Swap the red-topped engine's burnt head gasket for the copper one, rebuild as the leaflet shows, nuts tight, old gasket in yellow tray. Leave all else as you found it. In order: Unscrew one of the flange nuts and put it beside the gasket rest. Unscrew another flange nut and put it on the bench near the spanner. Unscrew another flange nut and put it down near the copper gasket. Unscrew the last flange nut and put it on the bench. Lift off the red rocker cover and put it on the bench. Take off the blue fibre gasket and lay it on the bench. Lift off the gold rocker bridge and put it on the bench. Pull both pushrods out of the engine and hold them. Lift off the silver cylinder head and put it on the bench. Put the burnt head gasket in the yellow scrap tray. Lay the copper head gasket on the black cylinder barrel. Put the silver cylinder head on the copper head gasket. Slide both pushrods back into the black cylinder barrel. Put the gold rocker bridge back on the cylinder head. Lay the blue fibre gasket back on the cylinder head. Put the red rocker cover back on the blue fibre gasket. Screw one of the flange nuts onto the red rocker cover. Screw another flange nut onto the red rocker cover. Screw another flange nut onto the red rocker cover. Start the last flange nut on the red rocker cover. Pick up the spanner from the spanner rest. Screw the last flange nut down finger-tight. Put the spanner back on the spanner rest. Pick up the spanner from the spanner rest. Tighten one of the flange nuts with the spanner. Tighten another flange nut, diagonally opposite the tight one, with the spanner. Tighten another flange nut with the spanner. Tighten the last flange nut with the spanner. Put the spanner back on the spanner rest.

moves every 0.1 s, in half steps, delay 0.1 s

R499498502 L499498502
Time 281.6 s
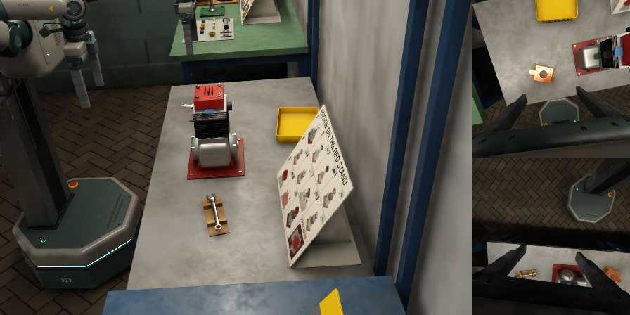C535 R384657567500600500505500600128e309574527 L448667677500600500495500400128e412617752

L497482503e498480499
L497456503e495452495
L497448503e494444493
L499456502e495460495
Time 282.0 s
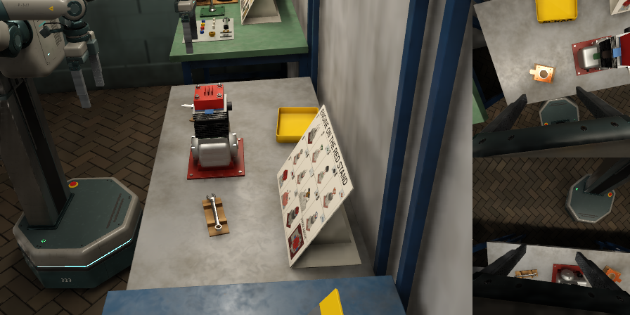C535 R384657567499600500505500600128e310574527 L448664677500600500495500400128e412615752

hold
hold
L499496502
hold
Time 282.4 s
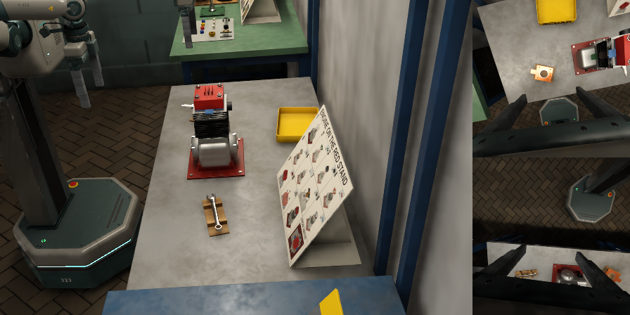C535 R384657567499600500505500600128e310573527 L448660677500600500495500400128e411610752

hold
hold
hold
L495496504
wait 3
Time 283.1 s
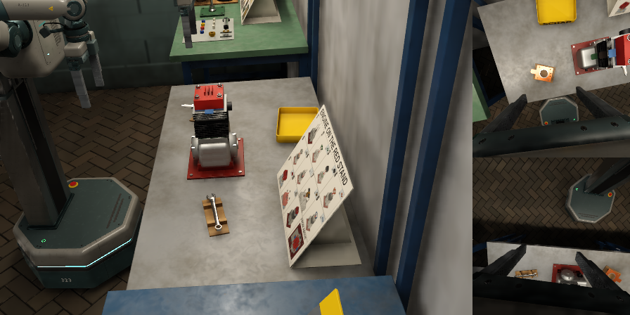C535 R384657567499600500505500600128e310573527 L448660677500600500495500400128e411610752

hold
hold
B503496500
B509490501
B516482502
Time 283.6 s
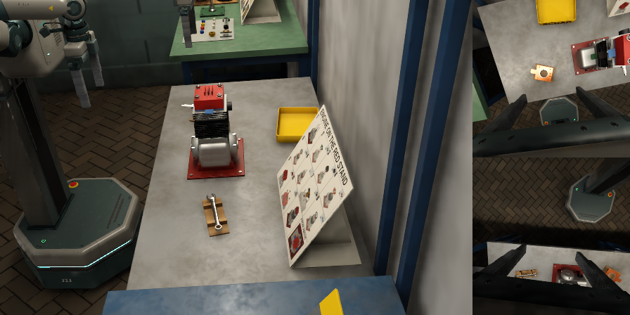C535 R384656566500600500505500600128e311573526 L448659677500600500495500400128e412610751

B523475503
B529468503
B534462503
L498498501 B539456504
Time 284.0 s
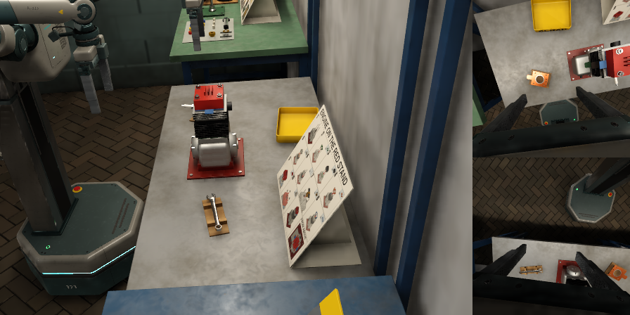C535 R395657555499600500504500600128e320573517 L458660667500600500496500400128e419610743

B543452505
B545449505
B547447505
B549446505
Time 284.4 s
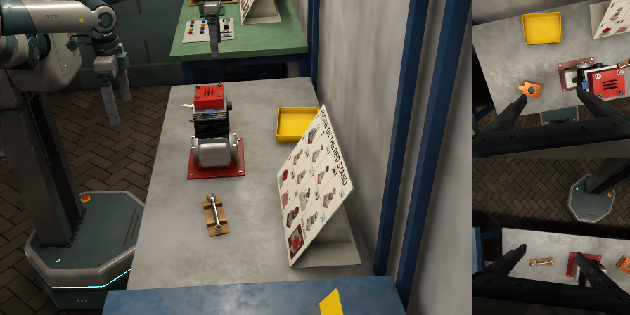C535 R413657536499600500503500600128e337574498 L475660648500600500497500400128e434610725

B549446505
B548447505
B545449505
R495496503 B543452505
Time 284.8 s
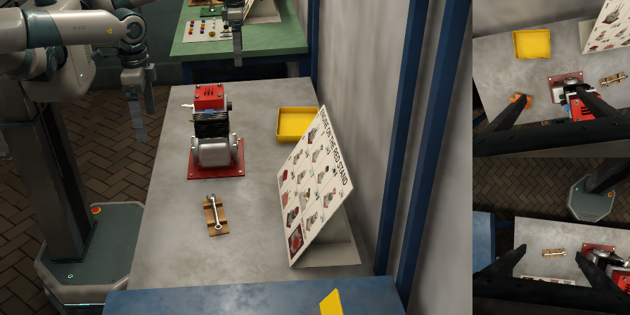C535 R434657515499600500501500600128e359573476 L494660628500600500499500400128e452610704

B539457504
B534462504
B528468503
B523474503
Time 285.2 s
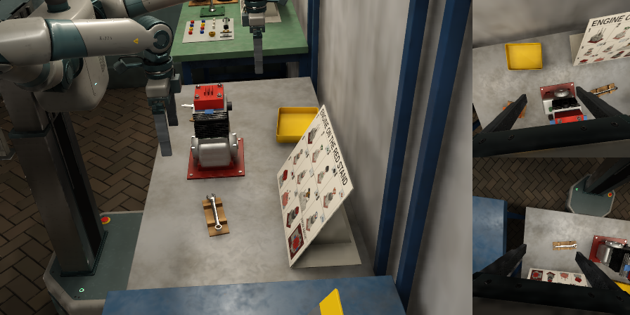C535 R451657499499600500500500600128e377573458 L510660612500600500500500400128e467610687

B517482502
B510489501
hold
hold
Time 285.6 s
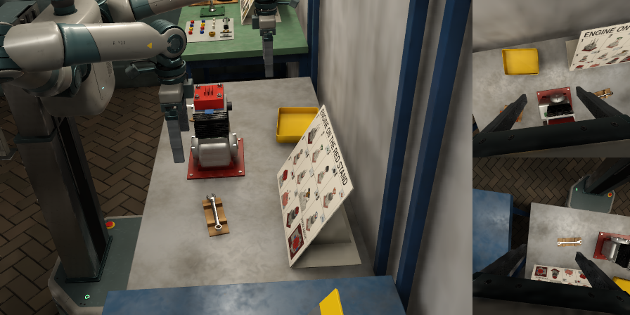C535 R457657492499600500499500600128e385573450 L516660606500600500500500400128e474610680

hold
hold
hold
hold
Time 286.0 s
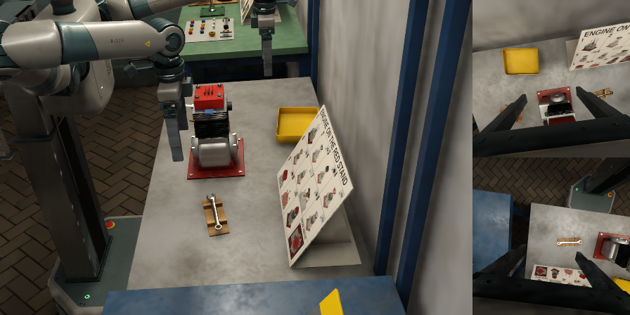C535 R457656493500600500499500600128e385573449 L515660607500600500500500400128e474610680

hold
hold
E500501
E506514
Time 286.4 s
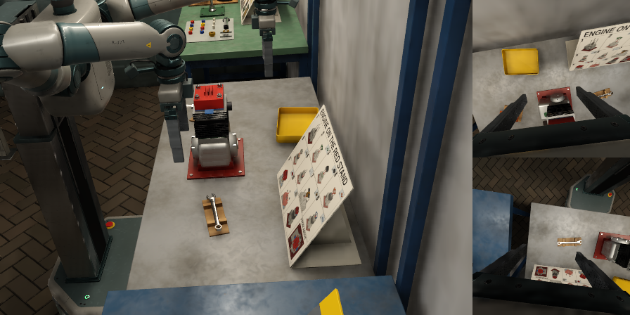C535 R457657493499600500499500600128e385574449 L515660607500600500500500400128e474610679

E516541
E529574
E538597
E540602
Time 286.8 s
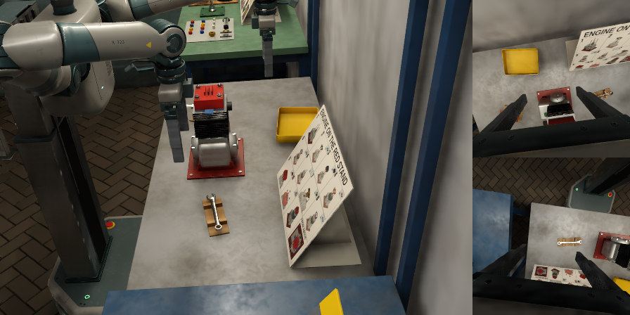C535 R457657493499600500499500600128e385574449 L515660607500600500500500400128e474610679

E534585
E521554
hold
hold
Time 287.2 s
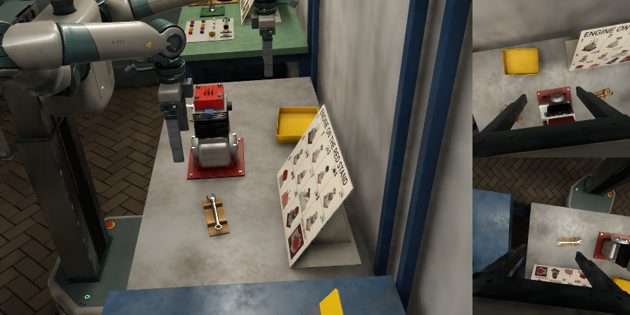C535 R457657493499600500499500600128e385574449 L515660607500600500500500400128e474610679

hold
R498498502
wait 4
R496498500500502500500
R494498496
R494496492502504498500
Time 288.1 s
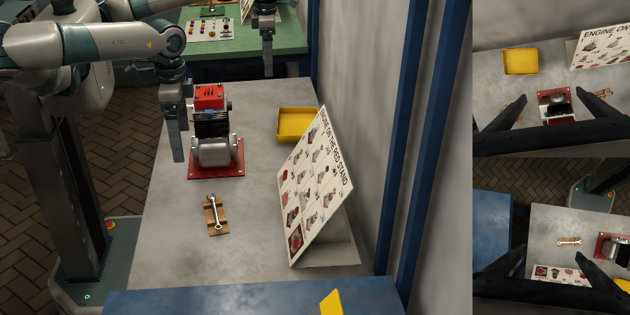C535 R457657492499600500500500600128e385574449 L515660607500600500500500400128e474610679

R492496490502506498500
R492496488504508498500
R490498486504508498500
R488498484506510498500
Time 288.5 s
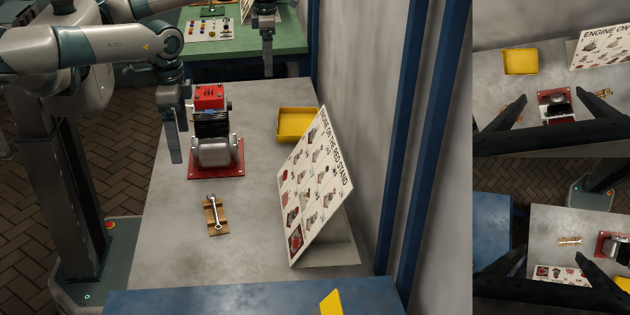C535 R456657491500600501502499600128e383575448 L515660607500600500500500400128e474610679

R486500480506512498500e476522486
R486500480506512498500e474526484
R484502480506514498500e474528484
R484504480508514498500e472536482
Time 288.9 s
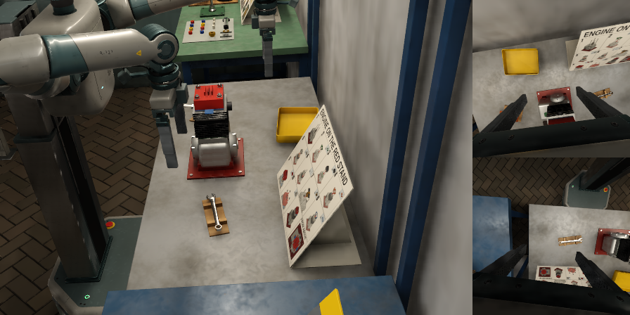C535 R455657488501600505508495600128e379580445 L515660607500600500500500400128e474610679

R484506482510514498500e472542480
R486508482510514498500e474548478
R486510484512514498500e476554478
R486512488512514498500e478558478
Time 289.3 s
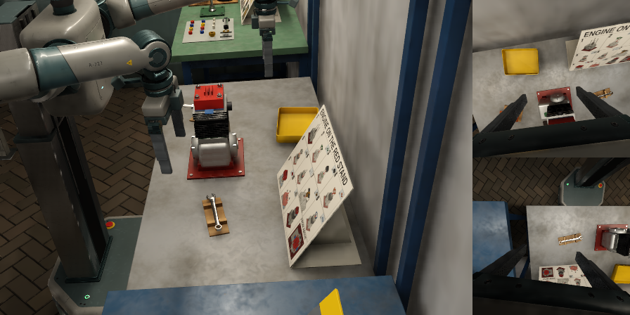C535 R453658485503599510516490598128e372588441 L515660607500600500500500400128e474610679

R488514492514512500500e482562478
R490516496514512500500e488566480
R492518500514510500500e494572480
R494520506514510500500e496578480
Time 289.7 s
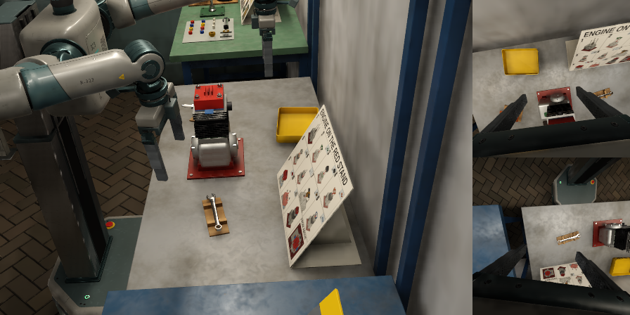C535 R451660483505599516522483596128e369595439 L515660607500600500500500400128e474610680

R498522510514508500500e506580482 L498498502
R502522516516506502500e516582484
R506522522516504502500e522582486
R510520528516502502500e532586488
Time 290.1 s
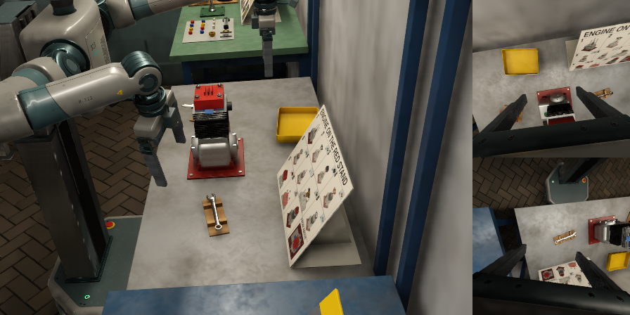C535 R451664484506597525527475593128e369609436 L515660607500600500500500400128e474610679

R514520534514500502500e540584490
R518516540512498502500e548578494
R522514544512496502500e558572498
R524510548510494502500e562572499
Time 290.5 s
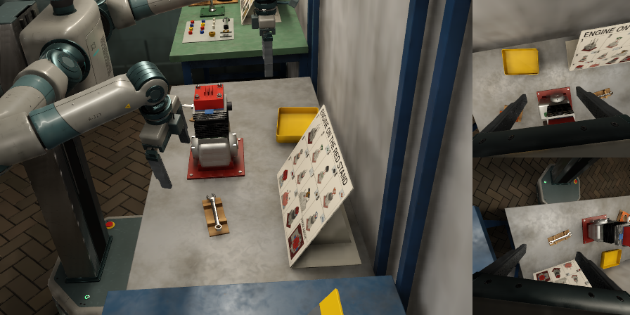C535 R453667488505595531527468591128e373617435 L515660607500600500500500400128e474610679

R526506550508492502500e568564503 Le500502496
R528502552506490502500e576556505
R530498556504490502500e582546509
R532494558502488502500e588534513
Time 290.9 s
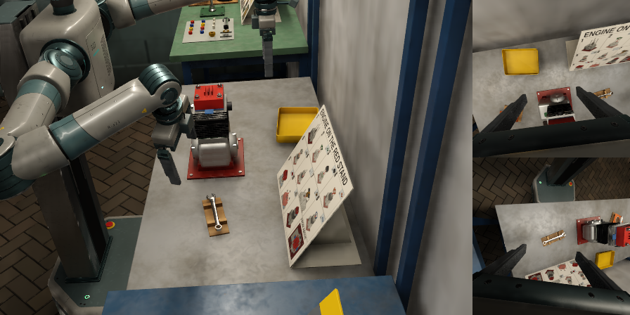C535 R458668496502593537524464590128e384628435 L515660607500600500500500400128e474610680

R533490560500488502500e586526515
R530486558498486502500e588516519
R530482556496486502500e588506521
R530478554494486500500e586496523
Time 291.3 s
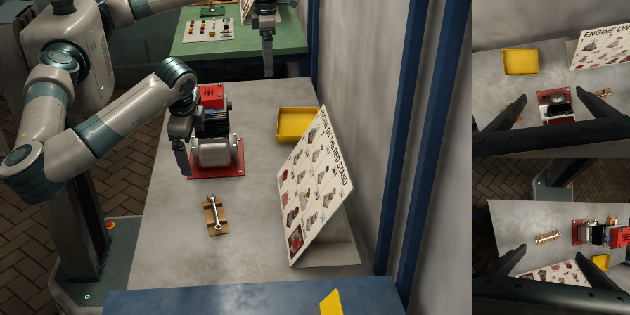C535 R463668503499593537519464591128e394631437 L515660607500600500500500400128e474610679

R528474552492488500500e584488525
R528470550490488498500e582480527
R526468546488488498500e578472527
R524468544486488498500e576468531 Le502502494
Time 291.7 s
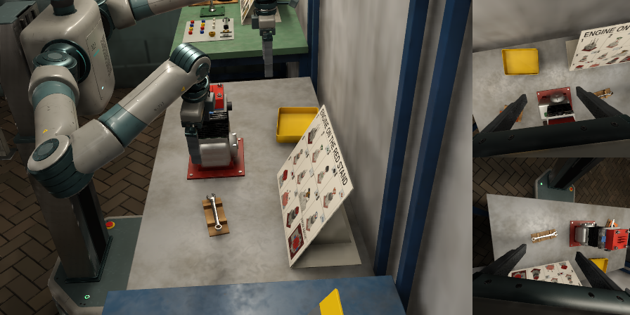C535 R467665511496594534513467594128e406630440 L515660607500600500500500400128e474610679

R522466540484488498500e570460531
R520466536484490498500e568458533
R518464534484490496500e560456531
R516462530482492496500e554450532
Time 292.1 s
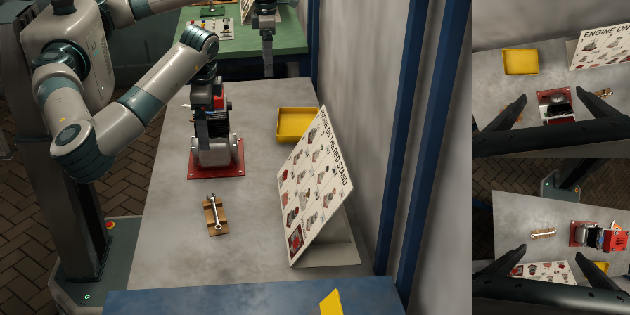C535 R471660517495596526507474596128e417625445 L515660607500600500500500400128e474610679

R514462526482492496500e550450532
R514462522482494496500e548450534
R512464520484496496500e540454530
R510466518484496496500e534452528
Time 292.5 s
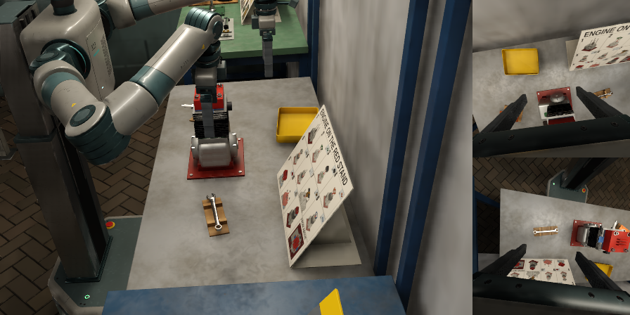C535 R475654521496599516502484599128e426615450 L515660607500600500500500400128e474610679

R510468516484496496500e530454526
R508470512484496496500e526454526
R506472510486498496500e522460524
R504474508488498496500e518468520
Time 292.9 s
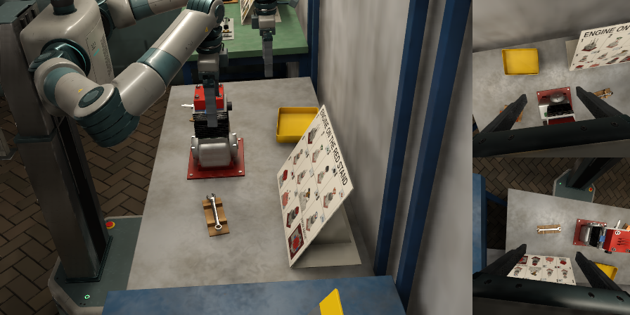C535 R476650523497600508500492600128e430608454 L515660607500600500500500400128e474610679

R504476508490500496500e514472516
R502480506492500496500e512474516
R502484504492500496500e510476514
R500486504
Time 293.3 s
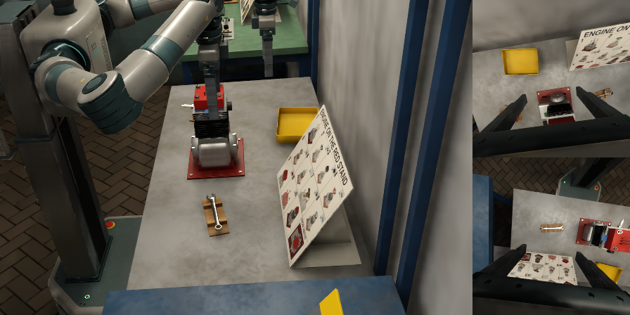C535 R477647524499600503500497600128e431605456 L515660607500600500500500400128e474610679

hold
hold
R498496502
hold
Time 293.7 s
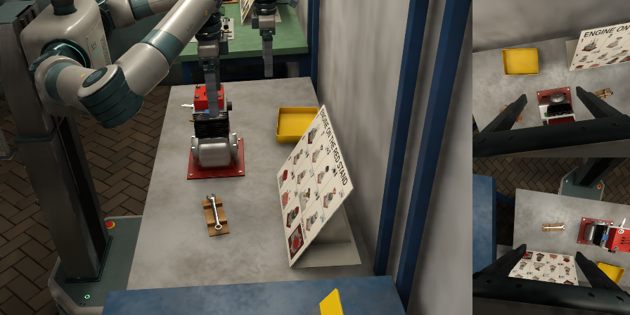C535 R477645524500600500499500600128e432603457 L515660607500600500500500400128e474610679

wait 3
R496496504
hold
hold
R496496504
hold
hold
L448492504500524500478e490474524
L400488509500550500460e484470548
L356482513500572500460e481470562
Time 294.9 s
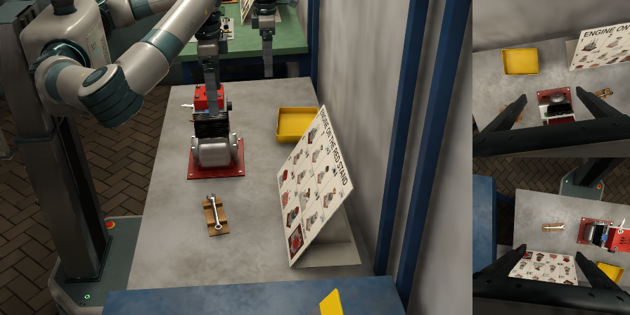C535 R477645524500600500499500600128e432602457 L514660607500600500499500400126e474609680

L336480515500582500467
L330480515500584502500
L328480515500586502477
L330482515500586502500
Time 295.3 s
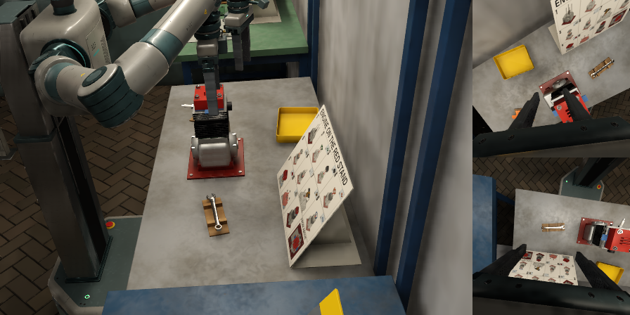C535 R477645524500600500499500600128e432602457 L489657608501600500456501410047e471605691

L332484515500584502486e492494522
L346502515500576502500
L370528513500564504500
L410566511500544504500
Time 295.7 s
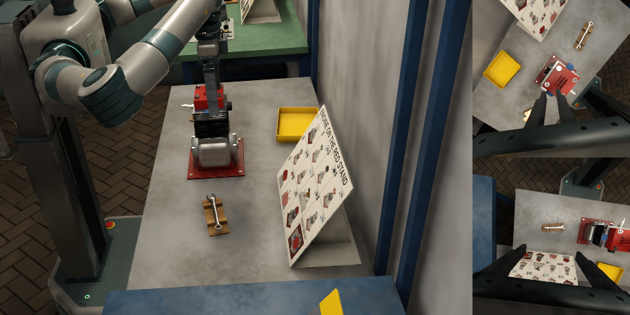C535 R477645524500600500499500600128e432602457 L468655610502600500426501433025e470604693

L448592506500526504500
L476580504
L488552502
hold
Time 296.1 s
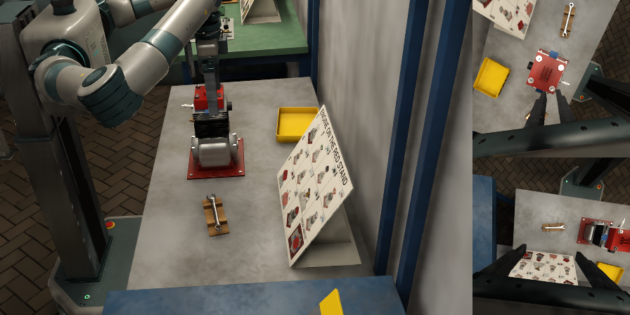C535 R477645524500600500499500600128e432602457 L457666611500600500414500448025e471612694

hold
hold
L498498502
hold
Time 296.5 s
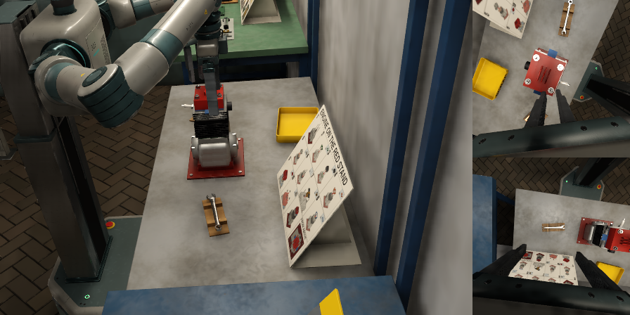C535 R477645524500600500499500600128e432602457 L457669611500600500414500449025e472614694

hold
L500498502
hold
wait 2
L498512502
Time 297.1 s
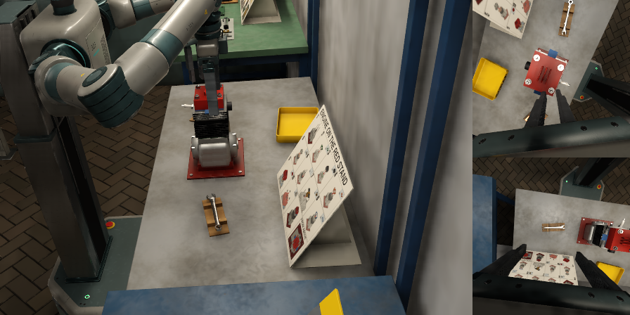C535 R477645524500600500499500600128e432602457 L457669611500600500414500449025e472614694

L498526500
L496534500
L496536500e502522500
L498534500
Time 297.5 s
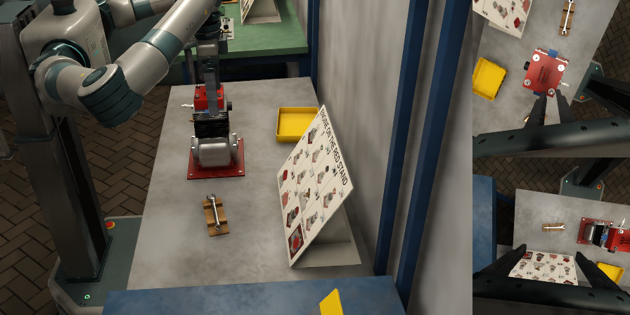C535 R477645524500600500499500600128e432602457 L457672611500600500414500449025e472617693

L498530502
L498522502
hold
hold
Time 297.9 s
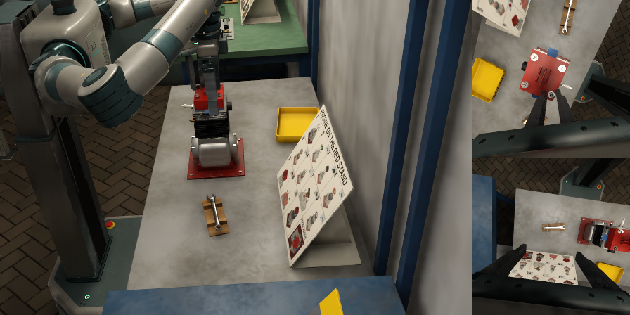C535 R477645524500600500499500600128e432602457 L457677611500600500414500449025e472619694

hold
L498504502500500500500
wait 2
L498498502
L498494502500500500475
L498492502
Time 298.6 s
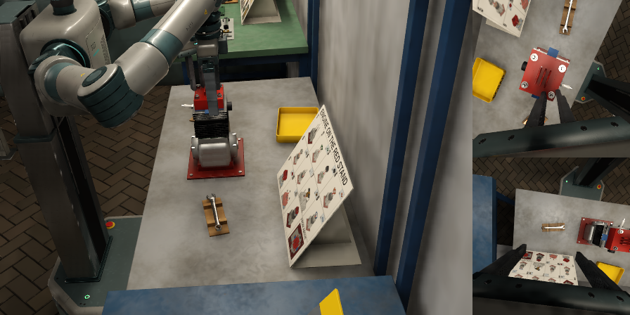C535 R477645524500600500499500600128e432602457 L457677611500600500414500449025e472619693

hold
hold
R496500502500506500461 L498492502500492500500
R486516496500544500500 L498492502500452500500
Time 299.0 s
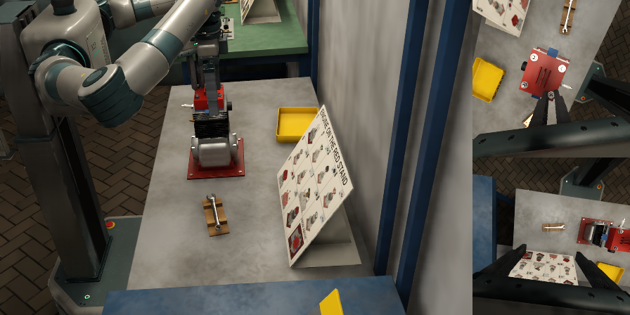C535 R477645524500600500499500600127e432602457 L457677611500600500414500449016e472619693

R474534488500586500460 L498492502500404500500
R464550482500622500461 L498492502500364500500e496474504
R460560478500638502460 L498492502500344498500e496470504
R462572480500632502475 L498492502500336498500e494462504
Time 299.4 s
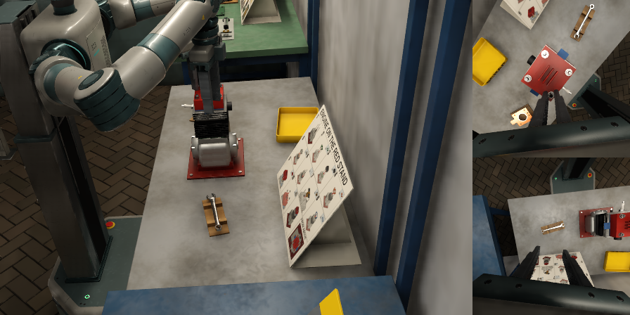C535 R475649523500600500532500595050e429604455 L457677611500600500438500422016e472617694

R468578484500614502500 L498492502500334500500e494464504
R478562490500578500500 L498492502500334500500
R486536496500546500500 L498492502500334500500
L498492502500334500500
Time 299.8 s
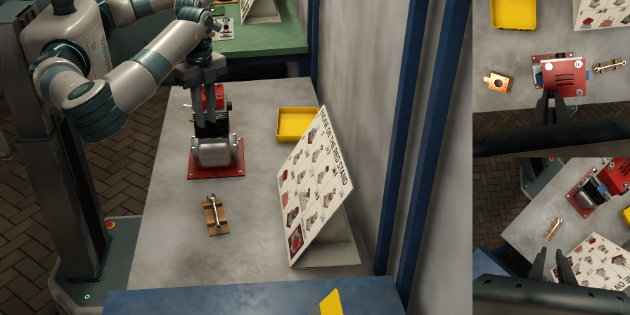C535 R470661520500600500583500555025e424608450 L457677611500600500529500404015e471611694

L498492502500332500500e492464502
L498492502500332500500
L498492502500332500500
R498498502 L498492502500334500500
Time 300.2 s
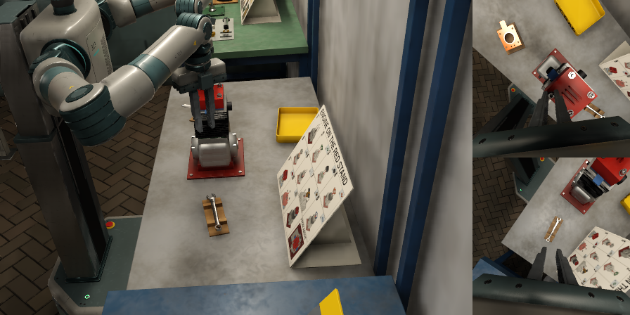C535 R469662520499600500586500551025e423608450 L457677611500600500587500451015e470607694

L498492502500334498500
L498492502500334498500e490458500
L498492502500332498500
L498492502500332500500
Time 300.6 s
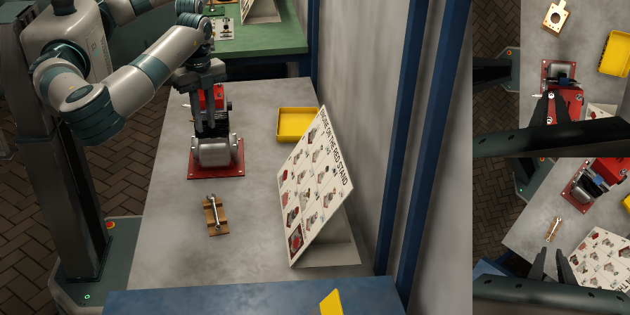C535 R469662520499600500586500551025e423609450 L457676611500600500594500535015e469603694

L498492502500332500500
L498492502500334500500e488458498
L498492502500334500500
L498492502500334500500
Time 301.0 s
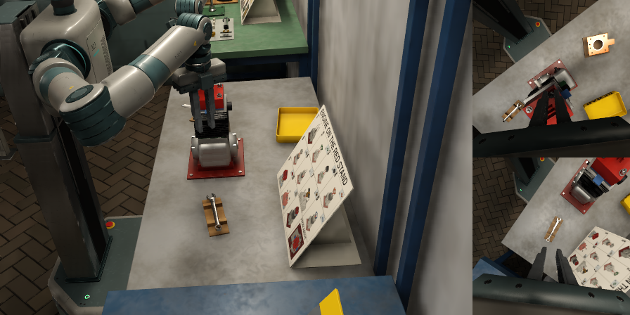C535 R469662520499600500586500551025e423608450 L457676611499600500534500594015e468597694

L498492502500332500500
L498492502502332500500e486454492
L498492502502338500500e486452490
L498492502502370500500
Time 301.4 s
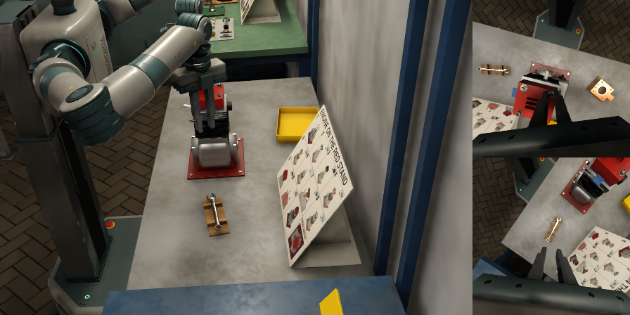C535 R469662520499600500586500551025e423608450 L457676611499600499441500580015e465589693

L498492502500404498500
L498492502500434498500
L496494500500450500500e478442484
L494494500500456500500e448378454
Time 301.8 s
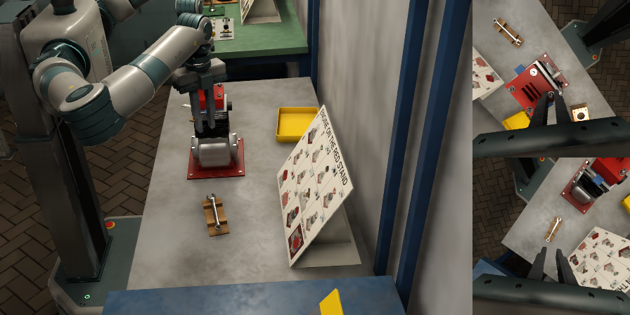C535 R469662520499600500586500551025e423608450 L457676611500600500410500543015e464586692

L494494500500458500500e417328423
L496494502500458500500e401320403
L496494502500460500500e405348401
L498492502500470498500
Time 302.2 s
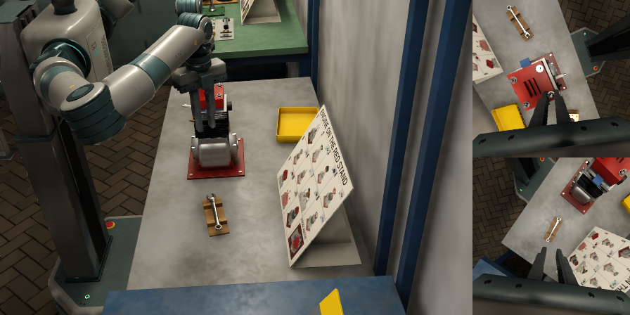C535 R470662520499600500586501551025e423608450 L457676611499600500402500521015e455565684

hold
hold
L498492502500498500510
L498492502500500500504
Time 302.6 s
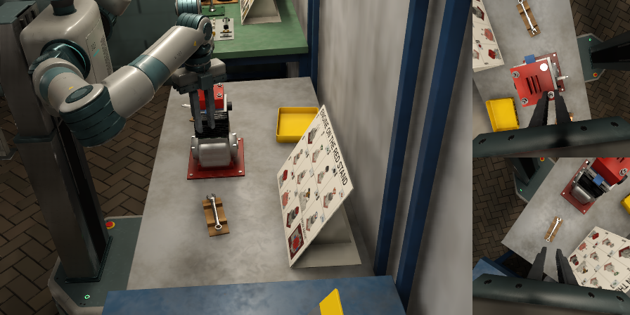C535 R469662519499600500586500551025e423608450 L457676611500600500400500509015e447553675

hold
hold
L498502502500510500500
L498502502500552500500
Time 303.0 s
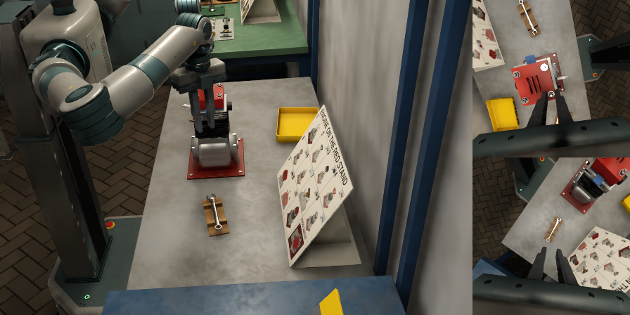C535 R469662519500600500586500551025e423608450 L457675611500600500400500508019e446553675

L498500502500600500500
L496498504500638500500e542558546
L498498504500656500500
L498498502500664500500
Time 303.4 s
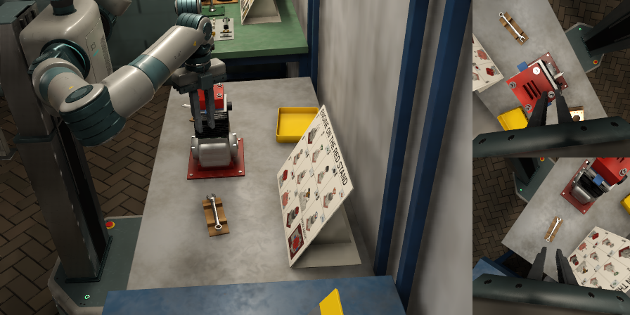C535 R469662519499600500586500551025e424608450 L457676611500600500411500545019e450557679

L498500502500666500500e540566540
L498500500498666500500
L498500502498666500500
L498498502498666500500e530560528
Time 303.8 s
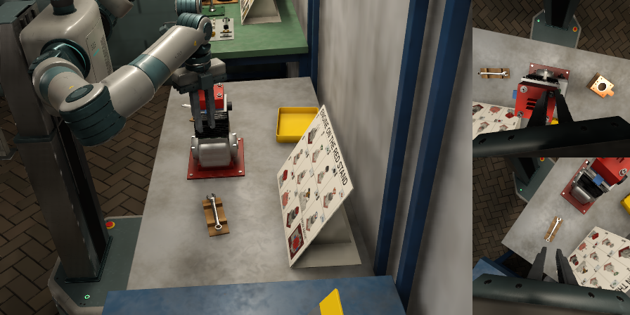C535 R469662519499600500586500551025e423608450 L457676611500600500486500599019e457569686

L498498502500668500500
L498498502500668500500
L498500502500668500500e524556518
L498500502498666500500
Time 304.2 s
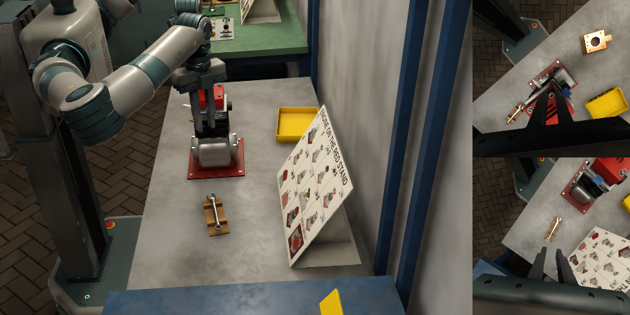C535 R469662520500600500586500551025e423608450 L457676611500600500559500581019e460576689

L500498502498666500500
L498498502500666500500e520550514
L498498502500668500500
L498498502500668500500e516544508
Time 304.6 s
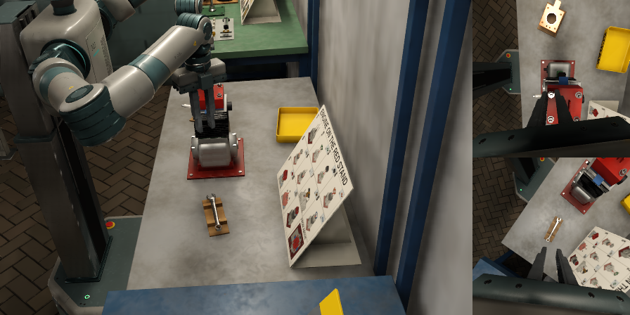C535 R469662520500600500586500551025e423608450 L457675611500600500600500496019e464585692

L498500502500668500500
L498500502500666500500e514544508
L498500502500666500500
L498498502500666500500e514544506
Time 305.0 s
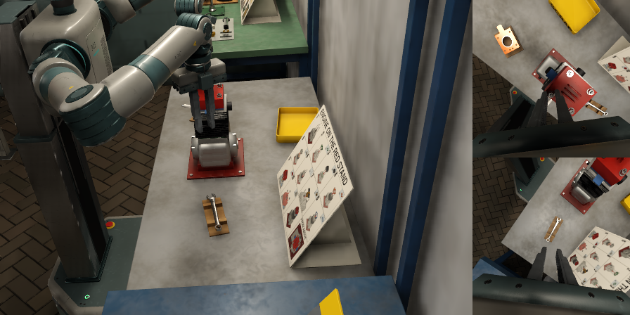C535 R469662520499600500586500551025e423609450 L457676611500600500561500421019e466592693

L498498502500668500500
L498498502500668500500e512540504
L498500502500656500500
L498500502500614500500
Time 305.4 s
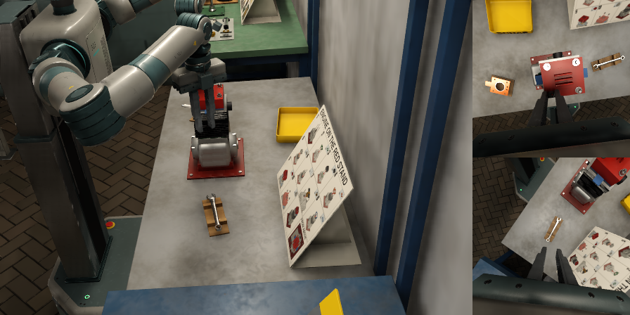C535 R469662520499600500586500551025e423608450 L457676611500600500479500402019e468598694

hold
hold
L498498502500510500500
hold
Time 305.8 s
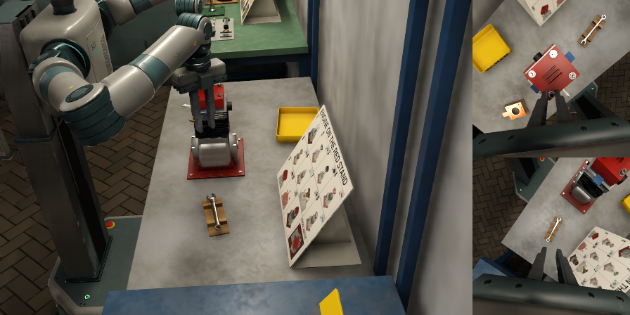C535 R469662520499600500586500551025e423608450 L457676611500600500444500417019e469600694

hold
hold
L498498502500500500481
hold
hold
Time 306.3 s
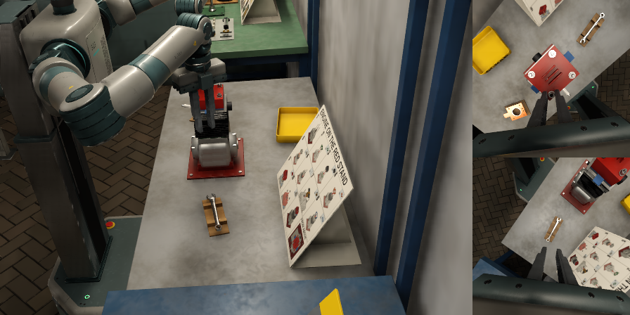C535 R469662520499600500586500551025e423608450 L457676611500600500443500418019e469600694

hold
L498498502500488498500
L498498502500446498500e496484498
L498498502500400498500
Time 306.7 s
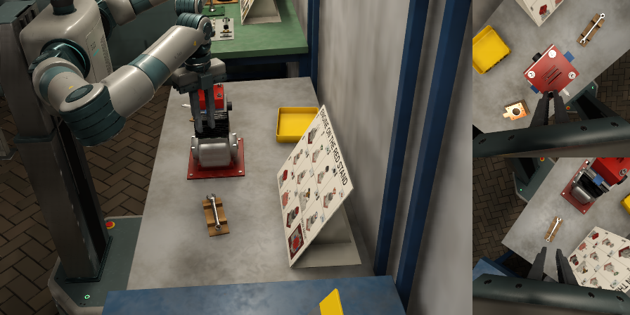C535 R469662520499600500586500551025e423608450 L457676611500600500445500416012e469600694

L498498502500362500500e490466496
L498498502500344500500
L498498502500338500500e488460494
L498498502500334500500
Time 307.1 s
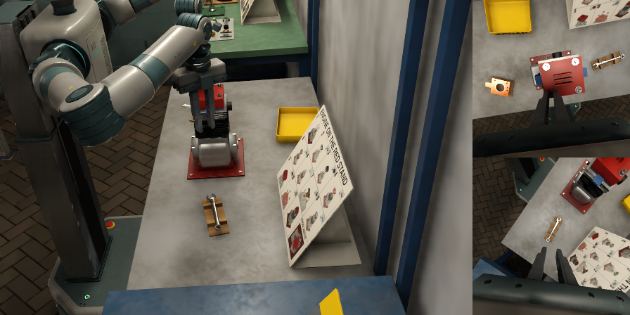C535 R469662520499600500586500551025e423608450 L457676611500600500520500402012e467594694

L498498502500334500500
L498498502500332500500e486456492
L498498502500332500500
L498498502500332500500
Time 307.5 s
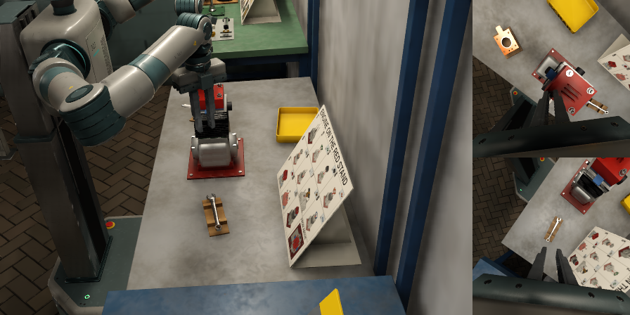C535 R469662520499600500586500551025e423608450 L457676611500600500588500452012e465588693

L498498502500334500500e484454488
L498498502500334500500
L498498502502334500500
L498498502502332500500e480450482
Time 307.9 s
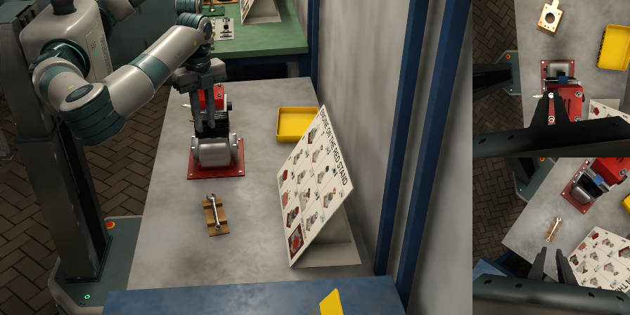C535 R469662520499600500586500551025e423608450 L457676611500600500597500526012e463583692

L498498502502332500500
L498498502500332500500
L498498502500332498500e474444476
L498498502500332498500
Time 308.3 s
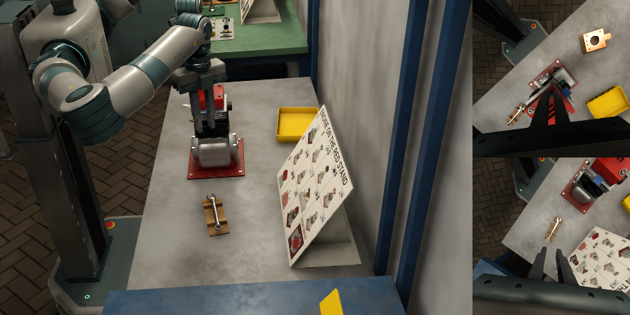C535 R469662520499600500586500551025e423608450 L457675611499600500532500595012e459573688

L498498502500334500500
L498498502502334500500e468438464
L498498502502334500500
L498498502502332500500
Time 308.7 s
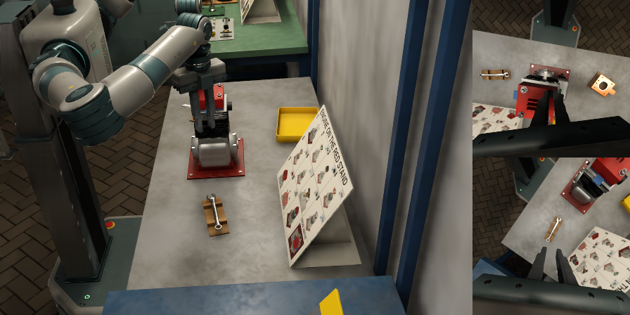C535 R469662520499600500586500551025e423608450 L457675611500600499448500586012e454564684

L498498502502332500500
L498498502500344500500
L498498502500386500500e466452456
hold
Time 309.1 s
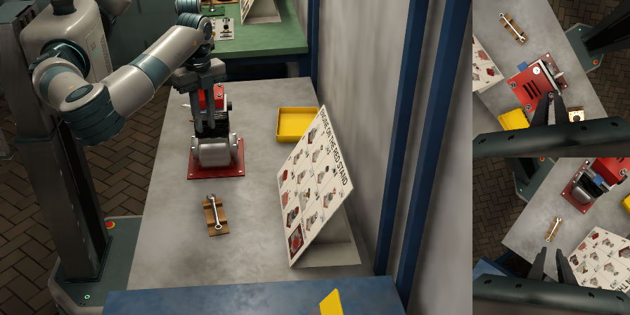C535 R469662520499600500586500551025e424608450 L457675611500600499404500528012e449556678

L498498502500470500500
L498498502500490500510
L498498502500496500507
hold
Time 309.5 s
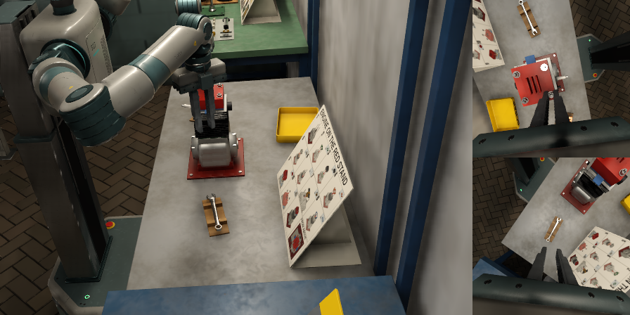C535 R469662520499600500586500551025e424608450 L457675611500600499400500508012e446552675

hold
hold
hold
L498498502500512500500
L498498502500552500500
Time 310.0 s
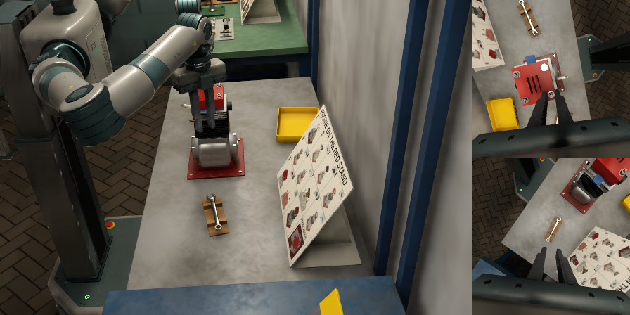C535 R469662520500600500586500551025e424608450 L457675611500600499400500508019e446552675

L498500502500596500500
R498498502 L498500504500632500500
L498500504500650500500
L498498502500656498500
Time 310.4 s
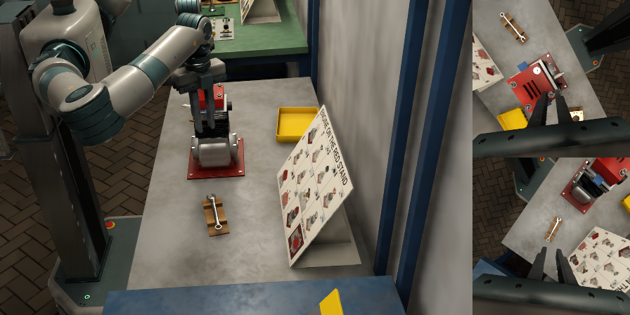C535 R469662520500600500586500551025e424608450 L457675611499600500415500552019e451559681

L498498502500658498500
L498498502500660500500e534560534
L498500502500660500500
L498500502500660500500
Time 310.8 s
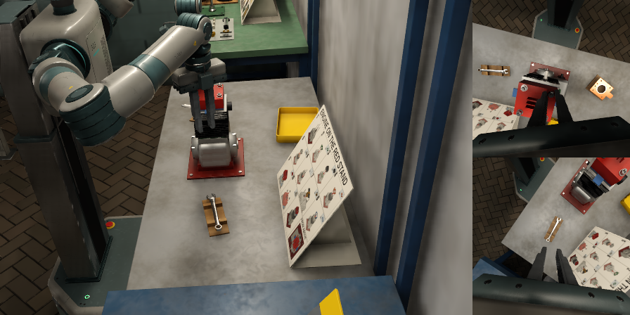C535 R469662519500600500586500551025e423608450 L457675611500600500471500596019e456567685

L498500502498660500500
L498498502498660500500e526556524
L498498502498660500500
L498498502500660500500
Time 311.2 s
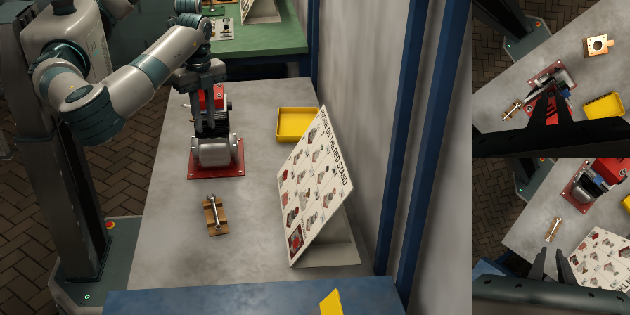C535 R469662519500600500586500551025e423608450 L457675611500600500552500586019e460575689

L498500502500660500500e520548514
L498500502500660500500
L498500502500660500500
L498498502500660500500
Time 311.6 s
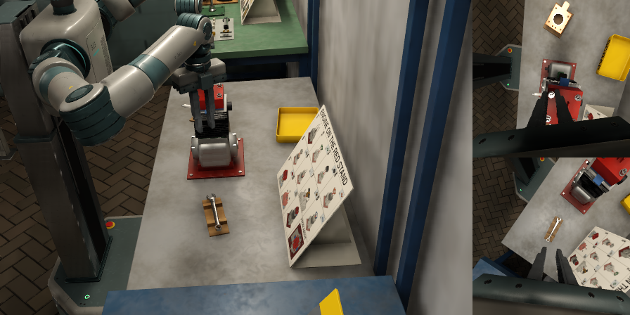C535 R469662519499600500586500551025e423608450 L457675611500600500600500509019e464584692

L498498502500660500500e516546508
L498498502500660500500
L498500502500650500500
L498500502500610500500
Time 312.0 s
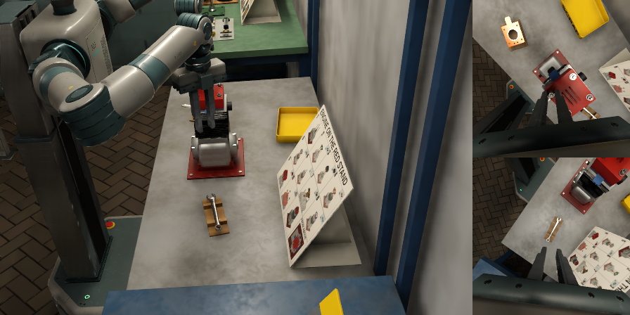C535 R469662520499600500586500551025e423608450 L457675611500600500580500440019e465589693

hold
L498498502500528500500
hold
hold
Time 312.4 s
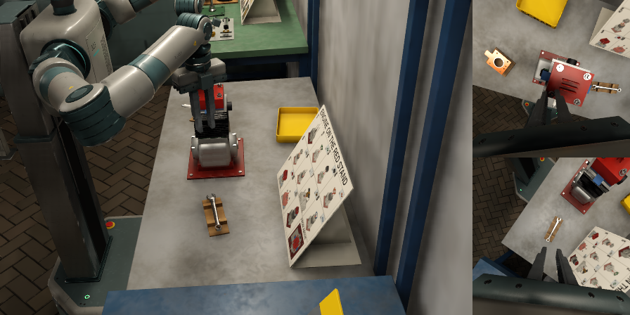C535 R469662519499600500586500551025e423608450 L457675611500600500543500410019e467594694

hold
hold
L498500502500500500481
Le500496498
hold
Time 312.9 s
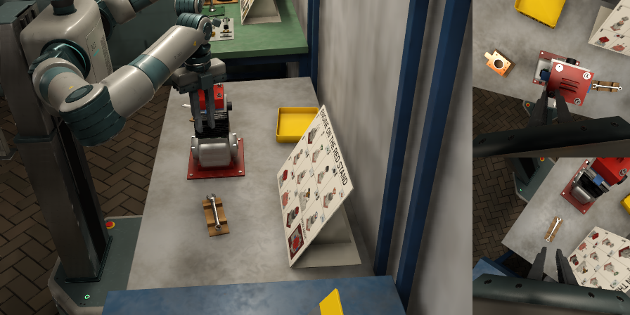C535 R469662519499600500586500551025e423608450 L457675611500600500543500410012e467594694

hold
L496498502500490500500
L496498502500450500500
L496498502500404500500e492478496
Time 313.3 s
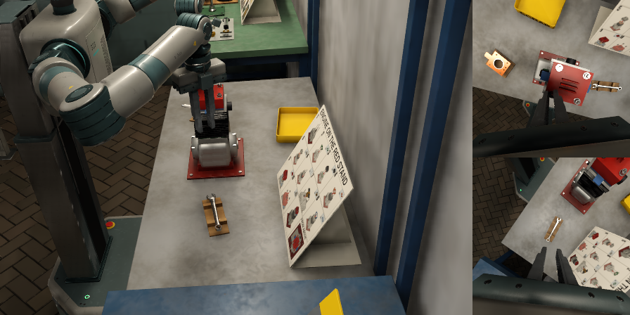C535 R469662519499600500586500551025e423608450 L457675611500600500543500410012e467593694

L496498502500368500500
L496498502500350500500e486460492
L498498502500344500500
L498498502500340500500
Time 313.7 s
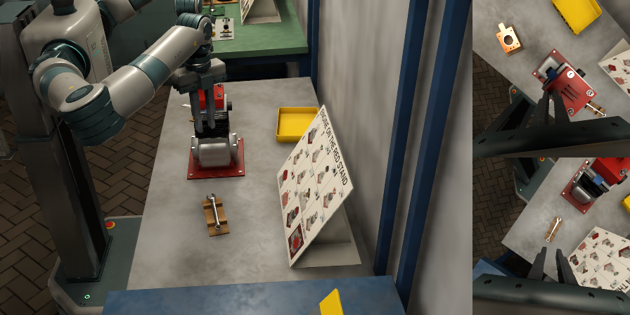C535 R469662520499600500586500551025e423608450 L457675611500600500590500456012e465587692

L498498502500340500500e484456488
L498498502500338500500
L498498502500340500500
L498498502500340500500e480452482
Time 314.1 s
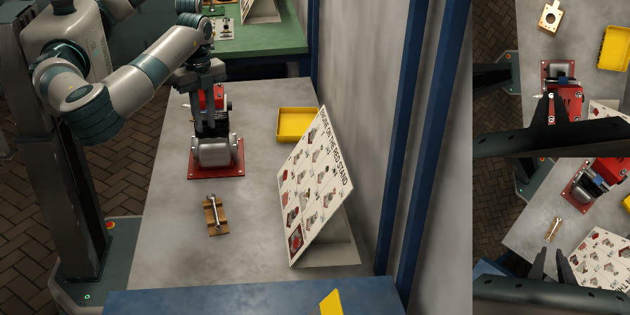C535 R469662519499600500586500551025e423608450 L457675611500600500593500537012e462580691

L498498502500340500500
L498498502502340500500
L498498502502338500500e476448474
L498498502502338500500
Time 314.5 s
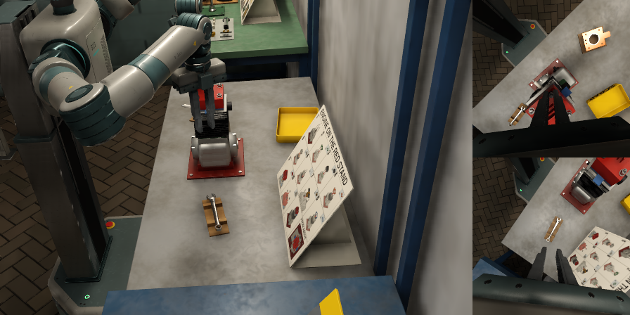C535 R469662519499600500586500551025e423608450 L457675611499600500535501594012e459573688

L498498502502340500500
L498498502502340500500e468440464
L498498502502340500500
L498498502502340500500
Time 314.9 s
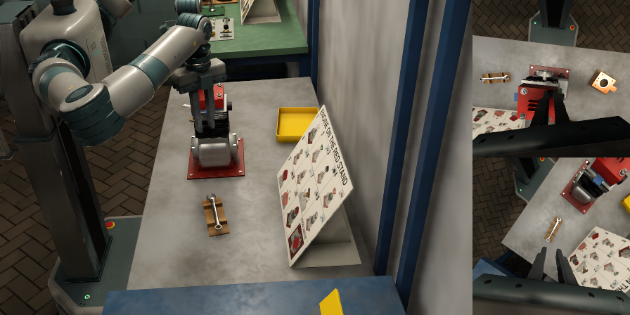C535 R469662520499600500586500551025e423608450 L457675611499600499454500589012e454564684

L498498502502340500500
L498498504502350500500e458436444
L498498504502390500500
hold
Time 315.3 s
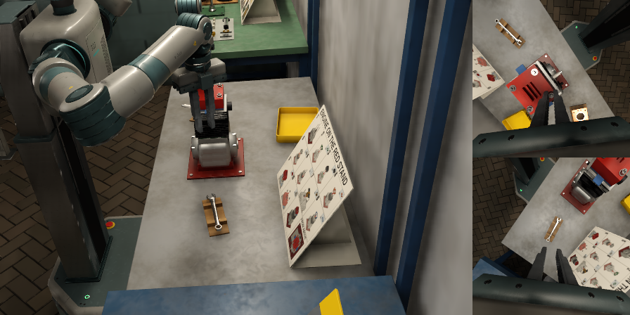C535 R469662519499600500586500551025e423608450 L457675610500600499404500527012e447554677

hold
L498498504500490500510
L498498504500496500507
hold
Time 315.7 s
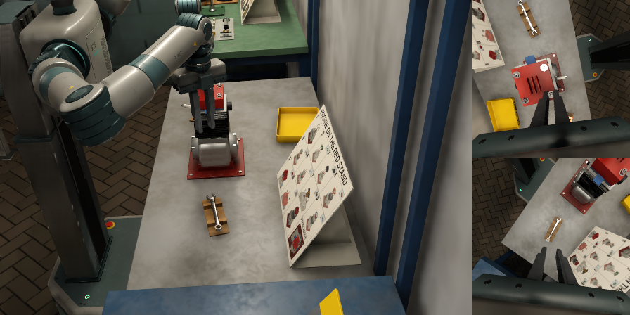C535 R469662519499600500586500551025e424608450 L457675611500600500400500509020e446552675

hold
L498500500500510500500
L498500500500552500500
L498500502500596500500
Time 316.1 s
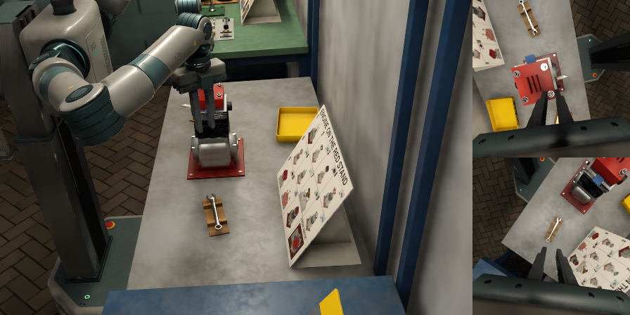C535 R469662519500600500586500551025e423608450 L457675611500600500400500509019e446552675

L498498502500632500500
L498498504500650500500
L498498502500656498500
L498498502500660500500e538564538
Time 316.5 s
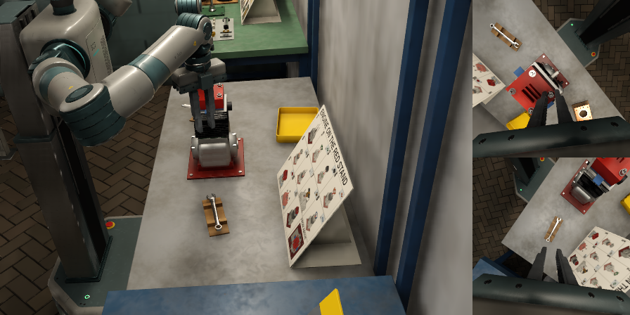C535 R469662520499600500586500551025e423608450 L457675611499600500427499568019e453562682

L498500502498660500500
L498500502498660500500
L498500502498660500500e530560528
L498500502500660500500
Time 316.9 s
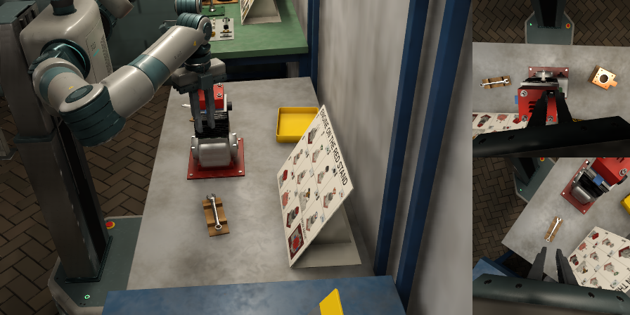C535 R469662519500600500586500551025e423608450 L457675611499600500502500600019e458571688

L498498502500660500500
L498498500500660500500e526554518
L498498502498660500500
L500500502498660500500e520550516
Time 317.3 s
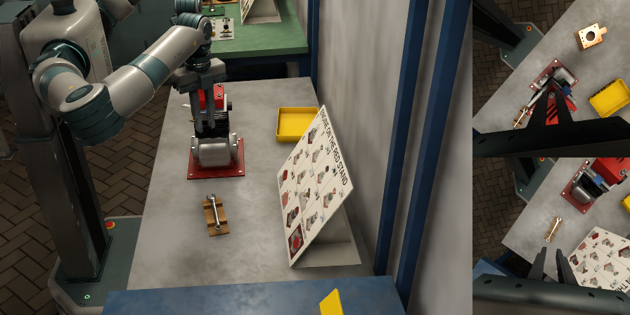C535 R469662519500600500586500551025e423608450 L457675611500600501568500573019e461577690

L498500504500660500500
L498500502500660500500
L498498502500660500500e518548510
L498498502500660500500
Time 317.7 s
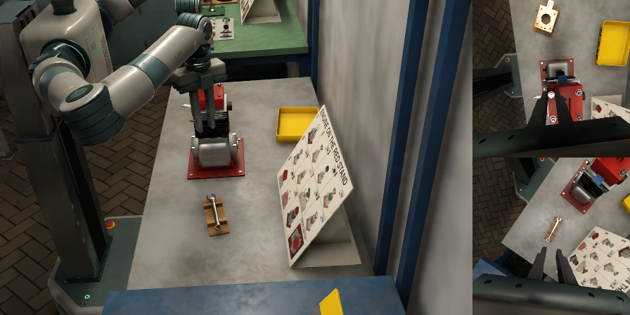C535 R469662520499600500586500551025e423608450 L457675611500600500600500498019e464584692

L498498502500660500500e514542508
L498500502500650500500
L498500502500610500500
L498500502500564500500
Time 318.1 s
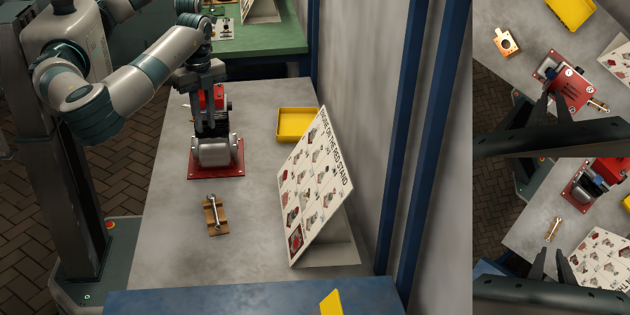C535 R469662519499600500586500551025e423608450 L457675611500600500566500425019e466591693

hold
L498498502500510500500
L498498502
hold
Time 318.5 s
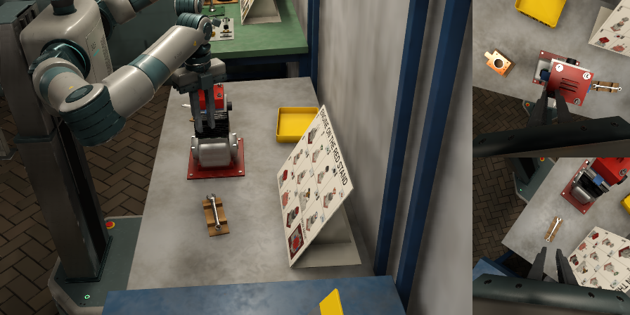C535 R469662519499600500586500551025e423608450 L457675611500600500543500410019e467593694

hold
L498498502500500500481
hold
hold
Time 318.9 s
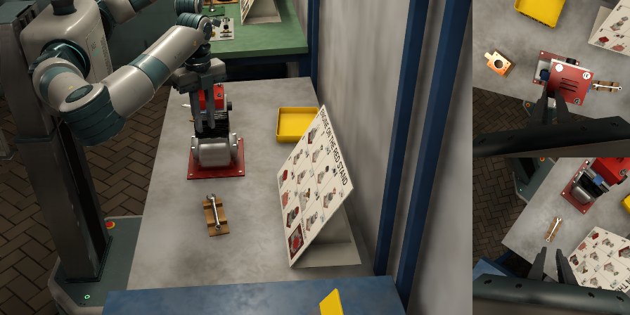C535 R469662519499600500586500551025e423608450 L457675611500600500543500410012e467593694

hold
L496498502500490500500
L496498502500448500500e496486498
L496498502500404500500
L496498502500368500500e488464494
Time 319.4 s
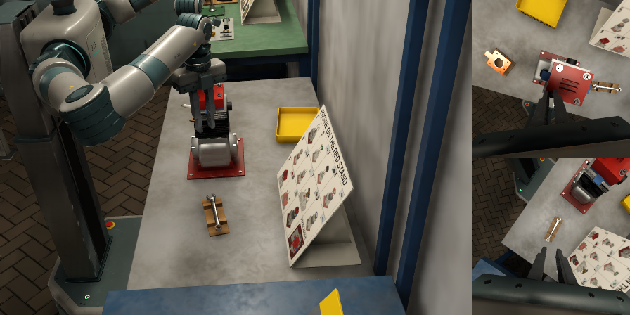C535 R469662519499600500586500551025e423608450 L457675611500600500548500412012e467593693

L496498502500350500500
L496498502500344500500
L498498502500340500500e486458490
L498498502500340500500
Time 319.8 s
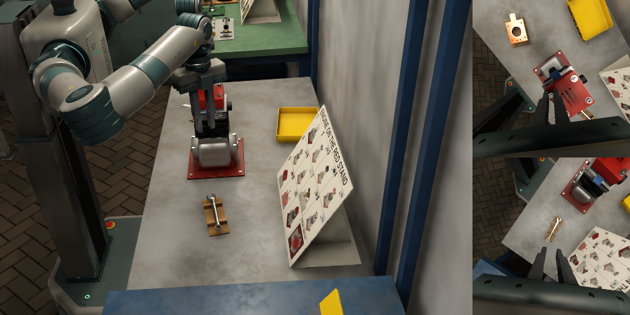C535 R469662520499600500586500551025e423609450 L457675611500600500594500465012e465587693

L498498502500340500500e482452486
L498498502500340500500
L498498502500340498500
L498498502500338498500e478450480
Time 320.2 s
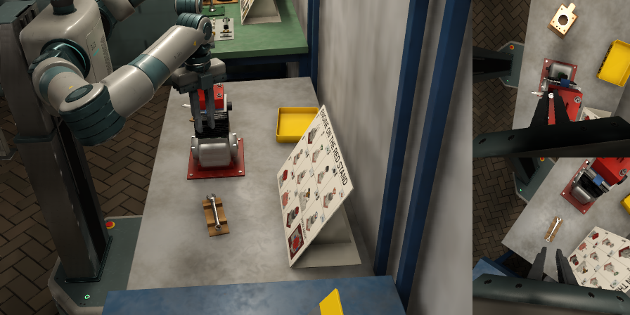C535 R469662519499600500586500551025e423608450 L457675611499600500589501546012e462580691

L498498502500340500500
L498498502500340500500e474444474
L498498502502340500500
L498498502502340500500
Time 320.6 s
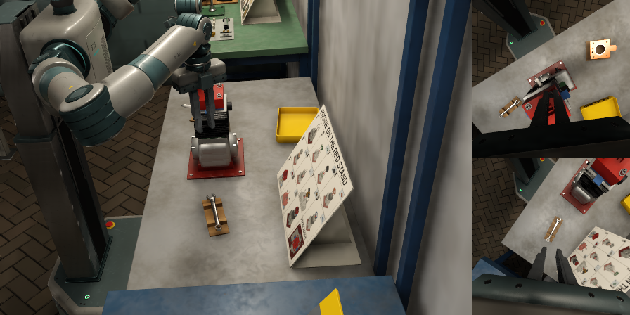C535 R469662519499600500586500551025e423608450 L457675611500600499515501599012e457570687

L498498502502338500500
L498498502500338500500e466440462
L498498502502338500500
L498498504500340500500
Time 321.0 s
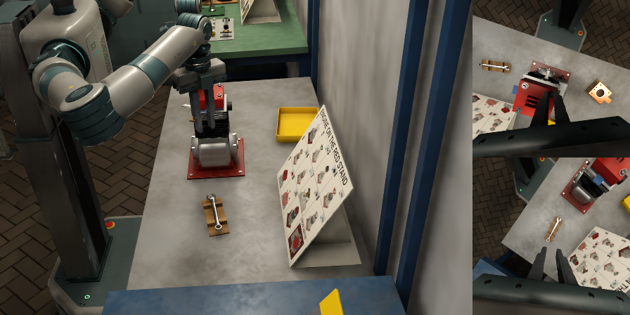C535 R469662519499600500586500551025e423608450 L457675611500600499436500577012e452561682

L498498504502350500500e458438446
L498496504502392500500
L498494504502436500500
L498492502
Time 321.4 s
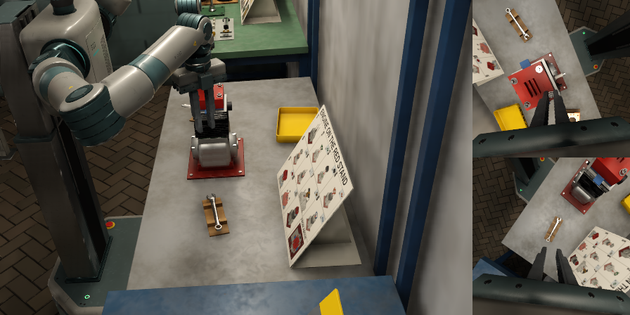C535 R469662519499600500586500551025e423608450 L457675611500600500401500516012e447553676

L498490502
hold
L498494502
hold
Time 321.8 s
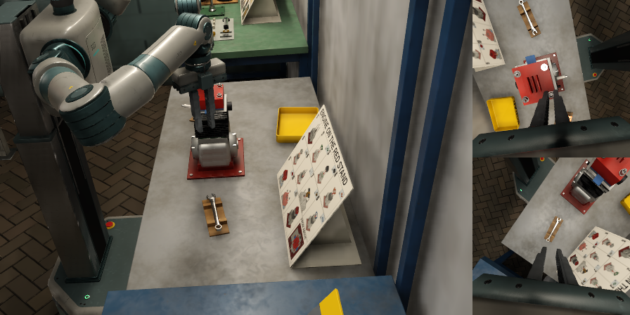C535 R469662520499600500586500551025e424608450 L457674611500600500400500508012e446552676

hold
hold
R502492552500518500500 L496458516500510500500
R505486602500536500500e576464559 L496424532500528500500
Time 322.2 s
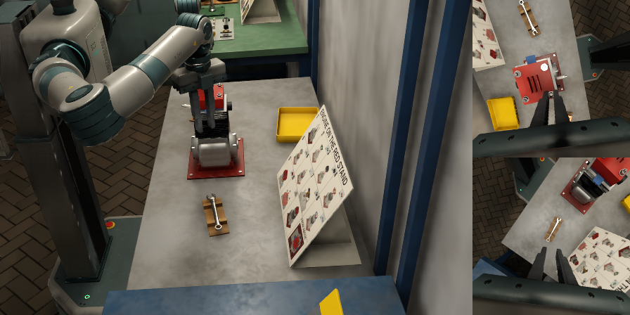C535 R469662520499600500586500550025e423608450 L457674611500600500400500508012e446552676

R509480650500550500500e609446591 L493432566500568500500
R509476670500558500500e617440611 L491476596498610500500
R509476676500560500500e613438621 L489536608500642500500
R509478668500560500500 L489574602500654500500
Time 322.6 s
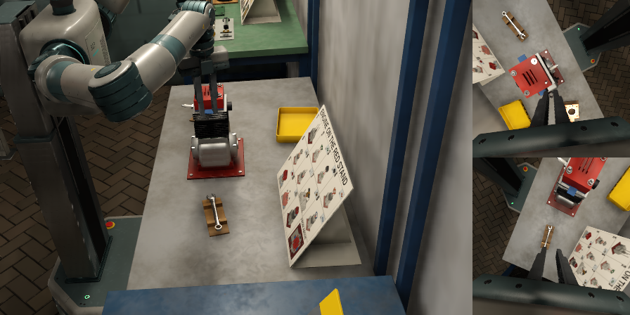C535 R471659543499600500597501524025e441599465 L456667622500600499414500552012e444556695

R507482638502550500500 L491580576500632500500
R503486604502540500500e557458588 L492570552502604500500e530574554
R501488580502530498500e523426572 L492556534500578500500
R499490566502524500500e493380574 L492550524502564498500
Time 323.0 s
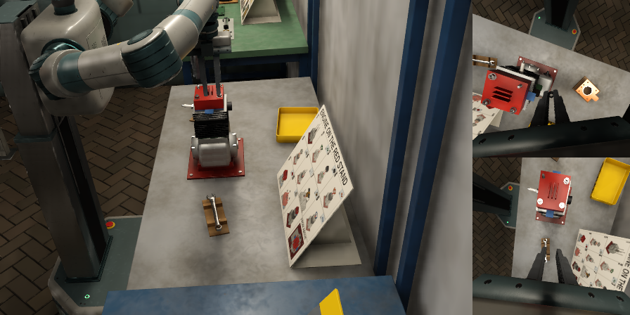C535 R473657562499600500600501500025e451591480 L455678632499600500461500592012e449569706

R501490560502522500500e471346582 L494546522500558498500
R503490564502522500500e459332600 L494550526500560500500
R507486578500528498500e447318638 L496564532500576500500
R509484596500536498500e439320679 L496580538500594500500
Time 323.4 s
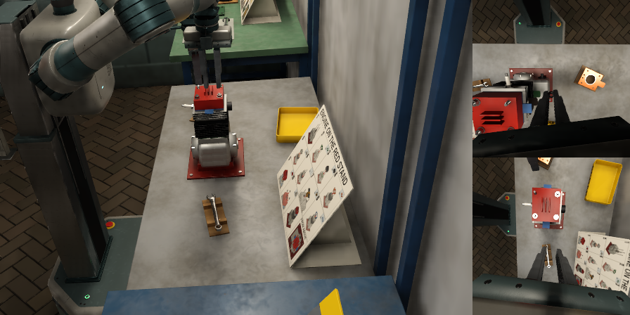C535 R473656571498600500600502490025e448574490 L455685635500600500488500599012e451574708

R511490608500542498500e438338707 L494598546500614500500
R511506614500544496500e442372718 L492614554498634500500e522594540
R511534602502540496500e460416704 L492626560498650500500e520598540
R509572570e489464666 L493634562498660498500e516596538
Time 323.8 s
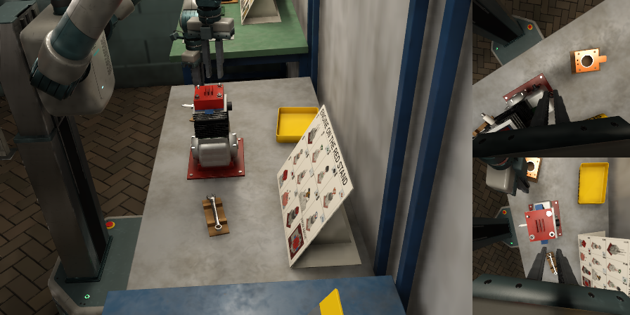C535 R474657589499600500595501468025e438545526 L454702643499600500554500584012e455589715

R506590536e511498616 L493638564500664498500e514592530
R502574510 L491640562500666498500e516584518
L490644556500654498500e514596520
L492650542500620500500e506640536
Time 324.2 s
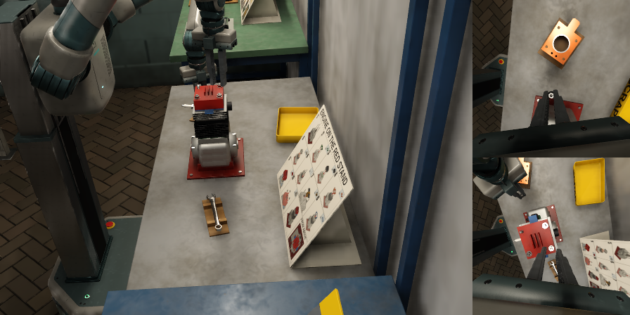C535 R475668594499600500592501462025e438544541 L454724653500600500599500515012e458603718

L492644530500578500500e494666546
Re506506500 L494620518e484660546
L496584510500518498500e480624534
hold
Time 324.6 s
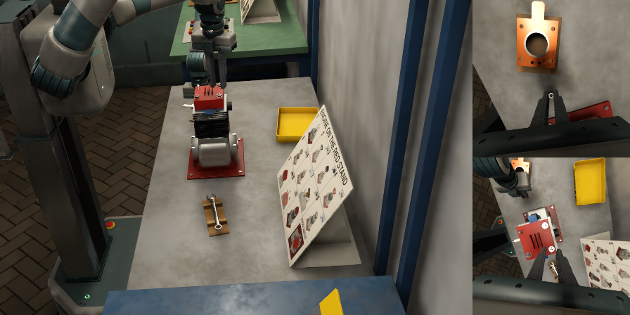C535 R475669594500600501593500462025e439544541 L453743657499600500598501481012e457626725

L498520500
hold
hold
hold
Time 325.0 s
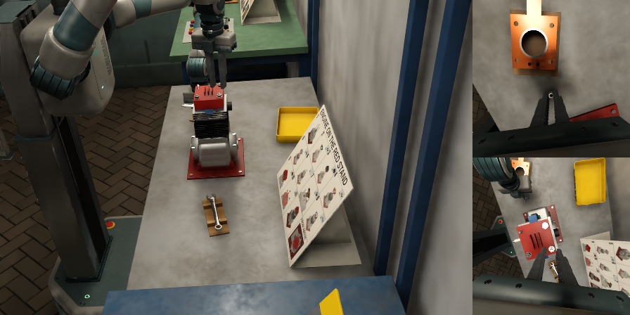C535 R475669593500600501593500462025e438544541 L453746657500600500598500480012e455630726

hold
hold
R498498496
R500500494
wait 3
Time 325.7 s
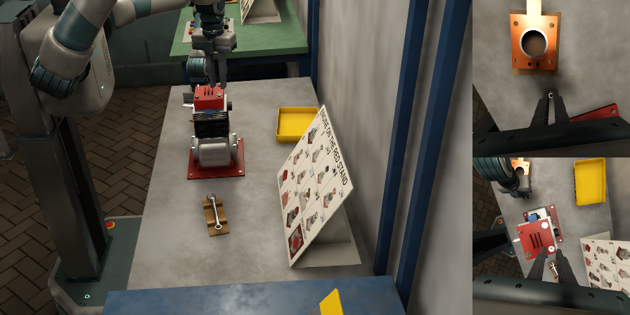C535 R475669593500600501593500462025e439544540 L453746657500600500598500480012e455630726

hold
R498512496
R498524496498502500500
R496534496e514510524
R498534496e514510528
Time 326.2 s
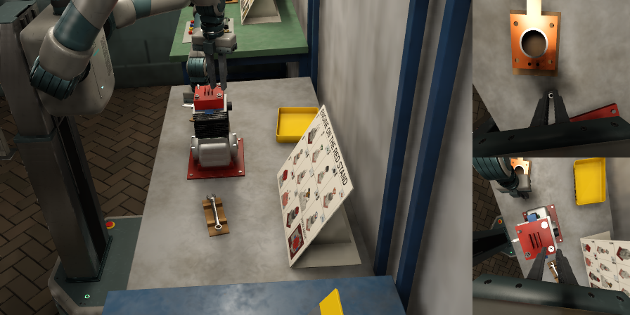C535 R475670593500600500592500462025e439545541 L453746657500600500598500480012e455630726

R498532498e512510524
R498530496e512512520
hold
R498512498
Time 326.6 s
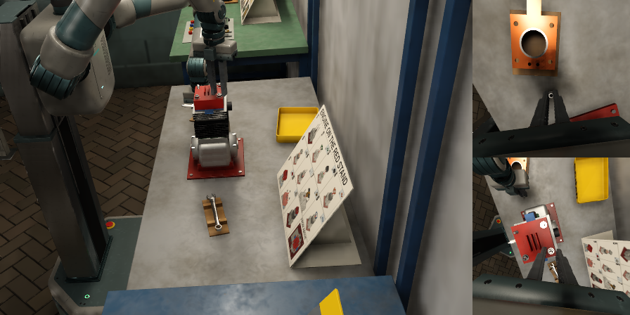C535 R475675593500600500592500461025e441546545 L453746657500600500598500480012e455630726

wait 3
R498504498
R498506498
hold
hold
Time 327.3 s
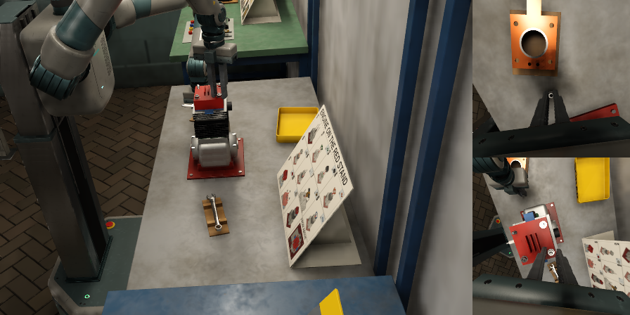C535 R475677593500600500592500461025e441546546 L453746657500600500598500480012e455630726

hold
R498500498
R498494498500500500475 L498502498500500500514
R498492498
R498492498
hold
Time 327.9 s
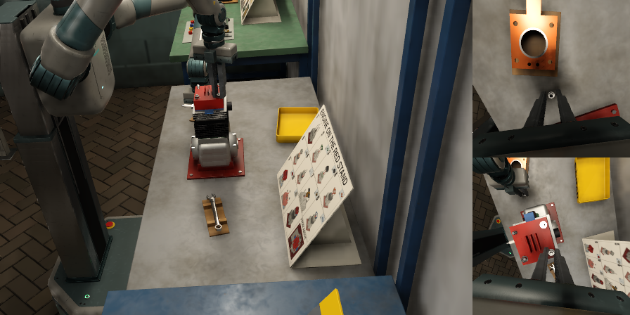C535 R475677593499600500592500461015e441546546 L453746657500600500598500480026e455630726

R498492498500492498500 L498488498e496500504
R498492498500452500500 L500446500e476496528
R498492498500404500500 L502398506500506500500e458476552
R498492498500364500500 L508356518500532500500
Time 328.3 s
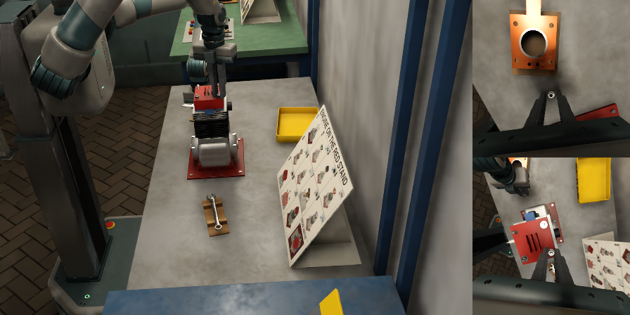C535 R475677593500600500594500466015e441546545 L453745657500600500598500480026e455630727

R496492498502344500500e565572395 L514338530500562500500e437414565
R496492498502336500500e577598379 L520330542500588500500e429404565
R498492498502336502500e575606387 L522330550500600500500
R498492498502336502500e563600407 L524330554502606500500
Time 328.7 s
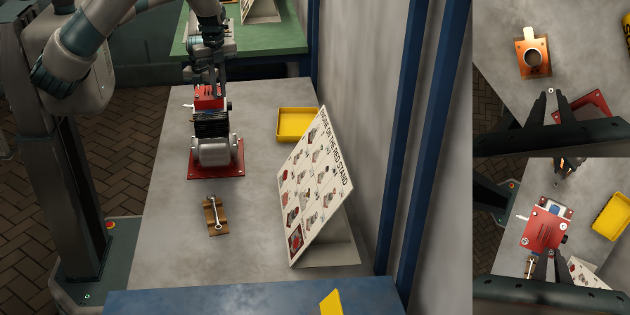C535 R475677593501600499588500548015e452558528 L456720662500600500588500452026e442616740

R498492498500336502500e551588430 L524330556502608500500
R496492498500334500500e542576446 L524330554502608500500
R496492498500334500500e534568456 L526328554502608502500
R496492498500334500500e530562462 L526328554502608502500
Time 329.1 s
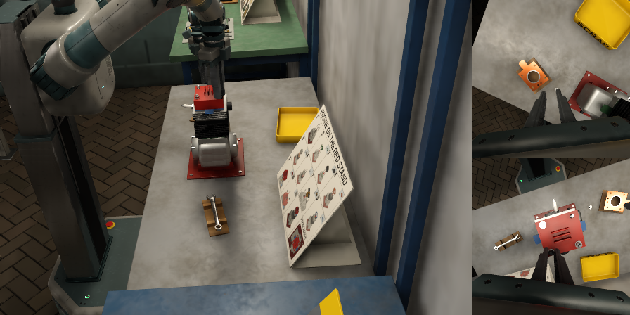C535 R475677593500600499520500598015e459570519 L460694670501600500549499413026e429603748

R496492498500334502500e526560468 L526328554500608502500
R496492498500334502500e524558472 L524328556500610502500
R496494498500334502500e522556476 L522340554500606500500
R496494498500332500500 L518398546502590500500
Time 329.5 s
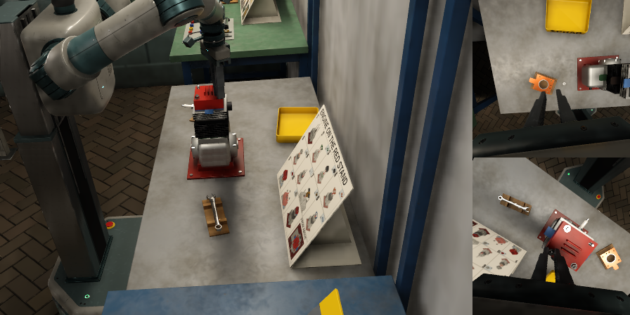C535 R475677593500600500447500585015e462577515 L464672678500600499502499400026e421597751

R496494498500332500500e520550480 L514464534502568500500
R496494498500332500500 L508506520502542500500
R496494498500334500500e516546486
R496494498500334500500 L500506502502510500500
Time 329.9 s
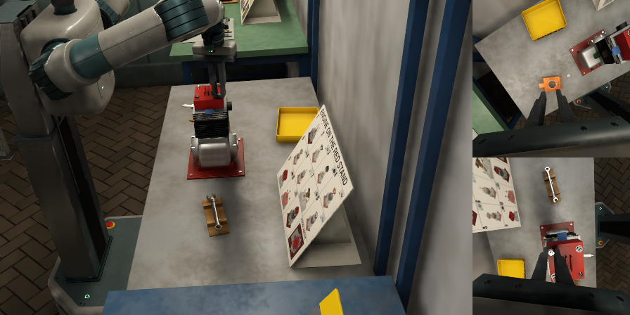C535 R475677593500600500401500514015e465584512 L467662684500600499462499407026e417596753

R498494496500334500500e512540490 L498500500
R498494496500334500500
R498494498500334500500
R498494498500334500500e512540492
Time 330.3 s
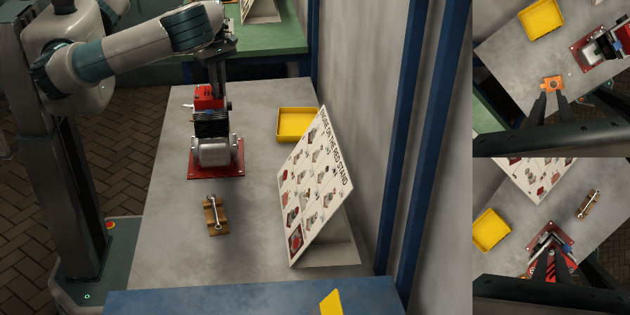C535 R475676593500600500433500426015e467593510 L467663685500600500458500409026e417597753

R498494498500332500500
R498494498500332500500e510534494
R498494498500332500500
R498494498500334500500e508532496
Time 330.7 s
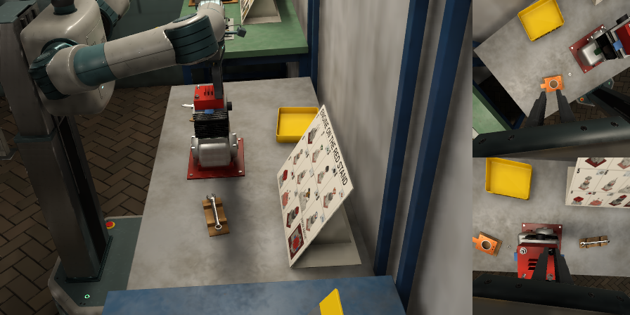C535 R475676593500600500513500401015e469598509 L467663685500600500458500409026e417597753

R498494498500334500500
R498494498502334500500e506530496
R498494498502342500500
R498494498502382500500
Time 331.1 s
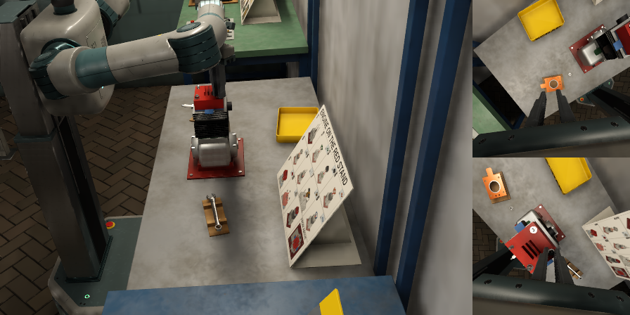C535 R475676593500600499578500437015e470602509 L467663685500600500458500409026e417597753

R498494498500428500500
hold
R498494498500488500510
R498494498500496500504
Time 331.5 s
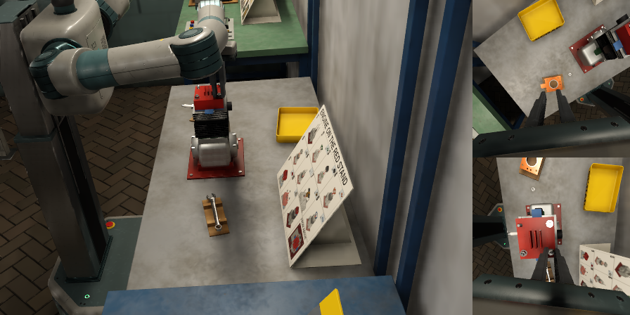C535 R475676593500600500599500484015e470605508 L467663685500600500458500409026e417597753

R496496498
hold
R496500498500508500500
R498500498500548500500
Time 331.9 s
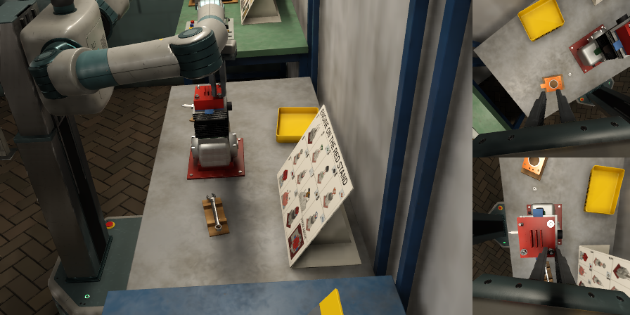C535 R475676593500600500599500485019e470604508 L467663685500600500458500409026e417597753

R498498498500594500500e496482500
R498498498500632500500
R498498498500652500500e494472502
R498498498500660500500
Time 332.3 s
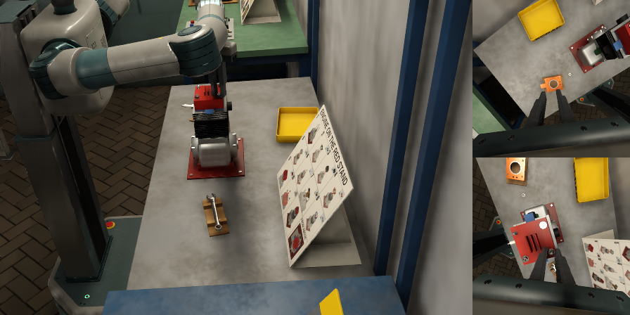C535 R475676593500600500587500451019e470603508 L467663685500600500458500409026e417597753

R498498498502662500500e492470502
R498498498500664500500
R498498498500664498500e490462504
R498498498500664500500
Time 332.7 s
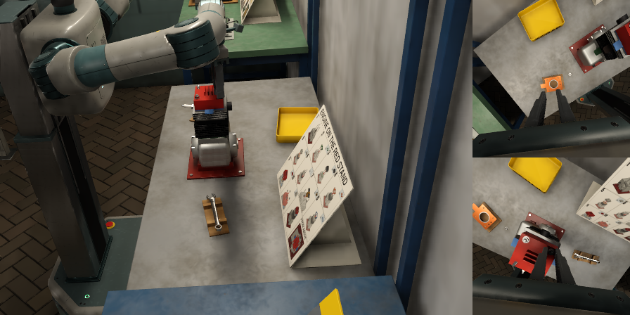C535 R475676593499600500512500401019e468597509 L467663685500600500458500409026e417597753

R498498498500664498500e490462508
R496498498500664500500
R498498498500664500500e488458508
R498498498500664500500
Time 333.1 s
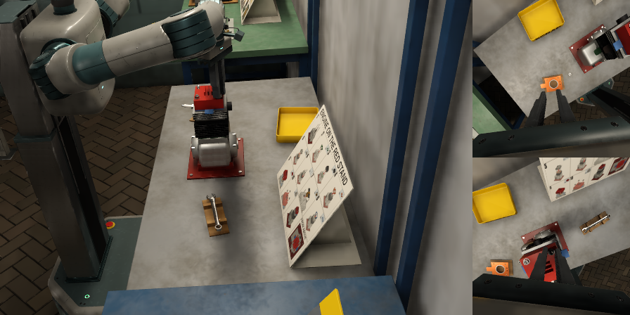C535 R475676593500600500433500426019e467591510 L467663685500600500458500409026e417597753

R498498498500664500500
R498498498500664500500e488462514
R498498498500664500500
R498498498500664500500e484454516
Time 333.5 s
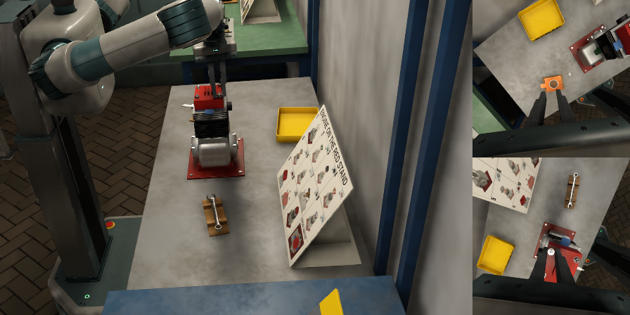C535 R475676593500600500400500492019e465586511 L467663685500600500458500409026e417597753

R498498498502666500500
R498496498500668498500e480448522
R498498498500670500500
R498498498500672500500e478444530
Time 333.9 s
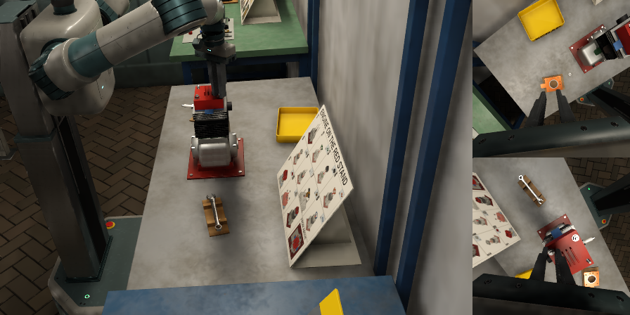C535 R475676593500600500429500570019e463579514 L467663685500600500458500409026e417597753

R498498498502672500500
R498498498500672500500e472440536
R498498496500672500500
R498498498500672500500e468440544
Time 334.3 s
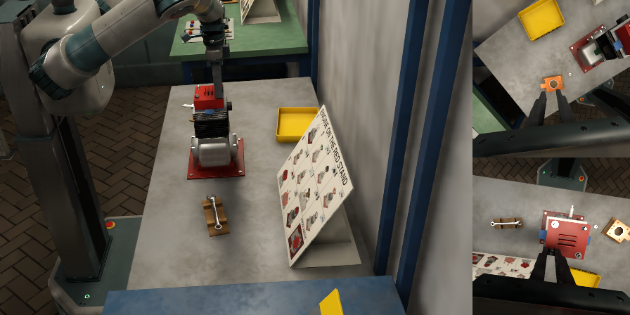C535 R475676593500600500510500599019e459570518 L467663685500600500458500409026e417597753

R498498498500672498500
R498498498502672498500e462436554
R498498498502672498500
R500496498502656500500e461442560
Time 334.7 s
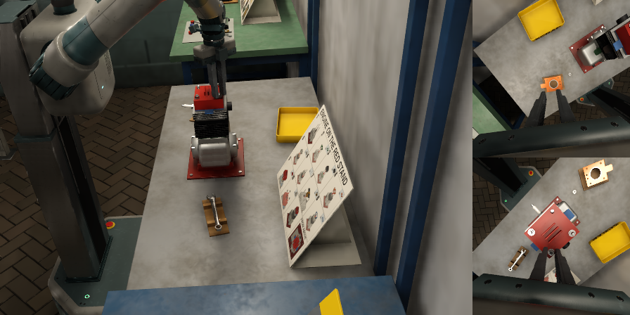C535 R475676593500600500590500544019e452558528 L467663685500600500458500409026e417597753

R500496496500612500500
R500496498500564500500
hold
hold
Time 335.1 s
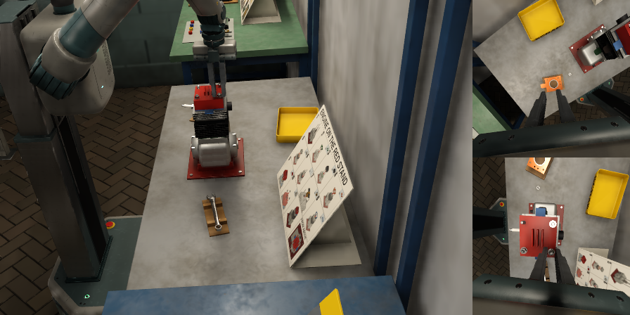C535 R475676593499600500599500489019e448553533 L467663685500600500458500409026e417597753

hold
hold
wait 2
L498498496
R496498496 L498498494
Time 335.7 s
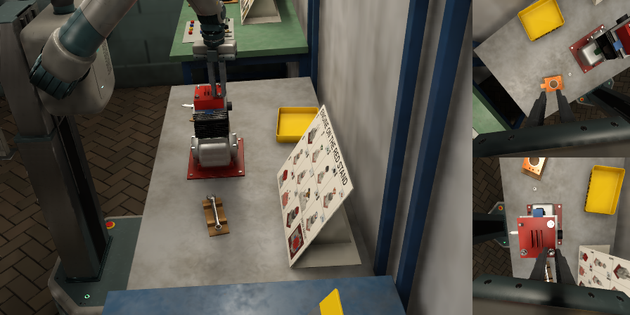C535 R475676593500600500599500485019e448553534 L467663685500600500458500409026e417597753

hold
hold
hold
hold
R498500500500500500481
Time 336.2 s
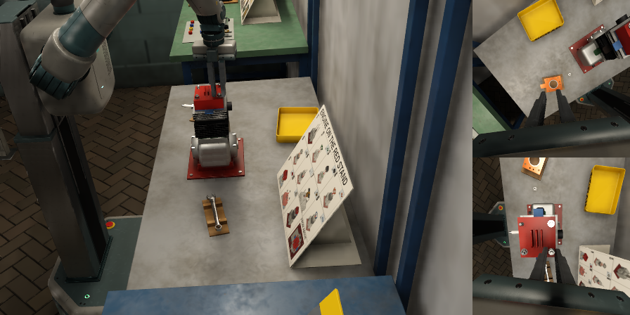C535 R475676593500600500599500485019e448552534 L467663684500600500458500409026e417597753

hold
hold
hold
R496500498500486500500
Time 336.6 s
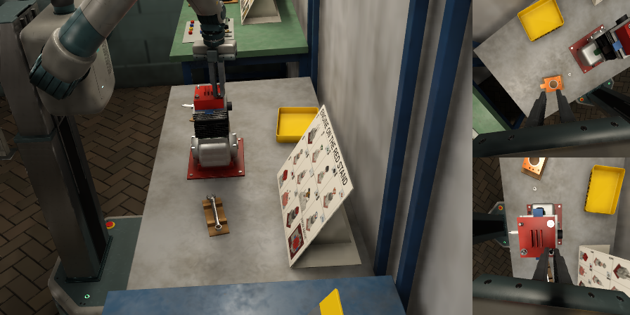C535 R475676593500600500599500485012e448552534 L467663684500600500458500409026e417597753

R496500498500440500500
R496500498500392500500
R496500498502356500500e543564438
R496500498502338502500
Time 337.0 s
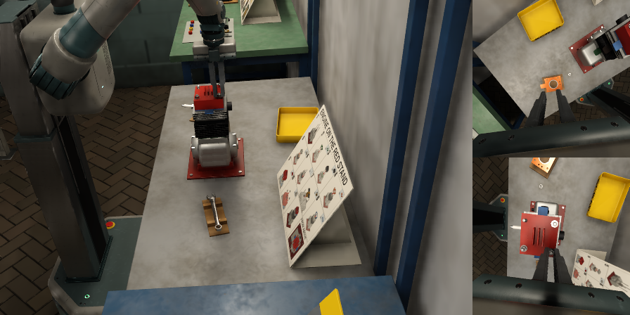C535 R475676593500600499599500516012e451557529 L467663684500600500458500409026e417597753

R496500498500330502500
R496500498500328502500e544574446
R494500498500328502500
R494500498500328502500e536568460
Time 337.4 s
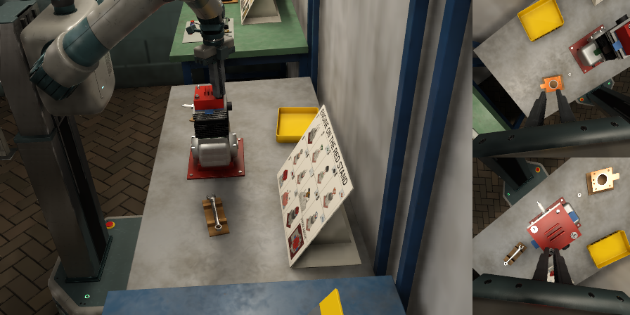C535 R475676593500600499551500586012e457567520 L467663684500600500458500409026e417597753

R494500498500328502500
R494500498500326502500e530564470
R494500498500326502500
R494500498500326502500e526560476
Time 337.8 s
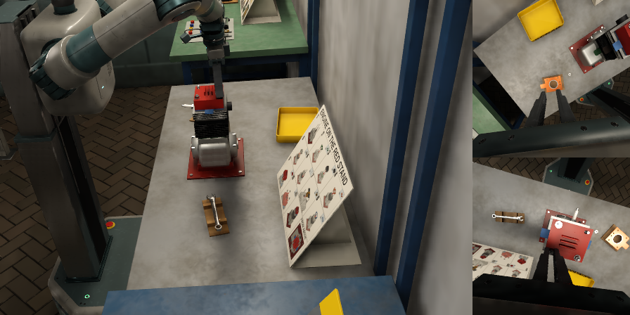C535 R475676593501600500476500597012e460574516 L467663684500600500458500409026e417597753

R494500498500330500500
R494500498500332500500
R494500498500334500500e518550486
R496500498498334500500
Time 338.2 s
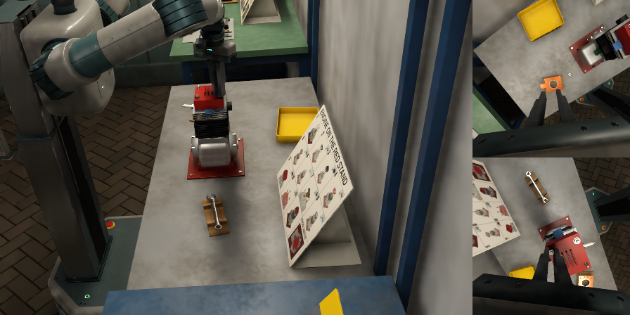C535 R475676593500600500405500533012e464584512 L467663684500600500458500409026e417597753

R496500496498334500500
R496500496498334500500e516548490
R496500496500336500500
R496500496500336502500e512540492
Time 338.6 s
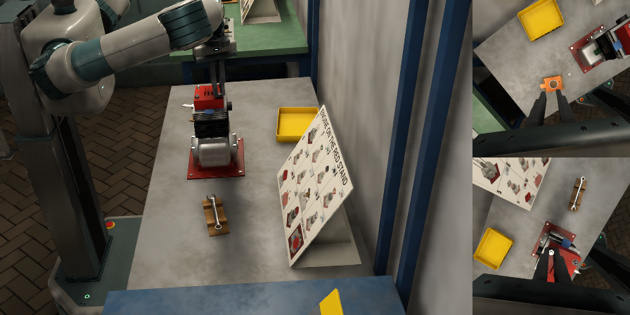C535 R475675593501600500414500450012e466590510 L467663684500600500458500409026e417597753

R496500498500336500500
R496500498500334500500
R496500498500334500500e512542496
R496500498500334500500
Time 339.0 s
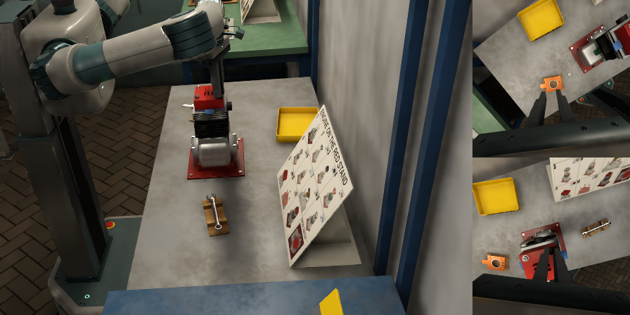C535 R475675593500600500481500402012e468596509 L467663684500600500458500409026e417597753

R496500498498336500500
R496500498498336500500e510536498 L496498498
R496500498500336500500
R496500498500334502500e512556496
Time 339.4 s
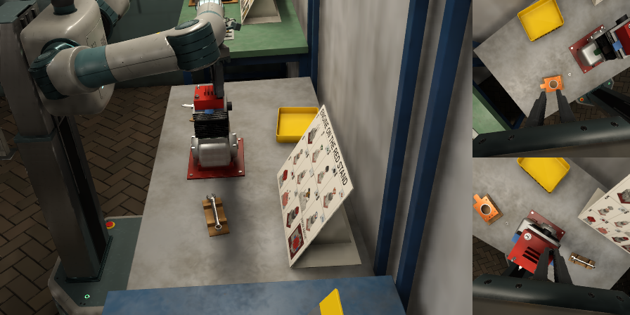C535 R475675593500600500562500421012e469601508 L467663684500600500458500409026e417597753

R496500498500356502500e514564502
R496500498500400502500
hold
hold
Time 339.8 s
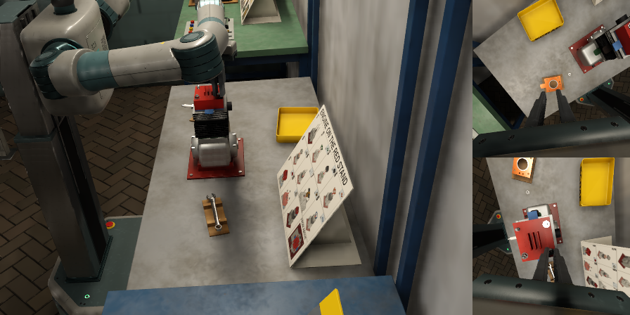C535 R475675593500600500597500475012e471607508 L467663684500600500458500409026e417597753

R496500498500492500510
R496500498500498500507
hold
R498498498
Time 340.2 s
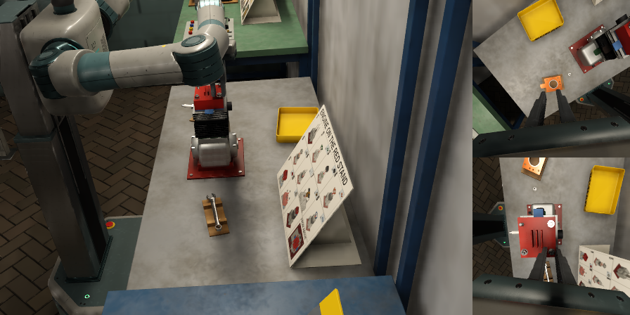C535 R475676593500600500599500485019e471609508 L467663684500600500458500409026e417597753

R498498498500522500500
R498498498500566500500
R498498498500610500500e496482498
R498498498502642500500
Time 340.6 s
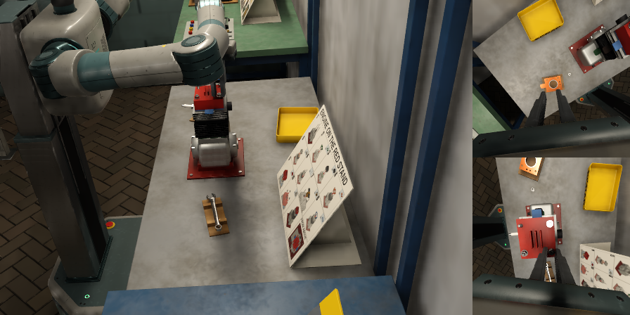C535 R475676593500600500595500469019e471608508 L467663684500600500458500409026e417597753

R498498498502656500500
R496498498500662500500e494472498
R498498498500662500500
R498498498500664500500
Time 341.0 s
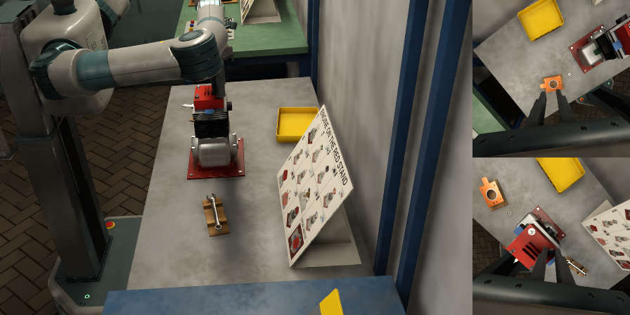C535 R475676593500600500544500410019e470604508 L467663684500600500458500409026e417597753

R498498498500664500500e494472504
R498498498500664500500
R498498498500664500500e494470504
R498498498500664500500
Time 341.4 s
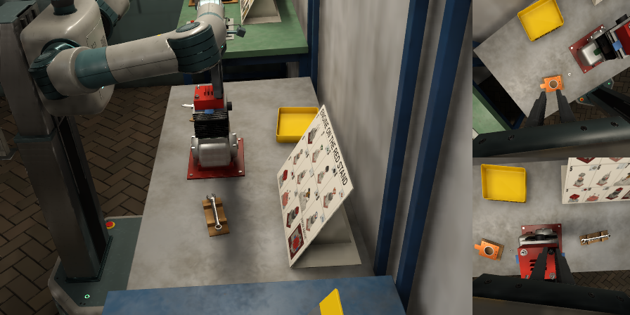C535 R475676593500600500461500408019e469599508 L467663684500600500458500409026e417597753

R498498498500664500500e492464506
R498498498500664500500
R498498498500664500500
R498498498500664500500e490464508
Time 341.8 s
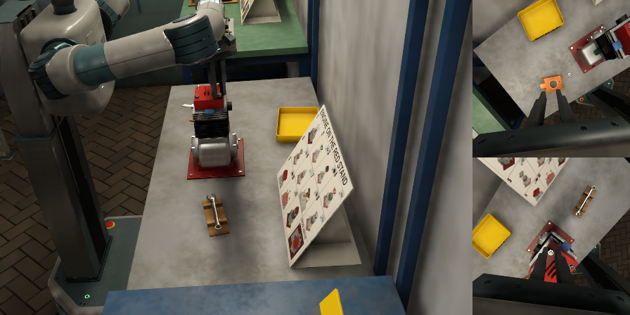C535 R475676593500600500409500459019e468595509 L467663684500600500458500409026e417597753

R498498498500664500500
R498498498500664500500e488460510
R498498498500664500500
R498498498500662500500e486458514
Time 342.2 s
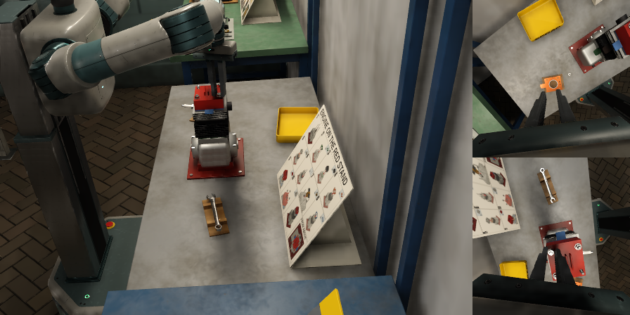C535 R475676593500600500414500551019e466588511 L467663684500600500458500409026e417597753

R498498498500662500500
R498498498500664500500
R498498498500668500500e484454518
R498498498500670498500
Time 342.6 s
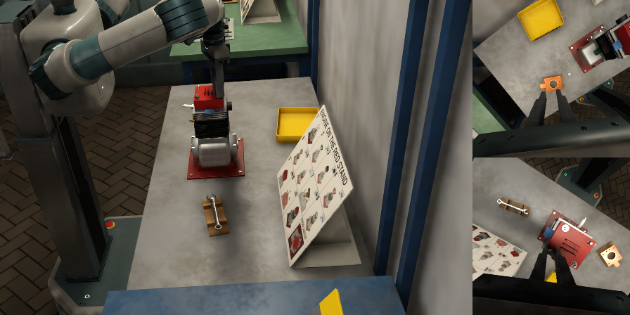C535 R475676593500600500471500596019e464583512 L467663684500600500458500409026e417597753

R496498498500672498500
R496498498500672498500e478446526
R498498496502672500500
R498498496502658500500e474446528
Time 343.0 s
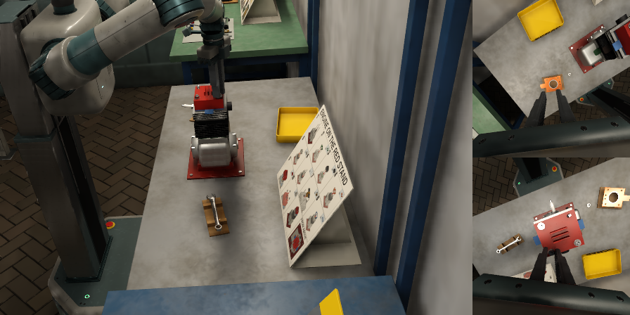C535 R475676593500600499557501582019e461575516 L467663684500600500458500409026e417597753

R498498498502632500500
R500498498500606500500
R498498500500588500500e476454536
R496498498500578500500e451416574
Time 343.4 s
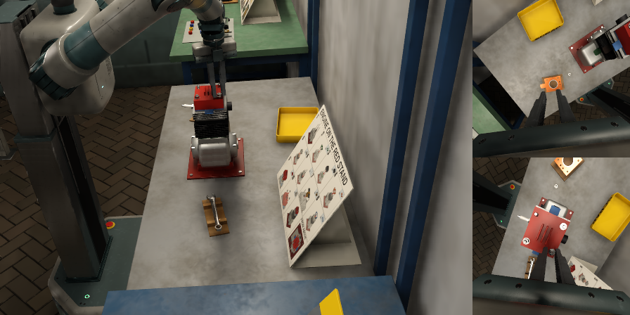C535 R475676593500600500598500522019e457568520 L467663684500600500458500409026e417597753

R498498498500558498500e445412580
R500496498
hold
hold
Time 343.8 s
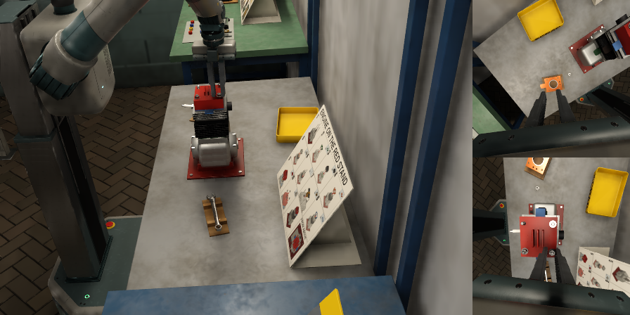C535 R474676593500600499599500486019e450555531 L467663685500600500458500409026e417597753

hold
hold
R496498498500500500481
hold
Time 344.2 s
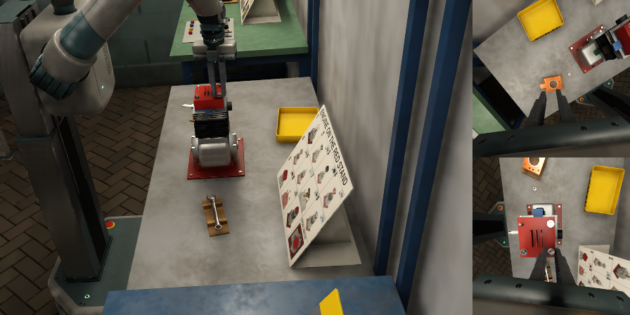C535 R475676593500600500599500485019e449555531 L467663684500600500458500409026e417597753

hold
hold
R496498498500498500500
R496498498500460500500e514518486
R496498498500410500500
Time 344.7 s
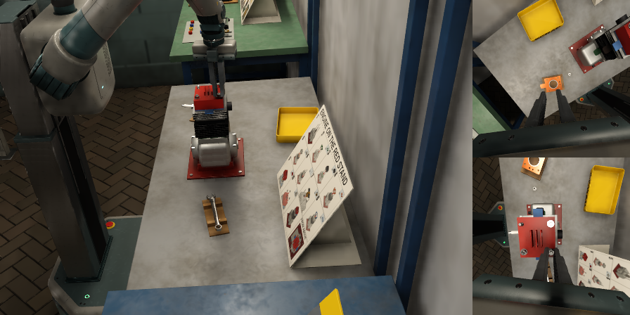C535 R475676593500600500599500485012e449555531 L467663684500600500458500409026e417597753

R496498498500366500500e538554450
R496498498500342502500
R496498498500332502500e544570446
R496498498500330502500
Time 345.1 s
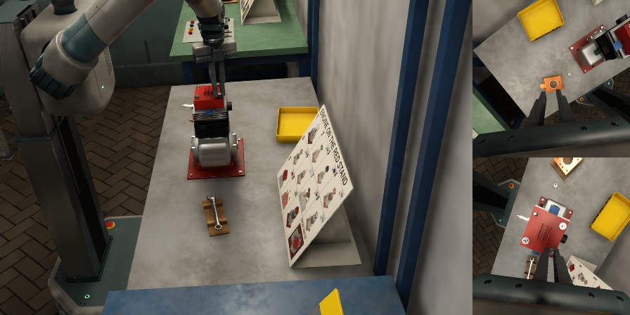C535 R475676593501600499592500538012e453560525 L467663684500600500458500409026e417597753

R496498498500328502500e538570456
R494498498500328502500
R494498498500326502500e532566466
R494498498500326502500
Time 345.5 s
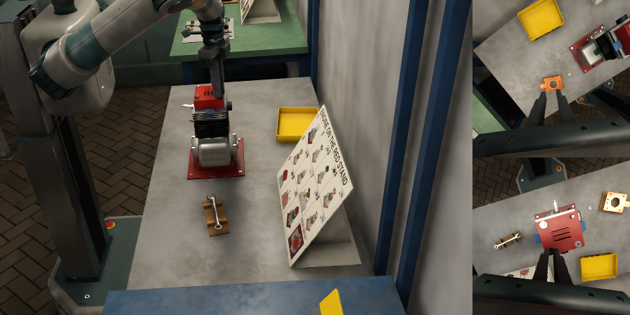C535 R475675593501600500518500598012e460572517 L467663684500600500458500409026e417597753

R494498498500326502500e526562474
R494498498500326502500
R494498498500330500500e522558480
R494498498500332500500
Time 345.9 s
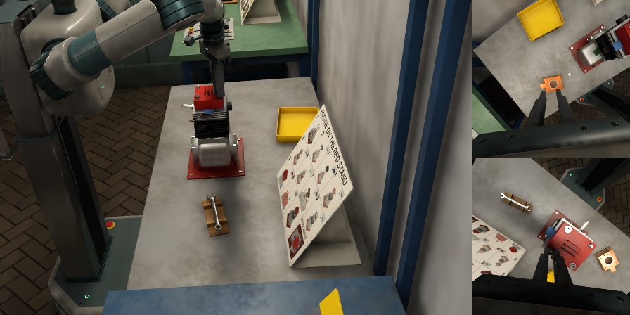C535 R475675593500600500443500582012e462579514 L467663684500600500458500409026e417597753

R494498498500334500500e518548486
R496498498498334500500
R496498496498334500500
R496498496498334500500e516548490
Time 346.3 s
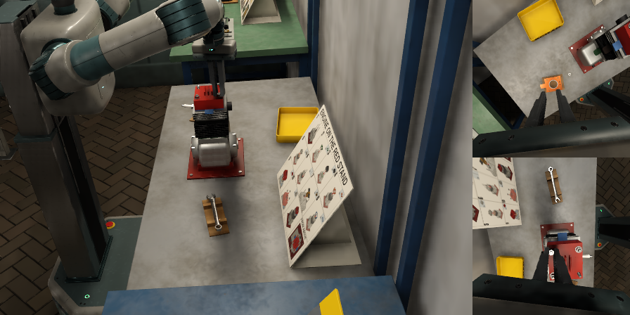C535 R475675593500600500400500499012e466588511 L467663684500600500458500409026e417597753

R496498496500334500500
R496498496500334500500e512542492
R496498498500334500500
R496498498498336500500
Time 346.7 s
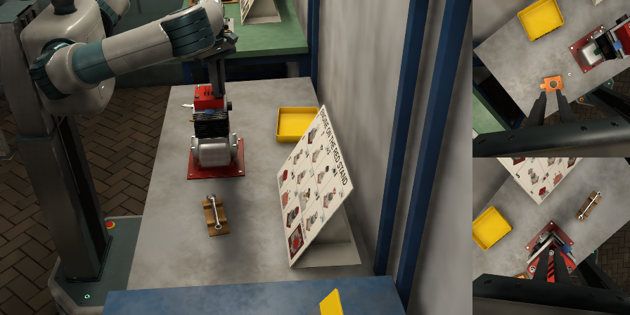C535 R475675593500600500428500431012e467593509 L467663684500600500458500409026e417597753

R496498498498336500500e512538498
R496498498498336500500
R496498498500334500500e508534498
R496498498500334502500
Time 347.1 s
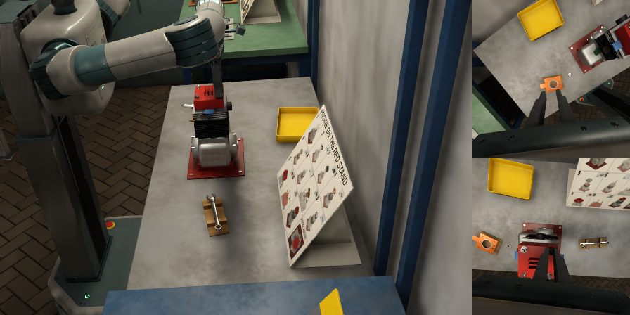C535 R475675593500600500504500400012e469598509 L467663684500600500458500409026e417597753

R496498498500334502500
R496498498500334500500
R496498498500342500500e512558500
R496496498500382500500
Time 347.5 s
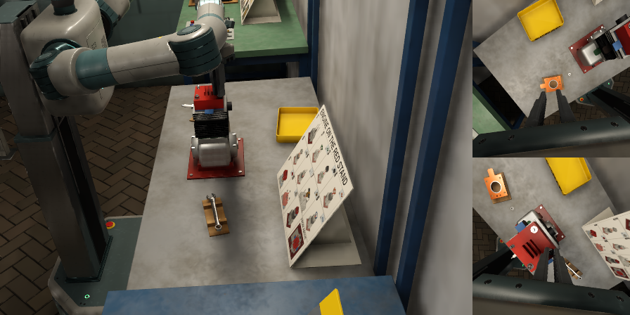C535 R475675593500600500584500447012e470605508 L467663684500600500458500409026e417597753

R496494498
R496492498
R496490498
hold
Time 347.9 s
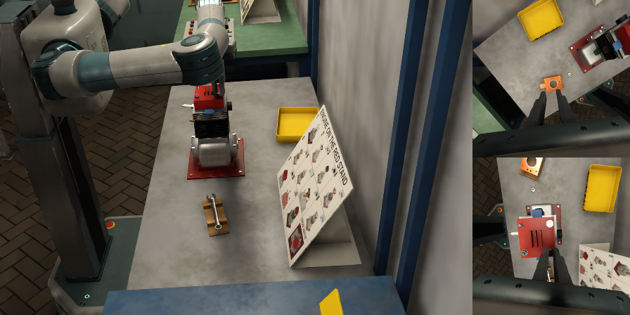C535 R475675593500600500599500483012e471608508 L467663684500600500458500409026e417597753

hold
hold
hold
R500456486500506500500 L504494444500512500500
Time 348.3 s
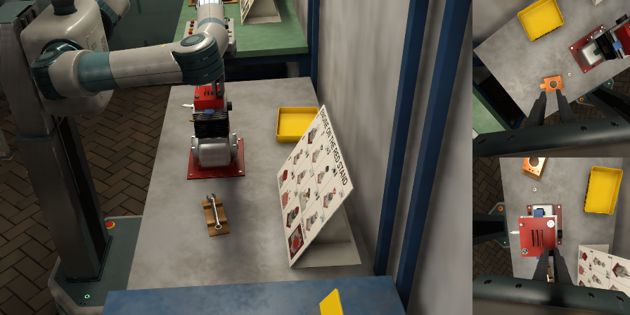C535 R475674593500600500599500484012e471608508 L467663684500600500458500409026e417597753

R506422470500520500500 L509492388500526500500
R517430432500558500500 L515490340500538500500e621444399
R529472396500598500500 L516492316500542500500e633442377
R537530378500630502500 L516490310500544500500e629446367
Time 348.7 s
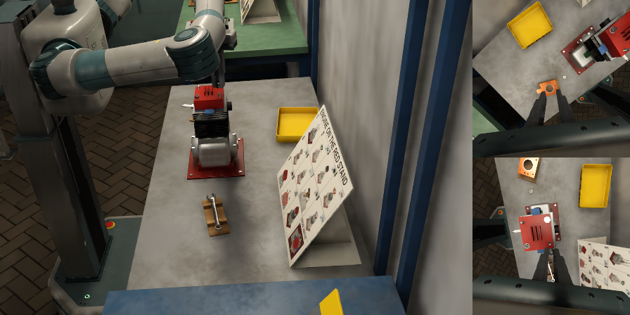C535 R477665586500600500593500463012e467603501 L469662666500600501445500417026e431590741

R535572378500644500500 L516492310498544500500e625456355
R531604394500646500500 L514490312498544500500e615462347
R527624406500646498500 L514492312498544500500e607470339
R525638414500646498500 L514492312498544500500e597478333
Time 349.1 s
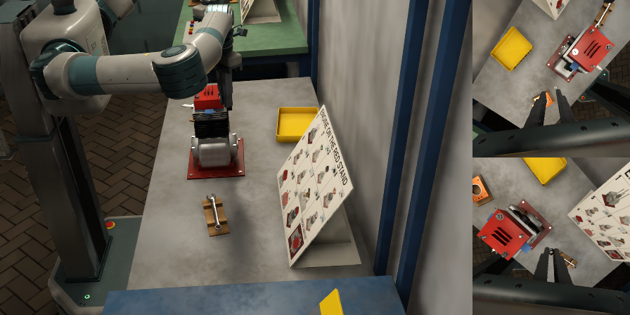C535 R482676570499600500551500414012e462607489 L472661641500600501430500429026e445584725

R523644418500648498500 L515502320498542500500e587492337
R523646418500648500500 L511540354498534500500e575520367
R521646420500648500500 L507582398498524500500e563546403
R521646422500646500500 L504596444
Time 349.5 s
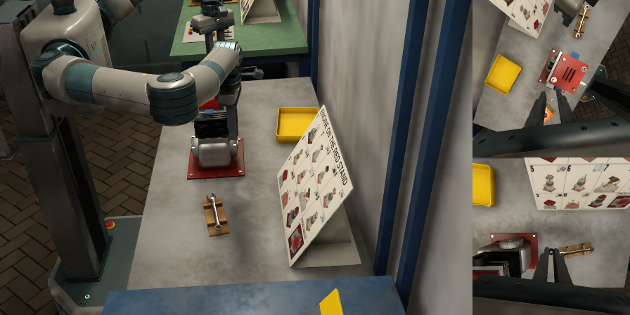C535 R486698557499600500476500403012e458618480 L474663616499600501416500445026e459582700

R523646422498646498500 L500586476
R521646424498646498500 L498556494
R521646428498640498500
R516648442500608498500 L498510500498500498500
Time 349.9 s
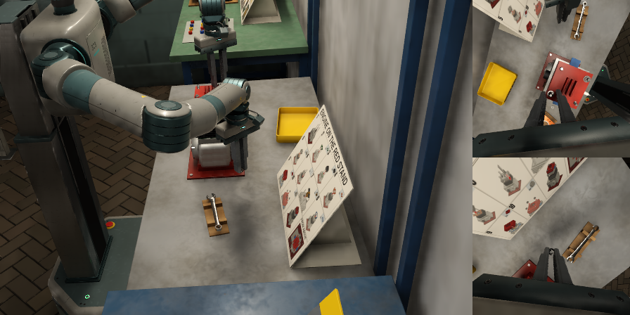C535 R490723544499600500411500454012e452634472 L475675611499600500414500449026e466590693

R510646460500570498500
R504622480 L498500502
R500590492
R500550500e504522510
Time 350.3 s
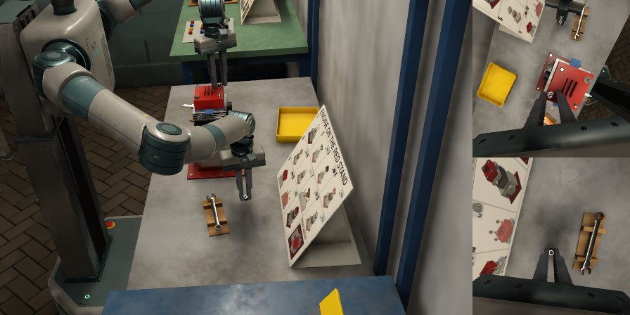C535 R492743539500600500401500483012e450646471 L475676610500600500414500449026e466590693

Re504512508
R498506502
hold
hold
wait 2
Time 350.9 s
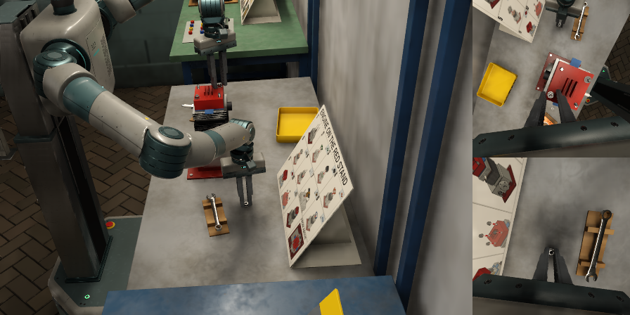C535 R492746539500600500401500483012e450647472 L475676610500600500414500449026e466590693

hold
L498500504
hold
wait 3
R498502502500500500514 L498498502500500500474
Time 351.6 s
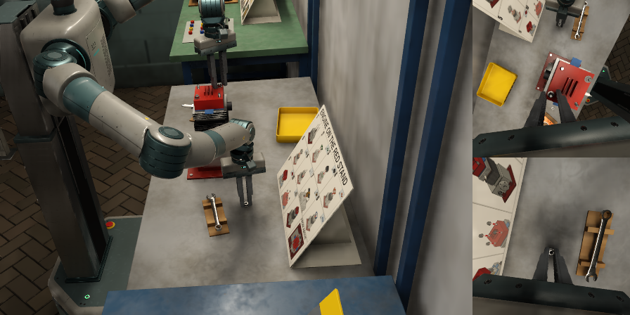C535 R492746539500600500401500483012e450647472 L475676611500600500414500449026e466590693

hold
R498500502
hold
R496468500500502500500 L498498500500474500500
R494420496500504500500 L498498500500428500500e496482492
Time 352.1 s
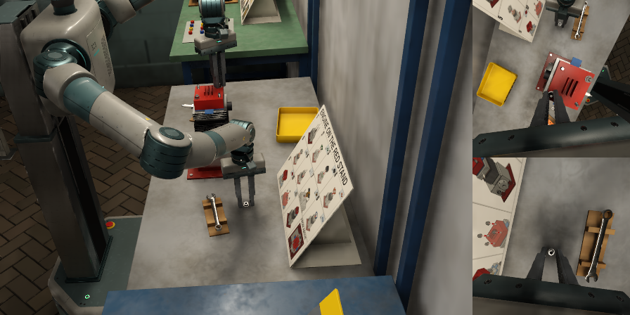C535 R492746539500600500401500483026e450647472 L475676611500600500414500448012e466590694

R488372490500528500500 L498498502500384500500
R478346482500570500500e478426462 L498498502500356500500e488460486
R468338474500612502500e468422454 L498498502500344500500
R460336466500642502500 L498498502500338500500
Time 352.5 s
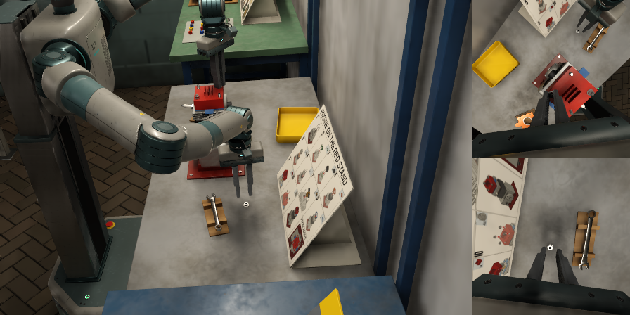C535 R490732538501600500400501495026e448640468 L475676611500600500446500416012e464587693

R456334462500656502500 L498498502500336500500e484454478
R452332460500662502500 L498498502500334500500
R452330460500664502500 L498498502500334500500
R450330458500666502500e450426462 L498496502500334500500e480450470
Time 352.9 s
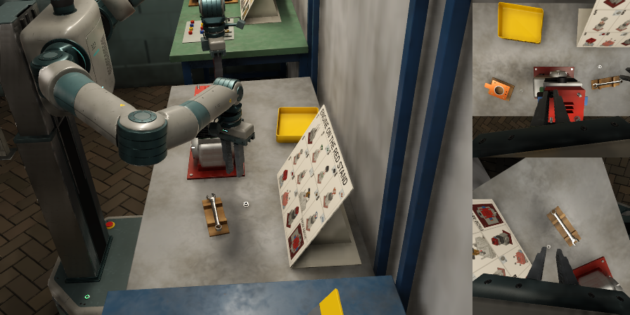C535 R484704532501600500431501573026e439626459 L475676611500600500537500407012e461577689

R452330460500666502500e452422468 L498496502500334500500
R450330460500666502500e450422470 L498496502502332500500
R450330460502664502500e450422476 L498496502502332500500
R450330458502664502500 L498496502500332500500
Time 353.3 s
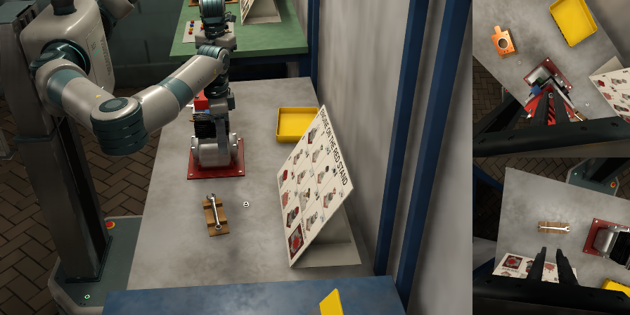C535 R478682526501600500500500600026e433617454 L475676611500600500591500458012e458571686

R454362462502652502500 L498496502500334500500e470440452
R462428470500626502500 L498496502500334500500
R472486480500590502500 L498496502500334500500
R484512488500552502500 L498496502502332500500e459438432
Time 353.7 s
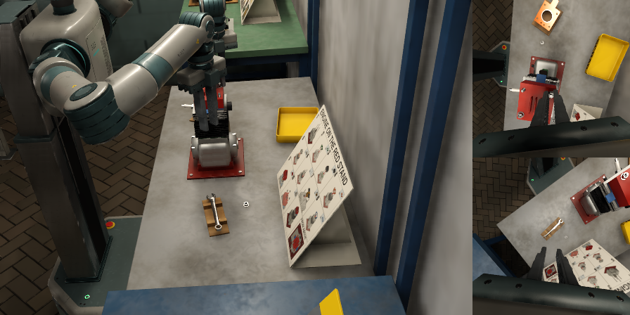C535 R471661520501600500576499565026e424608450 L475676611499600500585501552012e452560677

R492512496500526502500 L498496502502332500500
L498496502502332500500
L498496502502334500500
L498496502502334498500
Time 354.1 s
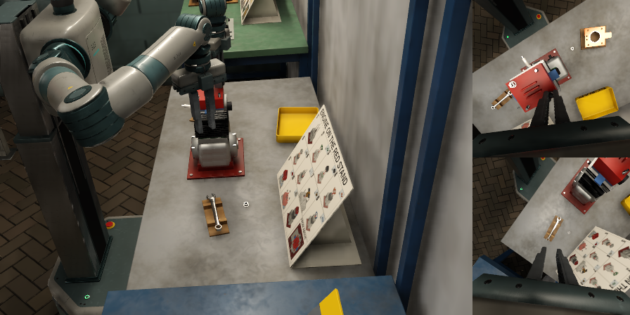C535 R470663519500600500586500551026e423608449 L475676611499600499514501599012e445551667

L498496502502334498500
L498496502502336500500e459468424
L498496502502338500500e476482450
L498496502502342500500e490494474
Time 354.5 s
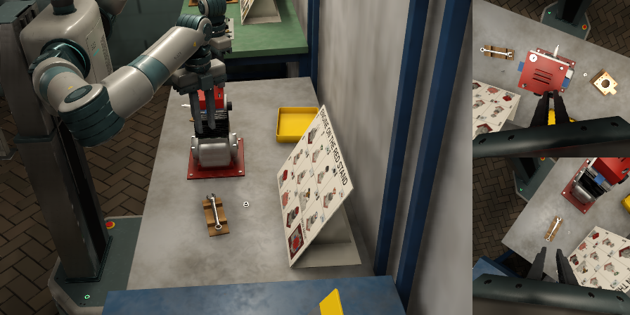C535 R470663519500600500586500551026e423609450 L475676611500600499442500582012e440545657

L498496502502356500500e500500490
L498496502500398500500
L498496500500440500500
hold
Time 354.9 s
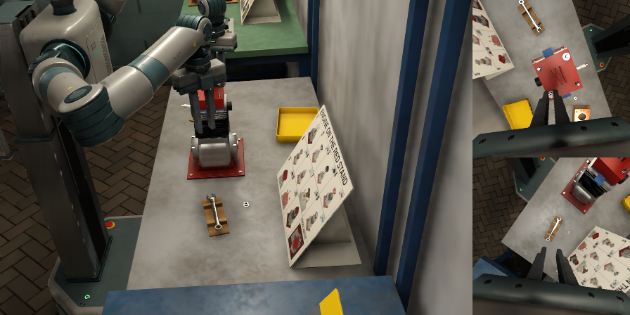C535 R470663519500600500586500551026e423609450 L475676611500600500401500515012e438544654

L498496500500490500510
L498496500500498500507
hold
hold
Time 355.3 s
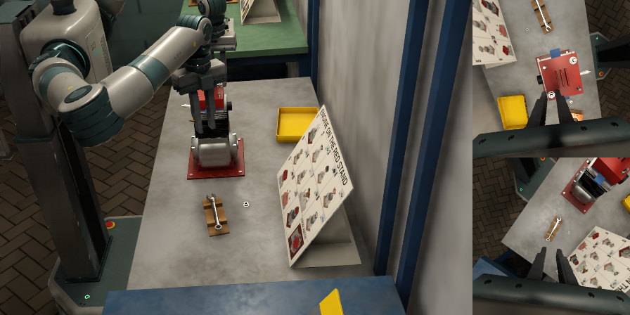C535 R470663519500600500586500551026e423609450 L475676611500600500400500508019e438544653

L498500504500516500500
L496500504500558500500e534526552
L494500502500606500500e571564613
L496500502500640500500e597604657
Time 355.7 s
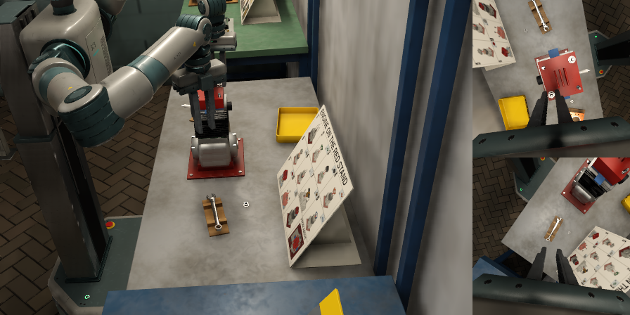C535 R469663519500600500586500551026e423609450 L475676611500600500401500515019e439544655

L502498504498656500500
L506498506498662498500
L504496504498664498500
L500498500498666498500
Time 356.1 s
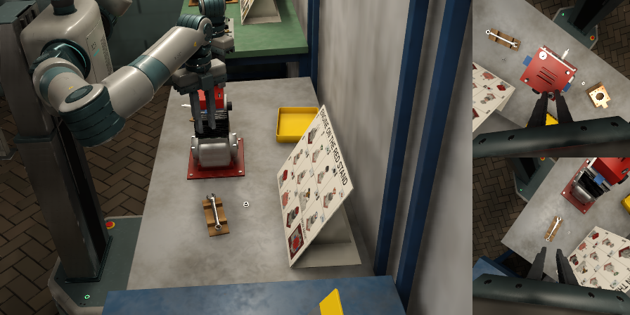C535 R470663519500600500586500551026e423609450 L475676611499600500448500585019e453561679

L498498500500666500500
L500500502500666500500
L500500504500666500500e532564536
L500500504498666500500
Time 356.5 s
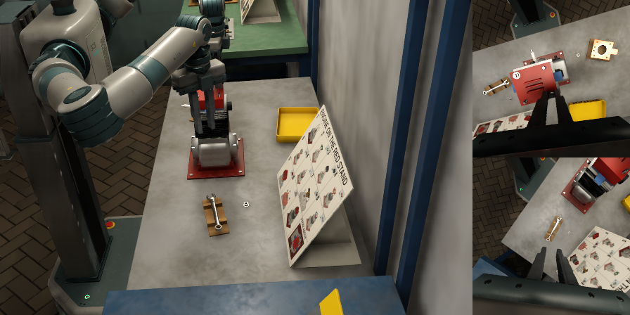C535 R469663519500600500586500551026e423609449 L475676611500600500521500598019e458569684

L498498502498666500500
L496498502500666500500e522554524
L498498502500666500500
L498498502500668500500
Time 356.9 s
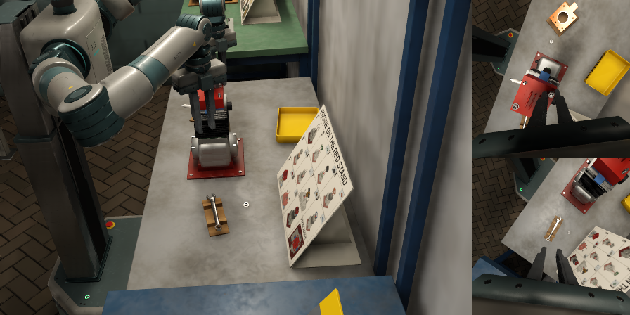C535 R470663519500600500586500551026e423609449 L475676611500600500593500537019e462580690

L498498502500668500500e518550516
L498500502500668500500
L498500502500666500500e516544510
L498500502500666500500
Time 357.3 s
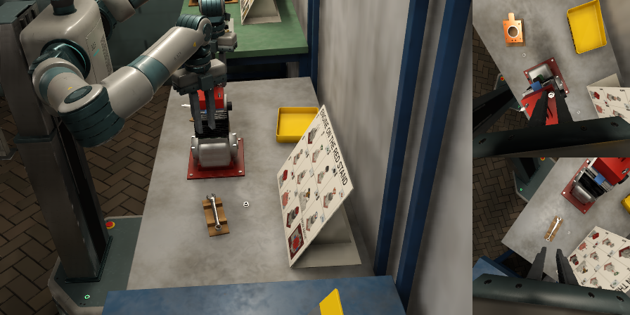C535 R470663519500600500586500551026e423609449 L475675611500600500593500462019e464586692

L498498502500666500500e514542508
L498498502500668500500
L498498502500668500500e512542504
L498498502500668500500
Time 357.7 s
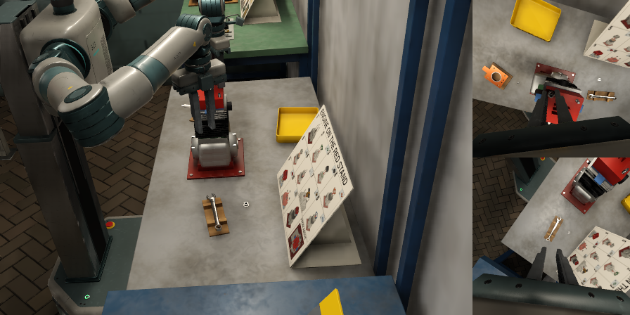C535 R470663519500600500586500551026e423608449 L475676611500600500531500405019e466592694

L498498502500652500500e508532504
L498498502500608500500
L498500502500562500500
hold
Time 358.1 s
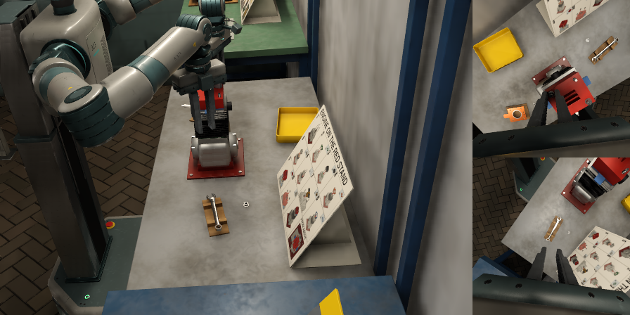C535 R470663519500600500586500551026e423609449 L475676611500600500453500412019e467597695

hold
hold
hold
hold
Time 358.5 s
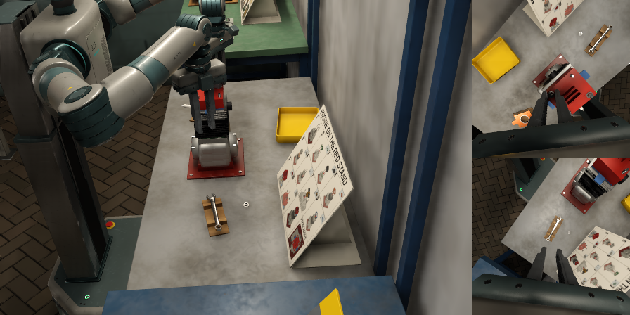C535 R470663519500600500586500551026e423609449 L475676611500600500443500418019e468598695

hold
hold
R498498504
hold
hold
R498496504
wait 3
L498498502500500500481
hold
hold
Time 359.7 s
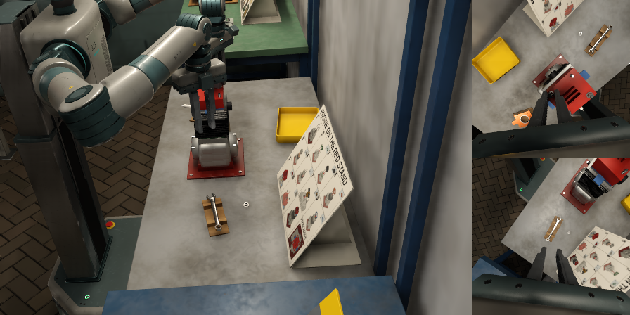C535 R470662519500600500586500551026e423609450 L475676611500600500443500418013e468598695

hold
L498498502500498500500
L498498502500466500500
L498498502500418500500
L498498502500374500500e494476494
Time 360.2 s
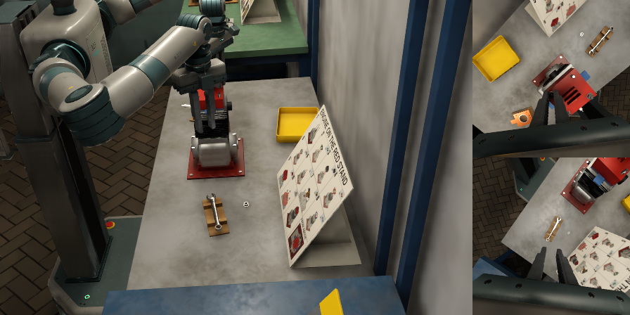C535 R470662519500600500586500551026e423609450 L475676611500600500455500411013e468597695

L498498502500350500500
L498498502500340500500
L496498502500336500500e490462490
L496498502500334500500
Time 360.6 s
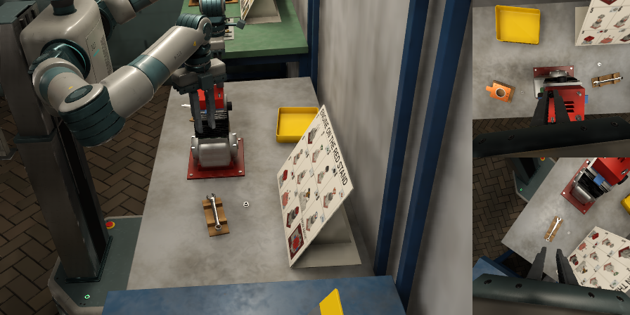C535 R470662519500600500586500551026e423609450 L475676611500600500522500402013e467594694

L496498502500332500500
L498498502500332500500e486454484
L498498502500332500500
L498498502500332500500
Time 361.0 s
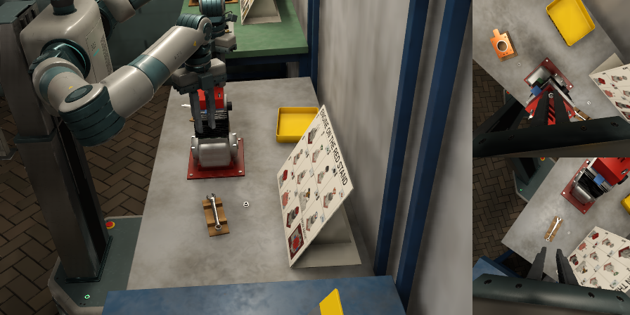C535 R470662519500600500586500551026e423608450 L475676611500600500589500454012e465587693

L498498502500332500500
L498498502500332500500e482450478
L498498502500334500500
L498498500500334500500
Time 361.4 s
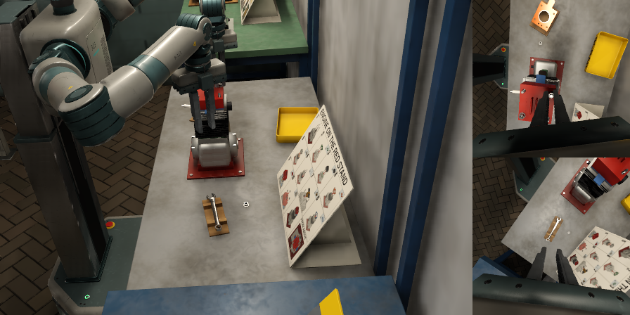C535 R470662519500600500586500551026e423608450 L475676611500600500592501539012e462580691

L498498502502334500500
L498498502502332500500e476446464
L498498502502332500500
L498498502502332500500
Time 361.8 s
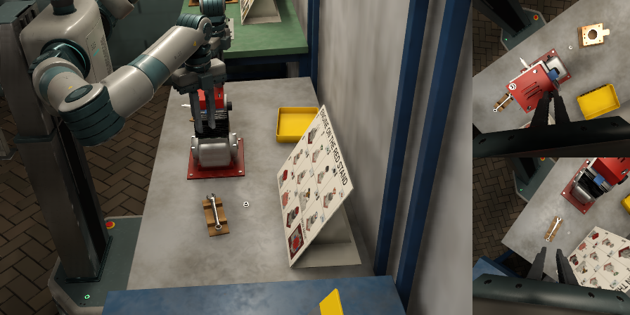C535 R470662519500600500586500551026e423609450 L475676611499600500519500598012e458570685

R498498502 L498498502502332498500e468438450
L498498502502332500500
L498498502502334500500
L498498502500334500500e459436432
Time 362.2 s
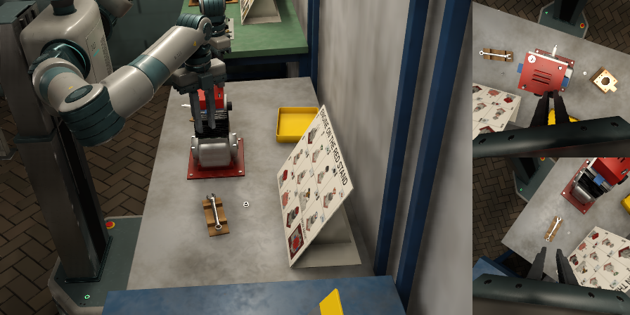C535 R470662519500600500586500551026e423609450 L475675611500600500446500584012e454563680

L498498502500334500500
L498498502502368500500
L498498502502414498500
hold
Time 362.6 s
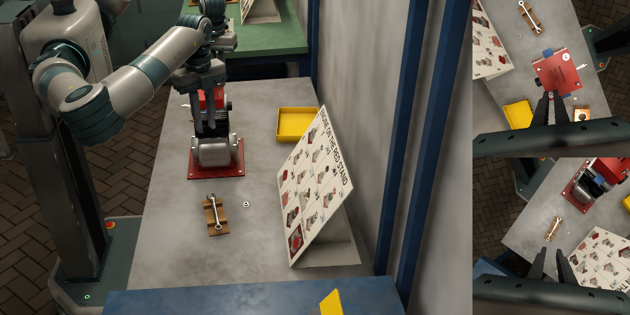C535 R470663519500600500586500551026e423608450 L475675611500600499402500519012e447553671

L498498502500484500510
L498498502500496500507
hold
hold
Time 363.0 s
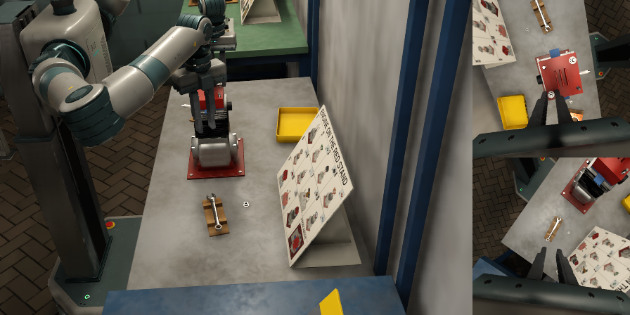C535 R470663519500600500586500551026e423608450 L475675611500600500400500508019e446551668

hold
L498498502500534500500
L498498502500578500500
L498498502500620500500
L498500504498644500500
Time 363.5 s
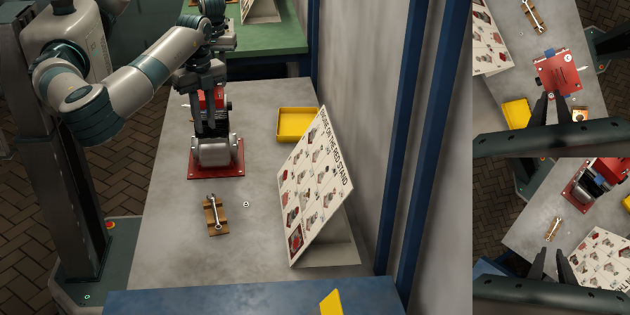C535 R470663519500600500586500551026e423608450 L475675611500600500404500528019e447552669

L500500504498654500500
L498500502498658500500
L498498502500660498500
L498498502500660498500
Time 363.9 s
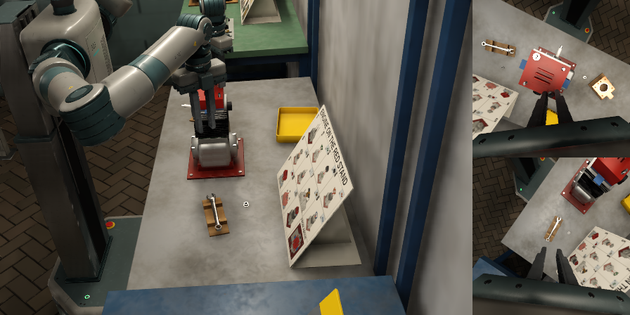C535 R470663519500600500586500551026e423608450 L475675611499600500453500588019e453561679

L498498502500660500500e532562538
L498500502500660500500
L500498502500660500500
L498498502500660500500e526558528
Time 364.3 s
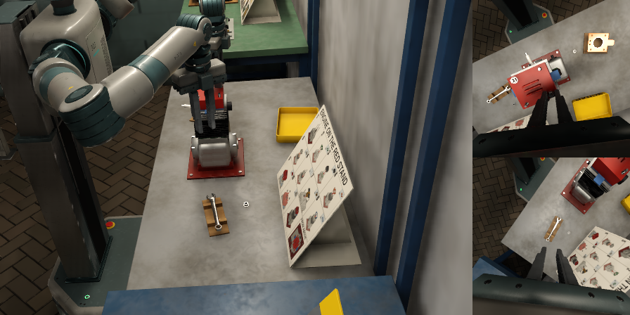C535 R470663519500600500586500551026e423609450 L475675611500600500534500594019e458571685

L498498502500660500500
L498500502500660500500e522552522
L498500502500660500500
L498500502500660500500
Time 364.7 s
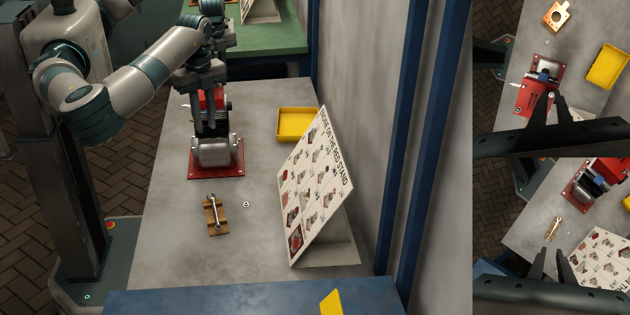C535 R470662519500600500586500551026e423608450 L475675611500600500596500527019e462581690

L498500502500660502500e518548516
L498498502500660502500
L498498502500660500500
L498498502500660500500e514542512
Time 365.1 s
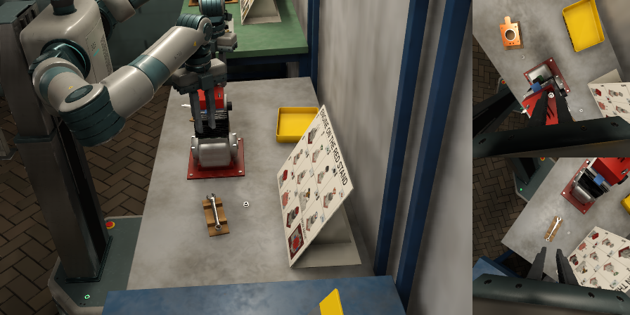C535 R470663519500600500586500551026e423608450 L475675611500600500590500456019e464586692

L498500502500628500500
L498498502500582500500
hold
L498498502
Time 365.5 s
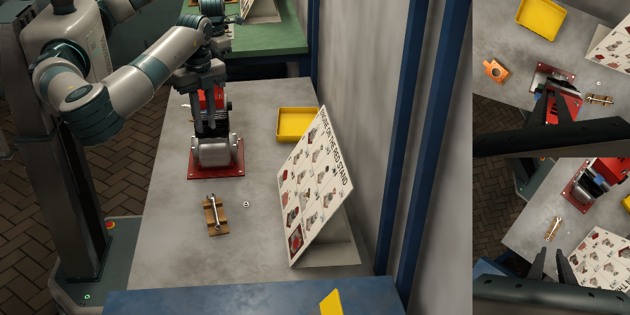C535 R470663519500600500586500551026e423608450 L475675611500600500545500411019e466591694

hold
hold
L498498502500500500481
hold
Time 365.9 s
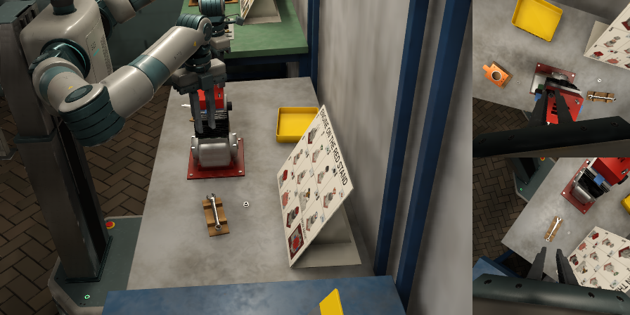C535 R470663519500600500586500551026e423608450 L475675611500600500543500410019e466592694

hold
hold
hold
L498498502500466500500
L498498502500422500500e494482494
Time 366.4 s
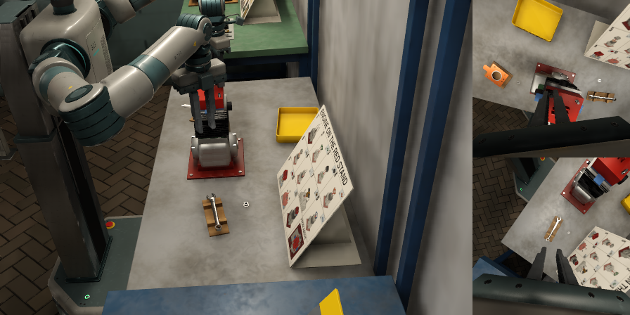C535 R470663519500600500586500551026e423608450 L475675611500600500545500411012e466591694

L498498502500380500500
L498498502500356500500
L498498502500344500500e488460488
L498498502500340500500
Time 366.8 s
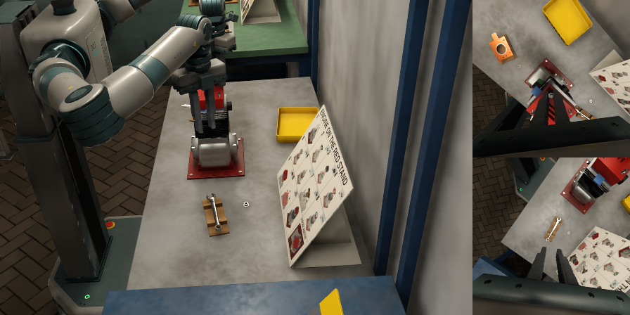C535 R470663519500600500586500551026e423609450 L475675611500600500586501448012e465588693

L498498502500340498500
L498498502500340498500e484454482
L498498502500340498500
L498498502500340500500e480450476
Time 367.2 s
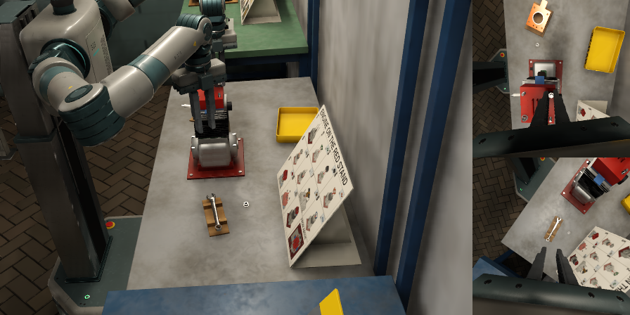C535 R470663519500600500586500551026e423608450 L475675611500600500592500539012e462580690

L498498502500340500500
L498498502500340500500
L498498502500340500500e478448466
L498498502502340500500
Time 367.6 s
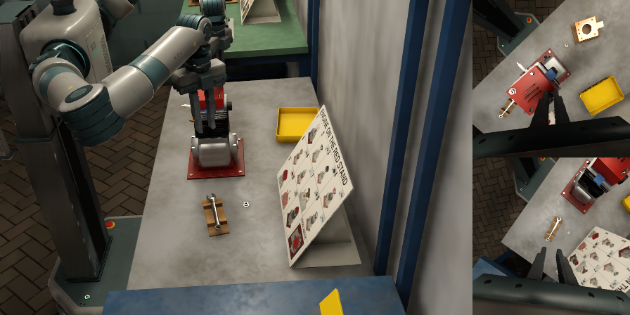C535 R470663519500600500586500551026e423608450 L475675611499600500533501594012e459572687

L498498502502340500500
L498498502502338500500
L498498502502338500500e468440446
L498498502502340500500
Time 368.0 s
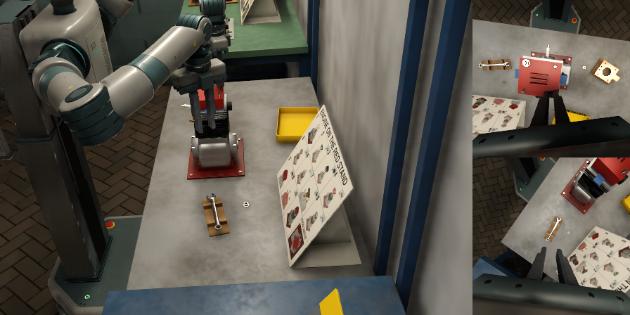C535 R470663519500600500586500551026e423608450 L475675611499600499461500592012e455565683

L498498502502340500500
L498498502502342500500
L498498502502372500500
L498498502502418500500
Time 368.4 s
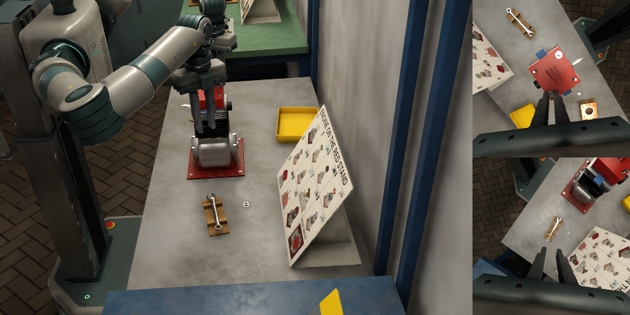C535 R470663519500600500586500551026e423608450 L475675611500600500403500525012e448554672

hold
L498498502500486500510
L498498502500496500507
hold
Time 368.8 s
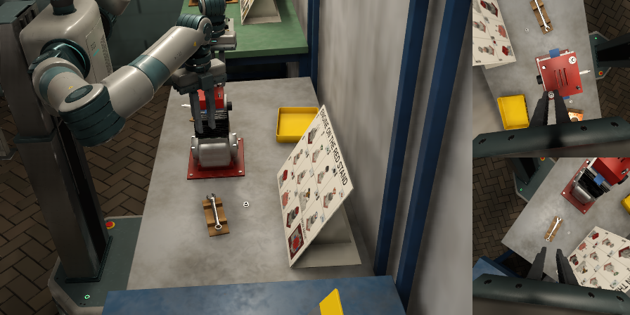C535 R470663519500600500586500551026e423608450 L475675611500600500400500508022e447552669

hold
hold
L498500502500532500500
L498500502500578500500
L498500502498620500500
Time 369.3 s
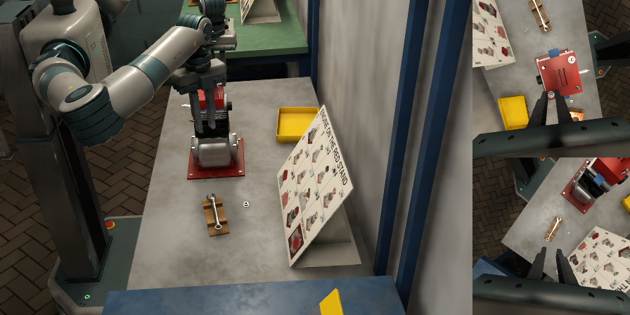C535 R470662519500600500586500551026e423608450 L475675611500600500401500515019e447552669

L498498504498646500500
L498498504498656500500
L498498502500658498500
L498498502500660498500e536564544
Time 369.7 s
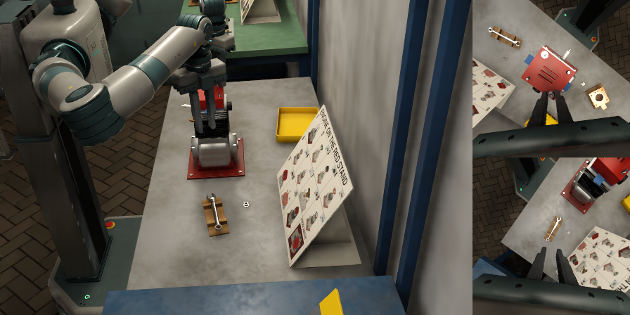C535 R470663519500600500586500551026e423608450 L475675611499600500436500577019e452560678

L498498500500660498500
L500498502500660500500
L500500502498660500500e528560534
L500500504498660500500
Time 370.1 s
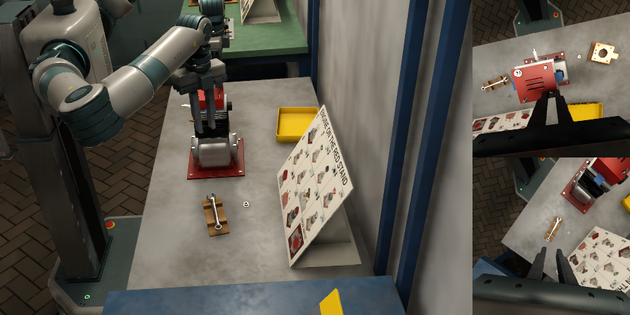C535 R470663519500600500586500551026e423608450 L475675611500600500515500599019e457569685

L498500502500660500500
L498498502500660500500
L498498502500660500500e522554518
L498498502500660500500
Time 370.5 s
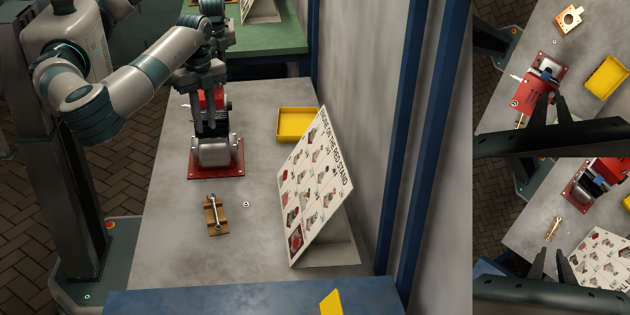C535 R470662519500600500586500551026e423608450 L475675611500600500583500555019e461577689

L498500502500660500500
L496500502500660500500e518548514
L498500502500660500500
L498498502500660500500e514542510
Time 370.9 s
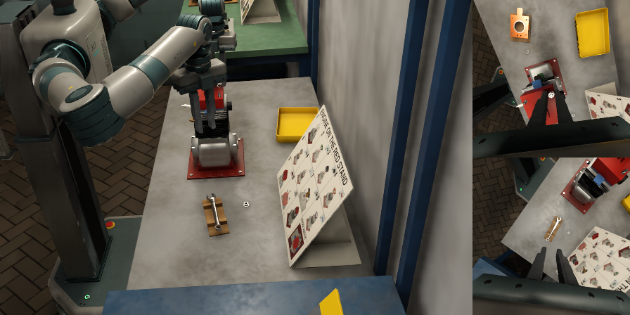C535 R470662519500600500586500551026e423608450 L475675611500600500594500465019e464587692

L498498502500658500500
L498498502500626500500
L498498502500582500500
hold
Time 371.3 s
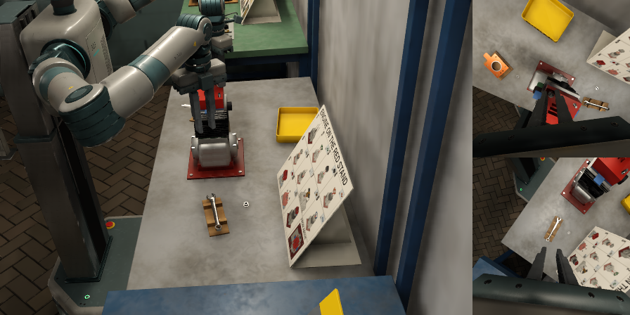C535 R470663519500600500586500551026e423609450 L475675611500600500553500415019e466591694

hold
hold
hold
L498500502500500500481
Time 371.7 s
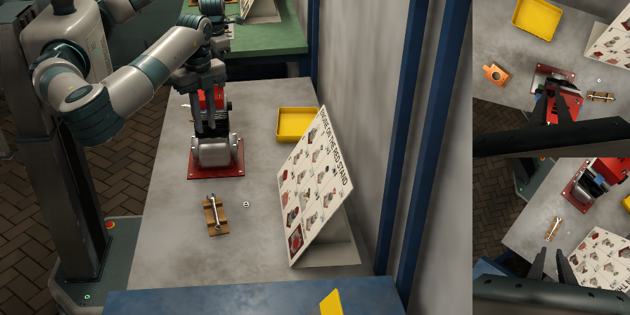C535 R470663519500600500586500551026e423609450 L475675611500600500543500410019e466593694

hold
hold
hold
L498500502500498500500
L498500502500466500500e498490496
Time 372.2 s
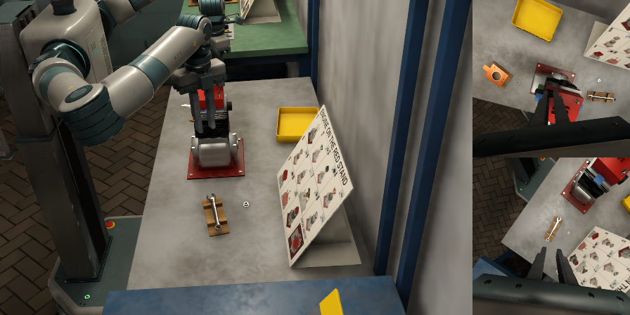C535 R470662519500600500586500551026e423609450 L475675611500600500543500410012e466593694

L498500502500422500500
L498500502500380500500e492468490
L498498502500356500500
L498500502500346500500
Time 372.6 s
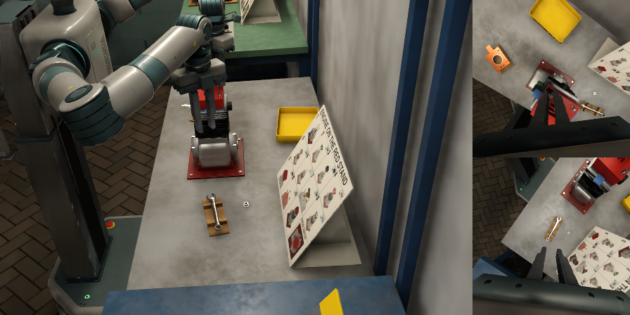C535 R470662519500600500586500551026e423608450 L475675611500600500574500433012e466590693

L498500500500342500500e488462486
L498500500500340500500
L498500500500338500500e484454482
L498500500500338500500
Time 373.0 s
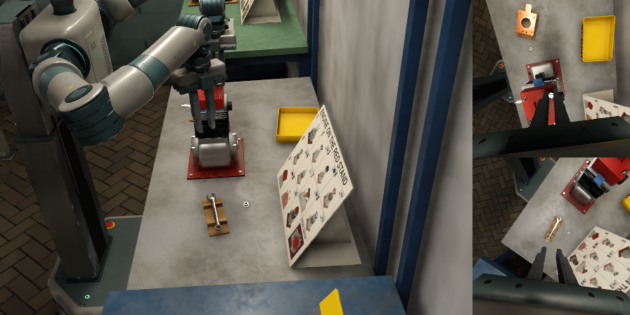C535 R470663519500600500586500551026e423609450 L475675611499600500598500519012e463582691

L498500500500340498500
L498500500500340498500e480448476
L498500500500340498500
L498500500500340498500
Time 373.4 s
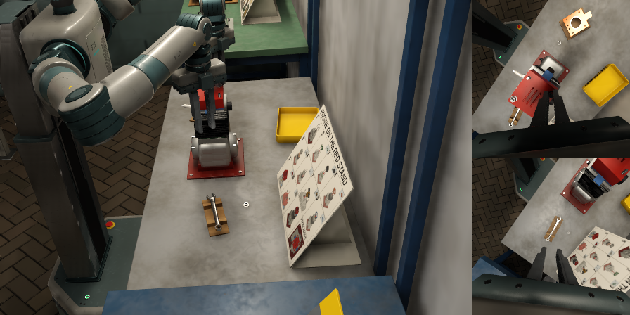C535 R470662519500600500586500551026e423608450 L475675611499600500560500580012e461577689

L498498502500340500500e474444464
L498498502500340500500
L498498502500338500500
L498498502500338500500
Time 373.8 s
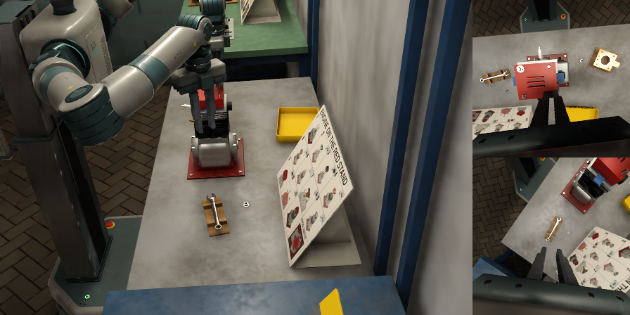C535 R470663519500600500586500551026e423609450 L475675611500600500471500596012e456566683

L498498502500340500500
L498498502502340500500
L498498502502342500500e461440430
L498498502502372500500
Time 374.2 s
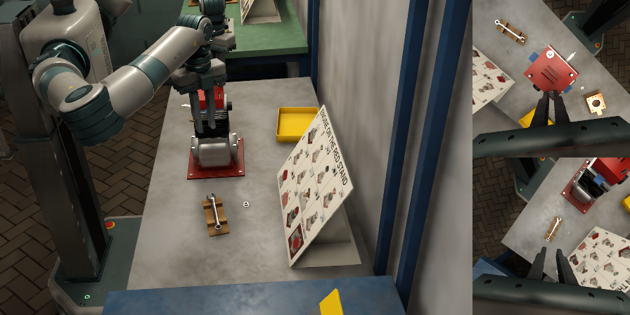C535 R470663519500600500586500551026e423608450 L475675611500600499410500543012e450557675

L498496502502418500500
L500492502
L500490502
L498490502
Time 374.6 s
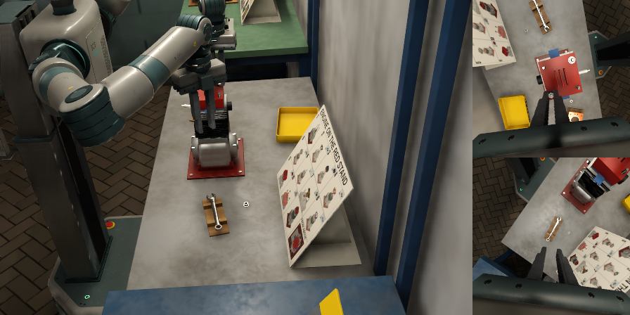C535 R470663519500600500586500551026e423608450 L475674611500600500400500509012e447552670

hold
hold
hold
R488496556500520500500 L500460514500510500500
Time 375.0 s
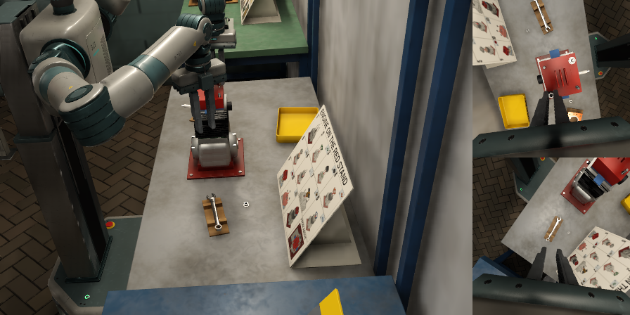C535 R470662519500600500586500551026e423608450 L475674611500600500400500508012e446552670

R479494610500538500500 L504432530500526500500
R469492660500556500500e605448587 L508446558498566500500
R467490676500560500500e613438603 L511488580498598500500e525564630
R471492646500552500500 L513522578498600500500e539584620
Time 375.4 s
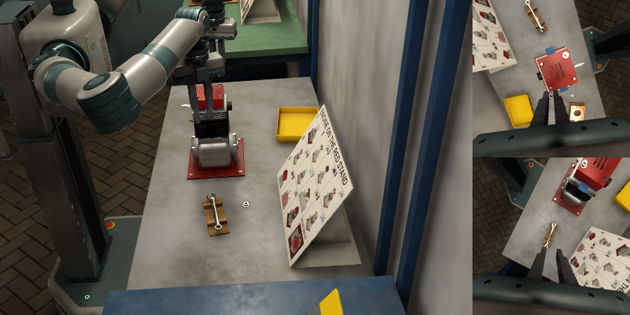C535 R467662534500600500594500534026e431605456 L476666615500600500403500526012e444551677

R479494606500538500500 L511530562500580500500e535576592
R485496570502526500500 L508526542500558498500e522554558
R486496550502520500500 L504520530502546498500
R486496544502518500500 L502520528502542498500
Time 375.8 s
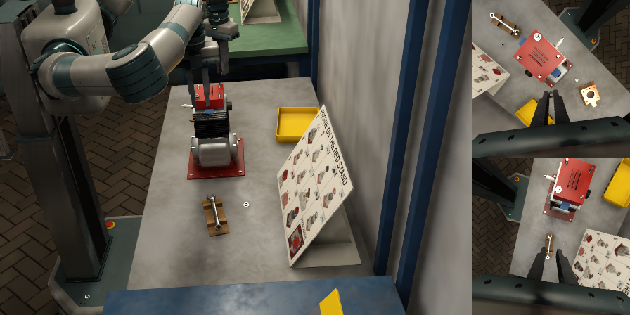C535 R464661552500600499599500513026e444597470 L478671625500600500425500566012e449563695

R488496546502516500500e522472538 L502522530500540500500
R490498552502516500500e508434544 L504522532500538500500
R490498552500516500500e488382556 L504522534500538500500
R488496554500518500500e467332582 L504522536500542500500
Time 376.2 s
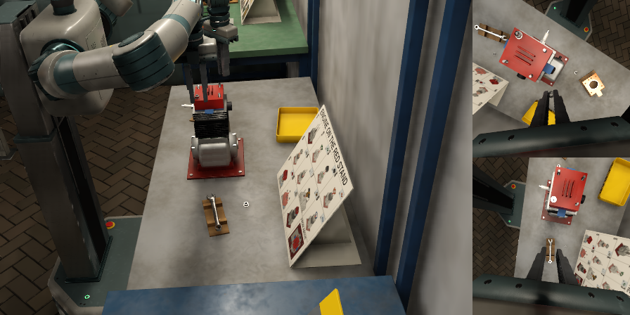C535 R463661558500600500600500506026e447593474 L479674629500600500438500579012e450566698

R486494554500520500500e449308604 L502524538500546500500
R486492558500522500500e441310622 L504526540500550500500e510552548
R488492560502524498500e441332634 L504530542500552500500e512568556
R492494560502524498500e447358638 L506530542500554498500e515580564
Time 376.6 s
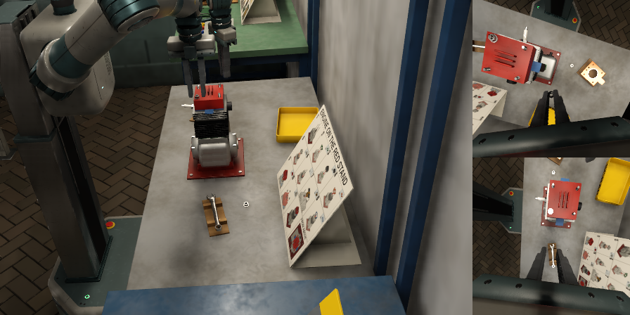C535 R461661567499600499600501496026e441566488 L479678634500600500459500591012e451571704

R491494564502526498500e449380644 L508532544500558498500e513592570
R487494582500532498500e445386676 L508540556500572498500e509618584
R481496602500540498500e438394709 L511552570500590500500e501646596
R481510610500542498500e442416720 L513562584500606500500e491656600
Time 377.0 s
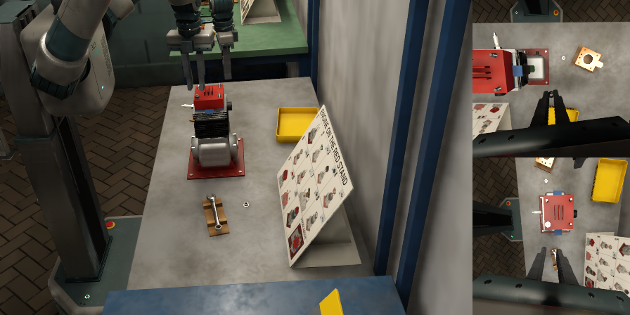C535 R459660579499600500598501479026e431541518 L481684643500600500497500600012e453589718

R485546594500534498500e466454702 L517568596500618500500
R489580568502524498500e498492674 L517572600500624500500
R494588536502514500500e519514630 L519572598500630498500
R496578514 L517572596502632498500
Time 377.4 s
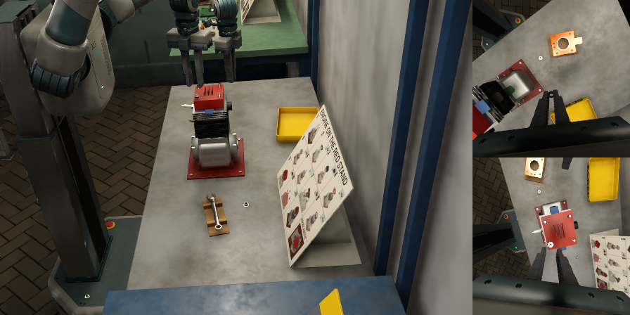C535 R457667592500600499594500465026e426535542 L483694656499600499549501587012e450604729

R498554502 L517572598502632498500
L517572600502632500500
L517574602500632500500
L517574600500634500500e458542542
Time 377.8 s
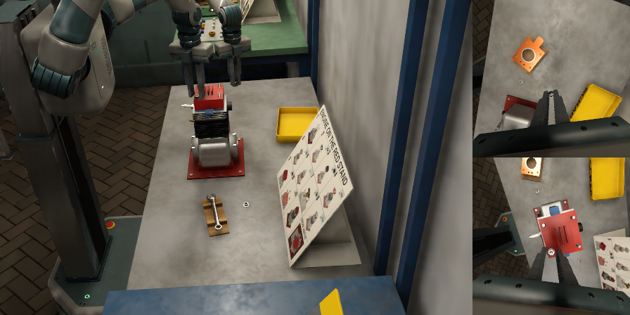C535 R457676593499600500593501463026e429538553 L486705670500600500593500536012e443614738

L517574600500634498500e460536536
L517572600500632498500
L517570598502630498500
R498498498 L515570596502628500500
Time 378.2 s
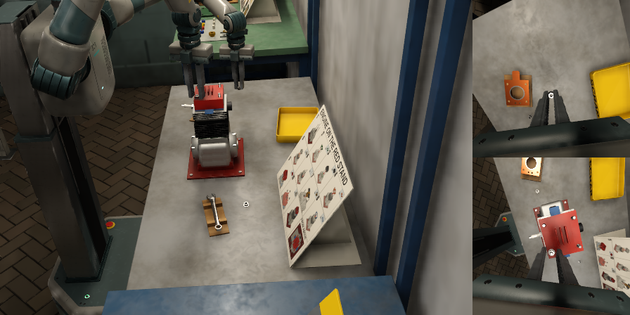C535 R457676593500600500593500463026e429538553 L490718688500600499592500461012e435621746

L515570594502628500500e478532518
L517572592500628500500e480530516
L513588578500606498500e492534506
L510610558500576498500
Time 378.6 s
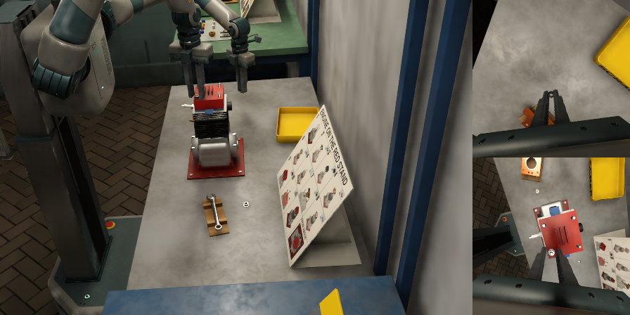C535 R457676593500600500593500463026e429538553 L492728700499600500555500417012e432625749

L504610534502544498500
L500592516
L500558506
hold
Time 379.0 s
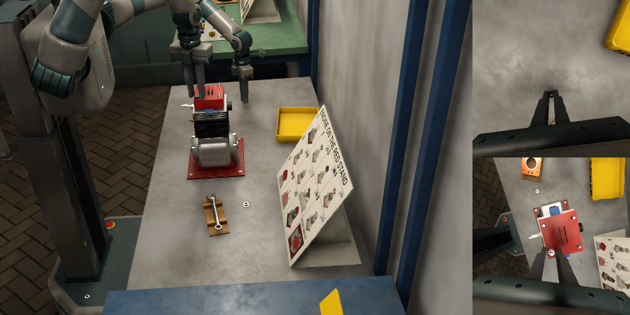C535 R457676593500600500593500463026e429538553 L493744706499600500532500405012e433631748

hold
hold
hold
L498502498500500500500
hold
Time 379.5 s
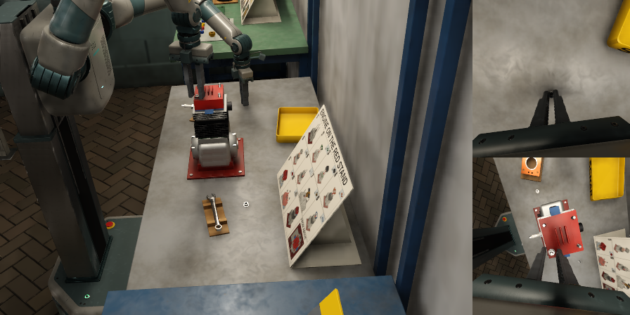C535 R457676593500600500593500463026e429538553 L493746706500600500532500405012e434633747

hold
hold
R498500496
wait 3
R500498496500500500474 L498502498500500500514
hold
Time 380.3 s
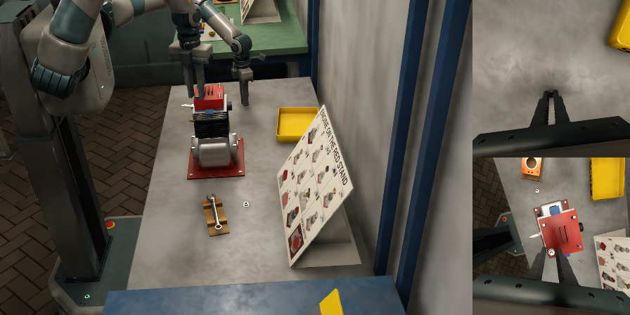C535 R457676593500600500593500463026e429538553 L493746706500600500532500405012e434633747

hold
R498498498
R498498498500498498500 L498494498
R498498498500464498500 L496460498
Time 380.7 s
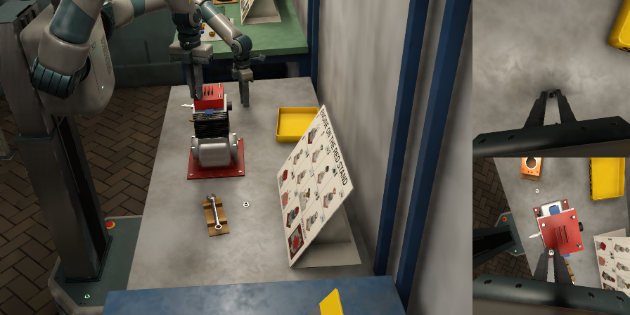C535 R457676592499600500593501462013e429538553 L493746706500600500532500405026e434634747

R498498498500418500500 L494410496500500500513
R498498498500372500500 L486364488500486500500
R496498498500346500500e565544415 L474338476500464500521e462432526
R496498498500336500500e583564393 L460332466500444500500e460430524
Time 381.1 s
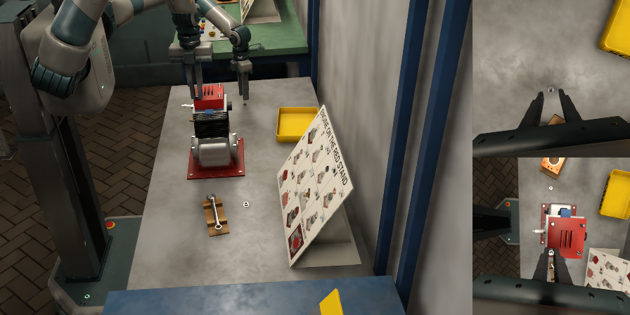C535 R457676592500600499599500513013e434541546 L492731705501600500537500407053e429627751

R496498498500334502500 L452330458500432502514e460432522
R496498498500334502500 L446330456500428502500e462436518
R498500498502332502500 L442330454500426502514e468438512
R498500498502332502500 L440330455500424502500e472438508
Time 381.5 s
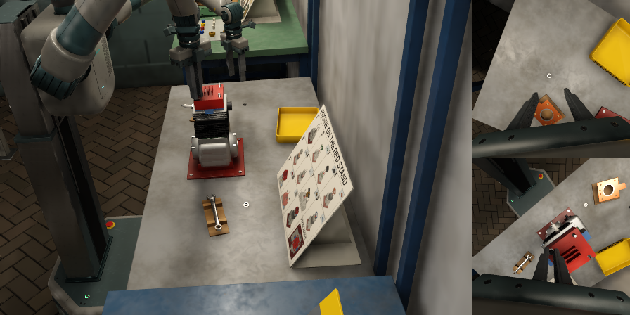C535 R457676593500600499554501584012e446551531 L485705699501600500567499426081e423617754

R498500498500332502500 L440330453500424502514e478436502
R498500498500332500500 L442332452500424502500e482434498
R498500498500332500500 L442332452500424502514e486434494
R498500498500332500500 L442332452500424502500e490428488
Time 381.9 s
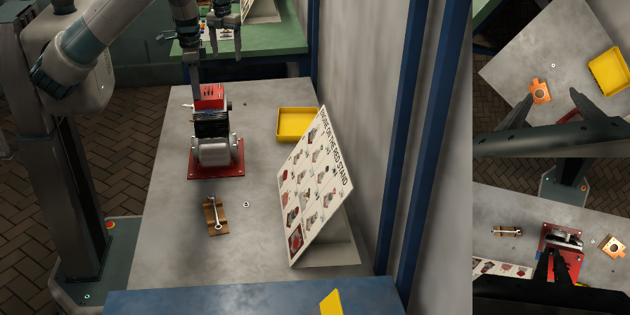C535 R457676593500600500480500598012e452559523 L478683693501600500588499453108e419610755

R498500498500332500500 L442332452500424502505e492424484
R498500498500334502500 L448380456500434502500e496440486
R496500496500332502500 L458448464500448502500e500468492
R496500498500332500500 L470500476500466504500
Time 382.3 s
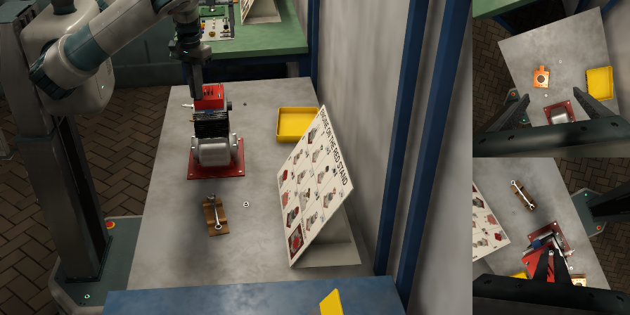C535 R457676593500600500412500548012e458569517 L470661687501600500599499489114e417599754

R498500498500332500500e526558476
R498500498500332500500
R498500498500332500500
R498500496500332500500e520550486
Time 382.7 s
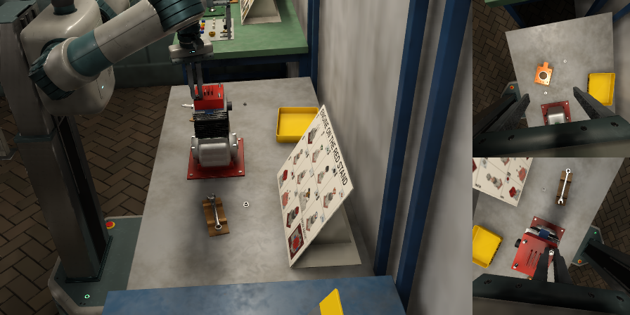C535 R457676592500600500412500453012e463580512 L467663685500600500600500500114e418598753

R498500496500332500500
R498500496500332500500
R498500496500332500500e518548490
R498500496500332500500
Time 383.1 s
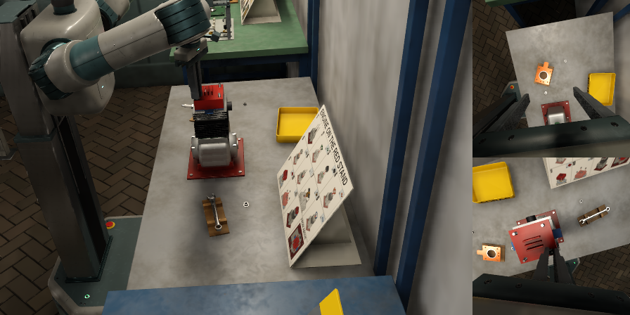C535 R457676593500600500469500405012e465585511 L467663685499600500600501500114e418598753

R498500496500332500500
R498500496500332500500e514544494
R498500496500332500500
R498500496500332500500
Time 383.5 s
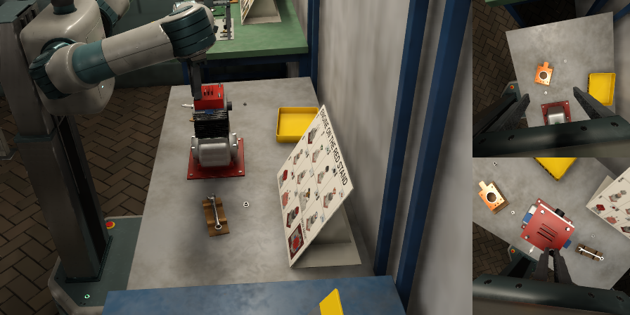C535 R457676593500600500563500422012e467593509 L467663685499600500600501500114e418598753

R498500496500334500500e510538498
R498500496500366500500
R498500496500414500500
hold
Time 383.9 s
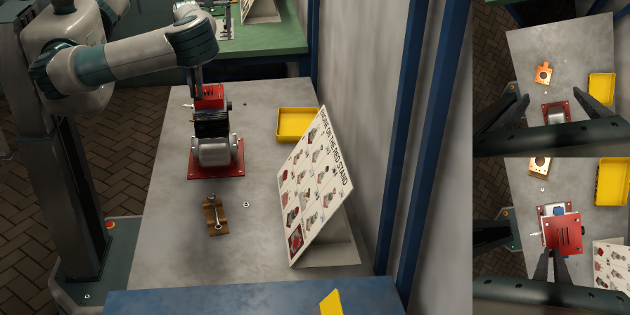C535 R457676593500600500598500480012e469598509 L467663685499600500600501500114e418598753

R498500496500484498510
R498500496500496498507
hold
R496498500500534500500 L498498498
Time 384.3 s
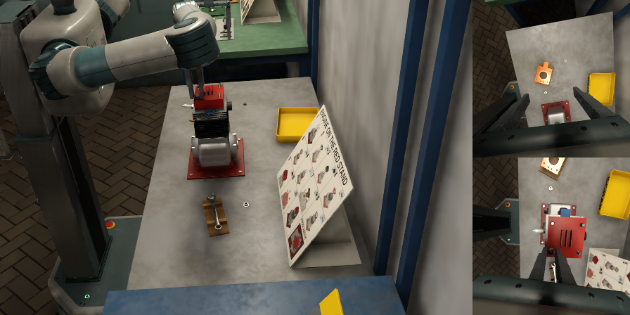C535 R457676592500600500600500492019e469599509 L467663685499600500600501500114e418598753

R496498500500580500500
R496498498500624500500e494474504
R498498498500648500500
R498498498500658500500e490462504
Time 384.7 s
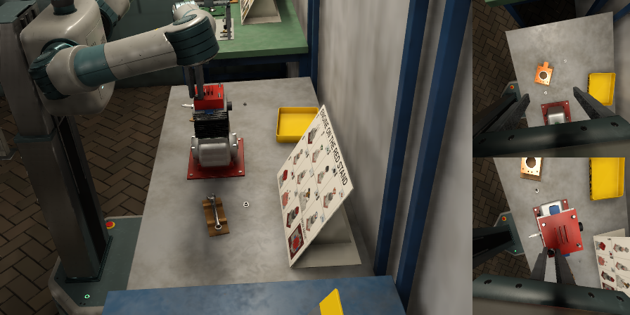C535 R457676592500600500584500445019e468596509 L467663685499600500600501500114e418598753

R498498498500662500500
R498498498502664500500e486460506
R498498498502664500500
R498498498502664500500e484458506
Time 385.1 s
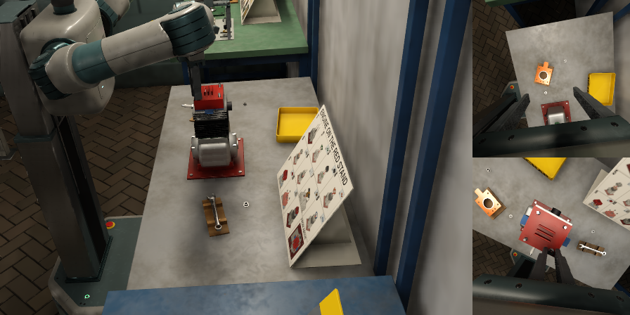C535 R457676592500600500525500403019e467591510 L467663685499600500600501500114e418598753

R498498498500664500500
R498498498500664500500e484454512
R498498498500664500500
R498498498500664500500e482454514
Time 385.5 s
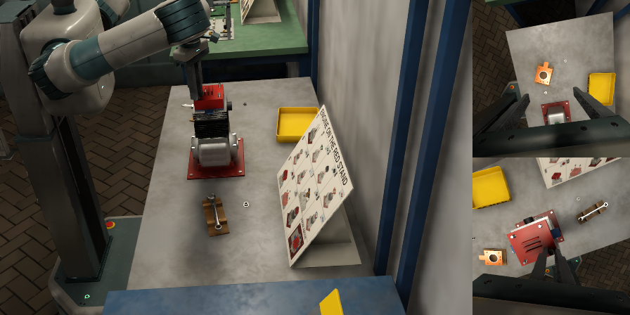C535 R457676592500600500435500424019e464583512 L467663685499600500600501500114e418598753

R498498498500666500500
R498498498500668500500e478450518
R498498498500670500500
R498498498500672500500e474444524
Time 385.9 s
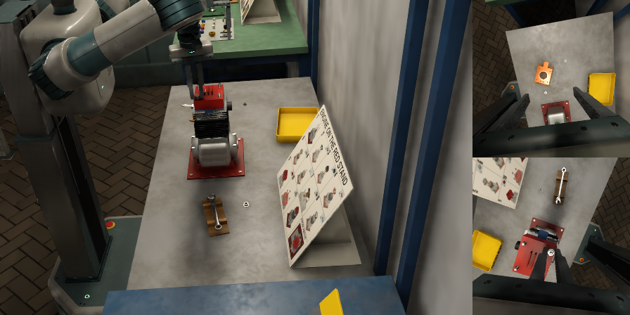C535 R457676592500600500400500490019e462577513 L467663685499600500600501500114e418598753

R498498498500672500500
R498498498500672500500e470440530
R498498498500672500500
R498498498500672500500e464438538
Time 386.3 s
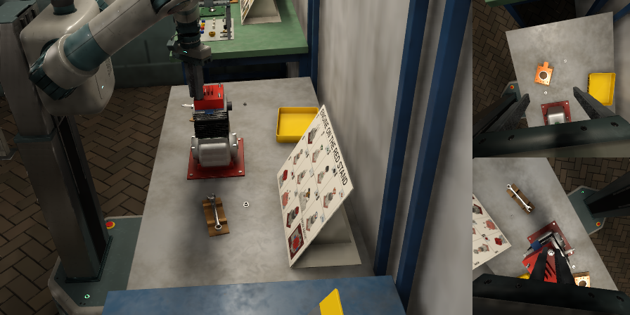C535 R457676592500600500439500579019e456566519 L467663685499600500600501500114e418598753

R498498498500672500500
R498498498500672500500e456434548
R498498498502672498500
R500498498502672498500
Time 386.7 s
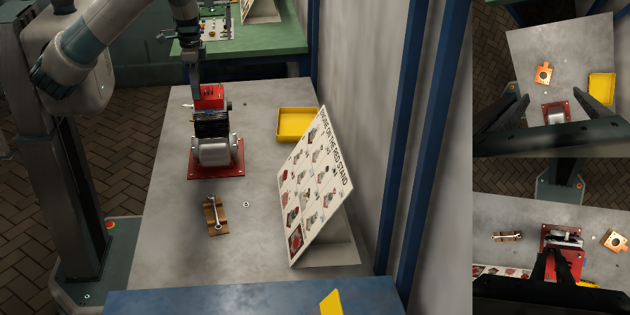C535 R457676592499600500512500599019e452559524 L467663685499600500600501500114e418598753

R498498496500672498500e447434568
R500498496500672500500
R500498498500672500500e439438585
R500498498502660500500
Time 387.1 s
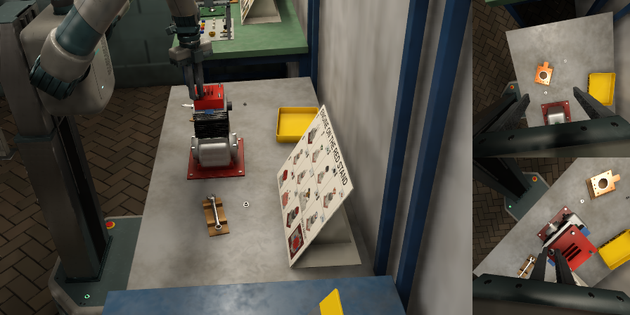C535 R457676592500600499585501552019e443549533 L467663685499600500600501500114e418598753

R500498498502616498500
R500496498502568498500
hold
hold
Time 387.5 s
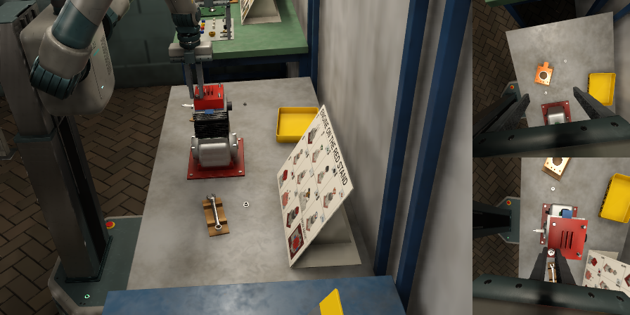C535 R457676592500600500600500493019e435541544 L467663685499600500600501500114e418598753

hold
hold
hold
hold
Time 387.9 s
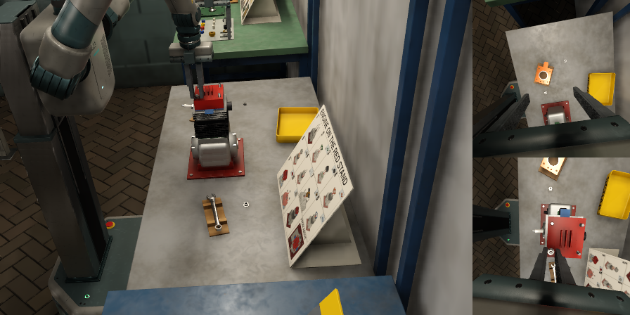C535 R457676592500600500600500492019e435541544 L467663685499600500600501500114e418598753

L498498496
hold
hold
L496498496
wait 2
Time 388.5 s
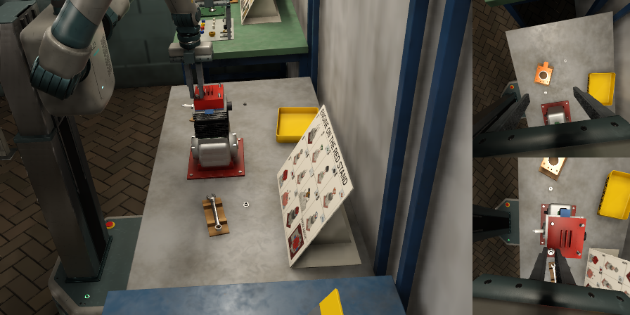C535 R457676592500600500600500492019e435541544 L467663684499600500600501500114e418598753

hold
R498500498500500500481
hold
hold
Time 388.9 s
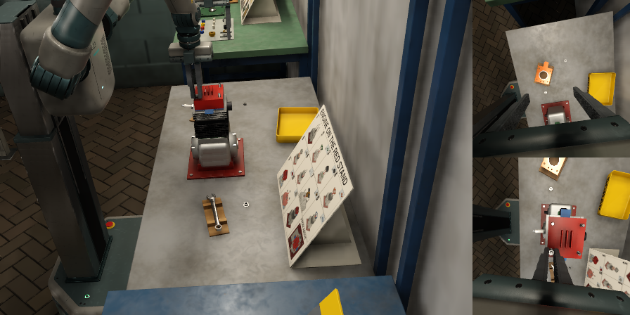C535 R457676592500600500600500492012e435541544 L467663684499600500600501500114e418598753

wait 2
R498500498500470500500
R498500498500420500500
R498500498500374500500e553544436
R498500498500346500500
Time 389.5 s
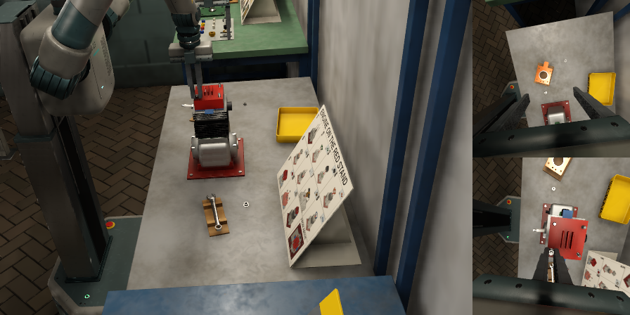C535 R457676592500600500599500512012e438544539 L467663684499600500600501500114e418598753

R498500498500334500500
R498500498500330500500e567574421
R498500498500328500500
R498500498500328502500e557576436 L498496498
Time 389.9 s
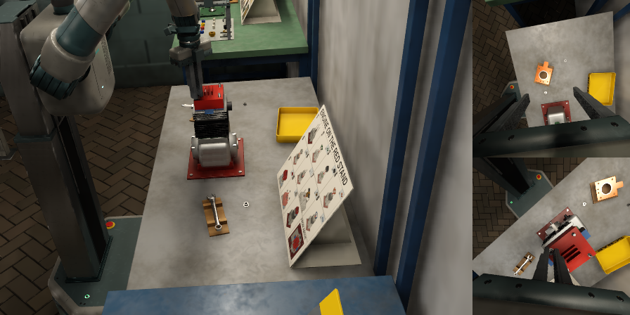C535 R457676592500600500556500583012e447553528 L467663684499600500600501500114e418598753

R496500498500328502500
R496500496500328500500
R496500496500330500500e544572456
R496500496500330500500
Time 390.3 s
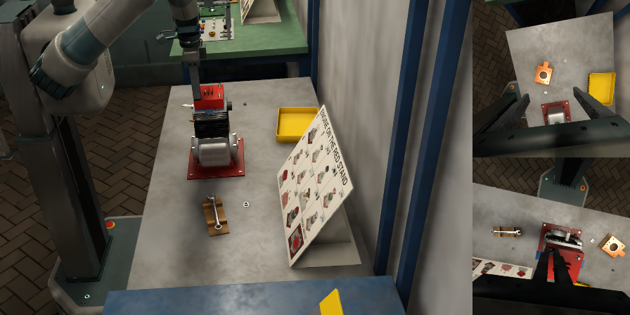C535 R457676593500600500470500595012e455564519 L467663684499600500600501500114e418598753

R496500496500328500500e536566468
R496500496500328500500
R496500496498328500500e532562476
R498500496498328500500
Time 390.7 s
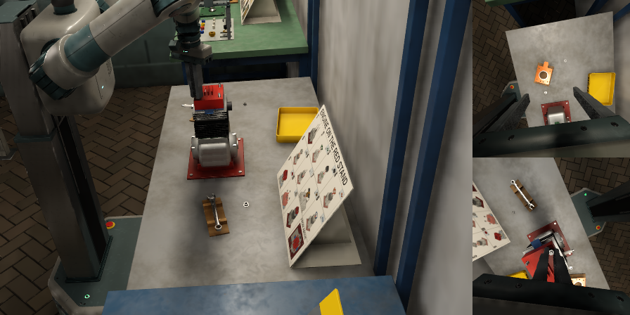C535 R457676593500600500407500537012e460573515 L467662684499600500600501500114e418598753

R498500496498330500500e526556484
R498500496498332500500
R498500496500334500500e520550486
R498500496500336500500
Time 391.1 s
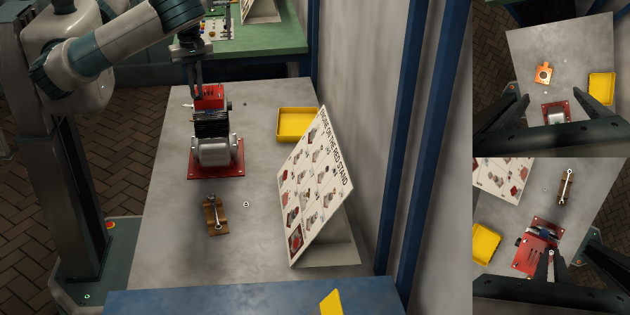C535 R457676593500600500408500461012e462580513 L467663684499600500600501500114e418598753

R498500496500336500500
R498500496500336500500e516544490
R498500496500336500500
R498500496500336500500
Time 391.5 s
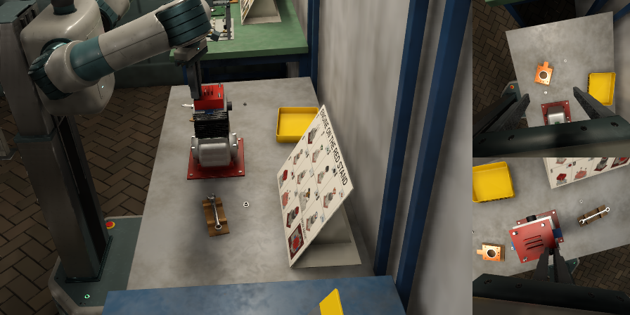C535 R457676593500600500480500402012e466588510 L467662684499600500600501500114e418598753

R498500496500336500500e514544494
R498500496500336500500
R498500496500336500500
R498500498500336500500e512540496
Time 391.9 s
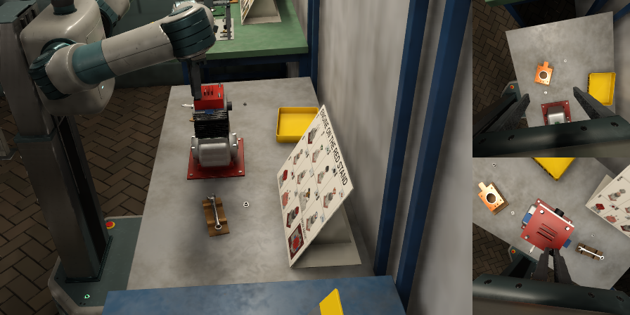C535 R457675592500600500552500415012e467593510 L467663684499600500600501500114e418598753

R498500498500344500500
R498500498500384500500
R498500498500430500500
hold
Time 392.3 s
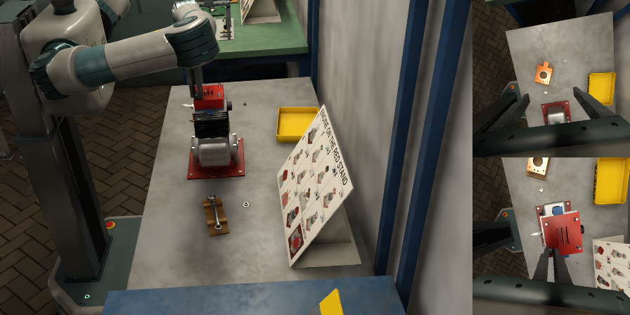C535 R457675592500600500598500478012e469599509 L467663684499600500600501500114e418598753

R498500498500488500510
R498500498500496500507
hold
hold
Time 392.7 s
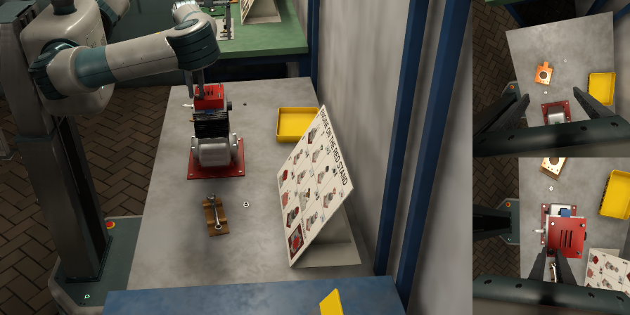C535 R457676592500600500600500492021e469600509 L467662684499600500600501500114e418598753

R498498498500508500500
R498498498500548500500
R498498498500594500500e494478500
R498498498500634498500
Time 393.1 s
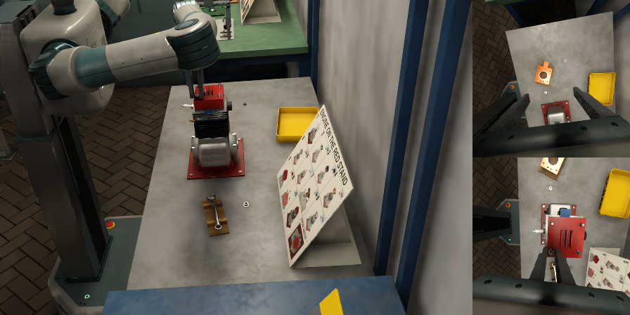C535 R457676592500600500598500482019e469599509 L467662684499600500600501500114e418598753

R498498498500652498500
R496498498500660498500e490462504
R496498498502662500500
R498498498502664500500e486458504
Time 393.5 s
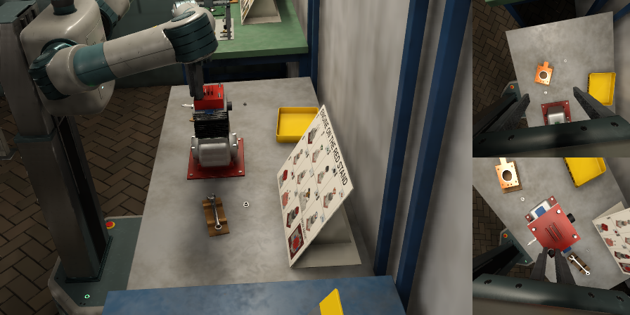C535 R457676592500600499566500425019e468595510 L467662684499600500600501500114e418598753

R498498498502664500500
R498498498500664500500e486456508
R498498498500664500500
R498498498500664500500e484456512
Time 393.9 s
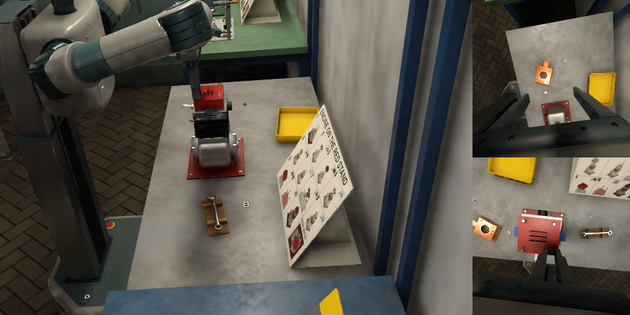C535 R457676592500600500476500403019e465586511 L467662684499600500600501500114e418598753

R498498498500664500500
R498498498500664500500e480452514
R498498498500668500500
R498498498500670500500e478448518 L498498498
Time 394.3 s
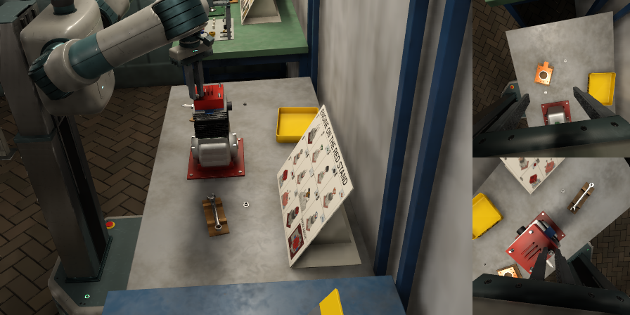C535 R457676592500600500411500454019e462579513 L467663684499600500600501500114e418598753

R498498498500672500500
R498498498500672500500e476446522
R498498498500672500500
R498498498500672500500e470442528
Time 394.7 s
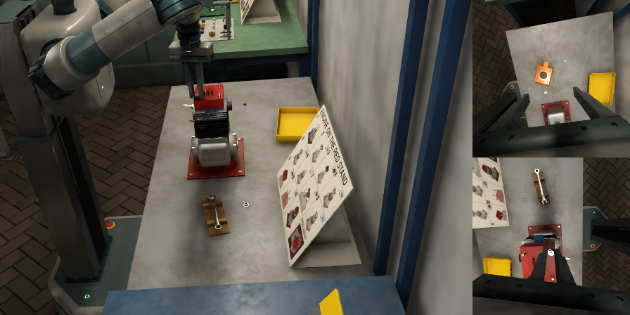C535 R457676592500600500405500530019e460573515 L467663684499600500600501500114e418598753

R498498498500672500500
R498498498502672500500e462436536
R498498498500672498500
R498498496500672498500
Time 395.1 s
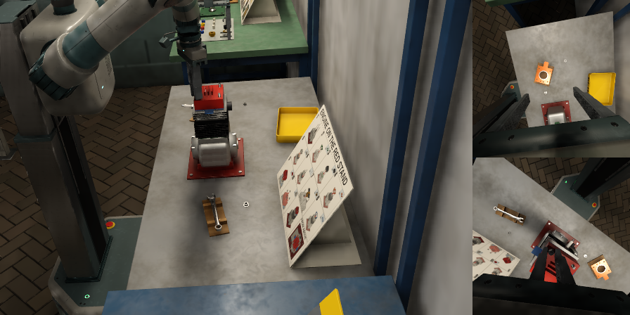C535 R457676592500600500464500593019e455564520 L467663684499600500600501500114e418598753

R498498496500672500500e454434554
R498498498502672500500
R500498498502672500500
R500498498502672498500e443436574
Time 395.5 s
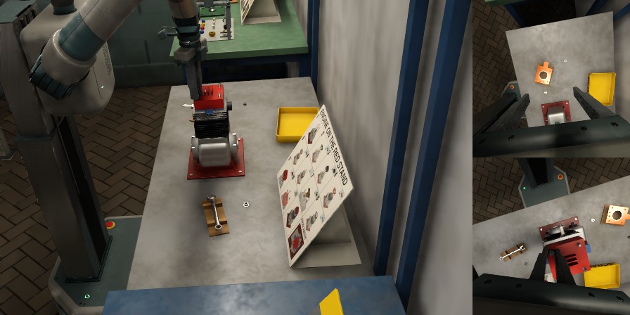C535 R457676592500600500551500586019e448553528 L467663684499600500600501500114e418598753

R500498498500670500500
R498498498500648500500e445448578
R500498498500602500500
hold
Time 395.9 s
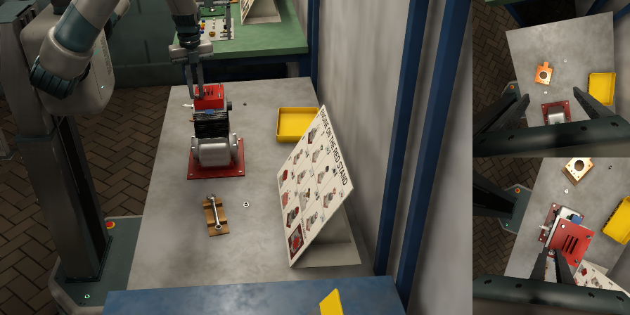C535 R457676592499600500599501516019e439544539 L467663684499600500600501500114e418598753

hold
hold
hold
hold
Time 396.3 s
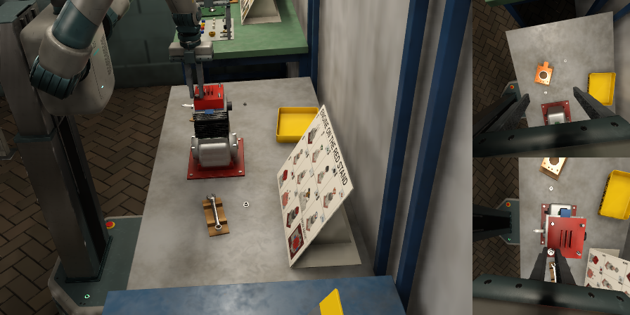C535 R457676592500600500600500492019e436542543 L467663684499600500600501500114e418598753

R496498498500500498481
hold
hold
hold
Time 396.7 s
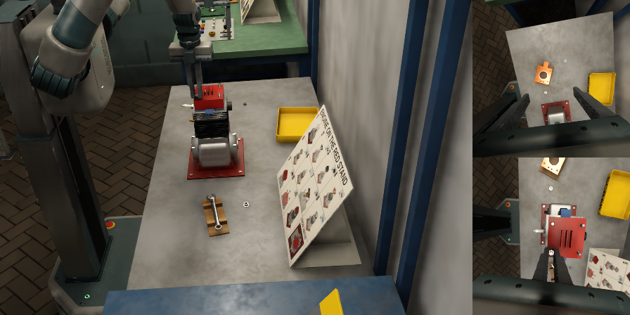C535 R457676592500600500600500492012e436541543 L467663684499600500600501500114e418598753

R498498498500478500500
R498498498500430500500
R498498498500384500500
R498498498500350500500e563560419
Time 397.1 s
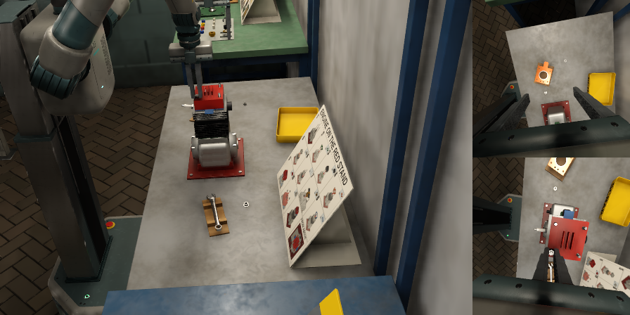C535 R457676592500600500600500509012e437542542 L467663684499600500600501500114e418598753

R498498498500336500500
R498498498500332500500e565574421
R498498498500330502500
R496498498500330502500e555576436
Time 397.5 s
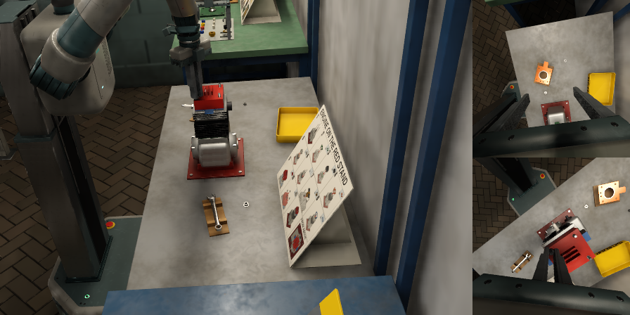C535 R457676592501600500550500586012e448554527 L467663684499600500600501500114e418598753

R496498498500328502500
R496498498500328502500e546572452
R496498496500328500500
R496498496500328500500e540568464
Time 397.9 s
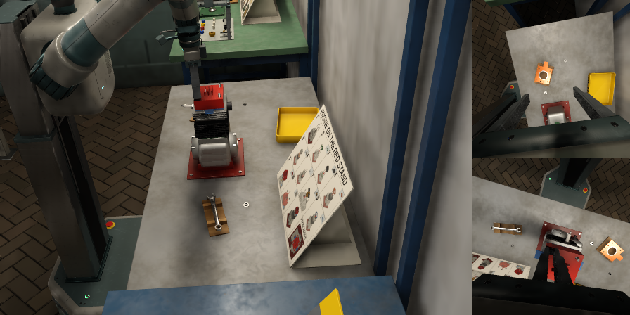C535 R457675593500600500464500593012e455564519 L467663684499600500600501500114e418598753

R496498496500328500500
R496498496498328500500e534564474
R496498496498330500500
R496498496498330500500e528560480
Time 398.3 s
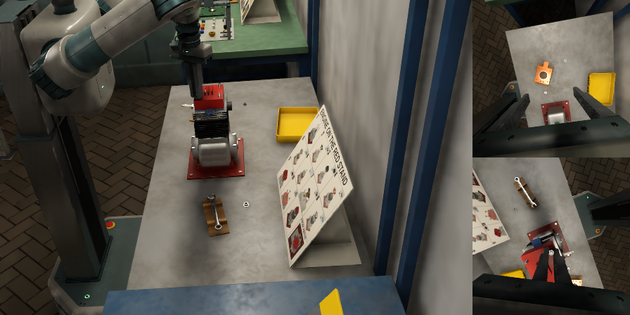C535 R457675593500600500408500540012e459572515 L467663684499600500600501500114e418598753

R498498496498330500500e524554482
R498498496498332500500
R498498496498334500500e520548488
R498498496500334500500
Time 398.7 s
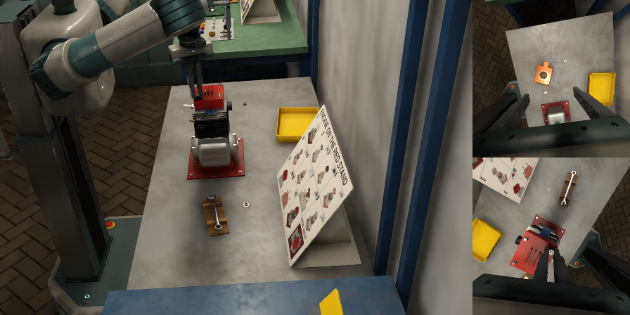C535 R457675593500600500416500446012e463582512 L467663684499600500600501500114e418598753

R498498496500336500500e518546490
R498498496500336500500
R498498496500336500500e514540494
R498498496500336500500
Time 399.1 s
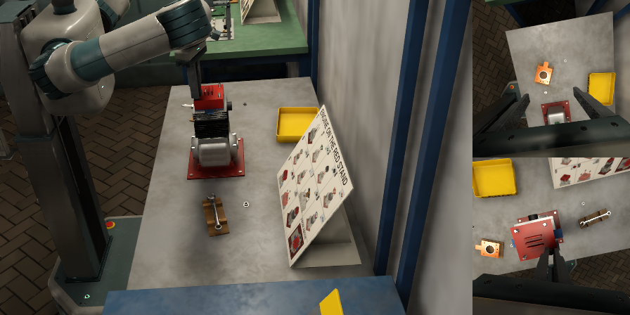C535 R457675593500600500486500401012e466589510 L467663684499600500600501500114e418598753

R498498496500336500500
R498498496500336500500e512540496
R498498496500336500500
R498498498500336498500
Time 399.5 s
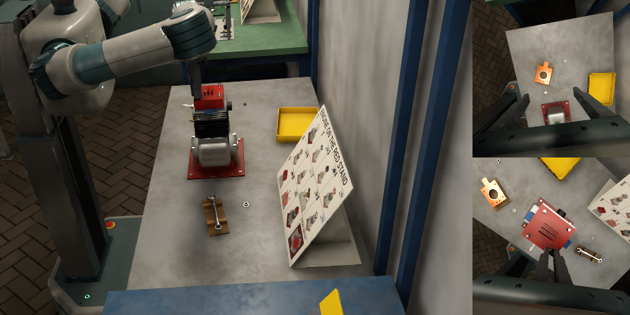C535 R457675592500600500558500418012e467594509 L467663684499600500600501500114e418598753

R498498498500340498500e512540498
R498498498500376500500
R498496498500422500500
R498492498500462500500
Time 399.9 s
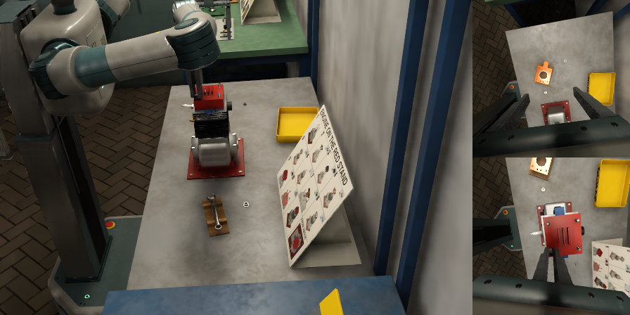C535 R457675592500600500598500482012e469599509 L467663684499600500600501500114e418598753

R498490498
R498490498
hold
hold
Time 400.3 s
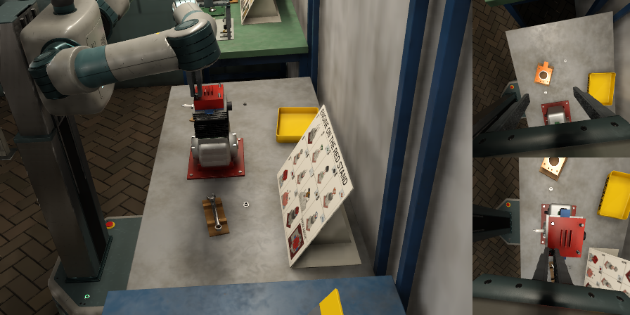C535 R457674592500600500600500492012e469600509 L467663684499600500600501500114e418598753

hold
R506458490500508500500 L498496442
R518424478500520500500e476454474 L497496388e577458437
R544430452500558500500e466456446 L495494338500500498500e611440403
R567470427500598500500e463476426 L494494316e623434381
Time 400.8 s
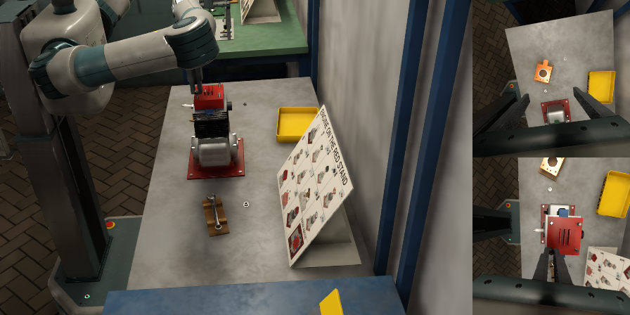C535 R458670592500600500599500489012e468597507 L467663679499600500600501500114e422596750

R583522411500630500500e467508418 L492496308e625438365
R587560409500646500500e471528422 L494498308e621442353
R579592417500650498500e481544434 L494498310e613450341
R569614429500652498500e490556448 L492496310e603454333
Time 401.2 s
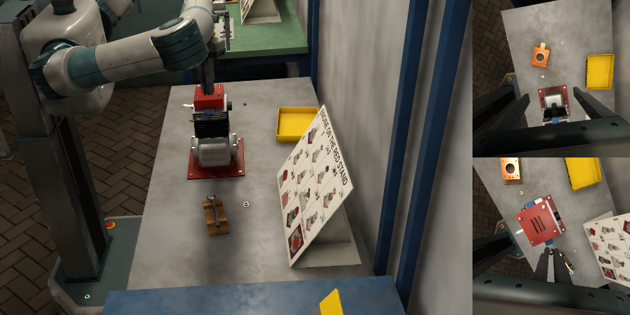C535 R469669580499600500578501437012e463595496 L467662651500600501600500500114e440585731

R558632440498652498500e498566462 L492496308e593462325
R550644448498652498500e504574472 L492498310e581470321
R544652452500652498500e506582478 L493510322e571486329
R542654456500652498500e506588482 L493530342e561502345
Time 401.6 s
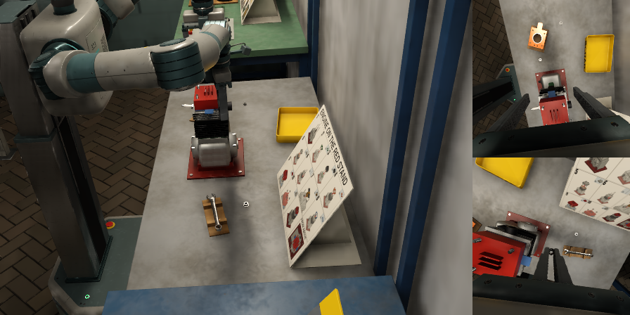C535 R479687570499600500510500400012e462604489 L467662623500600501600500500114e455578705

R542656458500652498500e506592484 L495566386e553530384
R542656458500652498500e504596488 L495598432e547552424
R540656460498654498500e502600492 L498608472e538558460
R538656462498646498500e500602494 L498594492
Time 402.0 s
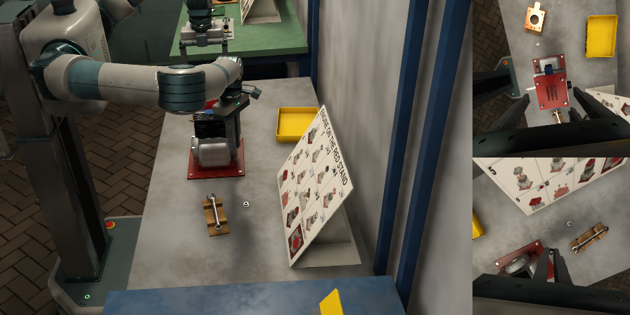C535 R487714563499600500428499430012e462621486 L466671602500600501600500500114e465582682

R528654470498612498500e502602504 L498562500
R518648480500570498500e502596510 L496534500498500500460
R508620490 L496512500498500500460
R502588496 L496504502500500500460
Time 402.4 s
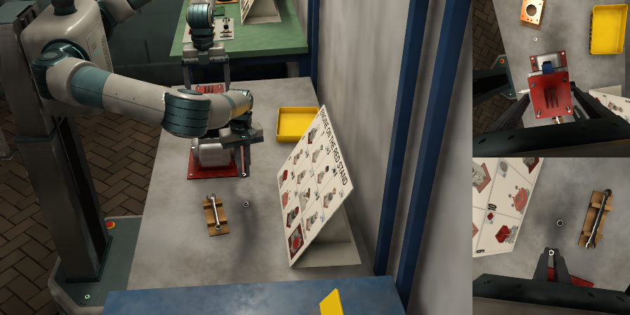C535 R491735558499600500402499478012e463632486 L466681601500600500600500500105e467586681

R500550500500504498500 L496502502500500500490
L496502502500500500490
L496502502500500500490
hold
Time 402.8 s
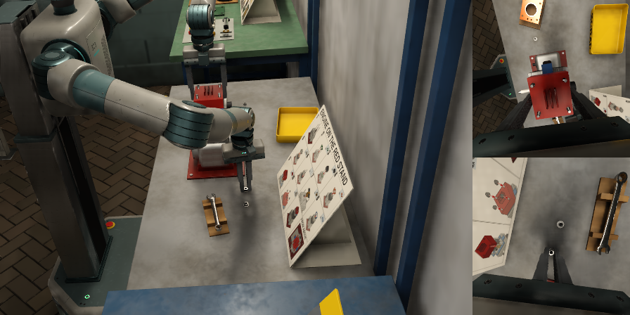C535 R492746558500600500401500484012e463639488 L466681601500600500600500500094e467586681

hold
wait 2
R498500502500500500514
hold
R498500502
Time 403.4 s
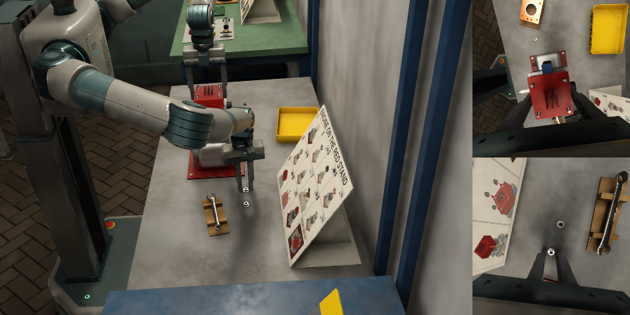C535 R492746558500600500401500484026e463640488 L466681601500600500600500500094e467586681

hold
R498468502 L498482502
R496418504 L498446502
R494368512e500424490 L498404502
R486334526500502500503 L496366502
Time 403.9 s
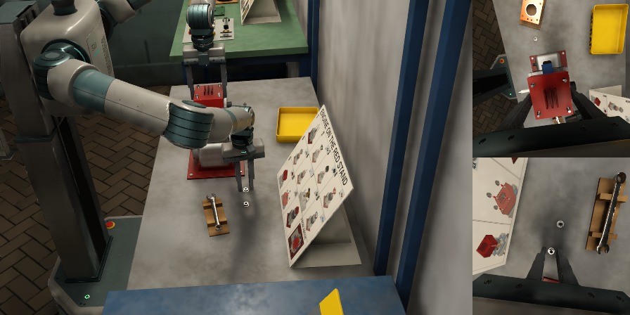C535 R492741558500600500401500484026e462635486 L466679601500600501600500500094e466583682

R480322536500506500505 L496370528
R476320544e504396512 L499404570
R474320548498508502500e504394518 L501448618
R474318554498506502500e504392528 L503486654
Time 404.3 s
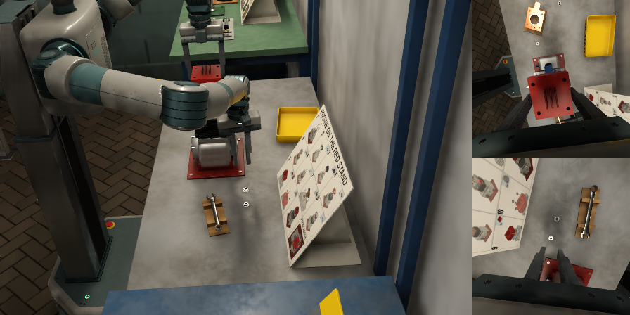C535 R490715563501600501401501486031e463619487 L466661606500600500600500500094e460576692

R474318556498508502505e502394532 L503508672
R472318556500508502500e498396534 L503524678
R470324558500508502503e498398542 L501538676
R469336564500506500500e498404550 L501550670
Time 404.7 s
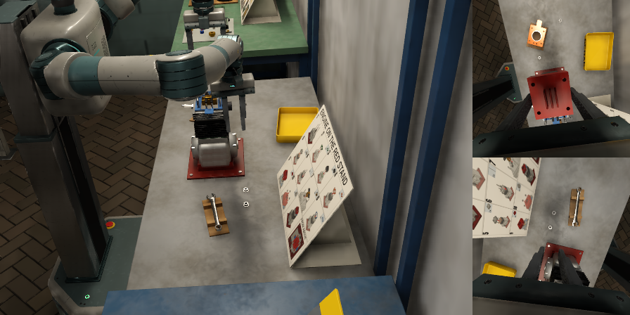C535 R487691570500600500401500490036e463607490 L467662628500600500600500500094e453580711

R463356578500506500500e505412566 L501564664
R455380596500506500500e511422584 L501576658
R445408618500508502505e519432606 L501586652
R435436641500508502500e525444630 L501596648
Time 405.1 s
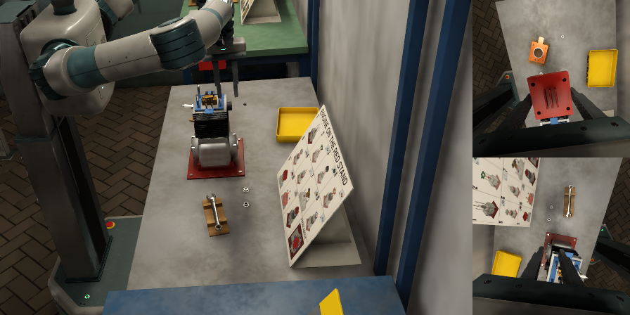C535 R481666583501600500400501494044e463589502 L468672656500600500600500500094e438594738

R429466657500508502503e529458650 L501600646
R425488665500508500500e527470662 L501604644
R431526647500506500500e527494650 L501606642
R447572610e529526620 L501606642
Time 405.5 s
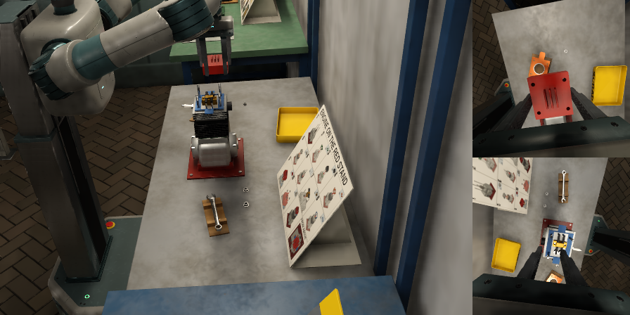C535 R473660603500600500400500498047e466584519 L469686676500600500600500500094e428604749

R465612568e533556580 L501606642
R480634532e532572550 L501604640
R490616512e528570526 L503604640
R494576502e518548512 L501604642
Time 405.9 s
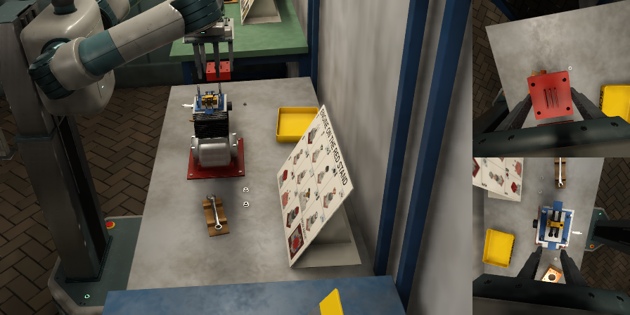C535 R466676618500600499400500499047e472591536 L469705700500600500600500500094e411618760

R496536500 L501606642
L501606642
L501614626
L501628596
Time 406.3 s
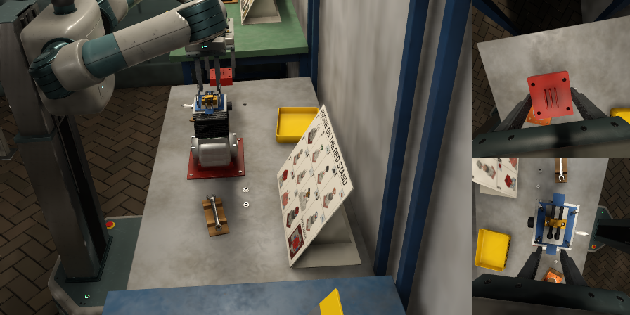C535 R466683619500600500400500499047e473594537 L470721721500600500600500500094e402625764

L501624560
L500602530
L500568510
hold
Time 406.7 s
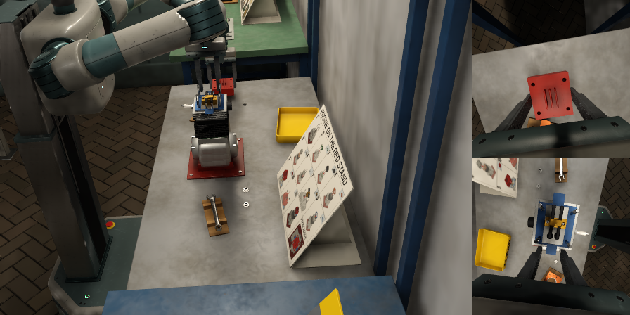C535 R466683619500600500400500499047e473594536 L470738731499600500600501500094e403628763

hold
hold
hold
R498500498
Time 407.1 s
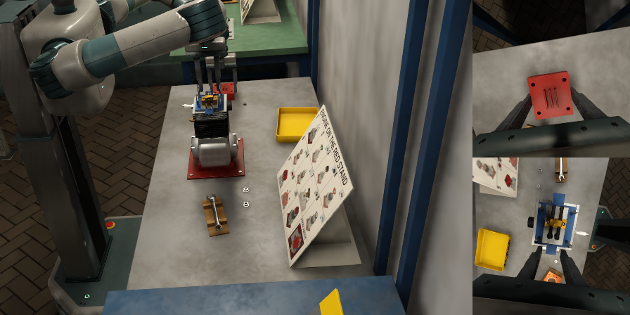C535 R466683618500600500400500499047e473594536 L470743732500600500600500500094e405630763

hold
hold
R498512498500502500500
R496522498 L498498498
R496524498
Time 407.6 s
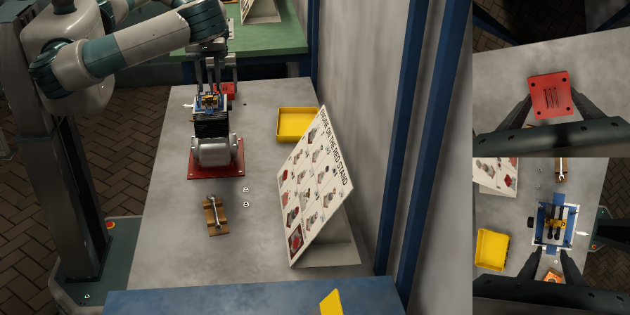C535 R466685618500600500400500500047e473595537 L470743732500600500600500500094e405630763

hold
R498506498
hold
hold
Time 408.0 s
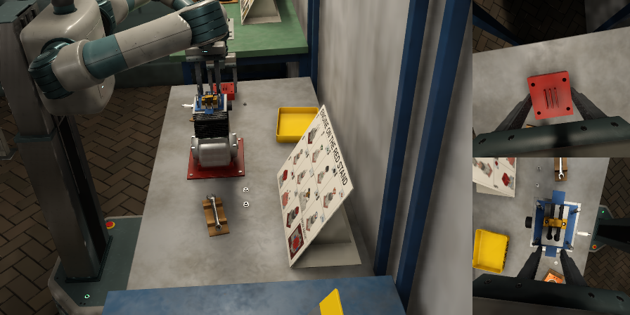C535 R465687619500600500400500500047e473597537 L470743732500600500600500500094e405630763

R498498498502500500460
R498498498502500500460
R498498498502500500465
R498498498500500500500
hold
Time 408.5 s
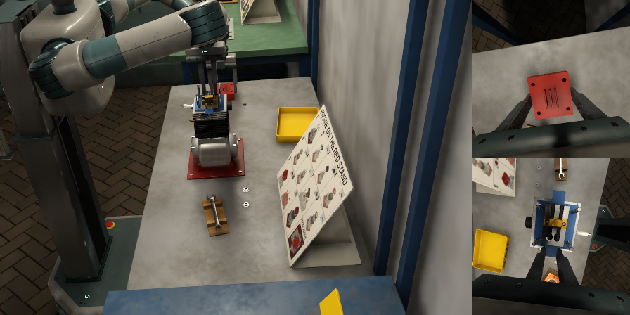C535 R465687618500600500400500500027e474597537 L470743731500600500600500500094e405630763

hold
L498500498500500500514
hold
L498500498
hold
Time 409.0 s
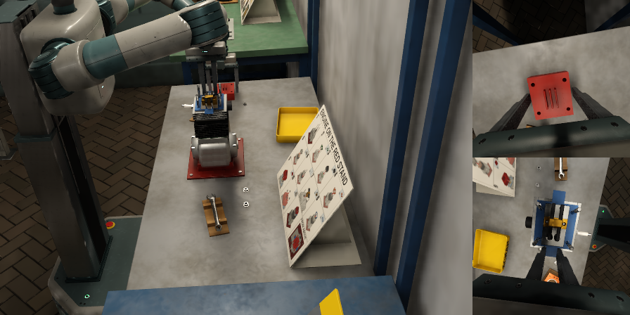C535 R465687619500600500400500500027e474597537 L470743732500600500600500500108e405630763

R498494498 L500492498
R498474498 L500460498
R498450498 L500420496
R498430498 L498382486
R496420498 L496360466500500500495
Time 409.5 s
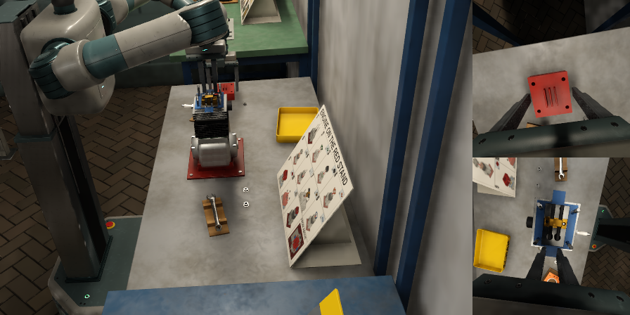C535 R466684619500600500400500500027e473595536 L470739731500600500600500500108e403629763

R496416498e482452496 L495366426
R498414494500498500500 L495382386500500500497
R500408476500494500500 L495398354e560466479
R502406452500488500500 L493408338500500502496e584460469
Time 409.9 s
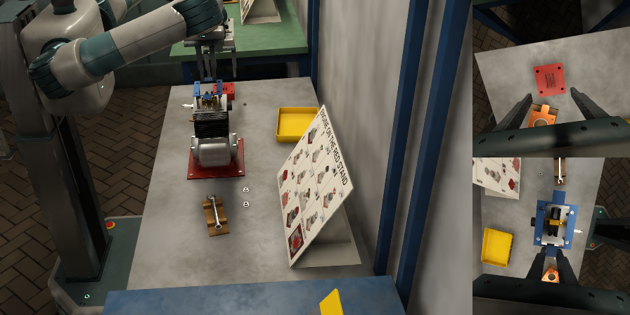C535 R465671618500600500400500500027e470586534 L470718721500600500600500500100e402624764

R503432406500474500500 L491410332e596454461
R503468366500462500500 L491410330500500502496e608452451
R505500334500454500500 L491410332e612446443
R504518322500450500500 L491410330500500500497e617440431
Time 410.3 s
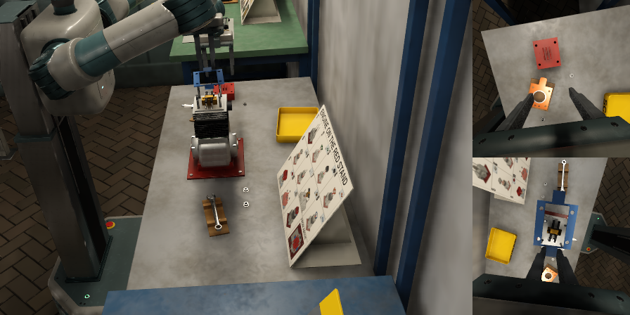C535 R466661608500600500401500489027e467584523 L469706699500600500600500500092e413619759

R504532320498448500500 L491412330e621436417
R505544324498446500500 L491412332498500500496e619432405
R505556330498448500500 L491412334e617430393
R505566336498448500500 L491412334498500502497e613426381
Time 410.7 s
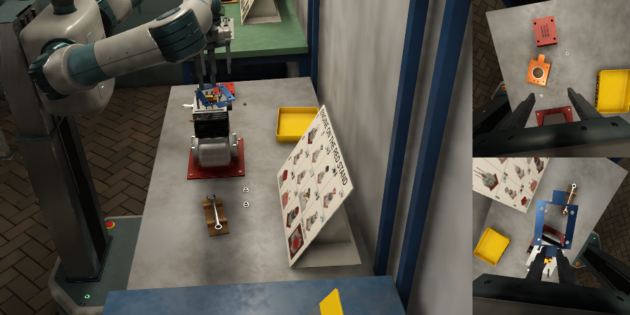C535 R468666578500600501408500460027e459594490 L469691670501600501600499500085e435607744

R503578340498448500500 L491412332e609426367
R503588346498448500500 L491412330500500502496e601424361
R505596350498448500500 L491412330e589422353
R503602352498448500500 L491412332498500500496e577428349
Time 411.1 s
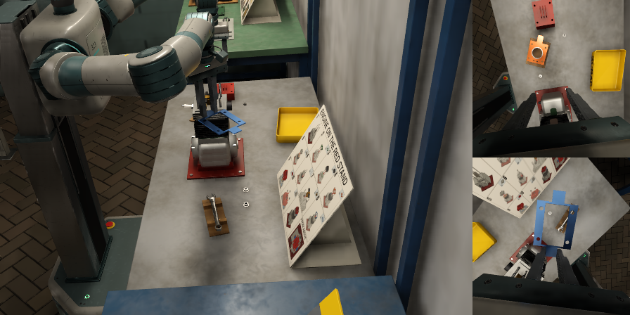C535 R469676557499600501420500439027e451603474 L468680649500600501600500500078e448598729

R505604354498448498500 L491412332e563428349
R503606354498448498500 L491414334498500500497e553434346
R505604356498448498500 L491420338e543440346
R503606354498448498500 L491438348e535454354
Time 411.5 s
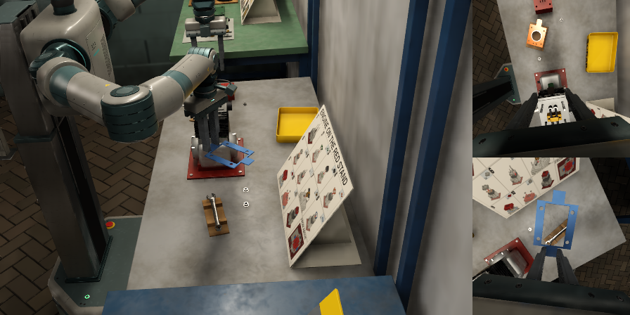C535 R470694532499600500443500418027e432618454 L467665620500600501600500501071e460583700

R505604356500448498500 L493490378
R503606356500448498500 L495550414
R505604356498448498500 L496604452
R505604358498448498500e420532463 L498630480
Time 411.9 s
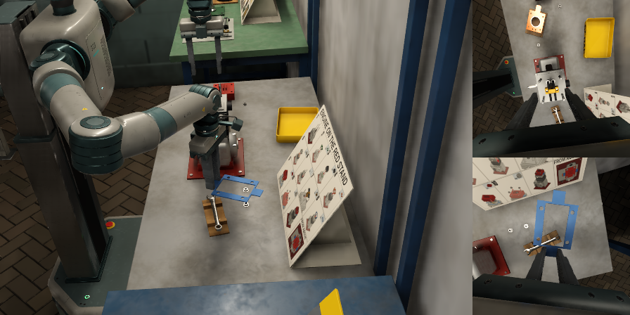C535 R471708513499600501463501407027e421625446 L466662602500600501600500501071e464581686

R505606360498448498500 L496624494
R503610368498450498500 L496600500
R501626396498462498500 L496564500
R499636430498476498500 L496534500498500498460
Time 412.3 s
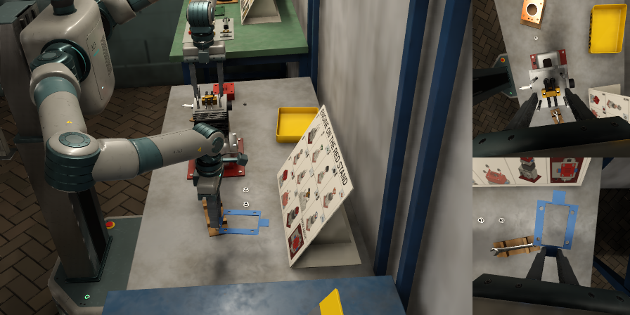C535 R472727489499600501493500400027e408631441 L466682600499600500600501501071e470593681

R500622464 L498512502500500498460
R500592486 L498502504500500500460
R500554498 L498500504500500500490
L498500504500500500490
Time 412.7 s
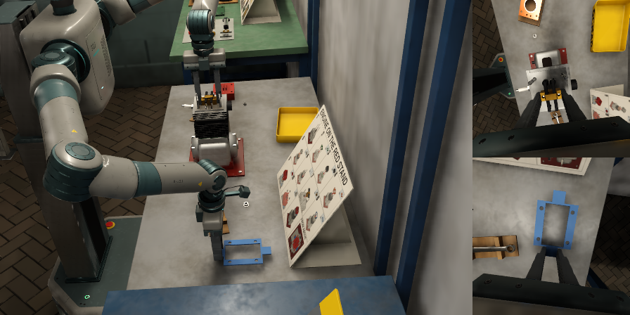C535 R472745483499600500500500400027e410636442 L466685599500600500600500501050e470594681

R498508502 L498500504500500500490
hold
hold
hold
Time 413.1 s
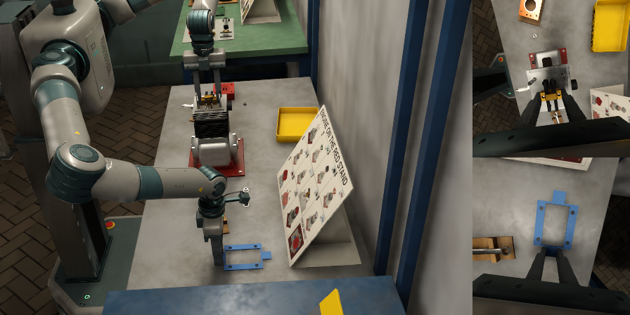C535 R472747483500600500500500400027e410637442 L466685599500600500600500501050e470594681

hold
R498500502500500500514
hold
R498498502 L498498502500500500500
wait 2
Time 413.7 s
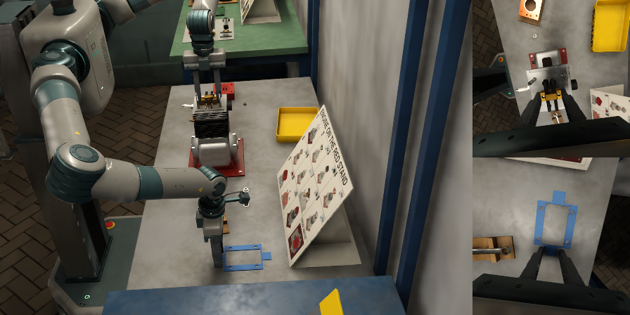C535 R472747483500600500500500400041e410637442 L466685599500600500600500501050e470594681

R500496502500500500495
hold
hold
R498466508 L498476502
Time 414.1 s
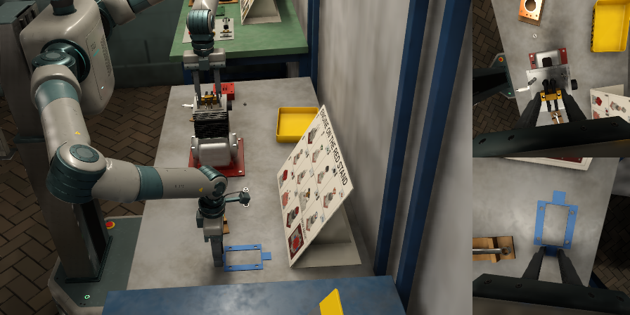C535 R472747483500600500500500400036e410637442 L466685599500600500600500501050e470594681

R498418516 L498440502
R496380544 L498400502
R493368578500500500496 L498374502
R489376612 L506378524500492500500
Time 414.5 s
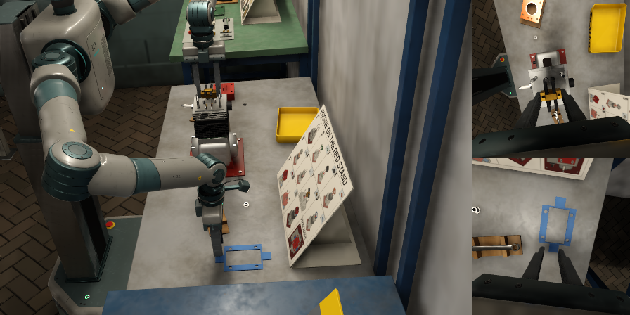C535 R472736486500600500500500400034e408634441 L466676599500600500600500501050e469591682

R489386634e560470524 L522404556500482500500e464452558
R489392646e578466533 L543442596500468500500e463476590
R489392650500500500496 L557478630500458500500e459498616
R489392652 L565508649500450500500e459520628
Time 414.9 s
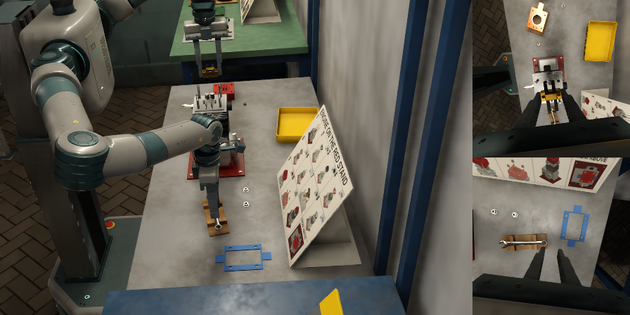C535 R471716508500600500500500400028e418628445 L471662610500600500599500513050e462583694

R487394652 L569524655500446500500e457532628
R487394652 L569540655500444500500e457542618
R487396650500500502496 L567552651502444500500e459548608
R489394652 L563566645502444498500e461554598
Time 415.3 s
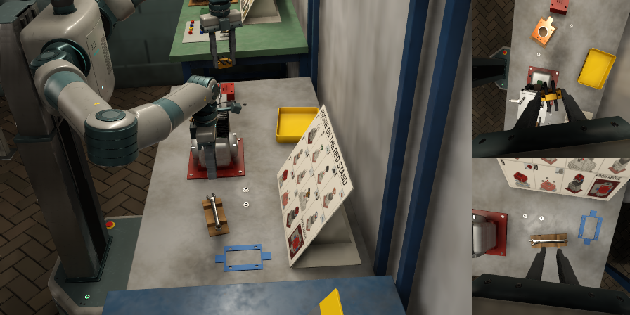C535 R470702528501600500500500400024e429623452 L481666630499600499593501537050e457586709

R487394652 L561578639502446498500e465558586
R487394652 L559590633502446498500e469564576
R487396652500500500496 L557598630502446498500e471566568
R487396652 L555604628502446500500e473568562
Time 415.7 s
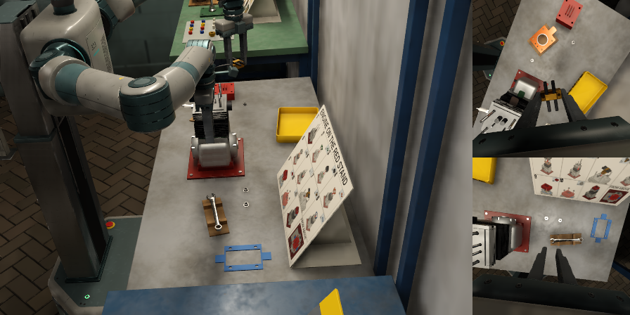C535 R469687551500600500500500400020e446614467 L491678651500600500578501562050e451595724

R487396652 L555608626500446498500e474566554
R487396652 L555610626500446498500e478568546
R487398650502498502497 L555610626500446498500e480562538
R487430634 L555608624502446498500e486564530
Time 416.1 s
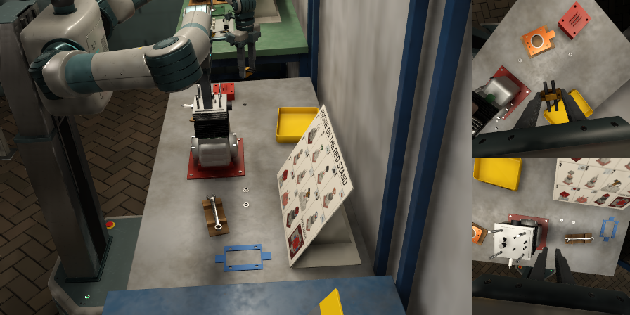C535 R467669577500600499500499400017e462598492 L500697672499600499555501584050e446607734

R489484608 L555608624502446498500e490566524
R493546570500500500500 L555608622502446498500e496566516
R496594538 L555608622502446498500e502564508
R498596514 L557608622502446498500
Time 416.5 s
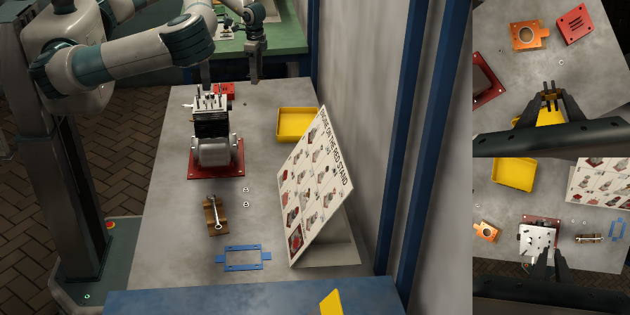C535 R466671591500600499500499400017e468597507 L509714691499600500529501596050e444617738

R498568502 L557608620502446498500
L547618602502454498500
L533630574502466498500
L518624544
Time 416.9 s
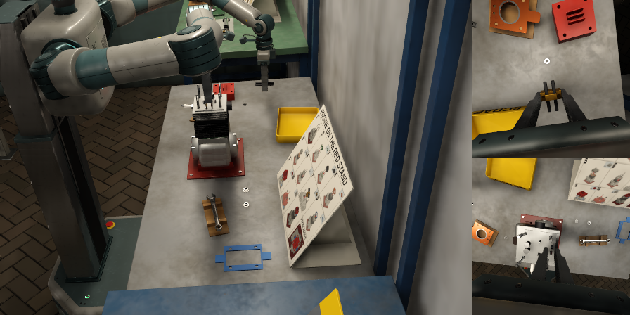C535 R466679591500600499500499400017e469602507 L516729706499600500506500600050e445624738

L510600520
L504564504500496498500
R496498498
hold
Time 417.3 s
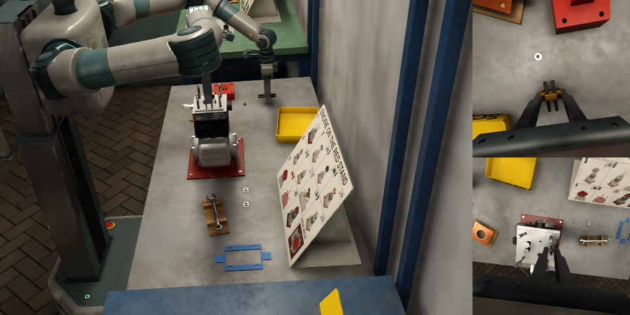C535 R466680591500600499500499400017e469603507 L518745711500600500500500600050e448635735

hold
L498500498
hold
hold
R498506498
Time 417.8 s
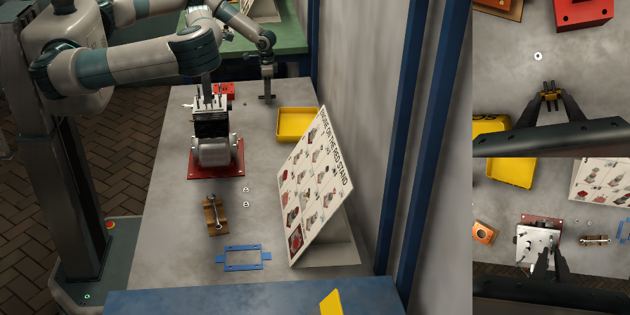C535 R466679591500600499500499400017e469603507 L518745711500600500499500600050e448635735

R498516496
R498526496502500500500
R498532494
R498528496
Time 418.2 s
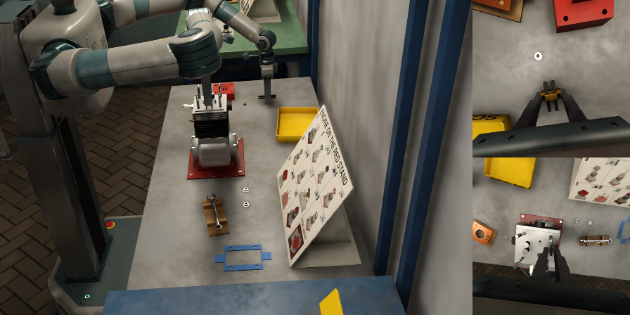C535 R466682591500600500500500400017e470604507 L518745711500600500499500600050e448635735

R498520496
hold
hold
hold
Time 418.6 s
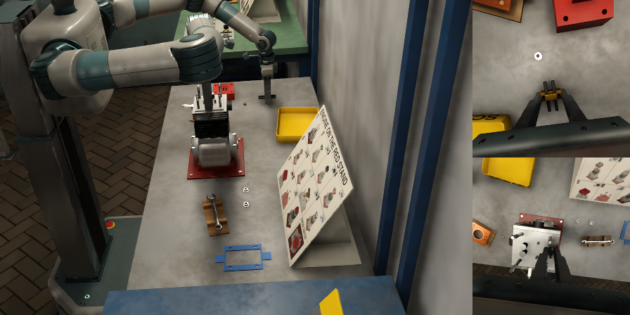C535 R466685591500600500500500400017e470607507 L518745711500600500499500600050e448635735

R498498498500500500483
hold
hold
hold
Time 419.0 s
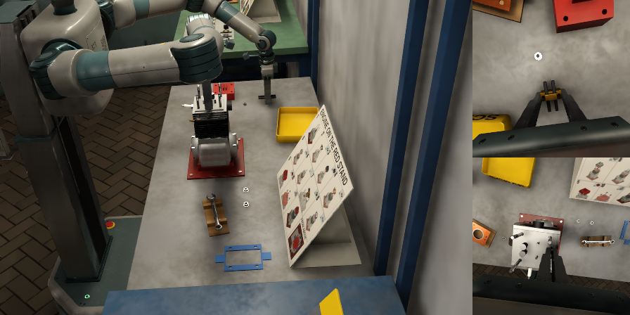C535 R466685591500600500500500400005e470607507 L518745711500600500499500600050e448635735

hold
hold
L498502498500500500514
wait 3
R498490498 L498486496
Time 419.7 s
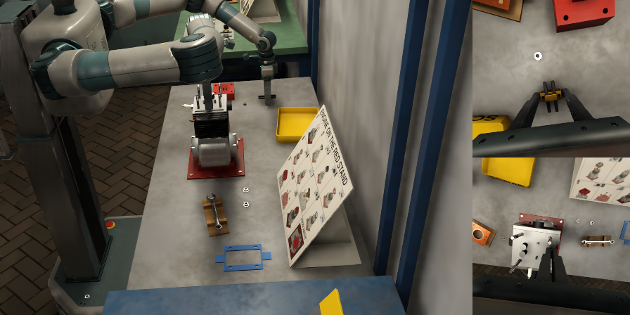C535 R466685591500600500500500400005e470607507 L518746711500600500499500600064e448636735

R498458498 L498454498e500472502
R498420498 L498418496
R498392498e482432496 L492382484500500500503
R498378498 L484362468500500500508
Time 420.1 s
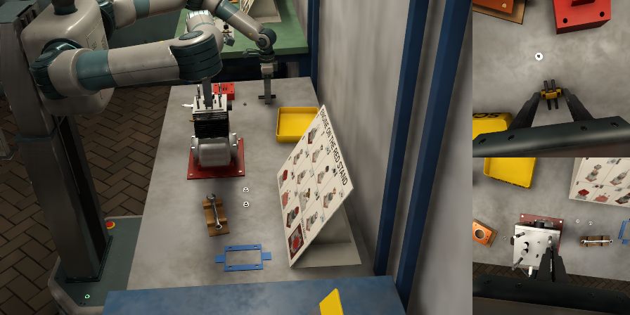C535 R466681591500600500500500400005e469604506 L518741710500600500500500600064e447633736

R498372498 L467358440
R498372498 L457364414500500500506
R498372498e474430502 L447372396
R498370498e472430504 L443376386502500502506
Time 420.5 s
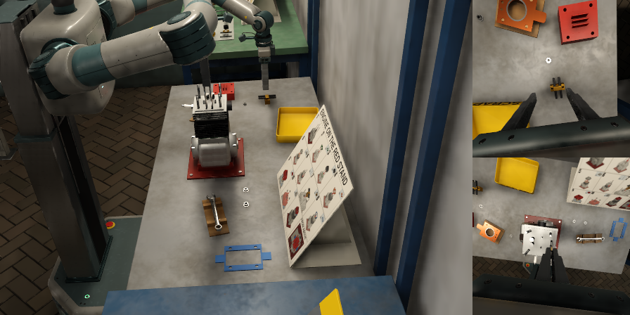C535 R466660591500600500500500400005e465590506 L514719702501600500500500600078e443619739

R496362496e468426504 L441376385
R496362484e466434496 L441376383500500502506
R498386444e460456458 L441378383
R501420398e453486414 L441380381500500502506
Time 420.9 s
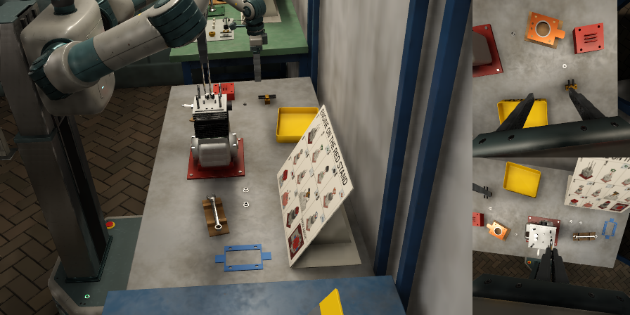C535 R466642590500600500500500400005e461582506 L507703687501600500499500600090e443611738

R505454356e445514376 L439386377
R507474330e435532361 L439390373500502502506
R506486320500498500500e427544357 L437402371e528430442
R504488318e419550361 L433410369500500502506
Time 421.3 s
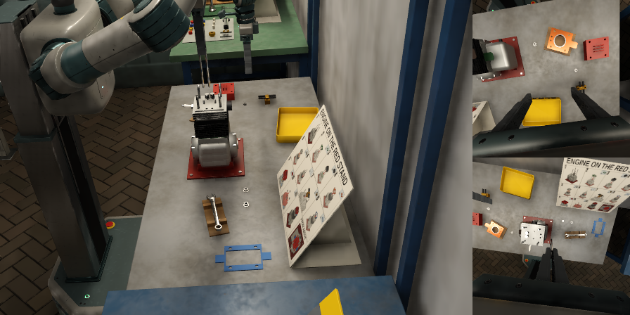C535 R467632570500600501500501400005e450583485 L497683666501600500500500600102e446598731

R504490318e407542367 L431422365
R504490316e397532379 L427432359500500502506
R506490316e393534387 L425444353
R507500326e391528401 L425452347498500500506
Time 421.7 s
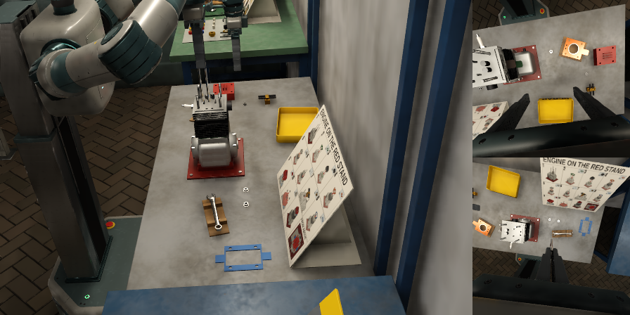C535 R469631546500600501501501400005e439587469 L489673649500600501500499600114e450590722

R505536358e411540419 L421462343
R503570398e438546441 L421468343498500500507
R500568442 L421476343
L425490353
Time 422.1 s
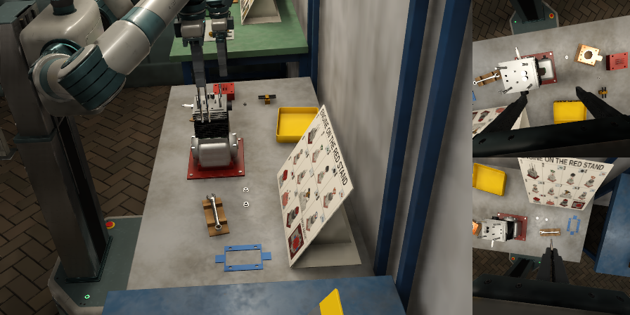C535 R470634522500600501501501400005e424593455 L477666625501600501499499600127e456581705

L437528381
L453570416
L472604452
R498498504 L486612478
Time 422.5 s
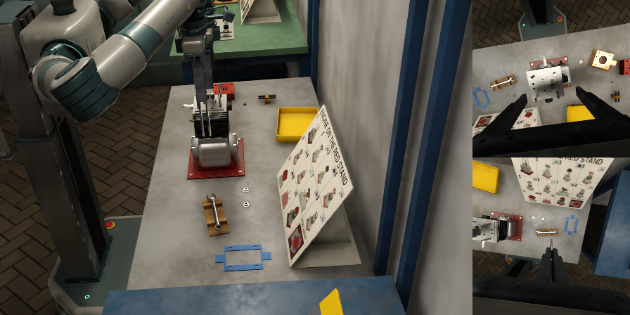C535 R470640518500600500501500400005e422596452 L467670604500600501500499600127e464580684

L494584492
L496548498
hold
hold
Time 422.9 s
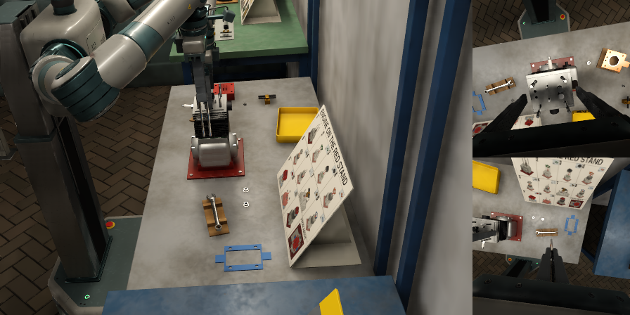C535 R470640519500600500501500400005e422596452 L466683602500600500499500600127e467586681

hold
hold
hold
hold
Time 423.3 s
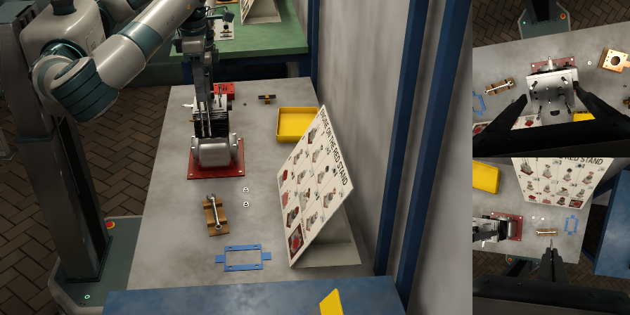C535 R470640519500600501501501400005e422596452 L466683602500600500500500600127e467586681

R498498504 L498498506
R498496506 L498500506
hold
hold
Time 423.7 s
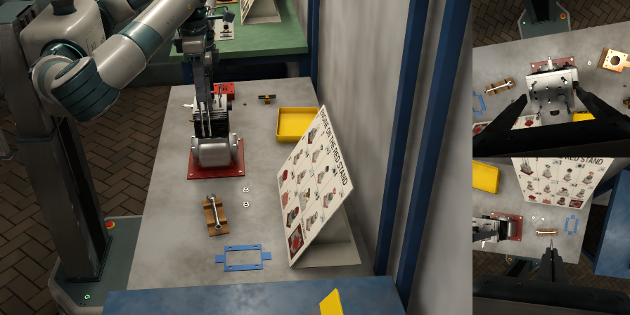C535 R470640519500600500501500400005e422596453 L466683602500600500500500600127e467586682

hold
L498498502
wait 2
L498514502
L498530502e508516490
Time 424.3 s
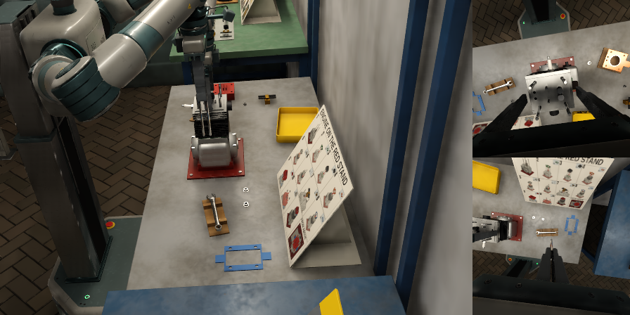C535 R470640519500600500501500400005e422596453 L466684602500600500500500600127e467586682

L496546500e512524486
L496548500
L496536500
hold
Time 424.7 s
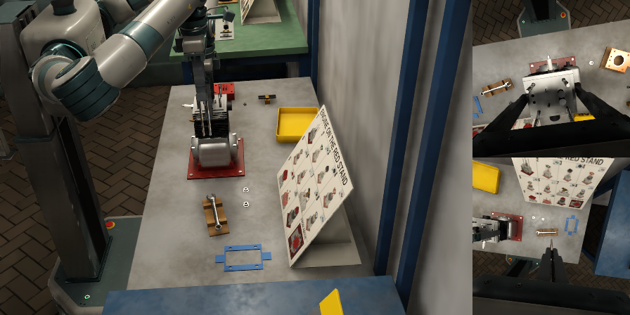C535 R470640519500600501501501400005e422596453 L466691602500600500500500600127e469590680

hold
hold
hold
L498498500500500500460
L498498500500500500460
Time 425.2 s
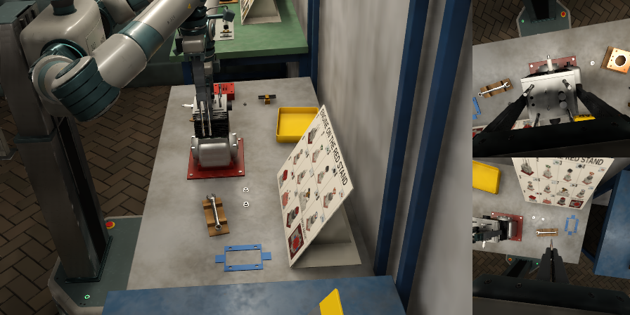C535 R470640519500600500501500400005e422596453 L466692602500600500500500600127e469590680

L498498502500500500460
L498498502500500500490
L498498502500500500490
L498498502500500500490
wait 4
L498460502
L498422502
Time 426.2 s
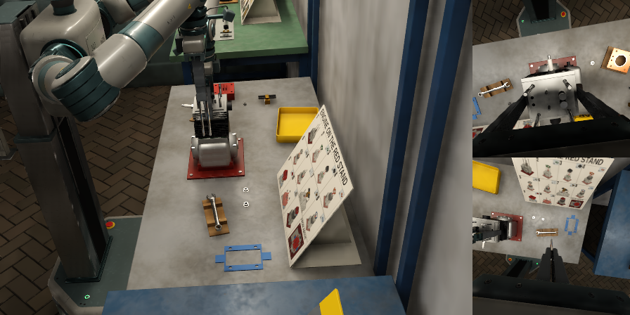C535 R470640519500600500501500400005e422596453 L466692602500600500500500600122e469590680

L500384500
L498362502
L498344502
L500338506500502500500e456424524
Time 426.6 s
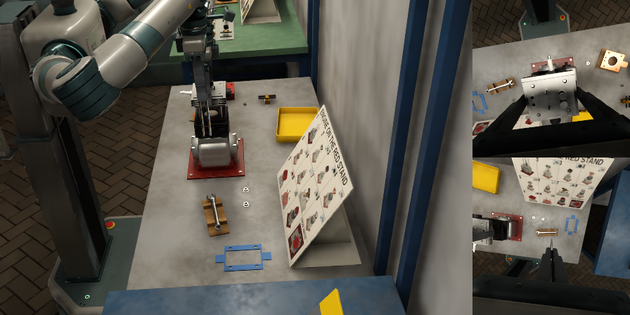C535 R470640519500600500501500400005e422596453 L466674602500600500500500600122e464581683

L512360532500514500500e458446546
L527398566500530500500e467478572
L547454610498548500500e475524608
L563500643498562500500e479558632
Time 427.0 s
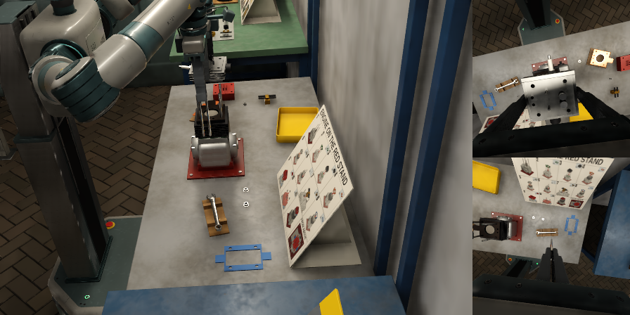C535 R470640519500600501501501400005e422596453 L468658607500600501508500600122e460574688

L571534661500570500500e479582642
R498498504 L573554665500574500500e475590636
L567570653500576498500e475594618
L561584639500576498500e475594602
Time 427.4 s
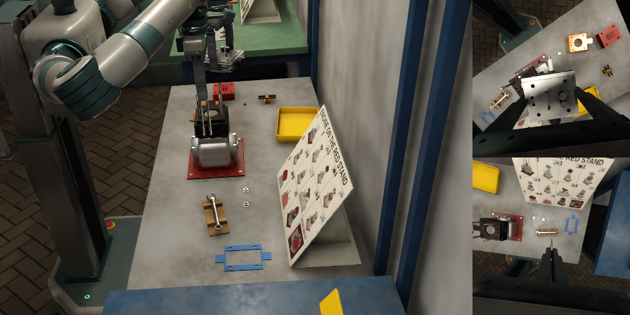C535 R470640519500600500501500400005e422596453 L481664633499600499548501588122e455588714

L551602622502576498500e479596586
L543618604502574500500e485596568
L535638584502574500500e492596550
L529654566500574500500e498598536
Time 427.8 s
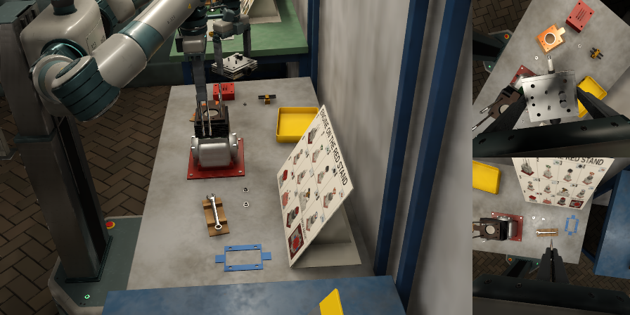C535 R470640519500600500501500400005e422596453 L489682650500600500578500563122e452602726

L522666552500574498500e504600522
L516674544500574498500e506602514
L514678538500574498500e508602506
L512680536500572500500e512602496
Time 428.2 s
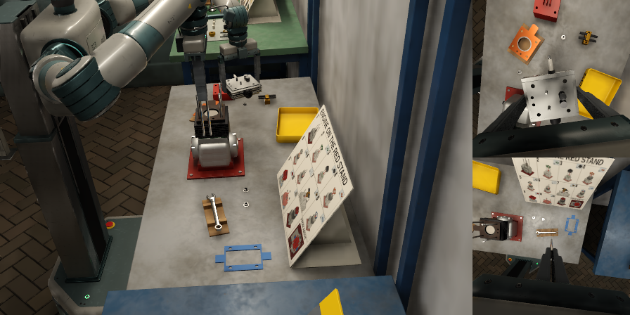C535 R470640519500600500501500400005e422596453 L492705657500600500594500533122e452614729

L510680526500558500500e512598490
L506674518500542500500e514596482
L502640508e514582478
L500598502500512498500e512558480
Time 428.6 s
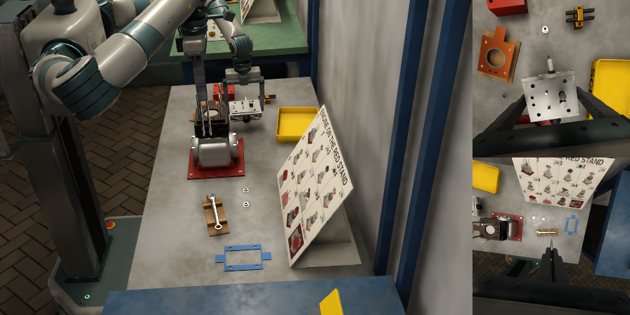C535 R470640519500600500501500400005e422596453 L494735661499600500600501502122e454633728

L498552498e508532486
Le506516490
hold
hold
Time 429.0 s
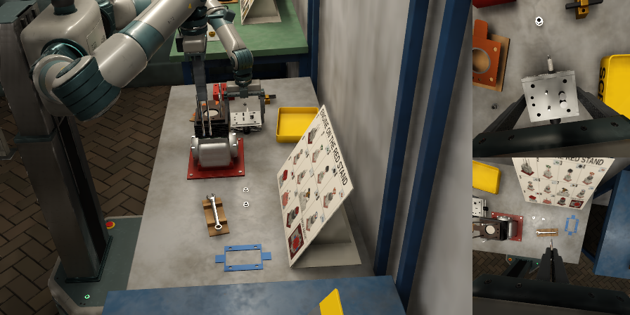C535 R470640519500600500501500400005e422596453 L494743661500600500600500500122e455636727

L498494500
hold
L498500500500500500510
hold
L496496500
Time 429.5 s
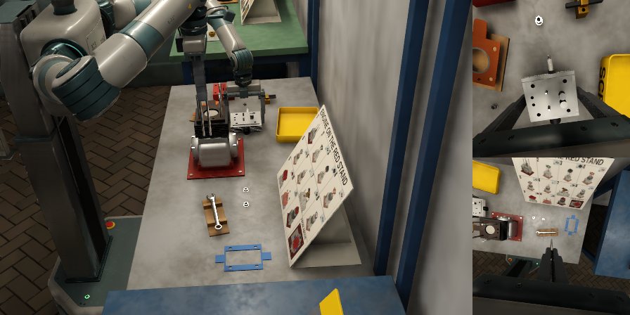C535 R470640519500600500501500400005e422596453 L494742661500600500600500500128e455637727

L498466502
L498428502e496456510
L498388500
L494366494500500500488
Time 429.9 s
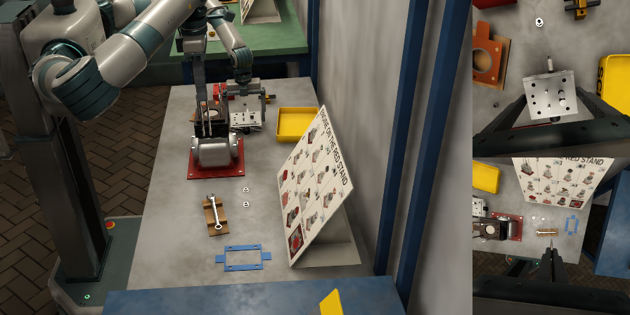C535 R470640519500600500501500400005e422596453 L494739661500600500600500500128e454635727

L480354476
L464352452500500502485e504422492
L447354428e514420476
L437356415500500502485e520416464
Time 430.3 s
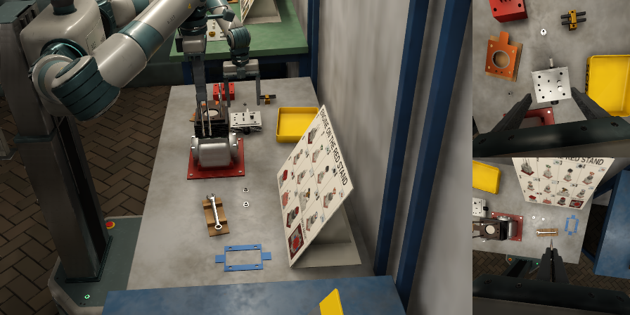C535 R470640519500600500501500400005e422596453 L492719659501600500600499500101e453623729

L433358409e524416452
L429358405500500500485e524414446
L429358405e523412438
L427358403500500502485e521408432
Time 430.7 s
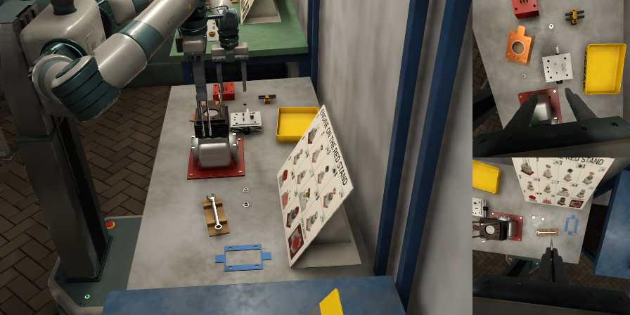C535 R470640519500600500501500400005e422596453 L482694643501600500600499501071e457607722

L429358405
L429366405500500502491
L437400415
L445450430
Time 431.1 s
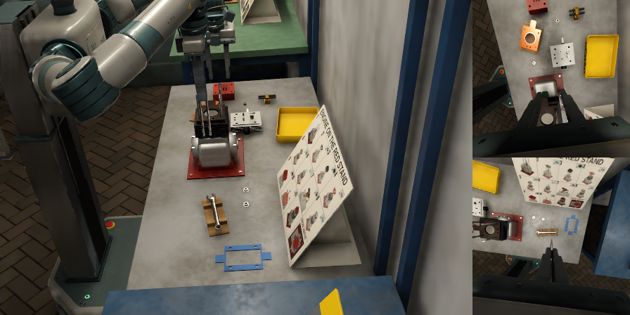C535 R470640519500600500501500400005e422596453 L473676630500600500600500501047e458596713

L464532454
L478600474e536552466
L490640490e538580476
L494640498e532582484
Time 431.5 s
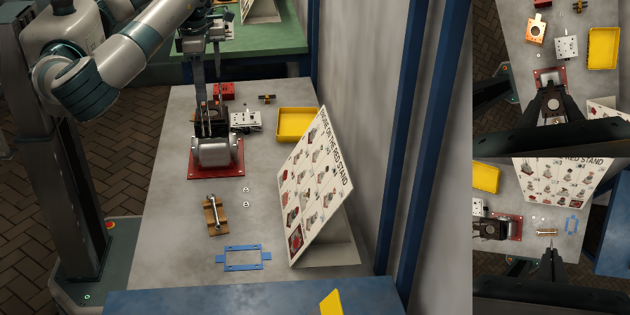C535 R470640519500600501501501400005e422596453 L466675621500600501600500501047e462594705

L494600500
L494556500
hold
hold
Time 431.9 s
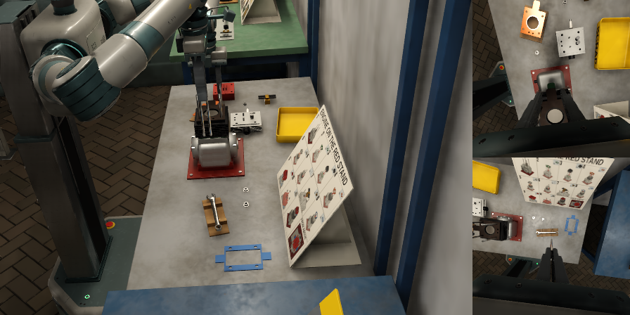C535 R470640519500600500501500400005e422596453 L466692621500600500600500501047e466604703

L498502502
hold
hold
hold
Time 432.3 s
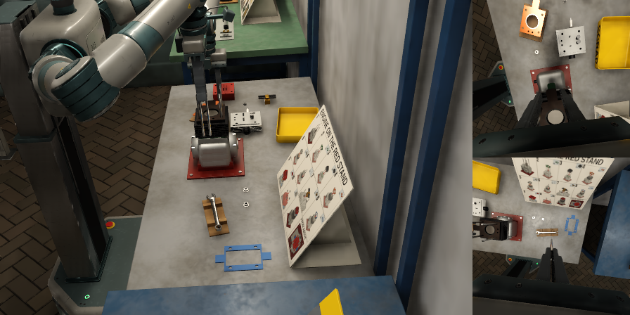C535 R470640519500600501501501400005e422596453 L466693621500600500600500500047e466604703

L498512502
L498524502
L498524502
hold
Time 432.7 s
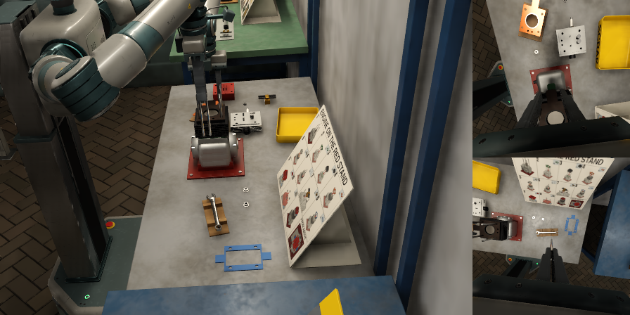C535 R470640519500600500501500400005e422596453 L466696621500600500600500501047e467606703

L498506502
hold
hold
L498498502500500500460
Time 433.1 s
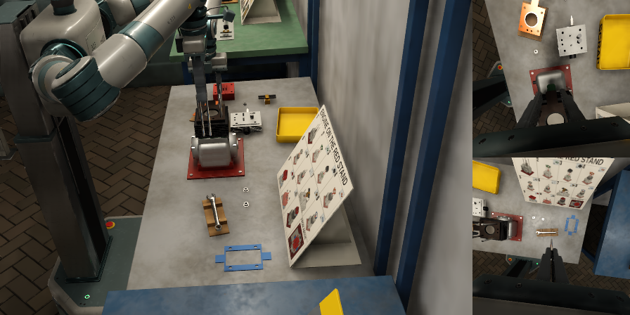C535 R470640519500600500501500400005e422596453 L466697621500600500600500501047e467607703

L498498502500500500460
L498498502500500500465
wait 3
L498474502
L498450502
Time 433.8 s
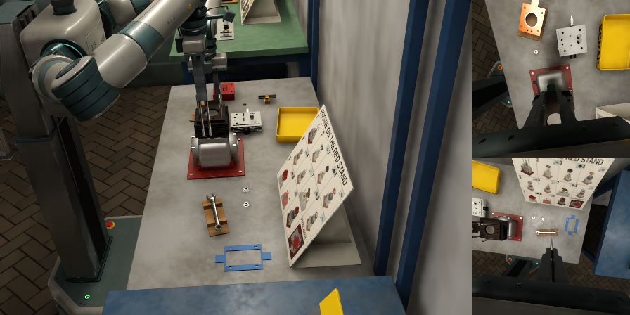C535 R470640519500600500501500400005e422596453 L466697621500600500600500501027e467607702

L498430502
L498420502
L498418502
L498416502e482448504
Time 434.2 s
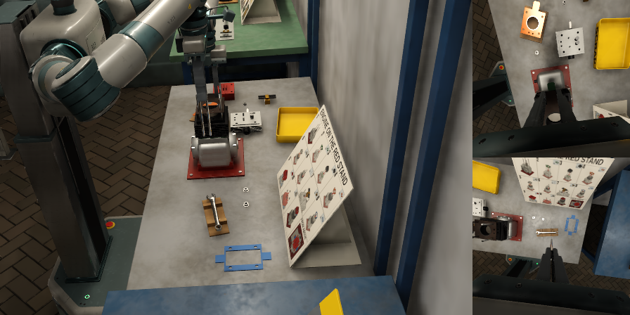C535 R470640519500600500501500400005e422596453 L466687621500600500600500500027e465600704

L498418502e482450504
L498416502e480448504
L498408500
L502402504
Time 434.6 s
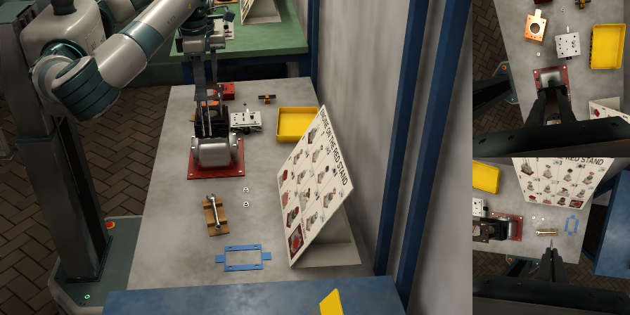C535 R470640519500600500501500400005e422596453 L466677621500600500600500500027e463594704

L528410520500502500500
L560430539
L599464561500504500500e484514542
L625498577500504500500e490534544
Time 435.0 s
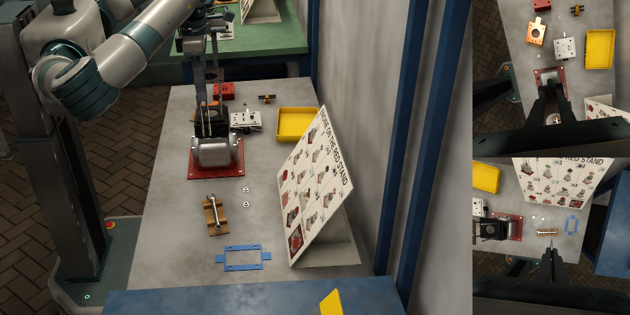C535 R470640519500600501501501400005e422596453 L469663622500600500600500500027e459588707

L639530583500504498500e496548542
L639552583500506498500e504558532
L633572581e508562524
L625590577500506498500
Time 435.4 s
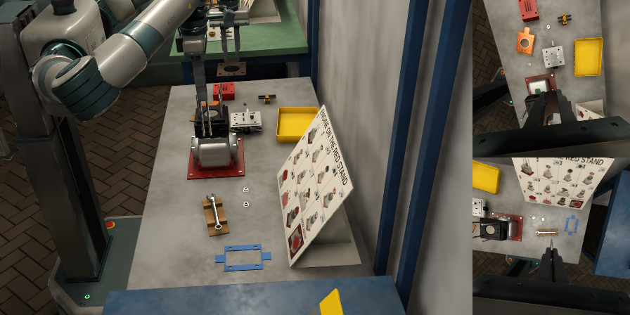C535 R470640519500600500501500400005e422596453 L491666635499600500600501497027e458596714

L621604573
L617612571500506498500
L615616569
L611620569502506496500
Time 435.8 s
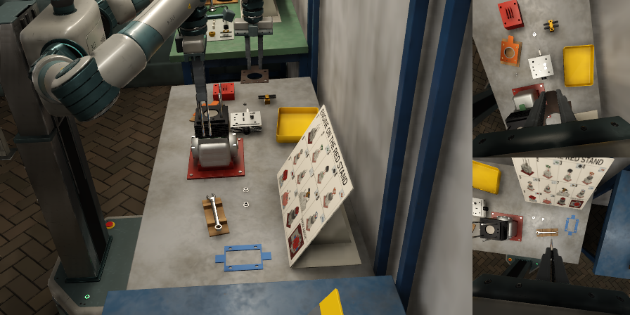C535 R470640519500600500501500400005e422596453 L510681646498600499600502495027e461607715

L611620567502506496500
L611620567
L613620567500506496500
L611622565
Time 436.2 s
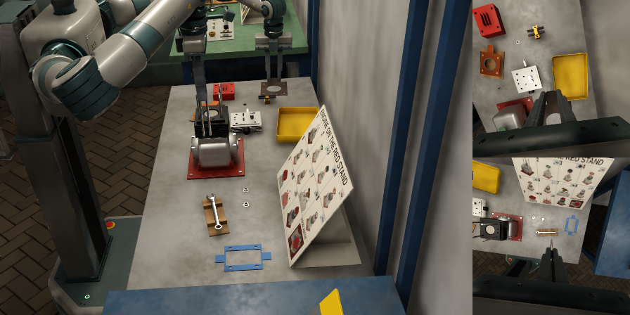C535 R470640519500600500501500400005e422596453 L527699656499600500600501492027e465619711

L597628559500506496500
L580634547
L552636532
L528628518
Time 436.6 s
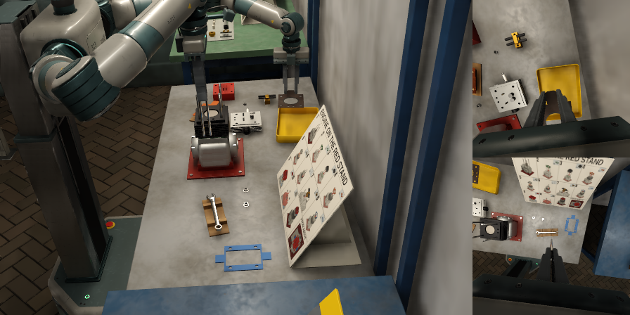C535 R470640519500600500501500400005e422596453 L540716664499600499599501490027e468629705

L510592506
L500554502
hold
hold
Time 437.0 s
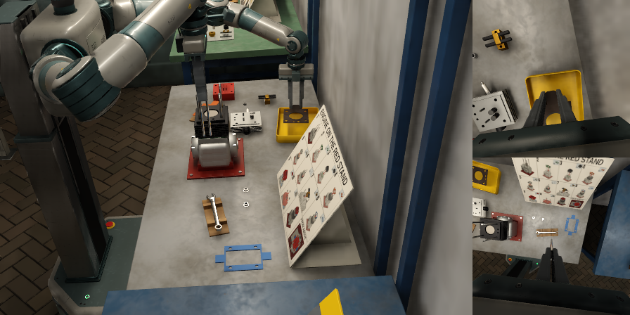C535 R470640519500600500501500400005e422596453 L544732666500600500599500489027e469640700

hold
hold
hold
L498498500
L502506498
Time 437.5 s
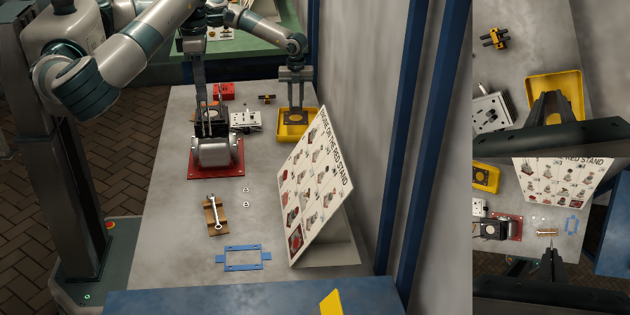C535 R470640519500600500501500400005e422596453 L544733666500600500599500489027e469640700

L512524496500502500500
L516542496
L512556498
L506558500
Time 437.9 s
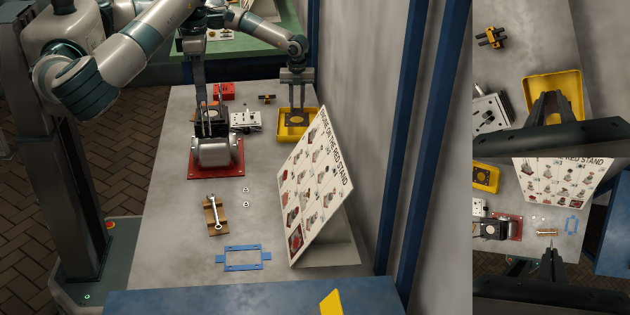C535 R470640519500600500501500400005e422596453 L546737665500600500599500488027e470644695

L500550502
L498536500
hold
hold
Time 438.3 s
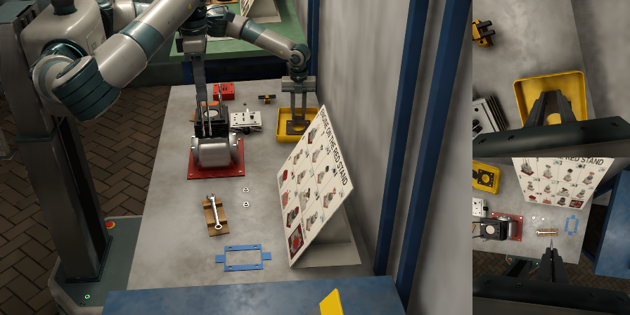C535 R470640519500600500501500400005e422596453 L546745665500600500599500488027e470649693

hold
hold
L498498502500500500514
hold
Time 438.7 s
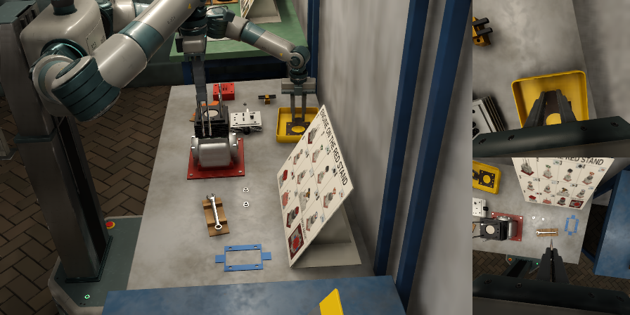C535 R470640519500600500501500400005e422596453 L546745665500600500599500488027e470649692

hold
hold
L498492502
L498462502
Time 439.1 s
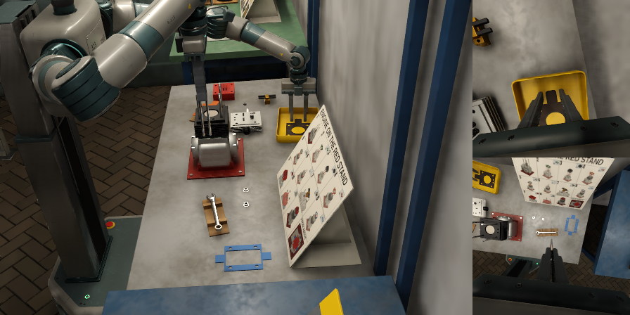C535 R470640519500600500501500400005e422596453 L546745665500600500599500488041e470649692

L496424502500500500503e500450520
L484388504500502500500e498426542
L466376508500504500510e487416564
L430400519498506500500e471426594
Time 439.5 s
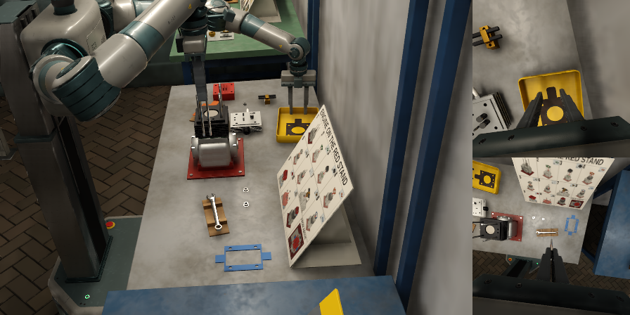C535 R470640519500600500501501400005e422596453 L545732666501600501599500487054e470639698

L394436527498508502510
L360468537498512502500
L338482541500514502511
L326486543500514502500
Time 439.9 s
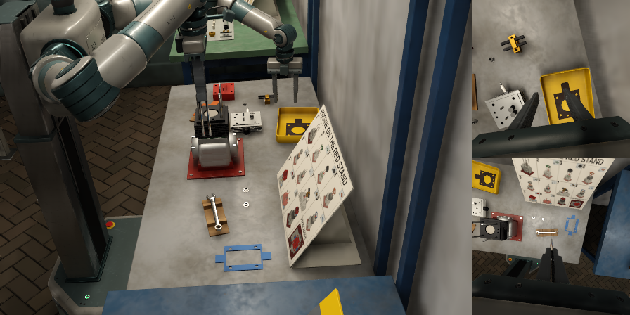C535 R470640519500600501501501400005e422596453 L531725669501600500599499483075e464632712

L320488544500514502510
L318488546498516504500e405482615
L318490546498516504510e403484607
L318490546498516504500e399488601
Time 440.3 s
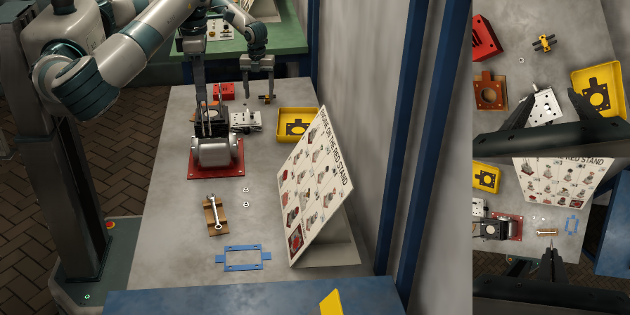C535 R470640519500600501501501400005e422596453 L505723676501600501597499476095e451628732

L318490544500514504511e395494593
L318490544500516502500e389500589
L320490544500516502507e385502583
L330502541500514502500e389504573
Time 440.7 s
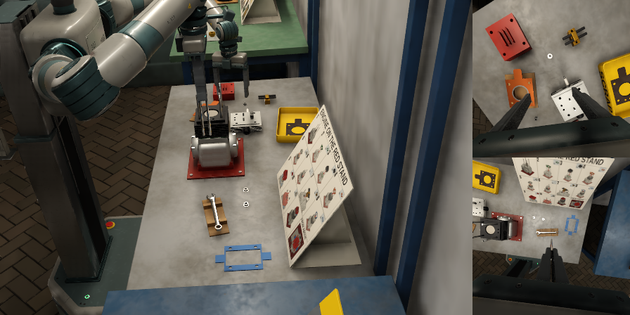C535 R470640519500600500501500400005e422596453 L479721683501600500595499468113e434626747

L346520537500512502500
L386556527500510504500
L430592517
L466592506
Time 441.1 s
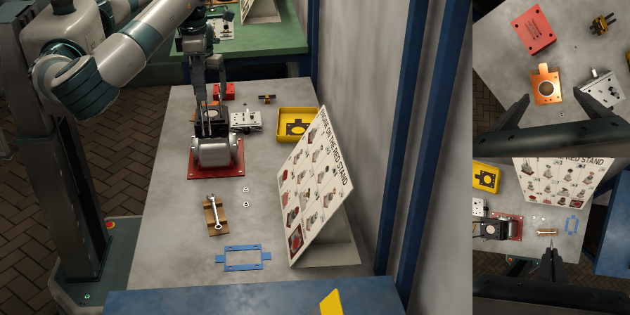C535 R470640520500600500501500400005e422596453 L456727688500600500592500461113e417630758

L486564502
L494530500500500500500
hold
hold
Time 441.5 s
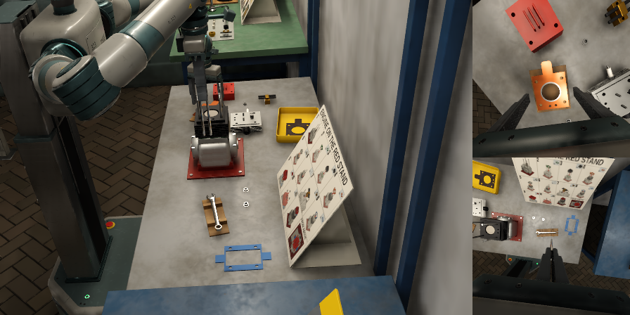C535 R470640520500600500501500400005e422596453 L455735689500600500592501461113e418633757

L496500500
hold
L498508500
L498522500
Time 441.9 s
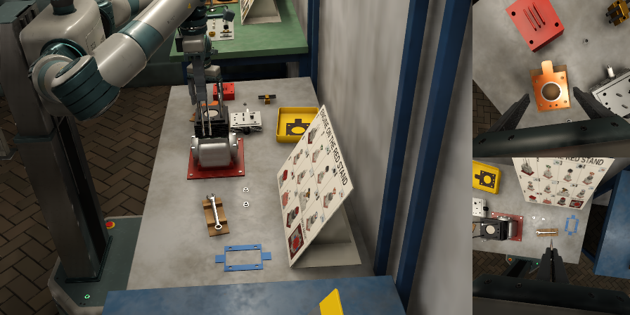C535 R470640519500600500501500400005e422596453 L455736689500600500592500461113e418634757

L498536500
L498542500
L498538500
L498524500
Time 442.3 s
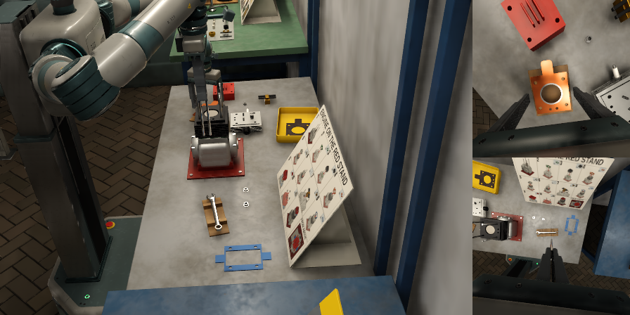C535 R470640519500600500501500400005e422596453 L454741689499600500592501461113e419636756

hold
hold
hold
L498498500500498500460
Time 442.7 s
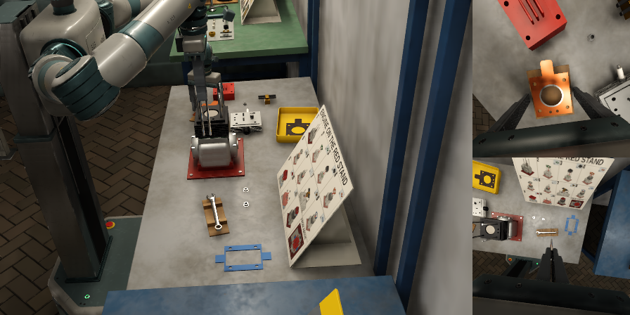C535 R470640519500600500501500400005e422596453 L454743689500600500592500461113e420637756

L498498500500498500460
L498498500500500500460
L498498500500500500490
L498498500500500500490
L498498500500500500490
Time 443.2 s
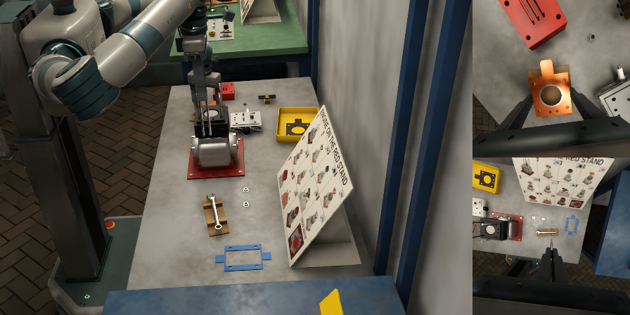C535 R470640519500600500501500400005e422596453 L454743689499600500592501461093e420637756

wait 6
L498498498
hold
L498498496
hold
hold
hold
L500490500e502490502
L500448494e498474504
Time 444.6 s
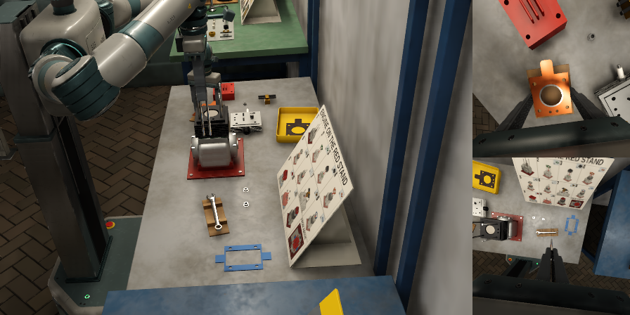C535 R470640519500600500501500400005e422596453 L454743688499600500592501461093e420637756

L502400484500498498500e496452506
L504366458500494500500
L505356434500490500500
L509360410500486502500
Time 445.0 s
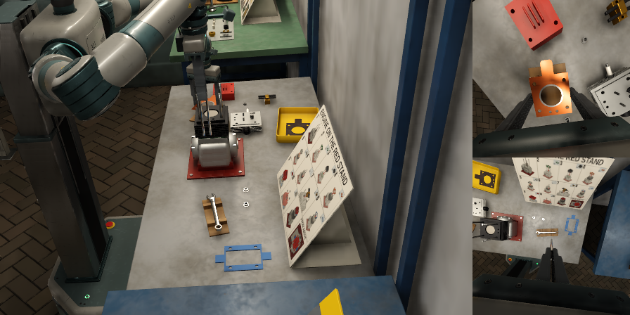C535 R470640520500600500501500400005e422596453 L455729685500600500593500463093e421630756

L513364396500484500500e586438447
L513366388500482500500
L513366386500482500500
L511366384500482500500
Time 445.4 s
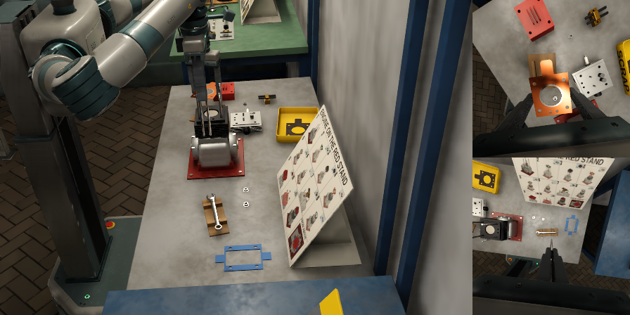C535 R470640519500600500501500400005e422596453 L457712672500600500595500470093e430623750

L511366384500484500500e591412409
L511366384500484500500e585406399
L511368384500484502500e575402399
L511370382500482502500e567404395
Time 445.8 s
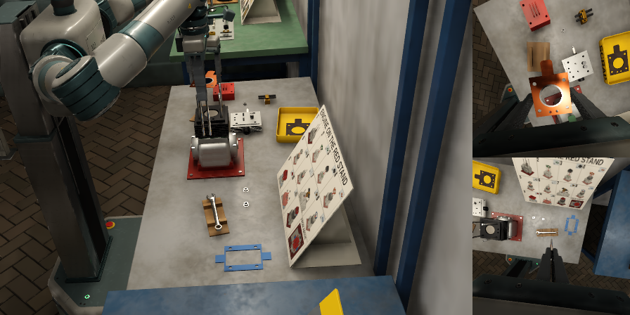C535 R470640519500600500501500400005e422596453 L459691655500600500598500479093e444611737

L513376378498482500500e559408388
L515386370498482500500e557414380
L515402360498482500500e557422366
L517422348500482500500e559434352
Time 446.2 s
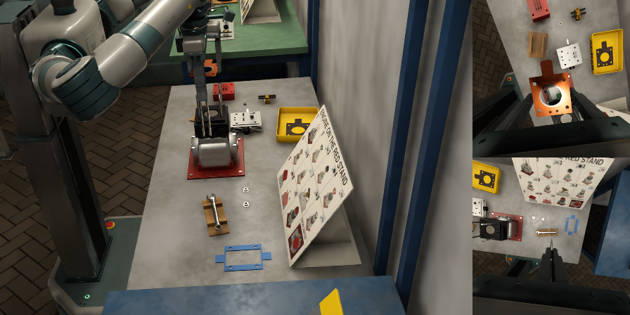C535 R470640519500600500501500400005e422596453 L462673636500600500599500488093e454596720

L519442340500482500500e557448342
L517474346500484498500e551468348
L513506366498486498500e545494366
L507546408e537520408
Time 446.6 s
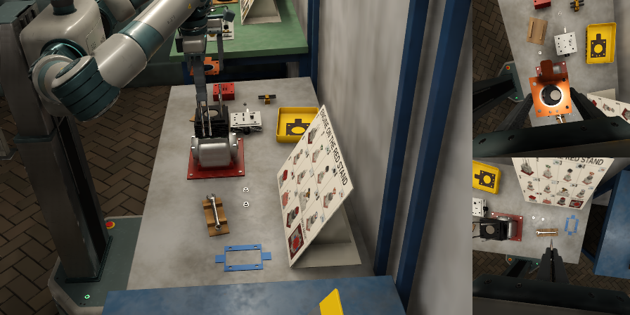C535 R470640519500600500501500400005e422596453 L465662610499600501600501498093e465586691

L504572450e532542448
L502566482e522540478
Le512528494
hold
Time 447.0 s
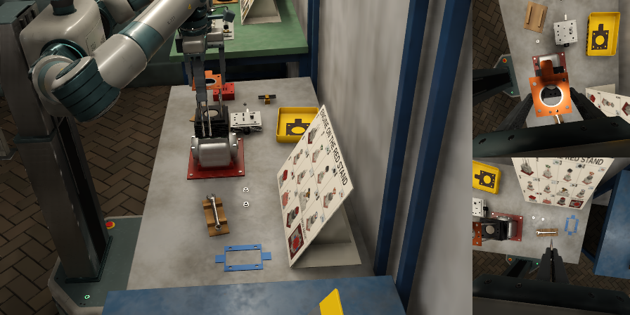C535 R470640519500600500501500400005e422596453 L466671601500600500600500502093e468591685

hold
hold
hold
hold
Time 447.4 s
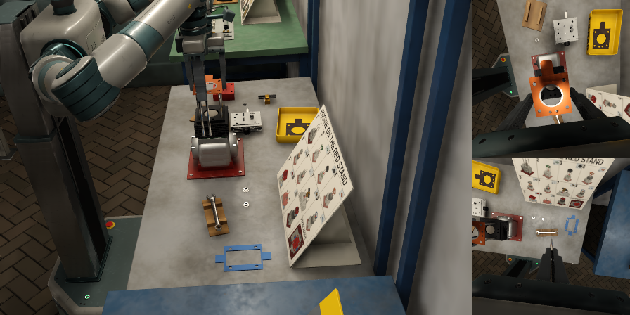C535 R470640519500600500501500400005e422596453 L466673601500600500600500501093e468591685

hold
L498498504
L498498506
hold
hold
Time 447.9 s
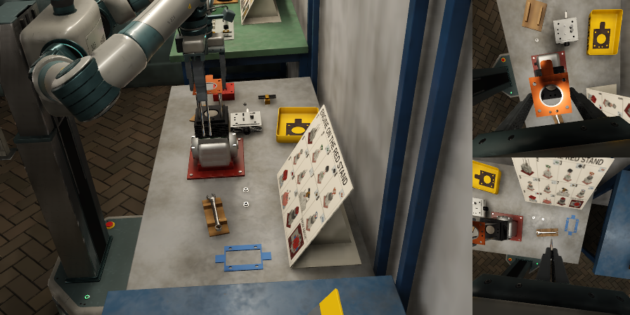C535 R470640519500600500501500400005e422596453 L466673601500600500600500501093e468591685

hold
hold
L498506504
L496512504
L496518504
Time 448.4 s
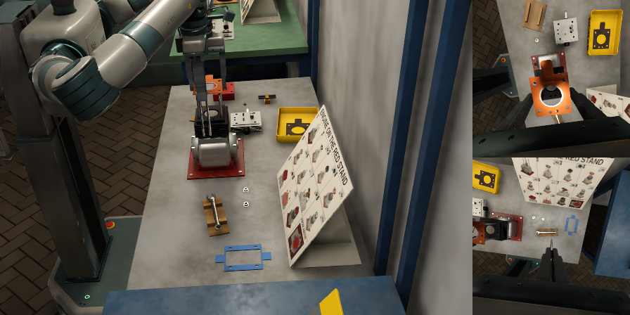C535 R470640519500600500501500400005e422596453 L466673601500600500600500501093e468591685

L498520504
hold
L498508502
hold
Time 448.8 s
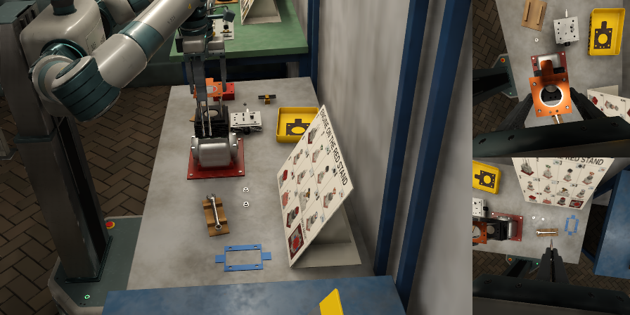C535 R470640519500600500501500400005e422596453 L466676602500600500600500501093e469593685

hold
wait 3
L498522502
L498548502
L498570502
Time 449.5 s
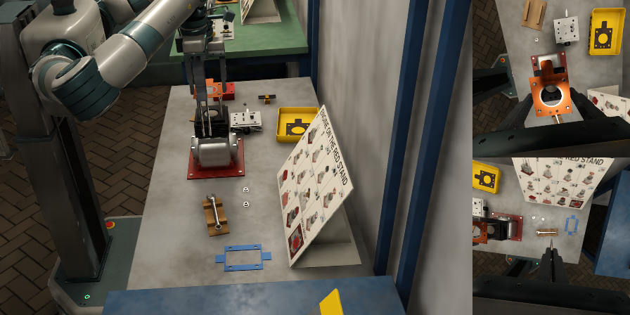C535 R470640519500600500501500400005e422596453 L466678602500600500600500502093e470595685

L498578502500500500500
L498580502e516550490
L496576502e514546490
L496562502
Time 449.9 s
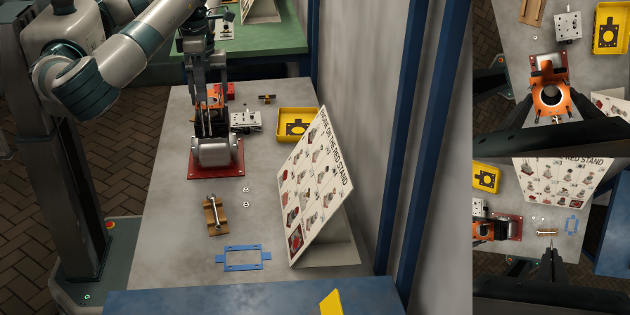C535 R470640519500600500501500400005e422596453 L466688602500600500600500502093e472601684

L496546502
L498528502
hold
hold
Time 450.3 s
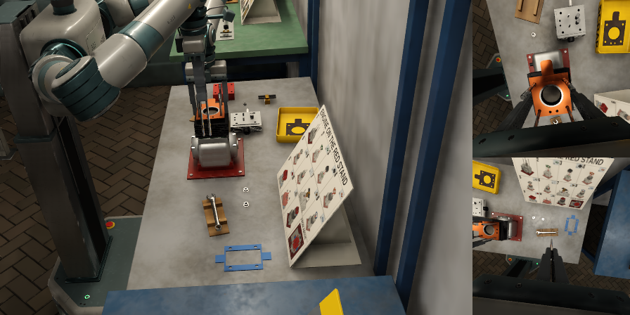C535 R470640519500600500501500400005e422596453 L466696602501600500600499502093e473605683

hold
hold
L498510502500500506514
hold
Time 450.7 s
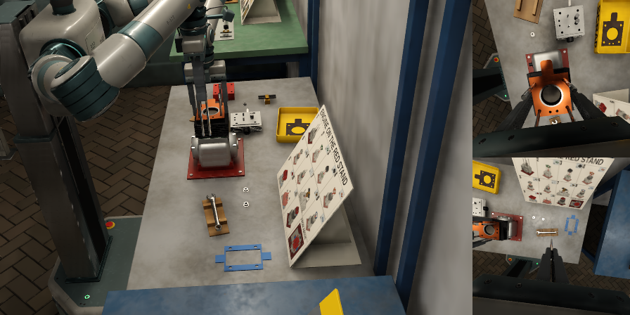C535 R470640519500600500501500400005e422596453 L466696602502600500600498502093e473605683

hold
hold
L496474502
L496440502
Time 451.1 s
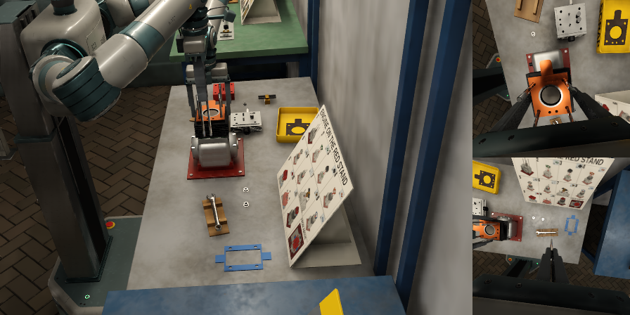C535 R470640519500600500501500400005e422596453 L466698602499600500600501502107e473606683

L498404502
L498384502
L498372502e474422512
L496364502
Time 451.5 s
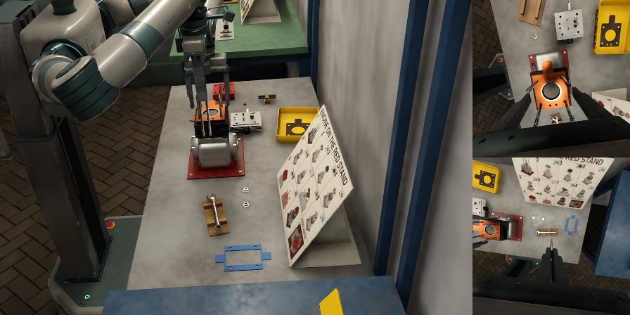C535 R470640519500600501501501400005e422596453 L466685602500600500600500502107e470597685

L504372520500500500503
L518396550
L537440590500500500503
L553490624
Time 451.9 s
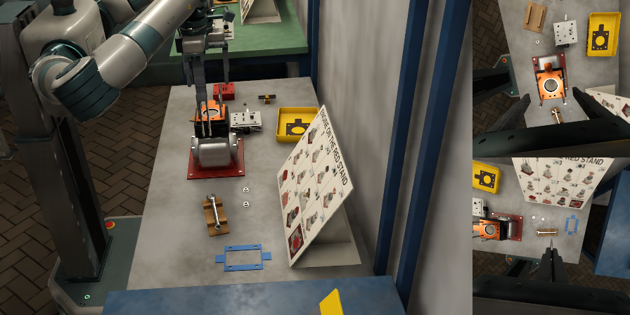C535 R470640519500600501501501400005e422596453 L468666605500600500600500502113e465588692

L561536639500500500503e469548622
L561574637e471564616
L557602630502502500503e475576602
L553618620e477584588
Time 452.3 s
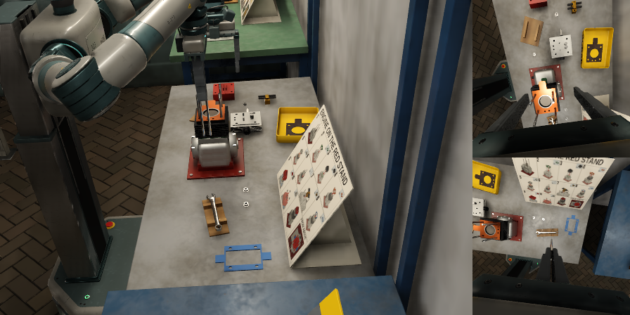C535 R470640519500600500501500400005e422596453 L476669622499600499600501502116e462594706

L549628614502502498503e475588584
L547634612e473588576
L547636612500500498504e471588570
L547636612e469586564
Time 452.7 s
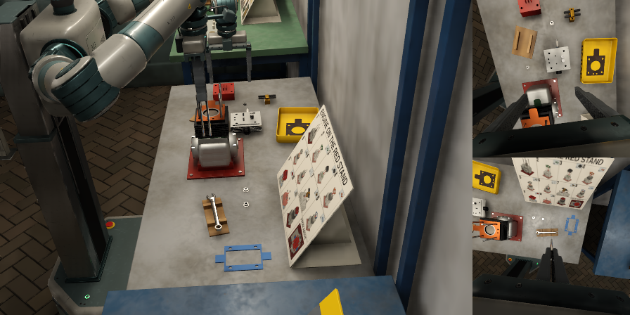C535 R470640519500600501501501400005e422596453 L484688640499600500600501501122e458606719

L545638606e472586552
L541642596e478582538
L531646574
L518646548
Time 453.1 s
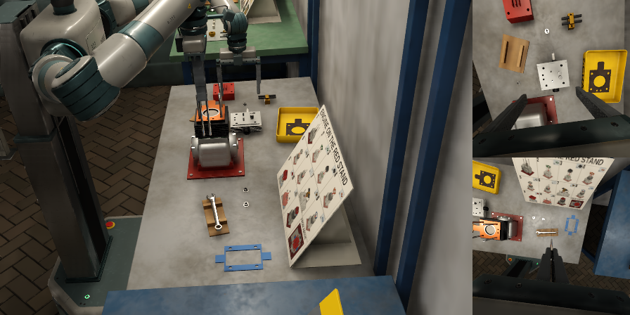C535 R470640519500600500501500400005e422596453 L491709655499600500600501501126e453619728

L506622524
L500580508
L498540502
hold
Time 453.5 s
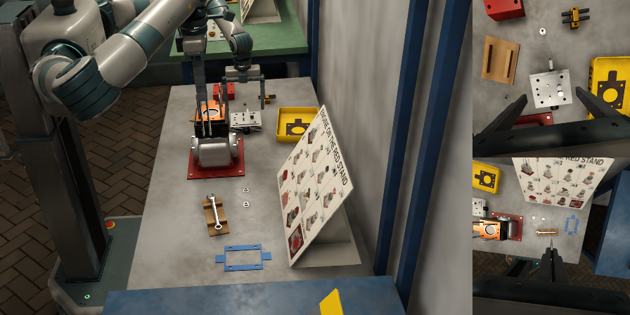C535 R470640519500600500501500400005e422596453 L494729661499600500600501501126e453630729

hold
hold
hold
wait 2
L498498498
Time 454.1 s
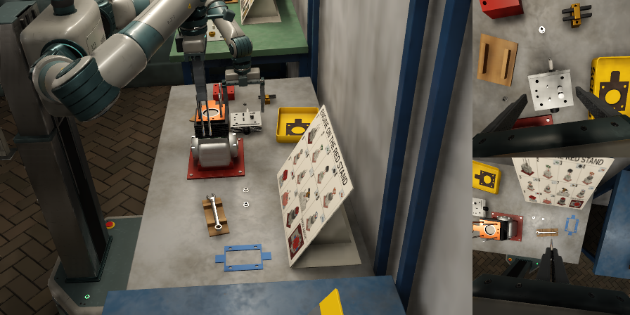C535 R470640519500600500501500400005e422596453 L494731661500600500600500501126e453631729

hold
hold
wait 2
L498514500
L500530500
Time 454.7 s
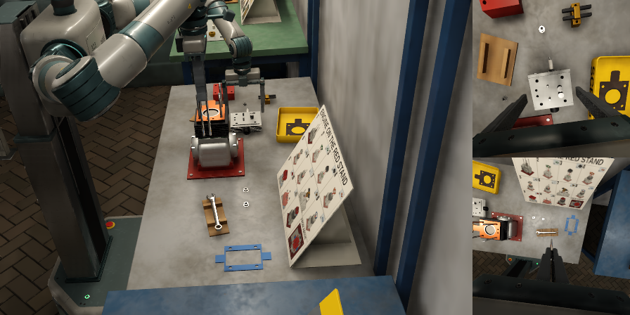C535 R470640519500600500501500400005e422596453 L494731661500600500600500501126e453631729

L500544500
L500550500
L498552500
L498550500500500500500e510524484
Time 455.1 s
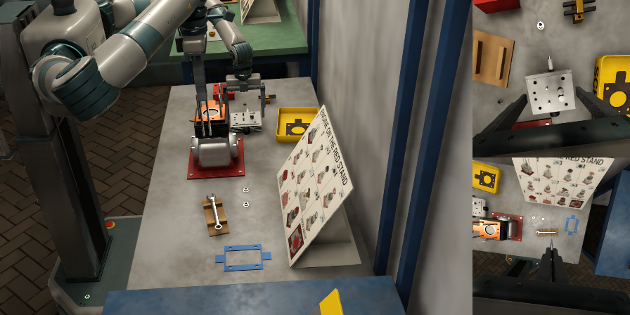C535 R470640519500600500501500400005e422596453 L494737661500600500600500501126e454634728

L498538500e510518484
hold
hold
hold
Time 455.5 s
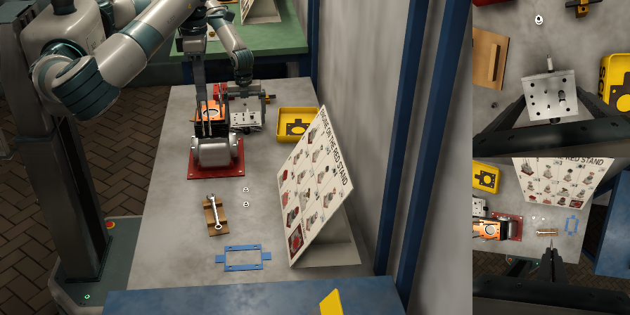C535 R470640519500600500501500400005e422596453 L494743661500600500600500501126e455637726

hold
L498498502500500500460
L498498502500500500460
L498498502500500500460
hold
L498498500500500500460
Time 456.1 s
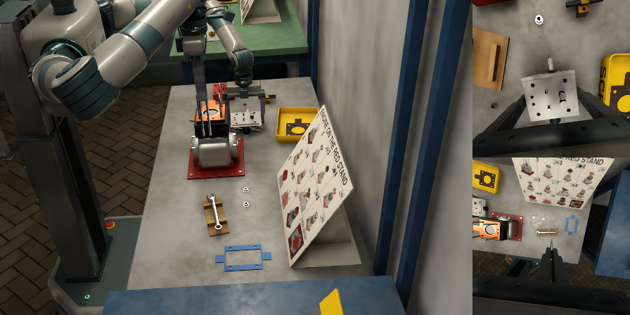C535 R470640519500600500501500400005e422596453 L494743661500600500600500501121e455637726

L498498500500500500490
L498498500500500500490
L498498500500500500490
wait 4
L498446500500498500500
L498394500500492500500
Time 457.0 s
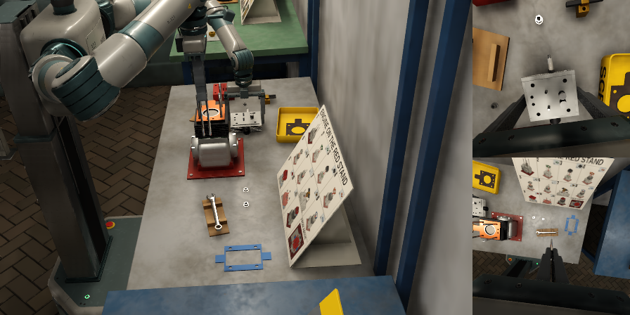C535 R470640519500600500501500400005e422596453 L494743661499600500600501501122e455637726

L500340500500476498500
L500306498500458498500e484400522
L500298498500444498500e482400520
L500298498500436500500e482398514
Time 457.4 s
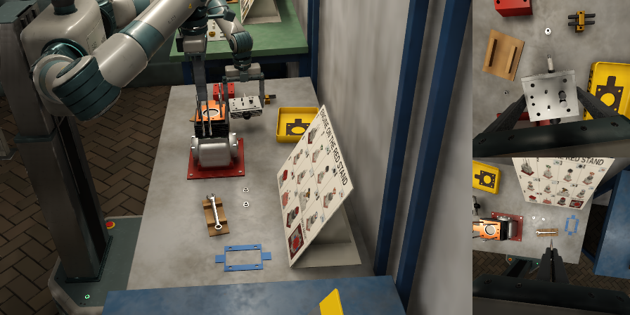C535 R470640519500600500501500400005e422596453 L494719661499600500598501518122e452625730

L496306492500434500500e484400506
L492314484500432500500e488406498
L484326468500432498500e494406486
L476338450500432498500e502412474
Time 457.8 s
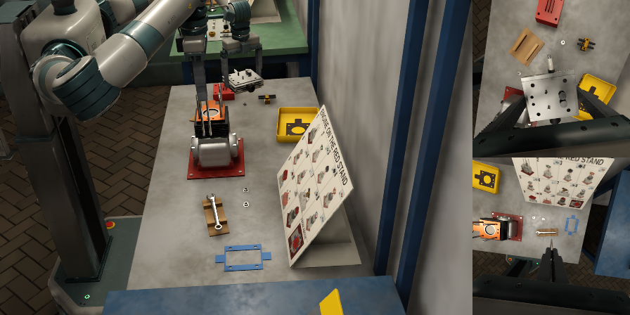C535 R470640519500600500501500400005e422596453 L493692659499600500586501551122e450611731

L465356430500432498500e512414458
L457372410500432498500e520418444
L447390388500432500500e529418426
L439406371500432500500e537420408
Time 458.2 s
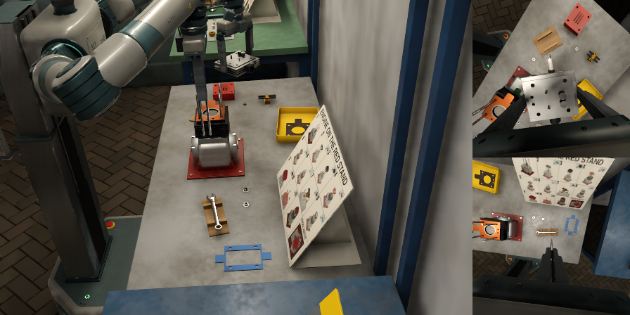C535 R470640519500600500501500400005e422596453 L489674650500600500566500575122e451601727

L429420355500434500500e541418390
L423430345500434500500e541420374
L421434337500432500500e535416362
L421442339500434500500e529418356
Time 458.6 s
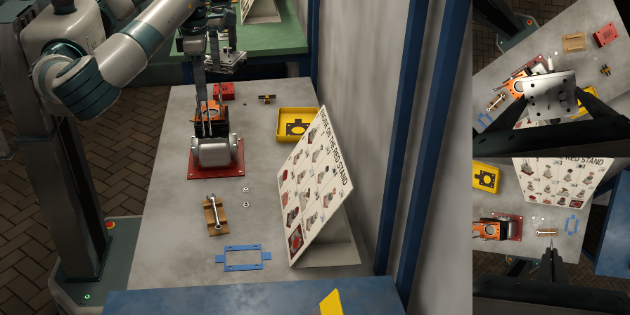C535 R470640519500600500501500400005e422596453 L477662625499600500532500595122e458585707

L427462351500438500500e523432360
L435492373500448498500e521454374
L455532412498464498500e523490408
L474562452498480500500e526518444
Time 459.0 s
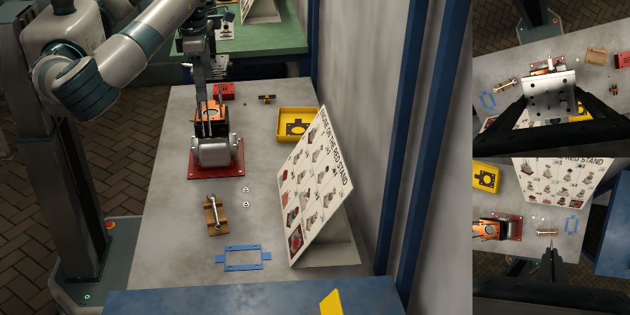C535 R470640519500600501501501400005e422596453 L468660604500600501503499600122e461577687

L488558482e520524474
hold
hold
hold
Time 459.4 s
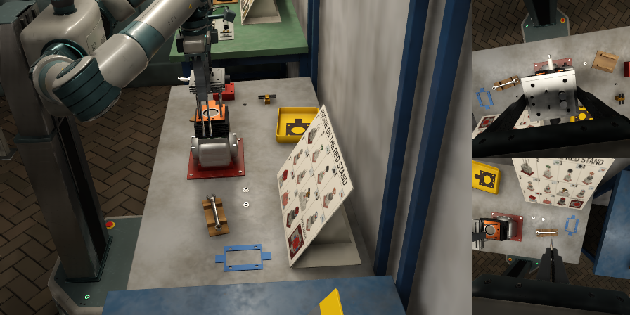C535 R470640519500600500501500400005e422596453 L467668602499600500499500600122e464579684

hold
hold
hold
hold
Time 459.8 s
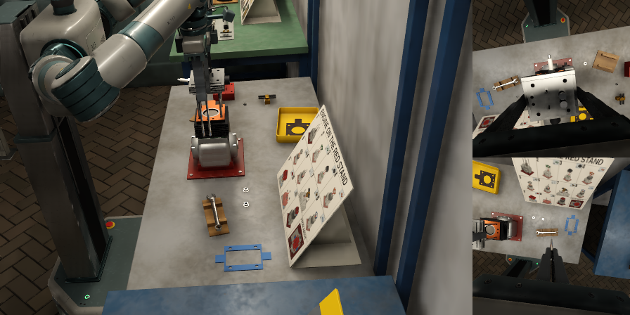C535 R470640519500600501501501400005e422596453 L466668601500600500499500600122e464579684

L498494504
L496494506
hold
hold
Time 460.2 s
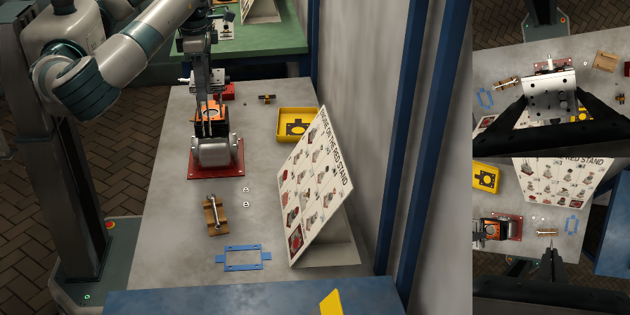C535 R470640519500600500501500400005e422596453 L466668602500600500499500600122e464580684

hold
L498492502
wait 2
L496498502
L496506502
L496512502
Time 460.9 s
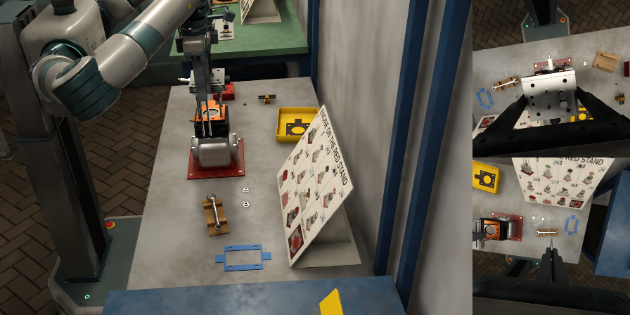C535 R470640519500600500501500400005e422596453 L466668602500600500499500600122e464580684

L496514502
hold
L496502502
hold
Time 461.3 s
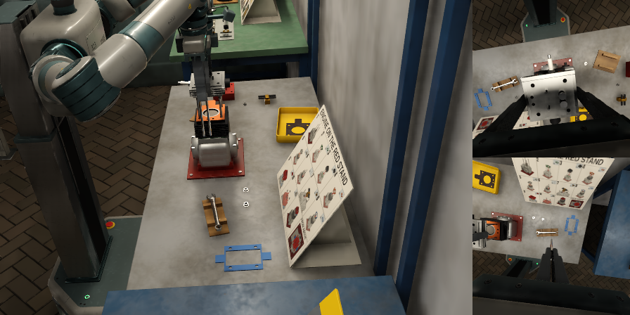C535 R470640519500600500501500400005e422596453 L466671602499600500499500600122e464581684

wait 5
L496492500
hold
hold
L496526500
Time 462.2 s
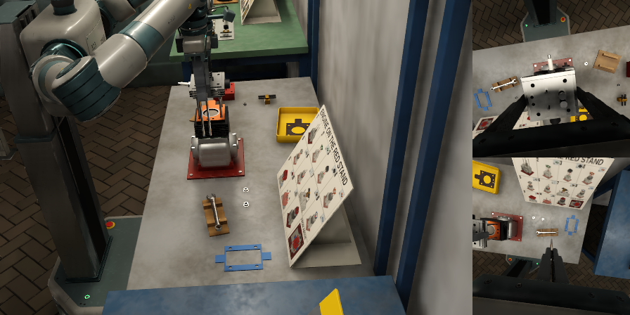C535 R470640519500600500501500400005e422596453 L466671602500600500499500600122e465581684

L496558502
L496588502
L496598502
L496586502
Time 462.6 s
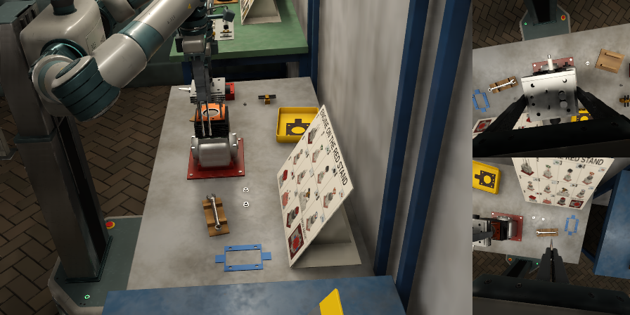C535 R470640519500600500501500400005e422596453 L466678602500600500499500600122e467585683

L496568502
L496538502
L496516502
hold
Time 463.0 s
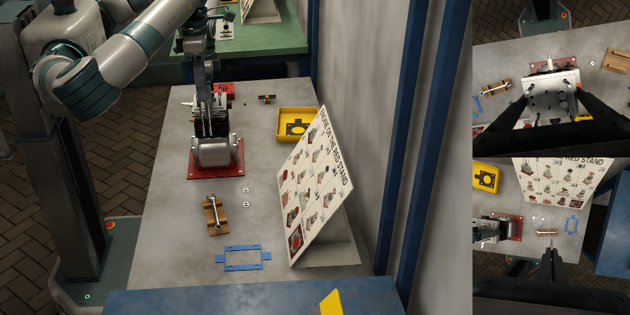C535 R470640519500600500501500400005e422596453 L466691602500600500499500600122e470593681

hold
hold
L496500502500500500510
hold
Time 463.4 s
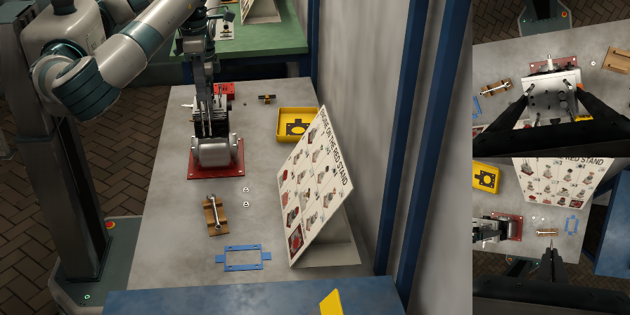C535 R470640519500600500501500400005e422596453 L466692602500600499499501600122e470594681

hold
hold
L500482502
L500446502e486464504
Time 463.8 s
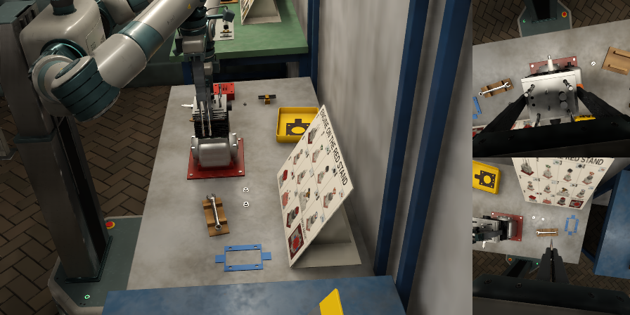C535 R470640519500600500501500400005e422596453 L466692601500600500499500600128e470594681

R494492530 L498400502
R493482578 L498358502
R489474626e573446571 L502346514500500500497
R489468660e589432595 L512360538
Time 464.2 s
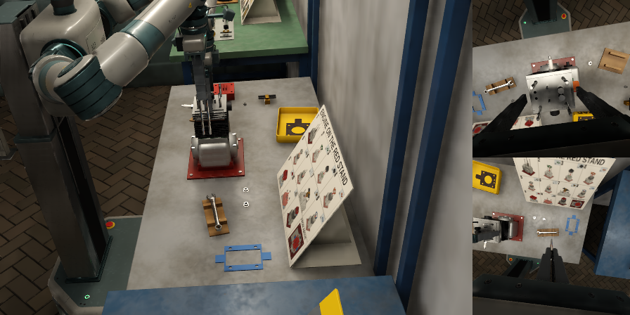C535 R470640522500600501501501400005e424595454 L466681601500600500499500600128e467586682

R489466674e591426611 L531400574500500500494
R489466676500498500500e589430621 L549446612
R487466676e583432629 L561484637500500500494
R487466676e577434637 L569512655
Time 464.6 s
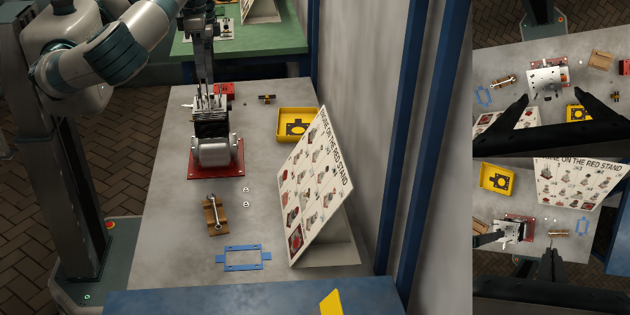C535 R469635546500600500501500400005e438584470 L470663609500600499499501600119e461579693

R487468674e571438643 L571528659502500500495
R485470672e563444647 L569542659502500500500
R487488658e555460638 L567554653502500500494
R489520632e549482616 L565566647
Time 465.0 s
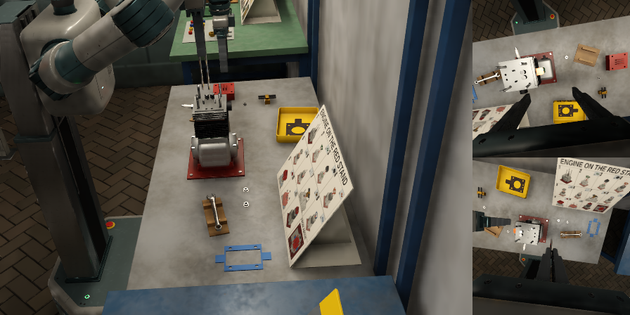C535 R467630572500600499502499400005e449573491 L481666632500600499499501600108e455586713

R491566596e547512582 L563576641502500500494
R494614554e548544546 L561584637
R496638524e546564518 L561590633502500498494
R496636506e542568504 L561596631
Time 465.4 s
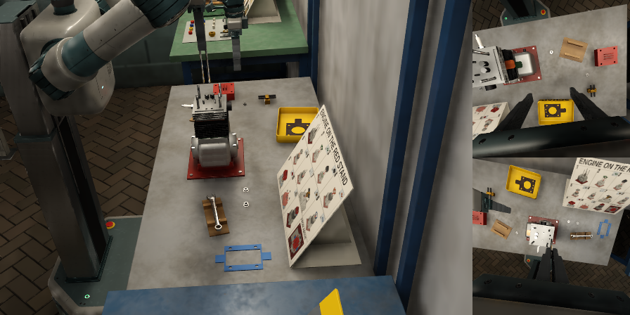C535 R466640591500600499502499400005e458575507 L492679657499600499499501600090e448599730

R496604500e532556500 L561596631502500498495
R496564498e520536500 L559596632
L559596633500500498494
L559596633
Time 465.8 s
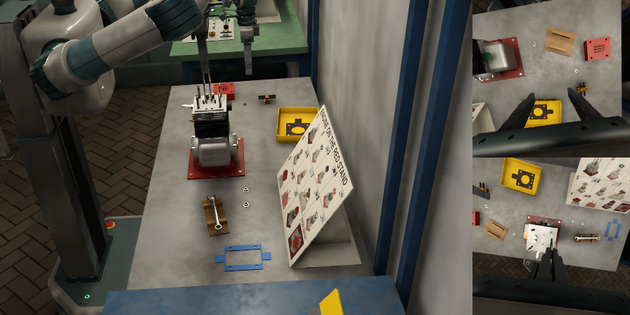C535 R466655591500600500502500400005e461581507 L501692675499600500499500600085e444606736

L559596632500500498494
L561596631
L557600624502500498497
L551608612e512558494
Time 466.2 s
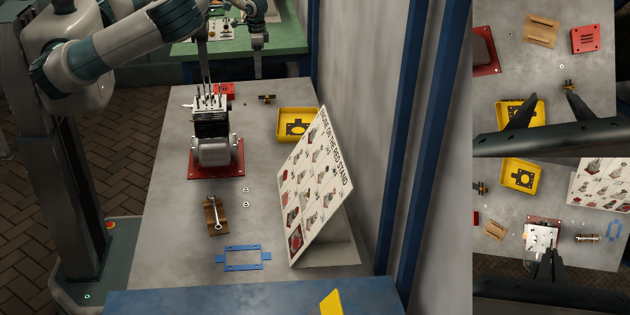C535 R466657591500600500502500400005e461581507 L511708697499600499499501600070e442618741

L539618584
L522628552
L512610522
L504574506
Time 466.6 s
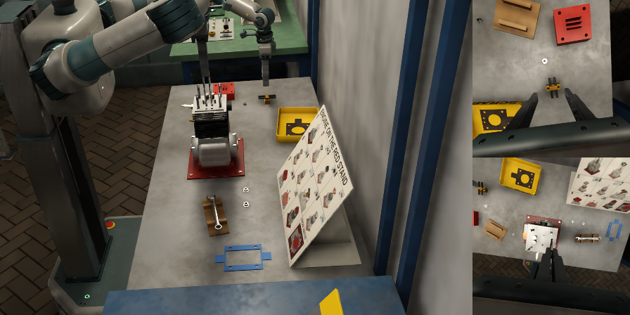C535 R466657591500600500502500400005e461582507 L517724710499600499499501600070e443625740

L500536498
hold
hold
hold
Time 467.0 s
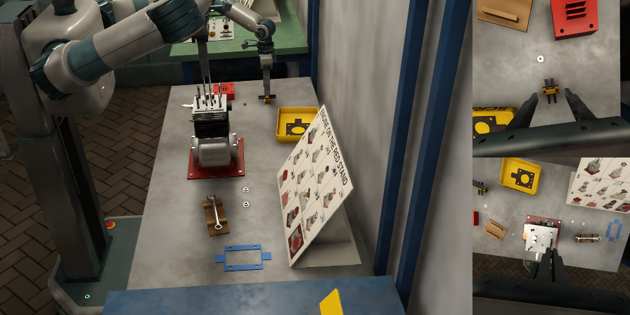C535 R466657591500600500502500400005e461582507 L517734711500600500499500600070e445630738

hold
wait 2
R498498494 L500496496
L500496494
hold
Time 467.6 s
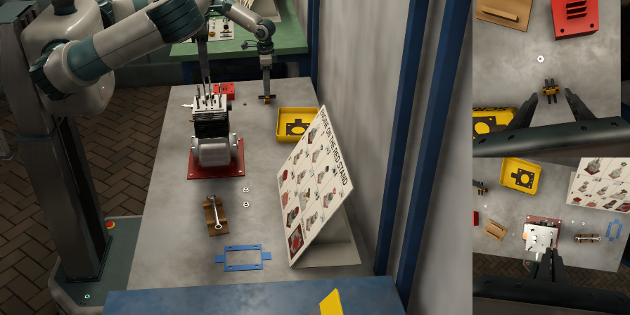C535 R466657591500600500502500400005e461582507 L517734711500600500499500600070e445630738

hold
hold
hold
R496506498 L498512498
R496512496 L498526498
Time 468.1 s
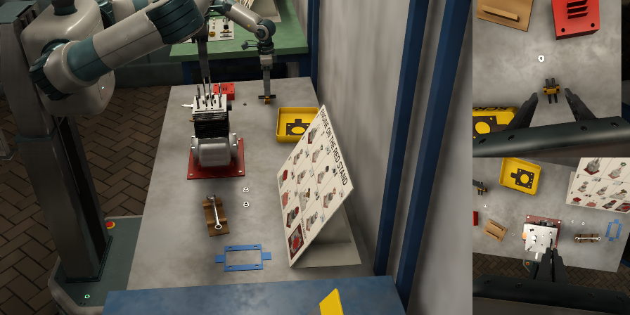C535 R466657591500600500502500400005e461582506 L518734710500600500499500600070e445630738

R496518496 L498540500
R496520498 L498546500
R496514498 L498548500
L496544500
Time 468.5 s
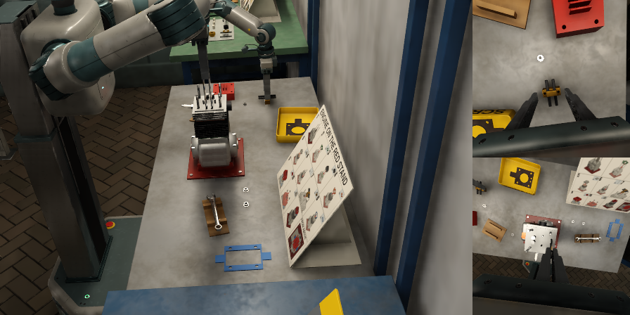C535 R466659591500600500502500400005e462583506 L518739710500600500499500600070e446633737

R498502498 L496532498
hold
L498506498
hold
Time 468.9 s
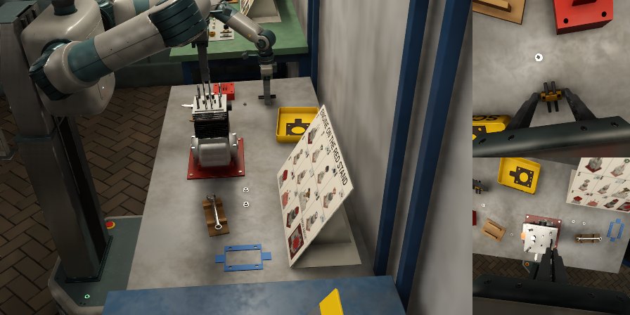C535 R466660591500600500502500400005e462584506 L517745710500600500499500600070e447636736

hold
L498498498500500500460
L498498498500500500460
L498496498500500500460
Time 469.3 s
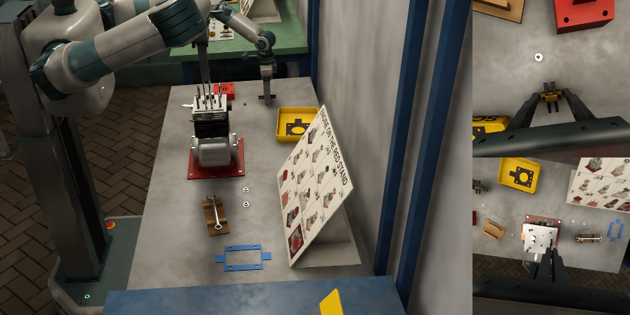C535 R466660591500600500502500400005e462584506 L517745710500600500499500600049e447636736

L498496498500500500490
L498496500500500500490
L498496500500500500490
hold
hold
L498496498
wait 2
R498528498
R498556498e516530504
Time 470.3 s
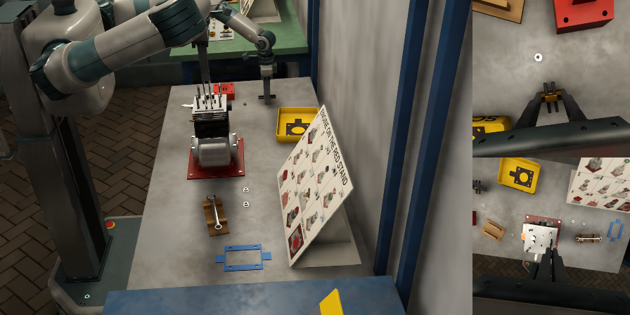C535 R466661591500600500502500400005e462584506 L517745711500600500499500600050e447636736

R498584498e522544506
R498594498
R498596498
R498594496
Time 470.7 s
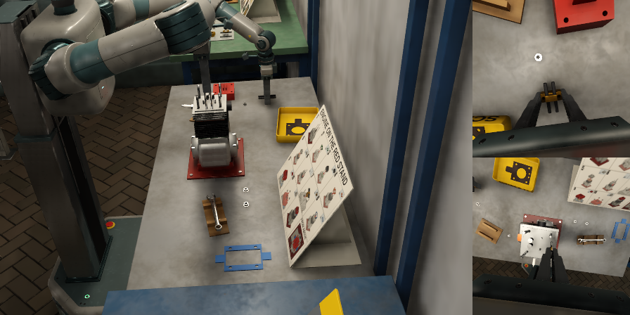C535 R466672591500600500502500400005e465589507 L517745711500600500499500600050e447636736

R496580498
R496562498
R496536498
R498518498
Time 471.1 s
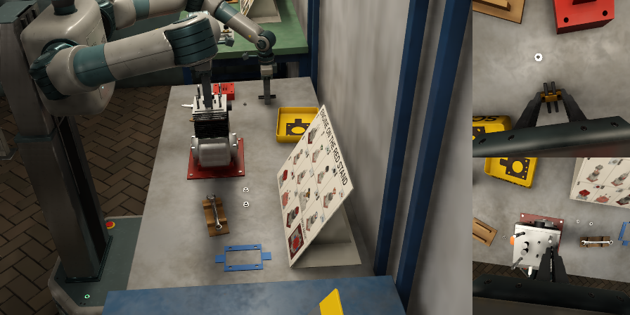C535 R466684591500600500502500400005e468597508 L517745710500600500499500600050e447636736

hold
hold
hold
R498502496500502500514
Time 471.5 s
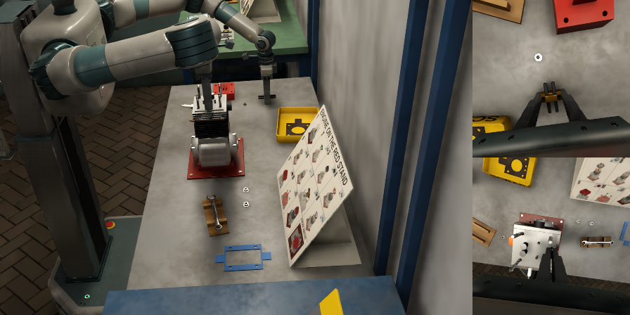C535 R466685591500600500502500400005e468598508 L517745711500600500499500600050e447636736

hold
hold
hold
R498490498 L498488496
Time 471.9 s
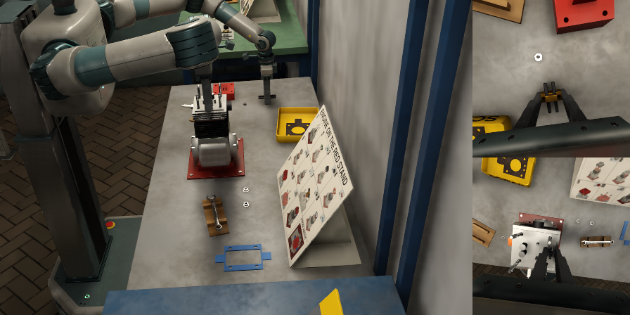C535 R466686590500600500501500400019e468599508 L517745710500600500499500600050e447636736

R498460498e492474498 L494446488500504500500
R498424498e484454494 L488398476500508498500
R498388498e474432492 L474366448500522498500
R496374494500500500503e470432486 L459358418500536500500
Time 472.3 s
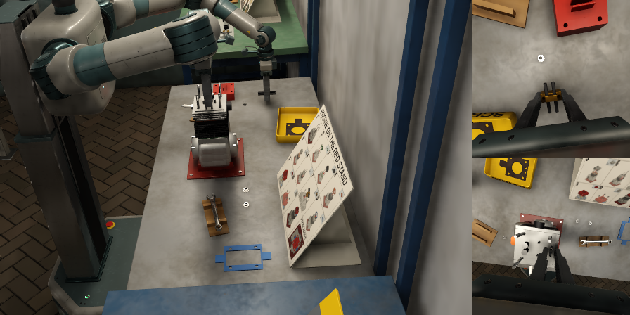C535 R466680591500600500501500400019e467595508 L517738709500600500502500600050e446633737

R498402466e468454464 L447364394500548502500
R499448432e465486432 L443370380500554502500
R503506394e463522398 L441376373500556502500
R505546368500500500505e457550376 L439376369500556502500
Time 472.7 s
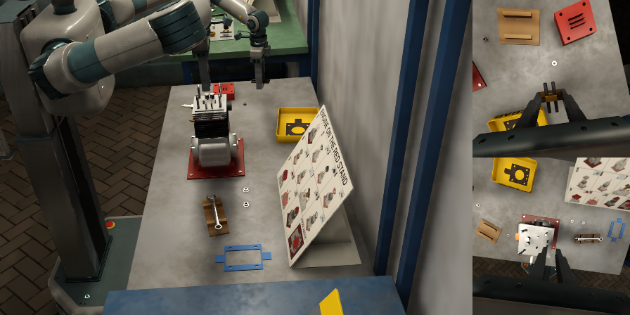C535 R466666586500600500501500400022e462587503 L510718694501600500525500597050e443622739

R505572354e449566366 L437376369500556502500
R505584348500500500503e439576365 L435376369500556502500e524432464
R505588346e429578367 L437376371500556502500e528430456
R505588346500500500503e421580371 L437376371500558502500e530428448
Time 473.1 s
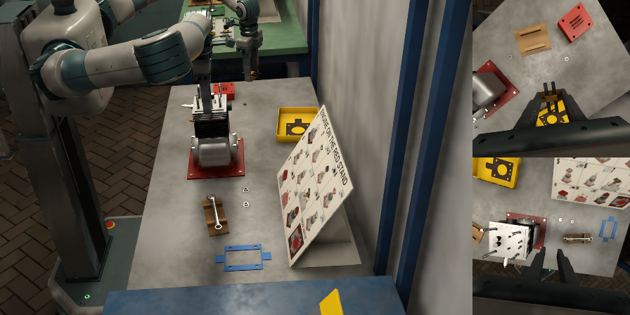C535 R468678561500600501501501400030e452598478 L500697672501600500555500584050e446609735

R505590346e413578379 L437378371500558502500e533430440
R505590346498502500503e405576387 L437378369500558502500e535430434
R505590346e401572397 L435384367500556502500e537432426
R505590346498502498503e397568407 L435390365500556502500e539434418
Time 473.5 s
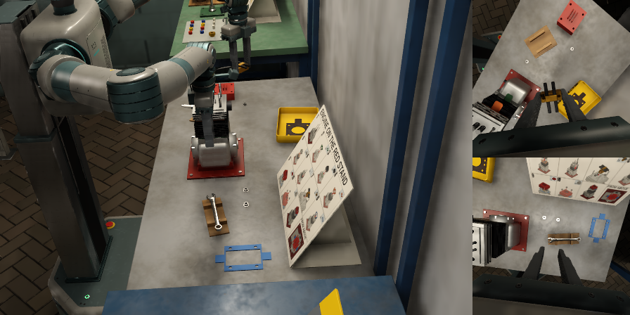C535 R469692538499600501501501400036e438610460 L491679653500600500577500564050e450598727

R505588346 L431404359500556502500e543438406
R505588348498500498504 L427416353500558502500e547442394
R507588346 L425432343500558500500e549448380
R507590348 L423446337498560500500e551456368
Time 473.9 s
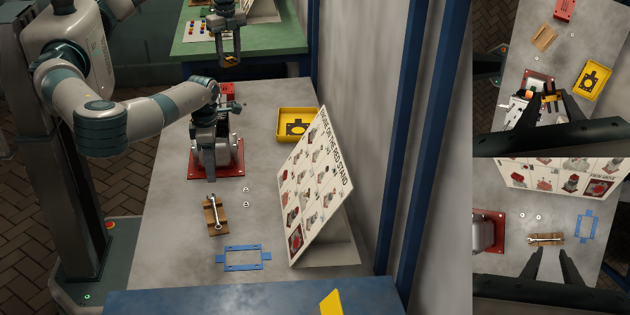C535 R470704518500600501500501400043e426617450 L482667634500600500591500542050e455591716

R507590348 L421460335498560500500e549464358
R505590350500502500504 L421476339498558502500
R505596362 L433520369498546502500
R503606382 L449566404498532502500
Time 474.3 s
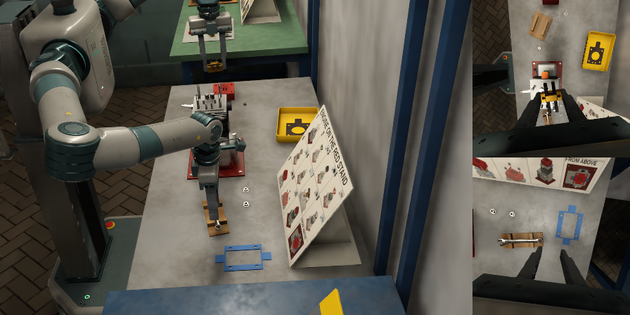C535 R471720492499600501500501400047e409625441 L470661606500600501600500510050e464584690

R503618420498500498500 L470600444498518500500
R502622458 L484610476
R498592486 L492582492
R498554498 L496548500
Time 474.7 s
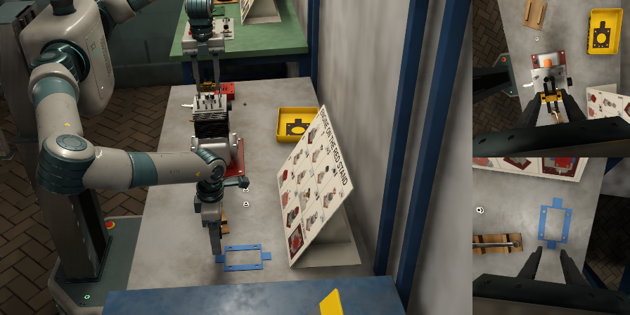C535 R472736482499600501500501400047e408629441 L466675599500600500600500502050e468590683

R498520500
hold
hold
hold
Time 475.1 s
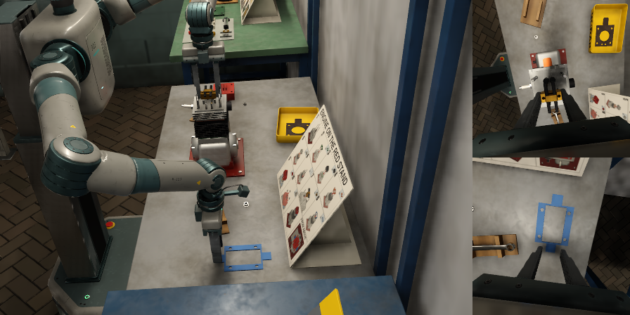C535 R472741482500600500500500400047e409632441 L466679599500600500600500502050e470594682

R498498502
L498498502
R498496504 L498498504e498494498
R498496506 L496500506e498496500
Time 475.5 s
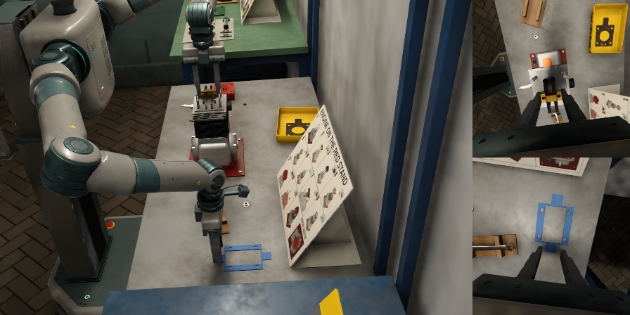C535 R472741482500600500500500400047e409632441 L466679599500600500600500502050e470594682

Re510496504
hold
hold
hold
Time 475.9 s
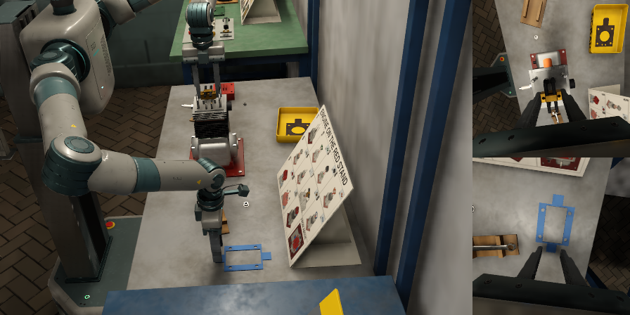C535 R472740483500600500500500400047e410631441 L466679599500600500600500502050e470593682

hold
R498510502 L498502502
R498522502500498500500 L498508504
R498534502 L500516504
R498538502498496500500 L500518504
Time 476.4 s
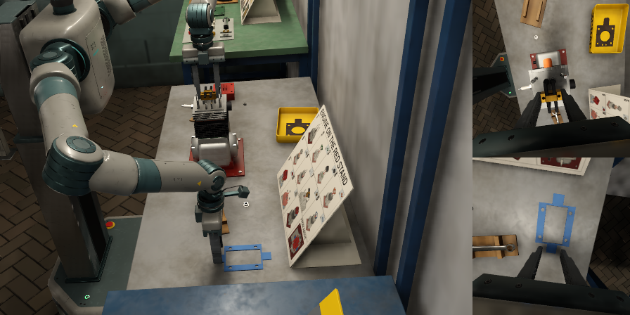C535 R472743483500600500500500400047e411632442 L466681600500600500600500502050e470593682

R498528502 L498514502
R498516502
hold
hold
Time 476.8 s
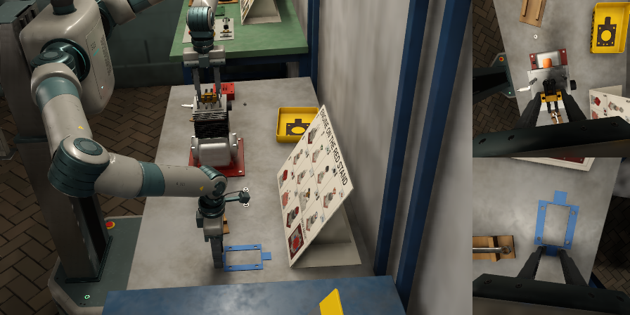C535 R472747483500600500502500400047e412633443 L466683600500600500600500502050e470595682

hold
R498502500500500500460
R498502500500500500460
R496502500500500500468
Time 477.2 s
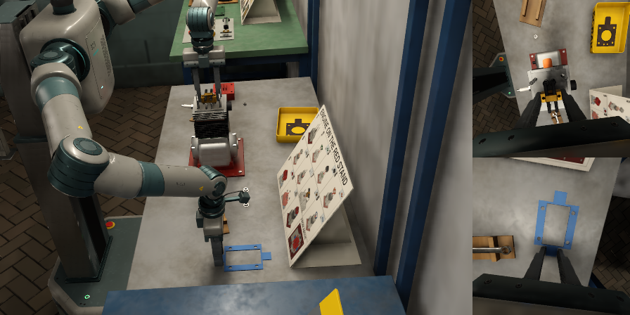C535 R472747483500600500502500400027e412633443 L466683600500600500600500502050e470595682

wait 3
L498508502
L498516502
L498516502
hold
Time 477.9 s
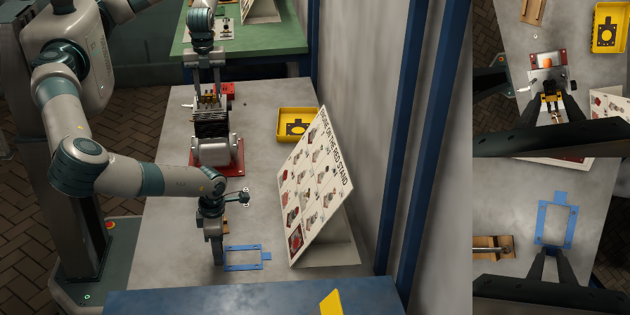C535 R472747483500600500502500400027e412633443 L466684600500600500600500502050e471595682

hold
hold
L498500502500500500514
hold
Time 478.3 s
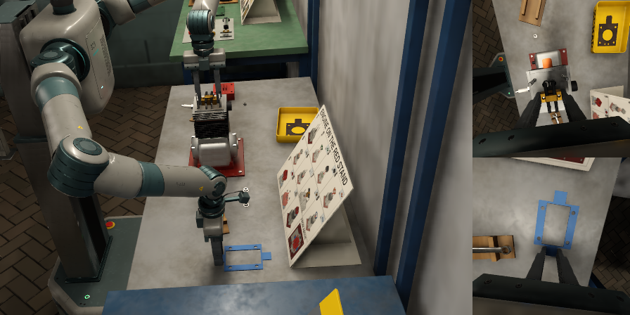C535 R472747483500600500502500400027e412633443 L466685600500600500600500502050e471596682

hold
hold
R498488502 L498480500
R498466502 L498444500
R498430506500502500500 L500404502
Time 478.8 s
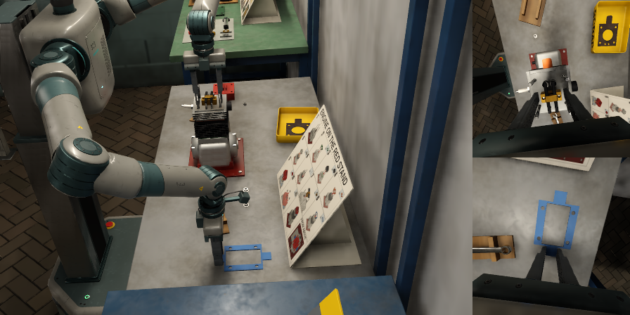C535 R472746483500600500502500400027e412633442 L466684600500600500600500502064e471595682

R496392516500506500500 L498372504
R494374542500514500500e486462492 L498382526500500500504
R495372576500526500500e510462502 L499424564
R493380608500538500500e536462516 L501478606500502500505
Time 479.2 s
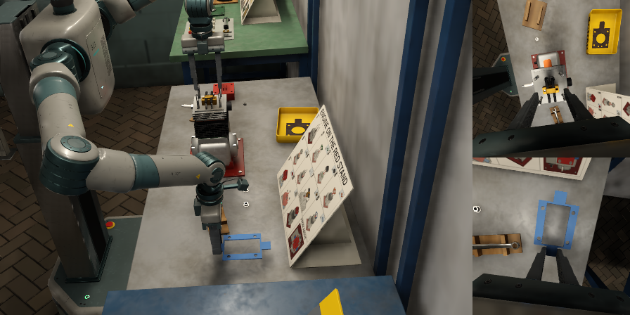C535 R472732485500600500498500400027e408628441 L466667601500600500600500502068e466586687

R493386630500544502500e558462526 L503520640e461524632
R491388638500548502500e572460533 L503546658500502500504e453542646
R489388640500548502500e580456541 L501558666e445552650
R489390640500550502500e588452549 L499562666502500502505e437558651
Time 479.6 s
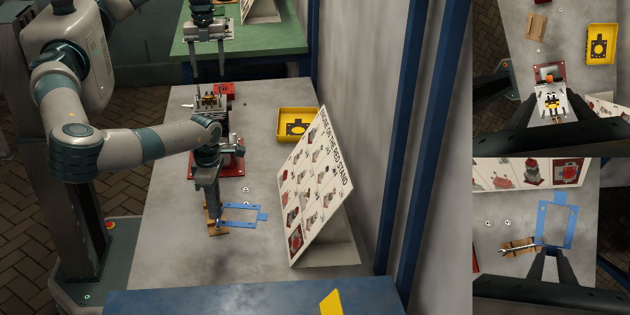C535 R471717502500600500479500402027e414624443 L467668618500600500600500501077e462589702

R489390640500550500500e594446557 L501564666e427564649
R489392640500550500500e599440567 L501564668502500500505e415566645
R489390640500550500500e599432577 L501564668e405568641
R489390640500550502500e599426585 L501564670500500500505e393568633
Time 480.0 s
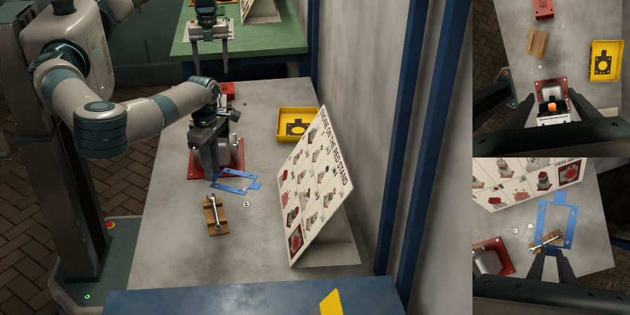C535 R470698525501600500451500413027e431613454 L468679646500600500600500501087e448601731

R489390640502550502500e595422595 L499564668e387568623
R489392642502550502500e591418603 L501566668502500500504e383566611
R489394642502550500500e583414611 L501564668e381562599
R489398642500550500500e577412619 L501564668502500500505e379558587
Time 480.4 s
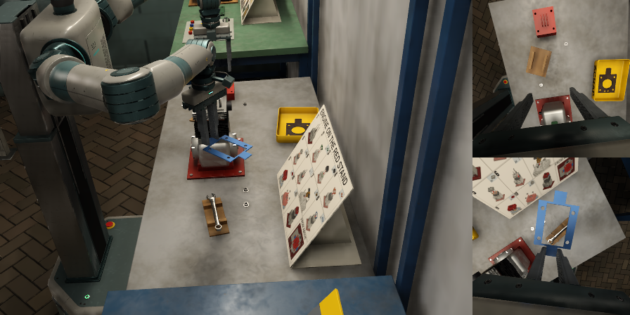C535 R469684544500600500433500426027e442604464 L468688668499600499600501501096e434608745

R489404646500550500500e571414627 L501564668e379554575
R489414650500550500500e565416637 L501564666502500500505e387552565
R489424656502550500500e559422646 L501564666e390548553
R489436662502550500500e553428654 L501564666502502498505e398542543
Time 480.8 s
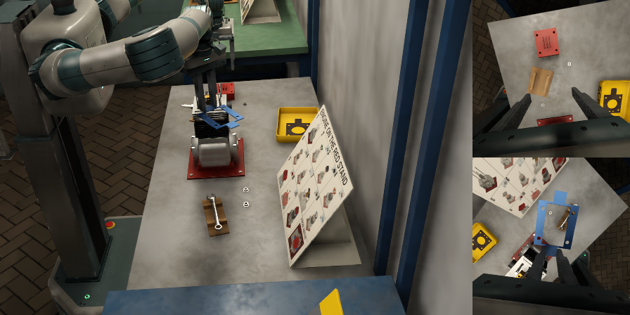C535 R468668569500600499414500449027e455587489 L469699696499600499600501501106e411619760

R489448666502552500500e547436662 L501564666e408536535
R489458670502552500500e539444670 L501570658502500498503
R489466674502552500500e531452676 L501580642
R489482668502548500500e525466670 L501596608
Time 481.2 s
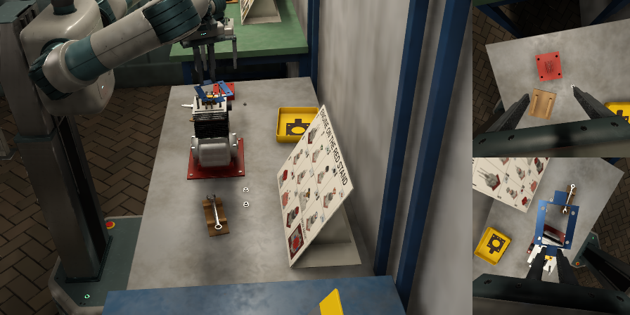C535 R467660591500600499404500471027e461580507 L470708718499600499600501500114e400623764

R489506652502542500500e521482656 L499614568
R491538616502532498500 L498606532
R495570570502520498500 L498572510
R496574530 L500536500
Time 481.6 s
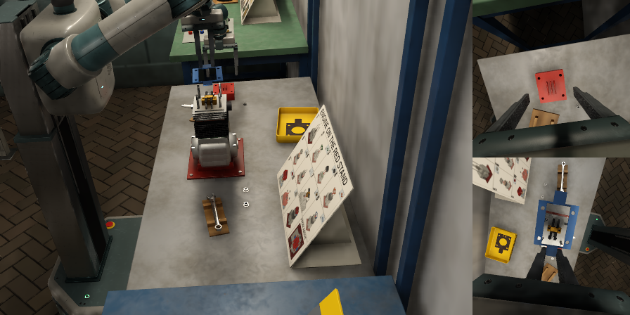C535 R466660615499600499400499494027e464575532 L470724732499600499600501500114e398627765

R498556508
R496528500502502500500
hold
hold
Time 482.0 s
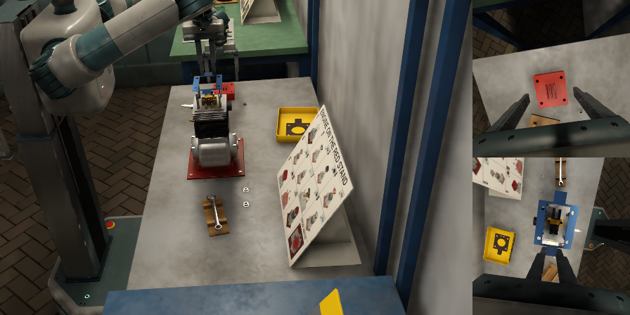C535 R466669619500600500400500498027e467579537 L470729732500600500600500500114e399628765

hold
hold
hold
R498498496
R498498494 L498496494
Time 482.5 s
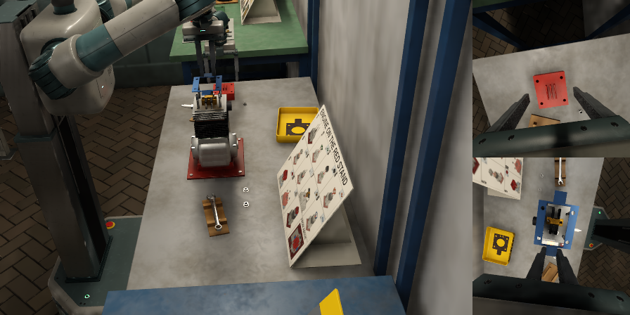C535 R465670619500600500400500499027e467580537 L470729732500600500600500500114e399628765

R498498492 L498494494
hold
hold
hold
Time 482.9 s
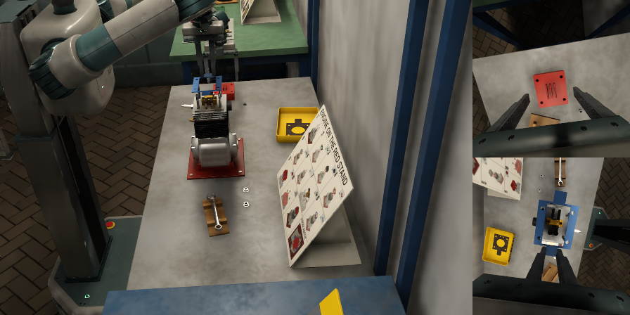C535 R465670618500600500400500499027e467580536 L470729732500600500600500500114e399628765

L498498498
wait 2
R498508498 L498516498
R498516498 L498534498
R498522498500498500500 L498552498
R500524498 L500558498
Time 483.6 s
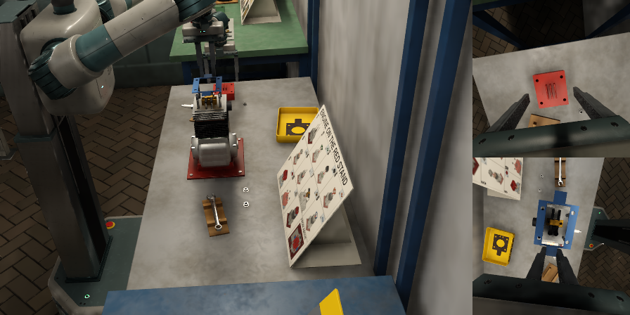C535 R465671618500600500400500499027e467580536 L470731732500600500600500500114e399628764

R498522498 L498560498500498500500
R498520498e504508506 L498556498
L498542498
L498524498
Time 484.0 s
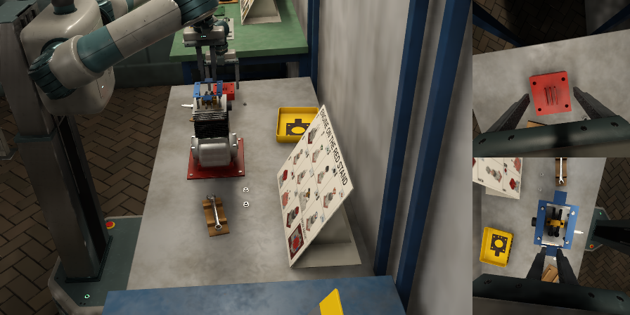C535 R466674618500600500400500498027e468582537 L470740732499600500600501501114e403631763

hold
hold
hold
L498498498500500500460
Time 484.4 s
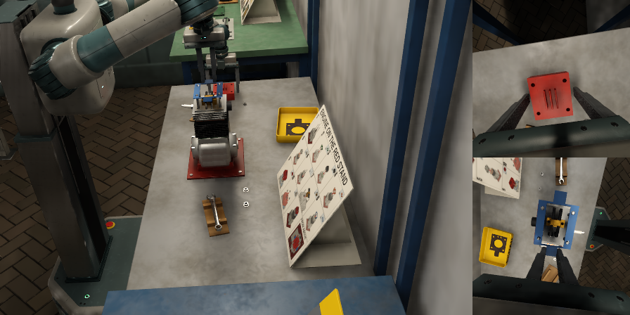C535 R466675618500600500400500498027e468582537 L470743732500600500600500501114e404632763

L498498498500500500460
L498498498500500500460
L498498498500500500490
L498498498500500500490
L498498498500500500490
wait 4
R498530498
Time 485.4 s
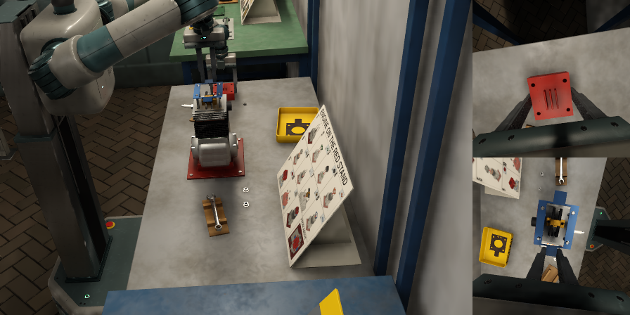C535 R466675618500600500400500498027e468582537 L470743732500600500600500501094e404632763

R498558498
R498572498
R498562498
R498538498
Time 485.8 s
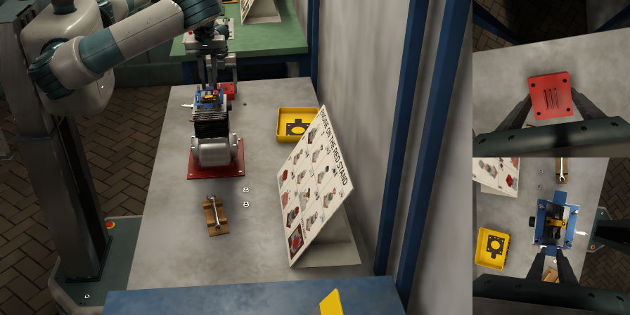C535 R466684618499600500400499498027e470588539 L470743732500600500600500501094e404632763

R496518498
R496506498
hold
hold
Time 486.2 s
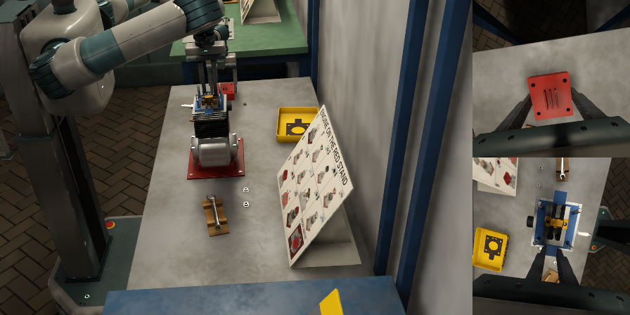C535 R465686618500600500400500498027e471589539 L470743732500600500600500501094e404632763

R498502498500500500514
hold
hold
hold
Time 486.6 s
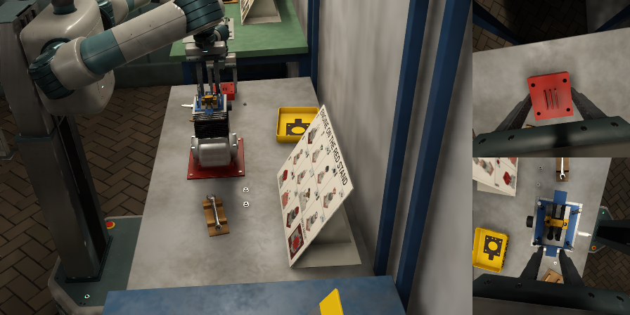C535 R465687618500600500400500498041e471589539 L470743732500600500600500501094e404632763

R498492498 L498488496
R498460498 L498446488
R498420498e480454488 L498396472
R498382498e472434484 L499364438e488464504
R500364488e466428474 L495354404e508462498
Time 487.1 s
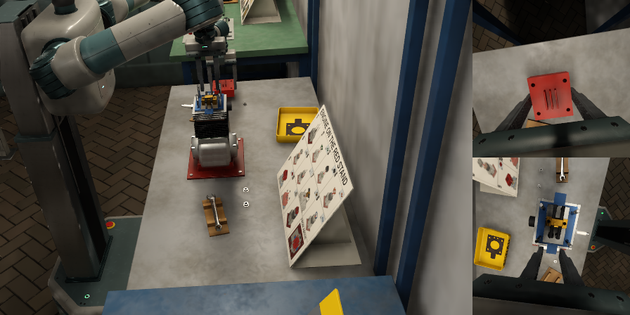C535 R466681619500600500400500498041e470587538 L470736730500600500600500501094e402631764

R514380454 L495362378e532462490
R535412412500496500497 L495368364e554460480
R555450368 L495374358e564460475
R565480341500494500500 L495374354e576450467
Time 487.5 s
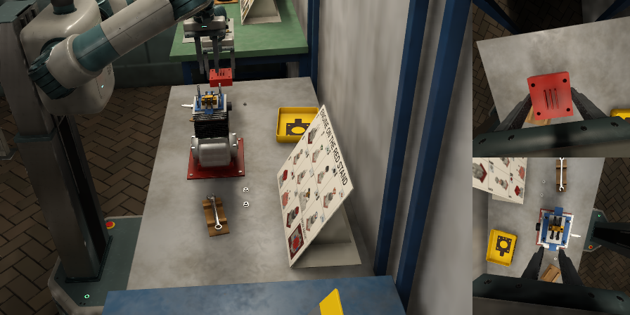C535 R470663609500600500400500496038e464577526 L470713710500600500600500501094e407623762

R567508333500494500500 L493376352
R563532341500492500500 L491374352
R555562358498492500500e487564382 L491376354
R549588378498492500496e491568404 L493376354
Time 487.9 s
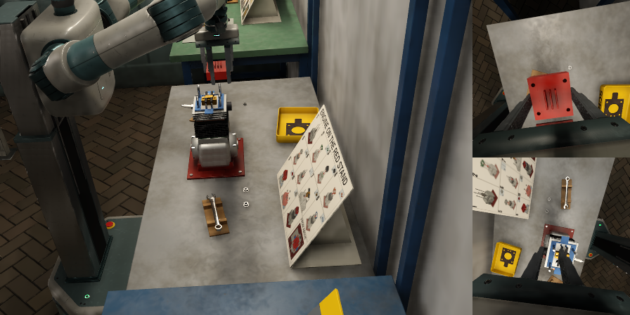C535 R480666585500600501400500493038e461584503 L469695688500600500600500501094e419615756

R541618398498492500500e499578426 L493376354
R533642414e506588440 L493378352
R527660424500494498500e510598454 L493380348
R525670430500494498497e510604458 L491386346
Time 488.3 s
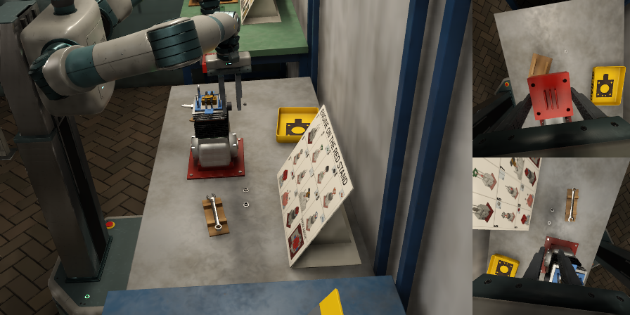C535 R486685571499600500401499489034e461596493 L468677667500600500600500501094e434602744

R523674434500492498500e510606468 L491396340
R523676438500492498500 L491408336
R522676442 L491422328
R518676450500494498500 L490436322e583432341
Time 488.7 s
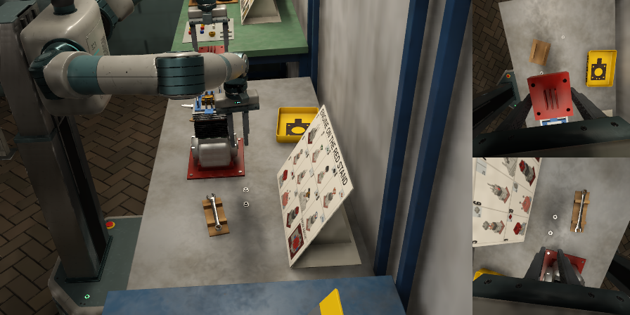C535 R490709563499600500401499486031e462608489 L468664646499600500600500501094e445592730

R512668466 L490448316e577438329
R506652480 L490462314e569448323
R500608492 L491484324e561468329
L491508344e553488348
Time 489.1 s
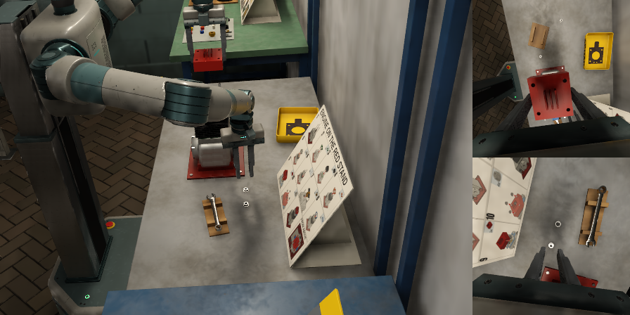C535 R492734557499600500401499484031e463624488 L467657619499600501600501501094e457582705

L491546392e545516392
L493572438e537536436
L496568476
R500498504 L498544496
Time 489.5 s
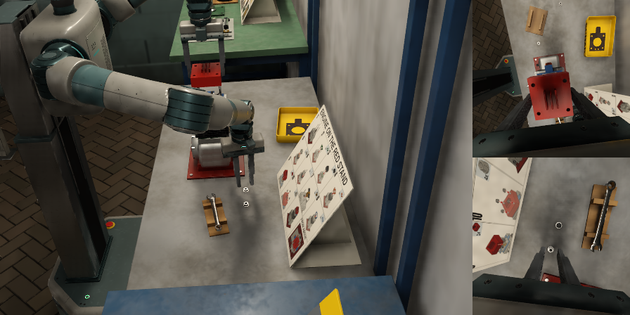C535 R492739557500600500401500484031e464629488 L466665601500600501600500501094e465582685

hold
hold
hold
hold
hold
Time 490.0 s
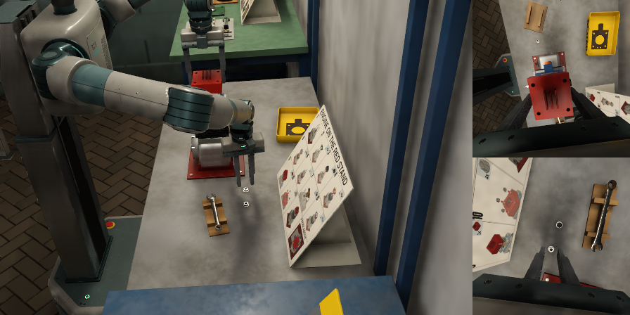C535 R492739557500600500401500484031e464629489 L466668601500600500600500501094e466584685

R498498502
R498498504 L498498504
R498498506 L498498506
hold
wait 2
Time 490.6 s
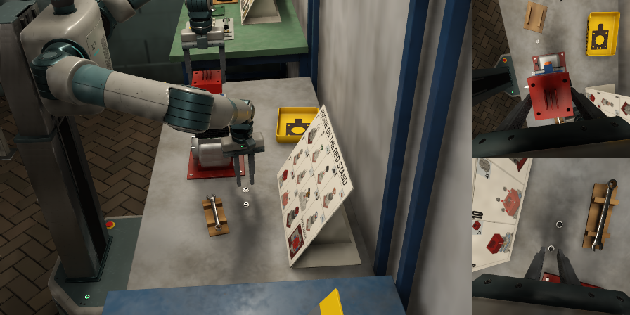C535 R492739558500600500401500484031e464629489 L466668602500600500600500501094e466584685

hold
R498510500 L496502500
R498522500 L496508500
R496534500 L496514500
R496538500 L496516500
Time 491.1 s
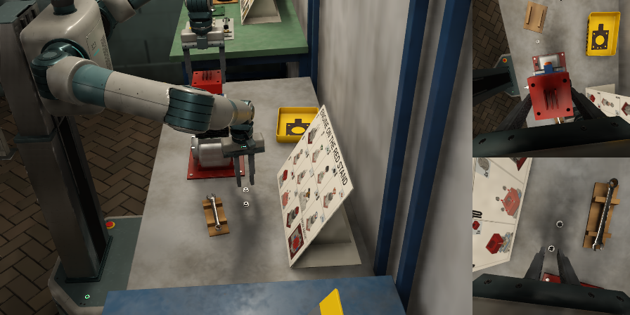C535 R492741558500600500401500484031e464630489 L466669602500600500600500501094e466585685

R496530500
R498516500
L498500502
hold
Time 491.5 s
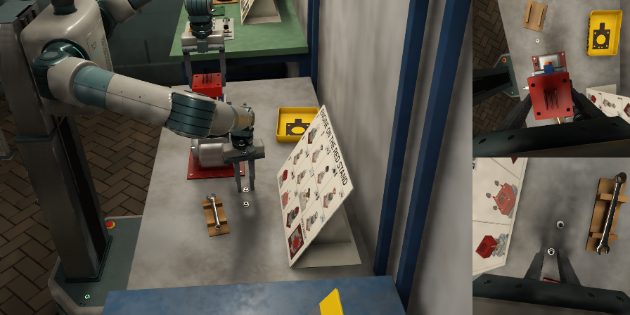C535 R492746558500600500401500484031e465634490 L466671602500600500600500501094e466586685

hold
R498498502500500500469
hold
hold
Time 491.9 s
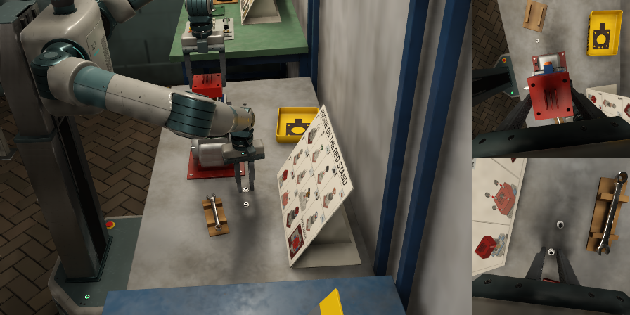C535 R492746558500600500401500484012e465634490 L466672602500600500600500501094e467586685

hold
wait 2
L496524500
L496552500
L496564500
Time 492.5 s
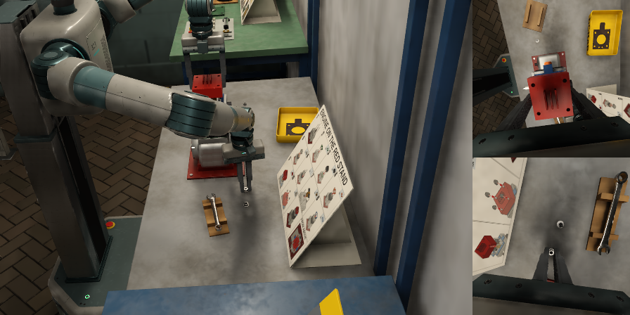C535 R492746558500600500401500484012e465634490 L466674602500600500600500501094e467588684

L498554502
L498534502
hold
hold
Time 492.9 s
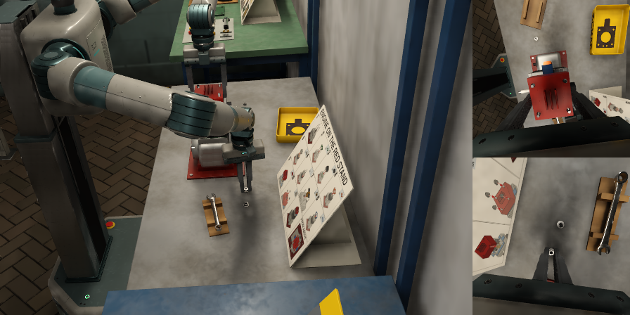C535 R492746558500600500401500484012e465634490 L466682602499600500600501501094e469592684

hold
hold
hold
L496500502500500500514
hold
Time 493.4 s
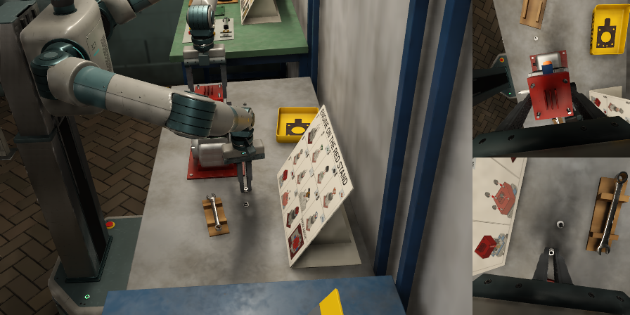C535 R492746558500600500401500484012e465634490 L466682602500600500600500501094e469593684

hold
hold
R498490502 L498492500
R494446504500494500500e500462498 L498460500e490474502
R490394510500484500500e498430492 L500422504500498500497e488474502
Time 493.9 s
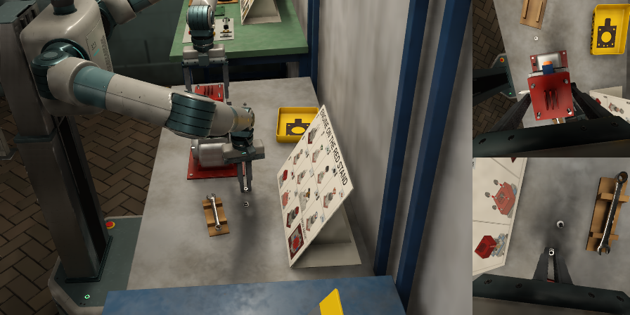C535 R492745558500600500401500484012e465633490 L466682602500600500600500501108e469592684

R478354520500446500500e496402492 L502392518500492500500e468438526
R464336532498406500500e494392496 L506386542500482500491
R452334544498374500500e494392504 L519418586500464500500
R446332550498358500500e494396514 L531462630500444500492
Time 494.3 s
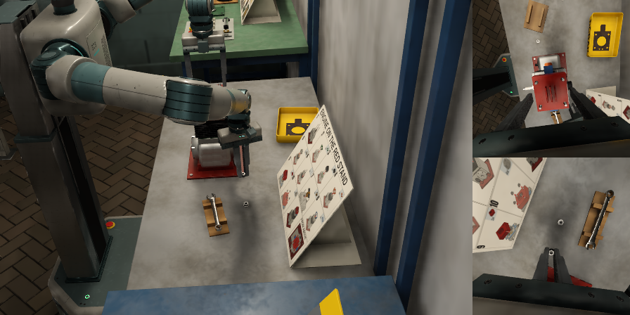C535 R490729560500600501407500464012e464622489 L466669603500600500600500504096e466585687

R444334554498350500500e492398518 L539504662500430500500
R444334556498348502500e490400518 L543528676500422500491
R442334556498348502500 L541548674500422500500
R442334554498348502500 L539562666502420500492
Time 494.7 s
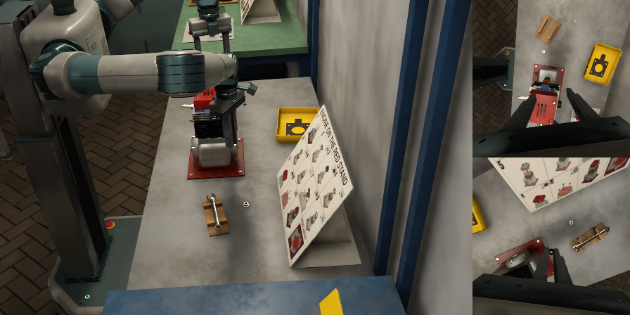C535 R482704568501600500456501410012e462606490 L472666624500600499594501535079e457584707

R442334554498348502500e488418526 L535580658502422500500
R440338555500346502500e488426530 L535592650502422500491
R431348565500344502500e494432540 L535602646502422500500
R419368577500344502500e507448560 L535608644502422500492
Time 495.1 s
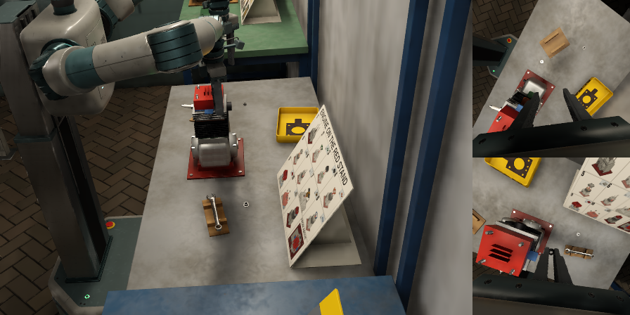C535 R474679576501600500534500406012e460592494 L478677649499600499571501570062e448592726

R409410587500354500500e519464576 L533612642502422498500
R409458587500370500500 L533614642502422498491
R431518565500408502500 L533614642502422498500
R458558538 L533614642502422498491e454564552
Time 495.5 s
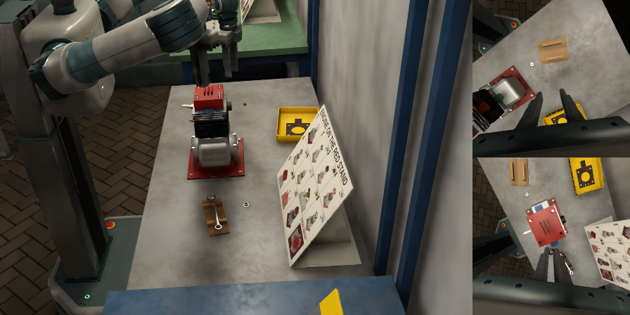C535 R460662589501600500593499463012e463585507 L484696673499600499532501595045e438606742

R482562514 L535614640502422500500
R492542502 L533614638502422500494
L531620626502428498500
L525626612502438498500e484582520
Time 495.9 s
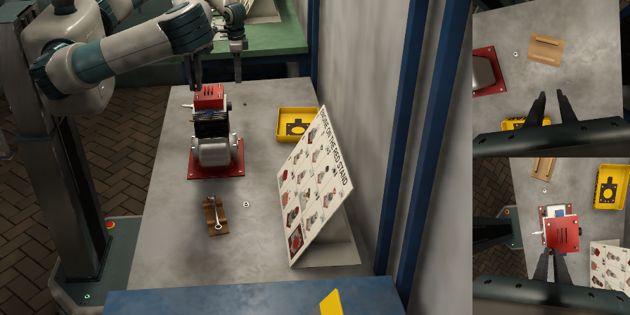C535 R457670593499600500598500478012e466591509 L489711691499600499497501600030e433613747

L517634578502456498500
L508634546
L504600518
L500560502
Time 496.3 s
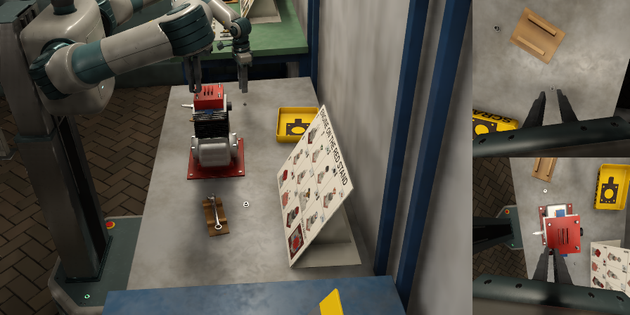C535 R457671593500600500598500478012e466591509 L493731706499600499470500595030e431624749

hold
hold
hold
hold
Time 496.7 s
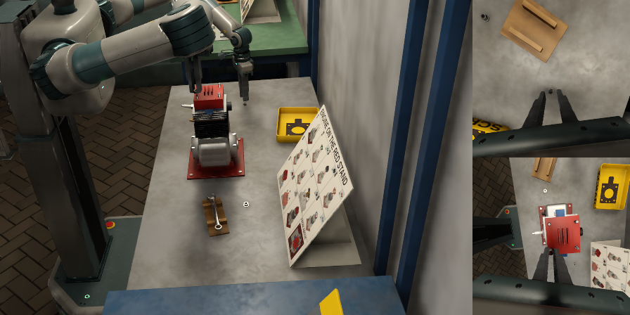C535 R457671593500600500598500478012e466591509 L493739707499600500468500595030e432628749

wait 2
L498496496
R498500496 L498494494
hold
R498500494
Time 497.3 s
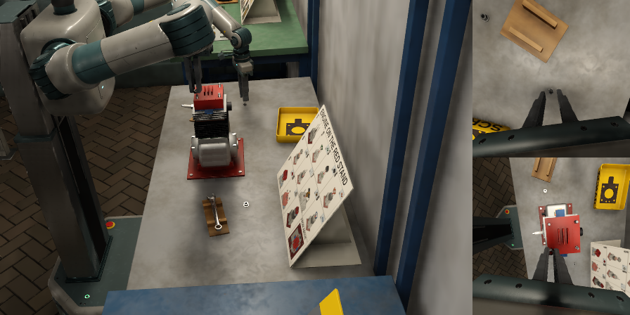C535 R457671593500600500598500478012e466591509 L493739706500600500468500595030e433628749

R498498496
hold
hold
R498504498 L500512498
R498510498 L500524498
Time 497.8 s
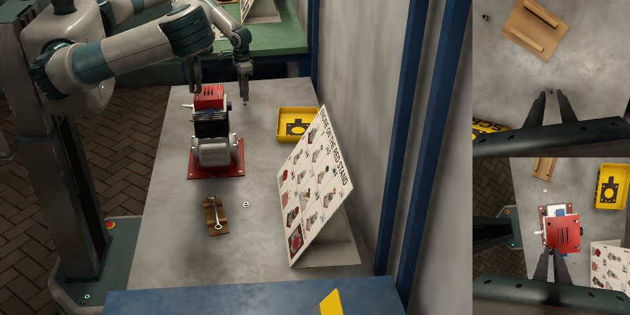C535 R457671592500600500598500478012e466591509 L493739706500600500468500595030e433628748

R498518498500498498500 L500536498
R498518498 L500538500
R498514498 L500528500
R498508498500500500500 L498516500
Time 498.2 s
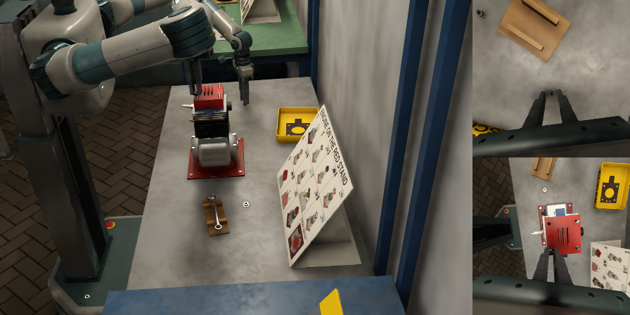C535 R457673592500600500598500479012e467592509 L493743706499600500468500595030e434631747

hold
hold
hold
L498498498500500500470
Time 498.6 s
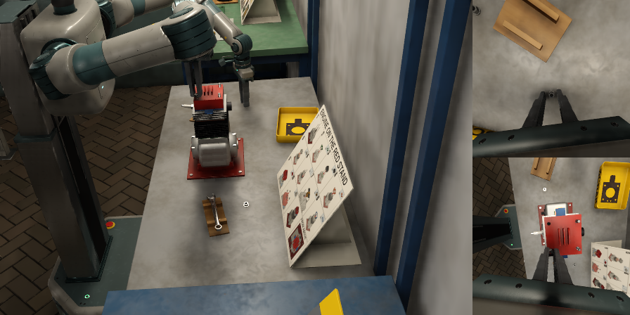C535 R457674592500600500598500479012e467593509 L493746706500600500468500595030e434632747

hold
hold
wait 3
R496502498 L496446496500498498500
R496506498e502504500 L490396492500492498500e478450516
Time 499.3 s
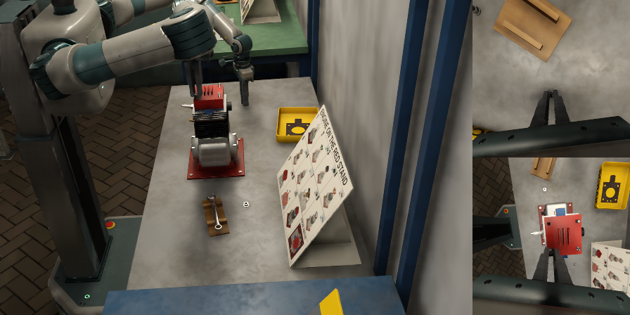C535 R457674592500600500598500479012e467593509 L493746706500600500468500595012e434632747

R496506498e502504502 L480350482500472498500
R496504498500508500500e500498502 L464334472500448500500
R496502498500548500500e498490504 L454330462500430502500
R496502498500598500500 L448330456500422504500
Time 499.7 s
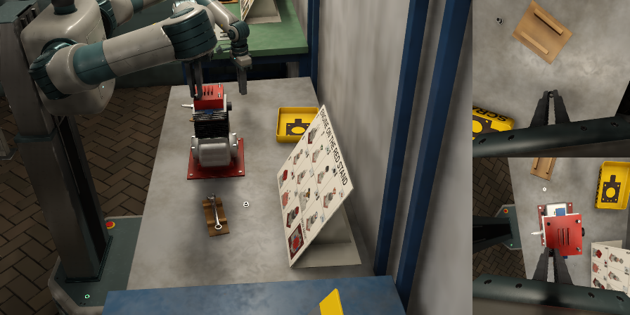C535 R457675592500600500597500477012e467593510 L491725704501600500454501589012e427621752

R496502498500638500500e490468508 L446332454500418504500
R496502498500658500500 L444332454500416504500
R496502498500666500500e486458510 L444332454500416502500
R496502498500668500500 L442330455500416502500
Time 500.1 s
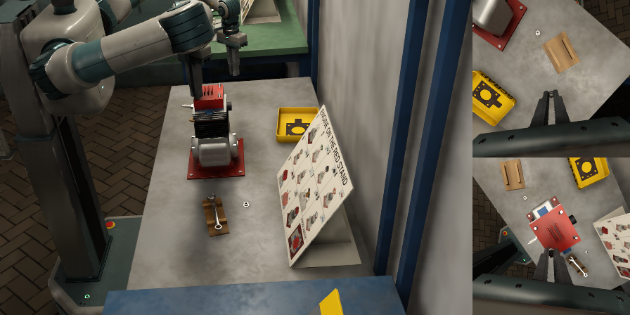C535 R457675592500600500562500422012e465587511 L483700697501600500422501562012e421612754

R496502498500670500500e484454512 L444330452500416502500e482428494
R496502498500670500500 L444332452500416502500e486422488
R496502498500670500500 L444332452500416502500
R496502498500670500500e480452516 L444342454500418502500
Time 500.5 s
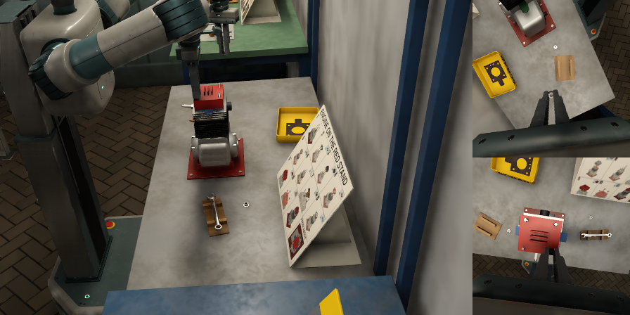C535 R457675593500600500480500402012e463580513 L475675690501600500403501523012e418601754

R496502498500670500500 L452400460500430504500
R496502498500672500500e476448522 L462466468500446504500
R496502498500672500500 L476506480
R496502498500672500500e472442528 L486514488
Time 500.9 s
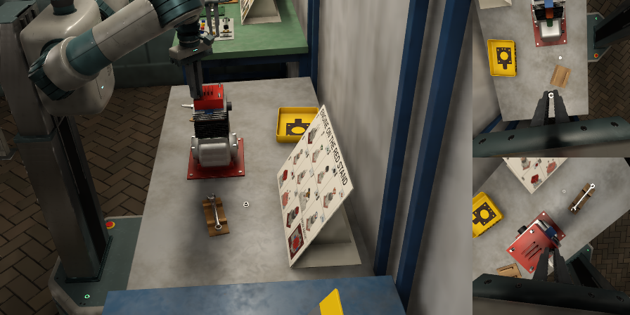C535 R457675593500600500417500444012e460574515 L469660685501600500400501491012e417595753

R496502498500670500500e470440530
R496502498502670500500
R496502498502670500500e464438538 L498498498500498500500
R496502498502670500500
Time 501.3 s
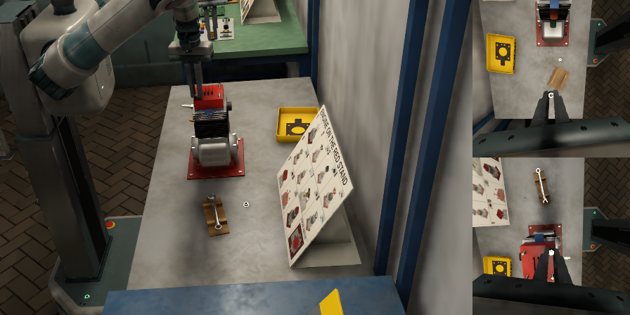C535 R457675593500600500408500539012e454563520 L467662684500600500401500484012e417595752

R496502498500670500500e456434552
R496502498500672502500e452434558
R496502498502672502500 L498498498
R496502498502672500500 L498498498500500498500
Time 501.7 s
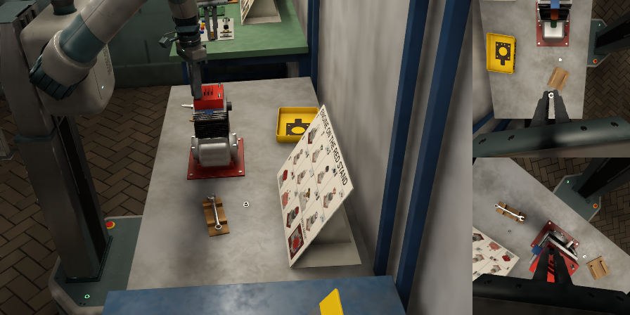C535 R457675593500600500461500592012e449555526 L467662684499600500401499483012e417595752

R496502498500670500500e443438580
R496502498500670500500
R496502498500670500500
R496500498500672500500e439452597
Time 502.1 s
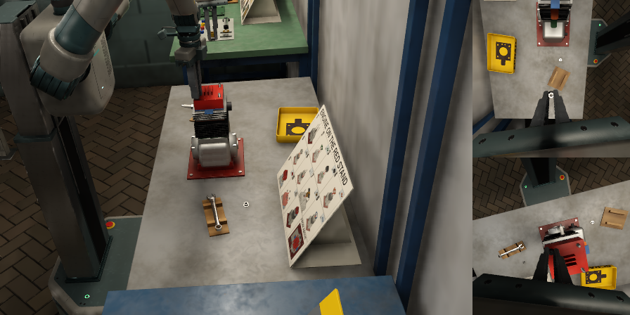C535 R457675593500600500546500589012e440545537 L467662684500600500401500483012e417595752

R496500498500672500500
R496500498500664500500
R498500498500622498500
R498500498500574498500
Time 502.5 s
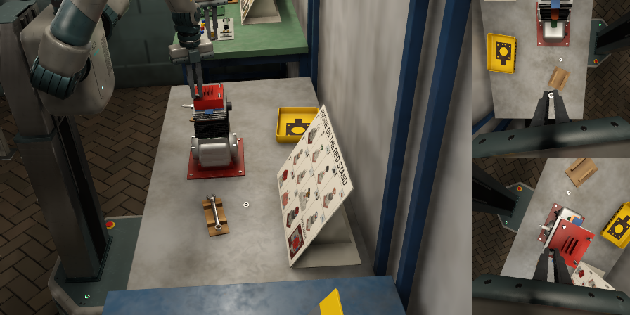C535 R457675592500600500599500511012e429538553 L467662684500600500401500483012e417595753

hold
R498500498500512500510
R498500498500504500507
R498500498500494500500
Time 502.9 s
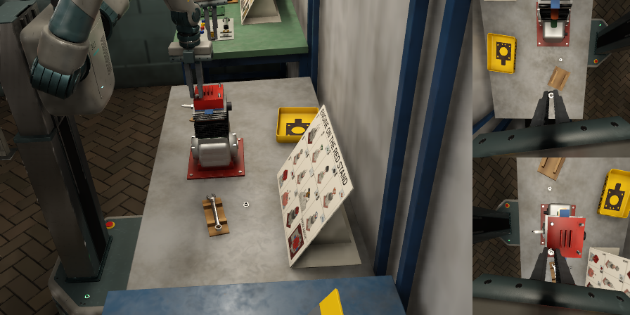C535 R457676593500600500599500490022e428537555 L467662684500600500401500483012e417595752

R498500498500452500500
R496498498500402500500
R494500498500362500500e577548393
R498500496500344500500e603576359
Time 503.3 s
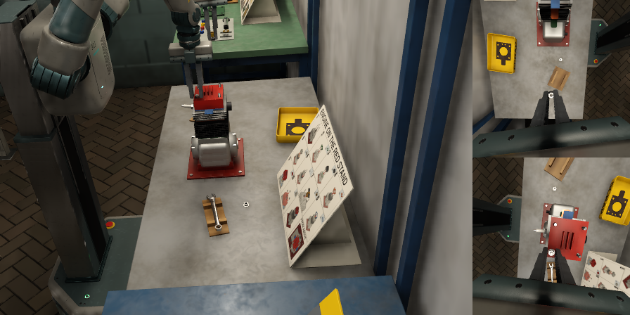C535 R457676593500600500600500507019e430538552 L467662684500600500401500483012e417595752

R500500496500338500500
R502498496502334498500
R502498498502332498500
R500498500500330498500e565582425
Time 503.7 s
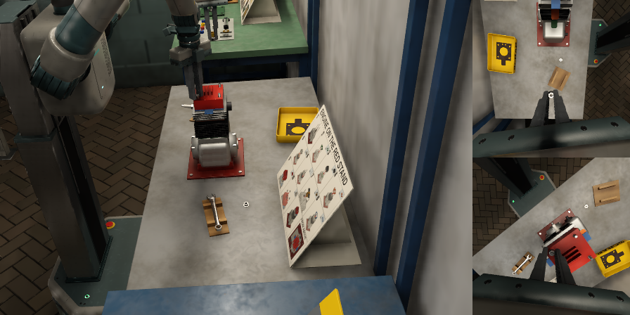C535 R457676592500600500562500579019e443549533 L468662684500600500401500483012e417595752

R500498500500330500500e556576442
R500498498500330500500 L498498498
R498498498500330500500
R498500498500330500500e542570462
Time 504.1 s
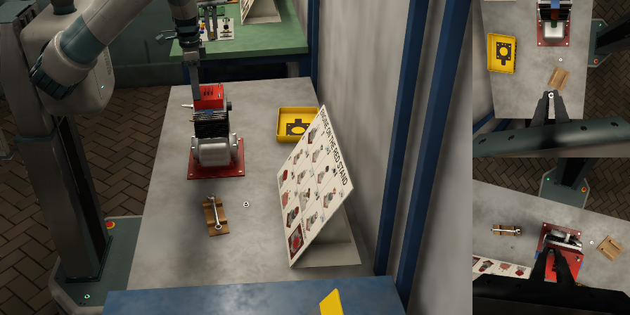C535 R457676593500600500467500594019e454563520 L467662684500600500401500483012e417595753

R498500498500328498500
R498500498500328500500e532560474
R498498498500328498500
R498498498500328500500
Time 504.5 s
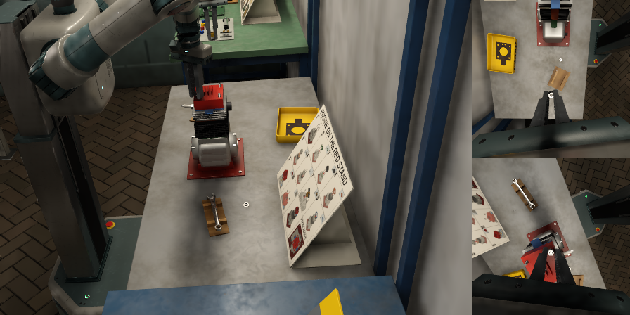C535 R457676592500600500410500543019e458570516 L467662684500600500401500483012e417595753

R498498498500328498500e528558482
R498500498500328500500
R498500498500330500500e522550488
R498500498500334500500
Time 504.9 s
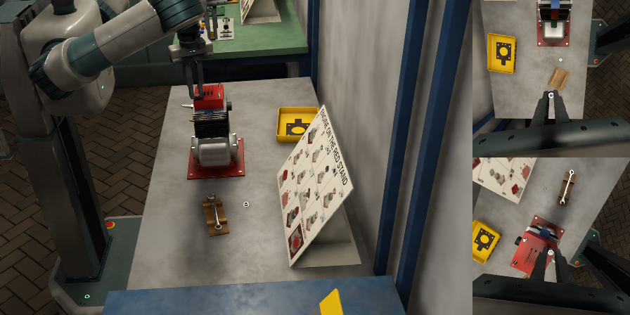C535 R457675593500600500410500457019e462579513 L467662684500600500401500483012e417595753

R498498498500336498500
R498498498500336498500e516544490
R498498498500336498500
R498498498500336500500
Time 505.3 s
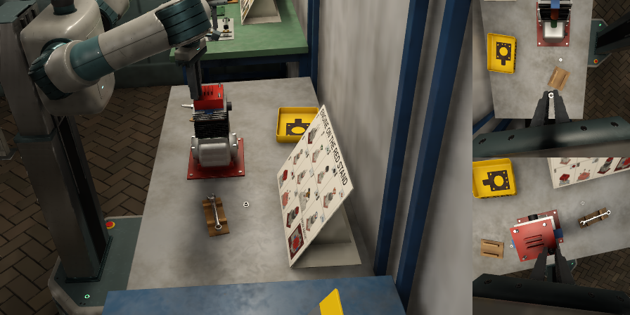C535 R457676592500600500485500401019e466588511 L467662684500600500401500483012e417595753

R498498498500336500500e514544492
R498500498500336500500
R498500498500336500500e512540494
R498500498500336500500
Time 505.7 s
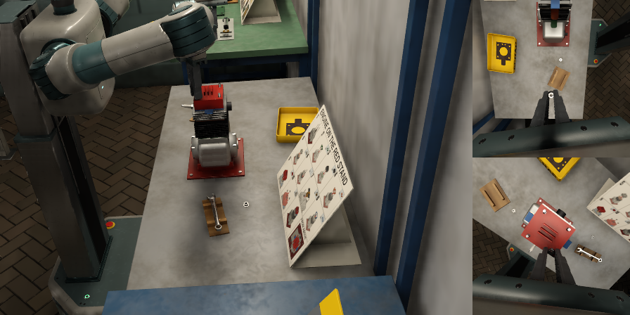C535 R457675593500600500557500418019e467593510 L467662684500600500401500483012e417595753

R498498498500358500500
R498498498500402500500
hold
hold
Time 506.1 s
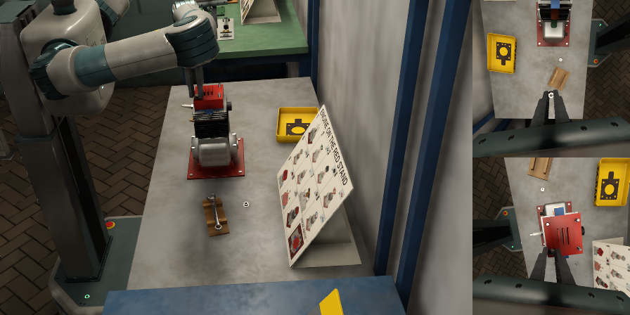C535 R457675593500600500599500484019e469599509 L467662684500600500401500483012e417595753

hold
hold
hold
R498498498500500500481
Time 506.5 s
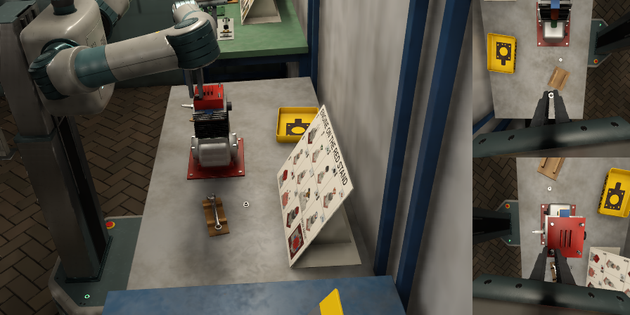C535 R457675593500600500599500489019e469599509 L467662684500600500401500483012e417595753

hold
hold
hold
R496498498500522500500e498490500
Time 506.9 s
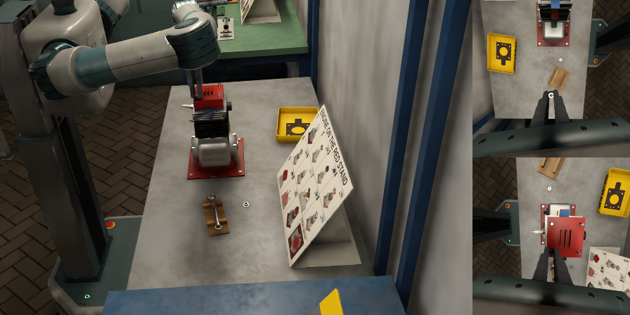C535 R457675592500600500599500489012e469599509 L467662684500600500401500483012e417595753

R496498498500566500500
R496500498500610500500
R496500498500642500500e490466502
R496500498500656500500
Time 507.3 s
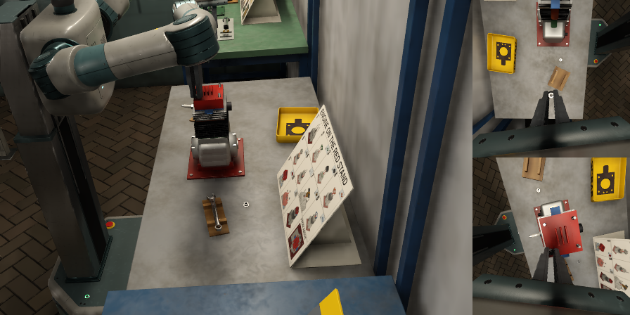C535 R457675592500600500590500457012e469597509 L467662684500600500401500483012e417595753

R496500498500662500500
R496500498500662500500e488462506
R496500498500662500500
R496500498500662500500e486456508
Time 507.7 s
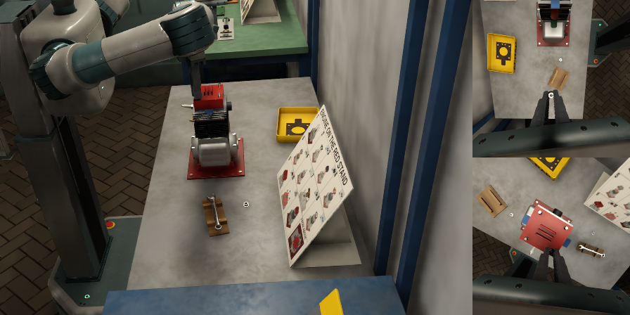C535 R457676592500600500518500402012e466589510 L467662684500600500401500483012e417595753

R496500498500664500500
R496500498500668500500e484454510
R496500498500670500500
R496500498500672500500e480452514
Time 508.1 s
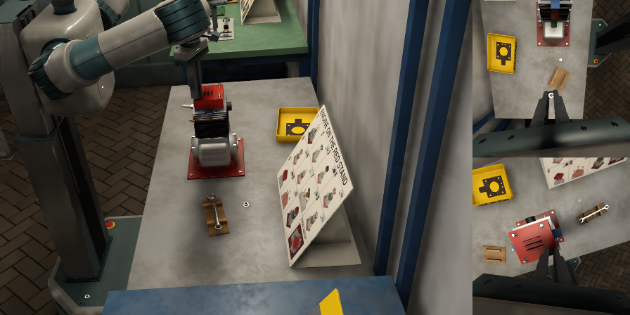C535 R457676593500600500437500422012e464583512 L467662684500600500401500483012e417595753

R496500498500670500500
R496500498500670500500e478448518
R496500498500670500500
R496500498500672500500e476446524
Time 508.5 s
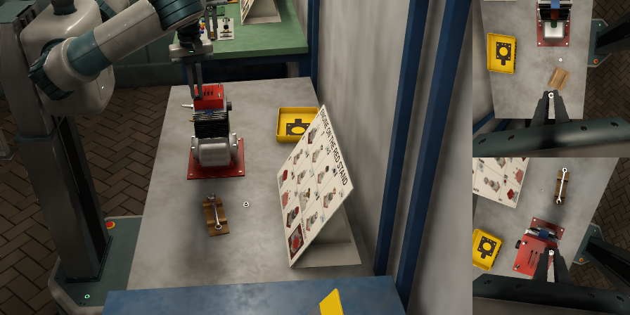C535 R457676593500600500400500500012e460575514 L467662684500600500401500483012e417595753

R496500498500672500500
R496500498500672500500e470442530
R496500498500670500500
R496500498500670500500e462436540
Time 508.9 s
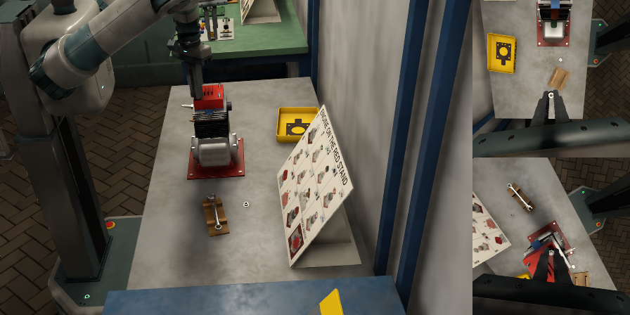C535 R457676593500600500429500571012e457568517 L467663684500600500401500483012e417595753

R496500498502670500500
R496500498502672500500e456432552
R496500498502672500500
R496500498502672500500e449432566
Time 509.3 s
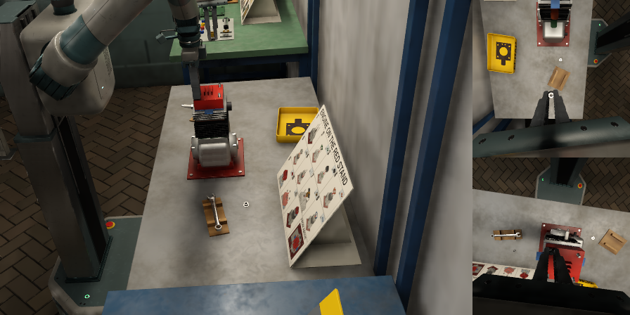C535 R457676593500600500521500598012e449556526 L467662684500600500401500483012e417595753

R496500498500672500500
R496500498500672500500e441436581
R496500498500670500500
R496500498500662500500
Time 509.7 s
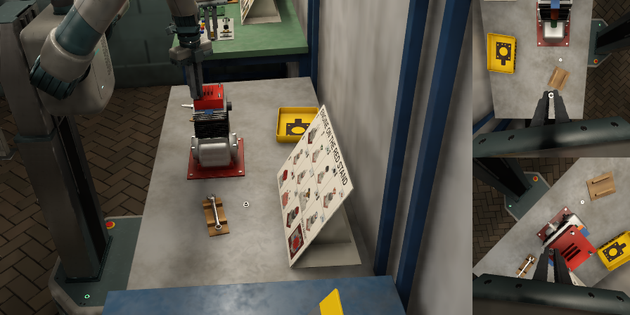C535 R457676592500600500590500544012e441546537 L467662684500600500401500483012e417595753

R496500498500622500500
hold
hold
R498500498500512500510
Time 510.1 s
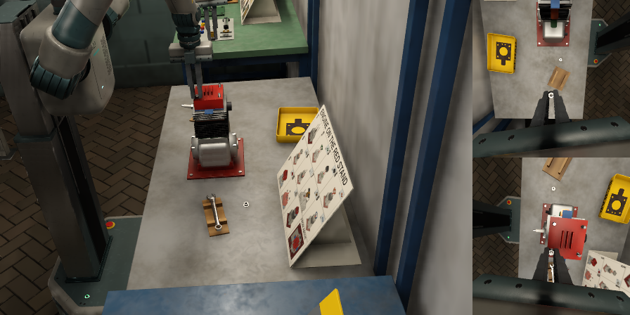C535 R457676592500600500600500494012e435541544 L467662684500600500401500483012e417595753

R498500498500504500507
hold
hold
R498498498500492498500
R496498498500450500500e518514480
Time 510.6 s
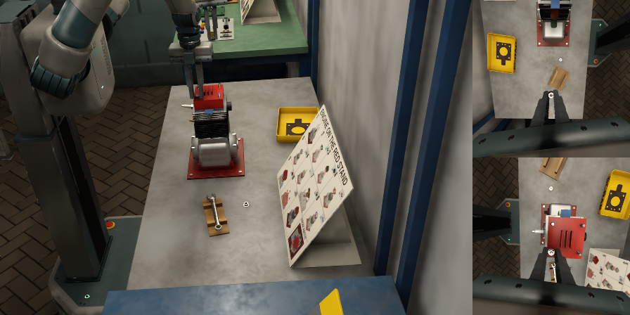C535 R457676592500600500600500492019e435541544 L467662684500600500401500483012e417595752

R496498498500400500500
R496500498500360500500
R500500498500340500500e565562417
R500500498500334500500
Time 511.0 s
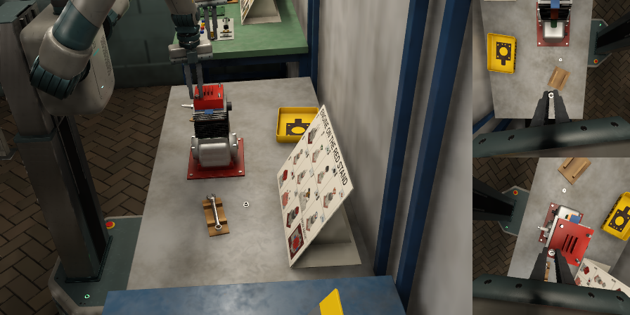C535 R457676593500600500592500540019e441546536 L467662684500600500401500483012e417595752

R500498498500330500500e563572425
R498498498500330500500
R498498498500328500500e555572440
R498500498500328500500
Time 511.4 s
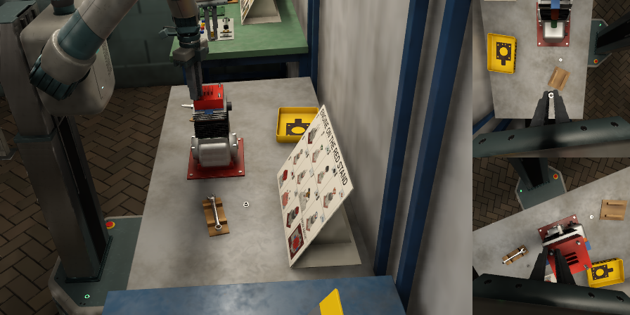C535 R457676593500600500527500596019e450557525 L467662684500600500401500483012e417595753

R498500498500328500500e546570454
R500498498500330500500
R498498498500330500500e536564464
R498498498500330500500
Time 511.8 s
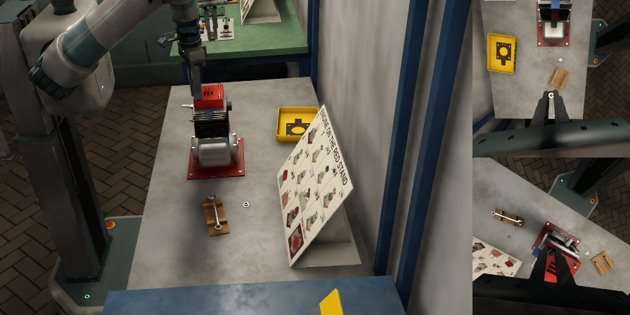C535 R457676592500600500442500581019e457567518 L467663684500600500401500483012e417595753

R498500498500328500500e532560474
R498500498500328500500
R498500498500328500500e528558480
R498498498500330500500
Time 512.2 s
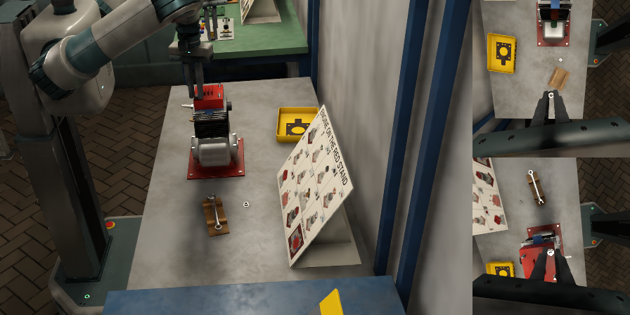C535 R457676593499600500400499506019e461576514 L467662684500600500401500483012e417595753

R498498498500332498500e522550484
R498498498500334498500
R498498498500336500500e518546488
R498500498500336500500
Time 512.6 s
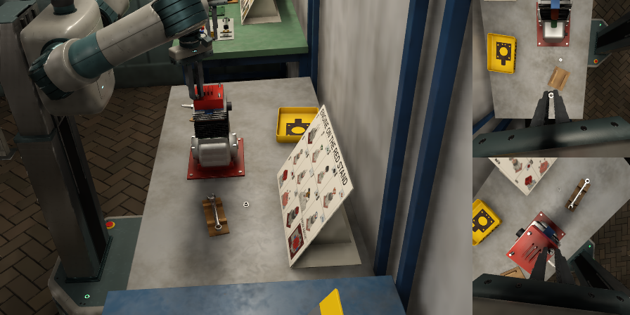C535 R457676593500600500432500427019e464584512 L467662684500600500401500483012e417595753

R498500498500338500500e516546488
R498500496500336500500
R498498498500336500500e514542492
R498498498500336500500
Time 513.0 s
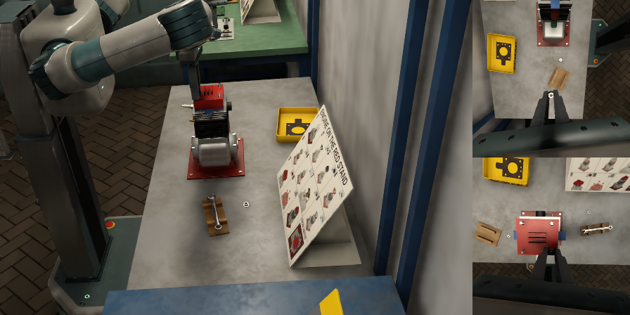C535 R457676593500600500500500400019e466589511 L467662684500600500401500483012e417595753

R498498498500336500500e512540494
R498498498500336500500
R498500498500336500500e510536494
R498498498500358500500
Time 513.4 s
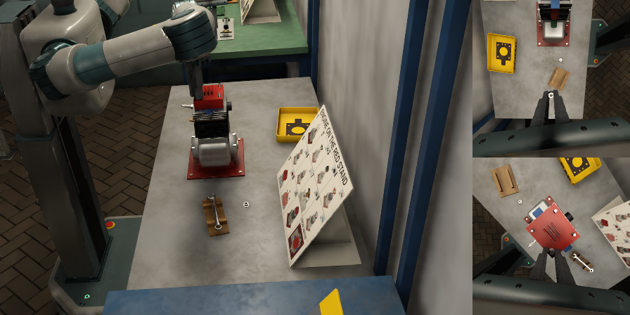C535 R457676592500600500575500434019e468595510 L467662684500600500401500483012e417595753

R498500498500404500500
R498498498500448500500
hold
hold
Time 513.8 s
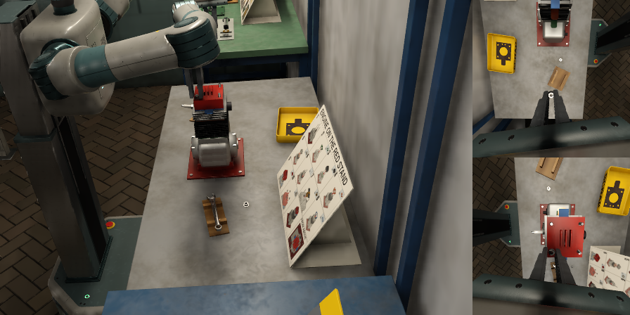C535 R457676592500600500600500491019e469599509 L467662684500600500401500483012e417595753

hold
hold
hold
R498498498500500500481
hold
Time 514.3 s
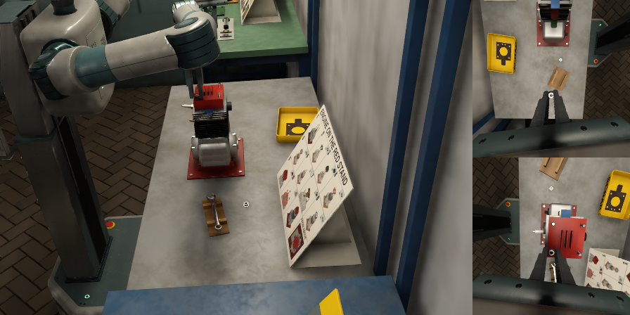C535 R457676592500600500600500492018e469599509 L467662684500600500401500483012e417595753

hold
hold
R496498498500522500500
R496498498502566500500
R496500498502610500500e494480500
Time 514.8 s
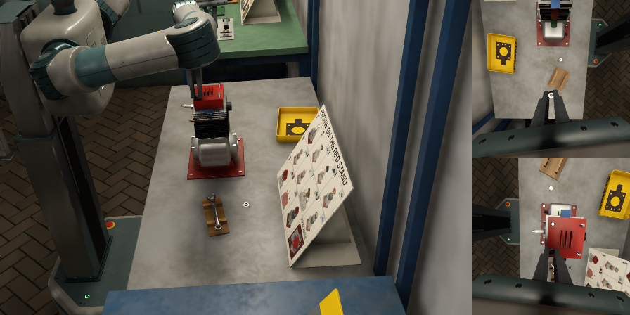C535 R457676592500600500600500491012e469599509 L467662684500600500401500483012e417595753

R496500498502640500500
R496500498500654500500e490464504
R496500498500660500500
R496500498500662500500
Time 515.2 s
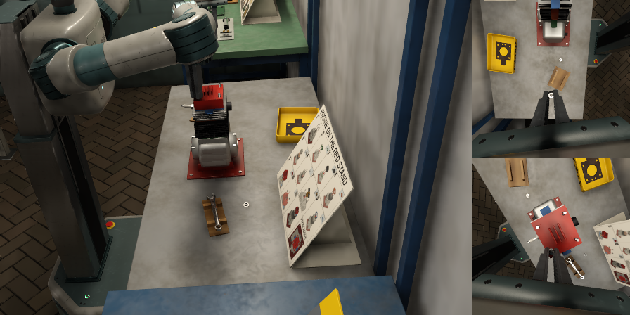C535 R457676592500600500576500435012e468595510 L467662684500600500401500483012e417595753

R496500498500664500500e488460508
R496500498500664500500
R496500498500666500500e486456510
R496500498500666500500
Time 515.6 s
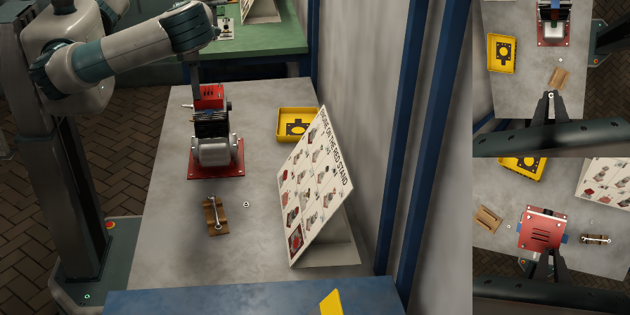C535 R457676593500600500501500400012e466589511 L467662684500600500401500483012e417595753

R496500498500668500500e484454512
R496500498500670500500
R496500498500670500500e480450514
R496500498500670500500
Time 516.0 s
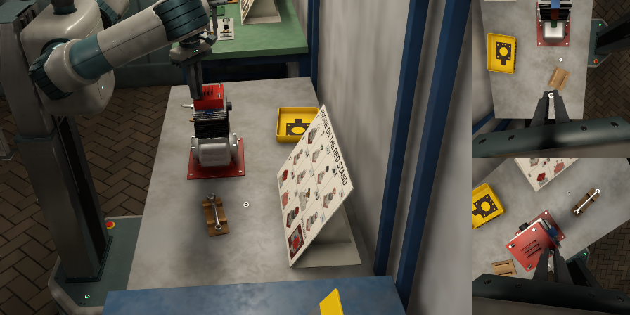C535 R457676593500600500417500444012e463580513 L467662684500600500401500483012e417595753

R496500498500670500500e478448518
R496500498500672500500
R496500498502672500500e474444524
R496500498502672500500
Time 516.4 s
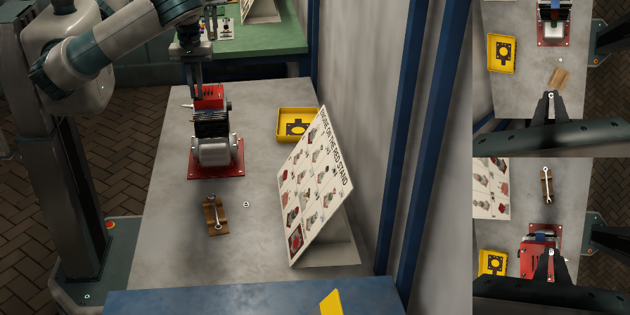C535 R457676593500600500402500518012e460574515 L467662684500600500401500483012e417595753

R496500498502670500500e468442530
R496500498502670500500
R496500498502670500500e462438540
R496500498500670500500
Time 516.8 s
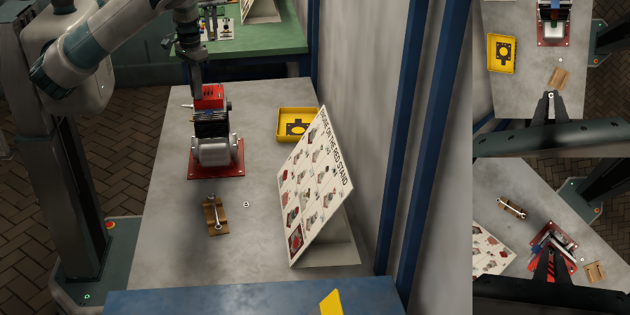C535 R457676593500600500462500593012e454563521 L467663684500600500401500483012e417595753

R496500498502670500500e456434554
R496500498502670500500
R496500498502670500500e449434566
R496500498502672500500
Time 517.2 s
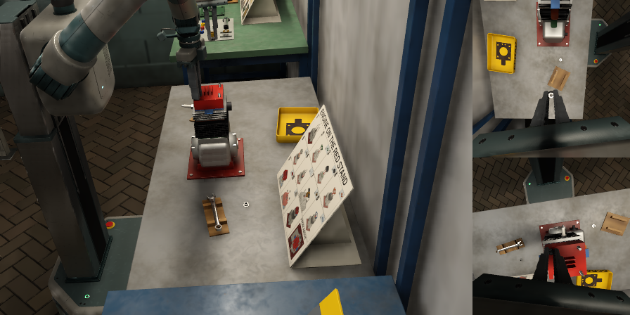C535 R457676592500600500548500588012e447553529 L467662684500600500401500483012e417595753

R496500498500672500500e441438583
R496500498500664500500
R496500498500622500500
hold
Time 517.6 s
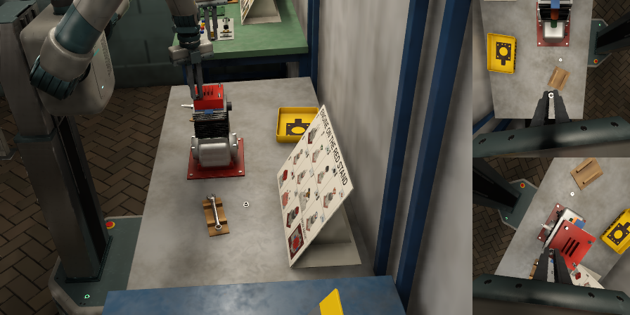C535 R457676592500600500598500520012e438544540 L467663684500600500401500483012e417595753

hold
R498500498500512500500
hold
hold
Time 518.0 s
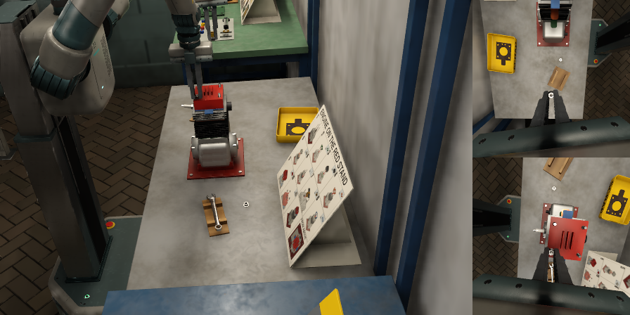C535 R457676592500600500600500498012e437543542 L467662684500600500401500483012e417595752

R498500498500500500514
hold
hold
hold
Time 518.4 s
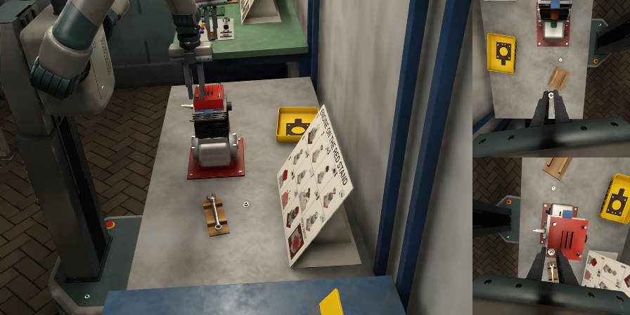C535 R457676592500600500600500498026e437543542 L467662684500600500401500483012e417595752

R498490498 L498498490
R498452498 L504494448
R502414492500496500500e467476440 L509490398
R524414458502466500500e483494396 L513488354
R547446418502432500500e517532356 L515486332
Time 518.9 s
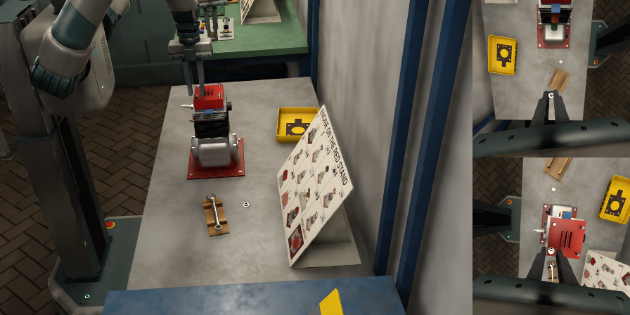C535 R457671593500600499600500498026e435541539 L468662679500600500401500483012e421593749

R567500385500398502500e570604305 L514488324e605406363
R579544371500380500500e600668283 L516488322e579370337
R579586375498372500500e600692303 L517486324e556346316
R575614383500370498503e585702333 L515486326e540352302
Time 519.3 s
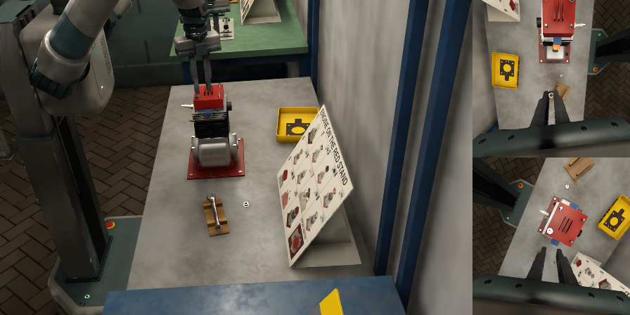C535 R467668577499600501588500547026e445559505 L471660650500600501401500483012e440573723

R565632393498370496500e563686373 L515484328e532376300
R559642404498370496500e547674398 L515488334e530408304
R559648408498368498500e531672412 L513508348e528438318
R559650410498368498500 L513532370e527464338
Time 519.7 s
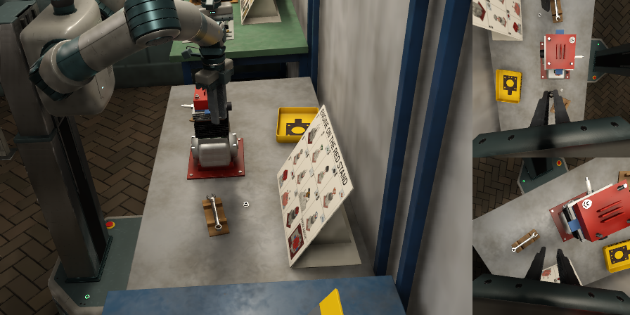C535 R478688561500600501539500592029e453586487 L473658625500600501401500483012e444556693

R559652410500368498500 L509562412e525484372
R557652410500370498500e502642444 L504578452e521498406
R551654418500380498500e502636456 L500564484e516504444
R543656430498394498500 Le510504472
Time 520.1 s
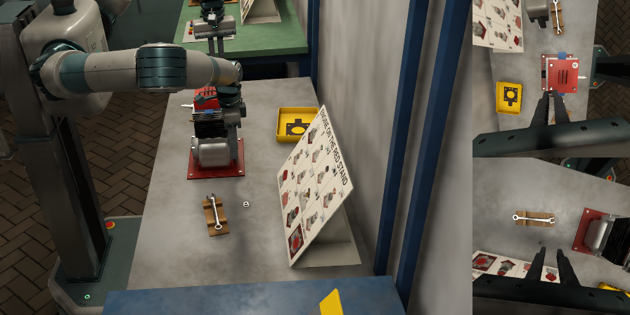C535 R486708548499600501480499598029e454602479 L475666611500600501401500483012e447554678

R530654452498426496500
R516644476e512616500 L498504502
R506606492e508594504
R500562502500494498500
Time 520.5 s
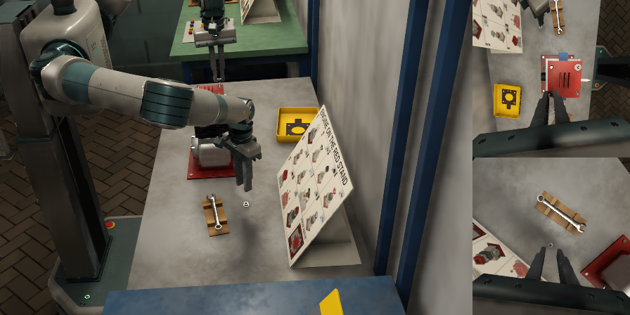C535 R491731539499600500439499579029e455620476 L475671610500600500401500483012e447554675

hold
R498506504
hold
hold
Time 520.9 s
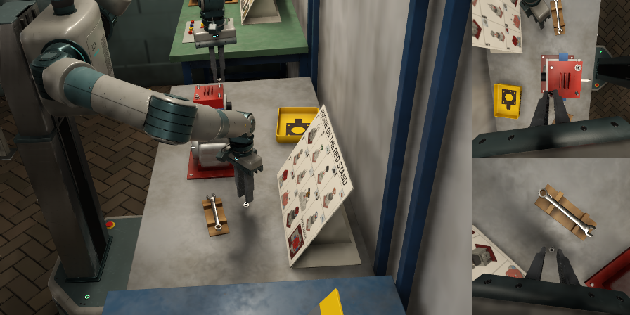C535 R492739539500600500436500577029e455628476 L475671610500600500401500483012e448554674

hold
hold
R498498504 L498498504
R500496506 L498500506
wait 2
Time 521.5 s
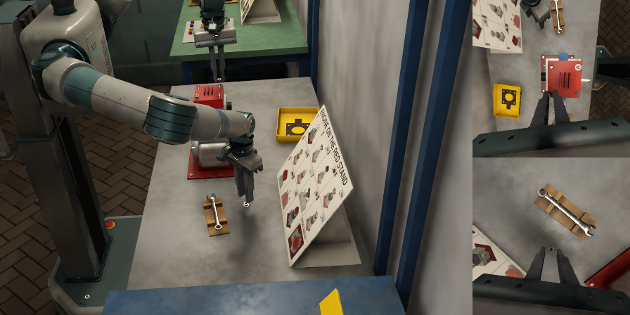C535 R492739539500600500436500577029e455628476 L475671611500600500401500483012e447554675

hold
R498498502
L496498502
hold
R498504502 L496500502
R498516502 L498506502
R498528502 L498512504
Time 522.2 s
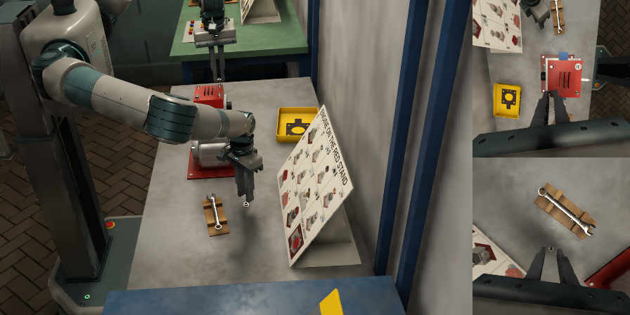C535 R492739539500600500436500577029e456628476 L475671611500600500401500483012e447554675

R496538502 L498518504e508506488
R496536502 L498518502e508506488
R496524500 L496512502e506504488
R498512500
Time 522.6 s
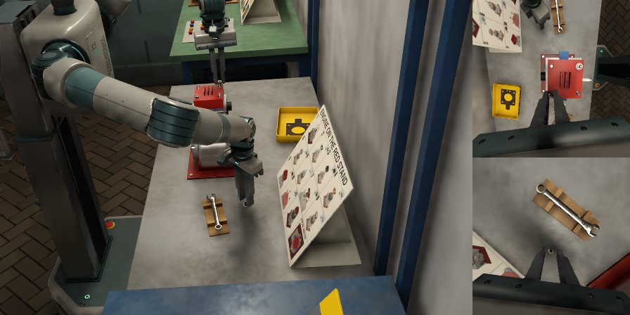C535 R492745539500600500436500577029e456631477 L475674611500600500401500483012e448554673

hold
hold
hold
R498498502500500500471
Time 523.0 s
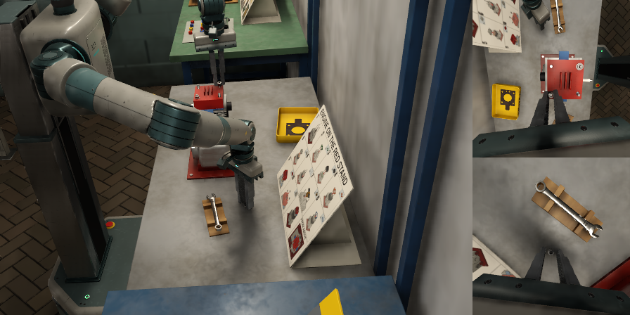C535 R492746539500600500436500577029e456632477 L475674611500600500401500483012e448554673

hold
hold
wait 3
R496448498500496500500 L498502502
R492400496500484500500 L498506502
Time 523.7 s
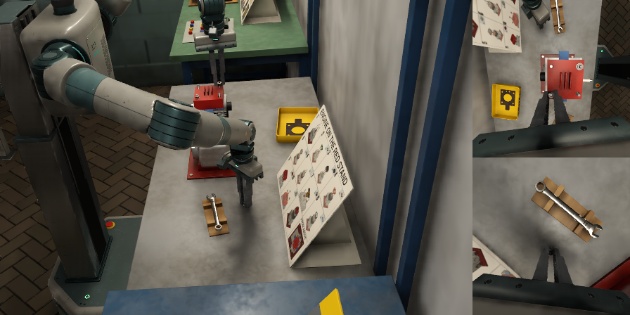C535 R492746539500600500436500577012e456632477 L475674611500600500401500483012e448554673

R484360488500446498500e472416466
R474350480500402500500e462410458 L496504502500508500500
R466352474498370500500e454412454 L496500502500546500500
R462356470498354502500e450418456 L496500502500592500500
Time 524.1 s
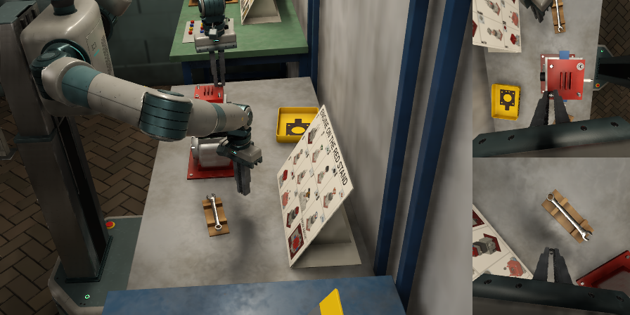C535 R490730538501600500422500562012e452622472 L475675611500600500401500484012e448555673

R460358470498350502500e446424456 L496500502500630500500
R460358468498348502500e440430455 L496500502500650500500
R460358468498348502500e440438459 L496500502500658502500
R458360468498346502500e438452457 L496500502500660502500
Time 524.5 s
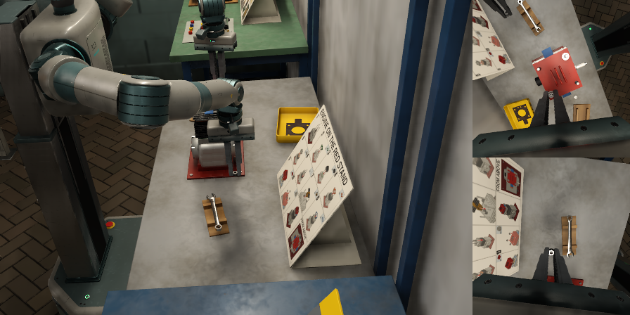C535 R484706532500600500402500481012e441607463 L475675611500600500411500546012e454563680

R458360468498346502500e440474457 L496500502500662502500
R458360468498346500500e440480459 L496500502498662502500
R460360466498348500500e444480464 L496500502498662502500
R460360468500348500500e446472470 L496500502498662502500
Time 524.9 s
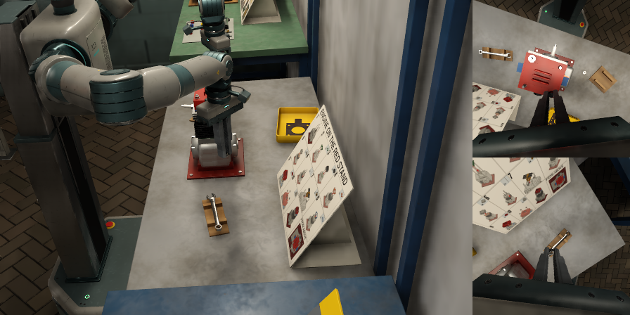C535 R479687528500600500437500422012e434604458 L475675611500600501465500594012e458570685

R460360468498348502500e450470474 L496500502500662502500
R458360468498348502500e456474480 L496500502500662500500
R462388470498360502500e462482482 L496500502500662500500
R468450476498384502500 L496500502500666502500
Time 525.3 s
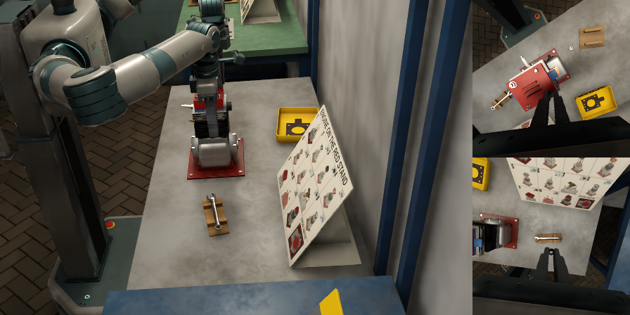C535 R473664522501600500521500402012e423599452 L475675611500600500555499584012e462580690

R478500484498416502500 L496500502500668502500e520554516
R486522492 L496500502500670502500
R494516498500476500500 L496500502500670502500e516546514
L496500502500670502500
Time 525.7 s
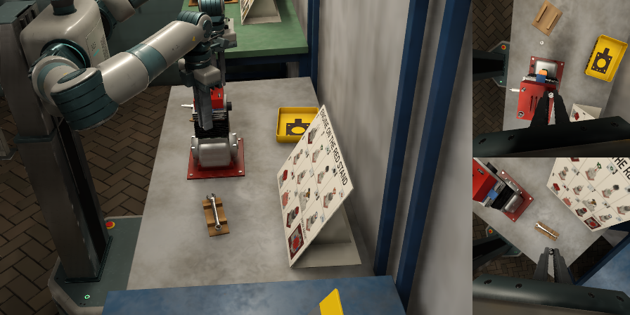C535 R470662519500600500561500421012e421601450 L475675611500600500599500512012e465587693

R496500502 L496500502500668502500
L496500502500668502500e514546510
L498500502500668500500
L498500502500666500500
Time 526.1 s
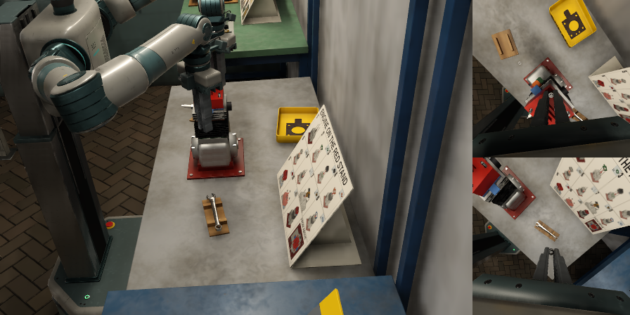C535 R470663519500600500563500422012e421601450 L475675611500600500580500439012e466592694

L498500502500664500500e510538506
L498500502500662500500
L498500502500662500500
L498500502500660500500e508534502
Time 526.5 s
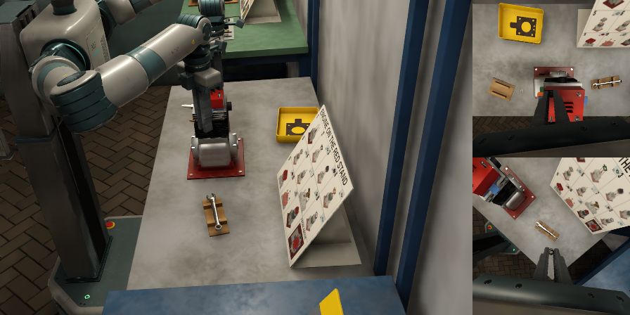C535 R469663519500600500563500422012e421601450 L475675611500600500495500400012e468599695

L498500502500660500500
L498500502500660500500
L498500502500654500500e508532498
L498500502500614500500
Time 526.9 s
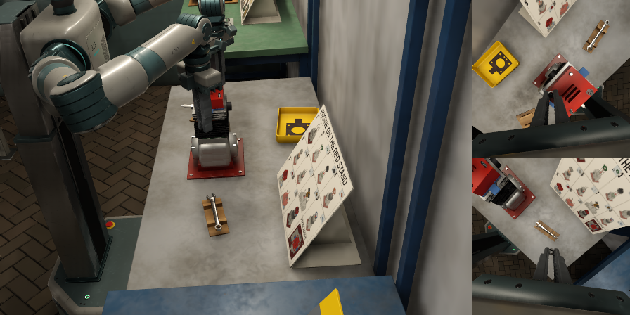C535 R469663519500600500563500422012e421601450 L475675611500600500430500429012e469603696

L498500502500570500500
hold
L498500502500512500510
L498500502500502500507
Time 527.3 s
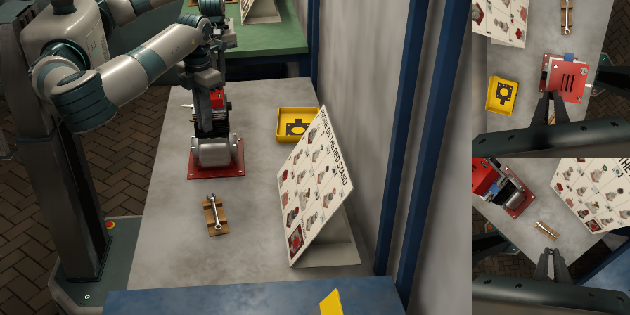C535 R469663519500600500563500422012e421601450 L475675611500600500404500471012e469605696

L498500502500500500500
hold
L496498502500492500500
L496498502500452500500
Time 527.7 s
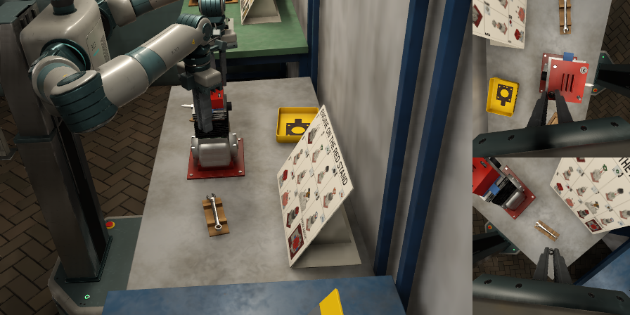C535 R469663519500600500563500422012e421601450 L475676611500600500404500472019e469606696

L496498502500406500500e496482498
L498498502500368500500
L498496502500348500500
L498498502500340500500e494470496
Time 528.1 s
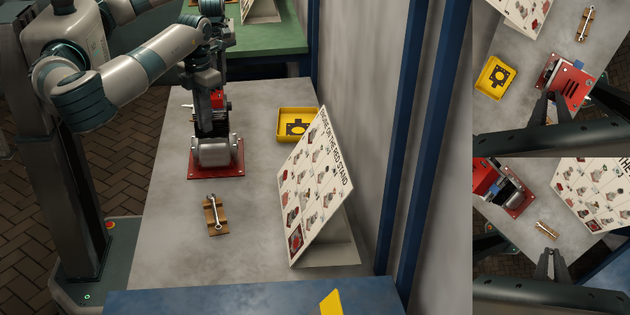C535 R469663519500600500563500422012e421601450 L475676611500600500433500425019e469603695

L498498502500338500500
L498498502500336500500
L498498502500336500500e492468494
L498498502500336500500
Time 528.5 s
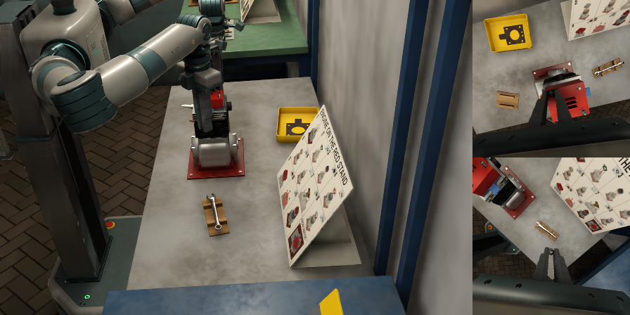C535 R469663519500600500563500422012e421601450 L475675611500600500501500400019e468599695

L498498502500336498500
L498498502500336498500e490462492
L498498502500336498500
L498498502500336500500
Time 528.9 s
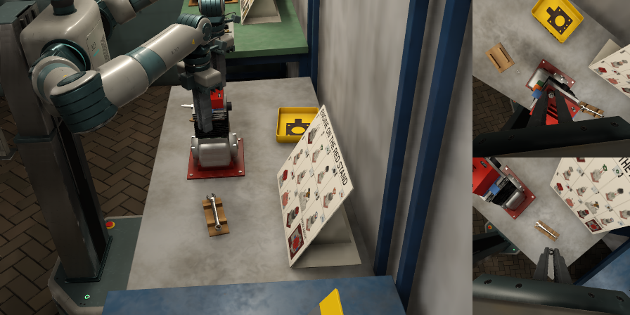C535 R470663519500600500563500422012e421601450 L475676611500600501583500444019e466592694

L498498500498338500500e488460490
L498498502498338500500
L498498502500336500500
L498496502500336500500e486456484
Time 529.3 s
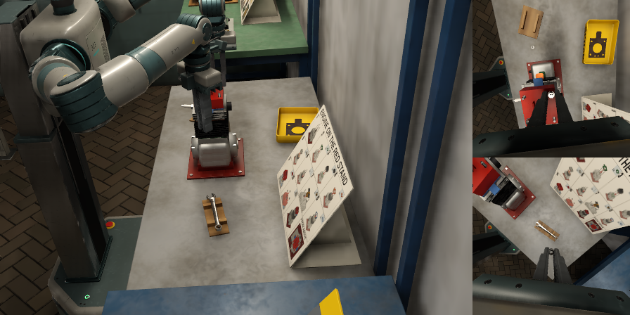C535 R470663519500600500563500422012e421601450 L475676611500600500597500525019e464586692

L498496502500332500500
L498498502500332498500
L498498502500330498500e480448476
L496498502500328498500
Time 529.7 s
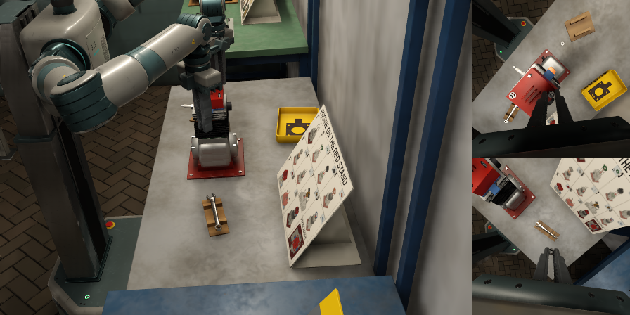C535 R469663519500600500563500422012e421601450 L475675611500600500552500585019e462580690

L498498502500328500500
L498498502500328500500e474444466
L498498502500328500500
L498498502500328500500
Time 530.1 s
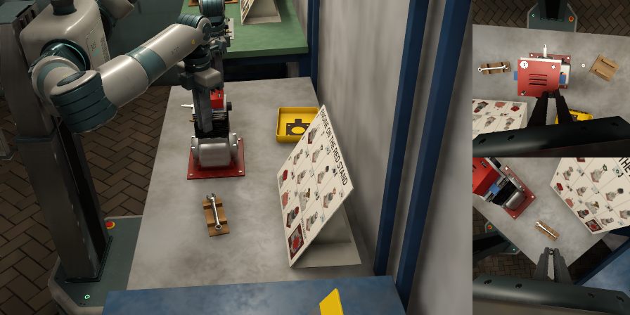C535 R469663519500600500563500422012e421601450 L475676611500600500456500590019e458570685

L498496502500328500500
L498496502500332500500
L498496502500348500500
L498498502500364500500e461436432
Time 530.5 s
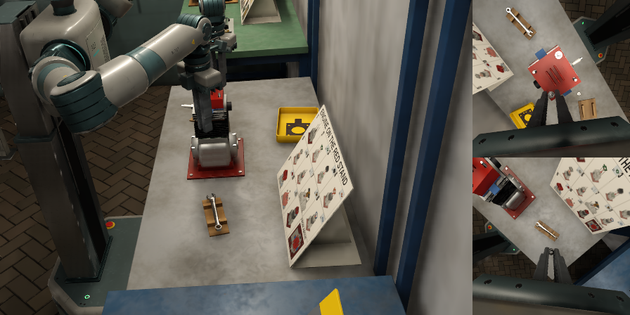C535 R469663519500600500563500422012e421601450 L475675611500600500403500523019e452560678

L498498502500386500500e445422404
L498498504500422500500
Le465460440
hold
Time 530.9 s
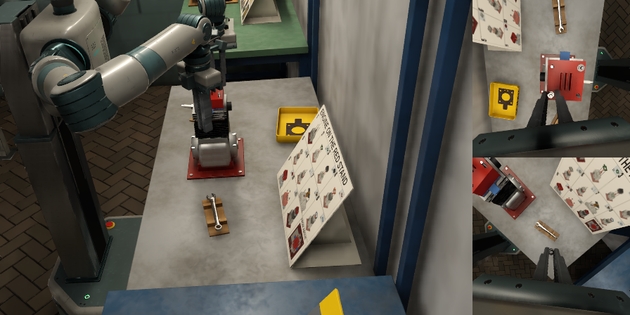C535 R469663519500600500563500422012e421601450 L475675611500600500403500477019e446552669

L500498504
hold
hold
L498498500500500500481
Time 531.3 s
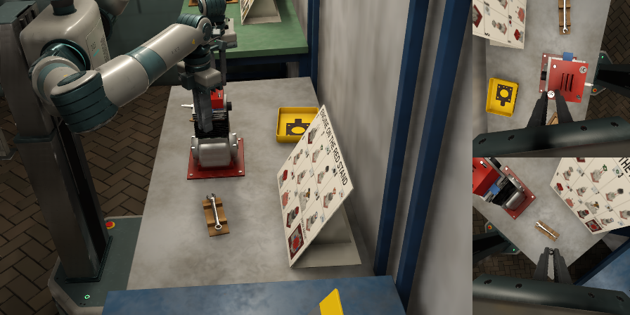C535 R470663519500600500563500422012e421601450 L475675611500600500404499472019e444549665

hold
hold
hold
L498498502500514500500
L496498502500560500500
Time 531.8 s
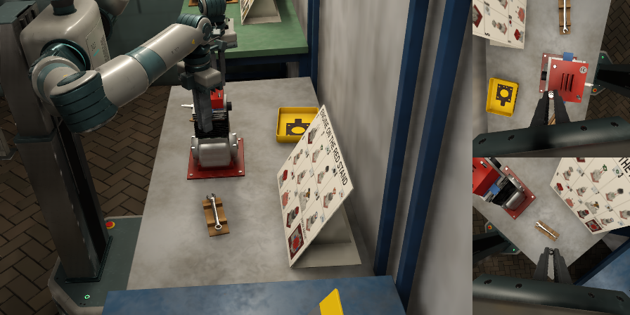C535 R469663519500600500563500422012e421601450 L475675611500600500404500473012e444549665

L496498502500608500500
L496498502500644500500
L496498500500662500500
L496498500498670500500
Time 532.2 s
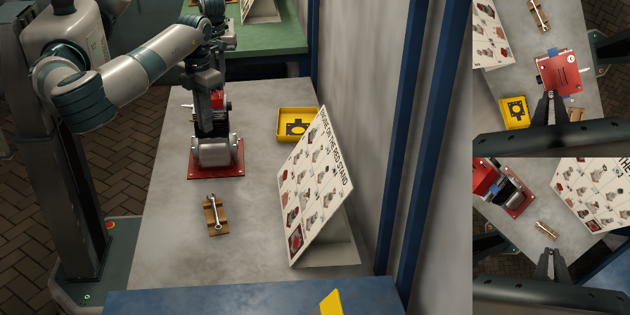C535 R470663519500600500563500422012e421601450 L475675611500600501406500534012e449555673

L496498500498672500500
L496498500498672502500
L496498502498672502500
L496500502498672502500e538574548
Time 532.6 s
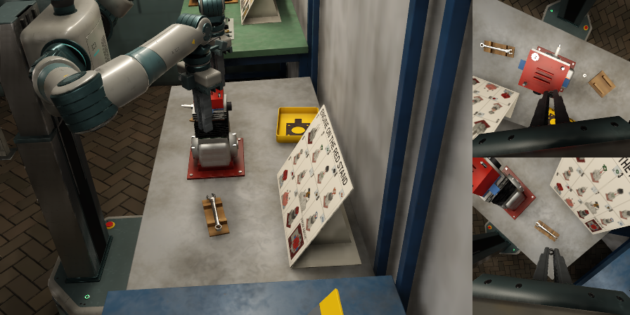C535 R470663519500600500563500422012e421601450 L475675611501600501467500594012e456566682

L496500502500674502500
L496500502500674502500
L496500502500674502500e530566532
L496500502500672502500
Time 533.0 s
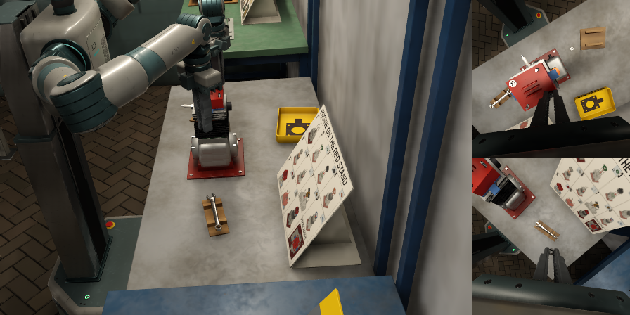C535 R470663519500600500563500422012e421601450 L475675611501600500554499584012e460575688

L496500502500672502500
L496500502500668502500e522556522
L496500502500666502500
L496500502500666502500
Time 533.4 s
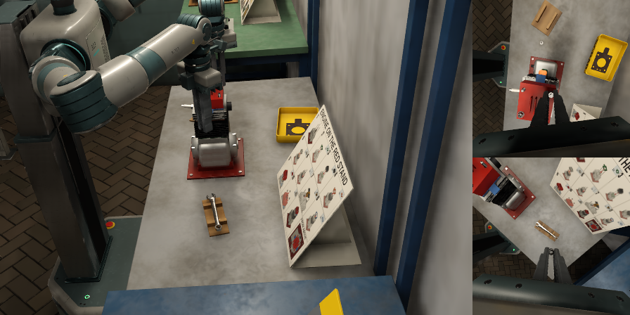C535 R470663519500600500563500422012e421601450 L475675611501600500599499512012e463583691

L496500504500664502500e516548514
L496500504500664502500
L498500504500664502500
L498500502500664502500e514546508
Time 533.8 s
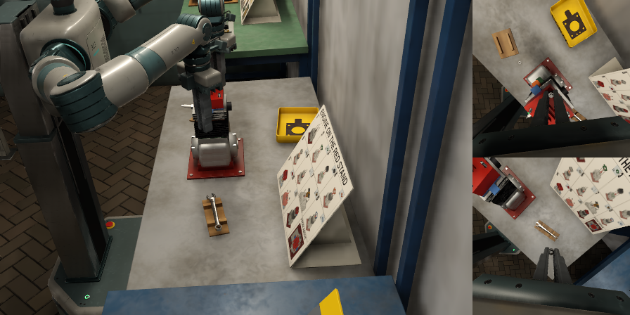C535 R469663519500600500563500422012e421601450 L475676611500600500580500441012e465588693

L498500502500664500500
L498500502500664500500e510536506
L498500502500664500500
L498500502500664500500
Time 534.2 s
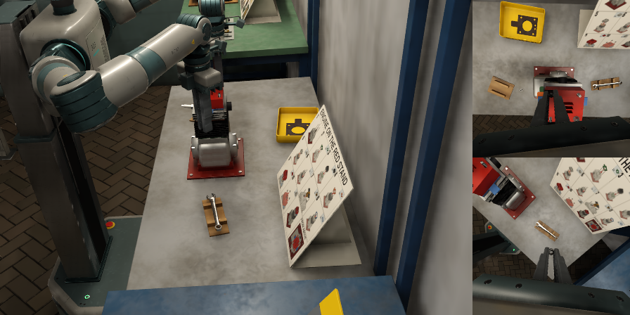C535 R469663519500600500563500422012e421601450 L475676611500600500508500400012e467595695

L498500502500664500500e510538504
L498500502500664500500
L498500502500664500500
L498500502500638500500
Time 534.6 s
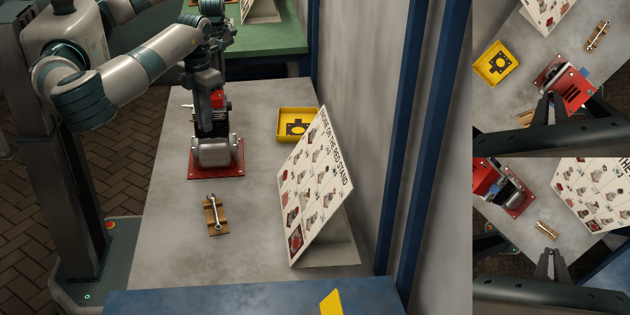C535 R470663519500600500563500422012e421601450 L475676611500600500430500429012e468600695

L498500502500592500500
hold
hold
L498500502500506500510
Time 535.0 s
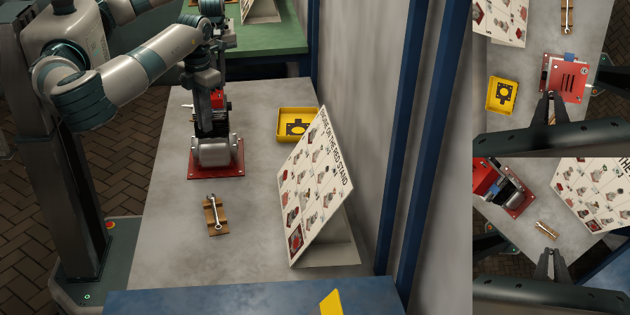C535 R469663519500600500563500422012e421601450 L475676611500600500404500470012e469604696

L498500502500502500507
hold
hold
L496498502500474500500
L496498500500430500500
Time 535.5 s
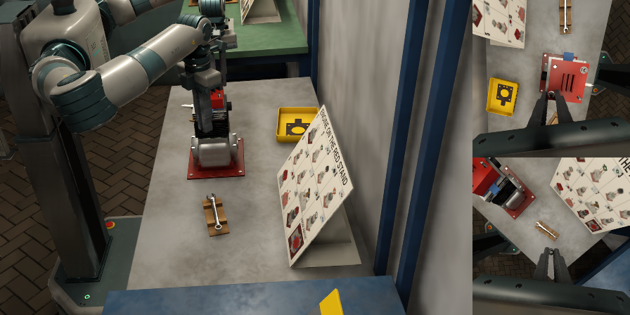C535 R470663519500600500563500422012e421601450 L475676611500600500404500472019e469604696

L498498500500384500500
L498498502500356500500
L498498502500344500500
L498498502500340500500e494472498
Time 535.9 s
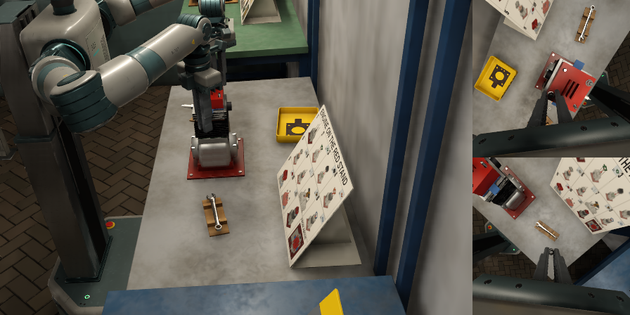C535 R469663519500600500563500422012e421601450 L475676611500600500426500432019e469603695

L498498502500338500500
L498498502500336500500
L498498502500336498500e492468496
L498498502500336498500
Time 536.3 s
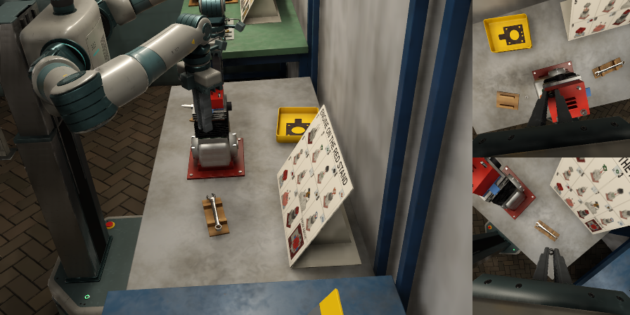C535 R469663519500600500563500422012e421601450 L475676611500600500512500401019e468598695

L498498502500336498500e490462494
L496498502498336500500
L496498502498336500500e488460492
L498498502498336500500
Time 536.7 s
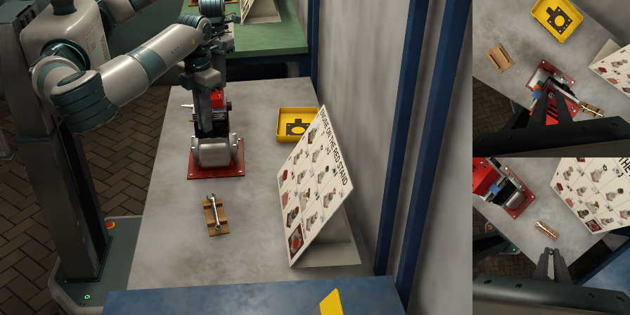C535 R469663519500600500563500422012e421601450 L475676611500600500576500435019e467593694

L498498502500336500500
L498496502500336500500e488460486
L498496502500336500500
L498498502500334500500
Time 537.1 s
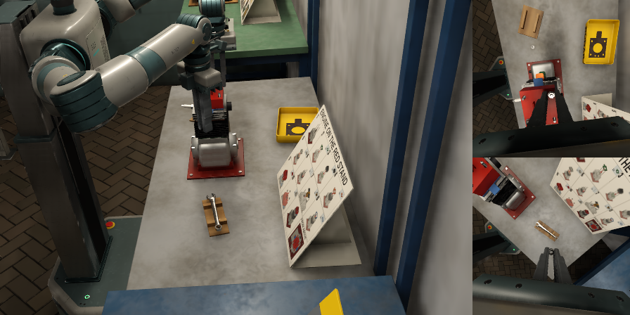C535 R469663519500600500563500422012e421601450 L475676611500600500599500515019e465587693

L498498502500332498500e484454480
L498498502500330500500
L498498502500330498500e478444474
L498498502500328500500
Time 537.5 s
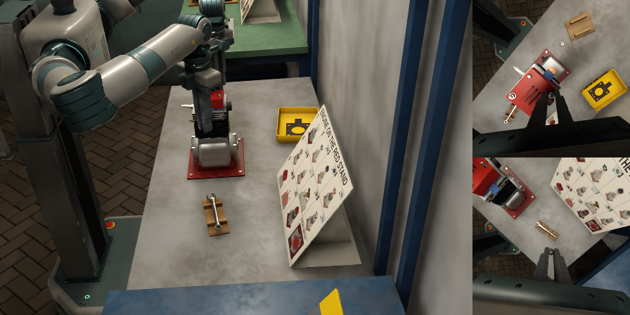C535 R469663519500600500563500422012e421601450 L475676611500600500552500585019e462580690

L498498502500328500500
L498498502500328500500e476442464
L498498502500328500500
L498496502500328500500
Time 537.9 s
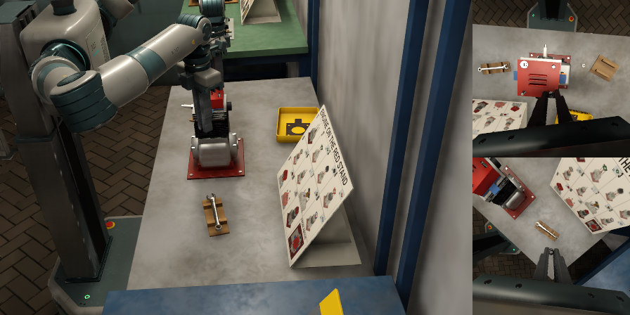C535 R470663519500600500563500422012e421601450 L475676611500600500456500590019e457569685

L498498502500328500500
L498496502500340500500
L498498502500356500500e466444444
L496498502502372500500e443420406
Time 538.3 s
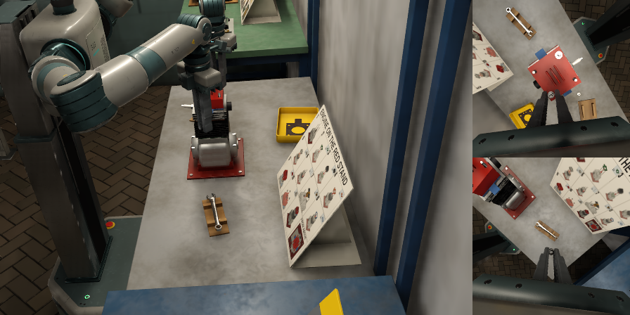C535 R469663519500600500563500422012e421601450 L475676611500600500406500533019e454562680

L498498502500404500500e441422400
L500496502500440498500
hold
hold
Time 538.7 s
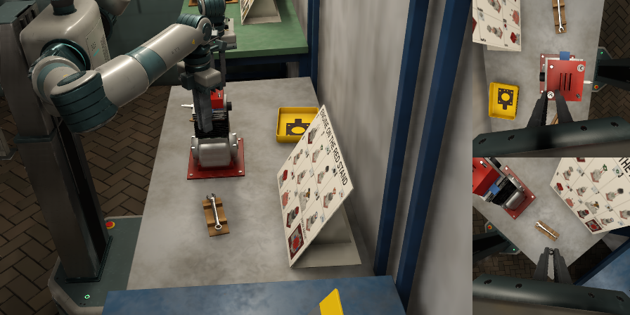C535 R469663519500600500563500422012e421601450 L475676610500600500403500475019e445550666

hold
hold
L498498502500500500481
hold
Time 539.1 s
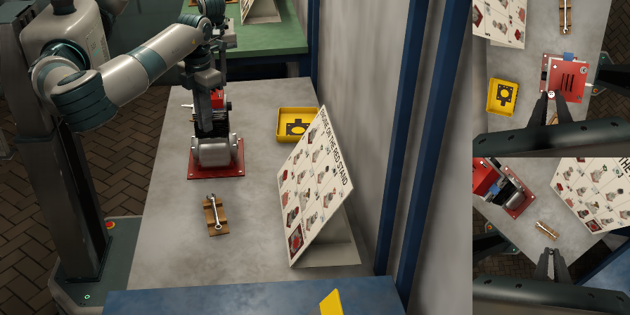C535 R470663520500600500563500422012e421601450 L475676611500600500404500472019e444549665

hold
hold
L498498502500502500500
L496498502500536500500
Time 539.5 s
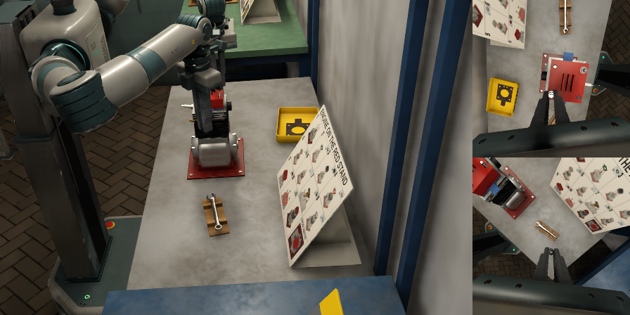C535 R469663519500600500563500422012e421601450 L475676611500600500404500472012e444549665

L496498502500584500500
L496498502500628500500
L496498502500654502500
L496498502500664502500
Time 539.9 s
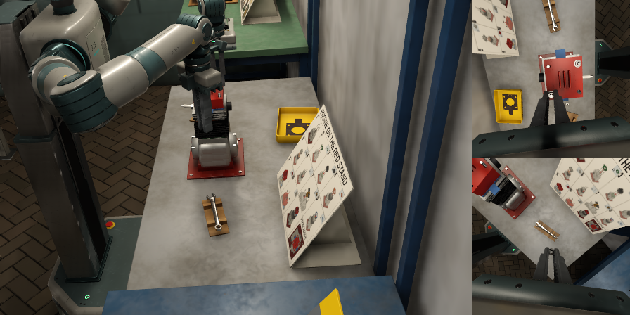C535 R470663519500600500563500422012e421601450 L475676611500600500401500513012e448554672

L496498502500668502500
L496498502498670502500
L496498502498670502500
L496498502498670502500e538572548
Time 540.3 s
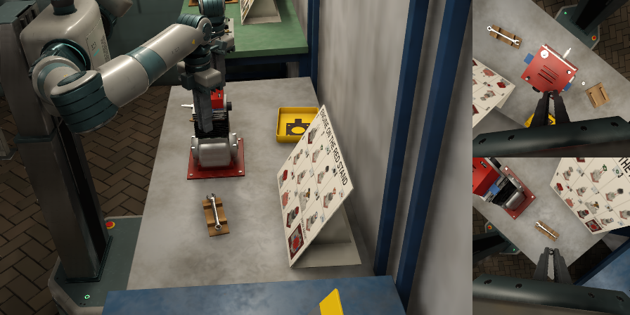C535 R470663519500600500563500422012e421601450 L475676611500600501437500578012e454562679

L496498502498670502500
L496500502498670500500
L496500502500670500500e528564532
L496500502500670500500
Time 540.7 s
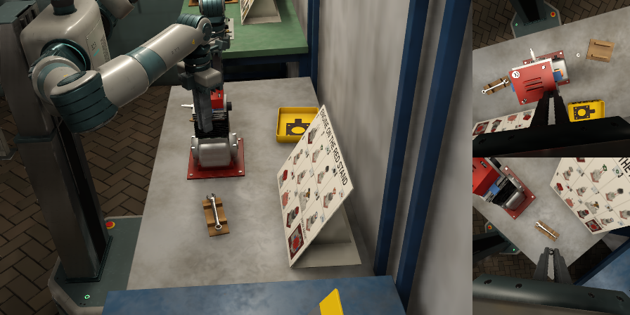C535 R470663519500600500563500422012e421601450 L475676611500600500520500598012e459572686

L496500502500670502500e524558524
L496500502500670502500
L496500502500670502500
L496500502500670502500e520554518
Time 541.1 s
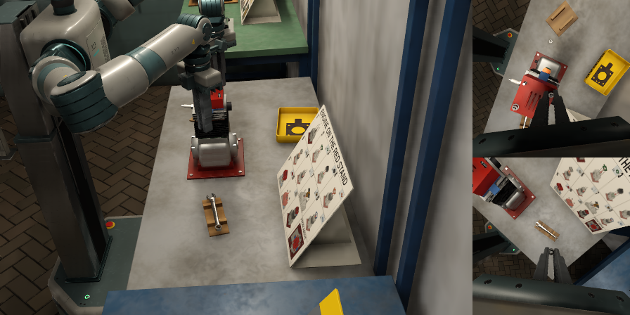C535 R470663519500600500563500422012e421601450 L475676611501600500593499536012e463582691

L496500502500670502500
L496500502500670502500
L496500502500670502500e516548512
L498500502500668502500
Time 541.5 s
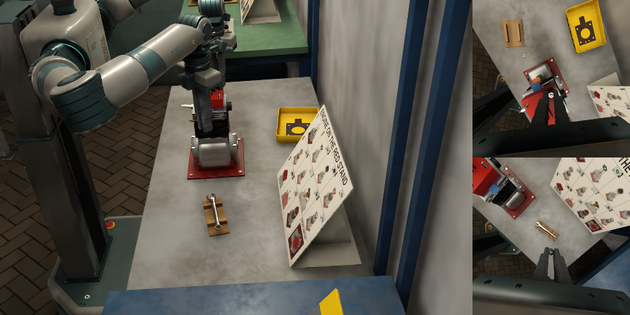C535 R470663519500600500563500422012e421601450 L475676611500600500587500450012e465590693

L498500502500666502500e512540508
L498500502500664500500
L498500502500662500500
L498500502500662500500e510538504
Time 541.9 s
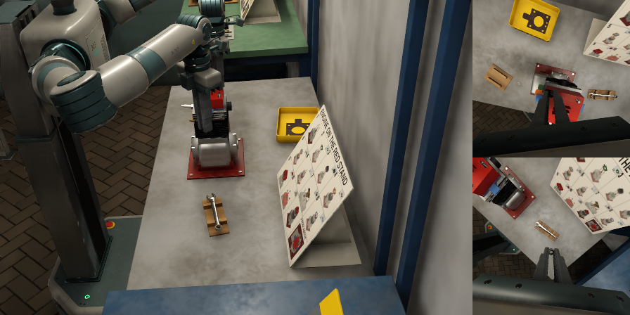C535 R469663519500600500563500422012e421601450 L475676611500600500529500404012e467594694

L498500502500662500500
L498500502500662500500
L498500502500662500500e508532504
L498500502500644500500
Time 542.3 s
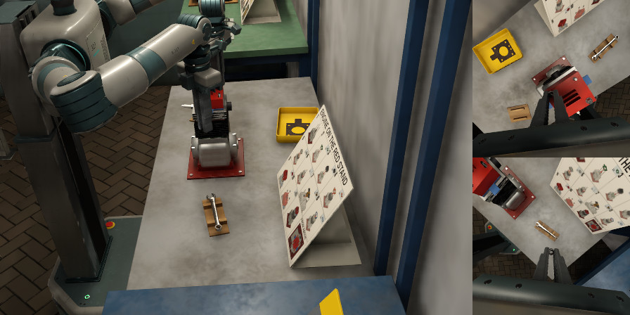C535 R469663519500600500563500422012e421601450 L475676611500600500447500415012e468599695

L498500502500602500500
hold
hold
hold
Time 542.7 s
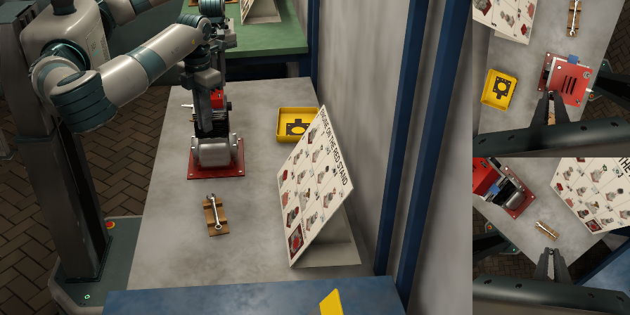C535 R469663519500600500563500422012e421601450 L475676611500600500407500462012e469603695

hold
hold
L498500502500500500514
hold
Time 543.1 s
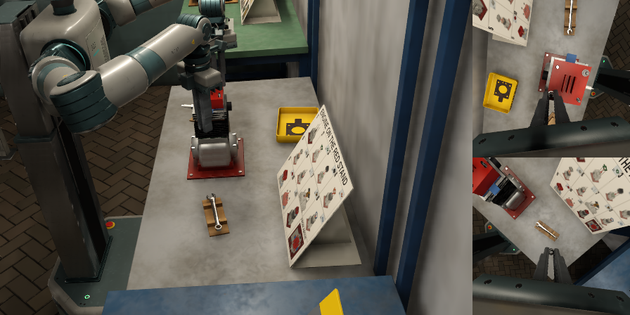C535 R469663519500600500563500422012e421601450 L475676611500600500407500464012e469603695

hold
hold
R498496520500496500500 L496482502
R503492568500484500500 L496440502
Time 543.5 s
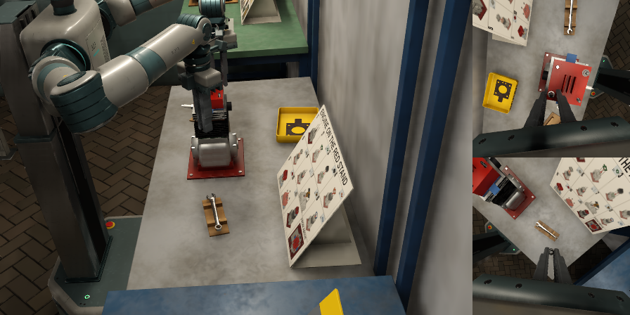C535 R470663519500600500563500422012e421601450 L475676611500600500407500464026e469603695

R507490616500470500500e589460571 L492414514498488500500
R509488654500460500500e613450597 L476422548498456500500
R509486672500456500500e621448615 L461460584500418500500e455460578
R509486676500454500500e619456625 L447512610500382500500e449480600
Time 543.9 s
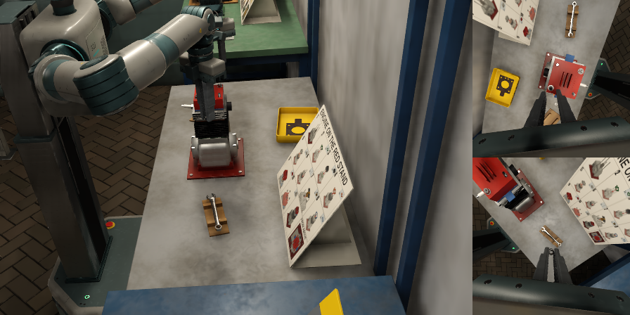C535 R471661538500600499575500434012e435594462 L473665616500600500414500449026e465596701

R507486678502454500500e613462633 L443558614500362500500e449504604
R507488676502454500500e605468641 L445598606500352500500e459530596
R509488676502456500500e597472647 L451624594500348502503e467552584
R509488674502454500500e589478653 L455638586500346502500e473568576
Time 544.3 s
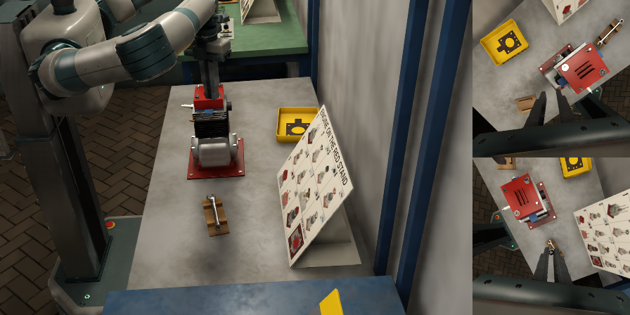C535 R473659565500600499589500454012e452588483 L465677632501600500470500405029e458598716

R509496668502456500500e579488651 L457644582500346502500e475580570
R507516650502460498500e569504637 L457646580500346500500e473592568
R505542620502470498500e557524612 L457648580500348500500e471600570
R503570576502480498500e545540572 L457648578500348500500e461608570
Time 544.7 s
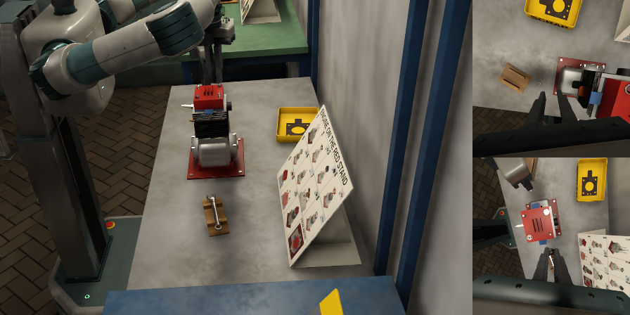C535 R475661588500600499597500474012e463587505 L459699645500600500548500412029e454611726

R500576538 L459648574500354500500e457614568
R498560512e518534514 L463650566500368500500e456618556
Re510524502 L470650552500396500500e464616540
L478648532500432498500e478606518
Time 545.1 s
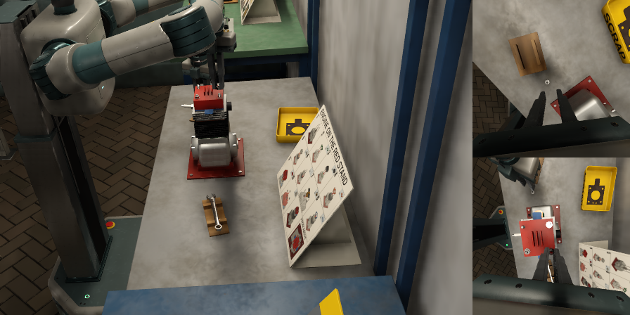C535 R475670593500600500598500478012e467592510 L455719654499600500591500459029e449623734

L488628516
L494586506
hold
hold
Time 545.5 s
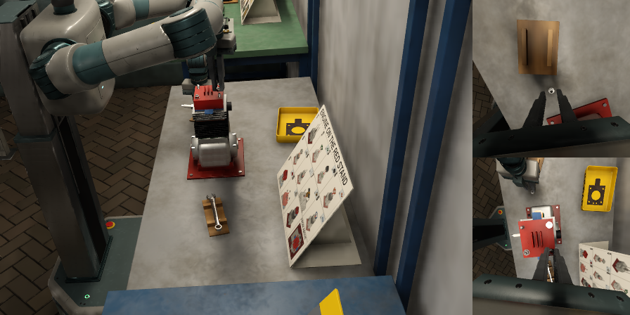C535 R475671594500600500598500478012e467593510 L453738658500600500598500480029e446639736

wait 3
R498498498
hold
R498498494 L498498496
hold
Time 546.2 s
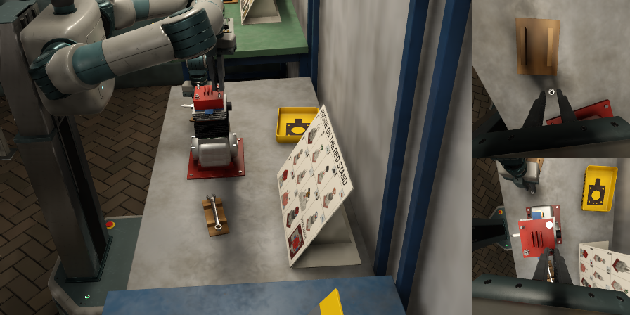C535 R475671593500600500598500478012e467593510 L453739658500600500598500480029e446639736

hold
hold
hold
R498504498 L498510498
R498510498 L498524498
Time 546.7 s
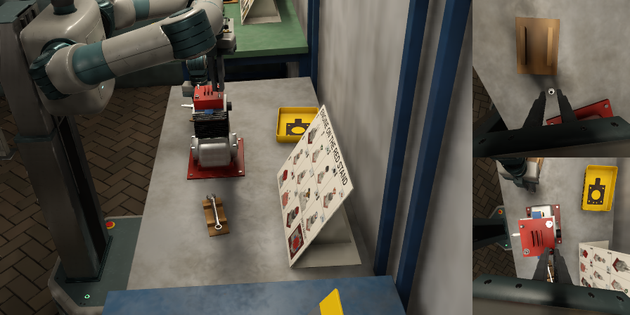C535 R475671593500600500598500478012e467593509 L453739657500600500598500480029e446639736

R498516498 L498536498
R498518498 L500540498
R498514498 L500530498
hold
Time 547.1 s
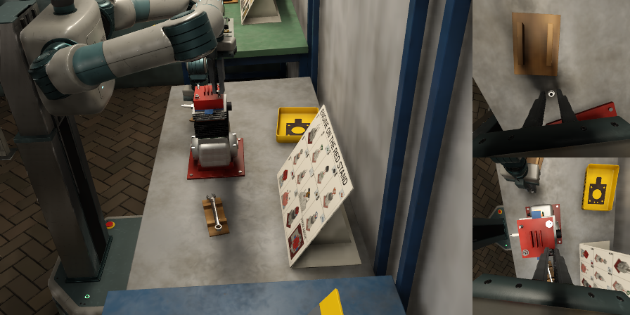C535 R475674593500600500598500478012e468594509 L453745657500600500598500480029e447643735

L498506498500500500500
hold
hold
L498498498500500500471
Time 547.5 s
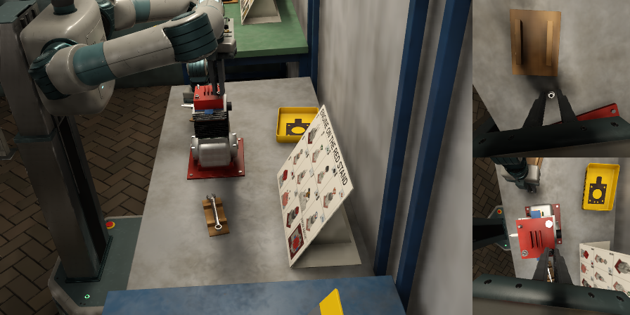C535 R475674593500600500598500478012e468595509 L453746657500600500598500480029e447644734

hold
hold
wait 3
R498504498 L500448502502496500500
R498506498 L504400508502484500500e494440516
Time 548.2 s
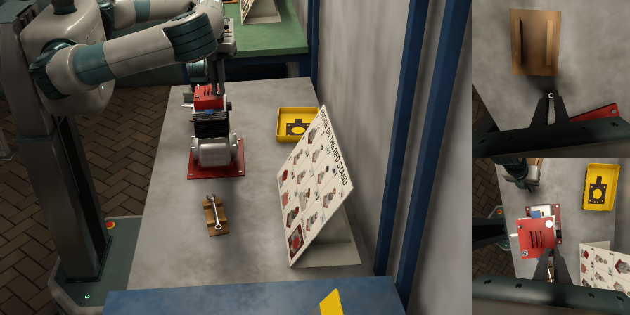C535 R475674593500600500598500478012e468595509 L453746657500600500598500480012e447644734

L508366516500446500500e478422534
R496504498500508500500 L510362524500402502500e468424540
R496500498500548500500e498492504 L514366532500368502500e458432544
R496500500500594500500 L516368536500350502500e456438542
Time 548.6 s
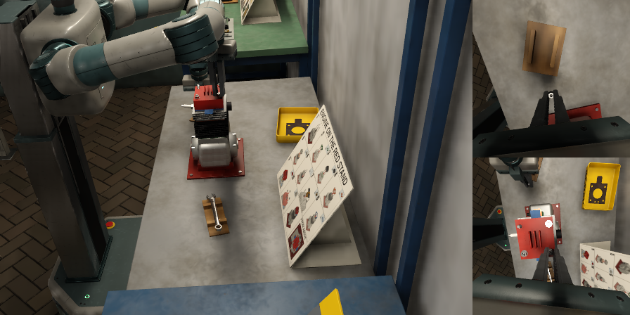C535 R475675593500600500598500478012e468595509 L454730659500600500600500500012e444635739

R496500500500632500500 L518370540502342500500e454440540
R496500498500652500500 L518370542502340500500e452442538
R496500498502660500500e490466508 L520370542502340500500e452440534
R496500498502662500500 L520370542500340500500e454440528
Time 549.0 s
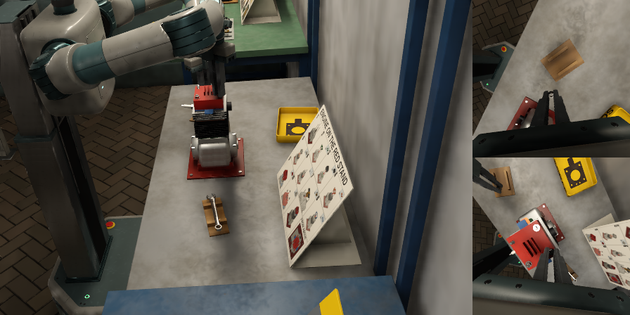C535 R475675593500600500571500430012e467592510 L457710665500600500570500572012e437625745

R498500498500662500500 L520370540500340500500e456440526
R498500498500662500500 L520372540500340502500e458442522
R498500498500664500500e486458516 L520372540500338502500e462442518
R498500498500664500500 L520372540500338502500e464446514
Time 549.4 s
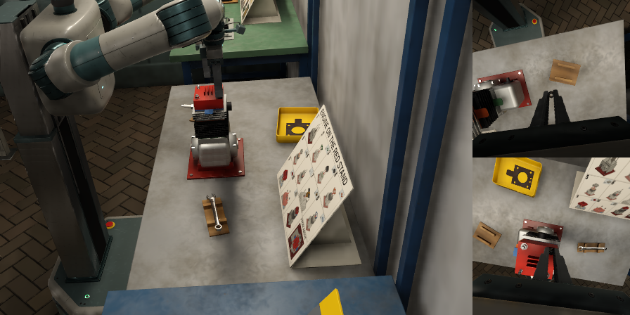C535 R475675593500600500495500400012e465586511 L460691671500600499493501600012e429616750

R498500498500664500500 L520370540502338500500e468444510
R498500498500662500500 L520370540502340500500e470444506
R498500498500662500500e480452524 L520370540502340500500e472442502
R496500498500664500500 L518382538500344500500e476448500
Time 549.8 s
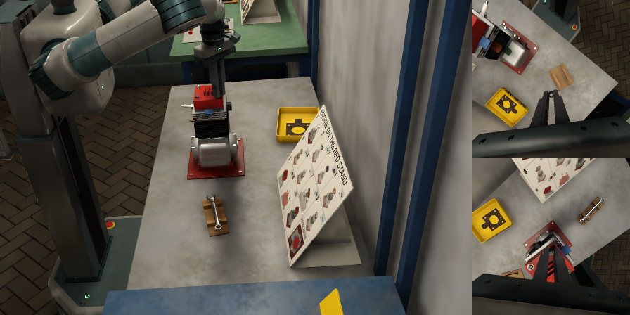C535 R475675593500600500421500438012e462578514 L464672678500600499421501561012e423608752

R496500498500664500500 L514434532500368500500e482470502
R496500498500664500500 L510492524500400502500
R496500498500662500500e474446536 L506524516500438502500
R496500498500662500500
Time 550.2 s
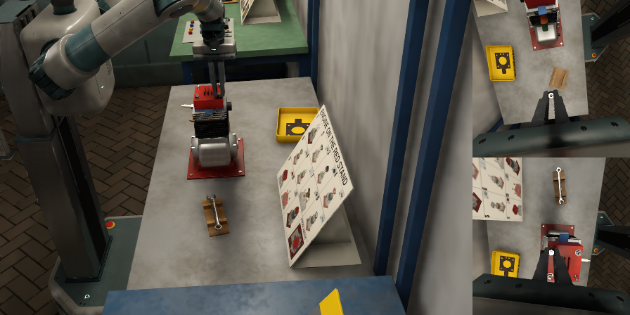C535 R475676593500600500404500529012e458568519 L467660683500600500401500488012e419603754

R496500498500662500500e466442548
R496500498500664500500
R496500498500664500500e461440560
R496500498500664500500
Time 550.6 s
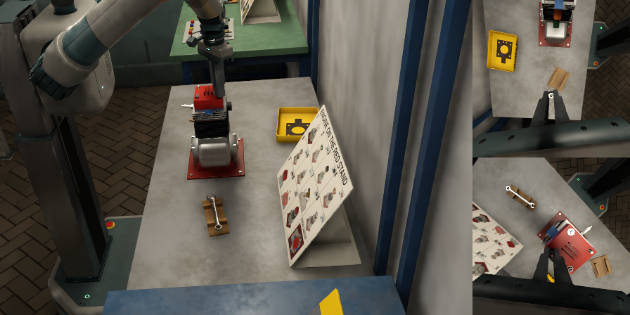C535 R475676593500600500449500586012e454561525 L467663684500600499402500479012e419603754

R496500498502664500500e457442572
R496500498500662500500
R496500498500662500500e453446584
R496500498500662500500
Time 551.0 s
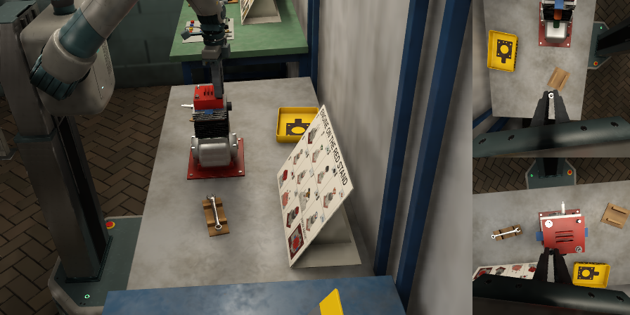C535 R475676593500600500532500595012e447552535 L467662684500600499402500479012e419603754

R496500498500664500500
R496500498500664500500e465472572
R496500498500664500500e478484548
R496500498500654500500e490494526
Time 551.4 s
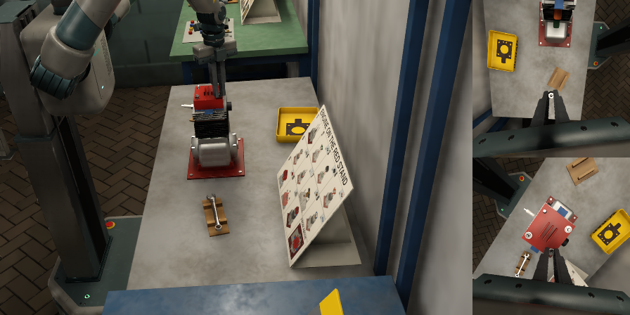C535 R475676593500600500592500539012e440545546 L467663684500600499402500479012e419603754

R496498498500616500500e498500512
hold
hold
R498498498500510500510
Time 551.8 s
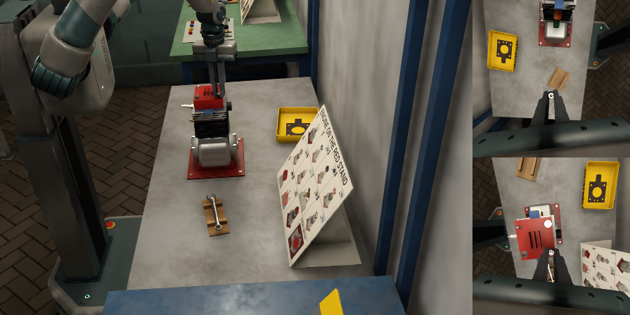C535 R475676593500600500596500471012e438544550 L467663684500600499402500479012e419603754

R498498498500504500507
R498498500500494498500
R498500500500450500500
R496500500500400500500e557548414
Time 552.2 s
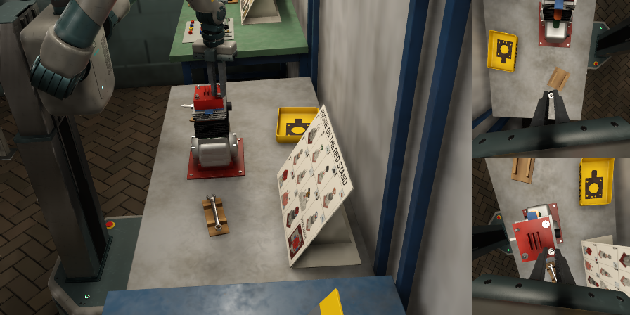C535 R475676593500600500595500469019e438544549 L467662684500600499402500479012e419603754

R496500498500360500500e585580369
R500498496500340500500e591598357
R502498496500334498500 L498498496502500500500
R502498498500332500500
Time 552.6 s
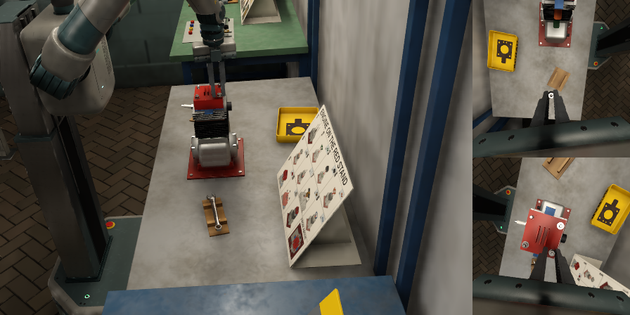C535 R474676593499600500593501537019e450555531 L468663684500600499402500479012e419603754

R500498498500330500500e553582430
R500498498500330500500
R500498496500328500500e538568452
R500498496500328500500
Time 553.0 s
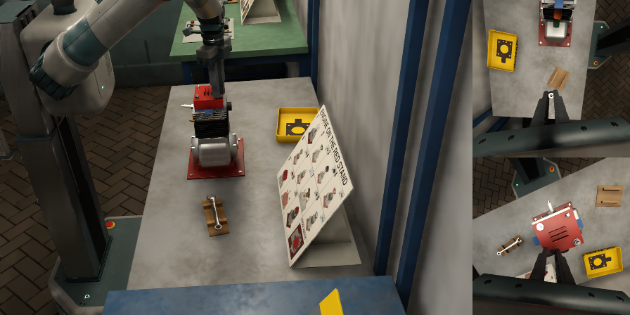C535 R475676593500600500530500595019e457567520 L467663685500600500402500479012e419603754

R498498498500328500500e532564466
R498500498500328500500
R498500498500330500500e526558474
R498500498500330500500
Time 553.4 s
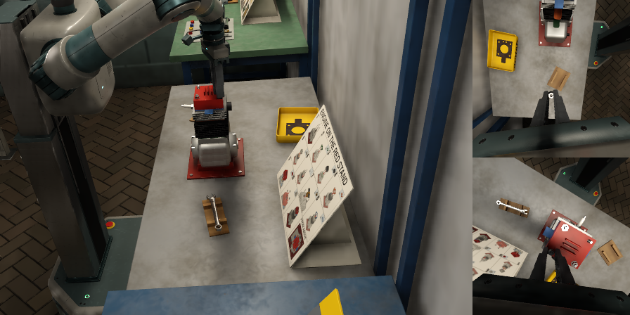C535 R475676593500600500444500583019e461576515 L467663684500600500402500479012e419603754

R498498498500332500500e520550482
R498498498500332500500
R498498498500334500500
R498498498500336498500e518548488
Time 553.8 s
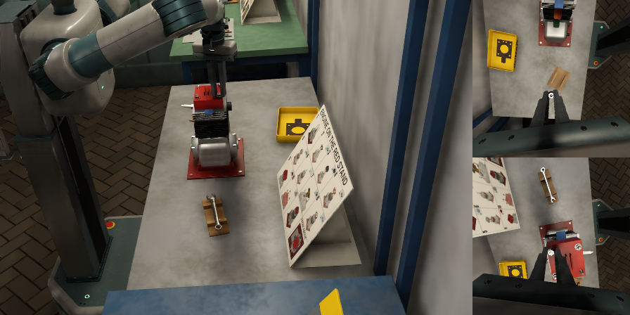C535 R475676593500600500400500509019e464584512 L467663684500600500402500479012e419603754

R498500498500336498500
R498500498500336498500e514540492
R496500498500336500500
R498498498500336500500
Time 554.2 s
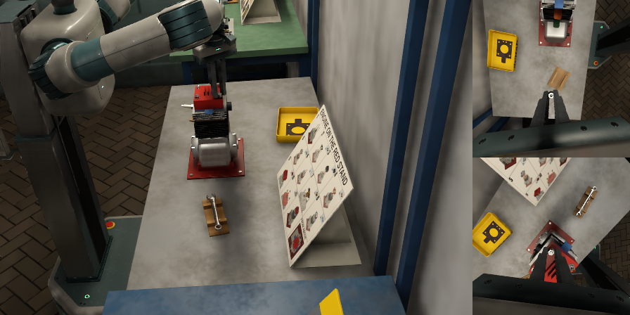C535 R475676593500600500428500431019e467590510 L467663684500600500402500479012e419603754

R498498498500336500500e512540494
R498498498500336500500
R498498498500336500500e510536496
R498498498500336500500
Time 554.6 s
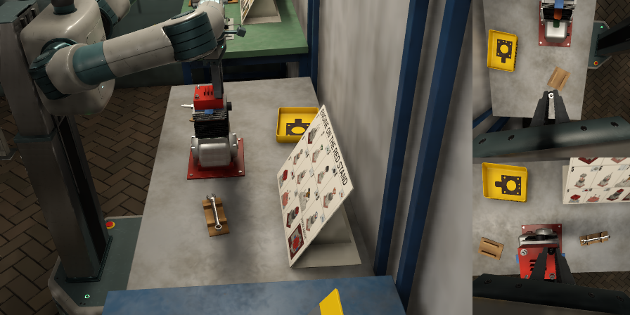C535 R475676593500600500505500400019e468596509 L467663684500600500402500479012e419603754

R498500498500338500500e508534496
R498498498500338500500
R498498498500354500500e510542496
R498498498500398500500
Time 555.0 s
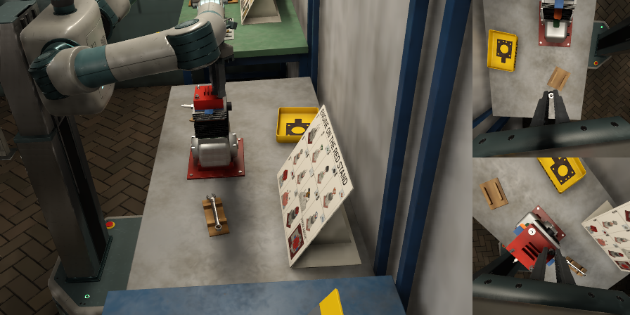C535 R475676593500600500571500430019e469600509 L467663684500600500402500479012e419603754

hold
R498500496500476500500
hold
hold
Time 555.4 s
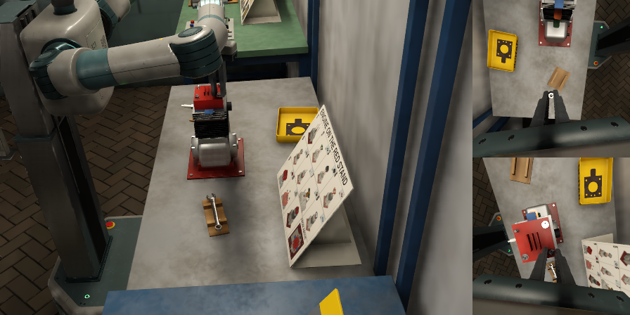C535 R475676593500600500595500467019e470604508 L467663684500600500402500479012e419603754

hold
hold
R498498498500500500481
hold
hold
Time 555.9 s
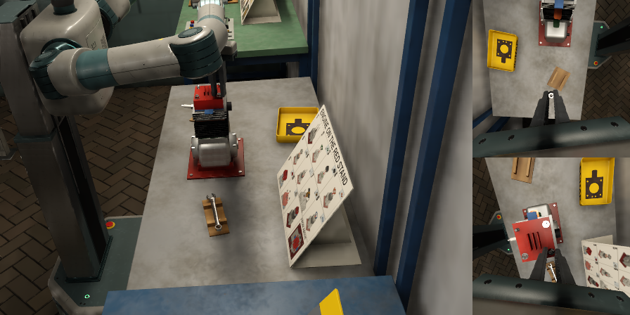C535 R475676593500600500595500468013e470604508 L467663684500600500402500479012e419603754

hold
R496498500502518500500
R496498500502562500500
R496498500502608500500
R496498500500640500500e496478502
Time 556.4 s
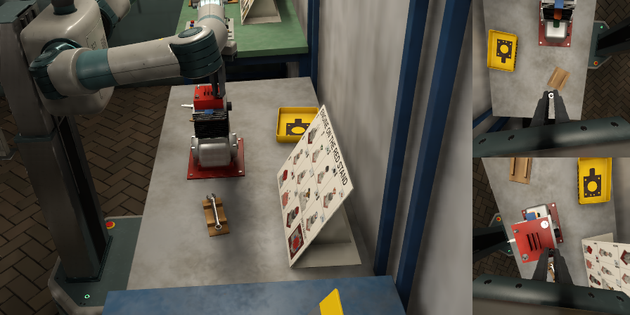C535 R475676593500600500589500455013e470604508 L467663684500600500402500479012e419603754

R496498500500656500500
R496498498500660500500e492466504
R498498498500662500500
R498498498500664500500
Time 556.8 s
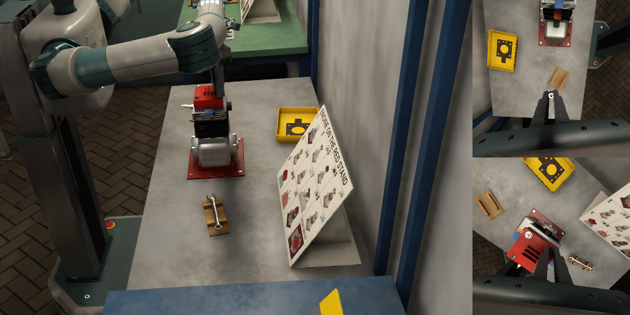C535 R475676593500600500540500408013e469600508 L467663684500600500402500479012e419603754

R498500498500664500500e492468506
R498500498500664500500
R498500498500664500500e490462508
R498500498500664500500
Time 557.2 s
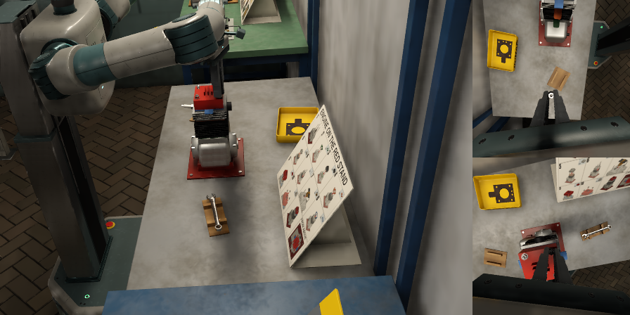C535 R475676593500600500448500415013e467594509 L467663684500600500402500479012e419603754

R498500498500664500500
R496500498500664500500e490464512
R496500498500664500500
R496500498500664500500e486456516
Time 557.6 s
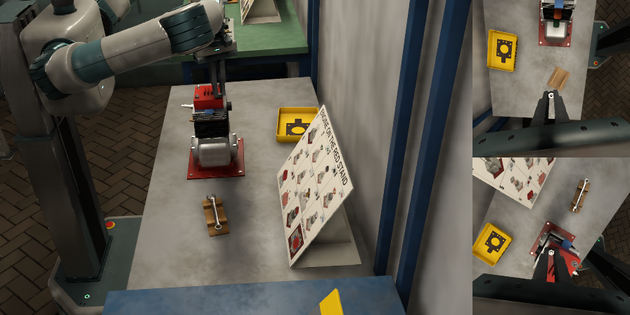C535 R475676593500600500401500483013e466588511 L467663684500600500402500479012e419603754

R496500498500664500500
R496500498500664500500e484454518
R496500498500668500500
R496500498500670500500e482450522
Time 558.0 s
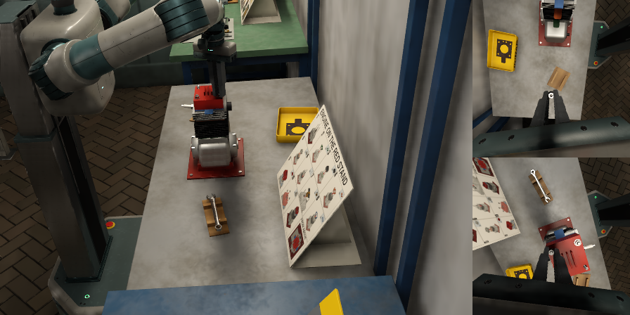C535 R475676593500600500416500555013e464583512 L467663684500600500402500479012e419603754

R496500498500672500500
R496500498502672500500e478446528
R496500498502672500500
R496500498502672500500e472442534
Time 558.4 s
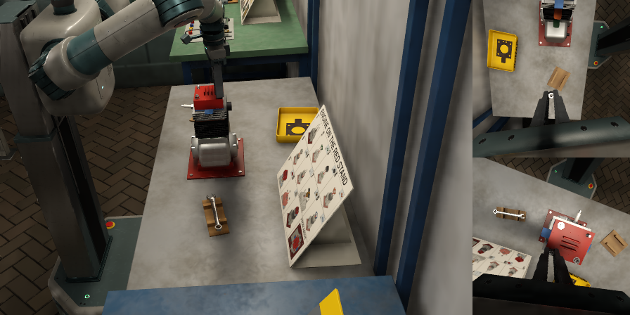C535 R475676593500600500501500600012e460573517 L467663684500600500402500479012e419603754

R496500498502672500500
R496500498502672500500e468440544
R496500498500672500500
R496500498500662500500e466442554
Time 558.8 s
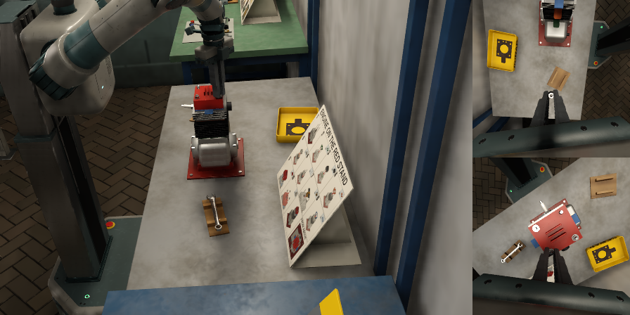C535 R475676593500600500579500561012e455563523 L467663684500600500402500479012e419603754

R496500498500646500500e464444558
R494500498500630502500e441420598
R496500498500604500500e433418613
R496500498500568500500
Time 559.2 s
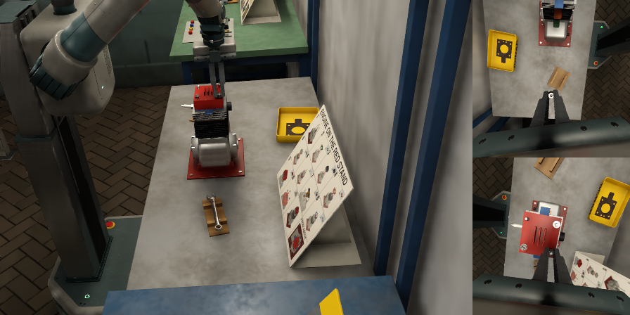C535 R475676593500600500600500497012e450556530 L467663684500600500402500479012e419603754

Re468468558
hold
R498498498500504500510
R496498498500500500507
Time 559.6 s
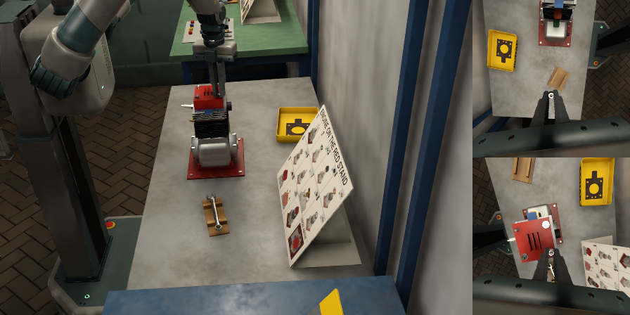C535 R475676593500600500595500468012e443548541 L467663684500600500402500479012e419603754

R498498498
R498498498
R498498498500472500500
R498500498500426500500
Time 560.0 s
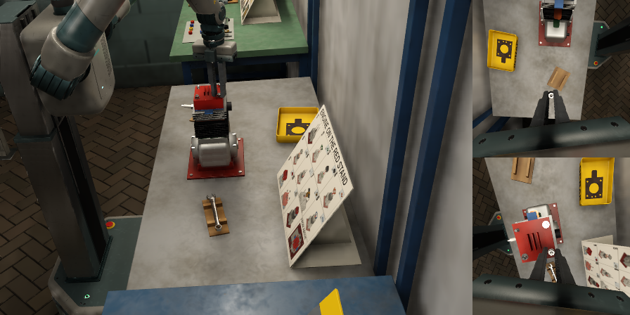C535 R475676593500600500595500468019e443548541 L467663684500600500402500479012e419603754

R498500498500380500500
R498500496500348500500
R498498496500336500500e563582409
R500498498500332498500
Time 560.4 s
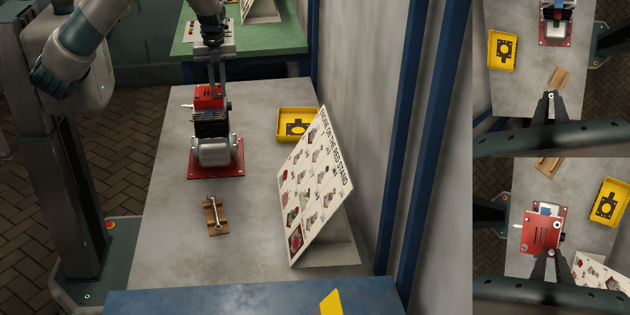C535 R475676593499600500599501516019e448553534 L467663684500600500402500479012e419603754

R500498498500330498500
R500498498500330498500e546576442
R498498498500328500500
R498498498500328500500e534566462
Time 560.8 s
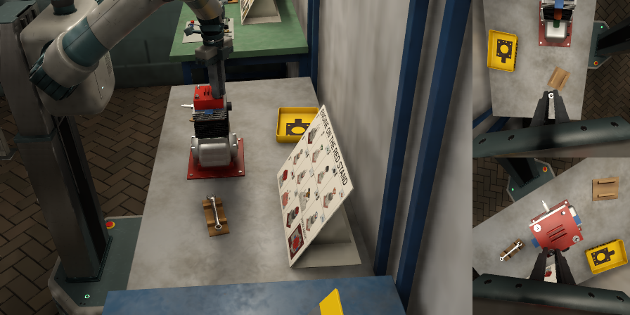C535 R475676593500600500540500591019e457567520 L467663684500600500402500479012e419603754

R498500498500328500500
R498500498500328500500e528560472
R498500498500330500500
R498498498500330500500e524556480
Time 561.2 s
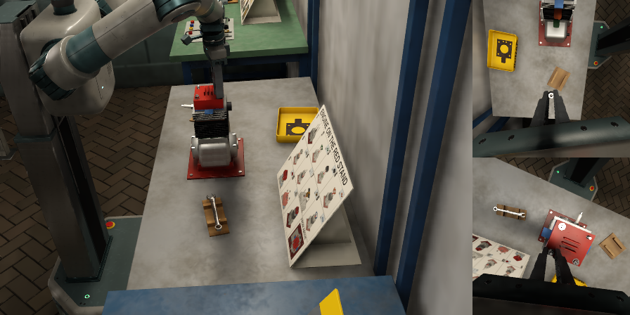C535 R475676593500600500453500589019e461576515 L467663684500600500402500479012e419603754

R498498498500330500500
R498498498500332498500e520550484
R498500498500334498500
R498500498500336498500e516544488
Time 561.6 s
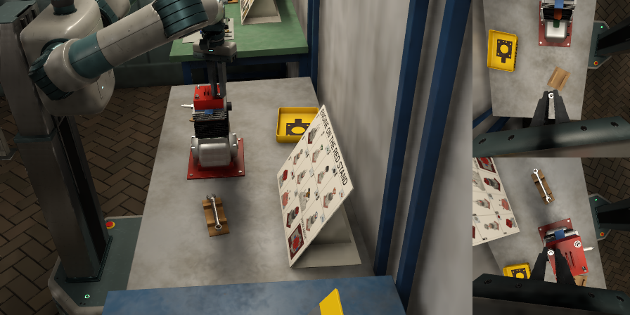C535 R475676593500600500402500520019e464584512 L467663684500600500402500479012e419603754

R498498496500336498500
R498498498500336500500
R498498498500336500500e514542492
R498498498500336500500
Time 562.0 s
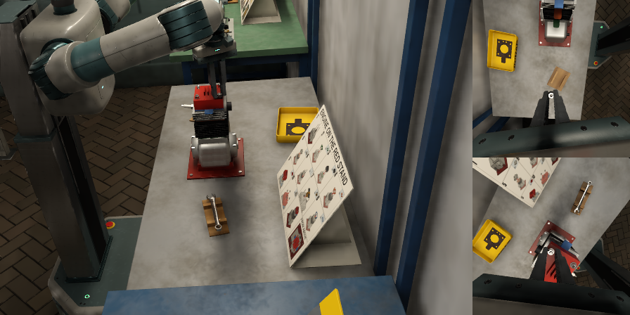C535 R475676593500600500421500439019e467591510 L467663684500600500402500479012e419603754

R498498498500336498500e510534496
R498498498500336498500
R498500498500336498500
R498500498500336500500e510536498
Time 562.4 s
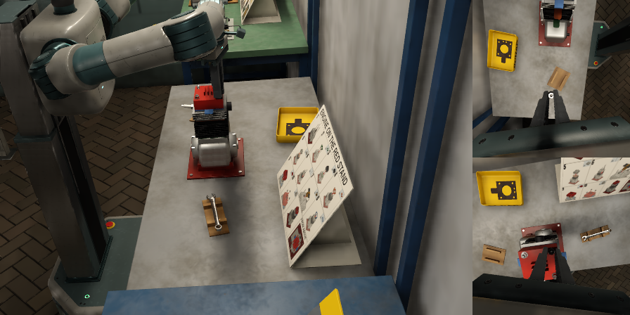C535 R475676593500600500494500400019e468596509 L467663684500600500402500479012e419603754

R498500498500336500500
R498498498500336500500
R498498498500340500500
R498498498500374500500
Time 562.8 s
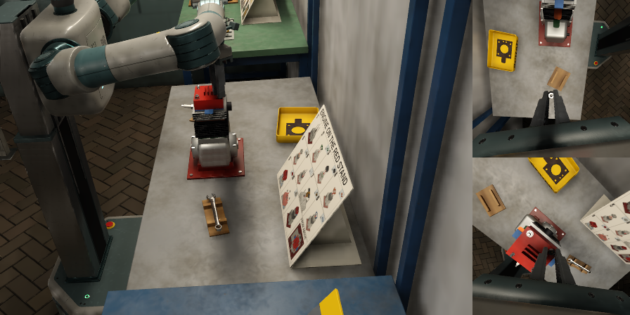C535 R475676593500600500571500430019e470602508 L467663684500600500402500479012e419603754

hold
hold
hold
hold
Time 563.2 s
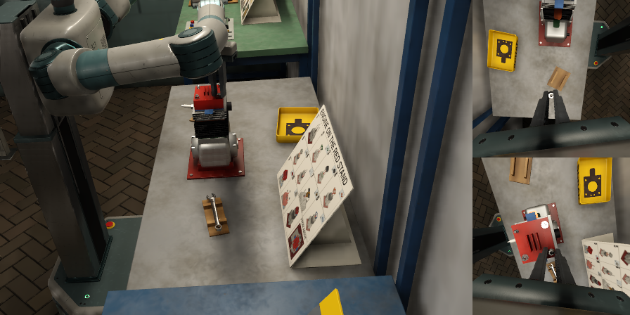C535 R475676593500600500594500467019e470604508 L467663684500600500402500479012e419603754

R498498498500498500500
hold
hold
R496498498500500500481
hold
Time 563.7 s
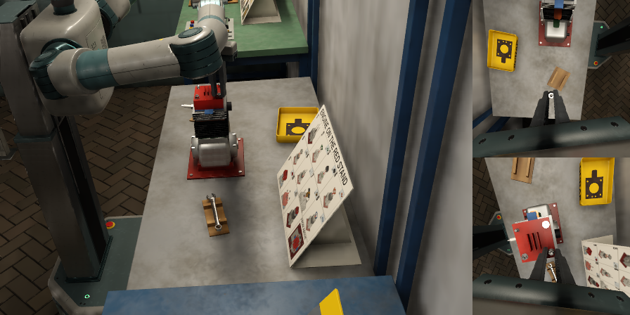C535 R475676593500600500595500468019e470604508 L467663684500600500402500479012e419603754

hold
hold
R496498498500502500500
R496498498500538500500
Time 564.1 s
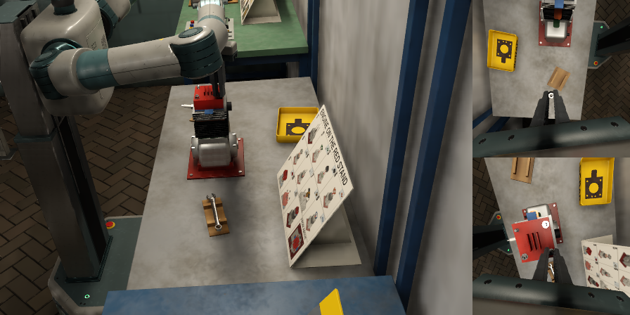C535 R475676593500600500595500468012e470604508 L467663684500600500402500479012e419603754

R496498498500584500500
R496500498500628500500
R496500498500650500500
R496500498500660500500e494474502
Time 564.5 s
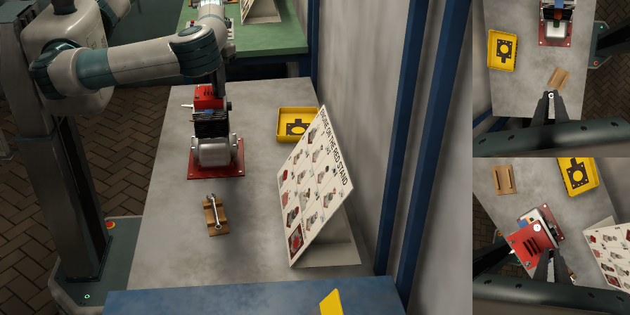C535 R475676593500600500567500426012e470603508 L467663684500600500402500479012e419603754

R496500498500664500500
R496500498500664500500
R496500498500664500500e492468504
R496500498500664500500
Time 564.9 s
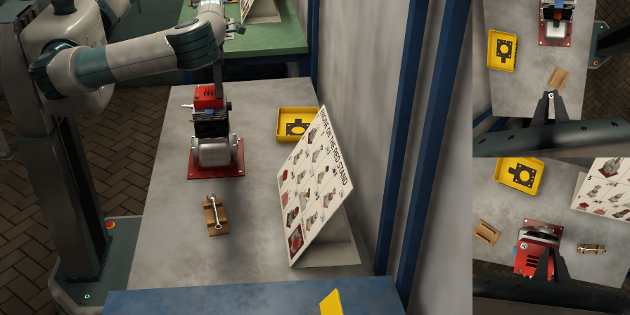C535 R475676593500600500499500400012e469599509 L467663684500600500402500479012e419603754

R496500498500664500500
R496500498500664500500e492466508
R496500498500664500500
R496500498500664500500e490460510
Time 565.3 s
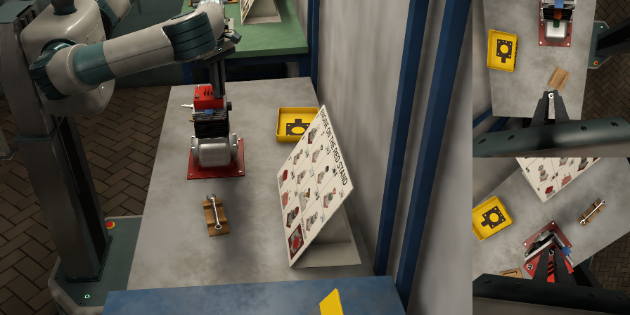C535 R475676593500600500417500444012e467593510 L467663684500600500402500479012e419603754

R496500498500664500500
R496500498500664500500e488460514
R496500498500664500500
R496500498500664500500e486458516
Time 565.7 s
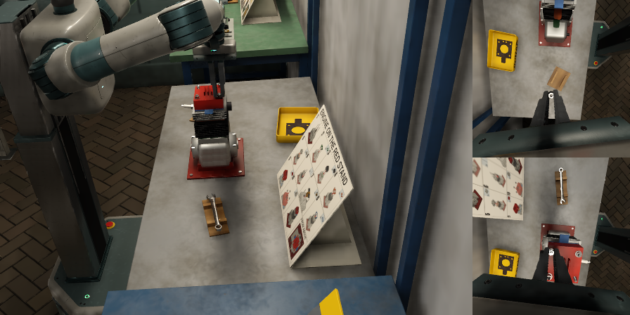C535 R475676593500600500403500526012e465586511 L467663684500600500402500479012e419603754

R496500498500666500500
R496500498502668500500e484454520
R496500498502670500500
R496500498502672500500e480448526
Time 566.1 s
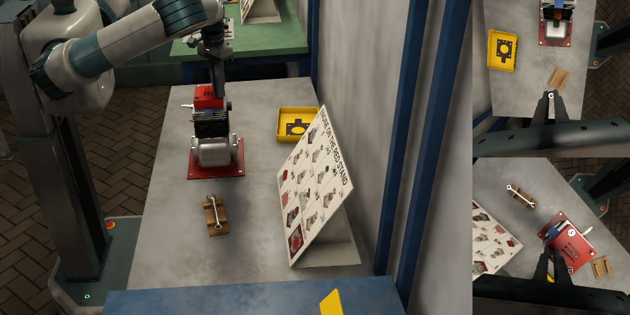C535 R475676593500600500448500585012e463581513 L467663684500600500402500479012e419603754

R496500498502672500500
R496500498502672500500e476446532
R496500498502672500500
R496500498502672500500e472442540
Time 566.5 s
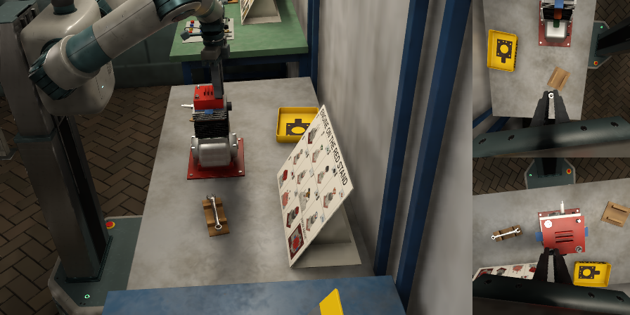C535 R475676593500600500544500590012e459571518 L467663684500600500402500479012e419603754

R496500498502672500500
R496500498502670500500e466440550
R496500498502656500500
R494502498500638502500e447422586
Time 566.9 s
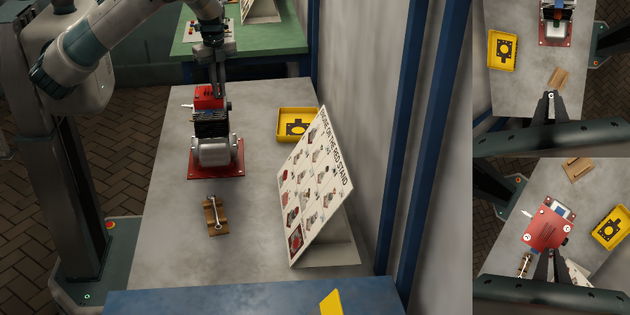C535 R475676593500600500597500523012e454562525 L467663684500600500402500479012e419603754

R494500498500620502500e425402627
R496500498500586500500e431414621
hold
hold
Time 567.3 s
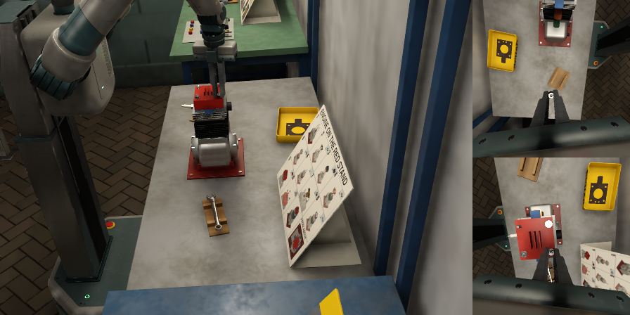C535 R475676593500600500596500472012e444549539 L467663684500600500402500479012e419603754

R498500498500510500500
hold
hold
R496500498500502500514
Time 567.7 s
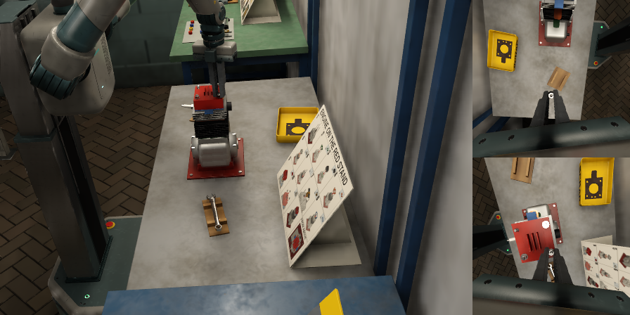C535 R475676593500600500595500468012e443548541 L467663684500600500402500479012e419603754

hold
R498498498500500500500
hold
R498490498 L496496488
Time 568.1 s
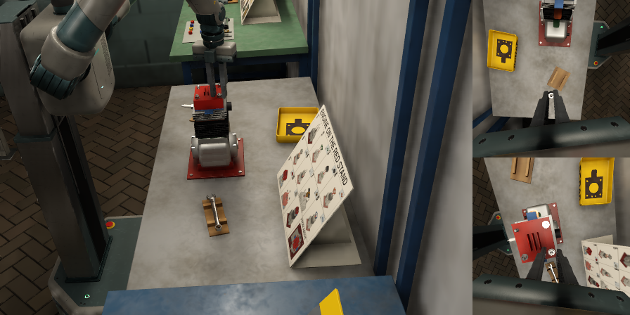C535 R475676593500600500595500468026e443548542 L467663684500600500402500479012e419603754

R498454498 L492494446
R498416496500498500500e466472466 L485490402e564460449
R496420484500484500500 L481490382e567428433
R494450472500466500500 L481490388e545386426
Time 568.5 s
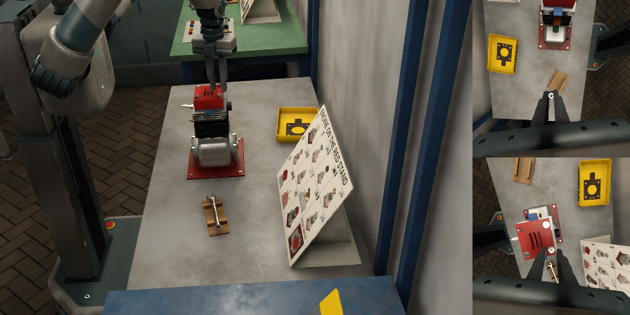C535 R475670593500600500595500468026e441546539 L467662677500600500402500479012e423601751

R494484464500452500500 L483492406e519358422
R494502462500444500500 L485492420498500500500e503346414
R494518454500430500500 L485490414e499336392
R491540436500406500500 L483488394e503322354
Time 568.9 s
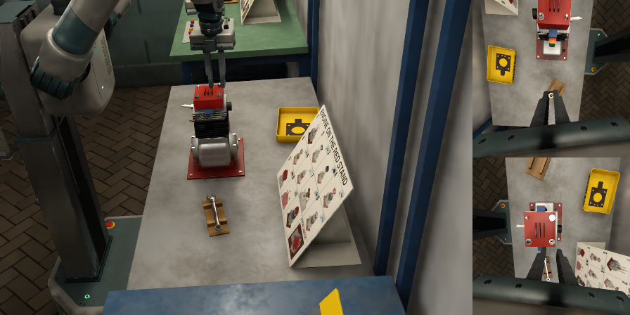C535 R474666588500600500600500492026e439545531 L464661662500600500402500479012e429582739

R487562416500378500500e563600363 L481486368e506318316
R487576400500358500500e576652321 L479486346e506332288
R489584392500346500500e566666315 L477486334e504360280
R491586390500344498500e545674326 L477486332e502394286
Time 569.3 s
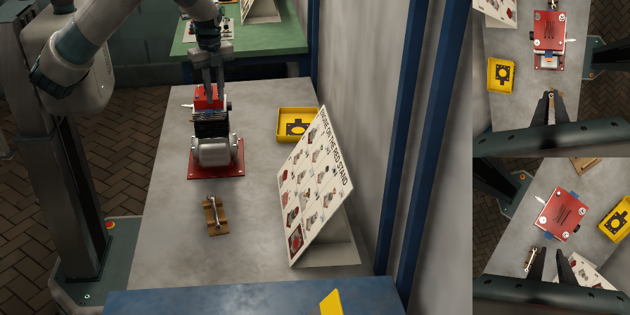C535 R473677574499600500580500560026e450563506 L461659639500600501402500479012e430550706

R489584394500344498500e525674342 L475492338e500422300
R487582400500346498500e509690346 L475510358e504450318
R487580402498348498500e491690356 L477530380498502500500e509472338
R489580400498352498500 L483556416e517492368
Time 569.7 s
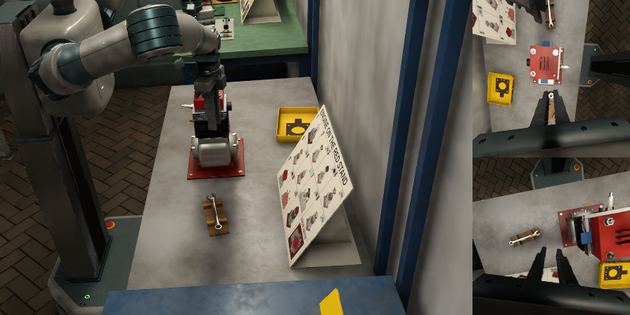C535 R471689559500600501511499599026e452590482 L458660617500600501402500479012e429539676

R489580400498354498500 L492572452e523506396
R489578404498356500500 L494568480
R487576408498356500500 L496546498
R487574408498358500500
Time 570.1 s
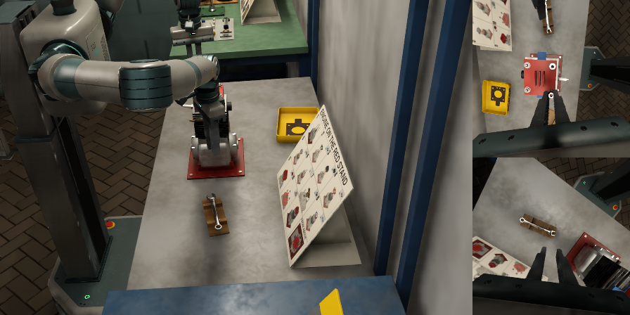C535 R470702543500600501440499580026e445606467 L457670610500600500402500479012e432539662

R487574408498360498500e441550434
R487574408500362498500e442544442
R489586414500368498500
R491598422498380498500e458566460
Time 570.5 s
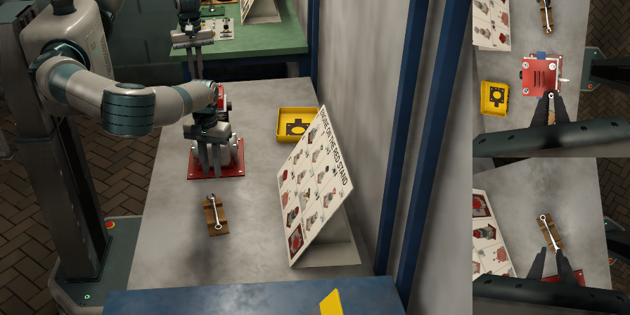C535 R468713529500600501402499520026e436614457 L457671610500600500402500480012e432540661

R494616444498412498500e476580474
R494624468e498578492
R496598488e510560502
R496560498
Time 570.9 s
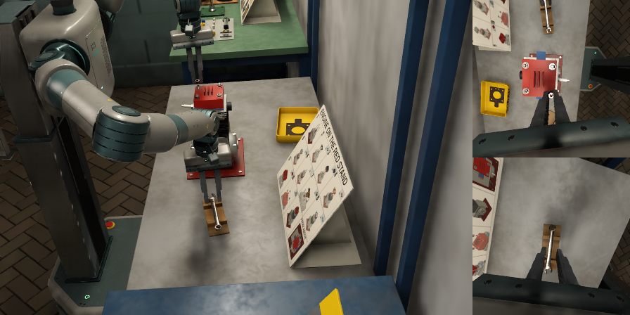C535 R468731522500600500402500483026e434625455 L457671610500600500402500480012e433540662

hold
hold
hold
R498498500500500500500
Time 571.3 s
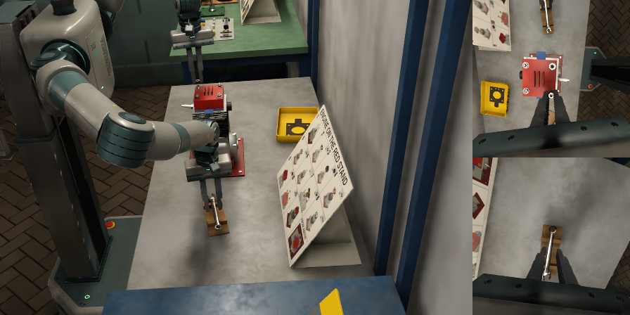C535 R468734522500600500402500482026e434627455 L457671610500600500402500480012e432540662

hold
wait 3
R498498504
R498496506 L496500506
hold
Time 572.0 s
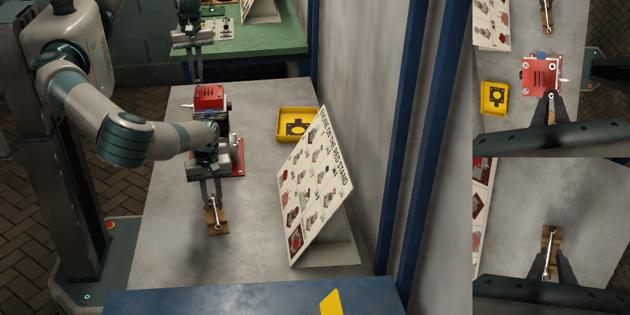C535 R468734522500600500402500482026e434627455 L457671610500600500402500480012e432540662

hold
hold
L498498502
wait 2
R504514502500506500500 L498504500
R506532504500512500500 L498510500
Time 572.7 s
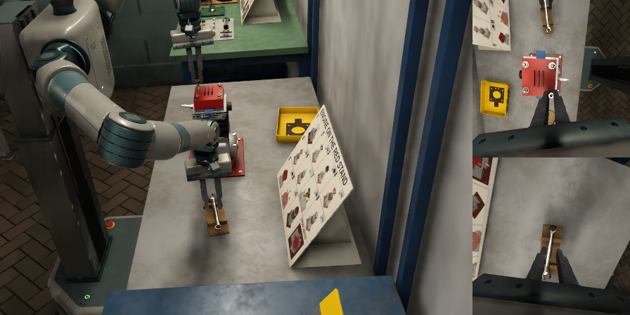C535 R468734523500600500402500482026e435627455 L457671611500600500402500480012e432540662

R506546504 L498516502
R504550502 L500518502
R502536502 L498514502
hold
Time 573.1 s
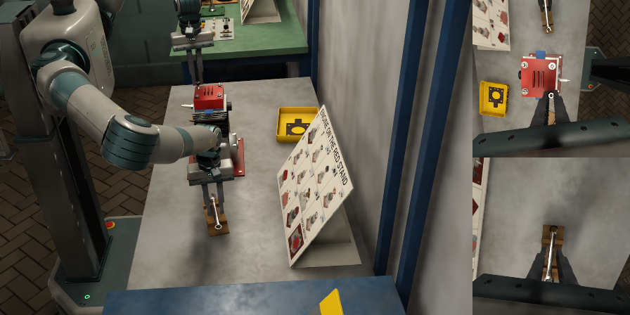C535 R469741523500600500401500487026e437631457 L457673611500600500402500480012e434540660

hold
hold
hold
R498498502500500500474
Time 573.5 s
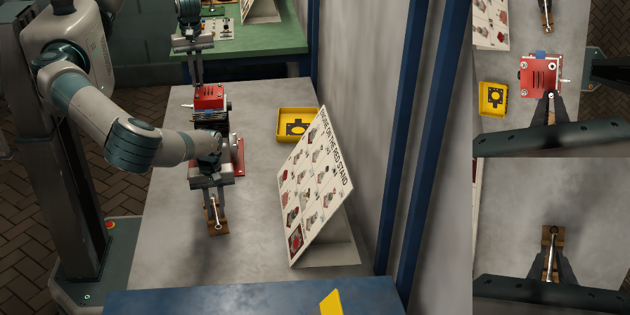C535 R469743523500600500401500487026e437632457 L457674611500600500402500480012e434541659

hold
hold
hold
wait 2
R498450500500484500500 L498502502e502502492
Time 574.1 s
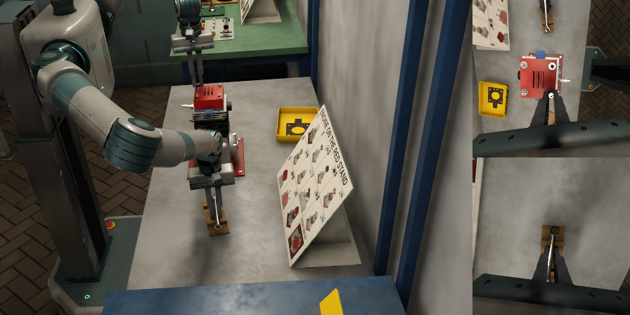C535 R469743523500600500401500487012e437632457 L457674611500600500402500480012e434541659

R498404500500464500500 L498506502e502502488
R500362498500434498500 L498506502
R498344496500408500500e468412480 L498504502498508498500
R498338494498388500500e466412482 L498500502498546500500
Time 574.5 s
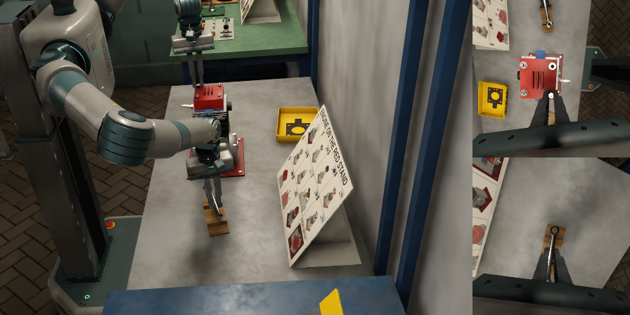C535 R469730523500600500405501468012e435626455 L457675611500600500402500480012e434540658

R498336494498378500500e462414482 L498500502498592500500
R498336494498374500500e462422486 L498500502500632500500
R500338494498374502500e464430488 L498500502500652500500
R498336494498374502500e464434490 L498500502500660500500
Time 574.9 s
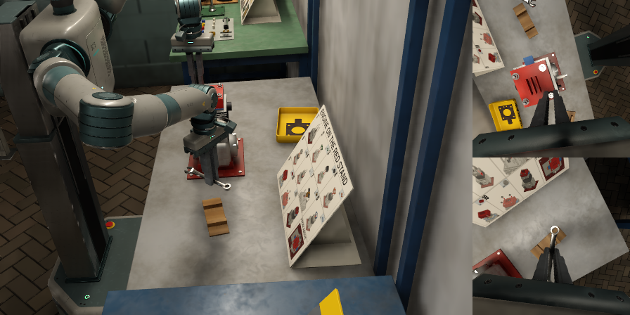C535 R469705522501600500442501418012e429613452 L457675611500600500403500524012e437543663

R498336494498374502500e468440494 L498500502498662500500
R498336494500374502500e470442496 L498500502498662500500
R498340494500374502500e474444500 L498500502498662502500
R498356494500380500500 L498500502500662502500
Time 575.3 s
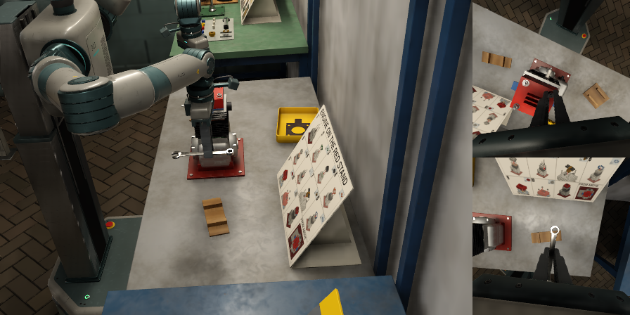C535 R470678520500600500512500401012e422601450 L457675611500600500464500593012e448555677

R498380496498392500500 L498500502500662502500
R498418498498422500500 L498500502498664500500e544572546
L498500502498664500500
L498500502498664500500
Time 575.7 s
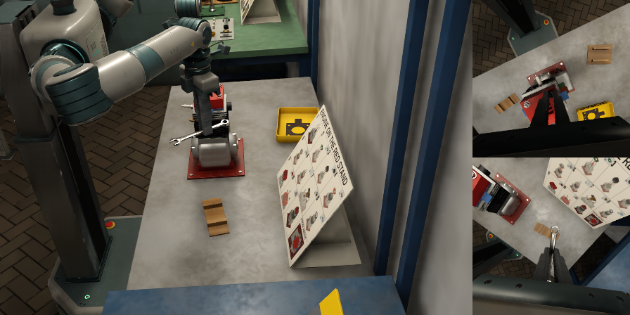C535 R470664519500600500554500416012e420597451 L457675611500600500536500593012e454563683

L498500502500662502500e534564530
R498496502500498500500 L498500502500662502500
L498500502500662500500e526558522
L498500502500662500500
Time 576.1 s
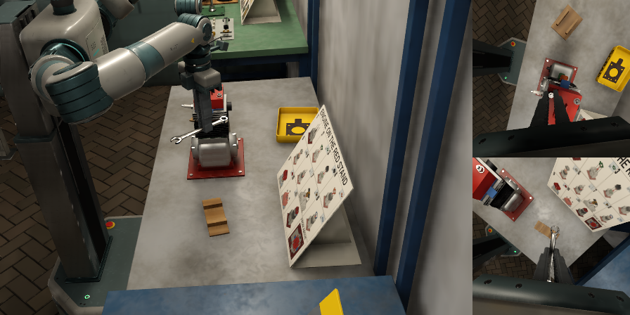C535 R470663519500600500559500419012e420597451 L457675611500600500594500534012e459572688

L498500502500662500500e524556518
L498500502500664502500
L498500502500664502500e520548514
L498500502500664500500
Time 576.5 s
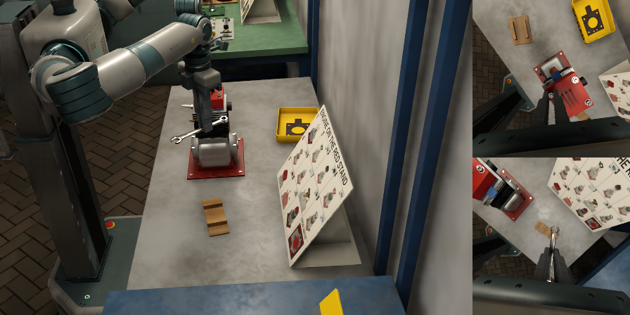C535 R470663519500600500559500419012e420597451 L457675611500600500588500452012e462581691

L498500502500662500500
L498500502500662500500e516546510
L498500502500662500500
L498500502500664500500
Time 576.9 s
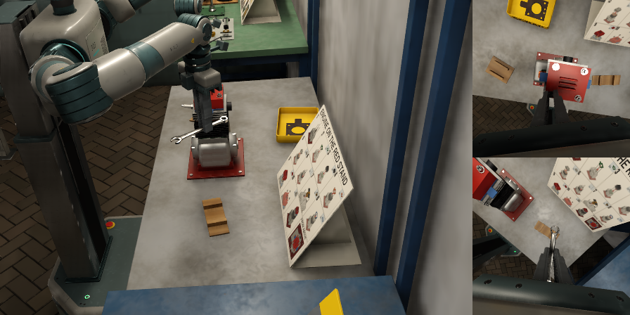C535 R470663519500600500559500419012e420597451 L457675611501600500511500401012e465589693

L498500502500664500500e514544508
L498500502500664500500
L498498502500664500500
L498498502500664500500e510538504
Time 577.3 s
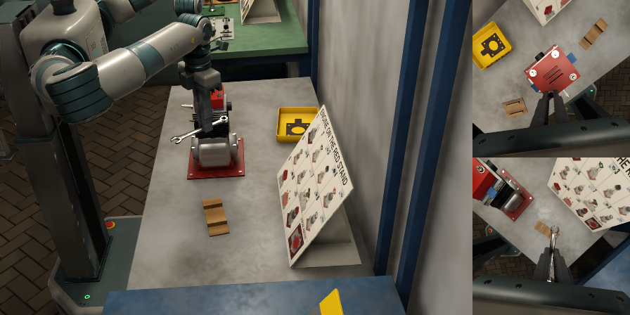C535 R470663519500600500559500419012e420597451 L457675611500600500432500426012e467596694

L498498502500656500500
L498498502500616500500
hold
hold
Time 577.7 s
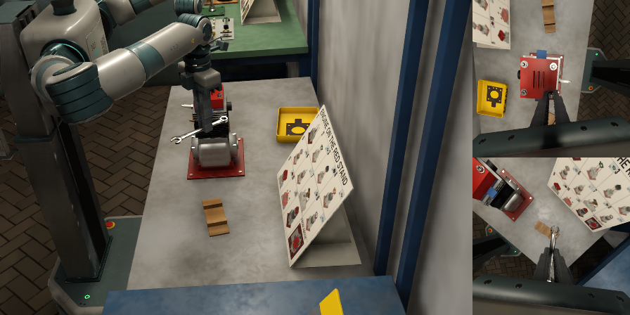C535 R470663519500600500559500419012e420597451 L457675611500600500402500482012e468600694

L498498502500510500510
L498498502500504500507
hold
hold
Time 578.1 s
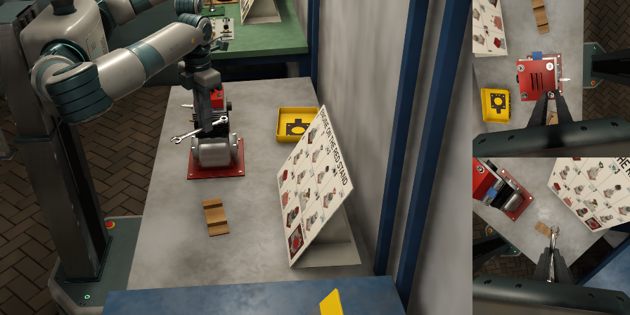C535 R470663519500600500559500419012e420597451 L457675611500600500401500490019e469600694

L496500502500492500500
L496500502500452500500
L498500502500406500500e494476498
L498498502500368500500
L498498502500348500500
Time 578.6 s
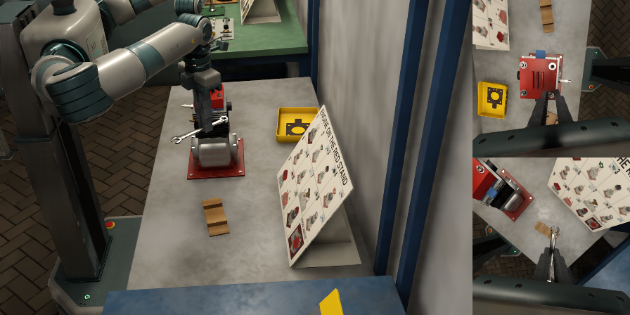C535 R470663519500600500559500419012e420597451 L457676611500600500407500464019e468598694

L498498502500340500500e490464496
L498498502500338500500
L498498502500336500500e488458494
L498498502500336500500
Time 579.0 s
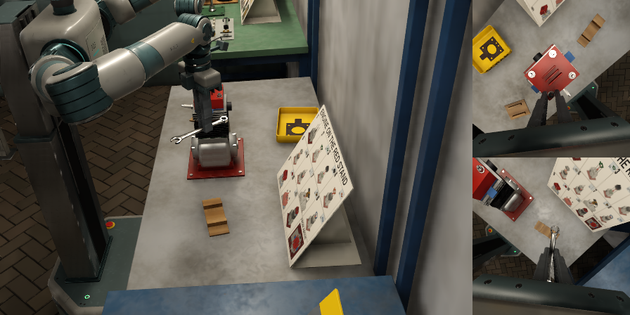C535 R470663519500600500559500419012e420597451 L457675611500600500463500407019e466592693

L498498502500336500500
L498498502500336498500e486458492
L498498502500336498500
L498496502500332498500e482452488
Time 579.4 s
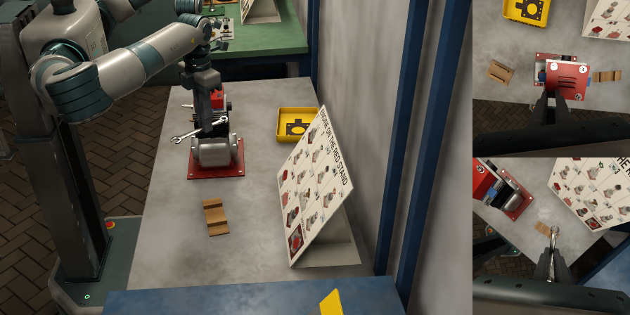C535 R470663519500600500559500419012e420597451 L457676611500600501546501411019e464586692

L496498502500330500500
L496498502498328500500e478450486
L498498502498328500500
L498498502500328500500e476446482
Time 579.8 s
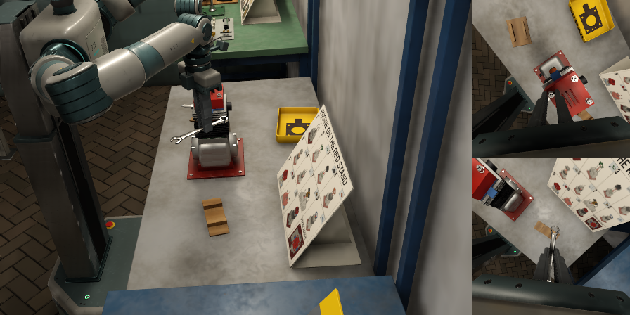C535 R470663519500600500559500419012e420597451 L457675611500600501598500479019e461578690

L498498502500328500500
L498498502500328500500e472442474
L498498502500328500500
L498498502500328498500
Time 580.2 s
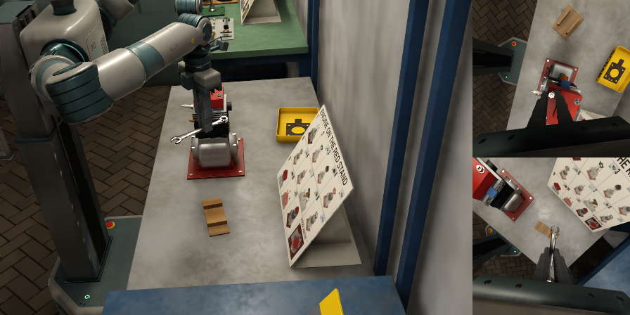C535 R470663519500600500559500419012e420597451 L457675611499600500577501563019e457569686

L498496502500328498500e466438464
L498498502500328498500
L498498502500328500500e458432450
L498498502500328500500
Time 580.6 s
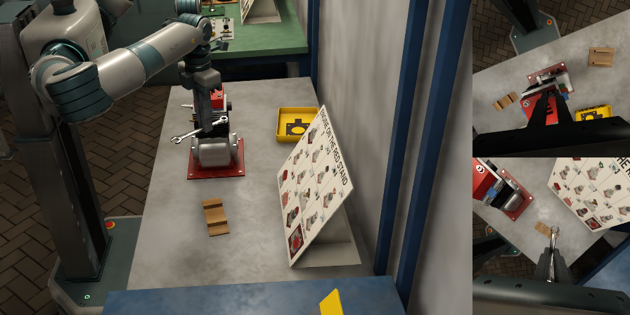C535 R470663519500600500559500419012e420597451 L457675611500600500510500600019e453562682

L498496502500328500500
L498496502500328500500
L500498502500328500500
L500498502500330500500
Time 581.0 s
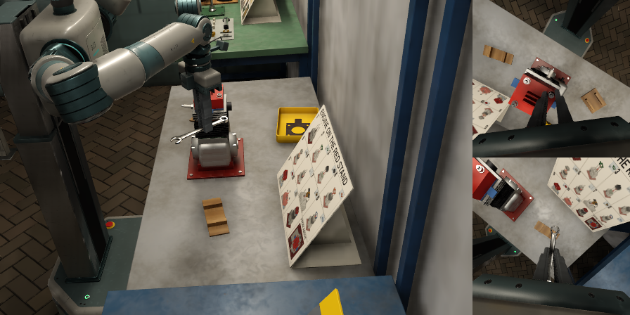C535 R470663519500600500559500419012e420597451 L457675610500600500428500570019e445551674

L500498502500356500500
L500498502500404498500
hold
L498498504500480500500
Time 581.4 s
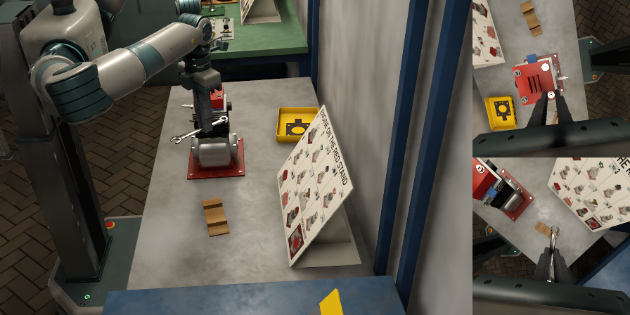C535 R470663519500600500559500419012e420597451 L457675610500600500400500495019e436542662

hold
L498498504500498500500
L498498502
hold
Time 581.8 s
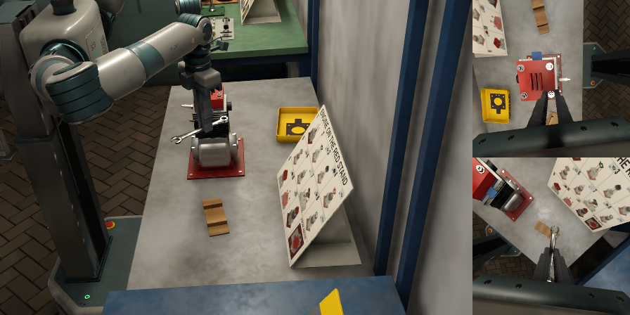C535 R470663519500600500559500419012e420597451 L457675611500600500401500490019e436542662

hold
L498498502500500500481
hold
hold
hold
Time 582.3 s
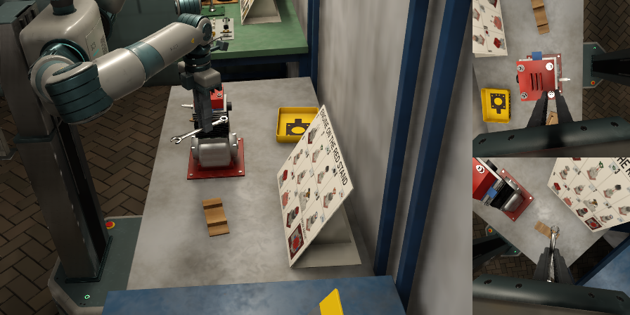C535 R470663519500600500559500419012e420597451 L457675611500600500401500490019e436542661

hold
hold
L498500502500508500500
L498500502500550500500
L498500502500598500500
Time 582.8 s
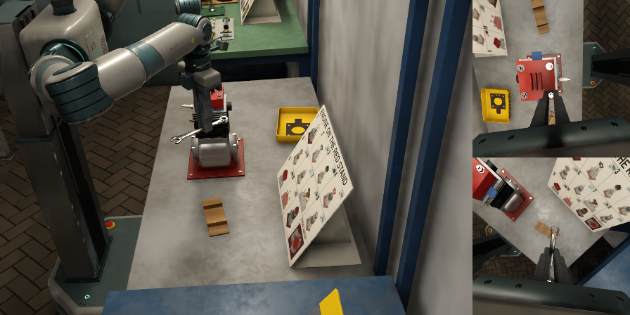C535 R470663519500600500559500419012e420597451 L457675611500600500400500491012e437543662

L498500502500640500500
L498500502498660500500
L498500502498668500500
L498500502498670500500
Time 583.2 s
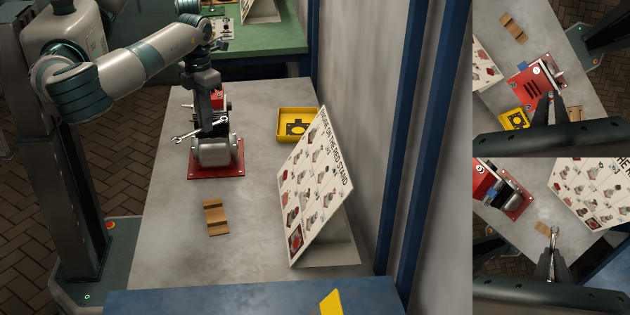C535 R470663519500600500559500419012e420597451 L457675611500600500412500547012e442548670

L498500502498670502500
L496500502498672502500e552578558
L496500502498672502500
L496500502500672500500
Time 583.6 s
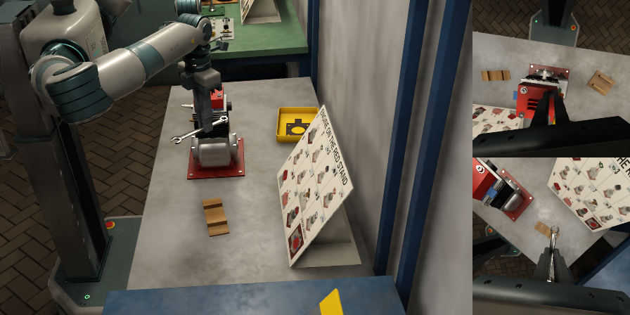C535 R470663519500600500559500419012e420597451 L457675611500600500492500600012e452561682

L496500502500672500500
L496500502500672500500e538570534
L496500502500672502500
L496500502500670502500e530562526
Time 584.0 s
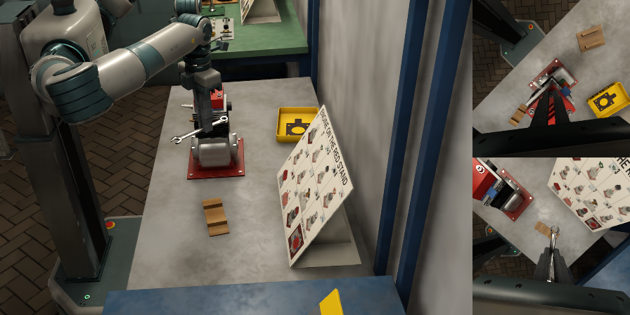C535 R470663519500600500559500419012e420597451 L457675611500600500565499576012e457569686

L498500502500670502500
L498500502500670502500e526558520
L498500502500670502500
L498500502500668502500e522552516
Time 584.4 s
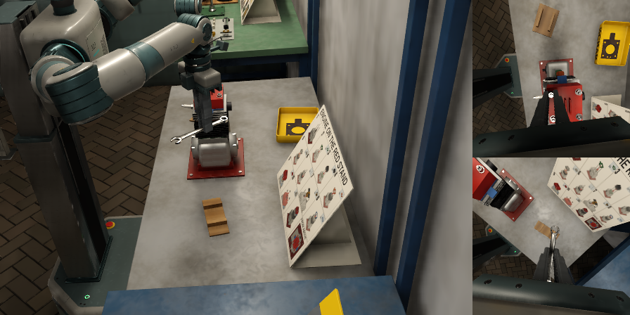C535 R470663519500600500559500419012e420597451 L457675611500600501600500497012e461578690

L498500502500666502500
L498500502500664500500e518548512
L498500502500664500500
L498500502500664500500e516546508
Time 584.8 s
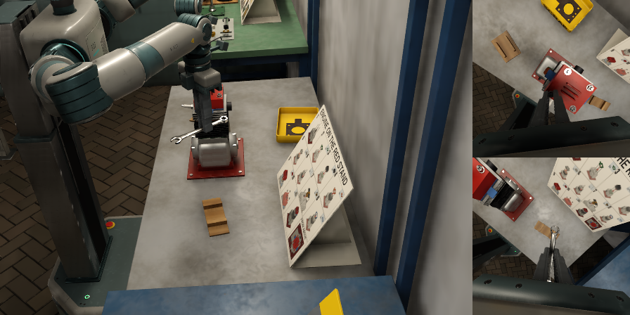C535 R470663519500600500559500419012e420597451 L457675611500600500562500422012e464586692

L498500502500664500500
L498500502500664500500e512540506
L498500502500664500500
L498500502500664500500
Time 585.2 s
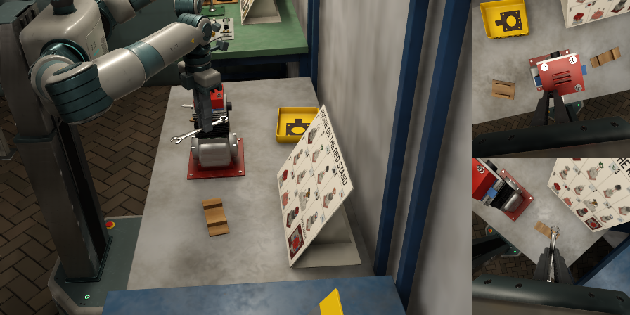C535 R470663519500600500559500419012e420597451 L457675611500600500471500404012e467594694

L498500502500664500500e512544504
L498500502500664500500
L498500502500642500500e508532502
L498500502500598500500
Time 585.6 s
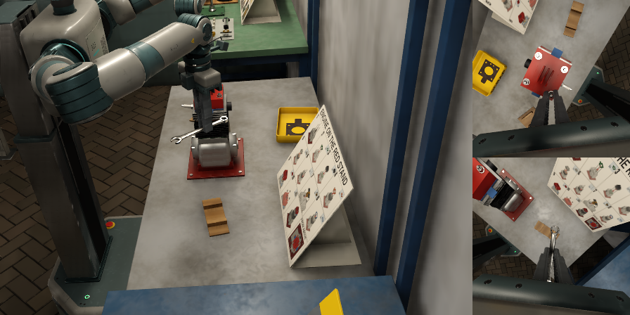C535 R470663519500600500559500419012e420597451 L457675611500600500409500459012e468600694

hold
hold
L498500502500506500510
L498500502500502500507
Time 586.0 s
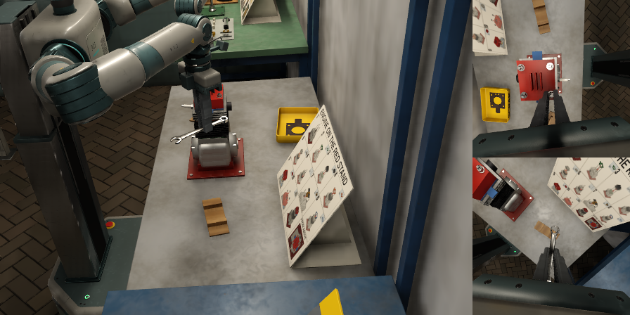C535 R470663519500600500559500419012e420597451 L457675611500600500401500489013e469601694

hold
hold
L496498502500478500500
L498498502500434500500
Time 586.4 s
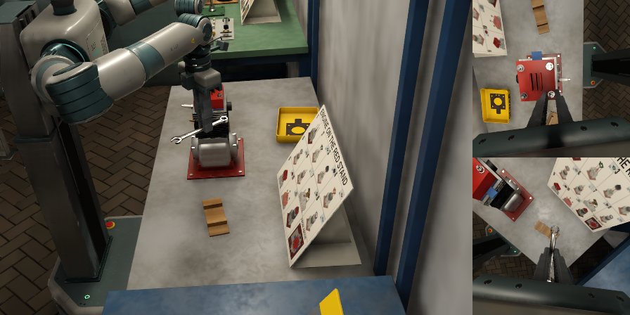C535 R470663519500600500559500419012e420597451 L457676611500600500401500490019e469601694

L498500502500388500500e494476498
L498498502500358498500
L498498502500344498500
L496498502500340500500e490464494
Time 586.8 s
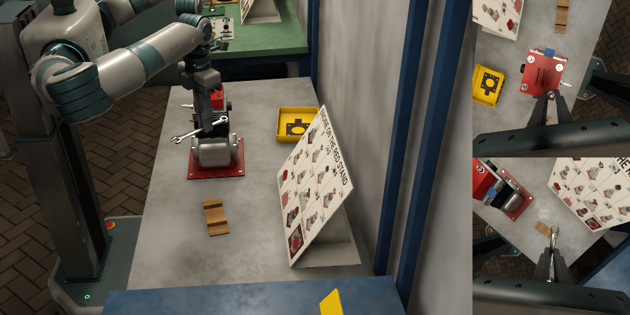C535 R470663519500600500559500419012e420597451 L457676611500600500414500448019e468598694

L498498502500338500500
L498498502500336500500e488460494
L498498502500336500500
L498498502500336500500e486458494
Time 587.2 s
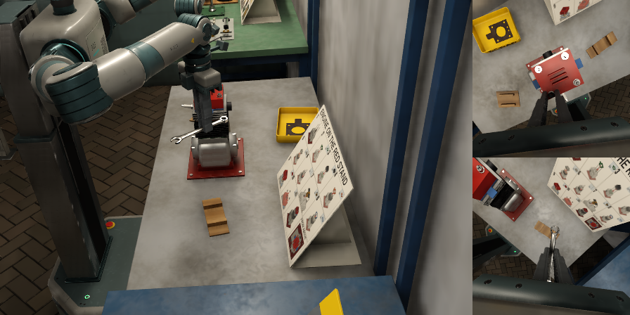C535 R470663519500600500559500419012e420597451 L457676611500600501492501400019e466591693

L498498502500336500500
L498498502500336498500
L498498502500336498500e484456490
L498498502500334498500
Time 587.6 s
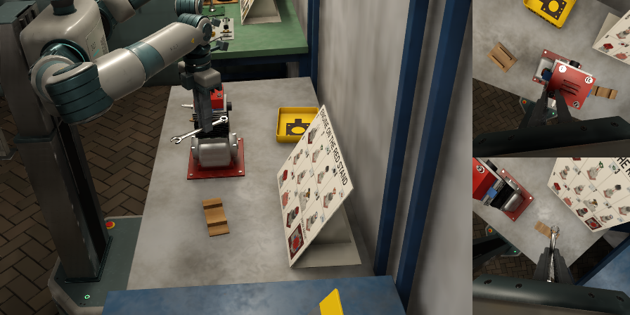C535 R470663519500600500559500419012e420597451 L457676611500600501570501429019e464584691

L498498502498332498500e480450488
L498498502498330500500
L496498502498328500500e476448484
L496498502500328500500
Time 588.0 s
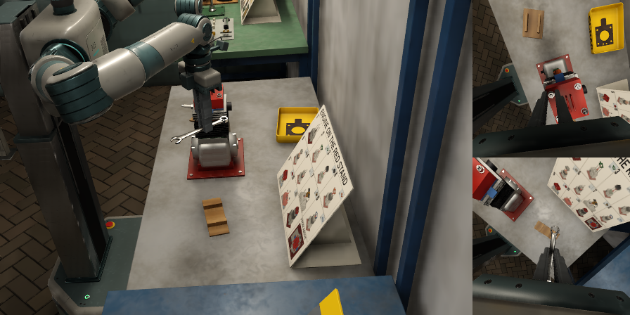C535 R470663519500600500559500419012e420597451 L457676611500600500600500497019e461578690

L498498502500328500500
L498498502500328500500e472442472
L498498502500328500500
L498496502500328500500
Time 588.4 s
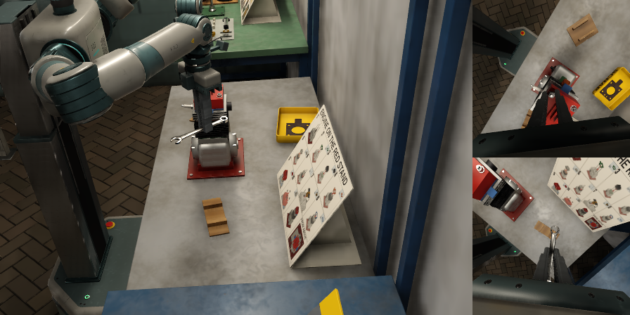C535 R470663519500600500559500419012e420597451 L457676611499600500556501583019e456568686

L498496502500328500500e460434456
L498498502500328498500
L500498502502328498500
L498498502500328500500
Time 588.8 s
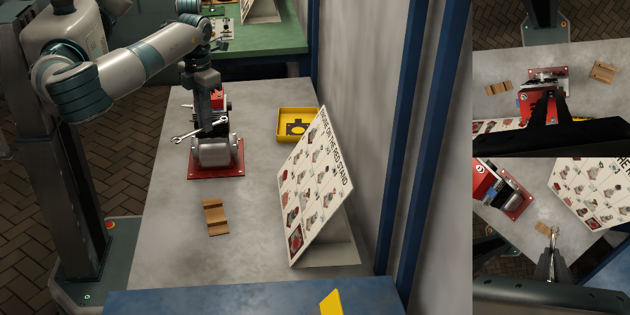C535 R470663519500600500559500419012e420597451 L457676611499600500481500598019e452560681

L498498502500328500500
L500498502500328500500
L500498502500332500500
L500496502500368500500
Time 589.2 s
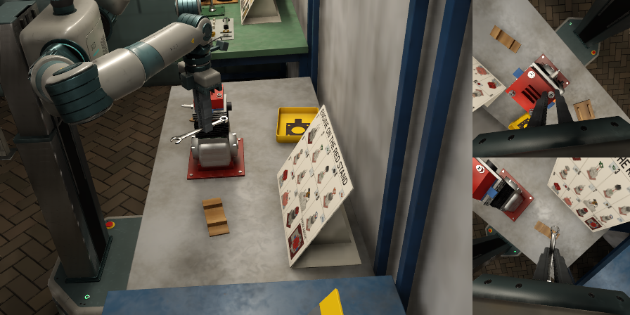C535 R470663519500600500559500419012e420597451 L457676611500600500407500536019e442547668

L500496502500418498500
hold
hold
L498500504500496500500
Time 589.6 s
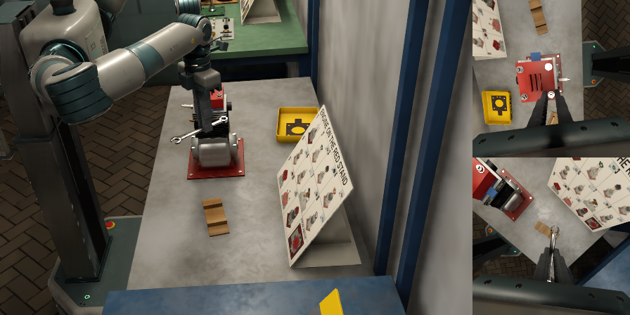C535 R470663519500600500559500419012e420597451 L457675610501600500400501491019e437543663

hold
L496500502500500500481
hold
hold
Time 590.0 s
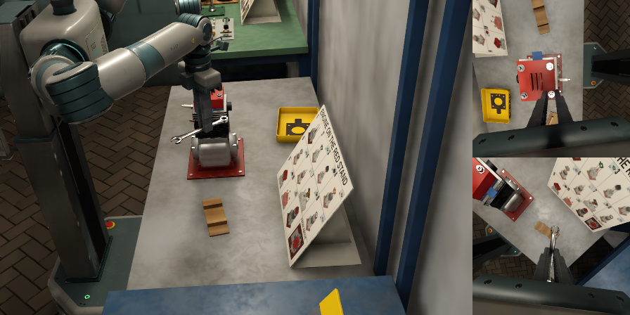C535 R470663519500600500559500419012e420597451 L457676611500600500401500490012e437543663

hold
L498498502500504500500
L498498502500540500500
L498498502500590500500
L498498502500632500500
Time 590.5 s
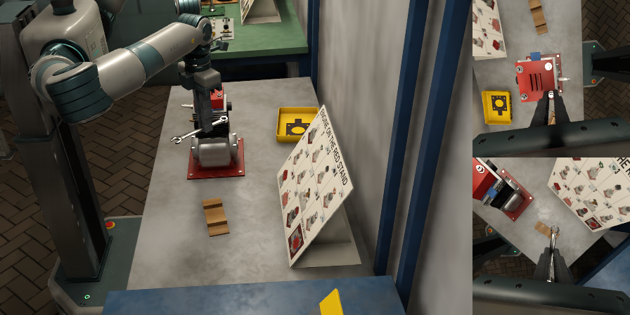C535 R470663519500600500559500419012e420597451 L457676611500600500400500498012e438544663

L498498502500656500500
L498500502500666500500
L498500502498670502500
L498500502498672502500
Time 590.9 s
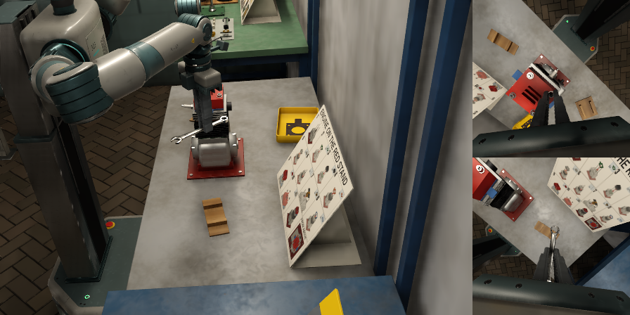C535 R470663519500600500559500419012e420597451 L457676611500600500437500577012e448554676

L498500502498672502500e552578558
L498500502498672500500
L496500502498670500500
L496500502498670500500
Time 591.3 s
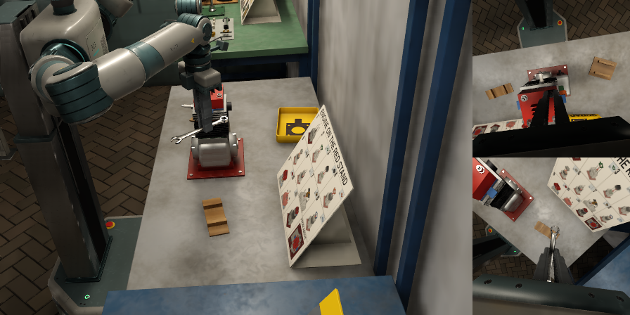C535 R470663519500600500559500419012e420597451 L457676611500600500510500599012e453562682

L496500502500670500500e536568532
L496500502500672500500
L498500502500672502500e528560522
L498500502500672502500
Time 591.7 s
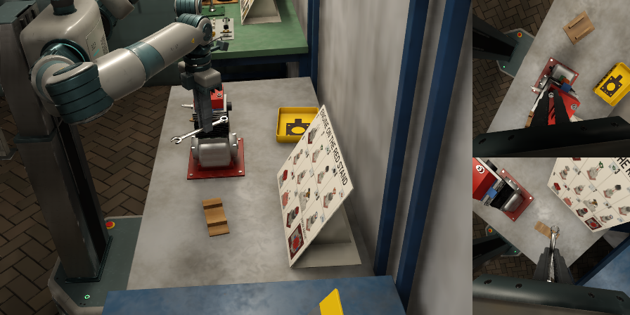C535 R470663519500600500559500419012e420597451 L457676611500600500589500545012e460575688

L498500502500672502500e524556518
L498500502500670502500
L498500502500668502500e522552514
L498500502500666500500
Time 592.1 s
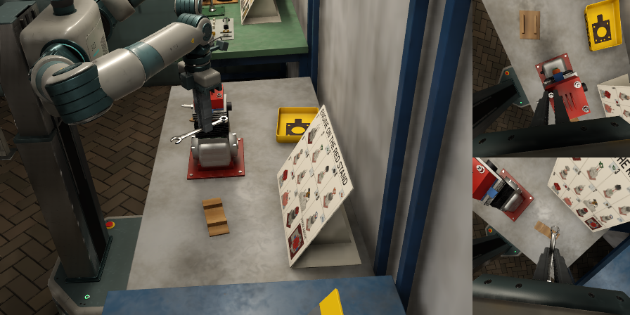C535 R470663519500600500559500419012e420597451 L457676611500600501595500469012e462581690

L498500502500664500500e518548512
L498500502500664500500
L498500502500664500500e516546510
L498500502500664500500
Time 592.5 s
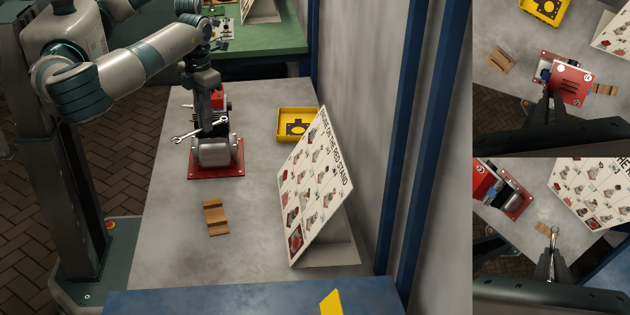C535 R470663519500600500559500419012e420597451 L457676611500600500538500408012e465588692

L498500502500664500500e512542508
L498500502500664500500
L498500502500664500500e510540506
L498500502500664500500
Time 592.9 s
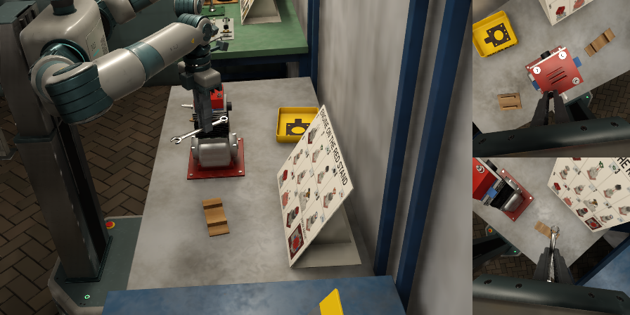C535 R470663519500600500559500419012e420597451 L457676611501600500455500410012e467594694

L498500502500664500500e510538502
L498500502500650500500
L498500502500608500500
hold
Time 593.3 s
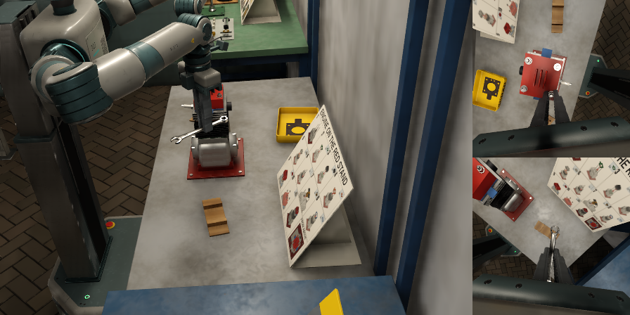C535 R470663519500600500559500419012e420597451 L457676611500600500404500472012e468600694

hold
hold
hold
hold
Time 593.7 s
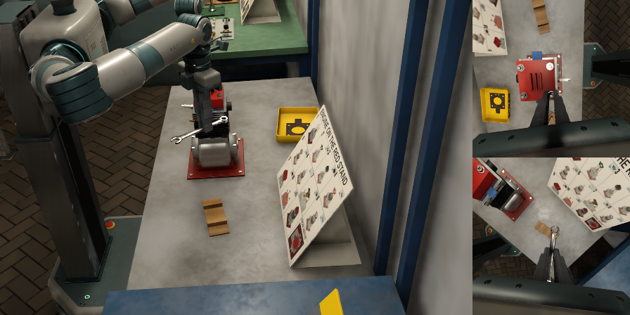C535 R470663519500600500559500419012e420597451 L457676611500600500401500489012e469602694

L498500502500502500514
hold
hold
hold
R500496516 L498486502
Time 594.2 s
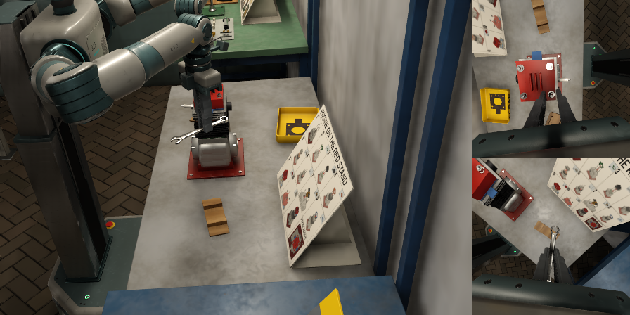C535 R470663519500600500559500419012e420597451 L457676611500600500401500489026e469602694

R511496562 L498450502
R523496610e589456571 L498418510500496500511e480448514
R533494648e615444603 L502404540500480500500
R537494668e623444621 L509412576500460500517
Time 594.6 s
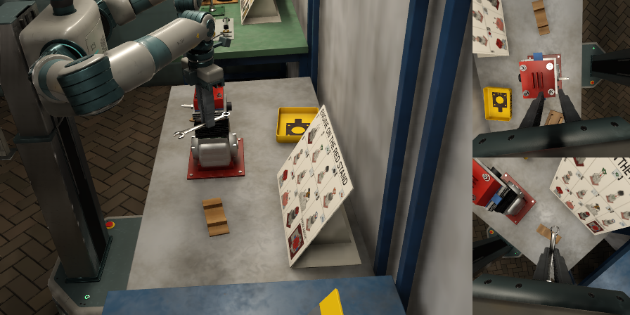C535 R473662531500600499559500419012e429592459 L457667612500600500401500487037e467596696

R537494674e619452631 L513436616500438500500
R535494674e613460637 L515454642500422500518
R537494674e605466645 L517470658500414500500
R537494674e595470649 L519474664500410500517
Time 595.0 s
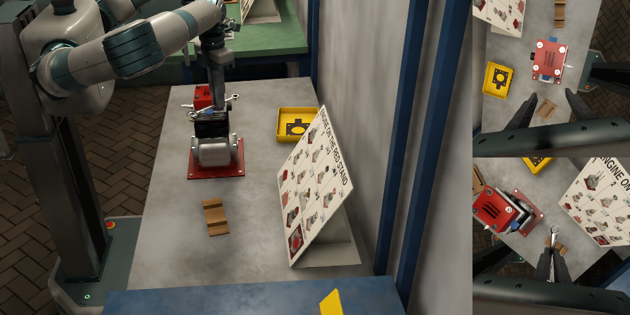C535 R479662557500600499559499419012e447584479 L460659630500600500411500454072e456591715

R537496674e587478655 L519478666500408500500
R537496674e579484659 L519478666500408500517
R537496672e569490661 L519478666502408500500
R537496670e561498663 L519478666502408500518
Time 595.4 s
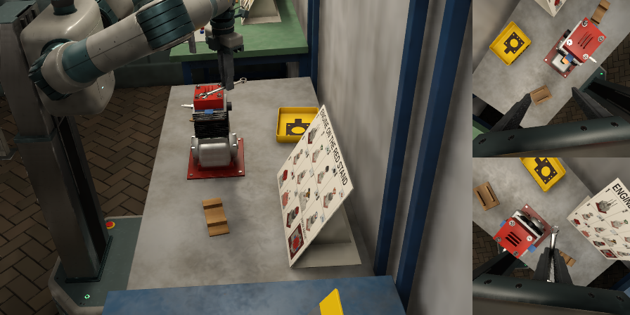C535 R485661583499600499559500419012e460581503 L464655655500600499443500418106e439594737

R537494670e551502666 L519480664502408500500
R539494670e543510666 L517494652502414500504
R539494670e535516670 L513534620502434500500
R537504662e527524662 L509564582502456500500
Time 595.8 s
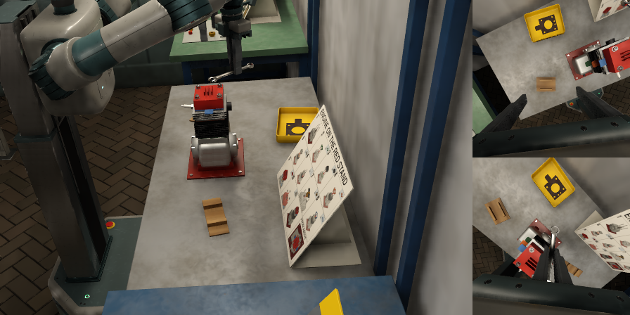C535 R490661605499600499559500419012e465581522 L466654677500600499481499402128e425597748

R531528638e523536642 L502562542502476500500
R525558606e521548612
R515584564e521556572
R506588530e518554538
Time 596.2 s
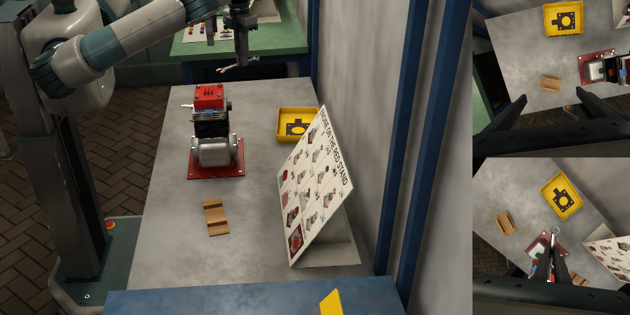C535 R495666627499600499559500419012e469585545 L467662685500600500495500400128e419603754

R502566508
R500536500 L498498498
hold
hold
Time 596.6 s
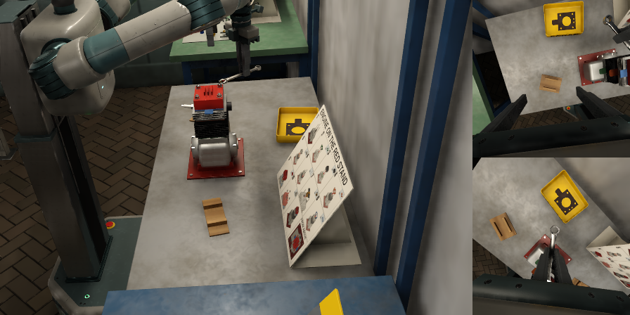C535 R496676629500600500559500419012e472591549 L467663685500600500495500400128e419604754

hold
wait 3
R498498494 L498496494
L500496492
R498498492
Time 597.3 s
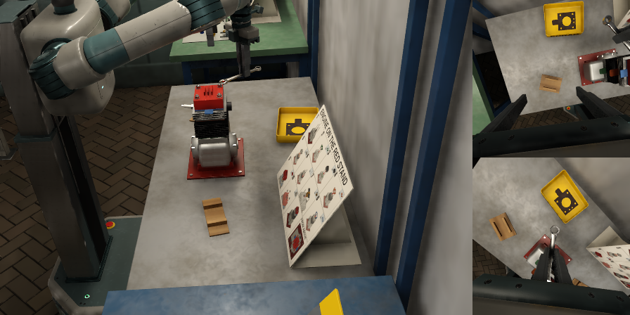C535 R496676629500600500559500419012e472592549 L467663685500600500495500400128e419604754

R498498494
hold
hold
R494500496
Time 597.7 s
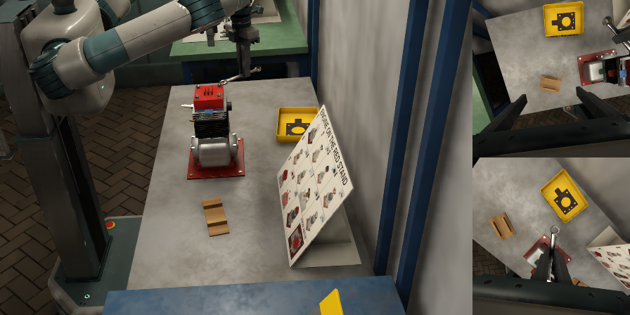C535 R496676628500600500559500419012e472592548 L468662684500600500495500400128e420603753

R492500492
R488500488
R486500482
R482498480
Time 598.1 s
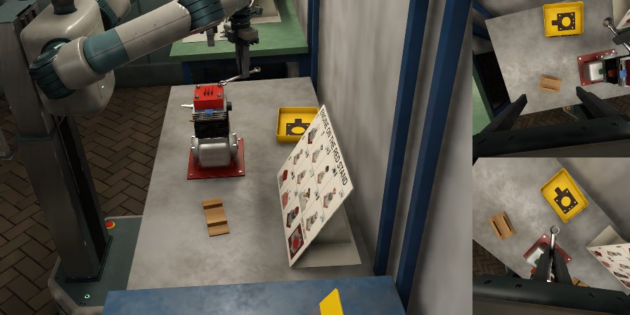C535 R495677628501600500559500419012e472591547 L468662684500600500495500400128e420603753

R478500476
R478500476
hold
hold
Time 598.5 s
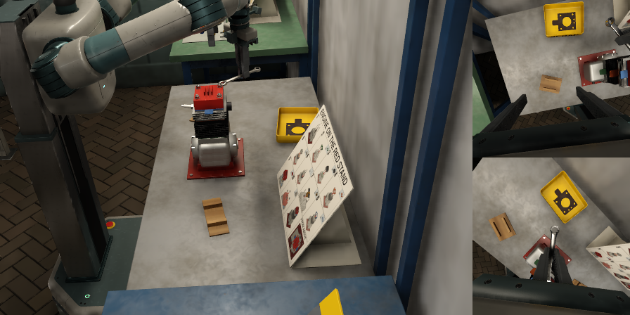C535 R495676627502600502558500419012e472590544 L468663685500600500496500400128e420603754

hold
hold
R478502480494498506500
hold
R478502480
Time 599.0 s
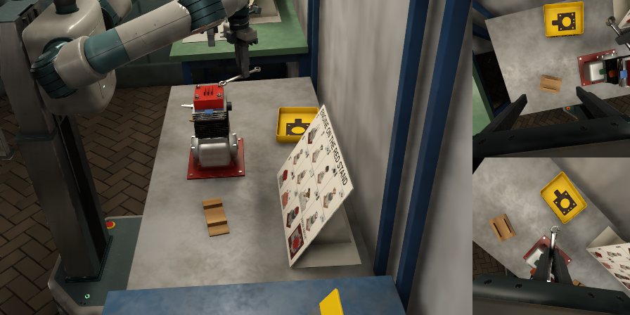C535 R495676627503600503558501419012e472590543 L468663685500600500495500400128e420603753

R480502482
R486502490
R492500498
R498498506
R502496514496496504500e502512542
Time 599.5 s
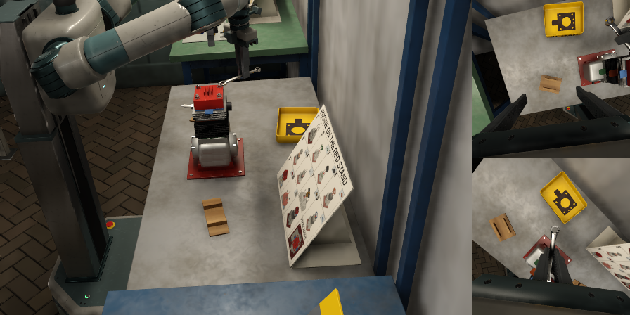C535 R495677627502600502558500419012e472591545 L468662684500600500495500400128e420603753

R492494524496480504500e500510540
R478496532498464502500e500508538
R462498536500448500500e500510530
R456498532500444500500e500510524
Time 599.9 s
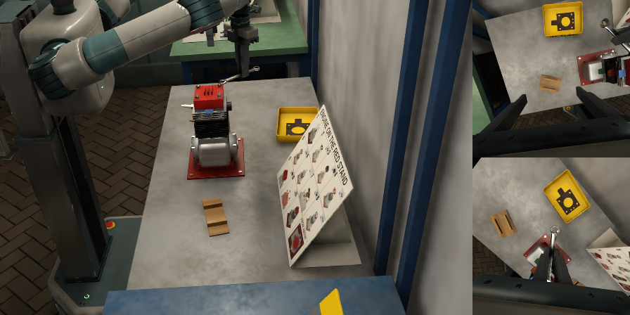C535 R494676630500600500567500425012e472592550 L467662684500600500495500400128e420603753

R462498522500456500500e500508518
hold
hold
hold
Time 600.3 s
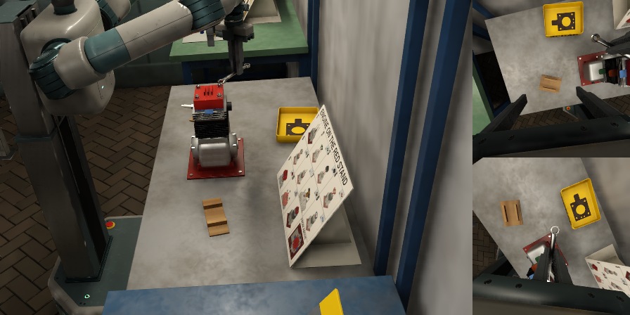C535 R489676634500600499581500441012e472592552 L467662684500600500495500400128e420603753

hold
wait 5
R496498496
R496500492
R494500486
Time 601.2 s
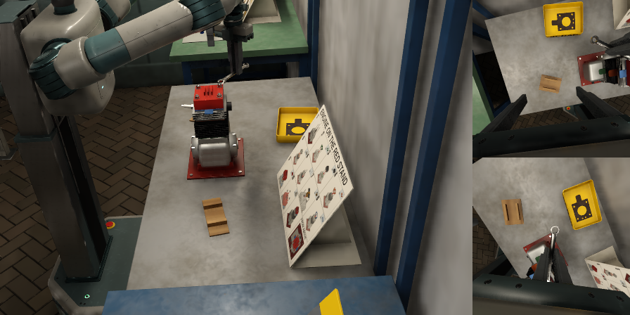C535 R489676634500600500582500443012e472593553 L468662684500600500495500400128e420603753

R492500478
R490498474
R488498474
R488500476
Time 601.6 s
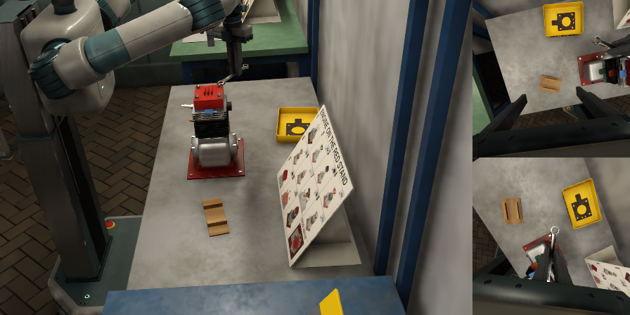C535 R489676633501600501582500443012e472592549 L468663684500600500495500400128e420603754

R488500476498500502500
hold
hold
hold
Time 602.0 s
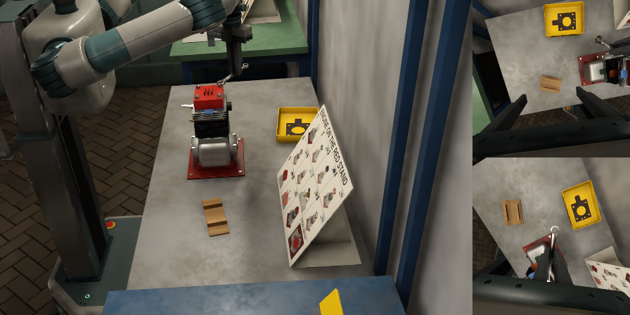C535 R489676633501600502582500443012e472592548 L468663685500600500496500400128e420603754

hold
R488504482
R490504488
R492504494
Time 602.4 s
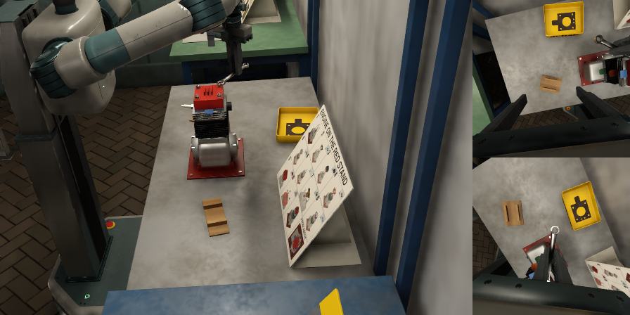C535 R489676633501600503582501442012e472592547 L468663685500600500495500400128e420603753

R494502500
R498500504
R500498510
hold
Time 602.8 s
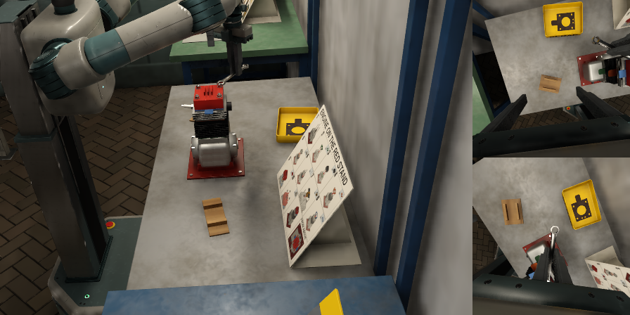C535 R489677633500600501582500443012e472593550 L467662683500600500495500400128e420603753

hold
hold
hold
hold
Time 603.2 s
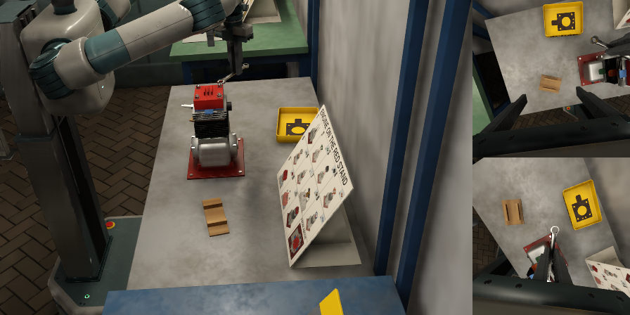C535 R489676634500600500582500443012e472593552 L467662684500600500495500400128e420603753

hold
R498454498e490474504
R496414492500504500500e482450496
R492402460500520500500
R481424418500542500500
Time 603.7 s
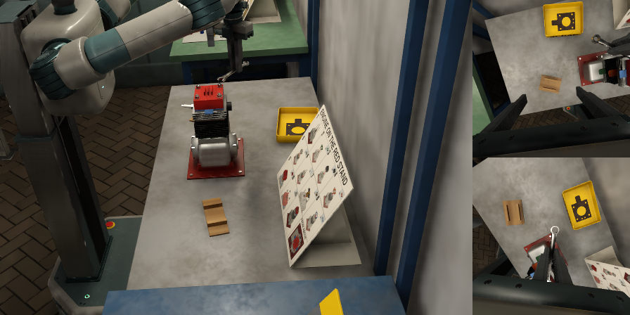C535 R489670634500600500581500442012e470588551 L468663684500600500495500400128e420603753

R475460374500566500500e481450384
R471488344500582500500e477456360
R469504328500590502500e469462348
R464514322500594502500e461470344
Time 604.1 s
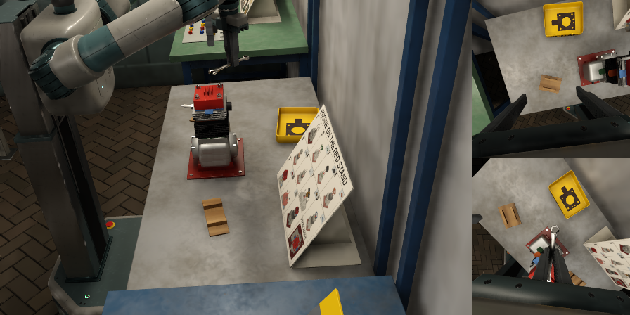C535 R486663617501600501558500419012e467580531 L468662684500600500495500400128e420603753

R464516322498594502500e453474346
R462518322498596502500e445478348
R465524324498596502500e441488352
R465532326500596502500e437496357
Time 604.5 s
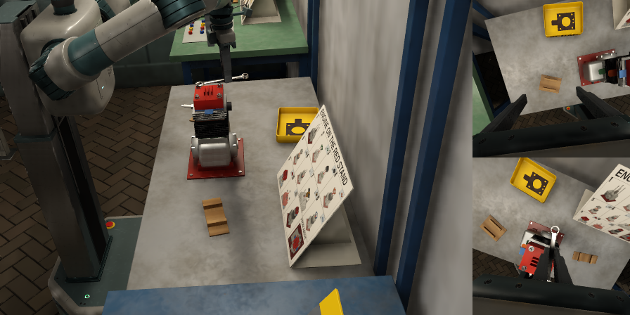C535 R481666590501600500513500401012e459576507 L467662684500600500495500400128e419604754

R467544332500596502500e437508365
R467554338500596502500e437518373
R469568344498596500500e439530383
R469580352498594500500e445558380
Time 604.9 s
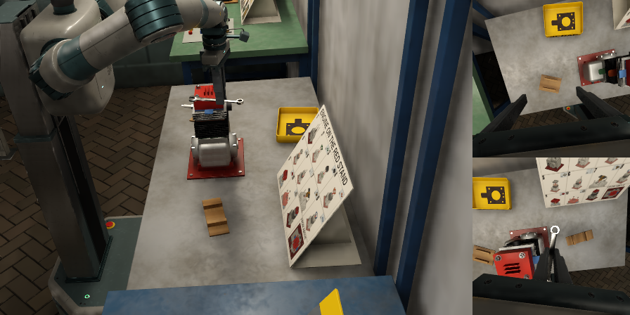C535 R477673565500600501463501407012e448578486 L467662684500600500495500400128e419604754

R471594358498594500500e451592378
R473604364500594502500e451618376
R473614366500596502500e447640380
R475620370500594500500e439634391
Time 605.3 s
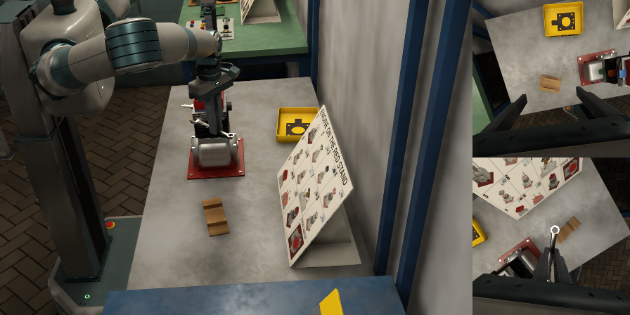C535 R473687544500600500423500436012e440593468 L467662684500600500495500400128e419604754

R475628380498588500500e439628407
R477632398498576500500e447622428
R483640430498552500500e474608458
R490636460e498590484
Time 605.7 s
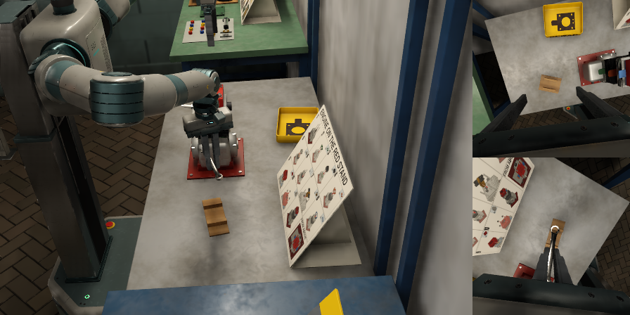C535 R470704528500600500404500472012e433608457 L467662684500600500495500400128e419604754

R496602482e512558502
R498560494500504498500
hold
R496506500
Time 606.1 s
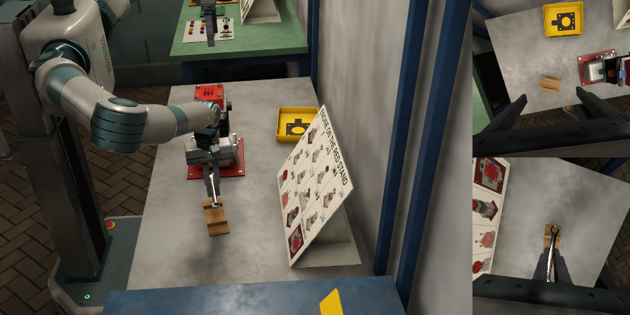C535 R469722523499600499401499484012e433619454 L468662684500600500495500400128e420604754

hold
hold
hold
hold
R500498502
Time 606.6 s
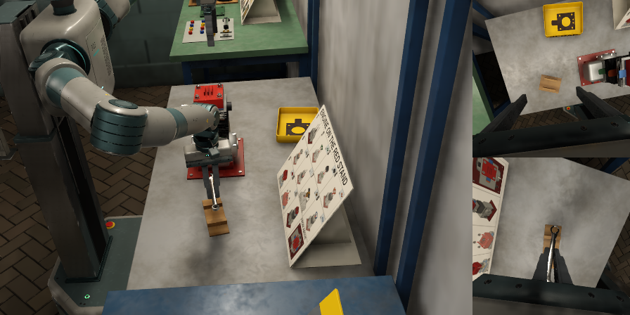C535 R469723523500600500401500484012e433619454 L468662684500600500495500400128e420604754

hold
hold
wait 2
R498504500 L498502500
R498516500e504518502 L498516500e504518498
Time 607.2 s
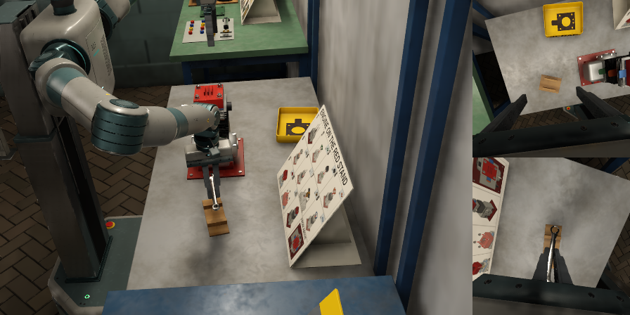C535 R469723523500600500401500484012e433619455 L468662684500600500495500400128e420604754

R498534500e504536502 L498536500e504536498
R498552500e504552502 L498554500e504552498
R498560500e504560502 L498560500e504560500
R498558500e504556502 L498558500e502556500
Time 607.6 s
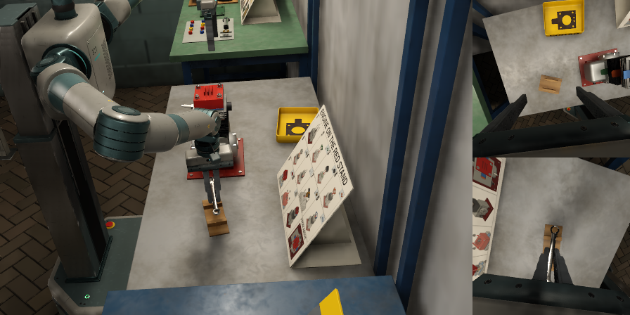C535 R469728523500600500401500484012e433623455 L468668684500600500495500400128e420608754

R498544500e502550502 L496544500e502550498
L496526500
hold
hold
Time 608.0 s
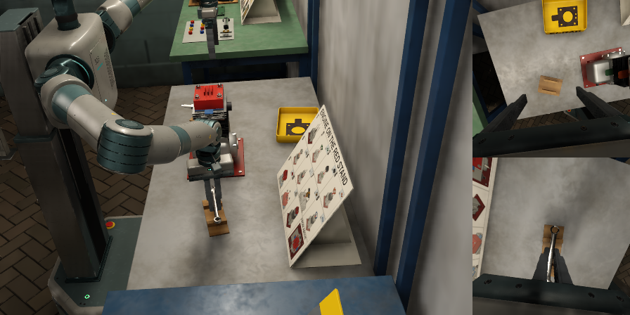C535 R469735523500600500401500484012e433631455 L467675684500600500495500400128e420615754

hold
hold
R498518500
R496534502500502500500
R496546500
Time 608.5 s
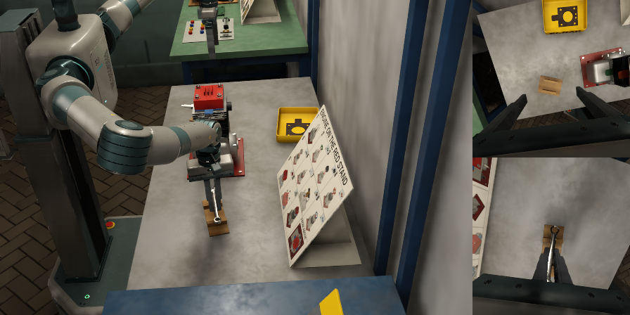C535 R469736523500600500401500484012e434633455 L467675684500600500495500400128e420616754

R498544500e510532506
R498530500e504530502
R500516500e500520498
R498506500e500512500
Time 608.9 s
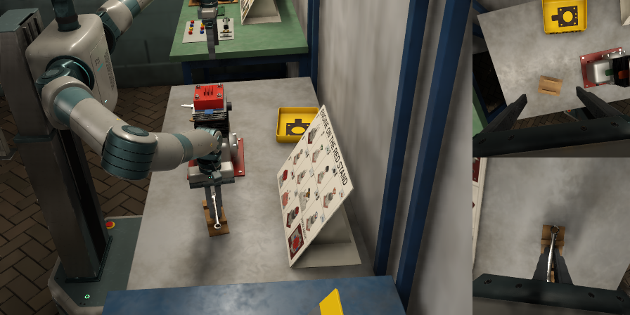C535 R469742523500600500401500485012e435636455 L467675684500600500495500400128e420616754

Re502506502
hold
hold
R498502500502500500514
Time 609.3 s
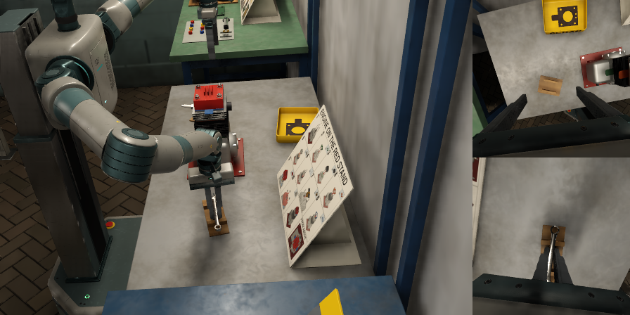C535 R469743523500600499401500485012e435637455 L467675684500600500495500400128e420616754

hold
hold
hold
R498492502
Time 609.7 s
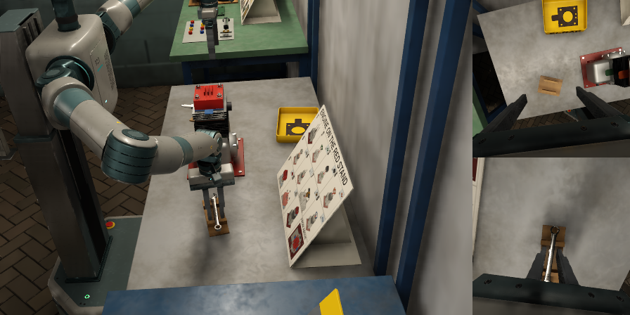C535 R469743523500600500401500485026e434638455 L467675684500600500495500400128e420616754

R498468502500510500500
R498442500500528500500
R498440500500566500500e488476492
R498454498500606500500e490486494
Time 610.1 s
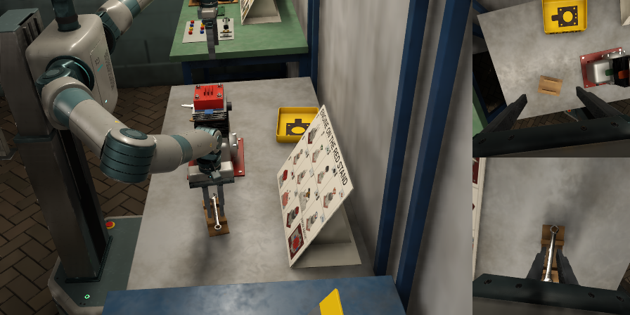C535 R469738523500600500400500492026e433635454 L467675684500600500495500400128e420616754

R498472500500636500500e494492494
R500480500500650500500
R500484500502656500500
R498484500502658500500e494504496
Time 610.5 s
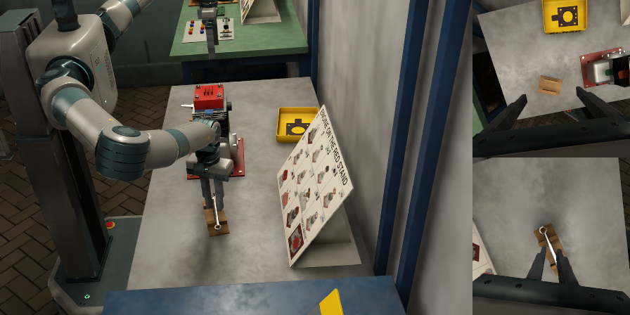C535 R469734523500600500417500556026e432635453 L467675684500600500495500400128e420616754

R496486500502660500500
R498484500500660500500
R498484500500660500500
R498486500500660502500e498502496
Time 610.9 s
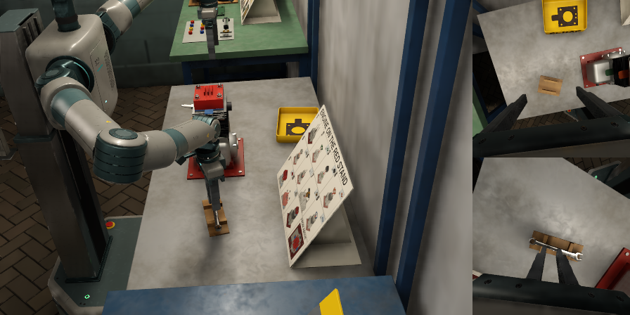C535 R469731523501600500486500599026e430636452 L467675684500600500495500400128e420616754

R498486500502660500500e498504500
R500486500502660500500e496500496
R500486500500660500500e500504500
R500490500500654500500e500502498
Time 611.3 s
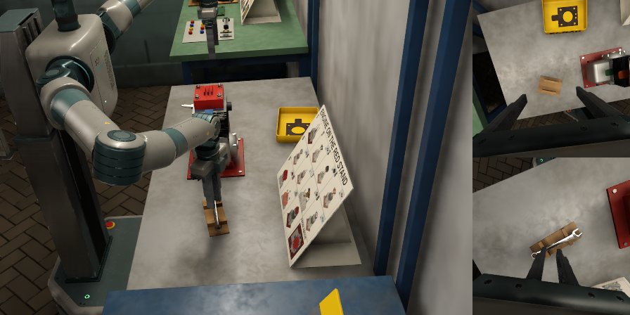C535 R469730523500600500555500583026e430636452 L467675684500600500495500400128e420616754

R498514500500628500500
R498538500500594500500
R498540500500556500500
R498528500
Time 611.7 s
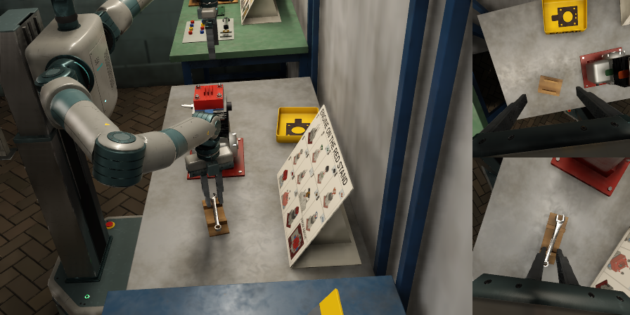C535 R469732523500600500597500522026e431639452 L467675684500600500495500400128e420616754

hold
hold
hold
hold
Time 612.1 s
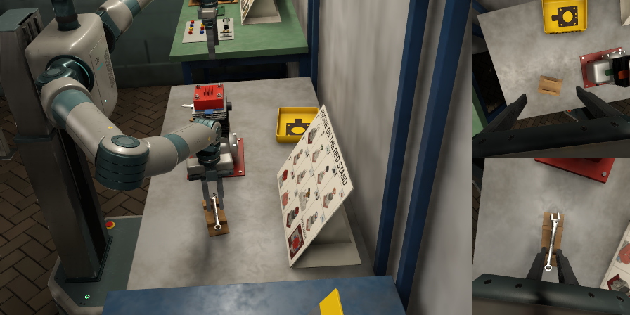C535 R469734523500600500599500514026e431640452 L467675684500600500495500400128e420616754

R498514498502502500500
R498530498502504500500
R498544498500506500500
R498548498500506500500
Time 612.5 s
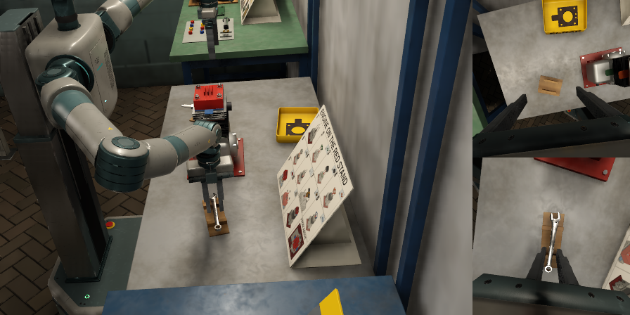C535 R469738523500600500599500513026e431641453 L467675684500600500495500400128e420616754

R498536500
hold
hold
hold
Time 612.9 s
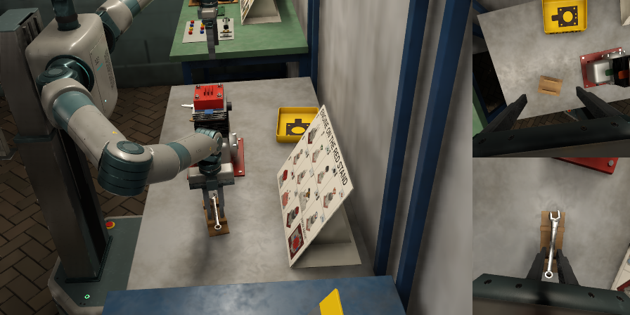C535 R469742523500600500599500511026e431644453 L467675684500600500495500400128e420616754

hold
R498498500500500498474
hold
hold
R498498500500500500500
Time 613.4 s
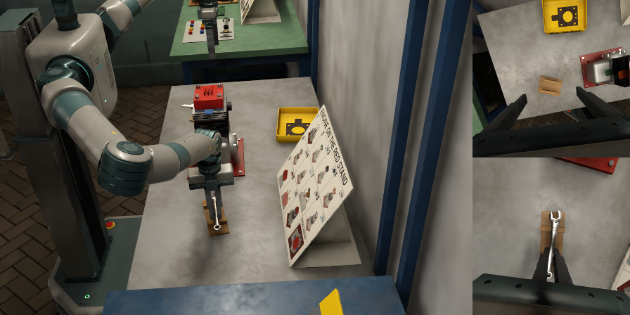C535 R469743523500600500599500511012e431644453 L467675684500600500495500400128e420616754

hold
hold
R500446506500498500500
R502394516500490500500e502448500 Le502500498
R508352542500464500500e518426512
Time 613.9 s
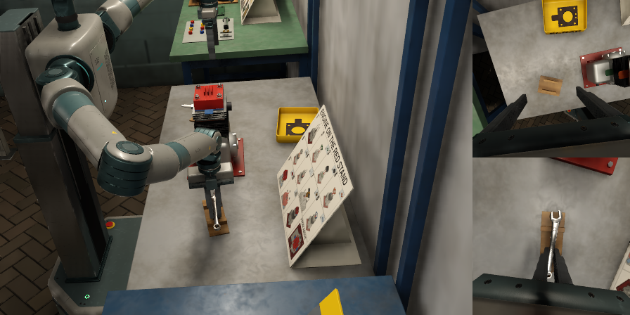C535 R469740523500600500599500512012e431644453 L468675684500600500495500400128e420616754

R513340568500436500500e544416538
R517344592500412500500
R521346608498400502500
R521350614498396502500
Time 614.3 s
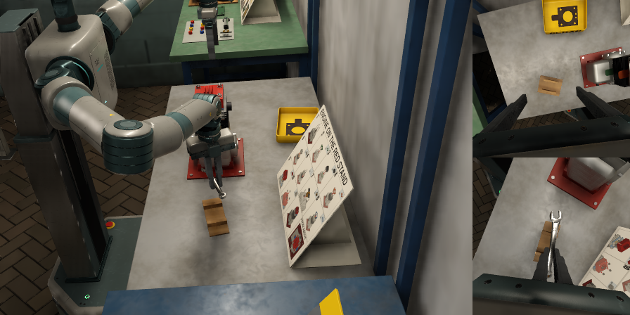C535 R471714535501600500588499548012e438629459 L467675684500600500495500400128e419616754

R521350616500394500500
R519352616500394500500e569414591
R521352616502394500500e563412597
R521360622500394500500e565420607
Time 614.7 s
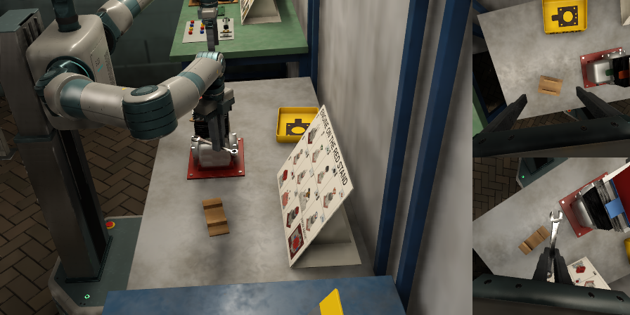C535 R475694550500600500555500583012e447620468 L467675684500600500495500400128e420616754

R523370628500394500500e565432615
R525386638500394500500e567446627
R527400646500394500500e567456639
R531418658500392500500e567468651
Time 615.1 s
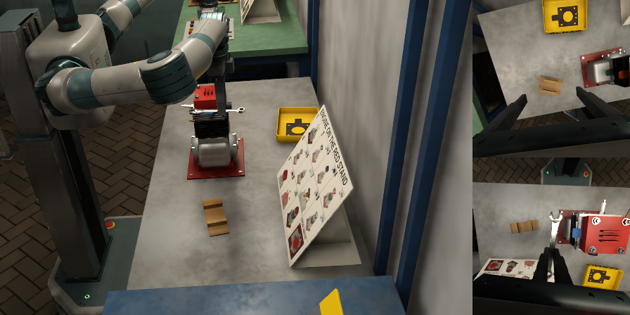C535 R479675570500600500503500600012e456608485 L467675684500600500495500400128e419616754

R531432668502392500500e565480665
R533446676502392500500e559490674
R534460678502394498500e552500678
R531488664502404498500e543516666
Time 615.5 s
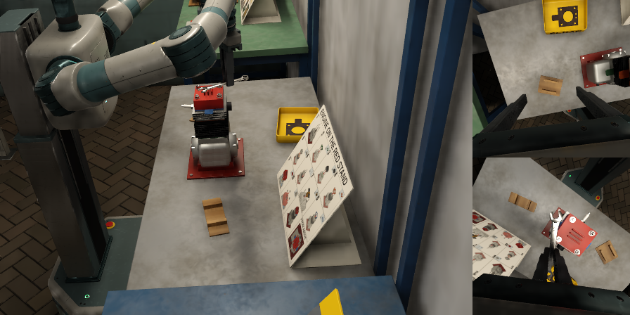C535 R484665595499600500449500586012e466603509 L467675684500600500495500400128e419616754

R525522640502418498500e535532640
R517562592502444498500
R510586550
R504576518
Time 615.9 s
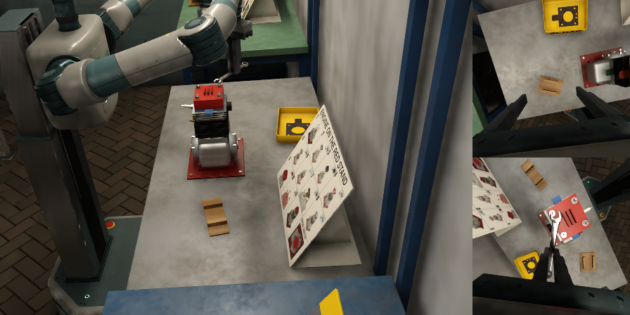C535 R488668616499600499419499558012e472606532 L467675684500600500495500400128e420616754

R500548502
hold
hold
hold
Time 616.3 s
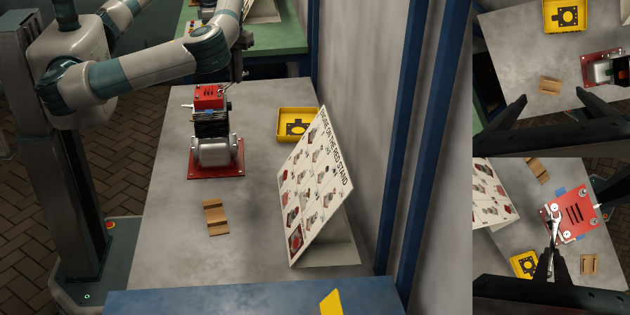C535 R489676617500600500417499556012e474612533 L467675684500600500495500400128e419616754

hold
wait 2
R498498496
R498498494
hold
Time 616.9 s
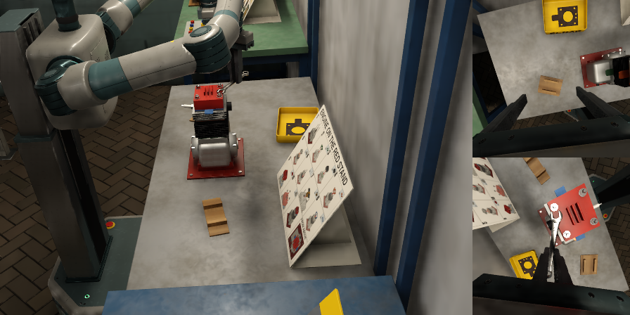C535 R489676617500600500417499556012e474612533 L467675684500600500495500400128e419616754

hold
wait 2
R496498496
R496500492
R494500486
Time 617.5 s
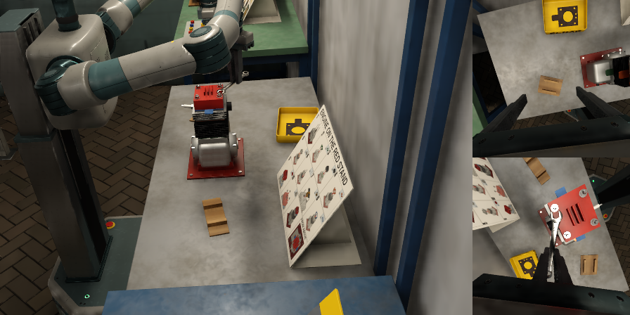C535 R489676617500600500417499556012e474612533 L467675684500600500495500400128e419616754

R494500480
R492498476
R490498472498498500500
R488500472
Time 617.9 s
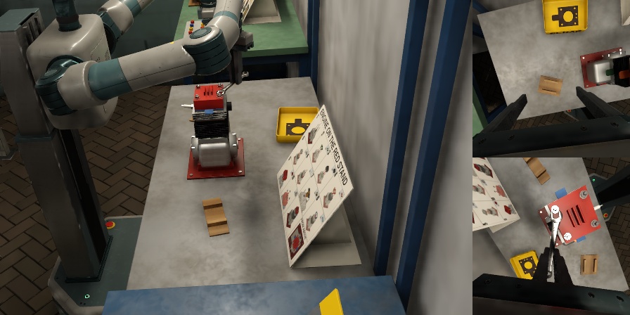C535 R488676616500600502417499556012e474613530 L468675685500600500495500400128e419616754

hold
hold
hold
hold
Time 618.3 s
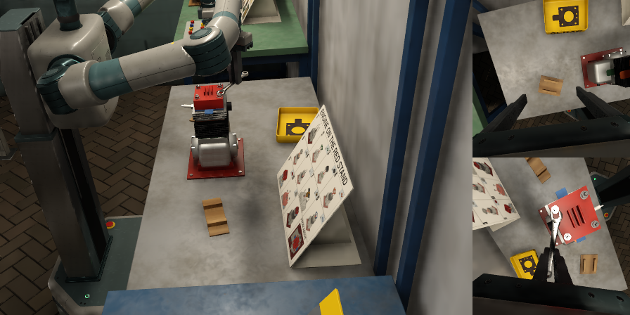C535 R487677613500600500416500555012e474613528 L467675684500600500495500400128e420616753

hold
R518498478496534502500
R536498458498570502500
R549496438500600500500e490486458
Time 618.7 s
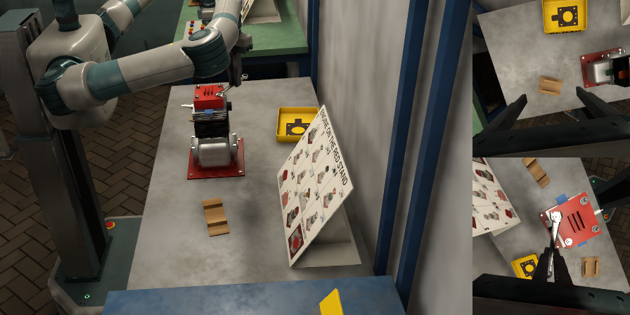C535 R489677611500600500424500564012e473613527 L467675684500600500495500400128e420616753

R549496424500612500500e488484450
R539498416498614502500e484482444
R529498412498614502500
R515498410498612502500
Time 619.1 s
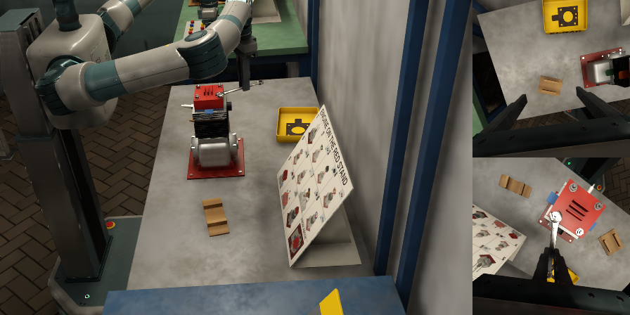C535 R497677601500600501470499596012e471610518 L468675684500600500495500400128e419616754

R503498410498608502500
R491498414498604502500
R481498418498600502500e473480438
R473498422498596502500
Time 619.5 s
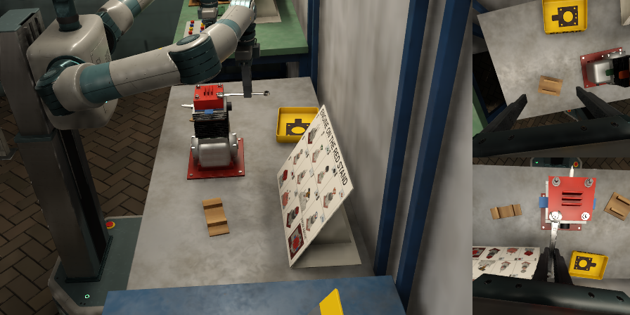C535 R498677589501600502523498597013e467608507 L468675684500600500495500400128e419616754

R465498428496592502500
R461498436498584504500
R462498446496574504500
R468498462498554504500
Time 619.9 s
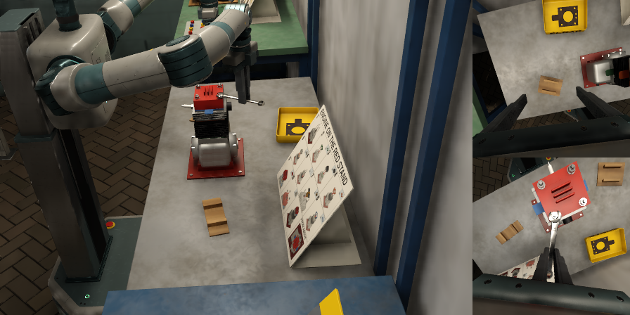C535 R494677580502600501561498579013e463605499 L468675684500600500495500400128e419616754

hold
R484498484
hold
hold
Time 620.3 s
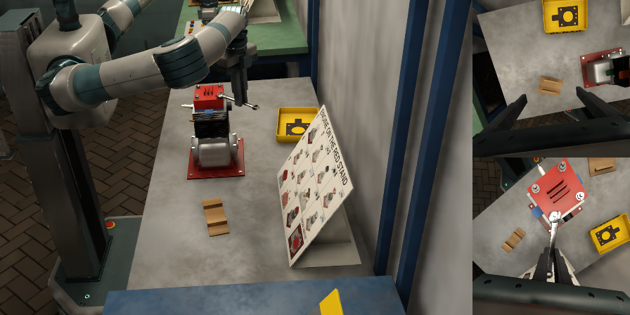C535 R493677578502600501570498572013e462605497 L468675684500600500495500400128e419616754

hold
R496498500498494504500
R504498506498482504500
R514498504498480504500
R524498498
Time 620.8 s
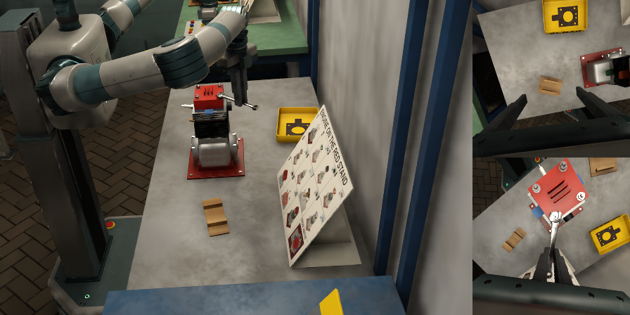C535 R493677578501600500567499574012e463605498 L467675684500600500495500400128e419616754

R532496492
R530490488500494500500
R516470494500488498500
R492450508500472498500e496476512
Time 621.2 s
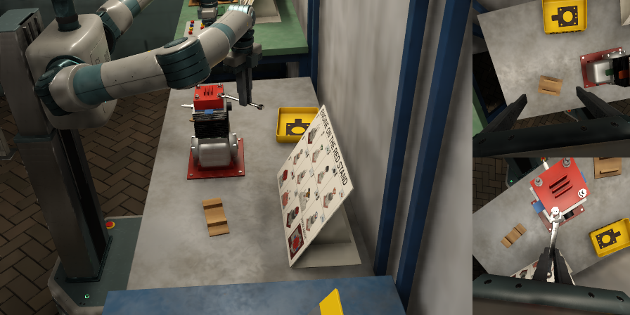C535 R497676577499600500563500578012e463606499 L467675684500600500495500400128e419616754

R456450534500434498500e500476522
R423466559500392500500e508488532
R399484575500362500500e518502544
R387494583500346502500
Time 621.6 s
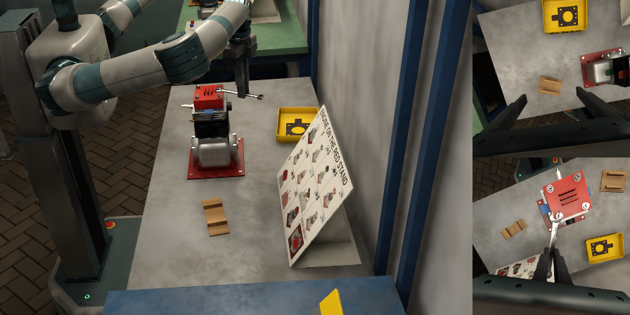C535 R493670581500600500541500591012e463603501 L467675684500600500495500400128e419616754

R383498585500340502500
R381498587500338502500
R381498587500338500500e531518582
R381498587500338500500e531518592
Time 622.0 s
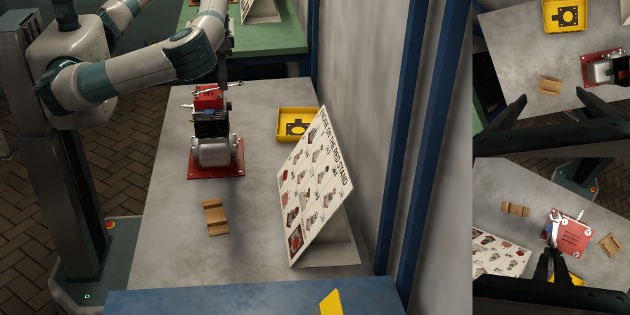C535 R474670596500600500451500587012e468606513 L467675684500600500495500400128e419616754

R381498585500338500500e529520600
R381500585500336502500e527524608
R381500585500336502500
R383500587500336502500
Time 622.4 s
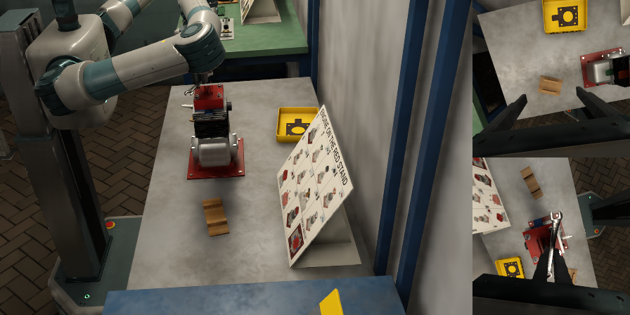C535 R459670607500600500405501531012e471607524 L467675684500600500495500400128e419616754

R383500585500338500500
R387504581500344500500
R411524563500378500500
R440544541500420500500
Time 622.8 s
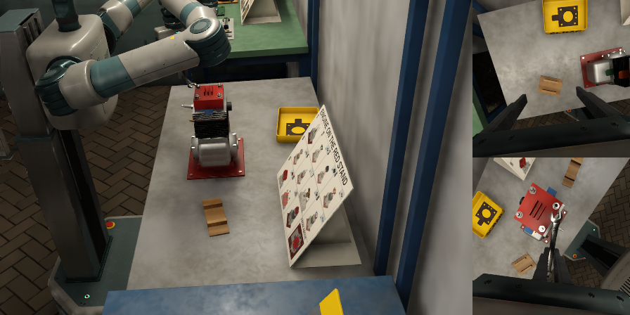C535 R440670622500600499419500441012e474613548 L467675684500600500495500400128e420616753

R468542520
R484528506502482502500
hold
hold
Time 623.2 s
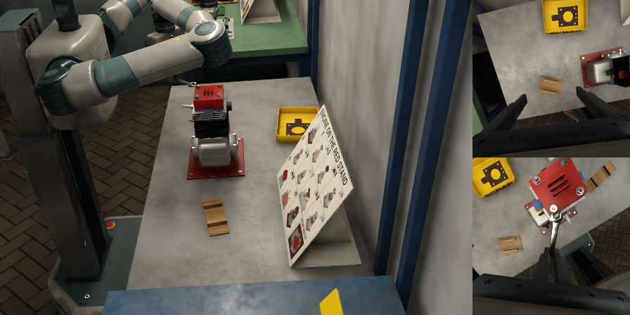C535 R434676626500600500436500423012e475617553 L467675684500600500495500400128e420616753

hold
hold
hold
hold
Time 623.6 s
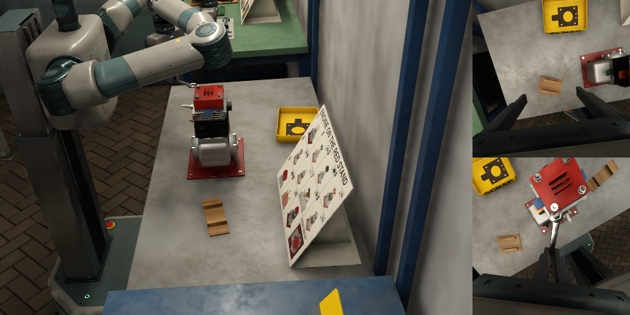C535 R434676626500600500437500422012e475618553 L467675684500600500495500400128e420616753

R504500498
R508502496500500498500
R514502494
R518502490
R522500488
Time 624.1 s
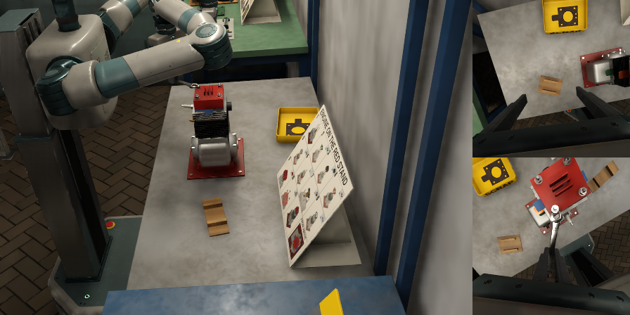C535 R435677626500600500437500422012e475618552 L467675684500600500495500400128e420616753

R524498488
R516498490
hold
hold
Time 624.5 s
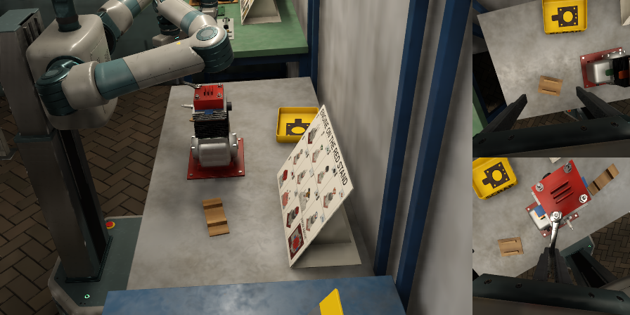C535 R439677625500600500437500422012e476619549 L467675684500600500495500400128e420616753

hold
hold
R520498516500534500500
R540498536500570500500
R560498546500598500500
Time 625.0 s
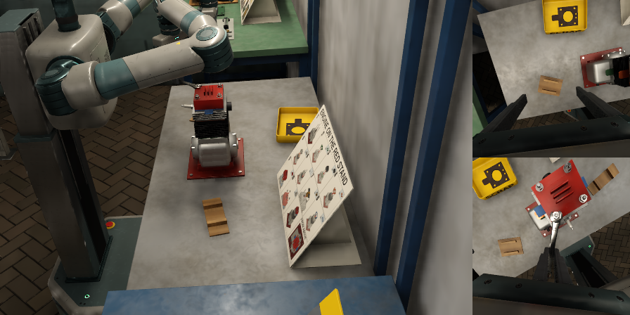C535 R439677625500600500435500424012e476619549 L467675684500600500495500400128e420616753

R574498545500612498500
R582498533500614496500
R586498523500614496500e496478496
R588498509500612496500e496476488
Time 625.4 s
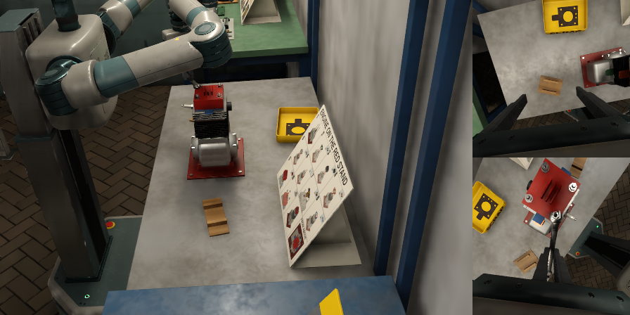C535 R450677632499600499404498472012e475616552 L467675684500600500495500400128e420616753

R588498497500610496500
R584498485500606496500
R580498475500602496500
R574498467500598496500
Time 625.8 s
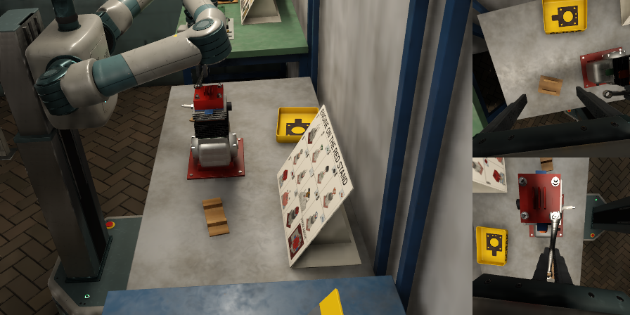C535 R460677633498600500402499519012e475614549 L467675684500600500495500400128e420616753

R568498461498594496500
R558498458498586496500
R550498458498576496500e496484466
R536498466498556496500e496484474
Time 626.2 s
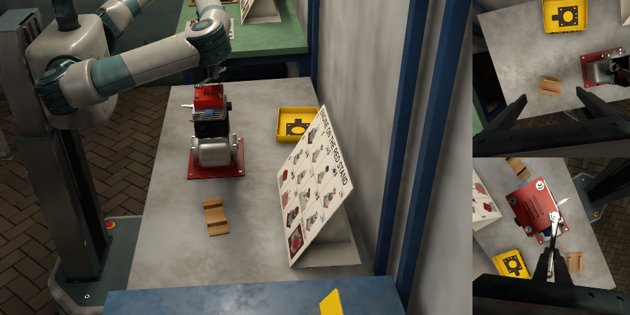C535 R470677630499600501421499561013e474613544 L467675684500600500495500400128e420616753

hold
hold
hold
R508496488498510498500
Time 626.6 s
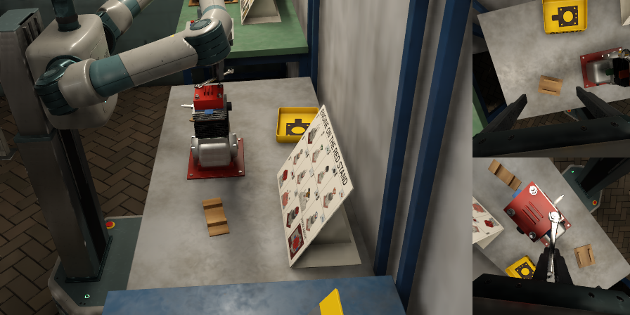C535 R473677627499600501434499575013e474611541 L467675684500600500495500400128e420616753

hold
hold
R498498498498492498500
R492498508498480498500
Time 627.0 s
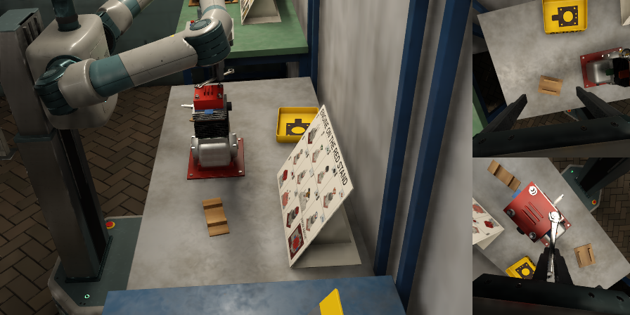C535 R473677627499600501434499575013e474611541 L467675684500600500495500400128e420616753

R494498516498478498500
R500496526
R506494530500490498500
R510490530500492498500
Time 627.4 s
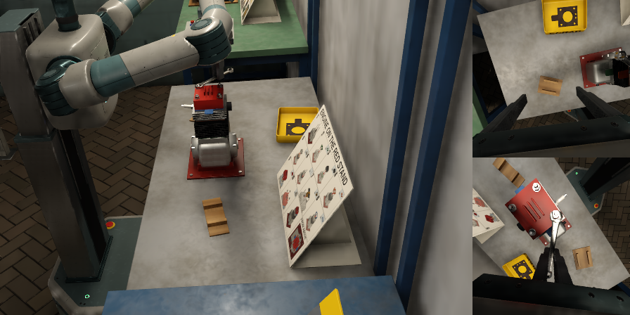C535 R473677629499600500428500570012e474611543 L468675684500600500495500400128e420616753

R506470514500486498500
R498450494500472500500
R484450460500432500500
R473466428500392500500e503508438
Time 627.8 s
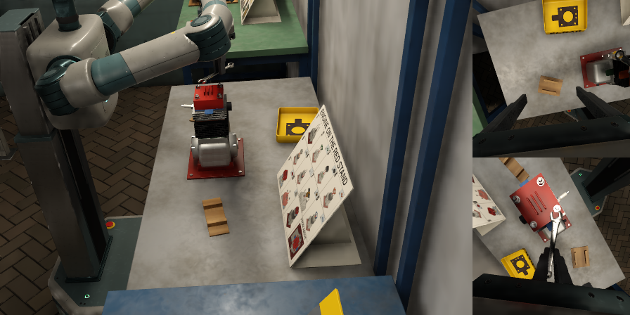C535 R474673631500600500422500563012e474610547 L468675684500600500495500400128e420616753

R465484406500360500500e505522418
R463494396500346500500
R461496392498338500500
R459498392498336500500
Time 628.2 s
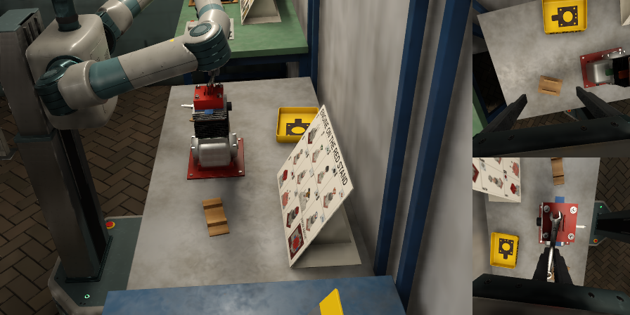C535 R470670618501600500400501499012e474612536 L467675684500600500495500400128e420616753

R459498392498336500500
R459500392498336500500
R461498392498336500500
R461498390498334500500e487552412
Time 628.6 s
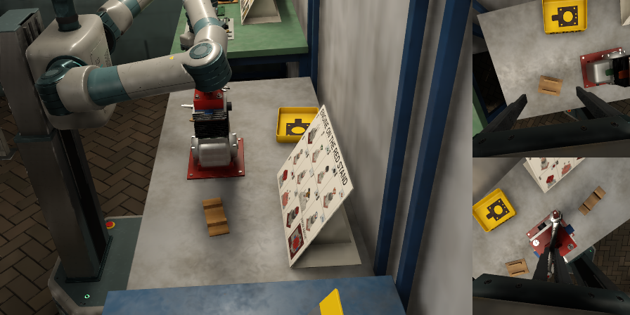C535 R463670600501600501444501417012e474621518 L467675684500600500495500400128e419616754

R461498392498334500500e483550414
R459498392498334500500e479548416
R459500392498334500500
R459500392498336500500
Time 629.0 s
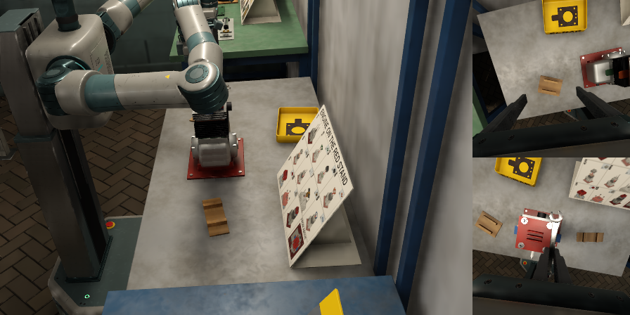C535 R458669587501600501517501401012e472627508 L467675684500600500495500400128e419616754

R461502392498336500500
R463506398498342500500
R469526418498376500500e465540428
R478544444498416500500e467522436
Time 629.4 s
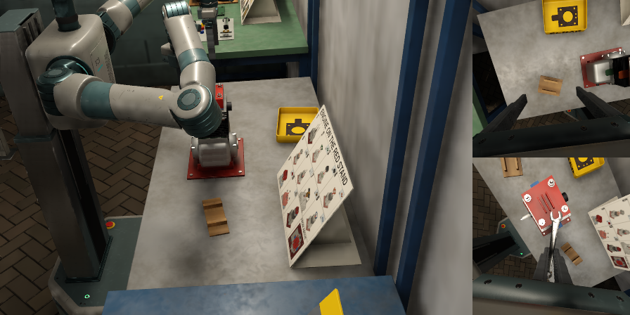C535 R453670571501600501585500447012e468635496 L467675684500600500495500400128e419616754

R488542470e474504452 Le504496496
hold
hold
hold
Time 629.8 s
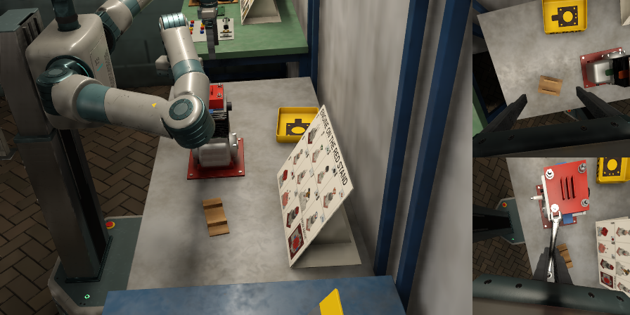C535 R451676566500600500596500472012e463637487 L467675684500600500495500400128e419615754

hold
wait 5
R498500504e500494500
R498502508e500486500
R498502514e502478504
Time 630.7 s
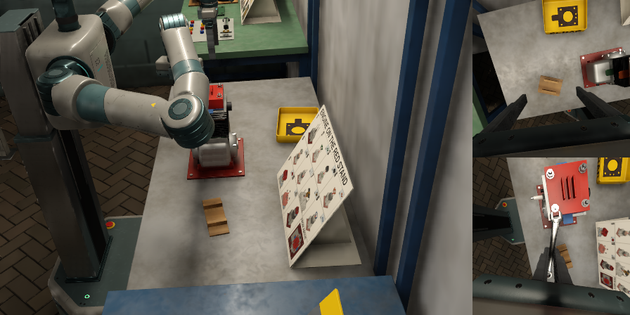C535 R451676566500600500596500472012e463636487 L467675684500600500495500400128e419616753

R498500518e504474510
R498500522e506474512
R498500524e508478518
Re504482512
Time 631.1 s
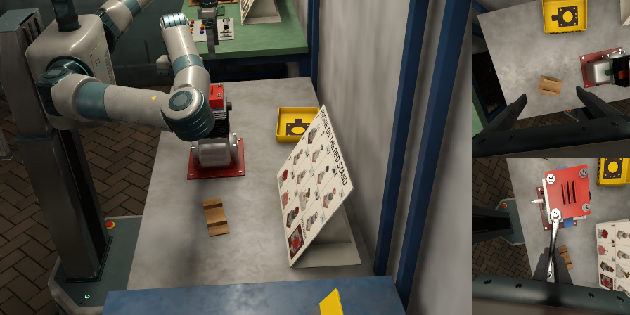C535 R451677569500600500596500472012e464632489 L467675684500600500495500400128e419615754

R498498510
hold
R498498502502498500500
hold
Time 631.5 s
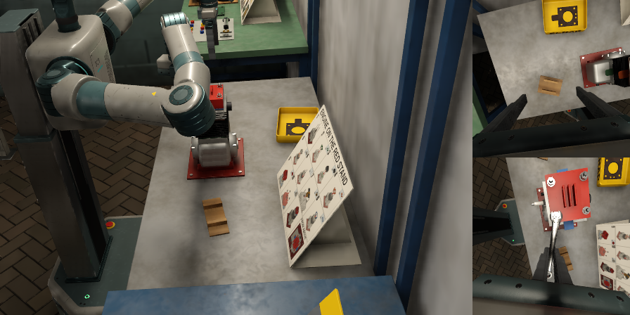C535 R451677570500600500596500472012e464631490 L467675684500600500495500400128e419616753

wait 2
R472498512502534500500e496458506
R448498524502568500500e498432518
R430498541502598500500
R426498553502610500500
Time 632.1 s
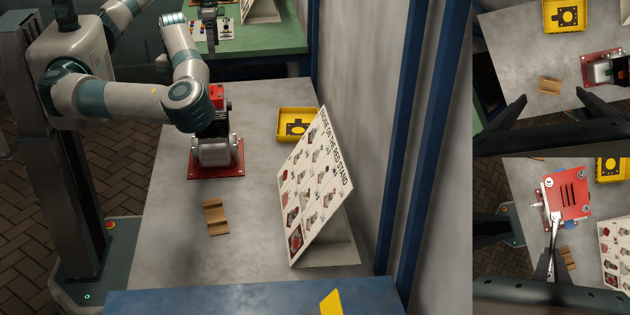C535 R447677572500600499589499455012e464623492 L467675684500600500495500400128e419615754

R435496563504612502500
R445496570504610502500
R455496576504608500500
R467498580504606500500e521458594
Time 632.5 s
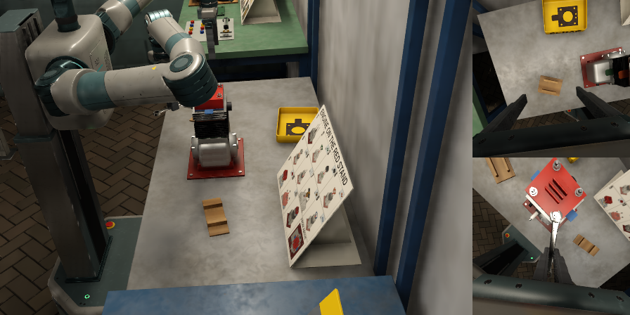C535 R438677580500600499550499413012e468613504 L467675684500600500495500400128e419616753

R477498582502604498500
R489498580504600498500
R499498578504594498500
R507498572504590498500
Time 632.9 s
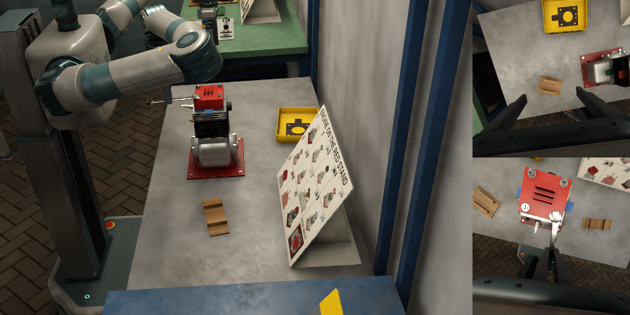C535 R434677590500600499506499400012e470608515 L467675684500600500495500400128e419615753

R513496566504582498500
R514496556504572498500
R512496540504550498500
R508496526504532498500
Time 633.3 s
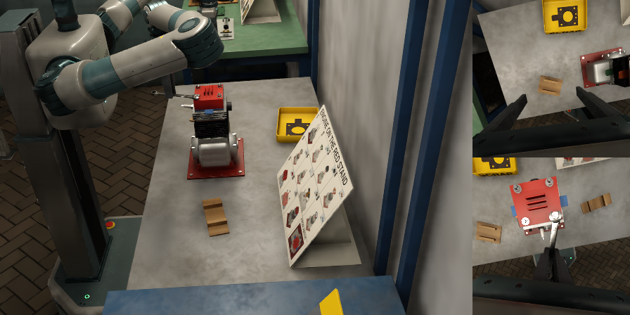C535 R435677600500600499464498407012e470603524 L467675684500600500495500400128e419615753

hold
hold
hold
hold
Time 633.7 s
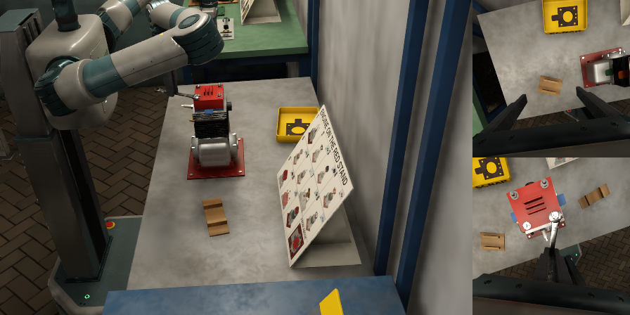C535 R436677602499600499454499411012e470603526 L467675684500600500495500400128e419615754

R496496498504494498500
R492496492504484498500
R482498490502482498500
R472498492
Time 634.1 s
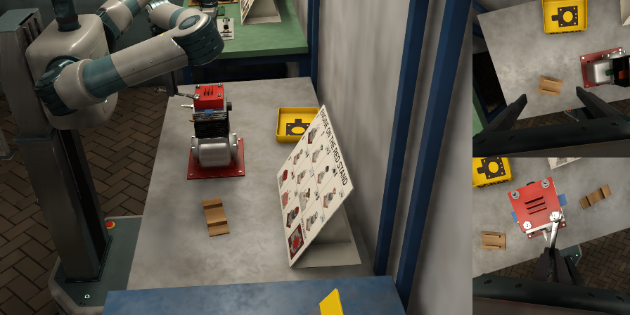C535 R436677602500600500457500410012e470603525 L468675684500600500495500400128e419615754

R464496496
R466490502
R480468510502500500500
R502450524502506502500e488468510
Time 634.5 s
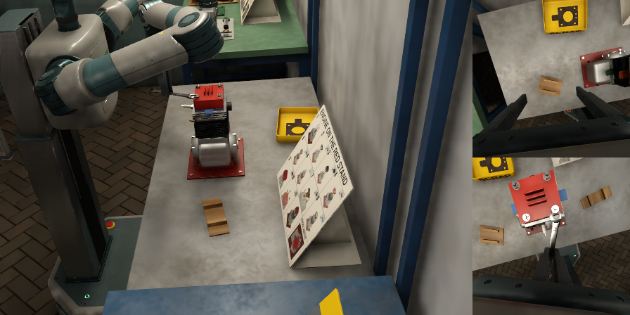C535 R431676602501600500461500408012e470601528 L467675684500600500495500400128e419615754

R540452556500518502500
R577466589500530500500
R601486617500538500500
R611500625500540498500
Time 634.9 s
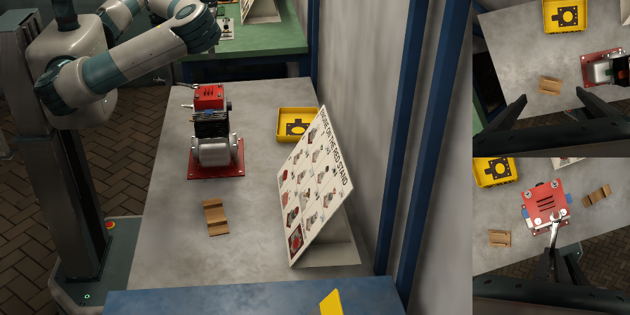C535 R437670610499600500453499412012e469598531 L467675684500600500495500400128e419615754

R589524601502532498500
R561544565502522498500
R530544532
hold
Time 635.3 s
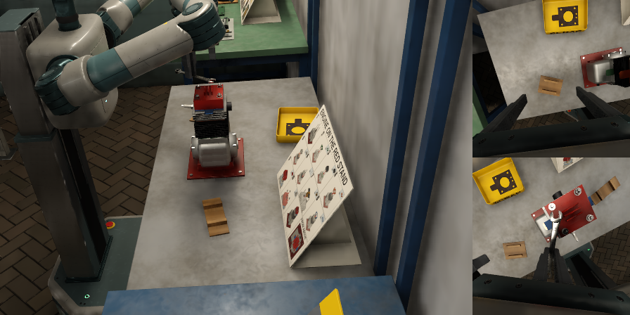C535 R451675626499600500439499421012e471602544 L467675684500600500495500400128e420615753

hold
hold
R498500500500500498500
Re496492504
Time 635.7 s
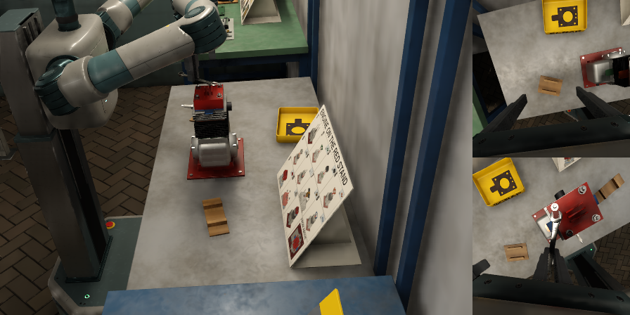C535 R452676627500600500438500421012e472603544 L467675684500600500495500400128e419615753

hold
hold
hold
R502498496
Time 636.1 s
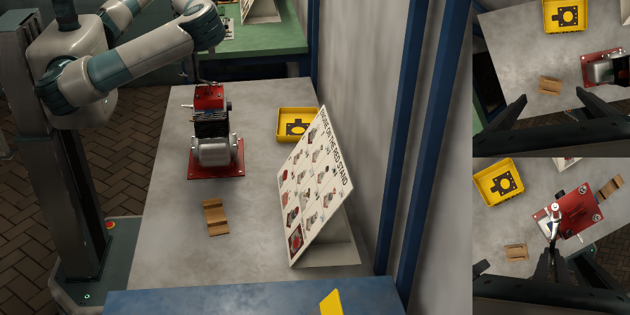C535 R452676627500600500438500421012e471602544 L467675684500600500495500400128e419615753

R508500494
R514500492
R518500490
R520498488
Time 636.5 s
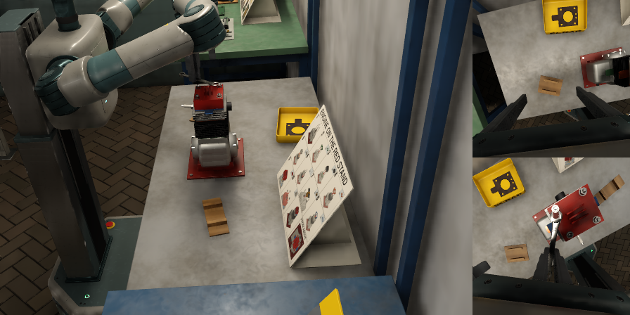C535 R453677626500600500438500422012e471603543 L467675684500600500495500400128e419615753

R522498488
R522500488
hold
hold
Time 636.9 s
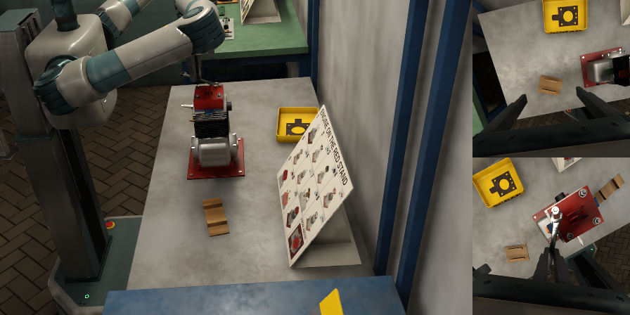C535 R454676626498600501438499422012e472604542 L467675685501600500495500400128e419615753

R520500488
hold
hold
R518500488
R516500488
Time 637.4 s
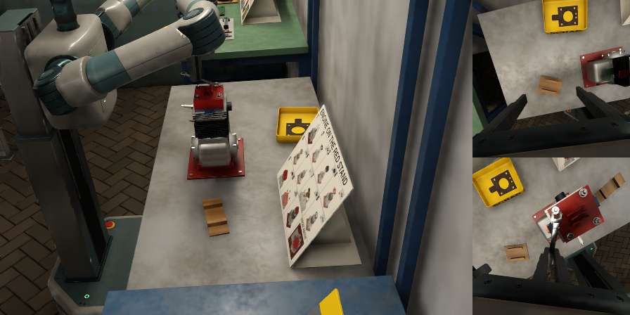C535 R454676626498600501437499422012e472604541 L467675684501600500495500400128e420615753

R508500492
R498500496
R488498500
R480492504498500496500
R482470506498502498500
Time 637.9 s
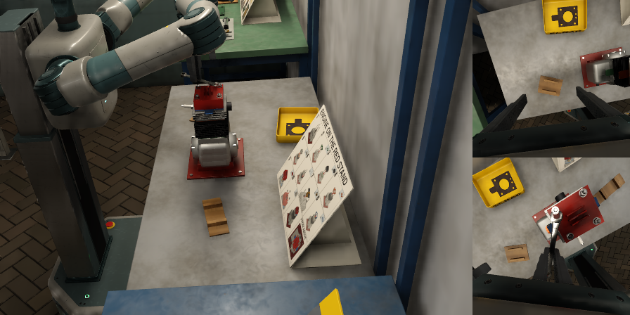C535 R454677626499600500438500422012e472603543 L468675684500600500495500400128e420615753

R492450512498512498500
R524450526500544498500
R558466541500580500500e486468530
R582486553502608500500e488476540
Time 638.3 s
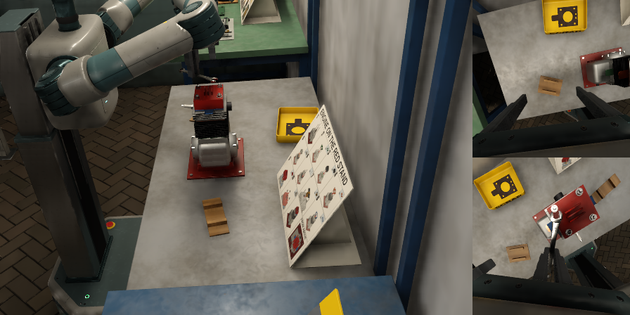C535 R453672628500600500433500425012e470600545 L467675684500600500495500400128e420615753

R588502555500616500500e488482548
R570524543502590498500
R544540526
R520538510
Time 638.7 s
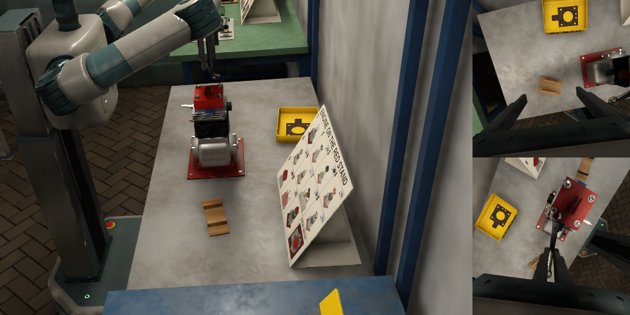C535 R465671636499600499404499471012e469597551 L468675684500600500495500400128e420615753

hold
hold
R498502500500502500500
hold
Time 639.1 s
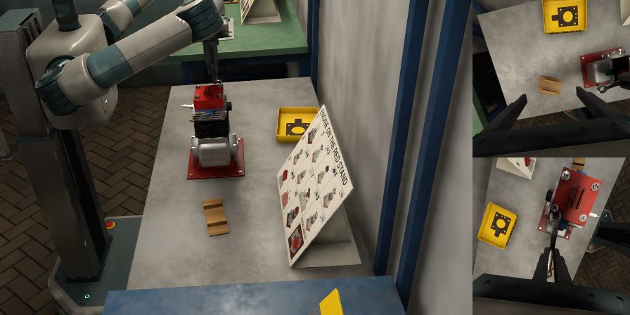C535 R468676637500600500402500481012e469599553 L467675684500600500495500400128e419615753

hold
R504500498500506500500
R510500498500512500500
R510500498500512500500
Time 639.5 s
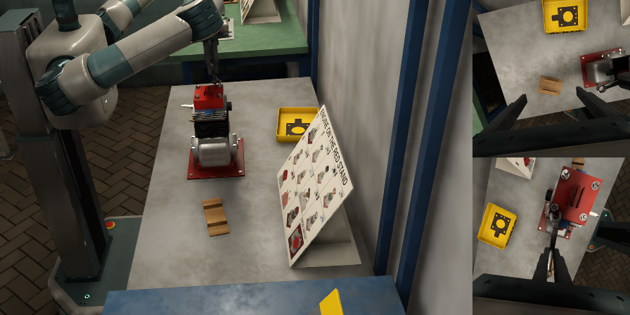C535 R468676638500600500402500482012e469599553 L467675684500600500495500400128e419615753

R506500498
hold
hold
hold
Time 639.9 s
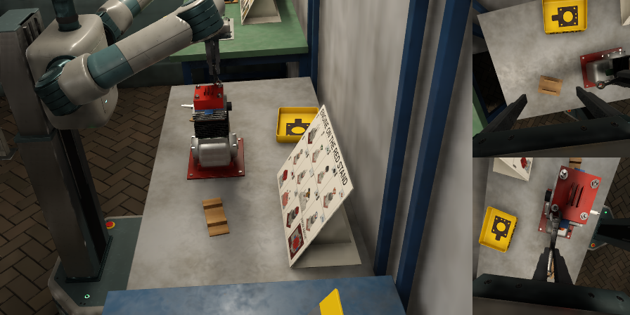C535 R470677638500600500401500487012e469599553 L467675684500600500495500400128e419615753

R498498496
R500498494
R502498492
R502498488
R504498486
R504498484
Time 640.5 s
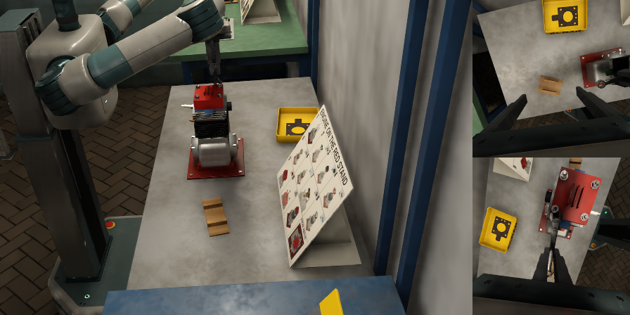C535 R470677637500600500401500487012e470599552 L467675684500600500495500400128e419615753

hold
hold
hold
hold
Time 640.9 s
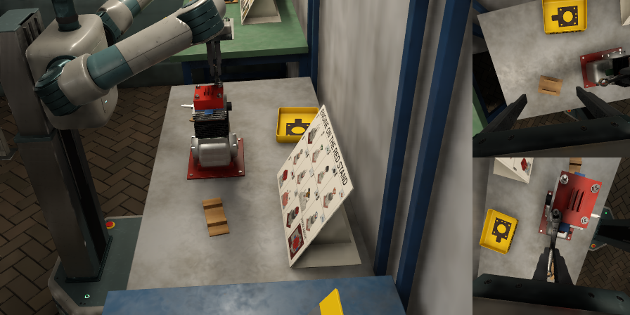C535 R471677635500600500401500488012e470600551 L467675684500600500495500400128e419615753

R500498490
R502498486
R504498484
hold
hold
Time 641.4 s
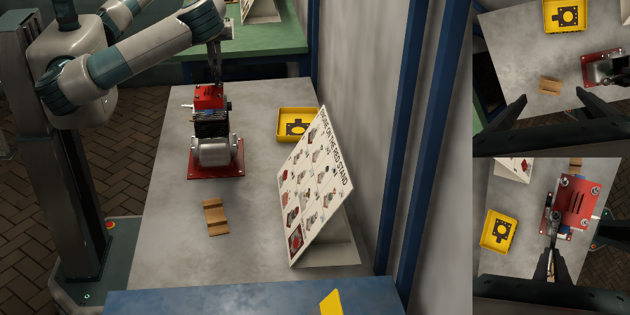C535 R471677634500600500401500487012e470600549 L467675684500600500495500400128e419615753

hold
R526498496500536500500e498496506
R554496496500570500500e496490508
R576496489500600500500e494486504
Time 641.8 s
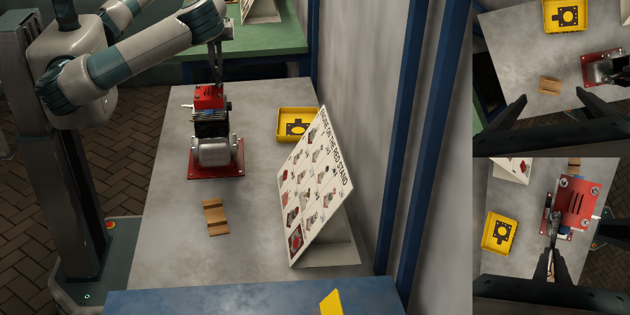C535 R473677634499600500400500494012e470600549 L467675684500600500495500400128e419615753

R584496477500612498500e494486498
R582496465498614498500e494484490
R576496453498612498500e494484482
R568496443498610498500e494484476
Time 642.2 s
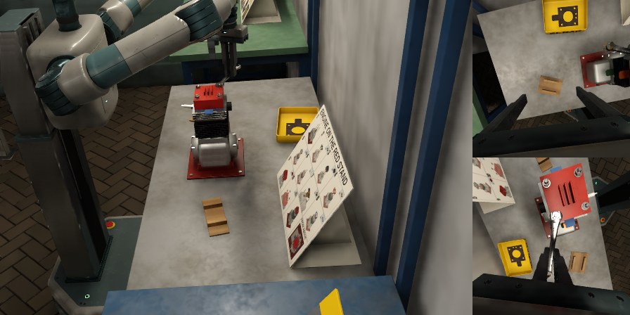C535 R487677631499600501416499554012e469597547 L468675684500600500495500400128e420615753

R559496436498608498500e494482470
R547498432498604500500e492480464
R537498428498602500500
R527498426498598500500
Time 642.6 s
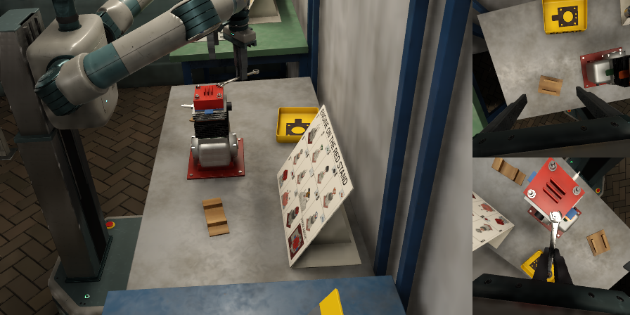C535 R494677623500600501450499587012e468595543 L467675684500600500495500400128e419615753

R519498426498592500500
R509498430498584500500
R503498438498574500500e486476468
R500498452496554500500
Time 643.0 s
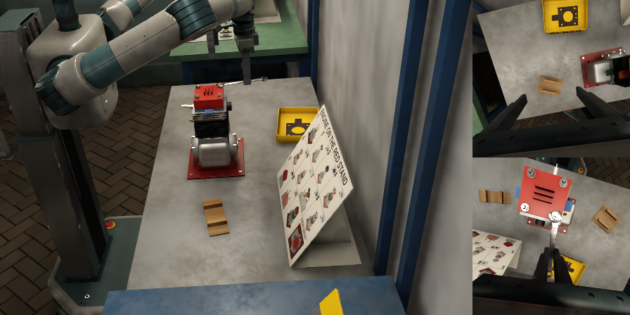C535 R498677614500600502492499600013e467592536 L467675684500600500495500400128e419615753

hold
hold
hold
hold
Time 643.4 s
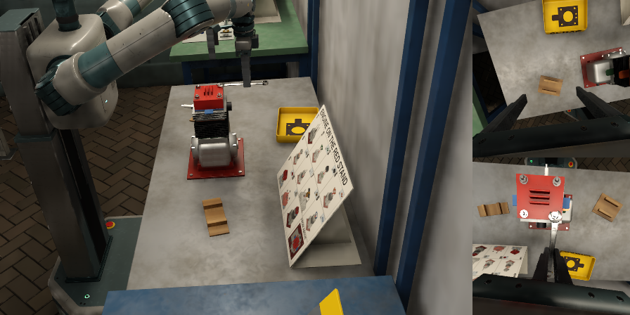C535 R498677610501600501508499600013e465589532 L467675684500600500495500400128e419615753

hold
R498498500498494502500
R500498508498484502500
R508496512498482502500
R518496514
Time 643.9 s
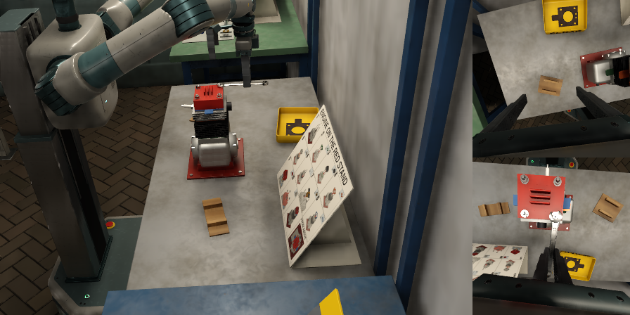C535 R498677610500600500505500600012e465590534 L467675684500600500495500400128e420615753

R528496514
R530490510
R522460508
R510426500e486472510
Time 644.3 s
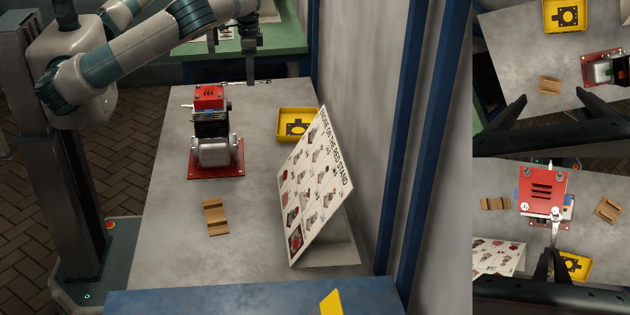C535 R502676613499600500500500600012e467592537 L468675684500600500495500400128e419615753

R496396484500504498500
R484388460500514498500
R467420416500528498500
R451462376500542500500e457458384
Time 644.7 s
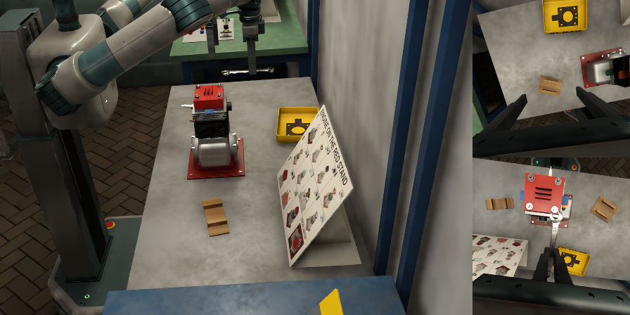C535 R503664611500600500502500600012e464586536 L467675684500600500495500400128e419615753

R441500344500552502500e449468356
R433520331500558502500e443476346
R431530329500562502500e437486347
R431538333500562502500e435496353
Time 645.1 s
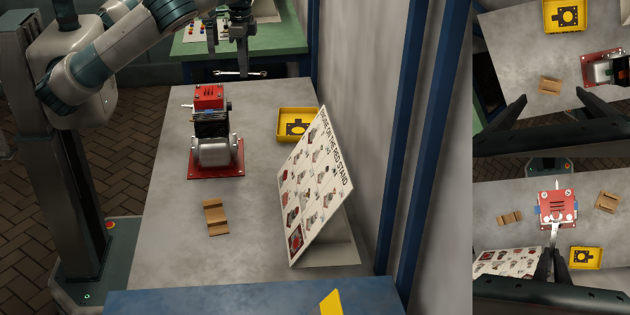C535 R494661588501600500530500596012e453579510 L467675684500600500495500400128e419615754

R435550339500562502500e435506361
R437564347500562502500e437516371
R441578354500560502500
R445590364500560502500e455560380
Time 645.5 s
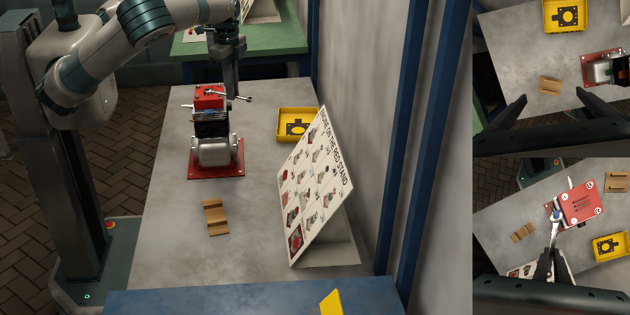C535 R485669564501600500559499581012e443580489 L467675684500600500495500400128e419615754

R449604374500560502500e469594378
R453618384500560500500e475616382
R455632392500560500500e477632388
R457642398500560500500e475630404
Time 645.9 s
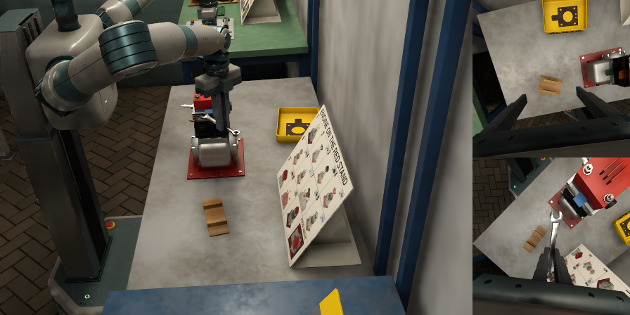C535 R478683547500600500579500562012e439590475 L467675684500600500495500400128e419615754

R459648402500560500500e469638408
R461650406500558500500e465628422
R465654416500552500500e469616438
R471656432500542500500e478604454
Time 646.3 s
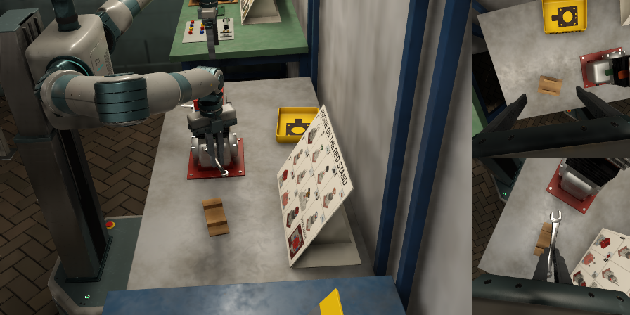C535 R472705532500600500594500534012e435610460 L467675684500600500495500400128e419615754

R480650456500528500500e492610470
R486636476e502616484
R492596490e504594492
R496554496e502556496
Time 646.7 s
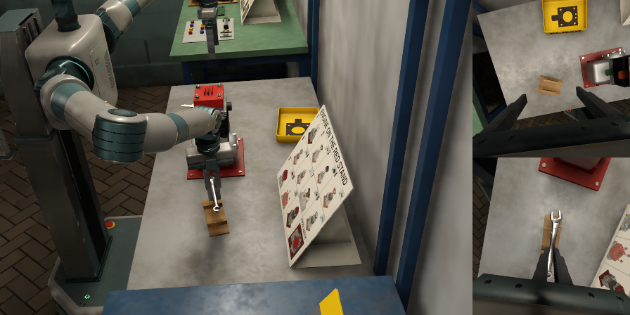C535 R469730523499600500599501516012e433631454 L467675684500600500495500400128e419616754

hold
hold
hold
hold
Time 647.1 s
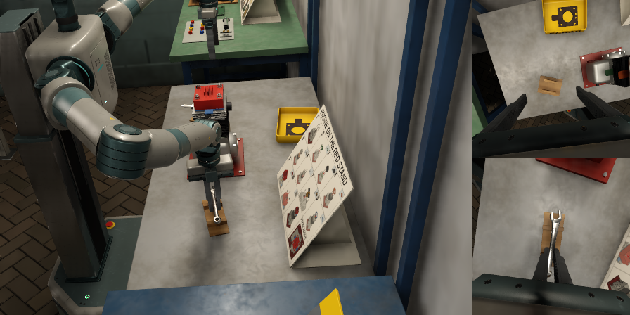C535 R469735523500600500599500516012e432634454 L467675684500600500495500400128e419616754

hold
hold
R498516500
R500532500
R500544500
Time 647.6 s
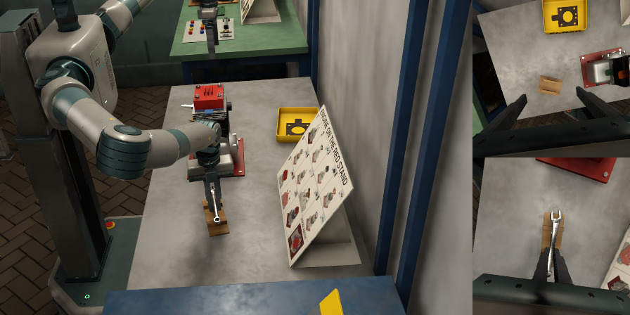C535 R469736523500600500599500516012e432634454 L467675684500600500495500400128e419616754

R500544500
R498530500
R498516500
hold
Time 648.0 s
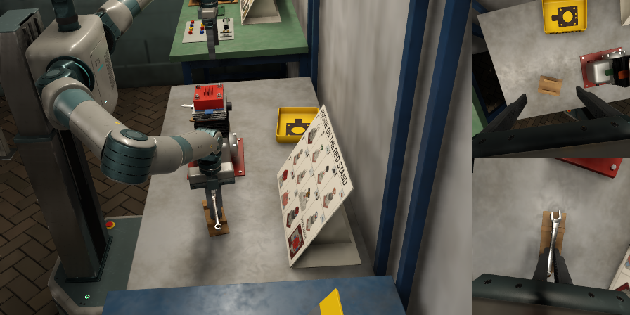C535 R469742523500600500599500516012e434638455 L467675684500600500495500400128e419616754

hold
hold
R498500502500502500514
hold
hold
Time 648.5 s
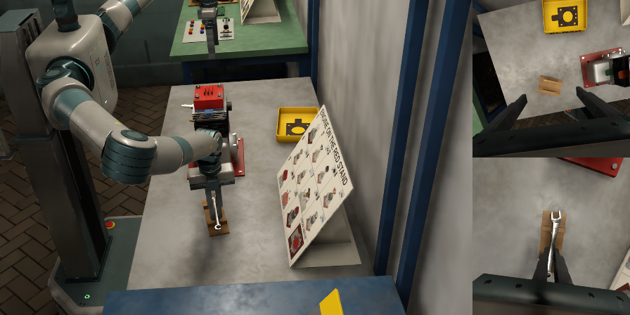C535 R469743523500600500599500515025e434638455 L467675684500600500495500400128e419616754

R498500500
R498492500500500500512
R498456500
R498412500500500500540e484456490
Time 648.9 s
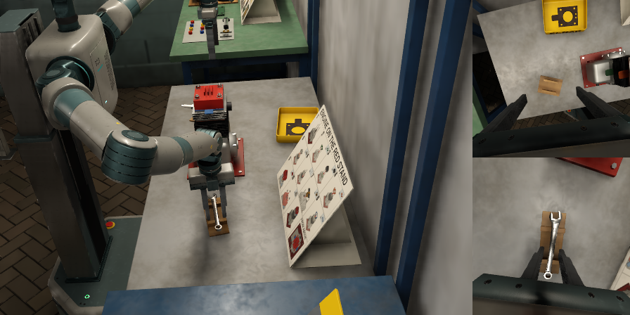C535 R469743523500600500599500515038e434638455 L467675684500600500495500400128e419616754

R498368500500500500540e476434488
R498344500500500500540e470426486
R496340500500500500540e468430486
R498352500500498500520e472438490
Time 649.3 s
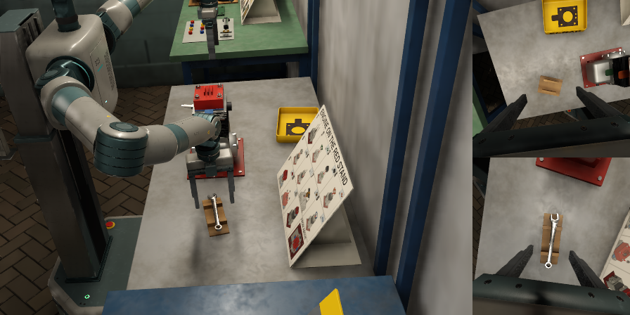C535 R469727523500600500599500515108e431630453 L467675684500600500495500400128e419615754

R498394500e482454496
R498438500
hold
hold
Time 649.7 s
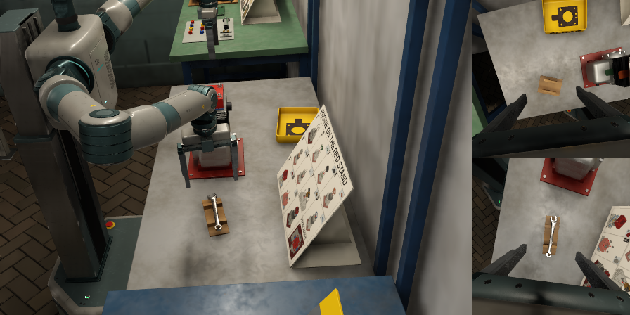C535 R469709523501600500599499516128e427622452 L467675684500600500495500400128e419616754

hold
hold
hold
hold
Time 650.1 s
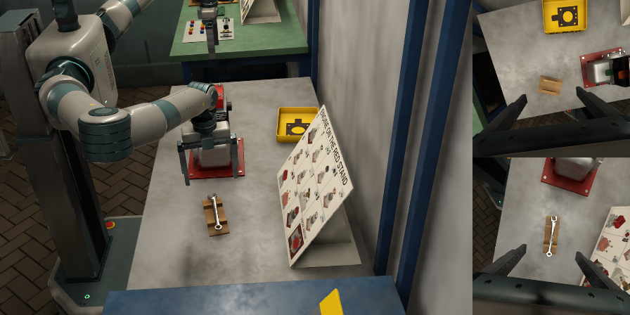C535 R469708523500600500599500516128e427622452 L467675684500600500495500400128e419616754

hold
hold
hold
hold
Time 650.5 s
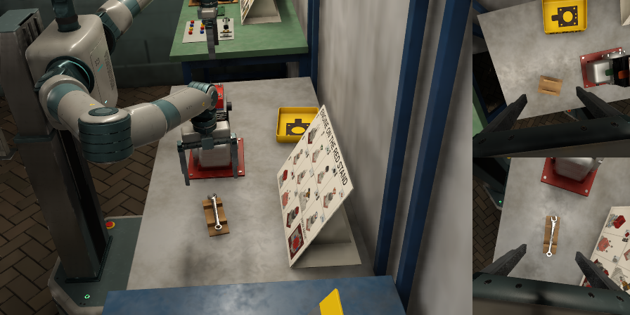C535 R469708523500600500599500516128e427622452 L467675684500600500495500400128e419616754

hold
hold
hold
hold
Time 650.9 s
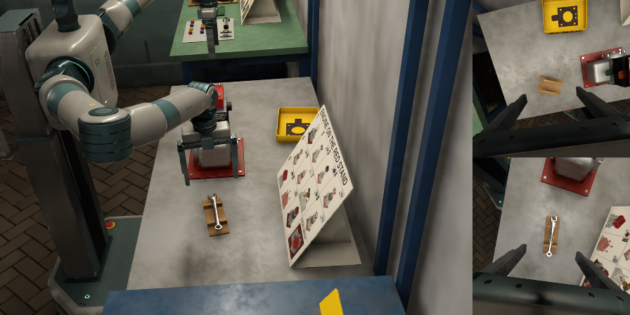C535 R469708523500600500599500516128e427622452 L467675684500600500495500400128e419616754

done
